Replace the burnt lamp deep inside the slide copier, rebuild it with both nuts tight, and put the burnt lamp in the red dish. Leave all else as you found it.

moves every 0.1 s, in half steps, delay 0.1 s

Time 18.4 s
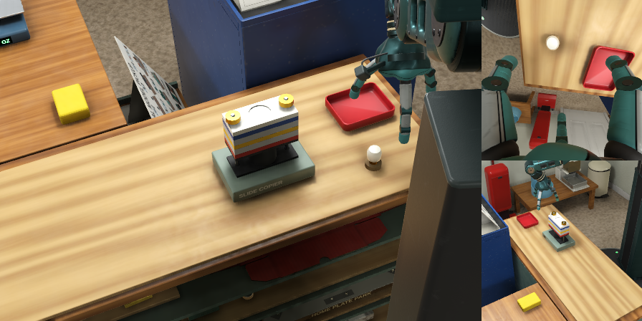C546 R561722497500600500499500600148t500416653i573542653m427542653e558639454

hold
R500494500e500494500
R500482500e500482500
R500470500e500470500
R500468500e500466500
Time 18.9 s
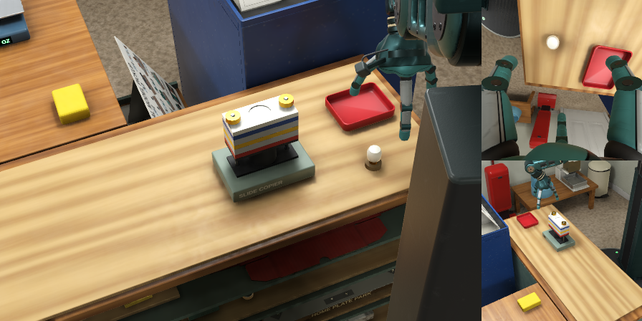C546 R561719497500600500499500600148t500416653i573542653m427542653e558637454

R501478498e500476500
hold
hold
hold
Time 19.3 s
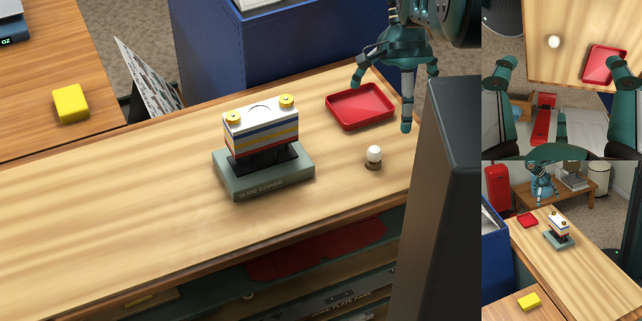C546 R561715497500600500499500600148t500416653i573542653m427542653e558632454

hold
hold
R493500504502514499500t500505500i496498500m504498500
R488500507503528497500t500510500i491495500m509495500
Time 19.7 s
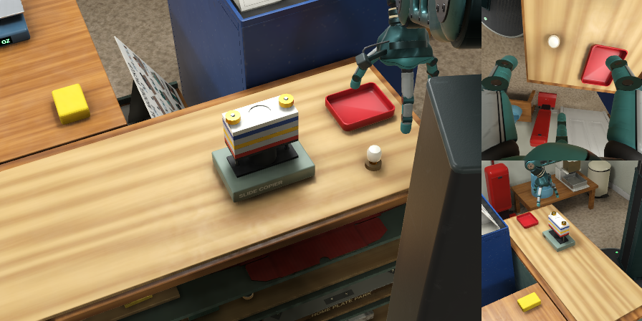C546 R561715497500600500500500600148t500416653i573542653m427542653e558632454

R485500508503536497500t500511500i490494500m510494500
R485498510505538497500t500509500i491495500m509495500
R485498508505536497500t500507500i491495500m509495500
R485498508503536497500t500505500i491495500m509495500
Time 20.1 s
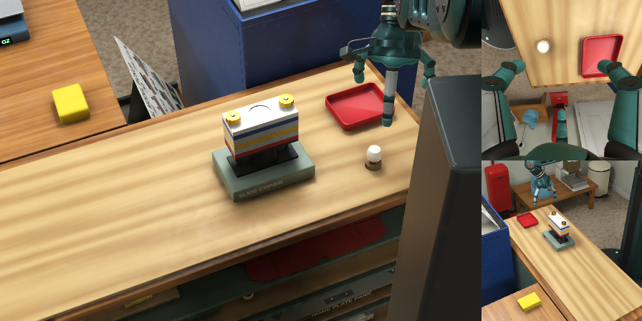C546 R558715499504600503527496596124t500429653i561535653m439535653e557633453

R487498509503538497500t500505500i491495500m509495500
R487496511503538497500t500506500i491495500m509495500
R487496511503536497500t500508500i490495500m510495500
R487494511505536497500t500508500i490494500m510494500
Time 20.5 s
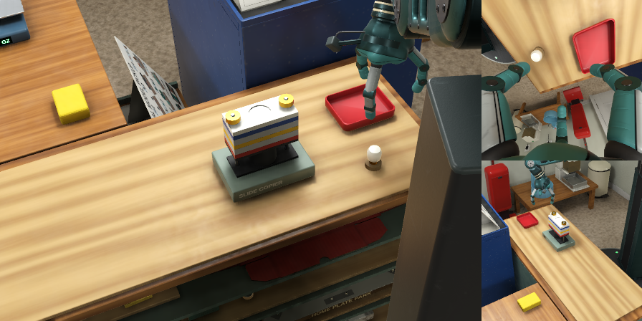C546 R555714501507600503553493585102t500436653i550529653m450529653e557635452

R487492511505536497500t500508500i490494500m510494500
R487492509503536497500t500508500i490494500m510494500
R487490509503538497500t500508500i490494500m510494500
R487492509502538499500t500508500i489494500m511494500
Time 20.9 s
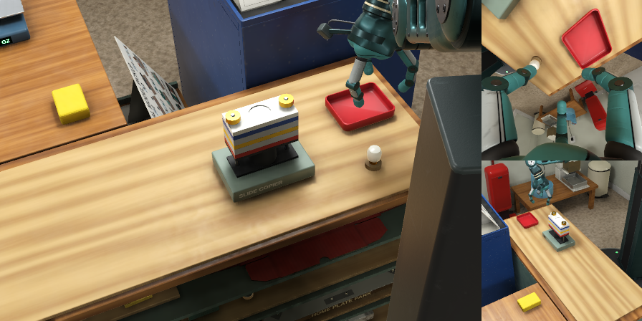C546 R552713504511599503574490567077t500447653i538522653m462522653e556638450

R487492509502536499500t500511500i489494500m511494500
R487490509502536499500t500512500i489493500m511493500
R486488506502538499500t500513500i489493500m511493500
R486488506502538499500t500513499i488493499m512493499
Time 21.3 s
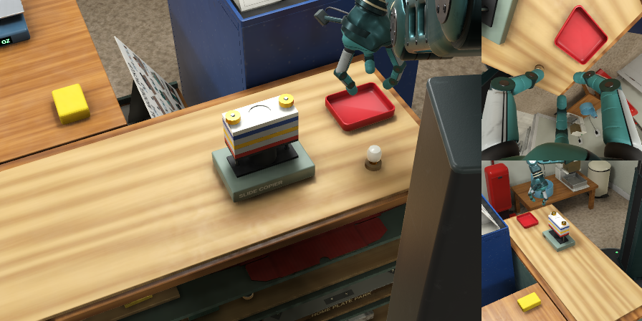C546 R549711505513599501589487543048t500460653i525514653m475514653e556641447

R484488506502536499500t500513499i494497499m506497499
R484488504502536499500t500513500i495497500m505497500
R484486504502538499500t500512500i498499500m502499500
R486486505502538501500t500503498i493496497m507496497
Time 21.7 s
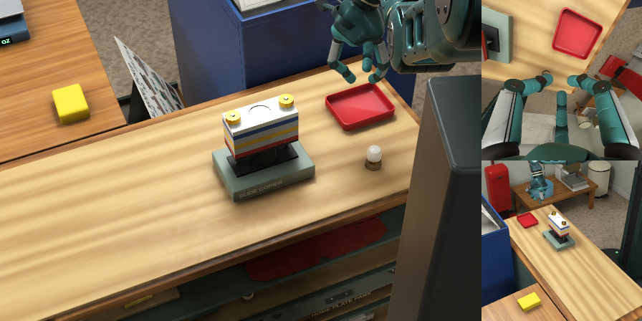C546 R546708506515599499598486516024t500476653i517510653m483510653e554644445

R487488503502538501500t500513493i480488488m520488488
R485486502502536501500t500501500i498499499m502499499
R485486500502536501500t500510497i492495495m508495495
R485488500502538501500t500514493i484491488m516491488
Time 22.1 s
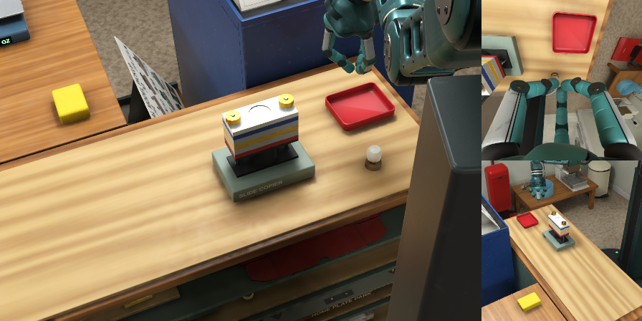C546 R543705507514599496598486488005t500485650i508504649m492504649e553647442

R485488500504538501500t500496503i508504504m492504504
R485488500503536503500t500492505
R486486498503536503500
R488488499503538503500
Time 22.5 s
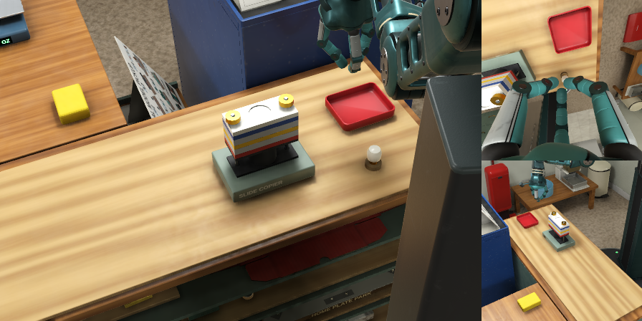C546 R540702507510599494591488460013t500484652i513507651m487507651e552650438

R488490499503538503500
R488488499503536503500
R488490499503536503500
R490490499503538503500
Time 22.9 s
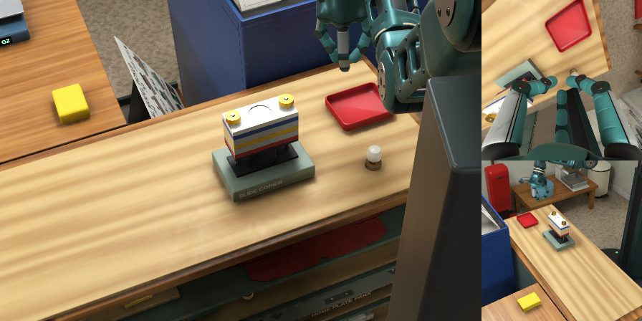C546 R537699507507600494576491436018t500483652i515509652m485509652e551653435

R492492498503536503500
R492492498505536504500
R494492500506538502500
R496492501506536502500
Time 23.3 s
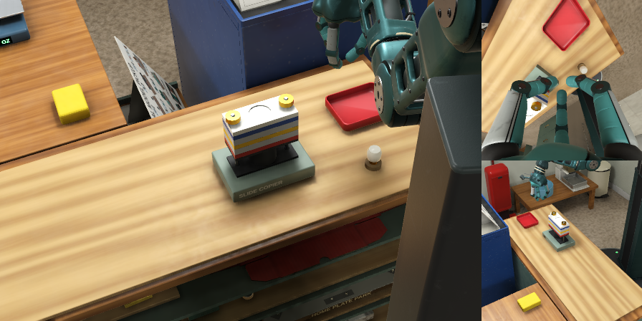C546 R535698506502600496556495417018t500483652i515509652m485509652e549655431

R496494499505534504500
R498496499505530504500
R500498500504518501500
hold
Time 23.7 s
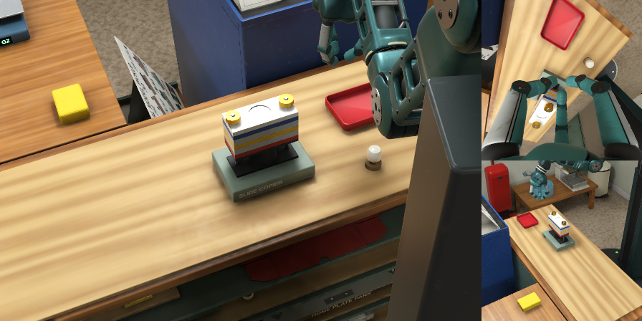C546 R534696507500600500534500406018t500483652i515509652m485509652e548657428

R500500500
hold
B500500501
B499500509
B497500524
B494500541
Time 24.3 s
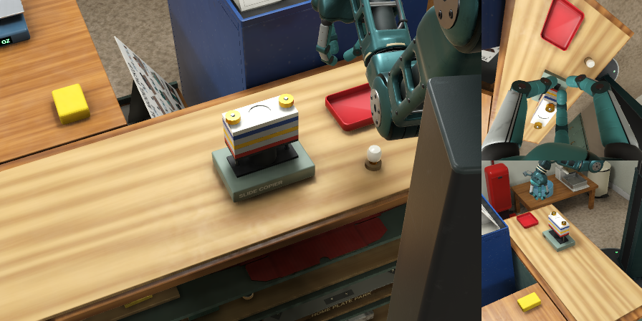C546 R533696506500600500534500406018t500483652i515509652m485509652e547657427

R497498497 B492500555
R495498496 B491500564
B491499567
B491499566
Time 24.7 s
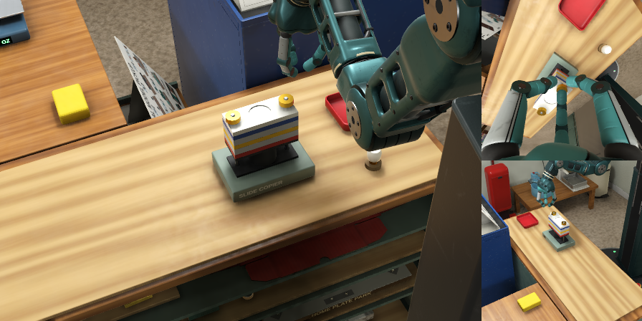C546 R511696498500600500548500412018t500483652i515509652m485509652e538657422

B491500560
B493500549
B495500536
R502500501 B497500518
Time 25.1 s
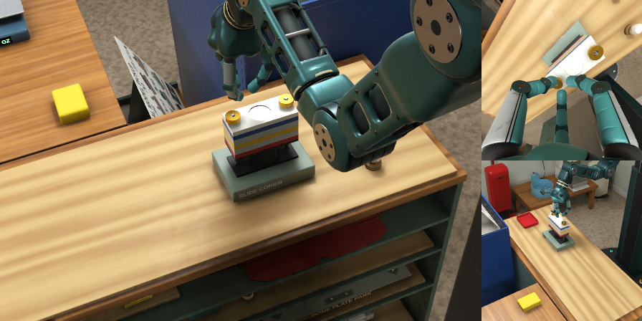C546 R488696485500600500563500423018t500483652i515509652m485509652e528657415

hold
R505502504
hold
R502500501
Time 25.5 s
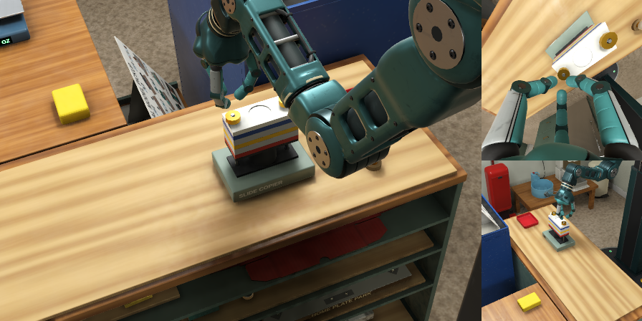C546 R484696482500600500566500425018t500483652i515509652m485509652e526657413

hold
hold
hold
hold
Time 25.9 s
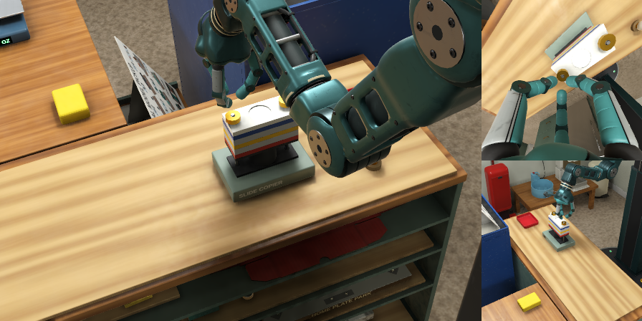C546 R485696482500600500566500425018t500483652i515509652m485509652e526657413

R500512500
R501522498500502500500
R501528496500504500500
R501530496
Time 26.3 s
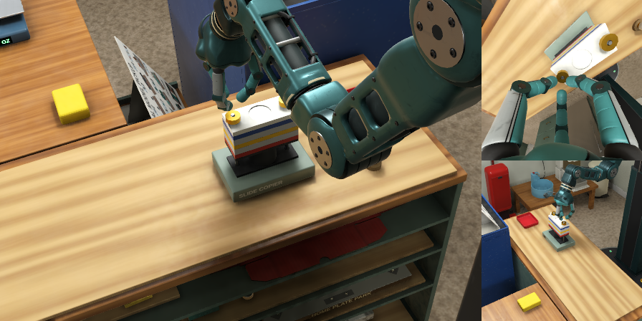C546 R485699482500600500565500424018t500483652i515509652m485509652e527658413

R501528496500502500500
R500524497
R500520497500496500500
R500514500500482500500
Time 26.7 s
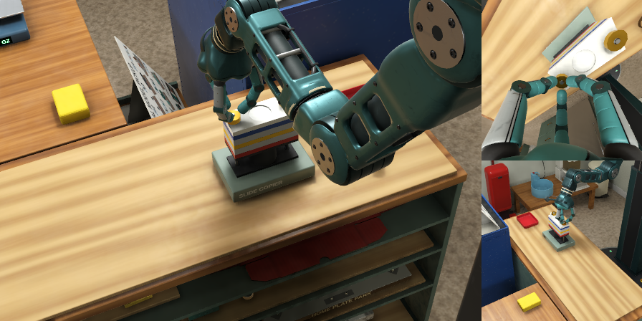C546 R485705481500600500564500423018t500483652i515509652m485509652e527659411

R501508498500448500500
R501508498500414500500
R500508503500394500500
R499508502497386500500
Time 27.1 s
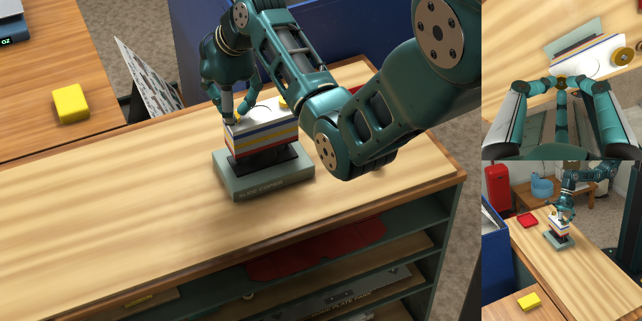C546 R485706481501600500587500451018t500482653i515509652m485509652e528658414

R499508502497384500500
R499508502497384500500
R499506502497386500500
R497506500497392500500t500501500i501501502
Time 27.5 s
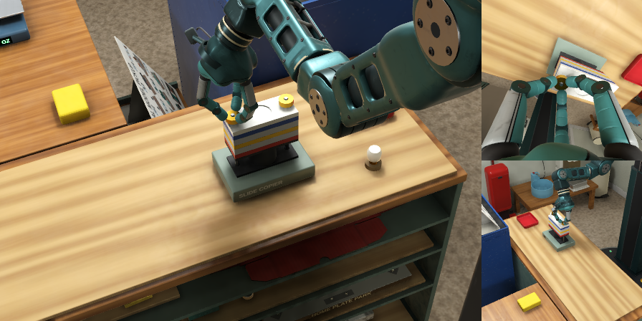C546 R485706481501600501594499533018t500482653i515508652m484509652e526649426

R498506499497408500500
R498504499497432500500i502501502
R498498499
R498490499498504499500m501499500
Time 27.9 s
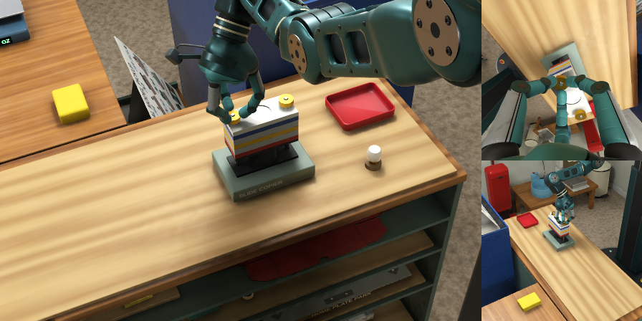C546 R485706481500600500554500584018t500482653i514508652m484509653e520636437

R498490499500548500500i502501501
R501494498500586500500i500500499
R502498497500606500500
R503498500500612500500
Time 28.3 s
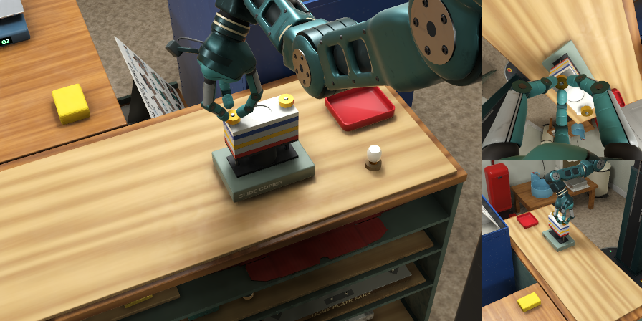C546 R485704481500600500577500564019t500483653i516509653m485509653e524643432

R501500498500614500500
R500502497500614500500m499500500
R498502499502612501500
R498500499502606501500
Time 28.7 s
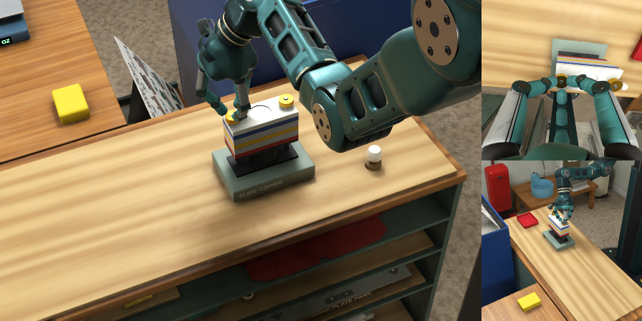C546 R485704481501600499599499484018t500483653i516509652m485509653e528655419

R498504499500590500500
R498508499500566500500
R500512500
R500514500501494498500
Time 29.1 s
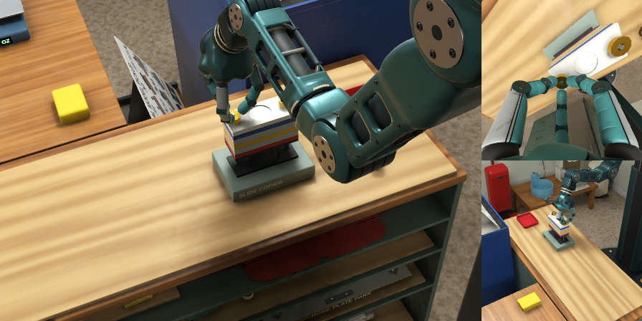C546 R485705481499600499568500427019t500483653i516509652m485509653e528659411

R501510498501450498500
R501508498498414499500t500499500
R502508501498394499500i499500500
R502506501500386500500
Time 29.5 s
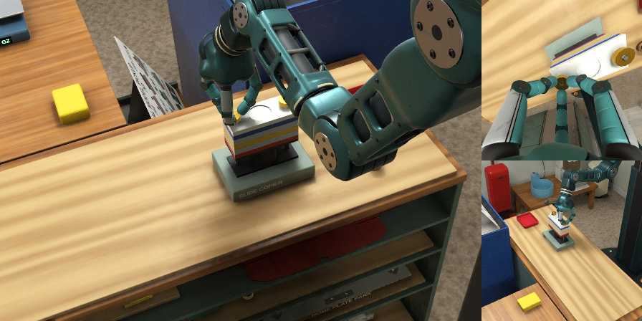C546 R485706481500600500587500450019t500482653i516509652m485509652e528658414

R502506501499382502500
R502506501497382500500i499500501
R500506503497384500500
R499506502497392500500t500501500
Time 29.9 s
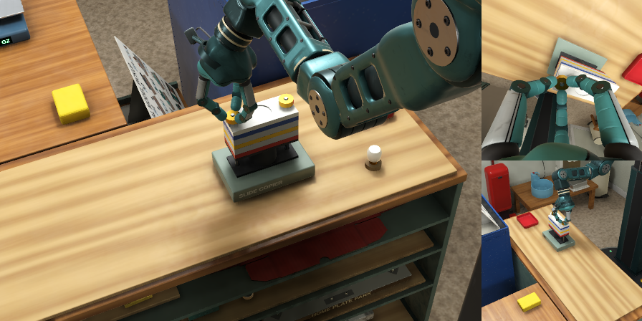C546 R485706481501600501594499533019t500482652i515509652m485509652e526649426

R498506499497408500500
R498504499497430500500
R498496499
R498488499499504502500m501499500
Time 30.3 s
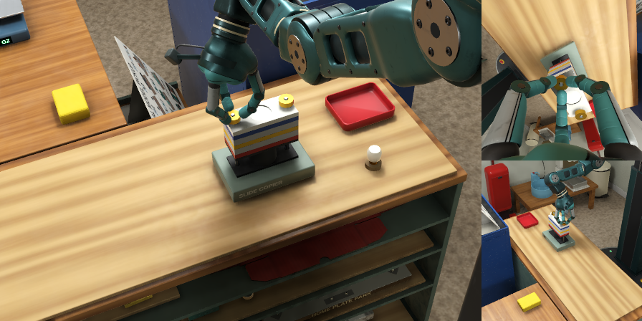C546 R485706481500600501554499584019t500481653i515508653m484509653e520636437

R501490498499548502500t500502500i501500500
R501496498500584500500t500501500
R502498497500604500500
R501498498500612500500t500499500
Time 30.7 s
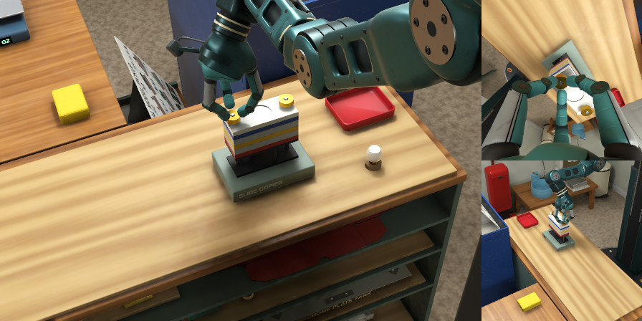C546 R485704481501600500577499564018t500483653i515509653m485509653e524643432

R500500497499614502500
R497502498500614500500
R498502499500612500500
R498500499502606501500
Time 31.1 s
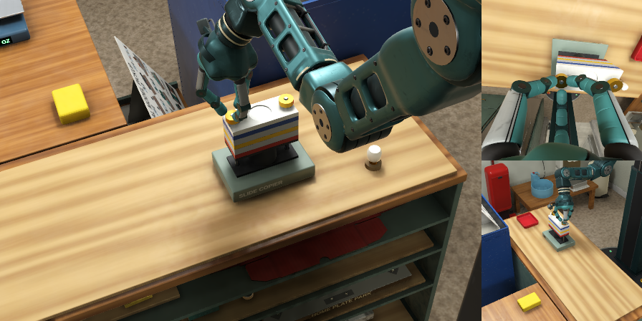C546 R485704481501600499599499484019t500482653i516509653m485509653e528655419

R501504498502588501500
R498506499501568498500
R498506499501538498500
hold
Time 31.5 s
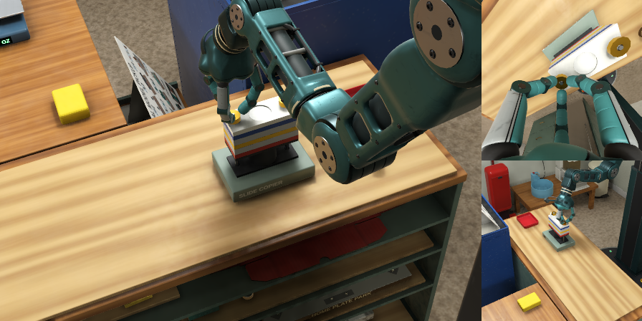C546 R485705481500600500568500426019t500482653i516509653m485509653e528659411

R500502500500502500500
hold
hold
R500506500500492500500
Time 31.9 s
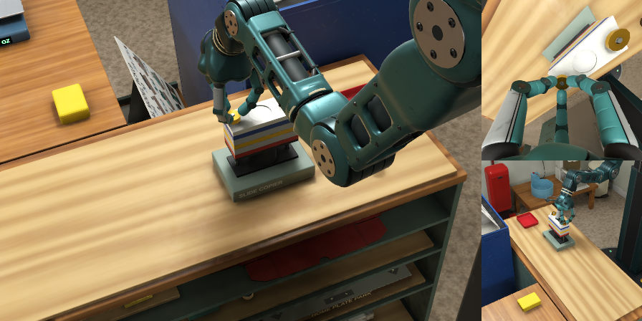C546 R485705481500600500563500422019t500482653i516509653m485509653e527659411

R500510500500480500500
R503510500498448499500
R503508500498414499500
R502508501498394499500i499500500
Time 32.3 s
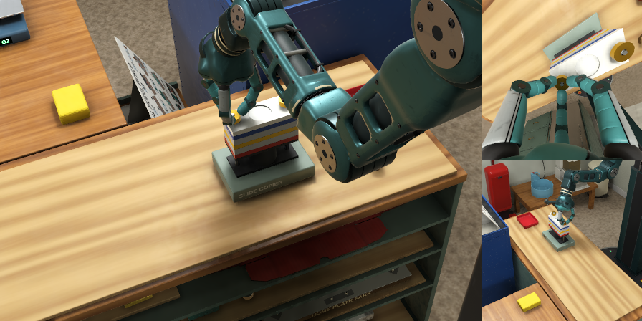C546 R485706481500600500582500443019t500482653i516509653m485509652e528658412

R502508501500386500500t500501500
R502506501499384502500
R502506501497384500500
R500508503497386500500t500501499
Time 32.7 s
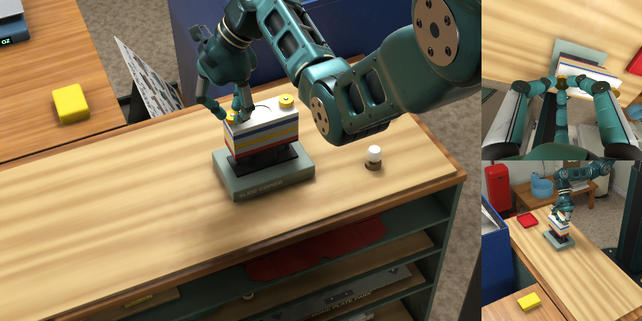C546 R485706481500600501597499523019t500482653i515509653m485509652e527652422

R500506503497392500500
R502506501497410500500
R500504500498432499500t500502500
R499496502
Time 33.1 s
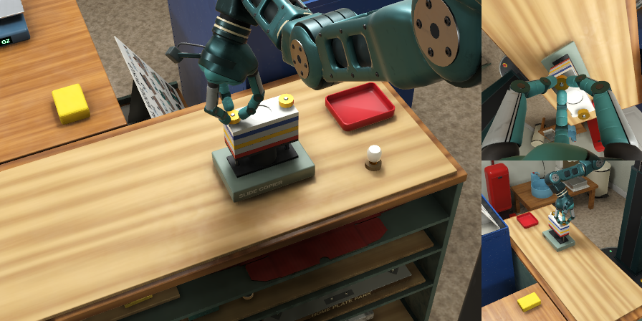C546 R485706481500600500558500582019t500482652i515509653m485509652e522639435

R499488502500504500500
R502490501500550500500
R503496500500586500500
R502498497499604502500t500499500
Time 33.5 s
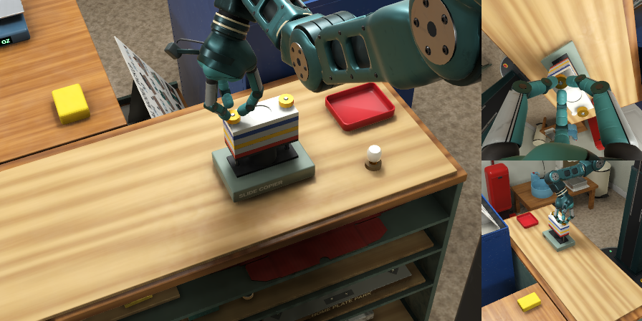C546 R485704482501600500571499571017t500483652i515509653m485509653e522639434

R502500497499612502500
R500502497500614500500
R498500499500614500500
R498500499500612500500
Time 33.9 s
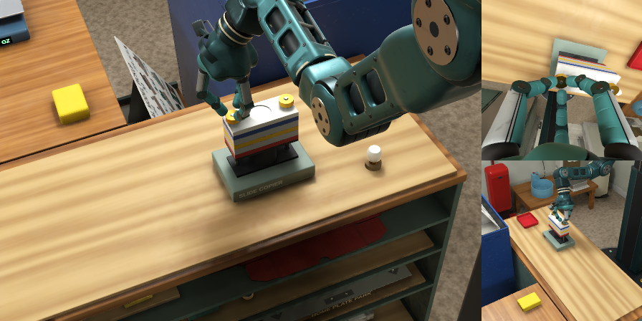C546 R485704481500600500600500495018t500483652i515509653m485509653e528652422

R498502499500606500500
R498504499503590500500
R498508499503566500500
R500512500
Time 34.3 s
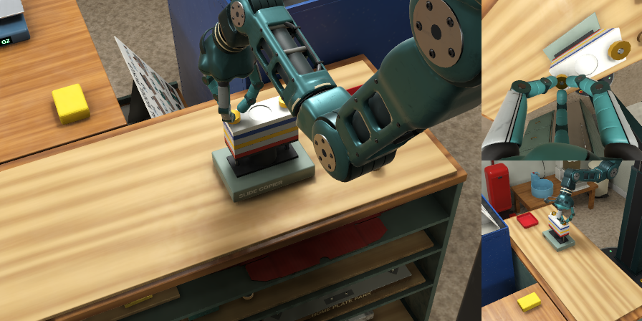C546 R485704481500600500571500430018t500482652i515509653m485509653e528658412

R500512500500494500500
R501510498498450499500
R501510498498412499500
R500510500498392499500i501501500
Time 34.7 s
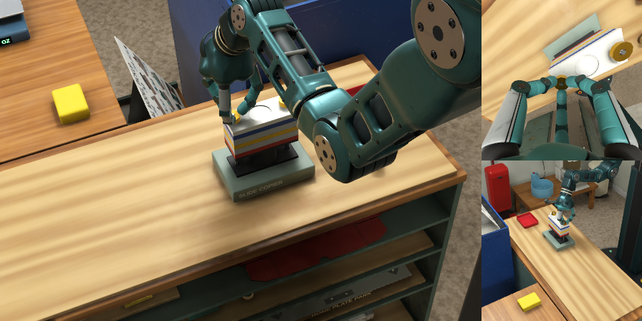C546 R485705481500600500582500442018t500482653i514508652m485509652e528658412

R500508500498386499500
R500508500497384500500i502501501
R500508500497382500500
R502508501497384500500
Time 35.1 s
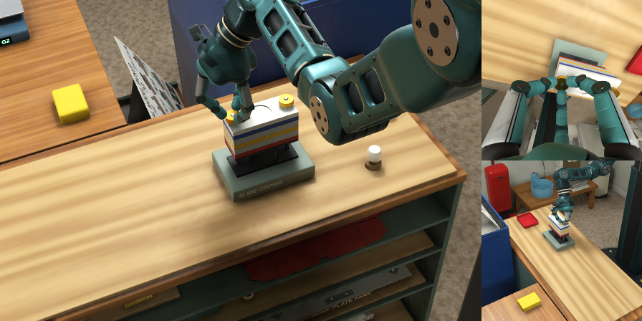C546 R485706481501600501598499522019t500482652i515509652m485509653e527652422

R502506501497390500500
R500506500497408500500
R500504500497430500500
R500496500
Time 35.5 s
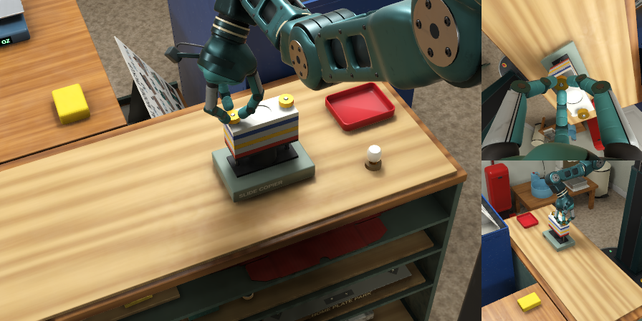C546 R485705481501600501558499581019t500482652i516509653m484509652e521639435

R500488500499504502500t500501500
R500490500499548502500i499500500
R501496498499584502500
R502498497500604500500
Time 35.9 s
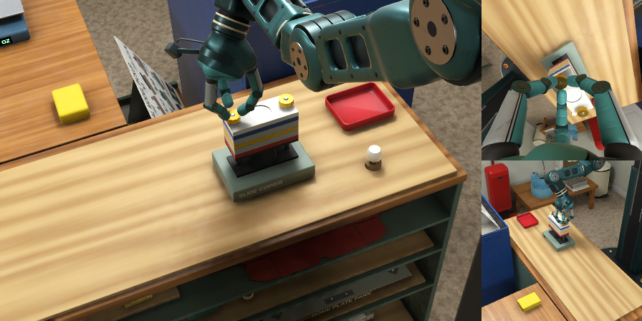C546 R485704482500600500570500571018t500483652i516509653m485509653e522639434

R502498497500612500500
R500500497500614500500
R500502497500614500500
R498502499500612500500
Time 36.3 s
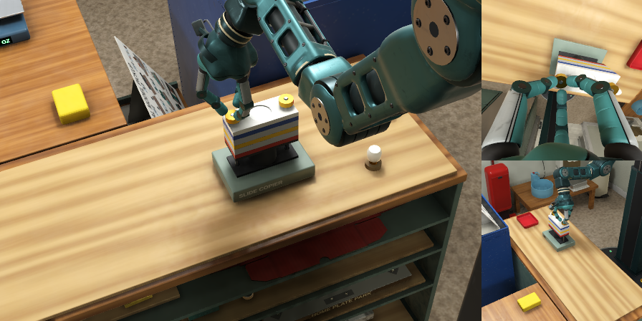C546 R485704481501600500600499495018t500483652i515509653m485509653e528652422

R498502499502606501500
R498504499502590501500
R498508499500566500500
R500510500
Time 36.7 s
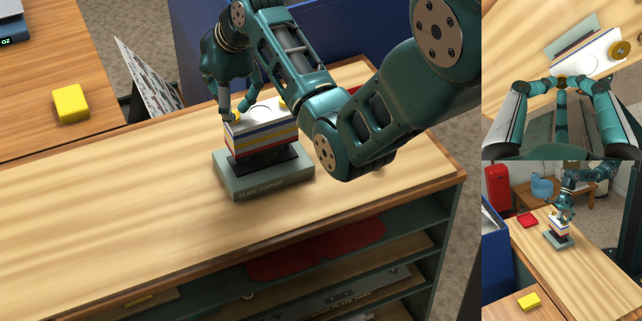C546 R485704481499600500571500430018t500483652i515509653m485509653e528658412

R500512500501494498500
R501510498501450498500
R501510498498414499500
R500510500498394499500
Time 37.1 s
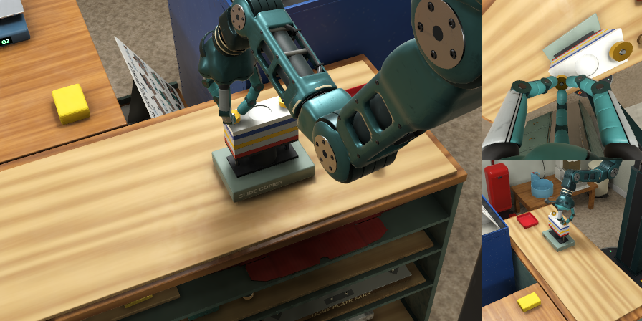C546 R485705481500600500582500442018t500483652i515508652m485509652e528659412

R499510502497384500500
R499508502497382500500
R500508500499384502500
R500508500497384500500t500499500
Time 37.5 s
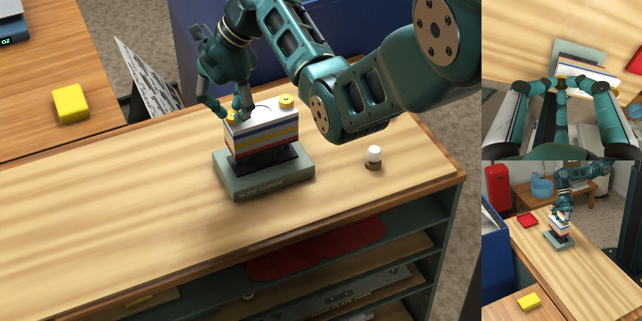C546 R485705481501600501598499522018t500483652i514508652m485509653e527652423

R500508500497390500500i502501501
R498508499497408500500
R500504497497430500500t500501501i502501502
R500496497
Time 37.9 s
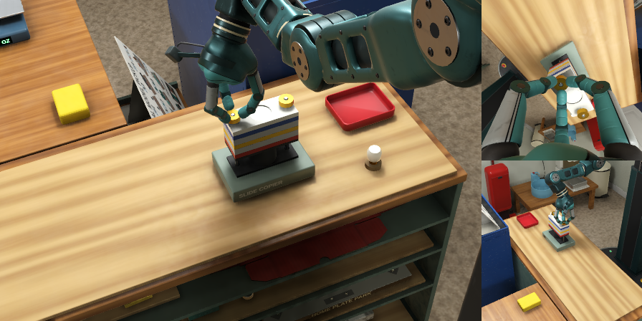C546 R485705481500600501558499581019t500482652i515509652m484509653e522639435

R500490500497504500500
R500490500497548500500
R501494498500584500500i499499499
R502498497500604500500t500500499
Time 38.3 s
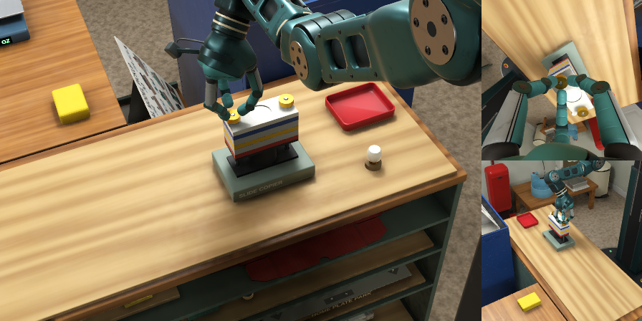C546 R485704482500600500570500571019t500483653i516509654m485509653e522639435

R502500497500612500500
R500500497500614500500
R497500498500614500500
R498500499502612501500
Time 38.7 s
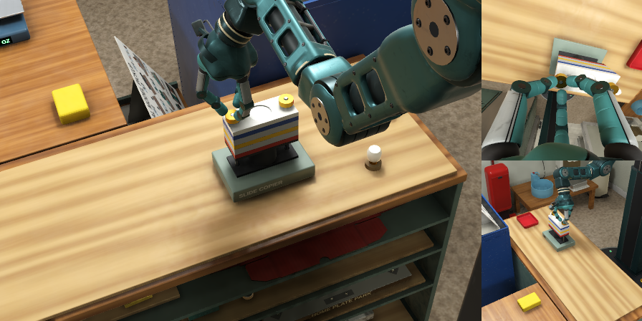C546 R485704481501600499600499495018t500483652i515509653m485509653e528652422

R498502499502606501500
R501504498502588501500
R498506499500568500500
R498506499500538500500
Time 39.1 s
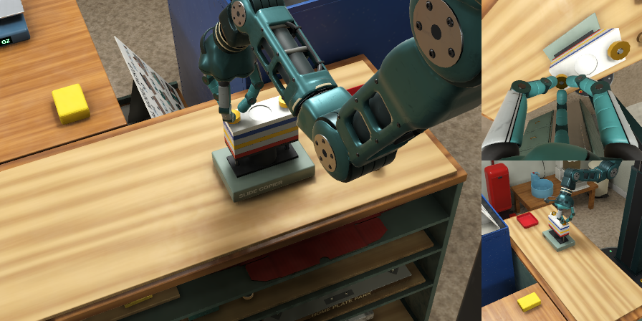C546 R485704481500600500571500430018t500483652i515509653m485509653e528659412

hold
hold
hold
R500506500500494500500
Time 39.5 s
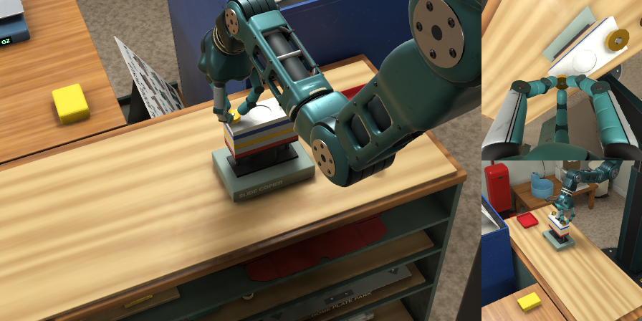C546 R485705481499600500563500423018t500483652i515509653m485509653e528659411

R500512500500482500500
R503510500500448497500
R503510500500412497500
R500508503498394499500m499500500
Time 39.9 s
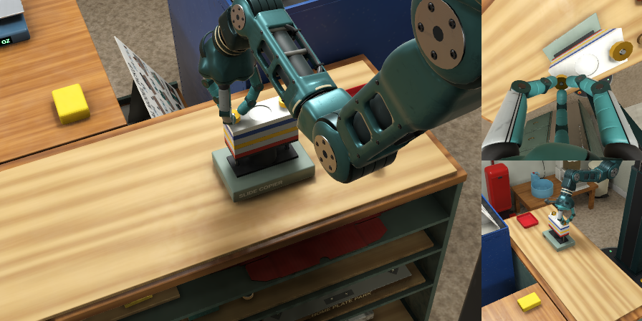C546 R485705481501600500582500443018t500482652i515508652m485509652e528658412

R500508503497388500500
R499508502499384502500
R499508502499384502500
R499508502497386500500i501501501
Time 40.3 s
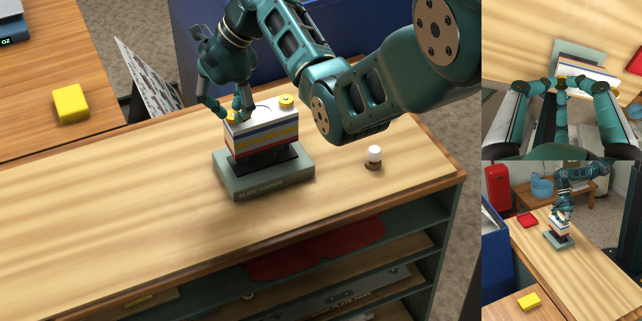C546 R485705481500600501597499522018t500482652i514508652m484509652e527652422

R499508502497392500500t500500501
R498506499497408500500
R500504497496430499500i502501501
R501496498m501499500
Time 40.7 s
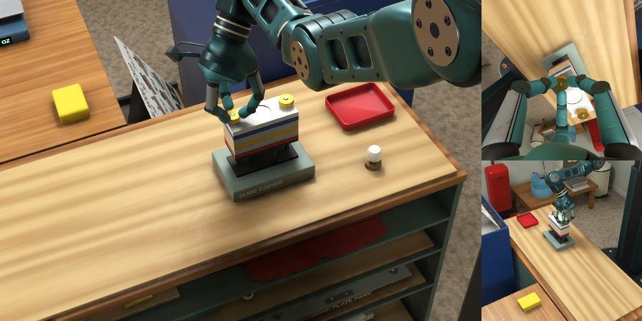C546 R485705481499600501558500582019t500482653i515509653m484509652e522639435

R501490498498504499500
R503490500500550500500i499500500
R503494500500586500500t500500499
R501498498500604500500
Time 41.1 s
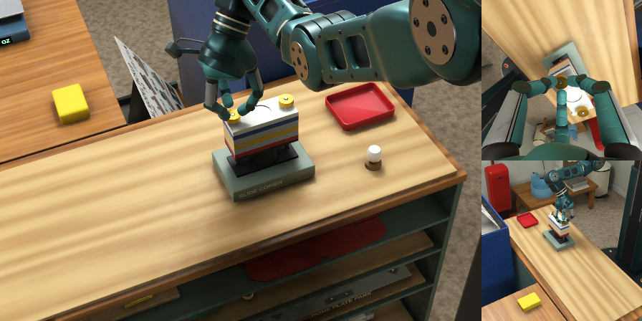C546 R485704482500600500570500571019t500482653i516509653m485509652e522639435

R500500497500612500500
R500500497500614500500
R498500499500614500500
R498502499500612500500
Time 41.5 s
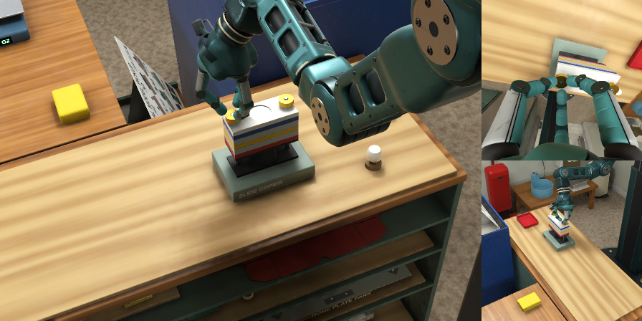C546 R485703481500600499600500495019t500482652i515509653m485509652e528652422

R500502497500606500500
R501504498503588500500
R500508500503566500500
R498512499
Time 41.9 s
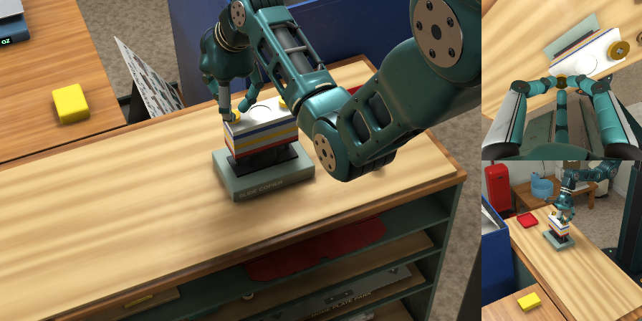C546 R485704481500600500572500430019t500482652i515509653m485509652e528658412

R498512499500496500500
R500510500498450499500
R502510501498412499500
R502510501498394499500
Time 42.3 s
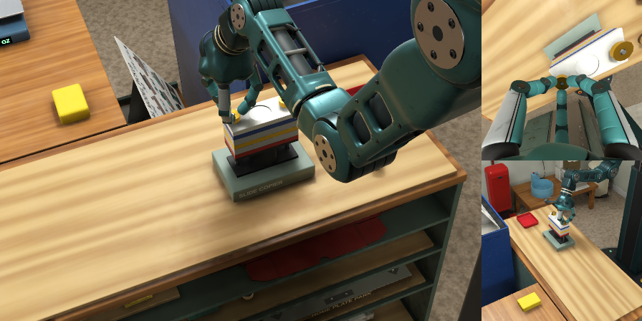C546 R485705481500600500582500443018t500482652i516509653m486508651e528658412

R502510501500386500500i499500499m498501501
R500508503500382500500m498501502
R500508503499382502500
R500508503497384500500i498499499m498501501
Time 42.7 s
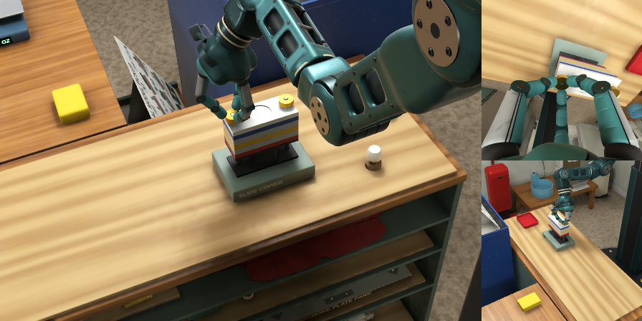C546 R485705481501600501597499522018t500482652i516509652m486508651e527652422

R500508503497390500500t500505498i493496497m504498498
R499508502497408500500m505497498
R499506502498430503500
R499498502499466502500
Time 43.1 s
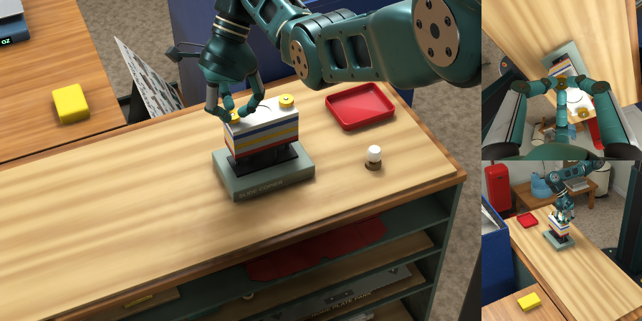C546 R485705481501600501558499581016t500483652i514508652m486508651e521639435

R498490499497504500500t500504498i494497497
R498490499497548500500t500504499i494496497m505497498
R498494499500584500500t500503499m506497497
R502498497502604501500t500495503i506503503m495503503
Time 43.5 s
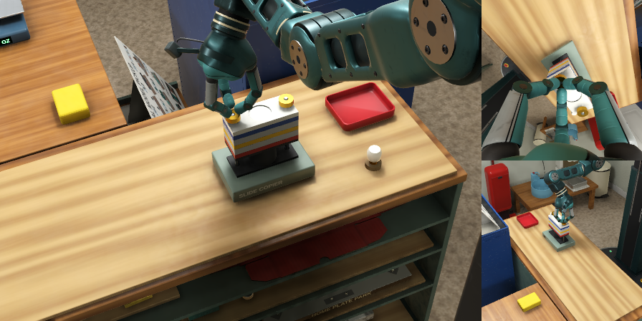C546 R485704482501600500570500571005t500488650i509505649m490506650e522639435

R502498497502612501500
R501500496500614500500t500495502
R498502499499614502500
R498502499500612500500
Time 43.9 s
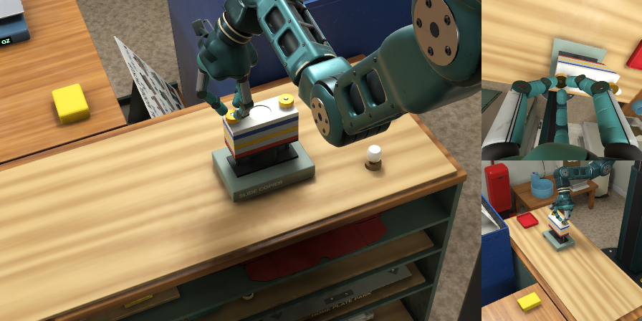C546 R485704481501600500600499495018t500483653i515508652m485509653e528652422

R498500499500606500500
R498502499502588501500
R498508499502566501500
R498512499
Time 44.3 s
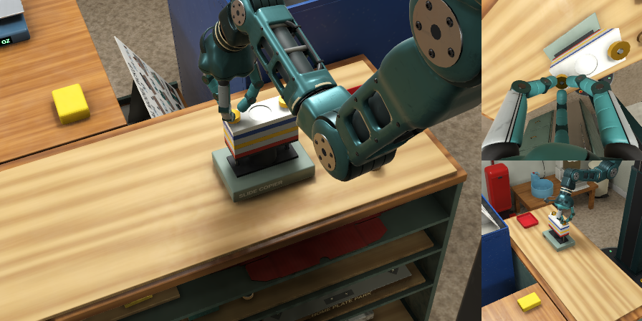C546 R485704481499600500572500430018t500482653i515509652m485509653e528658412

R500512500501494498500
R501510498500450497500
R503508500498414499500
R503508500498394499500
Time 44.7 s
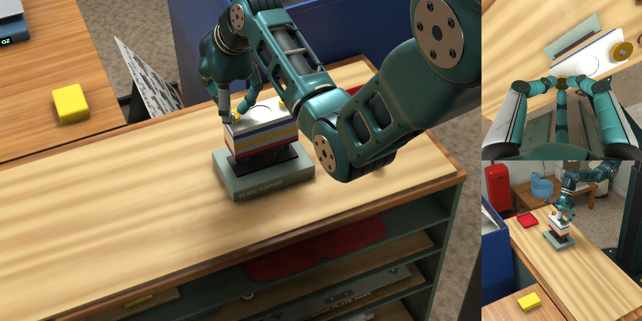C546 R485705481500600500582500442018t500482653i515509652m485509653e528658412

R502508501500384500500
R502508501499382502500
R502508501497384500500
R502508501497386500500t500501500
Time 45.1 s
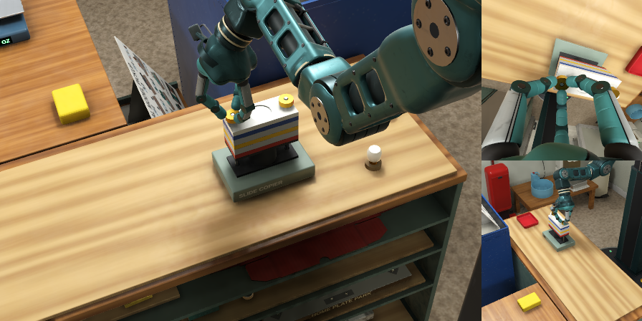C546 R485705481500600501597499522019t500482653i515509652m485509653e527652422

R500508503497390500500i501500501
R499506502497408500500
R500504500497430500500
R500498500m501500500
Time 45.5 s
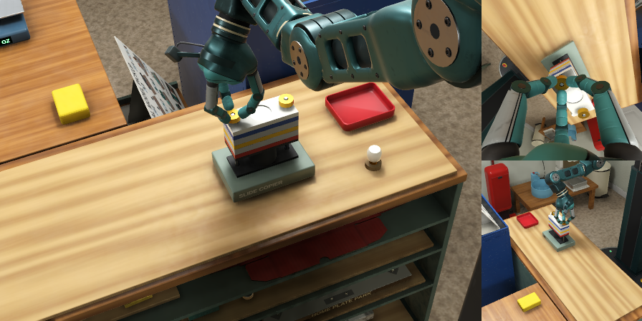C546 R485705481500600501558499581019t500482653i515509652m484509653e522639435

R500490500497504500500
R499490502500548500500
R500494500500584500500
R502498497500604500500
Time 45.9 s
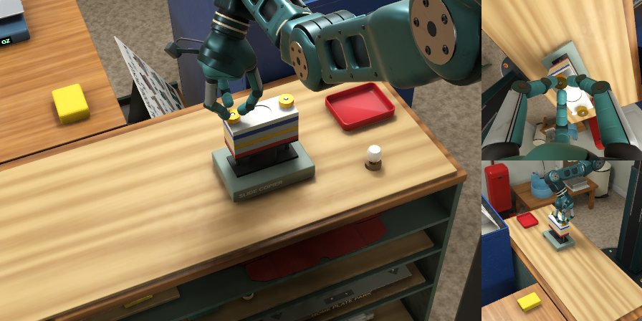C546 R485704482501600500570499571018t500483653i516509653m485509653e522639435

R502498497500612500500
R500500497500614503500
R498502499502614501500
R500502497500612500500
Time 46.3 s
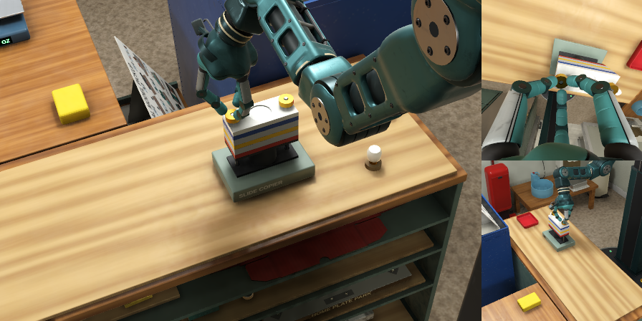C546 R485703481500600500600500495018t500483653i516509653m485509653e528652422

R500500497500606500500
R498504499502588501500
R498506499502568501500
R500506500500538500500
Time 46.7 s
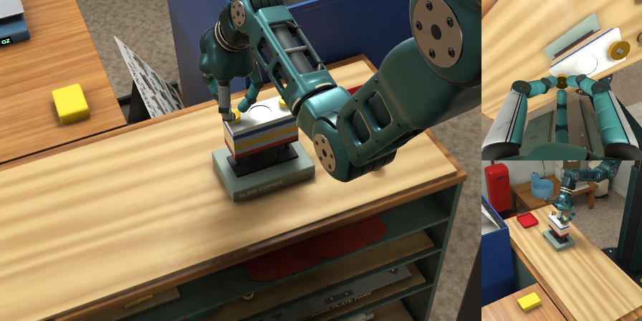C546 R485704481499600500572500430018t500483653i516509653m485509653e528658412

hold
hold
hold
R500506500501494498500
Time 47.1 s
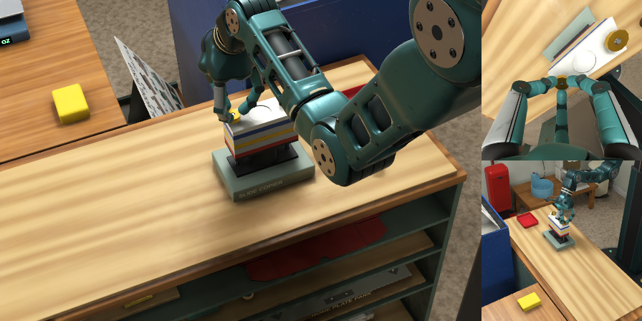C546 R485705481499600500564500423018t500483653i516509653m485509653e528659411

R500510500500482500500
R501510498498448499500
R501510498498414499500i499500499
R502508501498394499500
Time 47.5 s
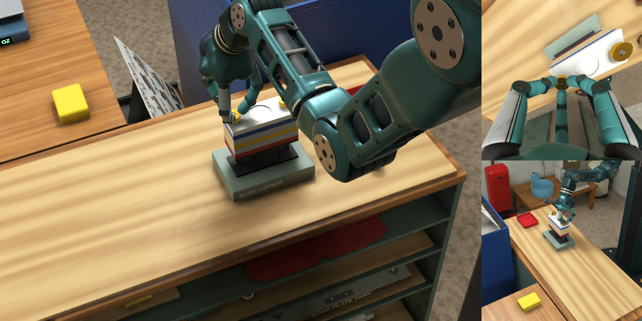C546 R485705481500600500582500443018t500483653i516509653m485508652e528658412

R502508501498386499500m499501501
R502508501499384502500t500499500
R502508501499384502500
R502508501497386500500i499499500
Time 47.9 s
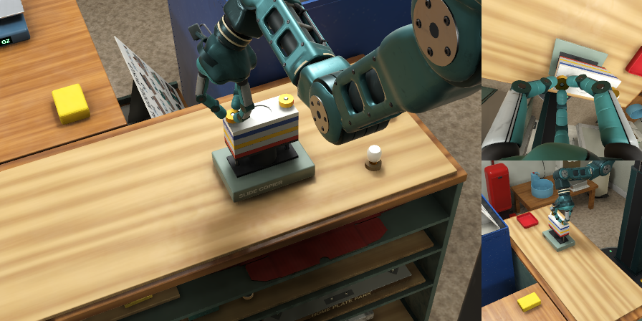C546 R485705481500600501597500523019t500482652i516509652m485509652e527652423

R502508501497392500500
R500508500497408500500
R500504500498430499500t500501500
R500496500
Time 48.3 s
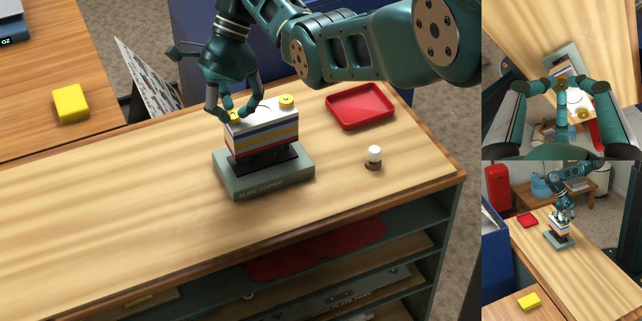C546 R485705481500600500558500582019t500482652i515509652m485509652e522639435

R500490500499504502500
R502490501500550500500
R503496500500586500500
R502498497500604500500i501500500
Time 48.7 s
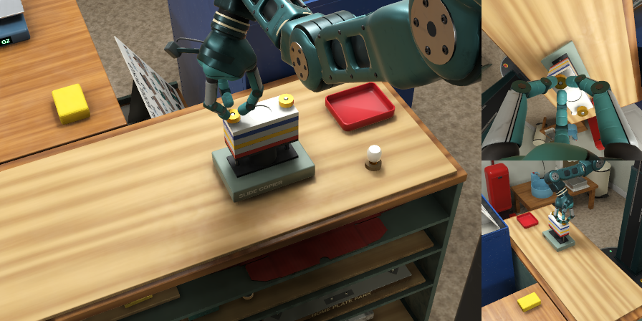C546 R485704482501600500570499571018t500483652i515508652m484509653e522639434

R502498497500612500500m501500499
R500500497500614500500
R498502499499614502500
R498502499502612501500
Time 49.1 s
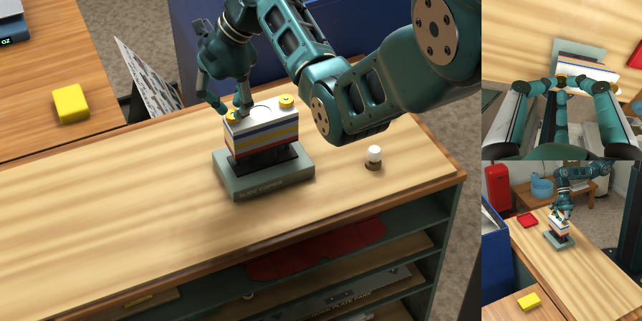C546 R485703481501600499600499495018t500483652i515509652m485509652e528652422

R498502499502606501500
R500504497502588501500
R498506499500566500500
R498510499
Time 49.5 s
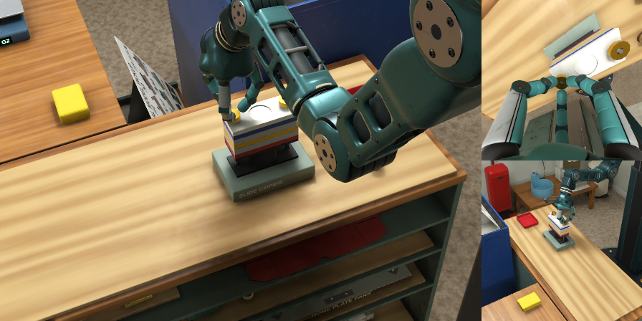C546 R485704481499600500571500430018t500483652i515509652m485509652e528659412

R500514500501494498500
R501510498501450498500
R503510500498412499500i500500501m500500501
R502510501498392499500
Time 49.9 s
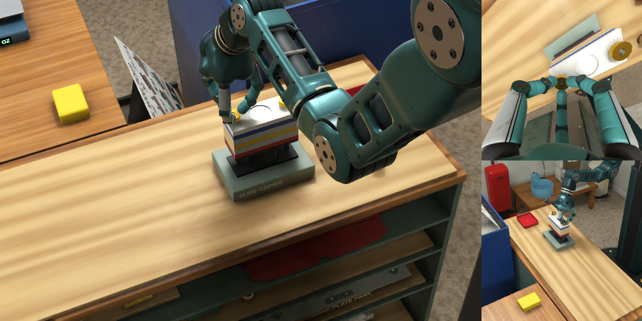C546 R485705481500600501582500442018t500482653i515509651m485509652e528659412

R499508502498386499500m500500501
R499508502497384500500
R500508500497382500500
R500508500497384500500i502501502
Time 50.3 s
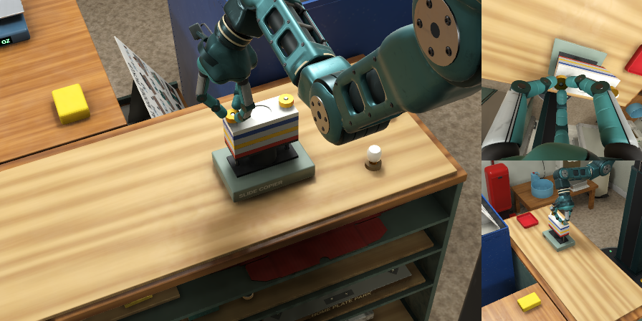C546 R485705481501600501598499522018t500482653i514508652m485509653e527652422

R498508499497390500500
R498508499496408502500
R498506499496430502500i503502502
R500498497497466500500m500500499
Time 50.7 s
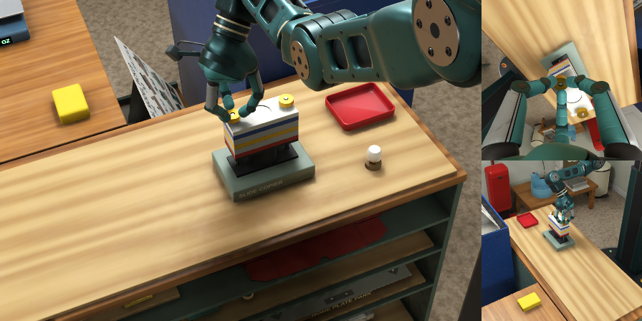C546 R485705482500600501558499581018t500482653i514508652m484509653e522639435

R500490497498504499500t500502500m501500499
R498492499498548499500i502501501
R501496498500586500500i500500499
R502498497499604502500t500499500i499499499
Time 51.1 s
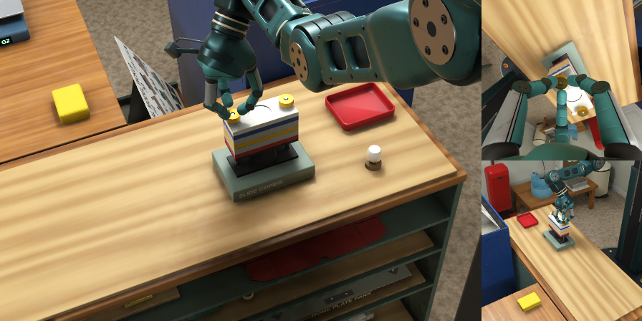C546 R485704482501600500570499571019t500483653i517510654m485509652e522639434

R502498497499612502500
R501500498500614500500
R498500499500614500500
R498500499500610500500
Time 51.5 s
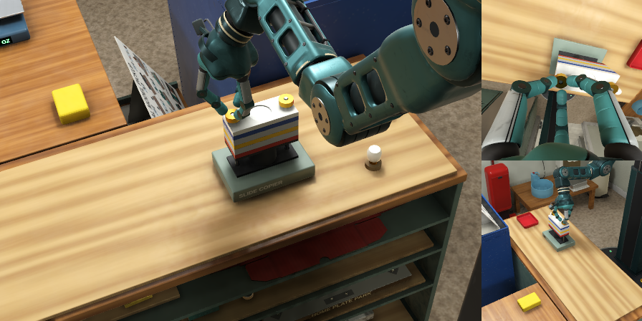C546 R485703481501600499600499495019t500482653i516509653m485509652e528652422

R498502499502606501500
R498504499502590501500
R498508499500566500500
R500512500
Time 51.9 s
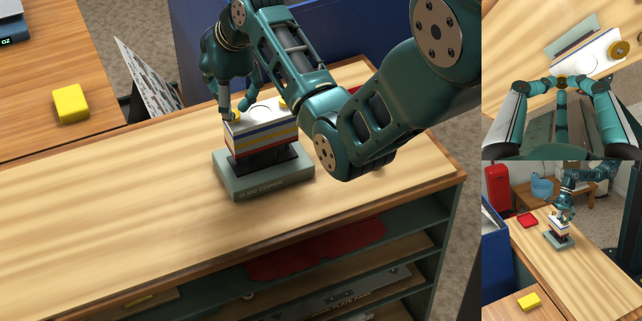C546 R485704481499600500571500430019t500482653i516509653m485509652e528658412

R500514500501494498500
R501510498501450498500
R503510500500412497500
R502510501498392499500m499501502
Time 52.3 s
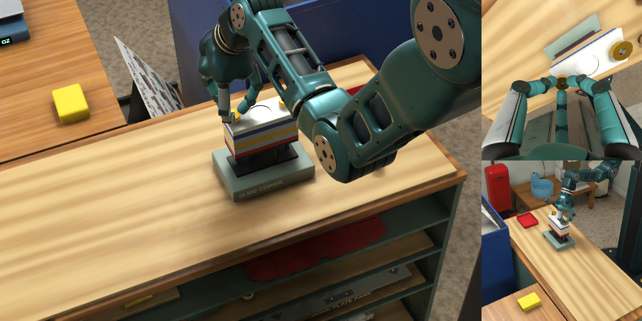C546 R485705481500600500582500442018t500482653i516509653m486508651e528658412

R503510502498386499500
R503510502499382502500i499499499
R502510501499382502500
R500510503499384502500m498501502
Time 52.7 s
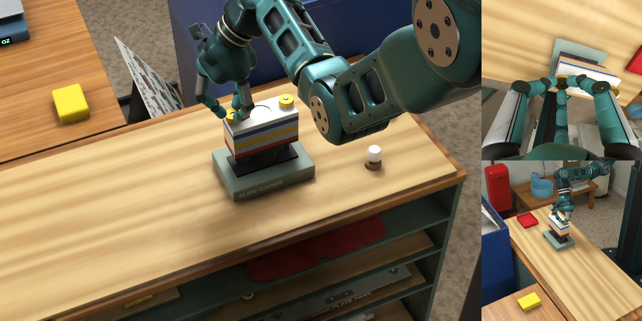C546 R485705481501600501597499523018t500482653i516509653m486508651e527652422

R500510503497392500500
R499510502497408500500i498499500m497502503
R499508502497430500500t500501500
R499498502
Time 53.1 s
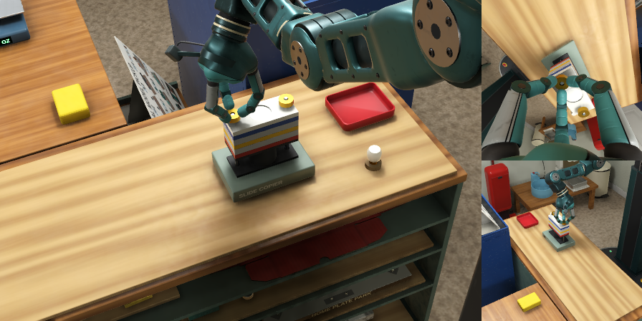C546 R485705481501600501558499581018t500482653i515509652m486508652e521639435

R499492502499504502500m496502503
R499492502499548502500
R501494498499584502500i501500500m500500499
R502498497500604500500m502499498
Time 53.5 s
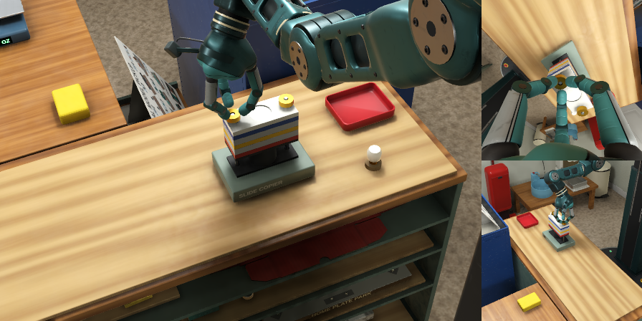C546 R485704482501600500570500571019t500483653i514508652m483510654e522639435

R502500497500612500500
R500500497502614501500
R498500499502614501500
R498500499500612500500
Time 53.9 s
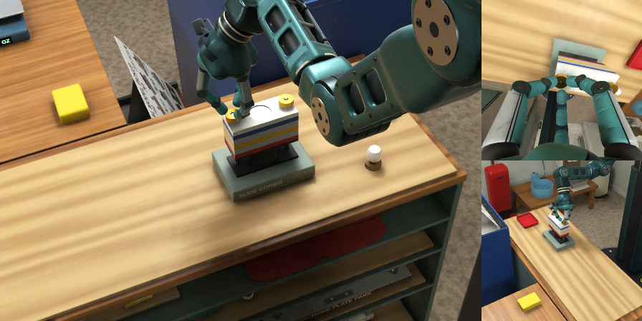C546 R485703481500600500600500495018t500483653i515509652m485509653e528652422

R498502499500606500500
R498504499502590501500
R500506497502568501500
R498506499500538500500
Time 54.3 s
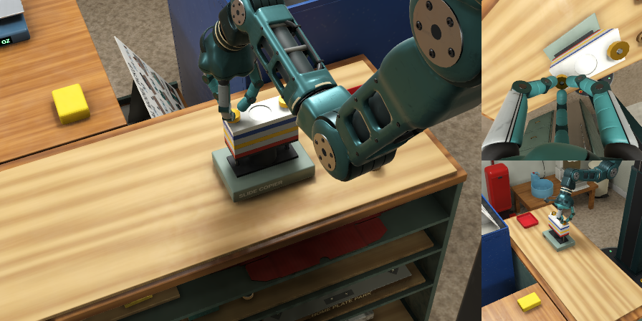C546 R485704481499600500571500430018t500483653i515509652m485509653e528658412

hold
R500502500
hold
hold
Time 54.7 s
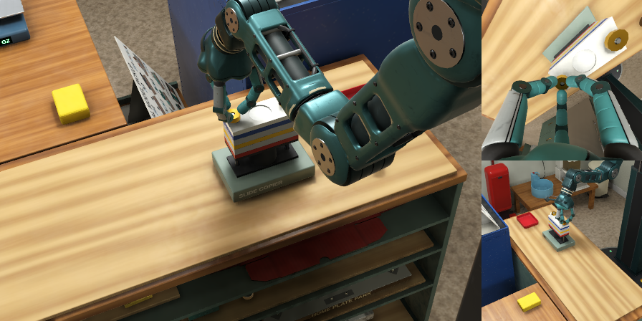C546 R485704481500600500563500423018t500483653i515509652m485509653e527659411

hold
R501500498
hold
hold
R501506498500494500500
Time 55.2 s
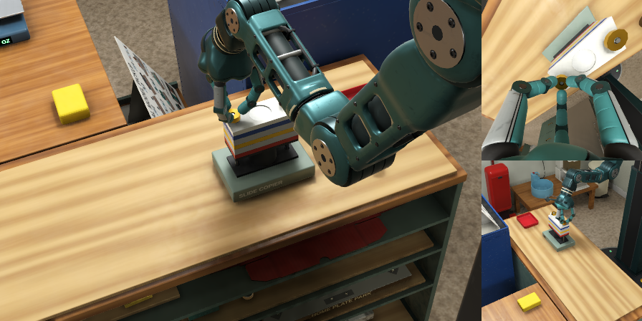C546 R485704481500600500564500423018t500483653i515509652m485509653e528659411

R501510498500482500500
R501510498498448499500
R501510498498414499500
R501510498498394499500
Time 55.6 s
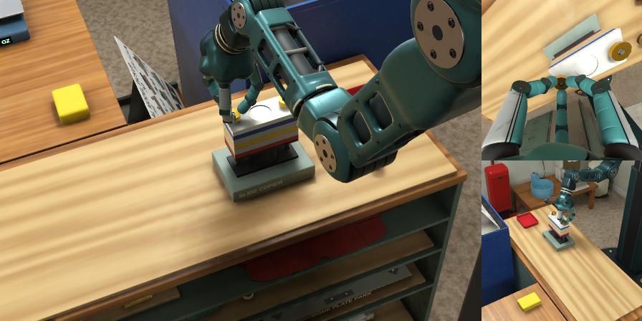C546 R485705481500600500582500443018t500483653i515508652m485509652e528658412

R501510498498386499500
R501508498497384500500i501501501
R501508498497384500500
R501508498497386500500t500499500
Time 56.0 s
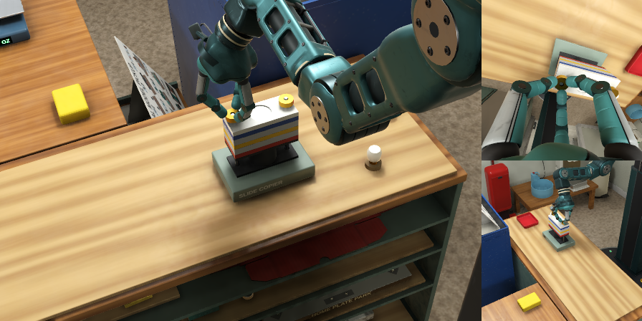C546 R485705481500600501597500523018t500483653i515509652m485509652e527652422

R501508498497392500500
R501508498498410499500
R501506498498432499500
R501498498
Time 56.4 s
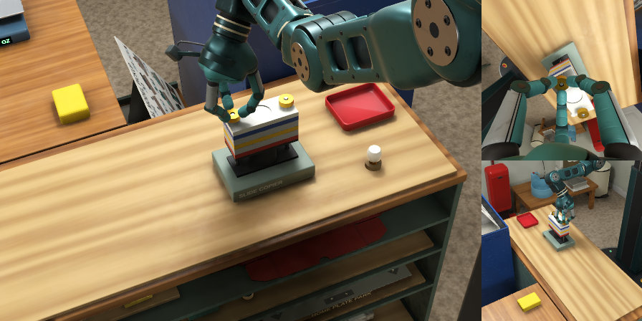C546 R485705481499600501558500582019t500482652i515509653m484509652e522639434

R501490498498504499500
R501490498498548499500
R503494500500586500500
R501498498500606500500t500501500
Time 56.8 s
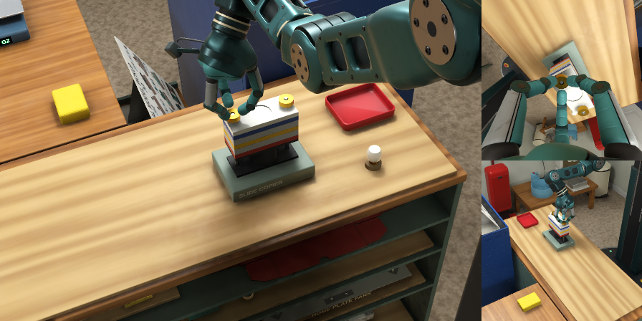C546 R485703481500600500570500571019t500482652i516509653m485509652e522640434

R501500498500612500500
R501500498500614500500
R500502497500614500500
R498500499500612500500
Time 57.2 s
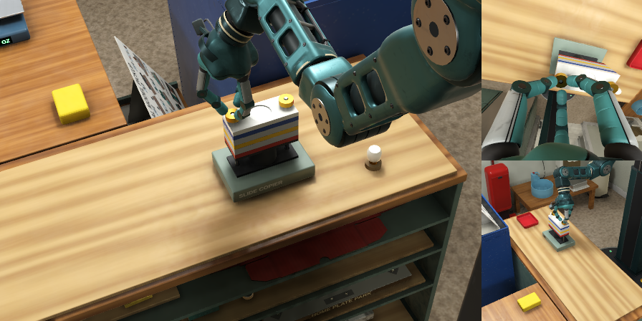C546 R485703481500600499600499495019t500483652i516509653m485509652e528653422

R498500499502606501500
R498504499502590501500
R498508499501566498500
R500512500
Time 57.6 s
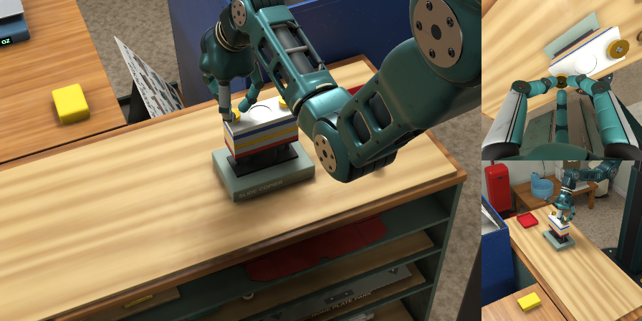C546 R485704481499600500571500430019t500483652i516509653m485509652e528659412

R500514500500494500500
R501510498500450500500
R501508498498414499500t500499500
R501508498498392499500i499499499
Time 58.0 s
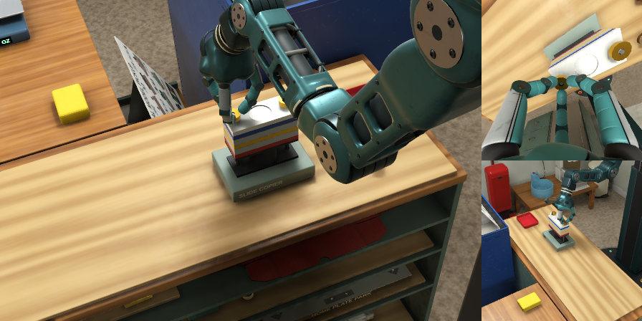C546 R485705481500600501582500442019t500483652i516509653m485509652e528659412

R500508500498386499500
R500508500497384500500
R501508498497382500500t500500501
R501506498497384500500
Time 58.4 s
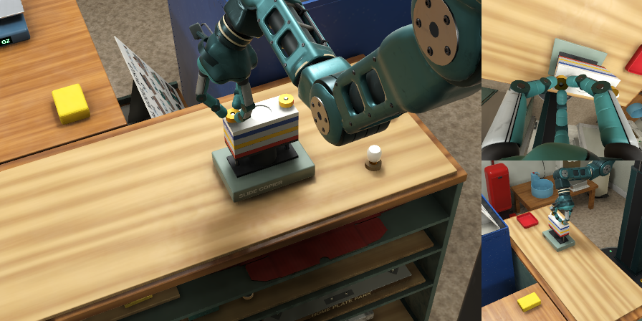C546 R485705481501600501598499522019t500482652i515509652m484509652e527652422

R500506497497390500500
R500508497497406500500i499500500
R500506497497430500500
R502496497
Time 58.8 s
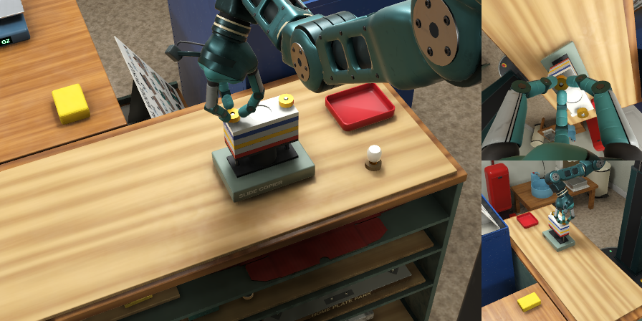C546 R485705481500600501558499582019t500482652i516509652m484509653e522639434

R502490497498504499500i499499501m501499500
R501490498498548499500
R500494500500586500500
R501498498499604502500i500500499
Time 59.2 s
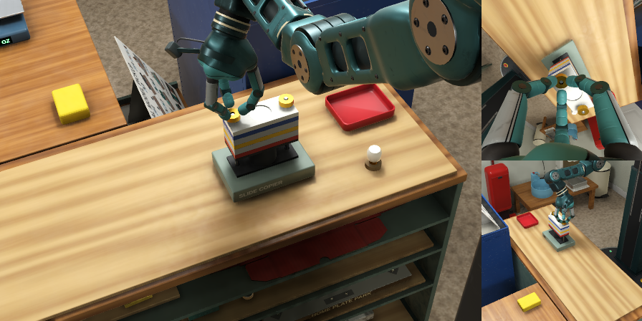C546 R485703481501600500570499571018t500482653i515509653m485509653e522640434

R501500496499610502500
R500500497500614500500
R498500499500614500500
R498500499500612500500
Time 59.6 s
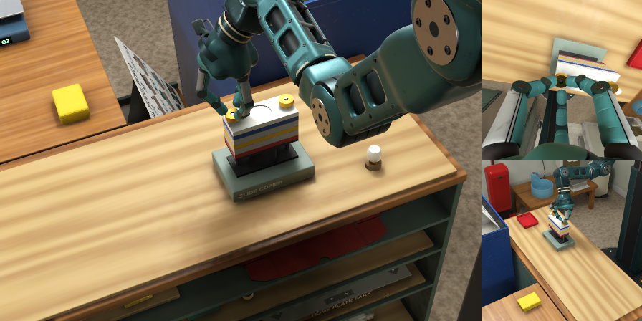C546 R485703481501600499600499495018t500482653i515508652m485509653e528653422

R500502497502606501500
R498504499502588501500
R498506499500568500500
R500506500501538498500
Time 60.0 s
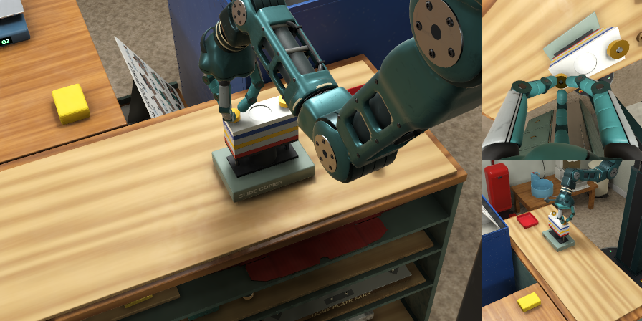C546 R485703481499600500571500430018t500482653i515509652m485509653e528659412

R500504500501512498500
hold
hold
R500506500500494500500
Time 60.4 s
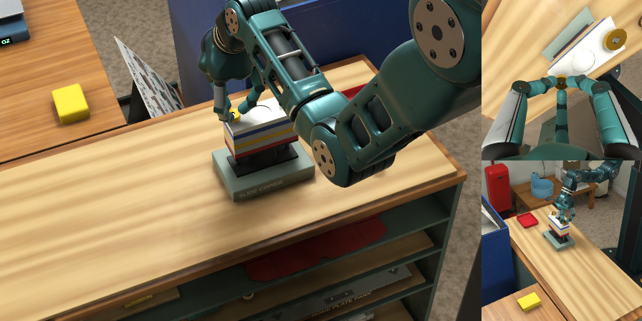C546 R485704481500600500563500423018t500482653i515509652m485509653e528659411

R497512500500482500500
R500510500498448499500m499500500
R502510501498412499500
R500510503500394500500i500500501
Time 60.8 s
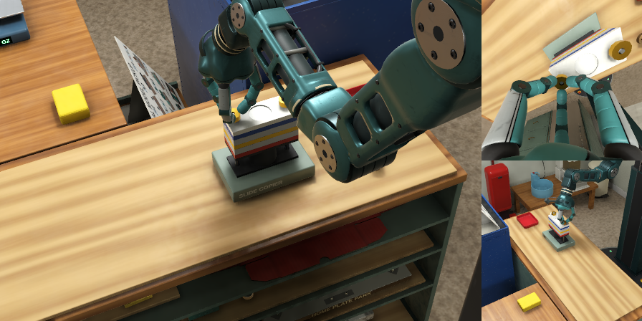C546 R485705481500600500582500443018t500482653i515509652m485508652e528658412

R500508500499386502500t500501499
R500508500497384500500
R499508502497384500500
R499508502497386500500m499500501
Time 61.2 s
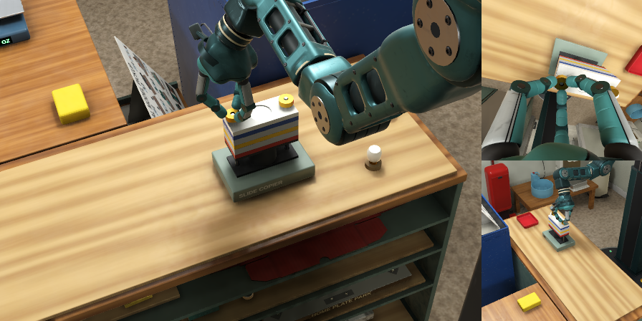C546 R485705481501600501597499523018t500482652i515509652m485509652e527652422

R500508500497392500500
R498506499497408500500t500502500i501501501
R498504499497432500500
R500496497
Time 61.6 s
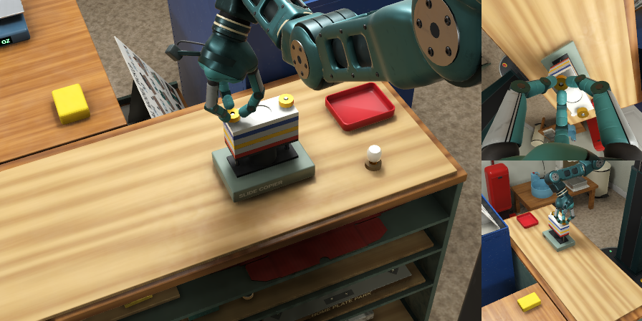C546 R485705481500600500558500582019t500482653i515508652m484509653e522639435

R500490497498504499500
R500490500500548500500
R501494498500586500500m501499500
R502498497500606500500t500499500
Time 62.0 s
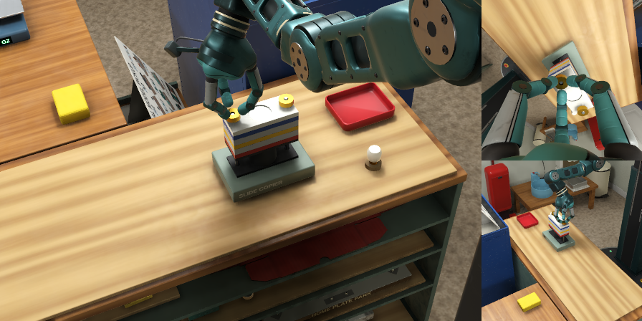C546 R485703481500600500570500571019t500483652i516509653m484509653e522640434

R501500498500612500500i500500499m501500499
R500502500500614500500
R498502499500614500500
R500500497502612501500
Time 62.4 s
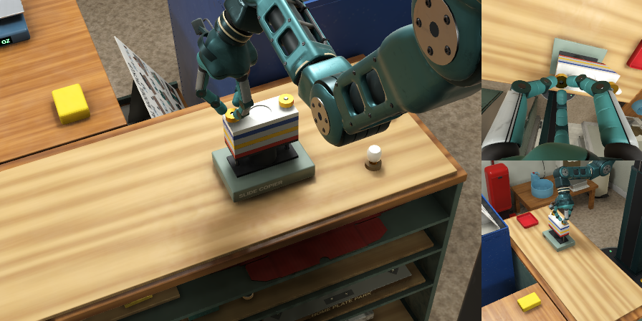C546 R485703481501600499600499495018t500482652i515509652m485509652e528652422

R500500497502606501500
R498504499500588500500
R498508499501566498500
R499512502
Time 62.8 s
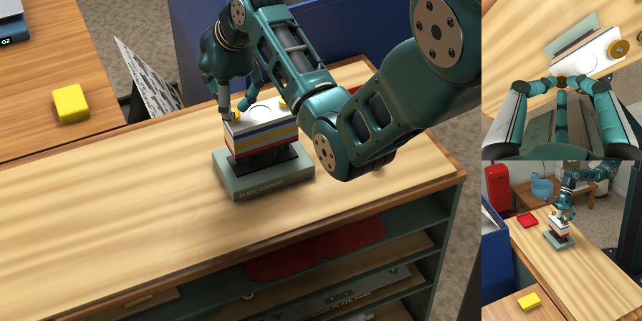C546 R485703481500600499572500430019t500482652i516509652m485509652e528658412

R500512500500494500500
R501510498500450500500
R503508500498414499500
R503508500498394499500i499500501m500500501
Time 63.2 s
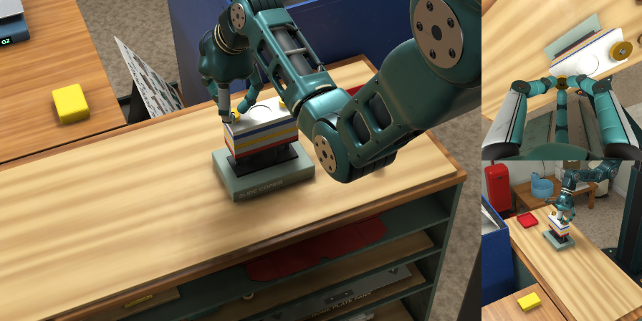C546 R485705481500600500582500442018t500482652i516509652m485509652e528659412

R502508501498384499500
R502508501499382502500
R502508501499384502500m500500501
R500508500497386500500
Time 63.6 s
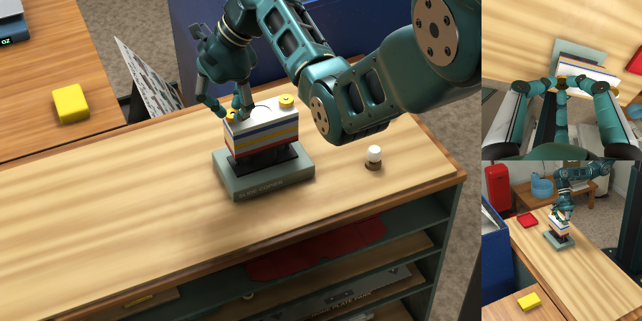C546 R485705481500600501598499522018t500482652i515509653m485509652e527652422

R499508502497390500500m499500501
R500508500497408500500
R498504499497430500500t500501500
R498496499
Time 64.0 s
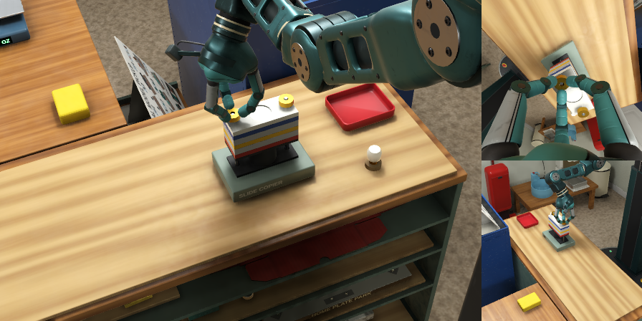C546 R485704481500600501558499581018t500482652i515509653m485509653e522639434

R498488499497496500500
R500488500
R501494498m500500499
R501498498500502500500
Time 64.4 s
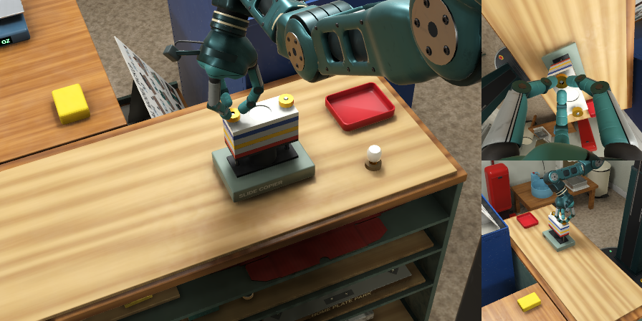C546 R485703481500600500553500585018t500483652i515509653m484509653e520637436

hold
R498500499500500500500
hold
R500500500500504500500t500497500i502501499m498501500
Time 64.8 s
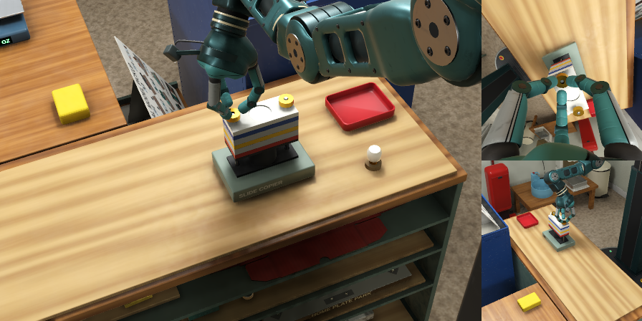C546 R485703481500600500553500585018t500483652i515509653m484509652e521637436

R500500500500528500500t500491500i507504499m493504500
R500500500500556500500t500490500i508505500m492504500
R501500498500576500500
R500500500500586500500
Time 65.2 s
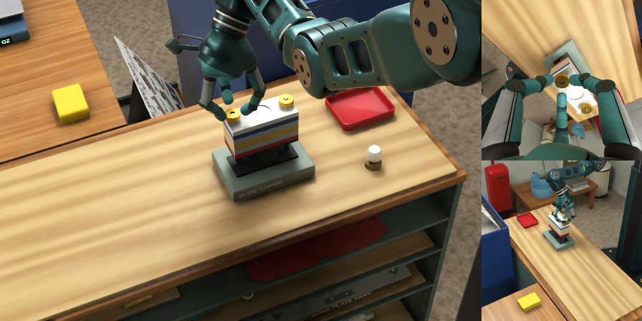C546 R485703481501600500575500566034t500474652i521512652m478513652e523641433

R500500500502590501500
R500500500502590501500
R501502498500590500500
R501500498500592500500
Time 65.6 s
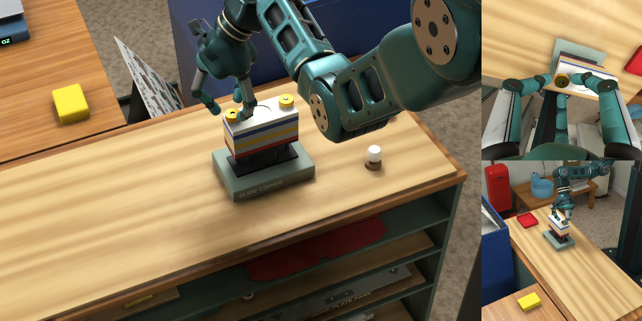C546 R485703481500600500600500505037t500472652i523513653m476514652e527652423

R500500497500592500500
R498502499500588500500
R498508499500582500500
R498512499502568501500
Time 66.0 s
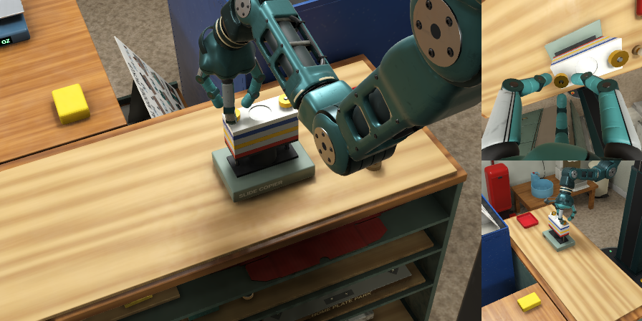C546 R485703481500600499581500441037t500472652i523513653m476514652e528658414

R498516499503540500500
R500518500501514498500
R501514498
hold
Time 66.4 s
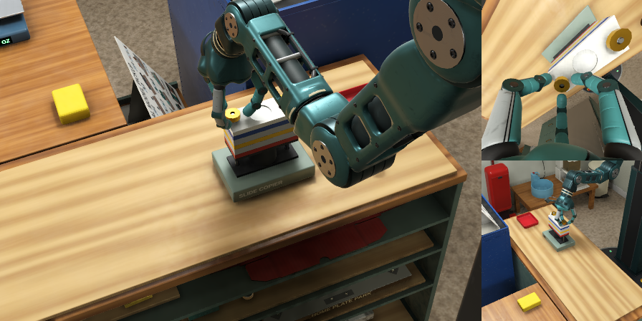C546 R485706481500600500563500423037t500472652i523513653m476514652e527659410

hold
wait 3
R499500502
hold
hold
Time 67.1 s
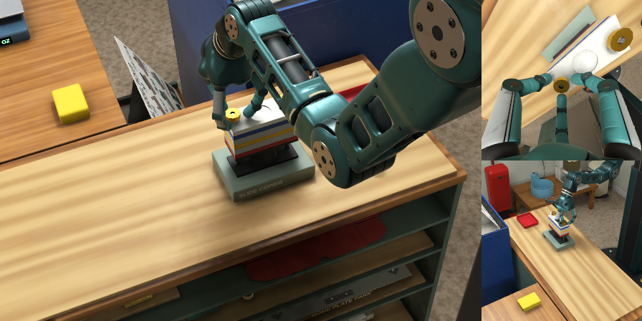C546 R485707481500600500564500423037t500472652i523513653m476514652e528659410

hold
Rt500505500i495497500m504498500
hold
Rt500505500m504498500
Rt500505500i495497500m504498500
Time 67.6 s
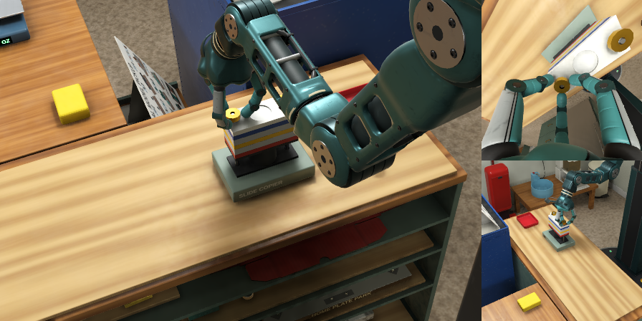C546 R485707481500600500564500423030t500477652i519511653m479512652e527659410

Rt500505500i495497500m504498500
Rt500505500i499500500m504498500
Rt500500499m504497500
Rt500503498i494496497m504498498
Rt500506497i489494495m507496496
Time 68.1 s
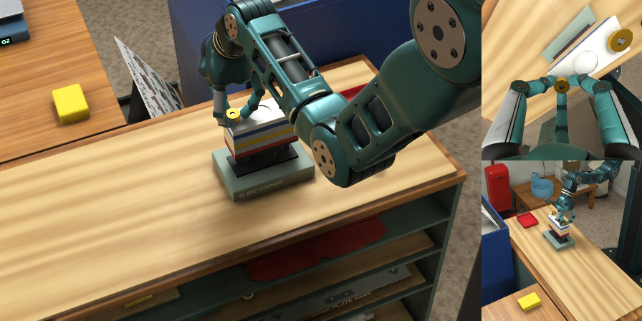C546 R485706481500600500564500423024t500480653i518511653m482510653e527659410

hold
R499500502500484500500i491495496m506497497
R497500500500458500500
R498500499499434502500
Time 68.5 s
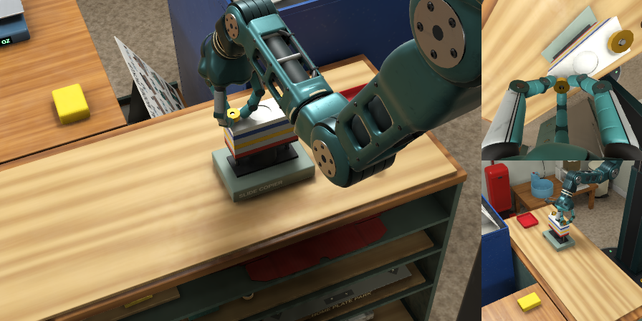C546 R485707481500600500567500426022t500481652i517510653m483510652e528659411

R500500500499418502500t500506498i491494496
R500500500500410500500i490494495m507496496
R500500500500408500500t500507497i489493495m509495496
R500500500499408502500t500508497
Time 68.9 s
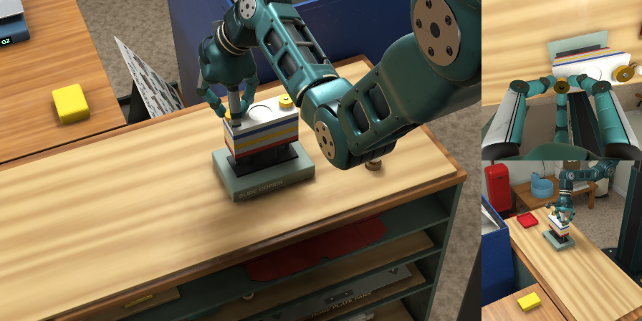C546 R485707481500600500597500474022t500481652i517510653m483510652e528656417

R499498502499408502500i489493495
R499498502500408500500
R500498500500408500500
R500498500500414500500
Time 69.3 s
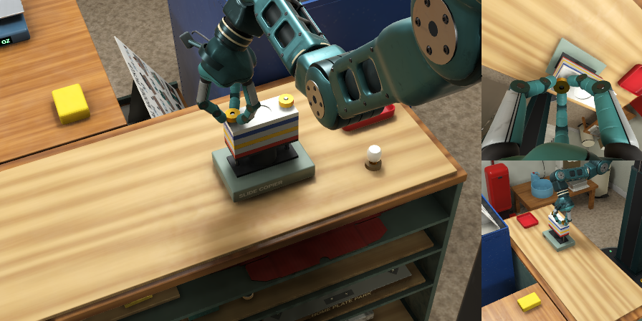C546 R485707481500600500590500543022t500481652i517510653m483510652e526648428

R499498502500424500500
R500496500500448500500
R500492500
R500486500500510500500t500506497i491494495m508496496
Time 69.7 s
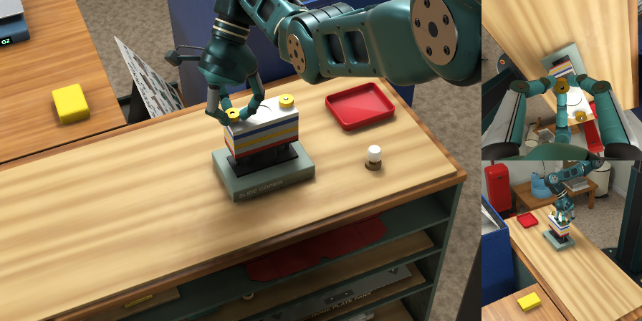C546 R485706481500600500555500583022t500481652i517510653m483510652e521637436

R500478500498532499500t500505498i492495496m506497497
R501480498498532499500
R501490498500516500500
hold
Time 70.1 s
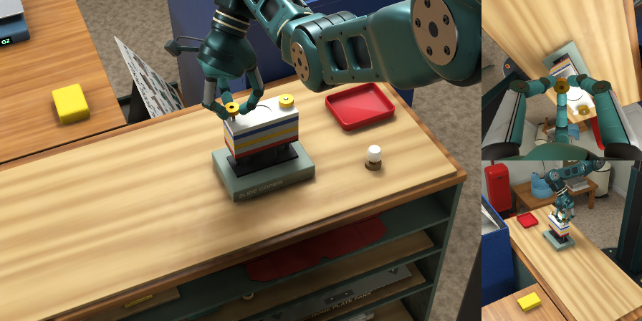C546 R485703481500600499567500574022t500481652i517510653m483510652e522640434

R499500502
hold
hold
hold
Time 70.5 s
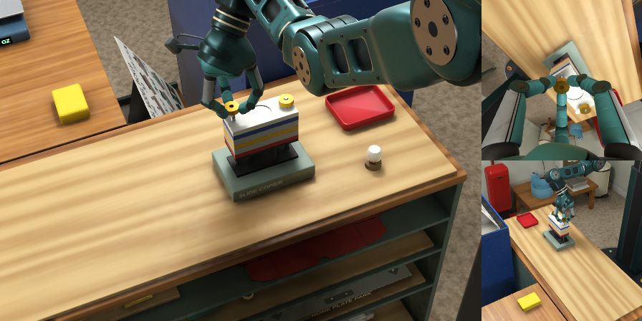C546 R485702481500600500568500573022t500481652i517510653m483510652e522640434

R492498481500506500500
R482498461500512500500
R472498437500518500500
R464496418500522500500
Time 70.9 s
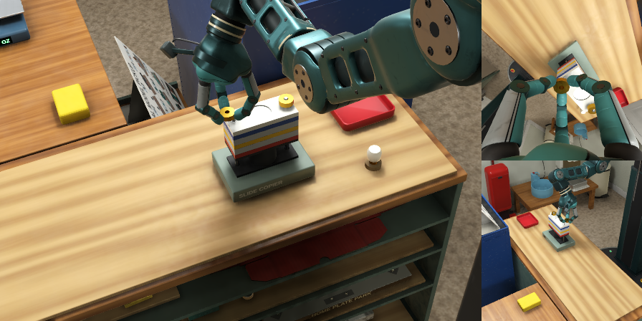C546 R482702476500600500572500569022t500481652i517510653m483510652e522645430

R458500409500524500500
R457506408500528500500i493495497
R459526412500530500500i493495497
R463548420500530500500t500506497i492495496m507496497
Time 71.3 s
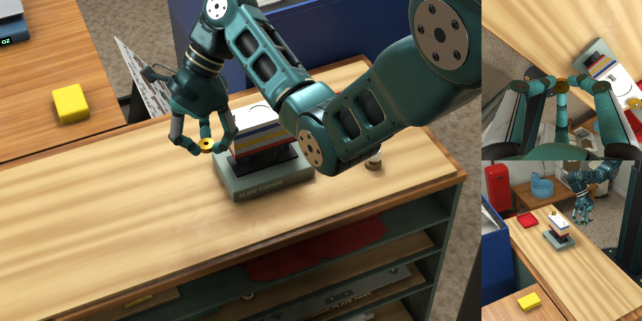C546 R473703456500600500585500553022t500481652i517510653m483510652e523656413

R472570437499528502500t500507497i491494495m508495496
R479586454499526502500t500508497i490493495m509495496
R485596466500524500500i490493495
R489598474502522501500i490493495
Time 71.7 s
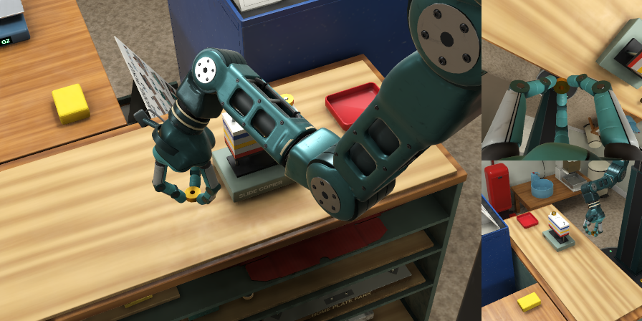C546 R467719443501600499594500534022t500481652i517510653m483510652e526663400

R493594482502518501500i490493495
R495588486502514501500i490493495
R496572495
R498556499
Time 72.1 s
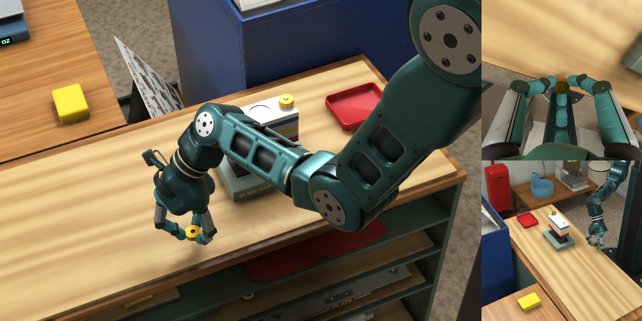C546 R466739439501600500597499522022t500481652i517510653m483510652e526664397

R500536500499500502500
R501522498
R500508500t500507497i491494496m508495496
Rt500505498i493495497m506496497
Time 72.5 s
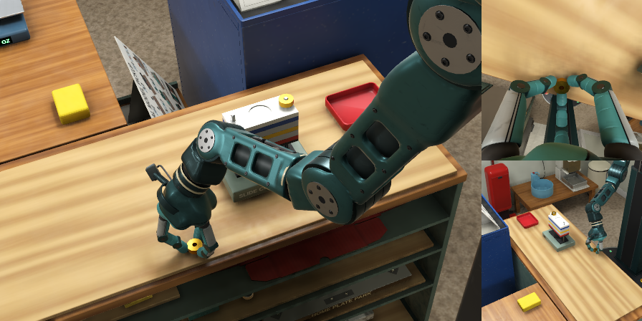C546 R465746439500600499598500522022t500481652i516510653m483510652e524663399

Ri493495497
Ri493495497
Rt500504498i494496497m505497498
Rt500501499i498499499m502499499
Rt500499500i501500500m499500500
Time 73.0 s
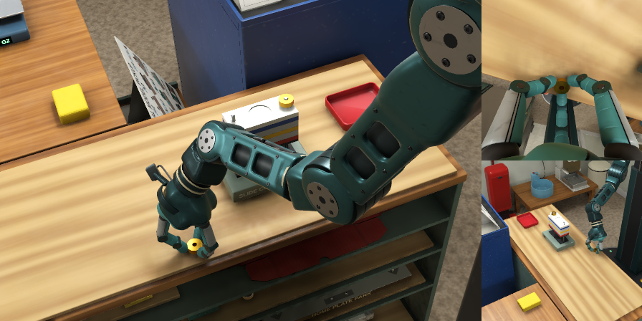C546 R465746439500600499598500522022t500481652i517510653m483510652e524663399

R500502500t500499500i501501500m499501500
Rt500498500i502501500m498501500
Rt500498500i502501500m498501500
Rt500495500i506503500m496502500
Rt500496500i506504500
Rt500496500i506504500m498501500
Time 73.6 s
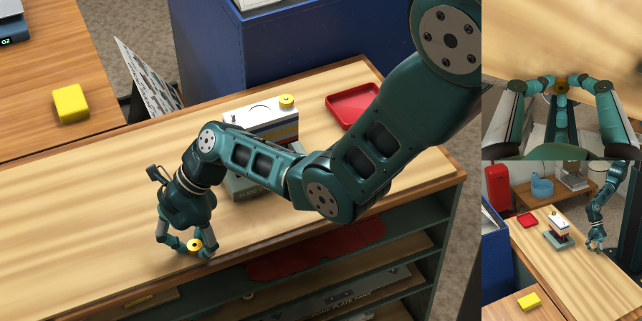C546 R465746439500600500597500522028t500477652i519511652m480512652e524663399

hold
R500496500
R499480502i502501501
R500458503500502500500t500503499i497498499m504498499
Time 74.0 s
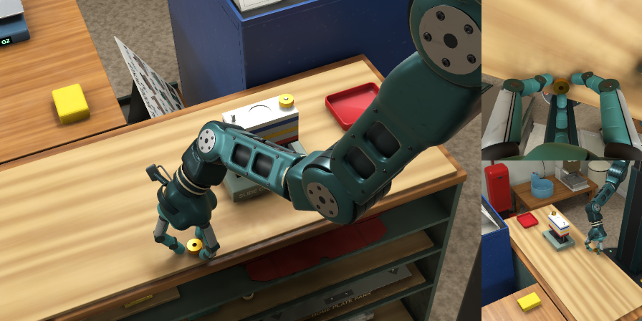C546 R465746439500600499597500522037t500474652i524514652m478513652e524663399

R505432506500512500500t500509497i489494496m511494496
R512416511500522500500t500501500i499499500m501500500
R515414516500530500500t500497501i501501501m496502501
R518420519500534500500
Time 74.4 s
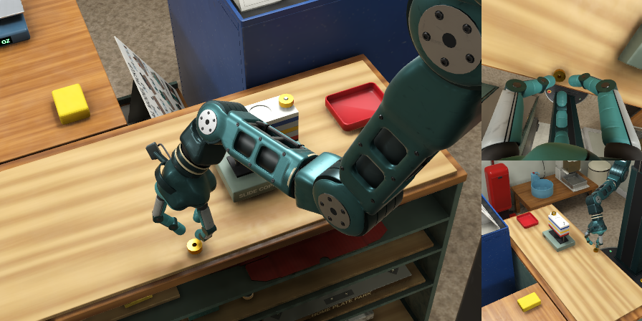C546 R466732441499600500599501514024t500479651i519511650m484509650e528665395

R517424520500536497500
R518424523500538497500
R519426524500538500500
R522430527500538500500
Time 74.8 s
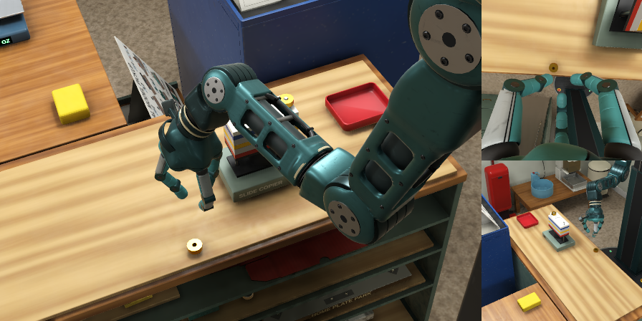C546 R470715445500600500599500487034t500474652i522513652m478513652e531666393

R528440533498538499500
R535450544498538499500
R545464554501536498500
R553478562501536498500
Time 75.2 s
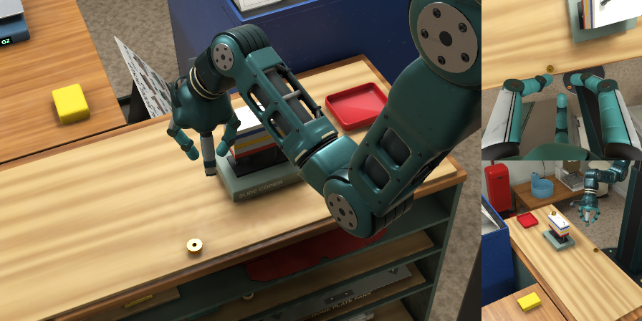C546 R476702452499600499591500459034t500474652i522513652m478513652e531665396

R560490573501536498500
R567498580500536500500
R570502583500536500500
R570502583501536498500
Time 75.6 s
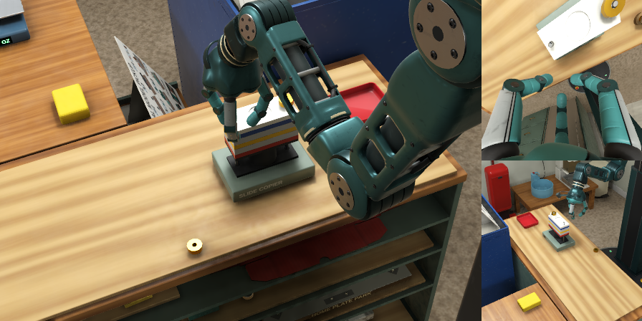C546 R489699468499600500577500436034t500474652i522513652m478513652e533664402

R567502580501536498500
R562502574501534498500
R550502560501526498500
R534500541501518498500
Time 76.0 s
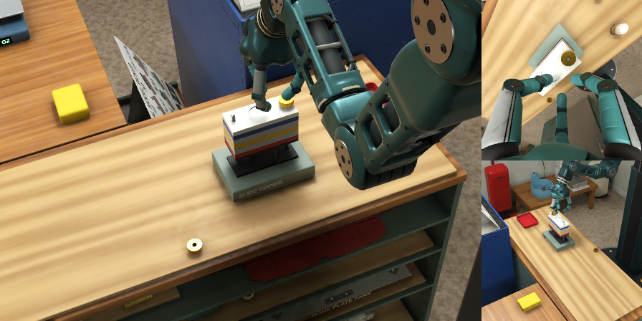C546 R504699485500600499557500418034t500474652i522513652m478513652e535660411

R517500520
hold
R498500499502500501500
hold
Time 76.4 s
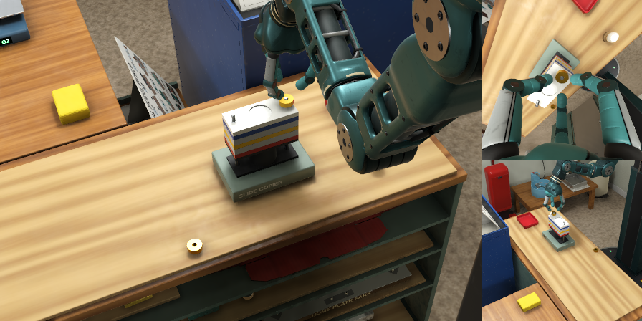C546 R509699491500600499550499413034t500474652i522513652m478513652e536659415

R501502498t500502500i498499500m501499500
R501508498500502500500t500504500i497498500m503498500
R500514500500504500500t500504500
R498516499t500504500i496498500m503498500
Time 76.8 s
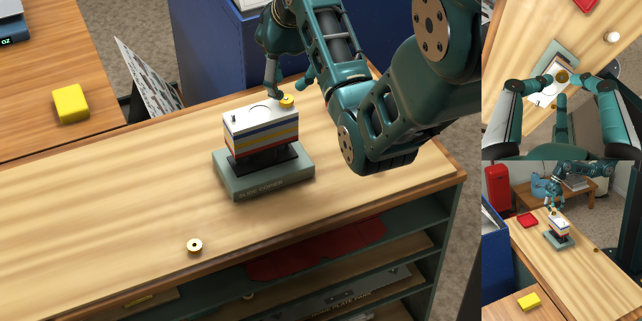C546 R509700491500600500549500413032t500476652i521512652m479512652e536659414

R500516500500504500500t500504500i497498500m503498500
R500516500t500504500i496498500m503498500
R500516500500502500500t500501500i499500500m501500500
R500516500500496500500t500508496i490494495m510494495
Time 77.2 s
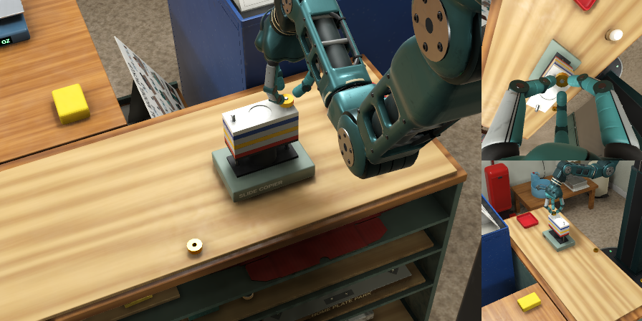C546 R509704491500600500547500412022t500481652i517510652m483510652e536660413

R500512500500484500500t500501500i499499500m501499500
R502508501500452500500t500504499i495497498m505497498
R500506500500418500500t500509496i486492492m513492493
R499506502500398500500t500517491i477487485m522487486
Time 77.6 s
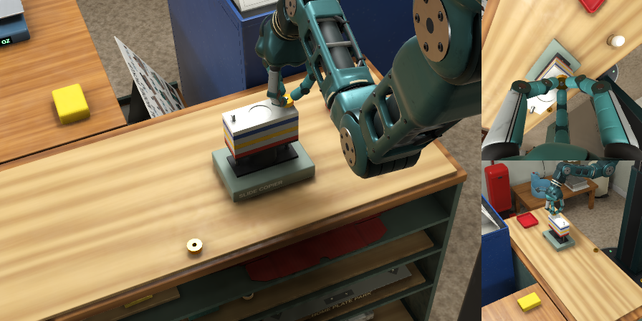C546 R509706490500600500561500420014t500485651i514508651m486508651e537659414

R499508502500390500500t500514493i480488488m519489488
R499508502499388502500t500512494i482489489m517490490
R499508502499390502500t500510495i484491491m515491491
R498508503497392500500t500509496i486492492m513492493
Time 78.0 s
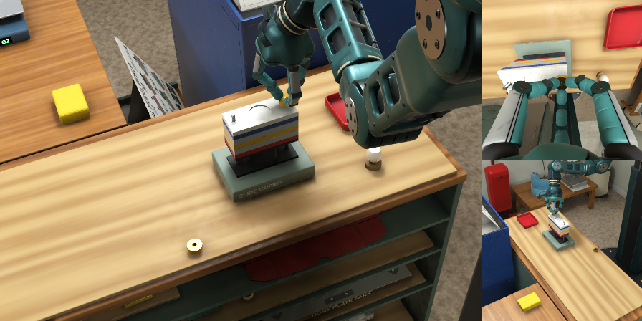C546 R509705490500600500599500487013t500487650i513508651m487508651e538654424

R498508503497396500500t500507496i487493493m512493493
R499508502499412502500t500507497i488493494m511494494
R497506500499436502500t500506497i489494494m510494495
R496498502t500505497i490494495m509495495
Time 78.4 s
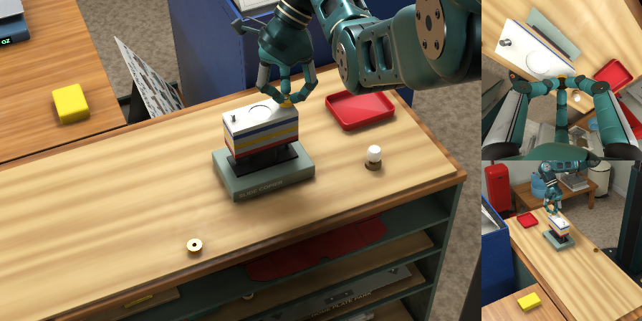C546 R509705491500600500582500557013t500487650i513508651m487508651e536642436

R497490500498504499500t500505498m508495496
R497488500500546500500t500504498i491495496
R497490500502582501500i492496496m508496496
R501496496500600500500t500493503i508504504m494504503
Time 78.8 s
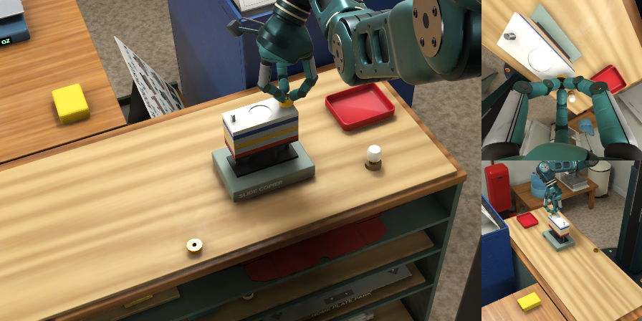C546 R509704491500600500583500555003t500490649i508504648m491505649e536642436

R502498497500606500500m492504505
R501502498500608500500m493504504
R500502500500608500500
R498502499500606500500
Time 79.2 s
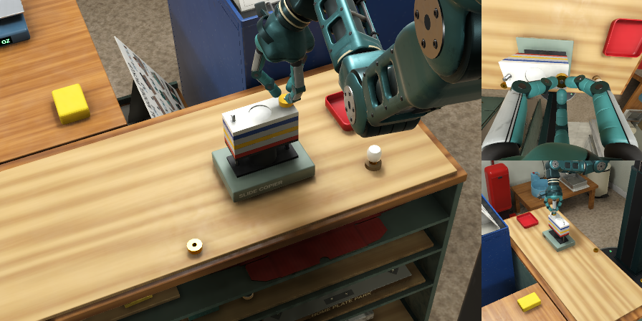C546 R509704491500600500598500480016t500483652i514508652m486508652e538654423

R498502499502602501500
R498504499503586500500
R498506499501564498500
R498512499
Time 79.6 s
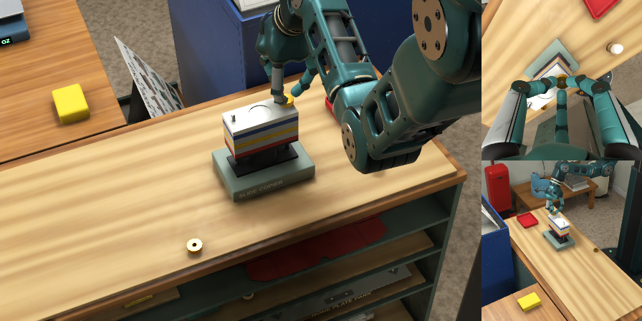C546 R509704491499600500559501420018t500483652i515509652m485509653e537659414

R500514500500494500500
R500510500500452500500
R501508498498418499500
R500508500498398499500
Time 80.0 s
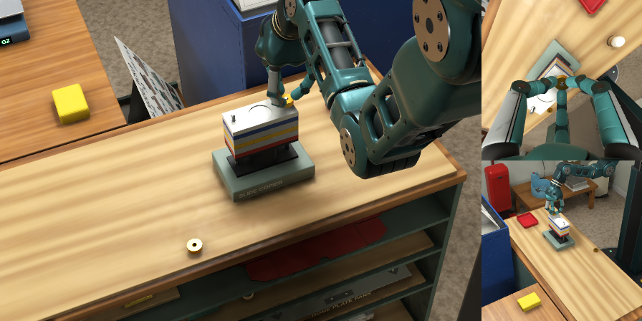C546 R509705491500600501561501420018t500483652i515508652m484509653e537659414

R499506502499390502500
R499506502499388502500t500500501i501501502m501500500
R500506500499388502500
R500506500497390500500
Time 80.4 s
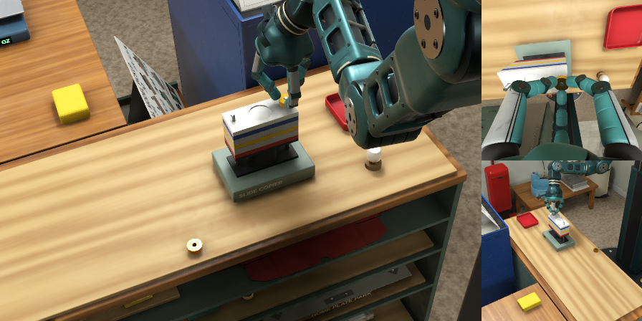C546 R509706491501600501599499486019t500483652i515509652m484509653e538654423

R499506502497396500500
R499506502497412500500t500499500m502499499
R500504500496434502500
R500496500i500500499
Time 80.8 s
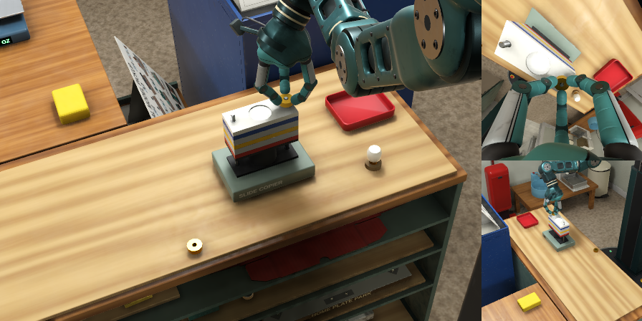C546 R509706491501600501583499556020t500483653i516509653m484509653e536642436

R499488502499502502500m503499499
R500488500500546500500
R501494498500582500500m501500500
R501498496500600500500m499500501
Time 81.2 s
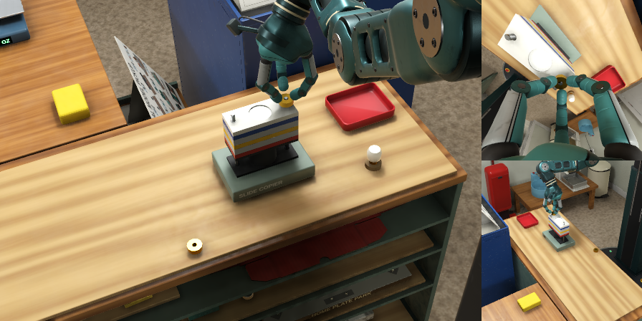C546 R509704491500600500583500555018t500482653i516509652m486508652e536642436

R500498497500606500500t500501500
R498500499502608501500
R498502499502608501500
R498502499500608500500
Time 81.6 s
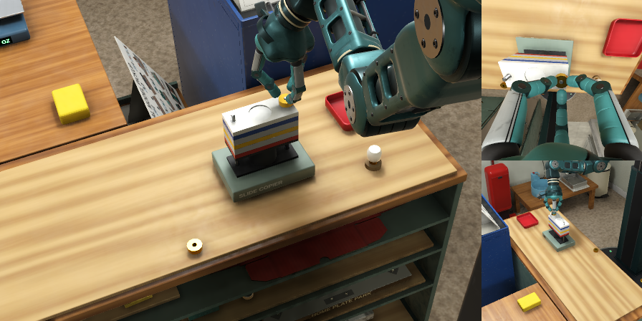C546 R509704491500600500598500481018t500483653i516509652m485509653e538654423

R498500499500602500500
R498504499502586501500
R498508499502564501500
R498506499500534500500
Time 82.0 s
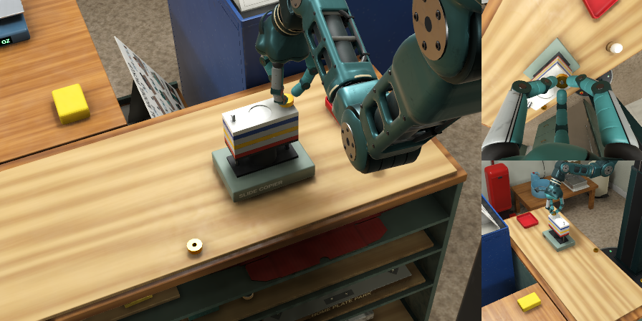C546 R509704491499600500559500419018t500483653i516509652m485509653e537659414

R500502500500512497500
hold
R500500500500500500500
R500500500500498500500
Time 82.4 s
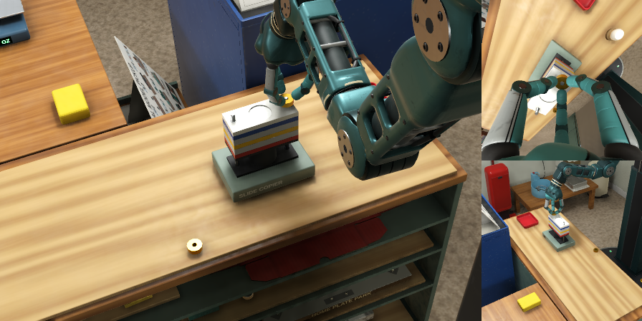C546 R509705491500600500545500411018t500483653i516509652m485509653e536660413

R501506498500494500500
R503510500500482500500
R503510500500450500500
R503508500498418499500
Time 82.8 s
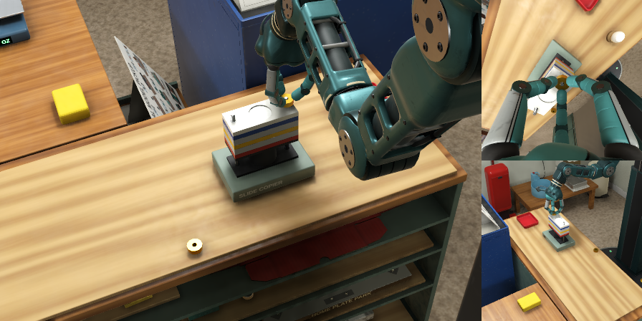C546 R509705491500600501551501414018t500483653i516509652m485509653e536660413

R503506500498400499500t500499500i499500500
R503506500497392500500
R503508500499388502500
R503506500499388502500
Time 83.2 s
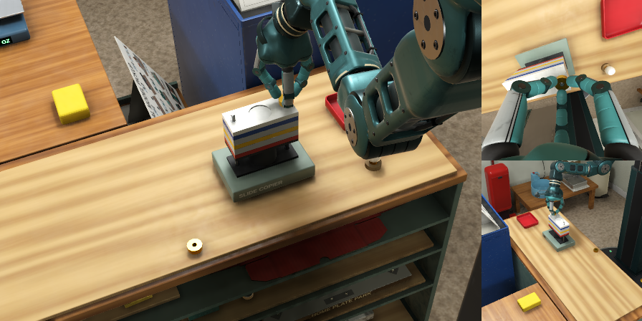C546 R509705491500600500594500466018t500482652i515509652m485509653e538656421

R502506501498392499500
R502506501497398500500
R502506501497412500500
R502504501499434502500
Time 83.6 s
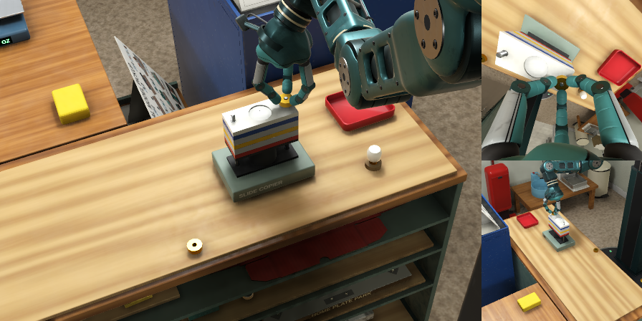C546 R509706491500600500590500544019t500482652i515509652m485509653e537645434

R502496501
R502488501498504499500i500500501
R500490500498548499500t500501500m500500499
R501496498500582500500
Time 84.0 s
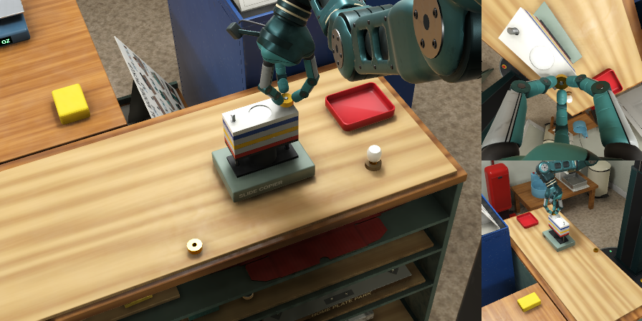C546 R509704491500600500576500565019t500482652i515509653m485509653e535640438

R501500496500600500500
R500498497500608500500i500500499
R500500500500610500500m500500501
R498500499500608500500
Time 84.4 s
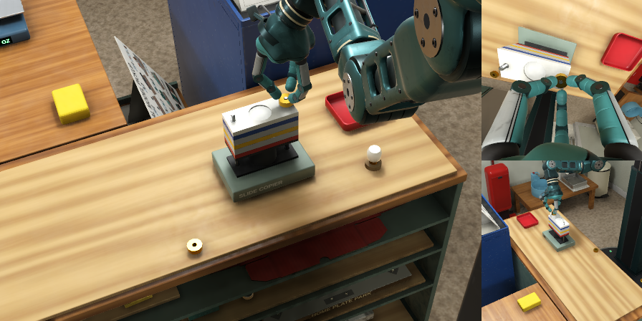C546 R509704491500600499600500500018t500483652i515509653m485509652e538651426

R498502499500606500500
R498502499501600498500
R498504499503584500500
R498508499502564501500
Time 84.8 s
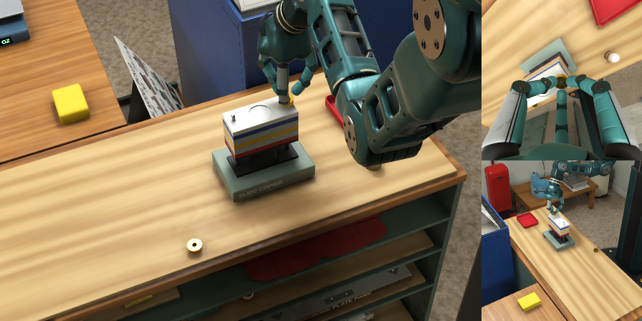C546 R509704491500600499570500429018t500483652i515509652m485509653e537658416

R500512500500530500500
R500512500500494500500
R501508498498452499500
R501508498500418497500
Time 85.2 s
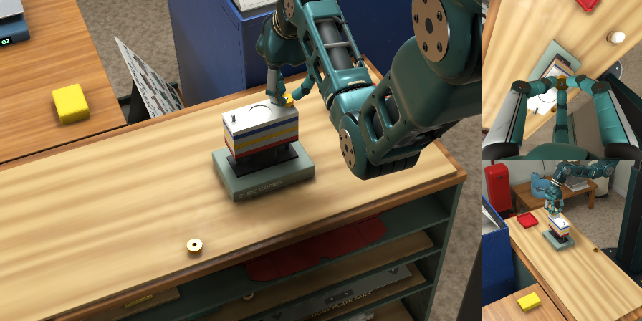C546 R509705491499600500551501414018t500483652i515509652m485509653e536660413

R502508501500398500500
R503506500500390500500
R503506500498388499500
R502506501497388500500i500500501
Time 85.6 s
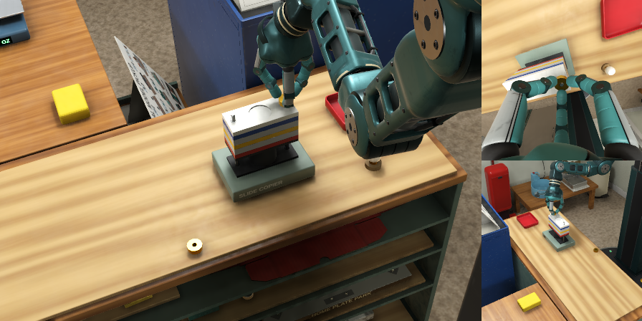C546 R509705491500600501594500466019t500482653i515509652m485509652e538656420

R502506501497390500500
R503506500499396502500
R501506498499412502500
R500504500497434500500
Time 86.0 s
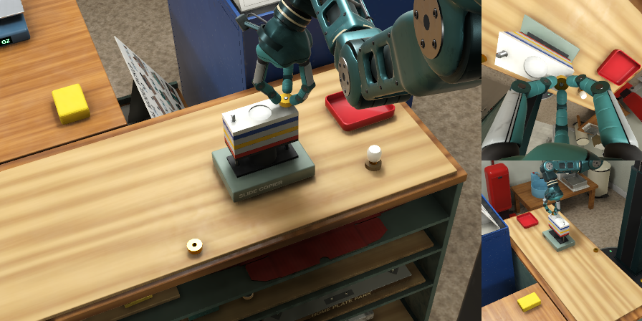C546 R509705491500600501590499544019t500482653i515509653m485509653e537645433

R500496500
R503488500497502500500
R503490500499546502500i499500499
R500494500500582500500
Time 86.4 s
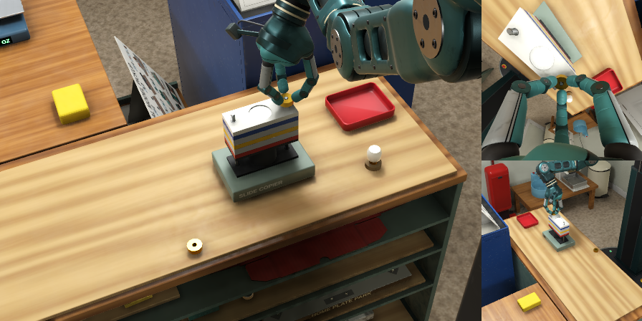C546 R509704491500600500576500565019t500482653i516509653m485509653e535640438

R500498497500600500500
R500498497500606500500
R500500497500608500500
R498502499502608501500
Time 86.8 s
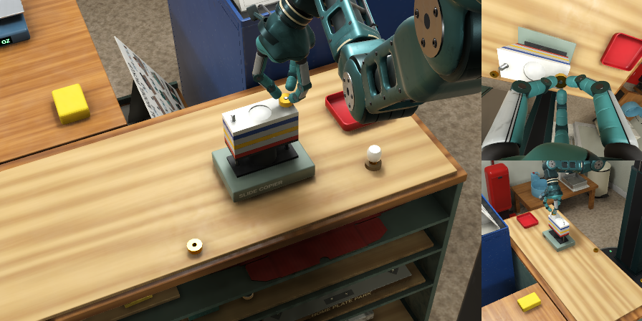C546 R510704491500600499600500501018t500483653i515509652m485509653e538651427

R498502499502608501500
R498500499500602500500
R498504499500584500500
R498508499501562498500
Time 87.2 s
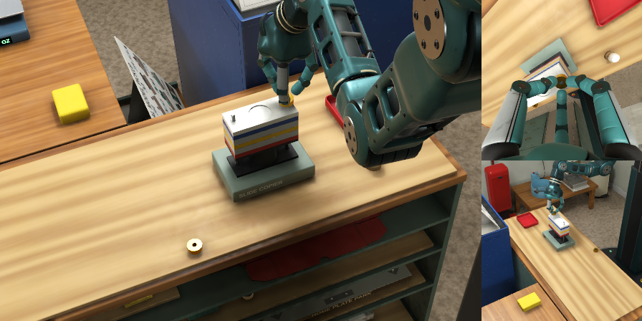C546 R509704491500600499570500429018t500483653i515509652m485509653e537658416

R498512499501530498500
R500512500500496500500
R501510498500452500500
R501508498498416499500
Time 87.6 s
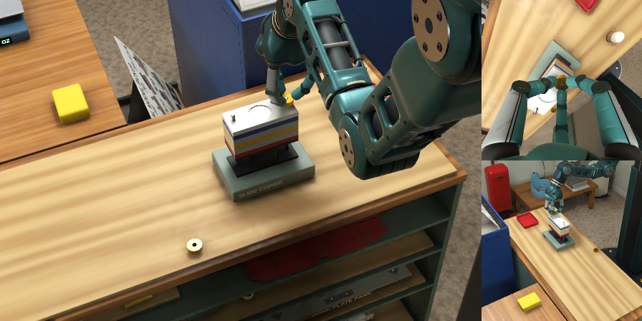C546 R509705491499600500550501414018t500483653i515509652m485509652e536660413

R502508501498398499500
R502508501499390502500i501501501
R500506500499388502500
R500506500499388502500
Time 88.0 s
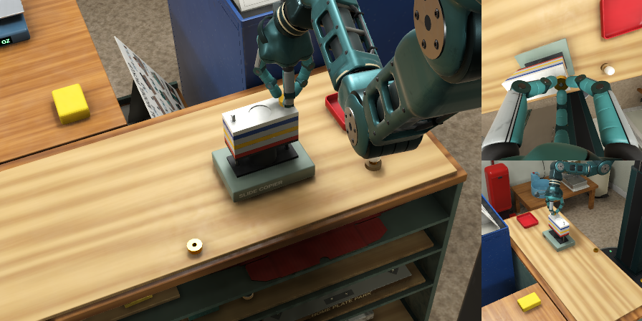C546 R509705491500600500594500466018t500482653i515509652m484509653e538656420

R500506500497390500500
R501506498497396500500
R501506498499412502500m500500499
R501504498499434502500
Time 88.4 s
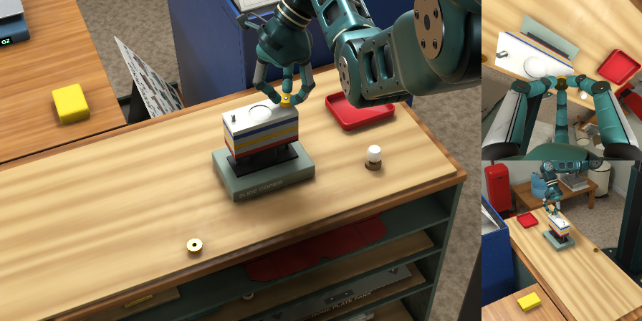C546 R509705491500600500590499544019t500482653i515509652m484509653e537645434

R501496498m501500500
R501488498497502500500i500500501
R502488501497546500500
R502494501500582500500i499500500
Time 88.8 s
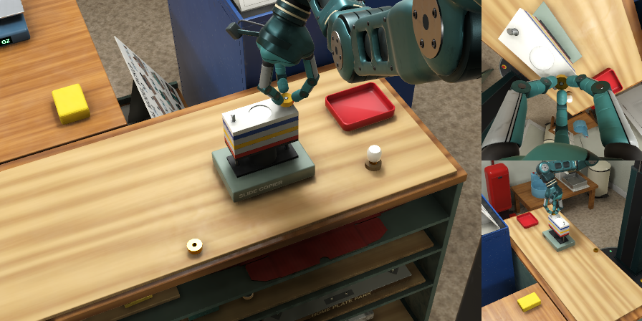C546 R509704491500600500576500565019t500482653i516509653m485509652e535640438

R500498497500600500500
R498500496500606500500
R500500497500608500500
R500500497502608501500
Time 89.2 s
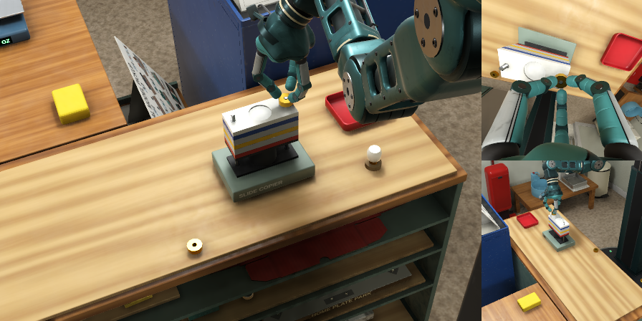C546 R509704491500600499600500501018t500483652i515509653m485509652e538651427

R500500500502606501500
R498502499500602500500
R498504499500586500500
R498508499501564498500
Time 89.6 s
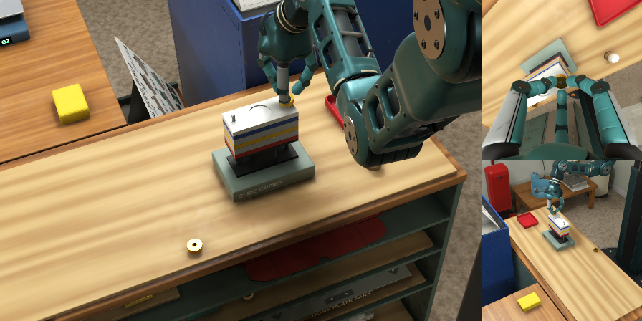C546 R509704491499600500570500429018t500483652i515509653m485509652e537659416

R498506499501536498500
hold
hold
hold
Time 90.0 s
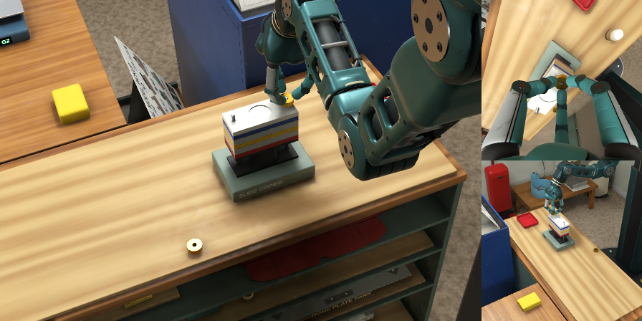C546 R509704491500600500545501411018t500483652i515509653m485509652e536660413

R500506500500494500500
R497512500500482500500
R498510499498450499500
R500510500498416499500
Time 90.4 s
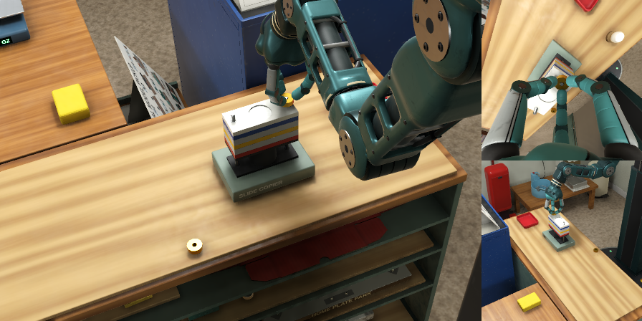C546 R509705491500600501551501414018t500483652i515509653m485508652e536660413

R500508503499398502500m499501501
R500508503499392502500
R499508502499390502500
R500506500497390500500
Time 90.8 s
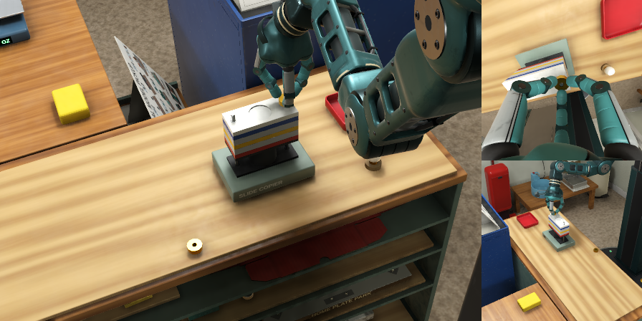C546 R509705491500600501594500466018t500483652i515509653m485509653e538656420

R500506500497392500500i500500499
R500506500499396502500
R500506500499412502500t500499500
R500504500497434500500
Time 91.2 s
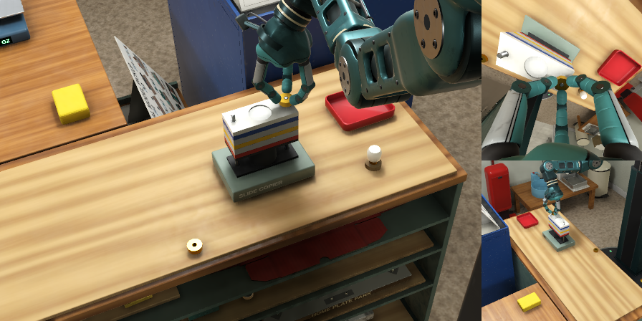C546 R509705491500600501590500544019t500483652i516509652m484509653e537645434

R500496500498468499500
R500488500500504500500
R500490500500548500500
R503494500500582500500
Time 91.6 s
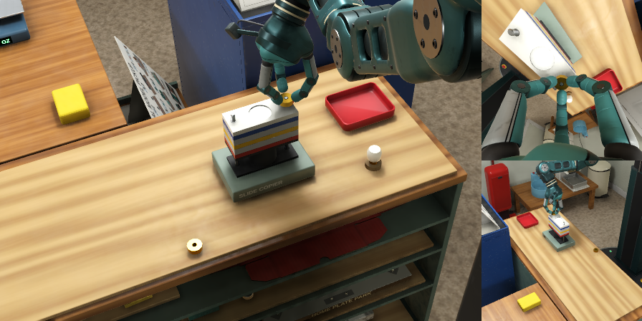C546 R509704491500600500576500565019t500482652i516509652m484509653e535640438

R502498497500600500500
R500500497500606500500
R498502499500608500500
R498500499500608500500
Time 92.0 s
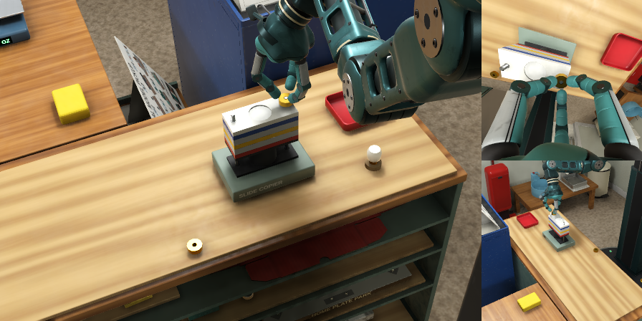C546 R509703491500600500600500501019t500482652i516509652m484509653e538651426

R498500499500608500500
R498502499502602501500
R500504500502584501500
R500508500500562500500
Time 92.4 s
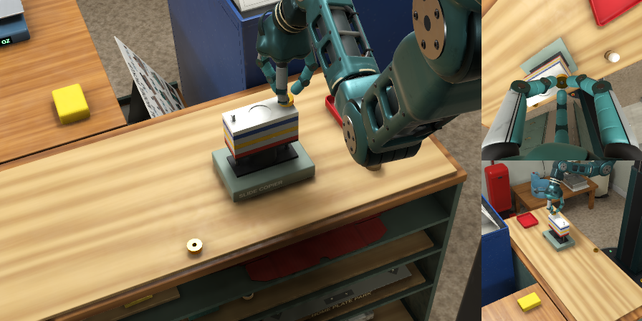C546 R509704491500600500570500429019t500482652i516509652m484509653e537658416

R498512499501530498500
R498514499501496498500
R501510498500452500500
R501508498498416499500i499500501
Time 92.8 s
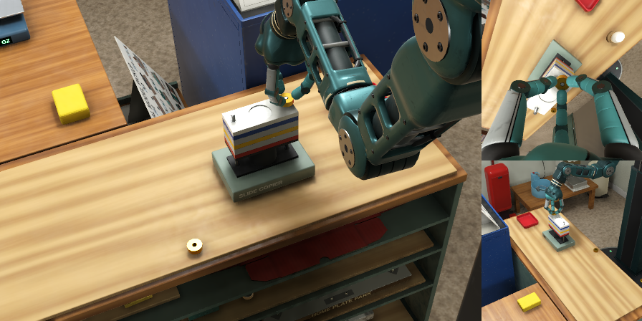C546 R509705491500600501550501414019t500482652i516509652m485509652e536660413

R500506503498398499500t500501500
R500506503499390502500m501500499
R499506502499388502500i500500501
R500506500499388502500
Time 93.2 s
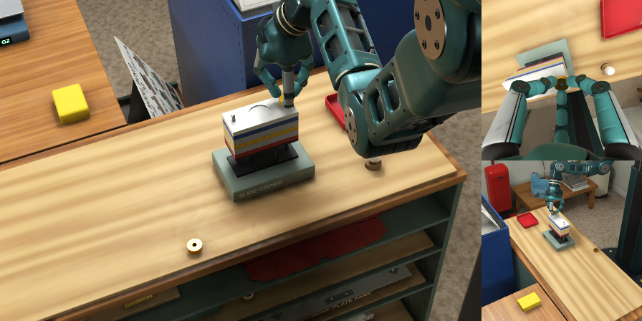C546 R509705491500600500594500466020t500482652i515509652m483510653e538656421

R500504500499390502500
R500504500497396500500m502499499
R500504500497412500500m503498499
R500502500497434500500
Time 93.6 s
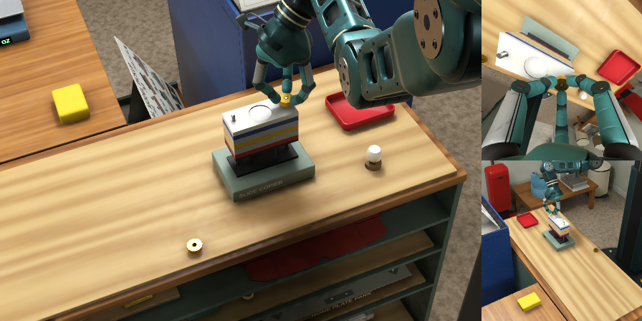C546 R509705491500600501590499544020t500482652i516509653m483510652e537645434

R500494500
R500488500499502502500
R500488500499546502500
R501494498500582500500m500500501
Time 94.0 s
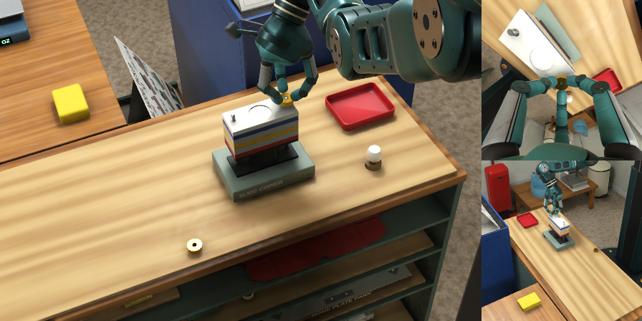C546 R509704491500600500576500565018t500482652i515509653m485508652e535640438

R502498497500600500500
R500500497502606501500
R498500499502608501500m499500500
R498500499500608500500
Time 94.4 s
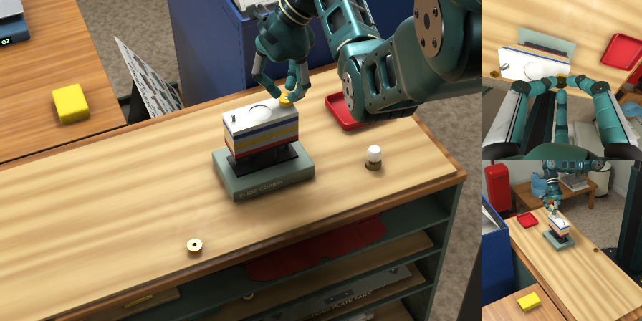C546 R509703491500600500600500501018t500483652i515509653m485508653e538651427

R498500499500604500500
R498502499500564500500
R498502499502522501500
R500500500
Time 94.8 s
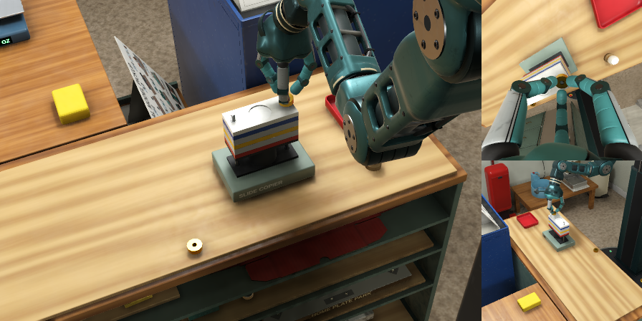C546 R509703491500600500578500437018t500483652i515509653m485509653e538658417

hold
R500500500500500500500
R500500500500514500500
R500500500498532499500
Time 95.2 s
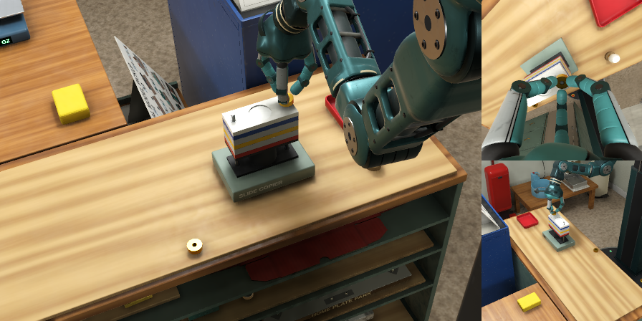C546 R509703491499600500577501436018t500483652i515509653m485509653e538658416

R500502500498548499500
R500506500500554500500
R500510500500536500500
R500512500501506498500
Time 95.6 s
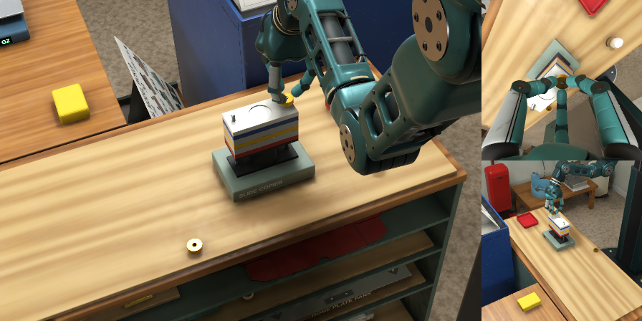C546 R509704491499600500553500415018t500483652i515509653m485509653e536659414

R500510500501464498500
R500510500498426499500i500500499
R500508500498402499500
R500508503499392502500
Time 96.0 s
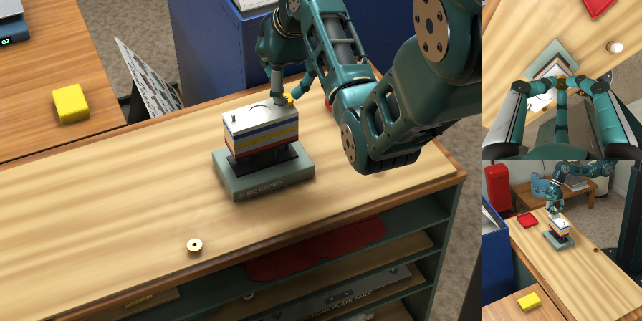C546 R509705491501600500569500428018t500483652i515509653m485509652e537658416

R502506501499388502500
R502506501499388502500t500499500
R502506501499390502500
R502506501499392502500i500500501
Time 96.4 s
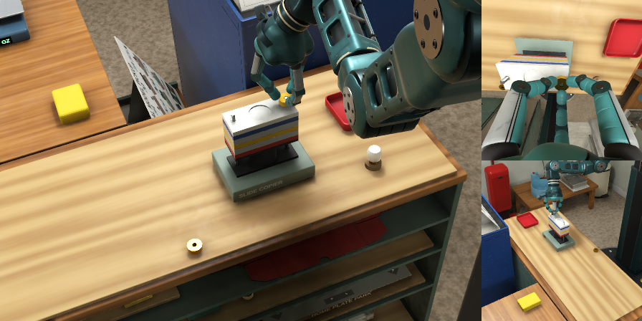C546 R509705491501600500600499500018t500483652i515509652m484509652e538651426

R502506501499406502500
R500504500499426502500t500500501
R500498500499458502500
R499490502499492502500
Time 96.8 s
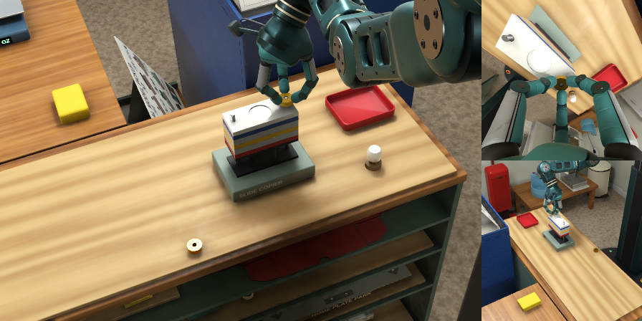C546 R509705491500600500578500563019t500482652i515509653m484509652e535640438

R499488502500532500500t500501500
R500492500500572500500
R502498497500596500500
R501498498500606500500
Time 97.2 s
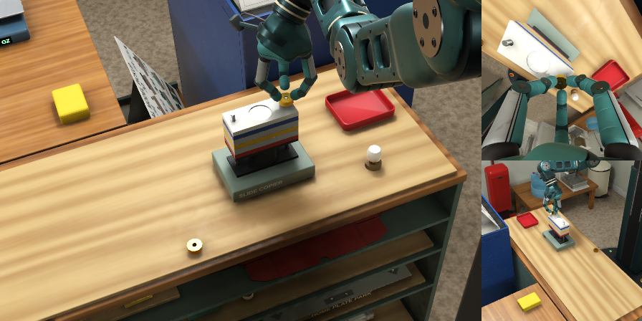C546 R509704491500600500589500545019t500482653i515509653m485509653e537644434

R500500497500608500500
R498502499500608500500
R498502499502608501500
R498500499502604501500
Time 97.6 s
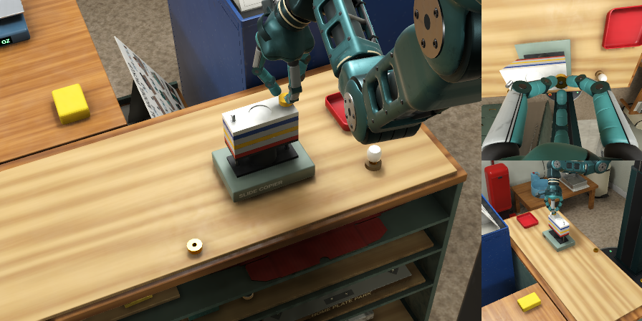C546 R509703491501600499594499466018t500482653i515509653m485509653e538655422

R500502497500590500500
R498506499500572500500
R497506500501544498500
R500504500501518498500
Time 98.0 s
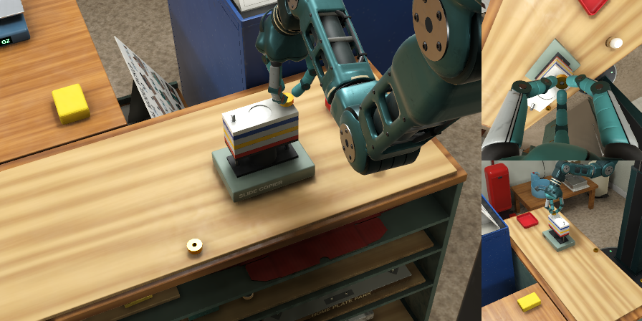C546 R509704491500600500552500415018t500482653i515509653m485509653e536659414

hold
hold
R501506498500492500500
R501510498500480500500
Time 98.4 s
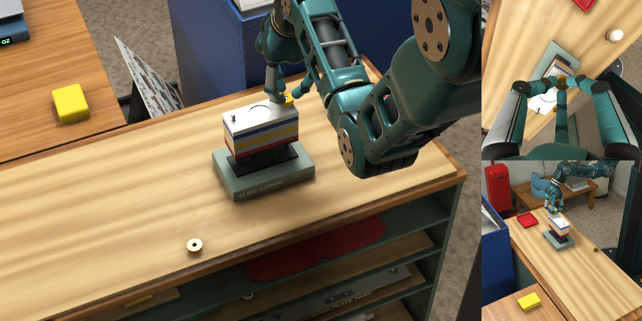C546 R509704491500600500545500411018t500482653i515509653m485509653e536660413

R501510498498450499500
R501510498498418499500
R502508501499398502500
R502508501499390502500
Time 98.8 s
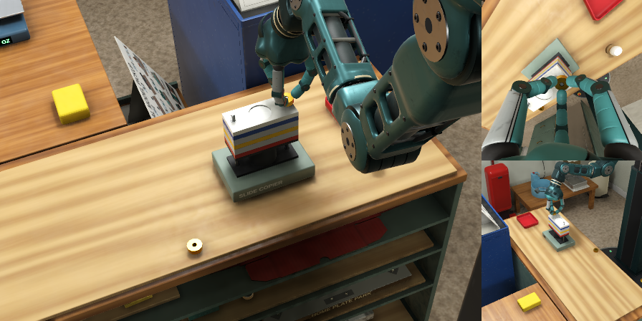C546 R509705491501600500574500432018t500482653i515509653m485509652e537658416

R502508501500390500500
R502508501498390499500
R502508501497390500500
R502506501497396500500i500500499
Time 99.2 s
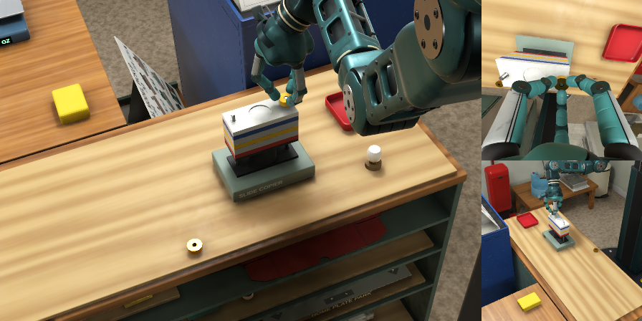C546 R509705491501600501600499507018t500482653i515509653m485509652e538651427

R502506501499414502500t500500499
R502504501499436502500
R502496501i501500500
R502488501498504499500m500500501
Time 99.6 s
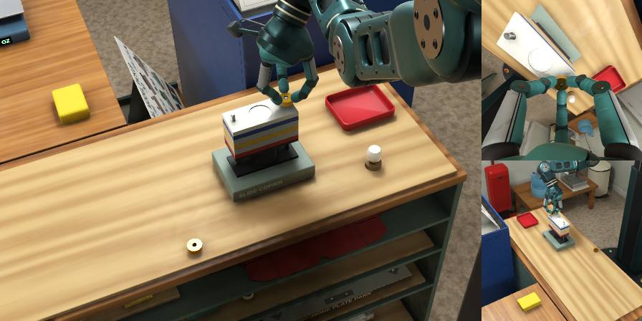C546 R509705491500600501576500565019t500482652i515509652m485509652e535640438

R500490500498546499500t500501500i500500501
R501496498500582500500
R501498498500600500500m500500499
R500498497500606500500
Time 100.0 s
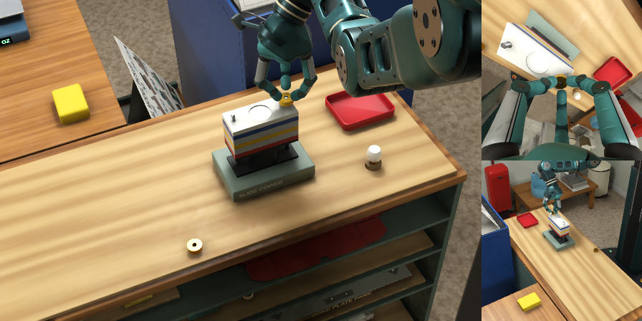C546 R509704491501600500592499540019t500482652i515509652m485509653e537646433

R500500497500608500500
R498502499502608501500
R498500499502606501500
R498500499500602500500
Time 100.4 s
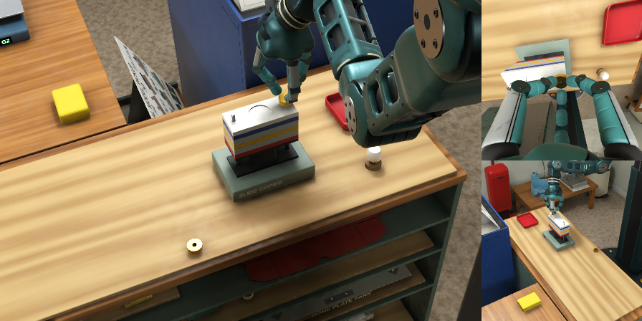C546 R509703491500600500592500461018t500483652i515509653m485509652e538656421

R500504500500586500500
R498508499500564500500
R498512499
R500514500501494498500
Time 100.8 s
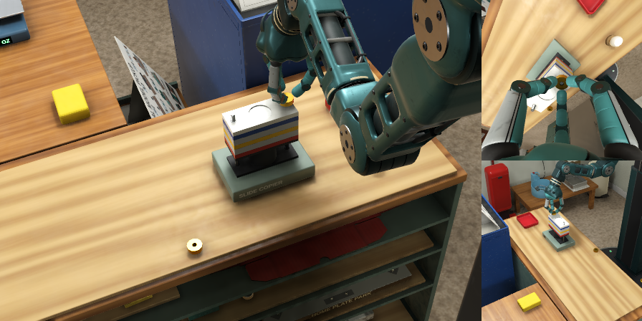C546 R509704491499600499551500414018t500483652i515509653m485509652e536659414

R500510500501452498500
R501508498498416499500m500500501
R502508501500398500500
R499506502499390502500
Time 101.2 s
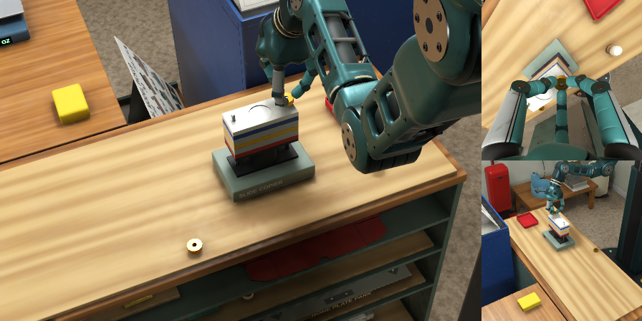C546 R509705491501600500573500432019t500482652i515509652m484509652e537658416

R500506500497388500500
R500506500499388502500
R500506500499390502500t500500501
R502506501499396502500m502499501
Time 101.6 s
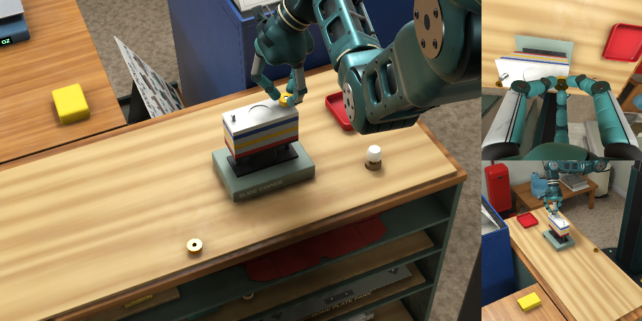C546 R509705491501600501600499507019t500482652i515509653m484509653e538651427

R500506500497412500500m502499501
R501504498497434500500m502499500
R500496500t500501500
R500490500499504502500
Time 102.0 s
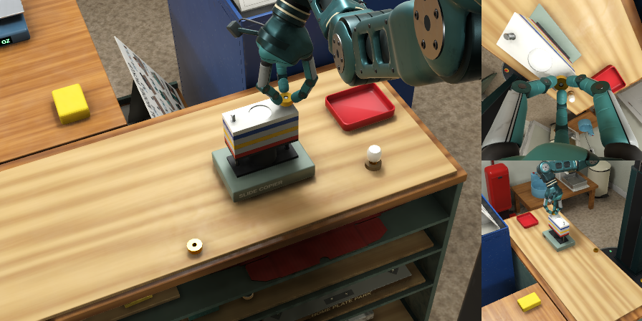C546 R509705491500600501576500565019t500482653i515509653m485509653e535640438

R500490500500546500500
R501494498500580500500m500500499
R501498496500600500500
R500498497500608500500
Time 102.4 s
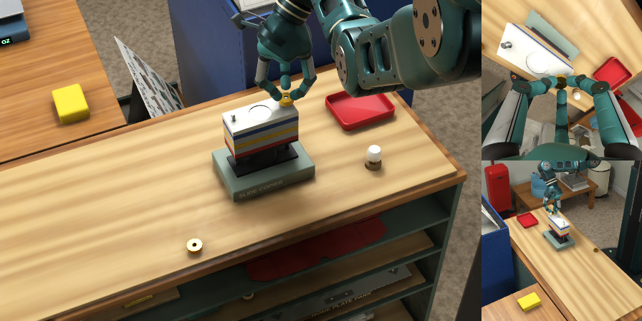C546 R509703491501600500592499540018t500483653i515509653m486508653e537645433

R500500500500608500500
R500502500502608501500
R498502499502608501500
R498500499500602500500
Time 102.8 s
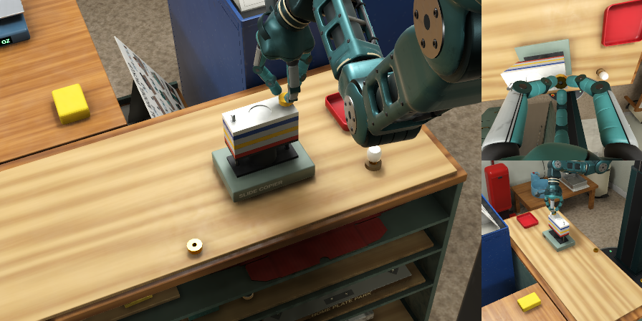C546 R509703491501600500592499461018t500483653i515509653m485509652e538656421

R498502499500584500500
R498508499502562501500
R498512499
R501514498501494498500
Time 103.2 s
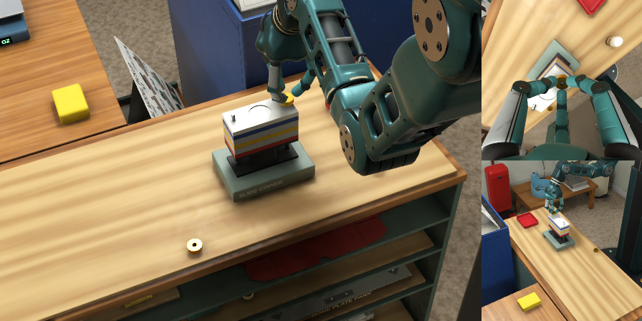C546 R509704491499600500551500414018t500483653i515509653m485509652e536659414

R501510498498452499500
R501510498498418499500
R502508501498398499500t500500499m499501501
R502508501498390499500
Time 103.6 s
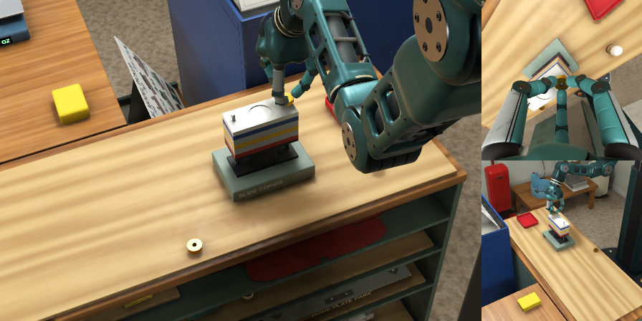C546 R509705491500600500573500432018t500482653i515509652m486508652e537658416

R502508501499388502500m499501502
R502508501499388502500
R502508501499390502500
R502508501499394502500m498501502
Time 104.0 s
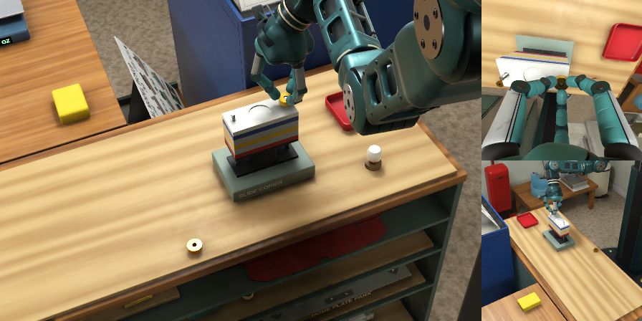C546 R509705491501600501600499506018t500482652i515509652m486508652e538651427

R500508503497412500500
R499506502497434500500i501500500
R500498500t500501500m497502502
R500490500499502502500
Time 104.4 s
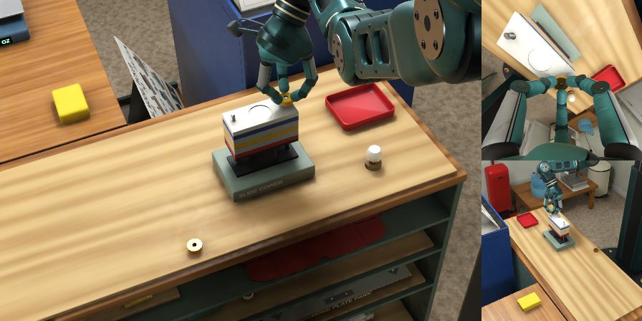C546 R509705491501600500576499565018t500482652i515509652m486508652e535640438

R502490501499546502500
R500494500500582500500m501500499
R500498497500600500500
R500498497502606501500
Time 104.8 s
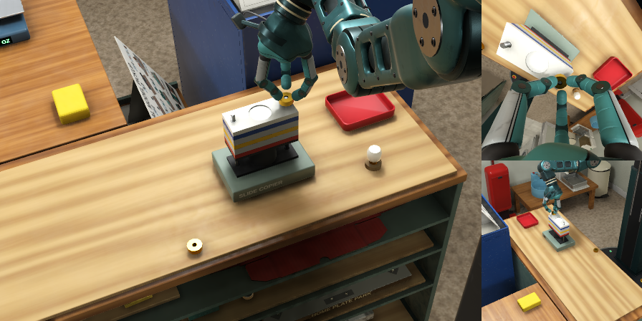C546 R509703491501600500592499540019t500483652i516509652m483510654e537645433

R500500497502608501500
R500502497500608500500
R498502499500608500500
R498500499502602501500
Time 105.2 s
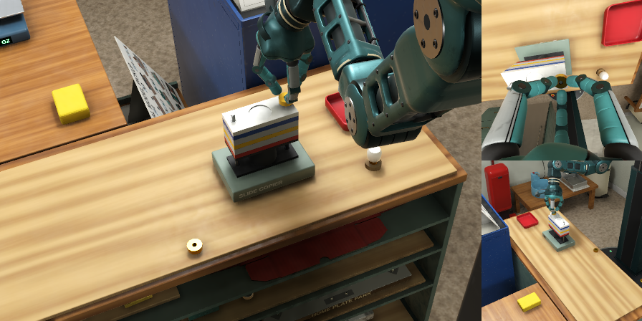C546 R509703491501600500592499461019t500483652i516509652m484509653e538656420

R498504499502586501500
R498508499500564500500
R498506499500536500500
hold
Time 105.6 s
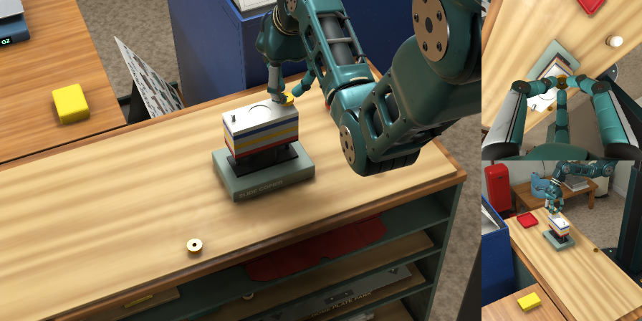C546 R509704491500600500550500414019t500483652i516509652m484509653e536659414

hold
R500500500
hold
R500506500500494500500
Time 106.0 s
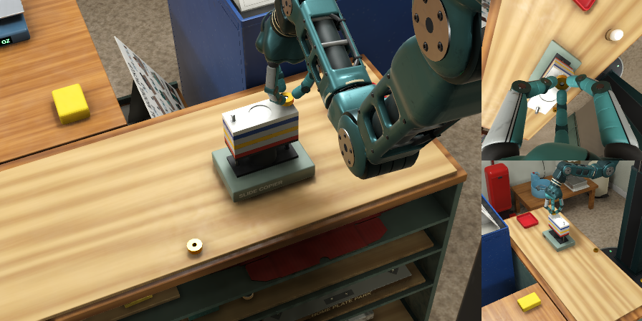C546 R509704491500600500546500411019t500483652i516509652m484509653e536660413

R500510500500482500500
R500510500498450499500
R503510500498418499500
R502508501500398500500i499500500
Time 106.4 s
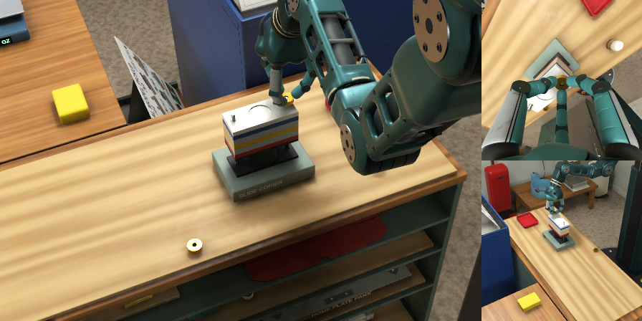C546 R509705491500600500567500426018t500483652i516509652m485509652e537659415

R500506503500392500500
R502506501499390502500
R502506501499388502500
R500506500497390500500m501499500
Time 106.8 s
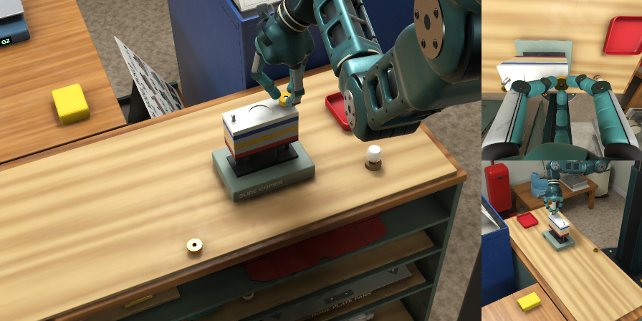C546 R509705491500600501600500497019t500482652i515509652m484509653e538653424

R500506500497396500500i500500501
R502506501499414502500m502499500
R502504501499436502500
R500496500498468499500i499500500
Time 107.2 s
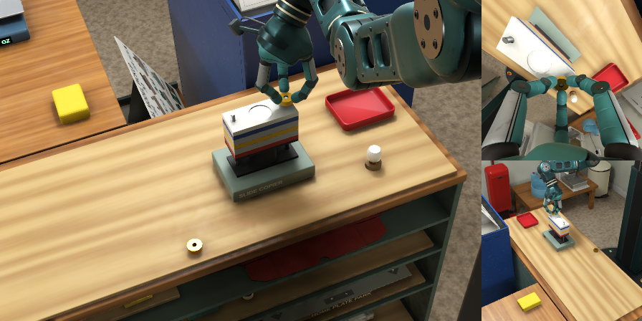C546 R509705491499600501579500561020t500482652i515509653m484510653e536642436

R501488498498504499500m503498500
R502490501500546500500
R503496500500582500500m500500499
R502498497500600500500
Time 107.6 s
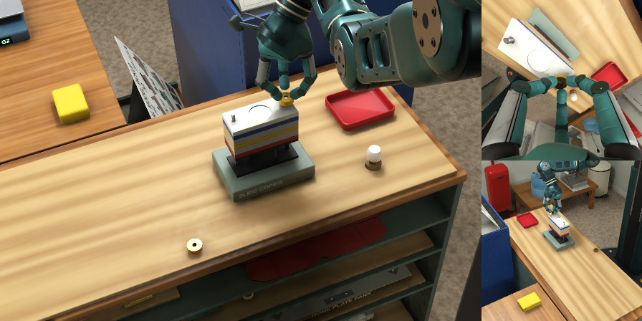C546 R509703491500600500587500548017t500483652i515509653m486508653e536642436

R500498497500606500500m499501500
R498500499500608500500
R498502499500610500500
R498502499500608500500
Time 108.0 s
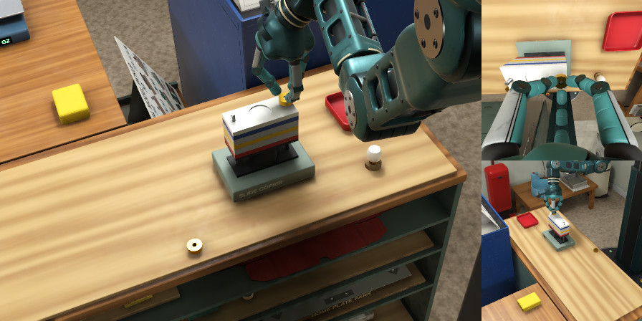C546 R509703491500600500596500471018t500483652i515509653m485509653e538654424

R498500499500602500500
R498504499502586501500
R498508499503562500500
R498512499
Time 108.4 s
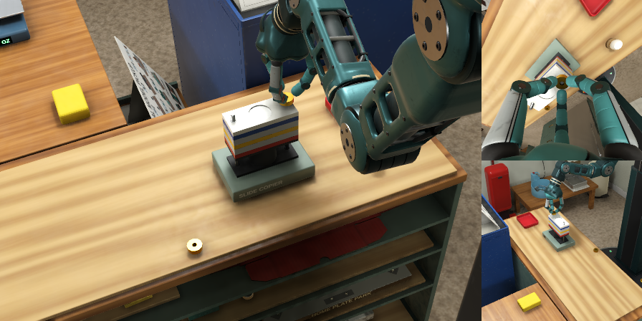C546 R509704491499600500555500416018t500483652i515509653m485509653e537659415

R500512500500494500500
R501512498498452499500
R501510498498418499500
R502510501498398499500i501500500
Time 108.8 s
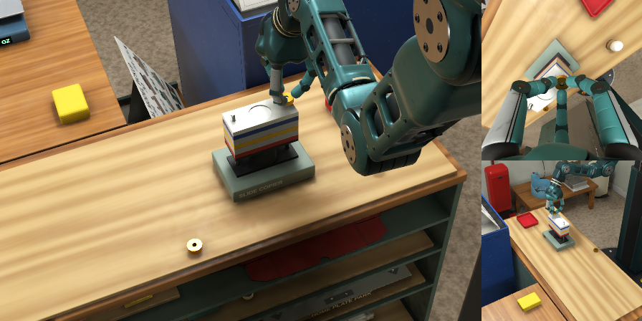C546 R509704491500600500567500426017t500483652i515508652m485509652e537659414

R500508503497390500500
R499508502499388502500
R500508500499388502500
R500506500499390502500t500499500i501501501
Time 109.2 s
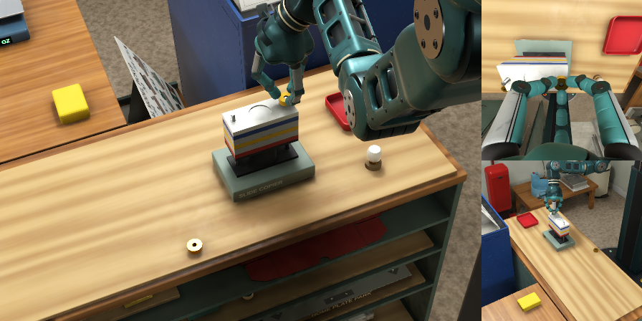C546 R509705491501600501600499496018t500483652i515509652m485509652e538653424

R502506501497396500500
R500506500497412500500
R500504500499434502500
R500496500t500500501
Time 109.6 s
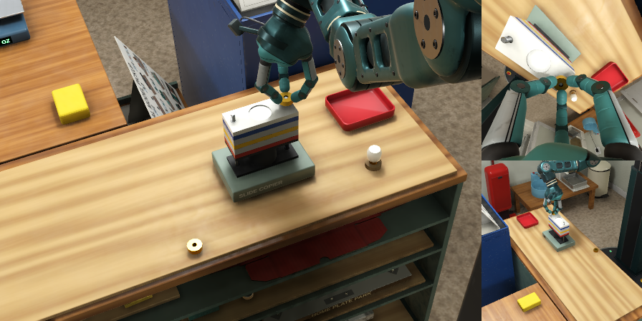C546 R509705491501600501579499561019t500482652i516509653m485509652e536642436

R500488500497502500500
R500490500497546500500
R500494500500582500500t500501500
R501498496502600501500i499500500
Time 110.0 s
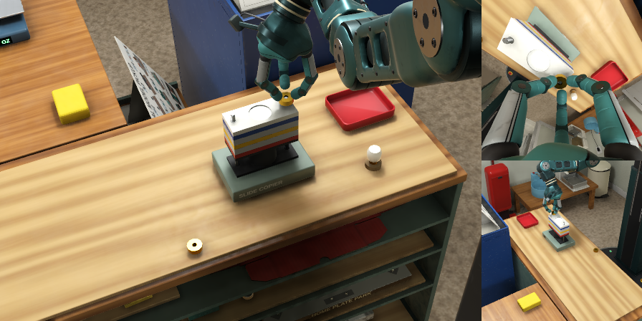C546 R509703491501600500588499548019t500482653i516509653m485509653e536642436

R501498496502606501500
R500500497499608502500
R498500499499608502500
R498502499500606500500
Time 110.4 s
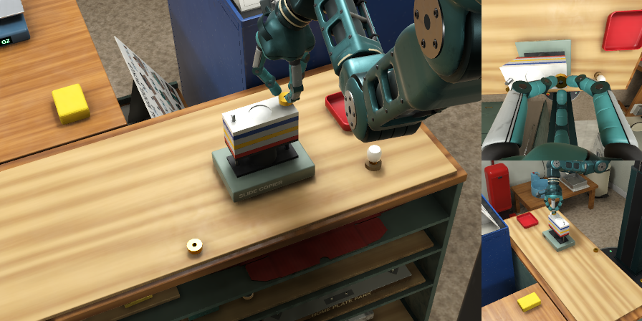C546 R509703491500600499595500470018t500483653i515509653m485509653e538654424

R498502499501600498500
R498504499503586500500
R498508499502564501500
R498512499
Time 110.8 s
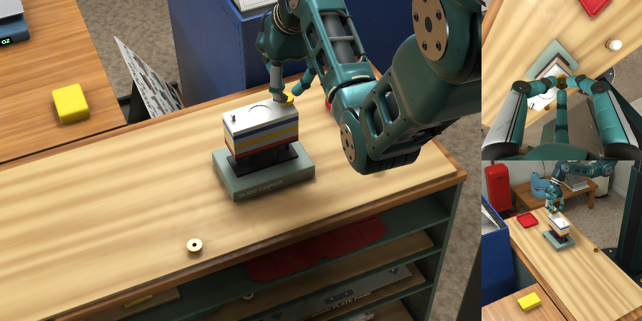C546 R509703491500600500554500416018t500483653i515509653m485509653e537659414

R500512500500494500500
R500510500500452497500
R502510501500416497500
R502508501498396499500
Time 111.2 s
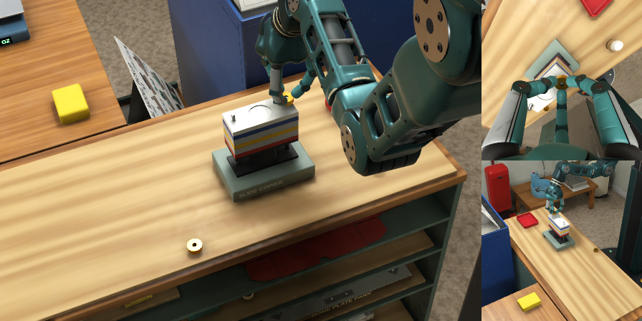C546 R509704491500600500567500426018t500483653i515509653m485509652e537659414

R502508501497390500500
R500508503499388502500t500500499
R502508501499388502500m499500500
R500508500499390502500
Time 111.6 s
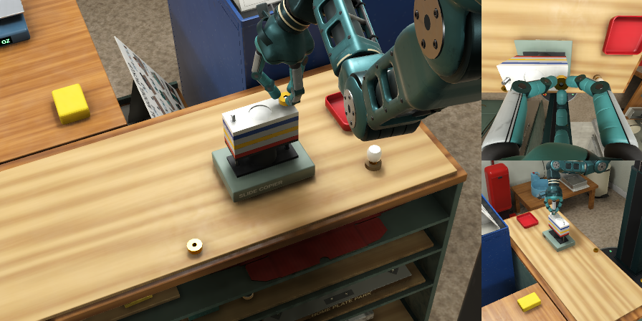C546 R509705491501600501600499496018t500482652i515508652m485509652e538653424

R499506502497396500500
R500506500497412500500i501501500
R500504500497434500500
R501494498
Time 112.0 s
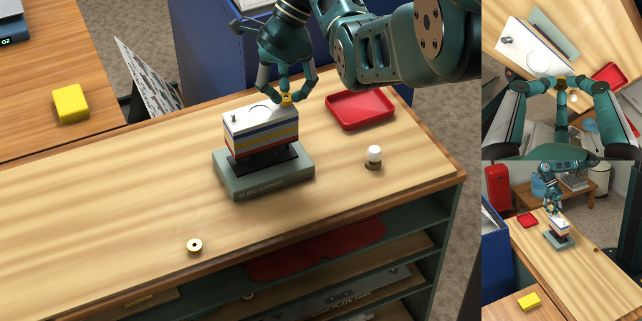C546 R509705491501600501579499561020t500481652i515509652m484509652e536642436

R501488498499502502500t500502500
R500488500499546502500
R500494500499582502500
R500498497500600500500t500499500
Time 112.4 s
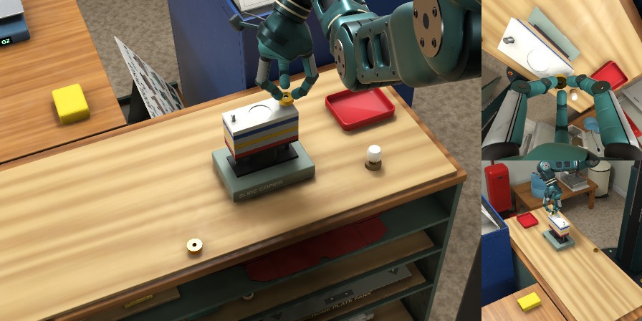C546 R509703491500600500588500548019t500483652i516509652m484509652e536642436

R500500497500606500500
R500500497500608500500
R500500497502608501500
R498500499502606501500
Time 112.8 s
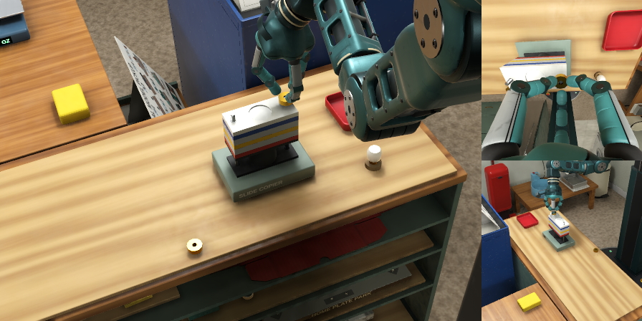C546 R509703491500600499596499470019t500482652i516509652m484509652e538653424

R498502499500602500500
R498504499500584500500
R498508499500564500500
R498506499501536498500
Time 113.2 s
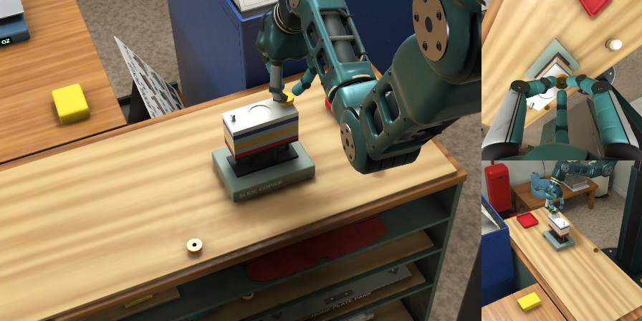C546 R509703491499600500555500416019t500482652i516509652m484509652e537659415

hold
R500500500
hold
hold
R500506500500494500500
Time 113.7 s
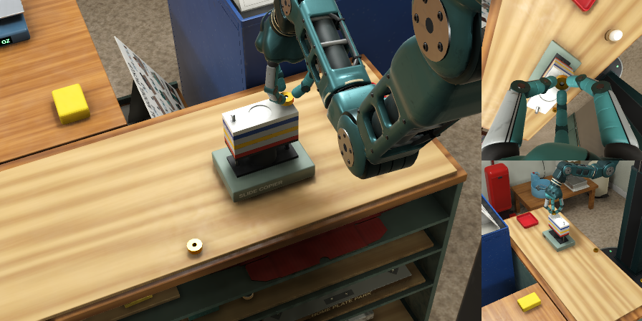C546 R509704491500600500546500411019t500482652i516509652m484509652e536660413

R500512500500482500500
R501510498500450500500
R501508498498418499500
R502506501497400500500
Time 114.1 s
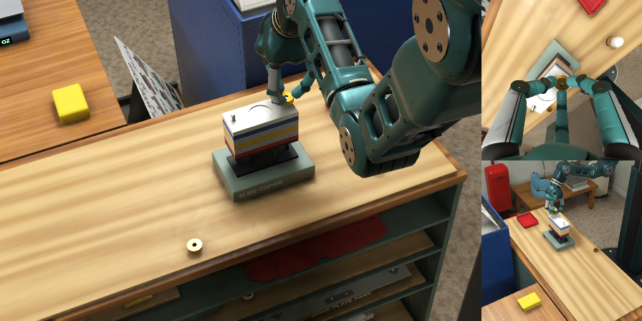C546 R509705491500600500561500421019t500482652i516509652m484509652e537659414

R502506501497392500500i499500501
R500506500499388502500m501499501
R500504500499390502500t500501501
R500504500499392502500
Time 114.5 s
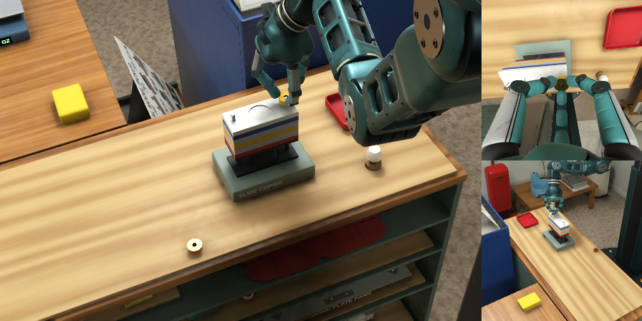C546 R509705491501600500599499487020t500482652i516509653m484510653e538653424

R502506501499396502500m502499500
R502506501497412500500t500501500
R500504500498434499500i499499499m502499499
R500496500m503499499
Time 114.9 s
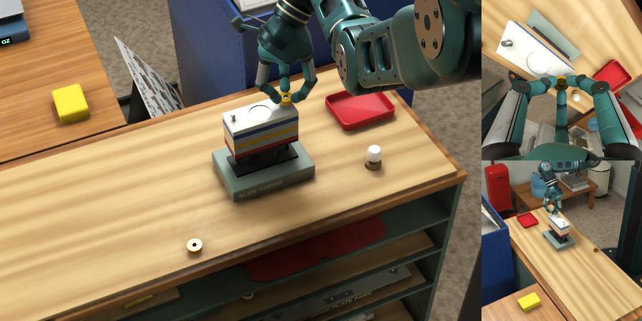C546 R509705491500600500582500557020t500482653i516509653m484509653e536642436

R503488500500504500500
R503490500500548500500t500502499
R501496498498582499500t500500499m500500499
R500500497500600500500m499501500
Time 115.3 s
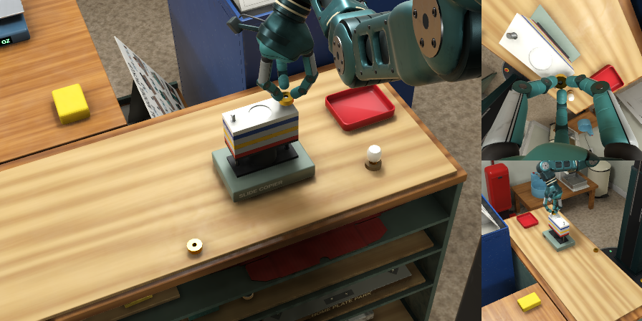C546 R509703491500600500583499555017t500483653i515509652m486508653e536643436

R500500497502606501500t500499500i501500500
R501500498500610500500
R500500500500610500500
R498500499502606501500
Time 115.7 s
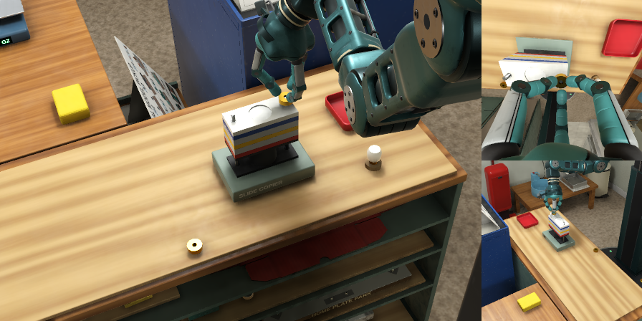C546 R509703491501600500598499480018t500483652i515509652m485509652e538654423

R498502499502602501500
R498504499500586500500
R498508499500564500500
R498512499
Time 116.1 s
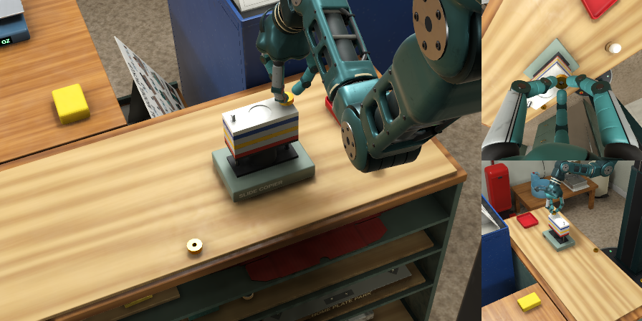C546 R509703491500600500559500419018t500482652i515509652m485509652e537659415

R500514500501494498500
R500510500501450498500
R501508498498416499500
R502508501498398499500
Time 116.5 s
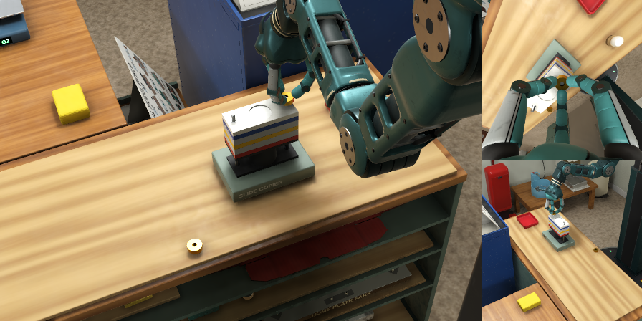C546 R509704491500600500561500421018t500482652i516509652m485508652e537659414

R500508503499390502500
R500506500499388502500
R501506498499390502500
R502506501497390500500
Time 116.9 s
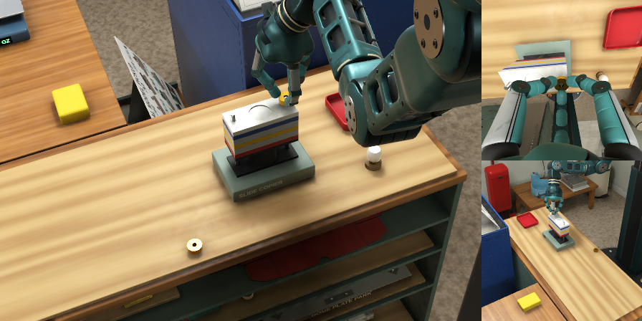C546 R509705491500600501599500486019t500482652i516509652m484509652e538653424

R502506501497394500500
R500506500499412502500
R500502500499434502500i499499501
R500494500
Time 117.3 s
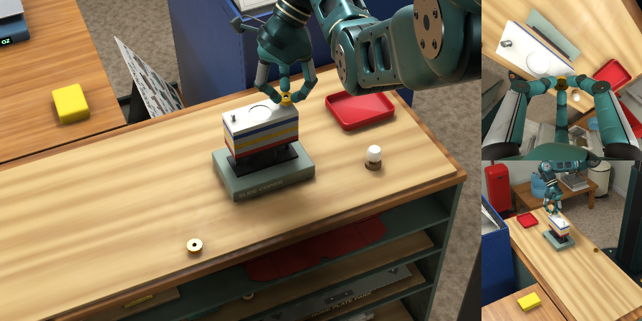C546 R509705491500600501582500557019t500482652i516509652m484509652e536642436

R500486500497496500500
R500488500t500501500m501499500
R501494498500502500500i500500499
hold
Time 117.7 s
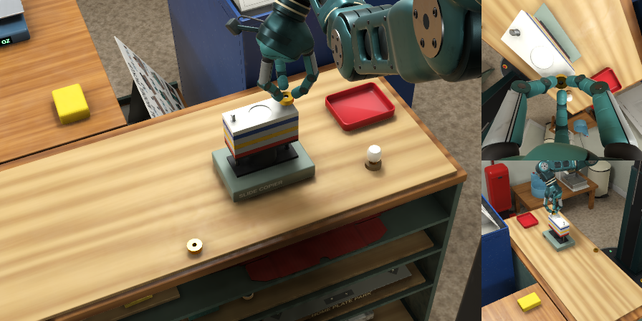C546 R509703491500600500575500566018t500482652i515508653m485509653e535640438

hold
R498500499500534500500t500498500i503502500m498501500
R499500502500570500500t500492500i507504500m493504500
R500500500500590500500t500490500i508505500m492505500
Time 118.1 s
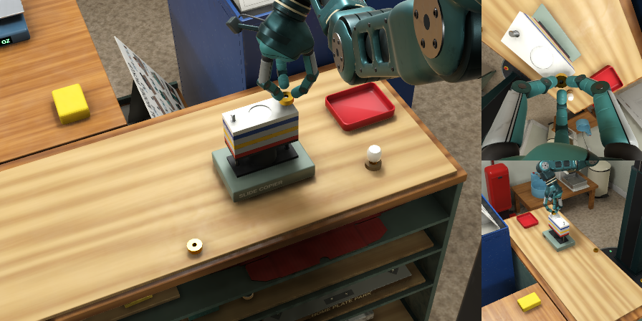C546 R509703491500600500581500558018t500482652i515509652m485509653e536642436

R501500498500600500500
R500500497502606501500
R500500497502606501500
R498502499500606500500
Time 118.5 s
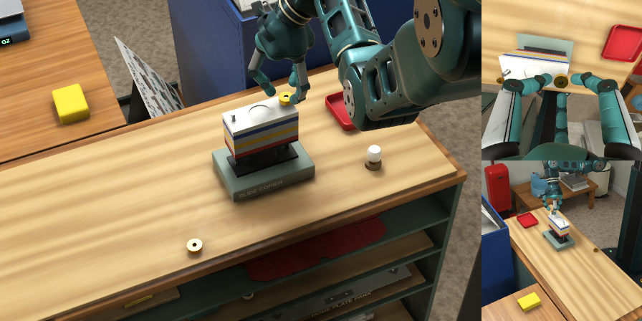C546 R509703491500600500599500488037t500473652i523513652m477513653e538653425

R498502499500604500500
R498506499500596500500
R498512499500580500500
R498518499501546498500
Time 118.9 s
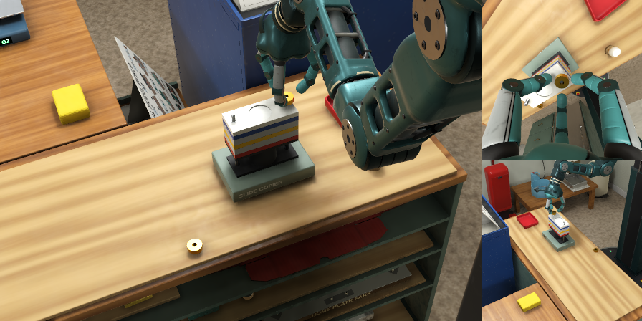C546 R509703491500600499563500423037t500472652i523513652m477513653e537659415

R498520499501516498500
R498514499
hold
hold
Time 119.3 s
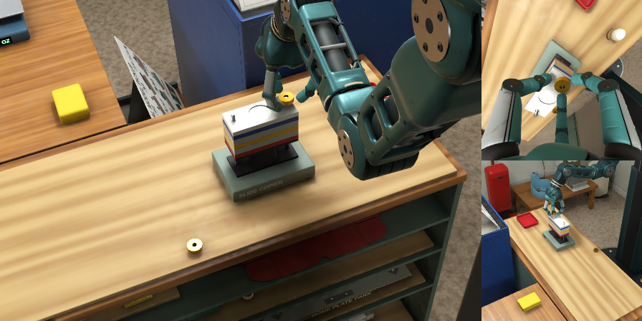C546 R509707491500600500546500411037t500472652i523513652m477513653e536660413

hold
Rt500505500i496498500m505497500
hold
Rt500505500i496498500m505497500
Rt500505500i496498500m505497500
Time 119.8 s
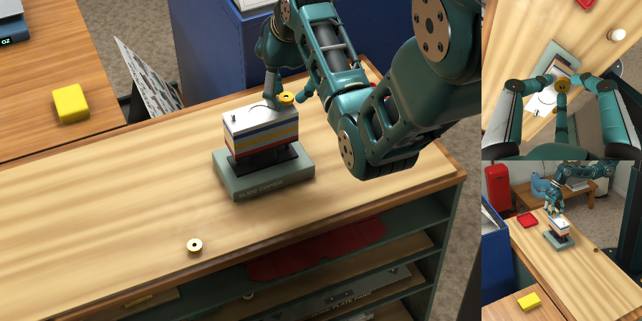C546 R509707491500600500546500411031t500476652i521512652m480512653e536660413

Rt500505500i496498500m505497500
Rt500505500i496497500m501499500
Rt500502499i497499499m503498498
Rt500505498i493496497m508496496
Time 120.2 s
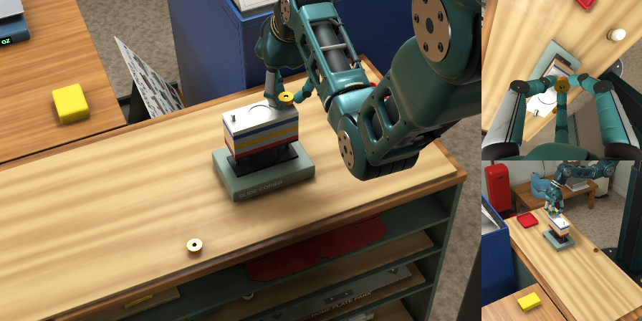C546 R509707491500600500546500411024t500480653i519511653m483510654e536660413

Rt500505497i493496496m509495496
hold
R502500501500484500500
R502498501500456500500
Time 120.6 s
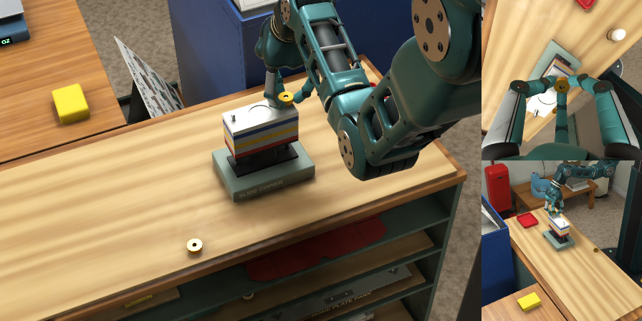C546 R509707491500600500546500411022t500481652i518510652m484509653e536660413

R500498500500430500500
R502500501500414500500
R502500501499406502500t500506497i492496496m509495495
R500498503499404502500t500507497i491495496m510494495
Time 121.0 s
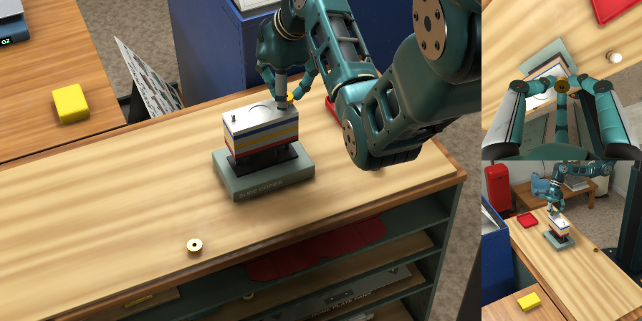C546 R509707490501600500581499442022t500481652i518510652m484509653e538658417

R500498503500404500500
R499500502500404500500
R499500502499404502500
R500498503499404502500
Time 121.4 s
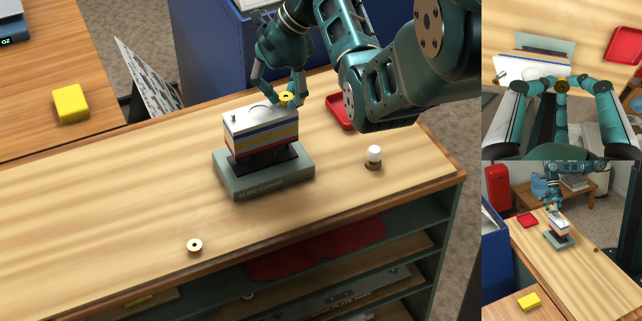C546 R509707490501600500599499510022t500481652i517510652m484509652e538651427

R499498502500410500500
R499498502500420500500
R497496500498444499500
R497492500
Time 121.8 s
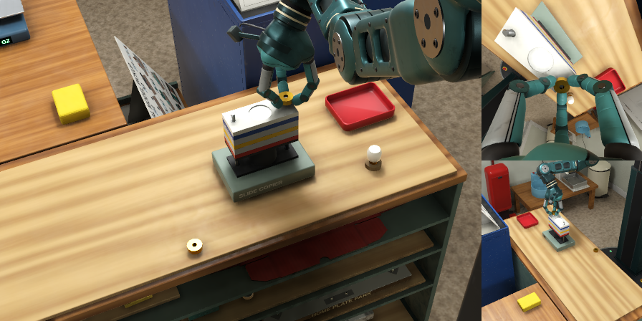C546 R509707491499600500572500570022t500481652i517510652m484509652e535639439

R499486502501508498500
R500476500501530498500
R500478500500532500500
R500490500498518499500
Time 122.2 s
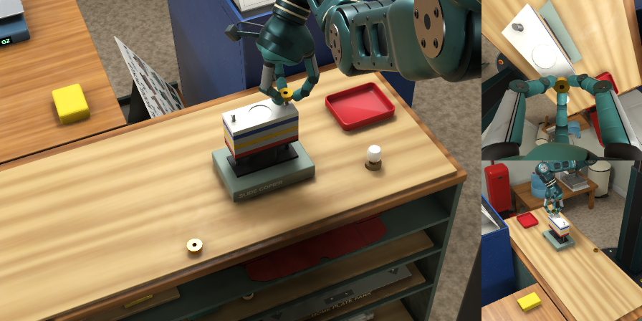C546 R509704491500600500571500570022t500481652i517510652m484509652e535639439

Ri493496497m508495496
Rt500505498i494496497m507495497
Ri494496497m507495497
Ri494496497m507495497
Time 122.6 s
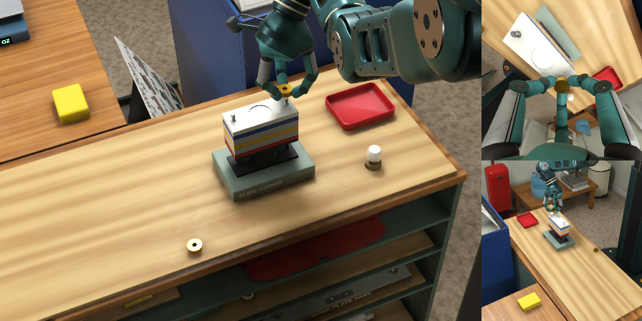C546 R509702491500600499577500564022t500481652i517510652m484509653e535640438

R498500496m507495497
R490498483500504500500
R480498467500510500500
R465498446502516501500
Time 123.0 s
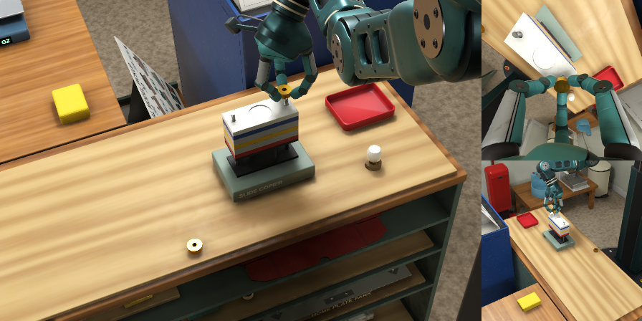C546 R508702489500600499577500563022t500481652i518510652m484509653e535642436

R456496429500518500500
R450496417500520500500
R449498414500522500500i494496497m507495496
R448506416500524500500i494496497m507495496
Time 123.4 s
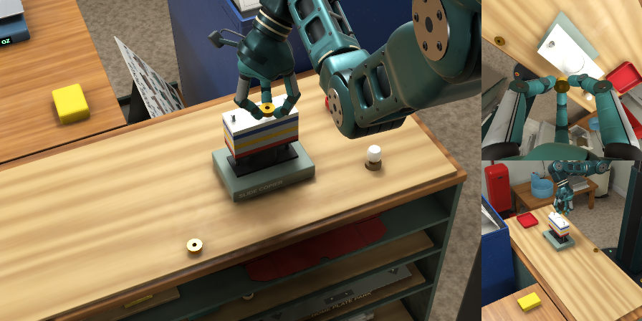C546 R499701475500600500585500552022t500481652i518510652m484509653e533654422

R448516419500524500500m507495496
R454536425499526502500m506495497
R461556436499526502500m506495497
R468576449500526500500i494496497m507495497
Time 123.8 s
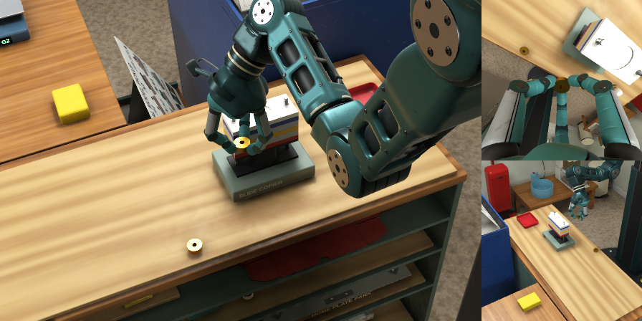C546 R488705458500600500593500536022t500481652i518510652m484509652e532662406

R478586463500524500500
R483592472500522500500t500506498i493495497m508494496
R485594476500520503500t500507497i492494496m509493495
R489588482502516501500t500508497i491494496m509493495
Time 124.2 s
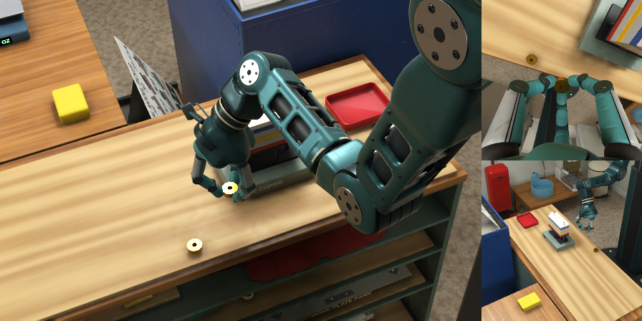C546 R483723448501600499598499518022t500480652i518510652m484509653e534666396

R492580487502512501500i491494496m509493495
R495566494i491494496m509493495
R500552497502502501500i492494496m509493495
R500534500i492494496m509493496
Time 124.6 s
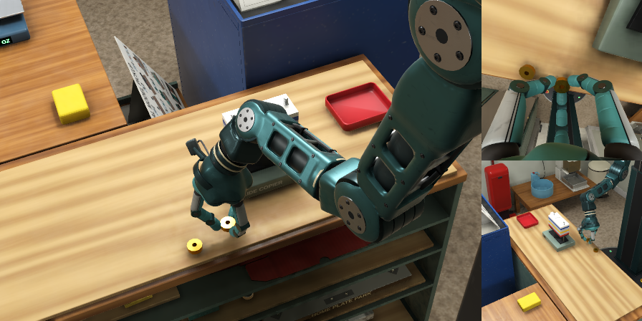C546 R481741445500600500600500509022t500481652i517510652m484509652e534666394

R500518500i492494496m509493496
R500506500t500506497i493495496m507494496
Rt500505498i495496498m506495497
Ri495496498m506495497
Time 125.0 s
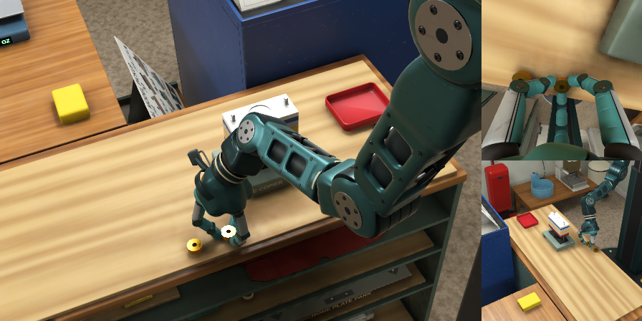C546 R481746445500600500600500508022t500481652i517510652m484509653e533666395

Ri495496498m506495497
R500502500t500504499i496497498m504496498
Rt500501499i498499499m502499499
Rt500499500i501500500m499500500
Rt500499500i501501500m499501500
Rt500498500i502501500m498501500
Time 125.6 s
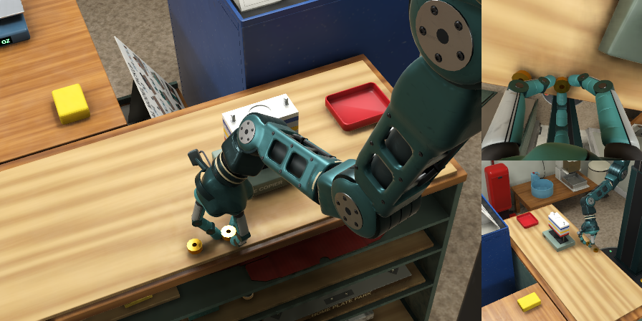C546 R481746445500600500600500508025t500479652i519511652m483510652e533666395

Rt500497500i502501500m497501500
Rt500496500i504502500m496502500
Rt500496500m496503501
Ri504502500m496502501
Rt500498500
R500500500t500499500i501501500m497502501
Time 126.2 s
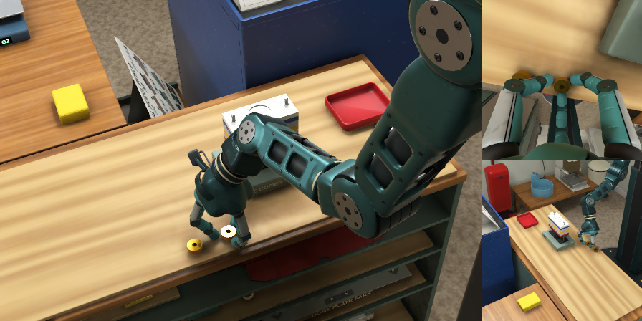C546 R481746445500600500600500508033t500474652i523513652m480511652e533666395

R500492500t500501500i499499500
R500486500i498499500m497502501
hold
Rm500500499
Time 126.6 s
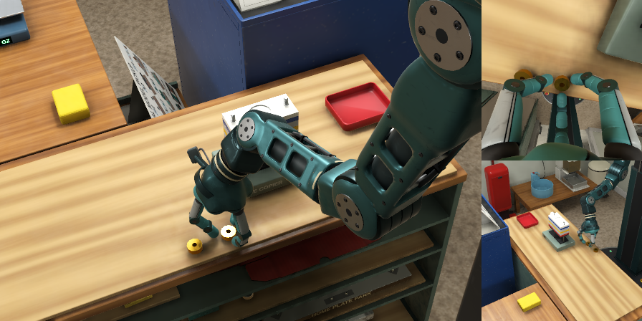C546 R481744445500600500600500508034t500475652i522513652m477513653e534666395

hold
hold
R500478500t500494500i505503500m495503500
R499454502t500488500i510506500m490506500
R500432503500502500500t500484500i514508500m486508500
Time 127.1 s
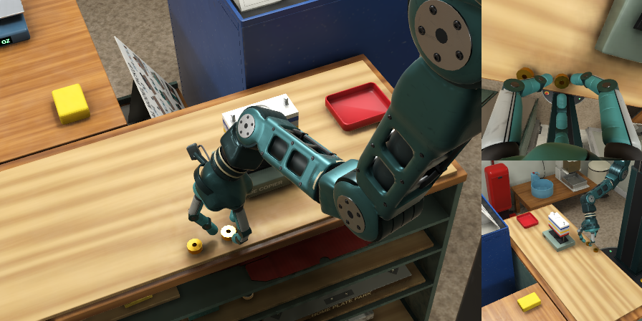C546 R481741445500600500600500508039t500472652i524514652m476514652e534666394

R502414507t500483500i516509500m485509500
R504402511498504499500t500483500i516509500m484509500
R506398515498506499500t500484500i515509500m486508500
R507396518498506499500
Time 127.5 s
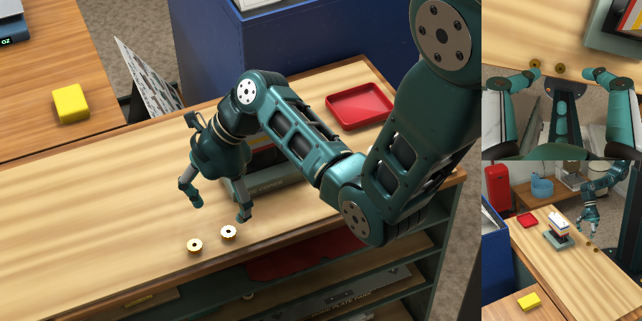C546 R481722447500600500600500506081t500450652i542524652m458524652e535667393

R505394516498506499500i505503500m495503500
R505394516498506499500
R505396516500506500500
R506398522500508500500
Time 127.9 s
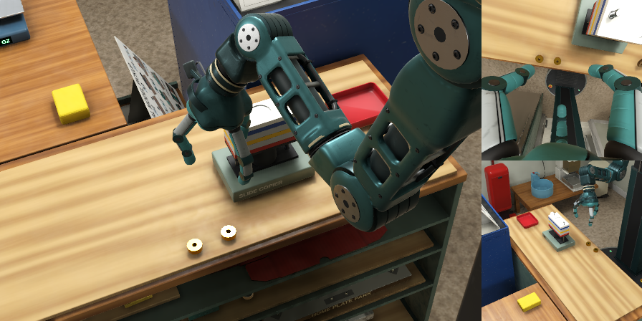C546 R483699450500600500600500501097t500443652i549528652m451528652e533665397

R509402532498508499500
R518418553498508499500
R525440574498510499500
R530468590498510499500
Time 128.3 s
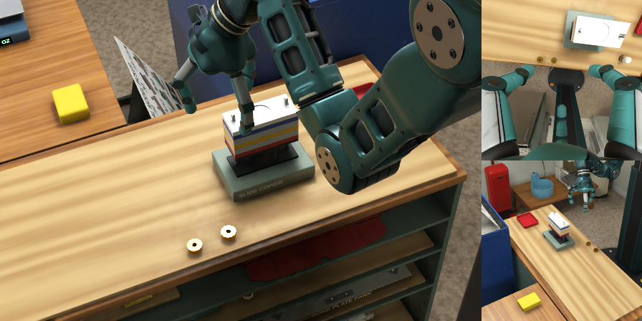C546 R485679460500600500600500495097t500443652i549528652m451528652e529660409

R534488598500510500500
R535498596500508500500
R531502588501508498500
R524502571503508500500
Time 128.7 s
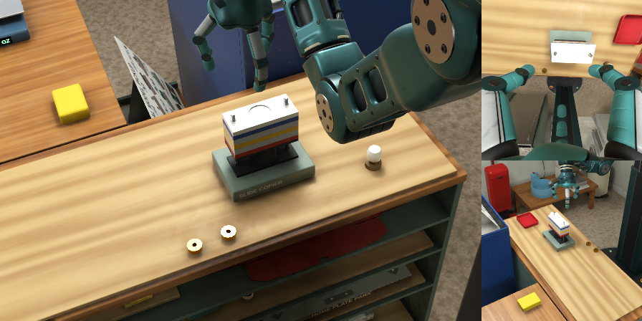C546 R493677480500600499599500488097t500443652i549528652m451528652e529652423

R517502548
R508500523
hold
hold
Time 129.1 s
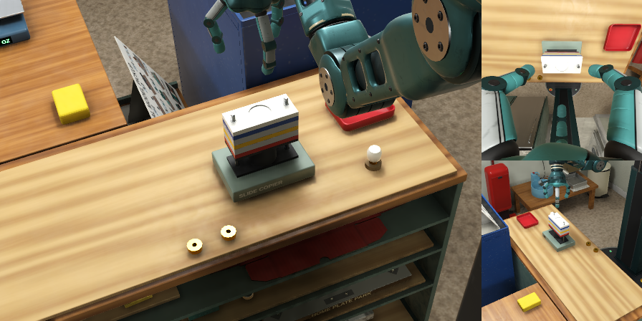C546 R496677489500600500599500485097t500443652i549528652m451528652e531647429

hold
R500502500
R500510500e500508500
R500524500e500522500
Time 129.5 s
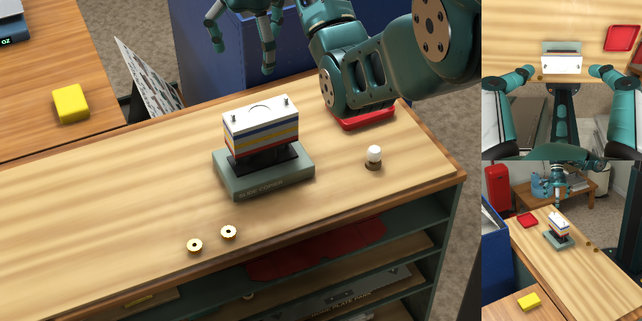C546 R496677489500600500599500486097t500443652i549528652m451528652e531648429

R500538500e500536500
R500548500e501544498
R500550500e500546497
R500546500e501544498
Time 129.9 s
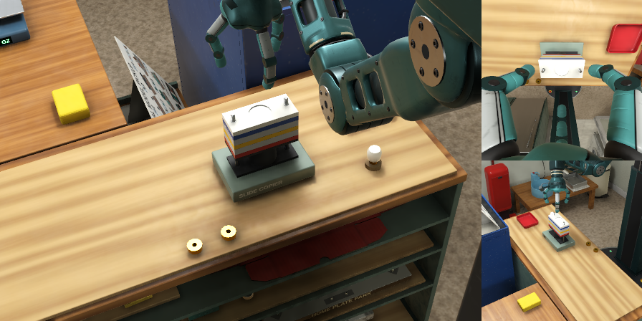C546 R496686489500600500599500485097t500443652i549528652m451528652e531655429

R500542500e500542500
R500540500e500542500
R500542500e500542500
R500540500e500542500
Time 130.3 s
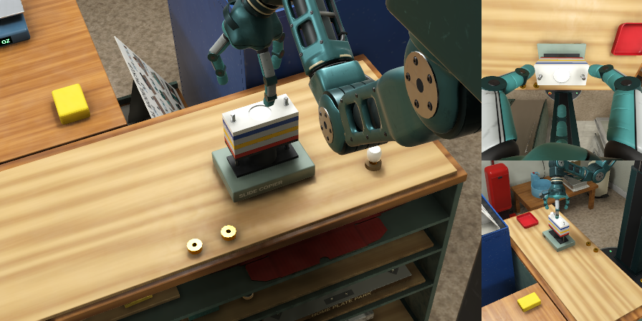C546 R496696489500600500599500485097t500443652i549528652m451528652e531664429

R498538499e500542500
R500530500e499538504
R500516500e499524504
hold
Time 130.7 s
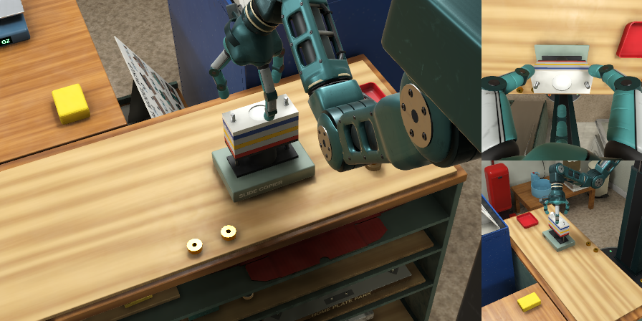C546 R496703489500600500599500486097t500443652i549528652m451528652e531673429

hold
hold
hold
R501516498500502500500t500502500i499499500m501499500
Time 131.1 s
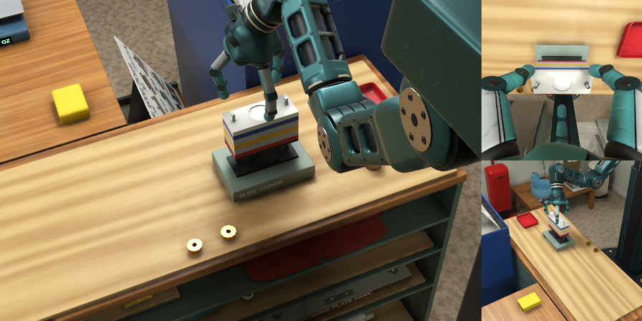C546 R496703489500600500599500486097t500443652i549528652m451528652e531674429

R501532498
R501546498t500512499i486492499m514492499
R500550500t500502500i498499500m502499500
R500542500t500508499i490494499m510494499
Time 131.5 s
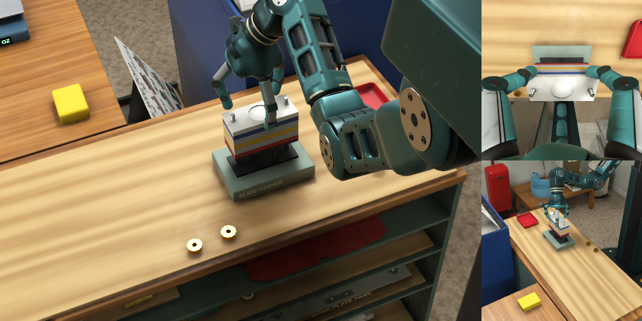C546 R496711489500600500599500485082t500450652i543525652m457525652e531676427

R501532498500500500500t500497500i504502500m496502500
R501518496
R503506492
Ri503502500
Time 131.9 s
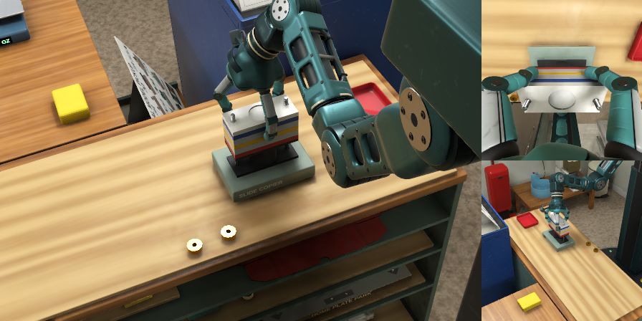C546 R496716488500600500599500485086t500448652i544526652m456526652e532677425

hold
hold
Rm517490500
Rm516491501
Rm516491500
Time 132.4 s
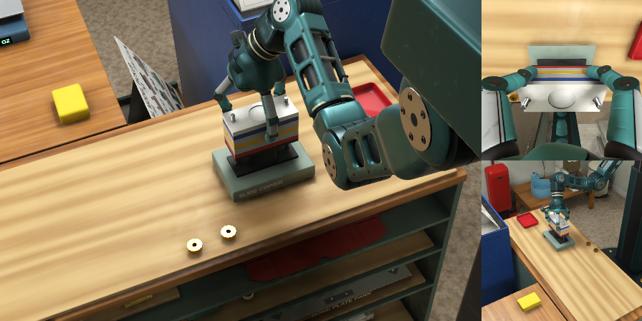C546 R496716488500600500599500485087t500447652i546527652m457525652e532678425

Rt500501501m517490499
Ri499499500m517490497
Rt500502500
Ri498498501m516491497
hold
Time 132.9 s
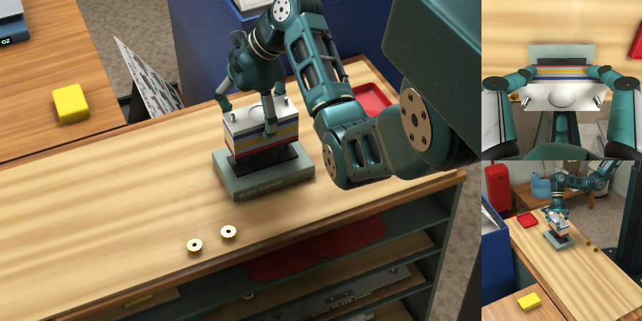C546 R496716488500600499599500485082t500447652i547527653m465520655e532678425

hold
R500496500498500499500
R500488500496500499500
R500476500
R500460500
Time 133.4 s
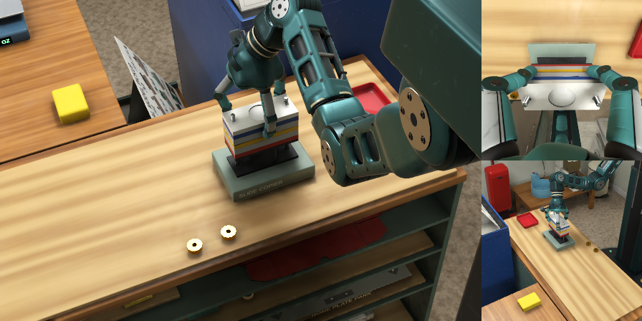C546 R496715487501600497599499485082t500447652i547527653m465520655e532677426

R500450500
R500446500
R500454500
R500466500
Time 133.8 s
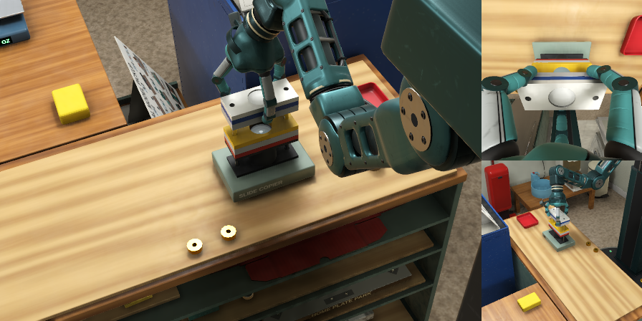C546 R496705488500600498599499485082t500447652i547527653m465520655e531675428

R500482500
hold
R500496497
hold
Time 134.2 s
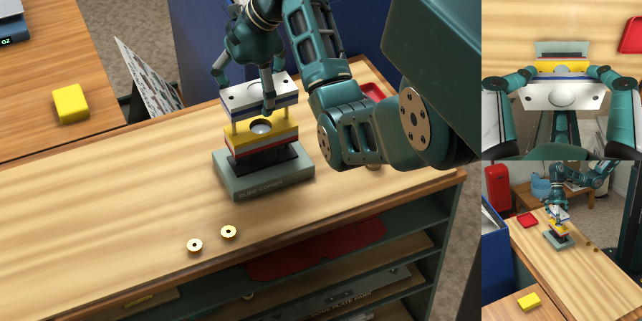C546 R496702488501600498599499485082t500447652i547527653m465520656e531674430

R497496498
R487496490
R473496480
R454496465
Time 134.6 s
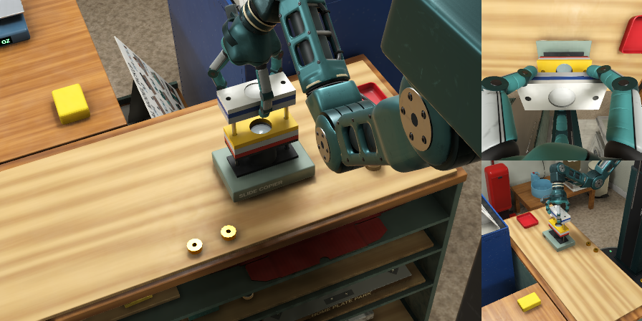C546 R494702486501600498599499485082t500447652i547527653m465520656e530674429

R438494453
R430494447498500499500
R427494448
R427496448
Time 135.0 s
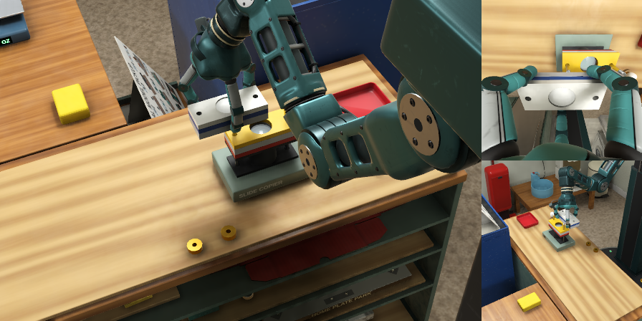C546 R481701476501600497599498485082t500447652i547527653m465520656e524676424

R427498448
R431506448
R434520451
R449546462
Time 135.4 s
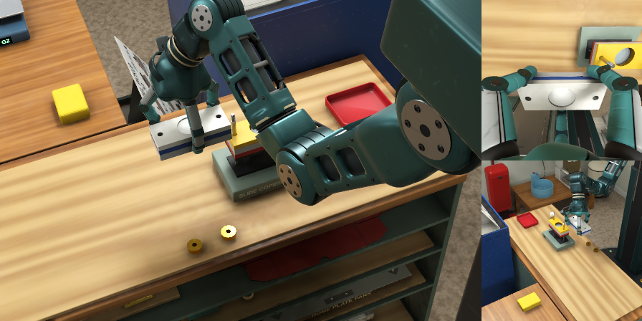C546 R465703465501600497599498485082t500447652i547527653m465520656e516677419

R466566475
R486582489
R497586498500500500500
R501588498
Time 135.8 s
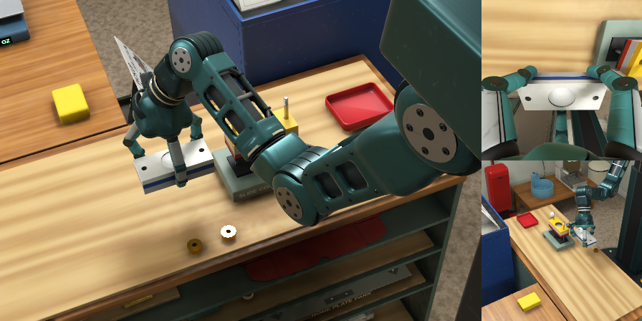C546 R458718461502600497599498485082t500447652i547527653m465520656e515680412

R501586498
R503580500
R502570501
R502554501
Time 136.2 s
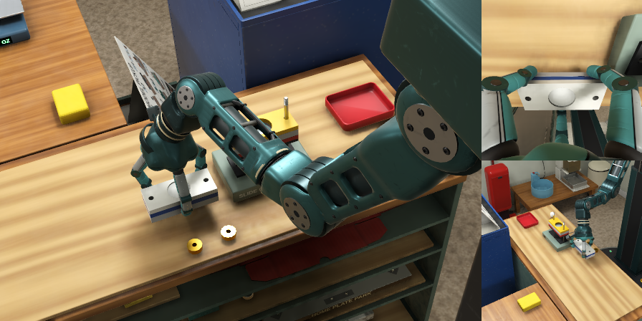C546 R458737460502600497599497485082t500447652i547527653m465520656e517683409

R502536501
R501522498
R501514498
hold
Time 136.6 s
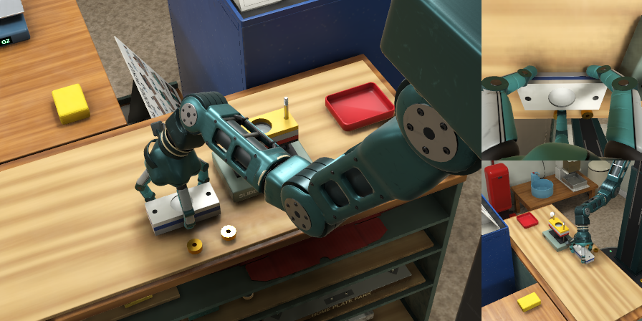C546 R459745460502600497599498484082t500447652i547527653m465520656e518683409

hold
R500500500
hold
R500502500i498499500m512493497
Rt500501500i499500500m504498499
Rt500499500i501500500m499500500
Rt500498500i501501500
Rt500497500i502501500m499501500
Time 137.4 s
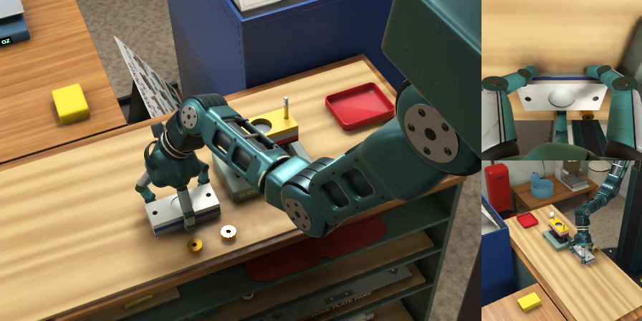C546 R458746461502600497599498485083t500447652i547527653m463521656e518683409

Rt500497500i503502500m499501500
Rt500494500i506503500m495503499
Rt500493500i509505499m491505497
Rt500496500i509505499m489506497
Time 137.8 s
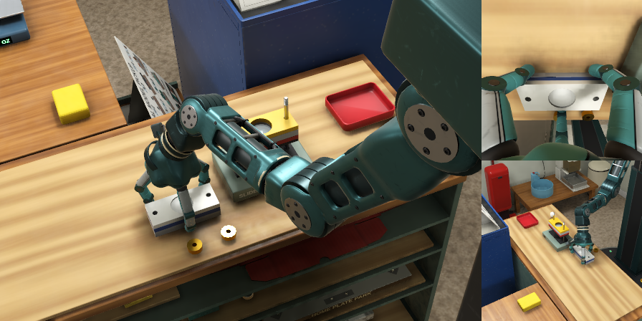C546 R458746460502600497599498485092t500441652i551529653m460523655e518683409

Rt500501500i507504499m490506498
Rt500503500i501500500m495503499
R499498502t500504500i496498500
R499498504i494497500
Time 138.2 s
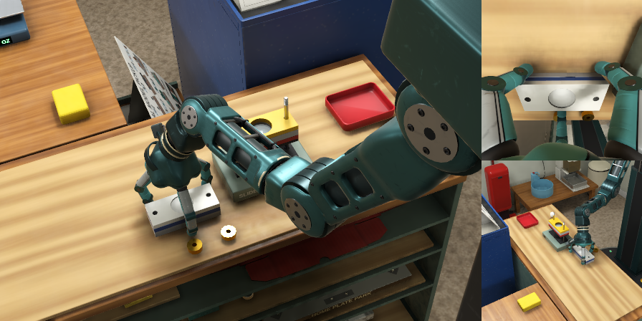C546 R459746460502600497599498485106t500440652i558533652m450529653e518683409

R499498504i495497500
R499496504i495497500
R499480502
R499458502
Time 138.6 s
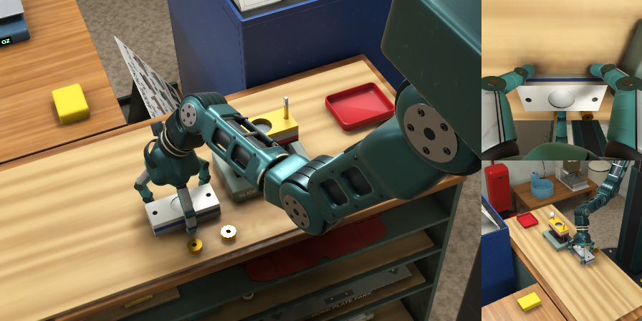C546 R458745461502600497599498485099t500442652i551530652m450529652e517682410

R500434500
R502416501
R506408505
R513402510502500501500
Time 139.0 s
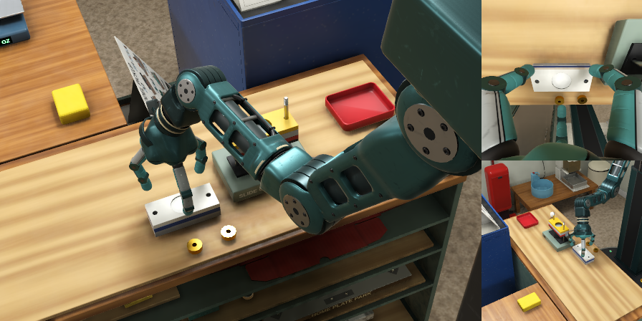C546 R458729462501600497599498485098t500442652i550529652m450529652e517682410

R521400516
R530404523502500501500
R550420537
R567440548501500498500
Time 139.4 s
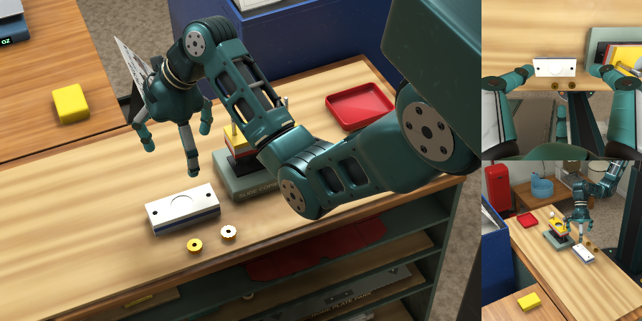C546 R464708466499600499599500484098t500442652i550529652m450529652e517680415

R580466557
R586486562500500500500
R588496563
R583504562
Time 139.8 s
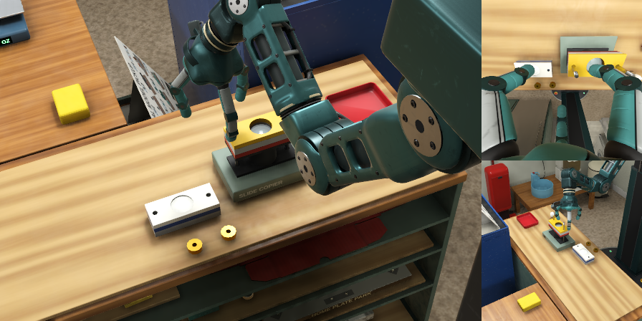C546 R482702478500600500599500484098t500442652i550529652m450529652e523677423

R570524553
R554544538
R530550520
R508544506
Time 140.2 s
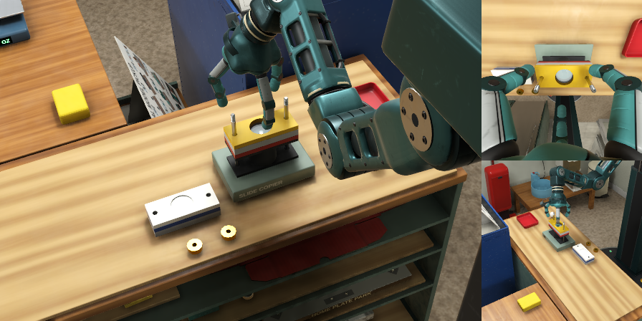C546 R496708488500600499599500484098t500442652i550529652m450529652e531675428

R500526500
hold
hold
hold
R499518502t500503500i496497500m504497500
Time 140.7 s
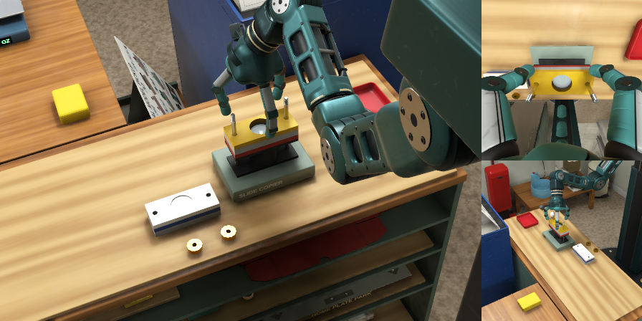C546 R496713489500600500599500484098t500442652i550529652m450529652e532677426

R498536503500498500500
R499552502t500503500
R500558500t500499500i499500500m501500500
R501554498t500507500i490494499m510494499
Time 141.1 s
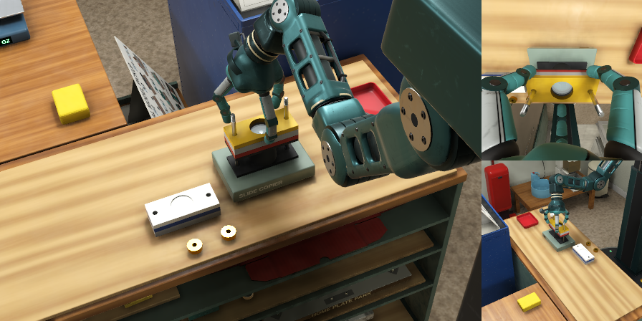C546 R496720489500600499599500485091t500445652i546527652m454527652e532677425

R501540498t500502500i499500500m501499500
R501522496t500507500i493496500m507496500
R502510494t500499500i504502500m496502500
R502502494
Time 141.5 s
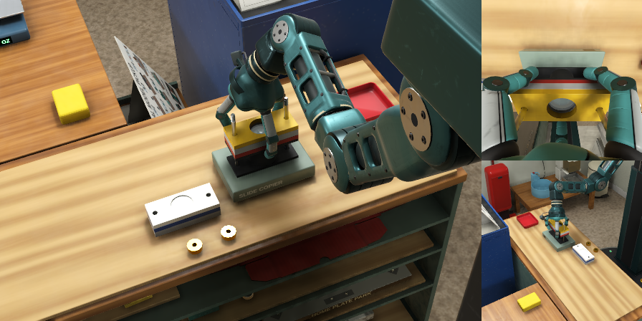C546 R496729489500600499599500485082t500449652i542524652m458524652e532679424

Rt500497500i504503500
Ri503502500m498501500
R501500498t500499500
hold
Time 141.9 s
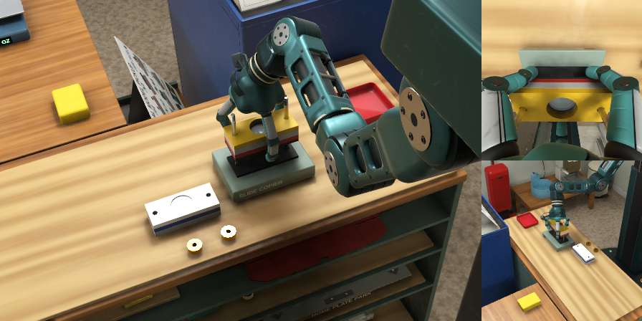C546 R496729488500600500599500485088t500447653i546527652m455526652e533680423

Ri499500500
Rm516491501
hold
Rm516491500
Rm518490498
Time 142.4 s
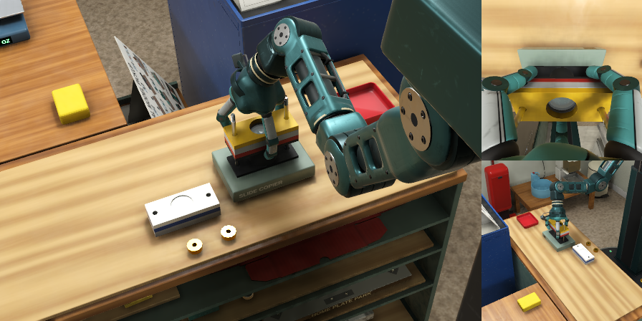C546 R496729488500600500599500485082t500447652i546527652m463521654e533680423

Rm518490497
hold
Ri498499500
Rt500502500
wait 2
R499492502500500500500
R499482502498500499500
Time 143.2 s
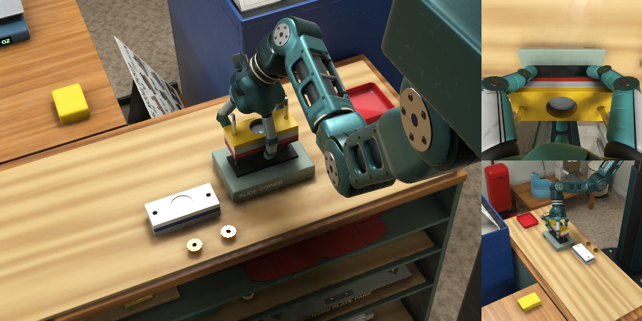C546 R496729488500600499599500485082t500446653i547527652m465520655e533680423

R499466502
R500450500
R500440500
R500432500
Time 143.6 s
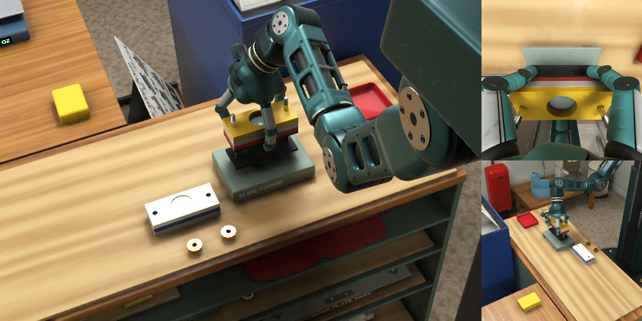C546 R496722488501600499599499485082t500446653i547527652m465520655e532679424

R500434500
R500438500
R500438500
R500438500
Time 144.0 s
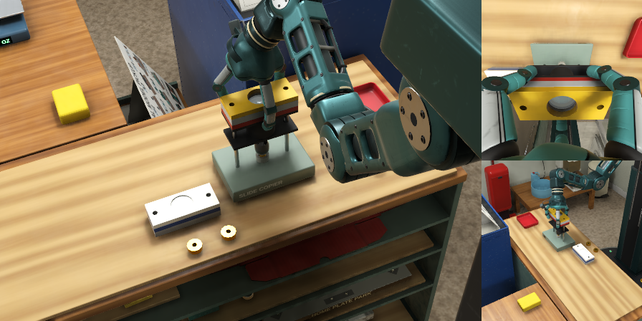C546 R496709488500600499599499485082t500446653i547527652m465520655e532676427

R500438500
R500440500
R500448500
R498460499
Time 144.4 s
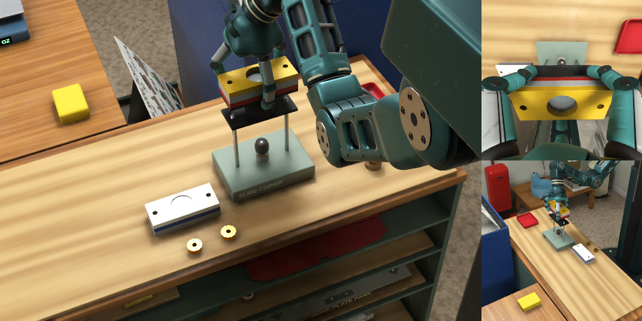C546 R496697488500600499599499485082t500446653i547527652m465520655e530673431

R500476500
hold
hold
hold
hold
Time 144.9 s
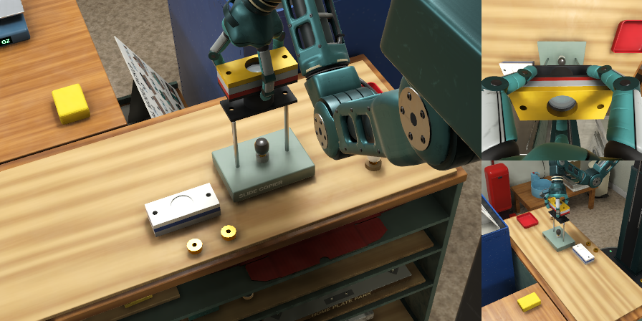C546 R496693488501600499599499485082t500446653i547527652m465520655e530671433

R500496497
R491496496
R475494494
R453494492
R433494490
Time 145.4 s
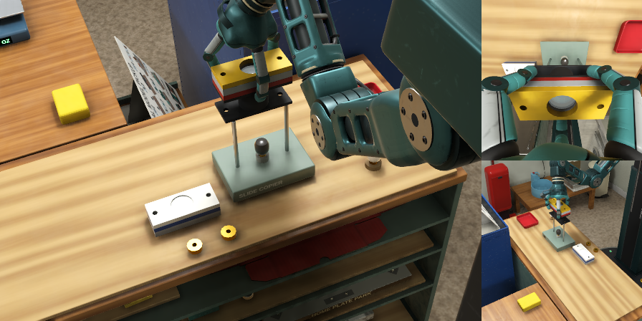C546 R492693487501600499599499485082t500446653i547527652m465520655e528670432

R421492486
R414492485503500500500
R411492486
R412492484
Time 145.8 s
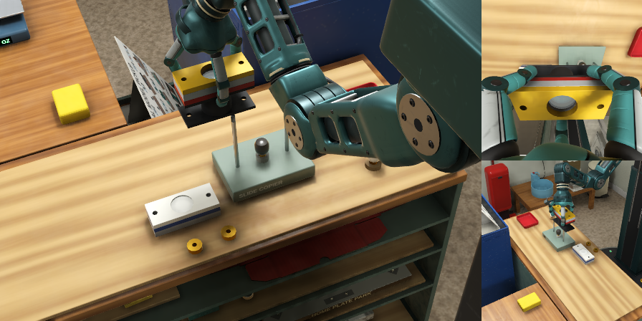C546 R475693485501600499599499485082t500446653i547527652m465520655e519668431

R414498485
R416510485
R430532487503502500500
R450556490
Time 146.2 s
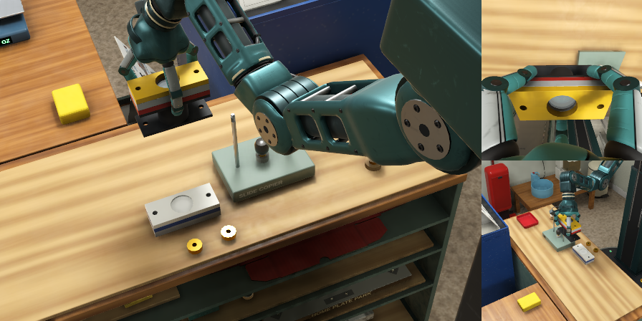C546 R456695482501600500599499485082t500446653i547527652m465520655e509663430

R472574494
R491584498
R500586500
R503586500
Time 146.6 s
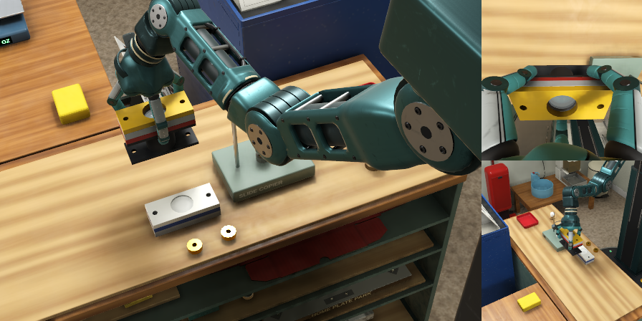C546 R450712481502600500599498484082t500446653i547527652m465520655e507664427

R503582500
R503576500
R503560500
R503542500
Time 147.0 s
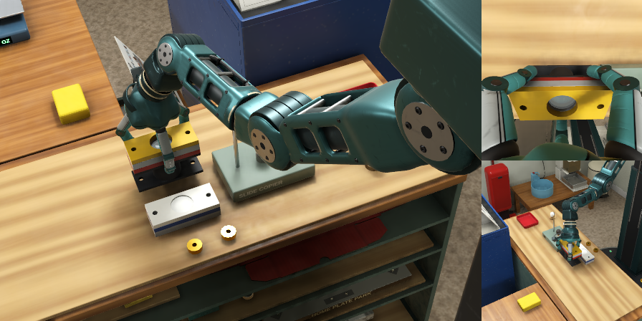C546 R450730481502600500599498484082t500446653i547527652m465520655e507666426

R500526500
R500516500
R501508498
hold
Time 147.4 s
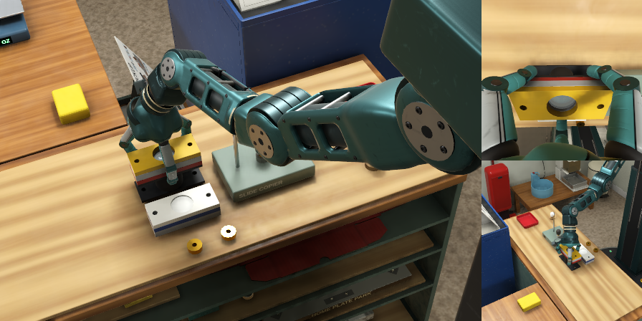C546 R450737481502600501599499484082t500446653i547527652m465520655e507665427

hold
R501500498t500501500i499499500m508495498
Rt500501500i499500500m500500501
Rt500499500i501501500m499500500
Rt500498500i502501500m499501500
Rt500497500i503502500m499501499
Rt500496500i503502500m498501499
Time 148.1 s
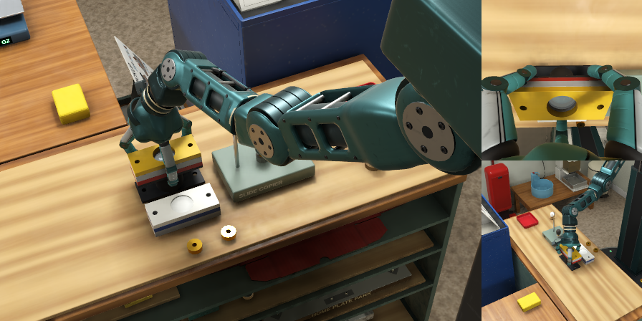C546 R451737481501600501599499484086t500445653i548528652m463521656e507665427

Rt500492500i507504500m493504498
Rt500492500i507504500m491505498
Rt500496500i504502500m489506498
Rt500502500i499500500
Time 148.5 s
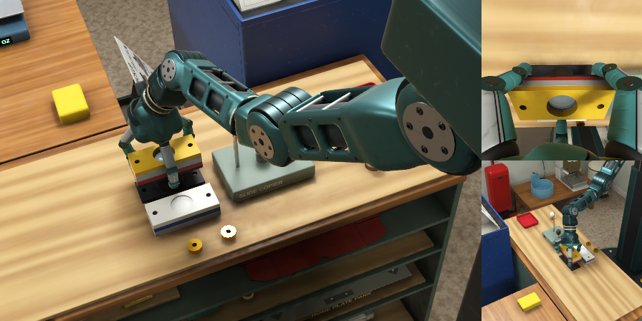C546 R451737481501600501599499484102t500437653i555532653m456525654e507665427

R500500503t500504500i497498500
Rt500505500i496498500
R499500504t500504500i496498500
R496500505i497498500
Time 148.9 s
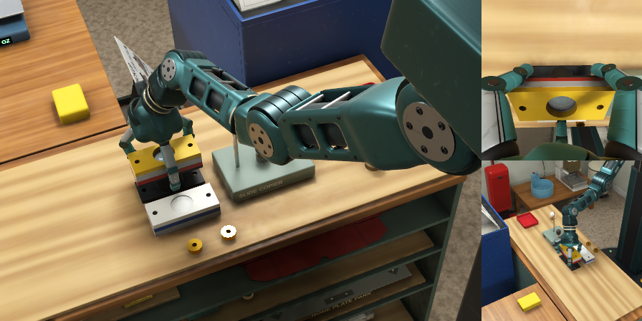C546 R451737481502600501599499484101t500441653i552530653m450529653e507664427

R496488505
R499468502
R503446500
R507422500
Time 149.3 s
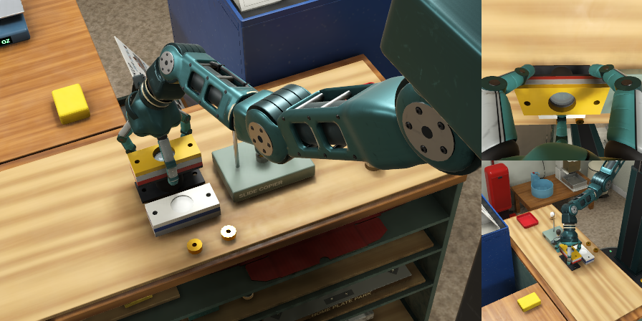C546 R450732482501600501599499484098t500443653i550529653m450529653e507664427

R514408501499498502500
R519400502
R535406504
R555420506
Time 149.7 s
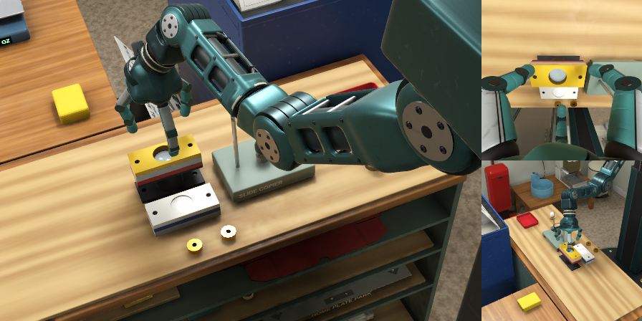C546 R453712482500600501599500485098t500443653i550529653m450529653e509667426

R577444508497500500500
R596470509
R604490511
R607500510
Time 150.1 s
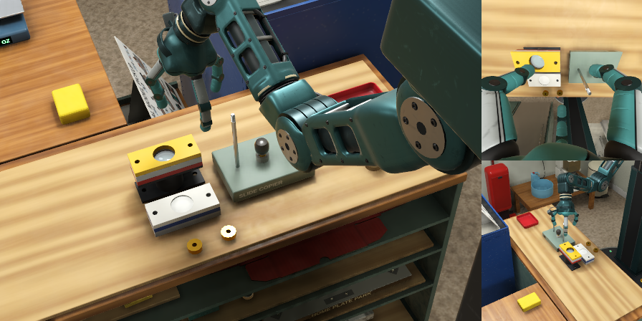C546 R471702484499600501599501485098t500443653i550529653m450529653e517670428

R604506511
R600514510
R578534509
R544560505
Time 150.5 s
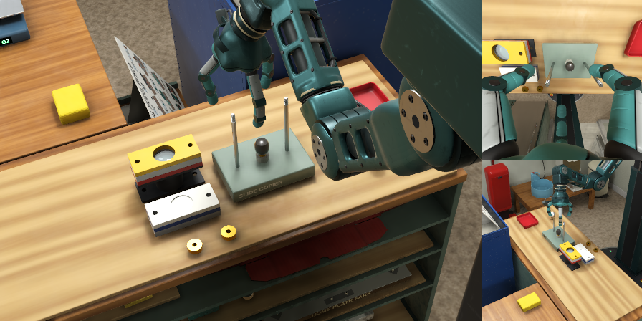C546 R493704486499600500599501485098t500443653i550529653m450529653e529675427

R516570502
R504558501
R500536500
R500514500
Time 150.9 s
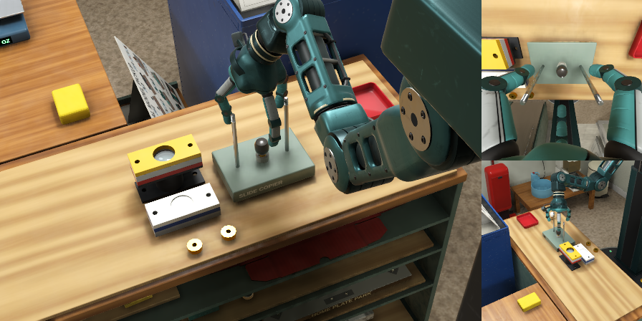C546 R497717486500600500599500485098t500443653i550529653m450529653e533679424

hold
hold
hold
R498514499t500504500i495497500m504497500
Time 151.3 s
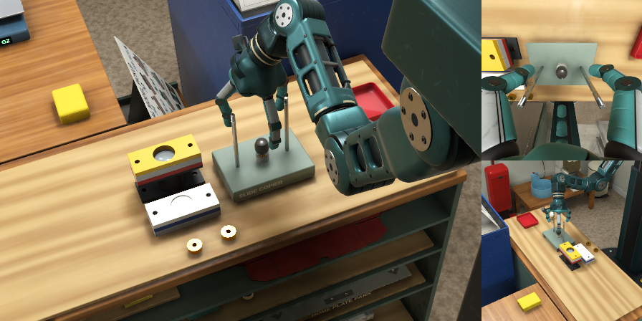C546 R497718486500600500599500485098t500443653i550529653m450529653e533679423

R500526497t500509500i490494500m509495500
R501532498500502500500t500509500i490494500m510494500
R500532500t500510500i490494500m510494500
R500534500t500511500i490494500m510494500
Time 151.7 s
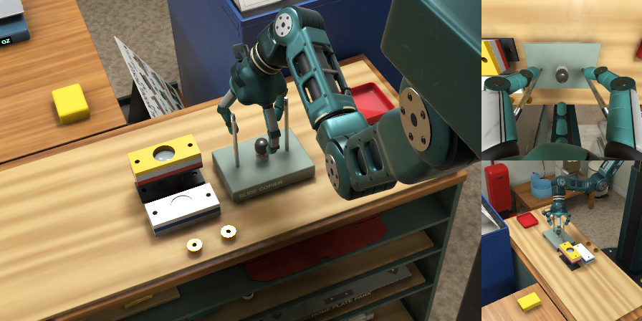C546 R497723486500600500599500484079t500451653i541524653m459524653e533680422

R500534500t500512500i490494500m511494500
R500532500t500512500i490494500m511494500
R500530500t500505498i494496498m507496498
R500524500t500518494i478487491m522488491
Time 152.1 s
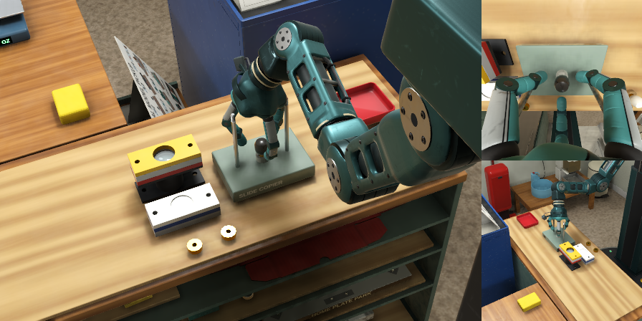C546 R497731486500600500599500484051t500466653i529517653m471517653e533681421

R501518498t500502500i499499500m502499500
Rt500512497i487492495m514492495
R500502500t500495503i509505504m492505504
Rt500496502i506504503
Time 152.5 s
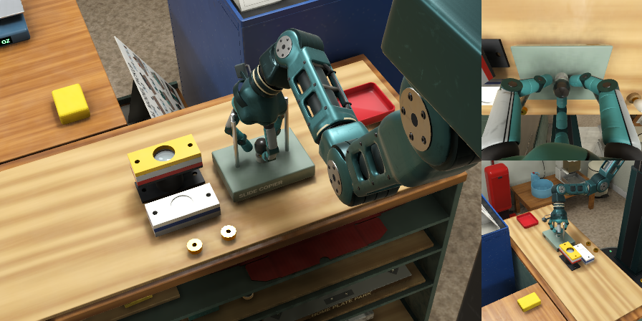C546 R497734486500600500599500484027t500476650i518511649m482510649e534682420

Ri509505504m490506504
Rt500501501i500500501m501500501
Rt500505500i496498500m504497500
Ri495497500
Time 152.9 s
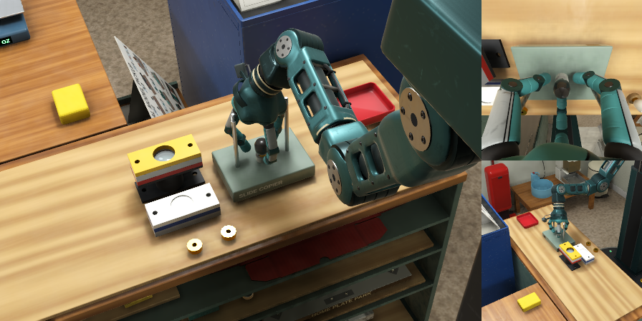C546 R497734486500600500599500484041t500472653i525514653m475514653e534681420

Rt500505500i496497500m505497500
Rt500505500i496497500m505497500
Rt500505500i495497500m505497500
Rt500505500i495497500m505497500
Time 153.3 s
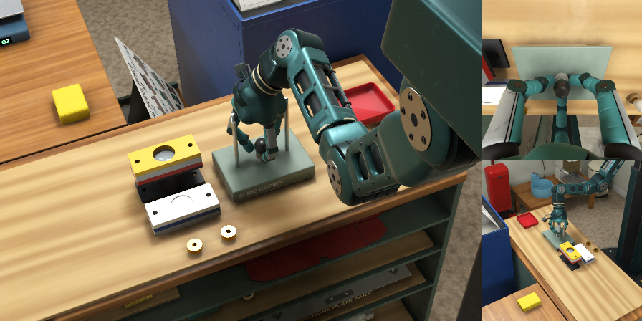C546 R497734486500600500599500484027t500479652i520511653m481511653e534681420

Rt500499500i495497500m501500500
Rt500504498i495497497m506497497
Rt500511495i487493493m514492492
Rt500514494i485491491m517490491
hold
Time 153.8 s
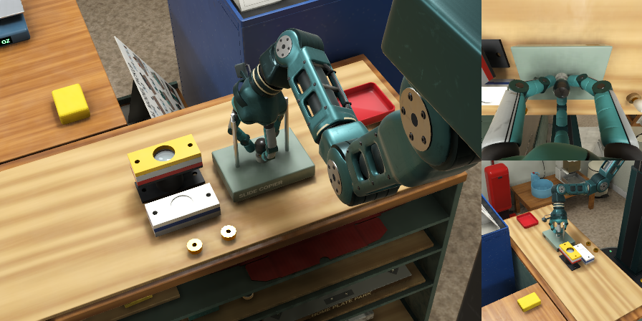C546 R497734486500600500599500484023t500480652i517510652m483510653e534681420

Rt500512495
R500494500
R500488500
R500484500t500513494i484491491m516490491
R500482500t500514493i482490490m519489489
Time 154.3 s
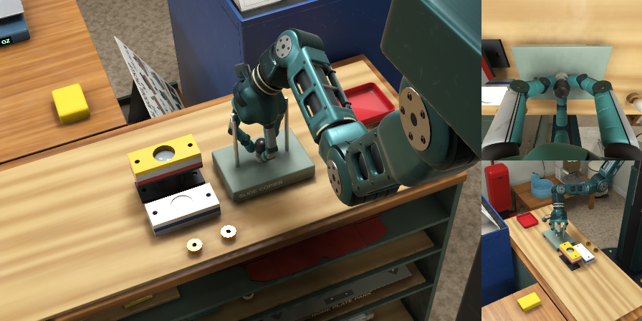C546 R497733486500600500599500484022t500481652i517510652m483510652e534682420

R500478500
R500470500
R500452500
R500432500
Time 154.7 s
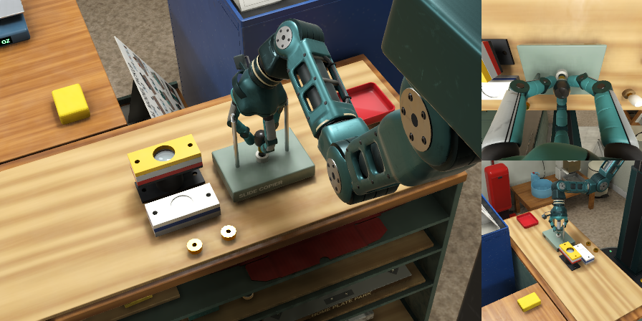C546 R497728486500600500599500484021t500481652i517510652m483510652e533681421

R500420500
R501416498t500515493i482489489m519488489
R500418500t500516492i480488487m521487487
R500422500m521487487
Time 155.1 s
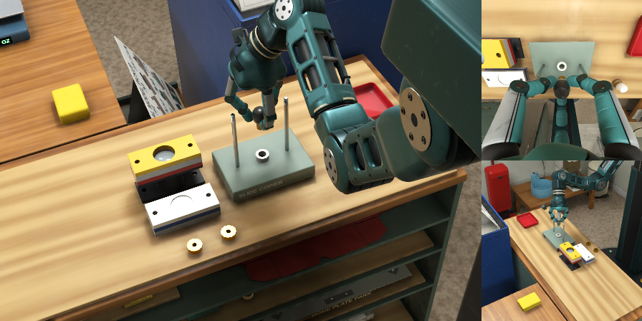C546 R497712486500600500599500484021t500481652i517510652m483510652e532678424

R500438500i480488488m521487487
R500456500t500515493i482489490m519488489
R500476500t500513494i484491491m517489490
R500492500t500511495i486492493m515491492
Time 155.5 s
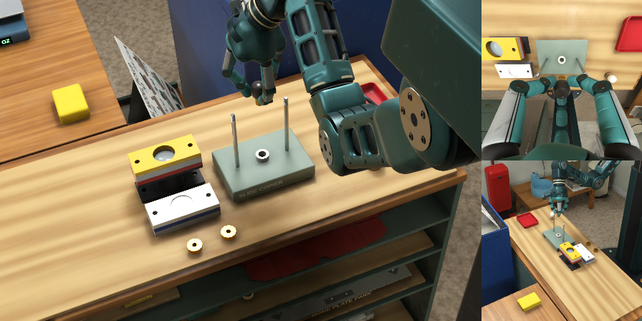C546 R497698486500600500599500484021t500481652i516509652m483510652e531674429

Rm515491492
Rm515491492
R503500502m515490492
R514500511500508500500
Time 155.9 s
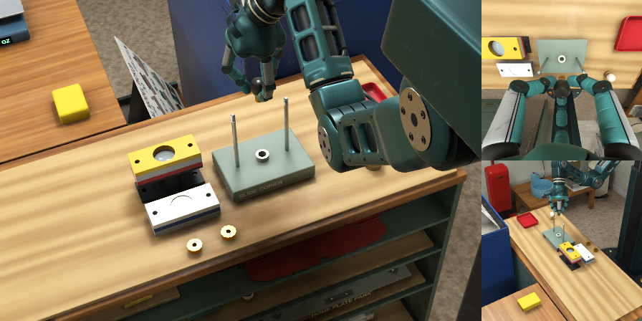C546 R497697486500600500599500484022t500481652i517510652m483510652e531674429

R530500523500518500500
R546500535500528500500
R557500540500532500500
R560500543500534500500
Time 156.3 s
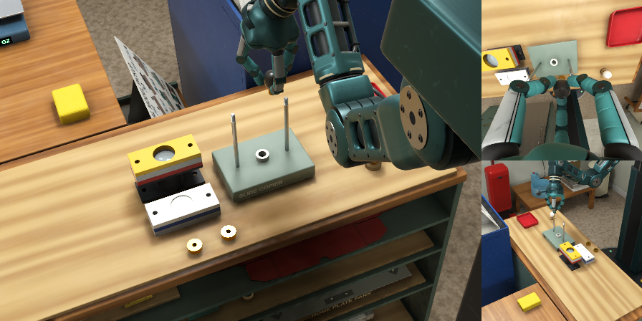C546 R505697492500600500595500469022t500481652i517510652m483510652e534673431

R562500544501536498500
R562502544501536498500
R560506543500534500500
R560516543502534501500
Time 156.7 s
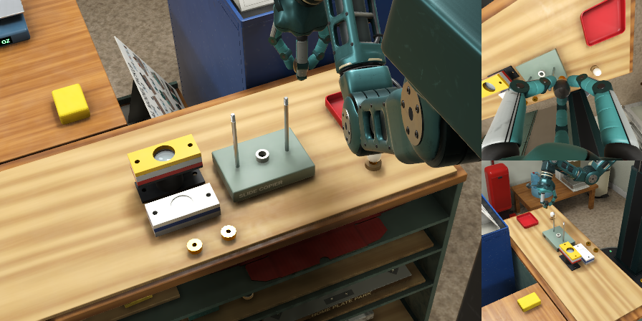C546 R518697501500600499584500445022t500481652i517510652m483510652e539671434

R560526543501536498500t500512494i485491491m516490491
R560542543501536498500t500513494i484490491m517489491
R558554543503534500500t500515493i482489489m519488489
R556568542503532500500t500517492i480488488m521487487
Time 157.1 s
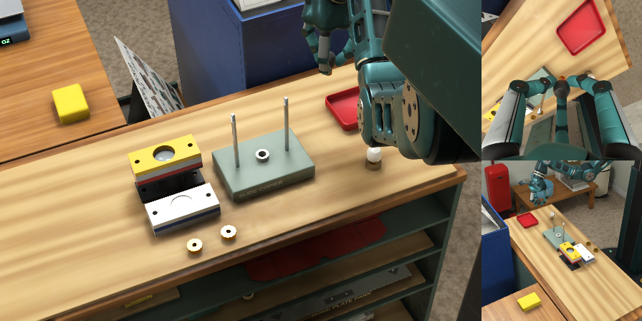C546 R531705511500600499566500425021t500481652i516510652m483510652e545670436

R553574540501530498500i480488488m521487487
R551574536501528498500i480488488m521487487
R546570532503526500500i480488488m521487487
R536556525503522500500i480488488m521487487
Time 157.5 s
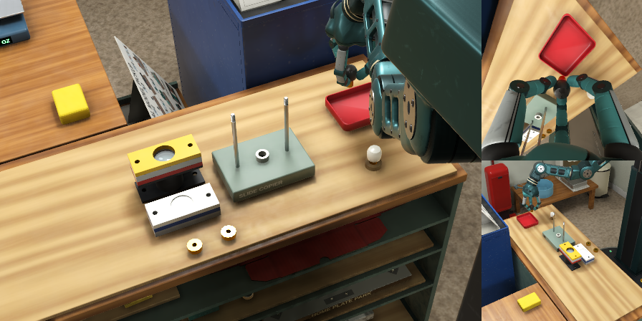C546 R543720519500600499548499412021t500481652i516509652m483510652e549668438

R524536518503514500500i480488488m521487488
R511518508501508498500i480488488m520487488
Ri480488488m520487487
Ri480488488m520487487
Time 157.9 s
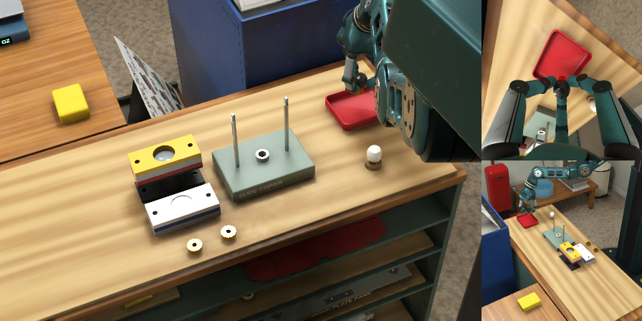C546 R547727522500600500539499408021t500481652i516509652m483510652e551665440

Ri480488488m520487488
R500502500i480488488m520487488
R500510500i480488488m520487488e502506501
R500520500i480488488m520487488e502520501
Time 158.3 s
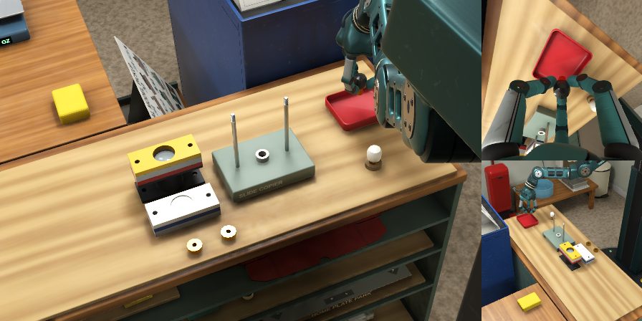C546 R547728522501600500539500408021t500481652i516509652m483510652e551665440

R500526500i480488488m520487488e500528500
R499520502i480488488m520487488e502524501
Ri480488488m520487488
R500500500i480488488m520487488
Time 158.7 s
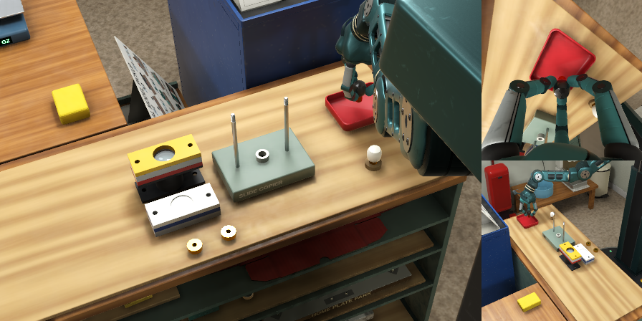C546 R547732522501600500539500408021t500481652i516509652m483510652e551670440

Ri480488488m520487488
Ri480488488m520487488
Ri480488488m520487488
R500506500i480488488m520487488
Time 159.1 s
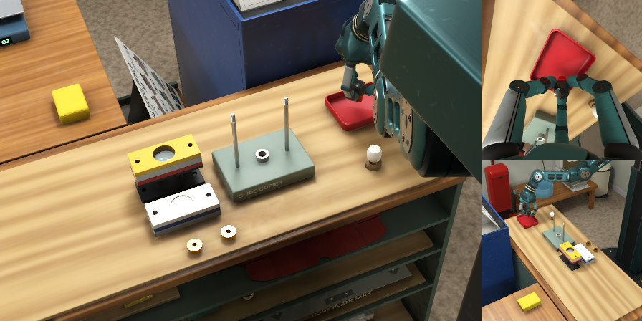C546 R547732522501600500539500408021t500481652i516509652m483510652e551670440

R502522501500504503500i480488488m520487488
R500532503500506503500i480488488m520487488
R502536501i480488488m520486488
R499532502i480488488m520486488
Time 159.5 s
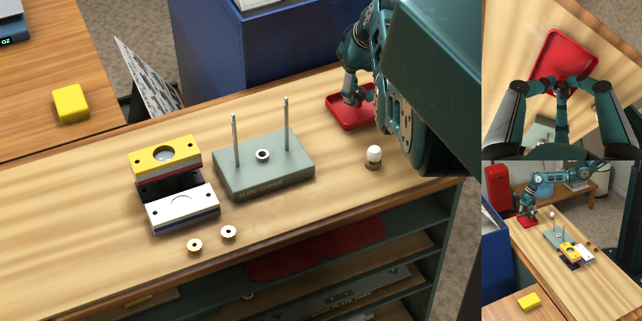C546 R547737522500600500537500407021t500481652i516509652m483510652e551669441

R500522500i480488488m520486488
R500512500i480488488m520486488
R500506500i480488488m520486488
Ri480488488m520486488
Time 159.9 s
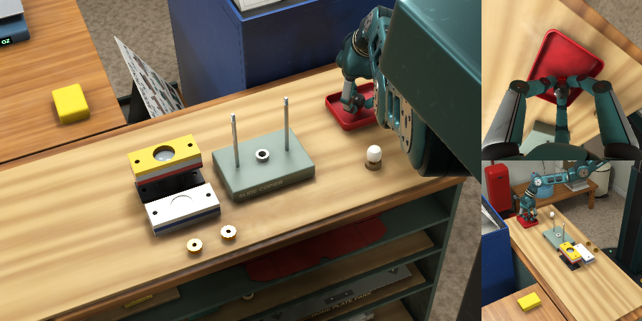C546 R547741523499600500537500407021t500481652i516509652m483510652e551668442

Ri480488488m520486488
Ri480488488m520486488
Rt500510495i488492493m512491493
Rt500502499i498499499m502498499
Rt500499500i501500500m499500500
Rt500499500i501501500m499501500
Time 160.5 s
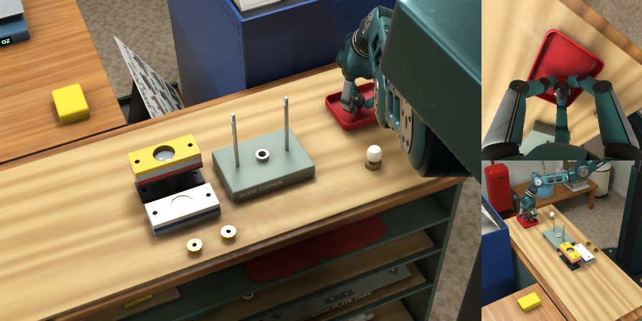C546 R547741523499600500537500407022t500481652i517510652m483510652e551667442

Rt500498500i501501500m499501500
Rt500498500i502501500m498501500
Rt500492500i506504500m494504500
Rt500492500i507504500m493504500
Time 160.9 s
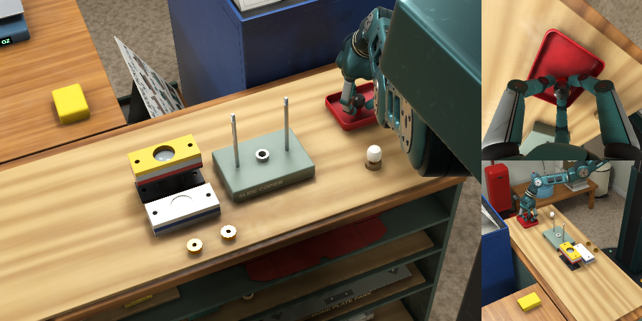C546 R547742523500600500537500407027t500478652i519511652m481511652e551668442

hold
Rt500497500
hold
hold
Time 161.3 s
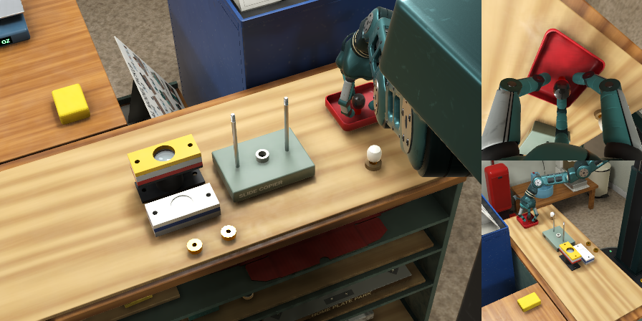C546 R547742523500600500537500407043t500470652i526515652m474515653e551668442

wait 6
R500492500
R500476500
R501462498
R501448498
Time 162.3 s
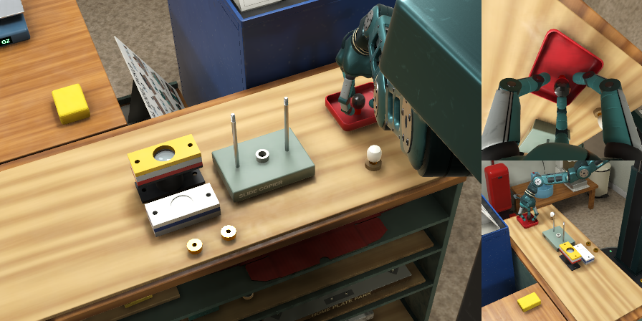C546 R547739523499600500537500407043t500470652i526515652m474515653e551668441

R501448488500496500500
R502464461500484500500
R505484436500474500500
R506496425497468500500
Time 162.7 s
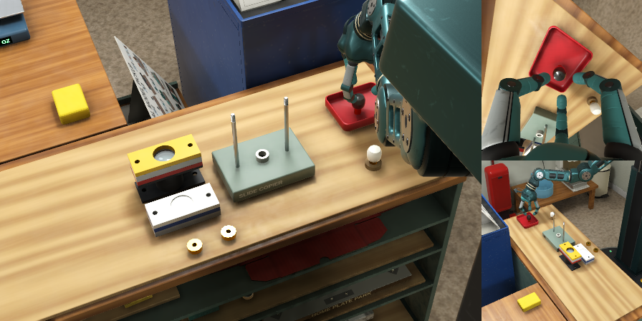C546 R548729519500600501541501409043t500470652i526515652m474515653e551674436

R506504422497466500500
R506508422499466502500
R506508422499466502500
R508506423498468499500
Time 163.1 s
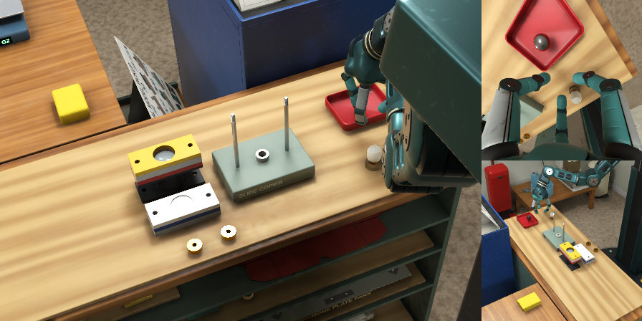C546 R549729502499600501562501422043t500470652i526515652m474515653e553685424

R506506429498470499500
R505506446497476500500
R504504465497484500500
R501502486
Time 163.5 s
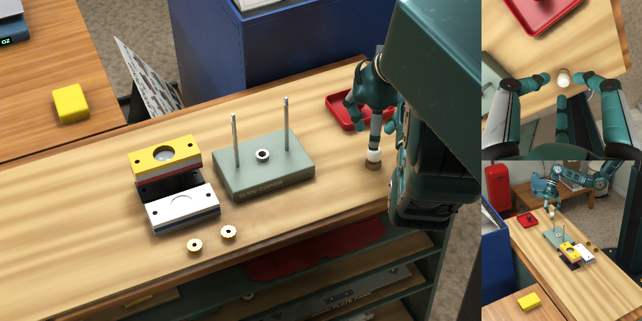C546 R551730487500600500578501437043t500470652i526515652m474515653e554691414

hold
R500500500
hold
R500504500
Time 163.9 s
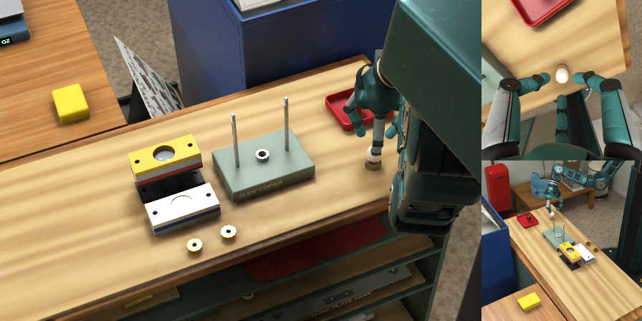C546 R551731486500600500579500439043t500470652i526515652m474515653e554692413

R500514500
R500524500
R502530501
R502534501
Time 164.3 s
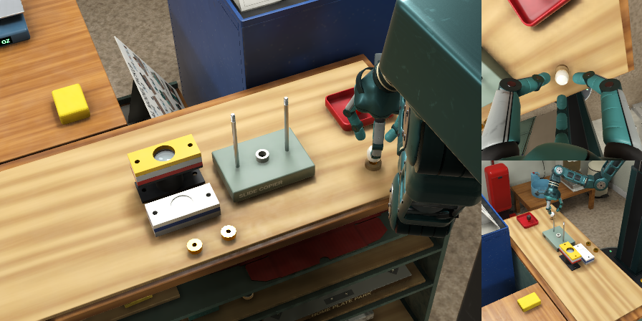C546 R551733485500600500579500439043t500470652i526515652m474515653e554692412

R500532500
R500528500
R500520500
R500512500
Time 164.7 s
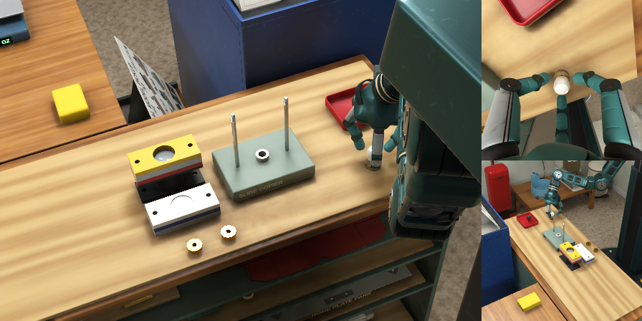C546 R551740486500600499579500439043t500470652i526515652m474515653e554693411

hold
hold
hold
Rt500504500i497498500m504498500
Ri496498500
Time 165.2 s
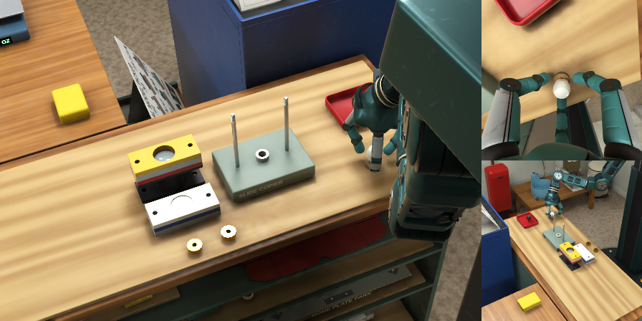C546 R551742486500600500579500439043t500470652i526515652m474515653e554693411

Rt500504500i496498500m504497500
Rt500504500i496498500m505497500
Rt500504500i496498500
Rt500504500i496498500m505497500
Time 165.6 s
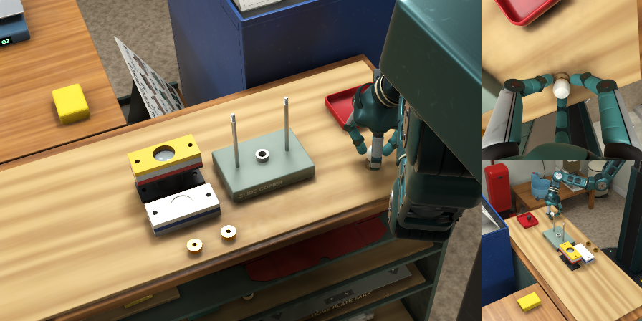C546 R551742486500600500579500439031t500476652i521512652m480512653e554693411

Rt500504500i496498500m505497500
Rt500504500i496498500m505497500
Rt500501499i498499499m503498498
Rt500509496i488493494m513492493
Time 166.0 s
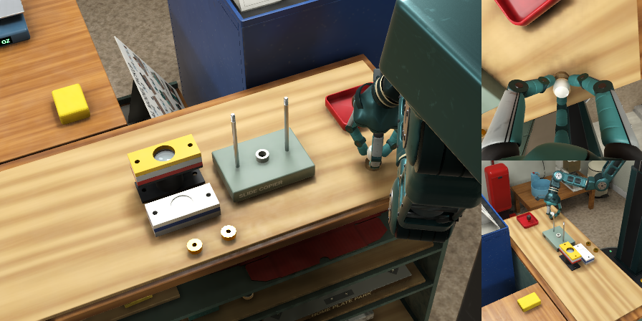C546 R551742486500600500579500439024t500479653i518511653m483510654e554693411

Rt500517492i478488487m522487486
Rt500521489i474485483m526485482
R500498500t500520490i475486484
R500492500m525486483
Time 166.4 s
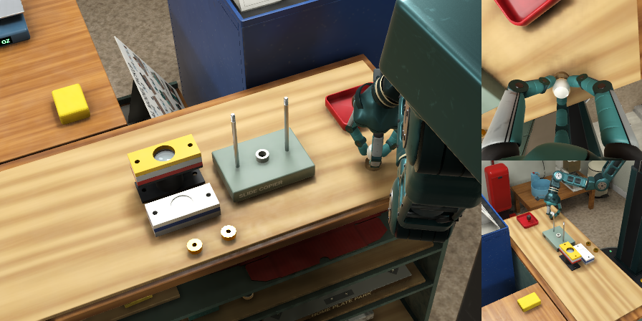C546 R551742486500600500579500439021t500480651i516510651m485509652e554693411

R500486500
R500486500
R500482500
R500474500
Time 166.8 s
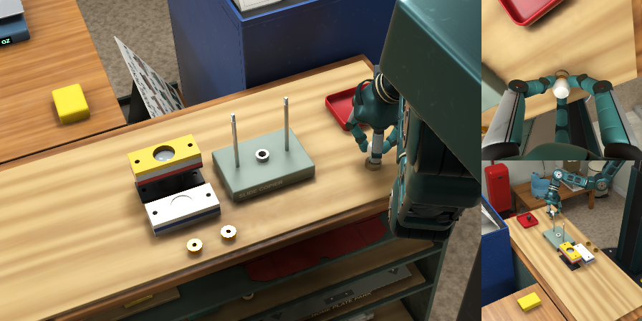C546 R551739486500600500579500439021t500480652i516510651m485509652e554693411

R500468500
R500468500
R500476500
R500488500
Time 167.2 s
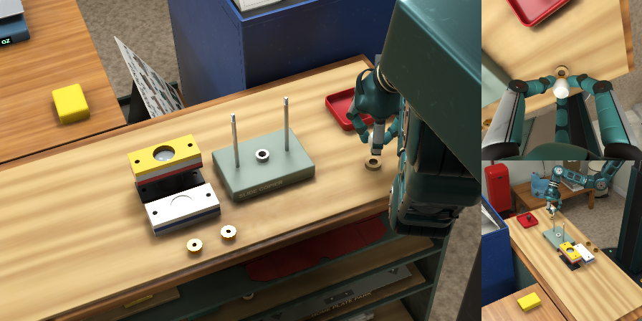C546 R551733486500600500579500439021t500480652i516510651m485509652e554692412

R500496500
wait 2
R500498500
R500486500e500486500
R500474500e500472500
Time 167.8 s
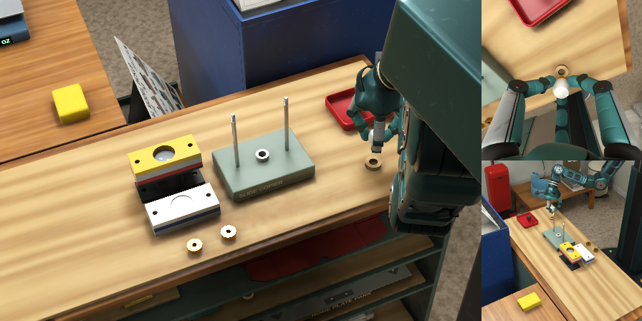C546 R551732486500600500579500439021t500480652i516510651m485509652e554692413

R500472500e498470499
R498484499e498482499
hold
hold
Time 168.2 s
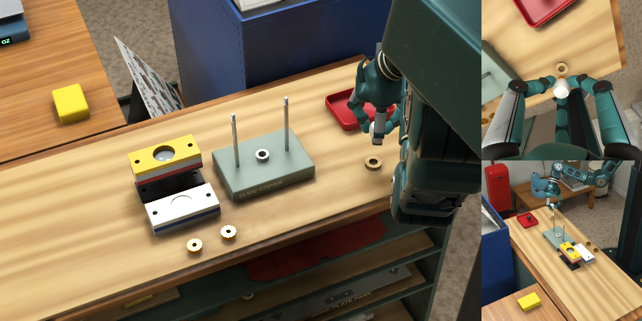C546 R551727486500600500579500439021t500480652i516510651m485509652e554687412

hold
hold
R493480500500498500500
R483458500500494500500
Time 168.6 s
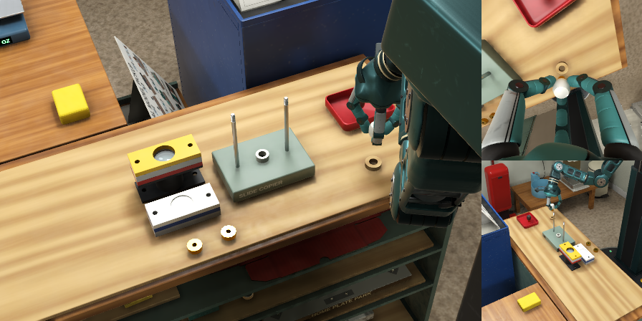C546 R551727486500600500579500439021t500480652i516510651m485509652e554687412

R472434501500492500500
R462418501500490500500
R457408500500488500500i476485484m524485484
R451408498500488500500
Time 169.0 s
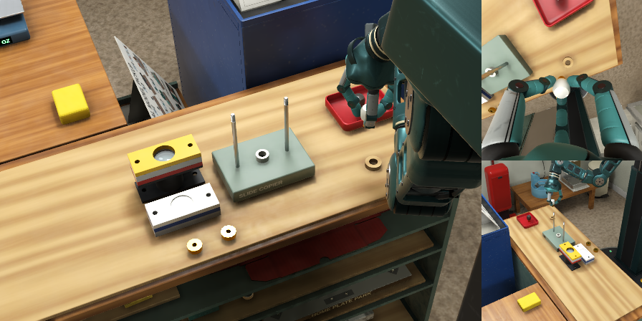C546 R545713486500600500583500444021t500480652i516510651m485509652e553685417

R434426501499484502500
R416448502497478500500
R403474500498474499500
R394492501500472500500
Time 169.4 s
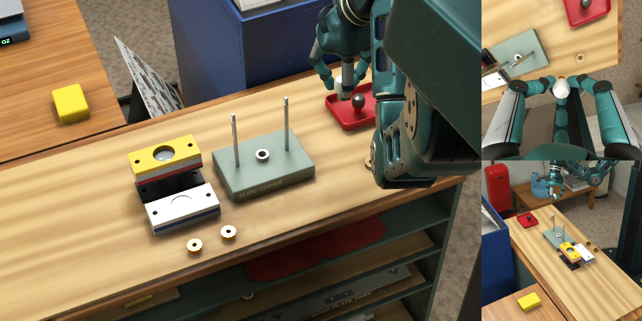C546 R531697486500600500589500455021t500480652i516509651m485509652e547679425

R393500500499470502500i477485484m524485484
R396504499499472502500i477485484m524485484
R406518502502476501500i477485484m524485484
R422536501502480501500i477485485
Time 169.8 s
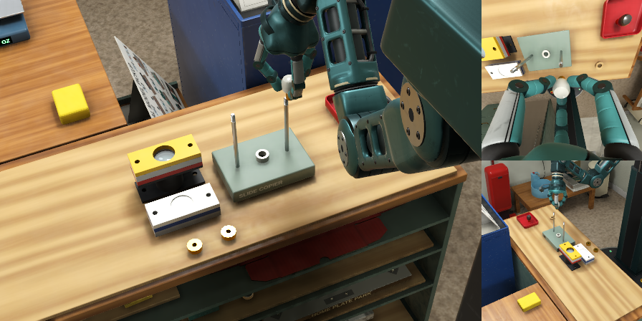C546 R508697486500600499597499475021t500480652i516509651m485509652e536676428

R454560501502486501500i477485485
R486580499i477485485
R501588498i477485485m524485485
R503584500i477485485m524485485
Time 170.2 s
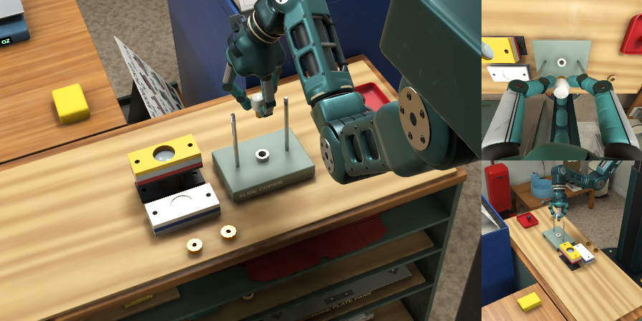C546 R497709486501600500599499485021t500480652i516509651m485509652e532677425

R503570500i477485485m524485485
R500550500t500520489i477485485m524485484
R500526500t500517491i480487487m521487486
Rt500514493i484489491m516489490
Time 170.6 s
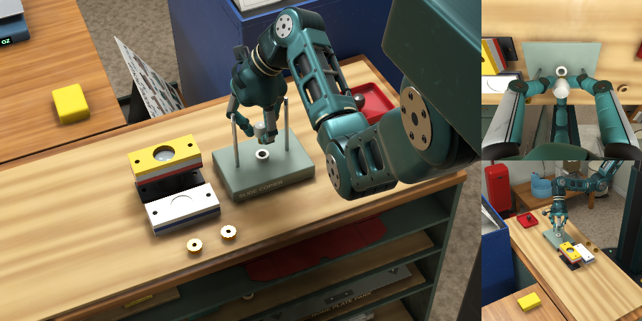C546 R497724486500600500599500485021t500480651i516509651m485509652e533680422

Ri484489491m516489490
Ri484489491m516489490
R500500500i484489490m516489490
R499510502i484489490m516489490
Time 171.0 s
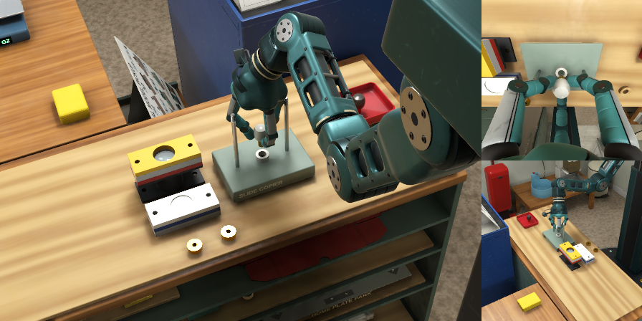C546 R497725486500600500599500485021t500480651i517510652m484509652e533681421

R499520502i484489490m516489490
R499522502i484489490m516489490
R502520501i484489490m516489490
R502516501i484489491m516489491
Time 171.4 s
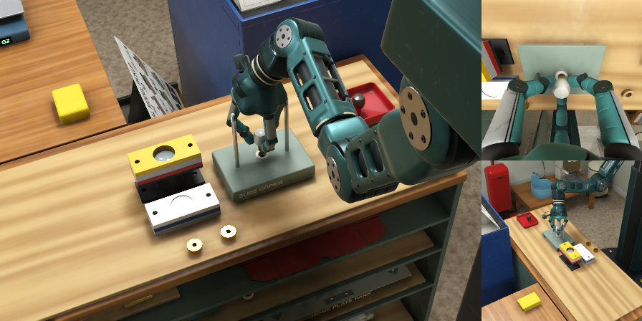C546 R497729486500600500599500485021t500480651i517510651m484509652e533681421

R500514500i484489491m516489491
R498514499i484489491m516489490
R498514499i484489491m516489490
Rt500516492i482487489m519487488
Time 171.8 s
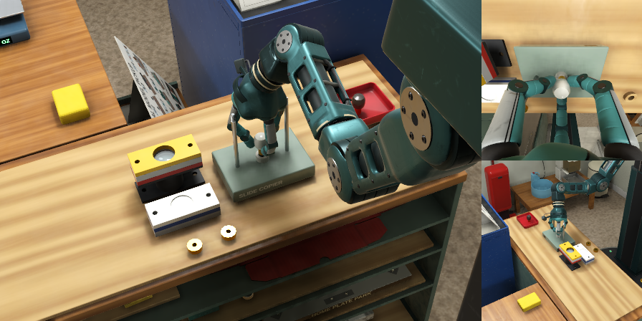C546 R497731486500600501599500485021t500480651i517510651m484509652e534681421

R501512498t500518491i479486487m521486486
Rt500520490i477485485m524484484
Ri477485485m524485484
R501510498i478485486m523485485
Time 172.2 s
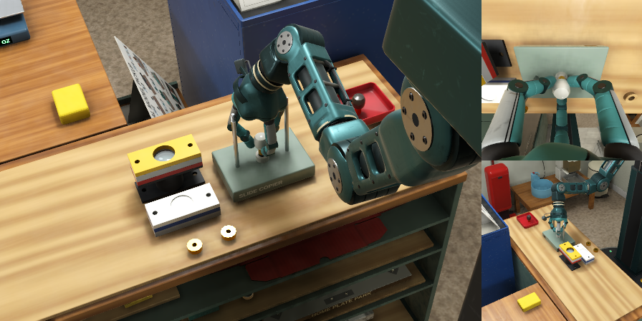C546 R497732486500600501599501485020t500481651i516509651m485509652e534681421

R501500498i478485486m523485485
R501490498i478485486m523485485
R499480502i477485485m523485484
R500472500t500514493i484488491m517488490
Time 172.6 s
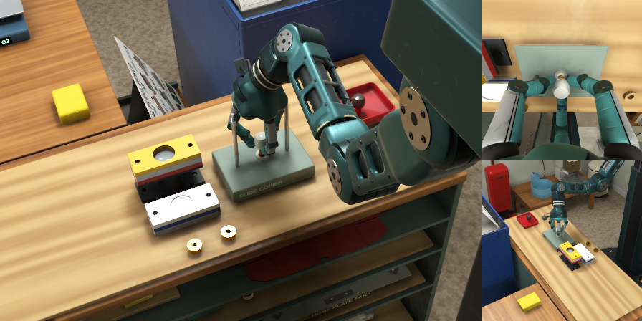C546 R497730486500600500599500485021t500481651i516509651m485509652e534681421

R501472498t500514494i485489492m516489491
R500476500i485489492m516489491
R499486502i484488491m516488491
Rt500514493i484488490m516488490
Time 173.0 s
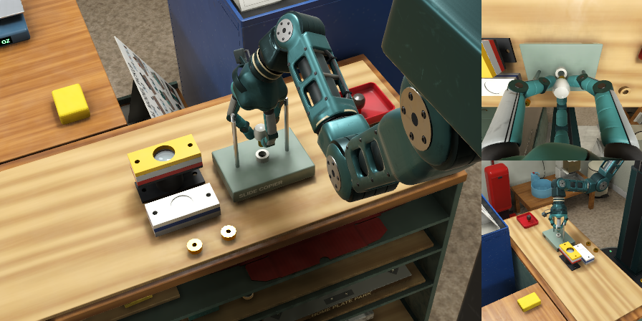C546 R497725486500600500599500485021t500480652i517510652m484509652e533680421

Ri484488490m516488490
Ri484488491m516488490
R501502498i485488491m516488490
R501510498i485488491m516488490
R500520500i485488491m516488490
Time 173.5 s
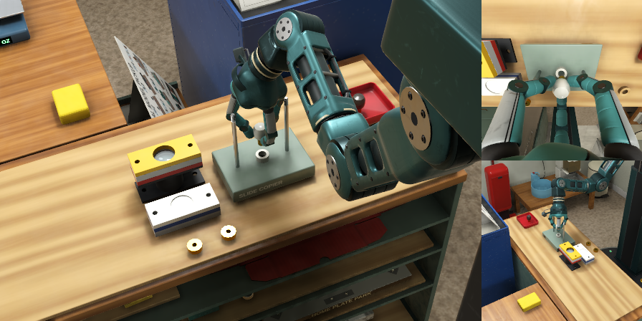C546 R497725486500600500599500485021t500480651i517510651m484509652e533680422

R500524500i485488491m516488490
R500524500i485488491m516488490
R500518500i485488491m516488490
R500516500i485488491m516488490
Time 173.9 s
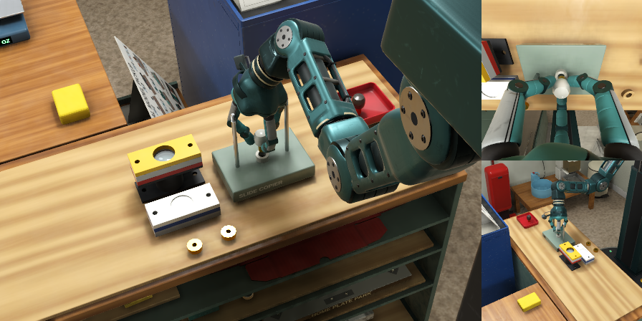C546 R497730486500600500599500485021t500480651i517510651m484509652e534681421

R500516500i485488491m516488490
R498514499i485488491m516488490
R500512500t500516492i482487489m518487489
Rt500518491i480486487m521485487
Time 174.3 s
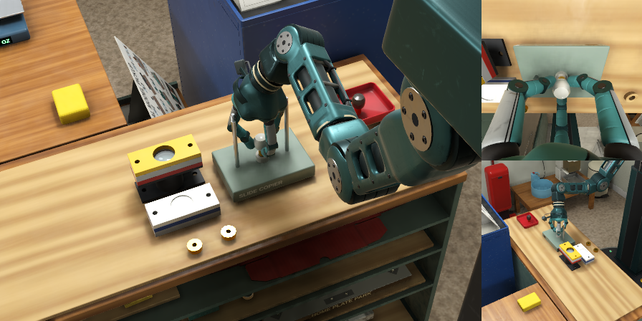C546 R497732486500600500599500485021t500480651i517510651m484509652e534681421

Ri480486487m521485487
Ri480486487m521485487
Rt500520489i478484485m523484484
R499504502i478484485m523484484
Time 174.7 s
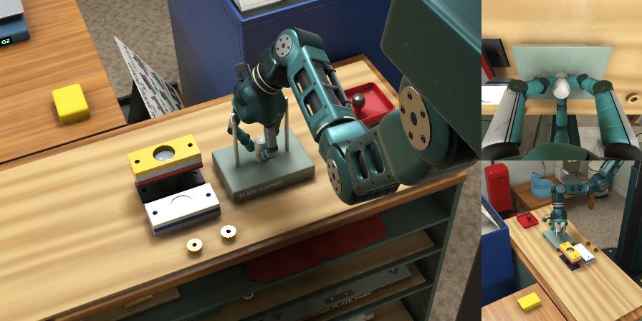C546 R497733486500600500599500485021t500480651i516509651m485509652e534681420

R499510502i478484485m523484484
R499512502i478484485m523484484
R502512501i478484485m523484484
R502516501i478484485m523484484
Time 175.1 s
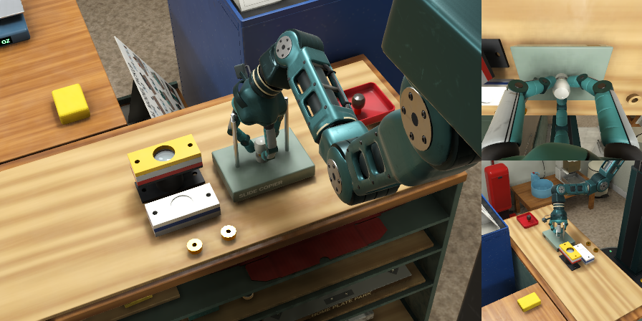C546 R497734486500600500599500485020t500481651i516509651m485509652e534681420

R500522503i478484486m523484485
R500526503t500519490i478484486m523484485
R500528503t500518491i476486485m525486484
hold
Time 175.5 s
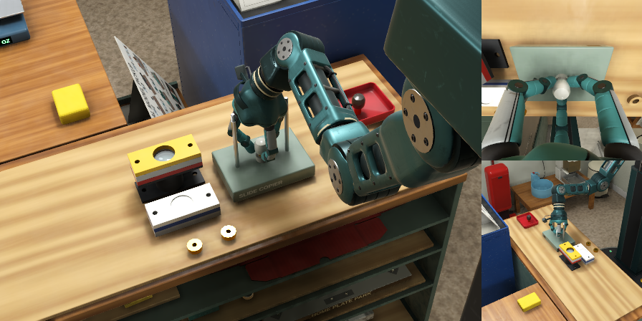C546 R497735486499600501599501485020t500481651i516509651m485509651e534681421

hold
hold
R500518500
R500510500
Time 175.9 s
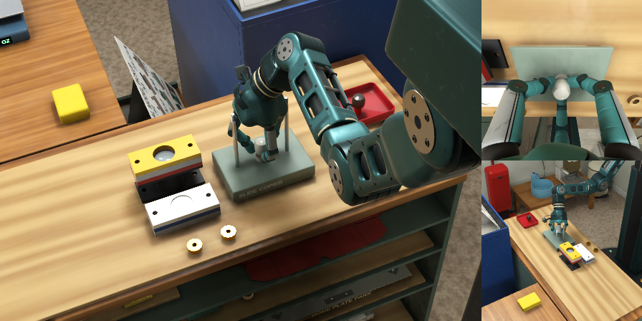C546 R497735486499600501599501485020t500481651i516509650m485509651e534681421

R499502502
R500496503
R500496503
R499496502
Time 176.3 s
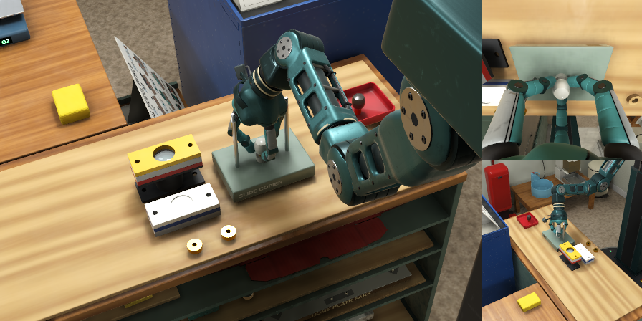C546 R497734486500600500599500485020t500480651i516509651m485509651e534681420

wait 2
Rt500510496i487493494m513492493
Rt500499500i499500500m501500500
Ri501500500m499500500
Rt500499500i501501500m499501500
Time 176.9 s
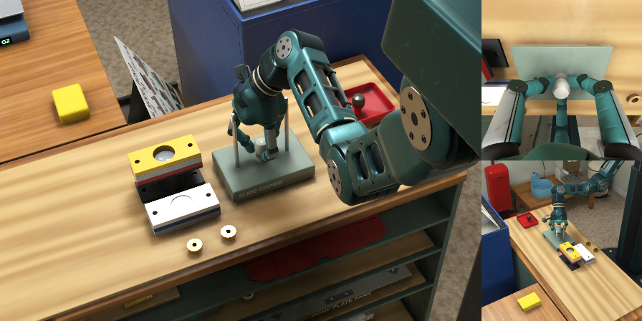C546 R497734486500600500599500485022t500479651i517510652m484509652e534681420

Rt500499499i501501499m499500499
Rt500498499i502501499m499501499
Rt500491500i508505500m491505499
Rt500485501i513508501m484509499
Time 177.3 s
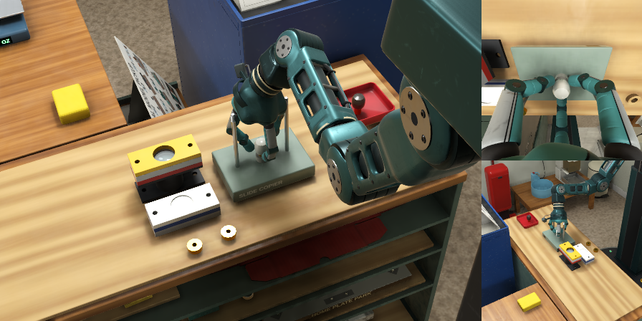C546 R497734486500600500599500485027t500478651i519511651m481511652e534681420

Rt500481501i516510501m482510500
Rt500481501i517510501m483510501
Rt500481501i517510501m485509501
Rt500485500i515508500m487507500
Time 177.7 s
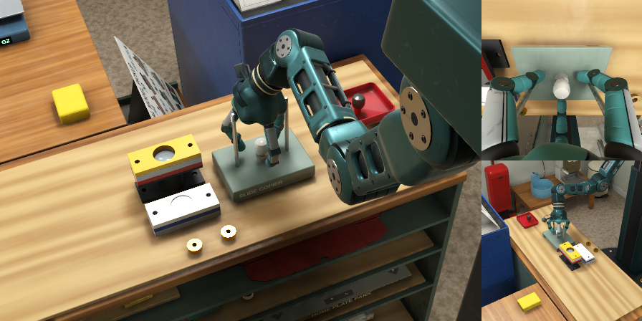C546 R497734486500600500599500485067t500457652i535520652m463521652e534681420

hold
hold
Rt500499500
hold
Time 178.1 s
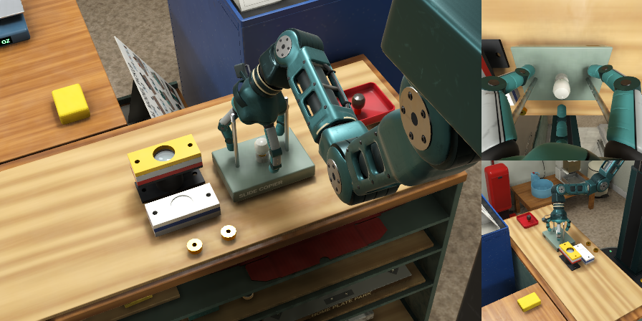C546 R497734486500600500599500485097t500443652i549528652m451528652e534681420

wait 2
R500502500
hold
R500490500
R500472500
R502450501
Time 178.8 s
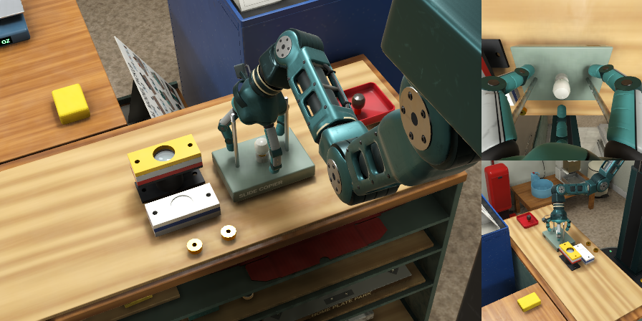C546 R497733486500600500599500485098t500442652i549528652m451529652e534681420

R500430500
R500418500
R500414500
R493416500
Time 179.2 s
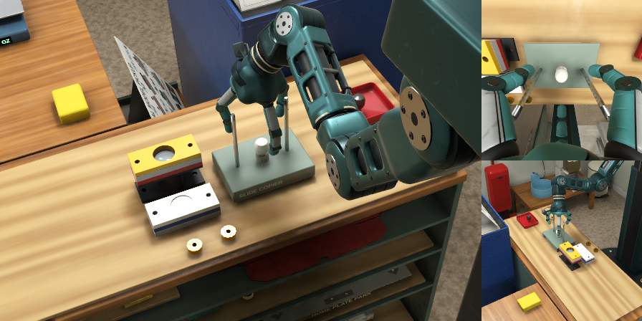C546 R497719486500600501599500485098t500442652i549528652m451529652e533680422

R477422498
R451440496
R420470493
R402492491
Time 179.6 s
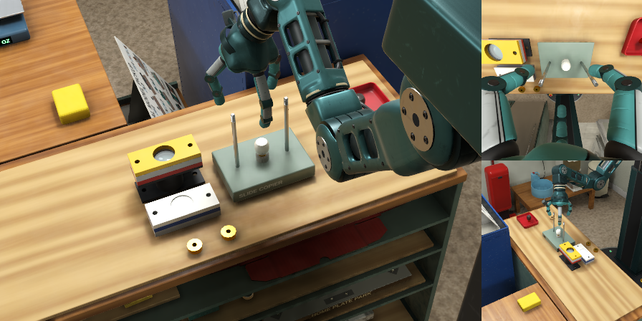C546 R492703486500600500599500485098t500442652i549528652m451529652e529675427

R396498492
R396500492500500500500
R399504492
R404514491
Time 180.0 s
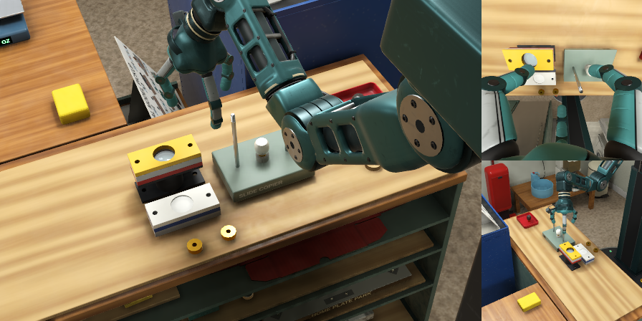C546 R470702484501600500599499485098t500442652i549529652m451529652e517669428

R414530491
R436550495
R467568498
R488570499
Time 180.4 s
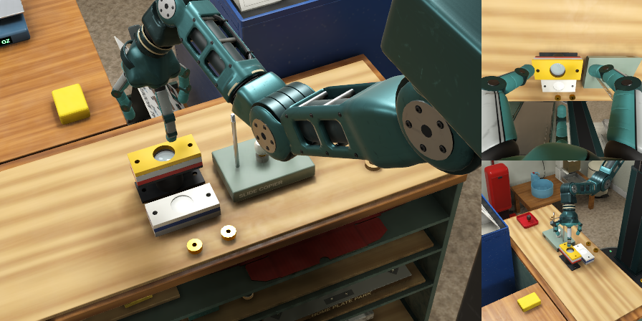C546 R452708482501600499599499485098t500442652i549528652m451529652e507663428

R500558500
R502536501
R502516501
hold
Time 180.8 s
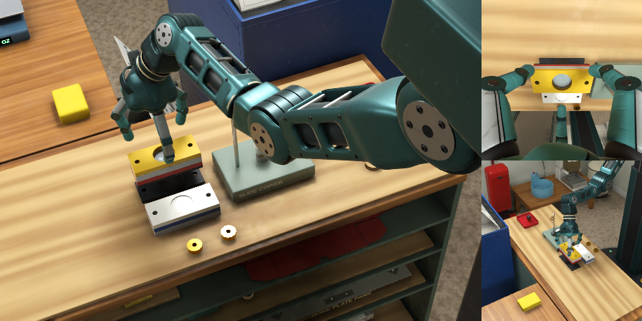C546 R450720482501600500599499485098t500442652i549528652m451529652e507664427

hold
hold
R502518501t500501500i499500500m501499500
R500538503t500512499i486492499m514492499
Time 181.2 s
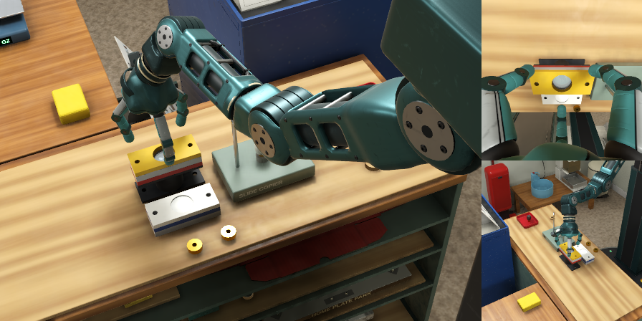C546 R450721482500600500599500485098t500442652i549528652m451529652e507665427

R500554503t500503500i498499500m503499500
R499558502t500508500i490494500m510494500
R500552500t500498501i503502501m497502501
R501538498
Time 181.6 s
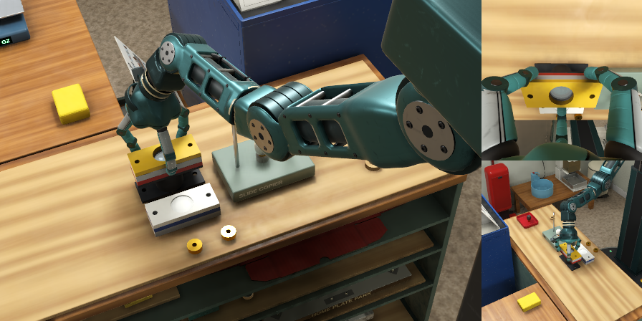C546 R450732482501600500599499485083t500449652i543525652m457525652e507663428

R502522497m496502500
R503510492
hold
hold
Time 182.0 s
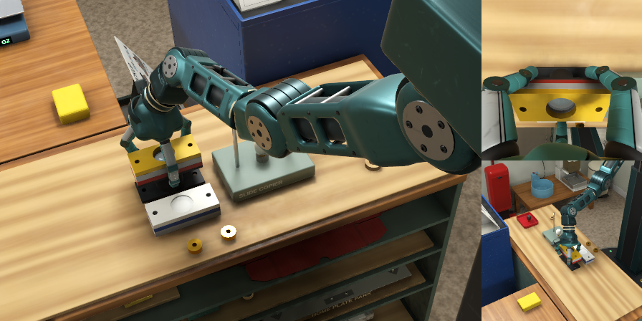C546 R450737481500600500599500485087t500448653i545526653m455526653e507663428

Ri500500499
hold
Rm509495500
Rm517490501
Rm517490500
Rm515492499
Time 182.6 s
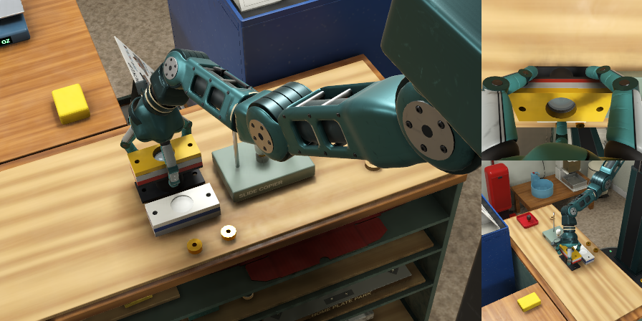C546 R451737481500600500599500485083t500447653i545526652m461522653e507663428

R500500500m518489497
hold
Rt500502499
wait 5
R498500503
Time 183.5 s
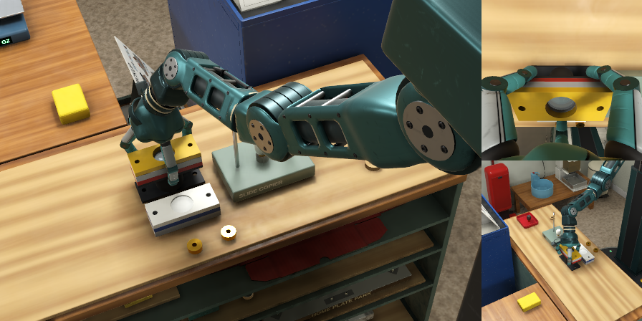C546 R451737481500600500599499485081t500447652i546527652m465520655e507663428

hold
hold
hold
R500490500
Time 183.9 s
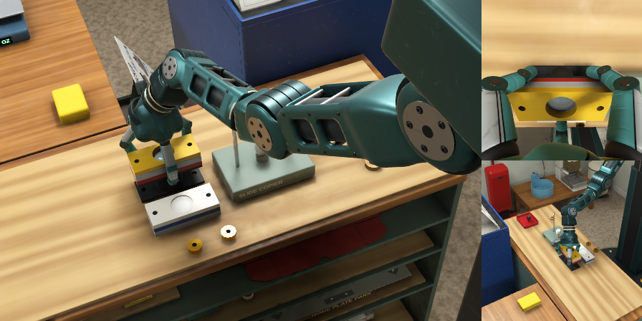C546 R450737481500600500599499485081t500447652i546527652m465520655e506663428

R500478500
R499460502
R500442500
R501422498
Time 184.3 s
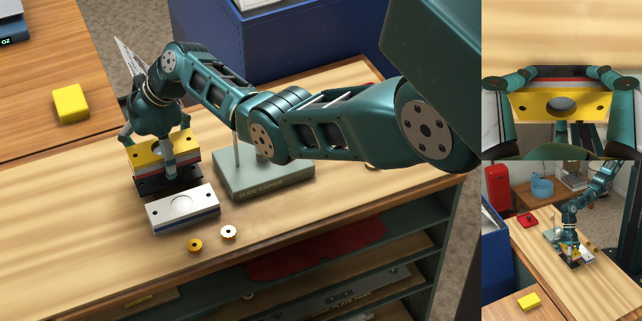C546 R450732482500600500599500485081t500447652i546527652m465520655e507665427

R501410498
R500406500497502500500
R500410500
R500410503498500499500
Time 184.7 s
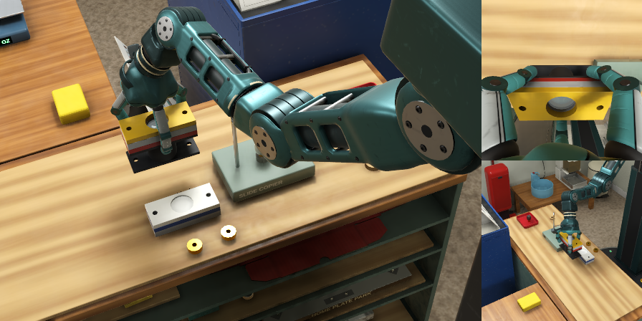C546 R450714481500600499599500484081t500447652i546527652m465520655e508665426

R504410501
R516412502
R535420504498500499500
R557440508
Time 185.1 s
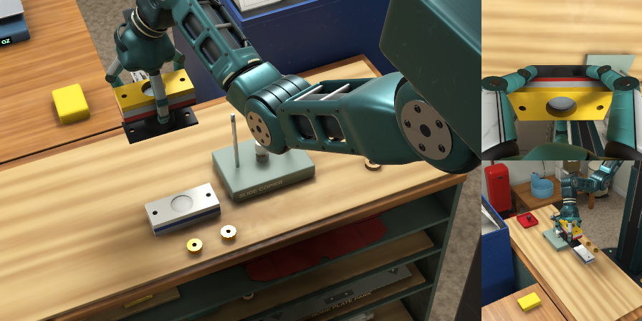C546 R453696482500600499599500485081t500447652i546527652m465520655e507662429

R574462511
R583484512
R585492514
R586496512
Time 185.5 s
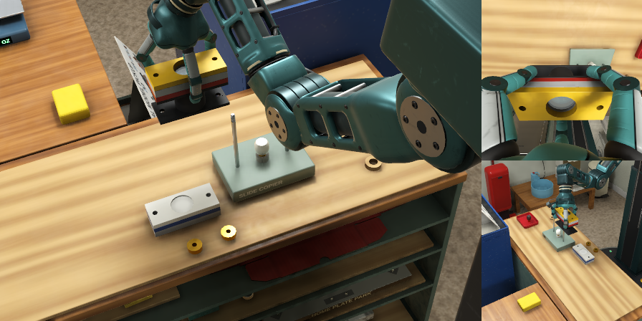C546 R469689484500600499599500485081t500447652i546527652m465520655e513663432

R586496512
R584498511
R579498512
R567498510
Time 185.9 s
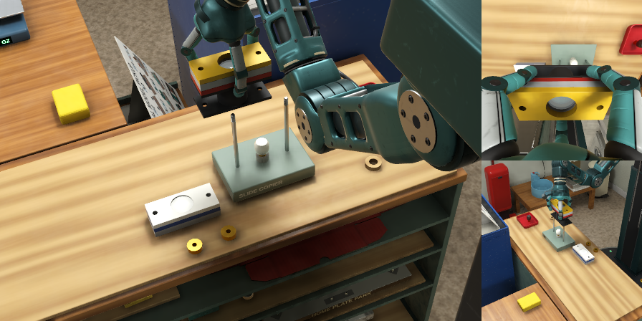C546 R487689487500600499599500485081t500447652i546527652m465520655e523667433

R550500507
R528504503498500499500
R510506500
R501508498
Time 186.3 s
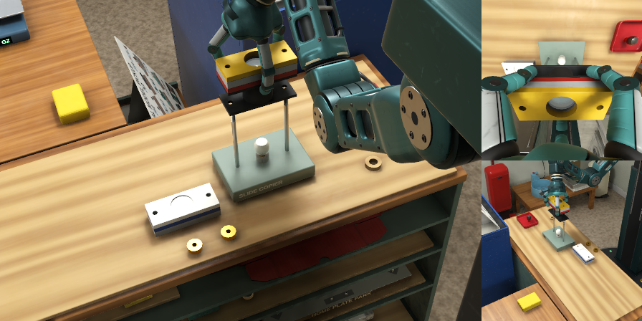C546 R496691489500600498599499485081t500447652i546527652m465520655e529669434

R500506497
R501504498
R500504500
hold
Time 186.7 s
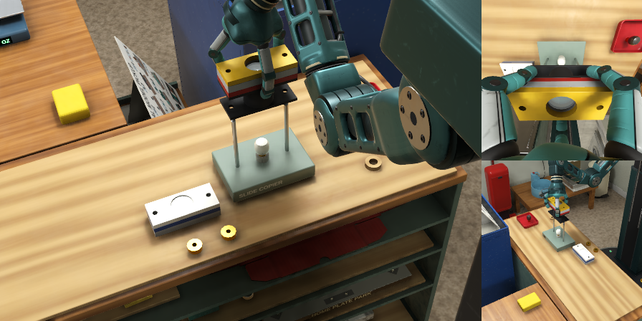C546 R496693489501600498599499485081t500447652i546527652m465520655e530670433

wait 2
R501496498
hold
R504496495
hold
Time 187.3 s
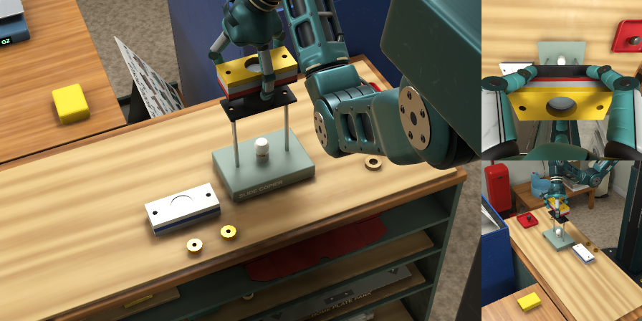C546 R496694489501600498599499485081t500447652i546527652m465520655e530670433

hold
hold
R501498496
R500500493
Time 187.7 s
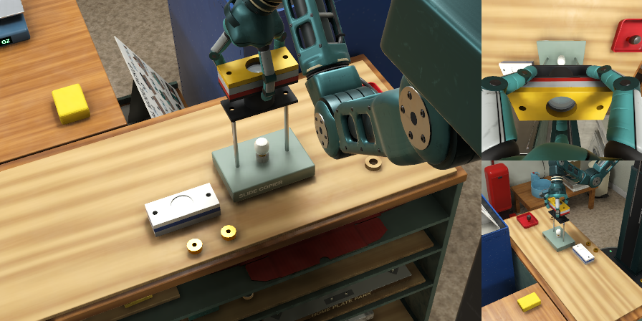C546 R496694488501600498599499485081t500447652i546527652m465520655e530670433

R501502496
R501504498
R501504498
R500502500
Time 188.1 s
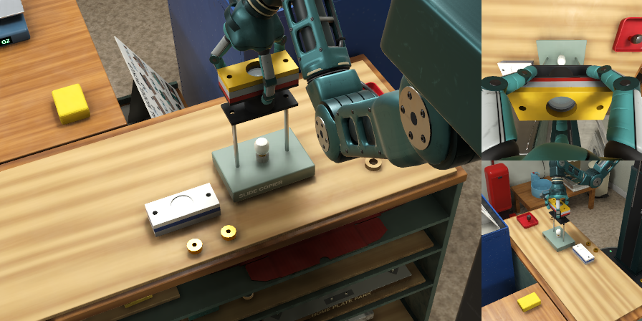C546 R497695487501600498599499485081t500447652i546527652m465520655e530671432

R500500500
hold
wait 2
R500502497500502500500
R500510497
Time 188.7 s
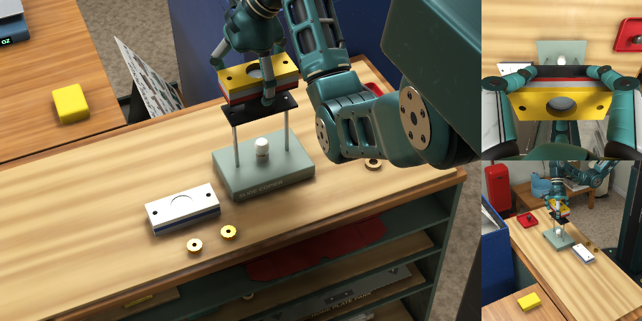C546 R496696488501600498599499485081t500447652i546527652m465520655e530672432

R501514498
R501512498
R501506498
hold
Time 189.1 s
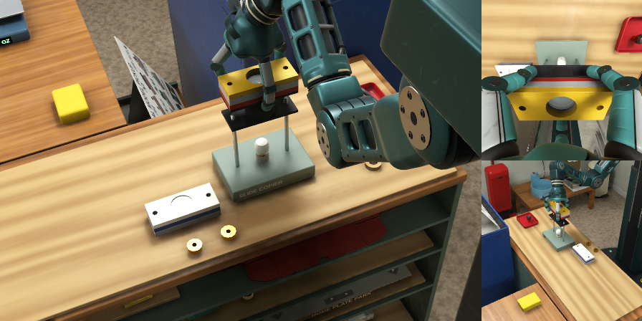C546 R496699488501600498599499484081t500447652i546527652m465520655e530673430

R501498498
R501498498500500500500
hold
hold
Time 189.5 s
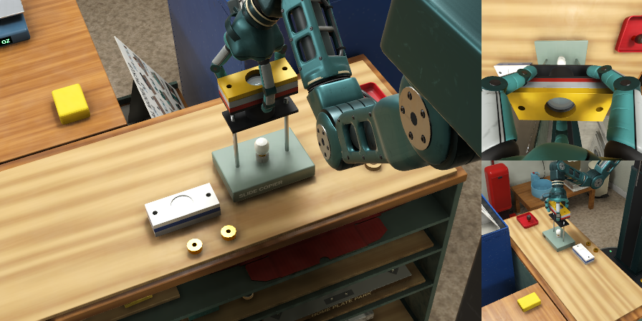C546 R496700487501600498599499484081t500446652i547527652m465520655e530673430

R502496501498500503500
R500494503494500505500
R500494500496498505500
hold
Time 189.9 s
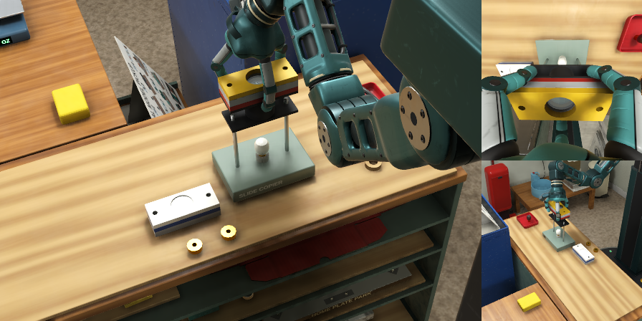C546 R496699488499600496599500484082t500446652i547527652m466520655e531672431

R501496496
R502496497500502500500
R504496498500504500500
R503496500500504500500
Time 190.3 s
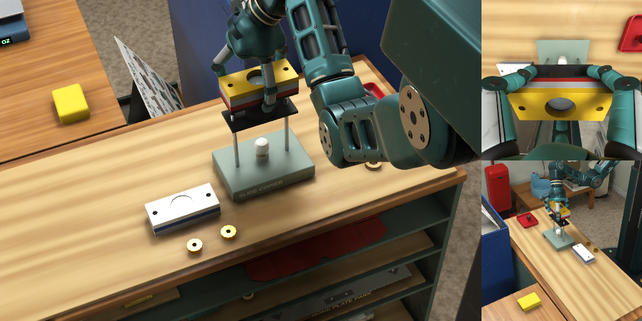C546 R497700487499600496599501484082t500446652i547527652m466520655e531673430

hold
R498498499498498499500
hold
hold
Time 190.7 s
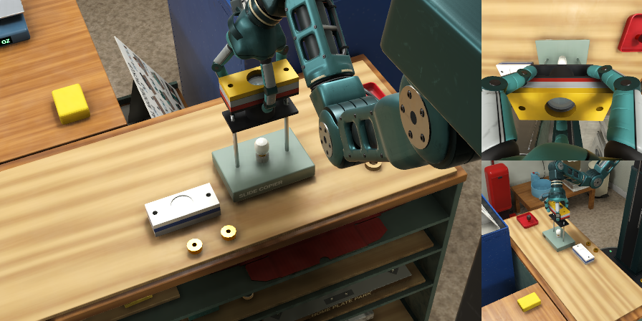C546 R497700487499600496599500484082t500446652i547527652m466520655e531673430

hold
hold
R501506498
R501518498
R501526498
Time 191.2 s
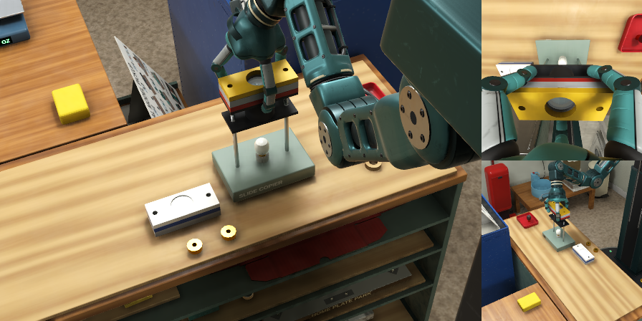C546 R497701487499600496599500484082t500446652i547527652m466520655e531673430

R501528498
R501528498
R501526498
R501518498
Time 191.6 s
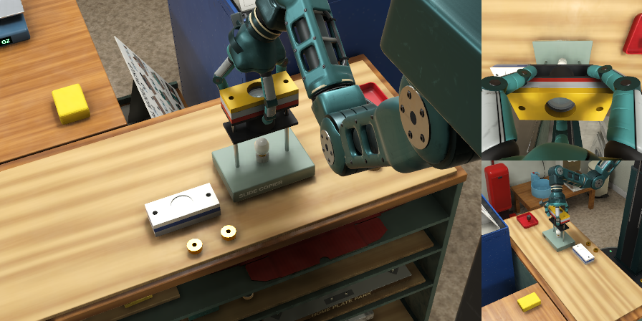C546 R497708487499600496599500484082t500446652i547527652m466520655e532675428

R501512498
R501504498
hold
hold
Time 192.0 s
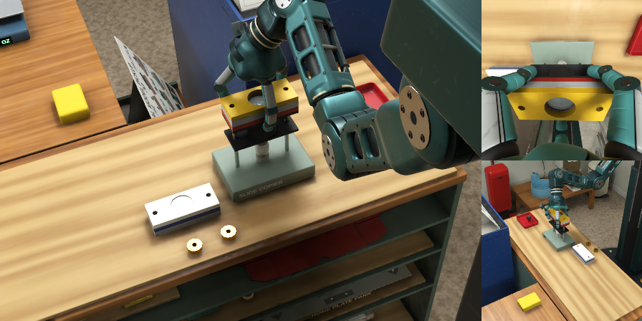C546 R497712487499600496599500484082t500446652i547527652m466520655e532676427

R500506497
R500516497
R501522498497500500500
R501522498
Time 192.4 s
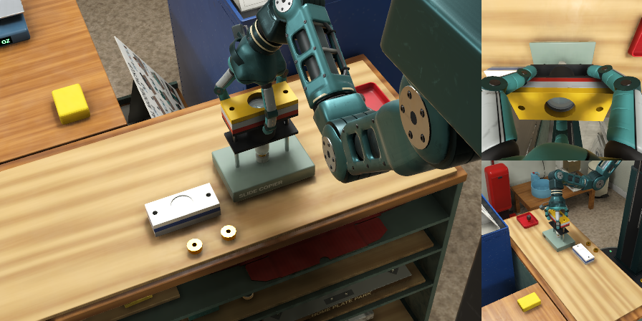C546 R497714487499600496599500484082t500446652i548527652m466520655e532676426

R501520498
R501516498500502500500
R501508498
hold
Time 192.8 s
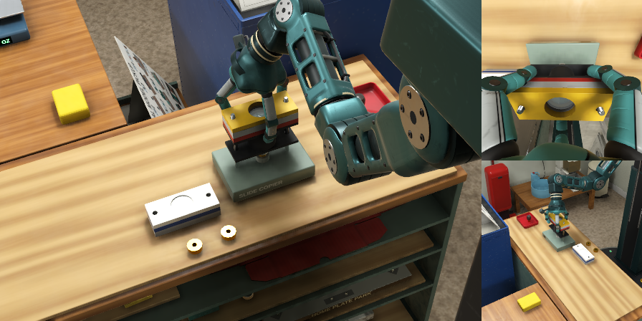C546 R497719487499600495599500483082t500446652i548527652m466520655e533677426

hold
hold
R501506498
R501518498
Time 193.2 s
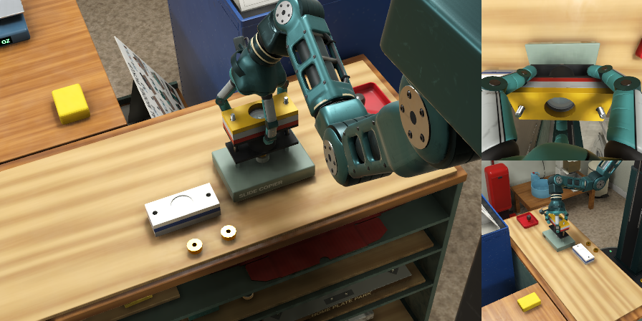C546 R497720487499600495599500483082t500446652i548527652m466520655e533677426

R501526498
R501526498
R501522498
R500518497
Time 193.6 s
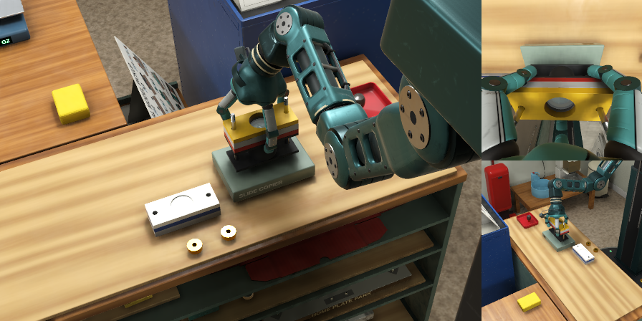C546 R497726487499600494599500483082t500446652i548528652m466520655e533678425

R500512497
R501506498
hold
R501496498
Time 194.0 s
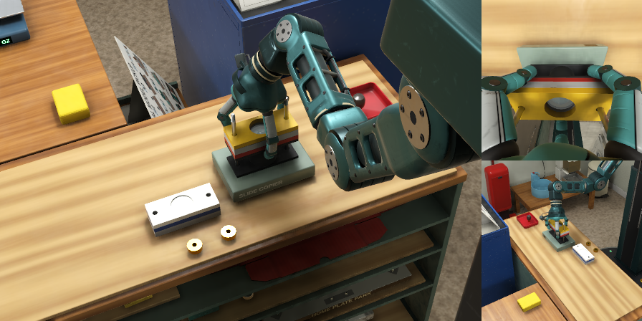C546 R497729487499600494599500483082t500446652i548528652m466520655e533678424

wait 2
R501500498t500501500i499499500m508495498
Rt500499500i500500501m501500500
Ri501501500m499500500
Rt500498500i502501500m499501500
Rt500498500i502501500m499501500
Rt500497500i503502500m498501500
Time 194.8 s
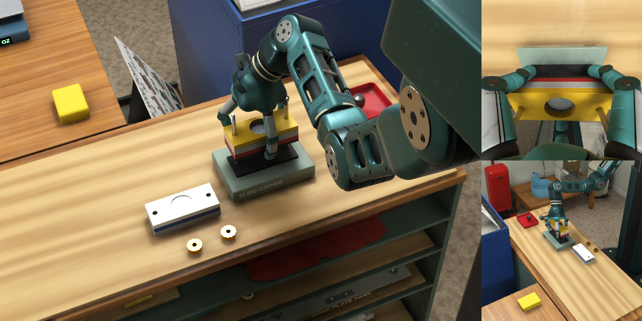C546 R497729487499600495599500483086t500444652i549528652m464521655e533678424

Rt500492500i507504500m493504498
Rt500492500i507504499m490506497
Rt500495500i506504499m488507497
Rt500501500i501500500m491505499
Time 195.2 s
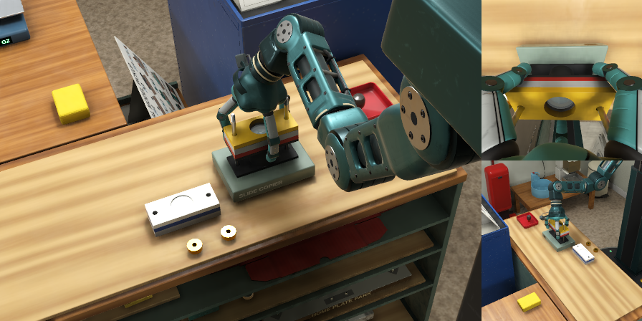C546 R497729487499600494599500483102t500436652i556532652m457525653e533678424

Rt500504500i497498500
R499498502t500506501i495497501m498501500
R498498503t500505500i495497500
R498498506t500503500i496497500
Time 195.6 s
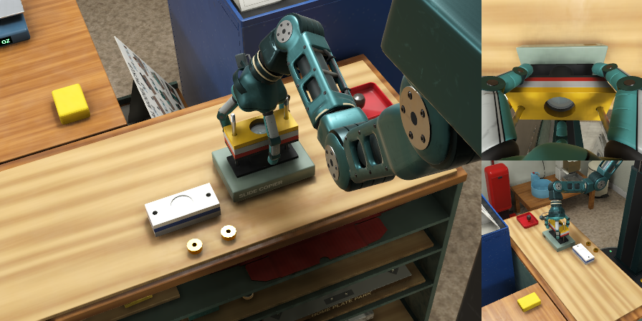C546 R497729487499600494599500483102t500441653i553531652m450529653e533678424

R499488504
R499470502
R500448500
R500426500
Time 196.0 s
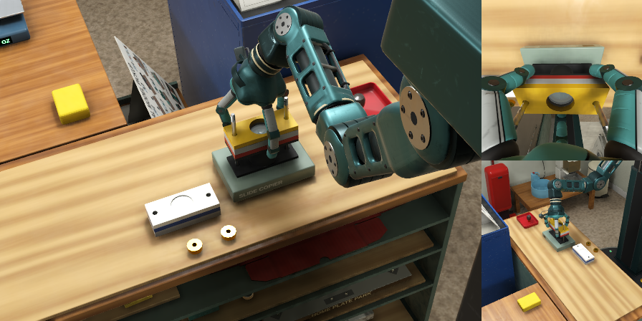C546 R496725488499600495599500483099t500443652i550529652m450529653e533677425

R498414499
R495412496
R478426483500500500500
R446450465
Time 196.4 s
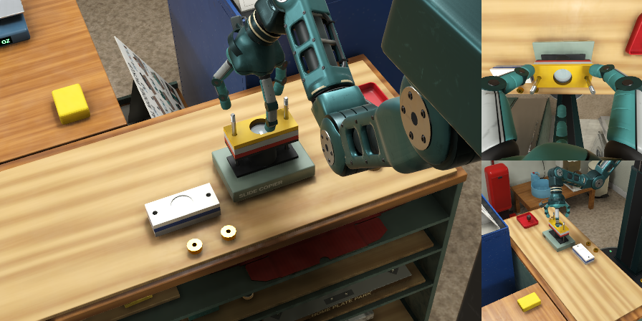C546 R496707488499600495598501483099t500443652i550529652m450529653e532675428

R424476448501498498500
R416492439503498500500
R413500440503500500500
R413502440503500500500
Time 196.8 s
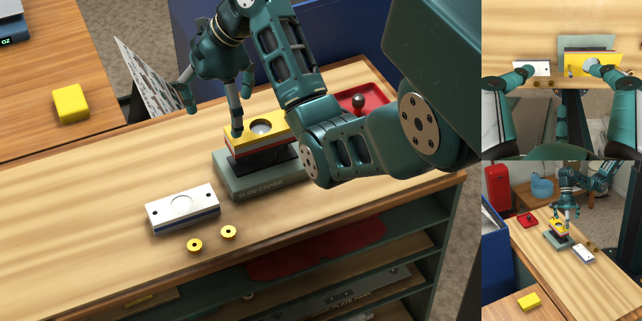C546 R479702476499600497599500484098t500443652i550529652m450529653e524676424

R418514443503498500500
R425530446503498500500
R440550457503500500500
R462572471
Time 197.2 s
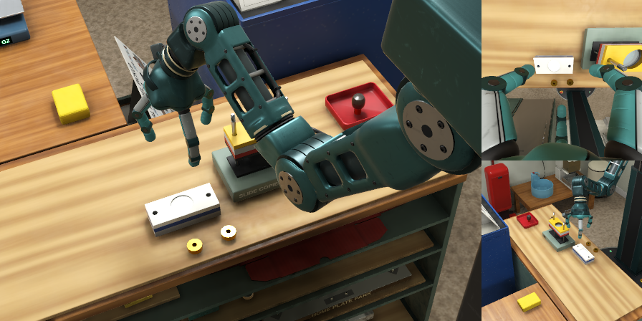C546 R462706464500600499599500484098t500443652i550529652m450529653e516678416

R482582487
R495586496
R500576500
R502560501
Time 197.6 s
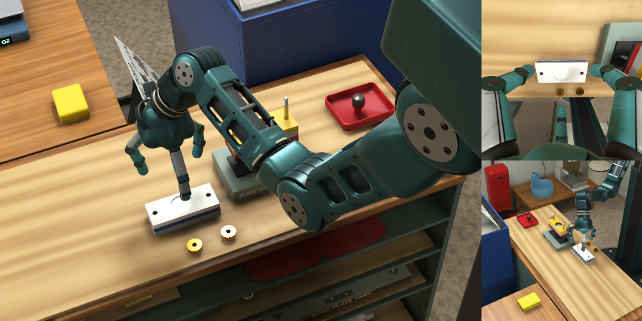C546 R458724461501600499599499484098t500443652i550529652m450529653e517681411

R500536500
R500516500
hold
hold
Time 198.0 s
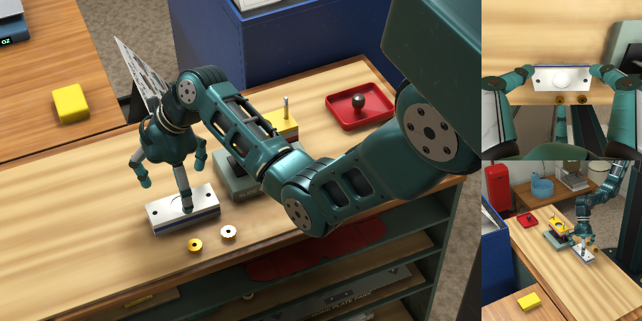C546 R458731462500600500599500484098t500443652i550529652m450529653e518683409

hold
hold
hold
R499500502
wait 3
R500516500t500502500i495497500m504498500
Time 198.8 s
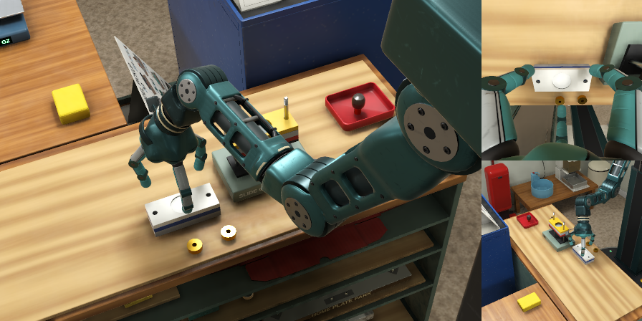C546 R458731462500600500599500484098t500443652i550529652m450529653e518683409

R499534502500498500500
R499550502t500503500m504498500
R499554502t500504500
R500548500t500507500i490494499m510494499
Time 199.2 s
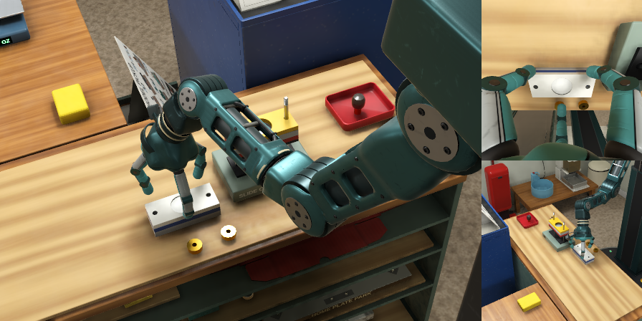C546 R458737462500600499599500485091t500445652i546527652m453527653e518683409

R501536498502500501500t500501500i500500501m501500500
R502520494i502501500
R503510492t500498500
Ri502501500
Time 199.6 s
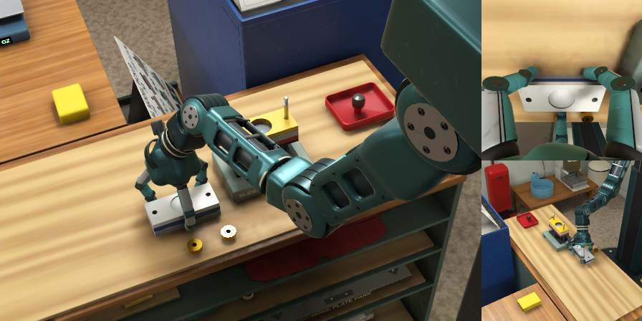C546 R458745462500600500599500485085t500448652i543525653m456525653e518683409

R501500498
hold
hold
Rm517490500
hold
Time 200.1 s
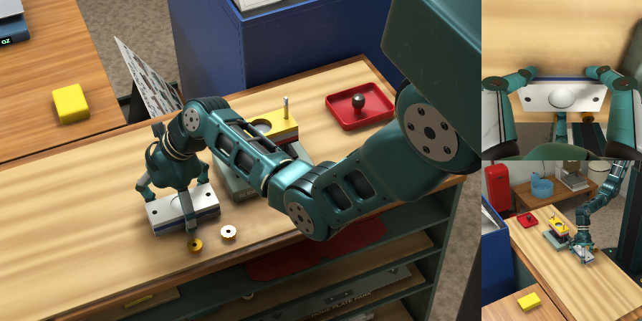C546 R458746461500600500599500485088t500447652i545526653m455526653e519684408

Rm517490500
Rm518490498
Rt500501500m519489497
Ri498499500
Rt500502500
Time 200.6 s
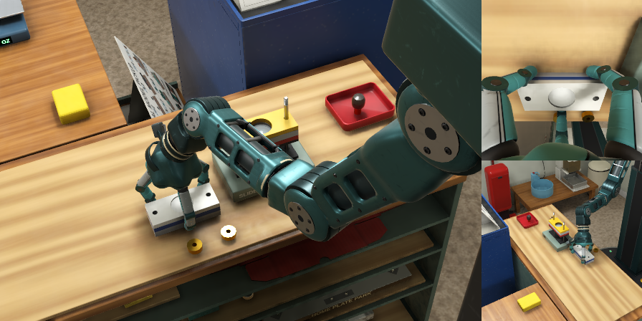C546 R458745461500600499599500485082t500447652i546527653m464521655e519683408

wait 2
R499492502
R499482502
R499462502
R500444500500500500500
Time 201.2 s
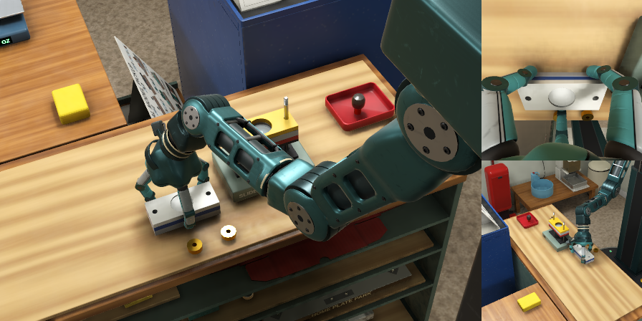C546 R458744461500600500599500485082t500447652i546527653m465520655e519684408

R500424500
R500414500498500499500
R500410500
R500410500
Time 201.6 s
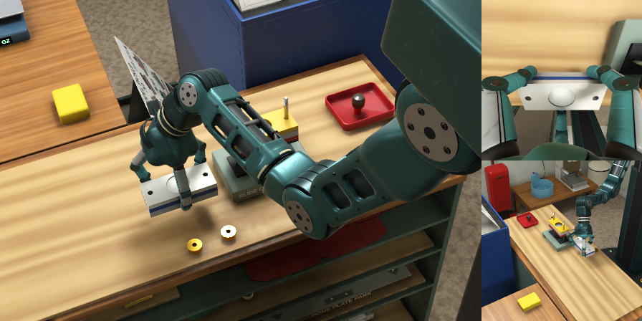C546 R458730461500600500599500485082t500447652i546527653m465520656e518683409

R500410500497500500500
R503412502496500499500
R513416510
R527422520
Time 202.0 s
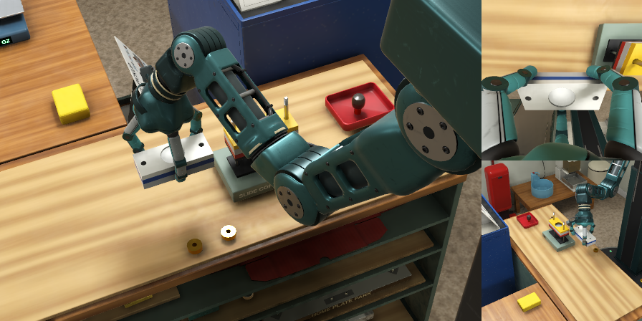C546 R459711461500600498599500485082t500447652i546527653m465520656e515679413

R546444532
R560466543
R568482549498502499500
R572492551
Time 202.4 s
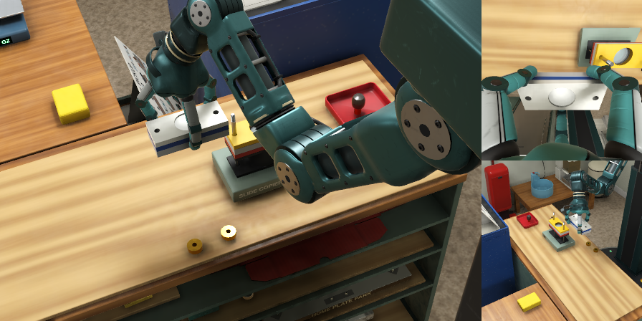C546 R468699468500600498599499485082t500447652i546527653m465520656e517676420

R570498550
R570498550
R570498547
R566498545
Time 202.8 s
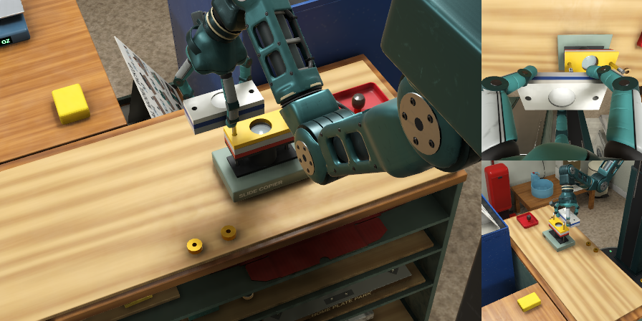C546 R483698479501600497599499484082t500447652i546527653m465520656e524674426

R554498538
R541500528
R524506515
R508508506
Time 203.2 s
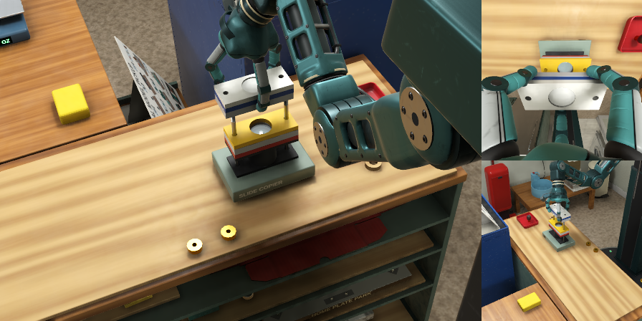C546 R495699487500600497599499484082t500447652i546527653m465520656e530672431

R500508500
R500508497
R501508498
R500506500
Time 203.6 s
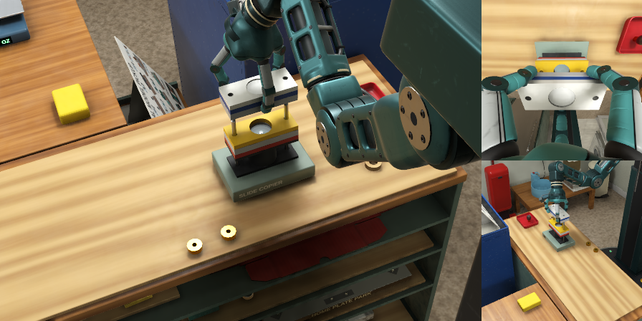C546 R496701488501600497599499484082t500447652i546527653m465520656e530673430

hold
hold
hold
hold
R501500498
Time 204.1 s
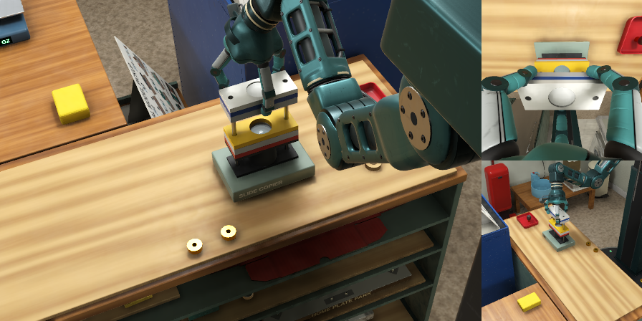C546 R496702488501600497599499484082t500447652i546527653m465520656e530673430

R502506497
R501508498497498500500
R501506498
R500502500500500500500
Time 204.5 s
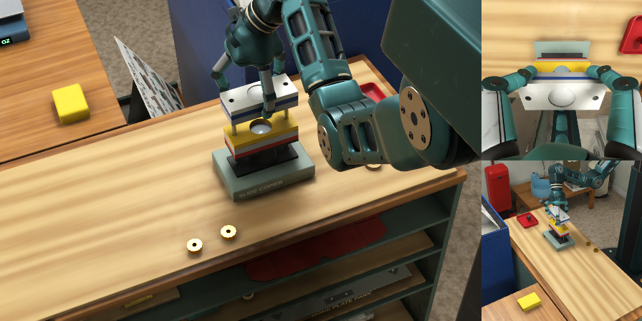C546 R496704488501600496599499485082t500447652i546527653m465520656e531673430

hold
hold
R500504500
R500512500
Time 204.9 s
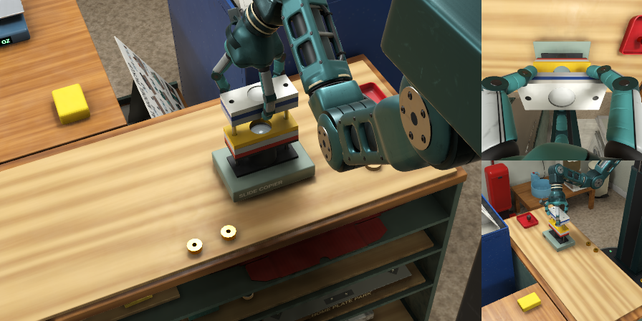C546 R496704488501600497599499485082t500447652i546527653m465520656e531674429

R500516500
R500514500
R500508500500502500500
hold
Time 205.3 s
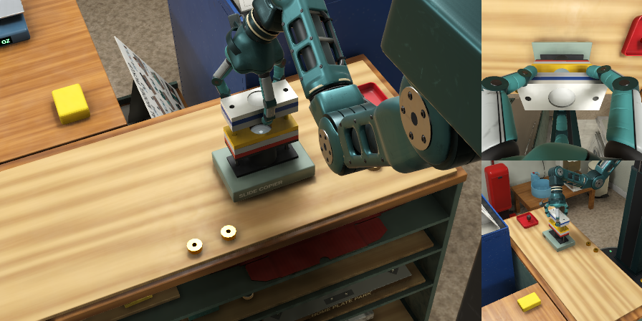C546 R496708488501600497599499485082t500447652i546527653m465520656e531674429

hold
hold
R499498502
hold
R497498500
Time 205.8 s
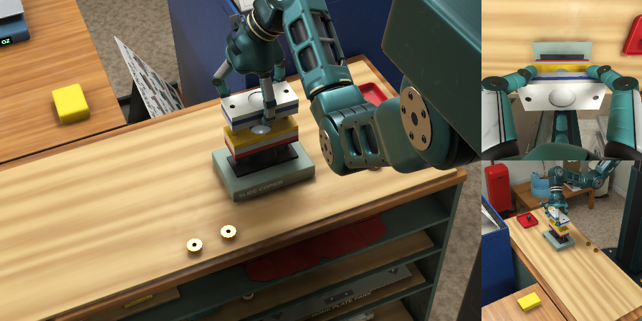C546 R496708488500600496599499484082t500447652i547527653m465520656e531674429

R497498498503498500500
R500498497503500500500
R501498498500504500500
R502496501
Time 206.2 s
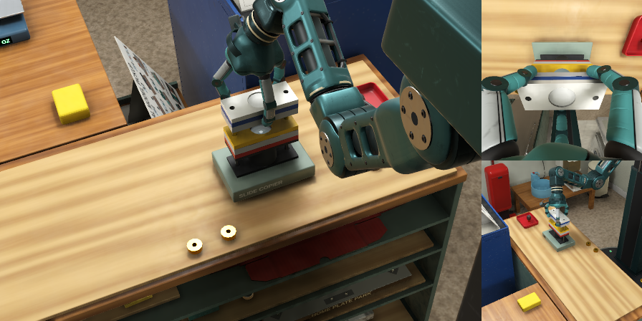C546 R496708488500600497599499484082t500446652i547527653m465520656e531675428

R503496502500504500500
R500498503501502498500
R499498502501498498500
hold
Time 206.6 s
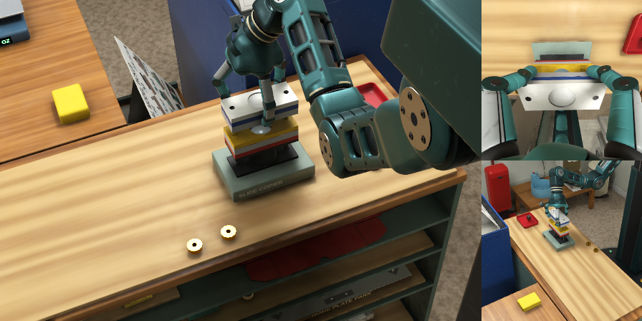C546 R496708488501600497599499483082t500446652i547527653m465520656e531675428

hold
R500508500
R500518500
R500524500
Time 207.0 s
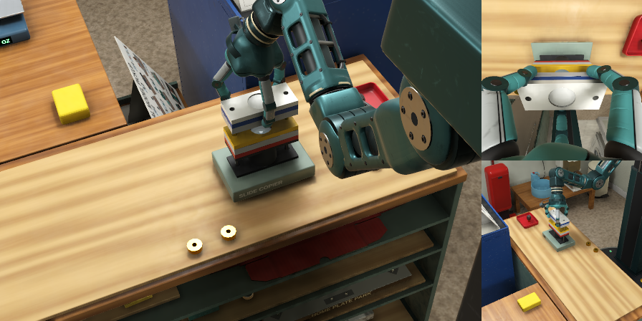C546 R496710488501600497599499484082t500446652i547527653m465520656e531675428

R499524502
R500522500501500498500
R500518500
R499510502
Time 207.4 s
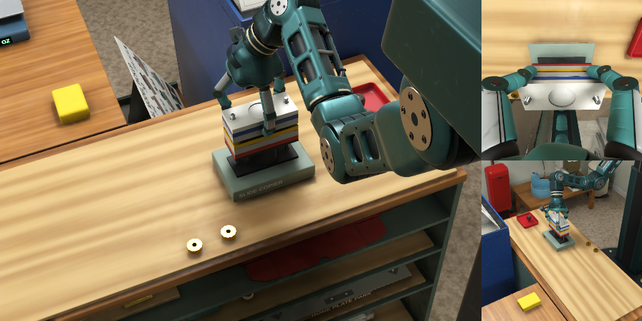C546 R496715488502600497599498484082t500446652i547527653m465520656e531676426

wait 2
R500502500t500501500i499499500m509495498
Rt500501500i499500500m500500501
Rt500499500i501501500m499500500
Rt500498500i502501500m499501500
Rt500497500i503502500m499501499
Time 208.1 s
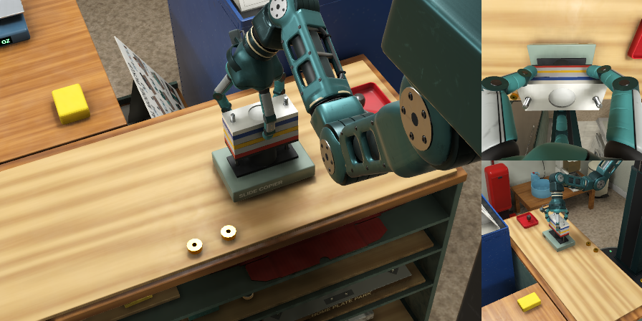C546 R496716488502600498599498484084t500446653i547527653m462522656e531677426

Rt500496500i503502500m498501499
Rt500493500i508504500m493504498
Rm491505498
Rt500498500i504502500m490506498
Rt500502500i499500500
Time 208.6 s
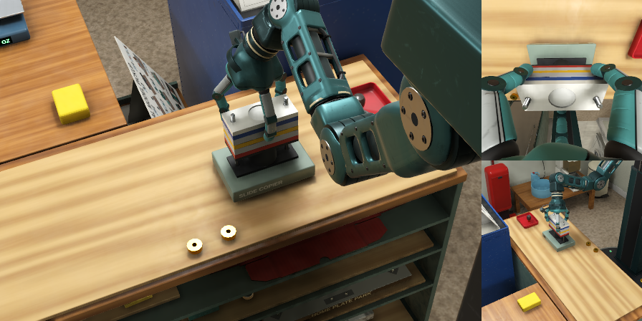C546 R496716488502600498599498484099t500439653i554531653m457525654e531677426

R499498502t500504500i497498500m496502499
R500498503i496498499
R499500504i496498500
R498500506
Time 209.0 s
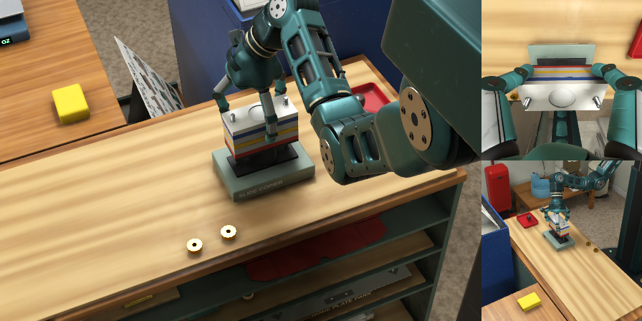C546 R496716488502600498599498484101t500442653i552530653m450529653e531677426

R498494503
R499488502
R500488500
hold
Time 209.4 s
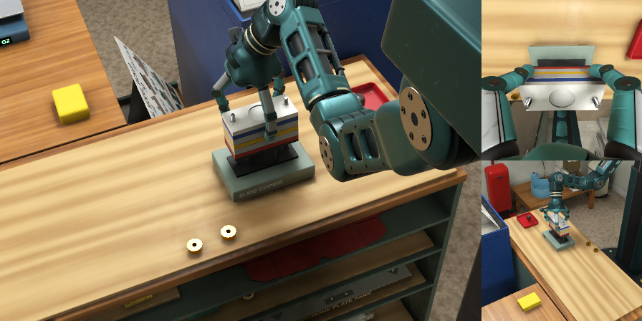C546 R496715489502600498599498484099t500442653i550529653m450529653e531676427

hold
hold
R500496500
R500484500e499484502
R500468500e500466500
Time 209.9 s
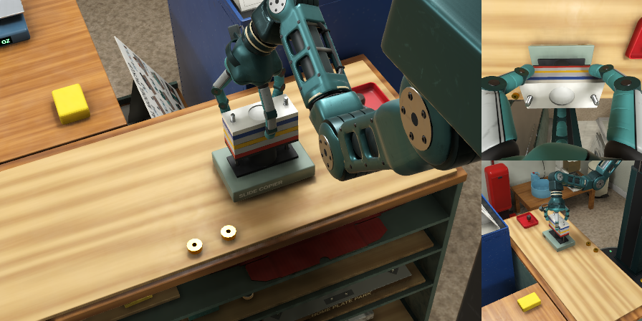C546 R496714489502600498599498484099t500442653i550529653m450529653e531676427

R500456500e500456500
R501448498e499454502
R500446500e499454504
R500454500e499456502
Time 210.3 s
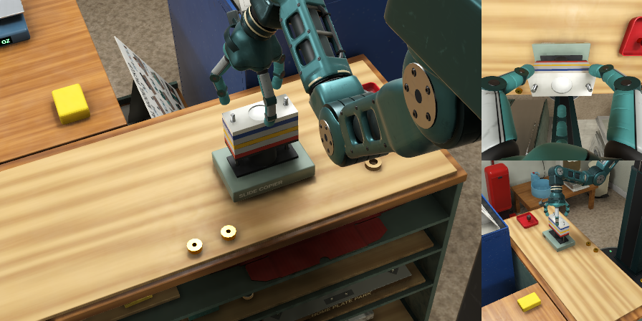C546 R496705489502600498599498484099t500442653i550529653m450529653e531667427

R500460500e500456500
R500458500e500456500
R500456500e499456502
R500458500e499456502
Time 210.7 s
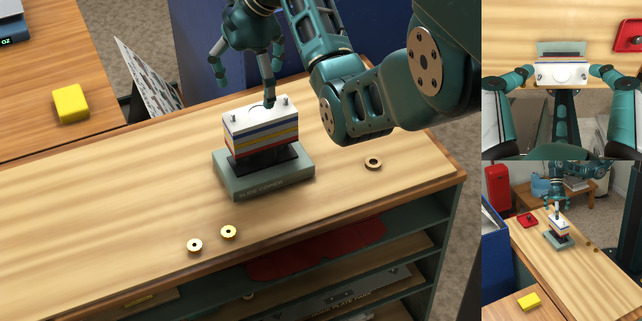C546 R496695489502600498599498484099t500442653i550529653m450529653e531657427

R500468500e501458498
R500482500e501472498
hold
hold
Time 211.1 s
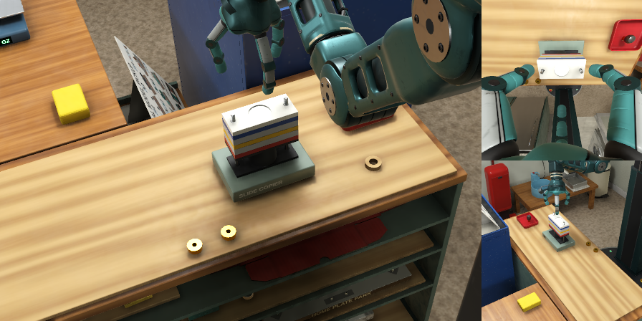C546 R496688489502600498599498484099t500442653i550529653m450529653e531649427

hold
hold
R495500484500496500500t500502500i498499500m502499500
R488502463500492500500t500507500i493496500m507496500
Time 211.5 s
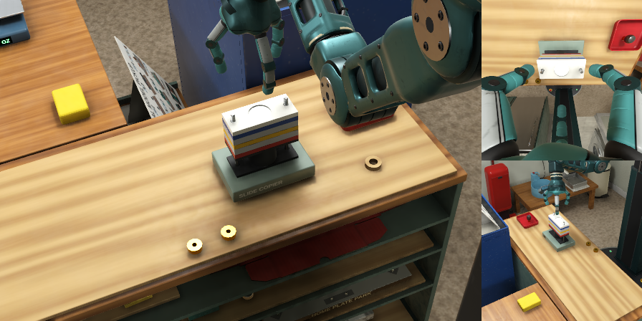C546 R496688489502600498599498484099t500442653i550529653m450529653e531649427

R478504439500488500500t500510500i490494500m510494500
R472504421500486500500t500510500i490494500m510494500
R469508412502484501500t500511500i490494500m510494500
R470512410502482501500t500512500i489494500m511494500
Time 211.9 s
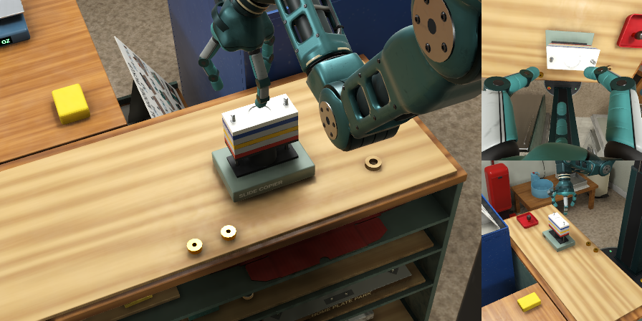C546 R492689477502600498600498492079t500452653i541524653m459524653e530655419

R472526414499480502500t500512500i489494500m511494500
R473540422499480502500t500512500i489493500m511494500
R478558436499482502500t500505499i494496498m506496498
R482572451499486502500t500517494i478488491m521488491
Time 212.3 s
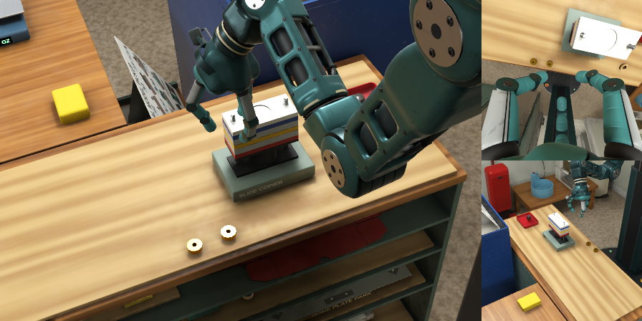C546 R485694458501600499600499506050t500467653i529517653m471517653e531662406

R488582466500488500500t500504500i497499500m503498500
R492586477500490500500t500510497i488493495m512493495
R494588481500490503500t500495503i508504504m493504504
R495586484500490503500
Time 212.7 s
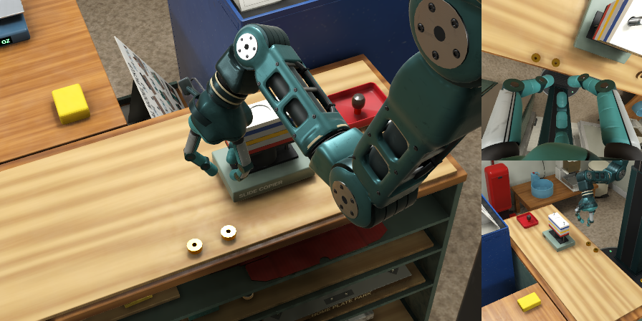C546 R482711450501600499599499516026t500477651i517510650m482510650e533665398

R495584484502492501500
R495578484502492501500
R495562486502494501500
R496542492500496500500
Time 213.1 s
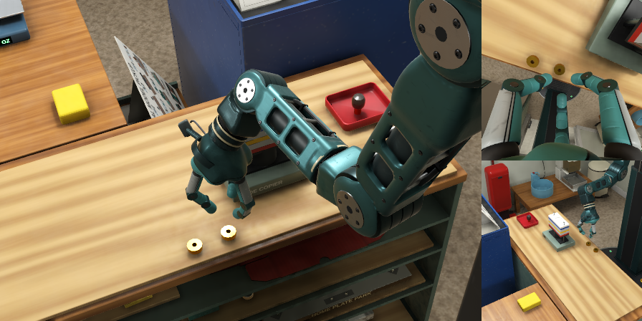C546 R481730446500600500597500523037t500473652i523513652m477513652e534666395

R500520497
hold
R500500500
R500500500
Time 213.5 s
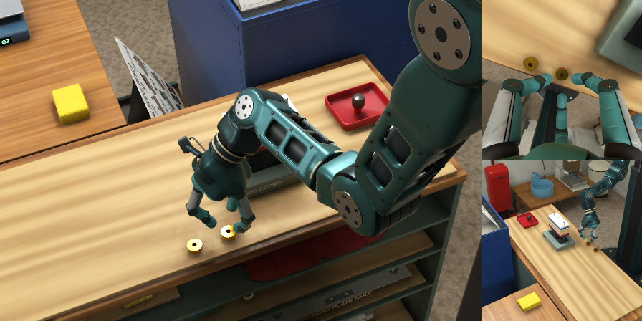C546 R481736445500600500597500525037t500473652i523514653m477513652e533666396

R500502500
R499514502502500501500
R498530503
R499538502
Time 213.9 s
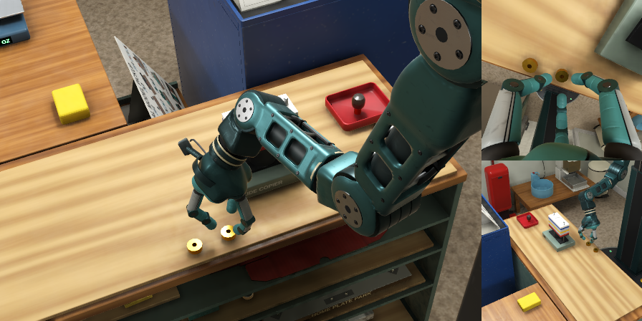C546 R481738445500600500597500525037t500473652i523514653m477513652e533666396

R499538502
R500530500
R502518501
R502508501
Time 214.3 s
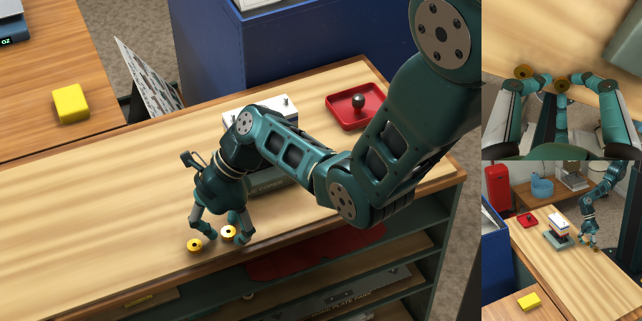C546 R480745446500600500597500525037t500473652i523514653m477513652e532665398

hold
hold
Rt500503500i497499500m502499500
Rt500505500i496497500m504498500
Rt500505500
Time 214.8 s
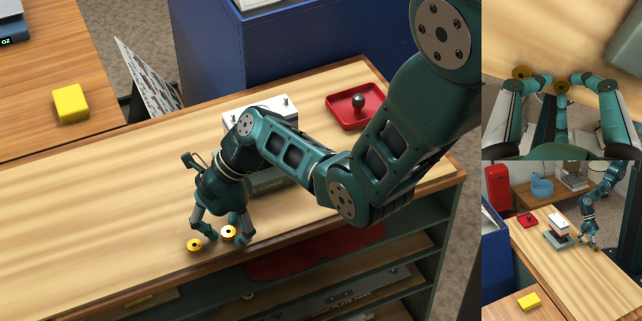C546 R481746446500600500597500524035t500474652i522513653m478513652e532665398

Rt500505500i495497500m504498500
Rt500505500i495497500m504498500
Rt500505500i495497500m504498500
Rt500500499i499500500m504497500
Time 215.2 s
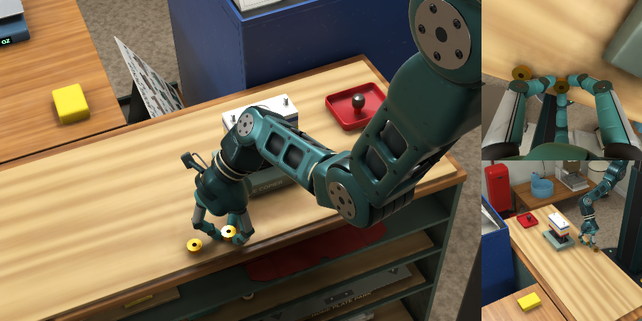C546 R480746446500600500597500524024t500480653i517510653m482510653e532665398

Rt500503498i496498497m504498498
Rt500507497i491495495m507496496
Rt500507498i492495496
R498498499t500506498i493496497
R498488499
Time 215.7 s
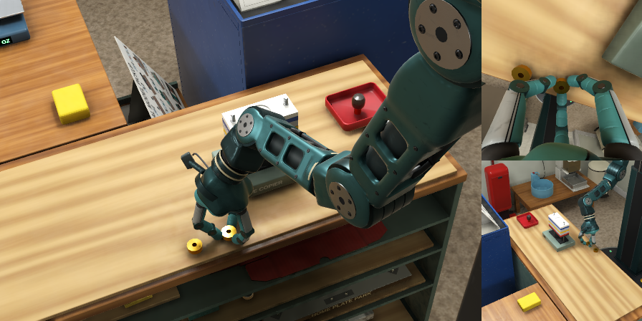C546 R481746446500600500597500525022t500481652i517510652m483510652e532665398

R500474500
R502454501
R504434505500498500500
R509418512500494500500
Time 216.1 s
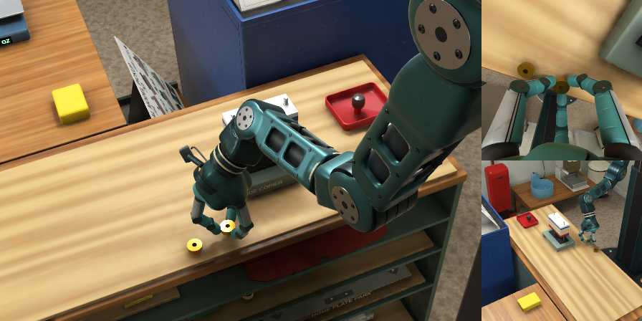C546 R480740446500600501597500525022t500481652i517510652m483510652e533665396

R512406521500492500500t500507497i492495496m508495496
R514402525498492499500i491494496m509495496
R517400528498490499500t500508497
R520406533498488499500
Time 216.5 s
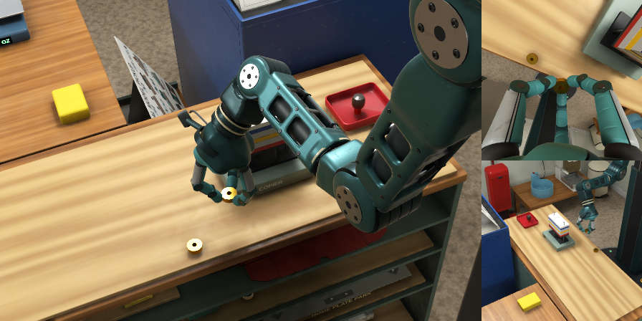C546 R483720449499600501596501529022t500481652i517510652m483510652e534665397

R525416544498488499500
R534434555498486499500
R542456567500484500500
R545476574500482500500t500506497i492495496m508495496
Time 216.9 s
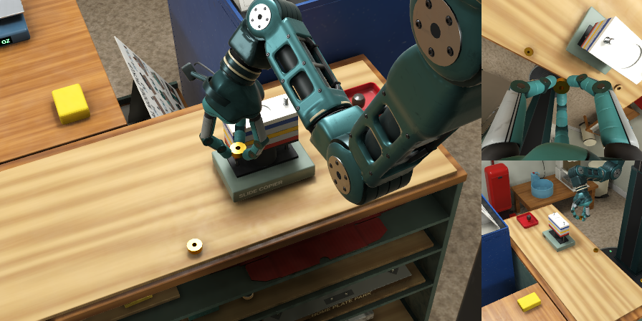C546 R489703458499600500592500538022t500481652i517510652m483510652e532662407

R545490574498484499500t500505498i494496497m506496497
R546498575498486499500i493496497m507496497
R546500575500486500500
R546498572500486500500t500507497i492495496m508495496
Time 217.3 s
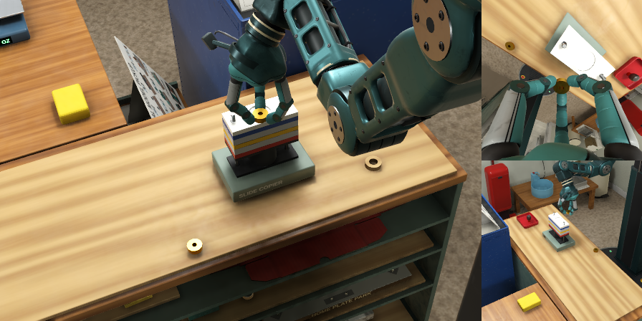C546 R499700475499600499587501549022t500481652i517510652m483510652e533654421

R544498568501486498500i491495496m509495496
R533502552503486500500t500508497
R521506536503488500500
R510508517t500506497i492495496m508495496
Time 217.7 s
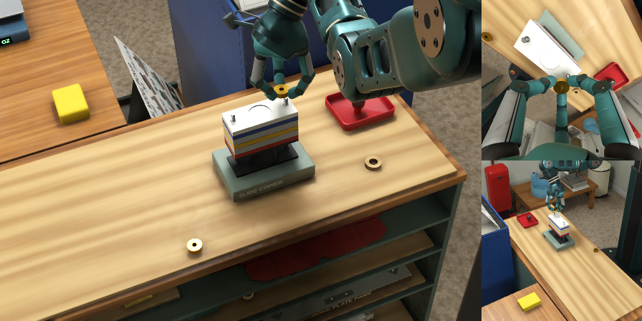C546 R508700489499600500581501558022t500481652i517510652m483510652e535644434

R502508504i493496497m507496497
R500508500500500500500t500505498i494496497
R498508499
R500504500
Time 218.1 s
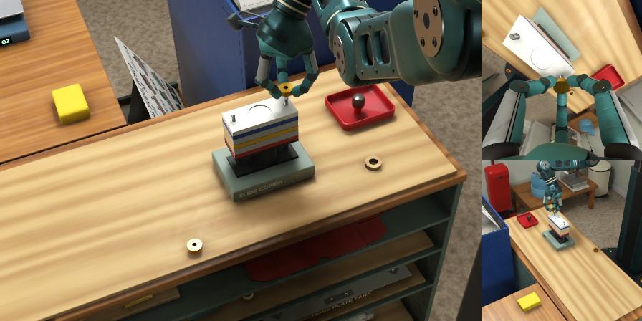C546 R509702491499600500580501561022t500481652i517510652m483510652e536641437

hold
R500500500
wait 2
R500504500
R500508500500500497500
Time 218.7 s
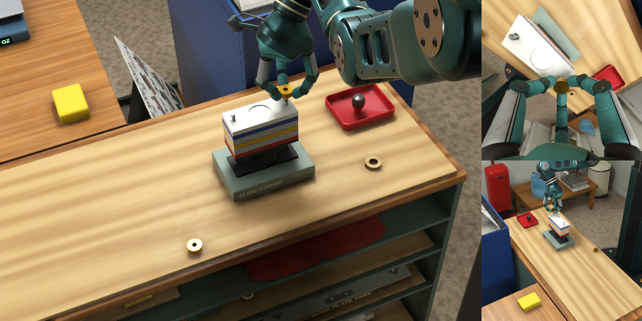C546 R509702491499600500580501561022t500481652i517510652m483510652e536641437

R500508500
R500506500500500500500
R501508498
R501508498
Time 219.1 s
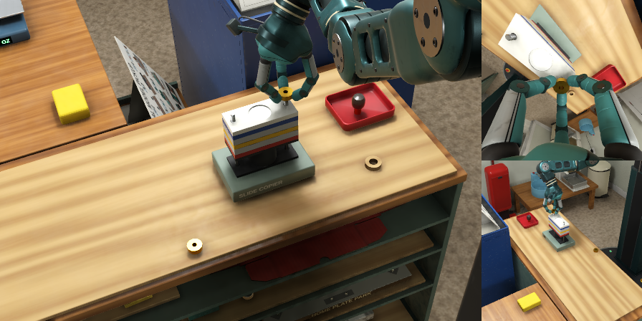C546 R509704491500600500580500561022t500481652i517510652m483510652e535641437

hold
hold
hold
R500504500
R500508500
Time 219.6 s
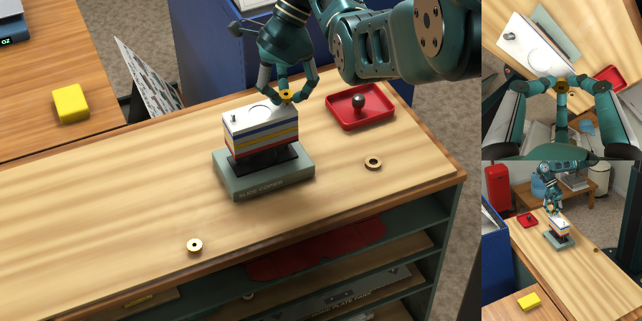C546 R509705491500600500580500561022t500481652i517510652m483510652e535641437

R500508500
R500506500500504500500
R500502500500526500500
R500500500500552500500
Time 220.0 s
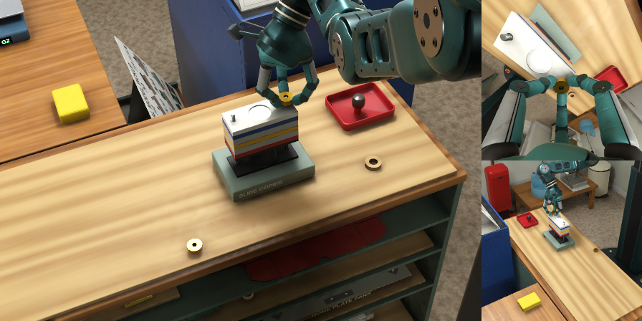C546 R509707491500600500580500560022t500481652i517510652m483510652e535641437

R500500500500568500500
R500500500500578500500
R501502498500582500500
R501502498502582501500
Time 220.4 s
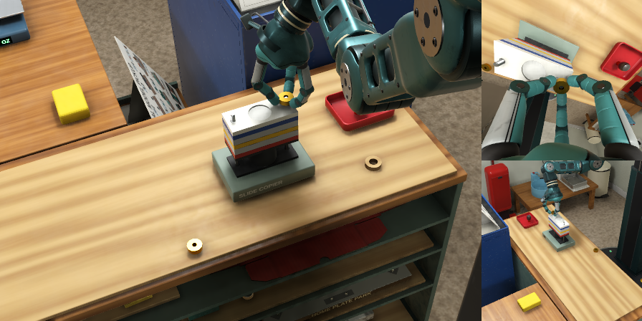C546 R509707491500600499599500516022t500481652i517510652m483510652e538649429

R501500498500582500500t500507497i493495497m508495496
R501500498500582500500i492495496m509494495
R501502498501582498500t500508496i491494496m509494495
R500500497501582498500i491494496m509494495
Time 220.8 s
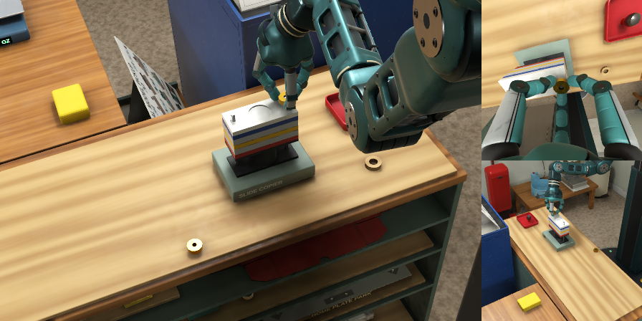C546 R509707491500600499590500456022t500481652i517510652m483510652e538656419

R500500497500574500500i492494496m509494495
R498500499500562500500t500508497m509494496
R498500499500536500500
Rt500507497i492495496m508494496
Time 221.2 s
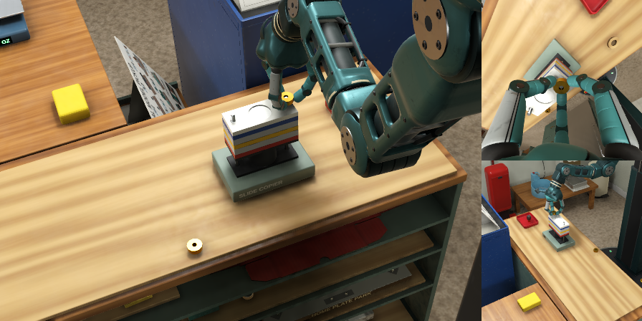C546 R509707491500600500553500415022t500481652i517510652m483510652e536659413

R498500499500502500500t500505498i494496498m506495497
Ri494496498m506495497
Rm506495497
Ri494496497m506495497
hold
Rt500503499i497498499m503498499
Rt500501500i500500501m501500500
Rt500499500i501500500m499500500
Rt500498500i501501500m499501500
Rt500498499i502501499m498501499
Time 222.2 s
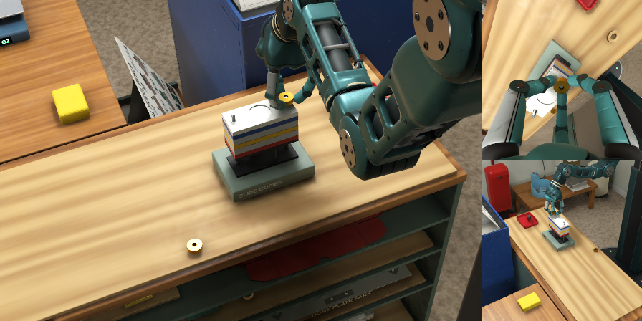C546 R509707491500600500548500412025t500479653i518510653m482510652e536660413

Rt500497500i502501500m497502500
Rt500496500i505503499m496502500
Rt500496500
Ri503501500
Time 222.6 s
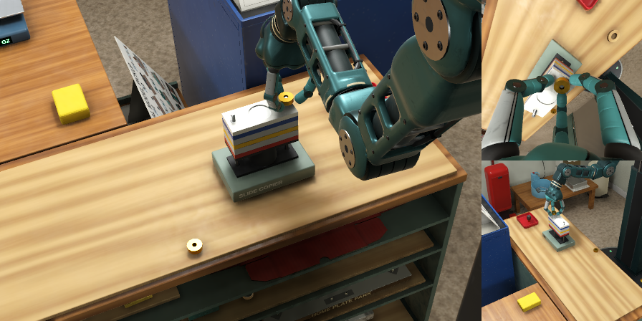C546 R509707491500600500548500412032t500475652i521512653m479512652e536660413

R502500501
R500494500500482500500
R497480500500448500500
R499478502500420500500
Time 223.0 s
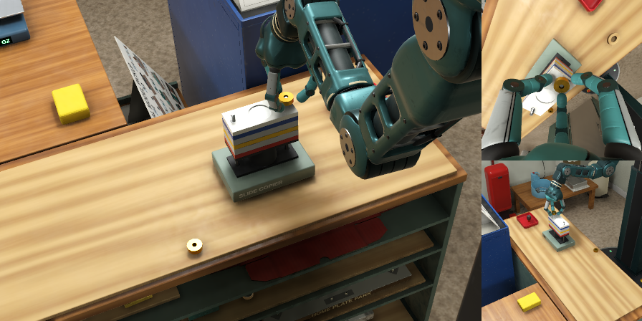C546 R509706490500600500557500418036t500474652i523513653m478513652e536659413

R500488503500402500500
R502498501500392500500
R500500503500390500500
R500500503499392502500
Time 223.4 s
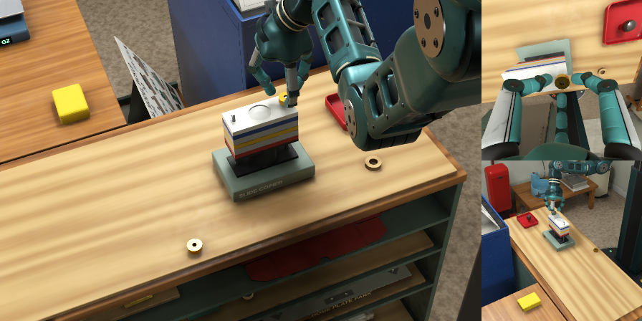C546 R509704491501600500598499479036t500474652i523513653m478513652e538655421

R499500502499390502500
R500500500500398500500
R500498500500408500500
R498498499498434499500
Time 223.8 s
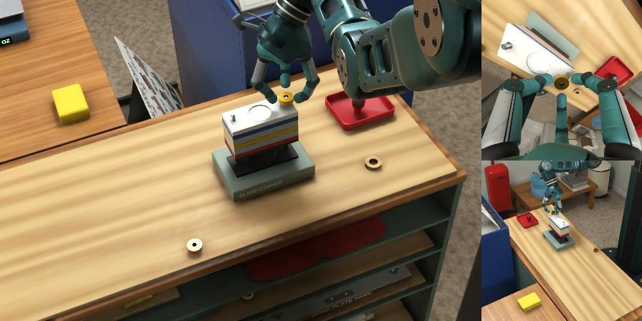C546 R509704491500600501584500554036t500474652i523513653m478513652e537644434

R498498499498470499500
hold
R502500501500500500500
hold
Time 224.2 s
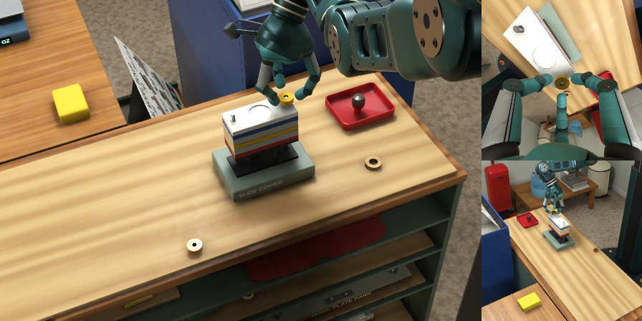C546 R509704491500600500570500571036t500474652i523513653m478513652e534638439

R500500500
Rt500504500i495497499m504498500
hold
Rt500504500i495497500m504498500
Rt500504500i496498500m504498500
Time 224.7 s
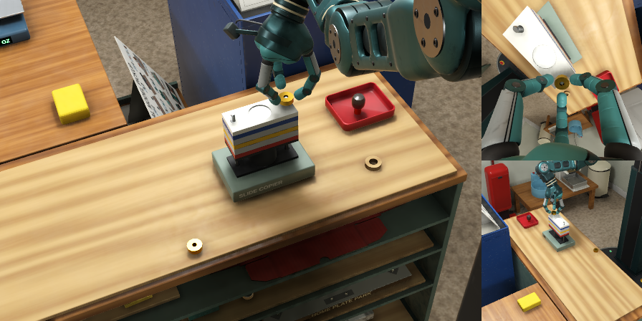C546 R509704491500600500570500571030t500477652i520512652m480512652e534638439

Rt500504500i496498500m504498500
Rt500503499i496498498m504498498
Rt500513494i483490491m517490491
Rt500502499i497498499m503498499
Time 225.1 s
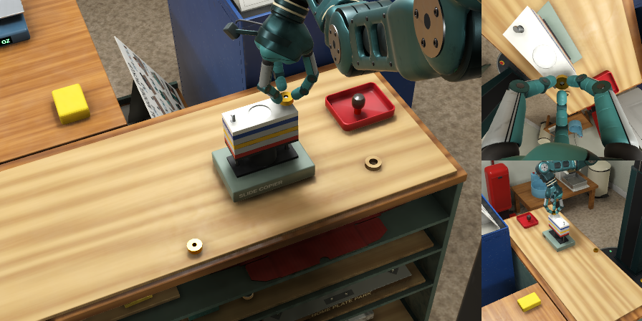C546 R509704491500600500570500571020t500481652i516509652m484509652e534638439

Rt500509496i489494494m511494494
Rt500494504i508505505m492504505
R500504500500504500500t500495503m493504504
R500510500500510500500
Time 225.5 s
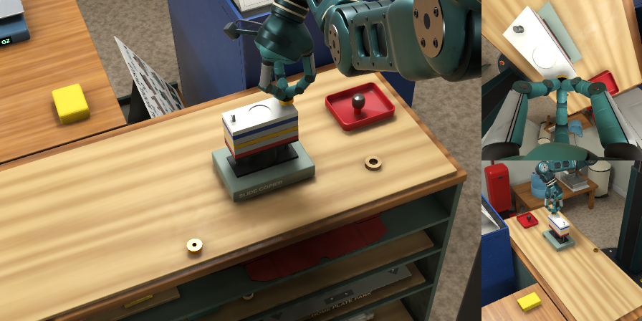C546 R509704491500600500570500571002t500489649i507504648m492504648e534638439

R502512501500532500500
R502512501500568500500i505503502m496502502
R503512500500594500500m495503502
R501512498500606500500i507504503m495503503
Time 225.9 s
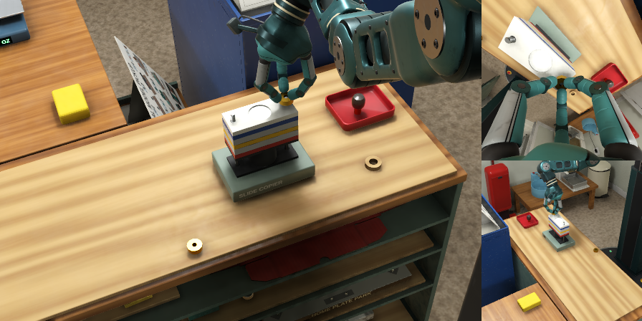C546 R509704491500600500587499550013t500482652i511507651m488507651e536643435

R501512498499612502500m494504503
R501512498499612502500i508505504m493504504
R500512497500610500500
R500512497500608500500i509505504m492505504
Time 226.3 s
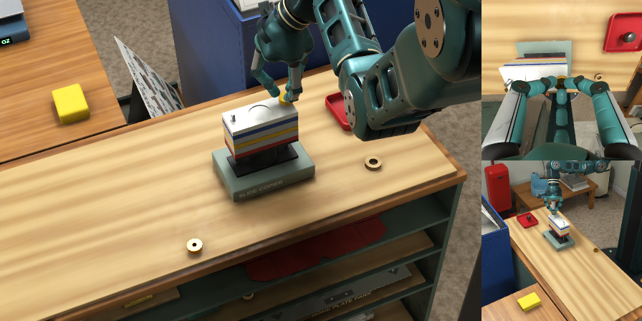C546 R509704491500600500596500472013t500482652i512507650m488507650e538654422

R500512497500596500500i510506504m491505504
R498512496500578500500i510506505m491505505
R497506498500550500500i511506505m490506505
R500498497500514500500
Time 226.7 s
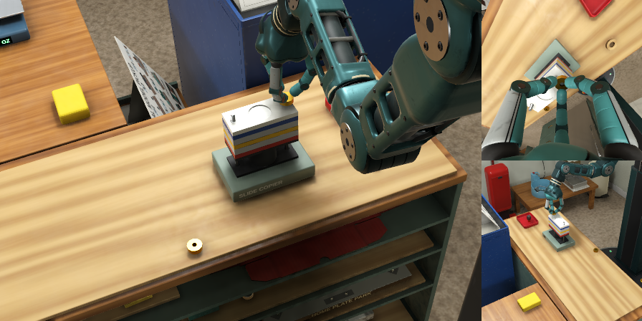C546 R509704491500600500555500416015t500482652i513508651m487507651e536659414

R500494497500474500500i503502501
R500494500500432500500i495497498m501500500
R500496500500406500500i494496497m505497497
R500498500500394500500i495497498m506497497
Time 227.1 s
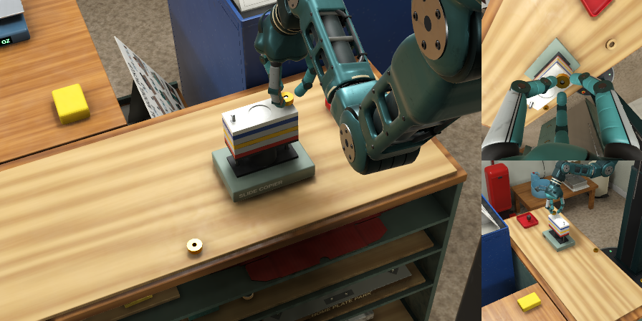C546 R509703491500600500568500427027t500482652i520512655m479512655e537658415

R500498503500390500500
R500500503500390500500
R500500503499392502500
R499500502499394502500
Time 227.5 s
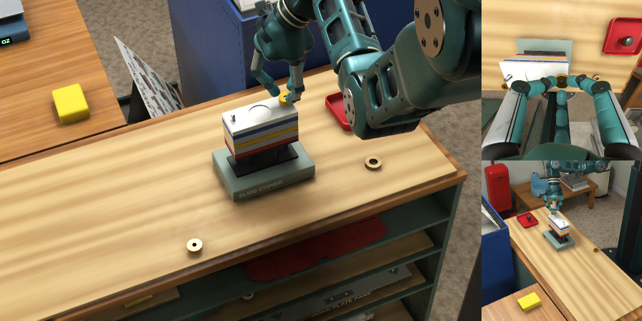C546 R509703491501600500600499498019t500482652i516509653m484509653e538652426

R499500502499404502500
R500504500500422500500
R500508500500452500500
R498512499498488499500
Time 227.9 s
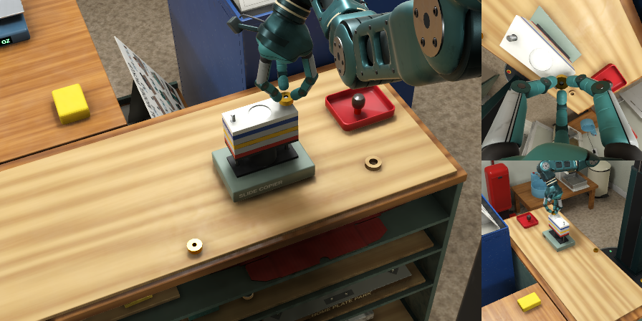C546 R509704491500600500577500564019t500482652i515509653m484509652e535640437

R500510500498528499500
R500508500500568500500
R498508499500596500500m500500501
R498508499500608500500t500501500m500500501
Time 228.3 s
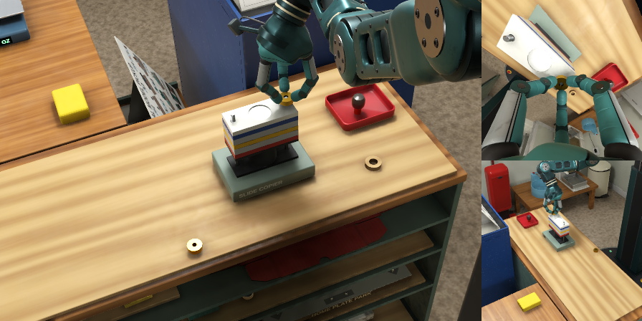C546 R509705491500600500586500551019t500482652i515509653m485509652e536643435

R498508499502612501500
R498508499502614501500
R498508499502612501500m500500501
R498508499500610500500
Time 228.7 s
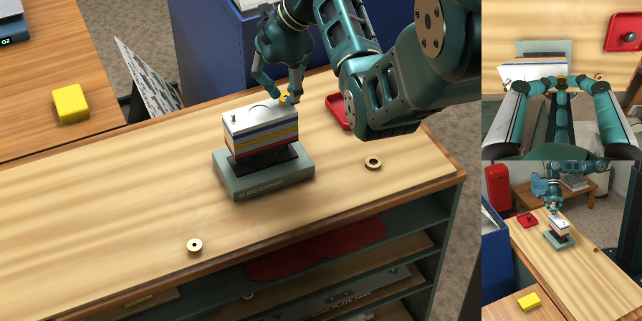C546 R509705491501600499596499473019t500482652i516509653m485509652e538654422

R498506499502598501500
R497506500502580501500
R497500500502550501500
R500492500501516498500i498499499
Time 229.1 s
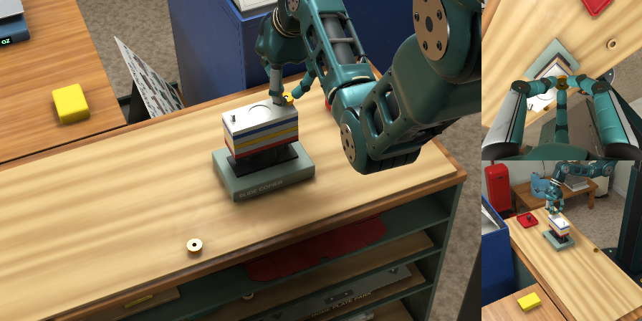C546 R509705491500600499555500417019t500483652i516509653m484509653e536659414

R500488500501476498500t500500501
R499492502500434500500
R500496500499406502500i500500501m500500499
R500498500499394502500t500500499i501500500
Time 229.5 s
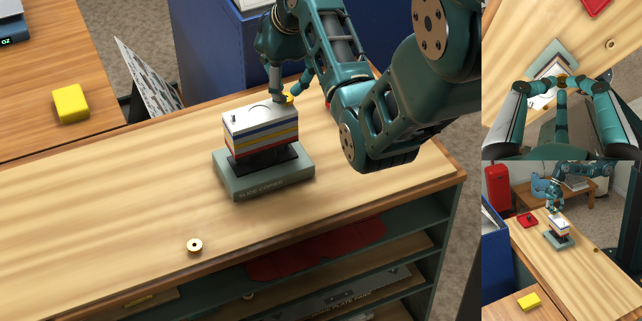C546 R509703491501600499568499427018t500483653i515508652m485509653e537658415

R500500503502390501500
R500500503502390501500
R500500503499392502500
R499498502499394502500
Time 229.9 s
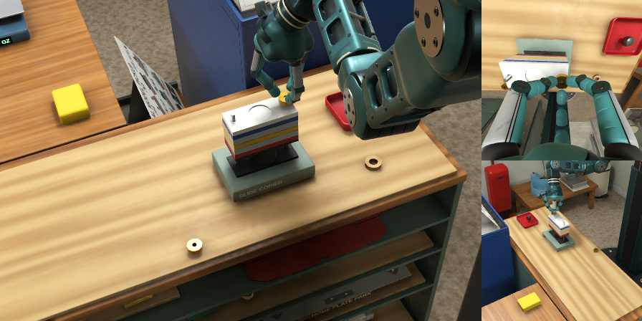C546 R509703491501600500600499499018t500483652i515509652m485509652e538652426

R500500500500404500500
R500504500500422500500
R500506500498450499500
R500502500500478500500
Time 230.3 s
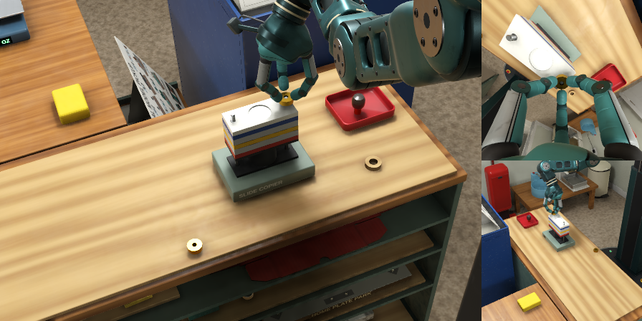C546 R509704491500600500577500564018t500483652i515509652m485509652e535641437

hold
R500500500
hold
R500504500498504499500
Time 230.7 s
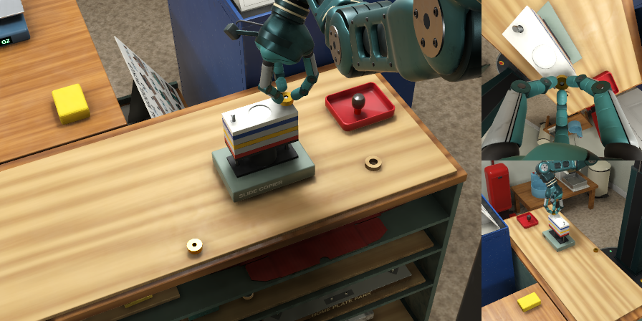C546 R509704491500600500570500571018t500483652i515509652m485509652e534639439

R500510500498510499500
R500510500500532500500
R500510500502568501500m500500501
R500510500500596500500t500503499i497498499m502499500
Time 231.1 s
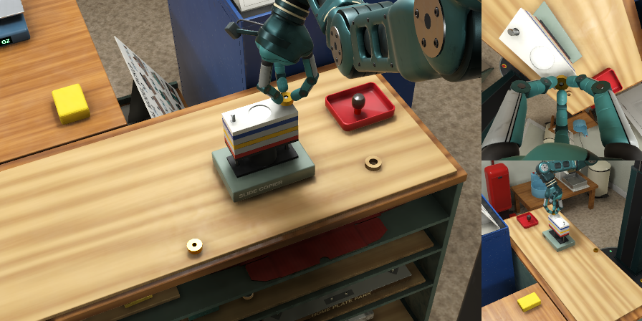C546 R509705491501600500578500563018t500482652i515509652m485509651e535640438

R498508499500608500500t500507497i492495496m507496497
R497508500502610501500i491495496m507496497
R497508500502610501500t500505498i494497497m506497497
R497510500502610501500t500503499i494497497m507496497
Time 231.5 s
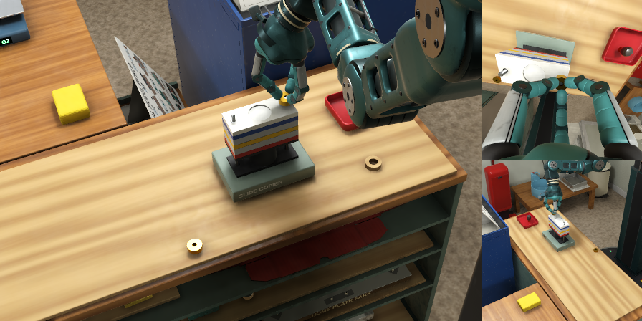C546 R509705491501600500600499492013t500486651i512507651m486508651e538652425

R497510500502610501500t500504498i493496496m508496496
R497508500502598501500t500505498i492495496m509495496
R497508500502578501500m508495496
R496504502500548500500i493496496
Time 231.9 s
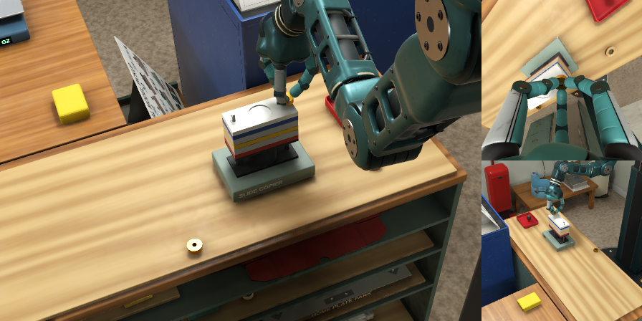C546 R509705491500600500565500424013t500486651i512507651m486508651e537658415

R496494502500514500500t500504498
R496490502500474500500i494496497m507496497
R497490500502434501500t500503499i494497497m506496497
R499492502502406501500t500502499i495497497m505497497
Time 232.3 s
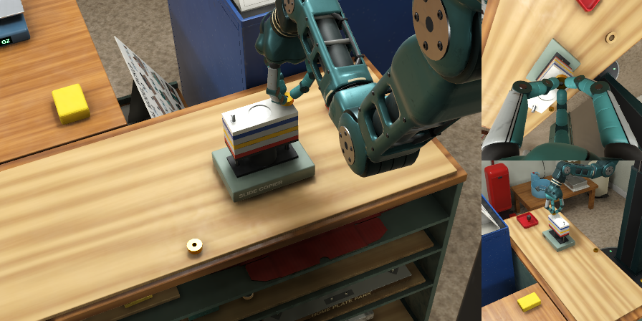C546 R509704491500600499556499417013t500486651i513507651m487508651e536659414

R500496500500394500500t500494503i505503502m495503503
R500498503500390500500i507504504
R500500503499390502500
R500500503499390502500
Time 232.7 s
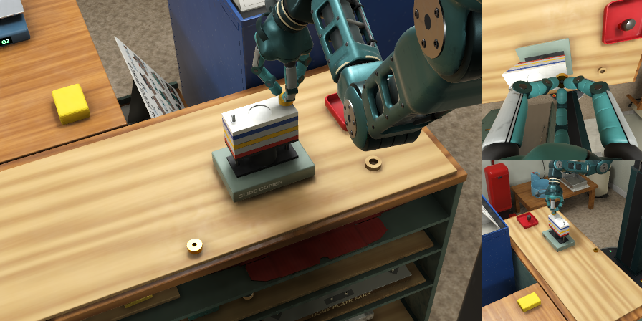C546 R509703491501600500598499478014t500484652i513507651m487508651e538654423

R499500502499394502500
R500500500499406502500
R498504499500422500500
R498508499500452500500
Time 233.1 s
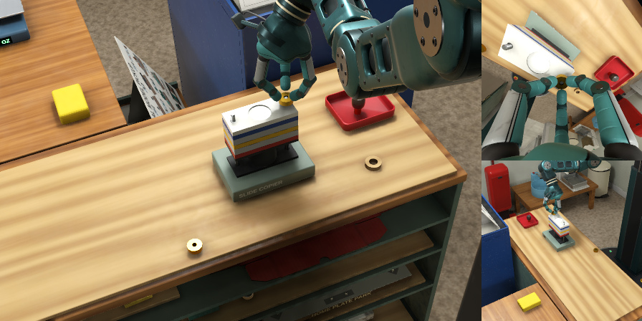C546 R509703491500600500585500553018t500482653i515509653m485509653e536643435

R500512500500488500500
R502512501500528500500
R500510503500568500500
R499510502500596500500
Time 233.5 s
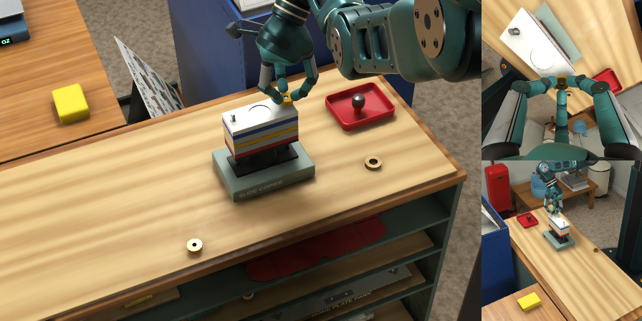C546 R509704491500600500578500563017t500482653i515509653m486508651e535640438

R497510500500608500500
R498510499502612501500m498501502
R498510499502614501500
R497510500502612501500
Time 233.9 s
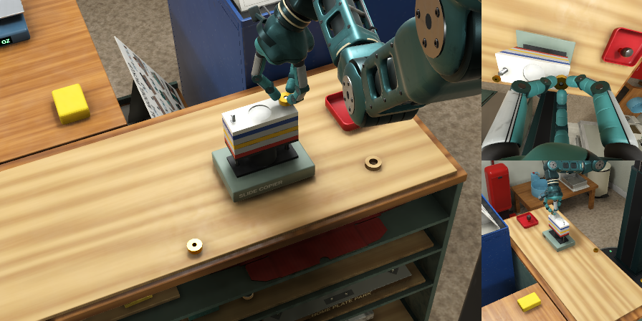C546 R509705491501600500600499493018t500482653i515509653m486508651e538652426

R497510500502610501500m497502502
R497510500502600501500
R497510500502580501500t500501500m497502503
R496504502503550500500
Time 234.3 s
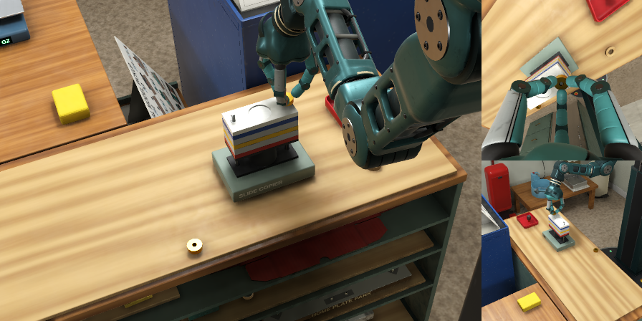C546 R509705491500600499566499425018t500482653i515509653m486508651e537658415

R497494500503516500500t500501499m496502503
R497492500502474501500
R499494502500434500500m500500499
R502496501500408500500t500499501
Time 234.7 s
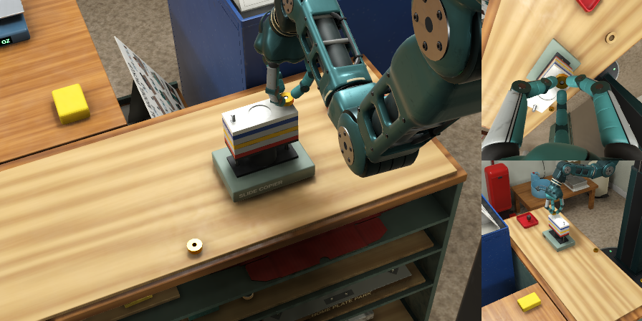C546 R509704491500600499556499417019t500483652i515509653m483510654e536659414

R502498501502394501500t500499501m502499499
R502498501500390503500m501499499
R500498503499390502500
R500500503500390500500
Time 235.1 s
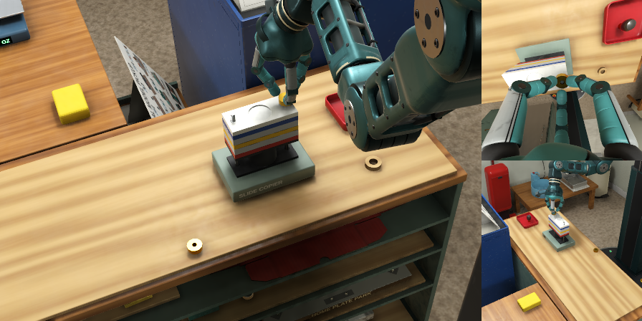C546 R509703490500600500597500478019t500482653i515509653m484509653e538654422

R499500502500394500500
R499500502499406502500
R500504500499424502500
R500508500500452500500
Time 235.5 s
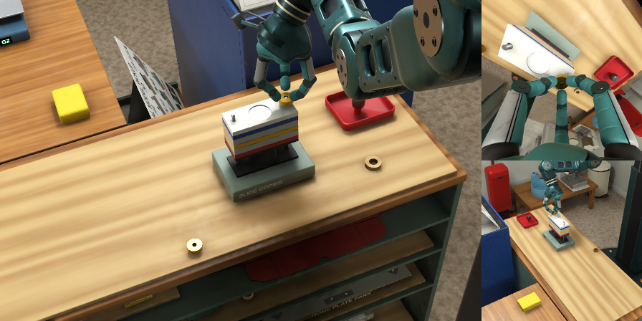C546 R509704491500600500585500553018t500482653i515509653m485509652e536643435

R500510500500486500500
R500510500500528500500
R500510500500570500500
R498510499500596500500
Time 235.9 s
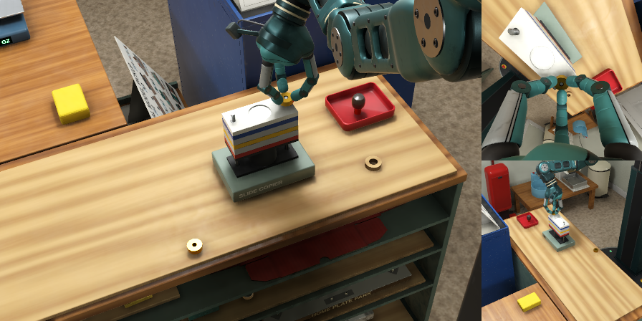C546 R509705491500600500578500563018t500482653i515509653m485509652e535640438

R498508499500608500500m499500502
R497508500500612500500
R497508500500612500500
R498510499502612501500t500501500
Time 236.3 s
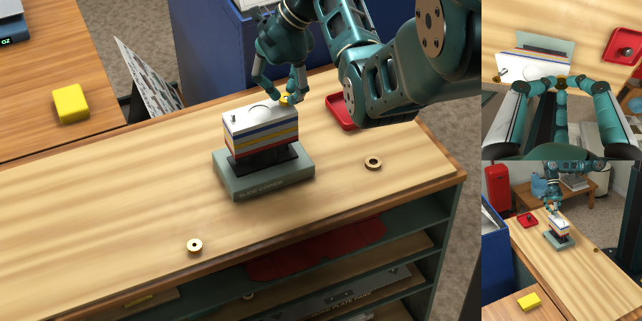C546 R509705491501600500600499493018t500482653i515509653m485508652e538652425

R497510500502610501500m498501502
R497510500502598501500t500501499
R497510500502578501500
R496504502503550500500t500501499
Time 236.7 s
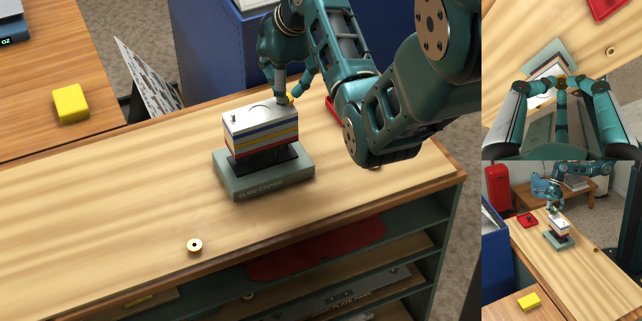C546 R509705491500600499566499425018t500482653i515509653m486508652e537658416

R496494502503516500500
R497490500502476501500m497502502
R500494500500434500500m499501500
R502496501500406500500t500500501m501500499
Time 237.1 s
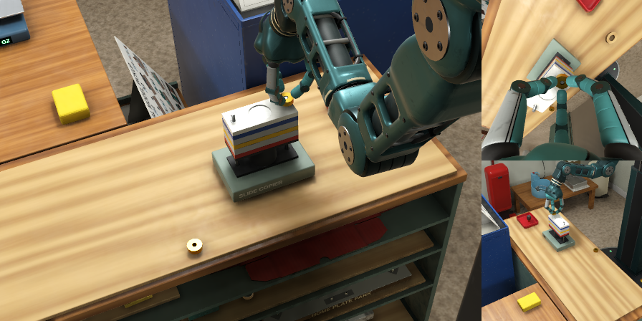C546 R509704491500600499556499417019t500483652i515509653m484509654e536659414

R502498501502394501500
R500498503502390501500
R500500503499390502500
R500500503499392502500
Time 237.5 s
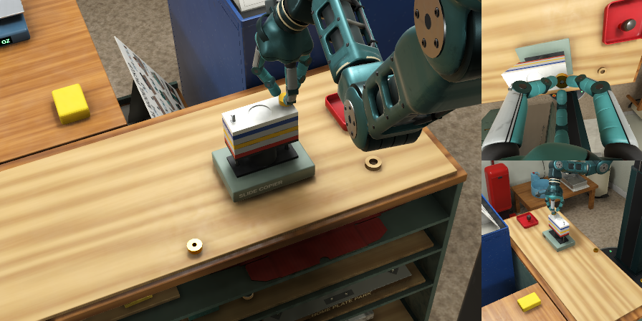C546 R509703490501600500598499478019t500483653i515509653m484509653e538654422

R499500502500394500500
R499500502500404500500
R500504500499424502500
R500504500499450502500
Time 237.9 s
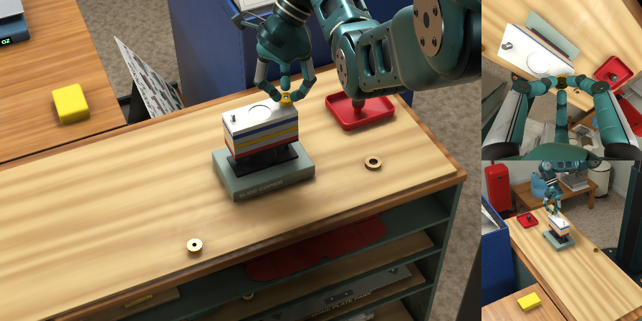C546 R509704491500600500585500553018t500483653i515509653m484509653e536643435

R498502499500478500500
hold
hold
hold
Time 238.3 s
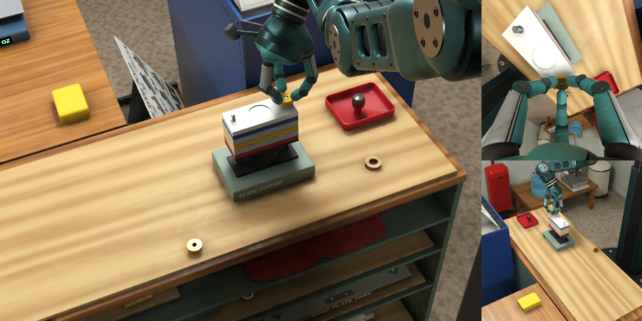C546 R509704491500600500570500571018t500483653i515509653m484509653e534638439

R502506501500506500500
R502512501500518500500
R502510501500550500500
R500508500500584500500
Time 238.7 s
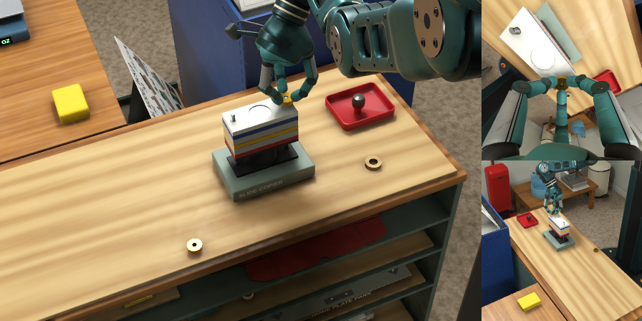C546 R509705491500600500574500567018t500483653i515509653m485509652e535639438

R500508500500604500500t500500499
R500508500500610500500
R500508500500612500500
R498508499500612500500
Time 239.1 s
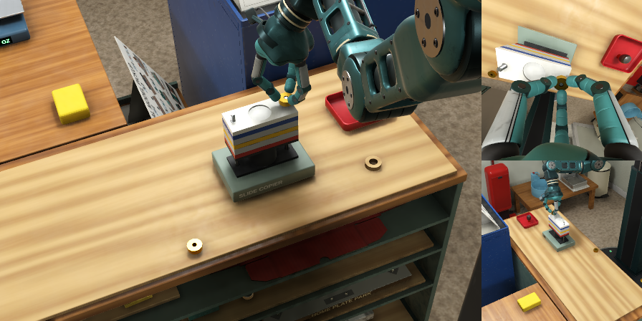C546 R509705491501600500600499503019t500482652i515509653m485509652e538651427

R498508499502610501500
R498508499502604501500
R497508500502588501500t500501500
R497506500503566500500
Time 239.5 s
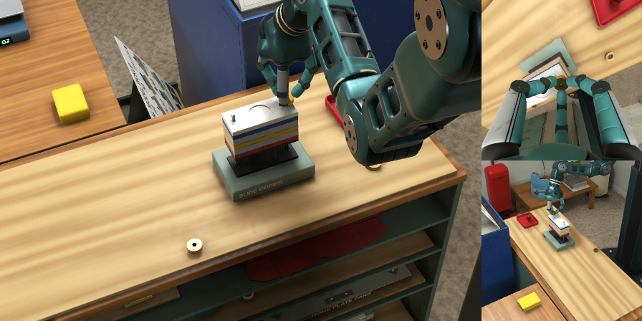C546 R509705491500600499571499430019t500482652i515509653m485509652e537658416

R497498500
R497490500500496500500
R497490500500452500500
R500494503500418500500
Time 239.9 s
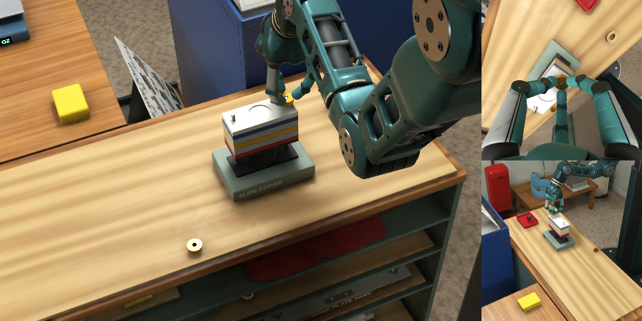C546 R509704491500600500551500414019t500483652i516509653m484509653e536659413

R502498501500398500500
R502498501500392500500
R500500500500390500500
R500500503499390502500
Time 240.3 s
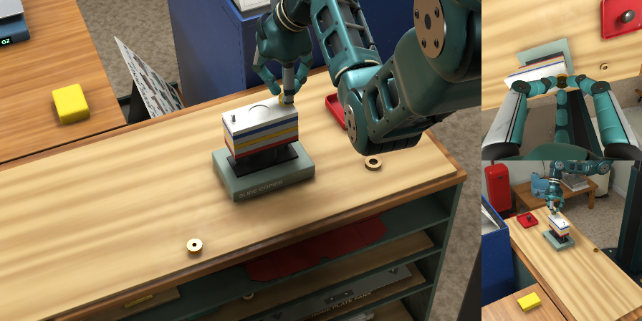C546 R509703491501600500595499468018t500483652i515509653m484509653e538655421

R499500502499392502500
R499500502500398500500
R500502500500414500500
R500506500499436502500
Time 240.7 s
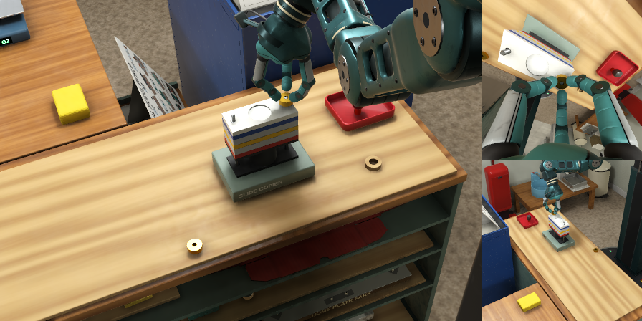C546 R509704491500600500589499546018t500483652i515509653m484509653e536644434

R500510500
R499510502500506500500
R500508500501548498500
R500508500501584498500
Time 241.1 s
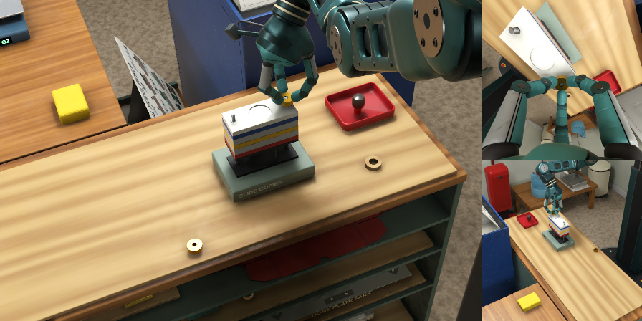C546 R509705491500600500574500567018t500483652i515509653m484509653e535639439

R500508500500604500500
R500508500499612502500t500500501m501500500
R500508500500614500500
R498508499500612500500
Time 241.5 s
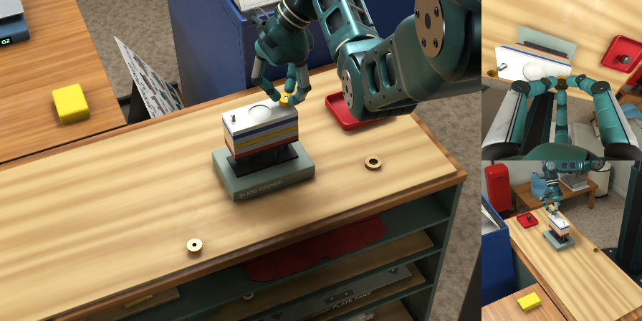C546 R509705491500600500600500503019t500483652i515509653m484509653e538651427

R498508499502610501500
R498508499502606501500t500499500
R498508499502588501500m501499499
R497506500503566500500i499500499
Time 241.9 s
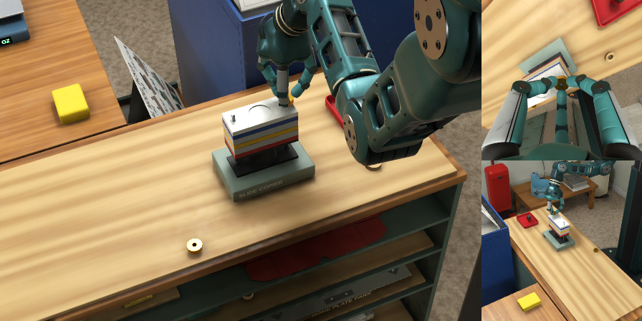C546 R509705491500600499572499430019t500483653i516509653m484509653e537658416

R497496500
R497488500500498500500
R497490500500454500500
R502496501500418500500m500500501
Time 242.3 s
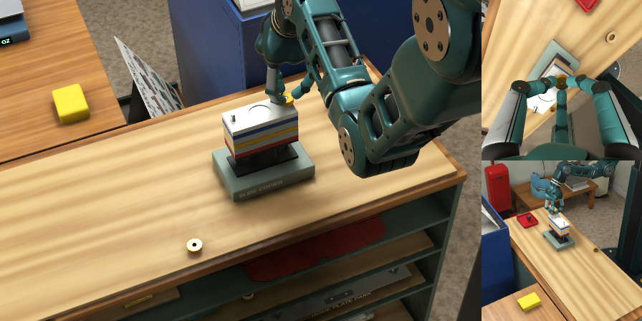C546 R509704491500600500552500414018t500482653i515509652m485509652e536659414

R503498500500400500500i500500501
R502498501500392503500
R499500502499390502500
R500500503500390500500
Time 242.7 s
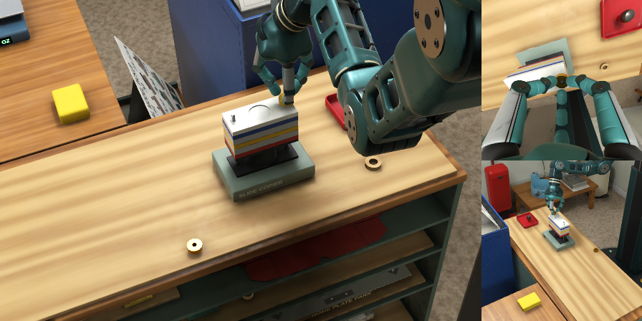C546 R509704490500600500595500468019t500482653i515509653m485509653e538655421

R500498503500392500500
R499500502499398502500
R499502502499414502500
R500506500500436500500
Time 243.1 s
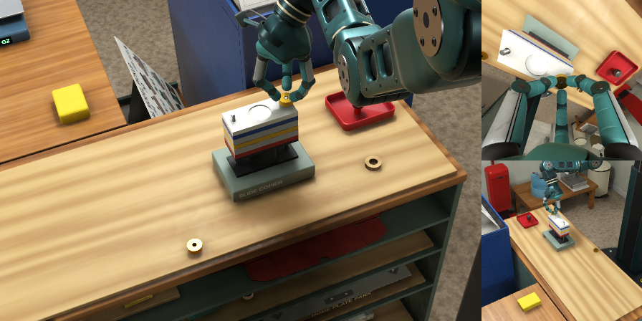C546 R509704491500600500589500546019t500482653i515509653m485509653e537644434

R500510500
R498512499500506500500
R500510500500548500500t500501500
R500510500500584500500
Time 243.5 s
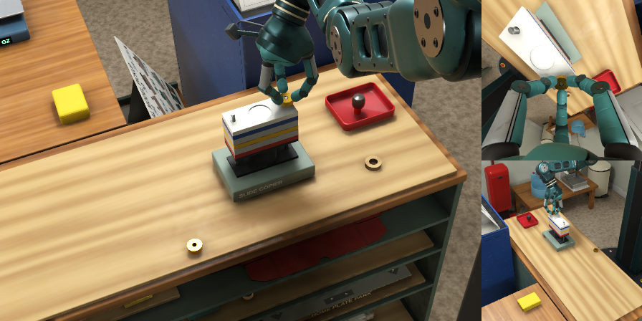C546 R509705491500600500574500567018t500482653i515509653m485509653e535639438

R500510500500604500500
R498508499500612500500
R498508499500614500500m499500500
R498510499502612501500
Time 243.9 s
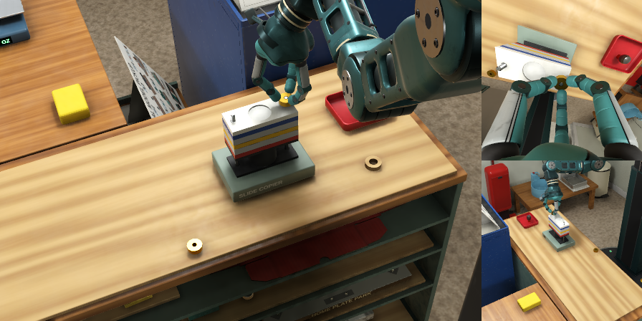C546 R509705491501600500600499503018t500482653i515509653m485509652e538651427

R500508500502610501500i500500499
R500508500502606501500
R498508499502590501500
R498506499502568501500
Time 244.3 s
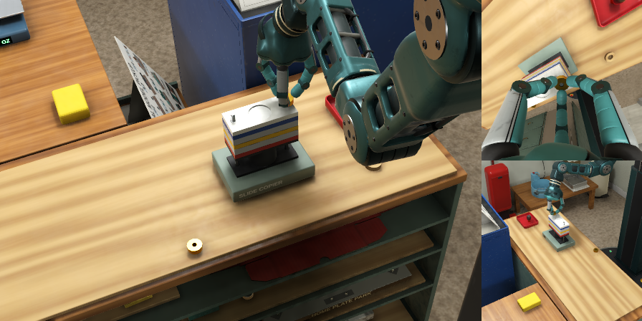C546 R509705491500600499572499430019t500483652i516509652m484509652e537658416

R499496502
R500488500500496500500
R500490500500452500500
R500496500500418500500
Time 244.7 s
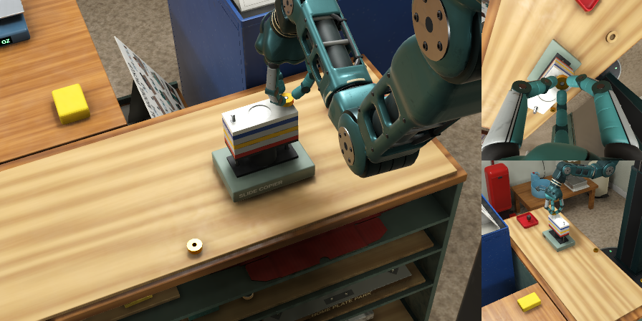C546 R509704491500600499552500414019t500483653i516509652m484509652e536659414

R500498500500400500500
R500498503502392501500
R500500503502390501500
R500500503500392500500
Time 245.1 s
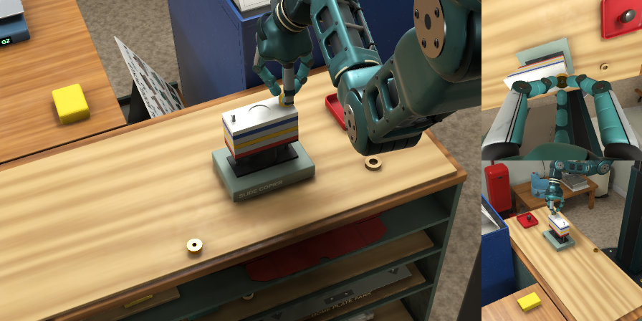C546 R509704491501600500595499468019t500483653i516509652m484509652e538655421

R499498502500392500500
R499498502499398502500
R500502500497414500500
R500506500498436499500
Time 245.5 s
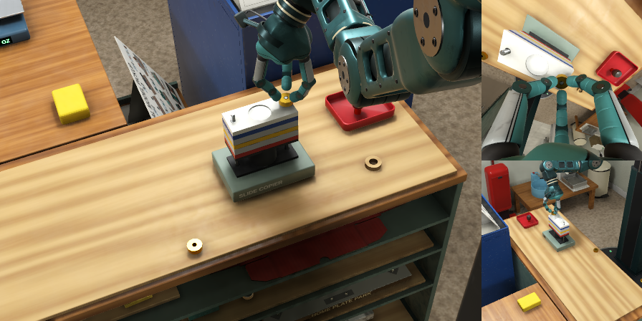C546 R509704491500600500589500546019t500483653i516509652m484509652e537644434

R500504500500464500500
hold
R500500500
hold
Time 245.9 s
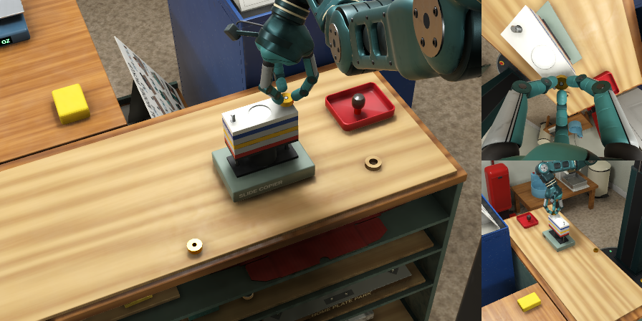C546 R509704491500600500570500571019t500483653i516509652m484509652e534638439

hold
R500506500500506500500
R500510500500518500500
R500508500500550500500t500499500
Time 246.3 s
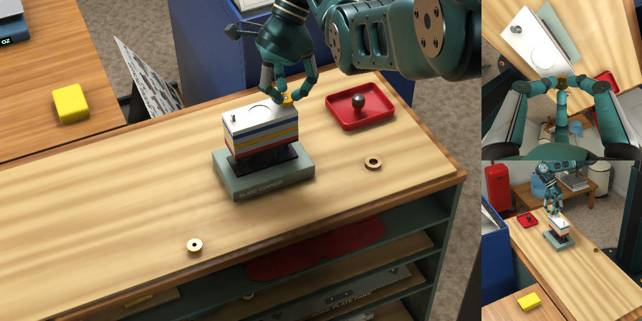C546 R509705491500600500572500570019t500483653i516509652m484509652e534638439

R500508500500584500500m500500501
R500508500500602500500
R498508499500610500500
R498508499502612501500
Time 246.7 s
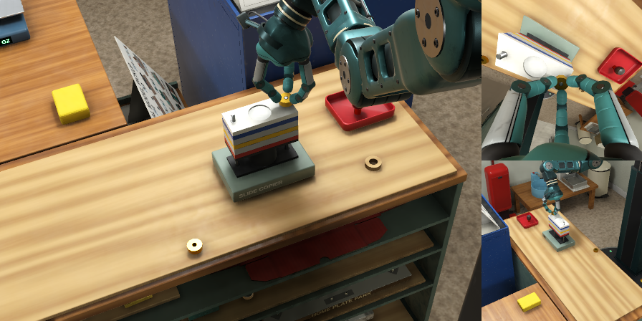C546 R509705491501600500597499523019t500482652i516509652m485509652e537648431

R498508499502612501500
R497508500502610501500
R497508500500604500500
R497508500500588500500
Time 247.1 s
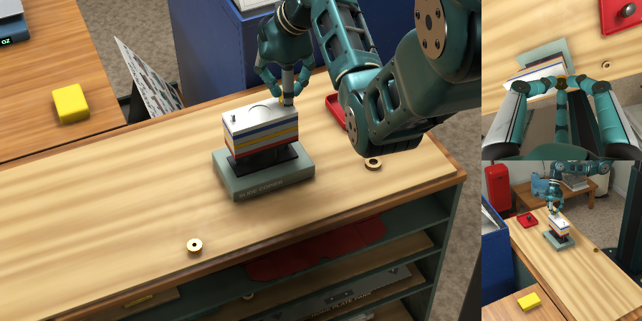C546 R509705491500600499583499444018t500482652i516509652m485509652e538657418

R499506502503566500500
R499496502i499500500
R500488500501496498500
R500488500500452500500t500501500
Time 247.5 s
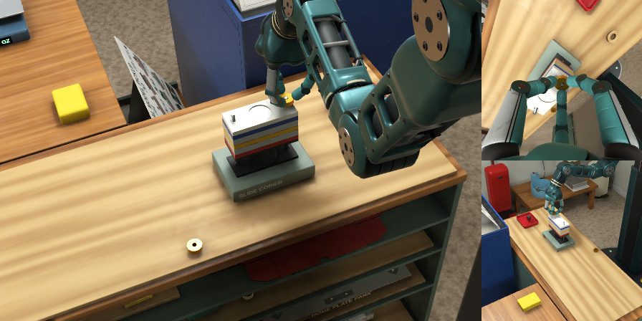C546 R509705491500600500549500413020t500482653i516509652m484509653e536659413

R500494500500418500500
R500500500500400500500
R500500503500392500500
R500500503500390500500
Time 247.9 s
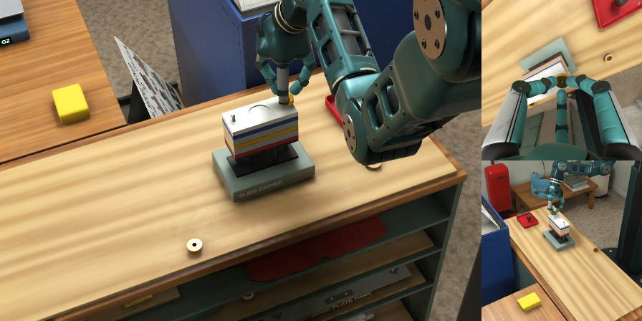C546 R509704491501600500586499449018t500483653i515509652m484509653e538657418

R500498503499390502500
R499498502499392502500
R500500500500396500500
R500504500500414500500
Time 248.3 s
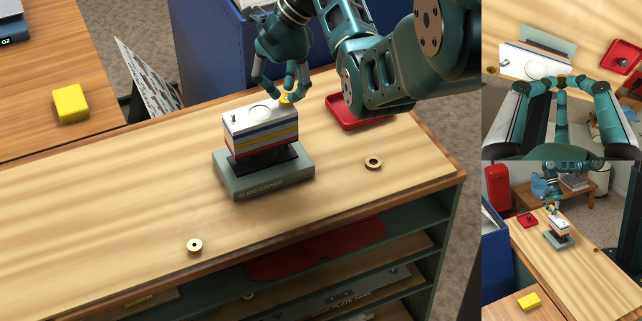C546 R509704491500600500596500528018t500483653i515509652m485509653e537647431

R500506500499436502500
R500510500
R500510500498506499500
R500508500501548498500t500499500
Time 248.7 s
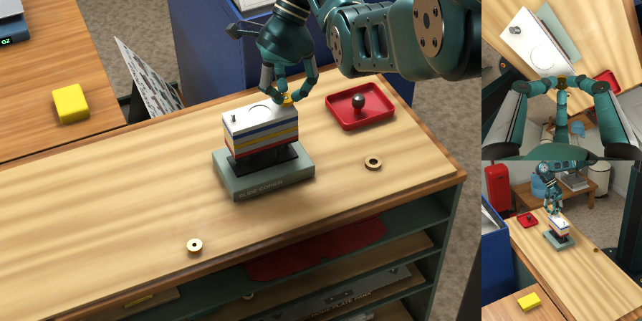C546 R509705491499600500572500569018t500483652i515509652m485509653e535639439

R500508500501584498500
R500508500500604500500
R499508502500610500500
R499506502502612501500
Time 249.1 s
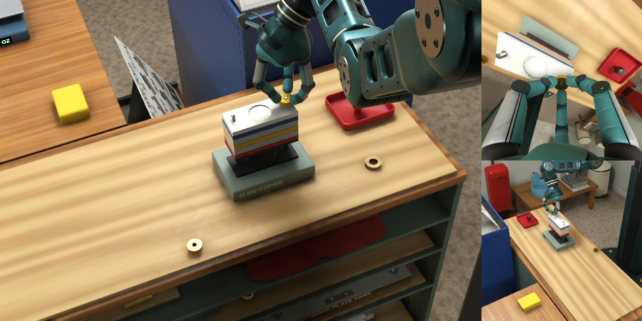C546 R509705491501600500597499524018t500482652i515509652m485509652e537648430

R498506499502614501500
R498506499502612501500
R497506500502606501500
R499506502502588501500i500500501
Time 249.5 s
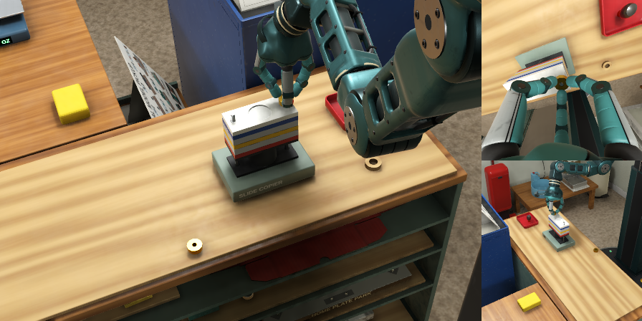C546 R509705491500600499583499445019t500482652i515509652m484509653e538657418

R499504502502566501500
R498496499t500500501
R498488499501498498500m501499499
R499490502501454498500
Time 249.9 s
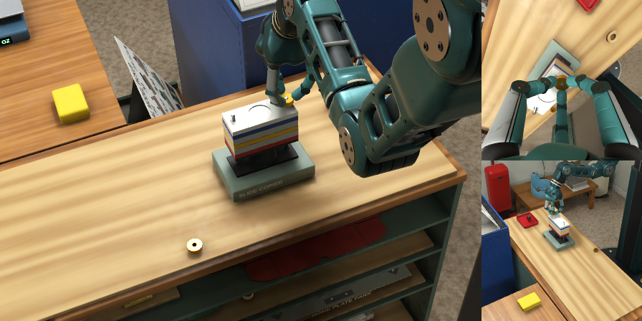C546 R509705491500600500549500413020t500482653i516509653m484509653e536659413

R500494503500418500500
R500498500499400502500t500500499i500500499
R502498501500392503500
R502500501502390501500
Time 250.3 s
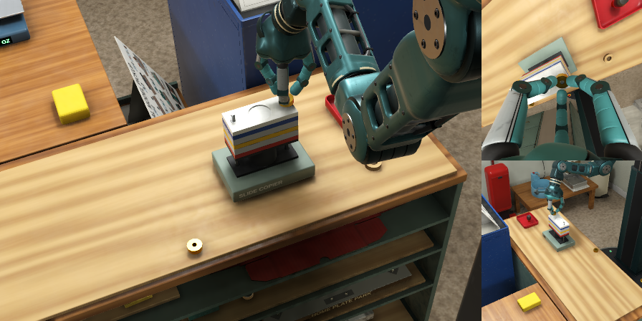C546 R509704491501600499586499449018t500482653i515509653m485509652e538657418

R500500503500390500500
R499498502500392500500
R499498502499398502500
R500504500497414500500
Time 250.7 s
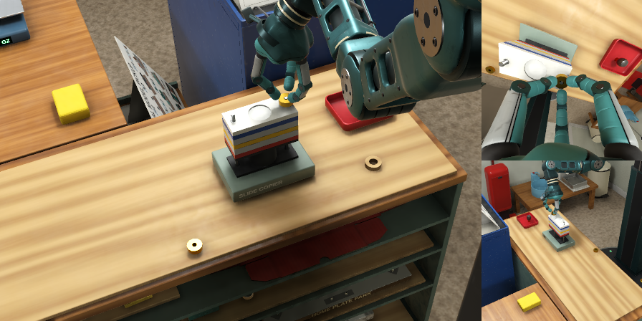C546 R509704491500600501596499529018t500482652i515509652m485509652e537648431

R500506500500436500500
R500510500
R500512500500506500500
R499508502500548500500m499500501
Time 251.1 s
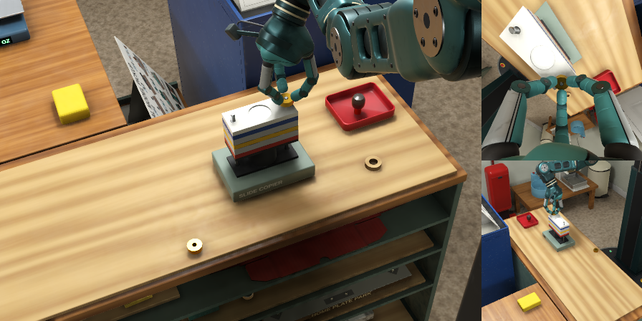C546 R509705491500600500572500569018t500482652i515509652m485508652e535639439

R499508502500584500500
R498508499500604500500
R498508499500610500500
R498508499500614500500m498501502
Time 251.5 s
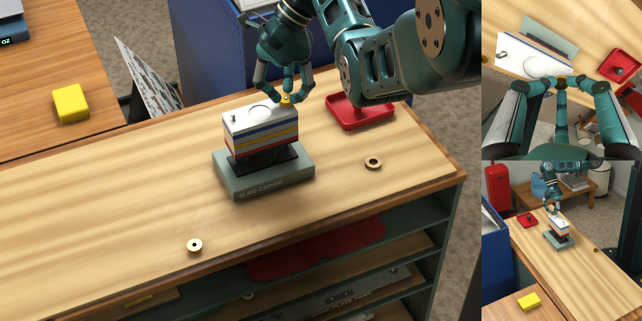C546 R509705491501600500597499524018t500482652i515509652m486508651e537648430

R498508499502614501500
R497508500502610501500
R497508500502606501500t500501500
R497508500502590501500
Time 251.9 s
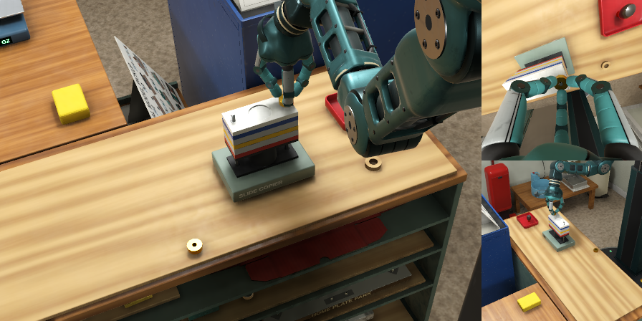C546 R509705491501600499584499445018t500482652i515509652m486508652e538657418

R496506502502566501500t500501501m497501502
R496498502503532500500
R497490500503496500500
R498490499502454501500
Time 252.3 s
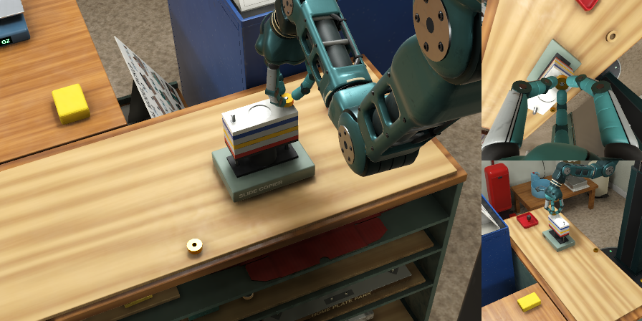C546 R509705491500600499549499413019t500483653i515509652m484509653e536659414

R503494500500418500500m501499499
R503498500500400500500t500499499
R500498503502392501500
R499500504499390502500
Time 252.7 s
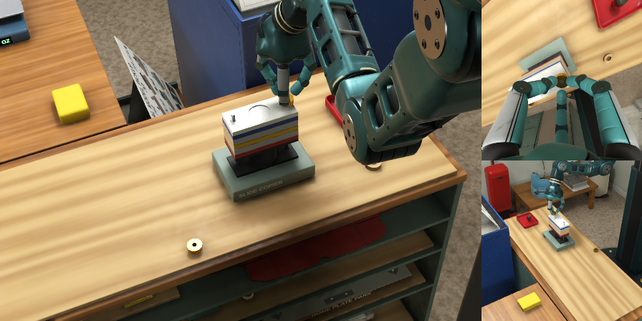C546 R509704490501600500586499449019t500483653i515509652m484509653e538657418

R500500503499390502500
R499498502500392500500
R500500500500398500500
R500502500499414502500
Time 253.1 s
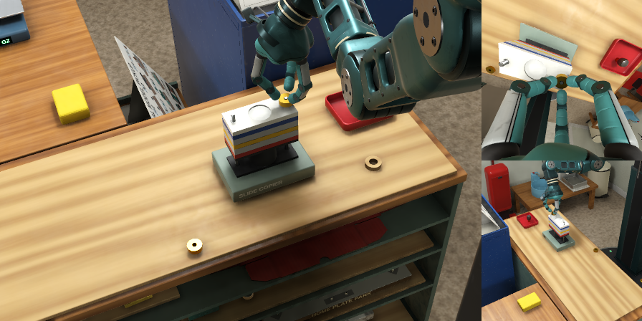C546 R509704491500600500596499529019t500482652i515509652m484509653e537648431

R498504499499434502500
R499504502500464500500
R499502502
R500500500
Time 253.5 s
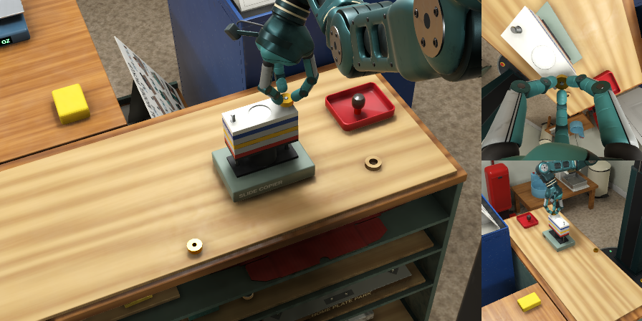C546 R509705491500600500571500571019t500482652i515509652m484509653e535638439

hold
hold
hold
R500506500500506500500
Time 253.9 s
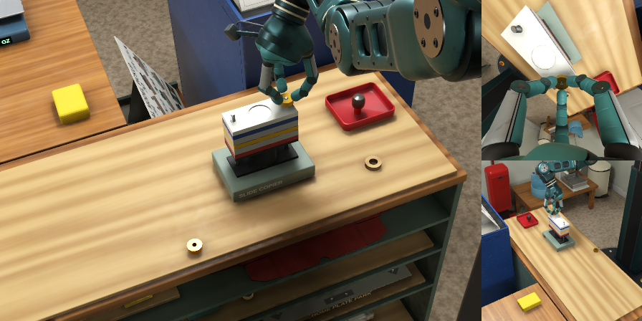C546 R509705491500600500571500571019t500482652i515509652m484509653e534638439

R500512500500518500500
R500510500500550500500
R500508500500584500500
R498508499500602500500t500501500
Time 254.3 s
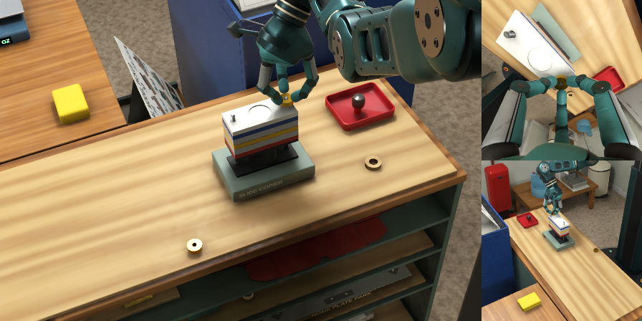C546 R509705491500600500582500557019t500482652i515509652m485508652e536641437

R498508499500608500500
R497508500502612501500
R497508500502612501500
R498508499502610501500
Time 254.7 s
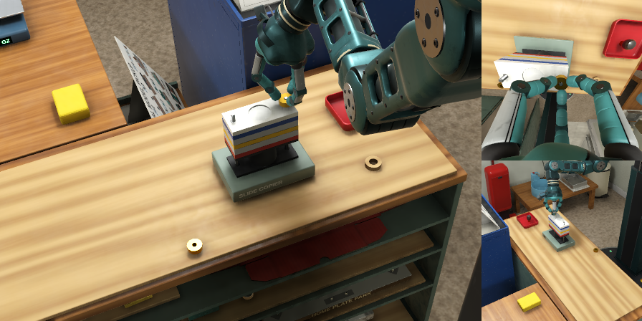C546 R509705491501600499598499482018t500482652i515509652m485509652e538653424

R497508500502604501500m499501502
R496508502502588501500
R496506502502566501500
R497498500
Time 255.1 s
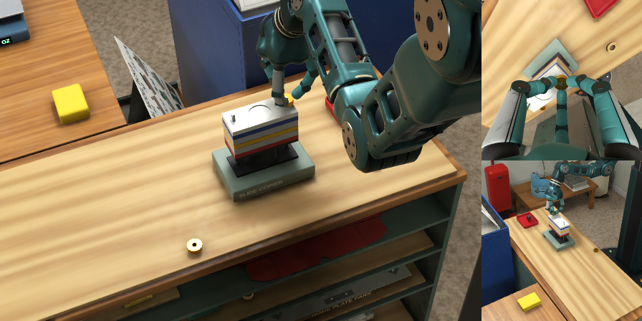C546 R509705491500600499560500420018t500482652i515509652m485509652e537659414

R499490502501496498500
R499490502501452498500
R502494501501416498500m501500499
R503498500500398500500
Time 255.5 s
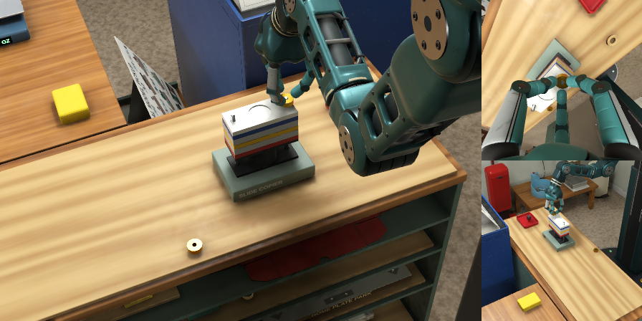C546 R509704491500600500561500421019t500483652i515509652m484509654e537659414

R502498501499392502500
R500500503499390502500
R500500503500390500500
R499500502500392500500
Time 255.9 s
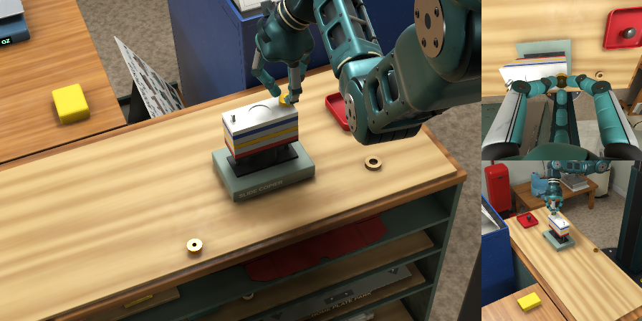C546 R509704491500600500599500488018t500483652i515509652m485509653e538653424

R499500502500398500500
R500502500499414502500
R498506499499436502500
R498510499
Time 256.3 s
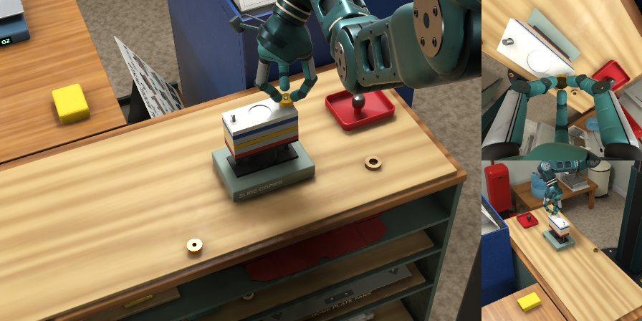C546 R509704491500600500581500559018t500483652i515509652m485509653e536642436

R500512500498506499500
R500508503501548498500
R499508502501584498500
R498508499500604500500
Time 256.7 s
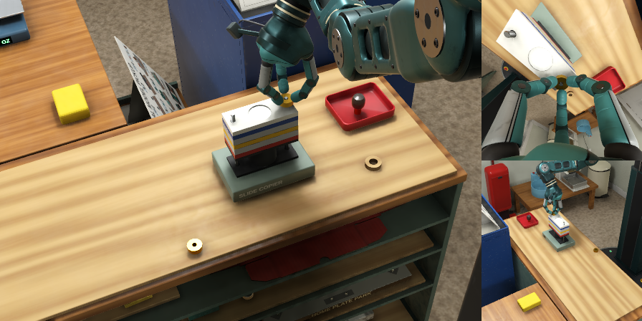C546 R509705491500600500582500558018t500483652i515509652m485509652e536641437

R498508499499610502500
R498508499502612501500
R498508499502614501500m499501501
R497508500502612501500
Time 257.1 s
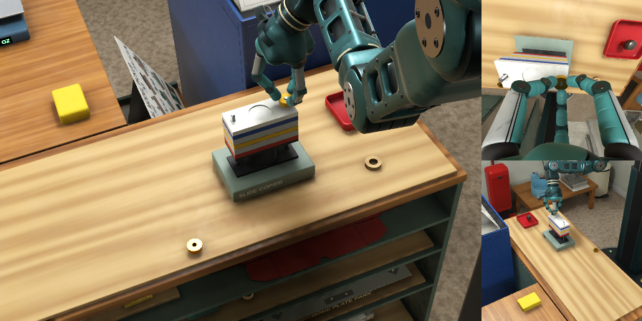C546 R509705491501600499599499483018t500483652i515509652m485508652e538653424

R497508500502606501500
R497508500503588500500m498501502
R497506500503566500500t500500501
R496498502
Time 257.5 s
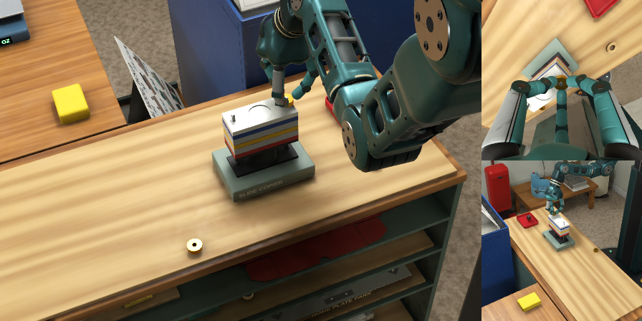C546 R509705491500600499560499420018t500483652i515509652m485509652e537659415

R496490502502498501500
R499490502502454501500t500499500
R502494501500418500500t500500499m500500499
R503498500500400500500m501499499
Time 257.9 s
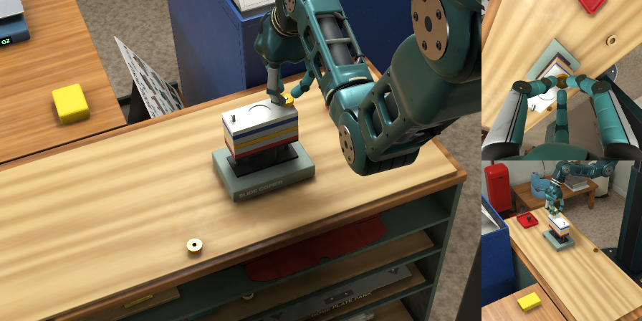C546 R509704491500600500562500421019t500482653i515509652m484509654e537659414

R502498501500392500500
R499500502500390500500
R498500503499390502500
R499500502499392502500
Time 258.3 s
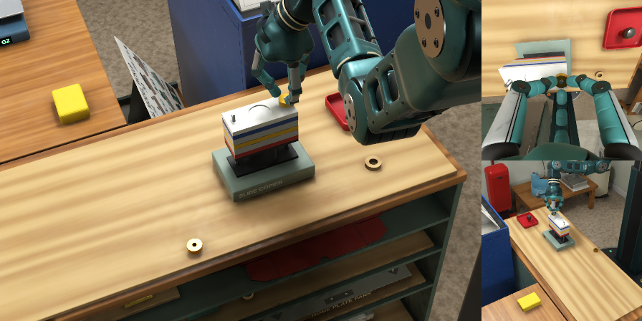C546 R509704491501600500599499488019t500483652i515509652m485509653e538653424

R500498503499398502500
R500502500499414502500
R500506500500436500500
R500510500
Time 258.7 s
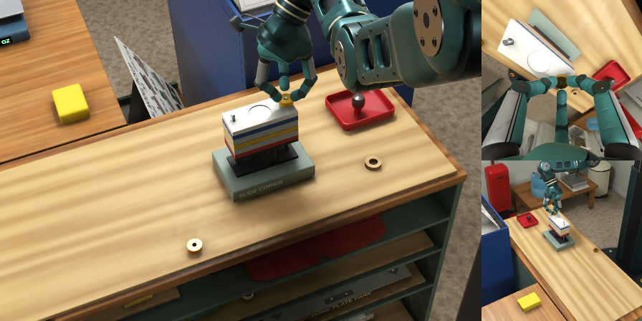C546 R509704491500600500581500559018t500483652i515509652m485509653e536641437

R500510500500506500500
R500508500500548500500
R500506500500584500500
R500506500500604500500
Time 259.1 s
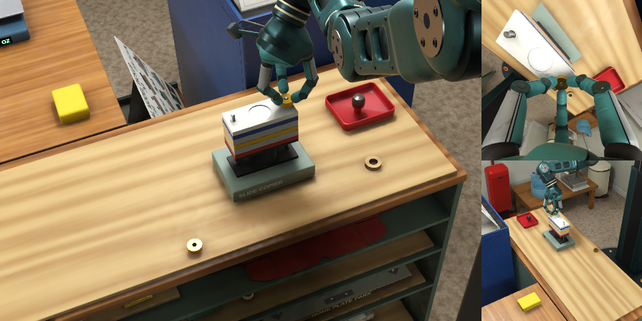C546 R509706491500600500582500558018t500482652i515509652m485509652e536641437

R498506499500610500500
R498506499502612501500
R498506499502612501500
R498506499502612501500t500500501
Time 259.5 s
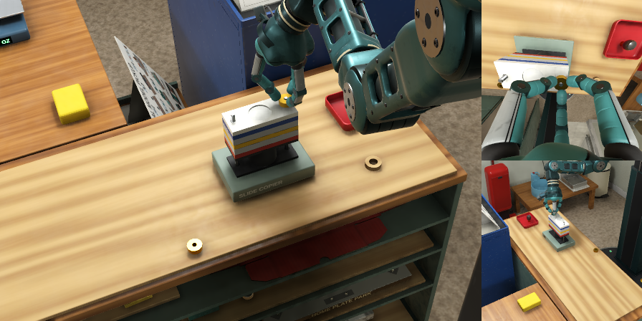C546 R509706491501600499599499483018t500482652i515509652m485509652e538653424

R497506500502606501500
R497506500502588501500
R497504500502566501500i499500501m499500501
R497496500
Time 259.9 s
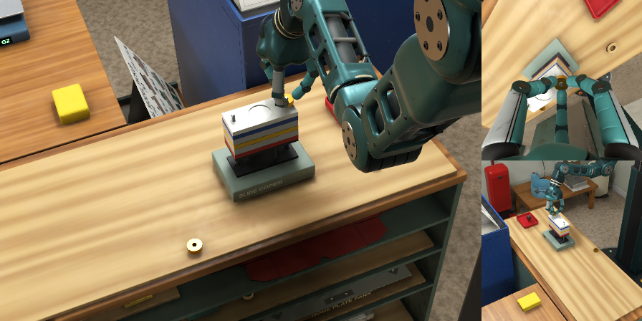C546 R509706491500600499560500420019t500482653i516509652m485509652e537659415

R499488502501498498500
R499490502501454498500
R500494500500418500500t500500499i500500499
R501498498499400502500m501500499
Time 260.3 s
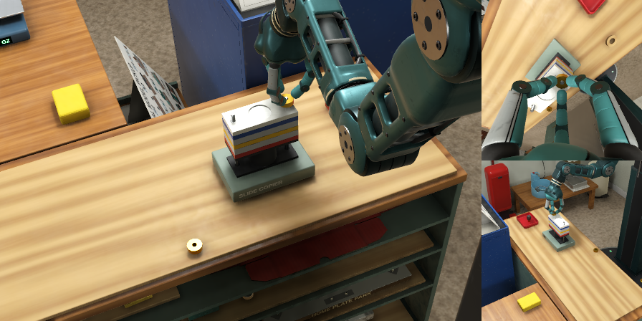C546 R509704491501600500562500421019t500482653i515509653m484509653e537659414

R500498503500392500500
R500500503500390500500
R500500503499390502500
R499500502499392502500
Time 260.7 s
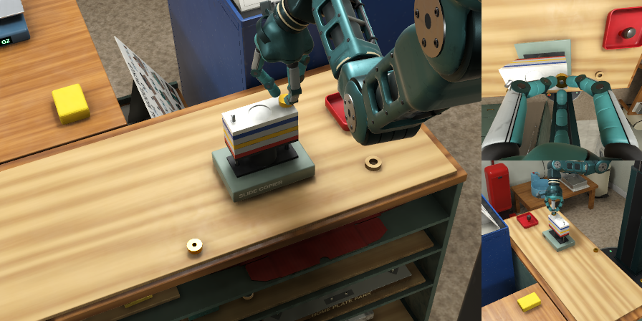C546 R509704491501600500599499488018t500482652i515509652m485509652e538653424

R499500502499398502500
R500502500500414500500
R500504500500434500500
R498504499500464500500
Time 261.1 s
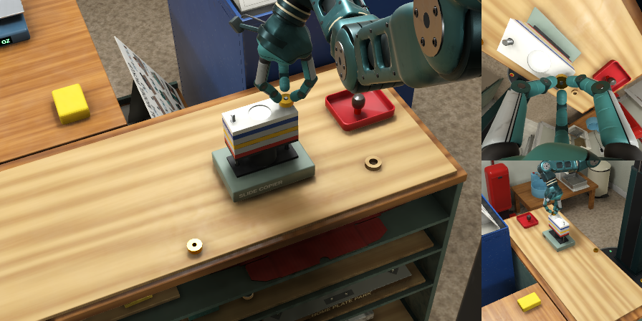C546 R509704491500600500581500559018t500482652i515509652m485509652e536642436

R499500502500488500500
R500500500
hold
R501502498
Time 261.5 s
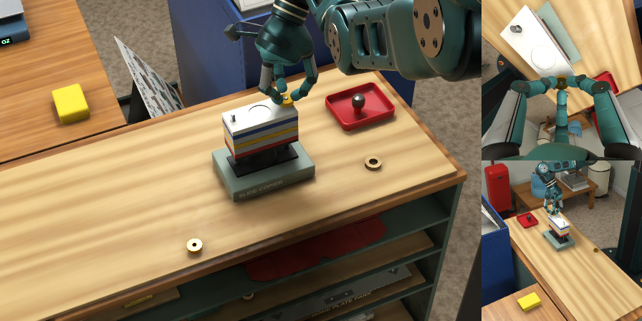C546 R509705491500600500570500571018t500482652i515509652m485509652e534638439

R500506500500506500500
R502510501500518500500
R502508501500552500500
R500508500500584500500
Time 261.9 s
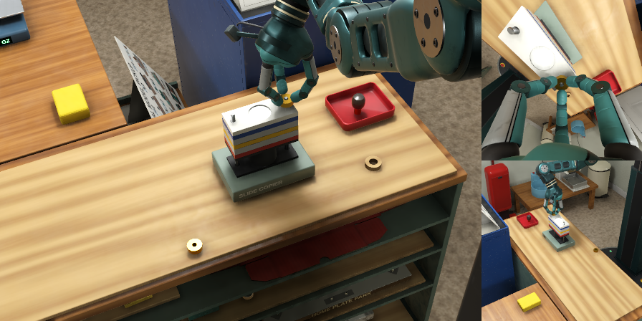C546 R509706491500600500574500567018t500482652i515509652m485509652e535639439

R498506499500602500500m499500501
R498506499500608500500
R498506499502612501500t500501500
R498506499502612501500
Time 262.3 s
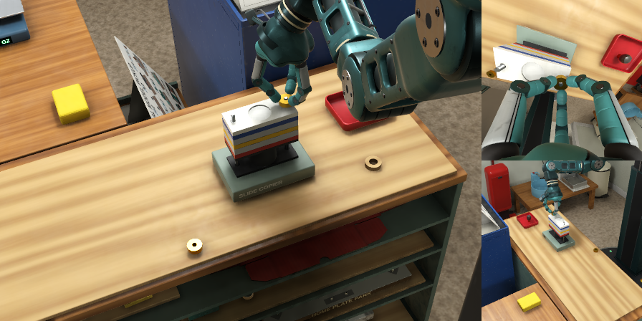C546 R509706491501600499600499503019t500482652i515509652m485509652e538651427

R498506499502610501500
R497506500502604501500t500502500m499501502
R499506502503588500500
R500504500501566498500
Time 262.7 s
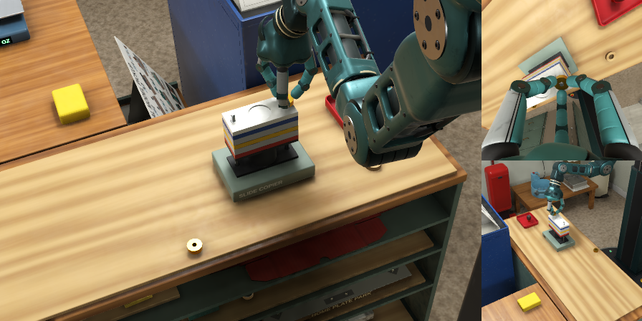C546 R509706491500600499571500430020t500482652i516509652m484509653e537658416

R498496499500532500500
R498488499500496500500m502499499
R499488502500452500500m503499499
R502494501500418500500
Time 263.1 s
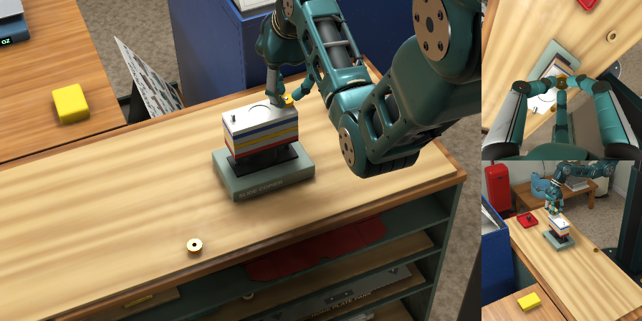C546 R509705491500600499551500414019t500483653i516509652m483510654e536659413

R502500501500398500500t500499500m501500499
R500500503500392500500
R500498503502390501500
R500498503499390502500
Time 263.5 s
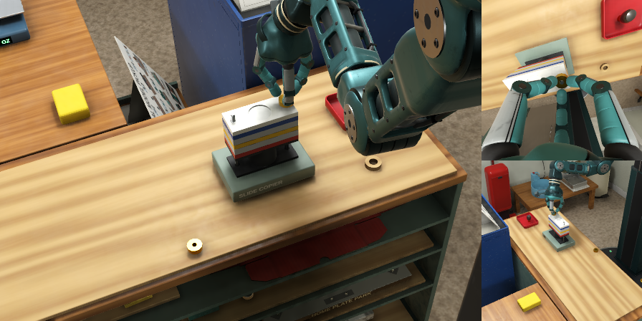C546 R509704491501600500595499468018t500482653i515509652m485509653e538655421

R499500502499392502500
R500500500500398500500
R500504500500414500500
R500506500499436502500
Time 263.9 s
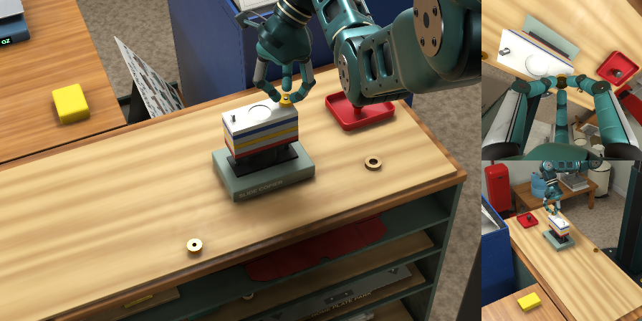C546 R509704491500600500589500546018t500482653i515509652m485509652e537644434

R498508499
R498510499500506500500
R499508502501550498500
R502508501501584498500
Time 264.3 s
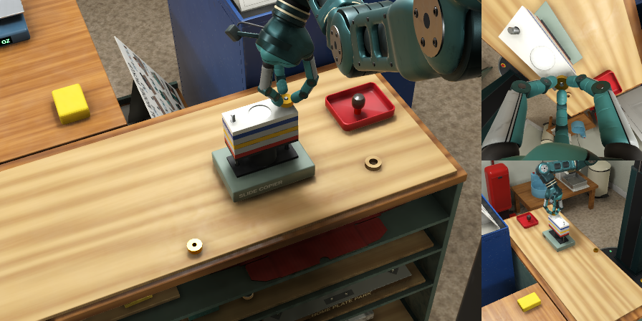C546 R509706491500600500574500567019t500482653i515509652m485509652e535639438

R501506498500602500500
R498506499499610502500
R499506502500614500500t500502499
R500506500500614500500
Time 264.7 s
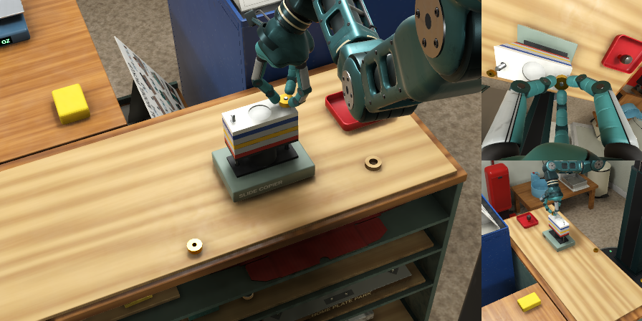C546 R509706491500600499600500504020t500481653i516509652m484509652e538651427

R498504499502612501500t500503499
R498504499503606500500i499499500
R500504500503588500500
R500502500502566501500m502499500
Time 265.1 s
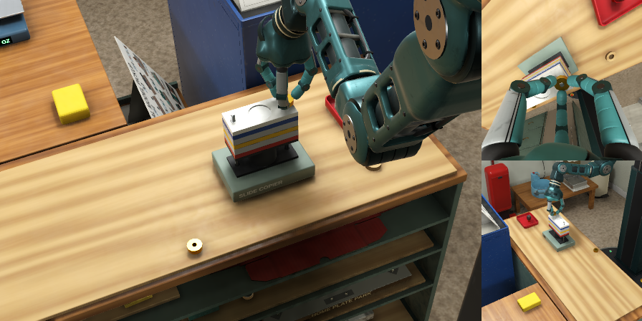C546 R509706491500600499571499430021t500481653i517510653m483510653e537658416

R500494500i497498500m503498500
R498486499502498501500t500503499m503498499
R498488499501454498500i497498499
R500496500501418498500t500499500i500500499
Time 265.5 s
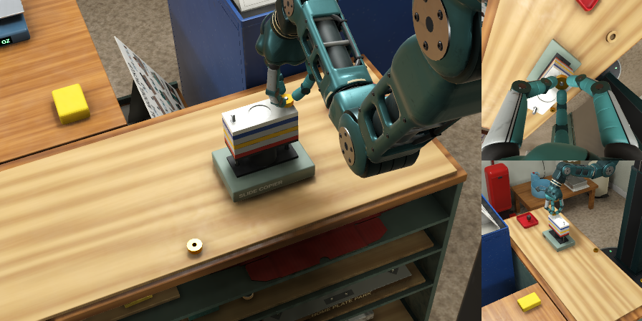C546 R509705491499600500551500414017t500484652i515509653m485509653e536659414

R500500503500398500500t500498501m499500500
R500500503499392502500i501501500
R500498503499390502500
R502498501499390502500
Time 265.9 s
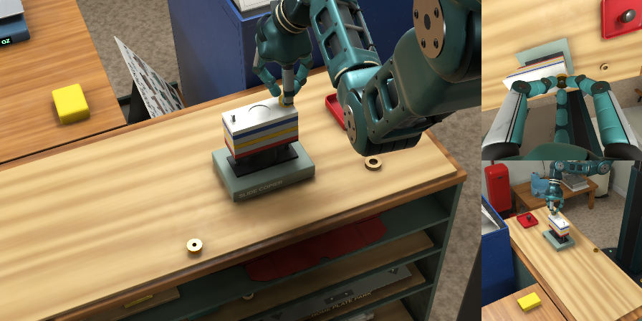C546 R509704491501600500595499468017t500483652i515508652m485508652e538655421

R500498503500392500500
R499500502500398500500
R498504499499414502500
R500506500499434502500
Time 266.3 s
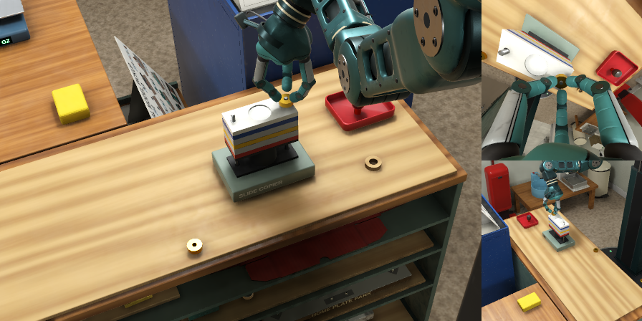C546 R509704491501600500589499546018t500482653i515509652m485509653e536644434

R500504500500464500500
hold
hold
R500504500500506500500
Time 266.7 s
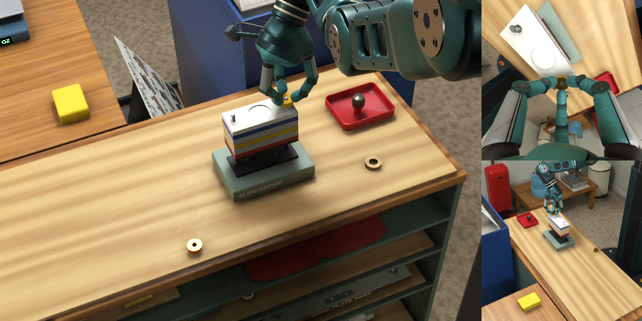C546 R509705491500600500570500571018t500482653i515509652m485509653e534638439

R500510500500518500500
R502510501500552500500
R500508500500584500500
R498508499500602500500
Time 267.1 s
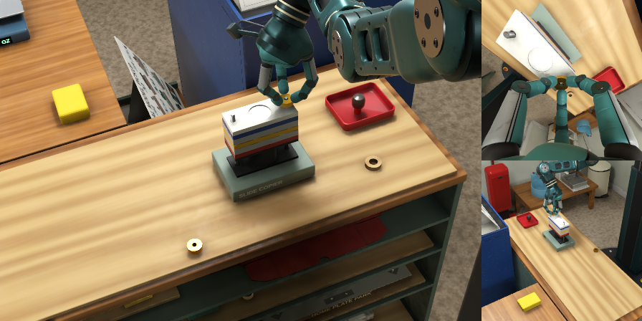C546 R509706491500600500582500557018t500482653i515509652m485509652e536641437

R498506499500610500500
R498506499500612500500
R497508500502612501500
R500506500502610501500t500502499
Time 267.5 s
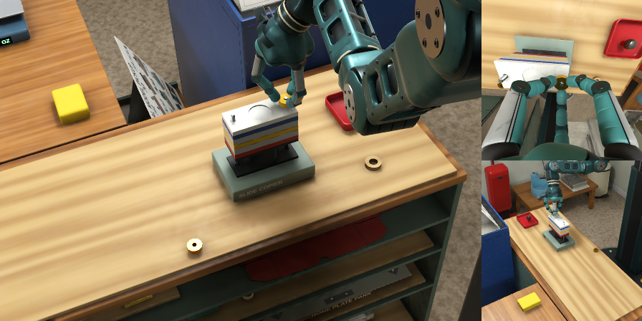C546 R509706491501600499598499482019t500481653i515509652m484509652e538653424

R501504498502604501500
R498504499502588501500
R499502502503566500500
R500496500
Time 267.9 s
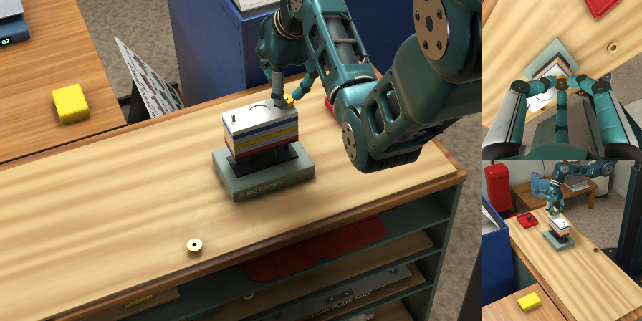C546 R509706491499600499560500420021t500481653i516509653m484510653e537659414

R500488500500496500500t500502499i498499500m502499500
R500488500500454500500
R502494501500418500500t500500501
R500498500500398500500t500499501
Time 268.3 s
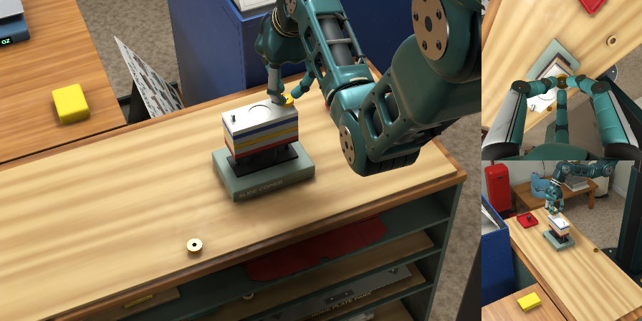C546 R509704491500600500561500421017t500483652i515509653m485509653e537659414

R499498502500392500500
R500500503500390500500i501500500m499500500
R500500503500390500500
R499500502499392502500
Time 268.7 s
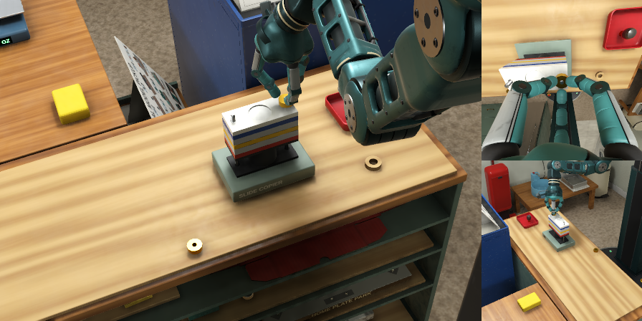C546 R509704491501600500599499488017t500483653i515508653m485509653e538653424

R500500500499398502500
R500502500500414500500
R500506500500436500500
R500510500
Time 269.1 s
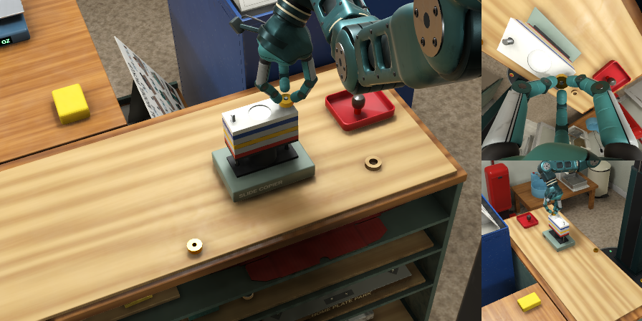C546 R509705491500600500581500559018t500483653i515509653m485509653e536642436

R500510500498506499500
R500508500500550500500
R500508500500584500500
R500508500500602500500
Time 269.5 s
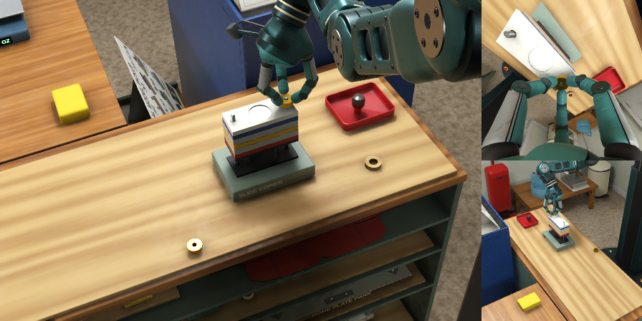C546 R509706491500600500582500557019t500482653i515509653m485509653e536641437

R500506500500610500500
R500506500500614500500m501499499
R500506500502614501500t500502499i499499499
R500504500502612501500i498499499m502499499
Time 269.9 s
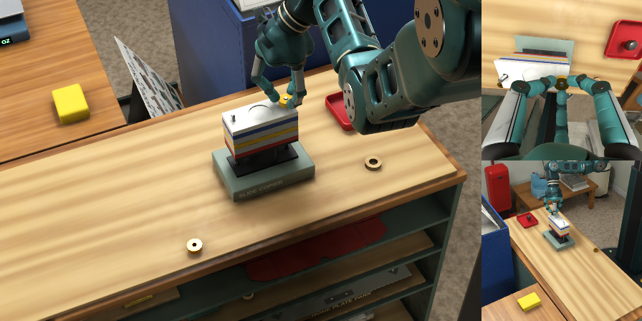C546 R509706491501600499599499483021t500481653i516510653m483510653e538653424

R498504499502606501500
R499502502503590500500t500503499i497498499m503498499
R499500502503566500500
R500492500t500504499m504498499
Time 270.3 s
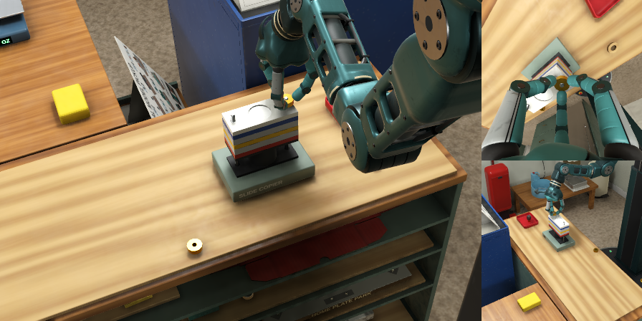C546 R509706491500600499560499420022t500481653i517510653m483510653e537659414

R500482500502502501500i496498499
Rt500503499
R500494500t500500499i499500500m500500499
Rt500499500i501501500m499501500
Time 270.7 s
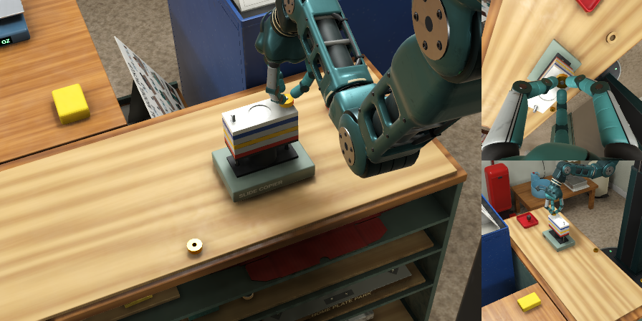C546 R509704491499600500551500414015t500484652i514508652m486508652e536659413

Rt500498501
R500500500500494500500t500496501i504502500m496502501
R500500500498466499500t500491500i508505500m492505500
R500500500498434499500t500491500i509505500m491505500
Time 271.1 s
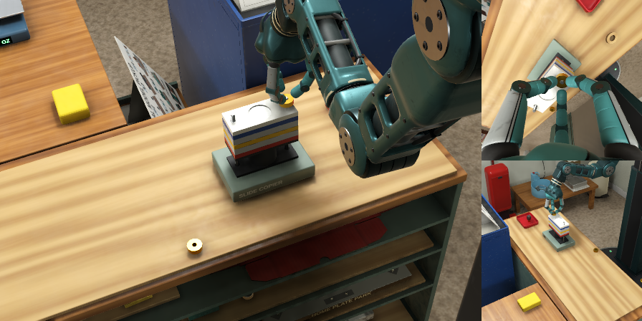C546 R509704491500600500552500415018t500482653i515509652m485509652e536659413

R502500501500410500500
R502500501500396500500t500497500
R500500503500390500500
R499500502499390502500
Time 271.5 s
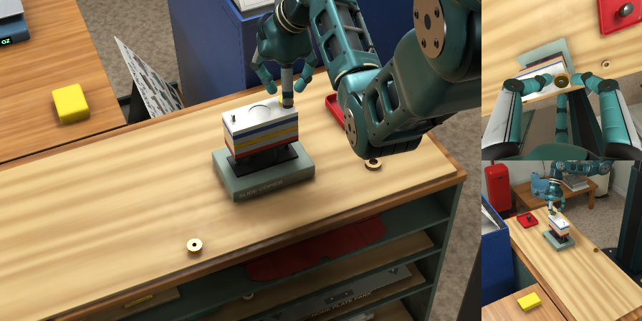C546 R509704491501600500592499461037t500473652i523514652m477514652e538656420

R499500502499390502500
R500500503499392502500
R500504500499402502500
R498510499500418500500
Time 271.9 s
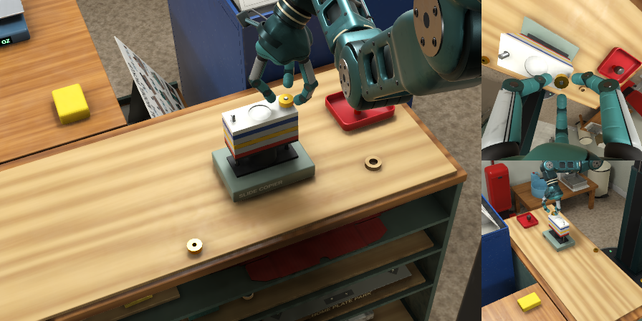C546 R509704491500600500591500542038t500473652i524514652m476514652e537645433

R498516499500452500500
R500518500500484500500
R500512500
R502504501500500500500
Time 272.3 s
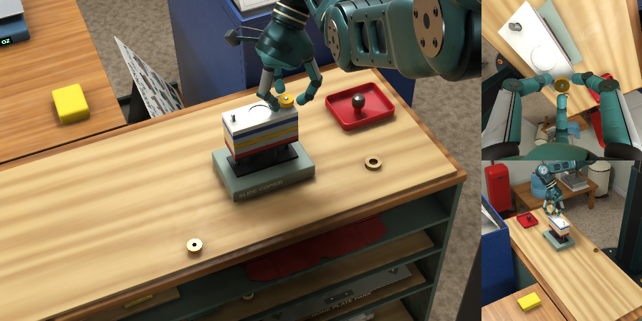C546 R509707491500600500568500573038t500473652i524514652m476514652e534637440

R502500501
hold
Rt500503500i498499500m502499500
Rt500505500i496498500m503498500
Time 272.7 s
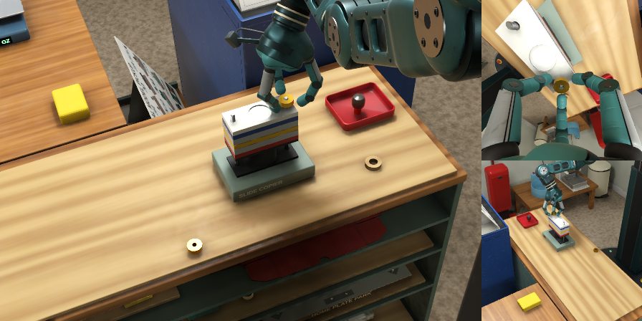C546 R509708491500600500568500573038t500473652i524514652m476514652e534636441

hold
Rt500505500i496498500m503498500
Rt500505500i496498500m503498500
Rt500505500i496498500m503498500
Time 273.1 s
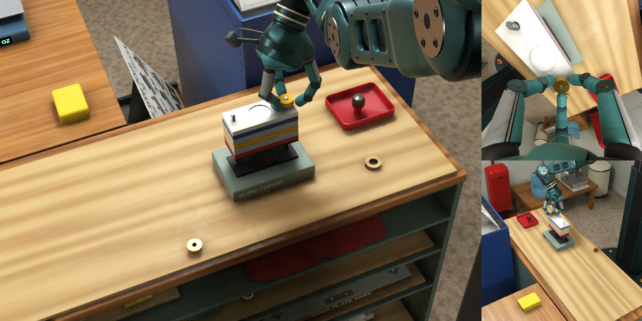C546 R509708491500600500568500573028t500479652i520511652m480512652e534636440

Rt500499500i496498500m504498500
Ri496498500m504498500
Rt500504499i498499499m502499499
Rt500508498i494496497m506497497
R498500499500504500500t500509497i492495496m508496496
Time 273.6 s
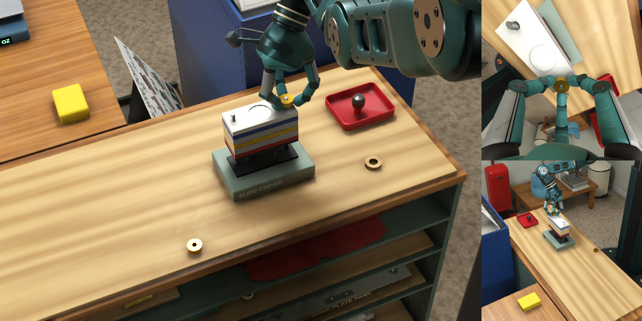C546 R509708491500600500568500573024t500480653i517510653m482510652e534636440

R499500502500530500500
R499500502500558500500
R502500501500578500500
R502500501500590500500i492496496
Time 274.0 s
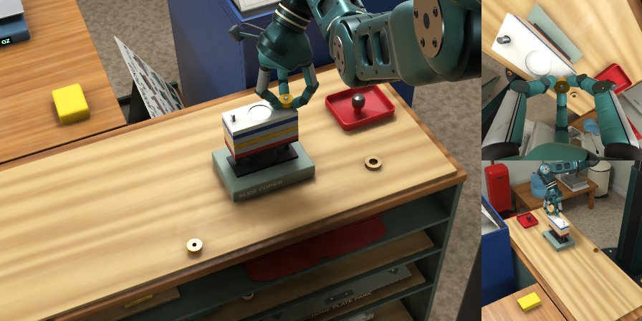C546 R509708491500600500586500550022t500481653i517510652m482510652e536641437

R502500501500594500500
R502500501500594500500
R501500498500596500500
R500500497501594498500
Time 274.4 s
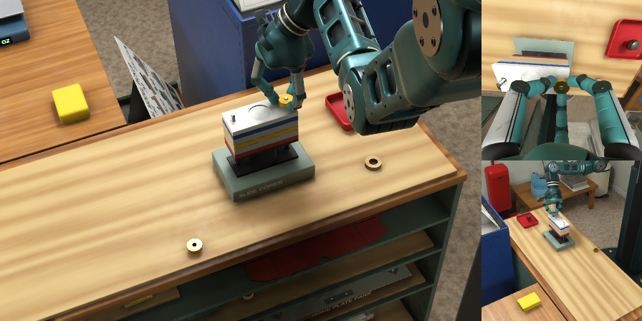C546 R509708491500600499598500483022t500481652i516509652m482510652e538652425

R500500497501584498500i493497497m508497497
R497500498503570500500
R497500500503542500500i492497497m508497496
R500502500500516500500i492497496m508497496
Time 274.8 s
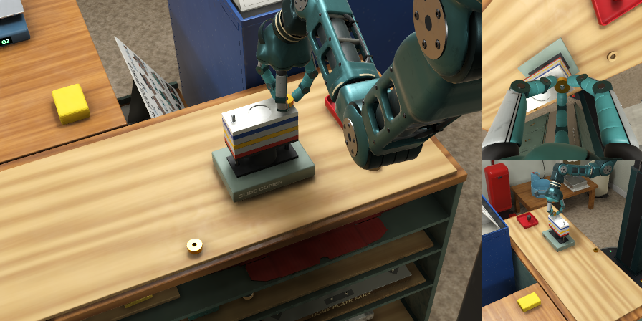C546 R509708491500600500573500432022t500482652i517510652m483510652e538658416

Ri491497496m508497496
Ri491497496m508498497
Ri491497496m508498497
Ri491498496m508498497
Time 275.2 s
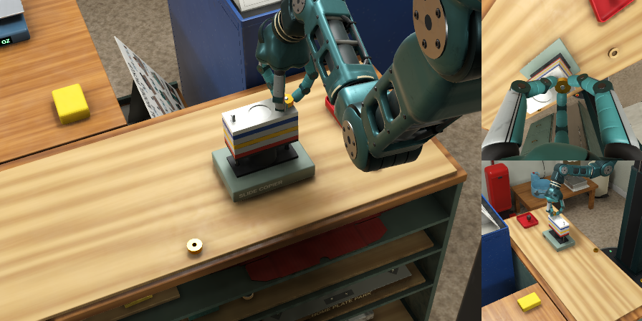C546 R509708491500600500571500430022t500482652i517510652m483510652e537659415

R501500498500484500500t500503499i495499499m504499499
R503496500500456500500t500499500i499500500m500500501
R503494500498432499500i501500500m499501500
R503492500500418500500t500499500i501501500
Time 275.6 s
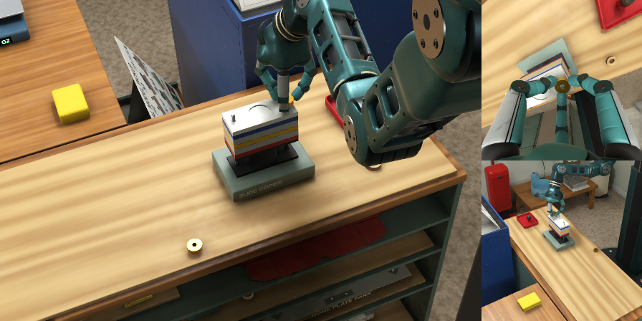C546 R509707491500600500585500447024t500481653i518510653m481511653e538658417

R500490500500410500500t500499499i502501499m498501499
R500492500500408500500t500498500i502501500m497502500
R499492502499406502500t500493499i504502500m495503500
R499490502499406502500m497502501
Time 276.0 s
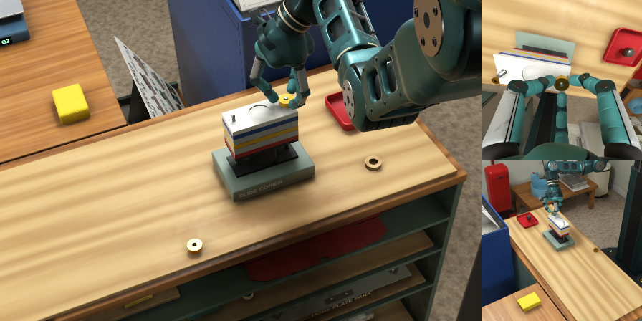C546 R509706491501600500599499512029t500478652i520512652m479512652e538651426

R499494502500412500500t500496500i503502500
R500502500498422499500
R500508500498444499500
R500514500500474500500
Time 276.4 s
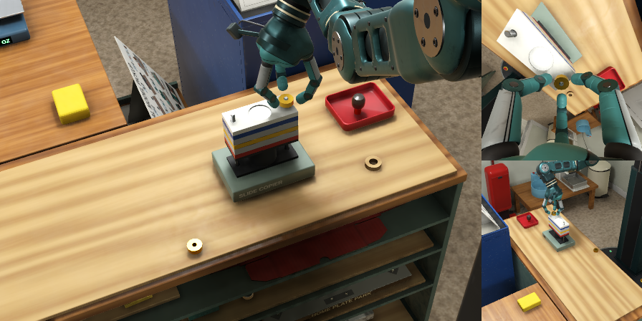C546 R509706491500600500574500568037t500473652i523513652m477513653e535640438

R500514500
R500508500
hold
hold
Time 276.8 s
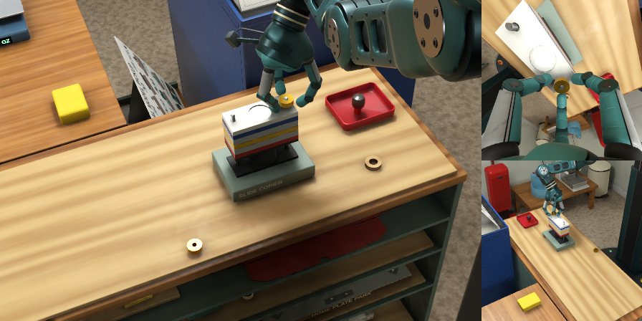C546 R509708491500600500569500572037t500473652i524514652m477513653e534637440

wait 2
Rt500503500i498499500m503498500
Rt500505500i496498500m505497500
Rt500505500
Rt500505500i496498500m505497500
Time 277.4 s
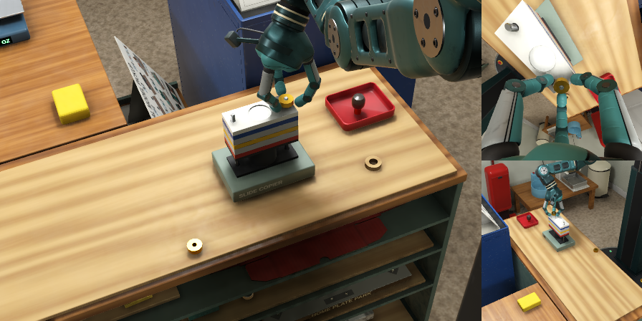C546 R509708491500600500569500572031t500476652i521512652m480512653e534637440

Rt500505500i496498500m505497500
Rt500501500i496498500m501500500
Ri496498500
Rt500499499i498499500
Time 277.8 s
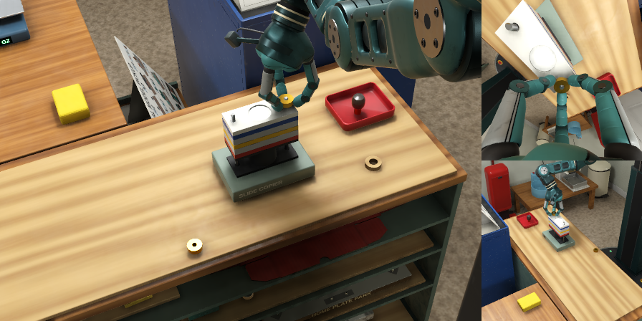C546 R509708491500600500569500572025t500479653i517510653m482511653e534637440

Rt500505498i497498498m507496497
Rt500507497i495497497m509495496
R500500500500504500500t500506498i496498498m508495497
R500500500500530500500t500506498i495497498
R499500502500558500500
R500500500500578500500m507495497
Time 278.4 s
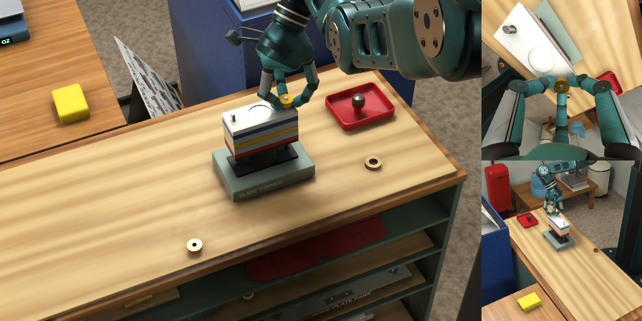C546 R509708491500600500576500565023t500480652i517510652m483510653e535639439

R500500500500590500500
R501500498500594500500m509494496
R498500499502594501500t500507498i494497497m509494496
R499500502503594500500i493496496m510494495
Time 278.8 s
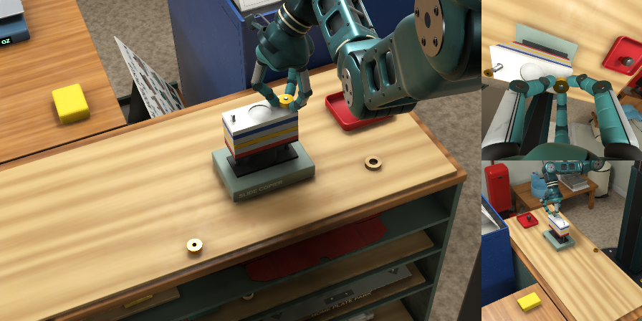C546 R509708491501600499600500507022t500480652i516509652m483510653e538650428

R500500500500592500500t500506498i493496497m508495496
R498500499500584500500t500505498i495497497m507495496
R497500500502572501500i494496497m508494496
R499500502503542500500t500507497i493496497m509494496
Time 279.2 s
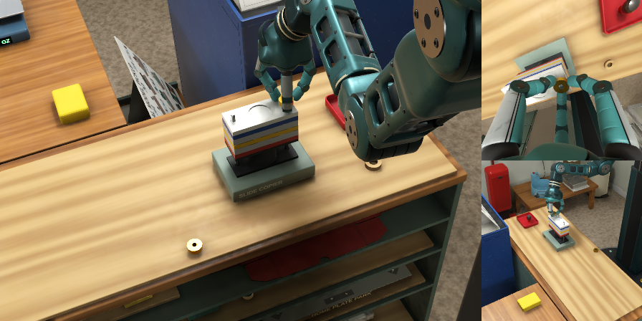C546 R509708491500600499582500443022t500480653i517510652m483510653e538657417

R499502502501514498500m510494495
Rt500506498m508494496
R502500501m509494496
Rt500504498i494496497m507495497
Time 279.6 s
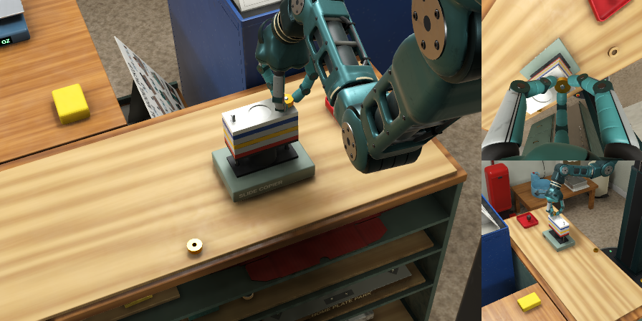C546 R509708491500600500570500429022t500481652i517510652m483510653e537659415

Rt500502499i498499499m502498499
Rt500500499i501500500m499500500
Rt500499500i501501500
Rt500498500i502501500m499501500
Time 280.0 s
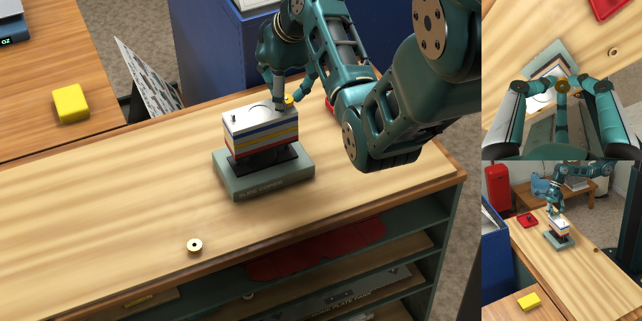C546 R509708491500600500570500429024t500480652i518511652m482510653e537659415

Rt500497500i502501500m498501500
Rt500494500i505503500m495503499
Rt500494500i504502500m494503499
Rm496502499
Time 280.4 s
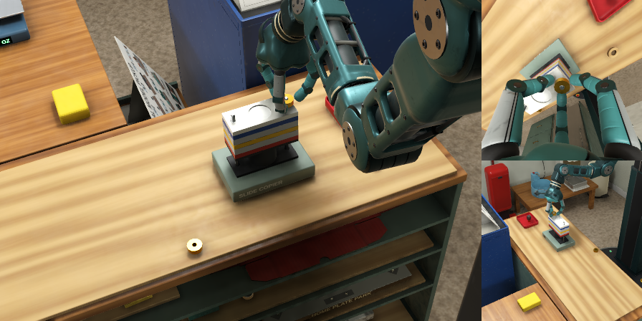C546 R509708491500600500570500429032t500476652i522512652m479512653e537659415

hold
R500498500
R500480500
R496464495500498500500
R479466474500488500500
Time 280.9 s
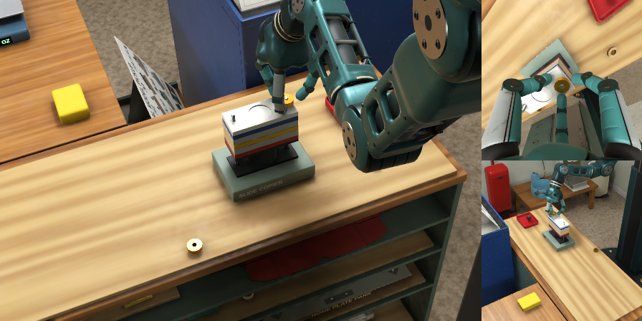C546 R509706491500600500570500429038t500473652i523513652m476514652e537659415

R460476450500474500500
R448488436498466499500
R442498434498464499500
R442502434499464502500
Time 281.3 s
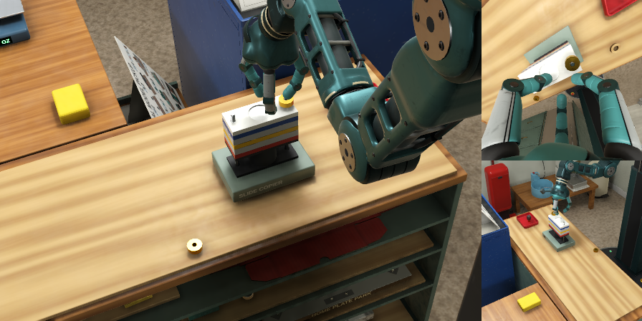C546 R502701482500600500581500441038t500473652i523513652m476514652e536660411

R443502432499464502500
R445502434498464499500
R445504434498462499500
R446508435499462502500
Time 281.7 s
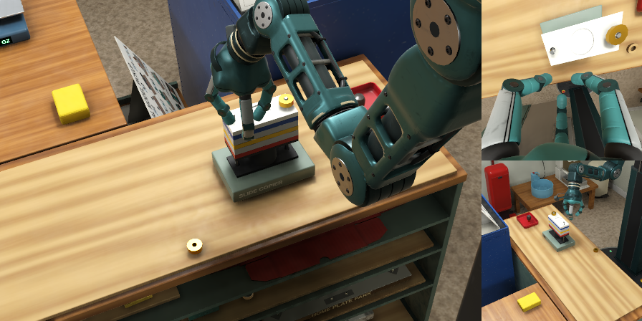C546 R489701467501600500594500466038t500473652i523513652m476514652e533663404

R448514439499464502500
R454524445499464502500
R457534450499464502500
R462546457499464502500
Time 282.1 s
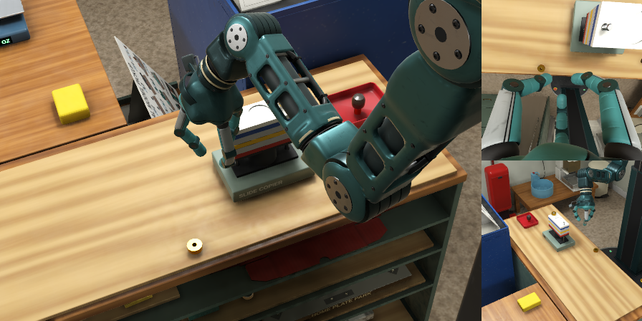C546 R478704454500600500600500493038t500473652i523513652m476514652e531664400

R469556462500464500500
R472566467500464500500
R476576472499464502500
R479580474499464502500
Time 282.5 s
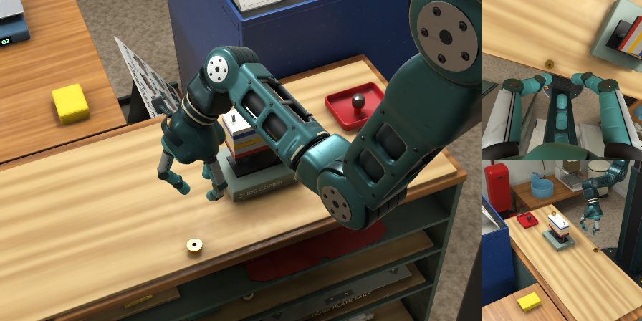C546 R471716445501600500598499521038t500473652i523513652m476514652e529664397

R481576476500466500500
R483562480500472500500
R488544486499480502500
R495522494500488503500
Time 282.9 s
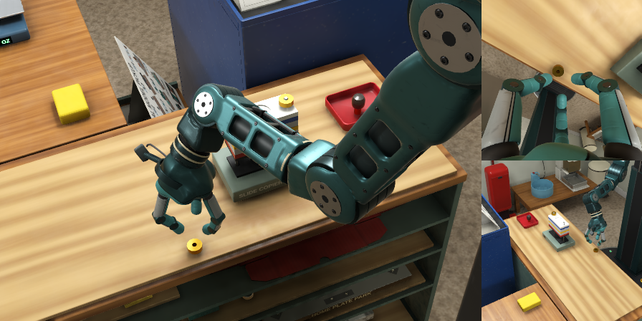C546 R466732440501600500590499544038t500473652i523513652m476514652e525663399

hold
R500500500500500500500
hold
R500500500
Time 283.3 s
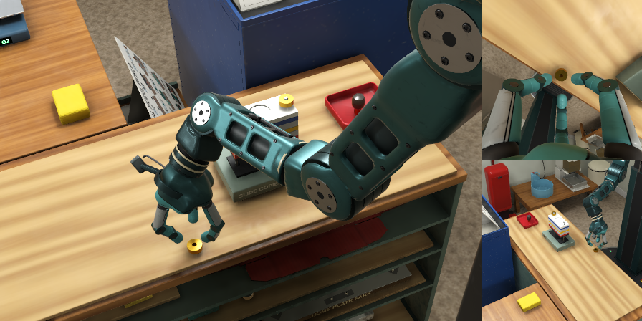C546 R465735439500600500587500549038t500473652i523513652m476514652e524662400

R500502500
R500516500
R500530500
R501538498
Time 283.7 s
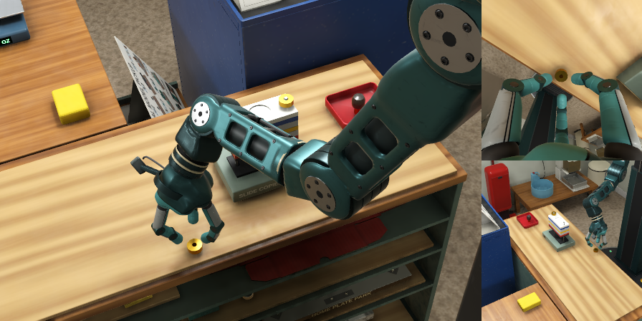C546 R465737439500600500587500549038t500473652i523513652m476514652e524662400

R498540499
R498532499
R500520500
hold
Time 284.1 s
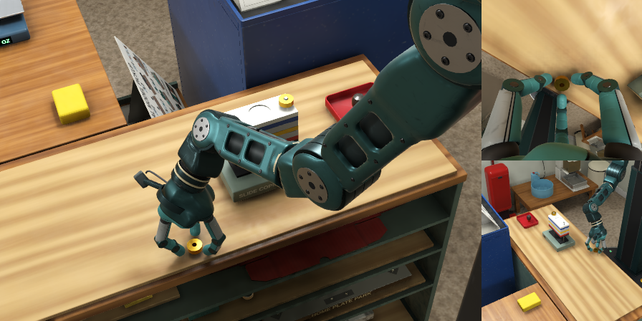C546 R465745439500600500587500549038t500473652i523513652m476514652e521660403

hold
hold
hold
Rt500505500i496498500m504498500
hold
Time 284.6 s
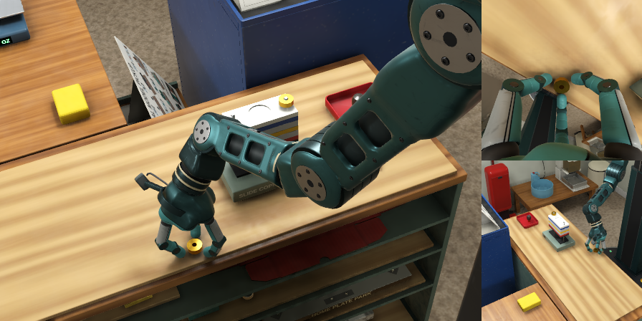C546 R465746439500600500587500549038t500473652i523513652m476514652e521660403

Rt500505500i496498500
Rt500505500i496497500m504498500
Rt500505500i496498500m504498500
Rt500505500i496497500
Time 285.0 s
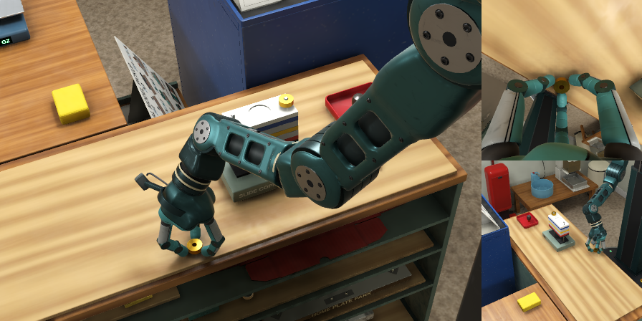C546 R465746439500600500587500549027t500479653i519511652m480512652e521660403

Rt500500499i499500500m501499500
Rt500503498i495497498m504498498
Rt500507496i491495495m508495496
Rt500509497i490494495m509495496
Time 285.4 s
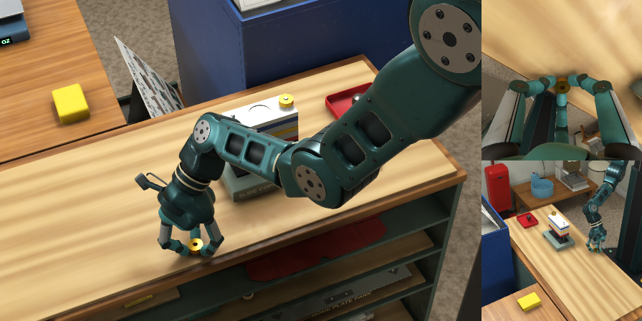C546 R465746439500600500587500549023t500481652i517510653m482510652e521660403

R500494500t500508497m509495496
R500482500
R500462500
R500440503
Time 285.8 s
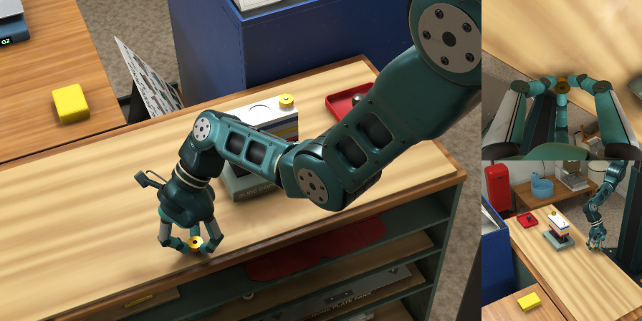C546 R465743439500600500587500549022t500482652i517510652m482510652e522661402

R504420508500496500500
R508406516500492500500
R510398523498492499500
R511396526498490499500
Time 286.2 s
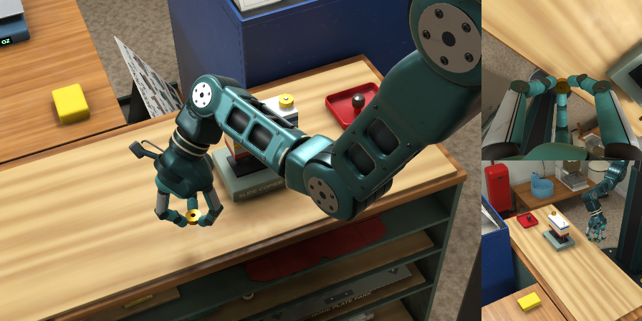C546 R467725441499600500585500552022t500482652i517510652m482510652e525662400

R515400534498488499500
R518410546498486499500
R526428559498484499500
R532452571500482500500
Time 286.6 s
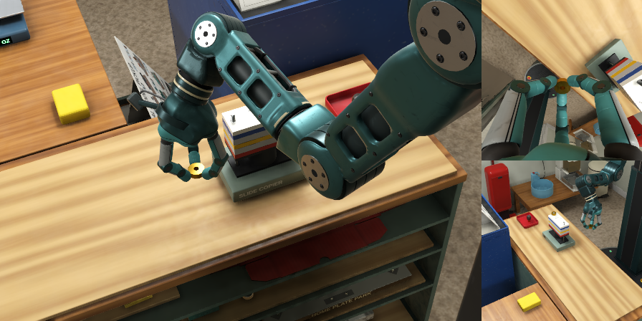C546 R470704449500600500580500560022t500482652i517510652m482510652e523660406

R536474582500480500500
R538490583500480497500
R536496582501482498500
R536498582500484500500
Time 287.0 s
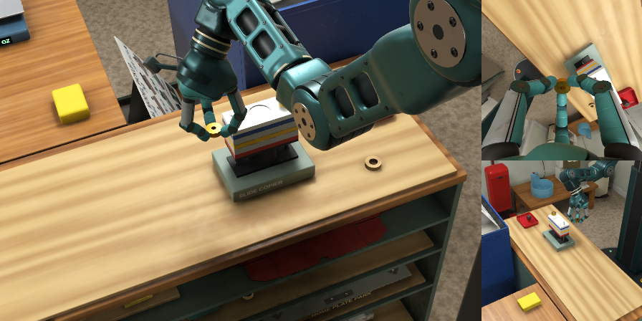C546 R478700467500600500571500571022t500482652i517510652m482510652e522652420

R532500571500486500500
R525504554501486498500
R516508532501488498500
R506508515
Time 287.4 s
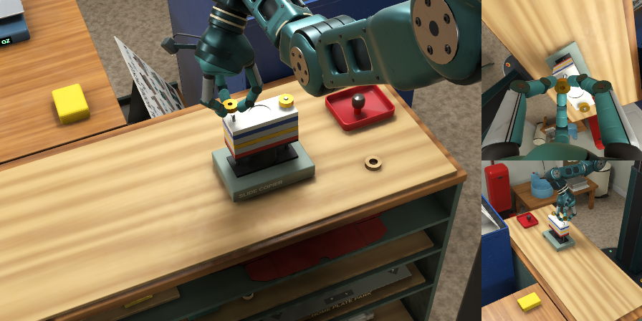C546 R484700481500600499562500578022t500482652i517510652m482510652e522640433

R500508503
R500508497
R500508497
hold
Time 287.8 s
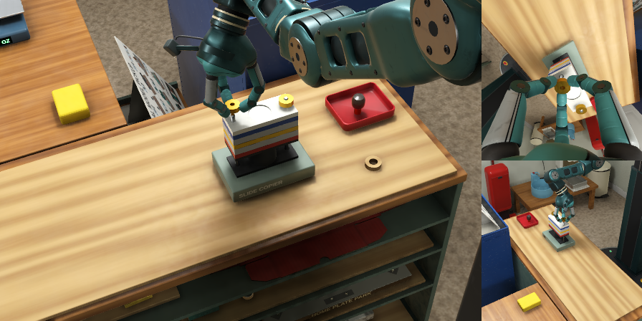C546 R485702481501600500561500579022t500482652i517510652m482510652e521638435

hold
hold
R498502499
R497506498500500503500
R498508499
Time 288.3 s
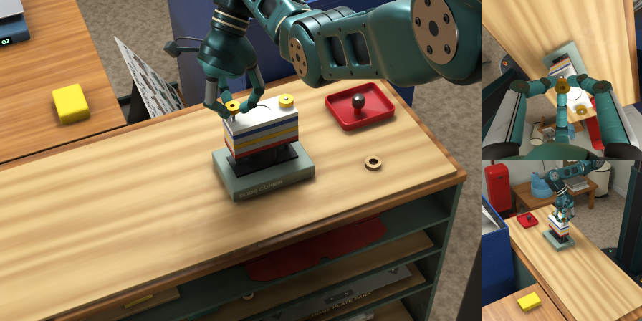C546 R485703481500600500561500579022t500482652i517510652m482510652e521638435

R501508498
R500506500
R500506500
R500504500
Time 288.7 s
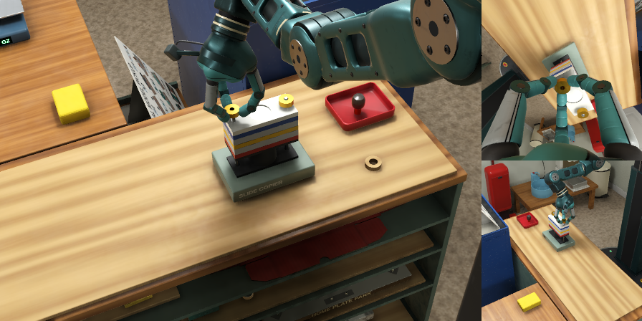C546 R484705481499600500561501579022t500482652i517510652m482510652e522639435

hold
hold
hold
R500504500
R500508500
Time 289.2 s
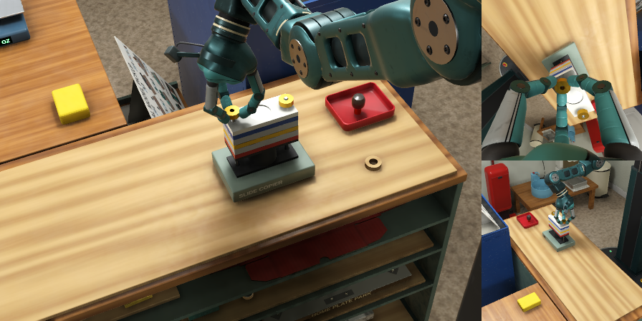C546 R484705481499600500561500579022t500482652i517510652m482510652e522638435

R500506500
R500504500500504500500
R499502502500528500500
R499502502500552500500
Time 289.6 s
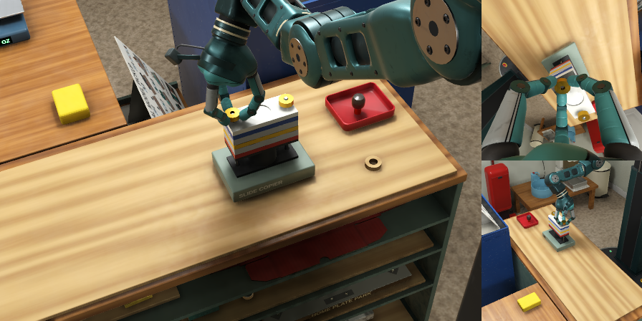C546 R484707481499600500562500578022t500482652i517510652m482510652e522638435

R499500502500570500500
R499500502500582500500
R499500502502586501500
R500500500502584501500
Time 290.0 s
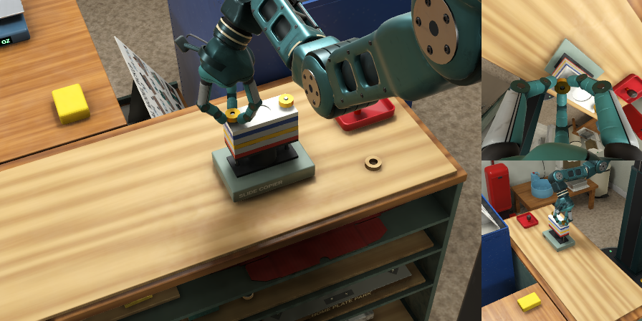C546 R484707481500600500592500539022t500482652i517510652m482510652e526647427

R500500500500584500500
R500500500500584500500
R500500500500584500500
R500500500500584500500
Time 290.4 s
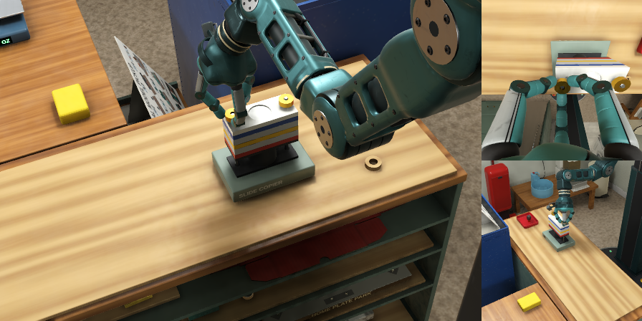C546 R484707481500600500597500477022t500482652i517510652m482510652e528656417

R500500500500576500500
R500500500501562498500
R500500500501538498500
hold
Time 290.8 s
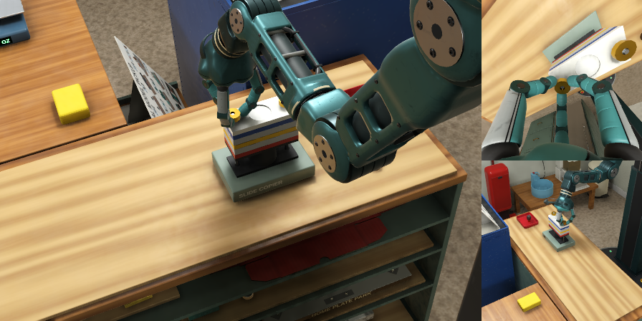C546 R485707482500600500570500429022t500482652i517510652m482510652e528659411

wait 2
Rt500503499i495497498m505497498
Rt500501500i500500501m501500500
Rt500499500i501500500m499500500
Rt500498500i501501500m498501500
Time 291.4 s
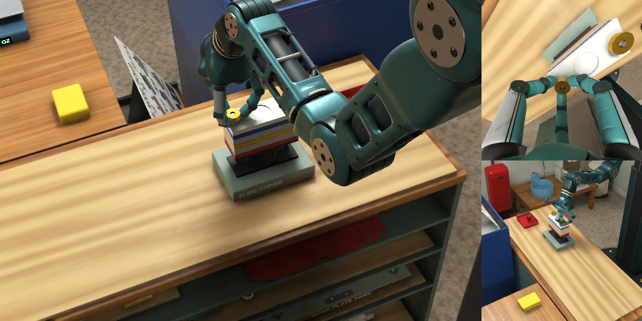C546 R485707482500600501566500425024t500481653i518510653m481511652e527659411

Rt500498499i502501499
Rt500497500m498501500
Rt500495500i504502500m496502500
Rm497502500
Rt500497500
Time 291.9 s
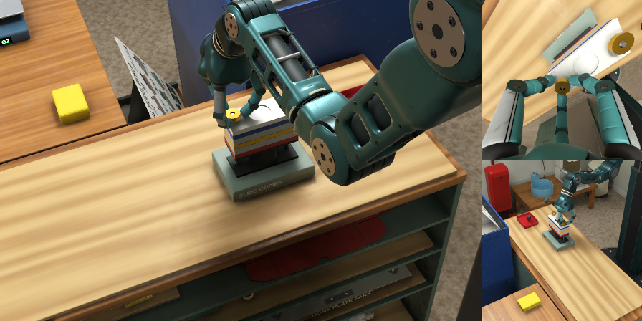C546 R485707482501600500566500425030t500477652i520511652m479512652e527659411

hold
R500494500500484500500
R500482497500456500500
R501478498500432500500
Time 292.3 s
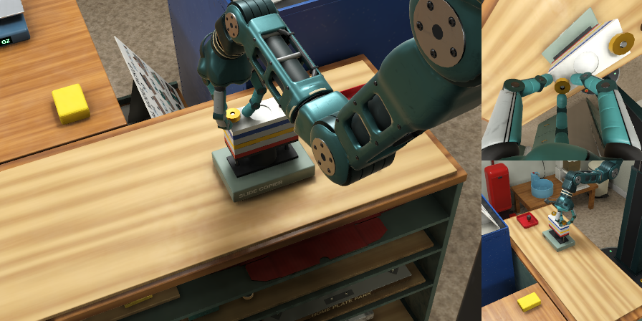C546 R485706481501600500569500428035t500474652i522513653m477513652e528659411

R502488501499418502500
R502496501499410502500
R500500500500406500500
R499500502500406500500
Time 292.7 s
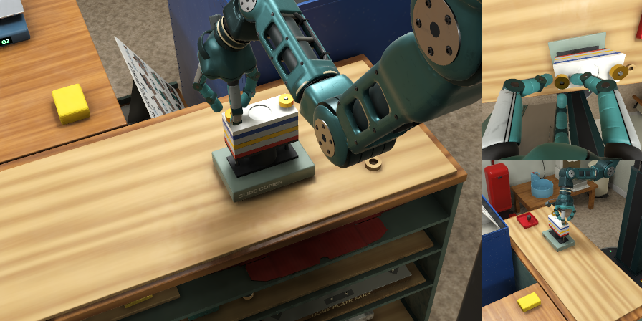C546 R485704481500600501597500478035t500474652i522513653m477513652e528655417

R499500502499408502500
R500500503499408502500
R502498501500408500500
R500498500500414500500
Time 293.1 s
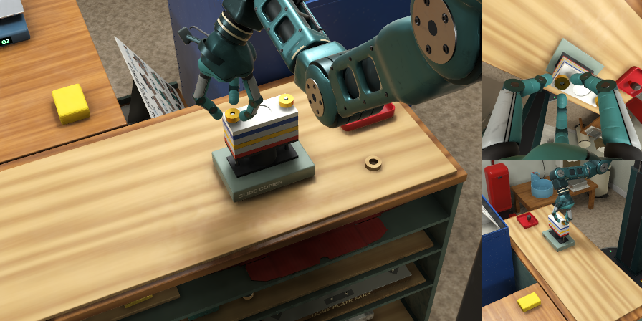C546 R485704481499600500589500546035t500474652i522513653m477513652e526647428

R497500500498422499500
R498500499498444499500
R498498499500474500500
hold
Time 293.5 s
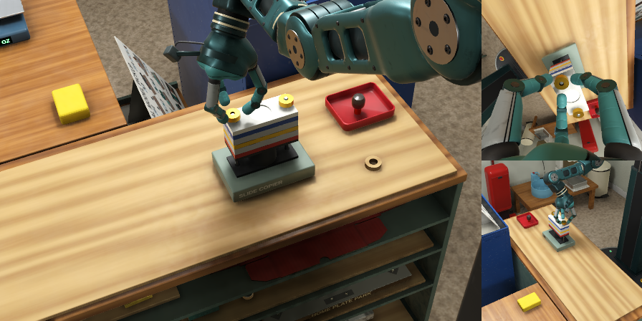C546 R485704481499600500550501586035t500474652i522513653m477513652e520635437

hold
hold
Rt500505500i495497500m504498500
hold
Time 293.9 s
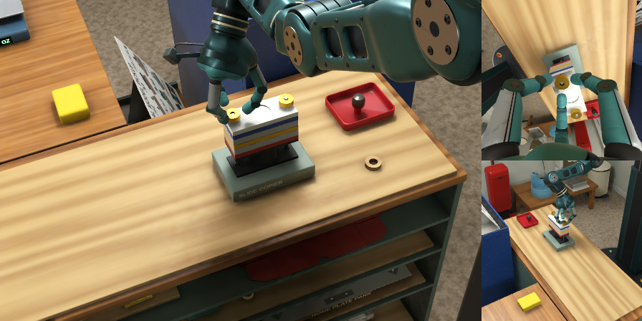C546 R485703481499600500548500588035t500474652i522513653m477513652e520635437

Rt500505500i495497500m504498500
Rt500505500i496498499m504498500
Rm504498500
Rt500503499i495497498m504498499
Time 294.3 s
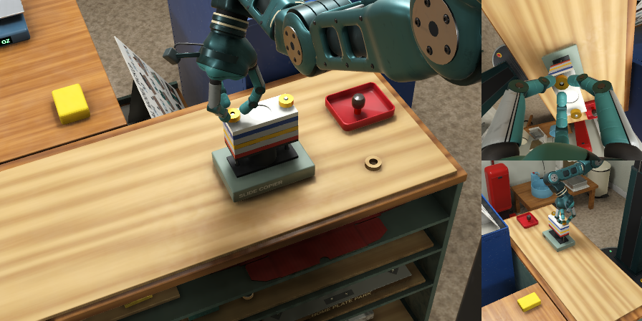C546 R484704481499600500548500588024t500480652i517510653m481511652e520635437

Rt500509495i486492493m513493493
Rt500502499i499499499m502499499
R500504500500504500500t500505498i494497497m507496497
R500510500500510500500t500495503i507504504m495503504
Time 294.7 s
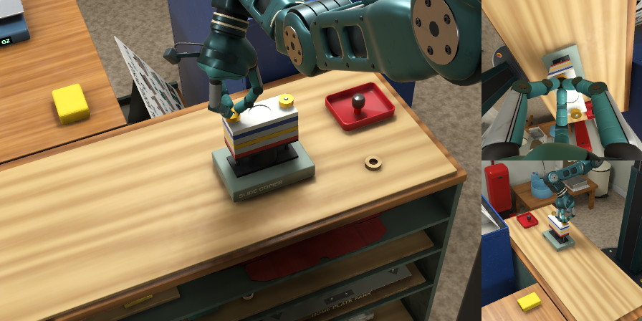C546 R485704481499600500548500588005t500487649i508505648m490506649e520635437

R502510501500534500500
R502508501500570500500m494503504
R503510500500598500500i507504503m493504503
R502510497500610500500i507504504m493504504
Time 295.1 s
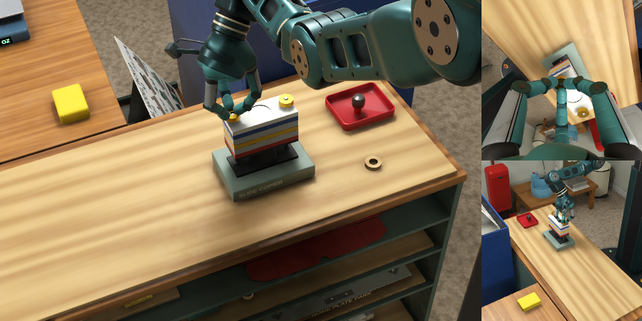C546 R484704482500600500570500571011t500483652i510506650m490506650e523640434

R502510497500614500500i508505504m492505504
R502510497500616500500i508505504m492505504
R501510496499614502500i504502501m491505504
R498510496499612502500i499499499m490506505
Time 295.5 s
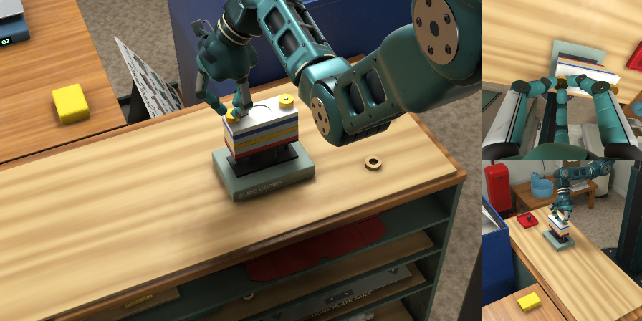C546 R485704482501600501600499495017t500483652i517510654m488507650e528653420

R496510495500602500500i497498499
R495510496502582501500m489506505
R495504496502550501500m488507506
R495496496500514500500
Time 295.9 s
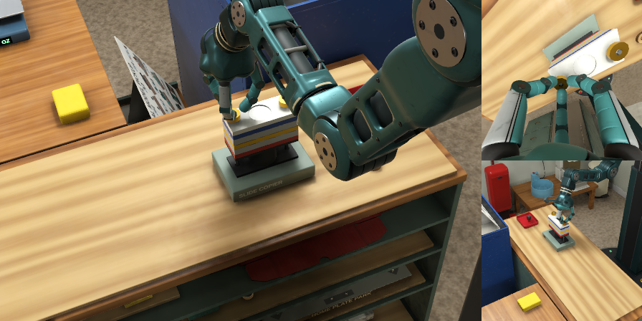C546 R485704482500600500571500430017t500483652i516509653m488507650e528658412

R498494499500472497500m489506505
R500494500501430498500m502499499
R502496501500404500500m507496497
R502498501499390502500
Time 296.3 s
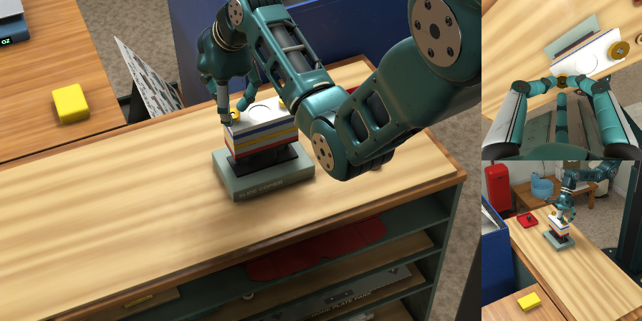C546 R485703481501600500582499443024t500483652i515509653m477513656e528658413

R502498501499386502500
R500500503499386502500m502499499
R498500503500388500500
R499498502500388500500
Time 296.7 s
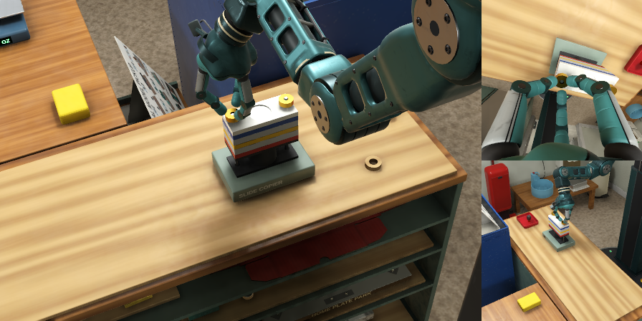C546 R485703481500600500597500523019t500482652i515509653m484509653e527650424

R500500500499400502500
R500504500499420502500
R500508500498452499500
R498510499498486499500
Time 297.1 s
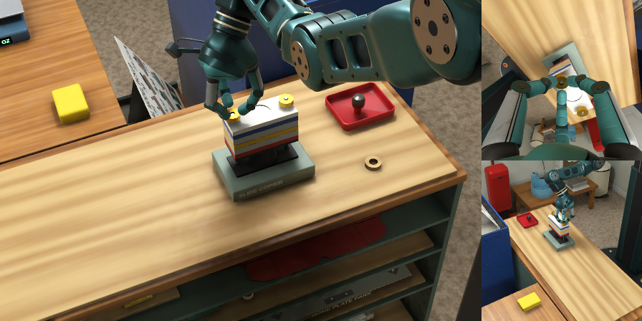C546 R485704481499600500557500582019t500482652i515509653m484509653e521638435

R500510500500528500500
R500508500502570501500
R500508500500600500500
R500508500500612500500
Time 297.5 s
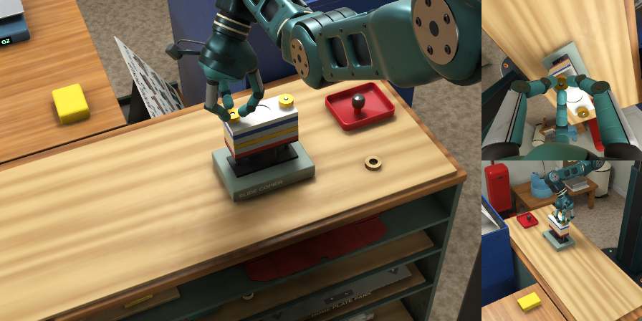C546 R485705481500600500570500572019t500482652i515509653m484509652e523640433

R498508499500616500500i500500499m501500500
R498508499500616500500
R498506499502616501500
R498506499502614501500
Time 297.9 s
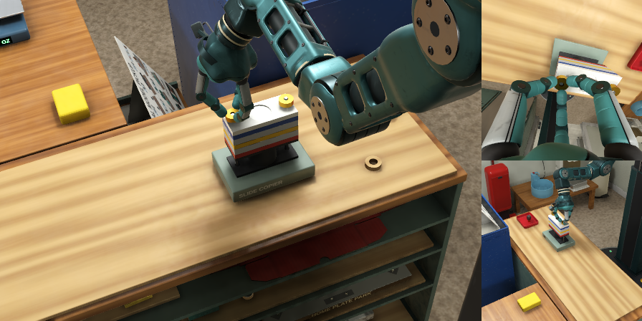C546 R485705481501600500600499496019t500482652i516509652m485509652e528653421

R498506499502602501500
R499506502502582501500
R499500502502552501500i499499500
R500490500503516500500t500500501
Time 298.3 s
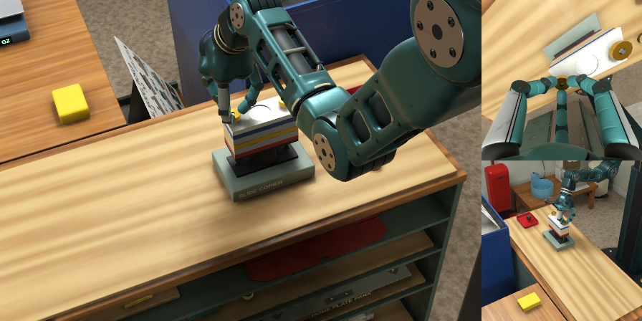C546 R485705481500600500572500430019t500483652i516509652m485509652e528658412

R500488500501474498500i498499500
R500492500500432500500i499500500
R502496501499404502500
R500498500499390502500
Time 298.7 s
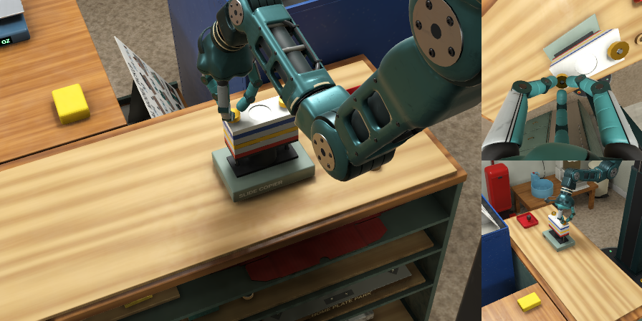C546 R485703481501600500582499443018t500483653i515509652m485509652e528658413

R499500502500386500500
R500500503500386500500t500500499
R499498502499388502500
R499498502499390502500
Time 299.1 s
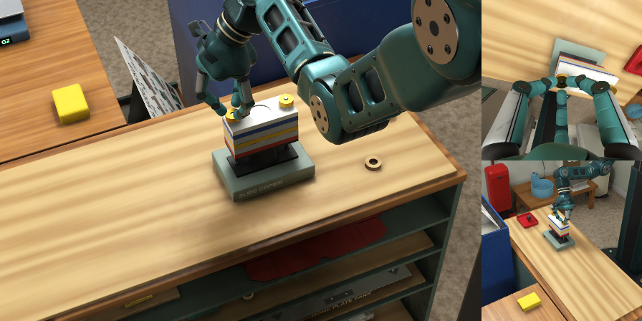C546 R485703481501600501597499523017t500483653i515509652m485509652e527650424

R499500502499400502500
R500504500499420502500
R500506500500448500500
R498502499500476500500
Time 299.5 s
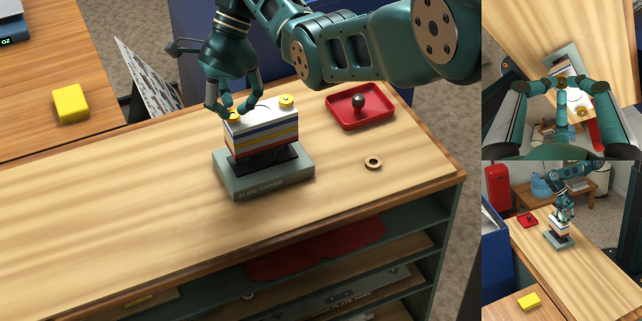C546 R485704481499600500557500582018t500483652i515509652m485509652e521638435

hold
hold
hold
R502506501500508500500
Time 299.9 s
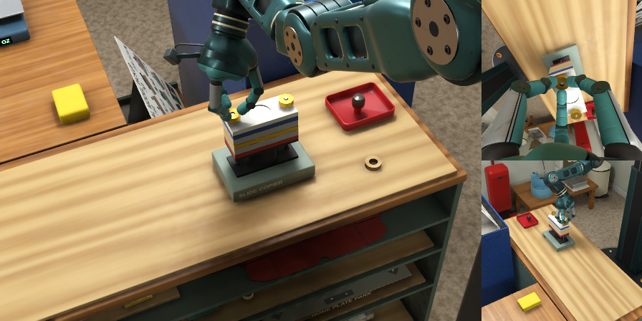C546 R485704481499600500548501588018t500483652i515509652m485509652e520635437

R502512501500520500500
R500510500501552498500
R500510500500586500500m499501501
R498510499499606502500
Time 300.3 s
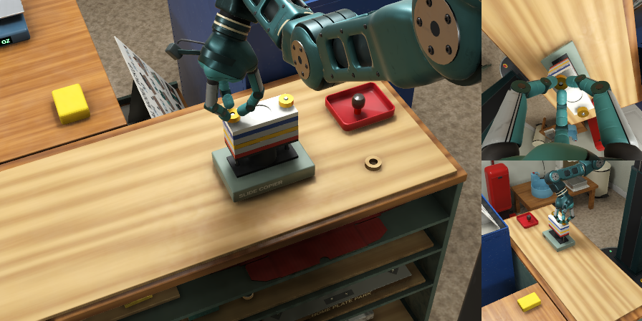C546 R485704482500600501570499571017t500483652i515509652m486508651e522639435

R498510499500614500500m498501502
R498510499500616500500
R497510498502616501500m498501502
R497510498502614501500t500500501m497501502
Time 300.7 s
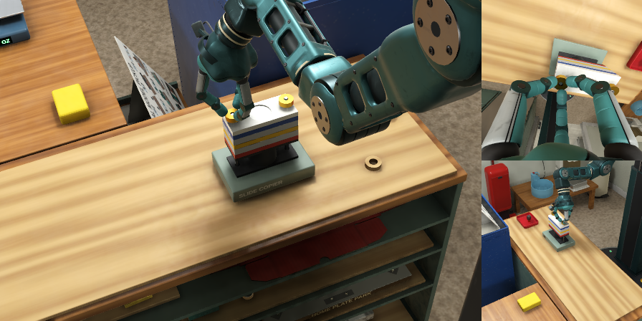C546 R485704481501600500600499495017t500483652i515509652m486508651e527652422

R498510499502608501500
R497510500502590501500m497502503
R496508499502568501500
R497500500m497502503
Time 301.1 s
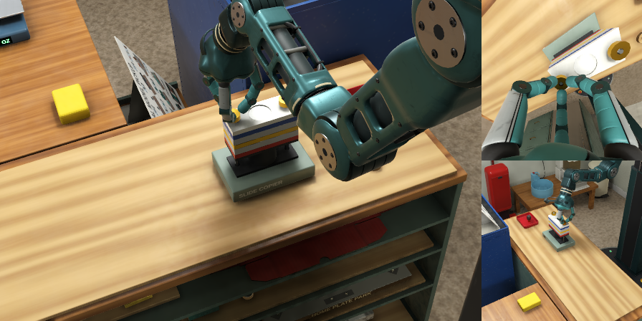C546 R485704481500600500572500430017t500483653i515509652m486508652e528658412

R497492500501496498500
R499492502501450498500m496502501
R502494501500414500500m500500499
R503498500499396502500m502499498
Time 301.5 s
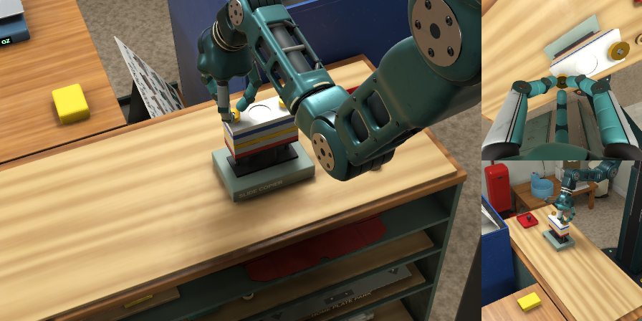C546 R485703481501600500582499443020t500482653i515509652m483510654e528658412

R502500501499388502500
R500500503502386501500
R498500503500386500500
R499500502499388502500
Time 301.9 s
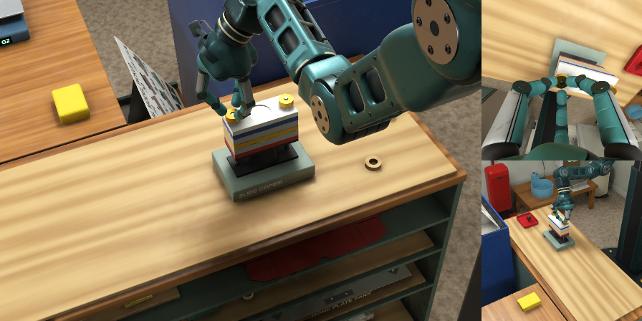C546 R485703481500600501597500523018t500482653i515509652m485509653e527652422

R499498502499394502500
R500502500500412500500
R498506499498434499500
R500510500
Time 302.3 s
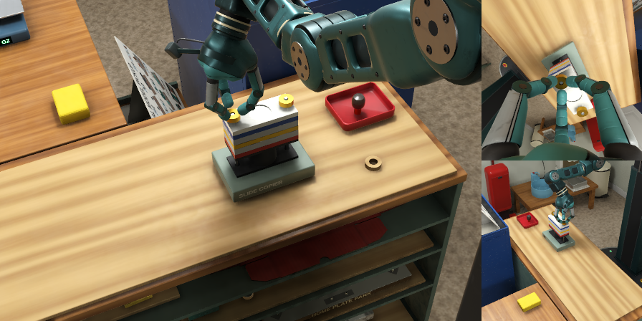C546 R485704481499600500558500582018t500482653i515509652m485509652e522639434

R500510500500506500500
R500508500500550500500t500500499
R500508500500588500500
R501508498500608500500
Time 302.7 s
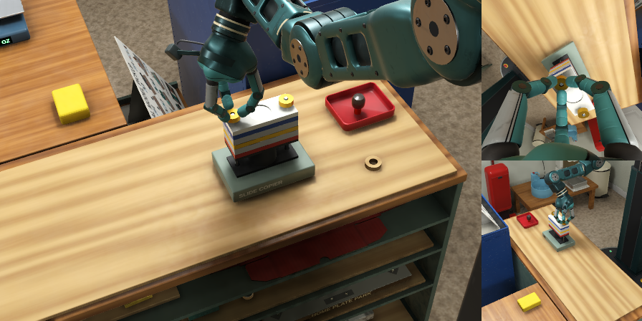C546 R485705481500600500570500572018t500482653i515508652m485509652e522638435

R501508498500614500500i501501501
R501508498500616500500
R500506497502616501500
R500506497502616501500m500500501
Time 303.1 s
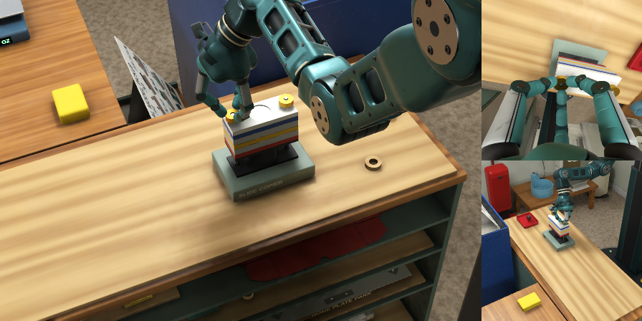C546 R485705481501600500600499496019t500482652i515509652m485509652e527652422

R498506499502610501500
R498506499502592501500t500501500
R497504500502568501500
R497496500
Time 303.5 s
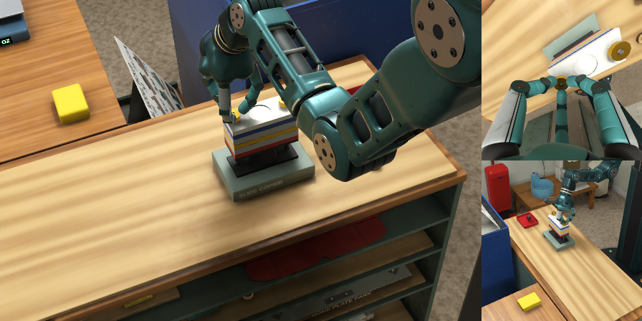C546 R485705481501600500572500431019t500482652i516509653m485509652e528658412

R497490500502498501500
R498490499502452501500
R500494500500414500500
R502498501500396500500
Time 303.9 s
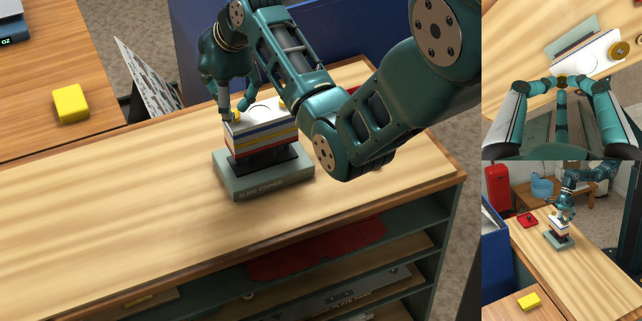C546 R485703481501600500582500443019t500483652i516509653m485509653e528658412

R500498503499388502500
R500500503499386502500
R499500502499386502500
R499500502500388500500
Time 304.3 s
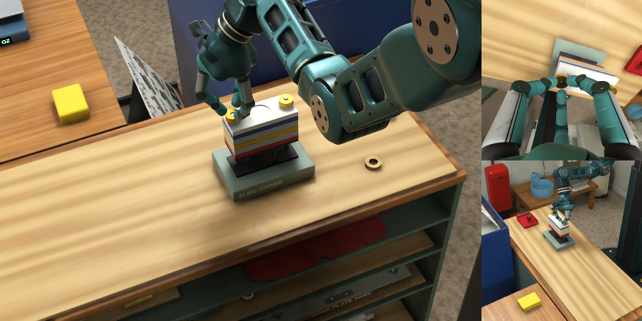C546 R485703481500600501597500523019t500483652i516509653m485509653e527652422

R499498502500394500500
R500502500499410502500
R500506500499434502500
R500510500
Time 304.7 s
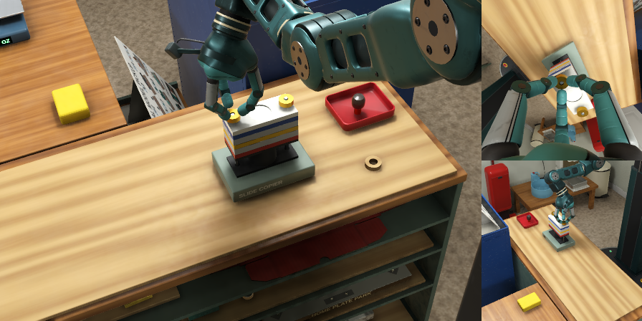C546 R485704481499600500557501582019t500483652i516509653m485509653e522639435

R500510500498506499500
R500508500501550498500m500500499
R500508500501586498500
R500508500500608500500
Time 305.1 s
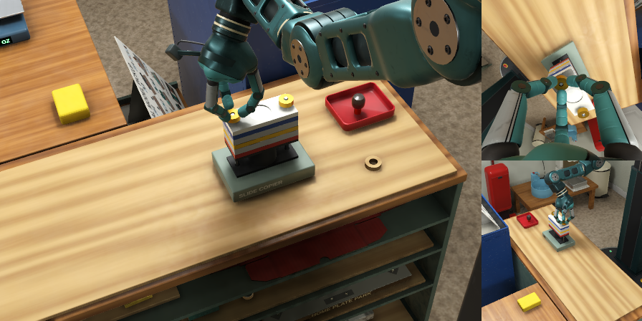C546 R485705481500600501570500572019t500483652i516509653m485509652e522639435

R500508500500616500500i499500499
R500506500500616500500t500499501
R498506499502616501500
R498506499502616501500m501500501
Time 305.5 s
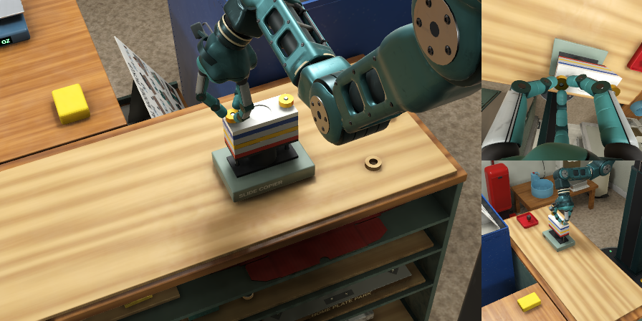C546 R485705481501600500600499496019t500483652i516509652m484509652e527652422

R500506497502610501500
R498506499502592501500i499499500
R498504499502568501500
R498496499i498499500
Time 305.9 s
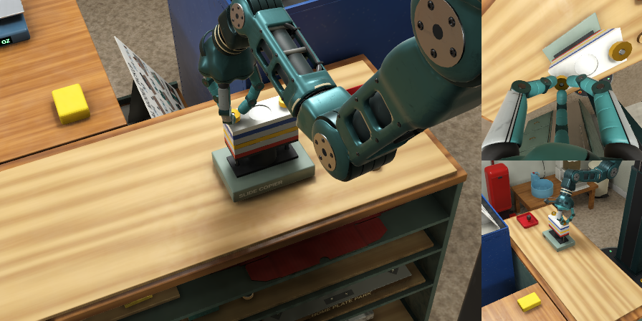C546 R485705481500600500572500431020t500482653i516509653m484509653e528658412

R497488500502496501500
R499490502500452500500
R502494501500416500500i501500500
R502498501500396500500
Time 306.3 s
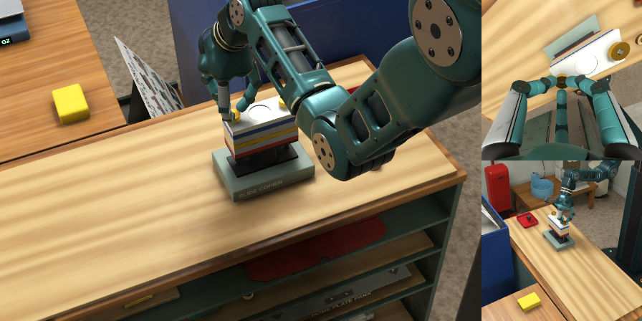C546 R485704481501600500582499443018t500482653i514508652m485509653e528658412

R502500501500388500500
R499500502499386502500
R499498502499386502500
R499498502499388502500
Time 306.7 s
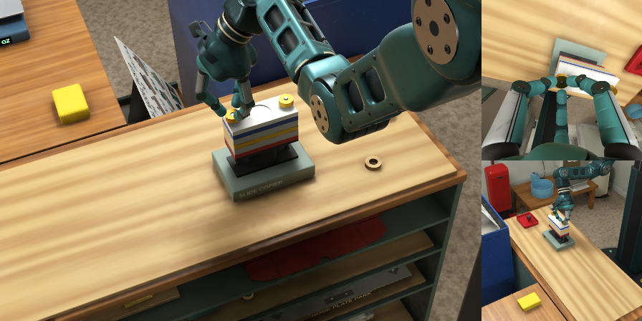C546 R485703481500600500597500523019t500482653i515509653m485509653e527652422

R499500502499394502500
R500502500500410500500
R500504500500432500500
R500504500500462500500
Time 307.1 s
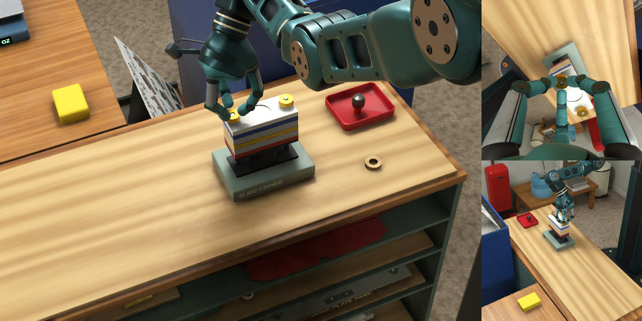C546 R485704481500600500557500582019t500482653i515509653m485509653e522639434

hold
hold
hold
R500506500500506500500
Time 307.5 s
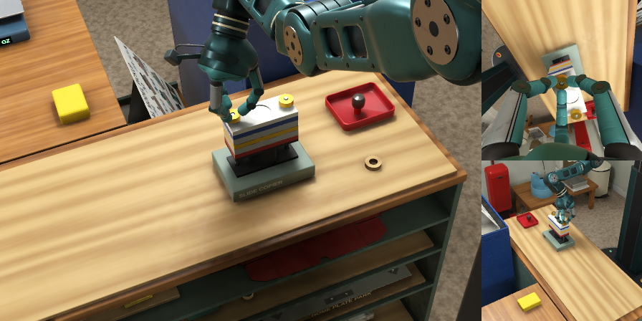C546 R485704481499600500548500588019t500482653i515509653m485509653e520635437

R499510502500520500500
R500510500500554500500
R498508499500586500500t500501499m499500500
R498508499500606500500
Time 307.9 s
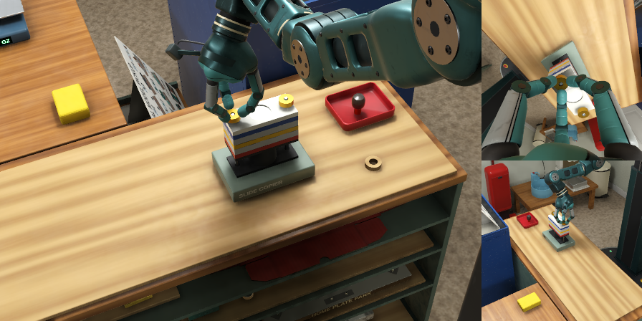C546 R485705481500600500570500571019t500482653i515509653m485509652e522639435

R500508500500614500500
R500506500502616501500
R500506497502616501500t500501500
R500506497502614501500
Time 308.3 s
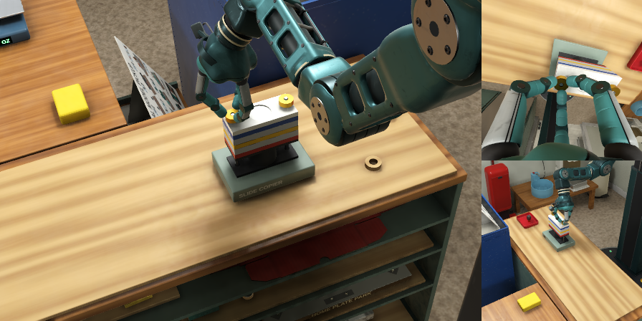C546 R485705481501600500600499496019t500482652i515509652m484509652e527652422

R498506499502608501500
R498506499502592501500t500501500
R498504499502568501500i499499500
R498496499
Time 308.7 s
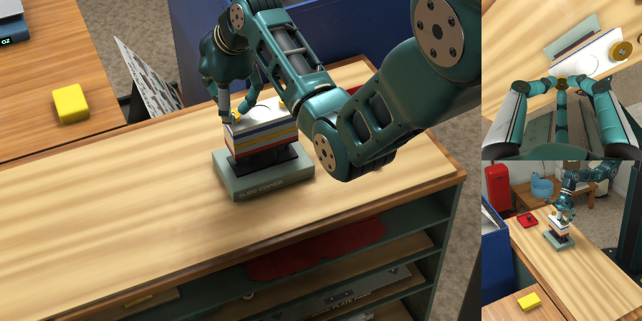C546 R485705481500600500572500430019t500483652i516509653m484509653e528658412

R500488500500496500500
R500490500500452500500
R502494501500416500500t500499500
R502498501500396500500
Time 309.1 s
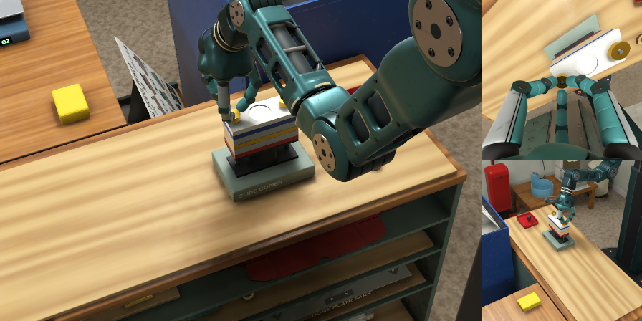C546 R485704481500600500582500443018t500483652i515509653m484509653e528658412

R502500501500388500500
R499500502500386500500
R498500503499386502500
R499498502499388502500
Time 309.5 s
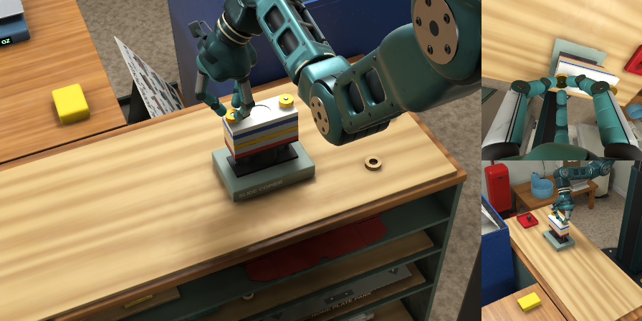C546 R485703481500600501597499523019t500482652i515509653m484509653e527652422

R500498500499392502500
R500502500500410500500
R500506500498434499500
R500510500
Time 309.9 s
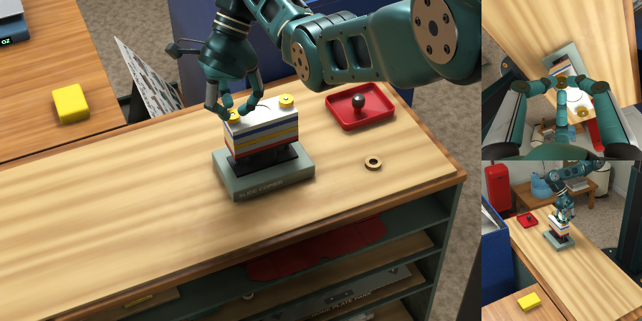C546 R485704481499600500558500582019t500482652i515509653m484509653e522639434

R499510502500506500500
R500508500500550500500
R500508500500588500500i501500500
R500508500500608500500t500501500
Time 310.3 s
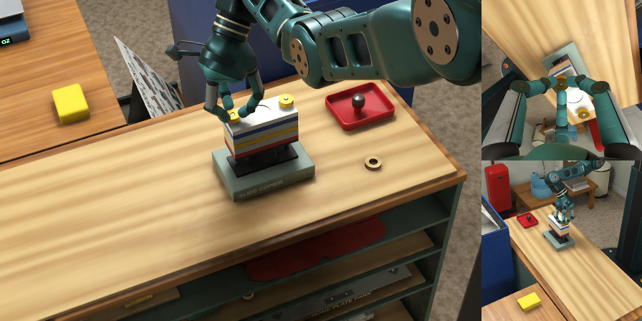C546 R485705481500600500570500572019t500482652i515509653m484509652e522638435

R501506498500614500500
R501506498500616500500
R498506499502618501500m501499500
R498506499502616501500
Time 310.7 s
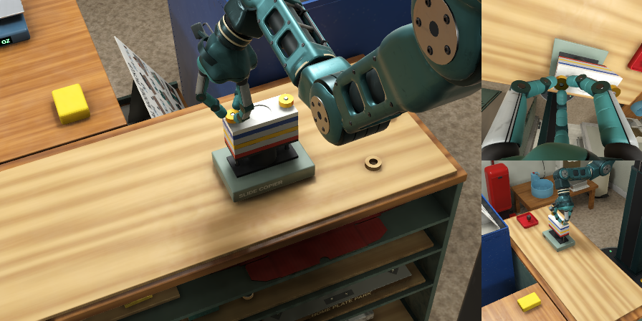C546 R485705481501600500600499496019t500482652i516509653m484509652e528652422

R500506497502610501500
R498506499502592501500
R498504499502568501500
R498496499i499499500
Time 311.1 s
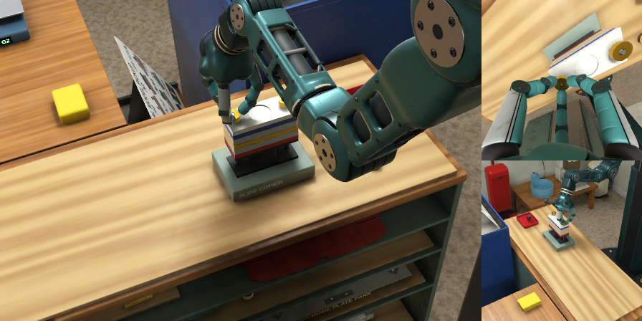C546 R485705481500600500572500430019t500482652i516509653m484509653e528658412

R498488499500496500500
R500488500500452500500
R502494501500416500500
R502498501500396500500
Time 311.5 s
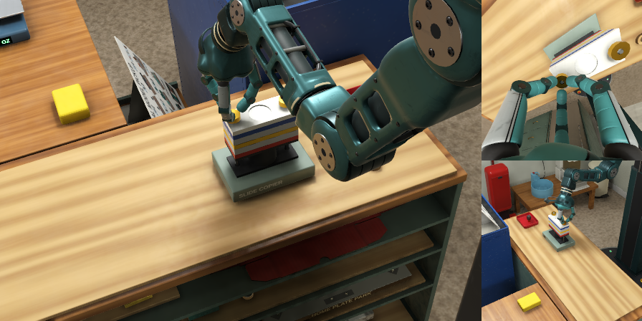C546 R485704481501600500582500443018t500483652i515509653m485509652e528658412

R500498503502388501500
R499500502500386503500
R499500502499386502500
R499498502500388500500
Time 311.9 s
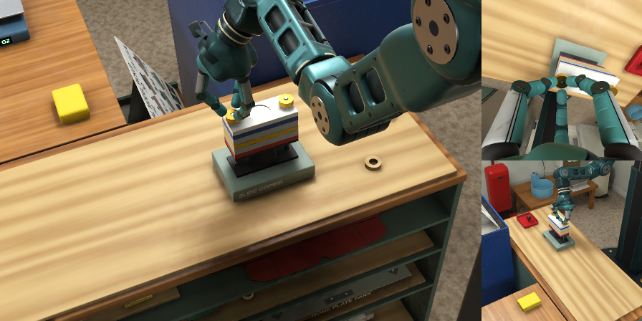C546 R485704481500600501597500523018t500483652i515509653m485509652e528652422

R499498502500392500500
R500504500498410499500
R500506500498434499500
R500510500
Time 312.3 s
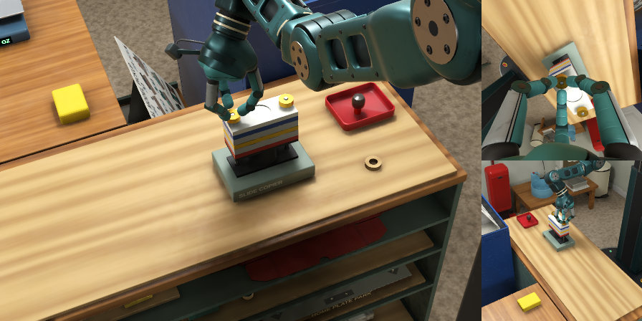C546 R485704481500600500557500582018t500483652i515509653m485509652e522639434

R500512500500506500500
R500510500500550500500m499500500
R500510500500588500500
R498508499500608500500
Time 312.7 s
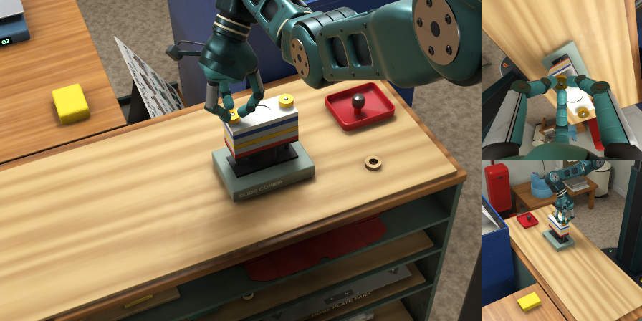C546 R485705481500600500570500572017t500483652i515509653m486508651e522638435

R498508499500616500500m498501502
R498508499500616503500
R498508499502616501500
R498508499502616501500t500499501i501500500
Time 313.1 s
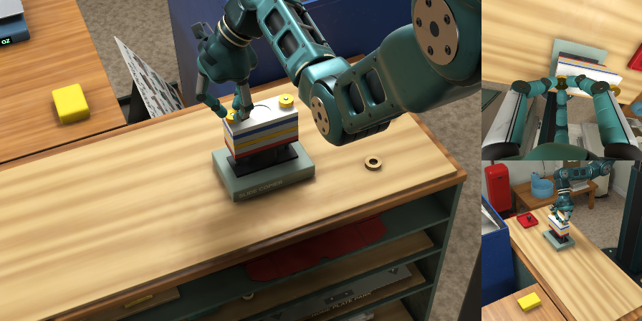C546 R485705481501600500600499496017t500483652i515509653m486508652e527652422

R498508499502610501500
R497508500502592501500
R497506500502570501500m497501502
R500496500t500499500
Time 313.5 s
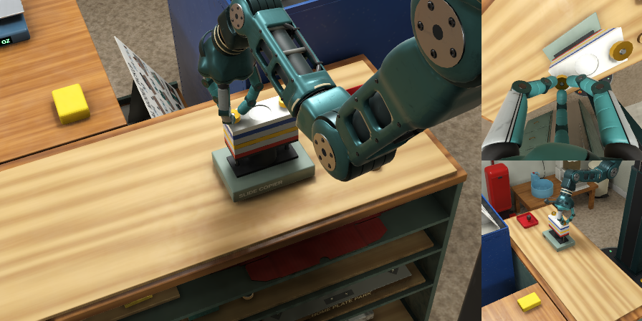C546 R485705481500600500572500431019t500483652i516509653m484509653e528658412

R500488500502496501500
R500490500500452500500m501500499
R502496501500416500500
R502498501500396500500m501499499
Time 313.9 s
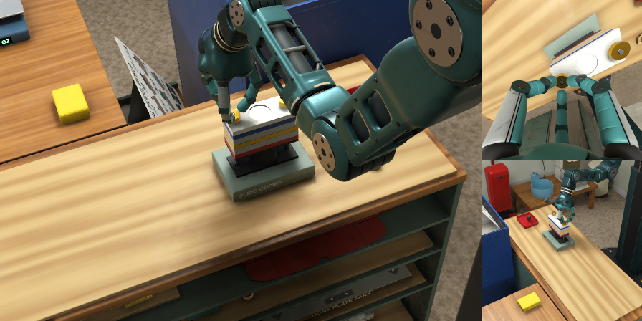C546 R485704481501600500582499443020t500482653i516509653m484509653e528658412

R500498503502388501500
R498498503500386503500t500501500
R499500502499386502500
R500500503500388500500
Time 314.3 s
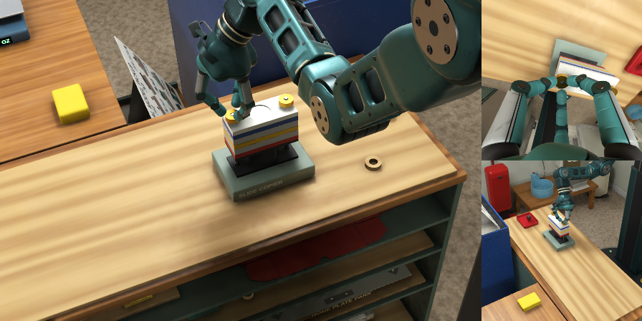C546 R485704481500600501597500523019t500482653i516509653m484509653e528652422

R499500502500392500500
R498502499498410499500
R498504499497432500500
R500504500499464502500
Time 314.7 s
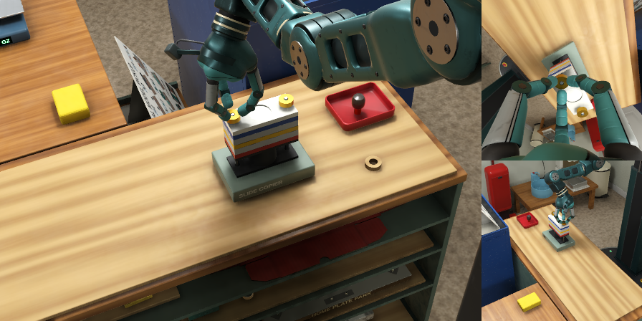C546 R485704481500600500557500582019t500483653i516509653m484509653e522639435

R500500500500488500500
hold
hold
R500508500500508500500
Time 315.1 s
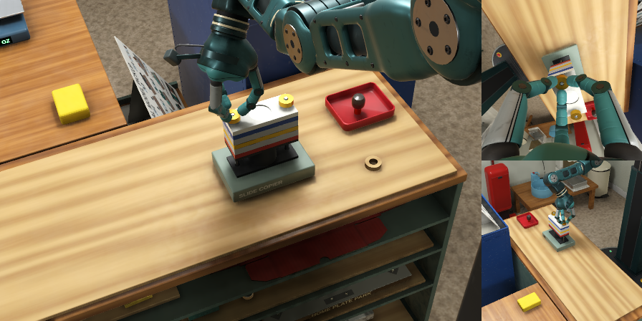C546 R485704481499600500548501588019t500483653i516509653m485509653e520634438

R500512500500520500500
R500510500500552500500
R500510500500586500500
R498510499500606500500
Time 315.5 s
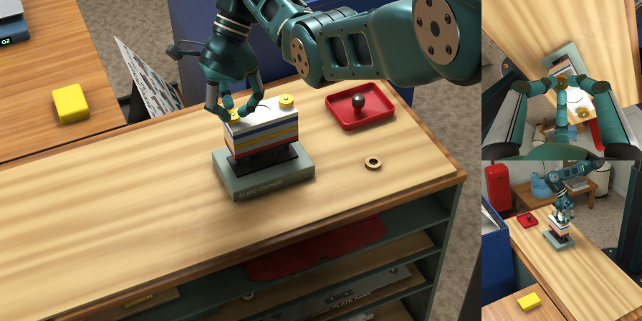C546 R485705481500600500570500571018t500483653i516509653m485508652e522638435

R498510499500614500500
R498510499502616501500
R498510499502616501500
R498510499502614501500m499501502
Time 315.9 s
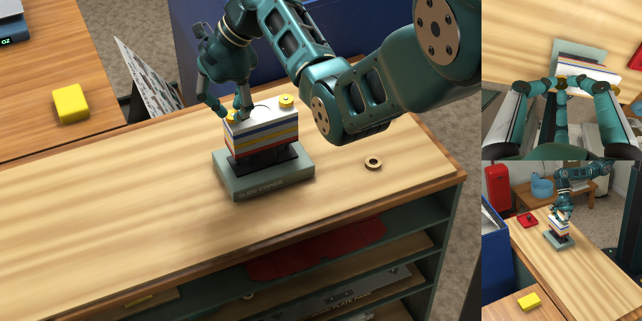C546 R485705481501600500600499496018t500483653i516509653m485508652e527652422

R498510499502610501500
R497510500502592501500t500499500m498501502
R497508500502568501500
R497500500
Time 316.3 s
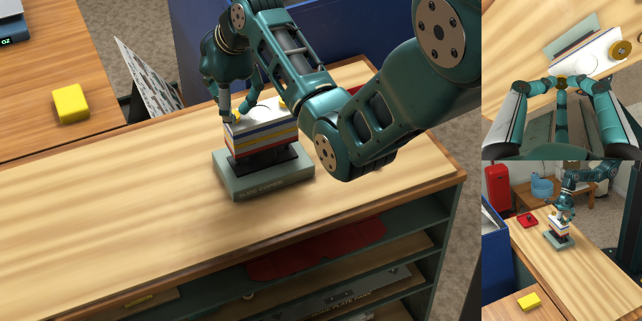C546 R485705481500600500572500430018t500482653i516509653m486508652e528658412

R499492502501496498500
R499492502501450498500m498501501
R500494500500414500500t500501500m500500499
R503498500500396500500
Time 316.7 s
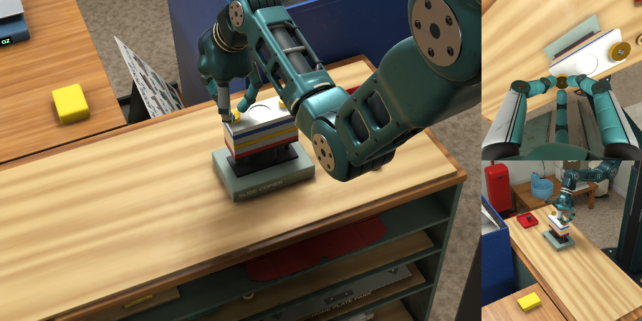C546 R485704481501600500582499443020t500482653i516509653m484509653e528658412

R502498501499388502500
R500498503499386502500m501500500
R499500504499386502500
R498500503500388500500
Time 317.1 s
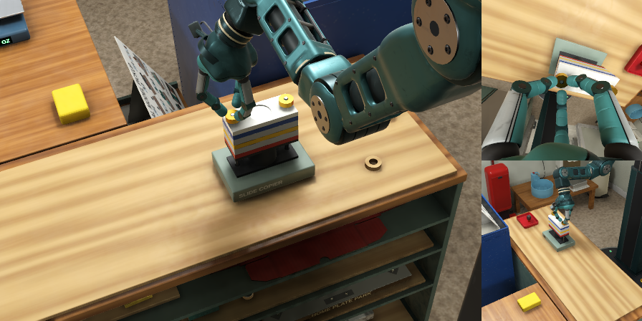C546 R485704481500600501597500523019t500483653i516509653m484509653e527652422

R497498500500392500500
R498502499499410502500
R501506498499434502500
R500510500
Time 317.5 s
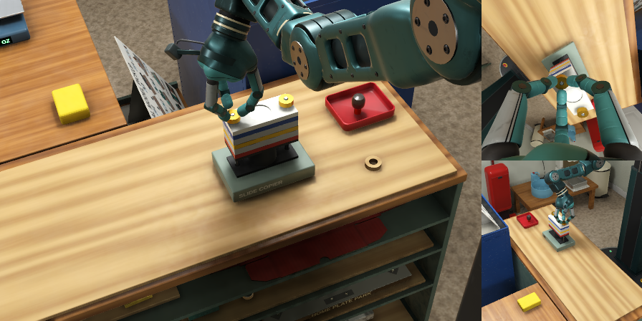C546 R485704481499600500557500582019t500483653i516509653m485509653e522639435

R500512500498506499500
R500508500500552497500
R500508500501588498500i499500500
R500508500500606500500
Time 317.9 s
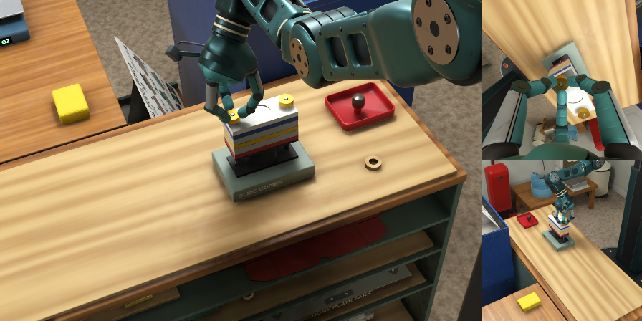C546 R485705481500600500570500571019t500482653i516509653m485509652e522638435

R500508500500614503500
R500508500502616501500
R500508497500616500500
R498508499500616500500
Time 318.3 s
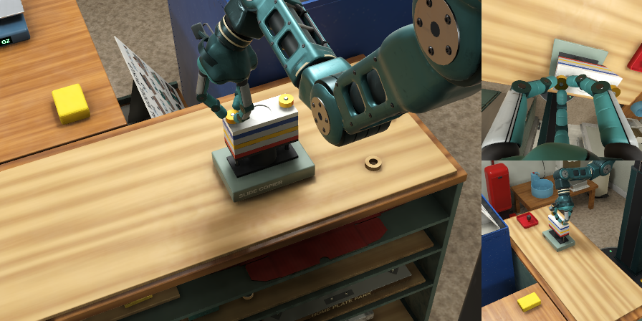C546 R485705481501600500600499496019t500482653i516509653m485509652e528652422

R498508499502610501500
R498506499503592502500i499499500
R498506499502570501500
R497498500i498499499
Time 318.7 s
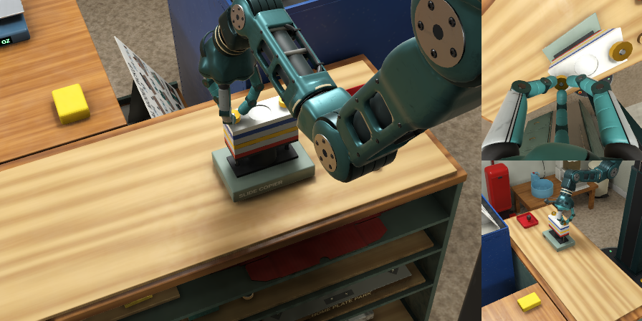C546 R485705481500600500572500430019t500482653i516509653m485509652e528658412

R497490500502496501500
R500490500502450501500m499500500
R501494498500414500500i501500500
R502496501500396500500
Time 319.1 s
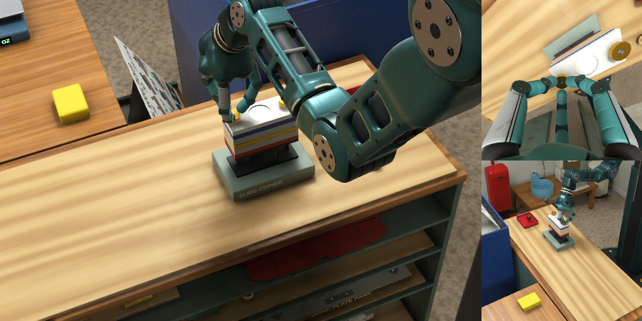C546 R485704481500600500582500443018t500483653i514508652m485509653e528658412

R500498503500388500500
R499500504499386502500
R498500503499386502500m501500500
R499500502500388500500
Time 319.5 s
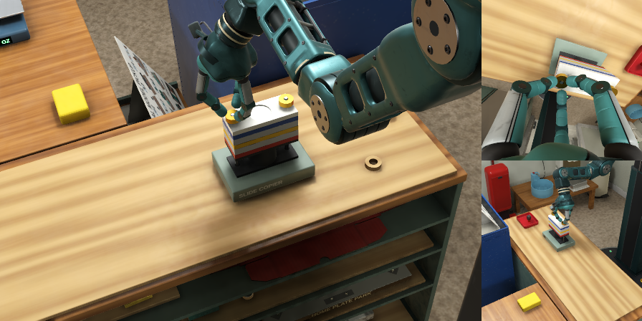C546 R485704481500600500597500523019t500483653i515509652m484509652e527652422

R500498500500394500500
R500502500499412502500
R500506500499434502500
R500510500
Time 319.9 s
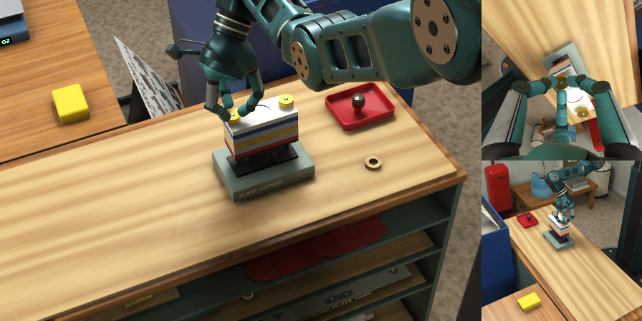C546 R485704481499600500558500582018t500483653i515509652m485509652e522639434

R500510500498504499500
R500508500501550498500
R500508500501588498500
R500508500500608500500
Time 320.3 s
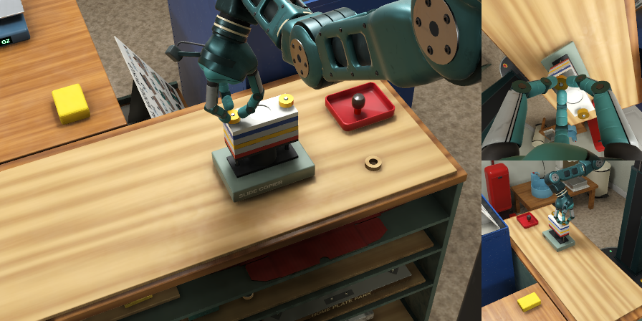C546 R485705481500600501570500572018t500483653i515509652m485509652e522638435

R500508500500614500500
R501508498500618500500
R498508499502618501500
R498508499502616501500
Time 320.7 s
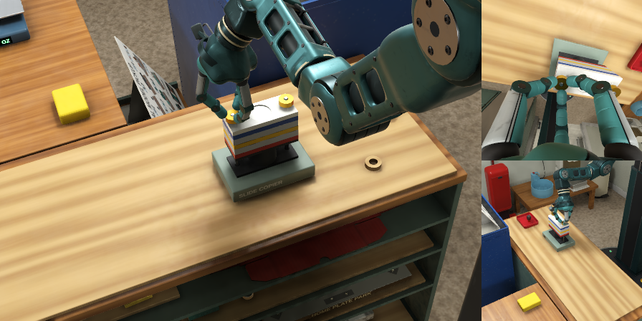C546 R485705481501600500600499496018t500483652i515509652m485509652e527652422

R500506497502608501500
R498506499502592501500t500499500
R497506500502570501500
R498496499
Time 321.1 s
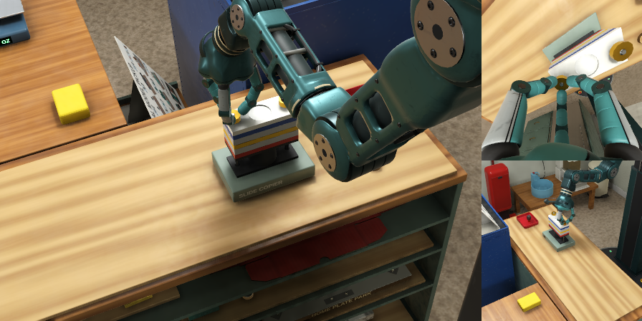C546 R485706481500600500572500430019t500483652i516509652m485509652e528658412

R500488500502496501500i499499500
R500490500500450500500
R500494500500414500500
R502498501500396500500
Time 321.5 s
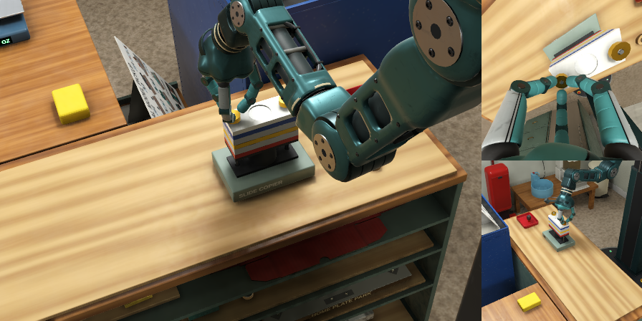C546 R485704481501600500582499443018t500482652i515509652m485509652e528658412

R500500503500388500500
R498500503499386502500
R498498503499386502500
R500498503499388502500
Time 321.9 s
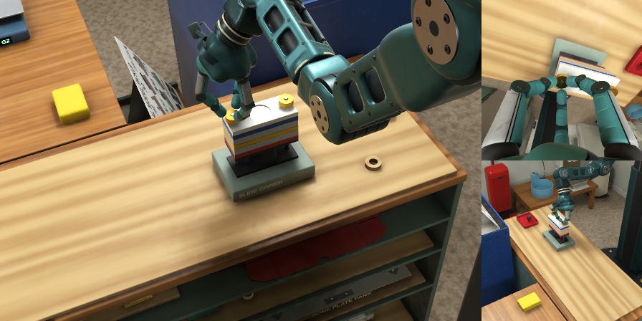C546 R485704481500600500597500523018t500482652i515509652m485509652e527652422

R500500500499394502500
R500502500500412500500
R500504500500432500500
R498504499500462500500
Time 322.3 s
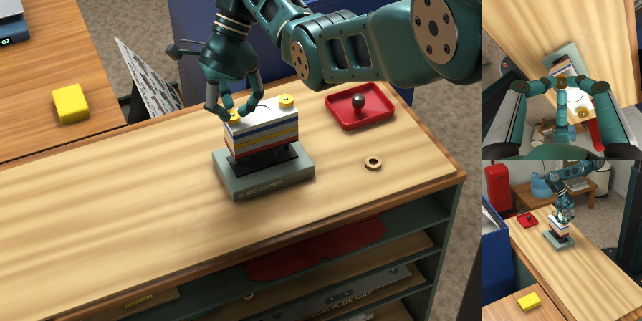C546 R485704481500600500558500582018t500482652i515509652m485509652e522639434

hold
R500500500500498500500
hold
hold
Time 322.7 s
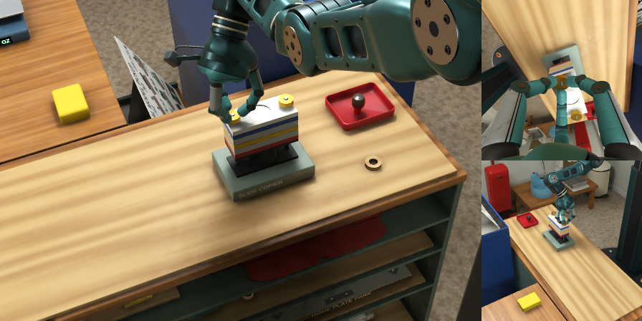C546 R485705481499600500548500588018t500482652i515509652m485509652e520635437

hold
hold
R500506500500508500500
R500510500500520500500
R500510500500552500500
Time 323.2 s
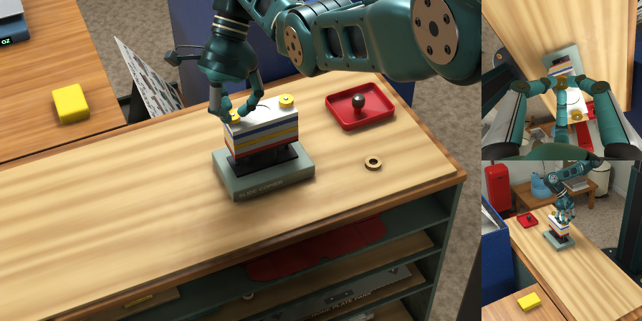C546 R485705481499600500552500586018t500482652i515509652m485508652e520635437

R500510500500586500500t500501500
R498510499500606500500m499501501
R498510499500614500500
R498510499499616502500
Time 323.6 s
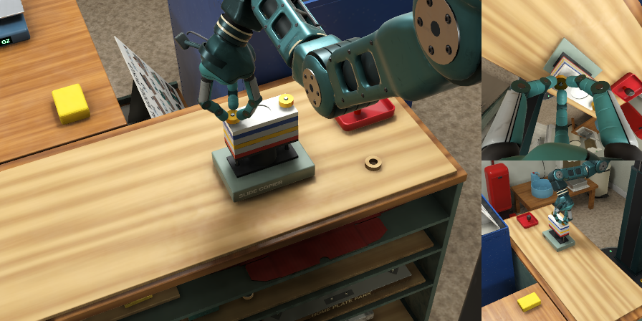C546 R485705482501600501593499538018t500482652i515509652m485508652e525646429

R498508499500616503500
R498508499502614501500
R498508499502608501500m499501502
R497508498502592501500
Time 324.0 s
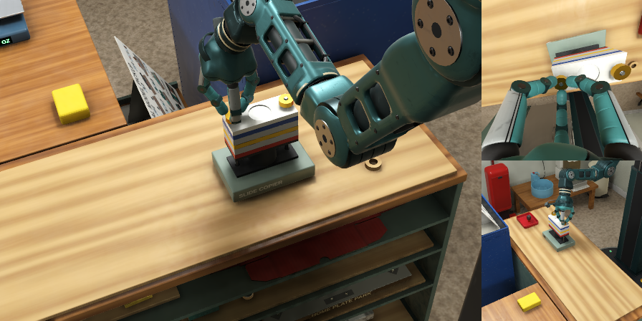C546 R485705481500600500589500455018t500482652i515509652m485509652e528656416

R496508499503568500500
R497498500
R500490500500496500500
R501490498498450499500
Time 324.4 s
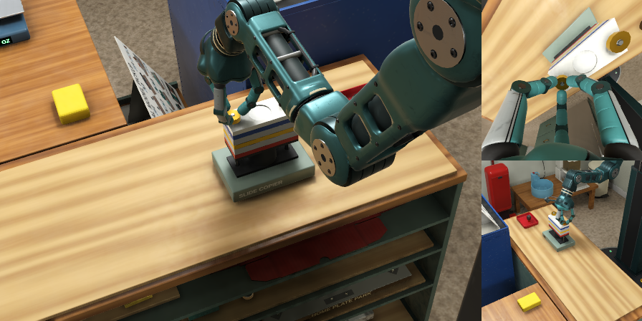C546 R485705481500600501566500425019t500483652i515509653m484509654e527659411

R503494500500414500500m501499499
R502498501500396500500
R500500503500388500500
R499500502499386502500
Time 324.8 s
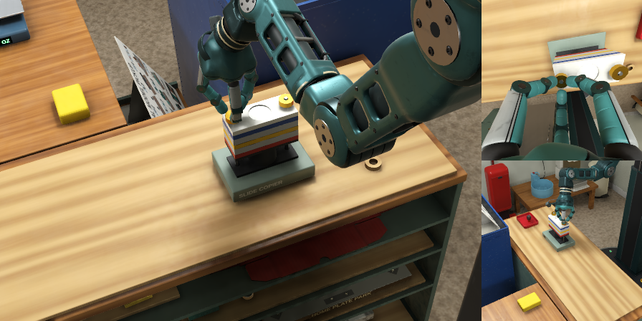C546 R485704481501600501598499480018t500483652i515509652m485509653e528656416

R499500502499384502500
R499500502499386502500
R499500502499394502500
R500502500500412500500
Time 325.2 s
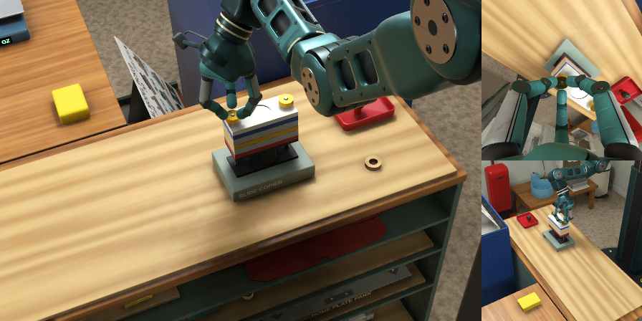C546 R485704481500600500579500561018t500483652i515509652m485509653e525646429

R500504500500434500500
R500508500
R500510500500506500500
R500510500500550500500
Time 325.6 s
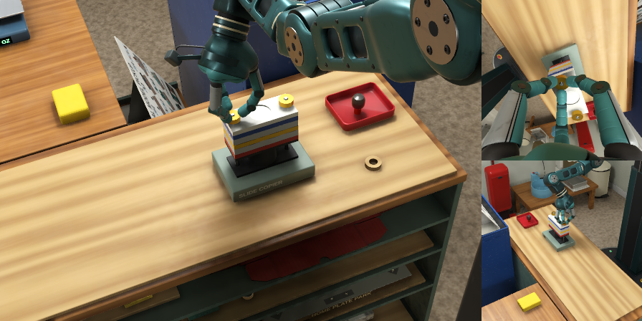C546 R485705481499600500551500586018t500483652i515509652m485509652e520635437

R500510500500588500500
R498510499500608500500
R498510499500614500500
R498508499500618500500m499501501
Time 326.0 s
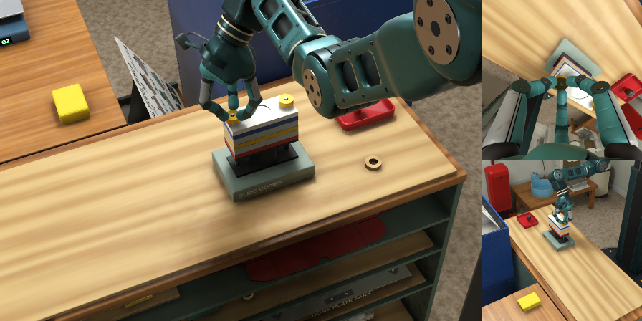C546 R485705481500600500592499538018t500482652i515509652m485508652e525646429

R498508499502618501500
R498508499502614501500
R498508499502608501500
R499508502502592501500t500499501m499501501
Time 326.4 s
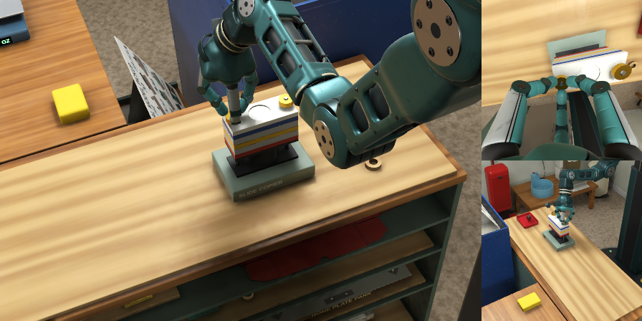C546 R485706481501600500590499456018t500483652i515509652m485509652e528656416

R499506502502570501500
R499496502502534501500
R500490500502496501500
R500490500500452500500
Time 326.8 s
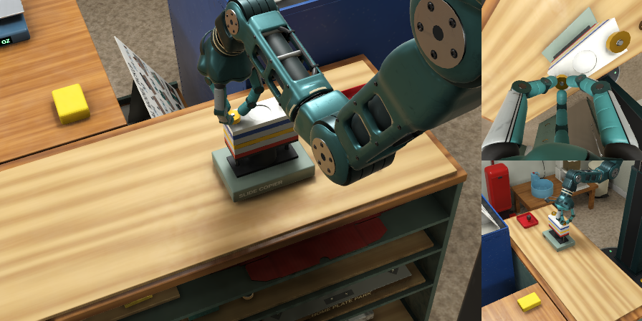C546 R485705481500600500567500426019t500482653i515509653m484509653e527659411

R500496500500416500500m501500500
R502498501500396500500t500500499m501500499
R502498501500388500500
R499498502499386502500
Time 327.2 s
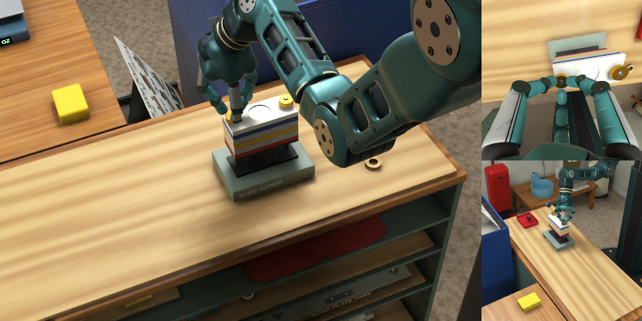C546 R485704481501600500598499480018t500482653i515509652m485509653e528656416

R498500503499386502500
R499500504499388502500
R499498502499394502500
R500502500500410500500
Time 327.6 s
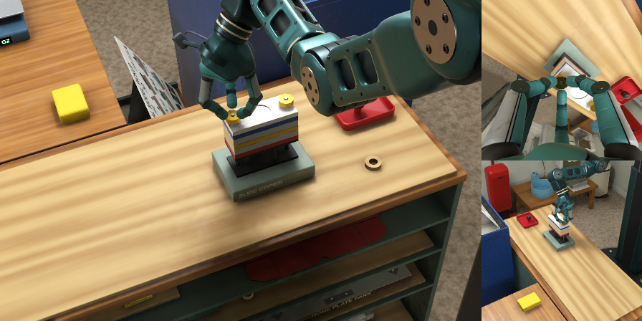C546 R485704481500600500580500560018t500482652i515509652m485509652e525646429

R498506499500432500500
R498510499
R500510500500506500500
R502510501500552500500
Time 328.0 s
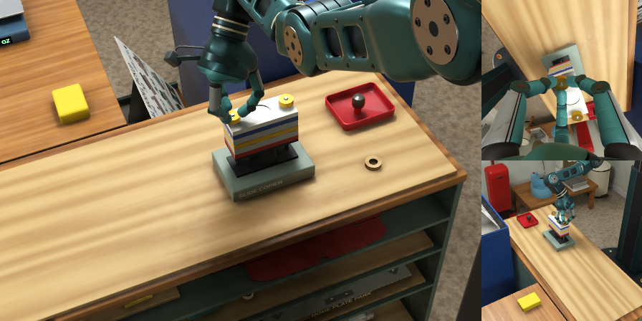C546 R485705481500600500551500586018t500482652i515509652m485509652e520635437

R500510500500588500500m500500501
R498508499500608500500t500502499i496498498m502499500
R498508499500614500500t500505498i493496497m505497498
R498508499500616503500
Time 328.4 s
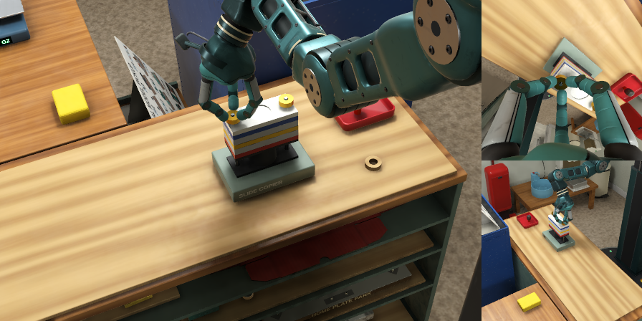C546 R485706481501600500592499538017t500482652i514508652m486508651e525646429

R497508498500618503500t500505498
R497510498502616501500t500504498i494497497m506496497
R497510498502610501500t500504499i494496497m507496497
R496508499502592501500t500505498i492496496m508495496
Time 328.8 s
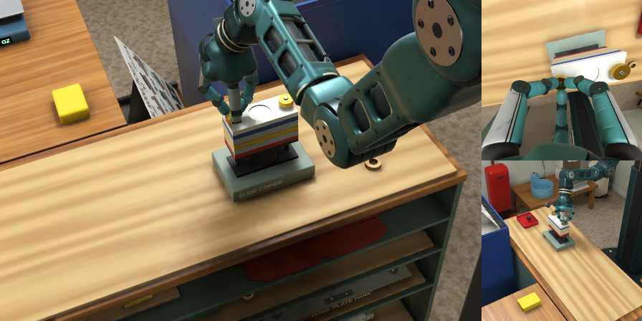C546 R485705481501600500590499456013t500485650i512507651m486508651e528656416

R494506501502570501500i491495496m509495496
R494498501i492495496
R496490502502496501500t500504498i493496496m508496496
R496490502500450503500t500503499i494497497m506496497
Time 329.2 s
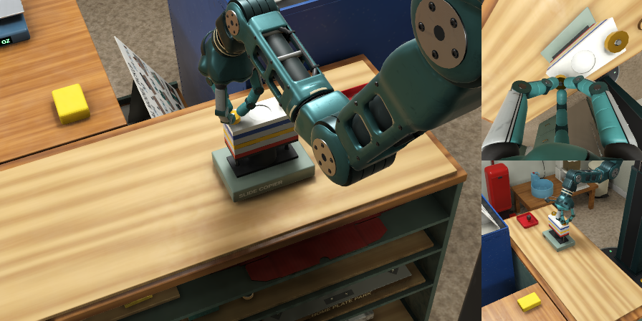C546 R485705481501600500566499425012t500485651i512507651m486508651e527659411

R497490500500414503500t500501500i496498498m504498498
R497492500500396503500i497499498m502499499
R497494500500388503500t500499501i498499499
R499498502500386503500t500496502i506503503m496502503
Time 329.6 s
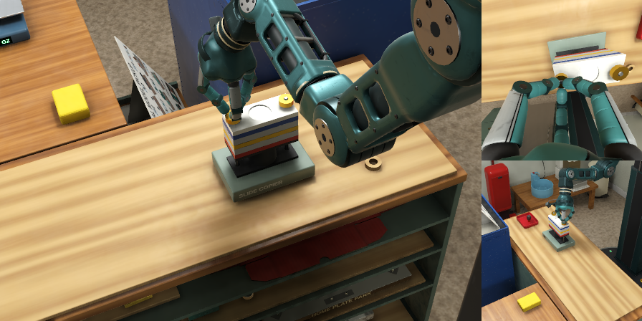C546 R485704481501600500598499480008t500486651i509505650m489506650e528656416

R498500503499386502500i506503503
R499500504500388500500m497502502
R499500502500394500500i502501500
R498502499499410502500
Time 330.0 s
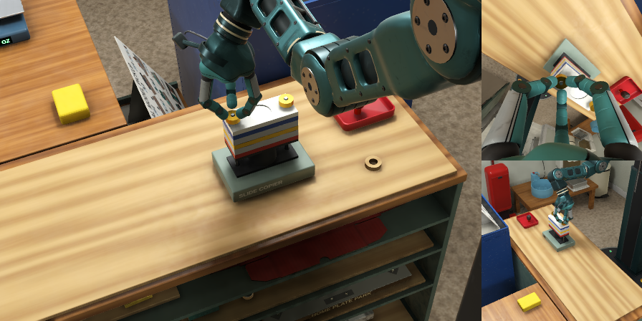C546 R485704482500600501580499561017t500483653i514508653m485508653e525646429

R500504497497432500500
R501504498498464499500
R500502500500488500500
hold
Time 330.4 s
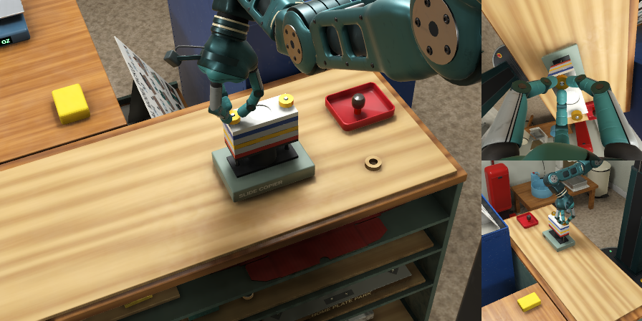C546 R485705481500600500548501588018t500482653i515509652m485509653e520635437

hold
hold
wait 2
R499502502
hold
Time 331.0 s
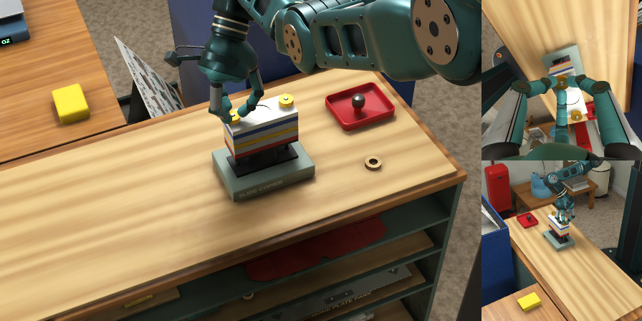C546 R485705481499600500548501588018t500482653i515509652m485509653e520634438

hold
Rm499500500
hold
R500504500500504500500
R500510500500510500500
R500512500500534500500
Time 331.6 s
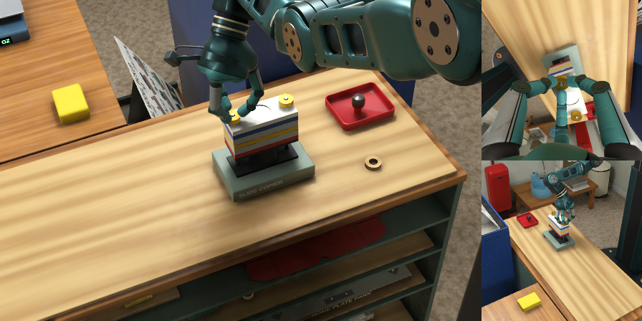C546 R485705481499600500549500587018t500482653i515509652m485509652e520634438

R500512500500570500500
R500510500500596500500
R498510499500610500500
R498510499502616501500
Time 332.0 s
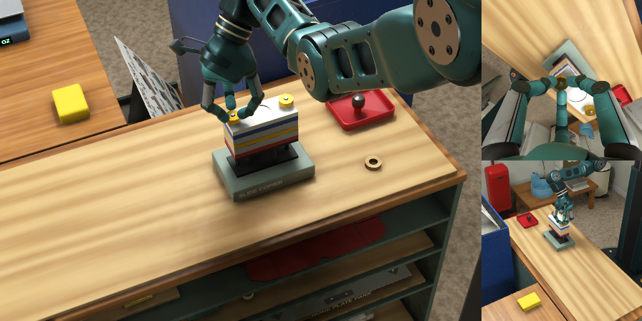C546 R485706482500600500583500556018t500482653i515509652m485508651e524644431

R498510499502616501500m499501502
R498510499500614503500
R499510502502614501500t500501500
R500508500500602500500
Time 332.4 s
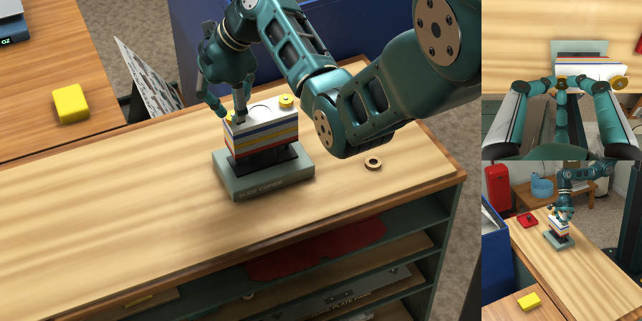C546 R485706481500600500597500475020t500482653i515509652m484509653e528655417

R498506499502580501500t500502499
R500500500503550500500
R500490500501516498500m503498499
R500486500500474500500i497498499
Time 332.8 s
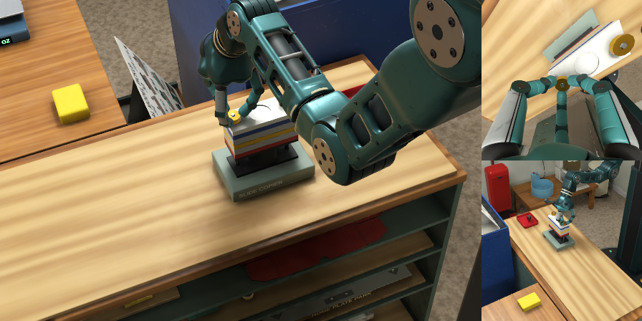C546 R485706481500600500566500425022t500481653i517510653m482510654e528659411

R500490500500430500500m503498499
R503498500500402500500t500499500i499500500m501500499
R502500501500390500500
R500500503500388500500
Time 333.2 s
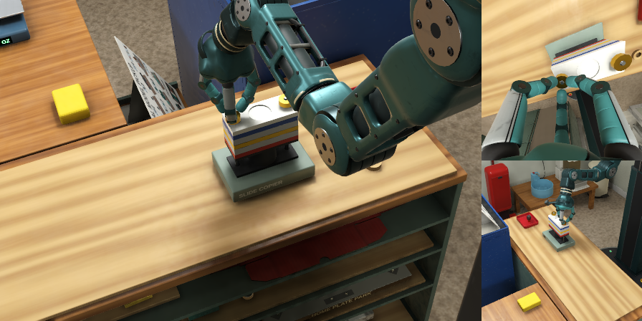C546 R485704481501600501592500461017t500483652i515508652m485509653e528657415

R498498503499386502500
R499498502499386502500
R500498503500390500500
R500502500498402499500
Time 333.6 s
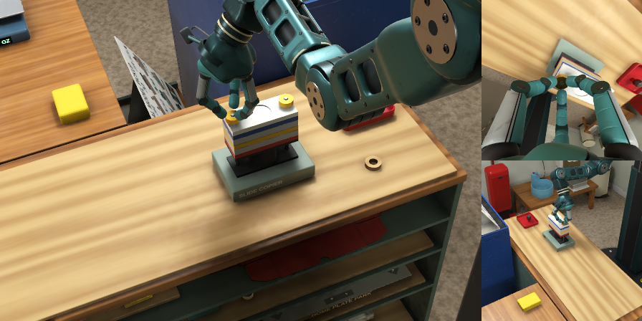C546 R485704481500600501590500543018t500482652i515509652m485509652e526648427

R498504499497420500500
R498508499499450502500
R500510500500486500500
R500512500501528498500
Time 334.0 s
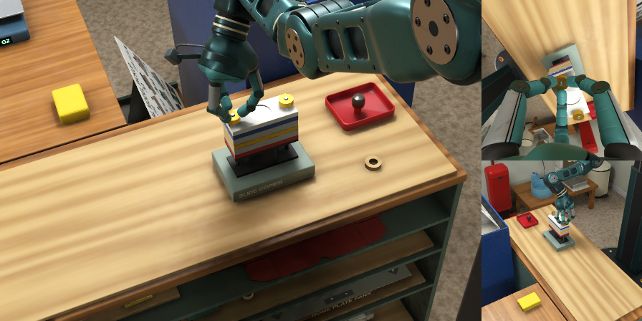C546 R485705481499600500551501586018t500482652i515509652m485509652e520635437

R500510500500572500500
R498510499500600500500
R497510498500612500500t500501500m498501502
R497510498499616502500
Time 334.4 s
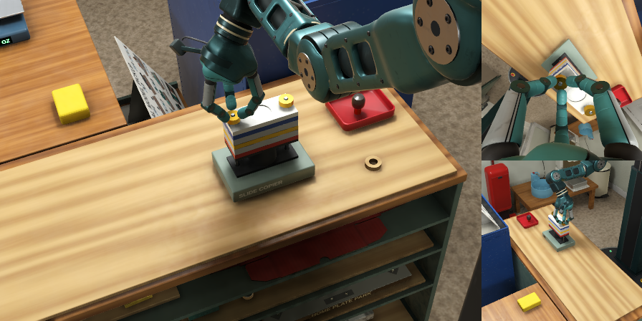C546 R485706482500600501582499557018t500481652i515509652m486508651e524644431

R497510498500618503500
R498508499502616501500t500501501
R498508499502614501500
R498506499502602501500
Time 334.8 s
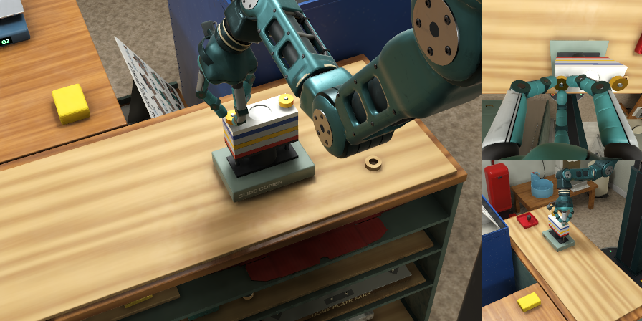C546 R485706481501600500597499475021t500482653i516509653m483510653e528655417

R500506500502582501500m502499500
R500498500502552501500
R498486499502518501500t500503499m504498499
R498484499502498501500t500503498i497498499m505497498
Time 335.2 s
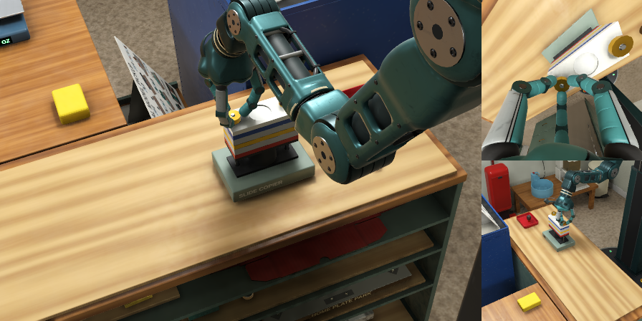C546 R485706482500600500567500426023t500481654i517510653m481511654e528659411

R498490499t500501499i498499499
Rt500499500i500500499m501500499
Ri501500500
Rm499501500
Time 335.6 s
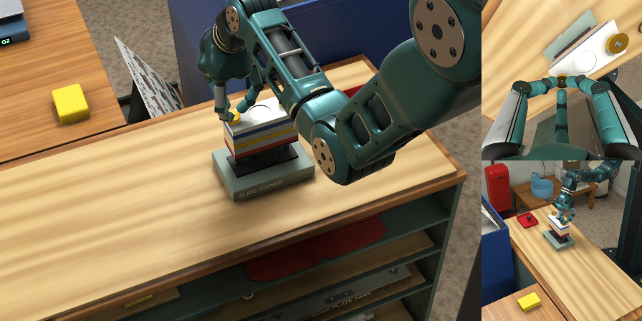C546 R485704481500600501568500426016t500483652i515508652m486508652e528659411

hold
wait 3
R501500498500466500500t500494500i505503500m495503500
R501500498500430500500t500490500i508505500m491505500
R502500501500408500500
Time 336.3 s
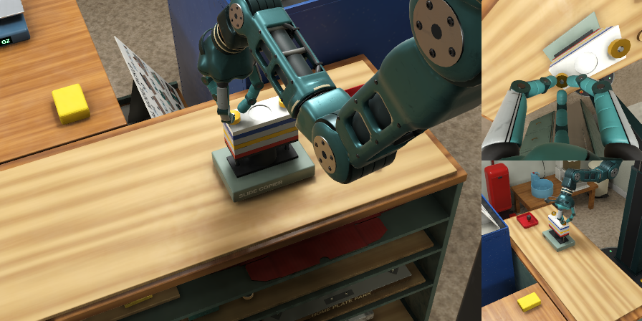C546 R485704481500600501579500439023t500480653i517510652m483510653e528659412

R500500503500398500500
R499500502500394500500m498501500
R499500502500392500500
R499500502499392502500
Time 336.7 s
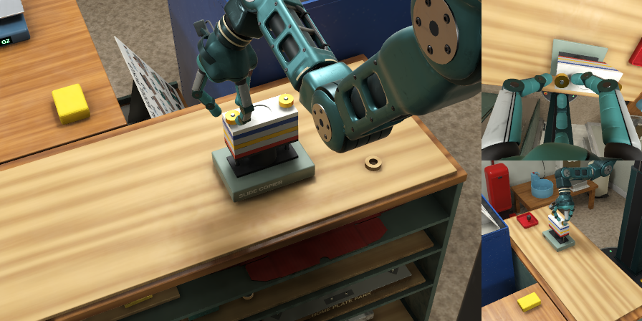C546 R485704481500600501599500511037t500473653i523513652m476514653e528654420

R500500503497394500500
R500504503498404499500
R500510500500420500500
R498516499500452500500
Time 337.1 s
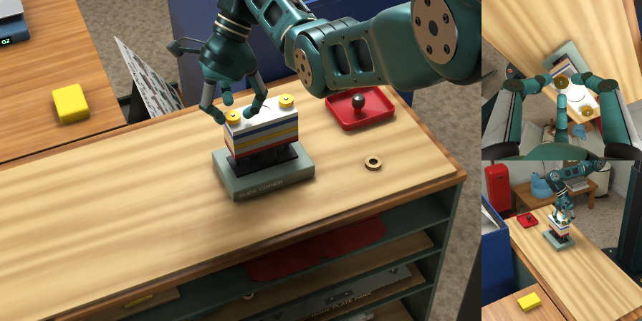C546 R485705481500600500565500576037t500473653i523513652m476514653e523641433

R498518499
R500512500
hold
hold
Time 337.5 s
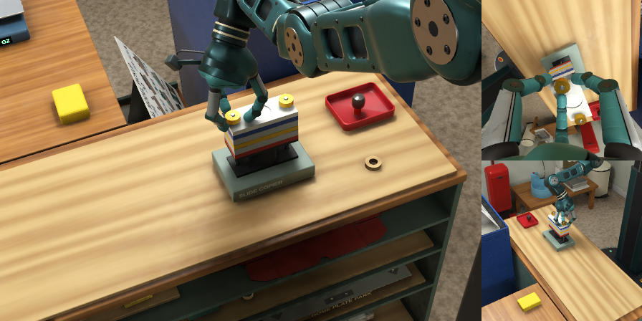C546 R485708481500600500554500584037t500473653i523513652m476514653e520635437

Rt500503500i498499500m503498500
Rt500505500i496498500m505497500
Rt500505500
Rt500505500i496498500m505497500
Rt500505500i496498500m505497500
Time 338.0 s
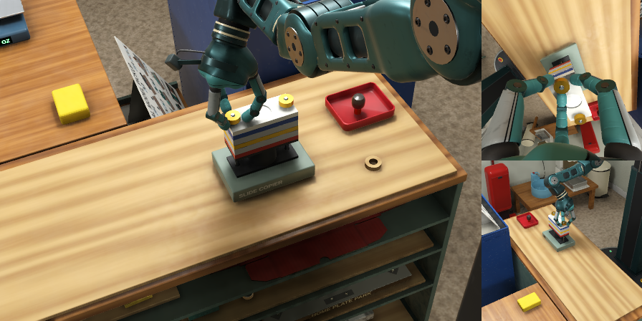C546 R485708481500600500554500584029t500477653i521512652m480511653e520635437

Rt500505500i496498500m505497500
Rt500500499i496498500m500500499
Rt500503498i498499499m503498498
Rt500506497i494497497m508495496
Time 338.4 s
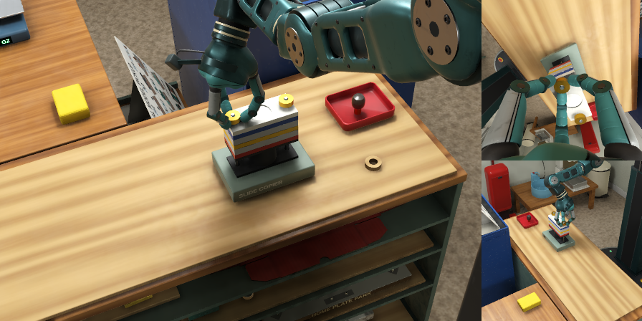C546 R485708481500600500555500584024t500479653i517510653m482510653e520635437

Rt500507498
R500500500500504500500
R500500500500530500500
R500500500500558500500
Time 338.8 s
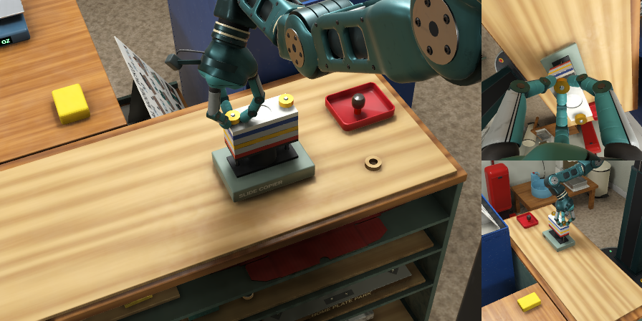C546 R485708481500600500558500582022t500481653i517510652m483510653e520636437

R500500500500578500500
R500500500500590500500i494497497m509495496
R501500498502594501500t500506498i493496497
R501500498502594501500t500507497i492496496m510494495
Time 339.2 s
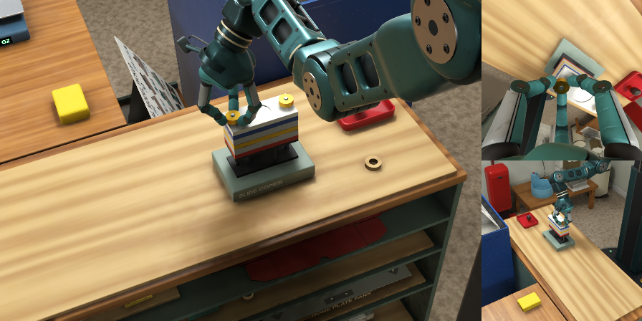C546 R485708481500600500594500534022t500481653i517510652m483510653e525647428

R498500499502594501500
R497500500500594500500m509494496
R499500502500584500500
R502500501502570501500
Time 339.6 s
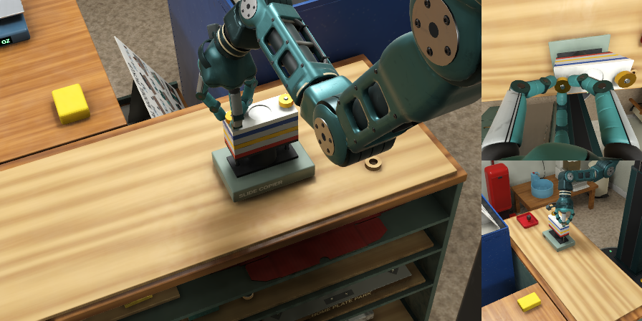C546 R484708481500600500594500467022t500481652i518510652m483510652e529656417

R501500498502544501500
hold
hold
hold
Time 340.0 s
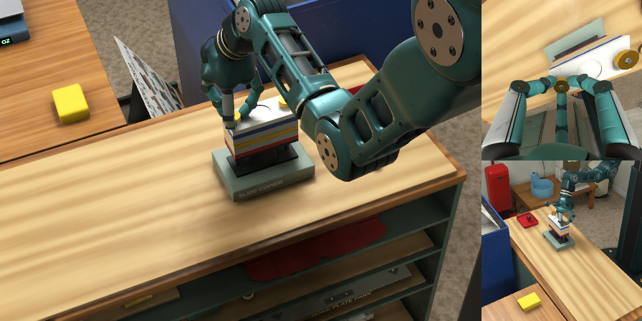C546 R485708481500600501582501443022t500481653i517510652m483510653e529658412

R498498499498472499500t500504499i496498499m505497498
R498496499498440499500t500499500i499500500m501500500
R500494500500420500500i501500500m499501500
R500492500500412500500t500499500i501501500m499501500
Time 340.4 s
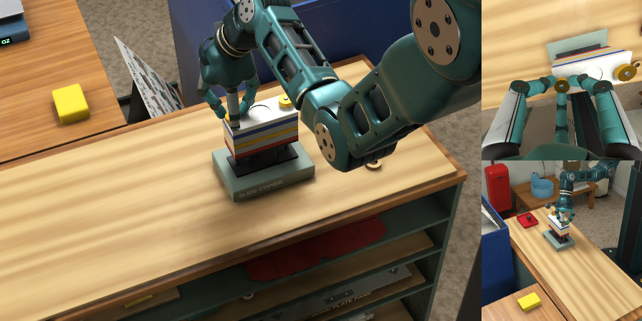C546 R485707481500600500595500470024t500480653i518510653m482510653e529657415

R500490500500408500500t500498499i502501499m498501499
R500490500500406500500t500497499i502501499m498501499
R502492501497406500500t500494500i505503500m495503500
R500494503497408500500m495503500
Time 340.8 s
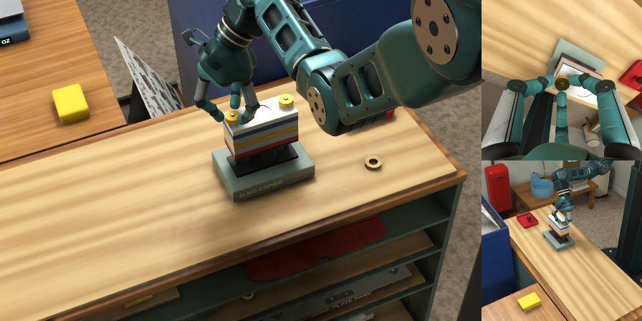C546 R485706481500600501593500538029t500477652i520511652m480511653e527650425

R499498502500416500500m497502500
R498504499500430500500
R501512498498460499500t500499500
R501516498498486499500
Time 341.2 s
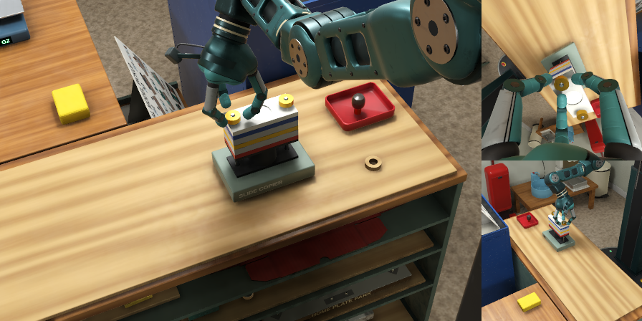C546 R485706481499600500557500582037t500473653i524514652m476514653e521638435

R500512500500498500500
hold
hold
hold
hold
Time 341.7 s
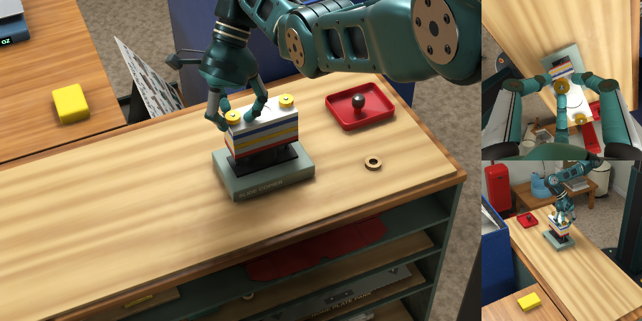C546 R485708481499600500555500583038t500473653i524514652m476514653e520636437

Rt500505500i496498500m505497500
hold
Rt500505500i496498500m505497500
Rt500505500i496498500m505497500
Rt500505500i496498500m505497500
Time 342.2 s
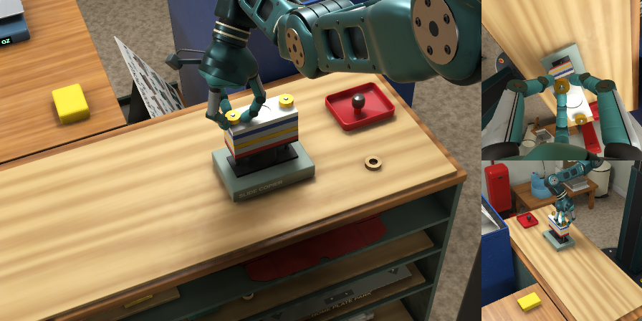C546 R485708481499600500556500583028t500478653i520512652m481511653e520636437

Rt500505500i496498500m501499500
Rt500501500i499500500m502499499
Rt500504498i495497498m507496497
Rt500507496i491495495m511494494
Rm511494495
R500500500500516500500
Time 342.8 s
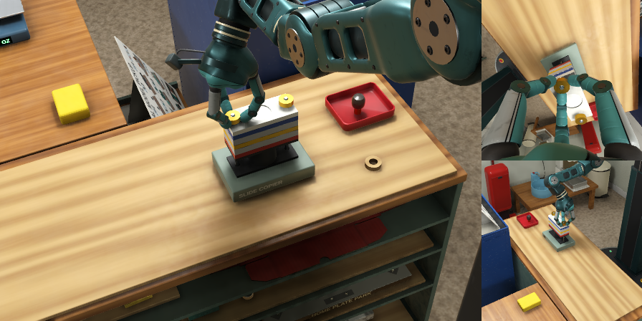C546 R485708481500600500556500583023t500481653i518510652m483510653e520636437

R500500500500544500500
R500500500500570500500i493496497
R498500499502586501500
R497500500502592501500
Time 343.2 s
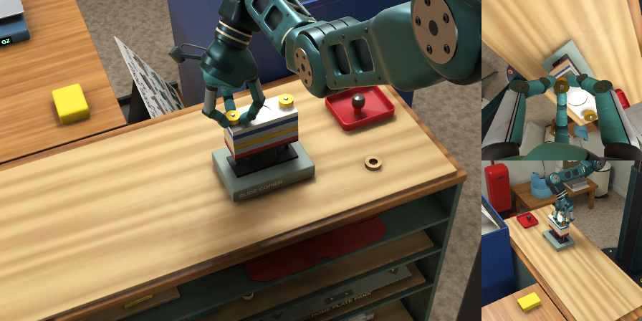C546 R485708481500600500577500563022t500481652i517510652m483510653e524643432

R499500502500594500500
R502500501500596500500
R500500500500594500500
R497500500502590501500
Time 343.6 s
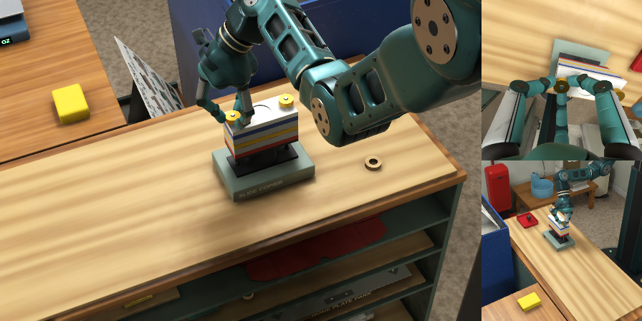C546 R485708481500600500600500498022t500481652i517510652m483510653e528654420

R499500502503580500500
R500500500500558500500
R500502500500528500500
hold
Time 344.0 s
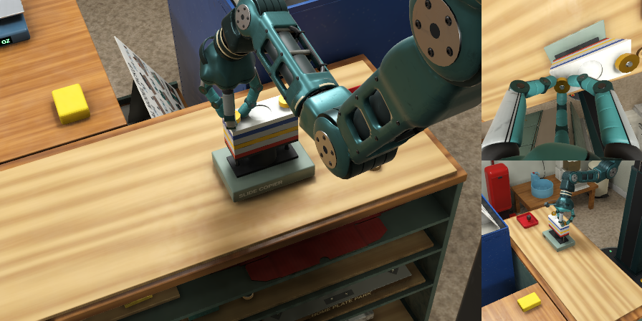C546 R485708481500600500583500445022t500481652i517510652m483510653e529658413

R498500499
hold
hold
Rt500503499i496498498m505497498
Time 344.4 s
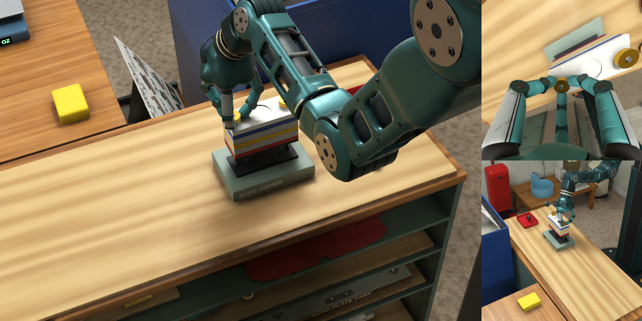C546 R485708481500600501581500442022t500481652i517510652m483510653e529658412

Rt500499500i499500500m501500500
Ri501500500m499500500
Rt500499500i501501500m498501500
Rt500498500i502501500
Rt500497500i502501500m498501500
Rt500492500i508504500m492504500
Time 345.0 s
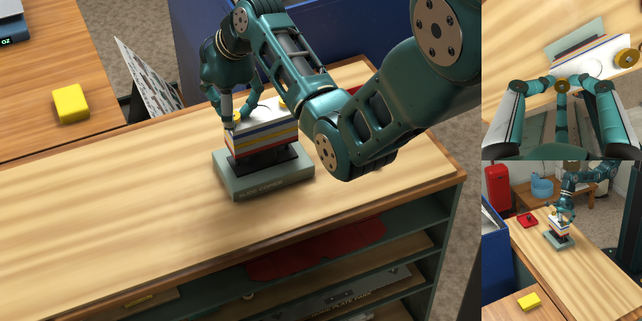C546 R485708481500600501581500442027t500479652i519511653m481511653e528658412

Rt500487500i511507500m488507500
Rt500483500i515508500m485509499
Rt500482500i516509500m484509499
Rt500486500i512507500m487507500
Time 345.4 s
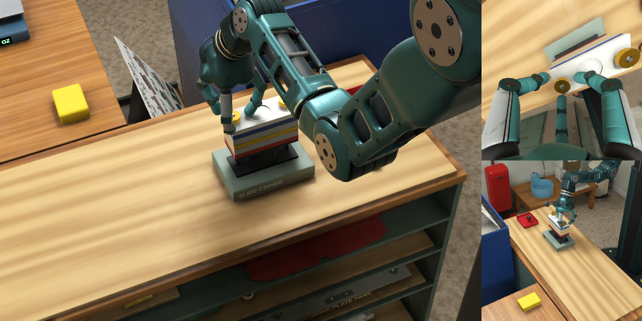C546 R485708481500600500581500442052t500465653i530517653m471517653e528658412

hold
Rt500497500m496502500
hold
R500490500
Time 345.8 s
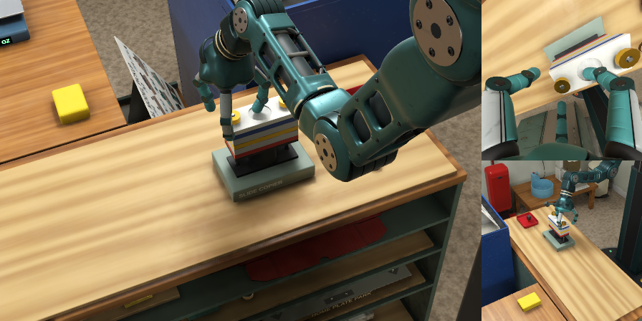C546 R485708481500600500581500442079t500452653i541524653m459524653e528658412

R500472500
R502452494
R506440485
R512434471
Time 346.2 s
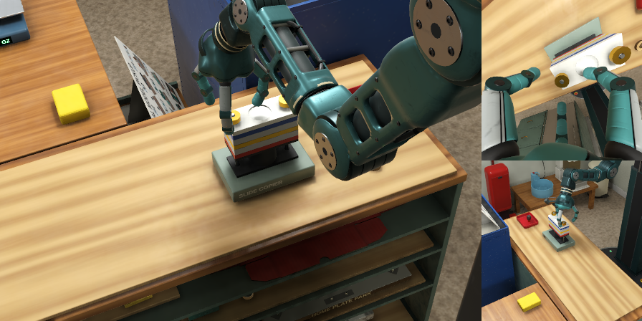C546 R485702481500600501581500442079t500452653i542524653m458524653e528658412

R518436456
R518448453
R514460461
R509476474
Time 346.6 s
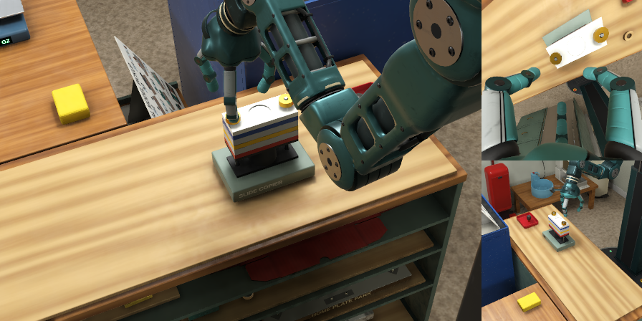C546 R488689473500600501581501442079t500452653i542524653m458524653e530660409

hold
R500498500
hold
hold
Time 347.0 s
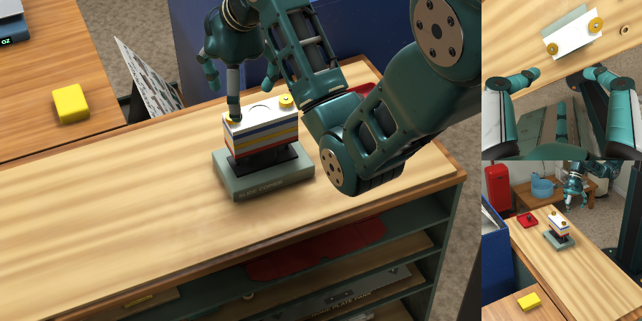C546 R489686469500600501581500442079t500452653i542524653m458524653e530661408

hold
hold
hold
hold
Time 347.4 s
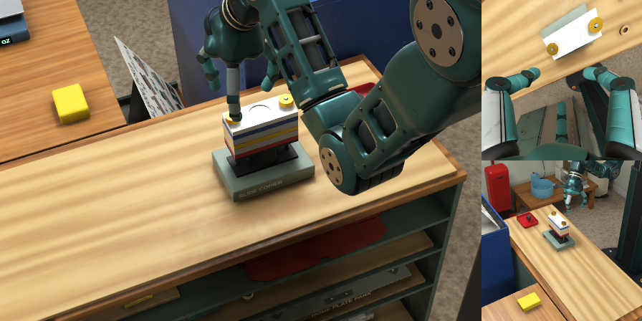C546 R489685469500600500581500442079t500452653i542524653m458524653e530661408

hold
hold
hold
hold
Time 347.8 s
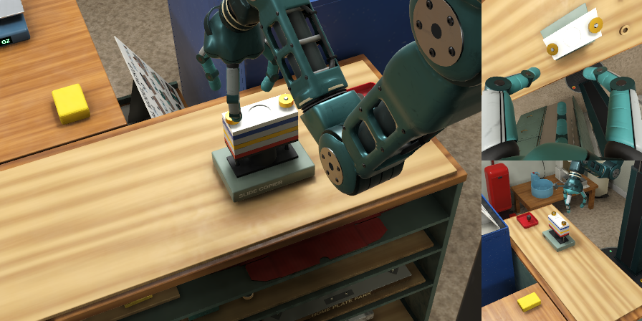C546 R489686470500600500581500442079t500452653i542524653m458524653e530661408

hold
hold
hold
hold
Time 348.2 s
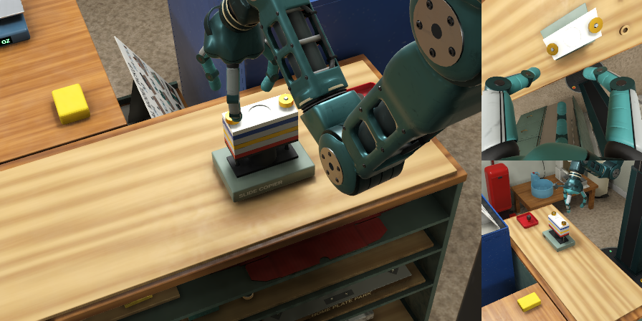C546 R489685470500600500581500442079t500452653i542524653m458524653e530661408

done
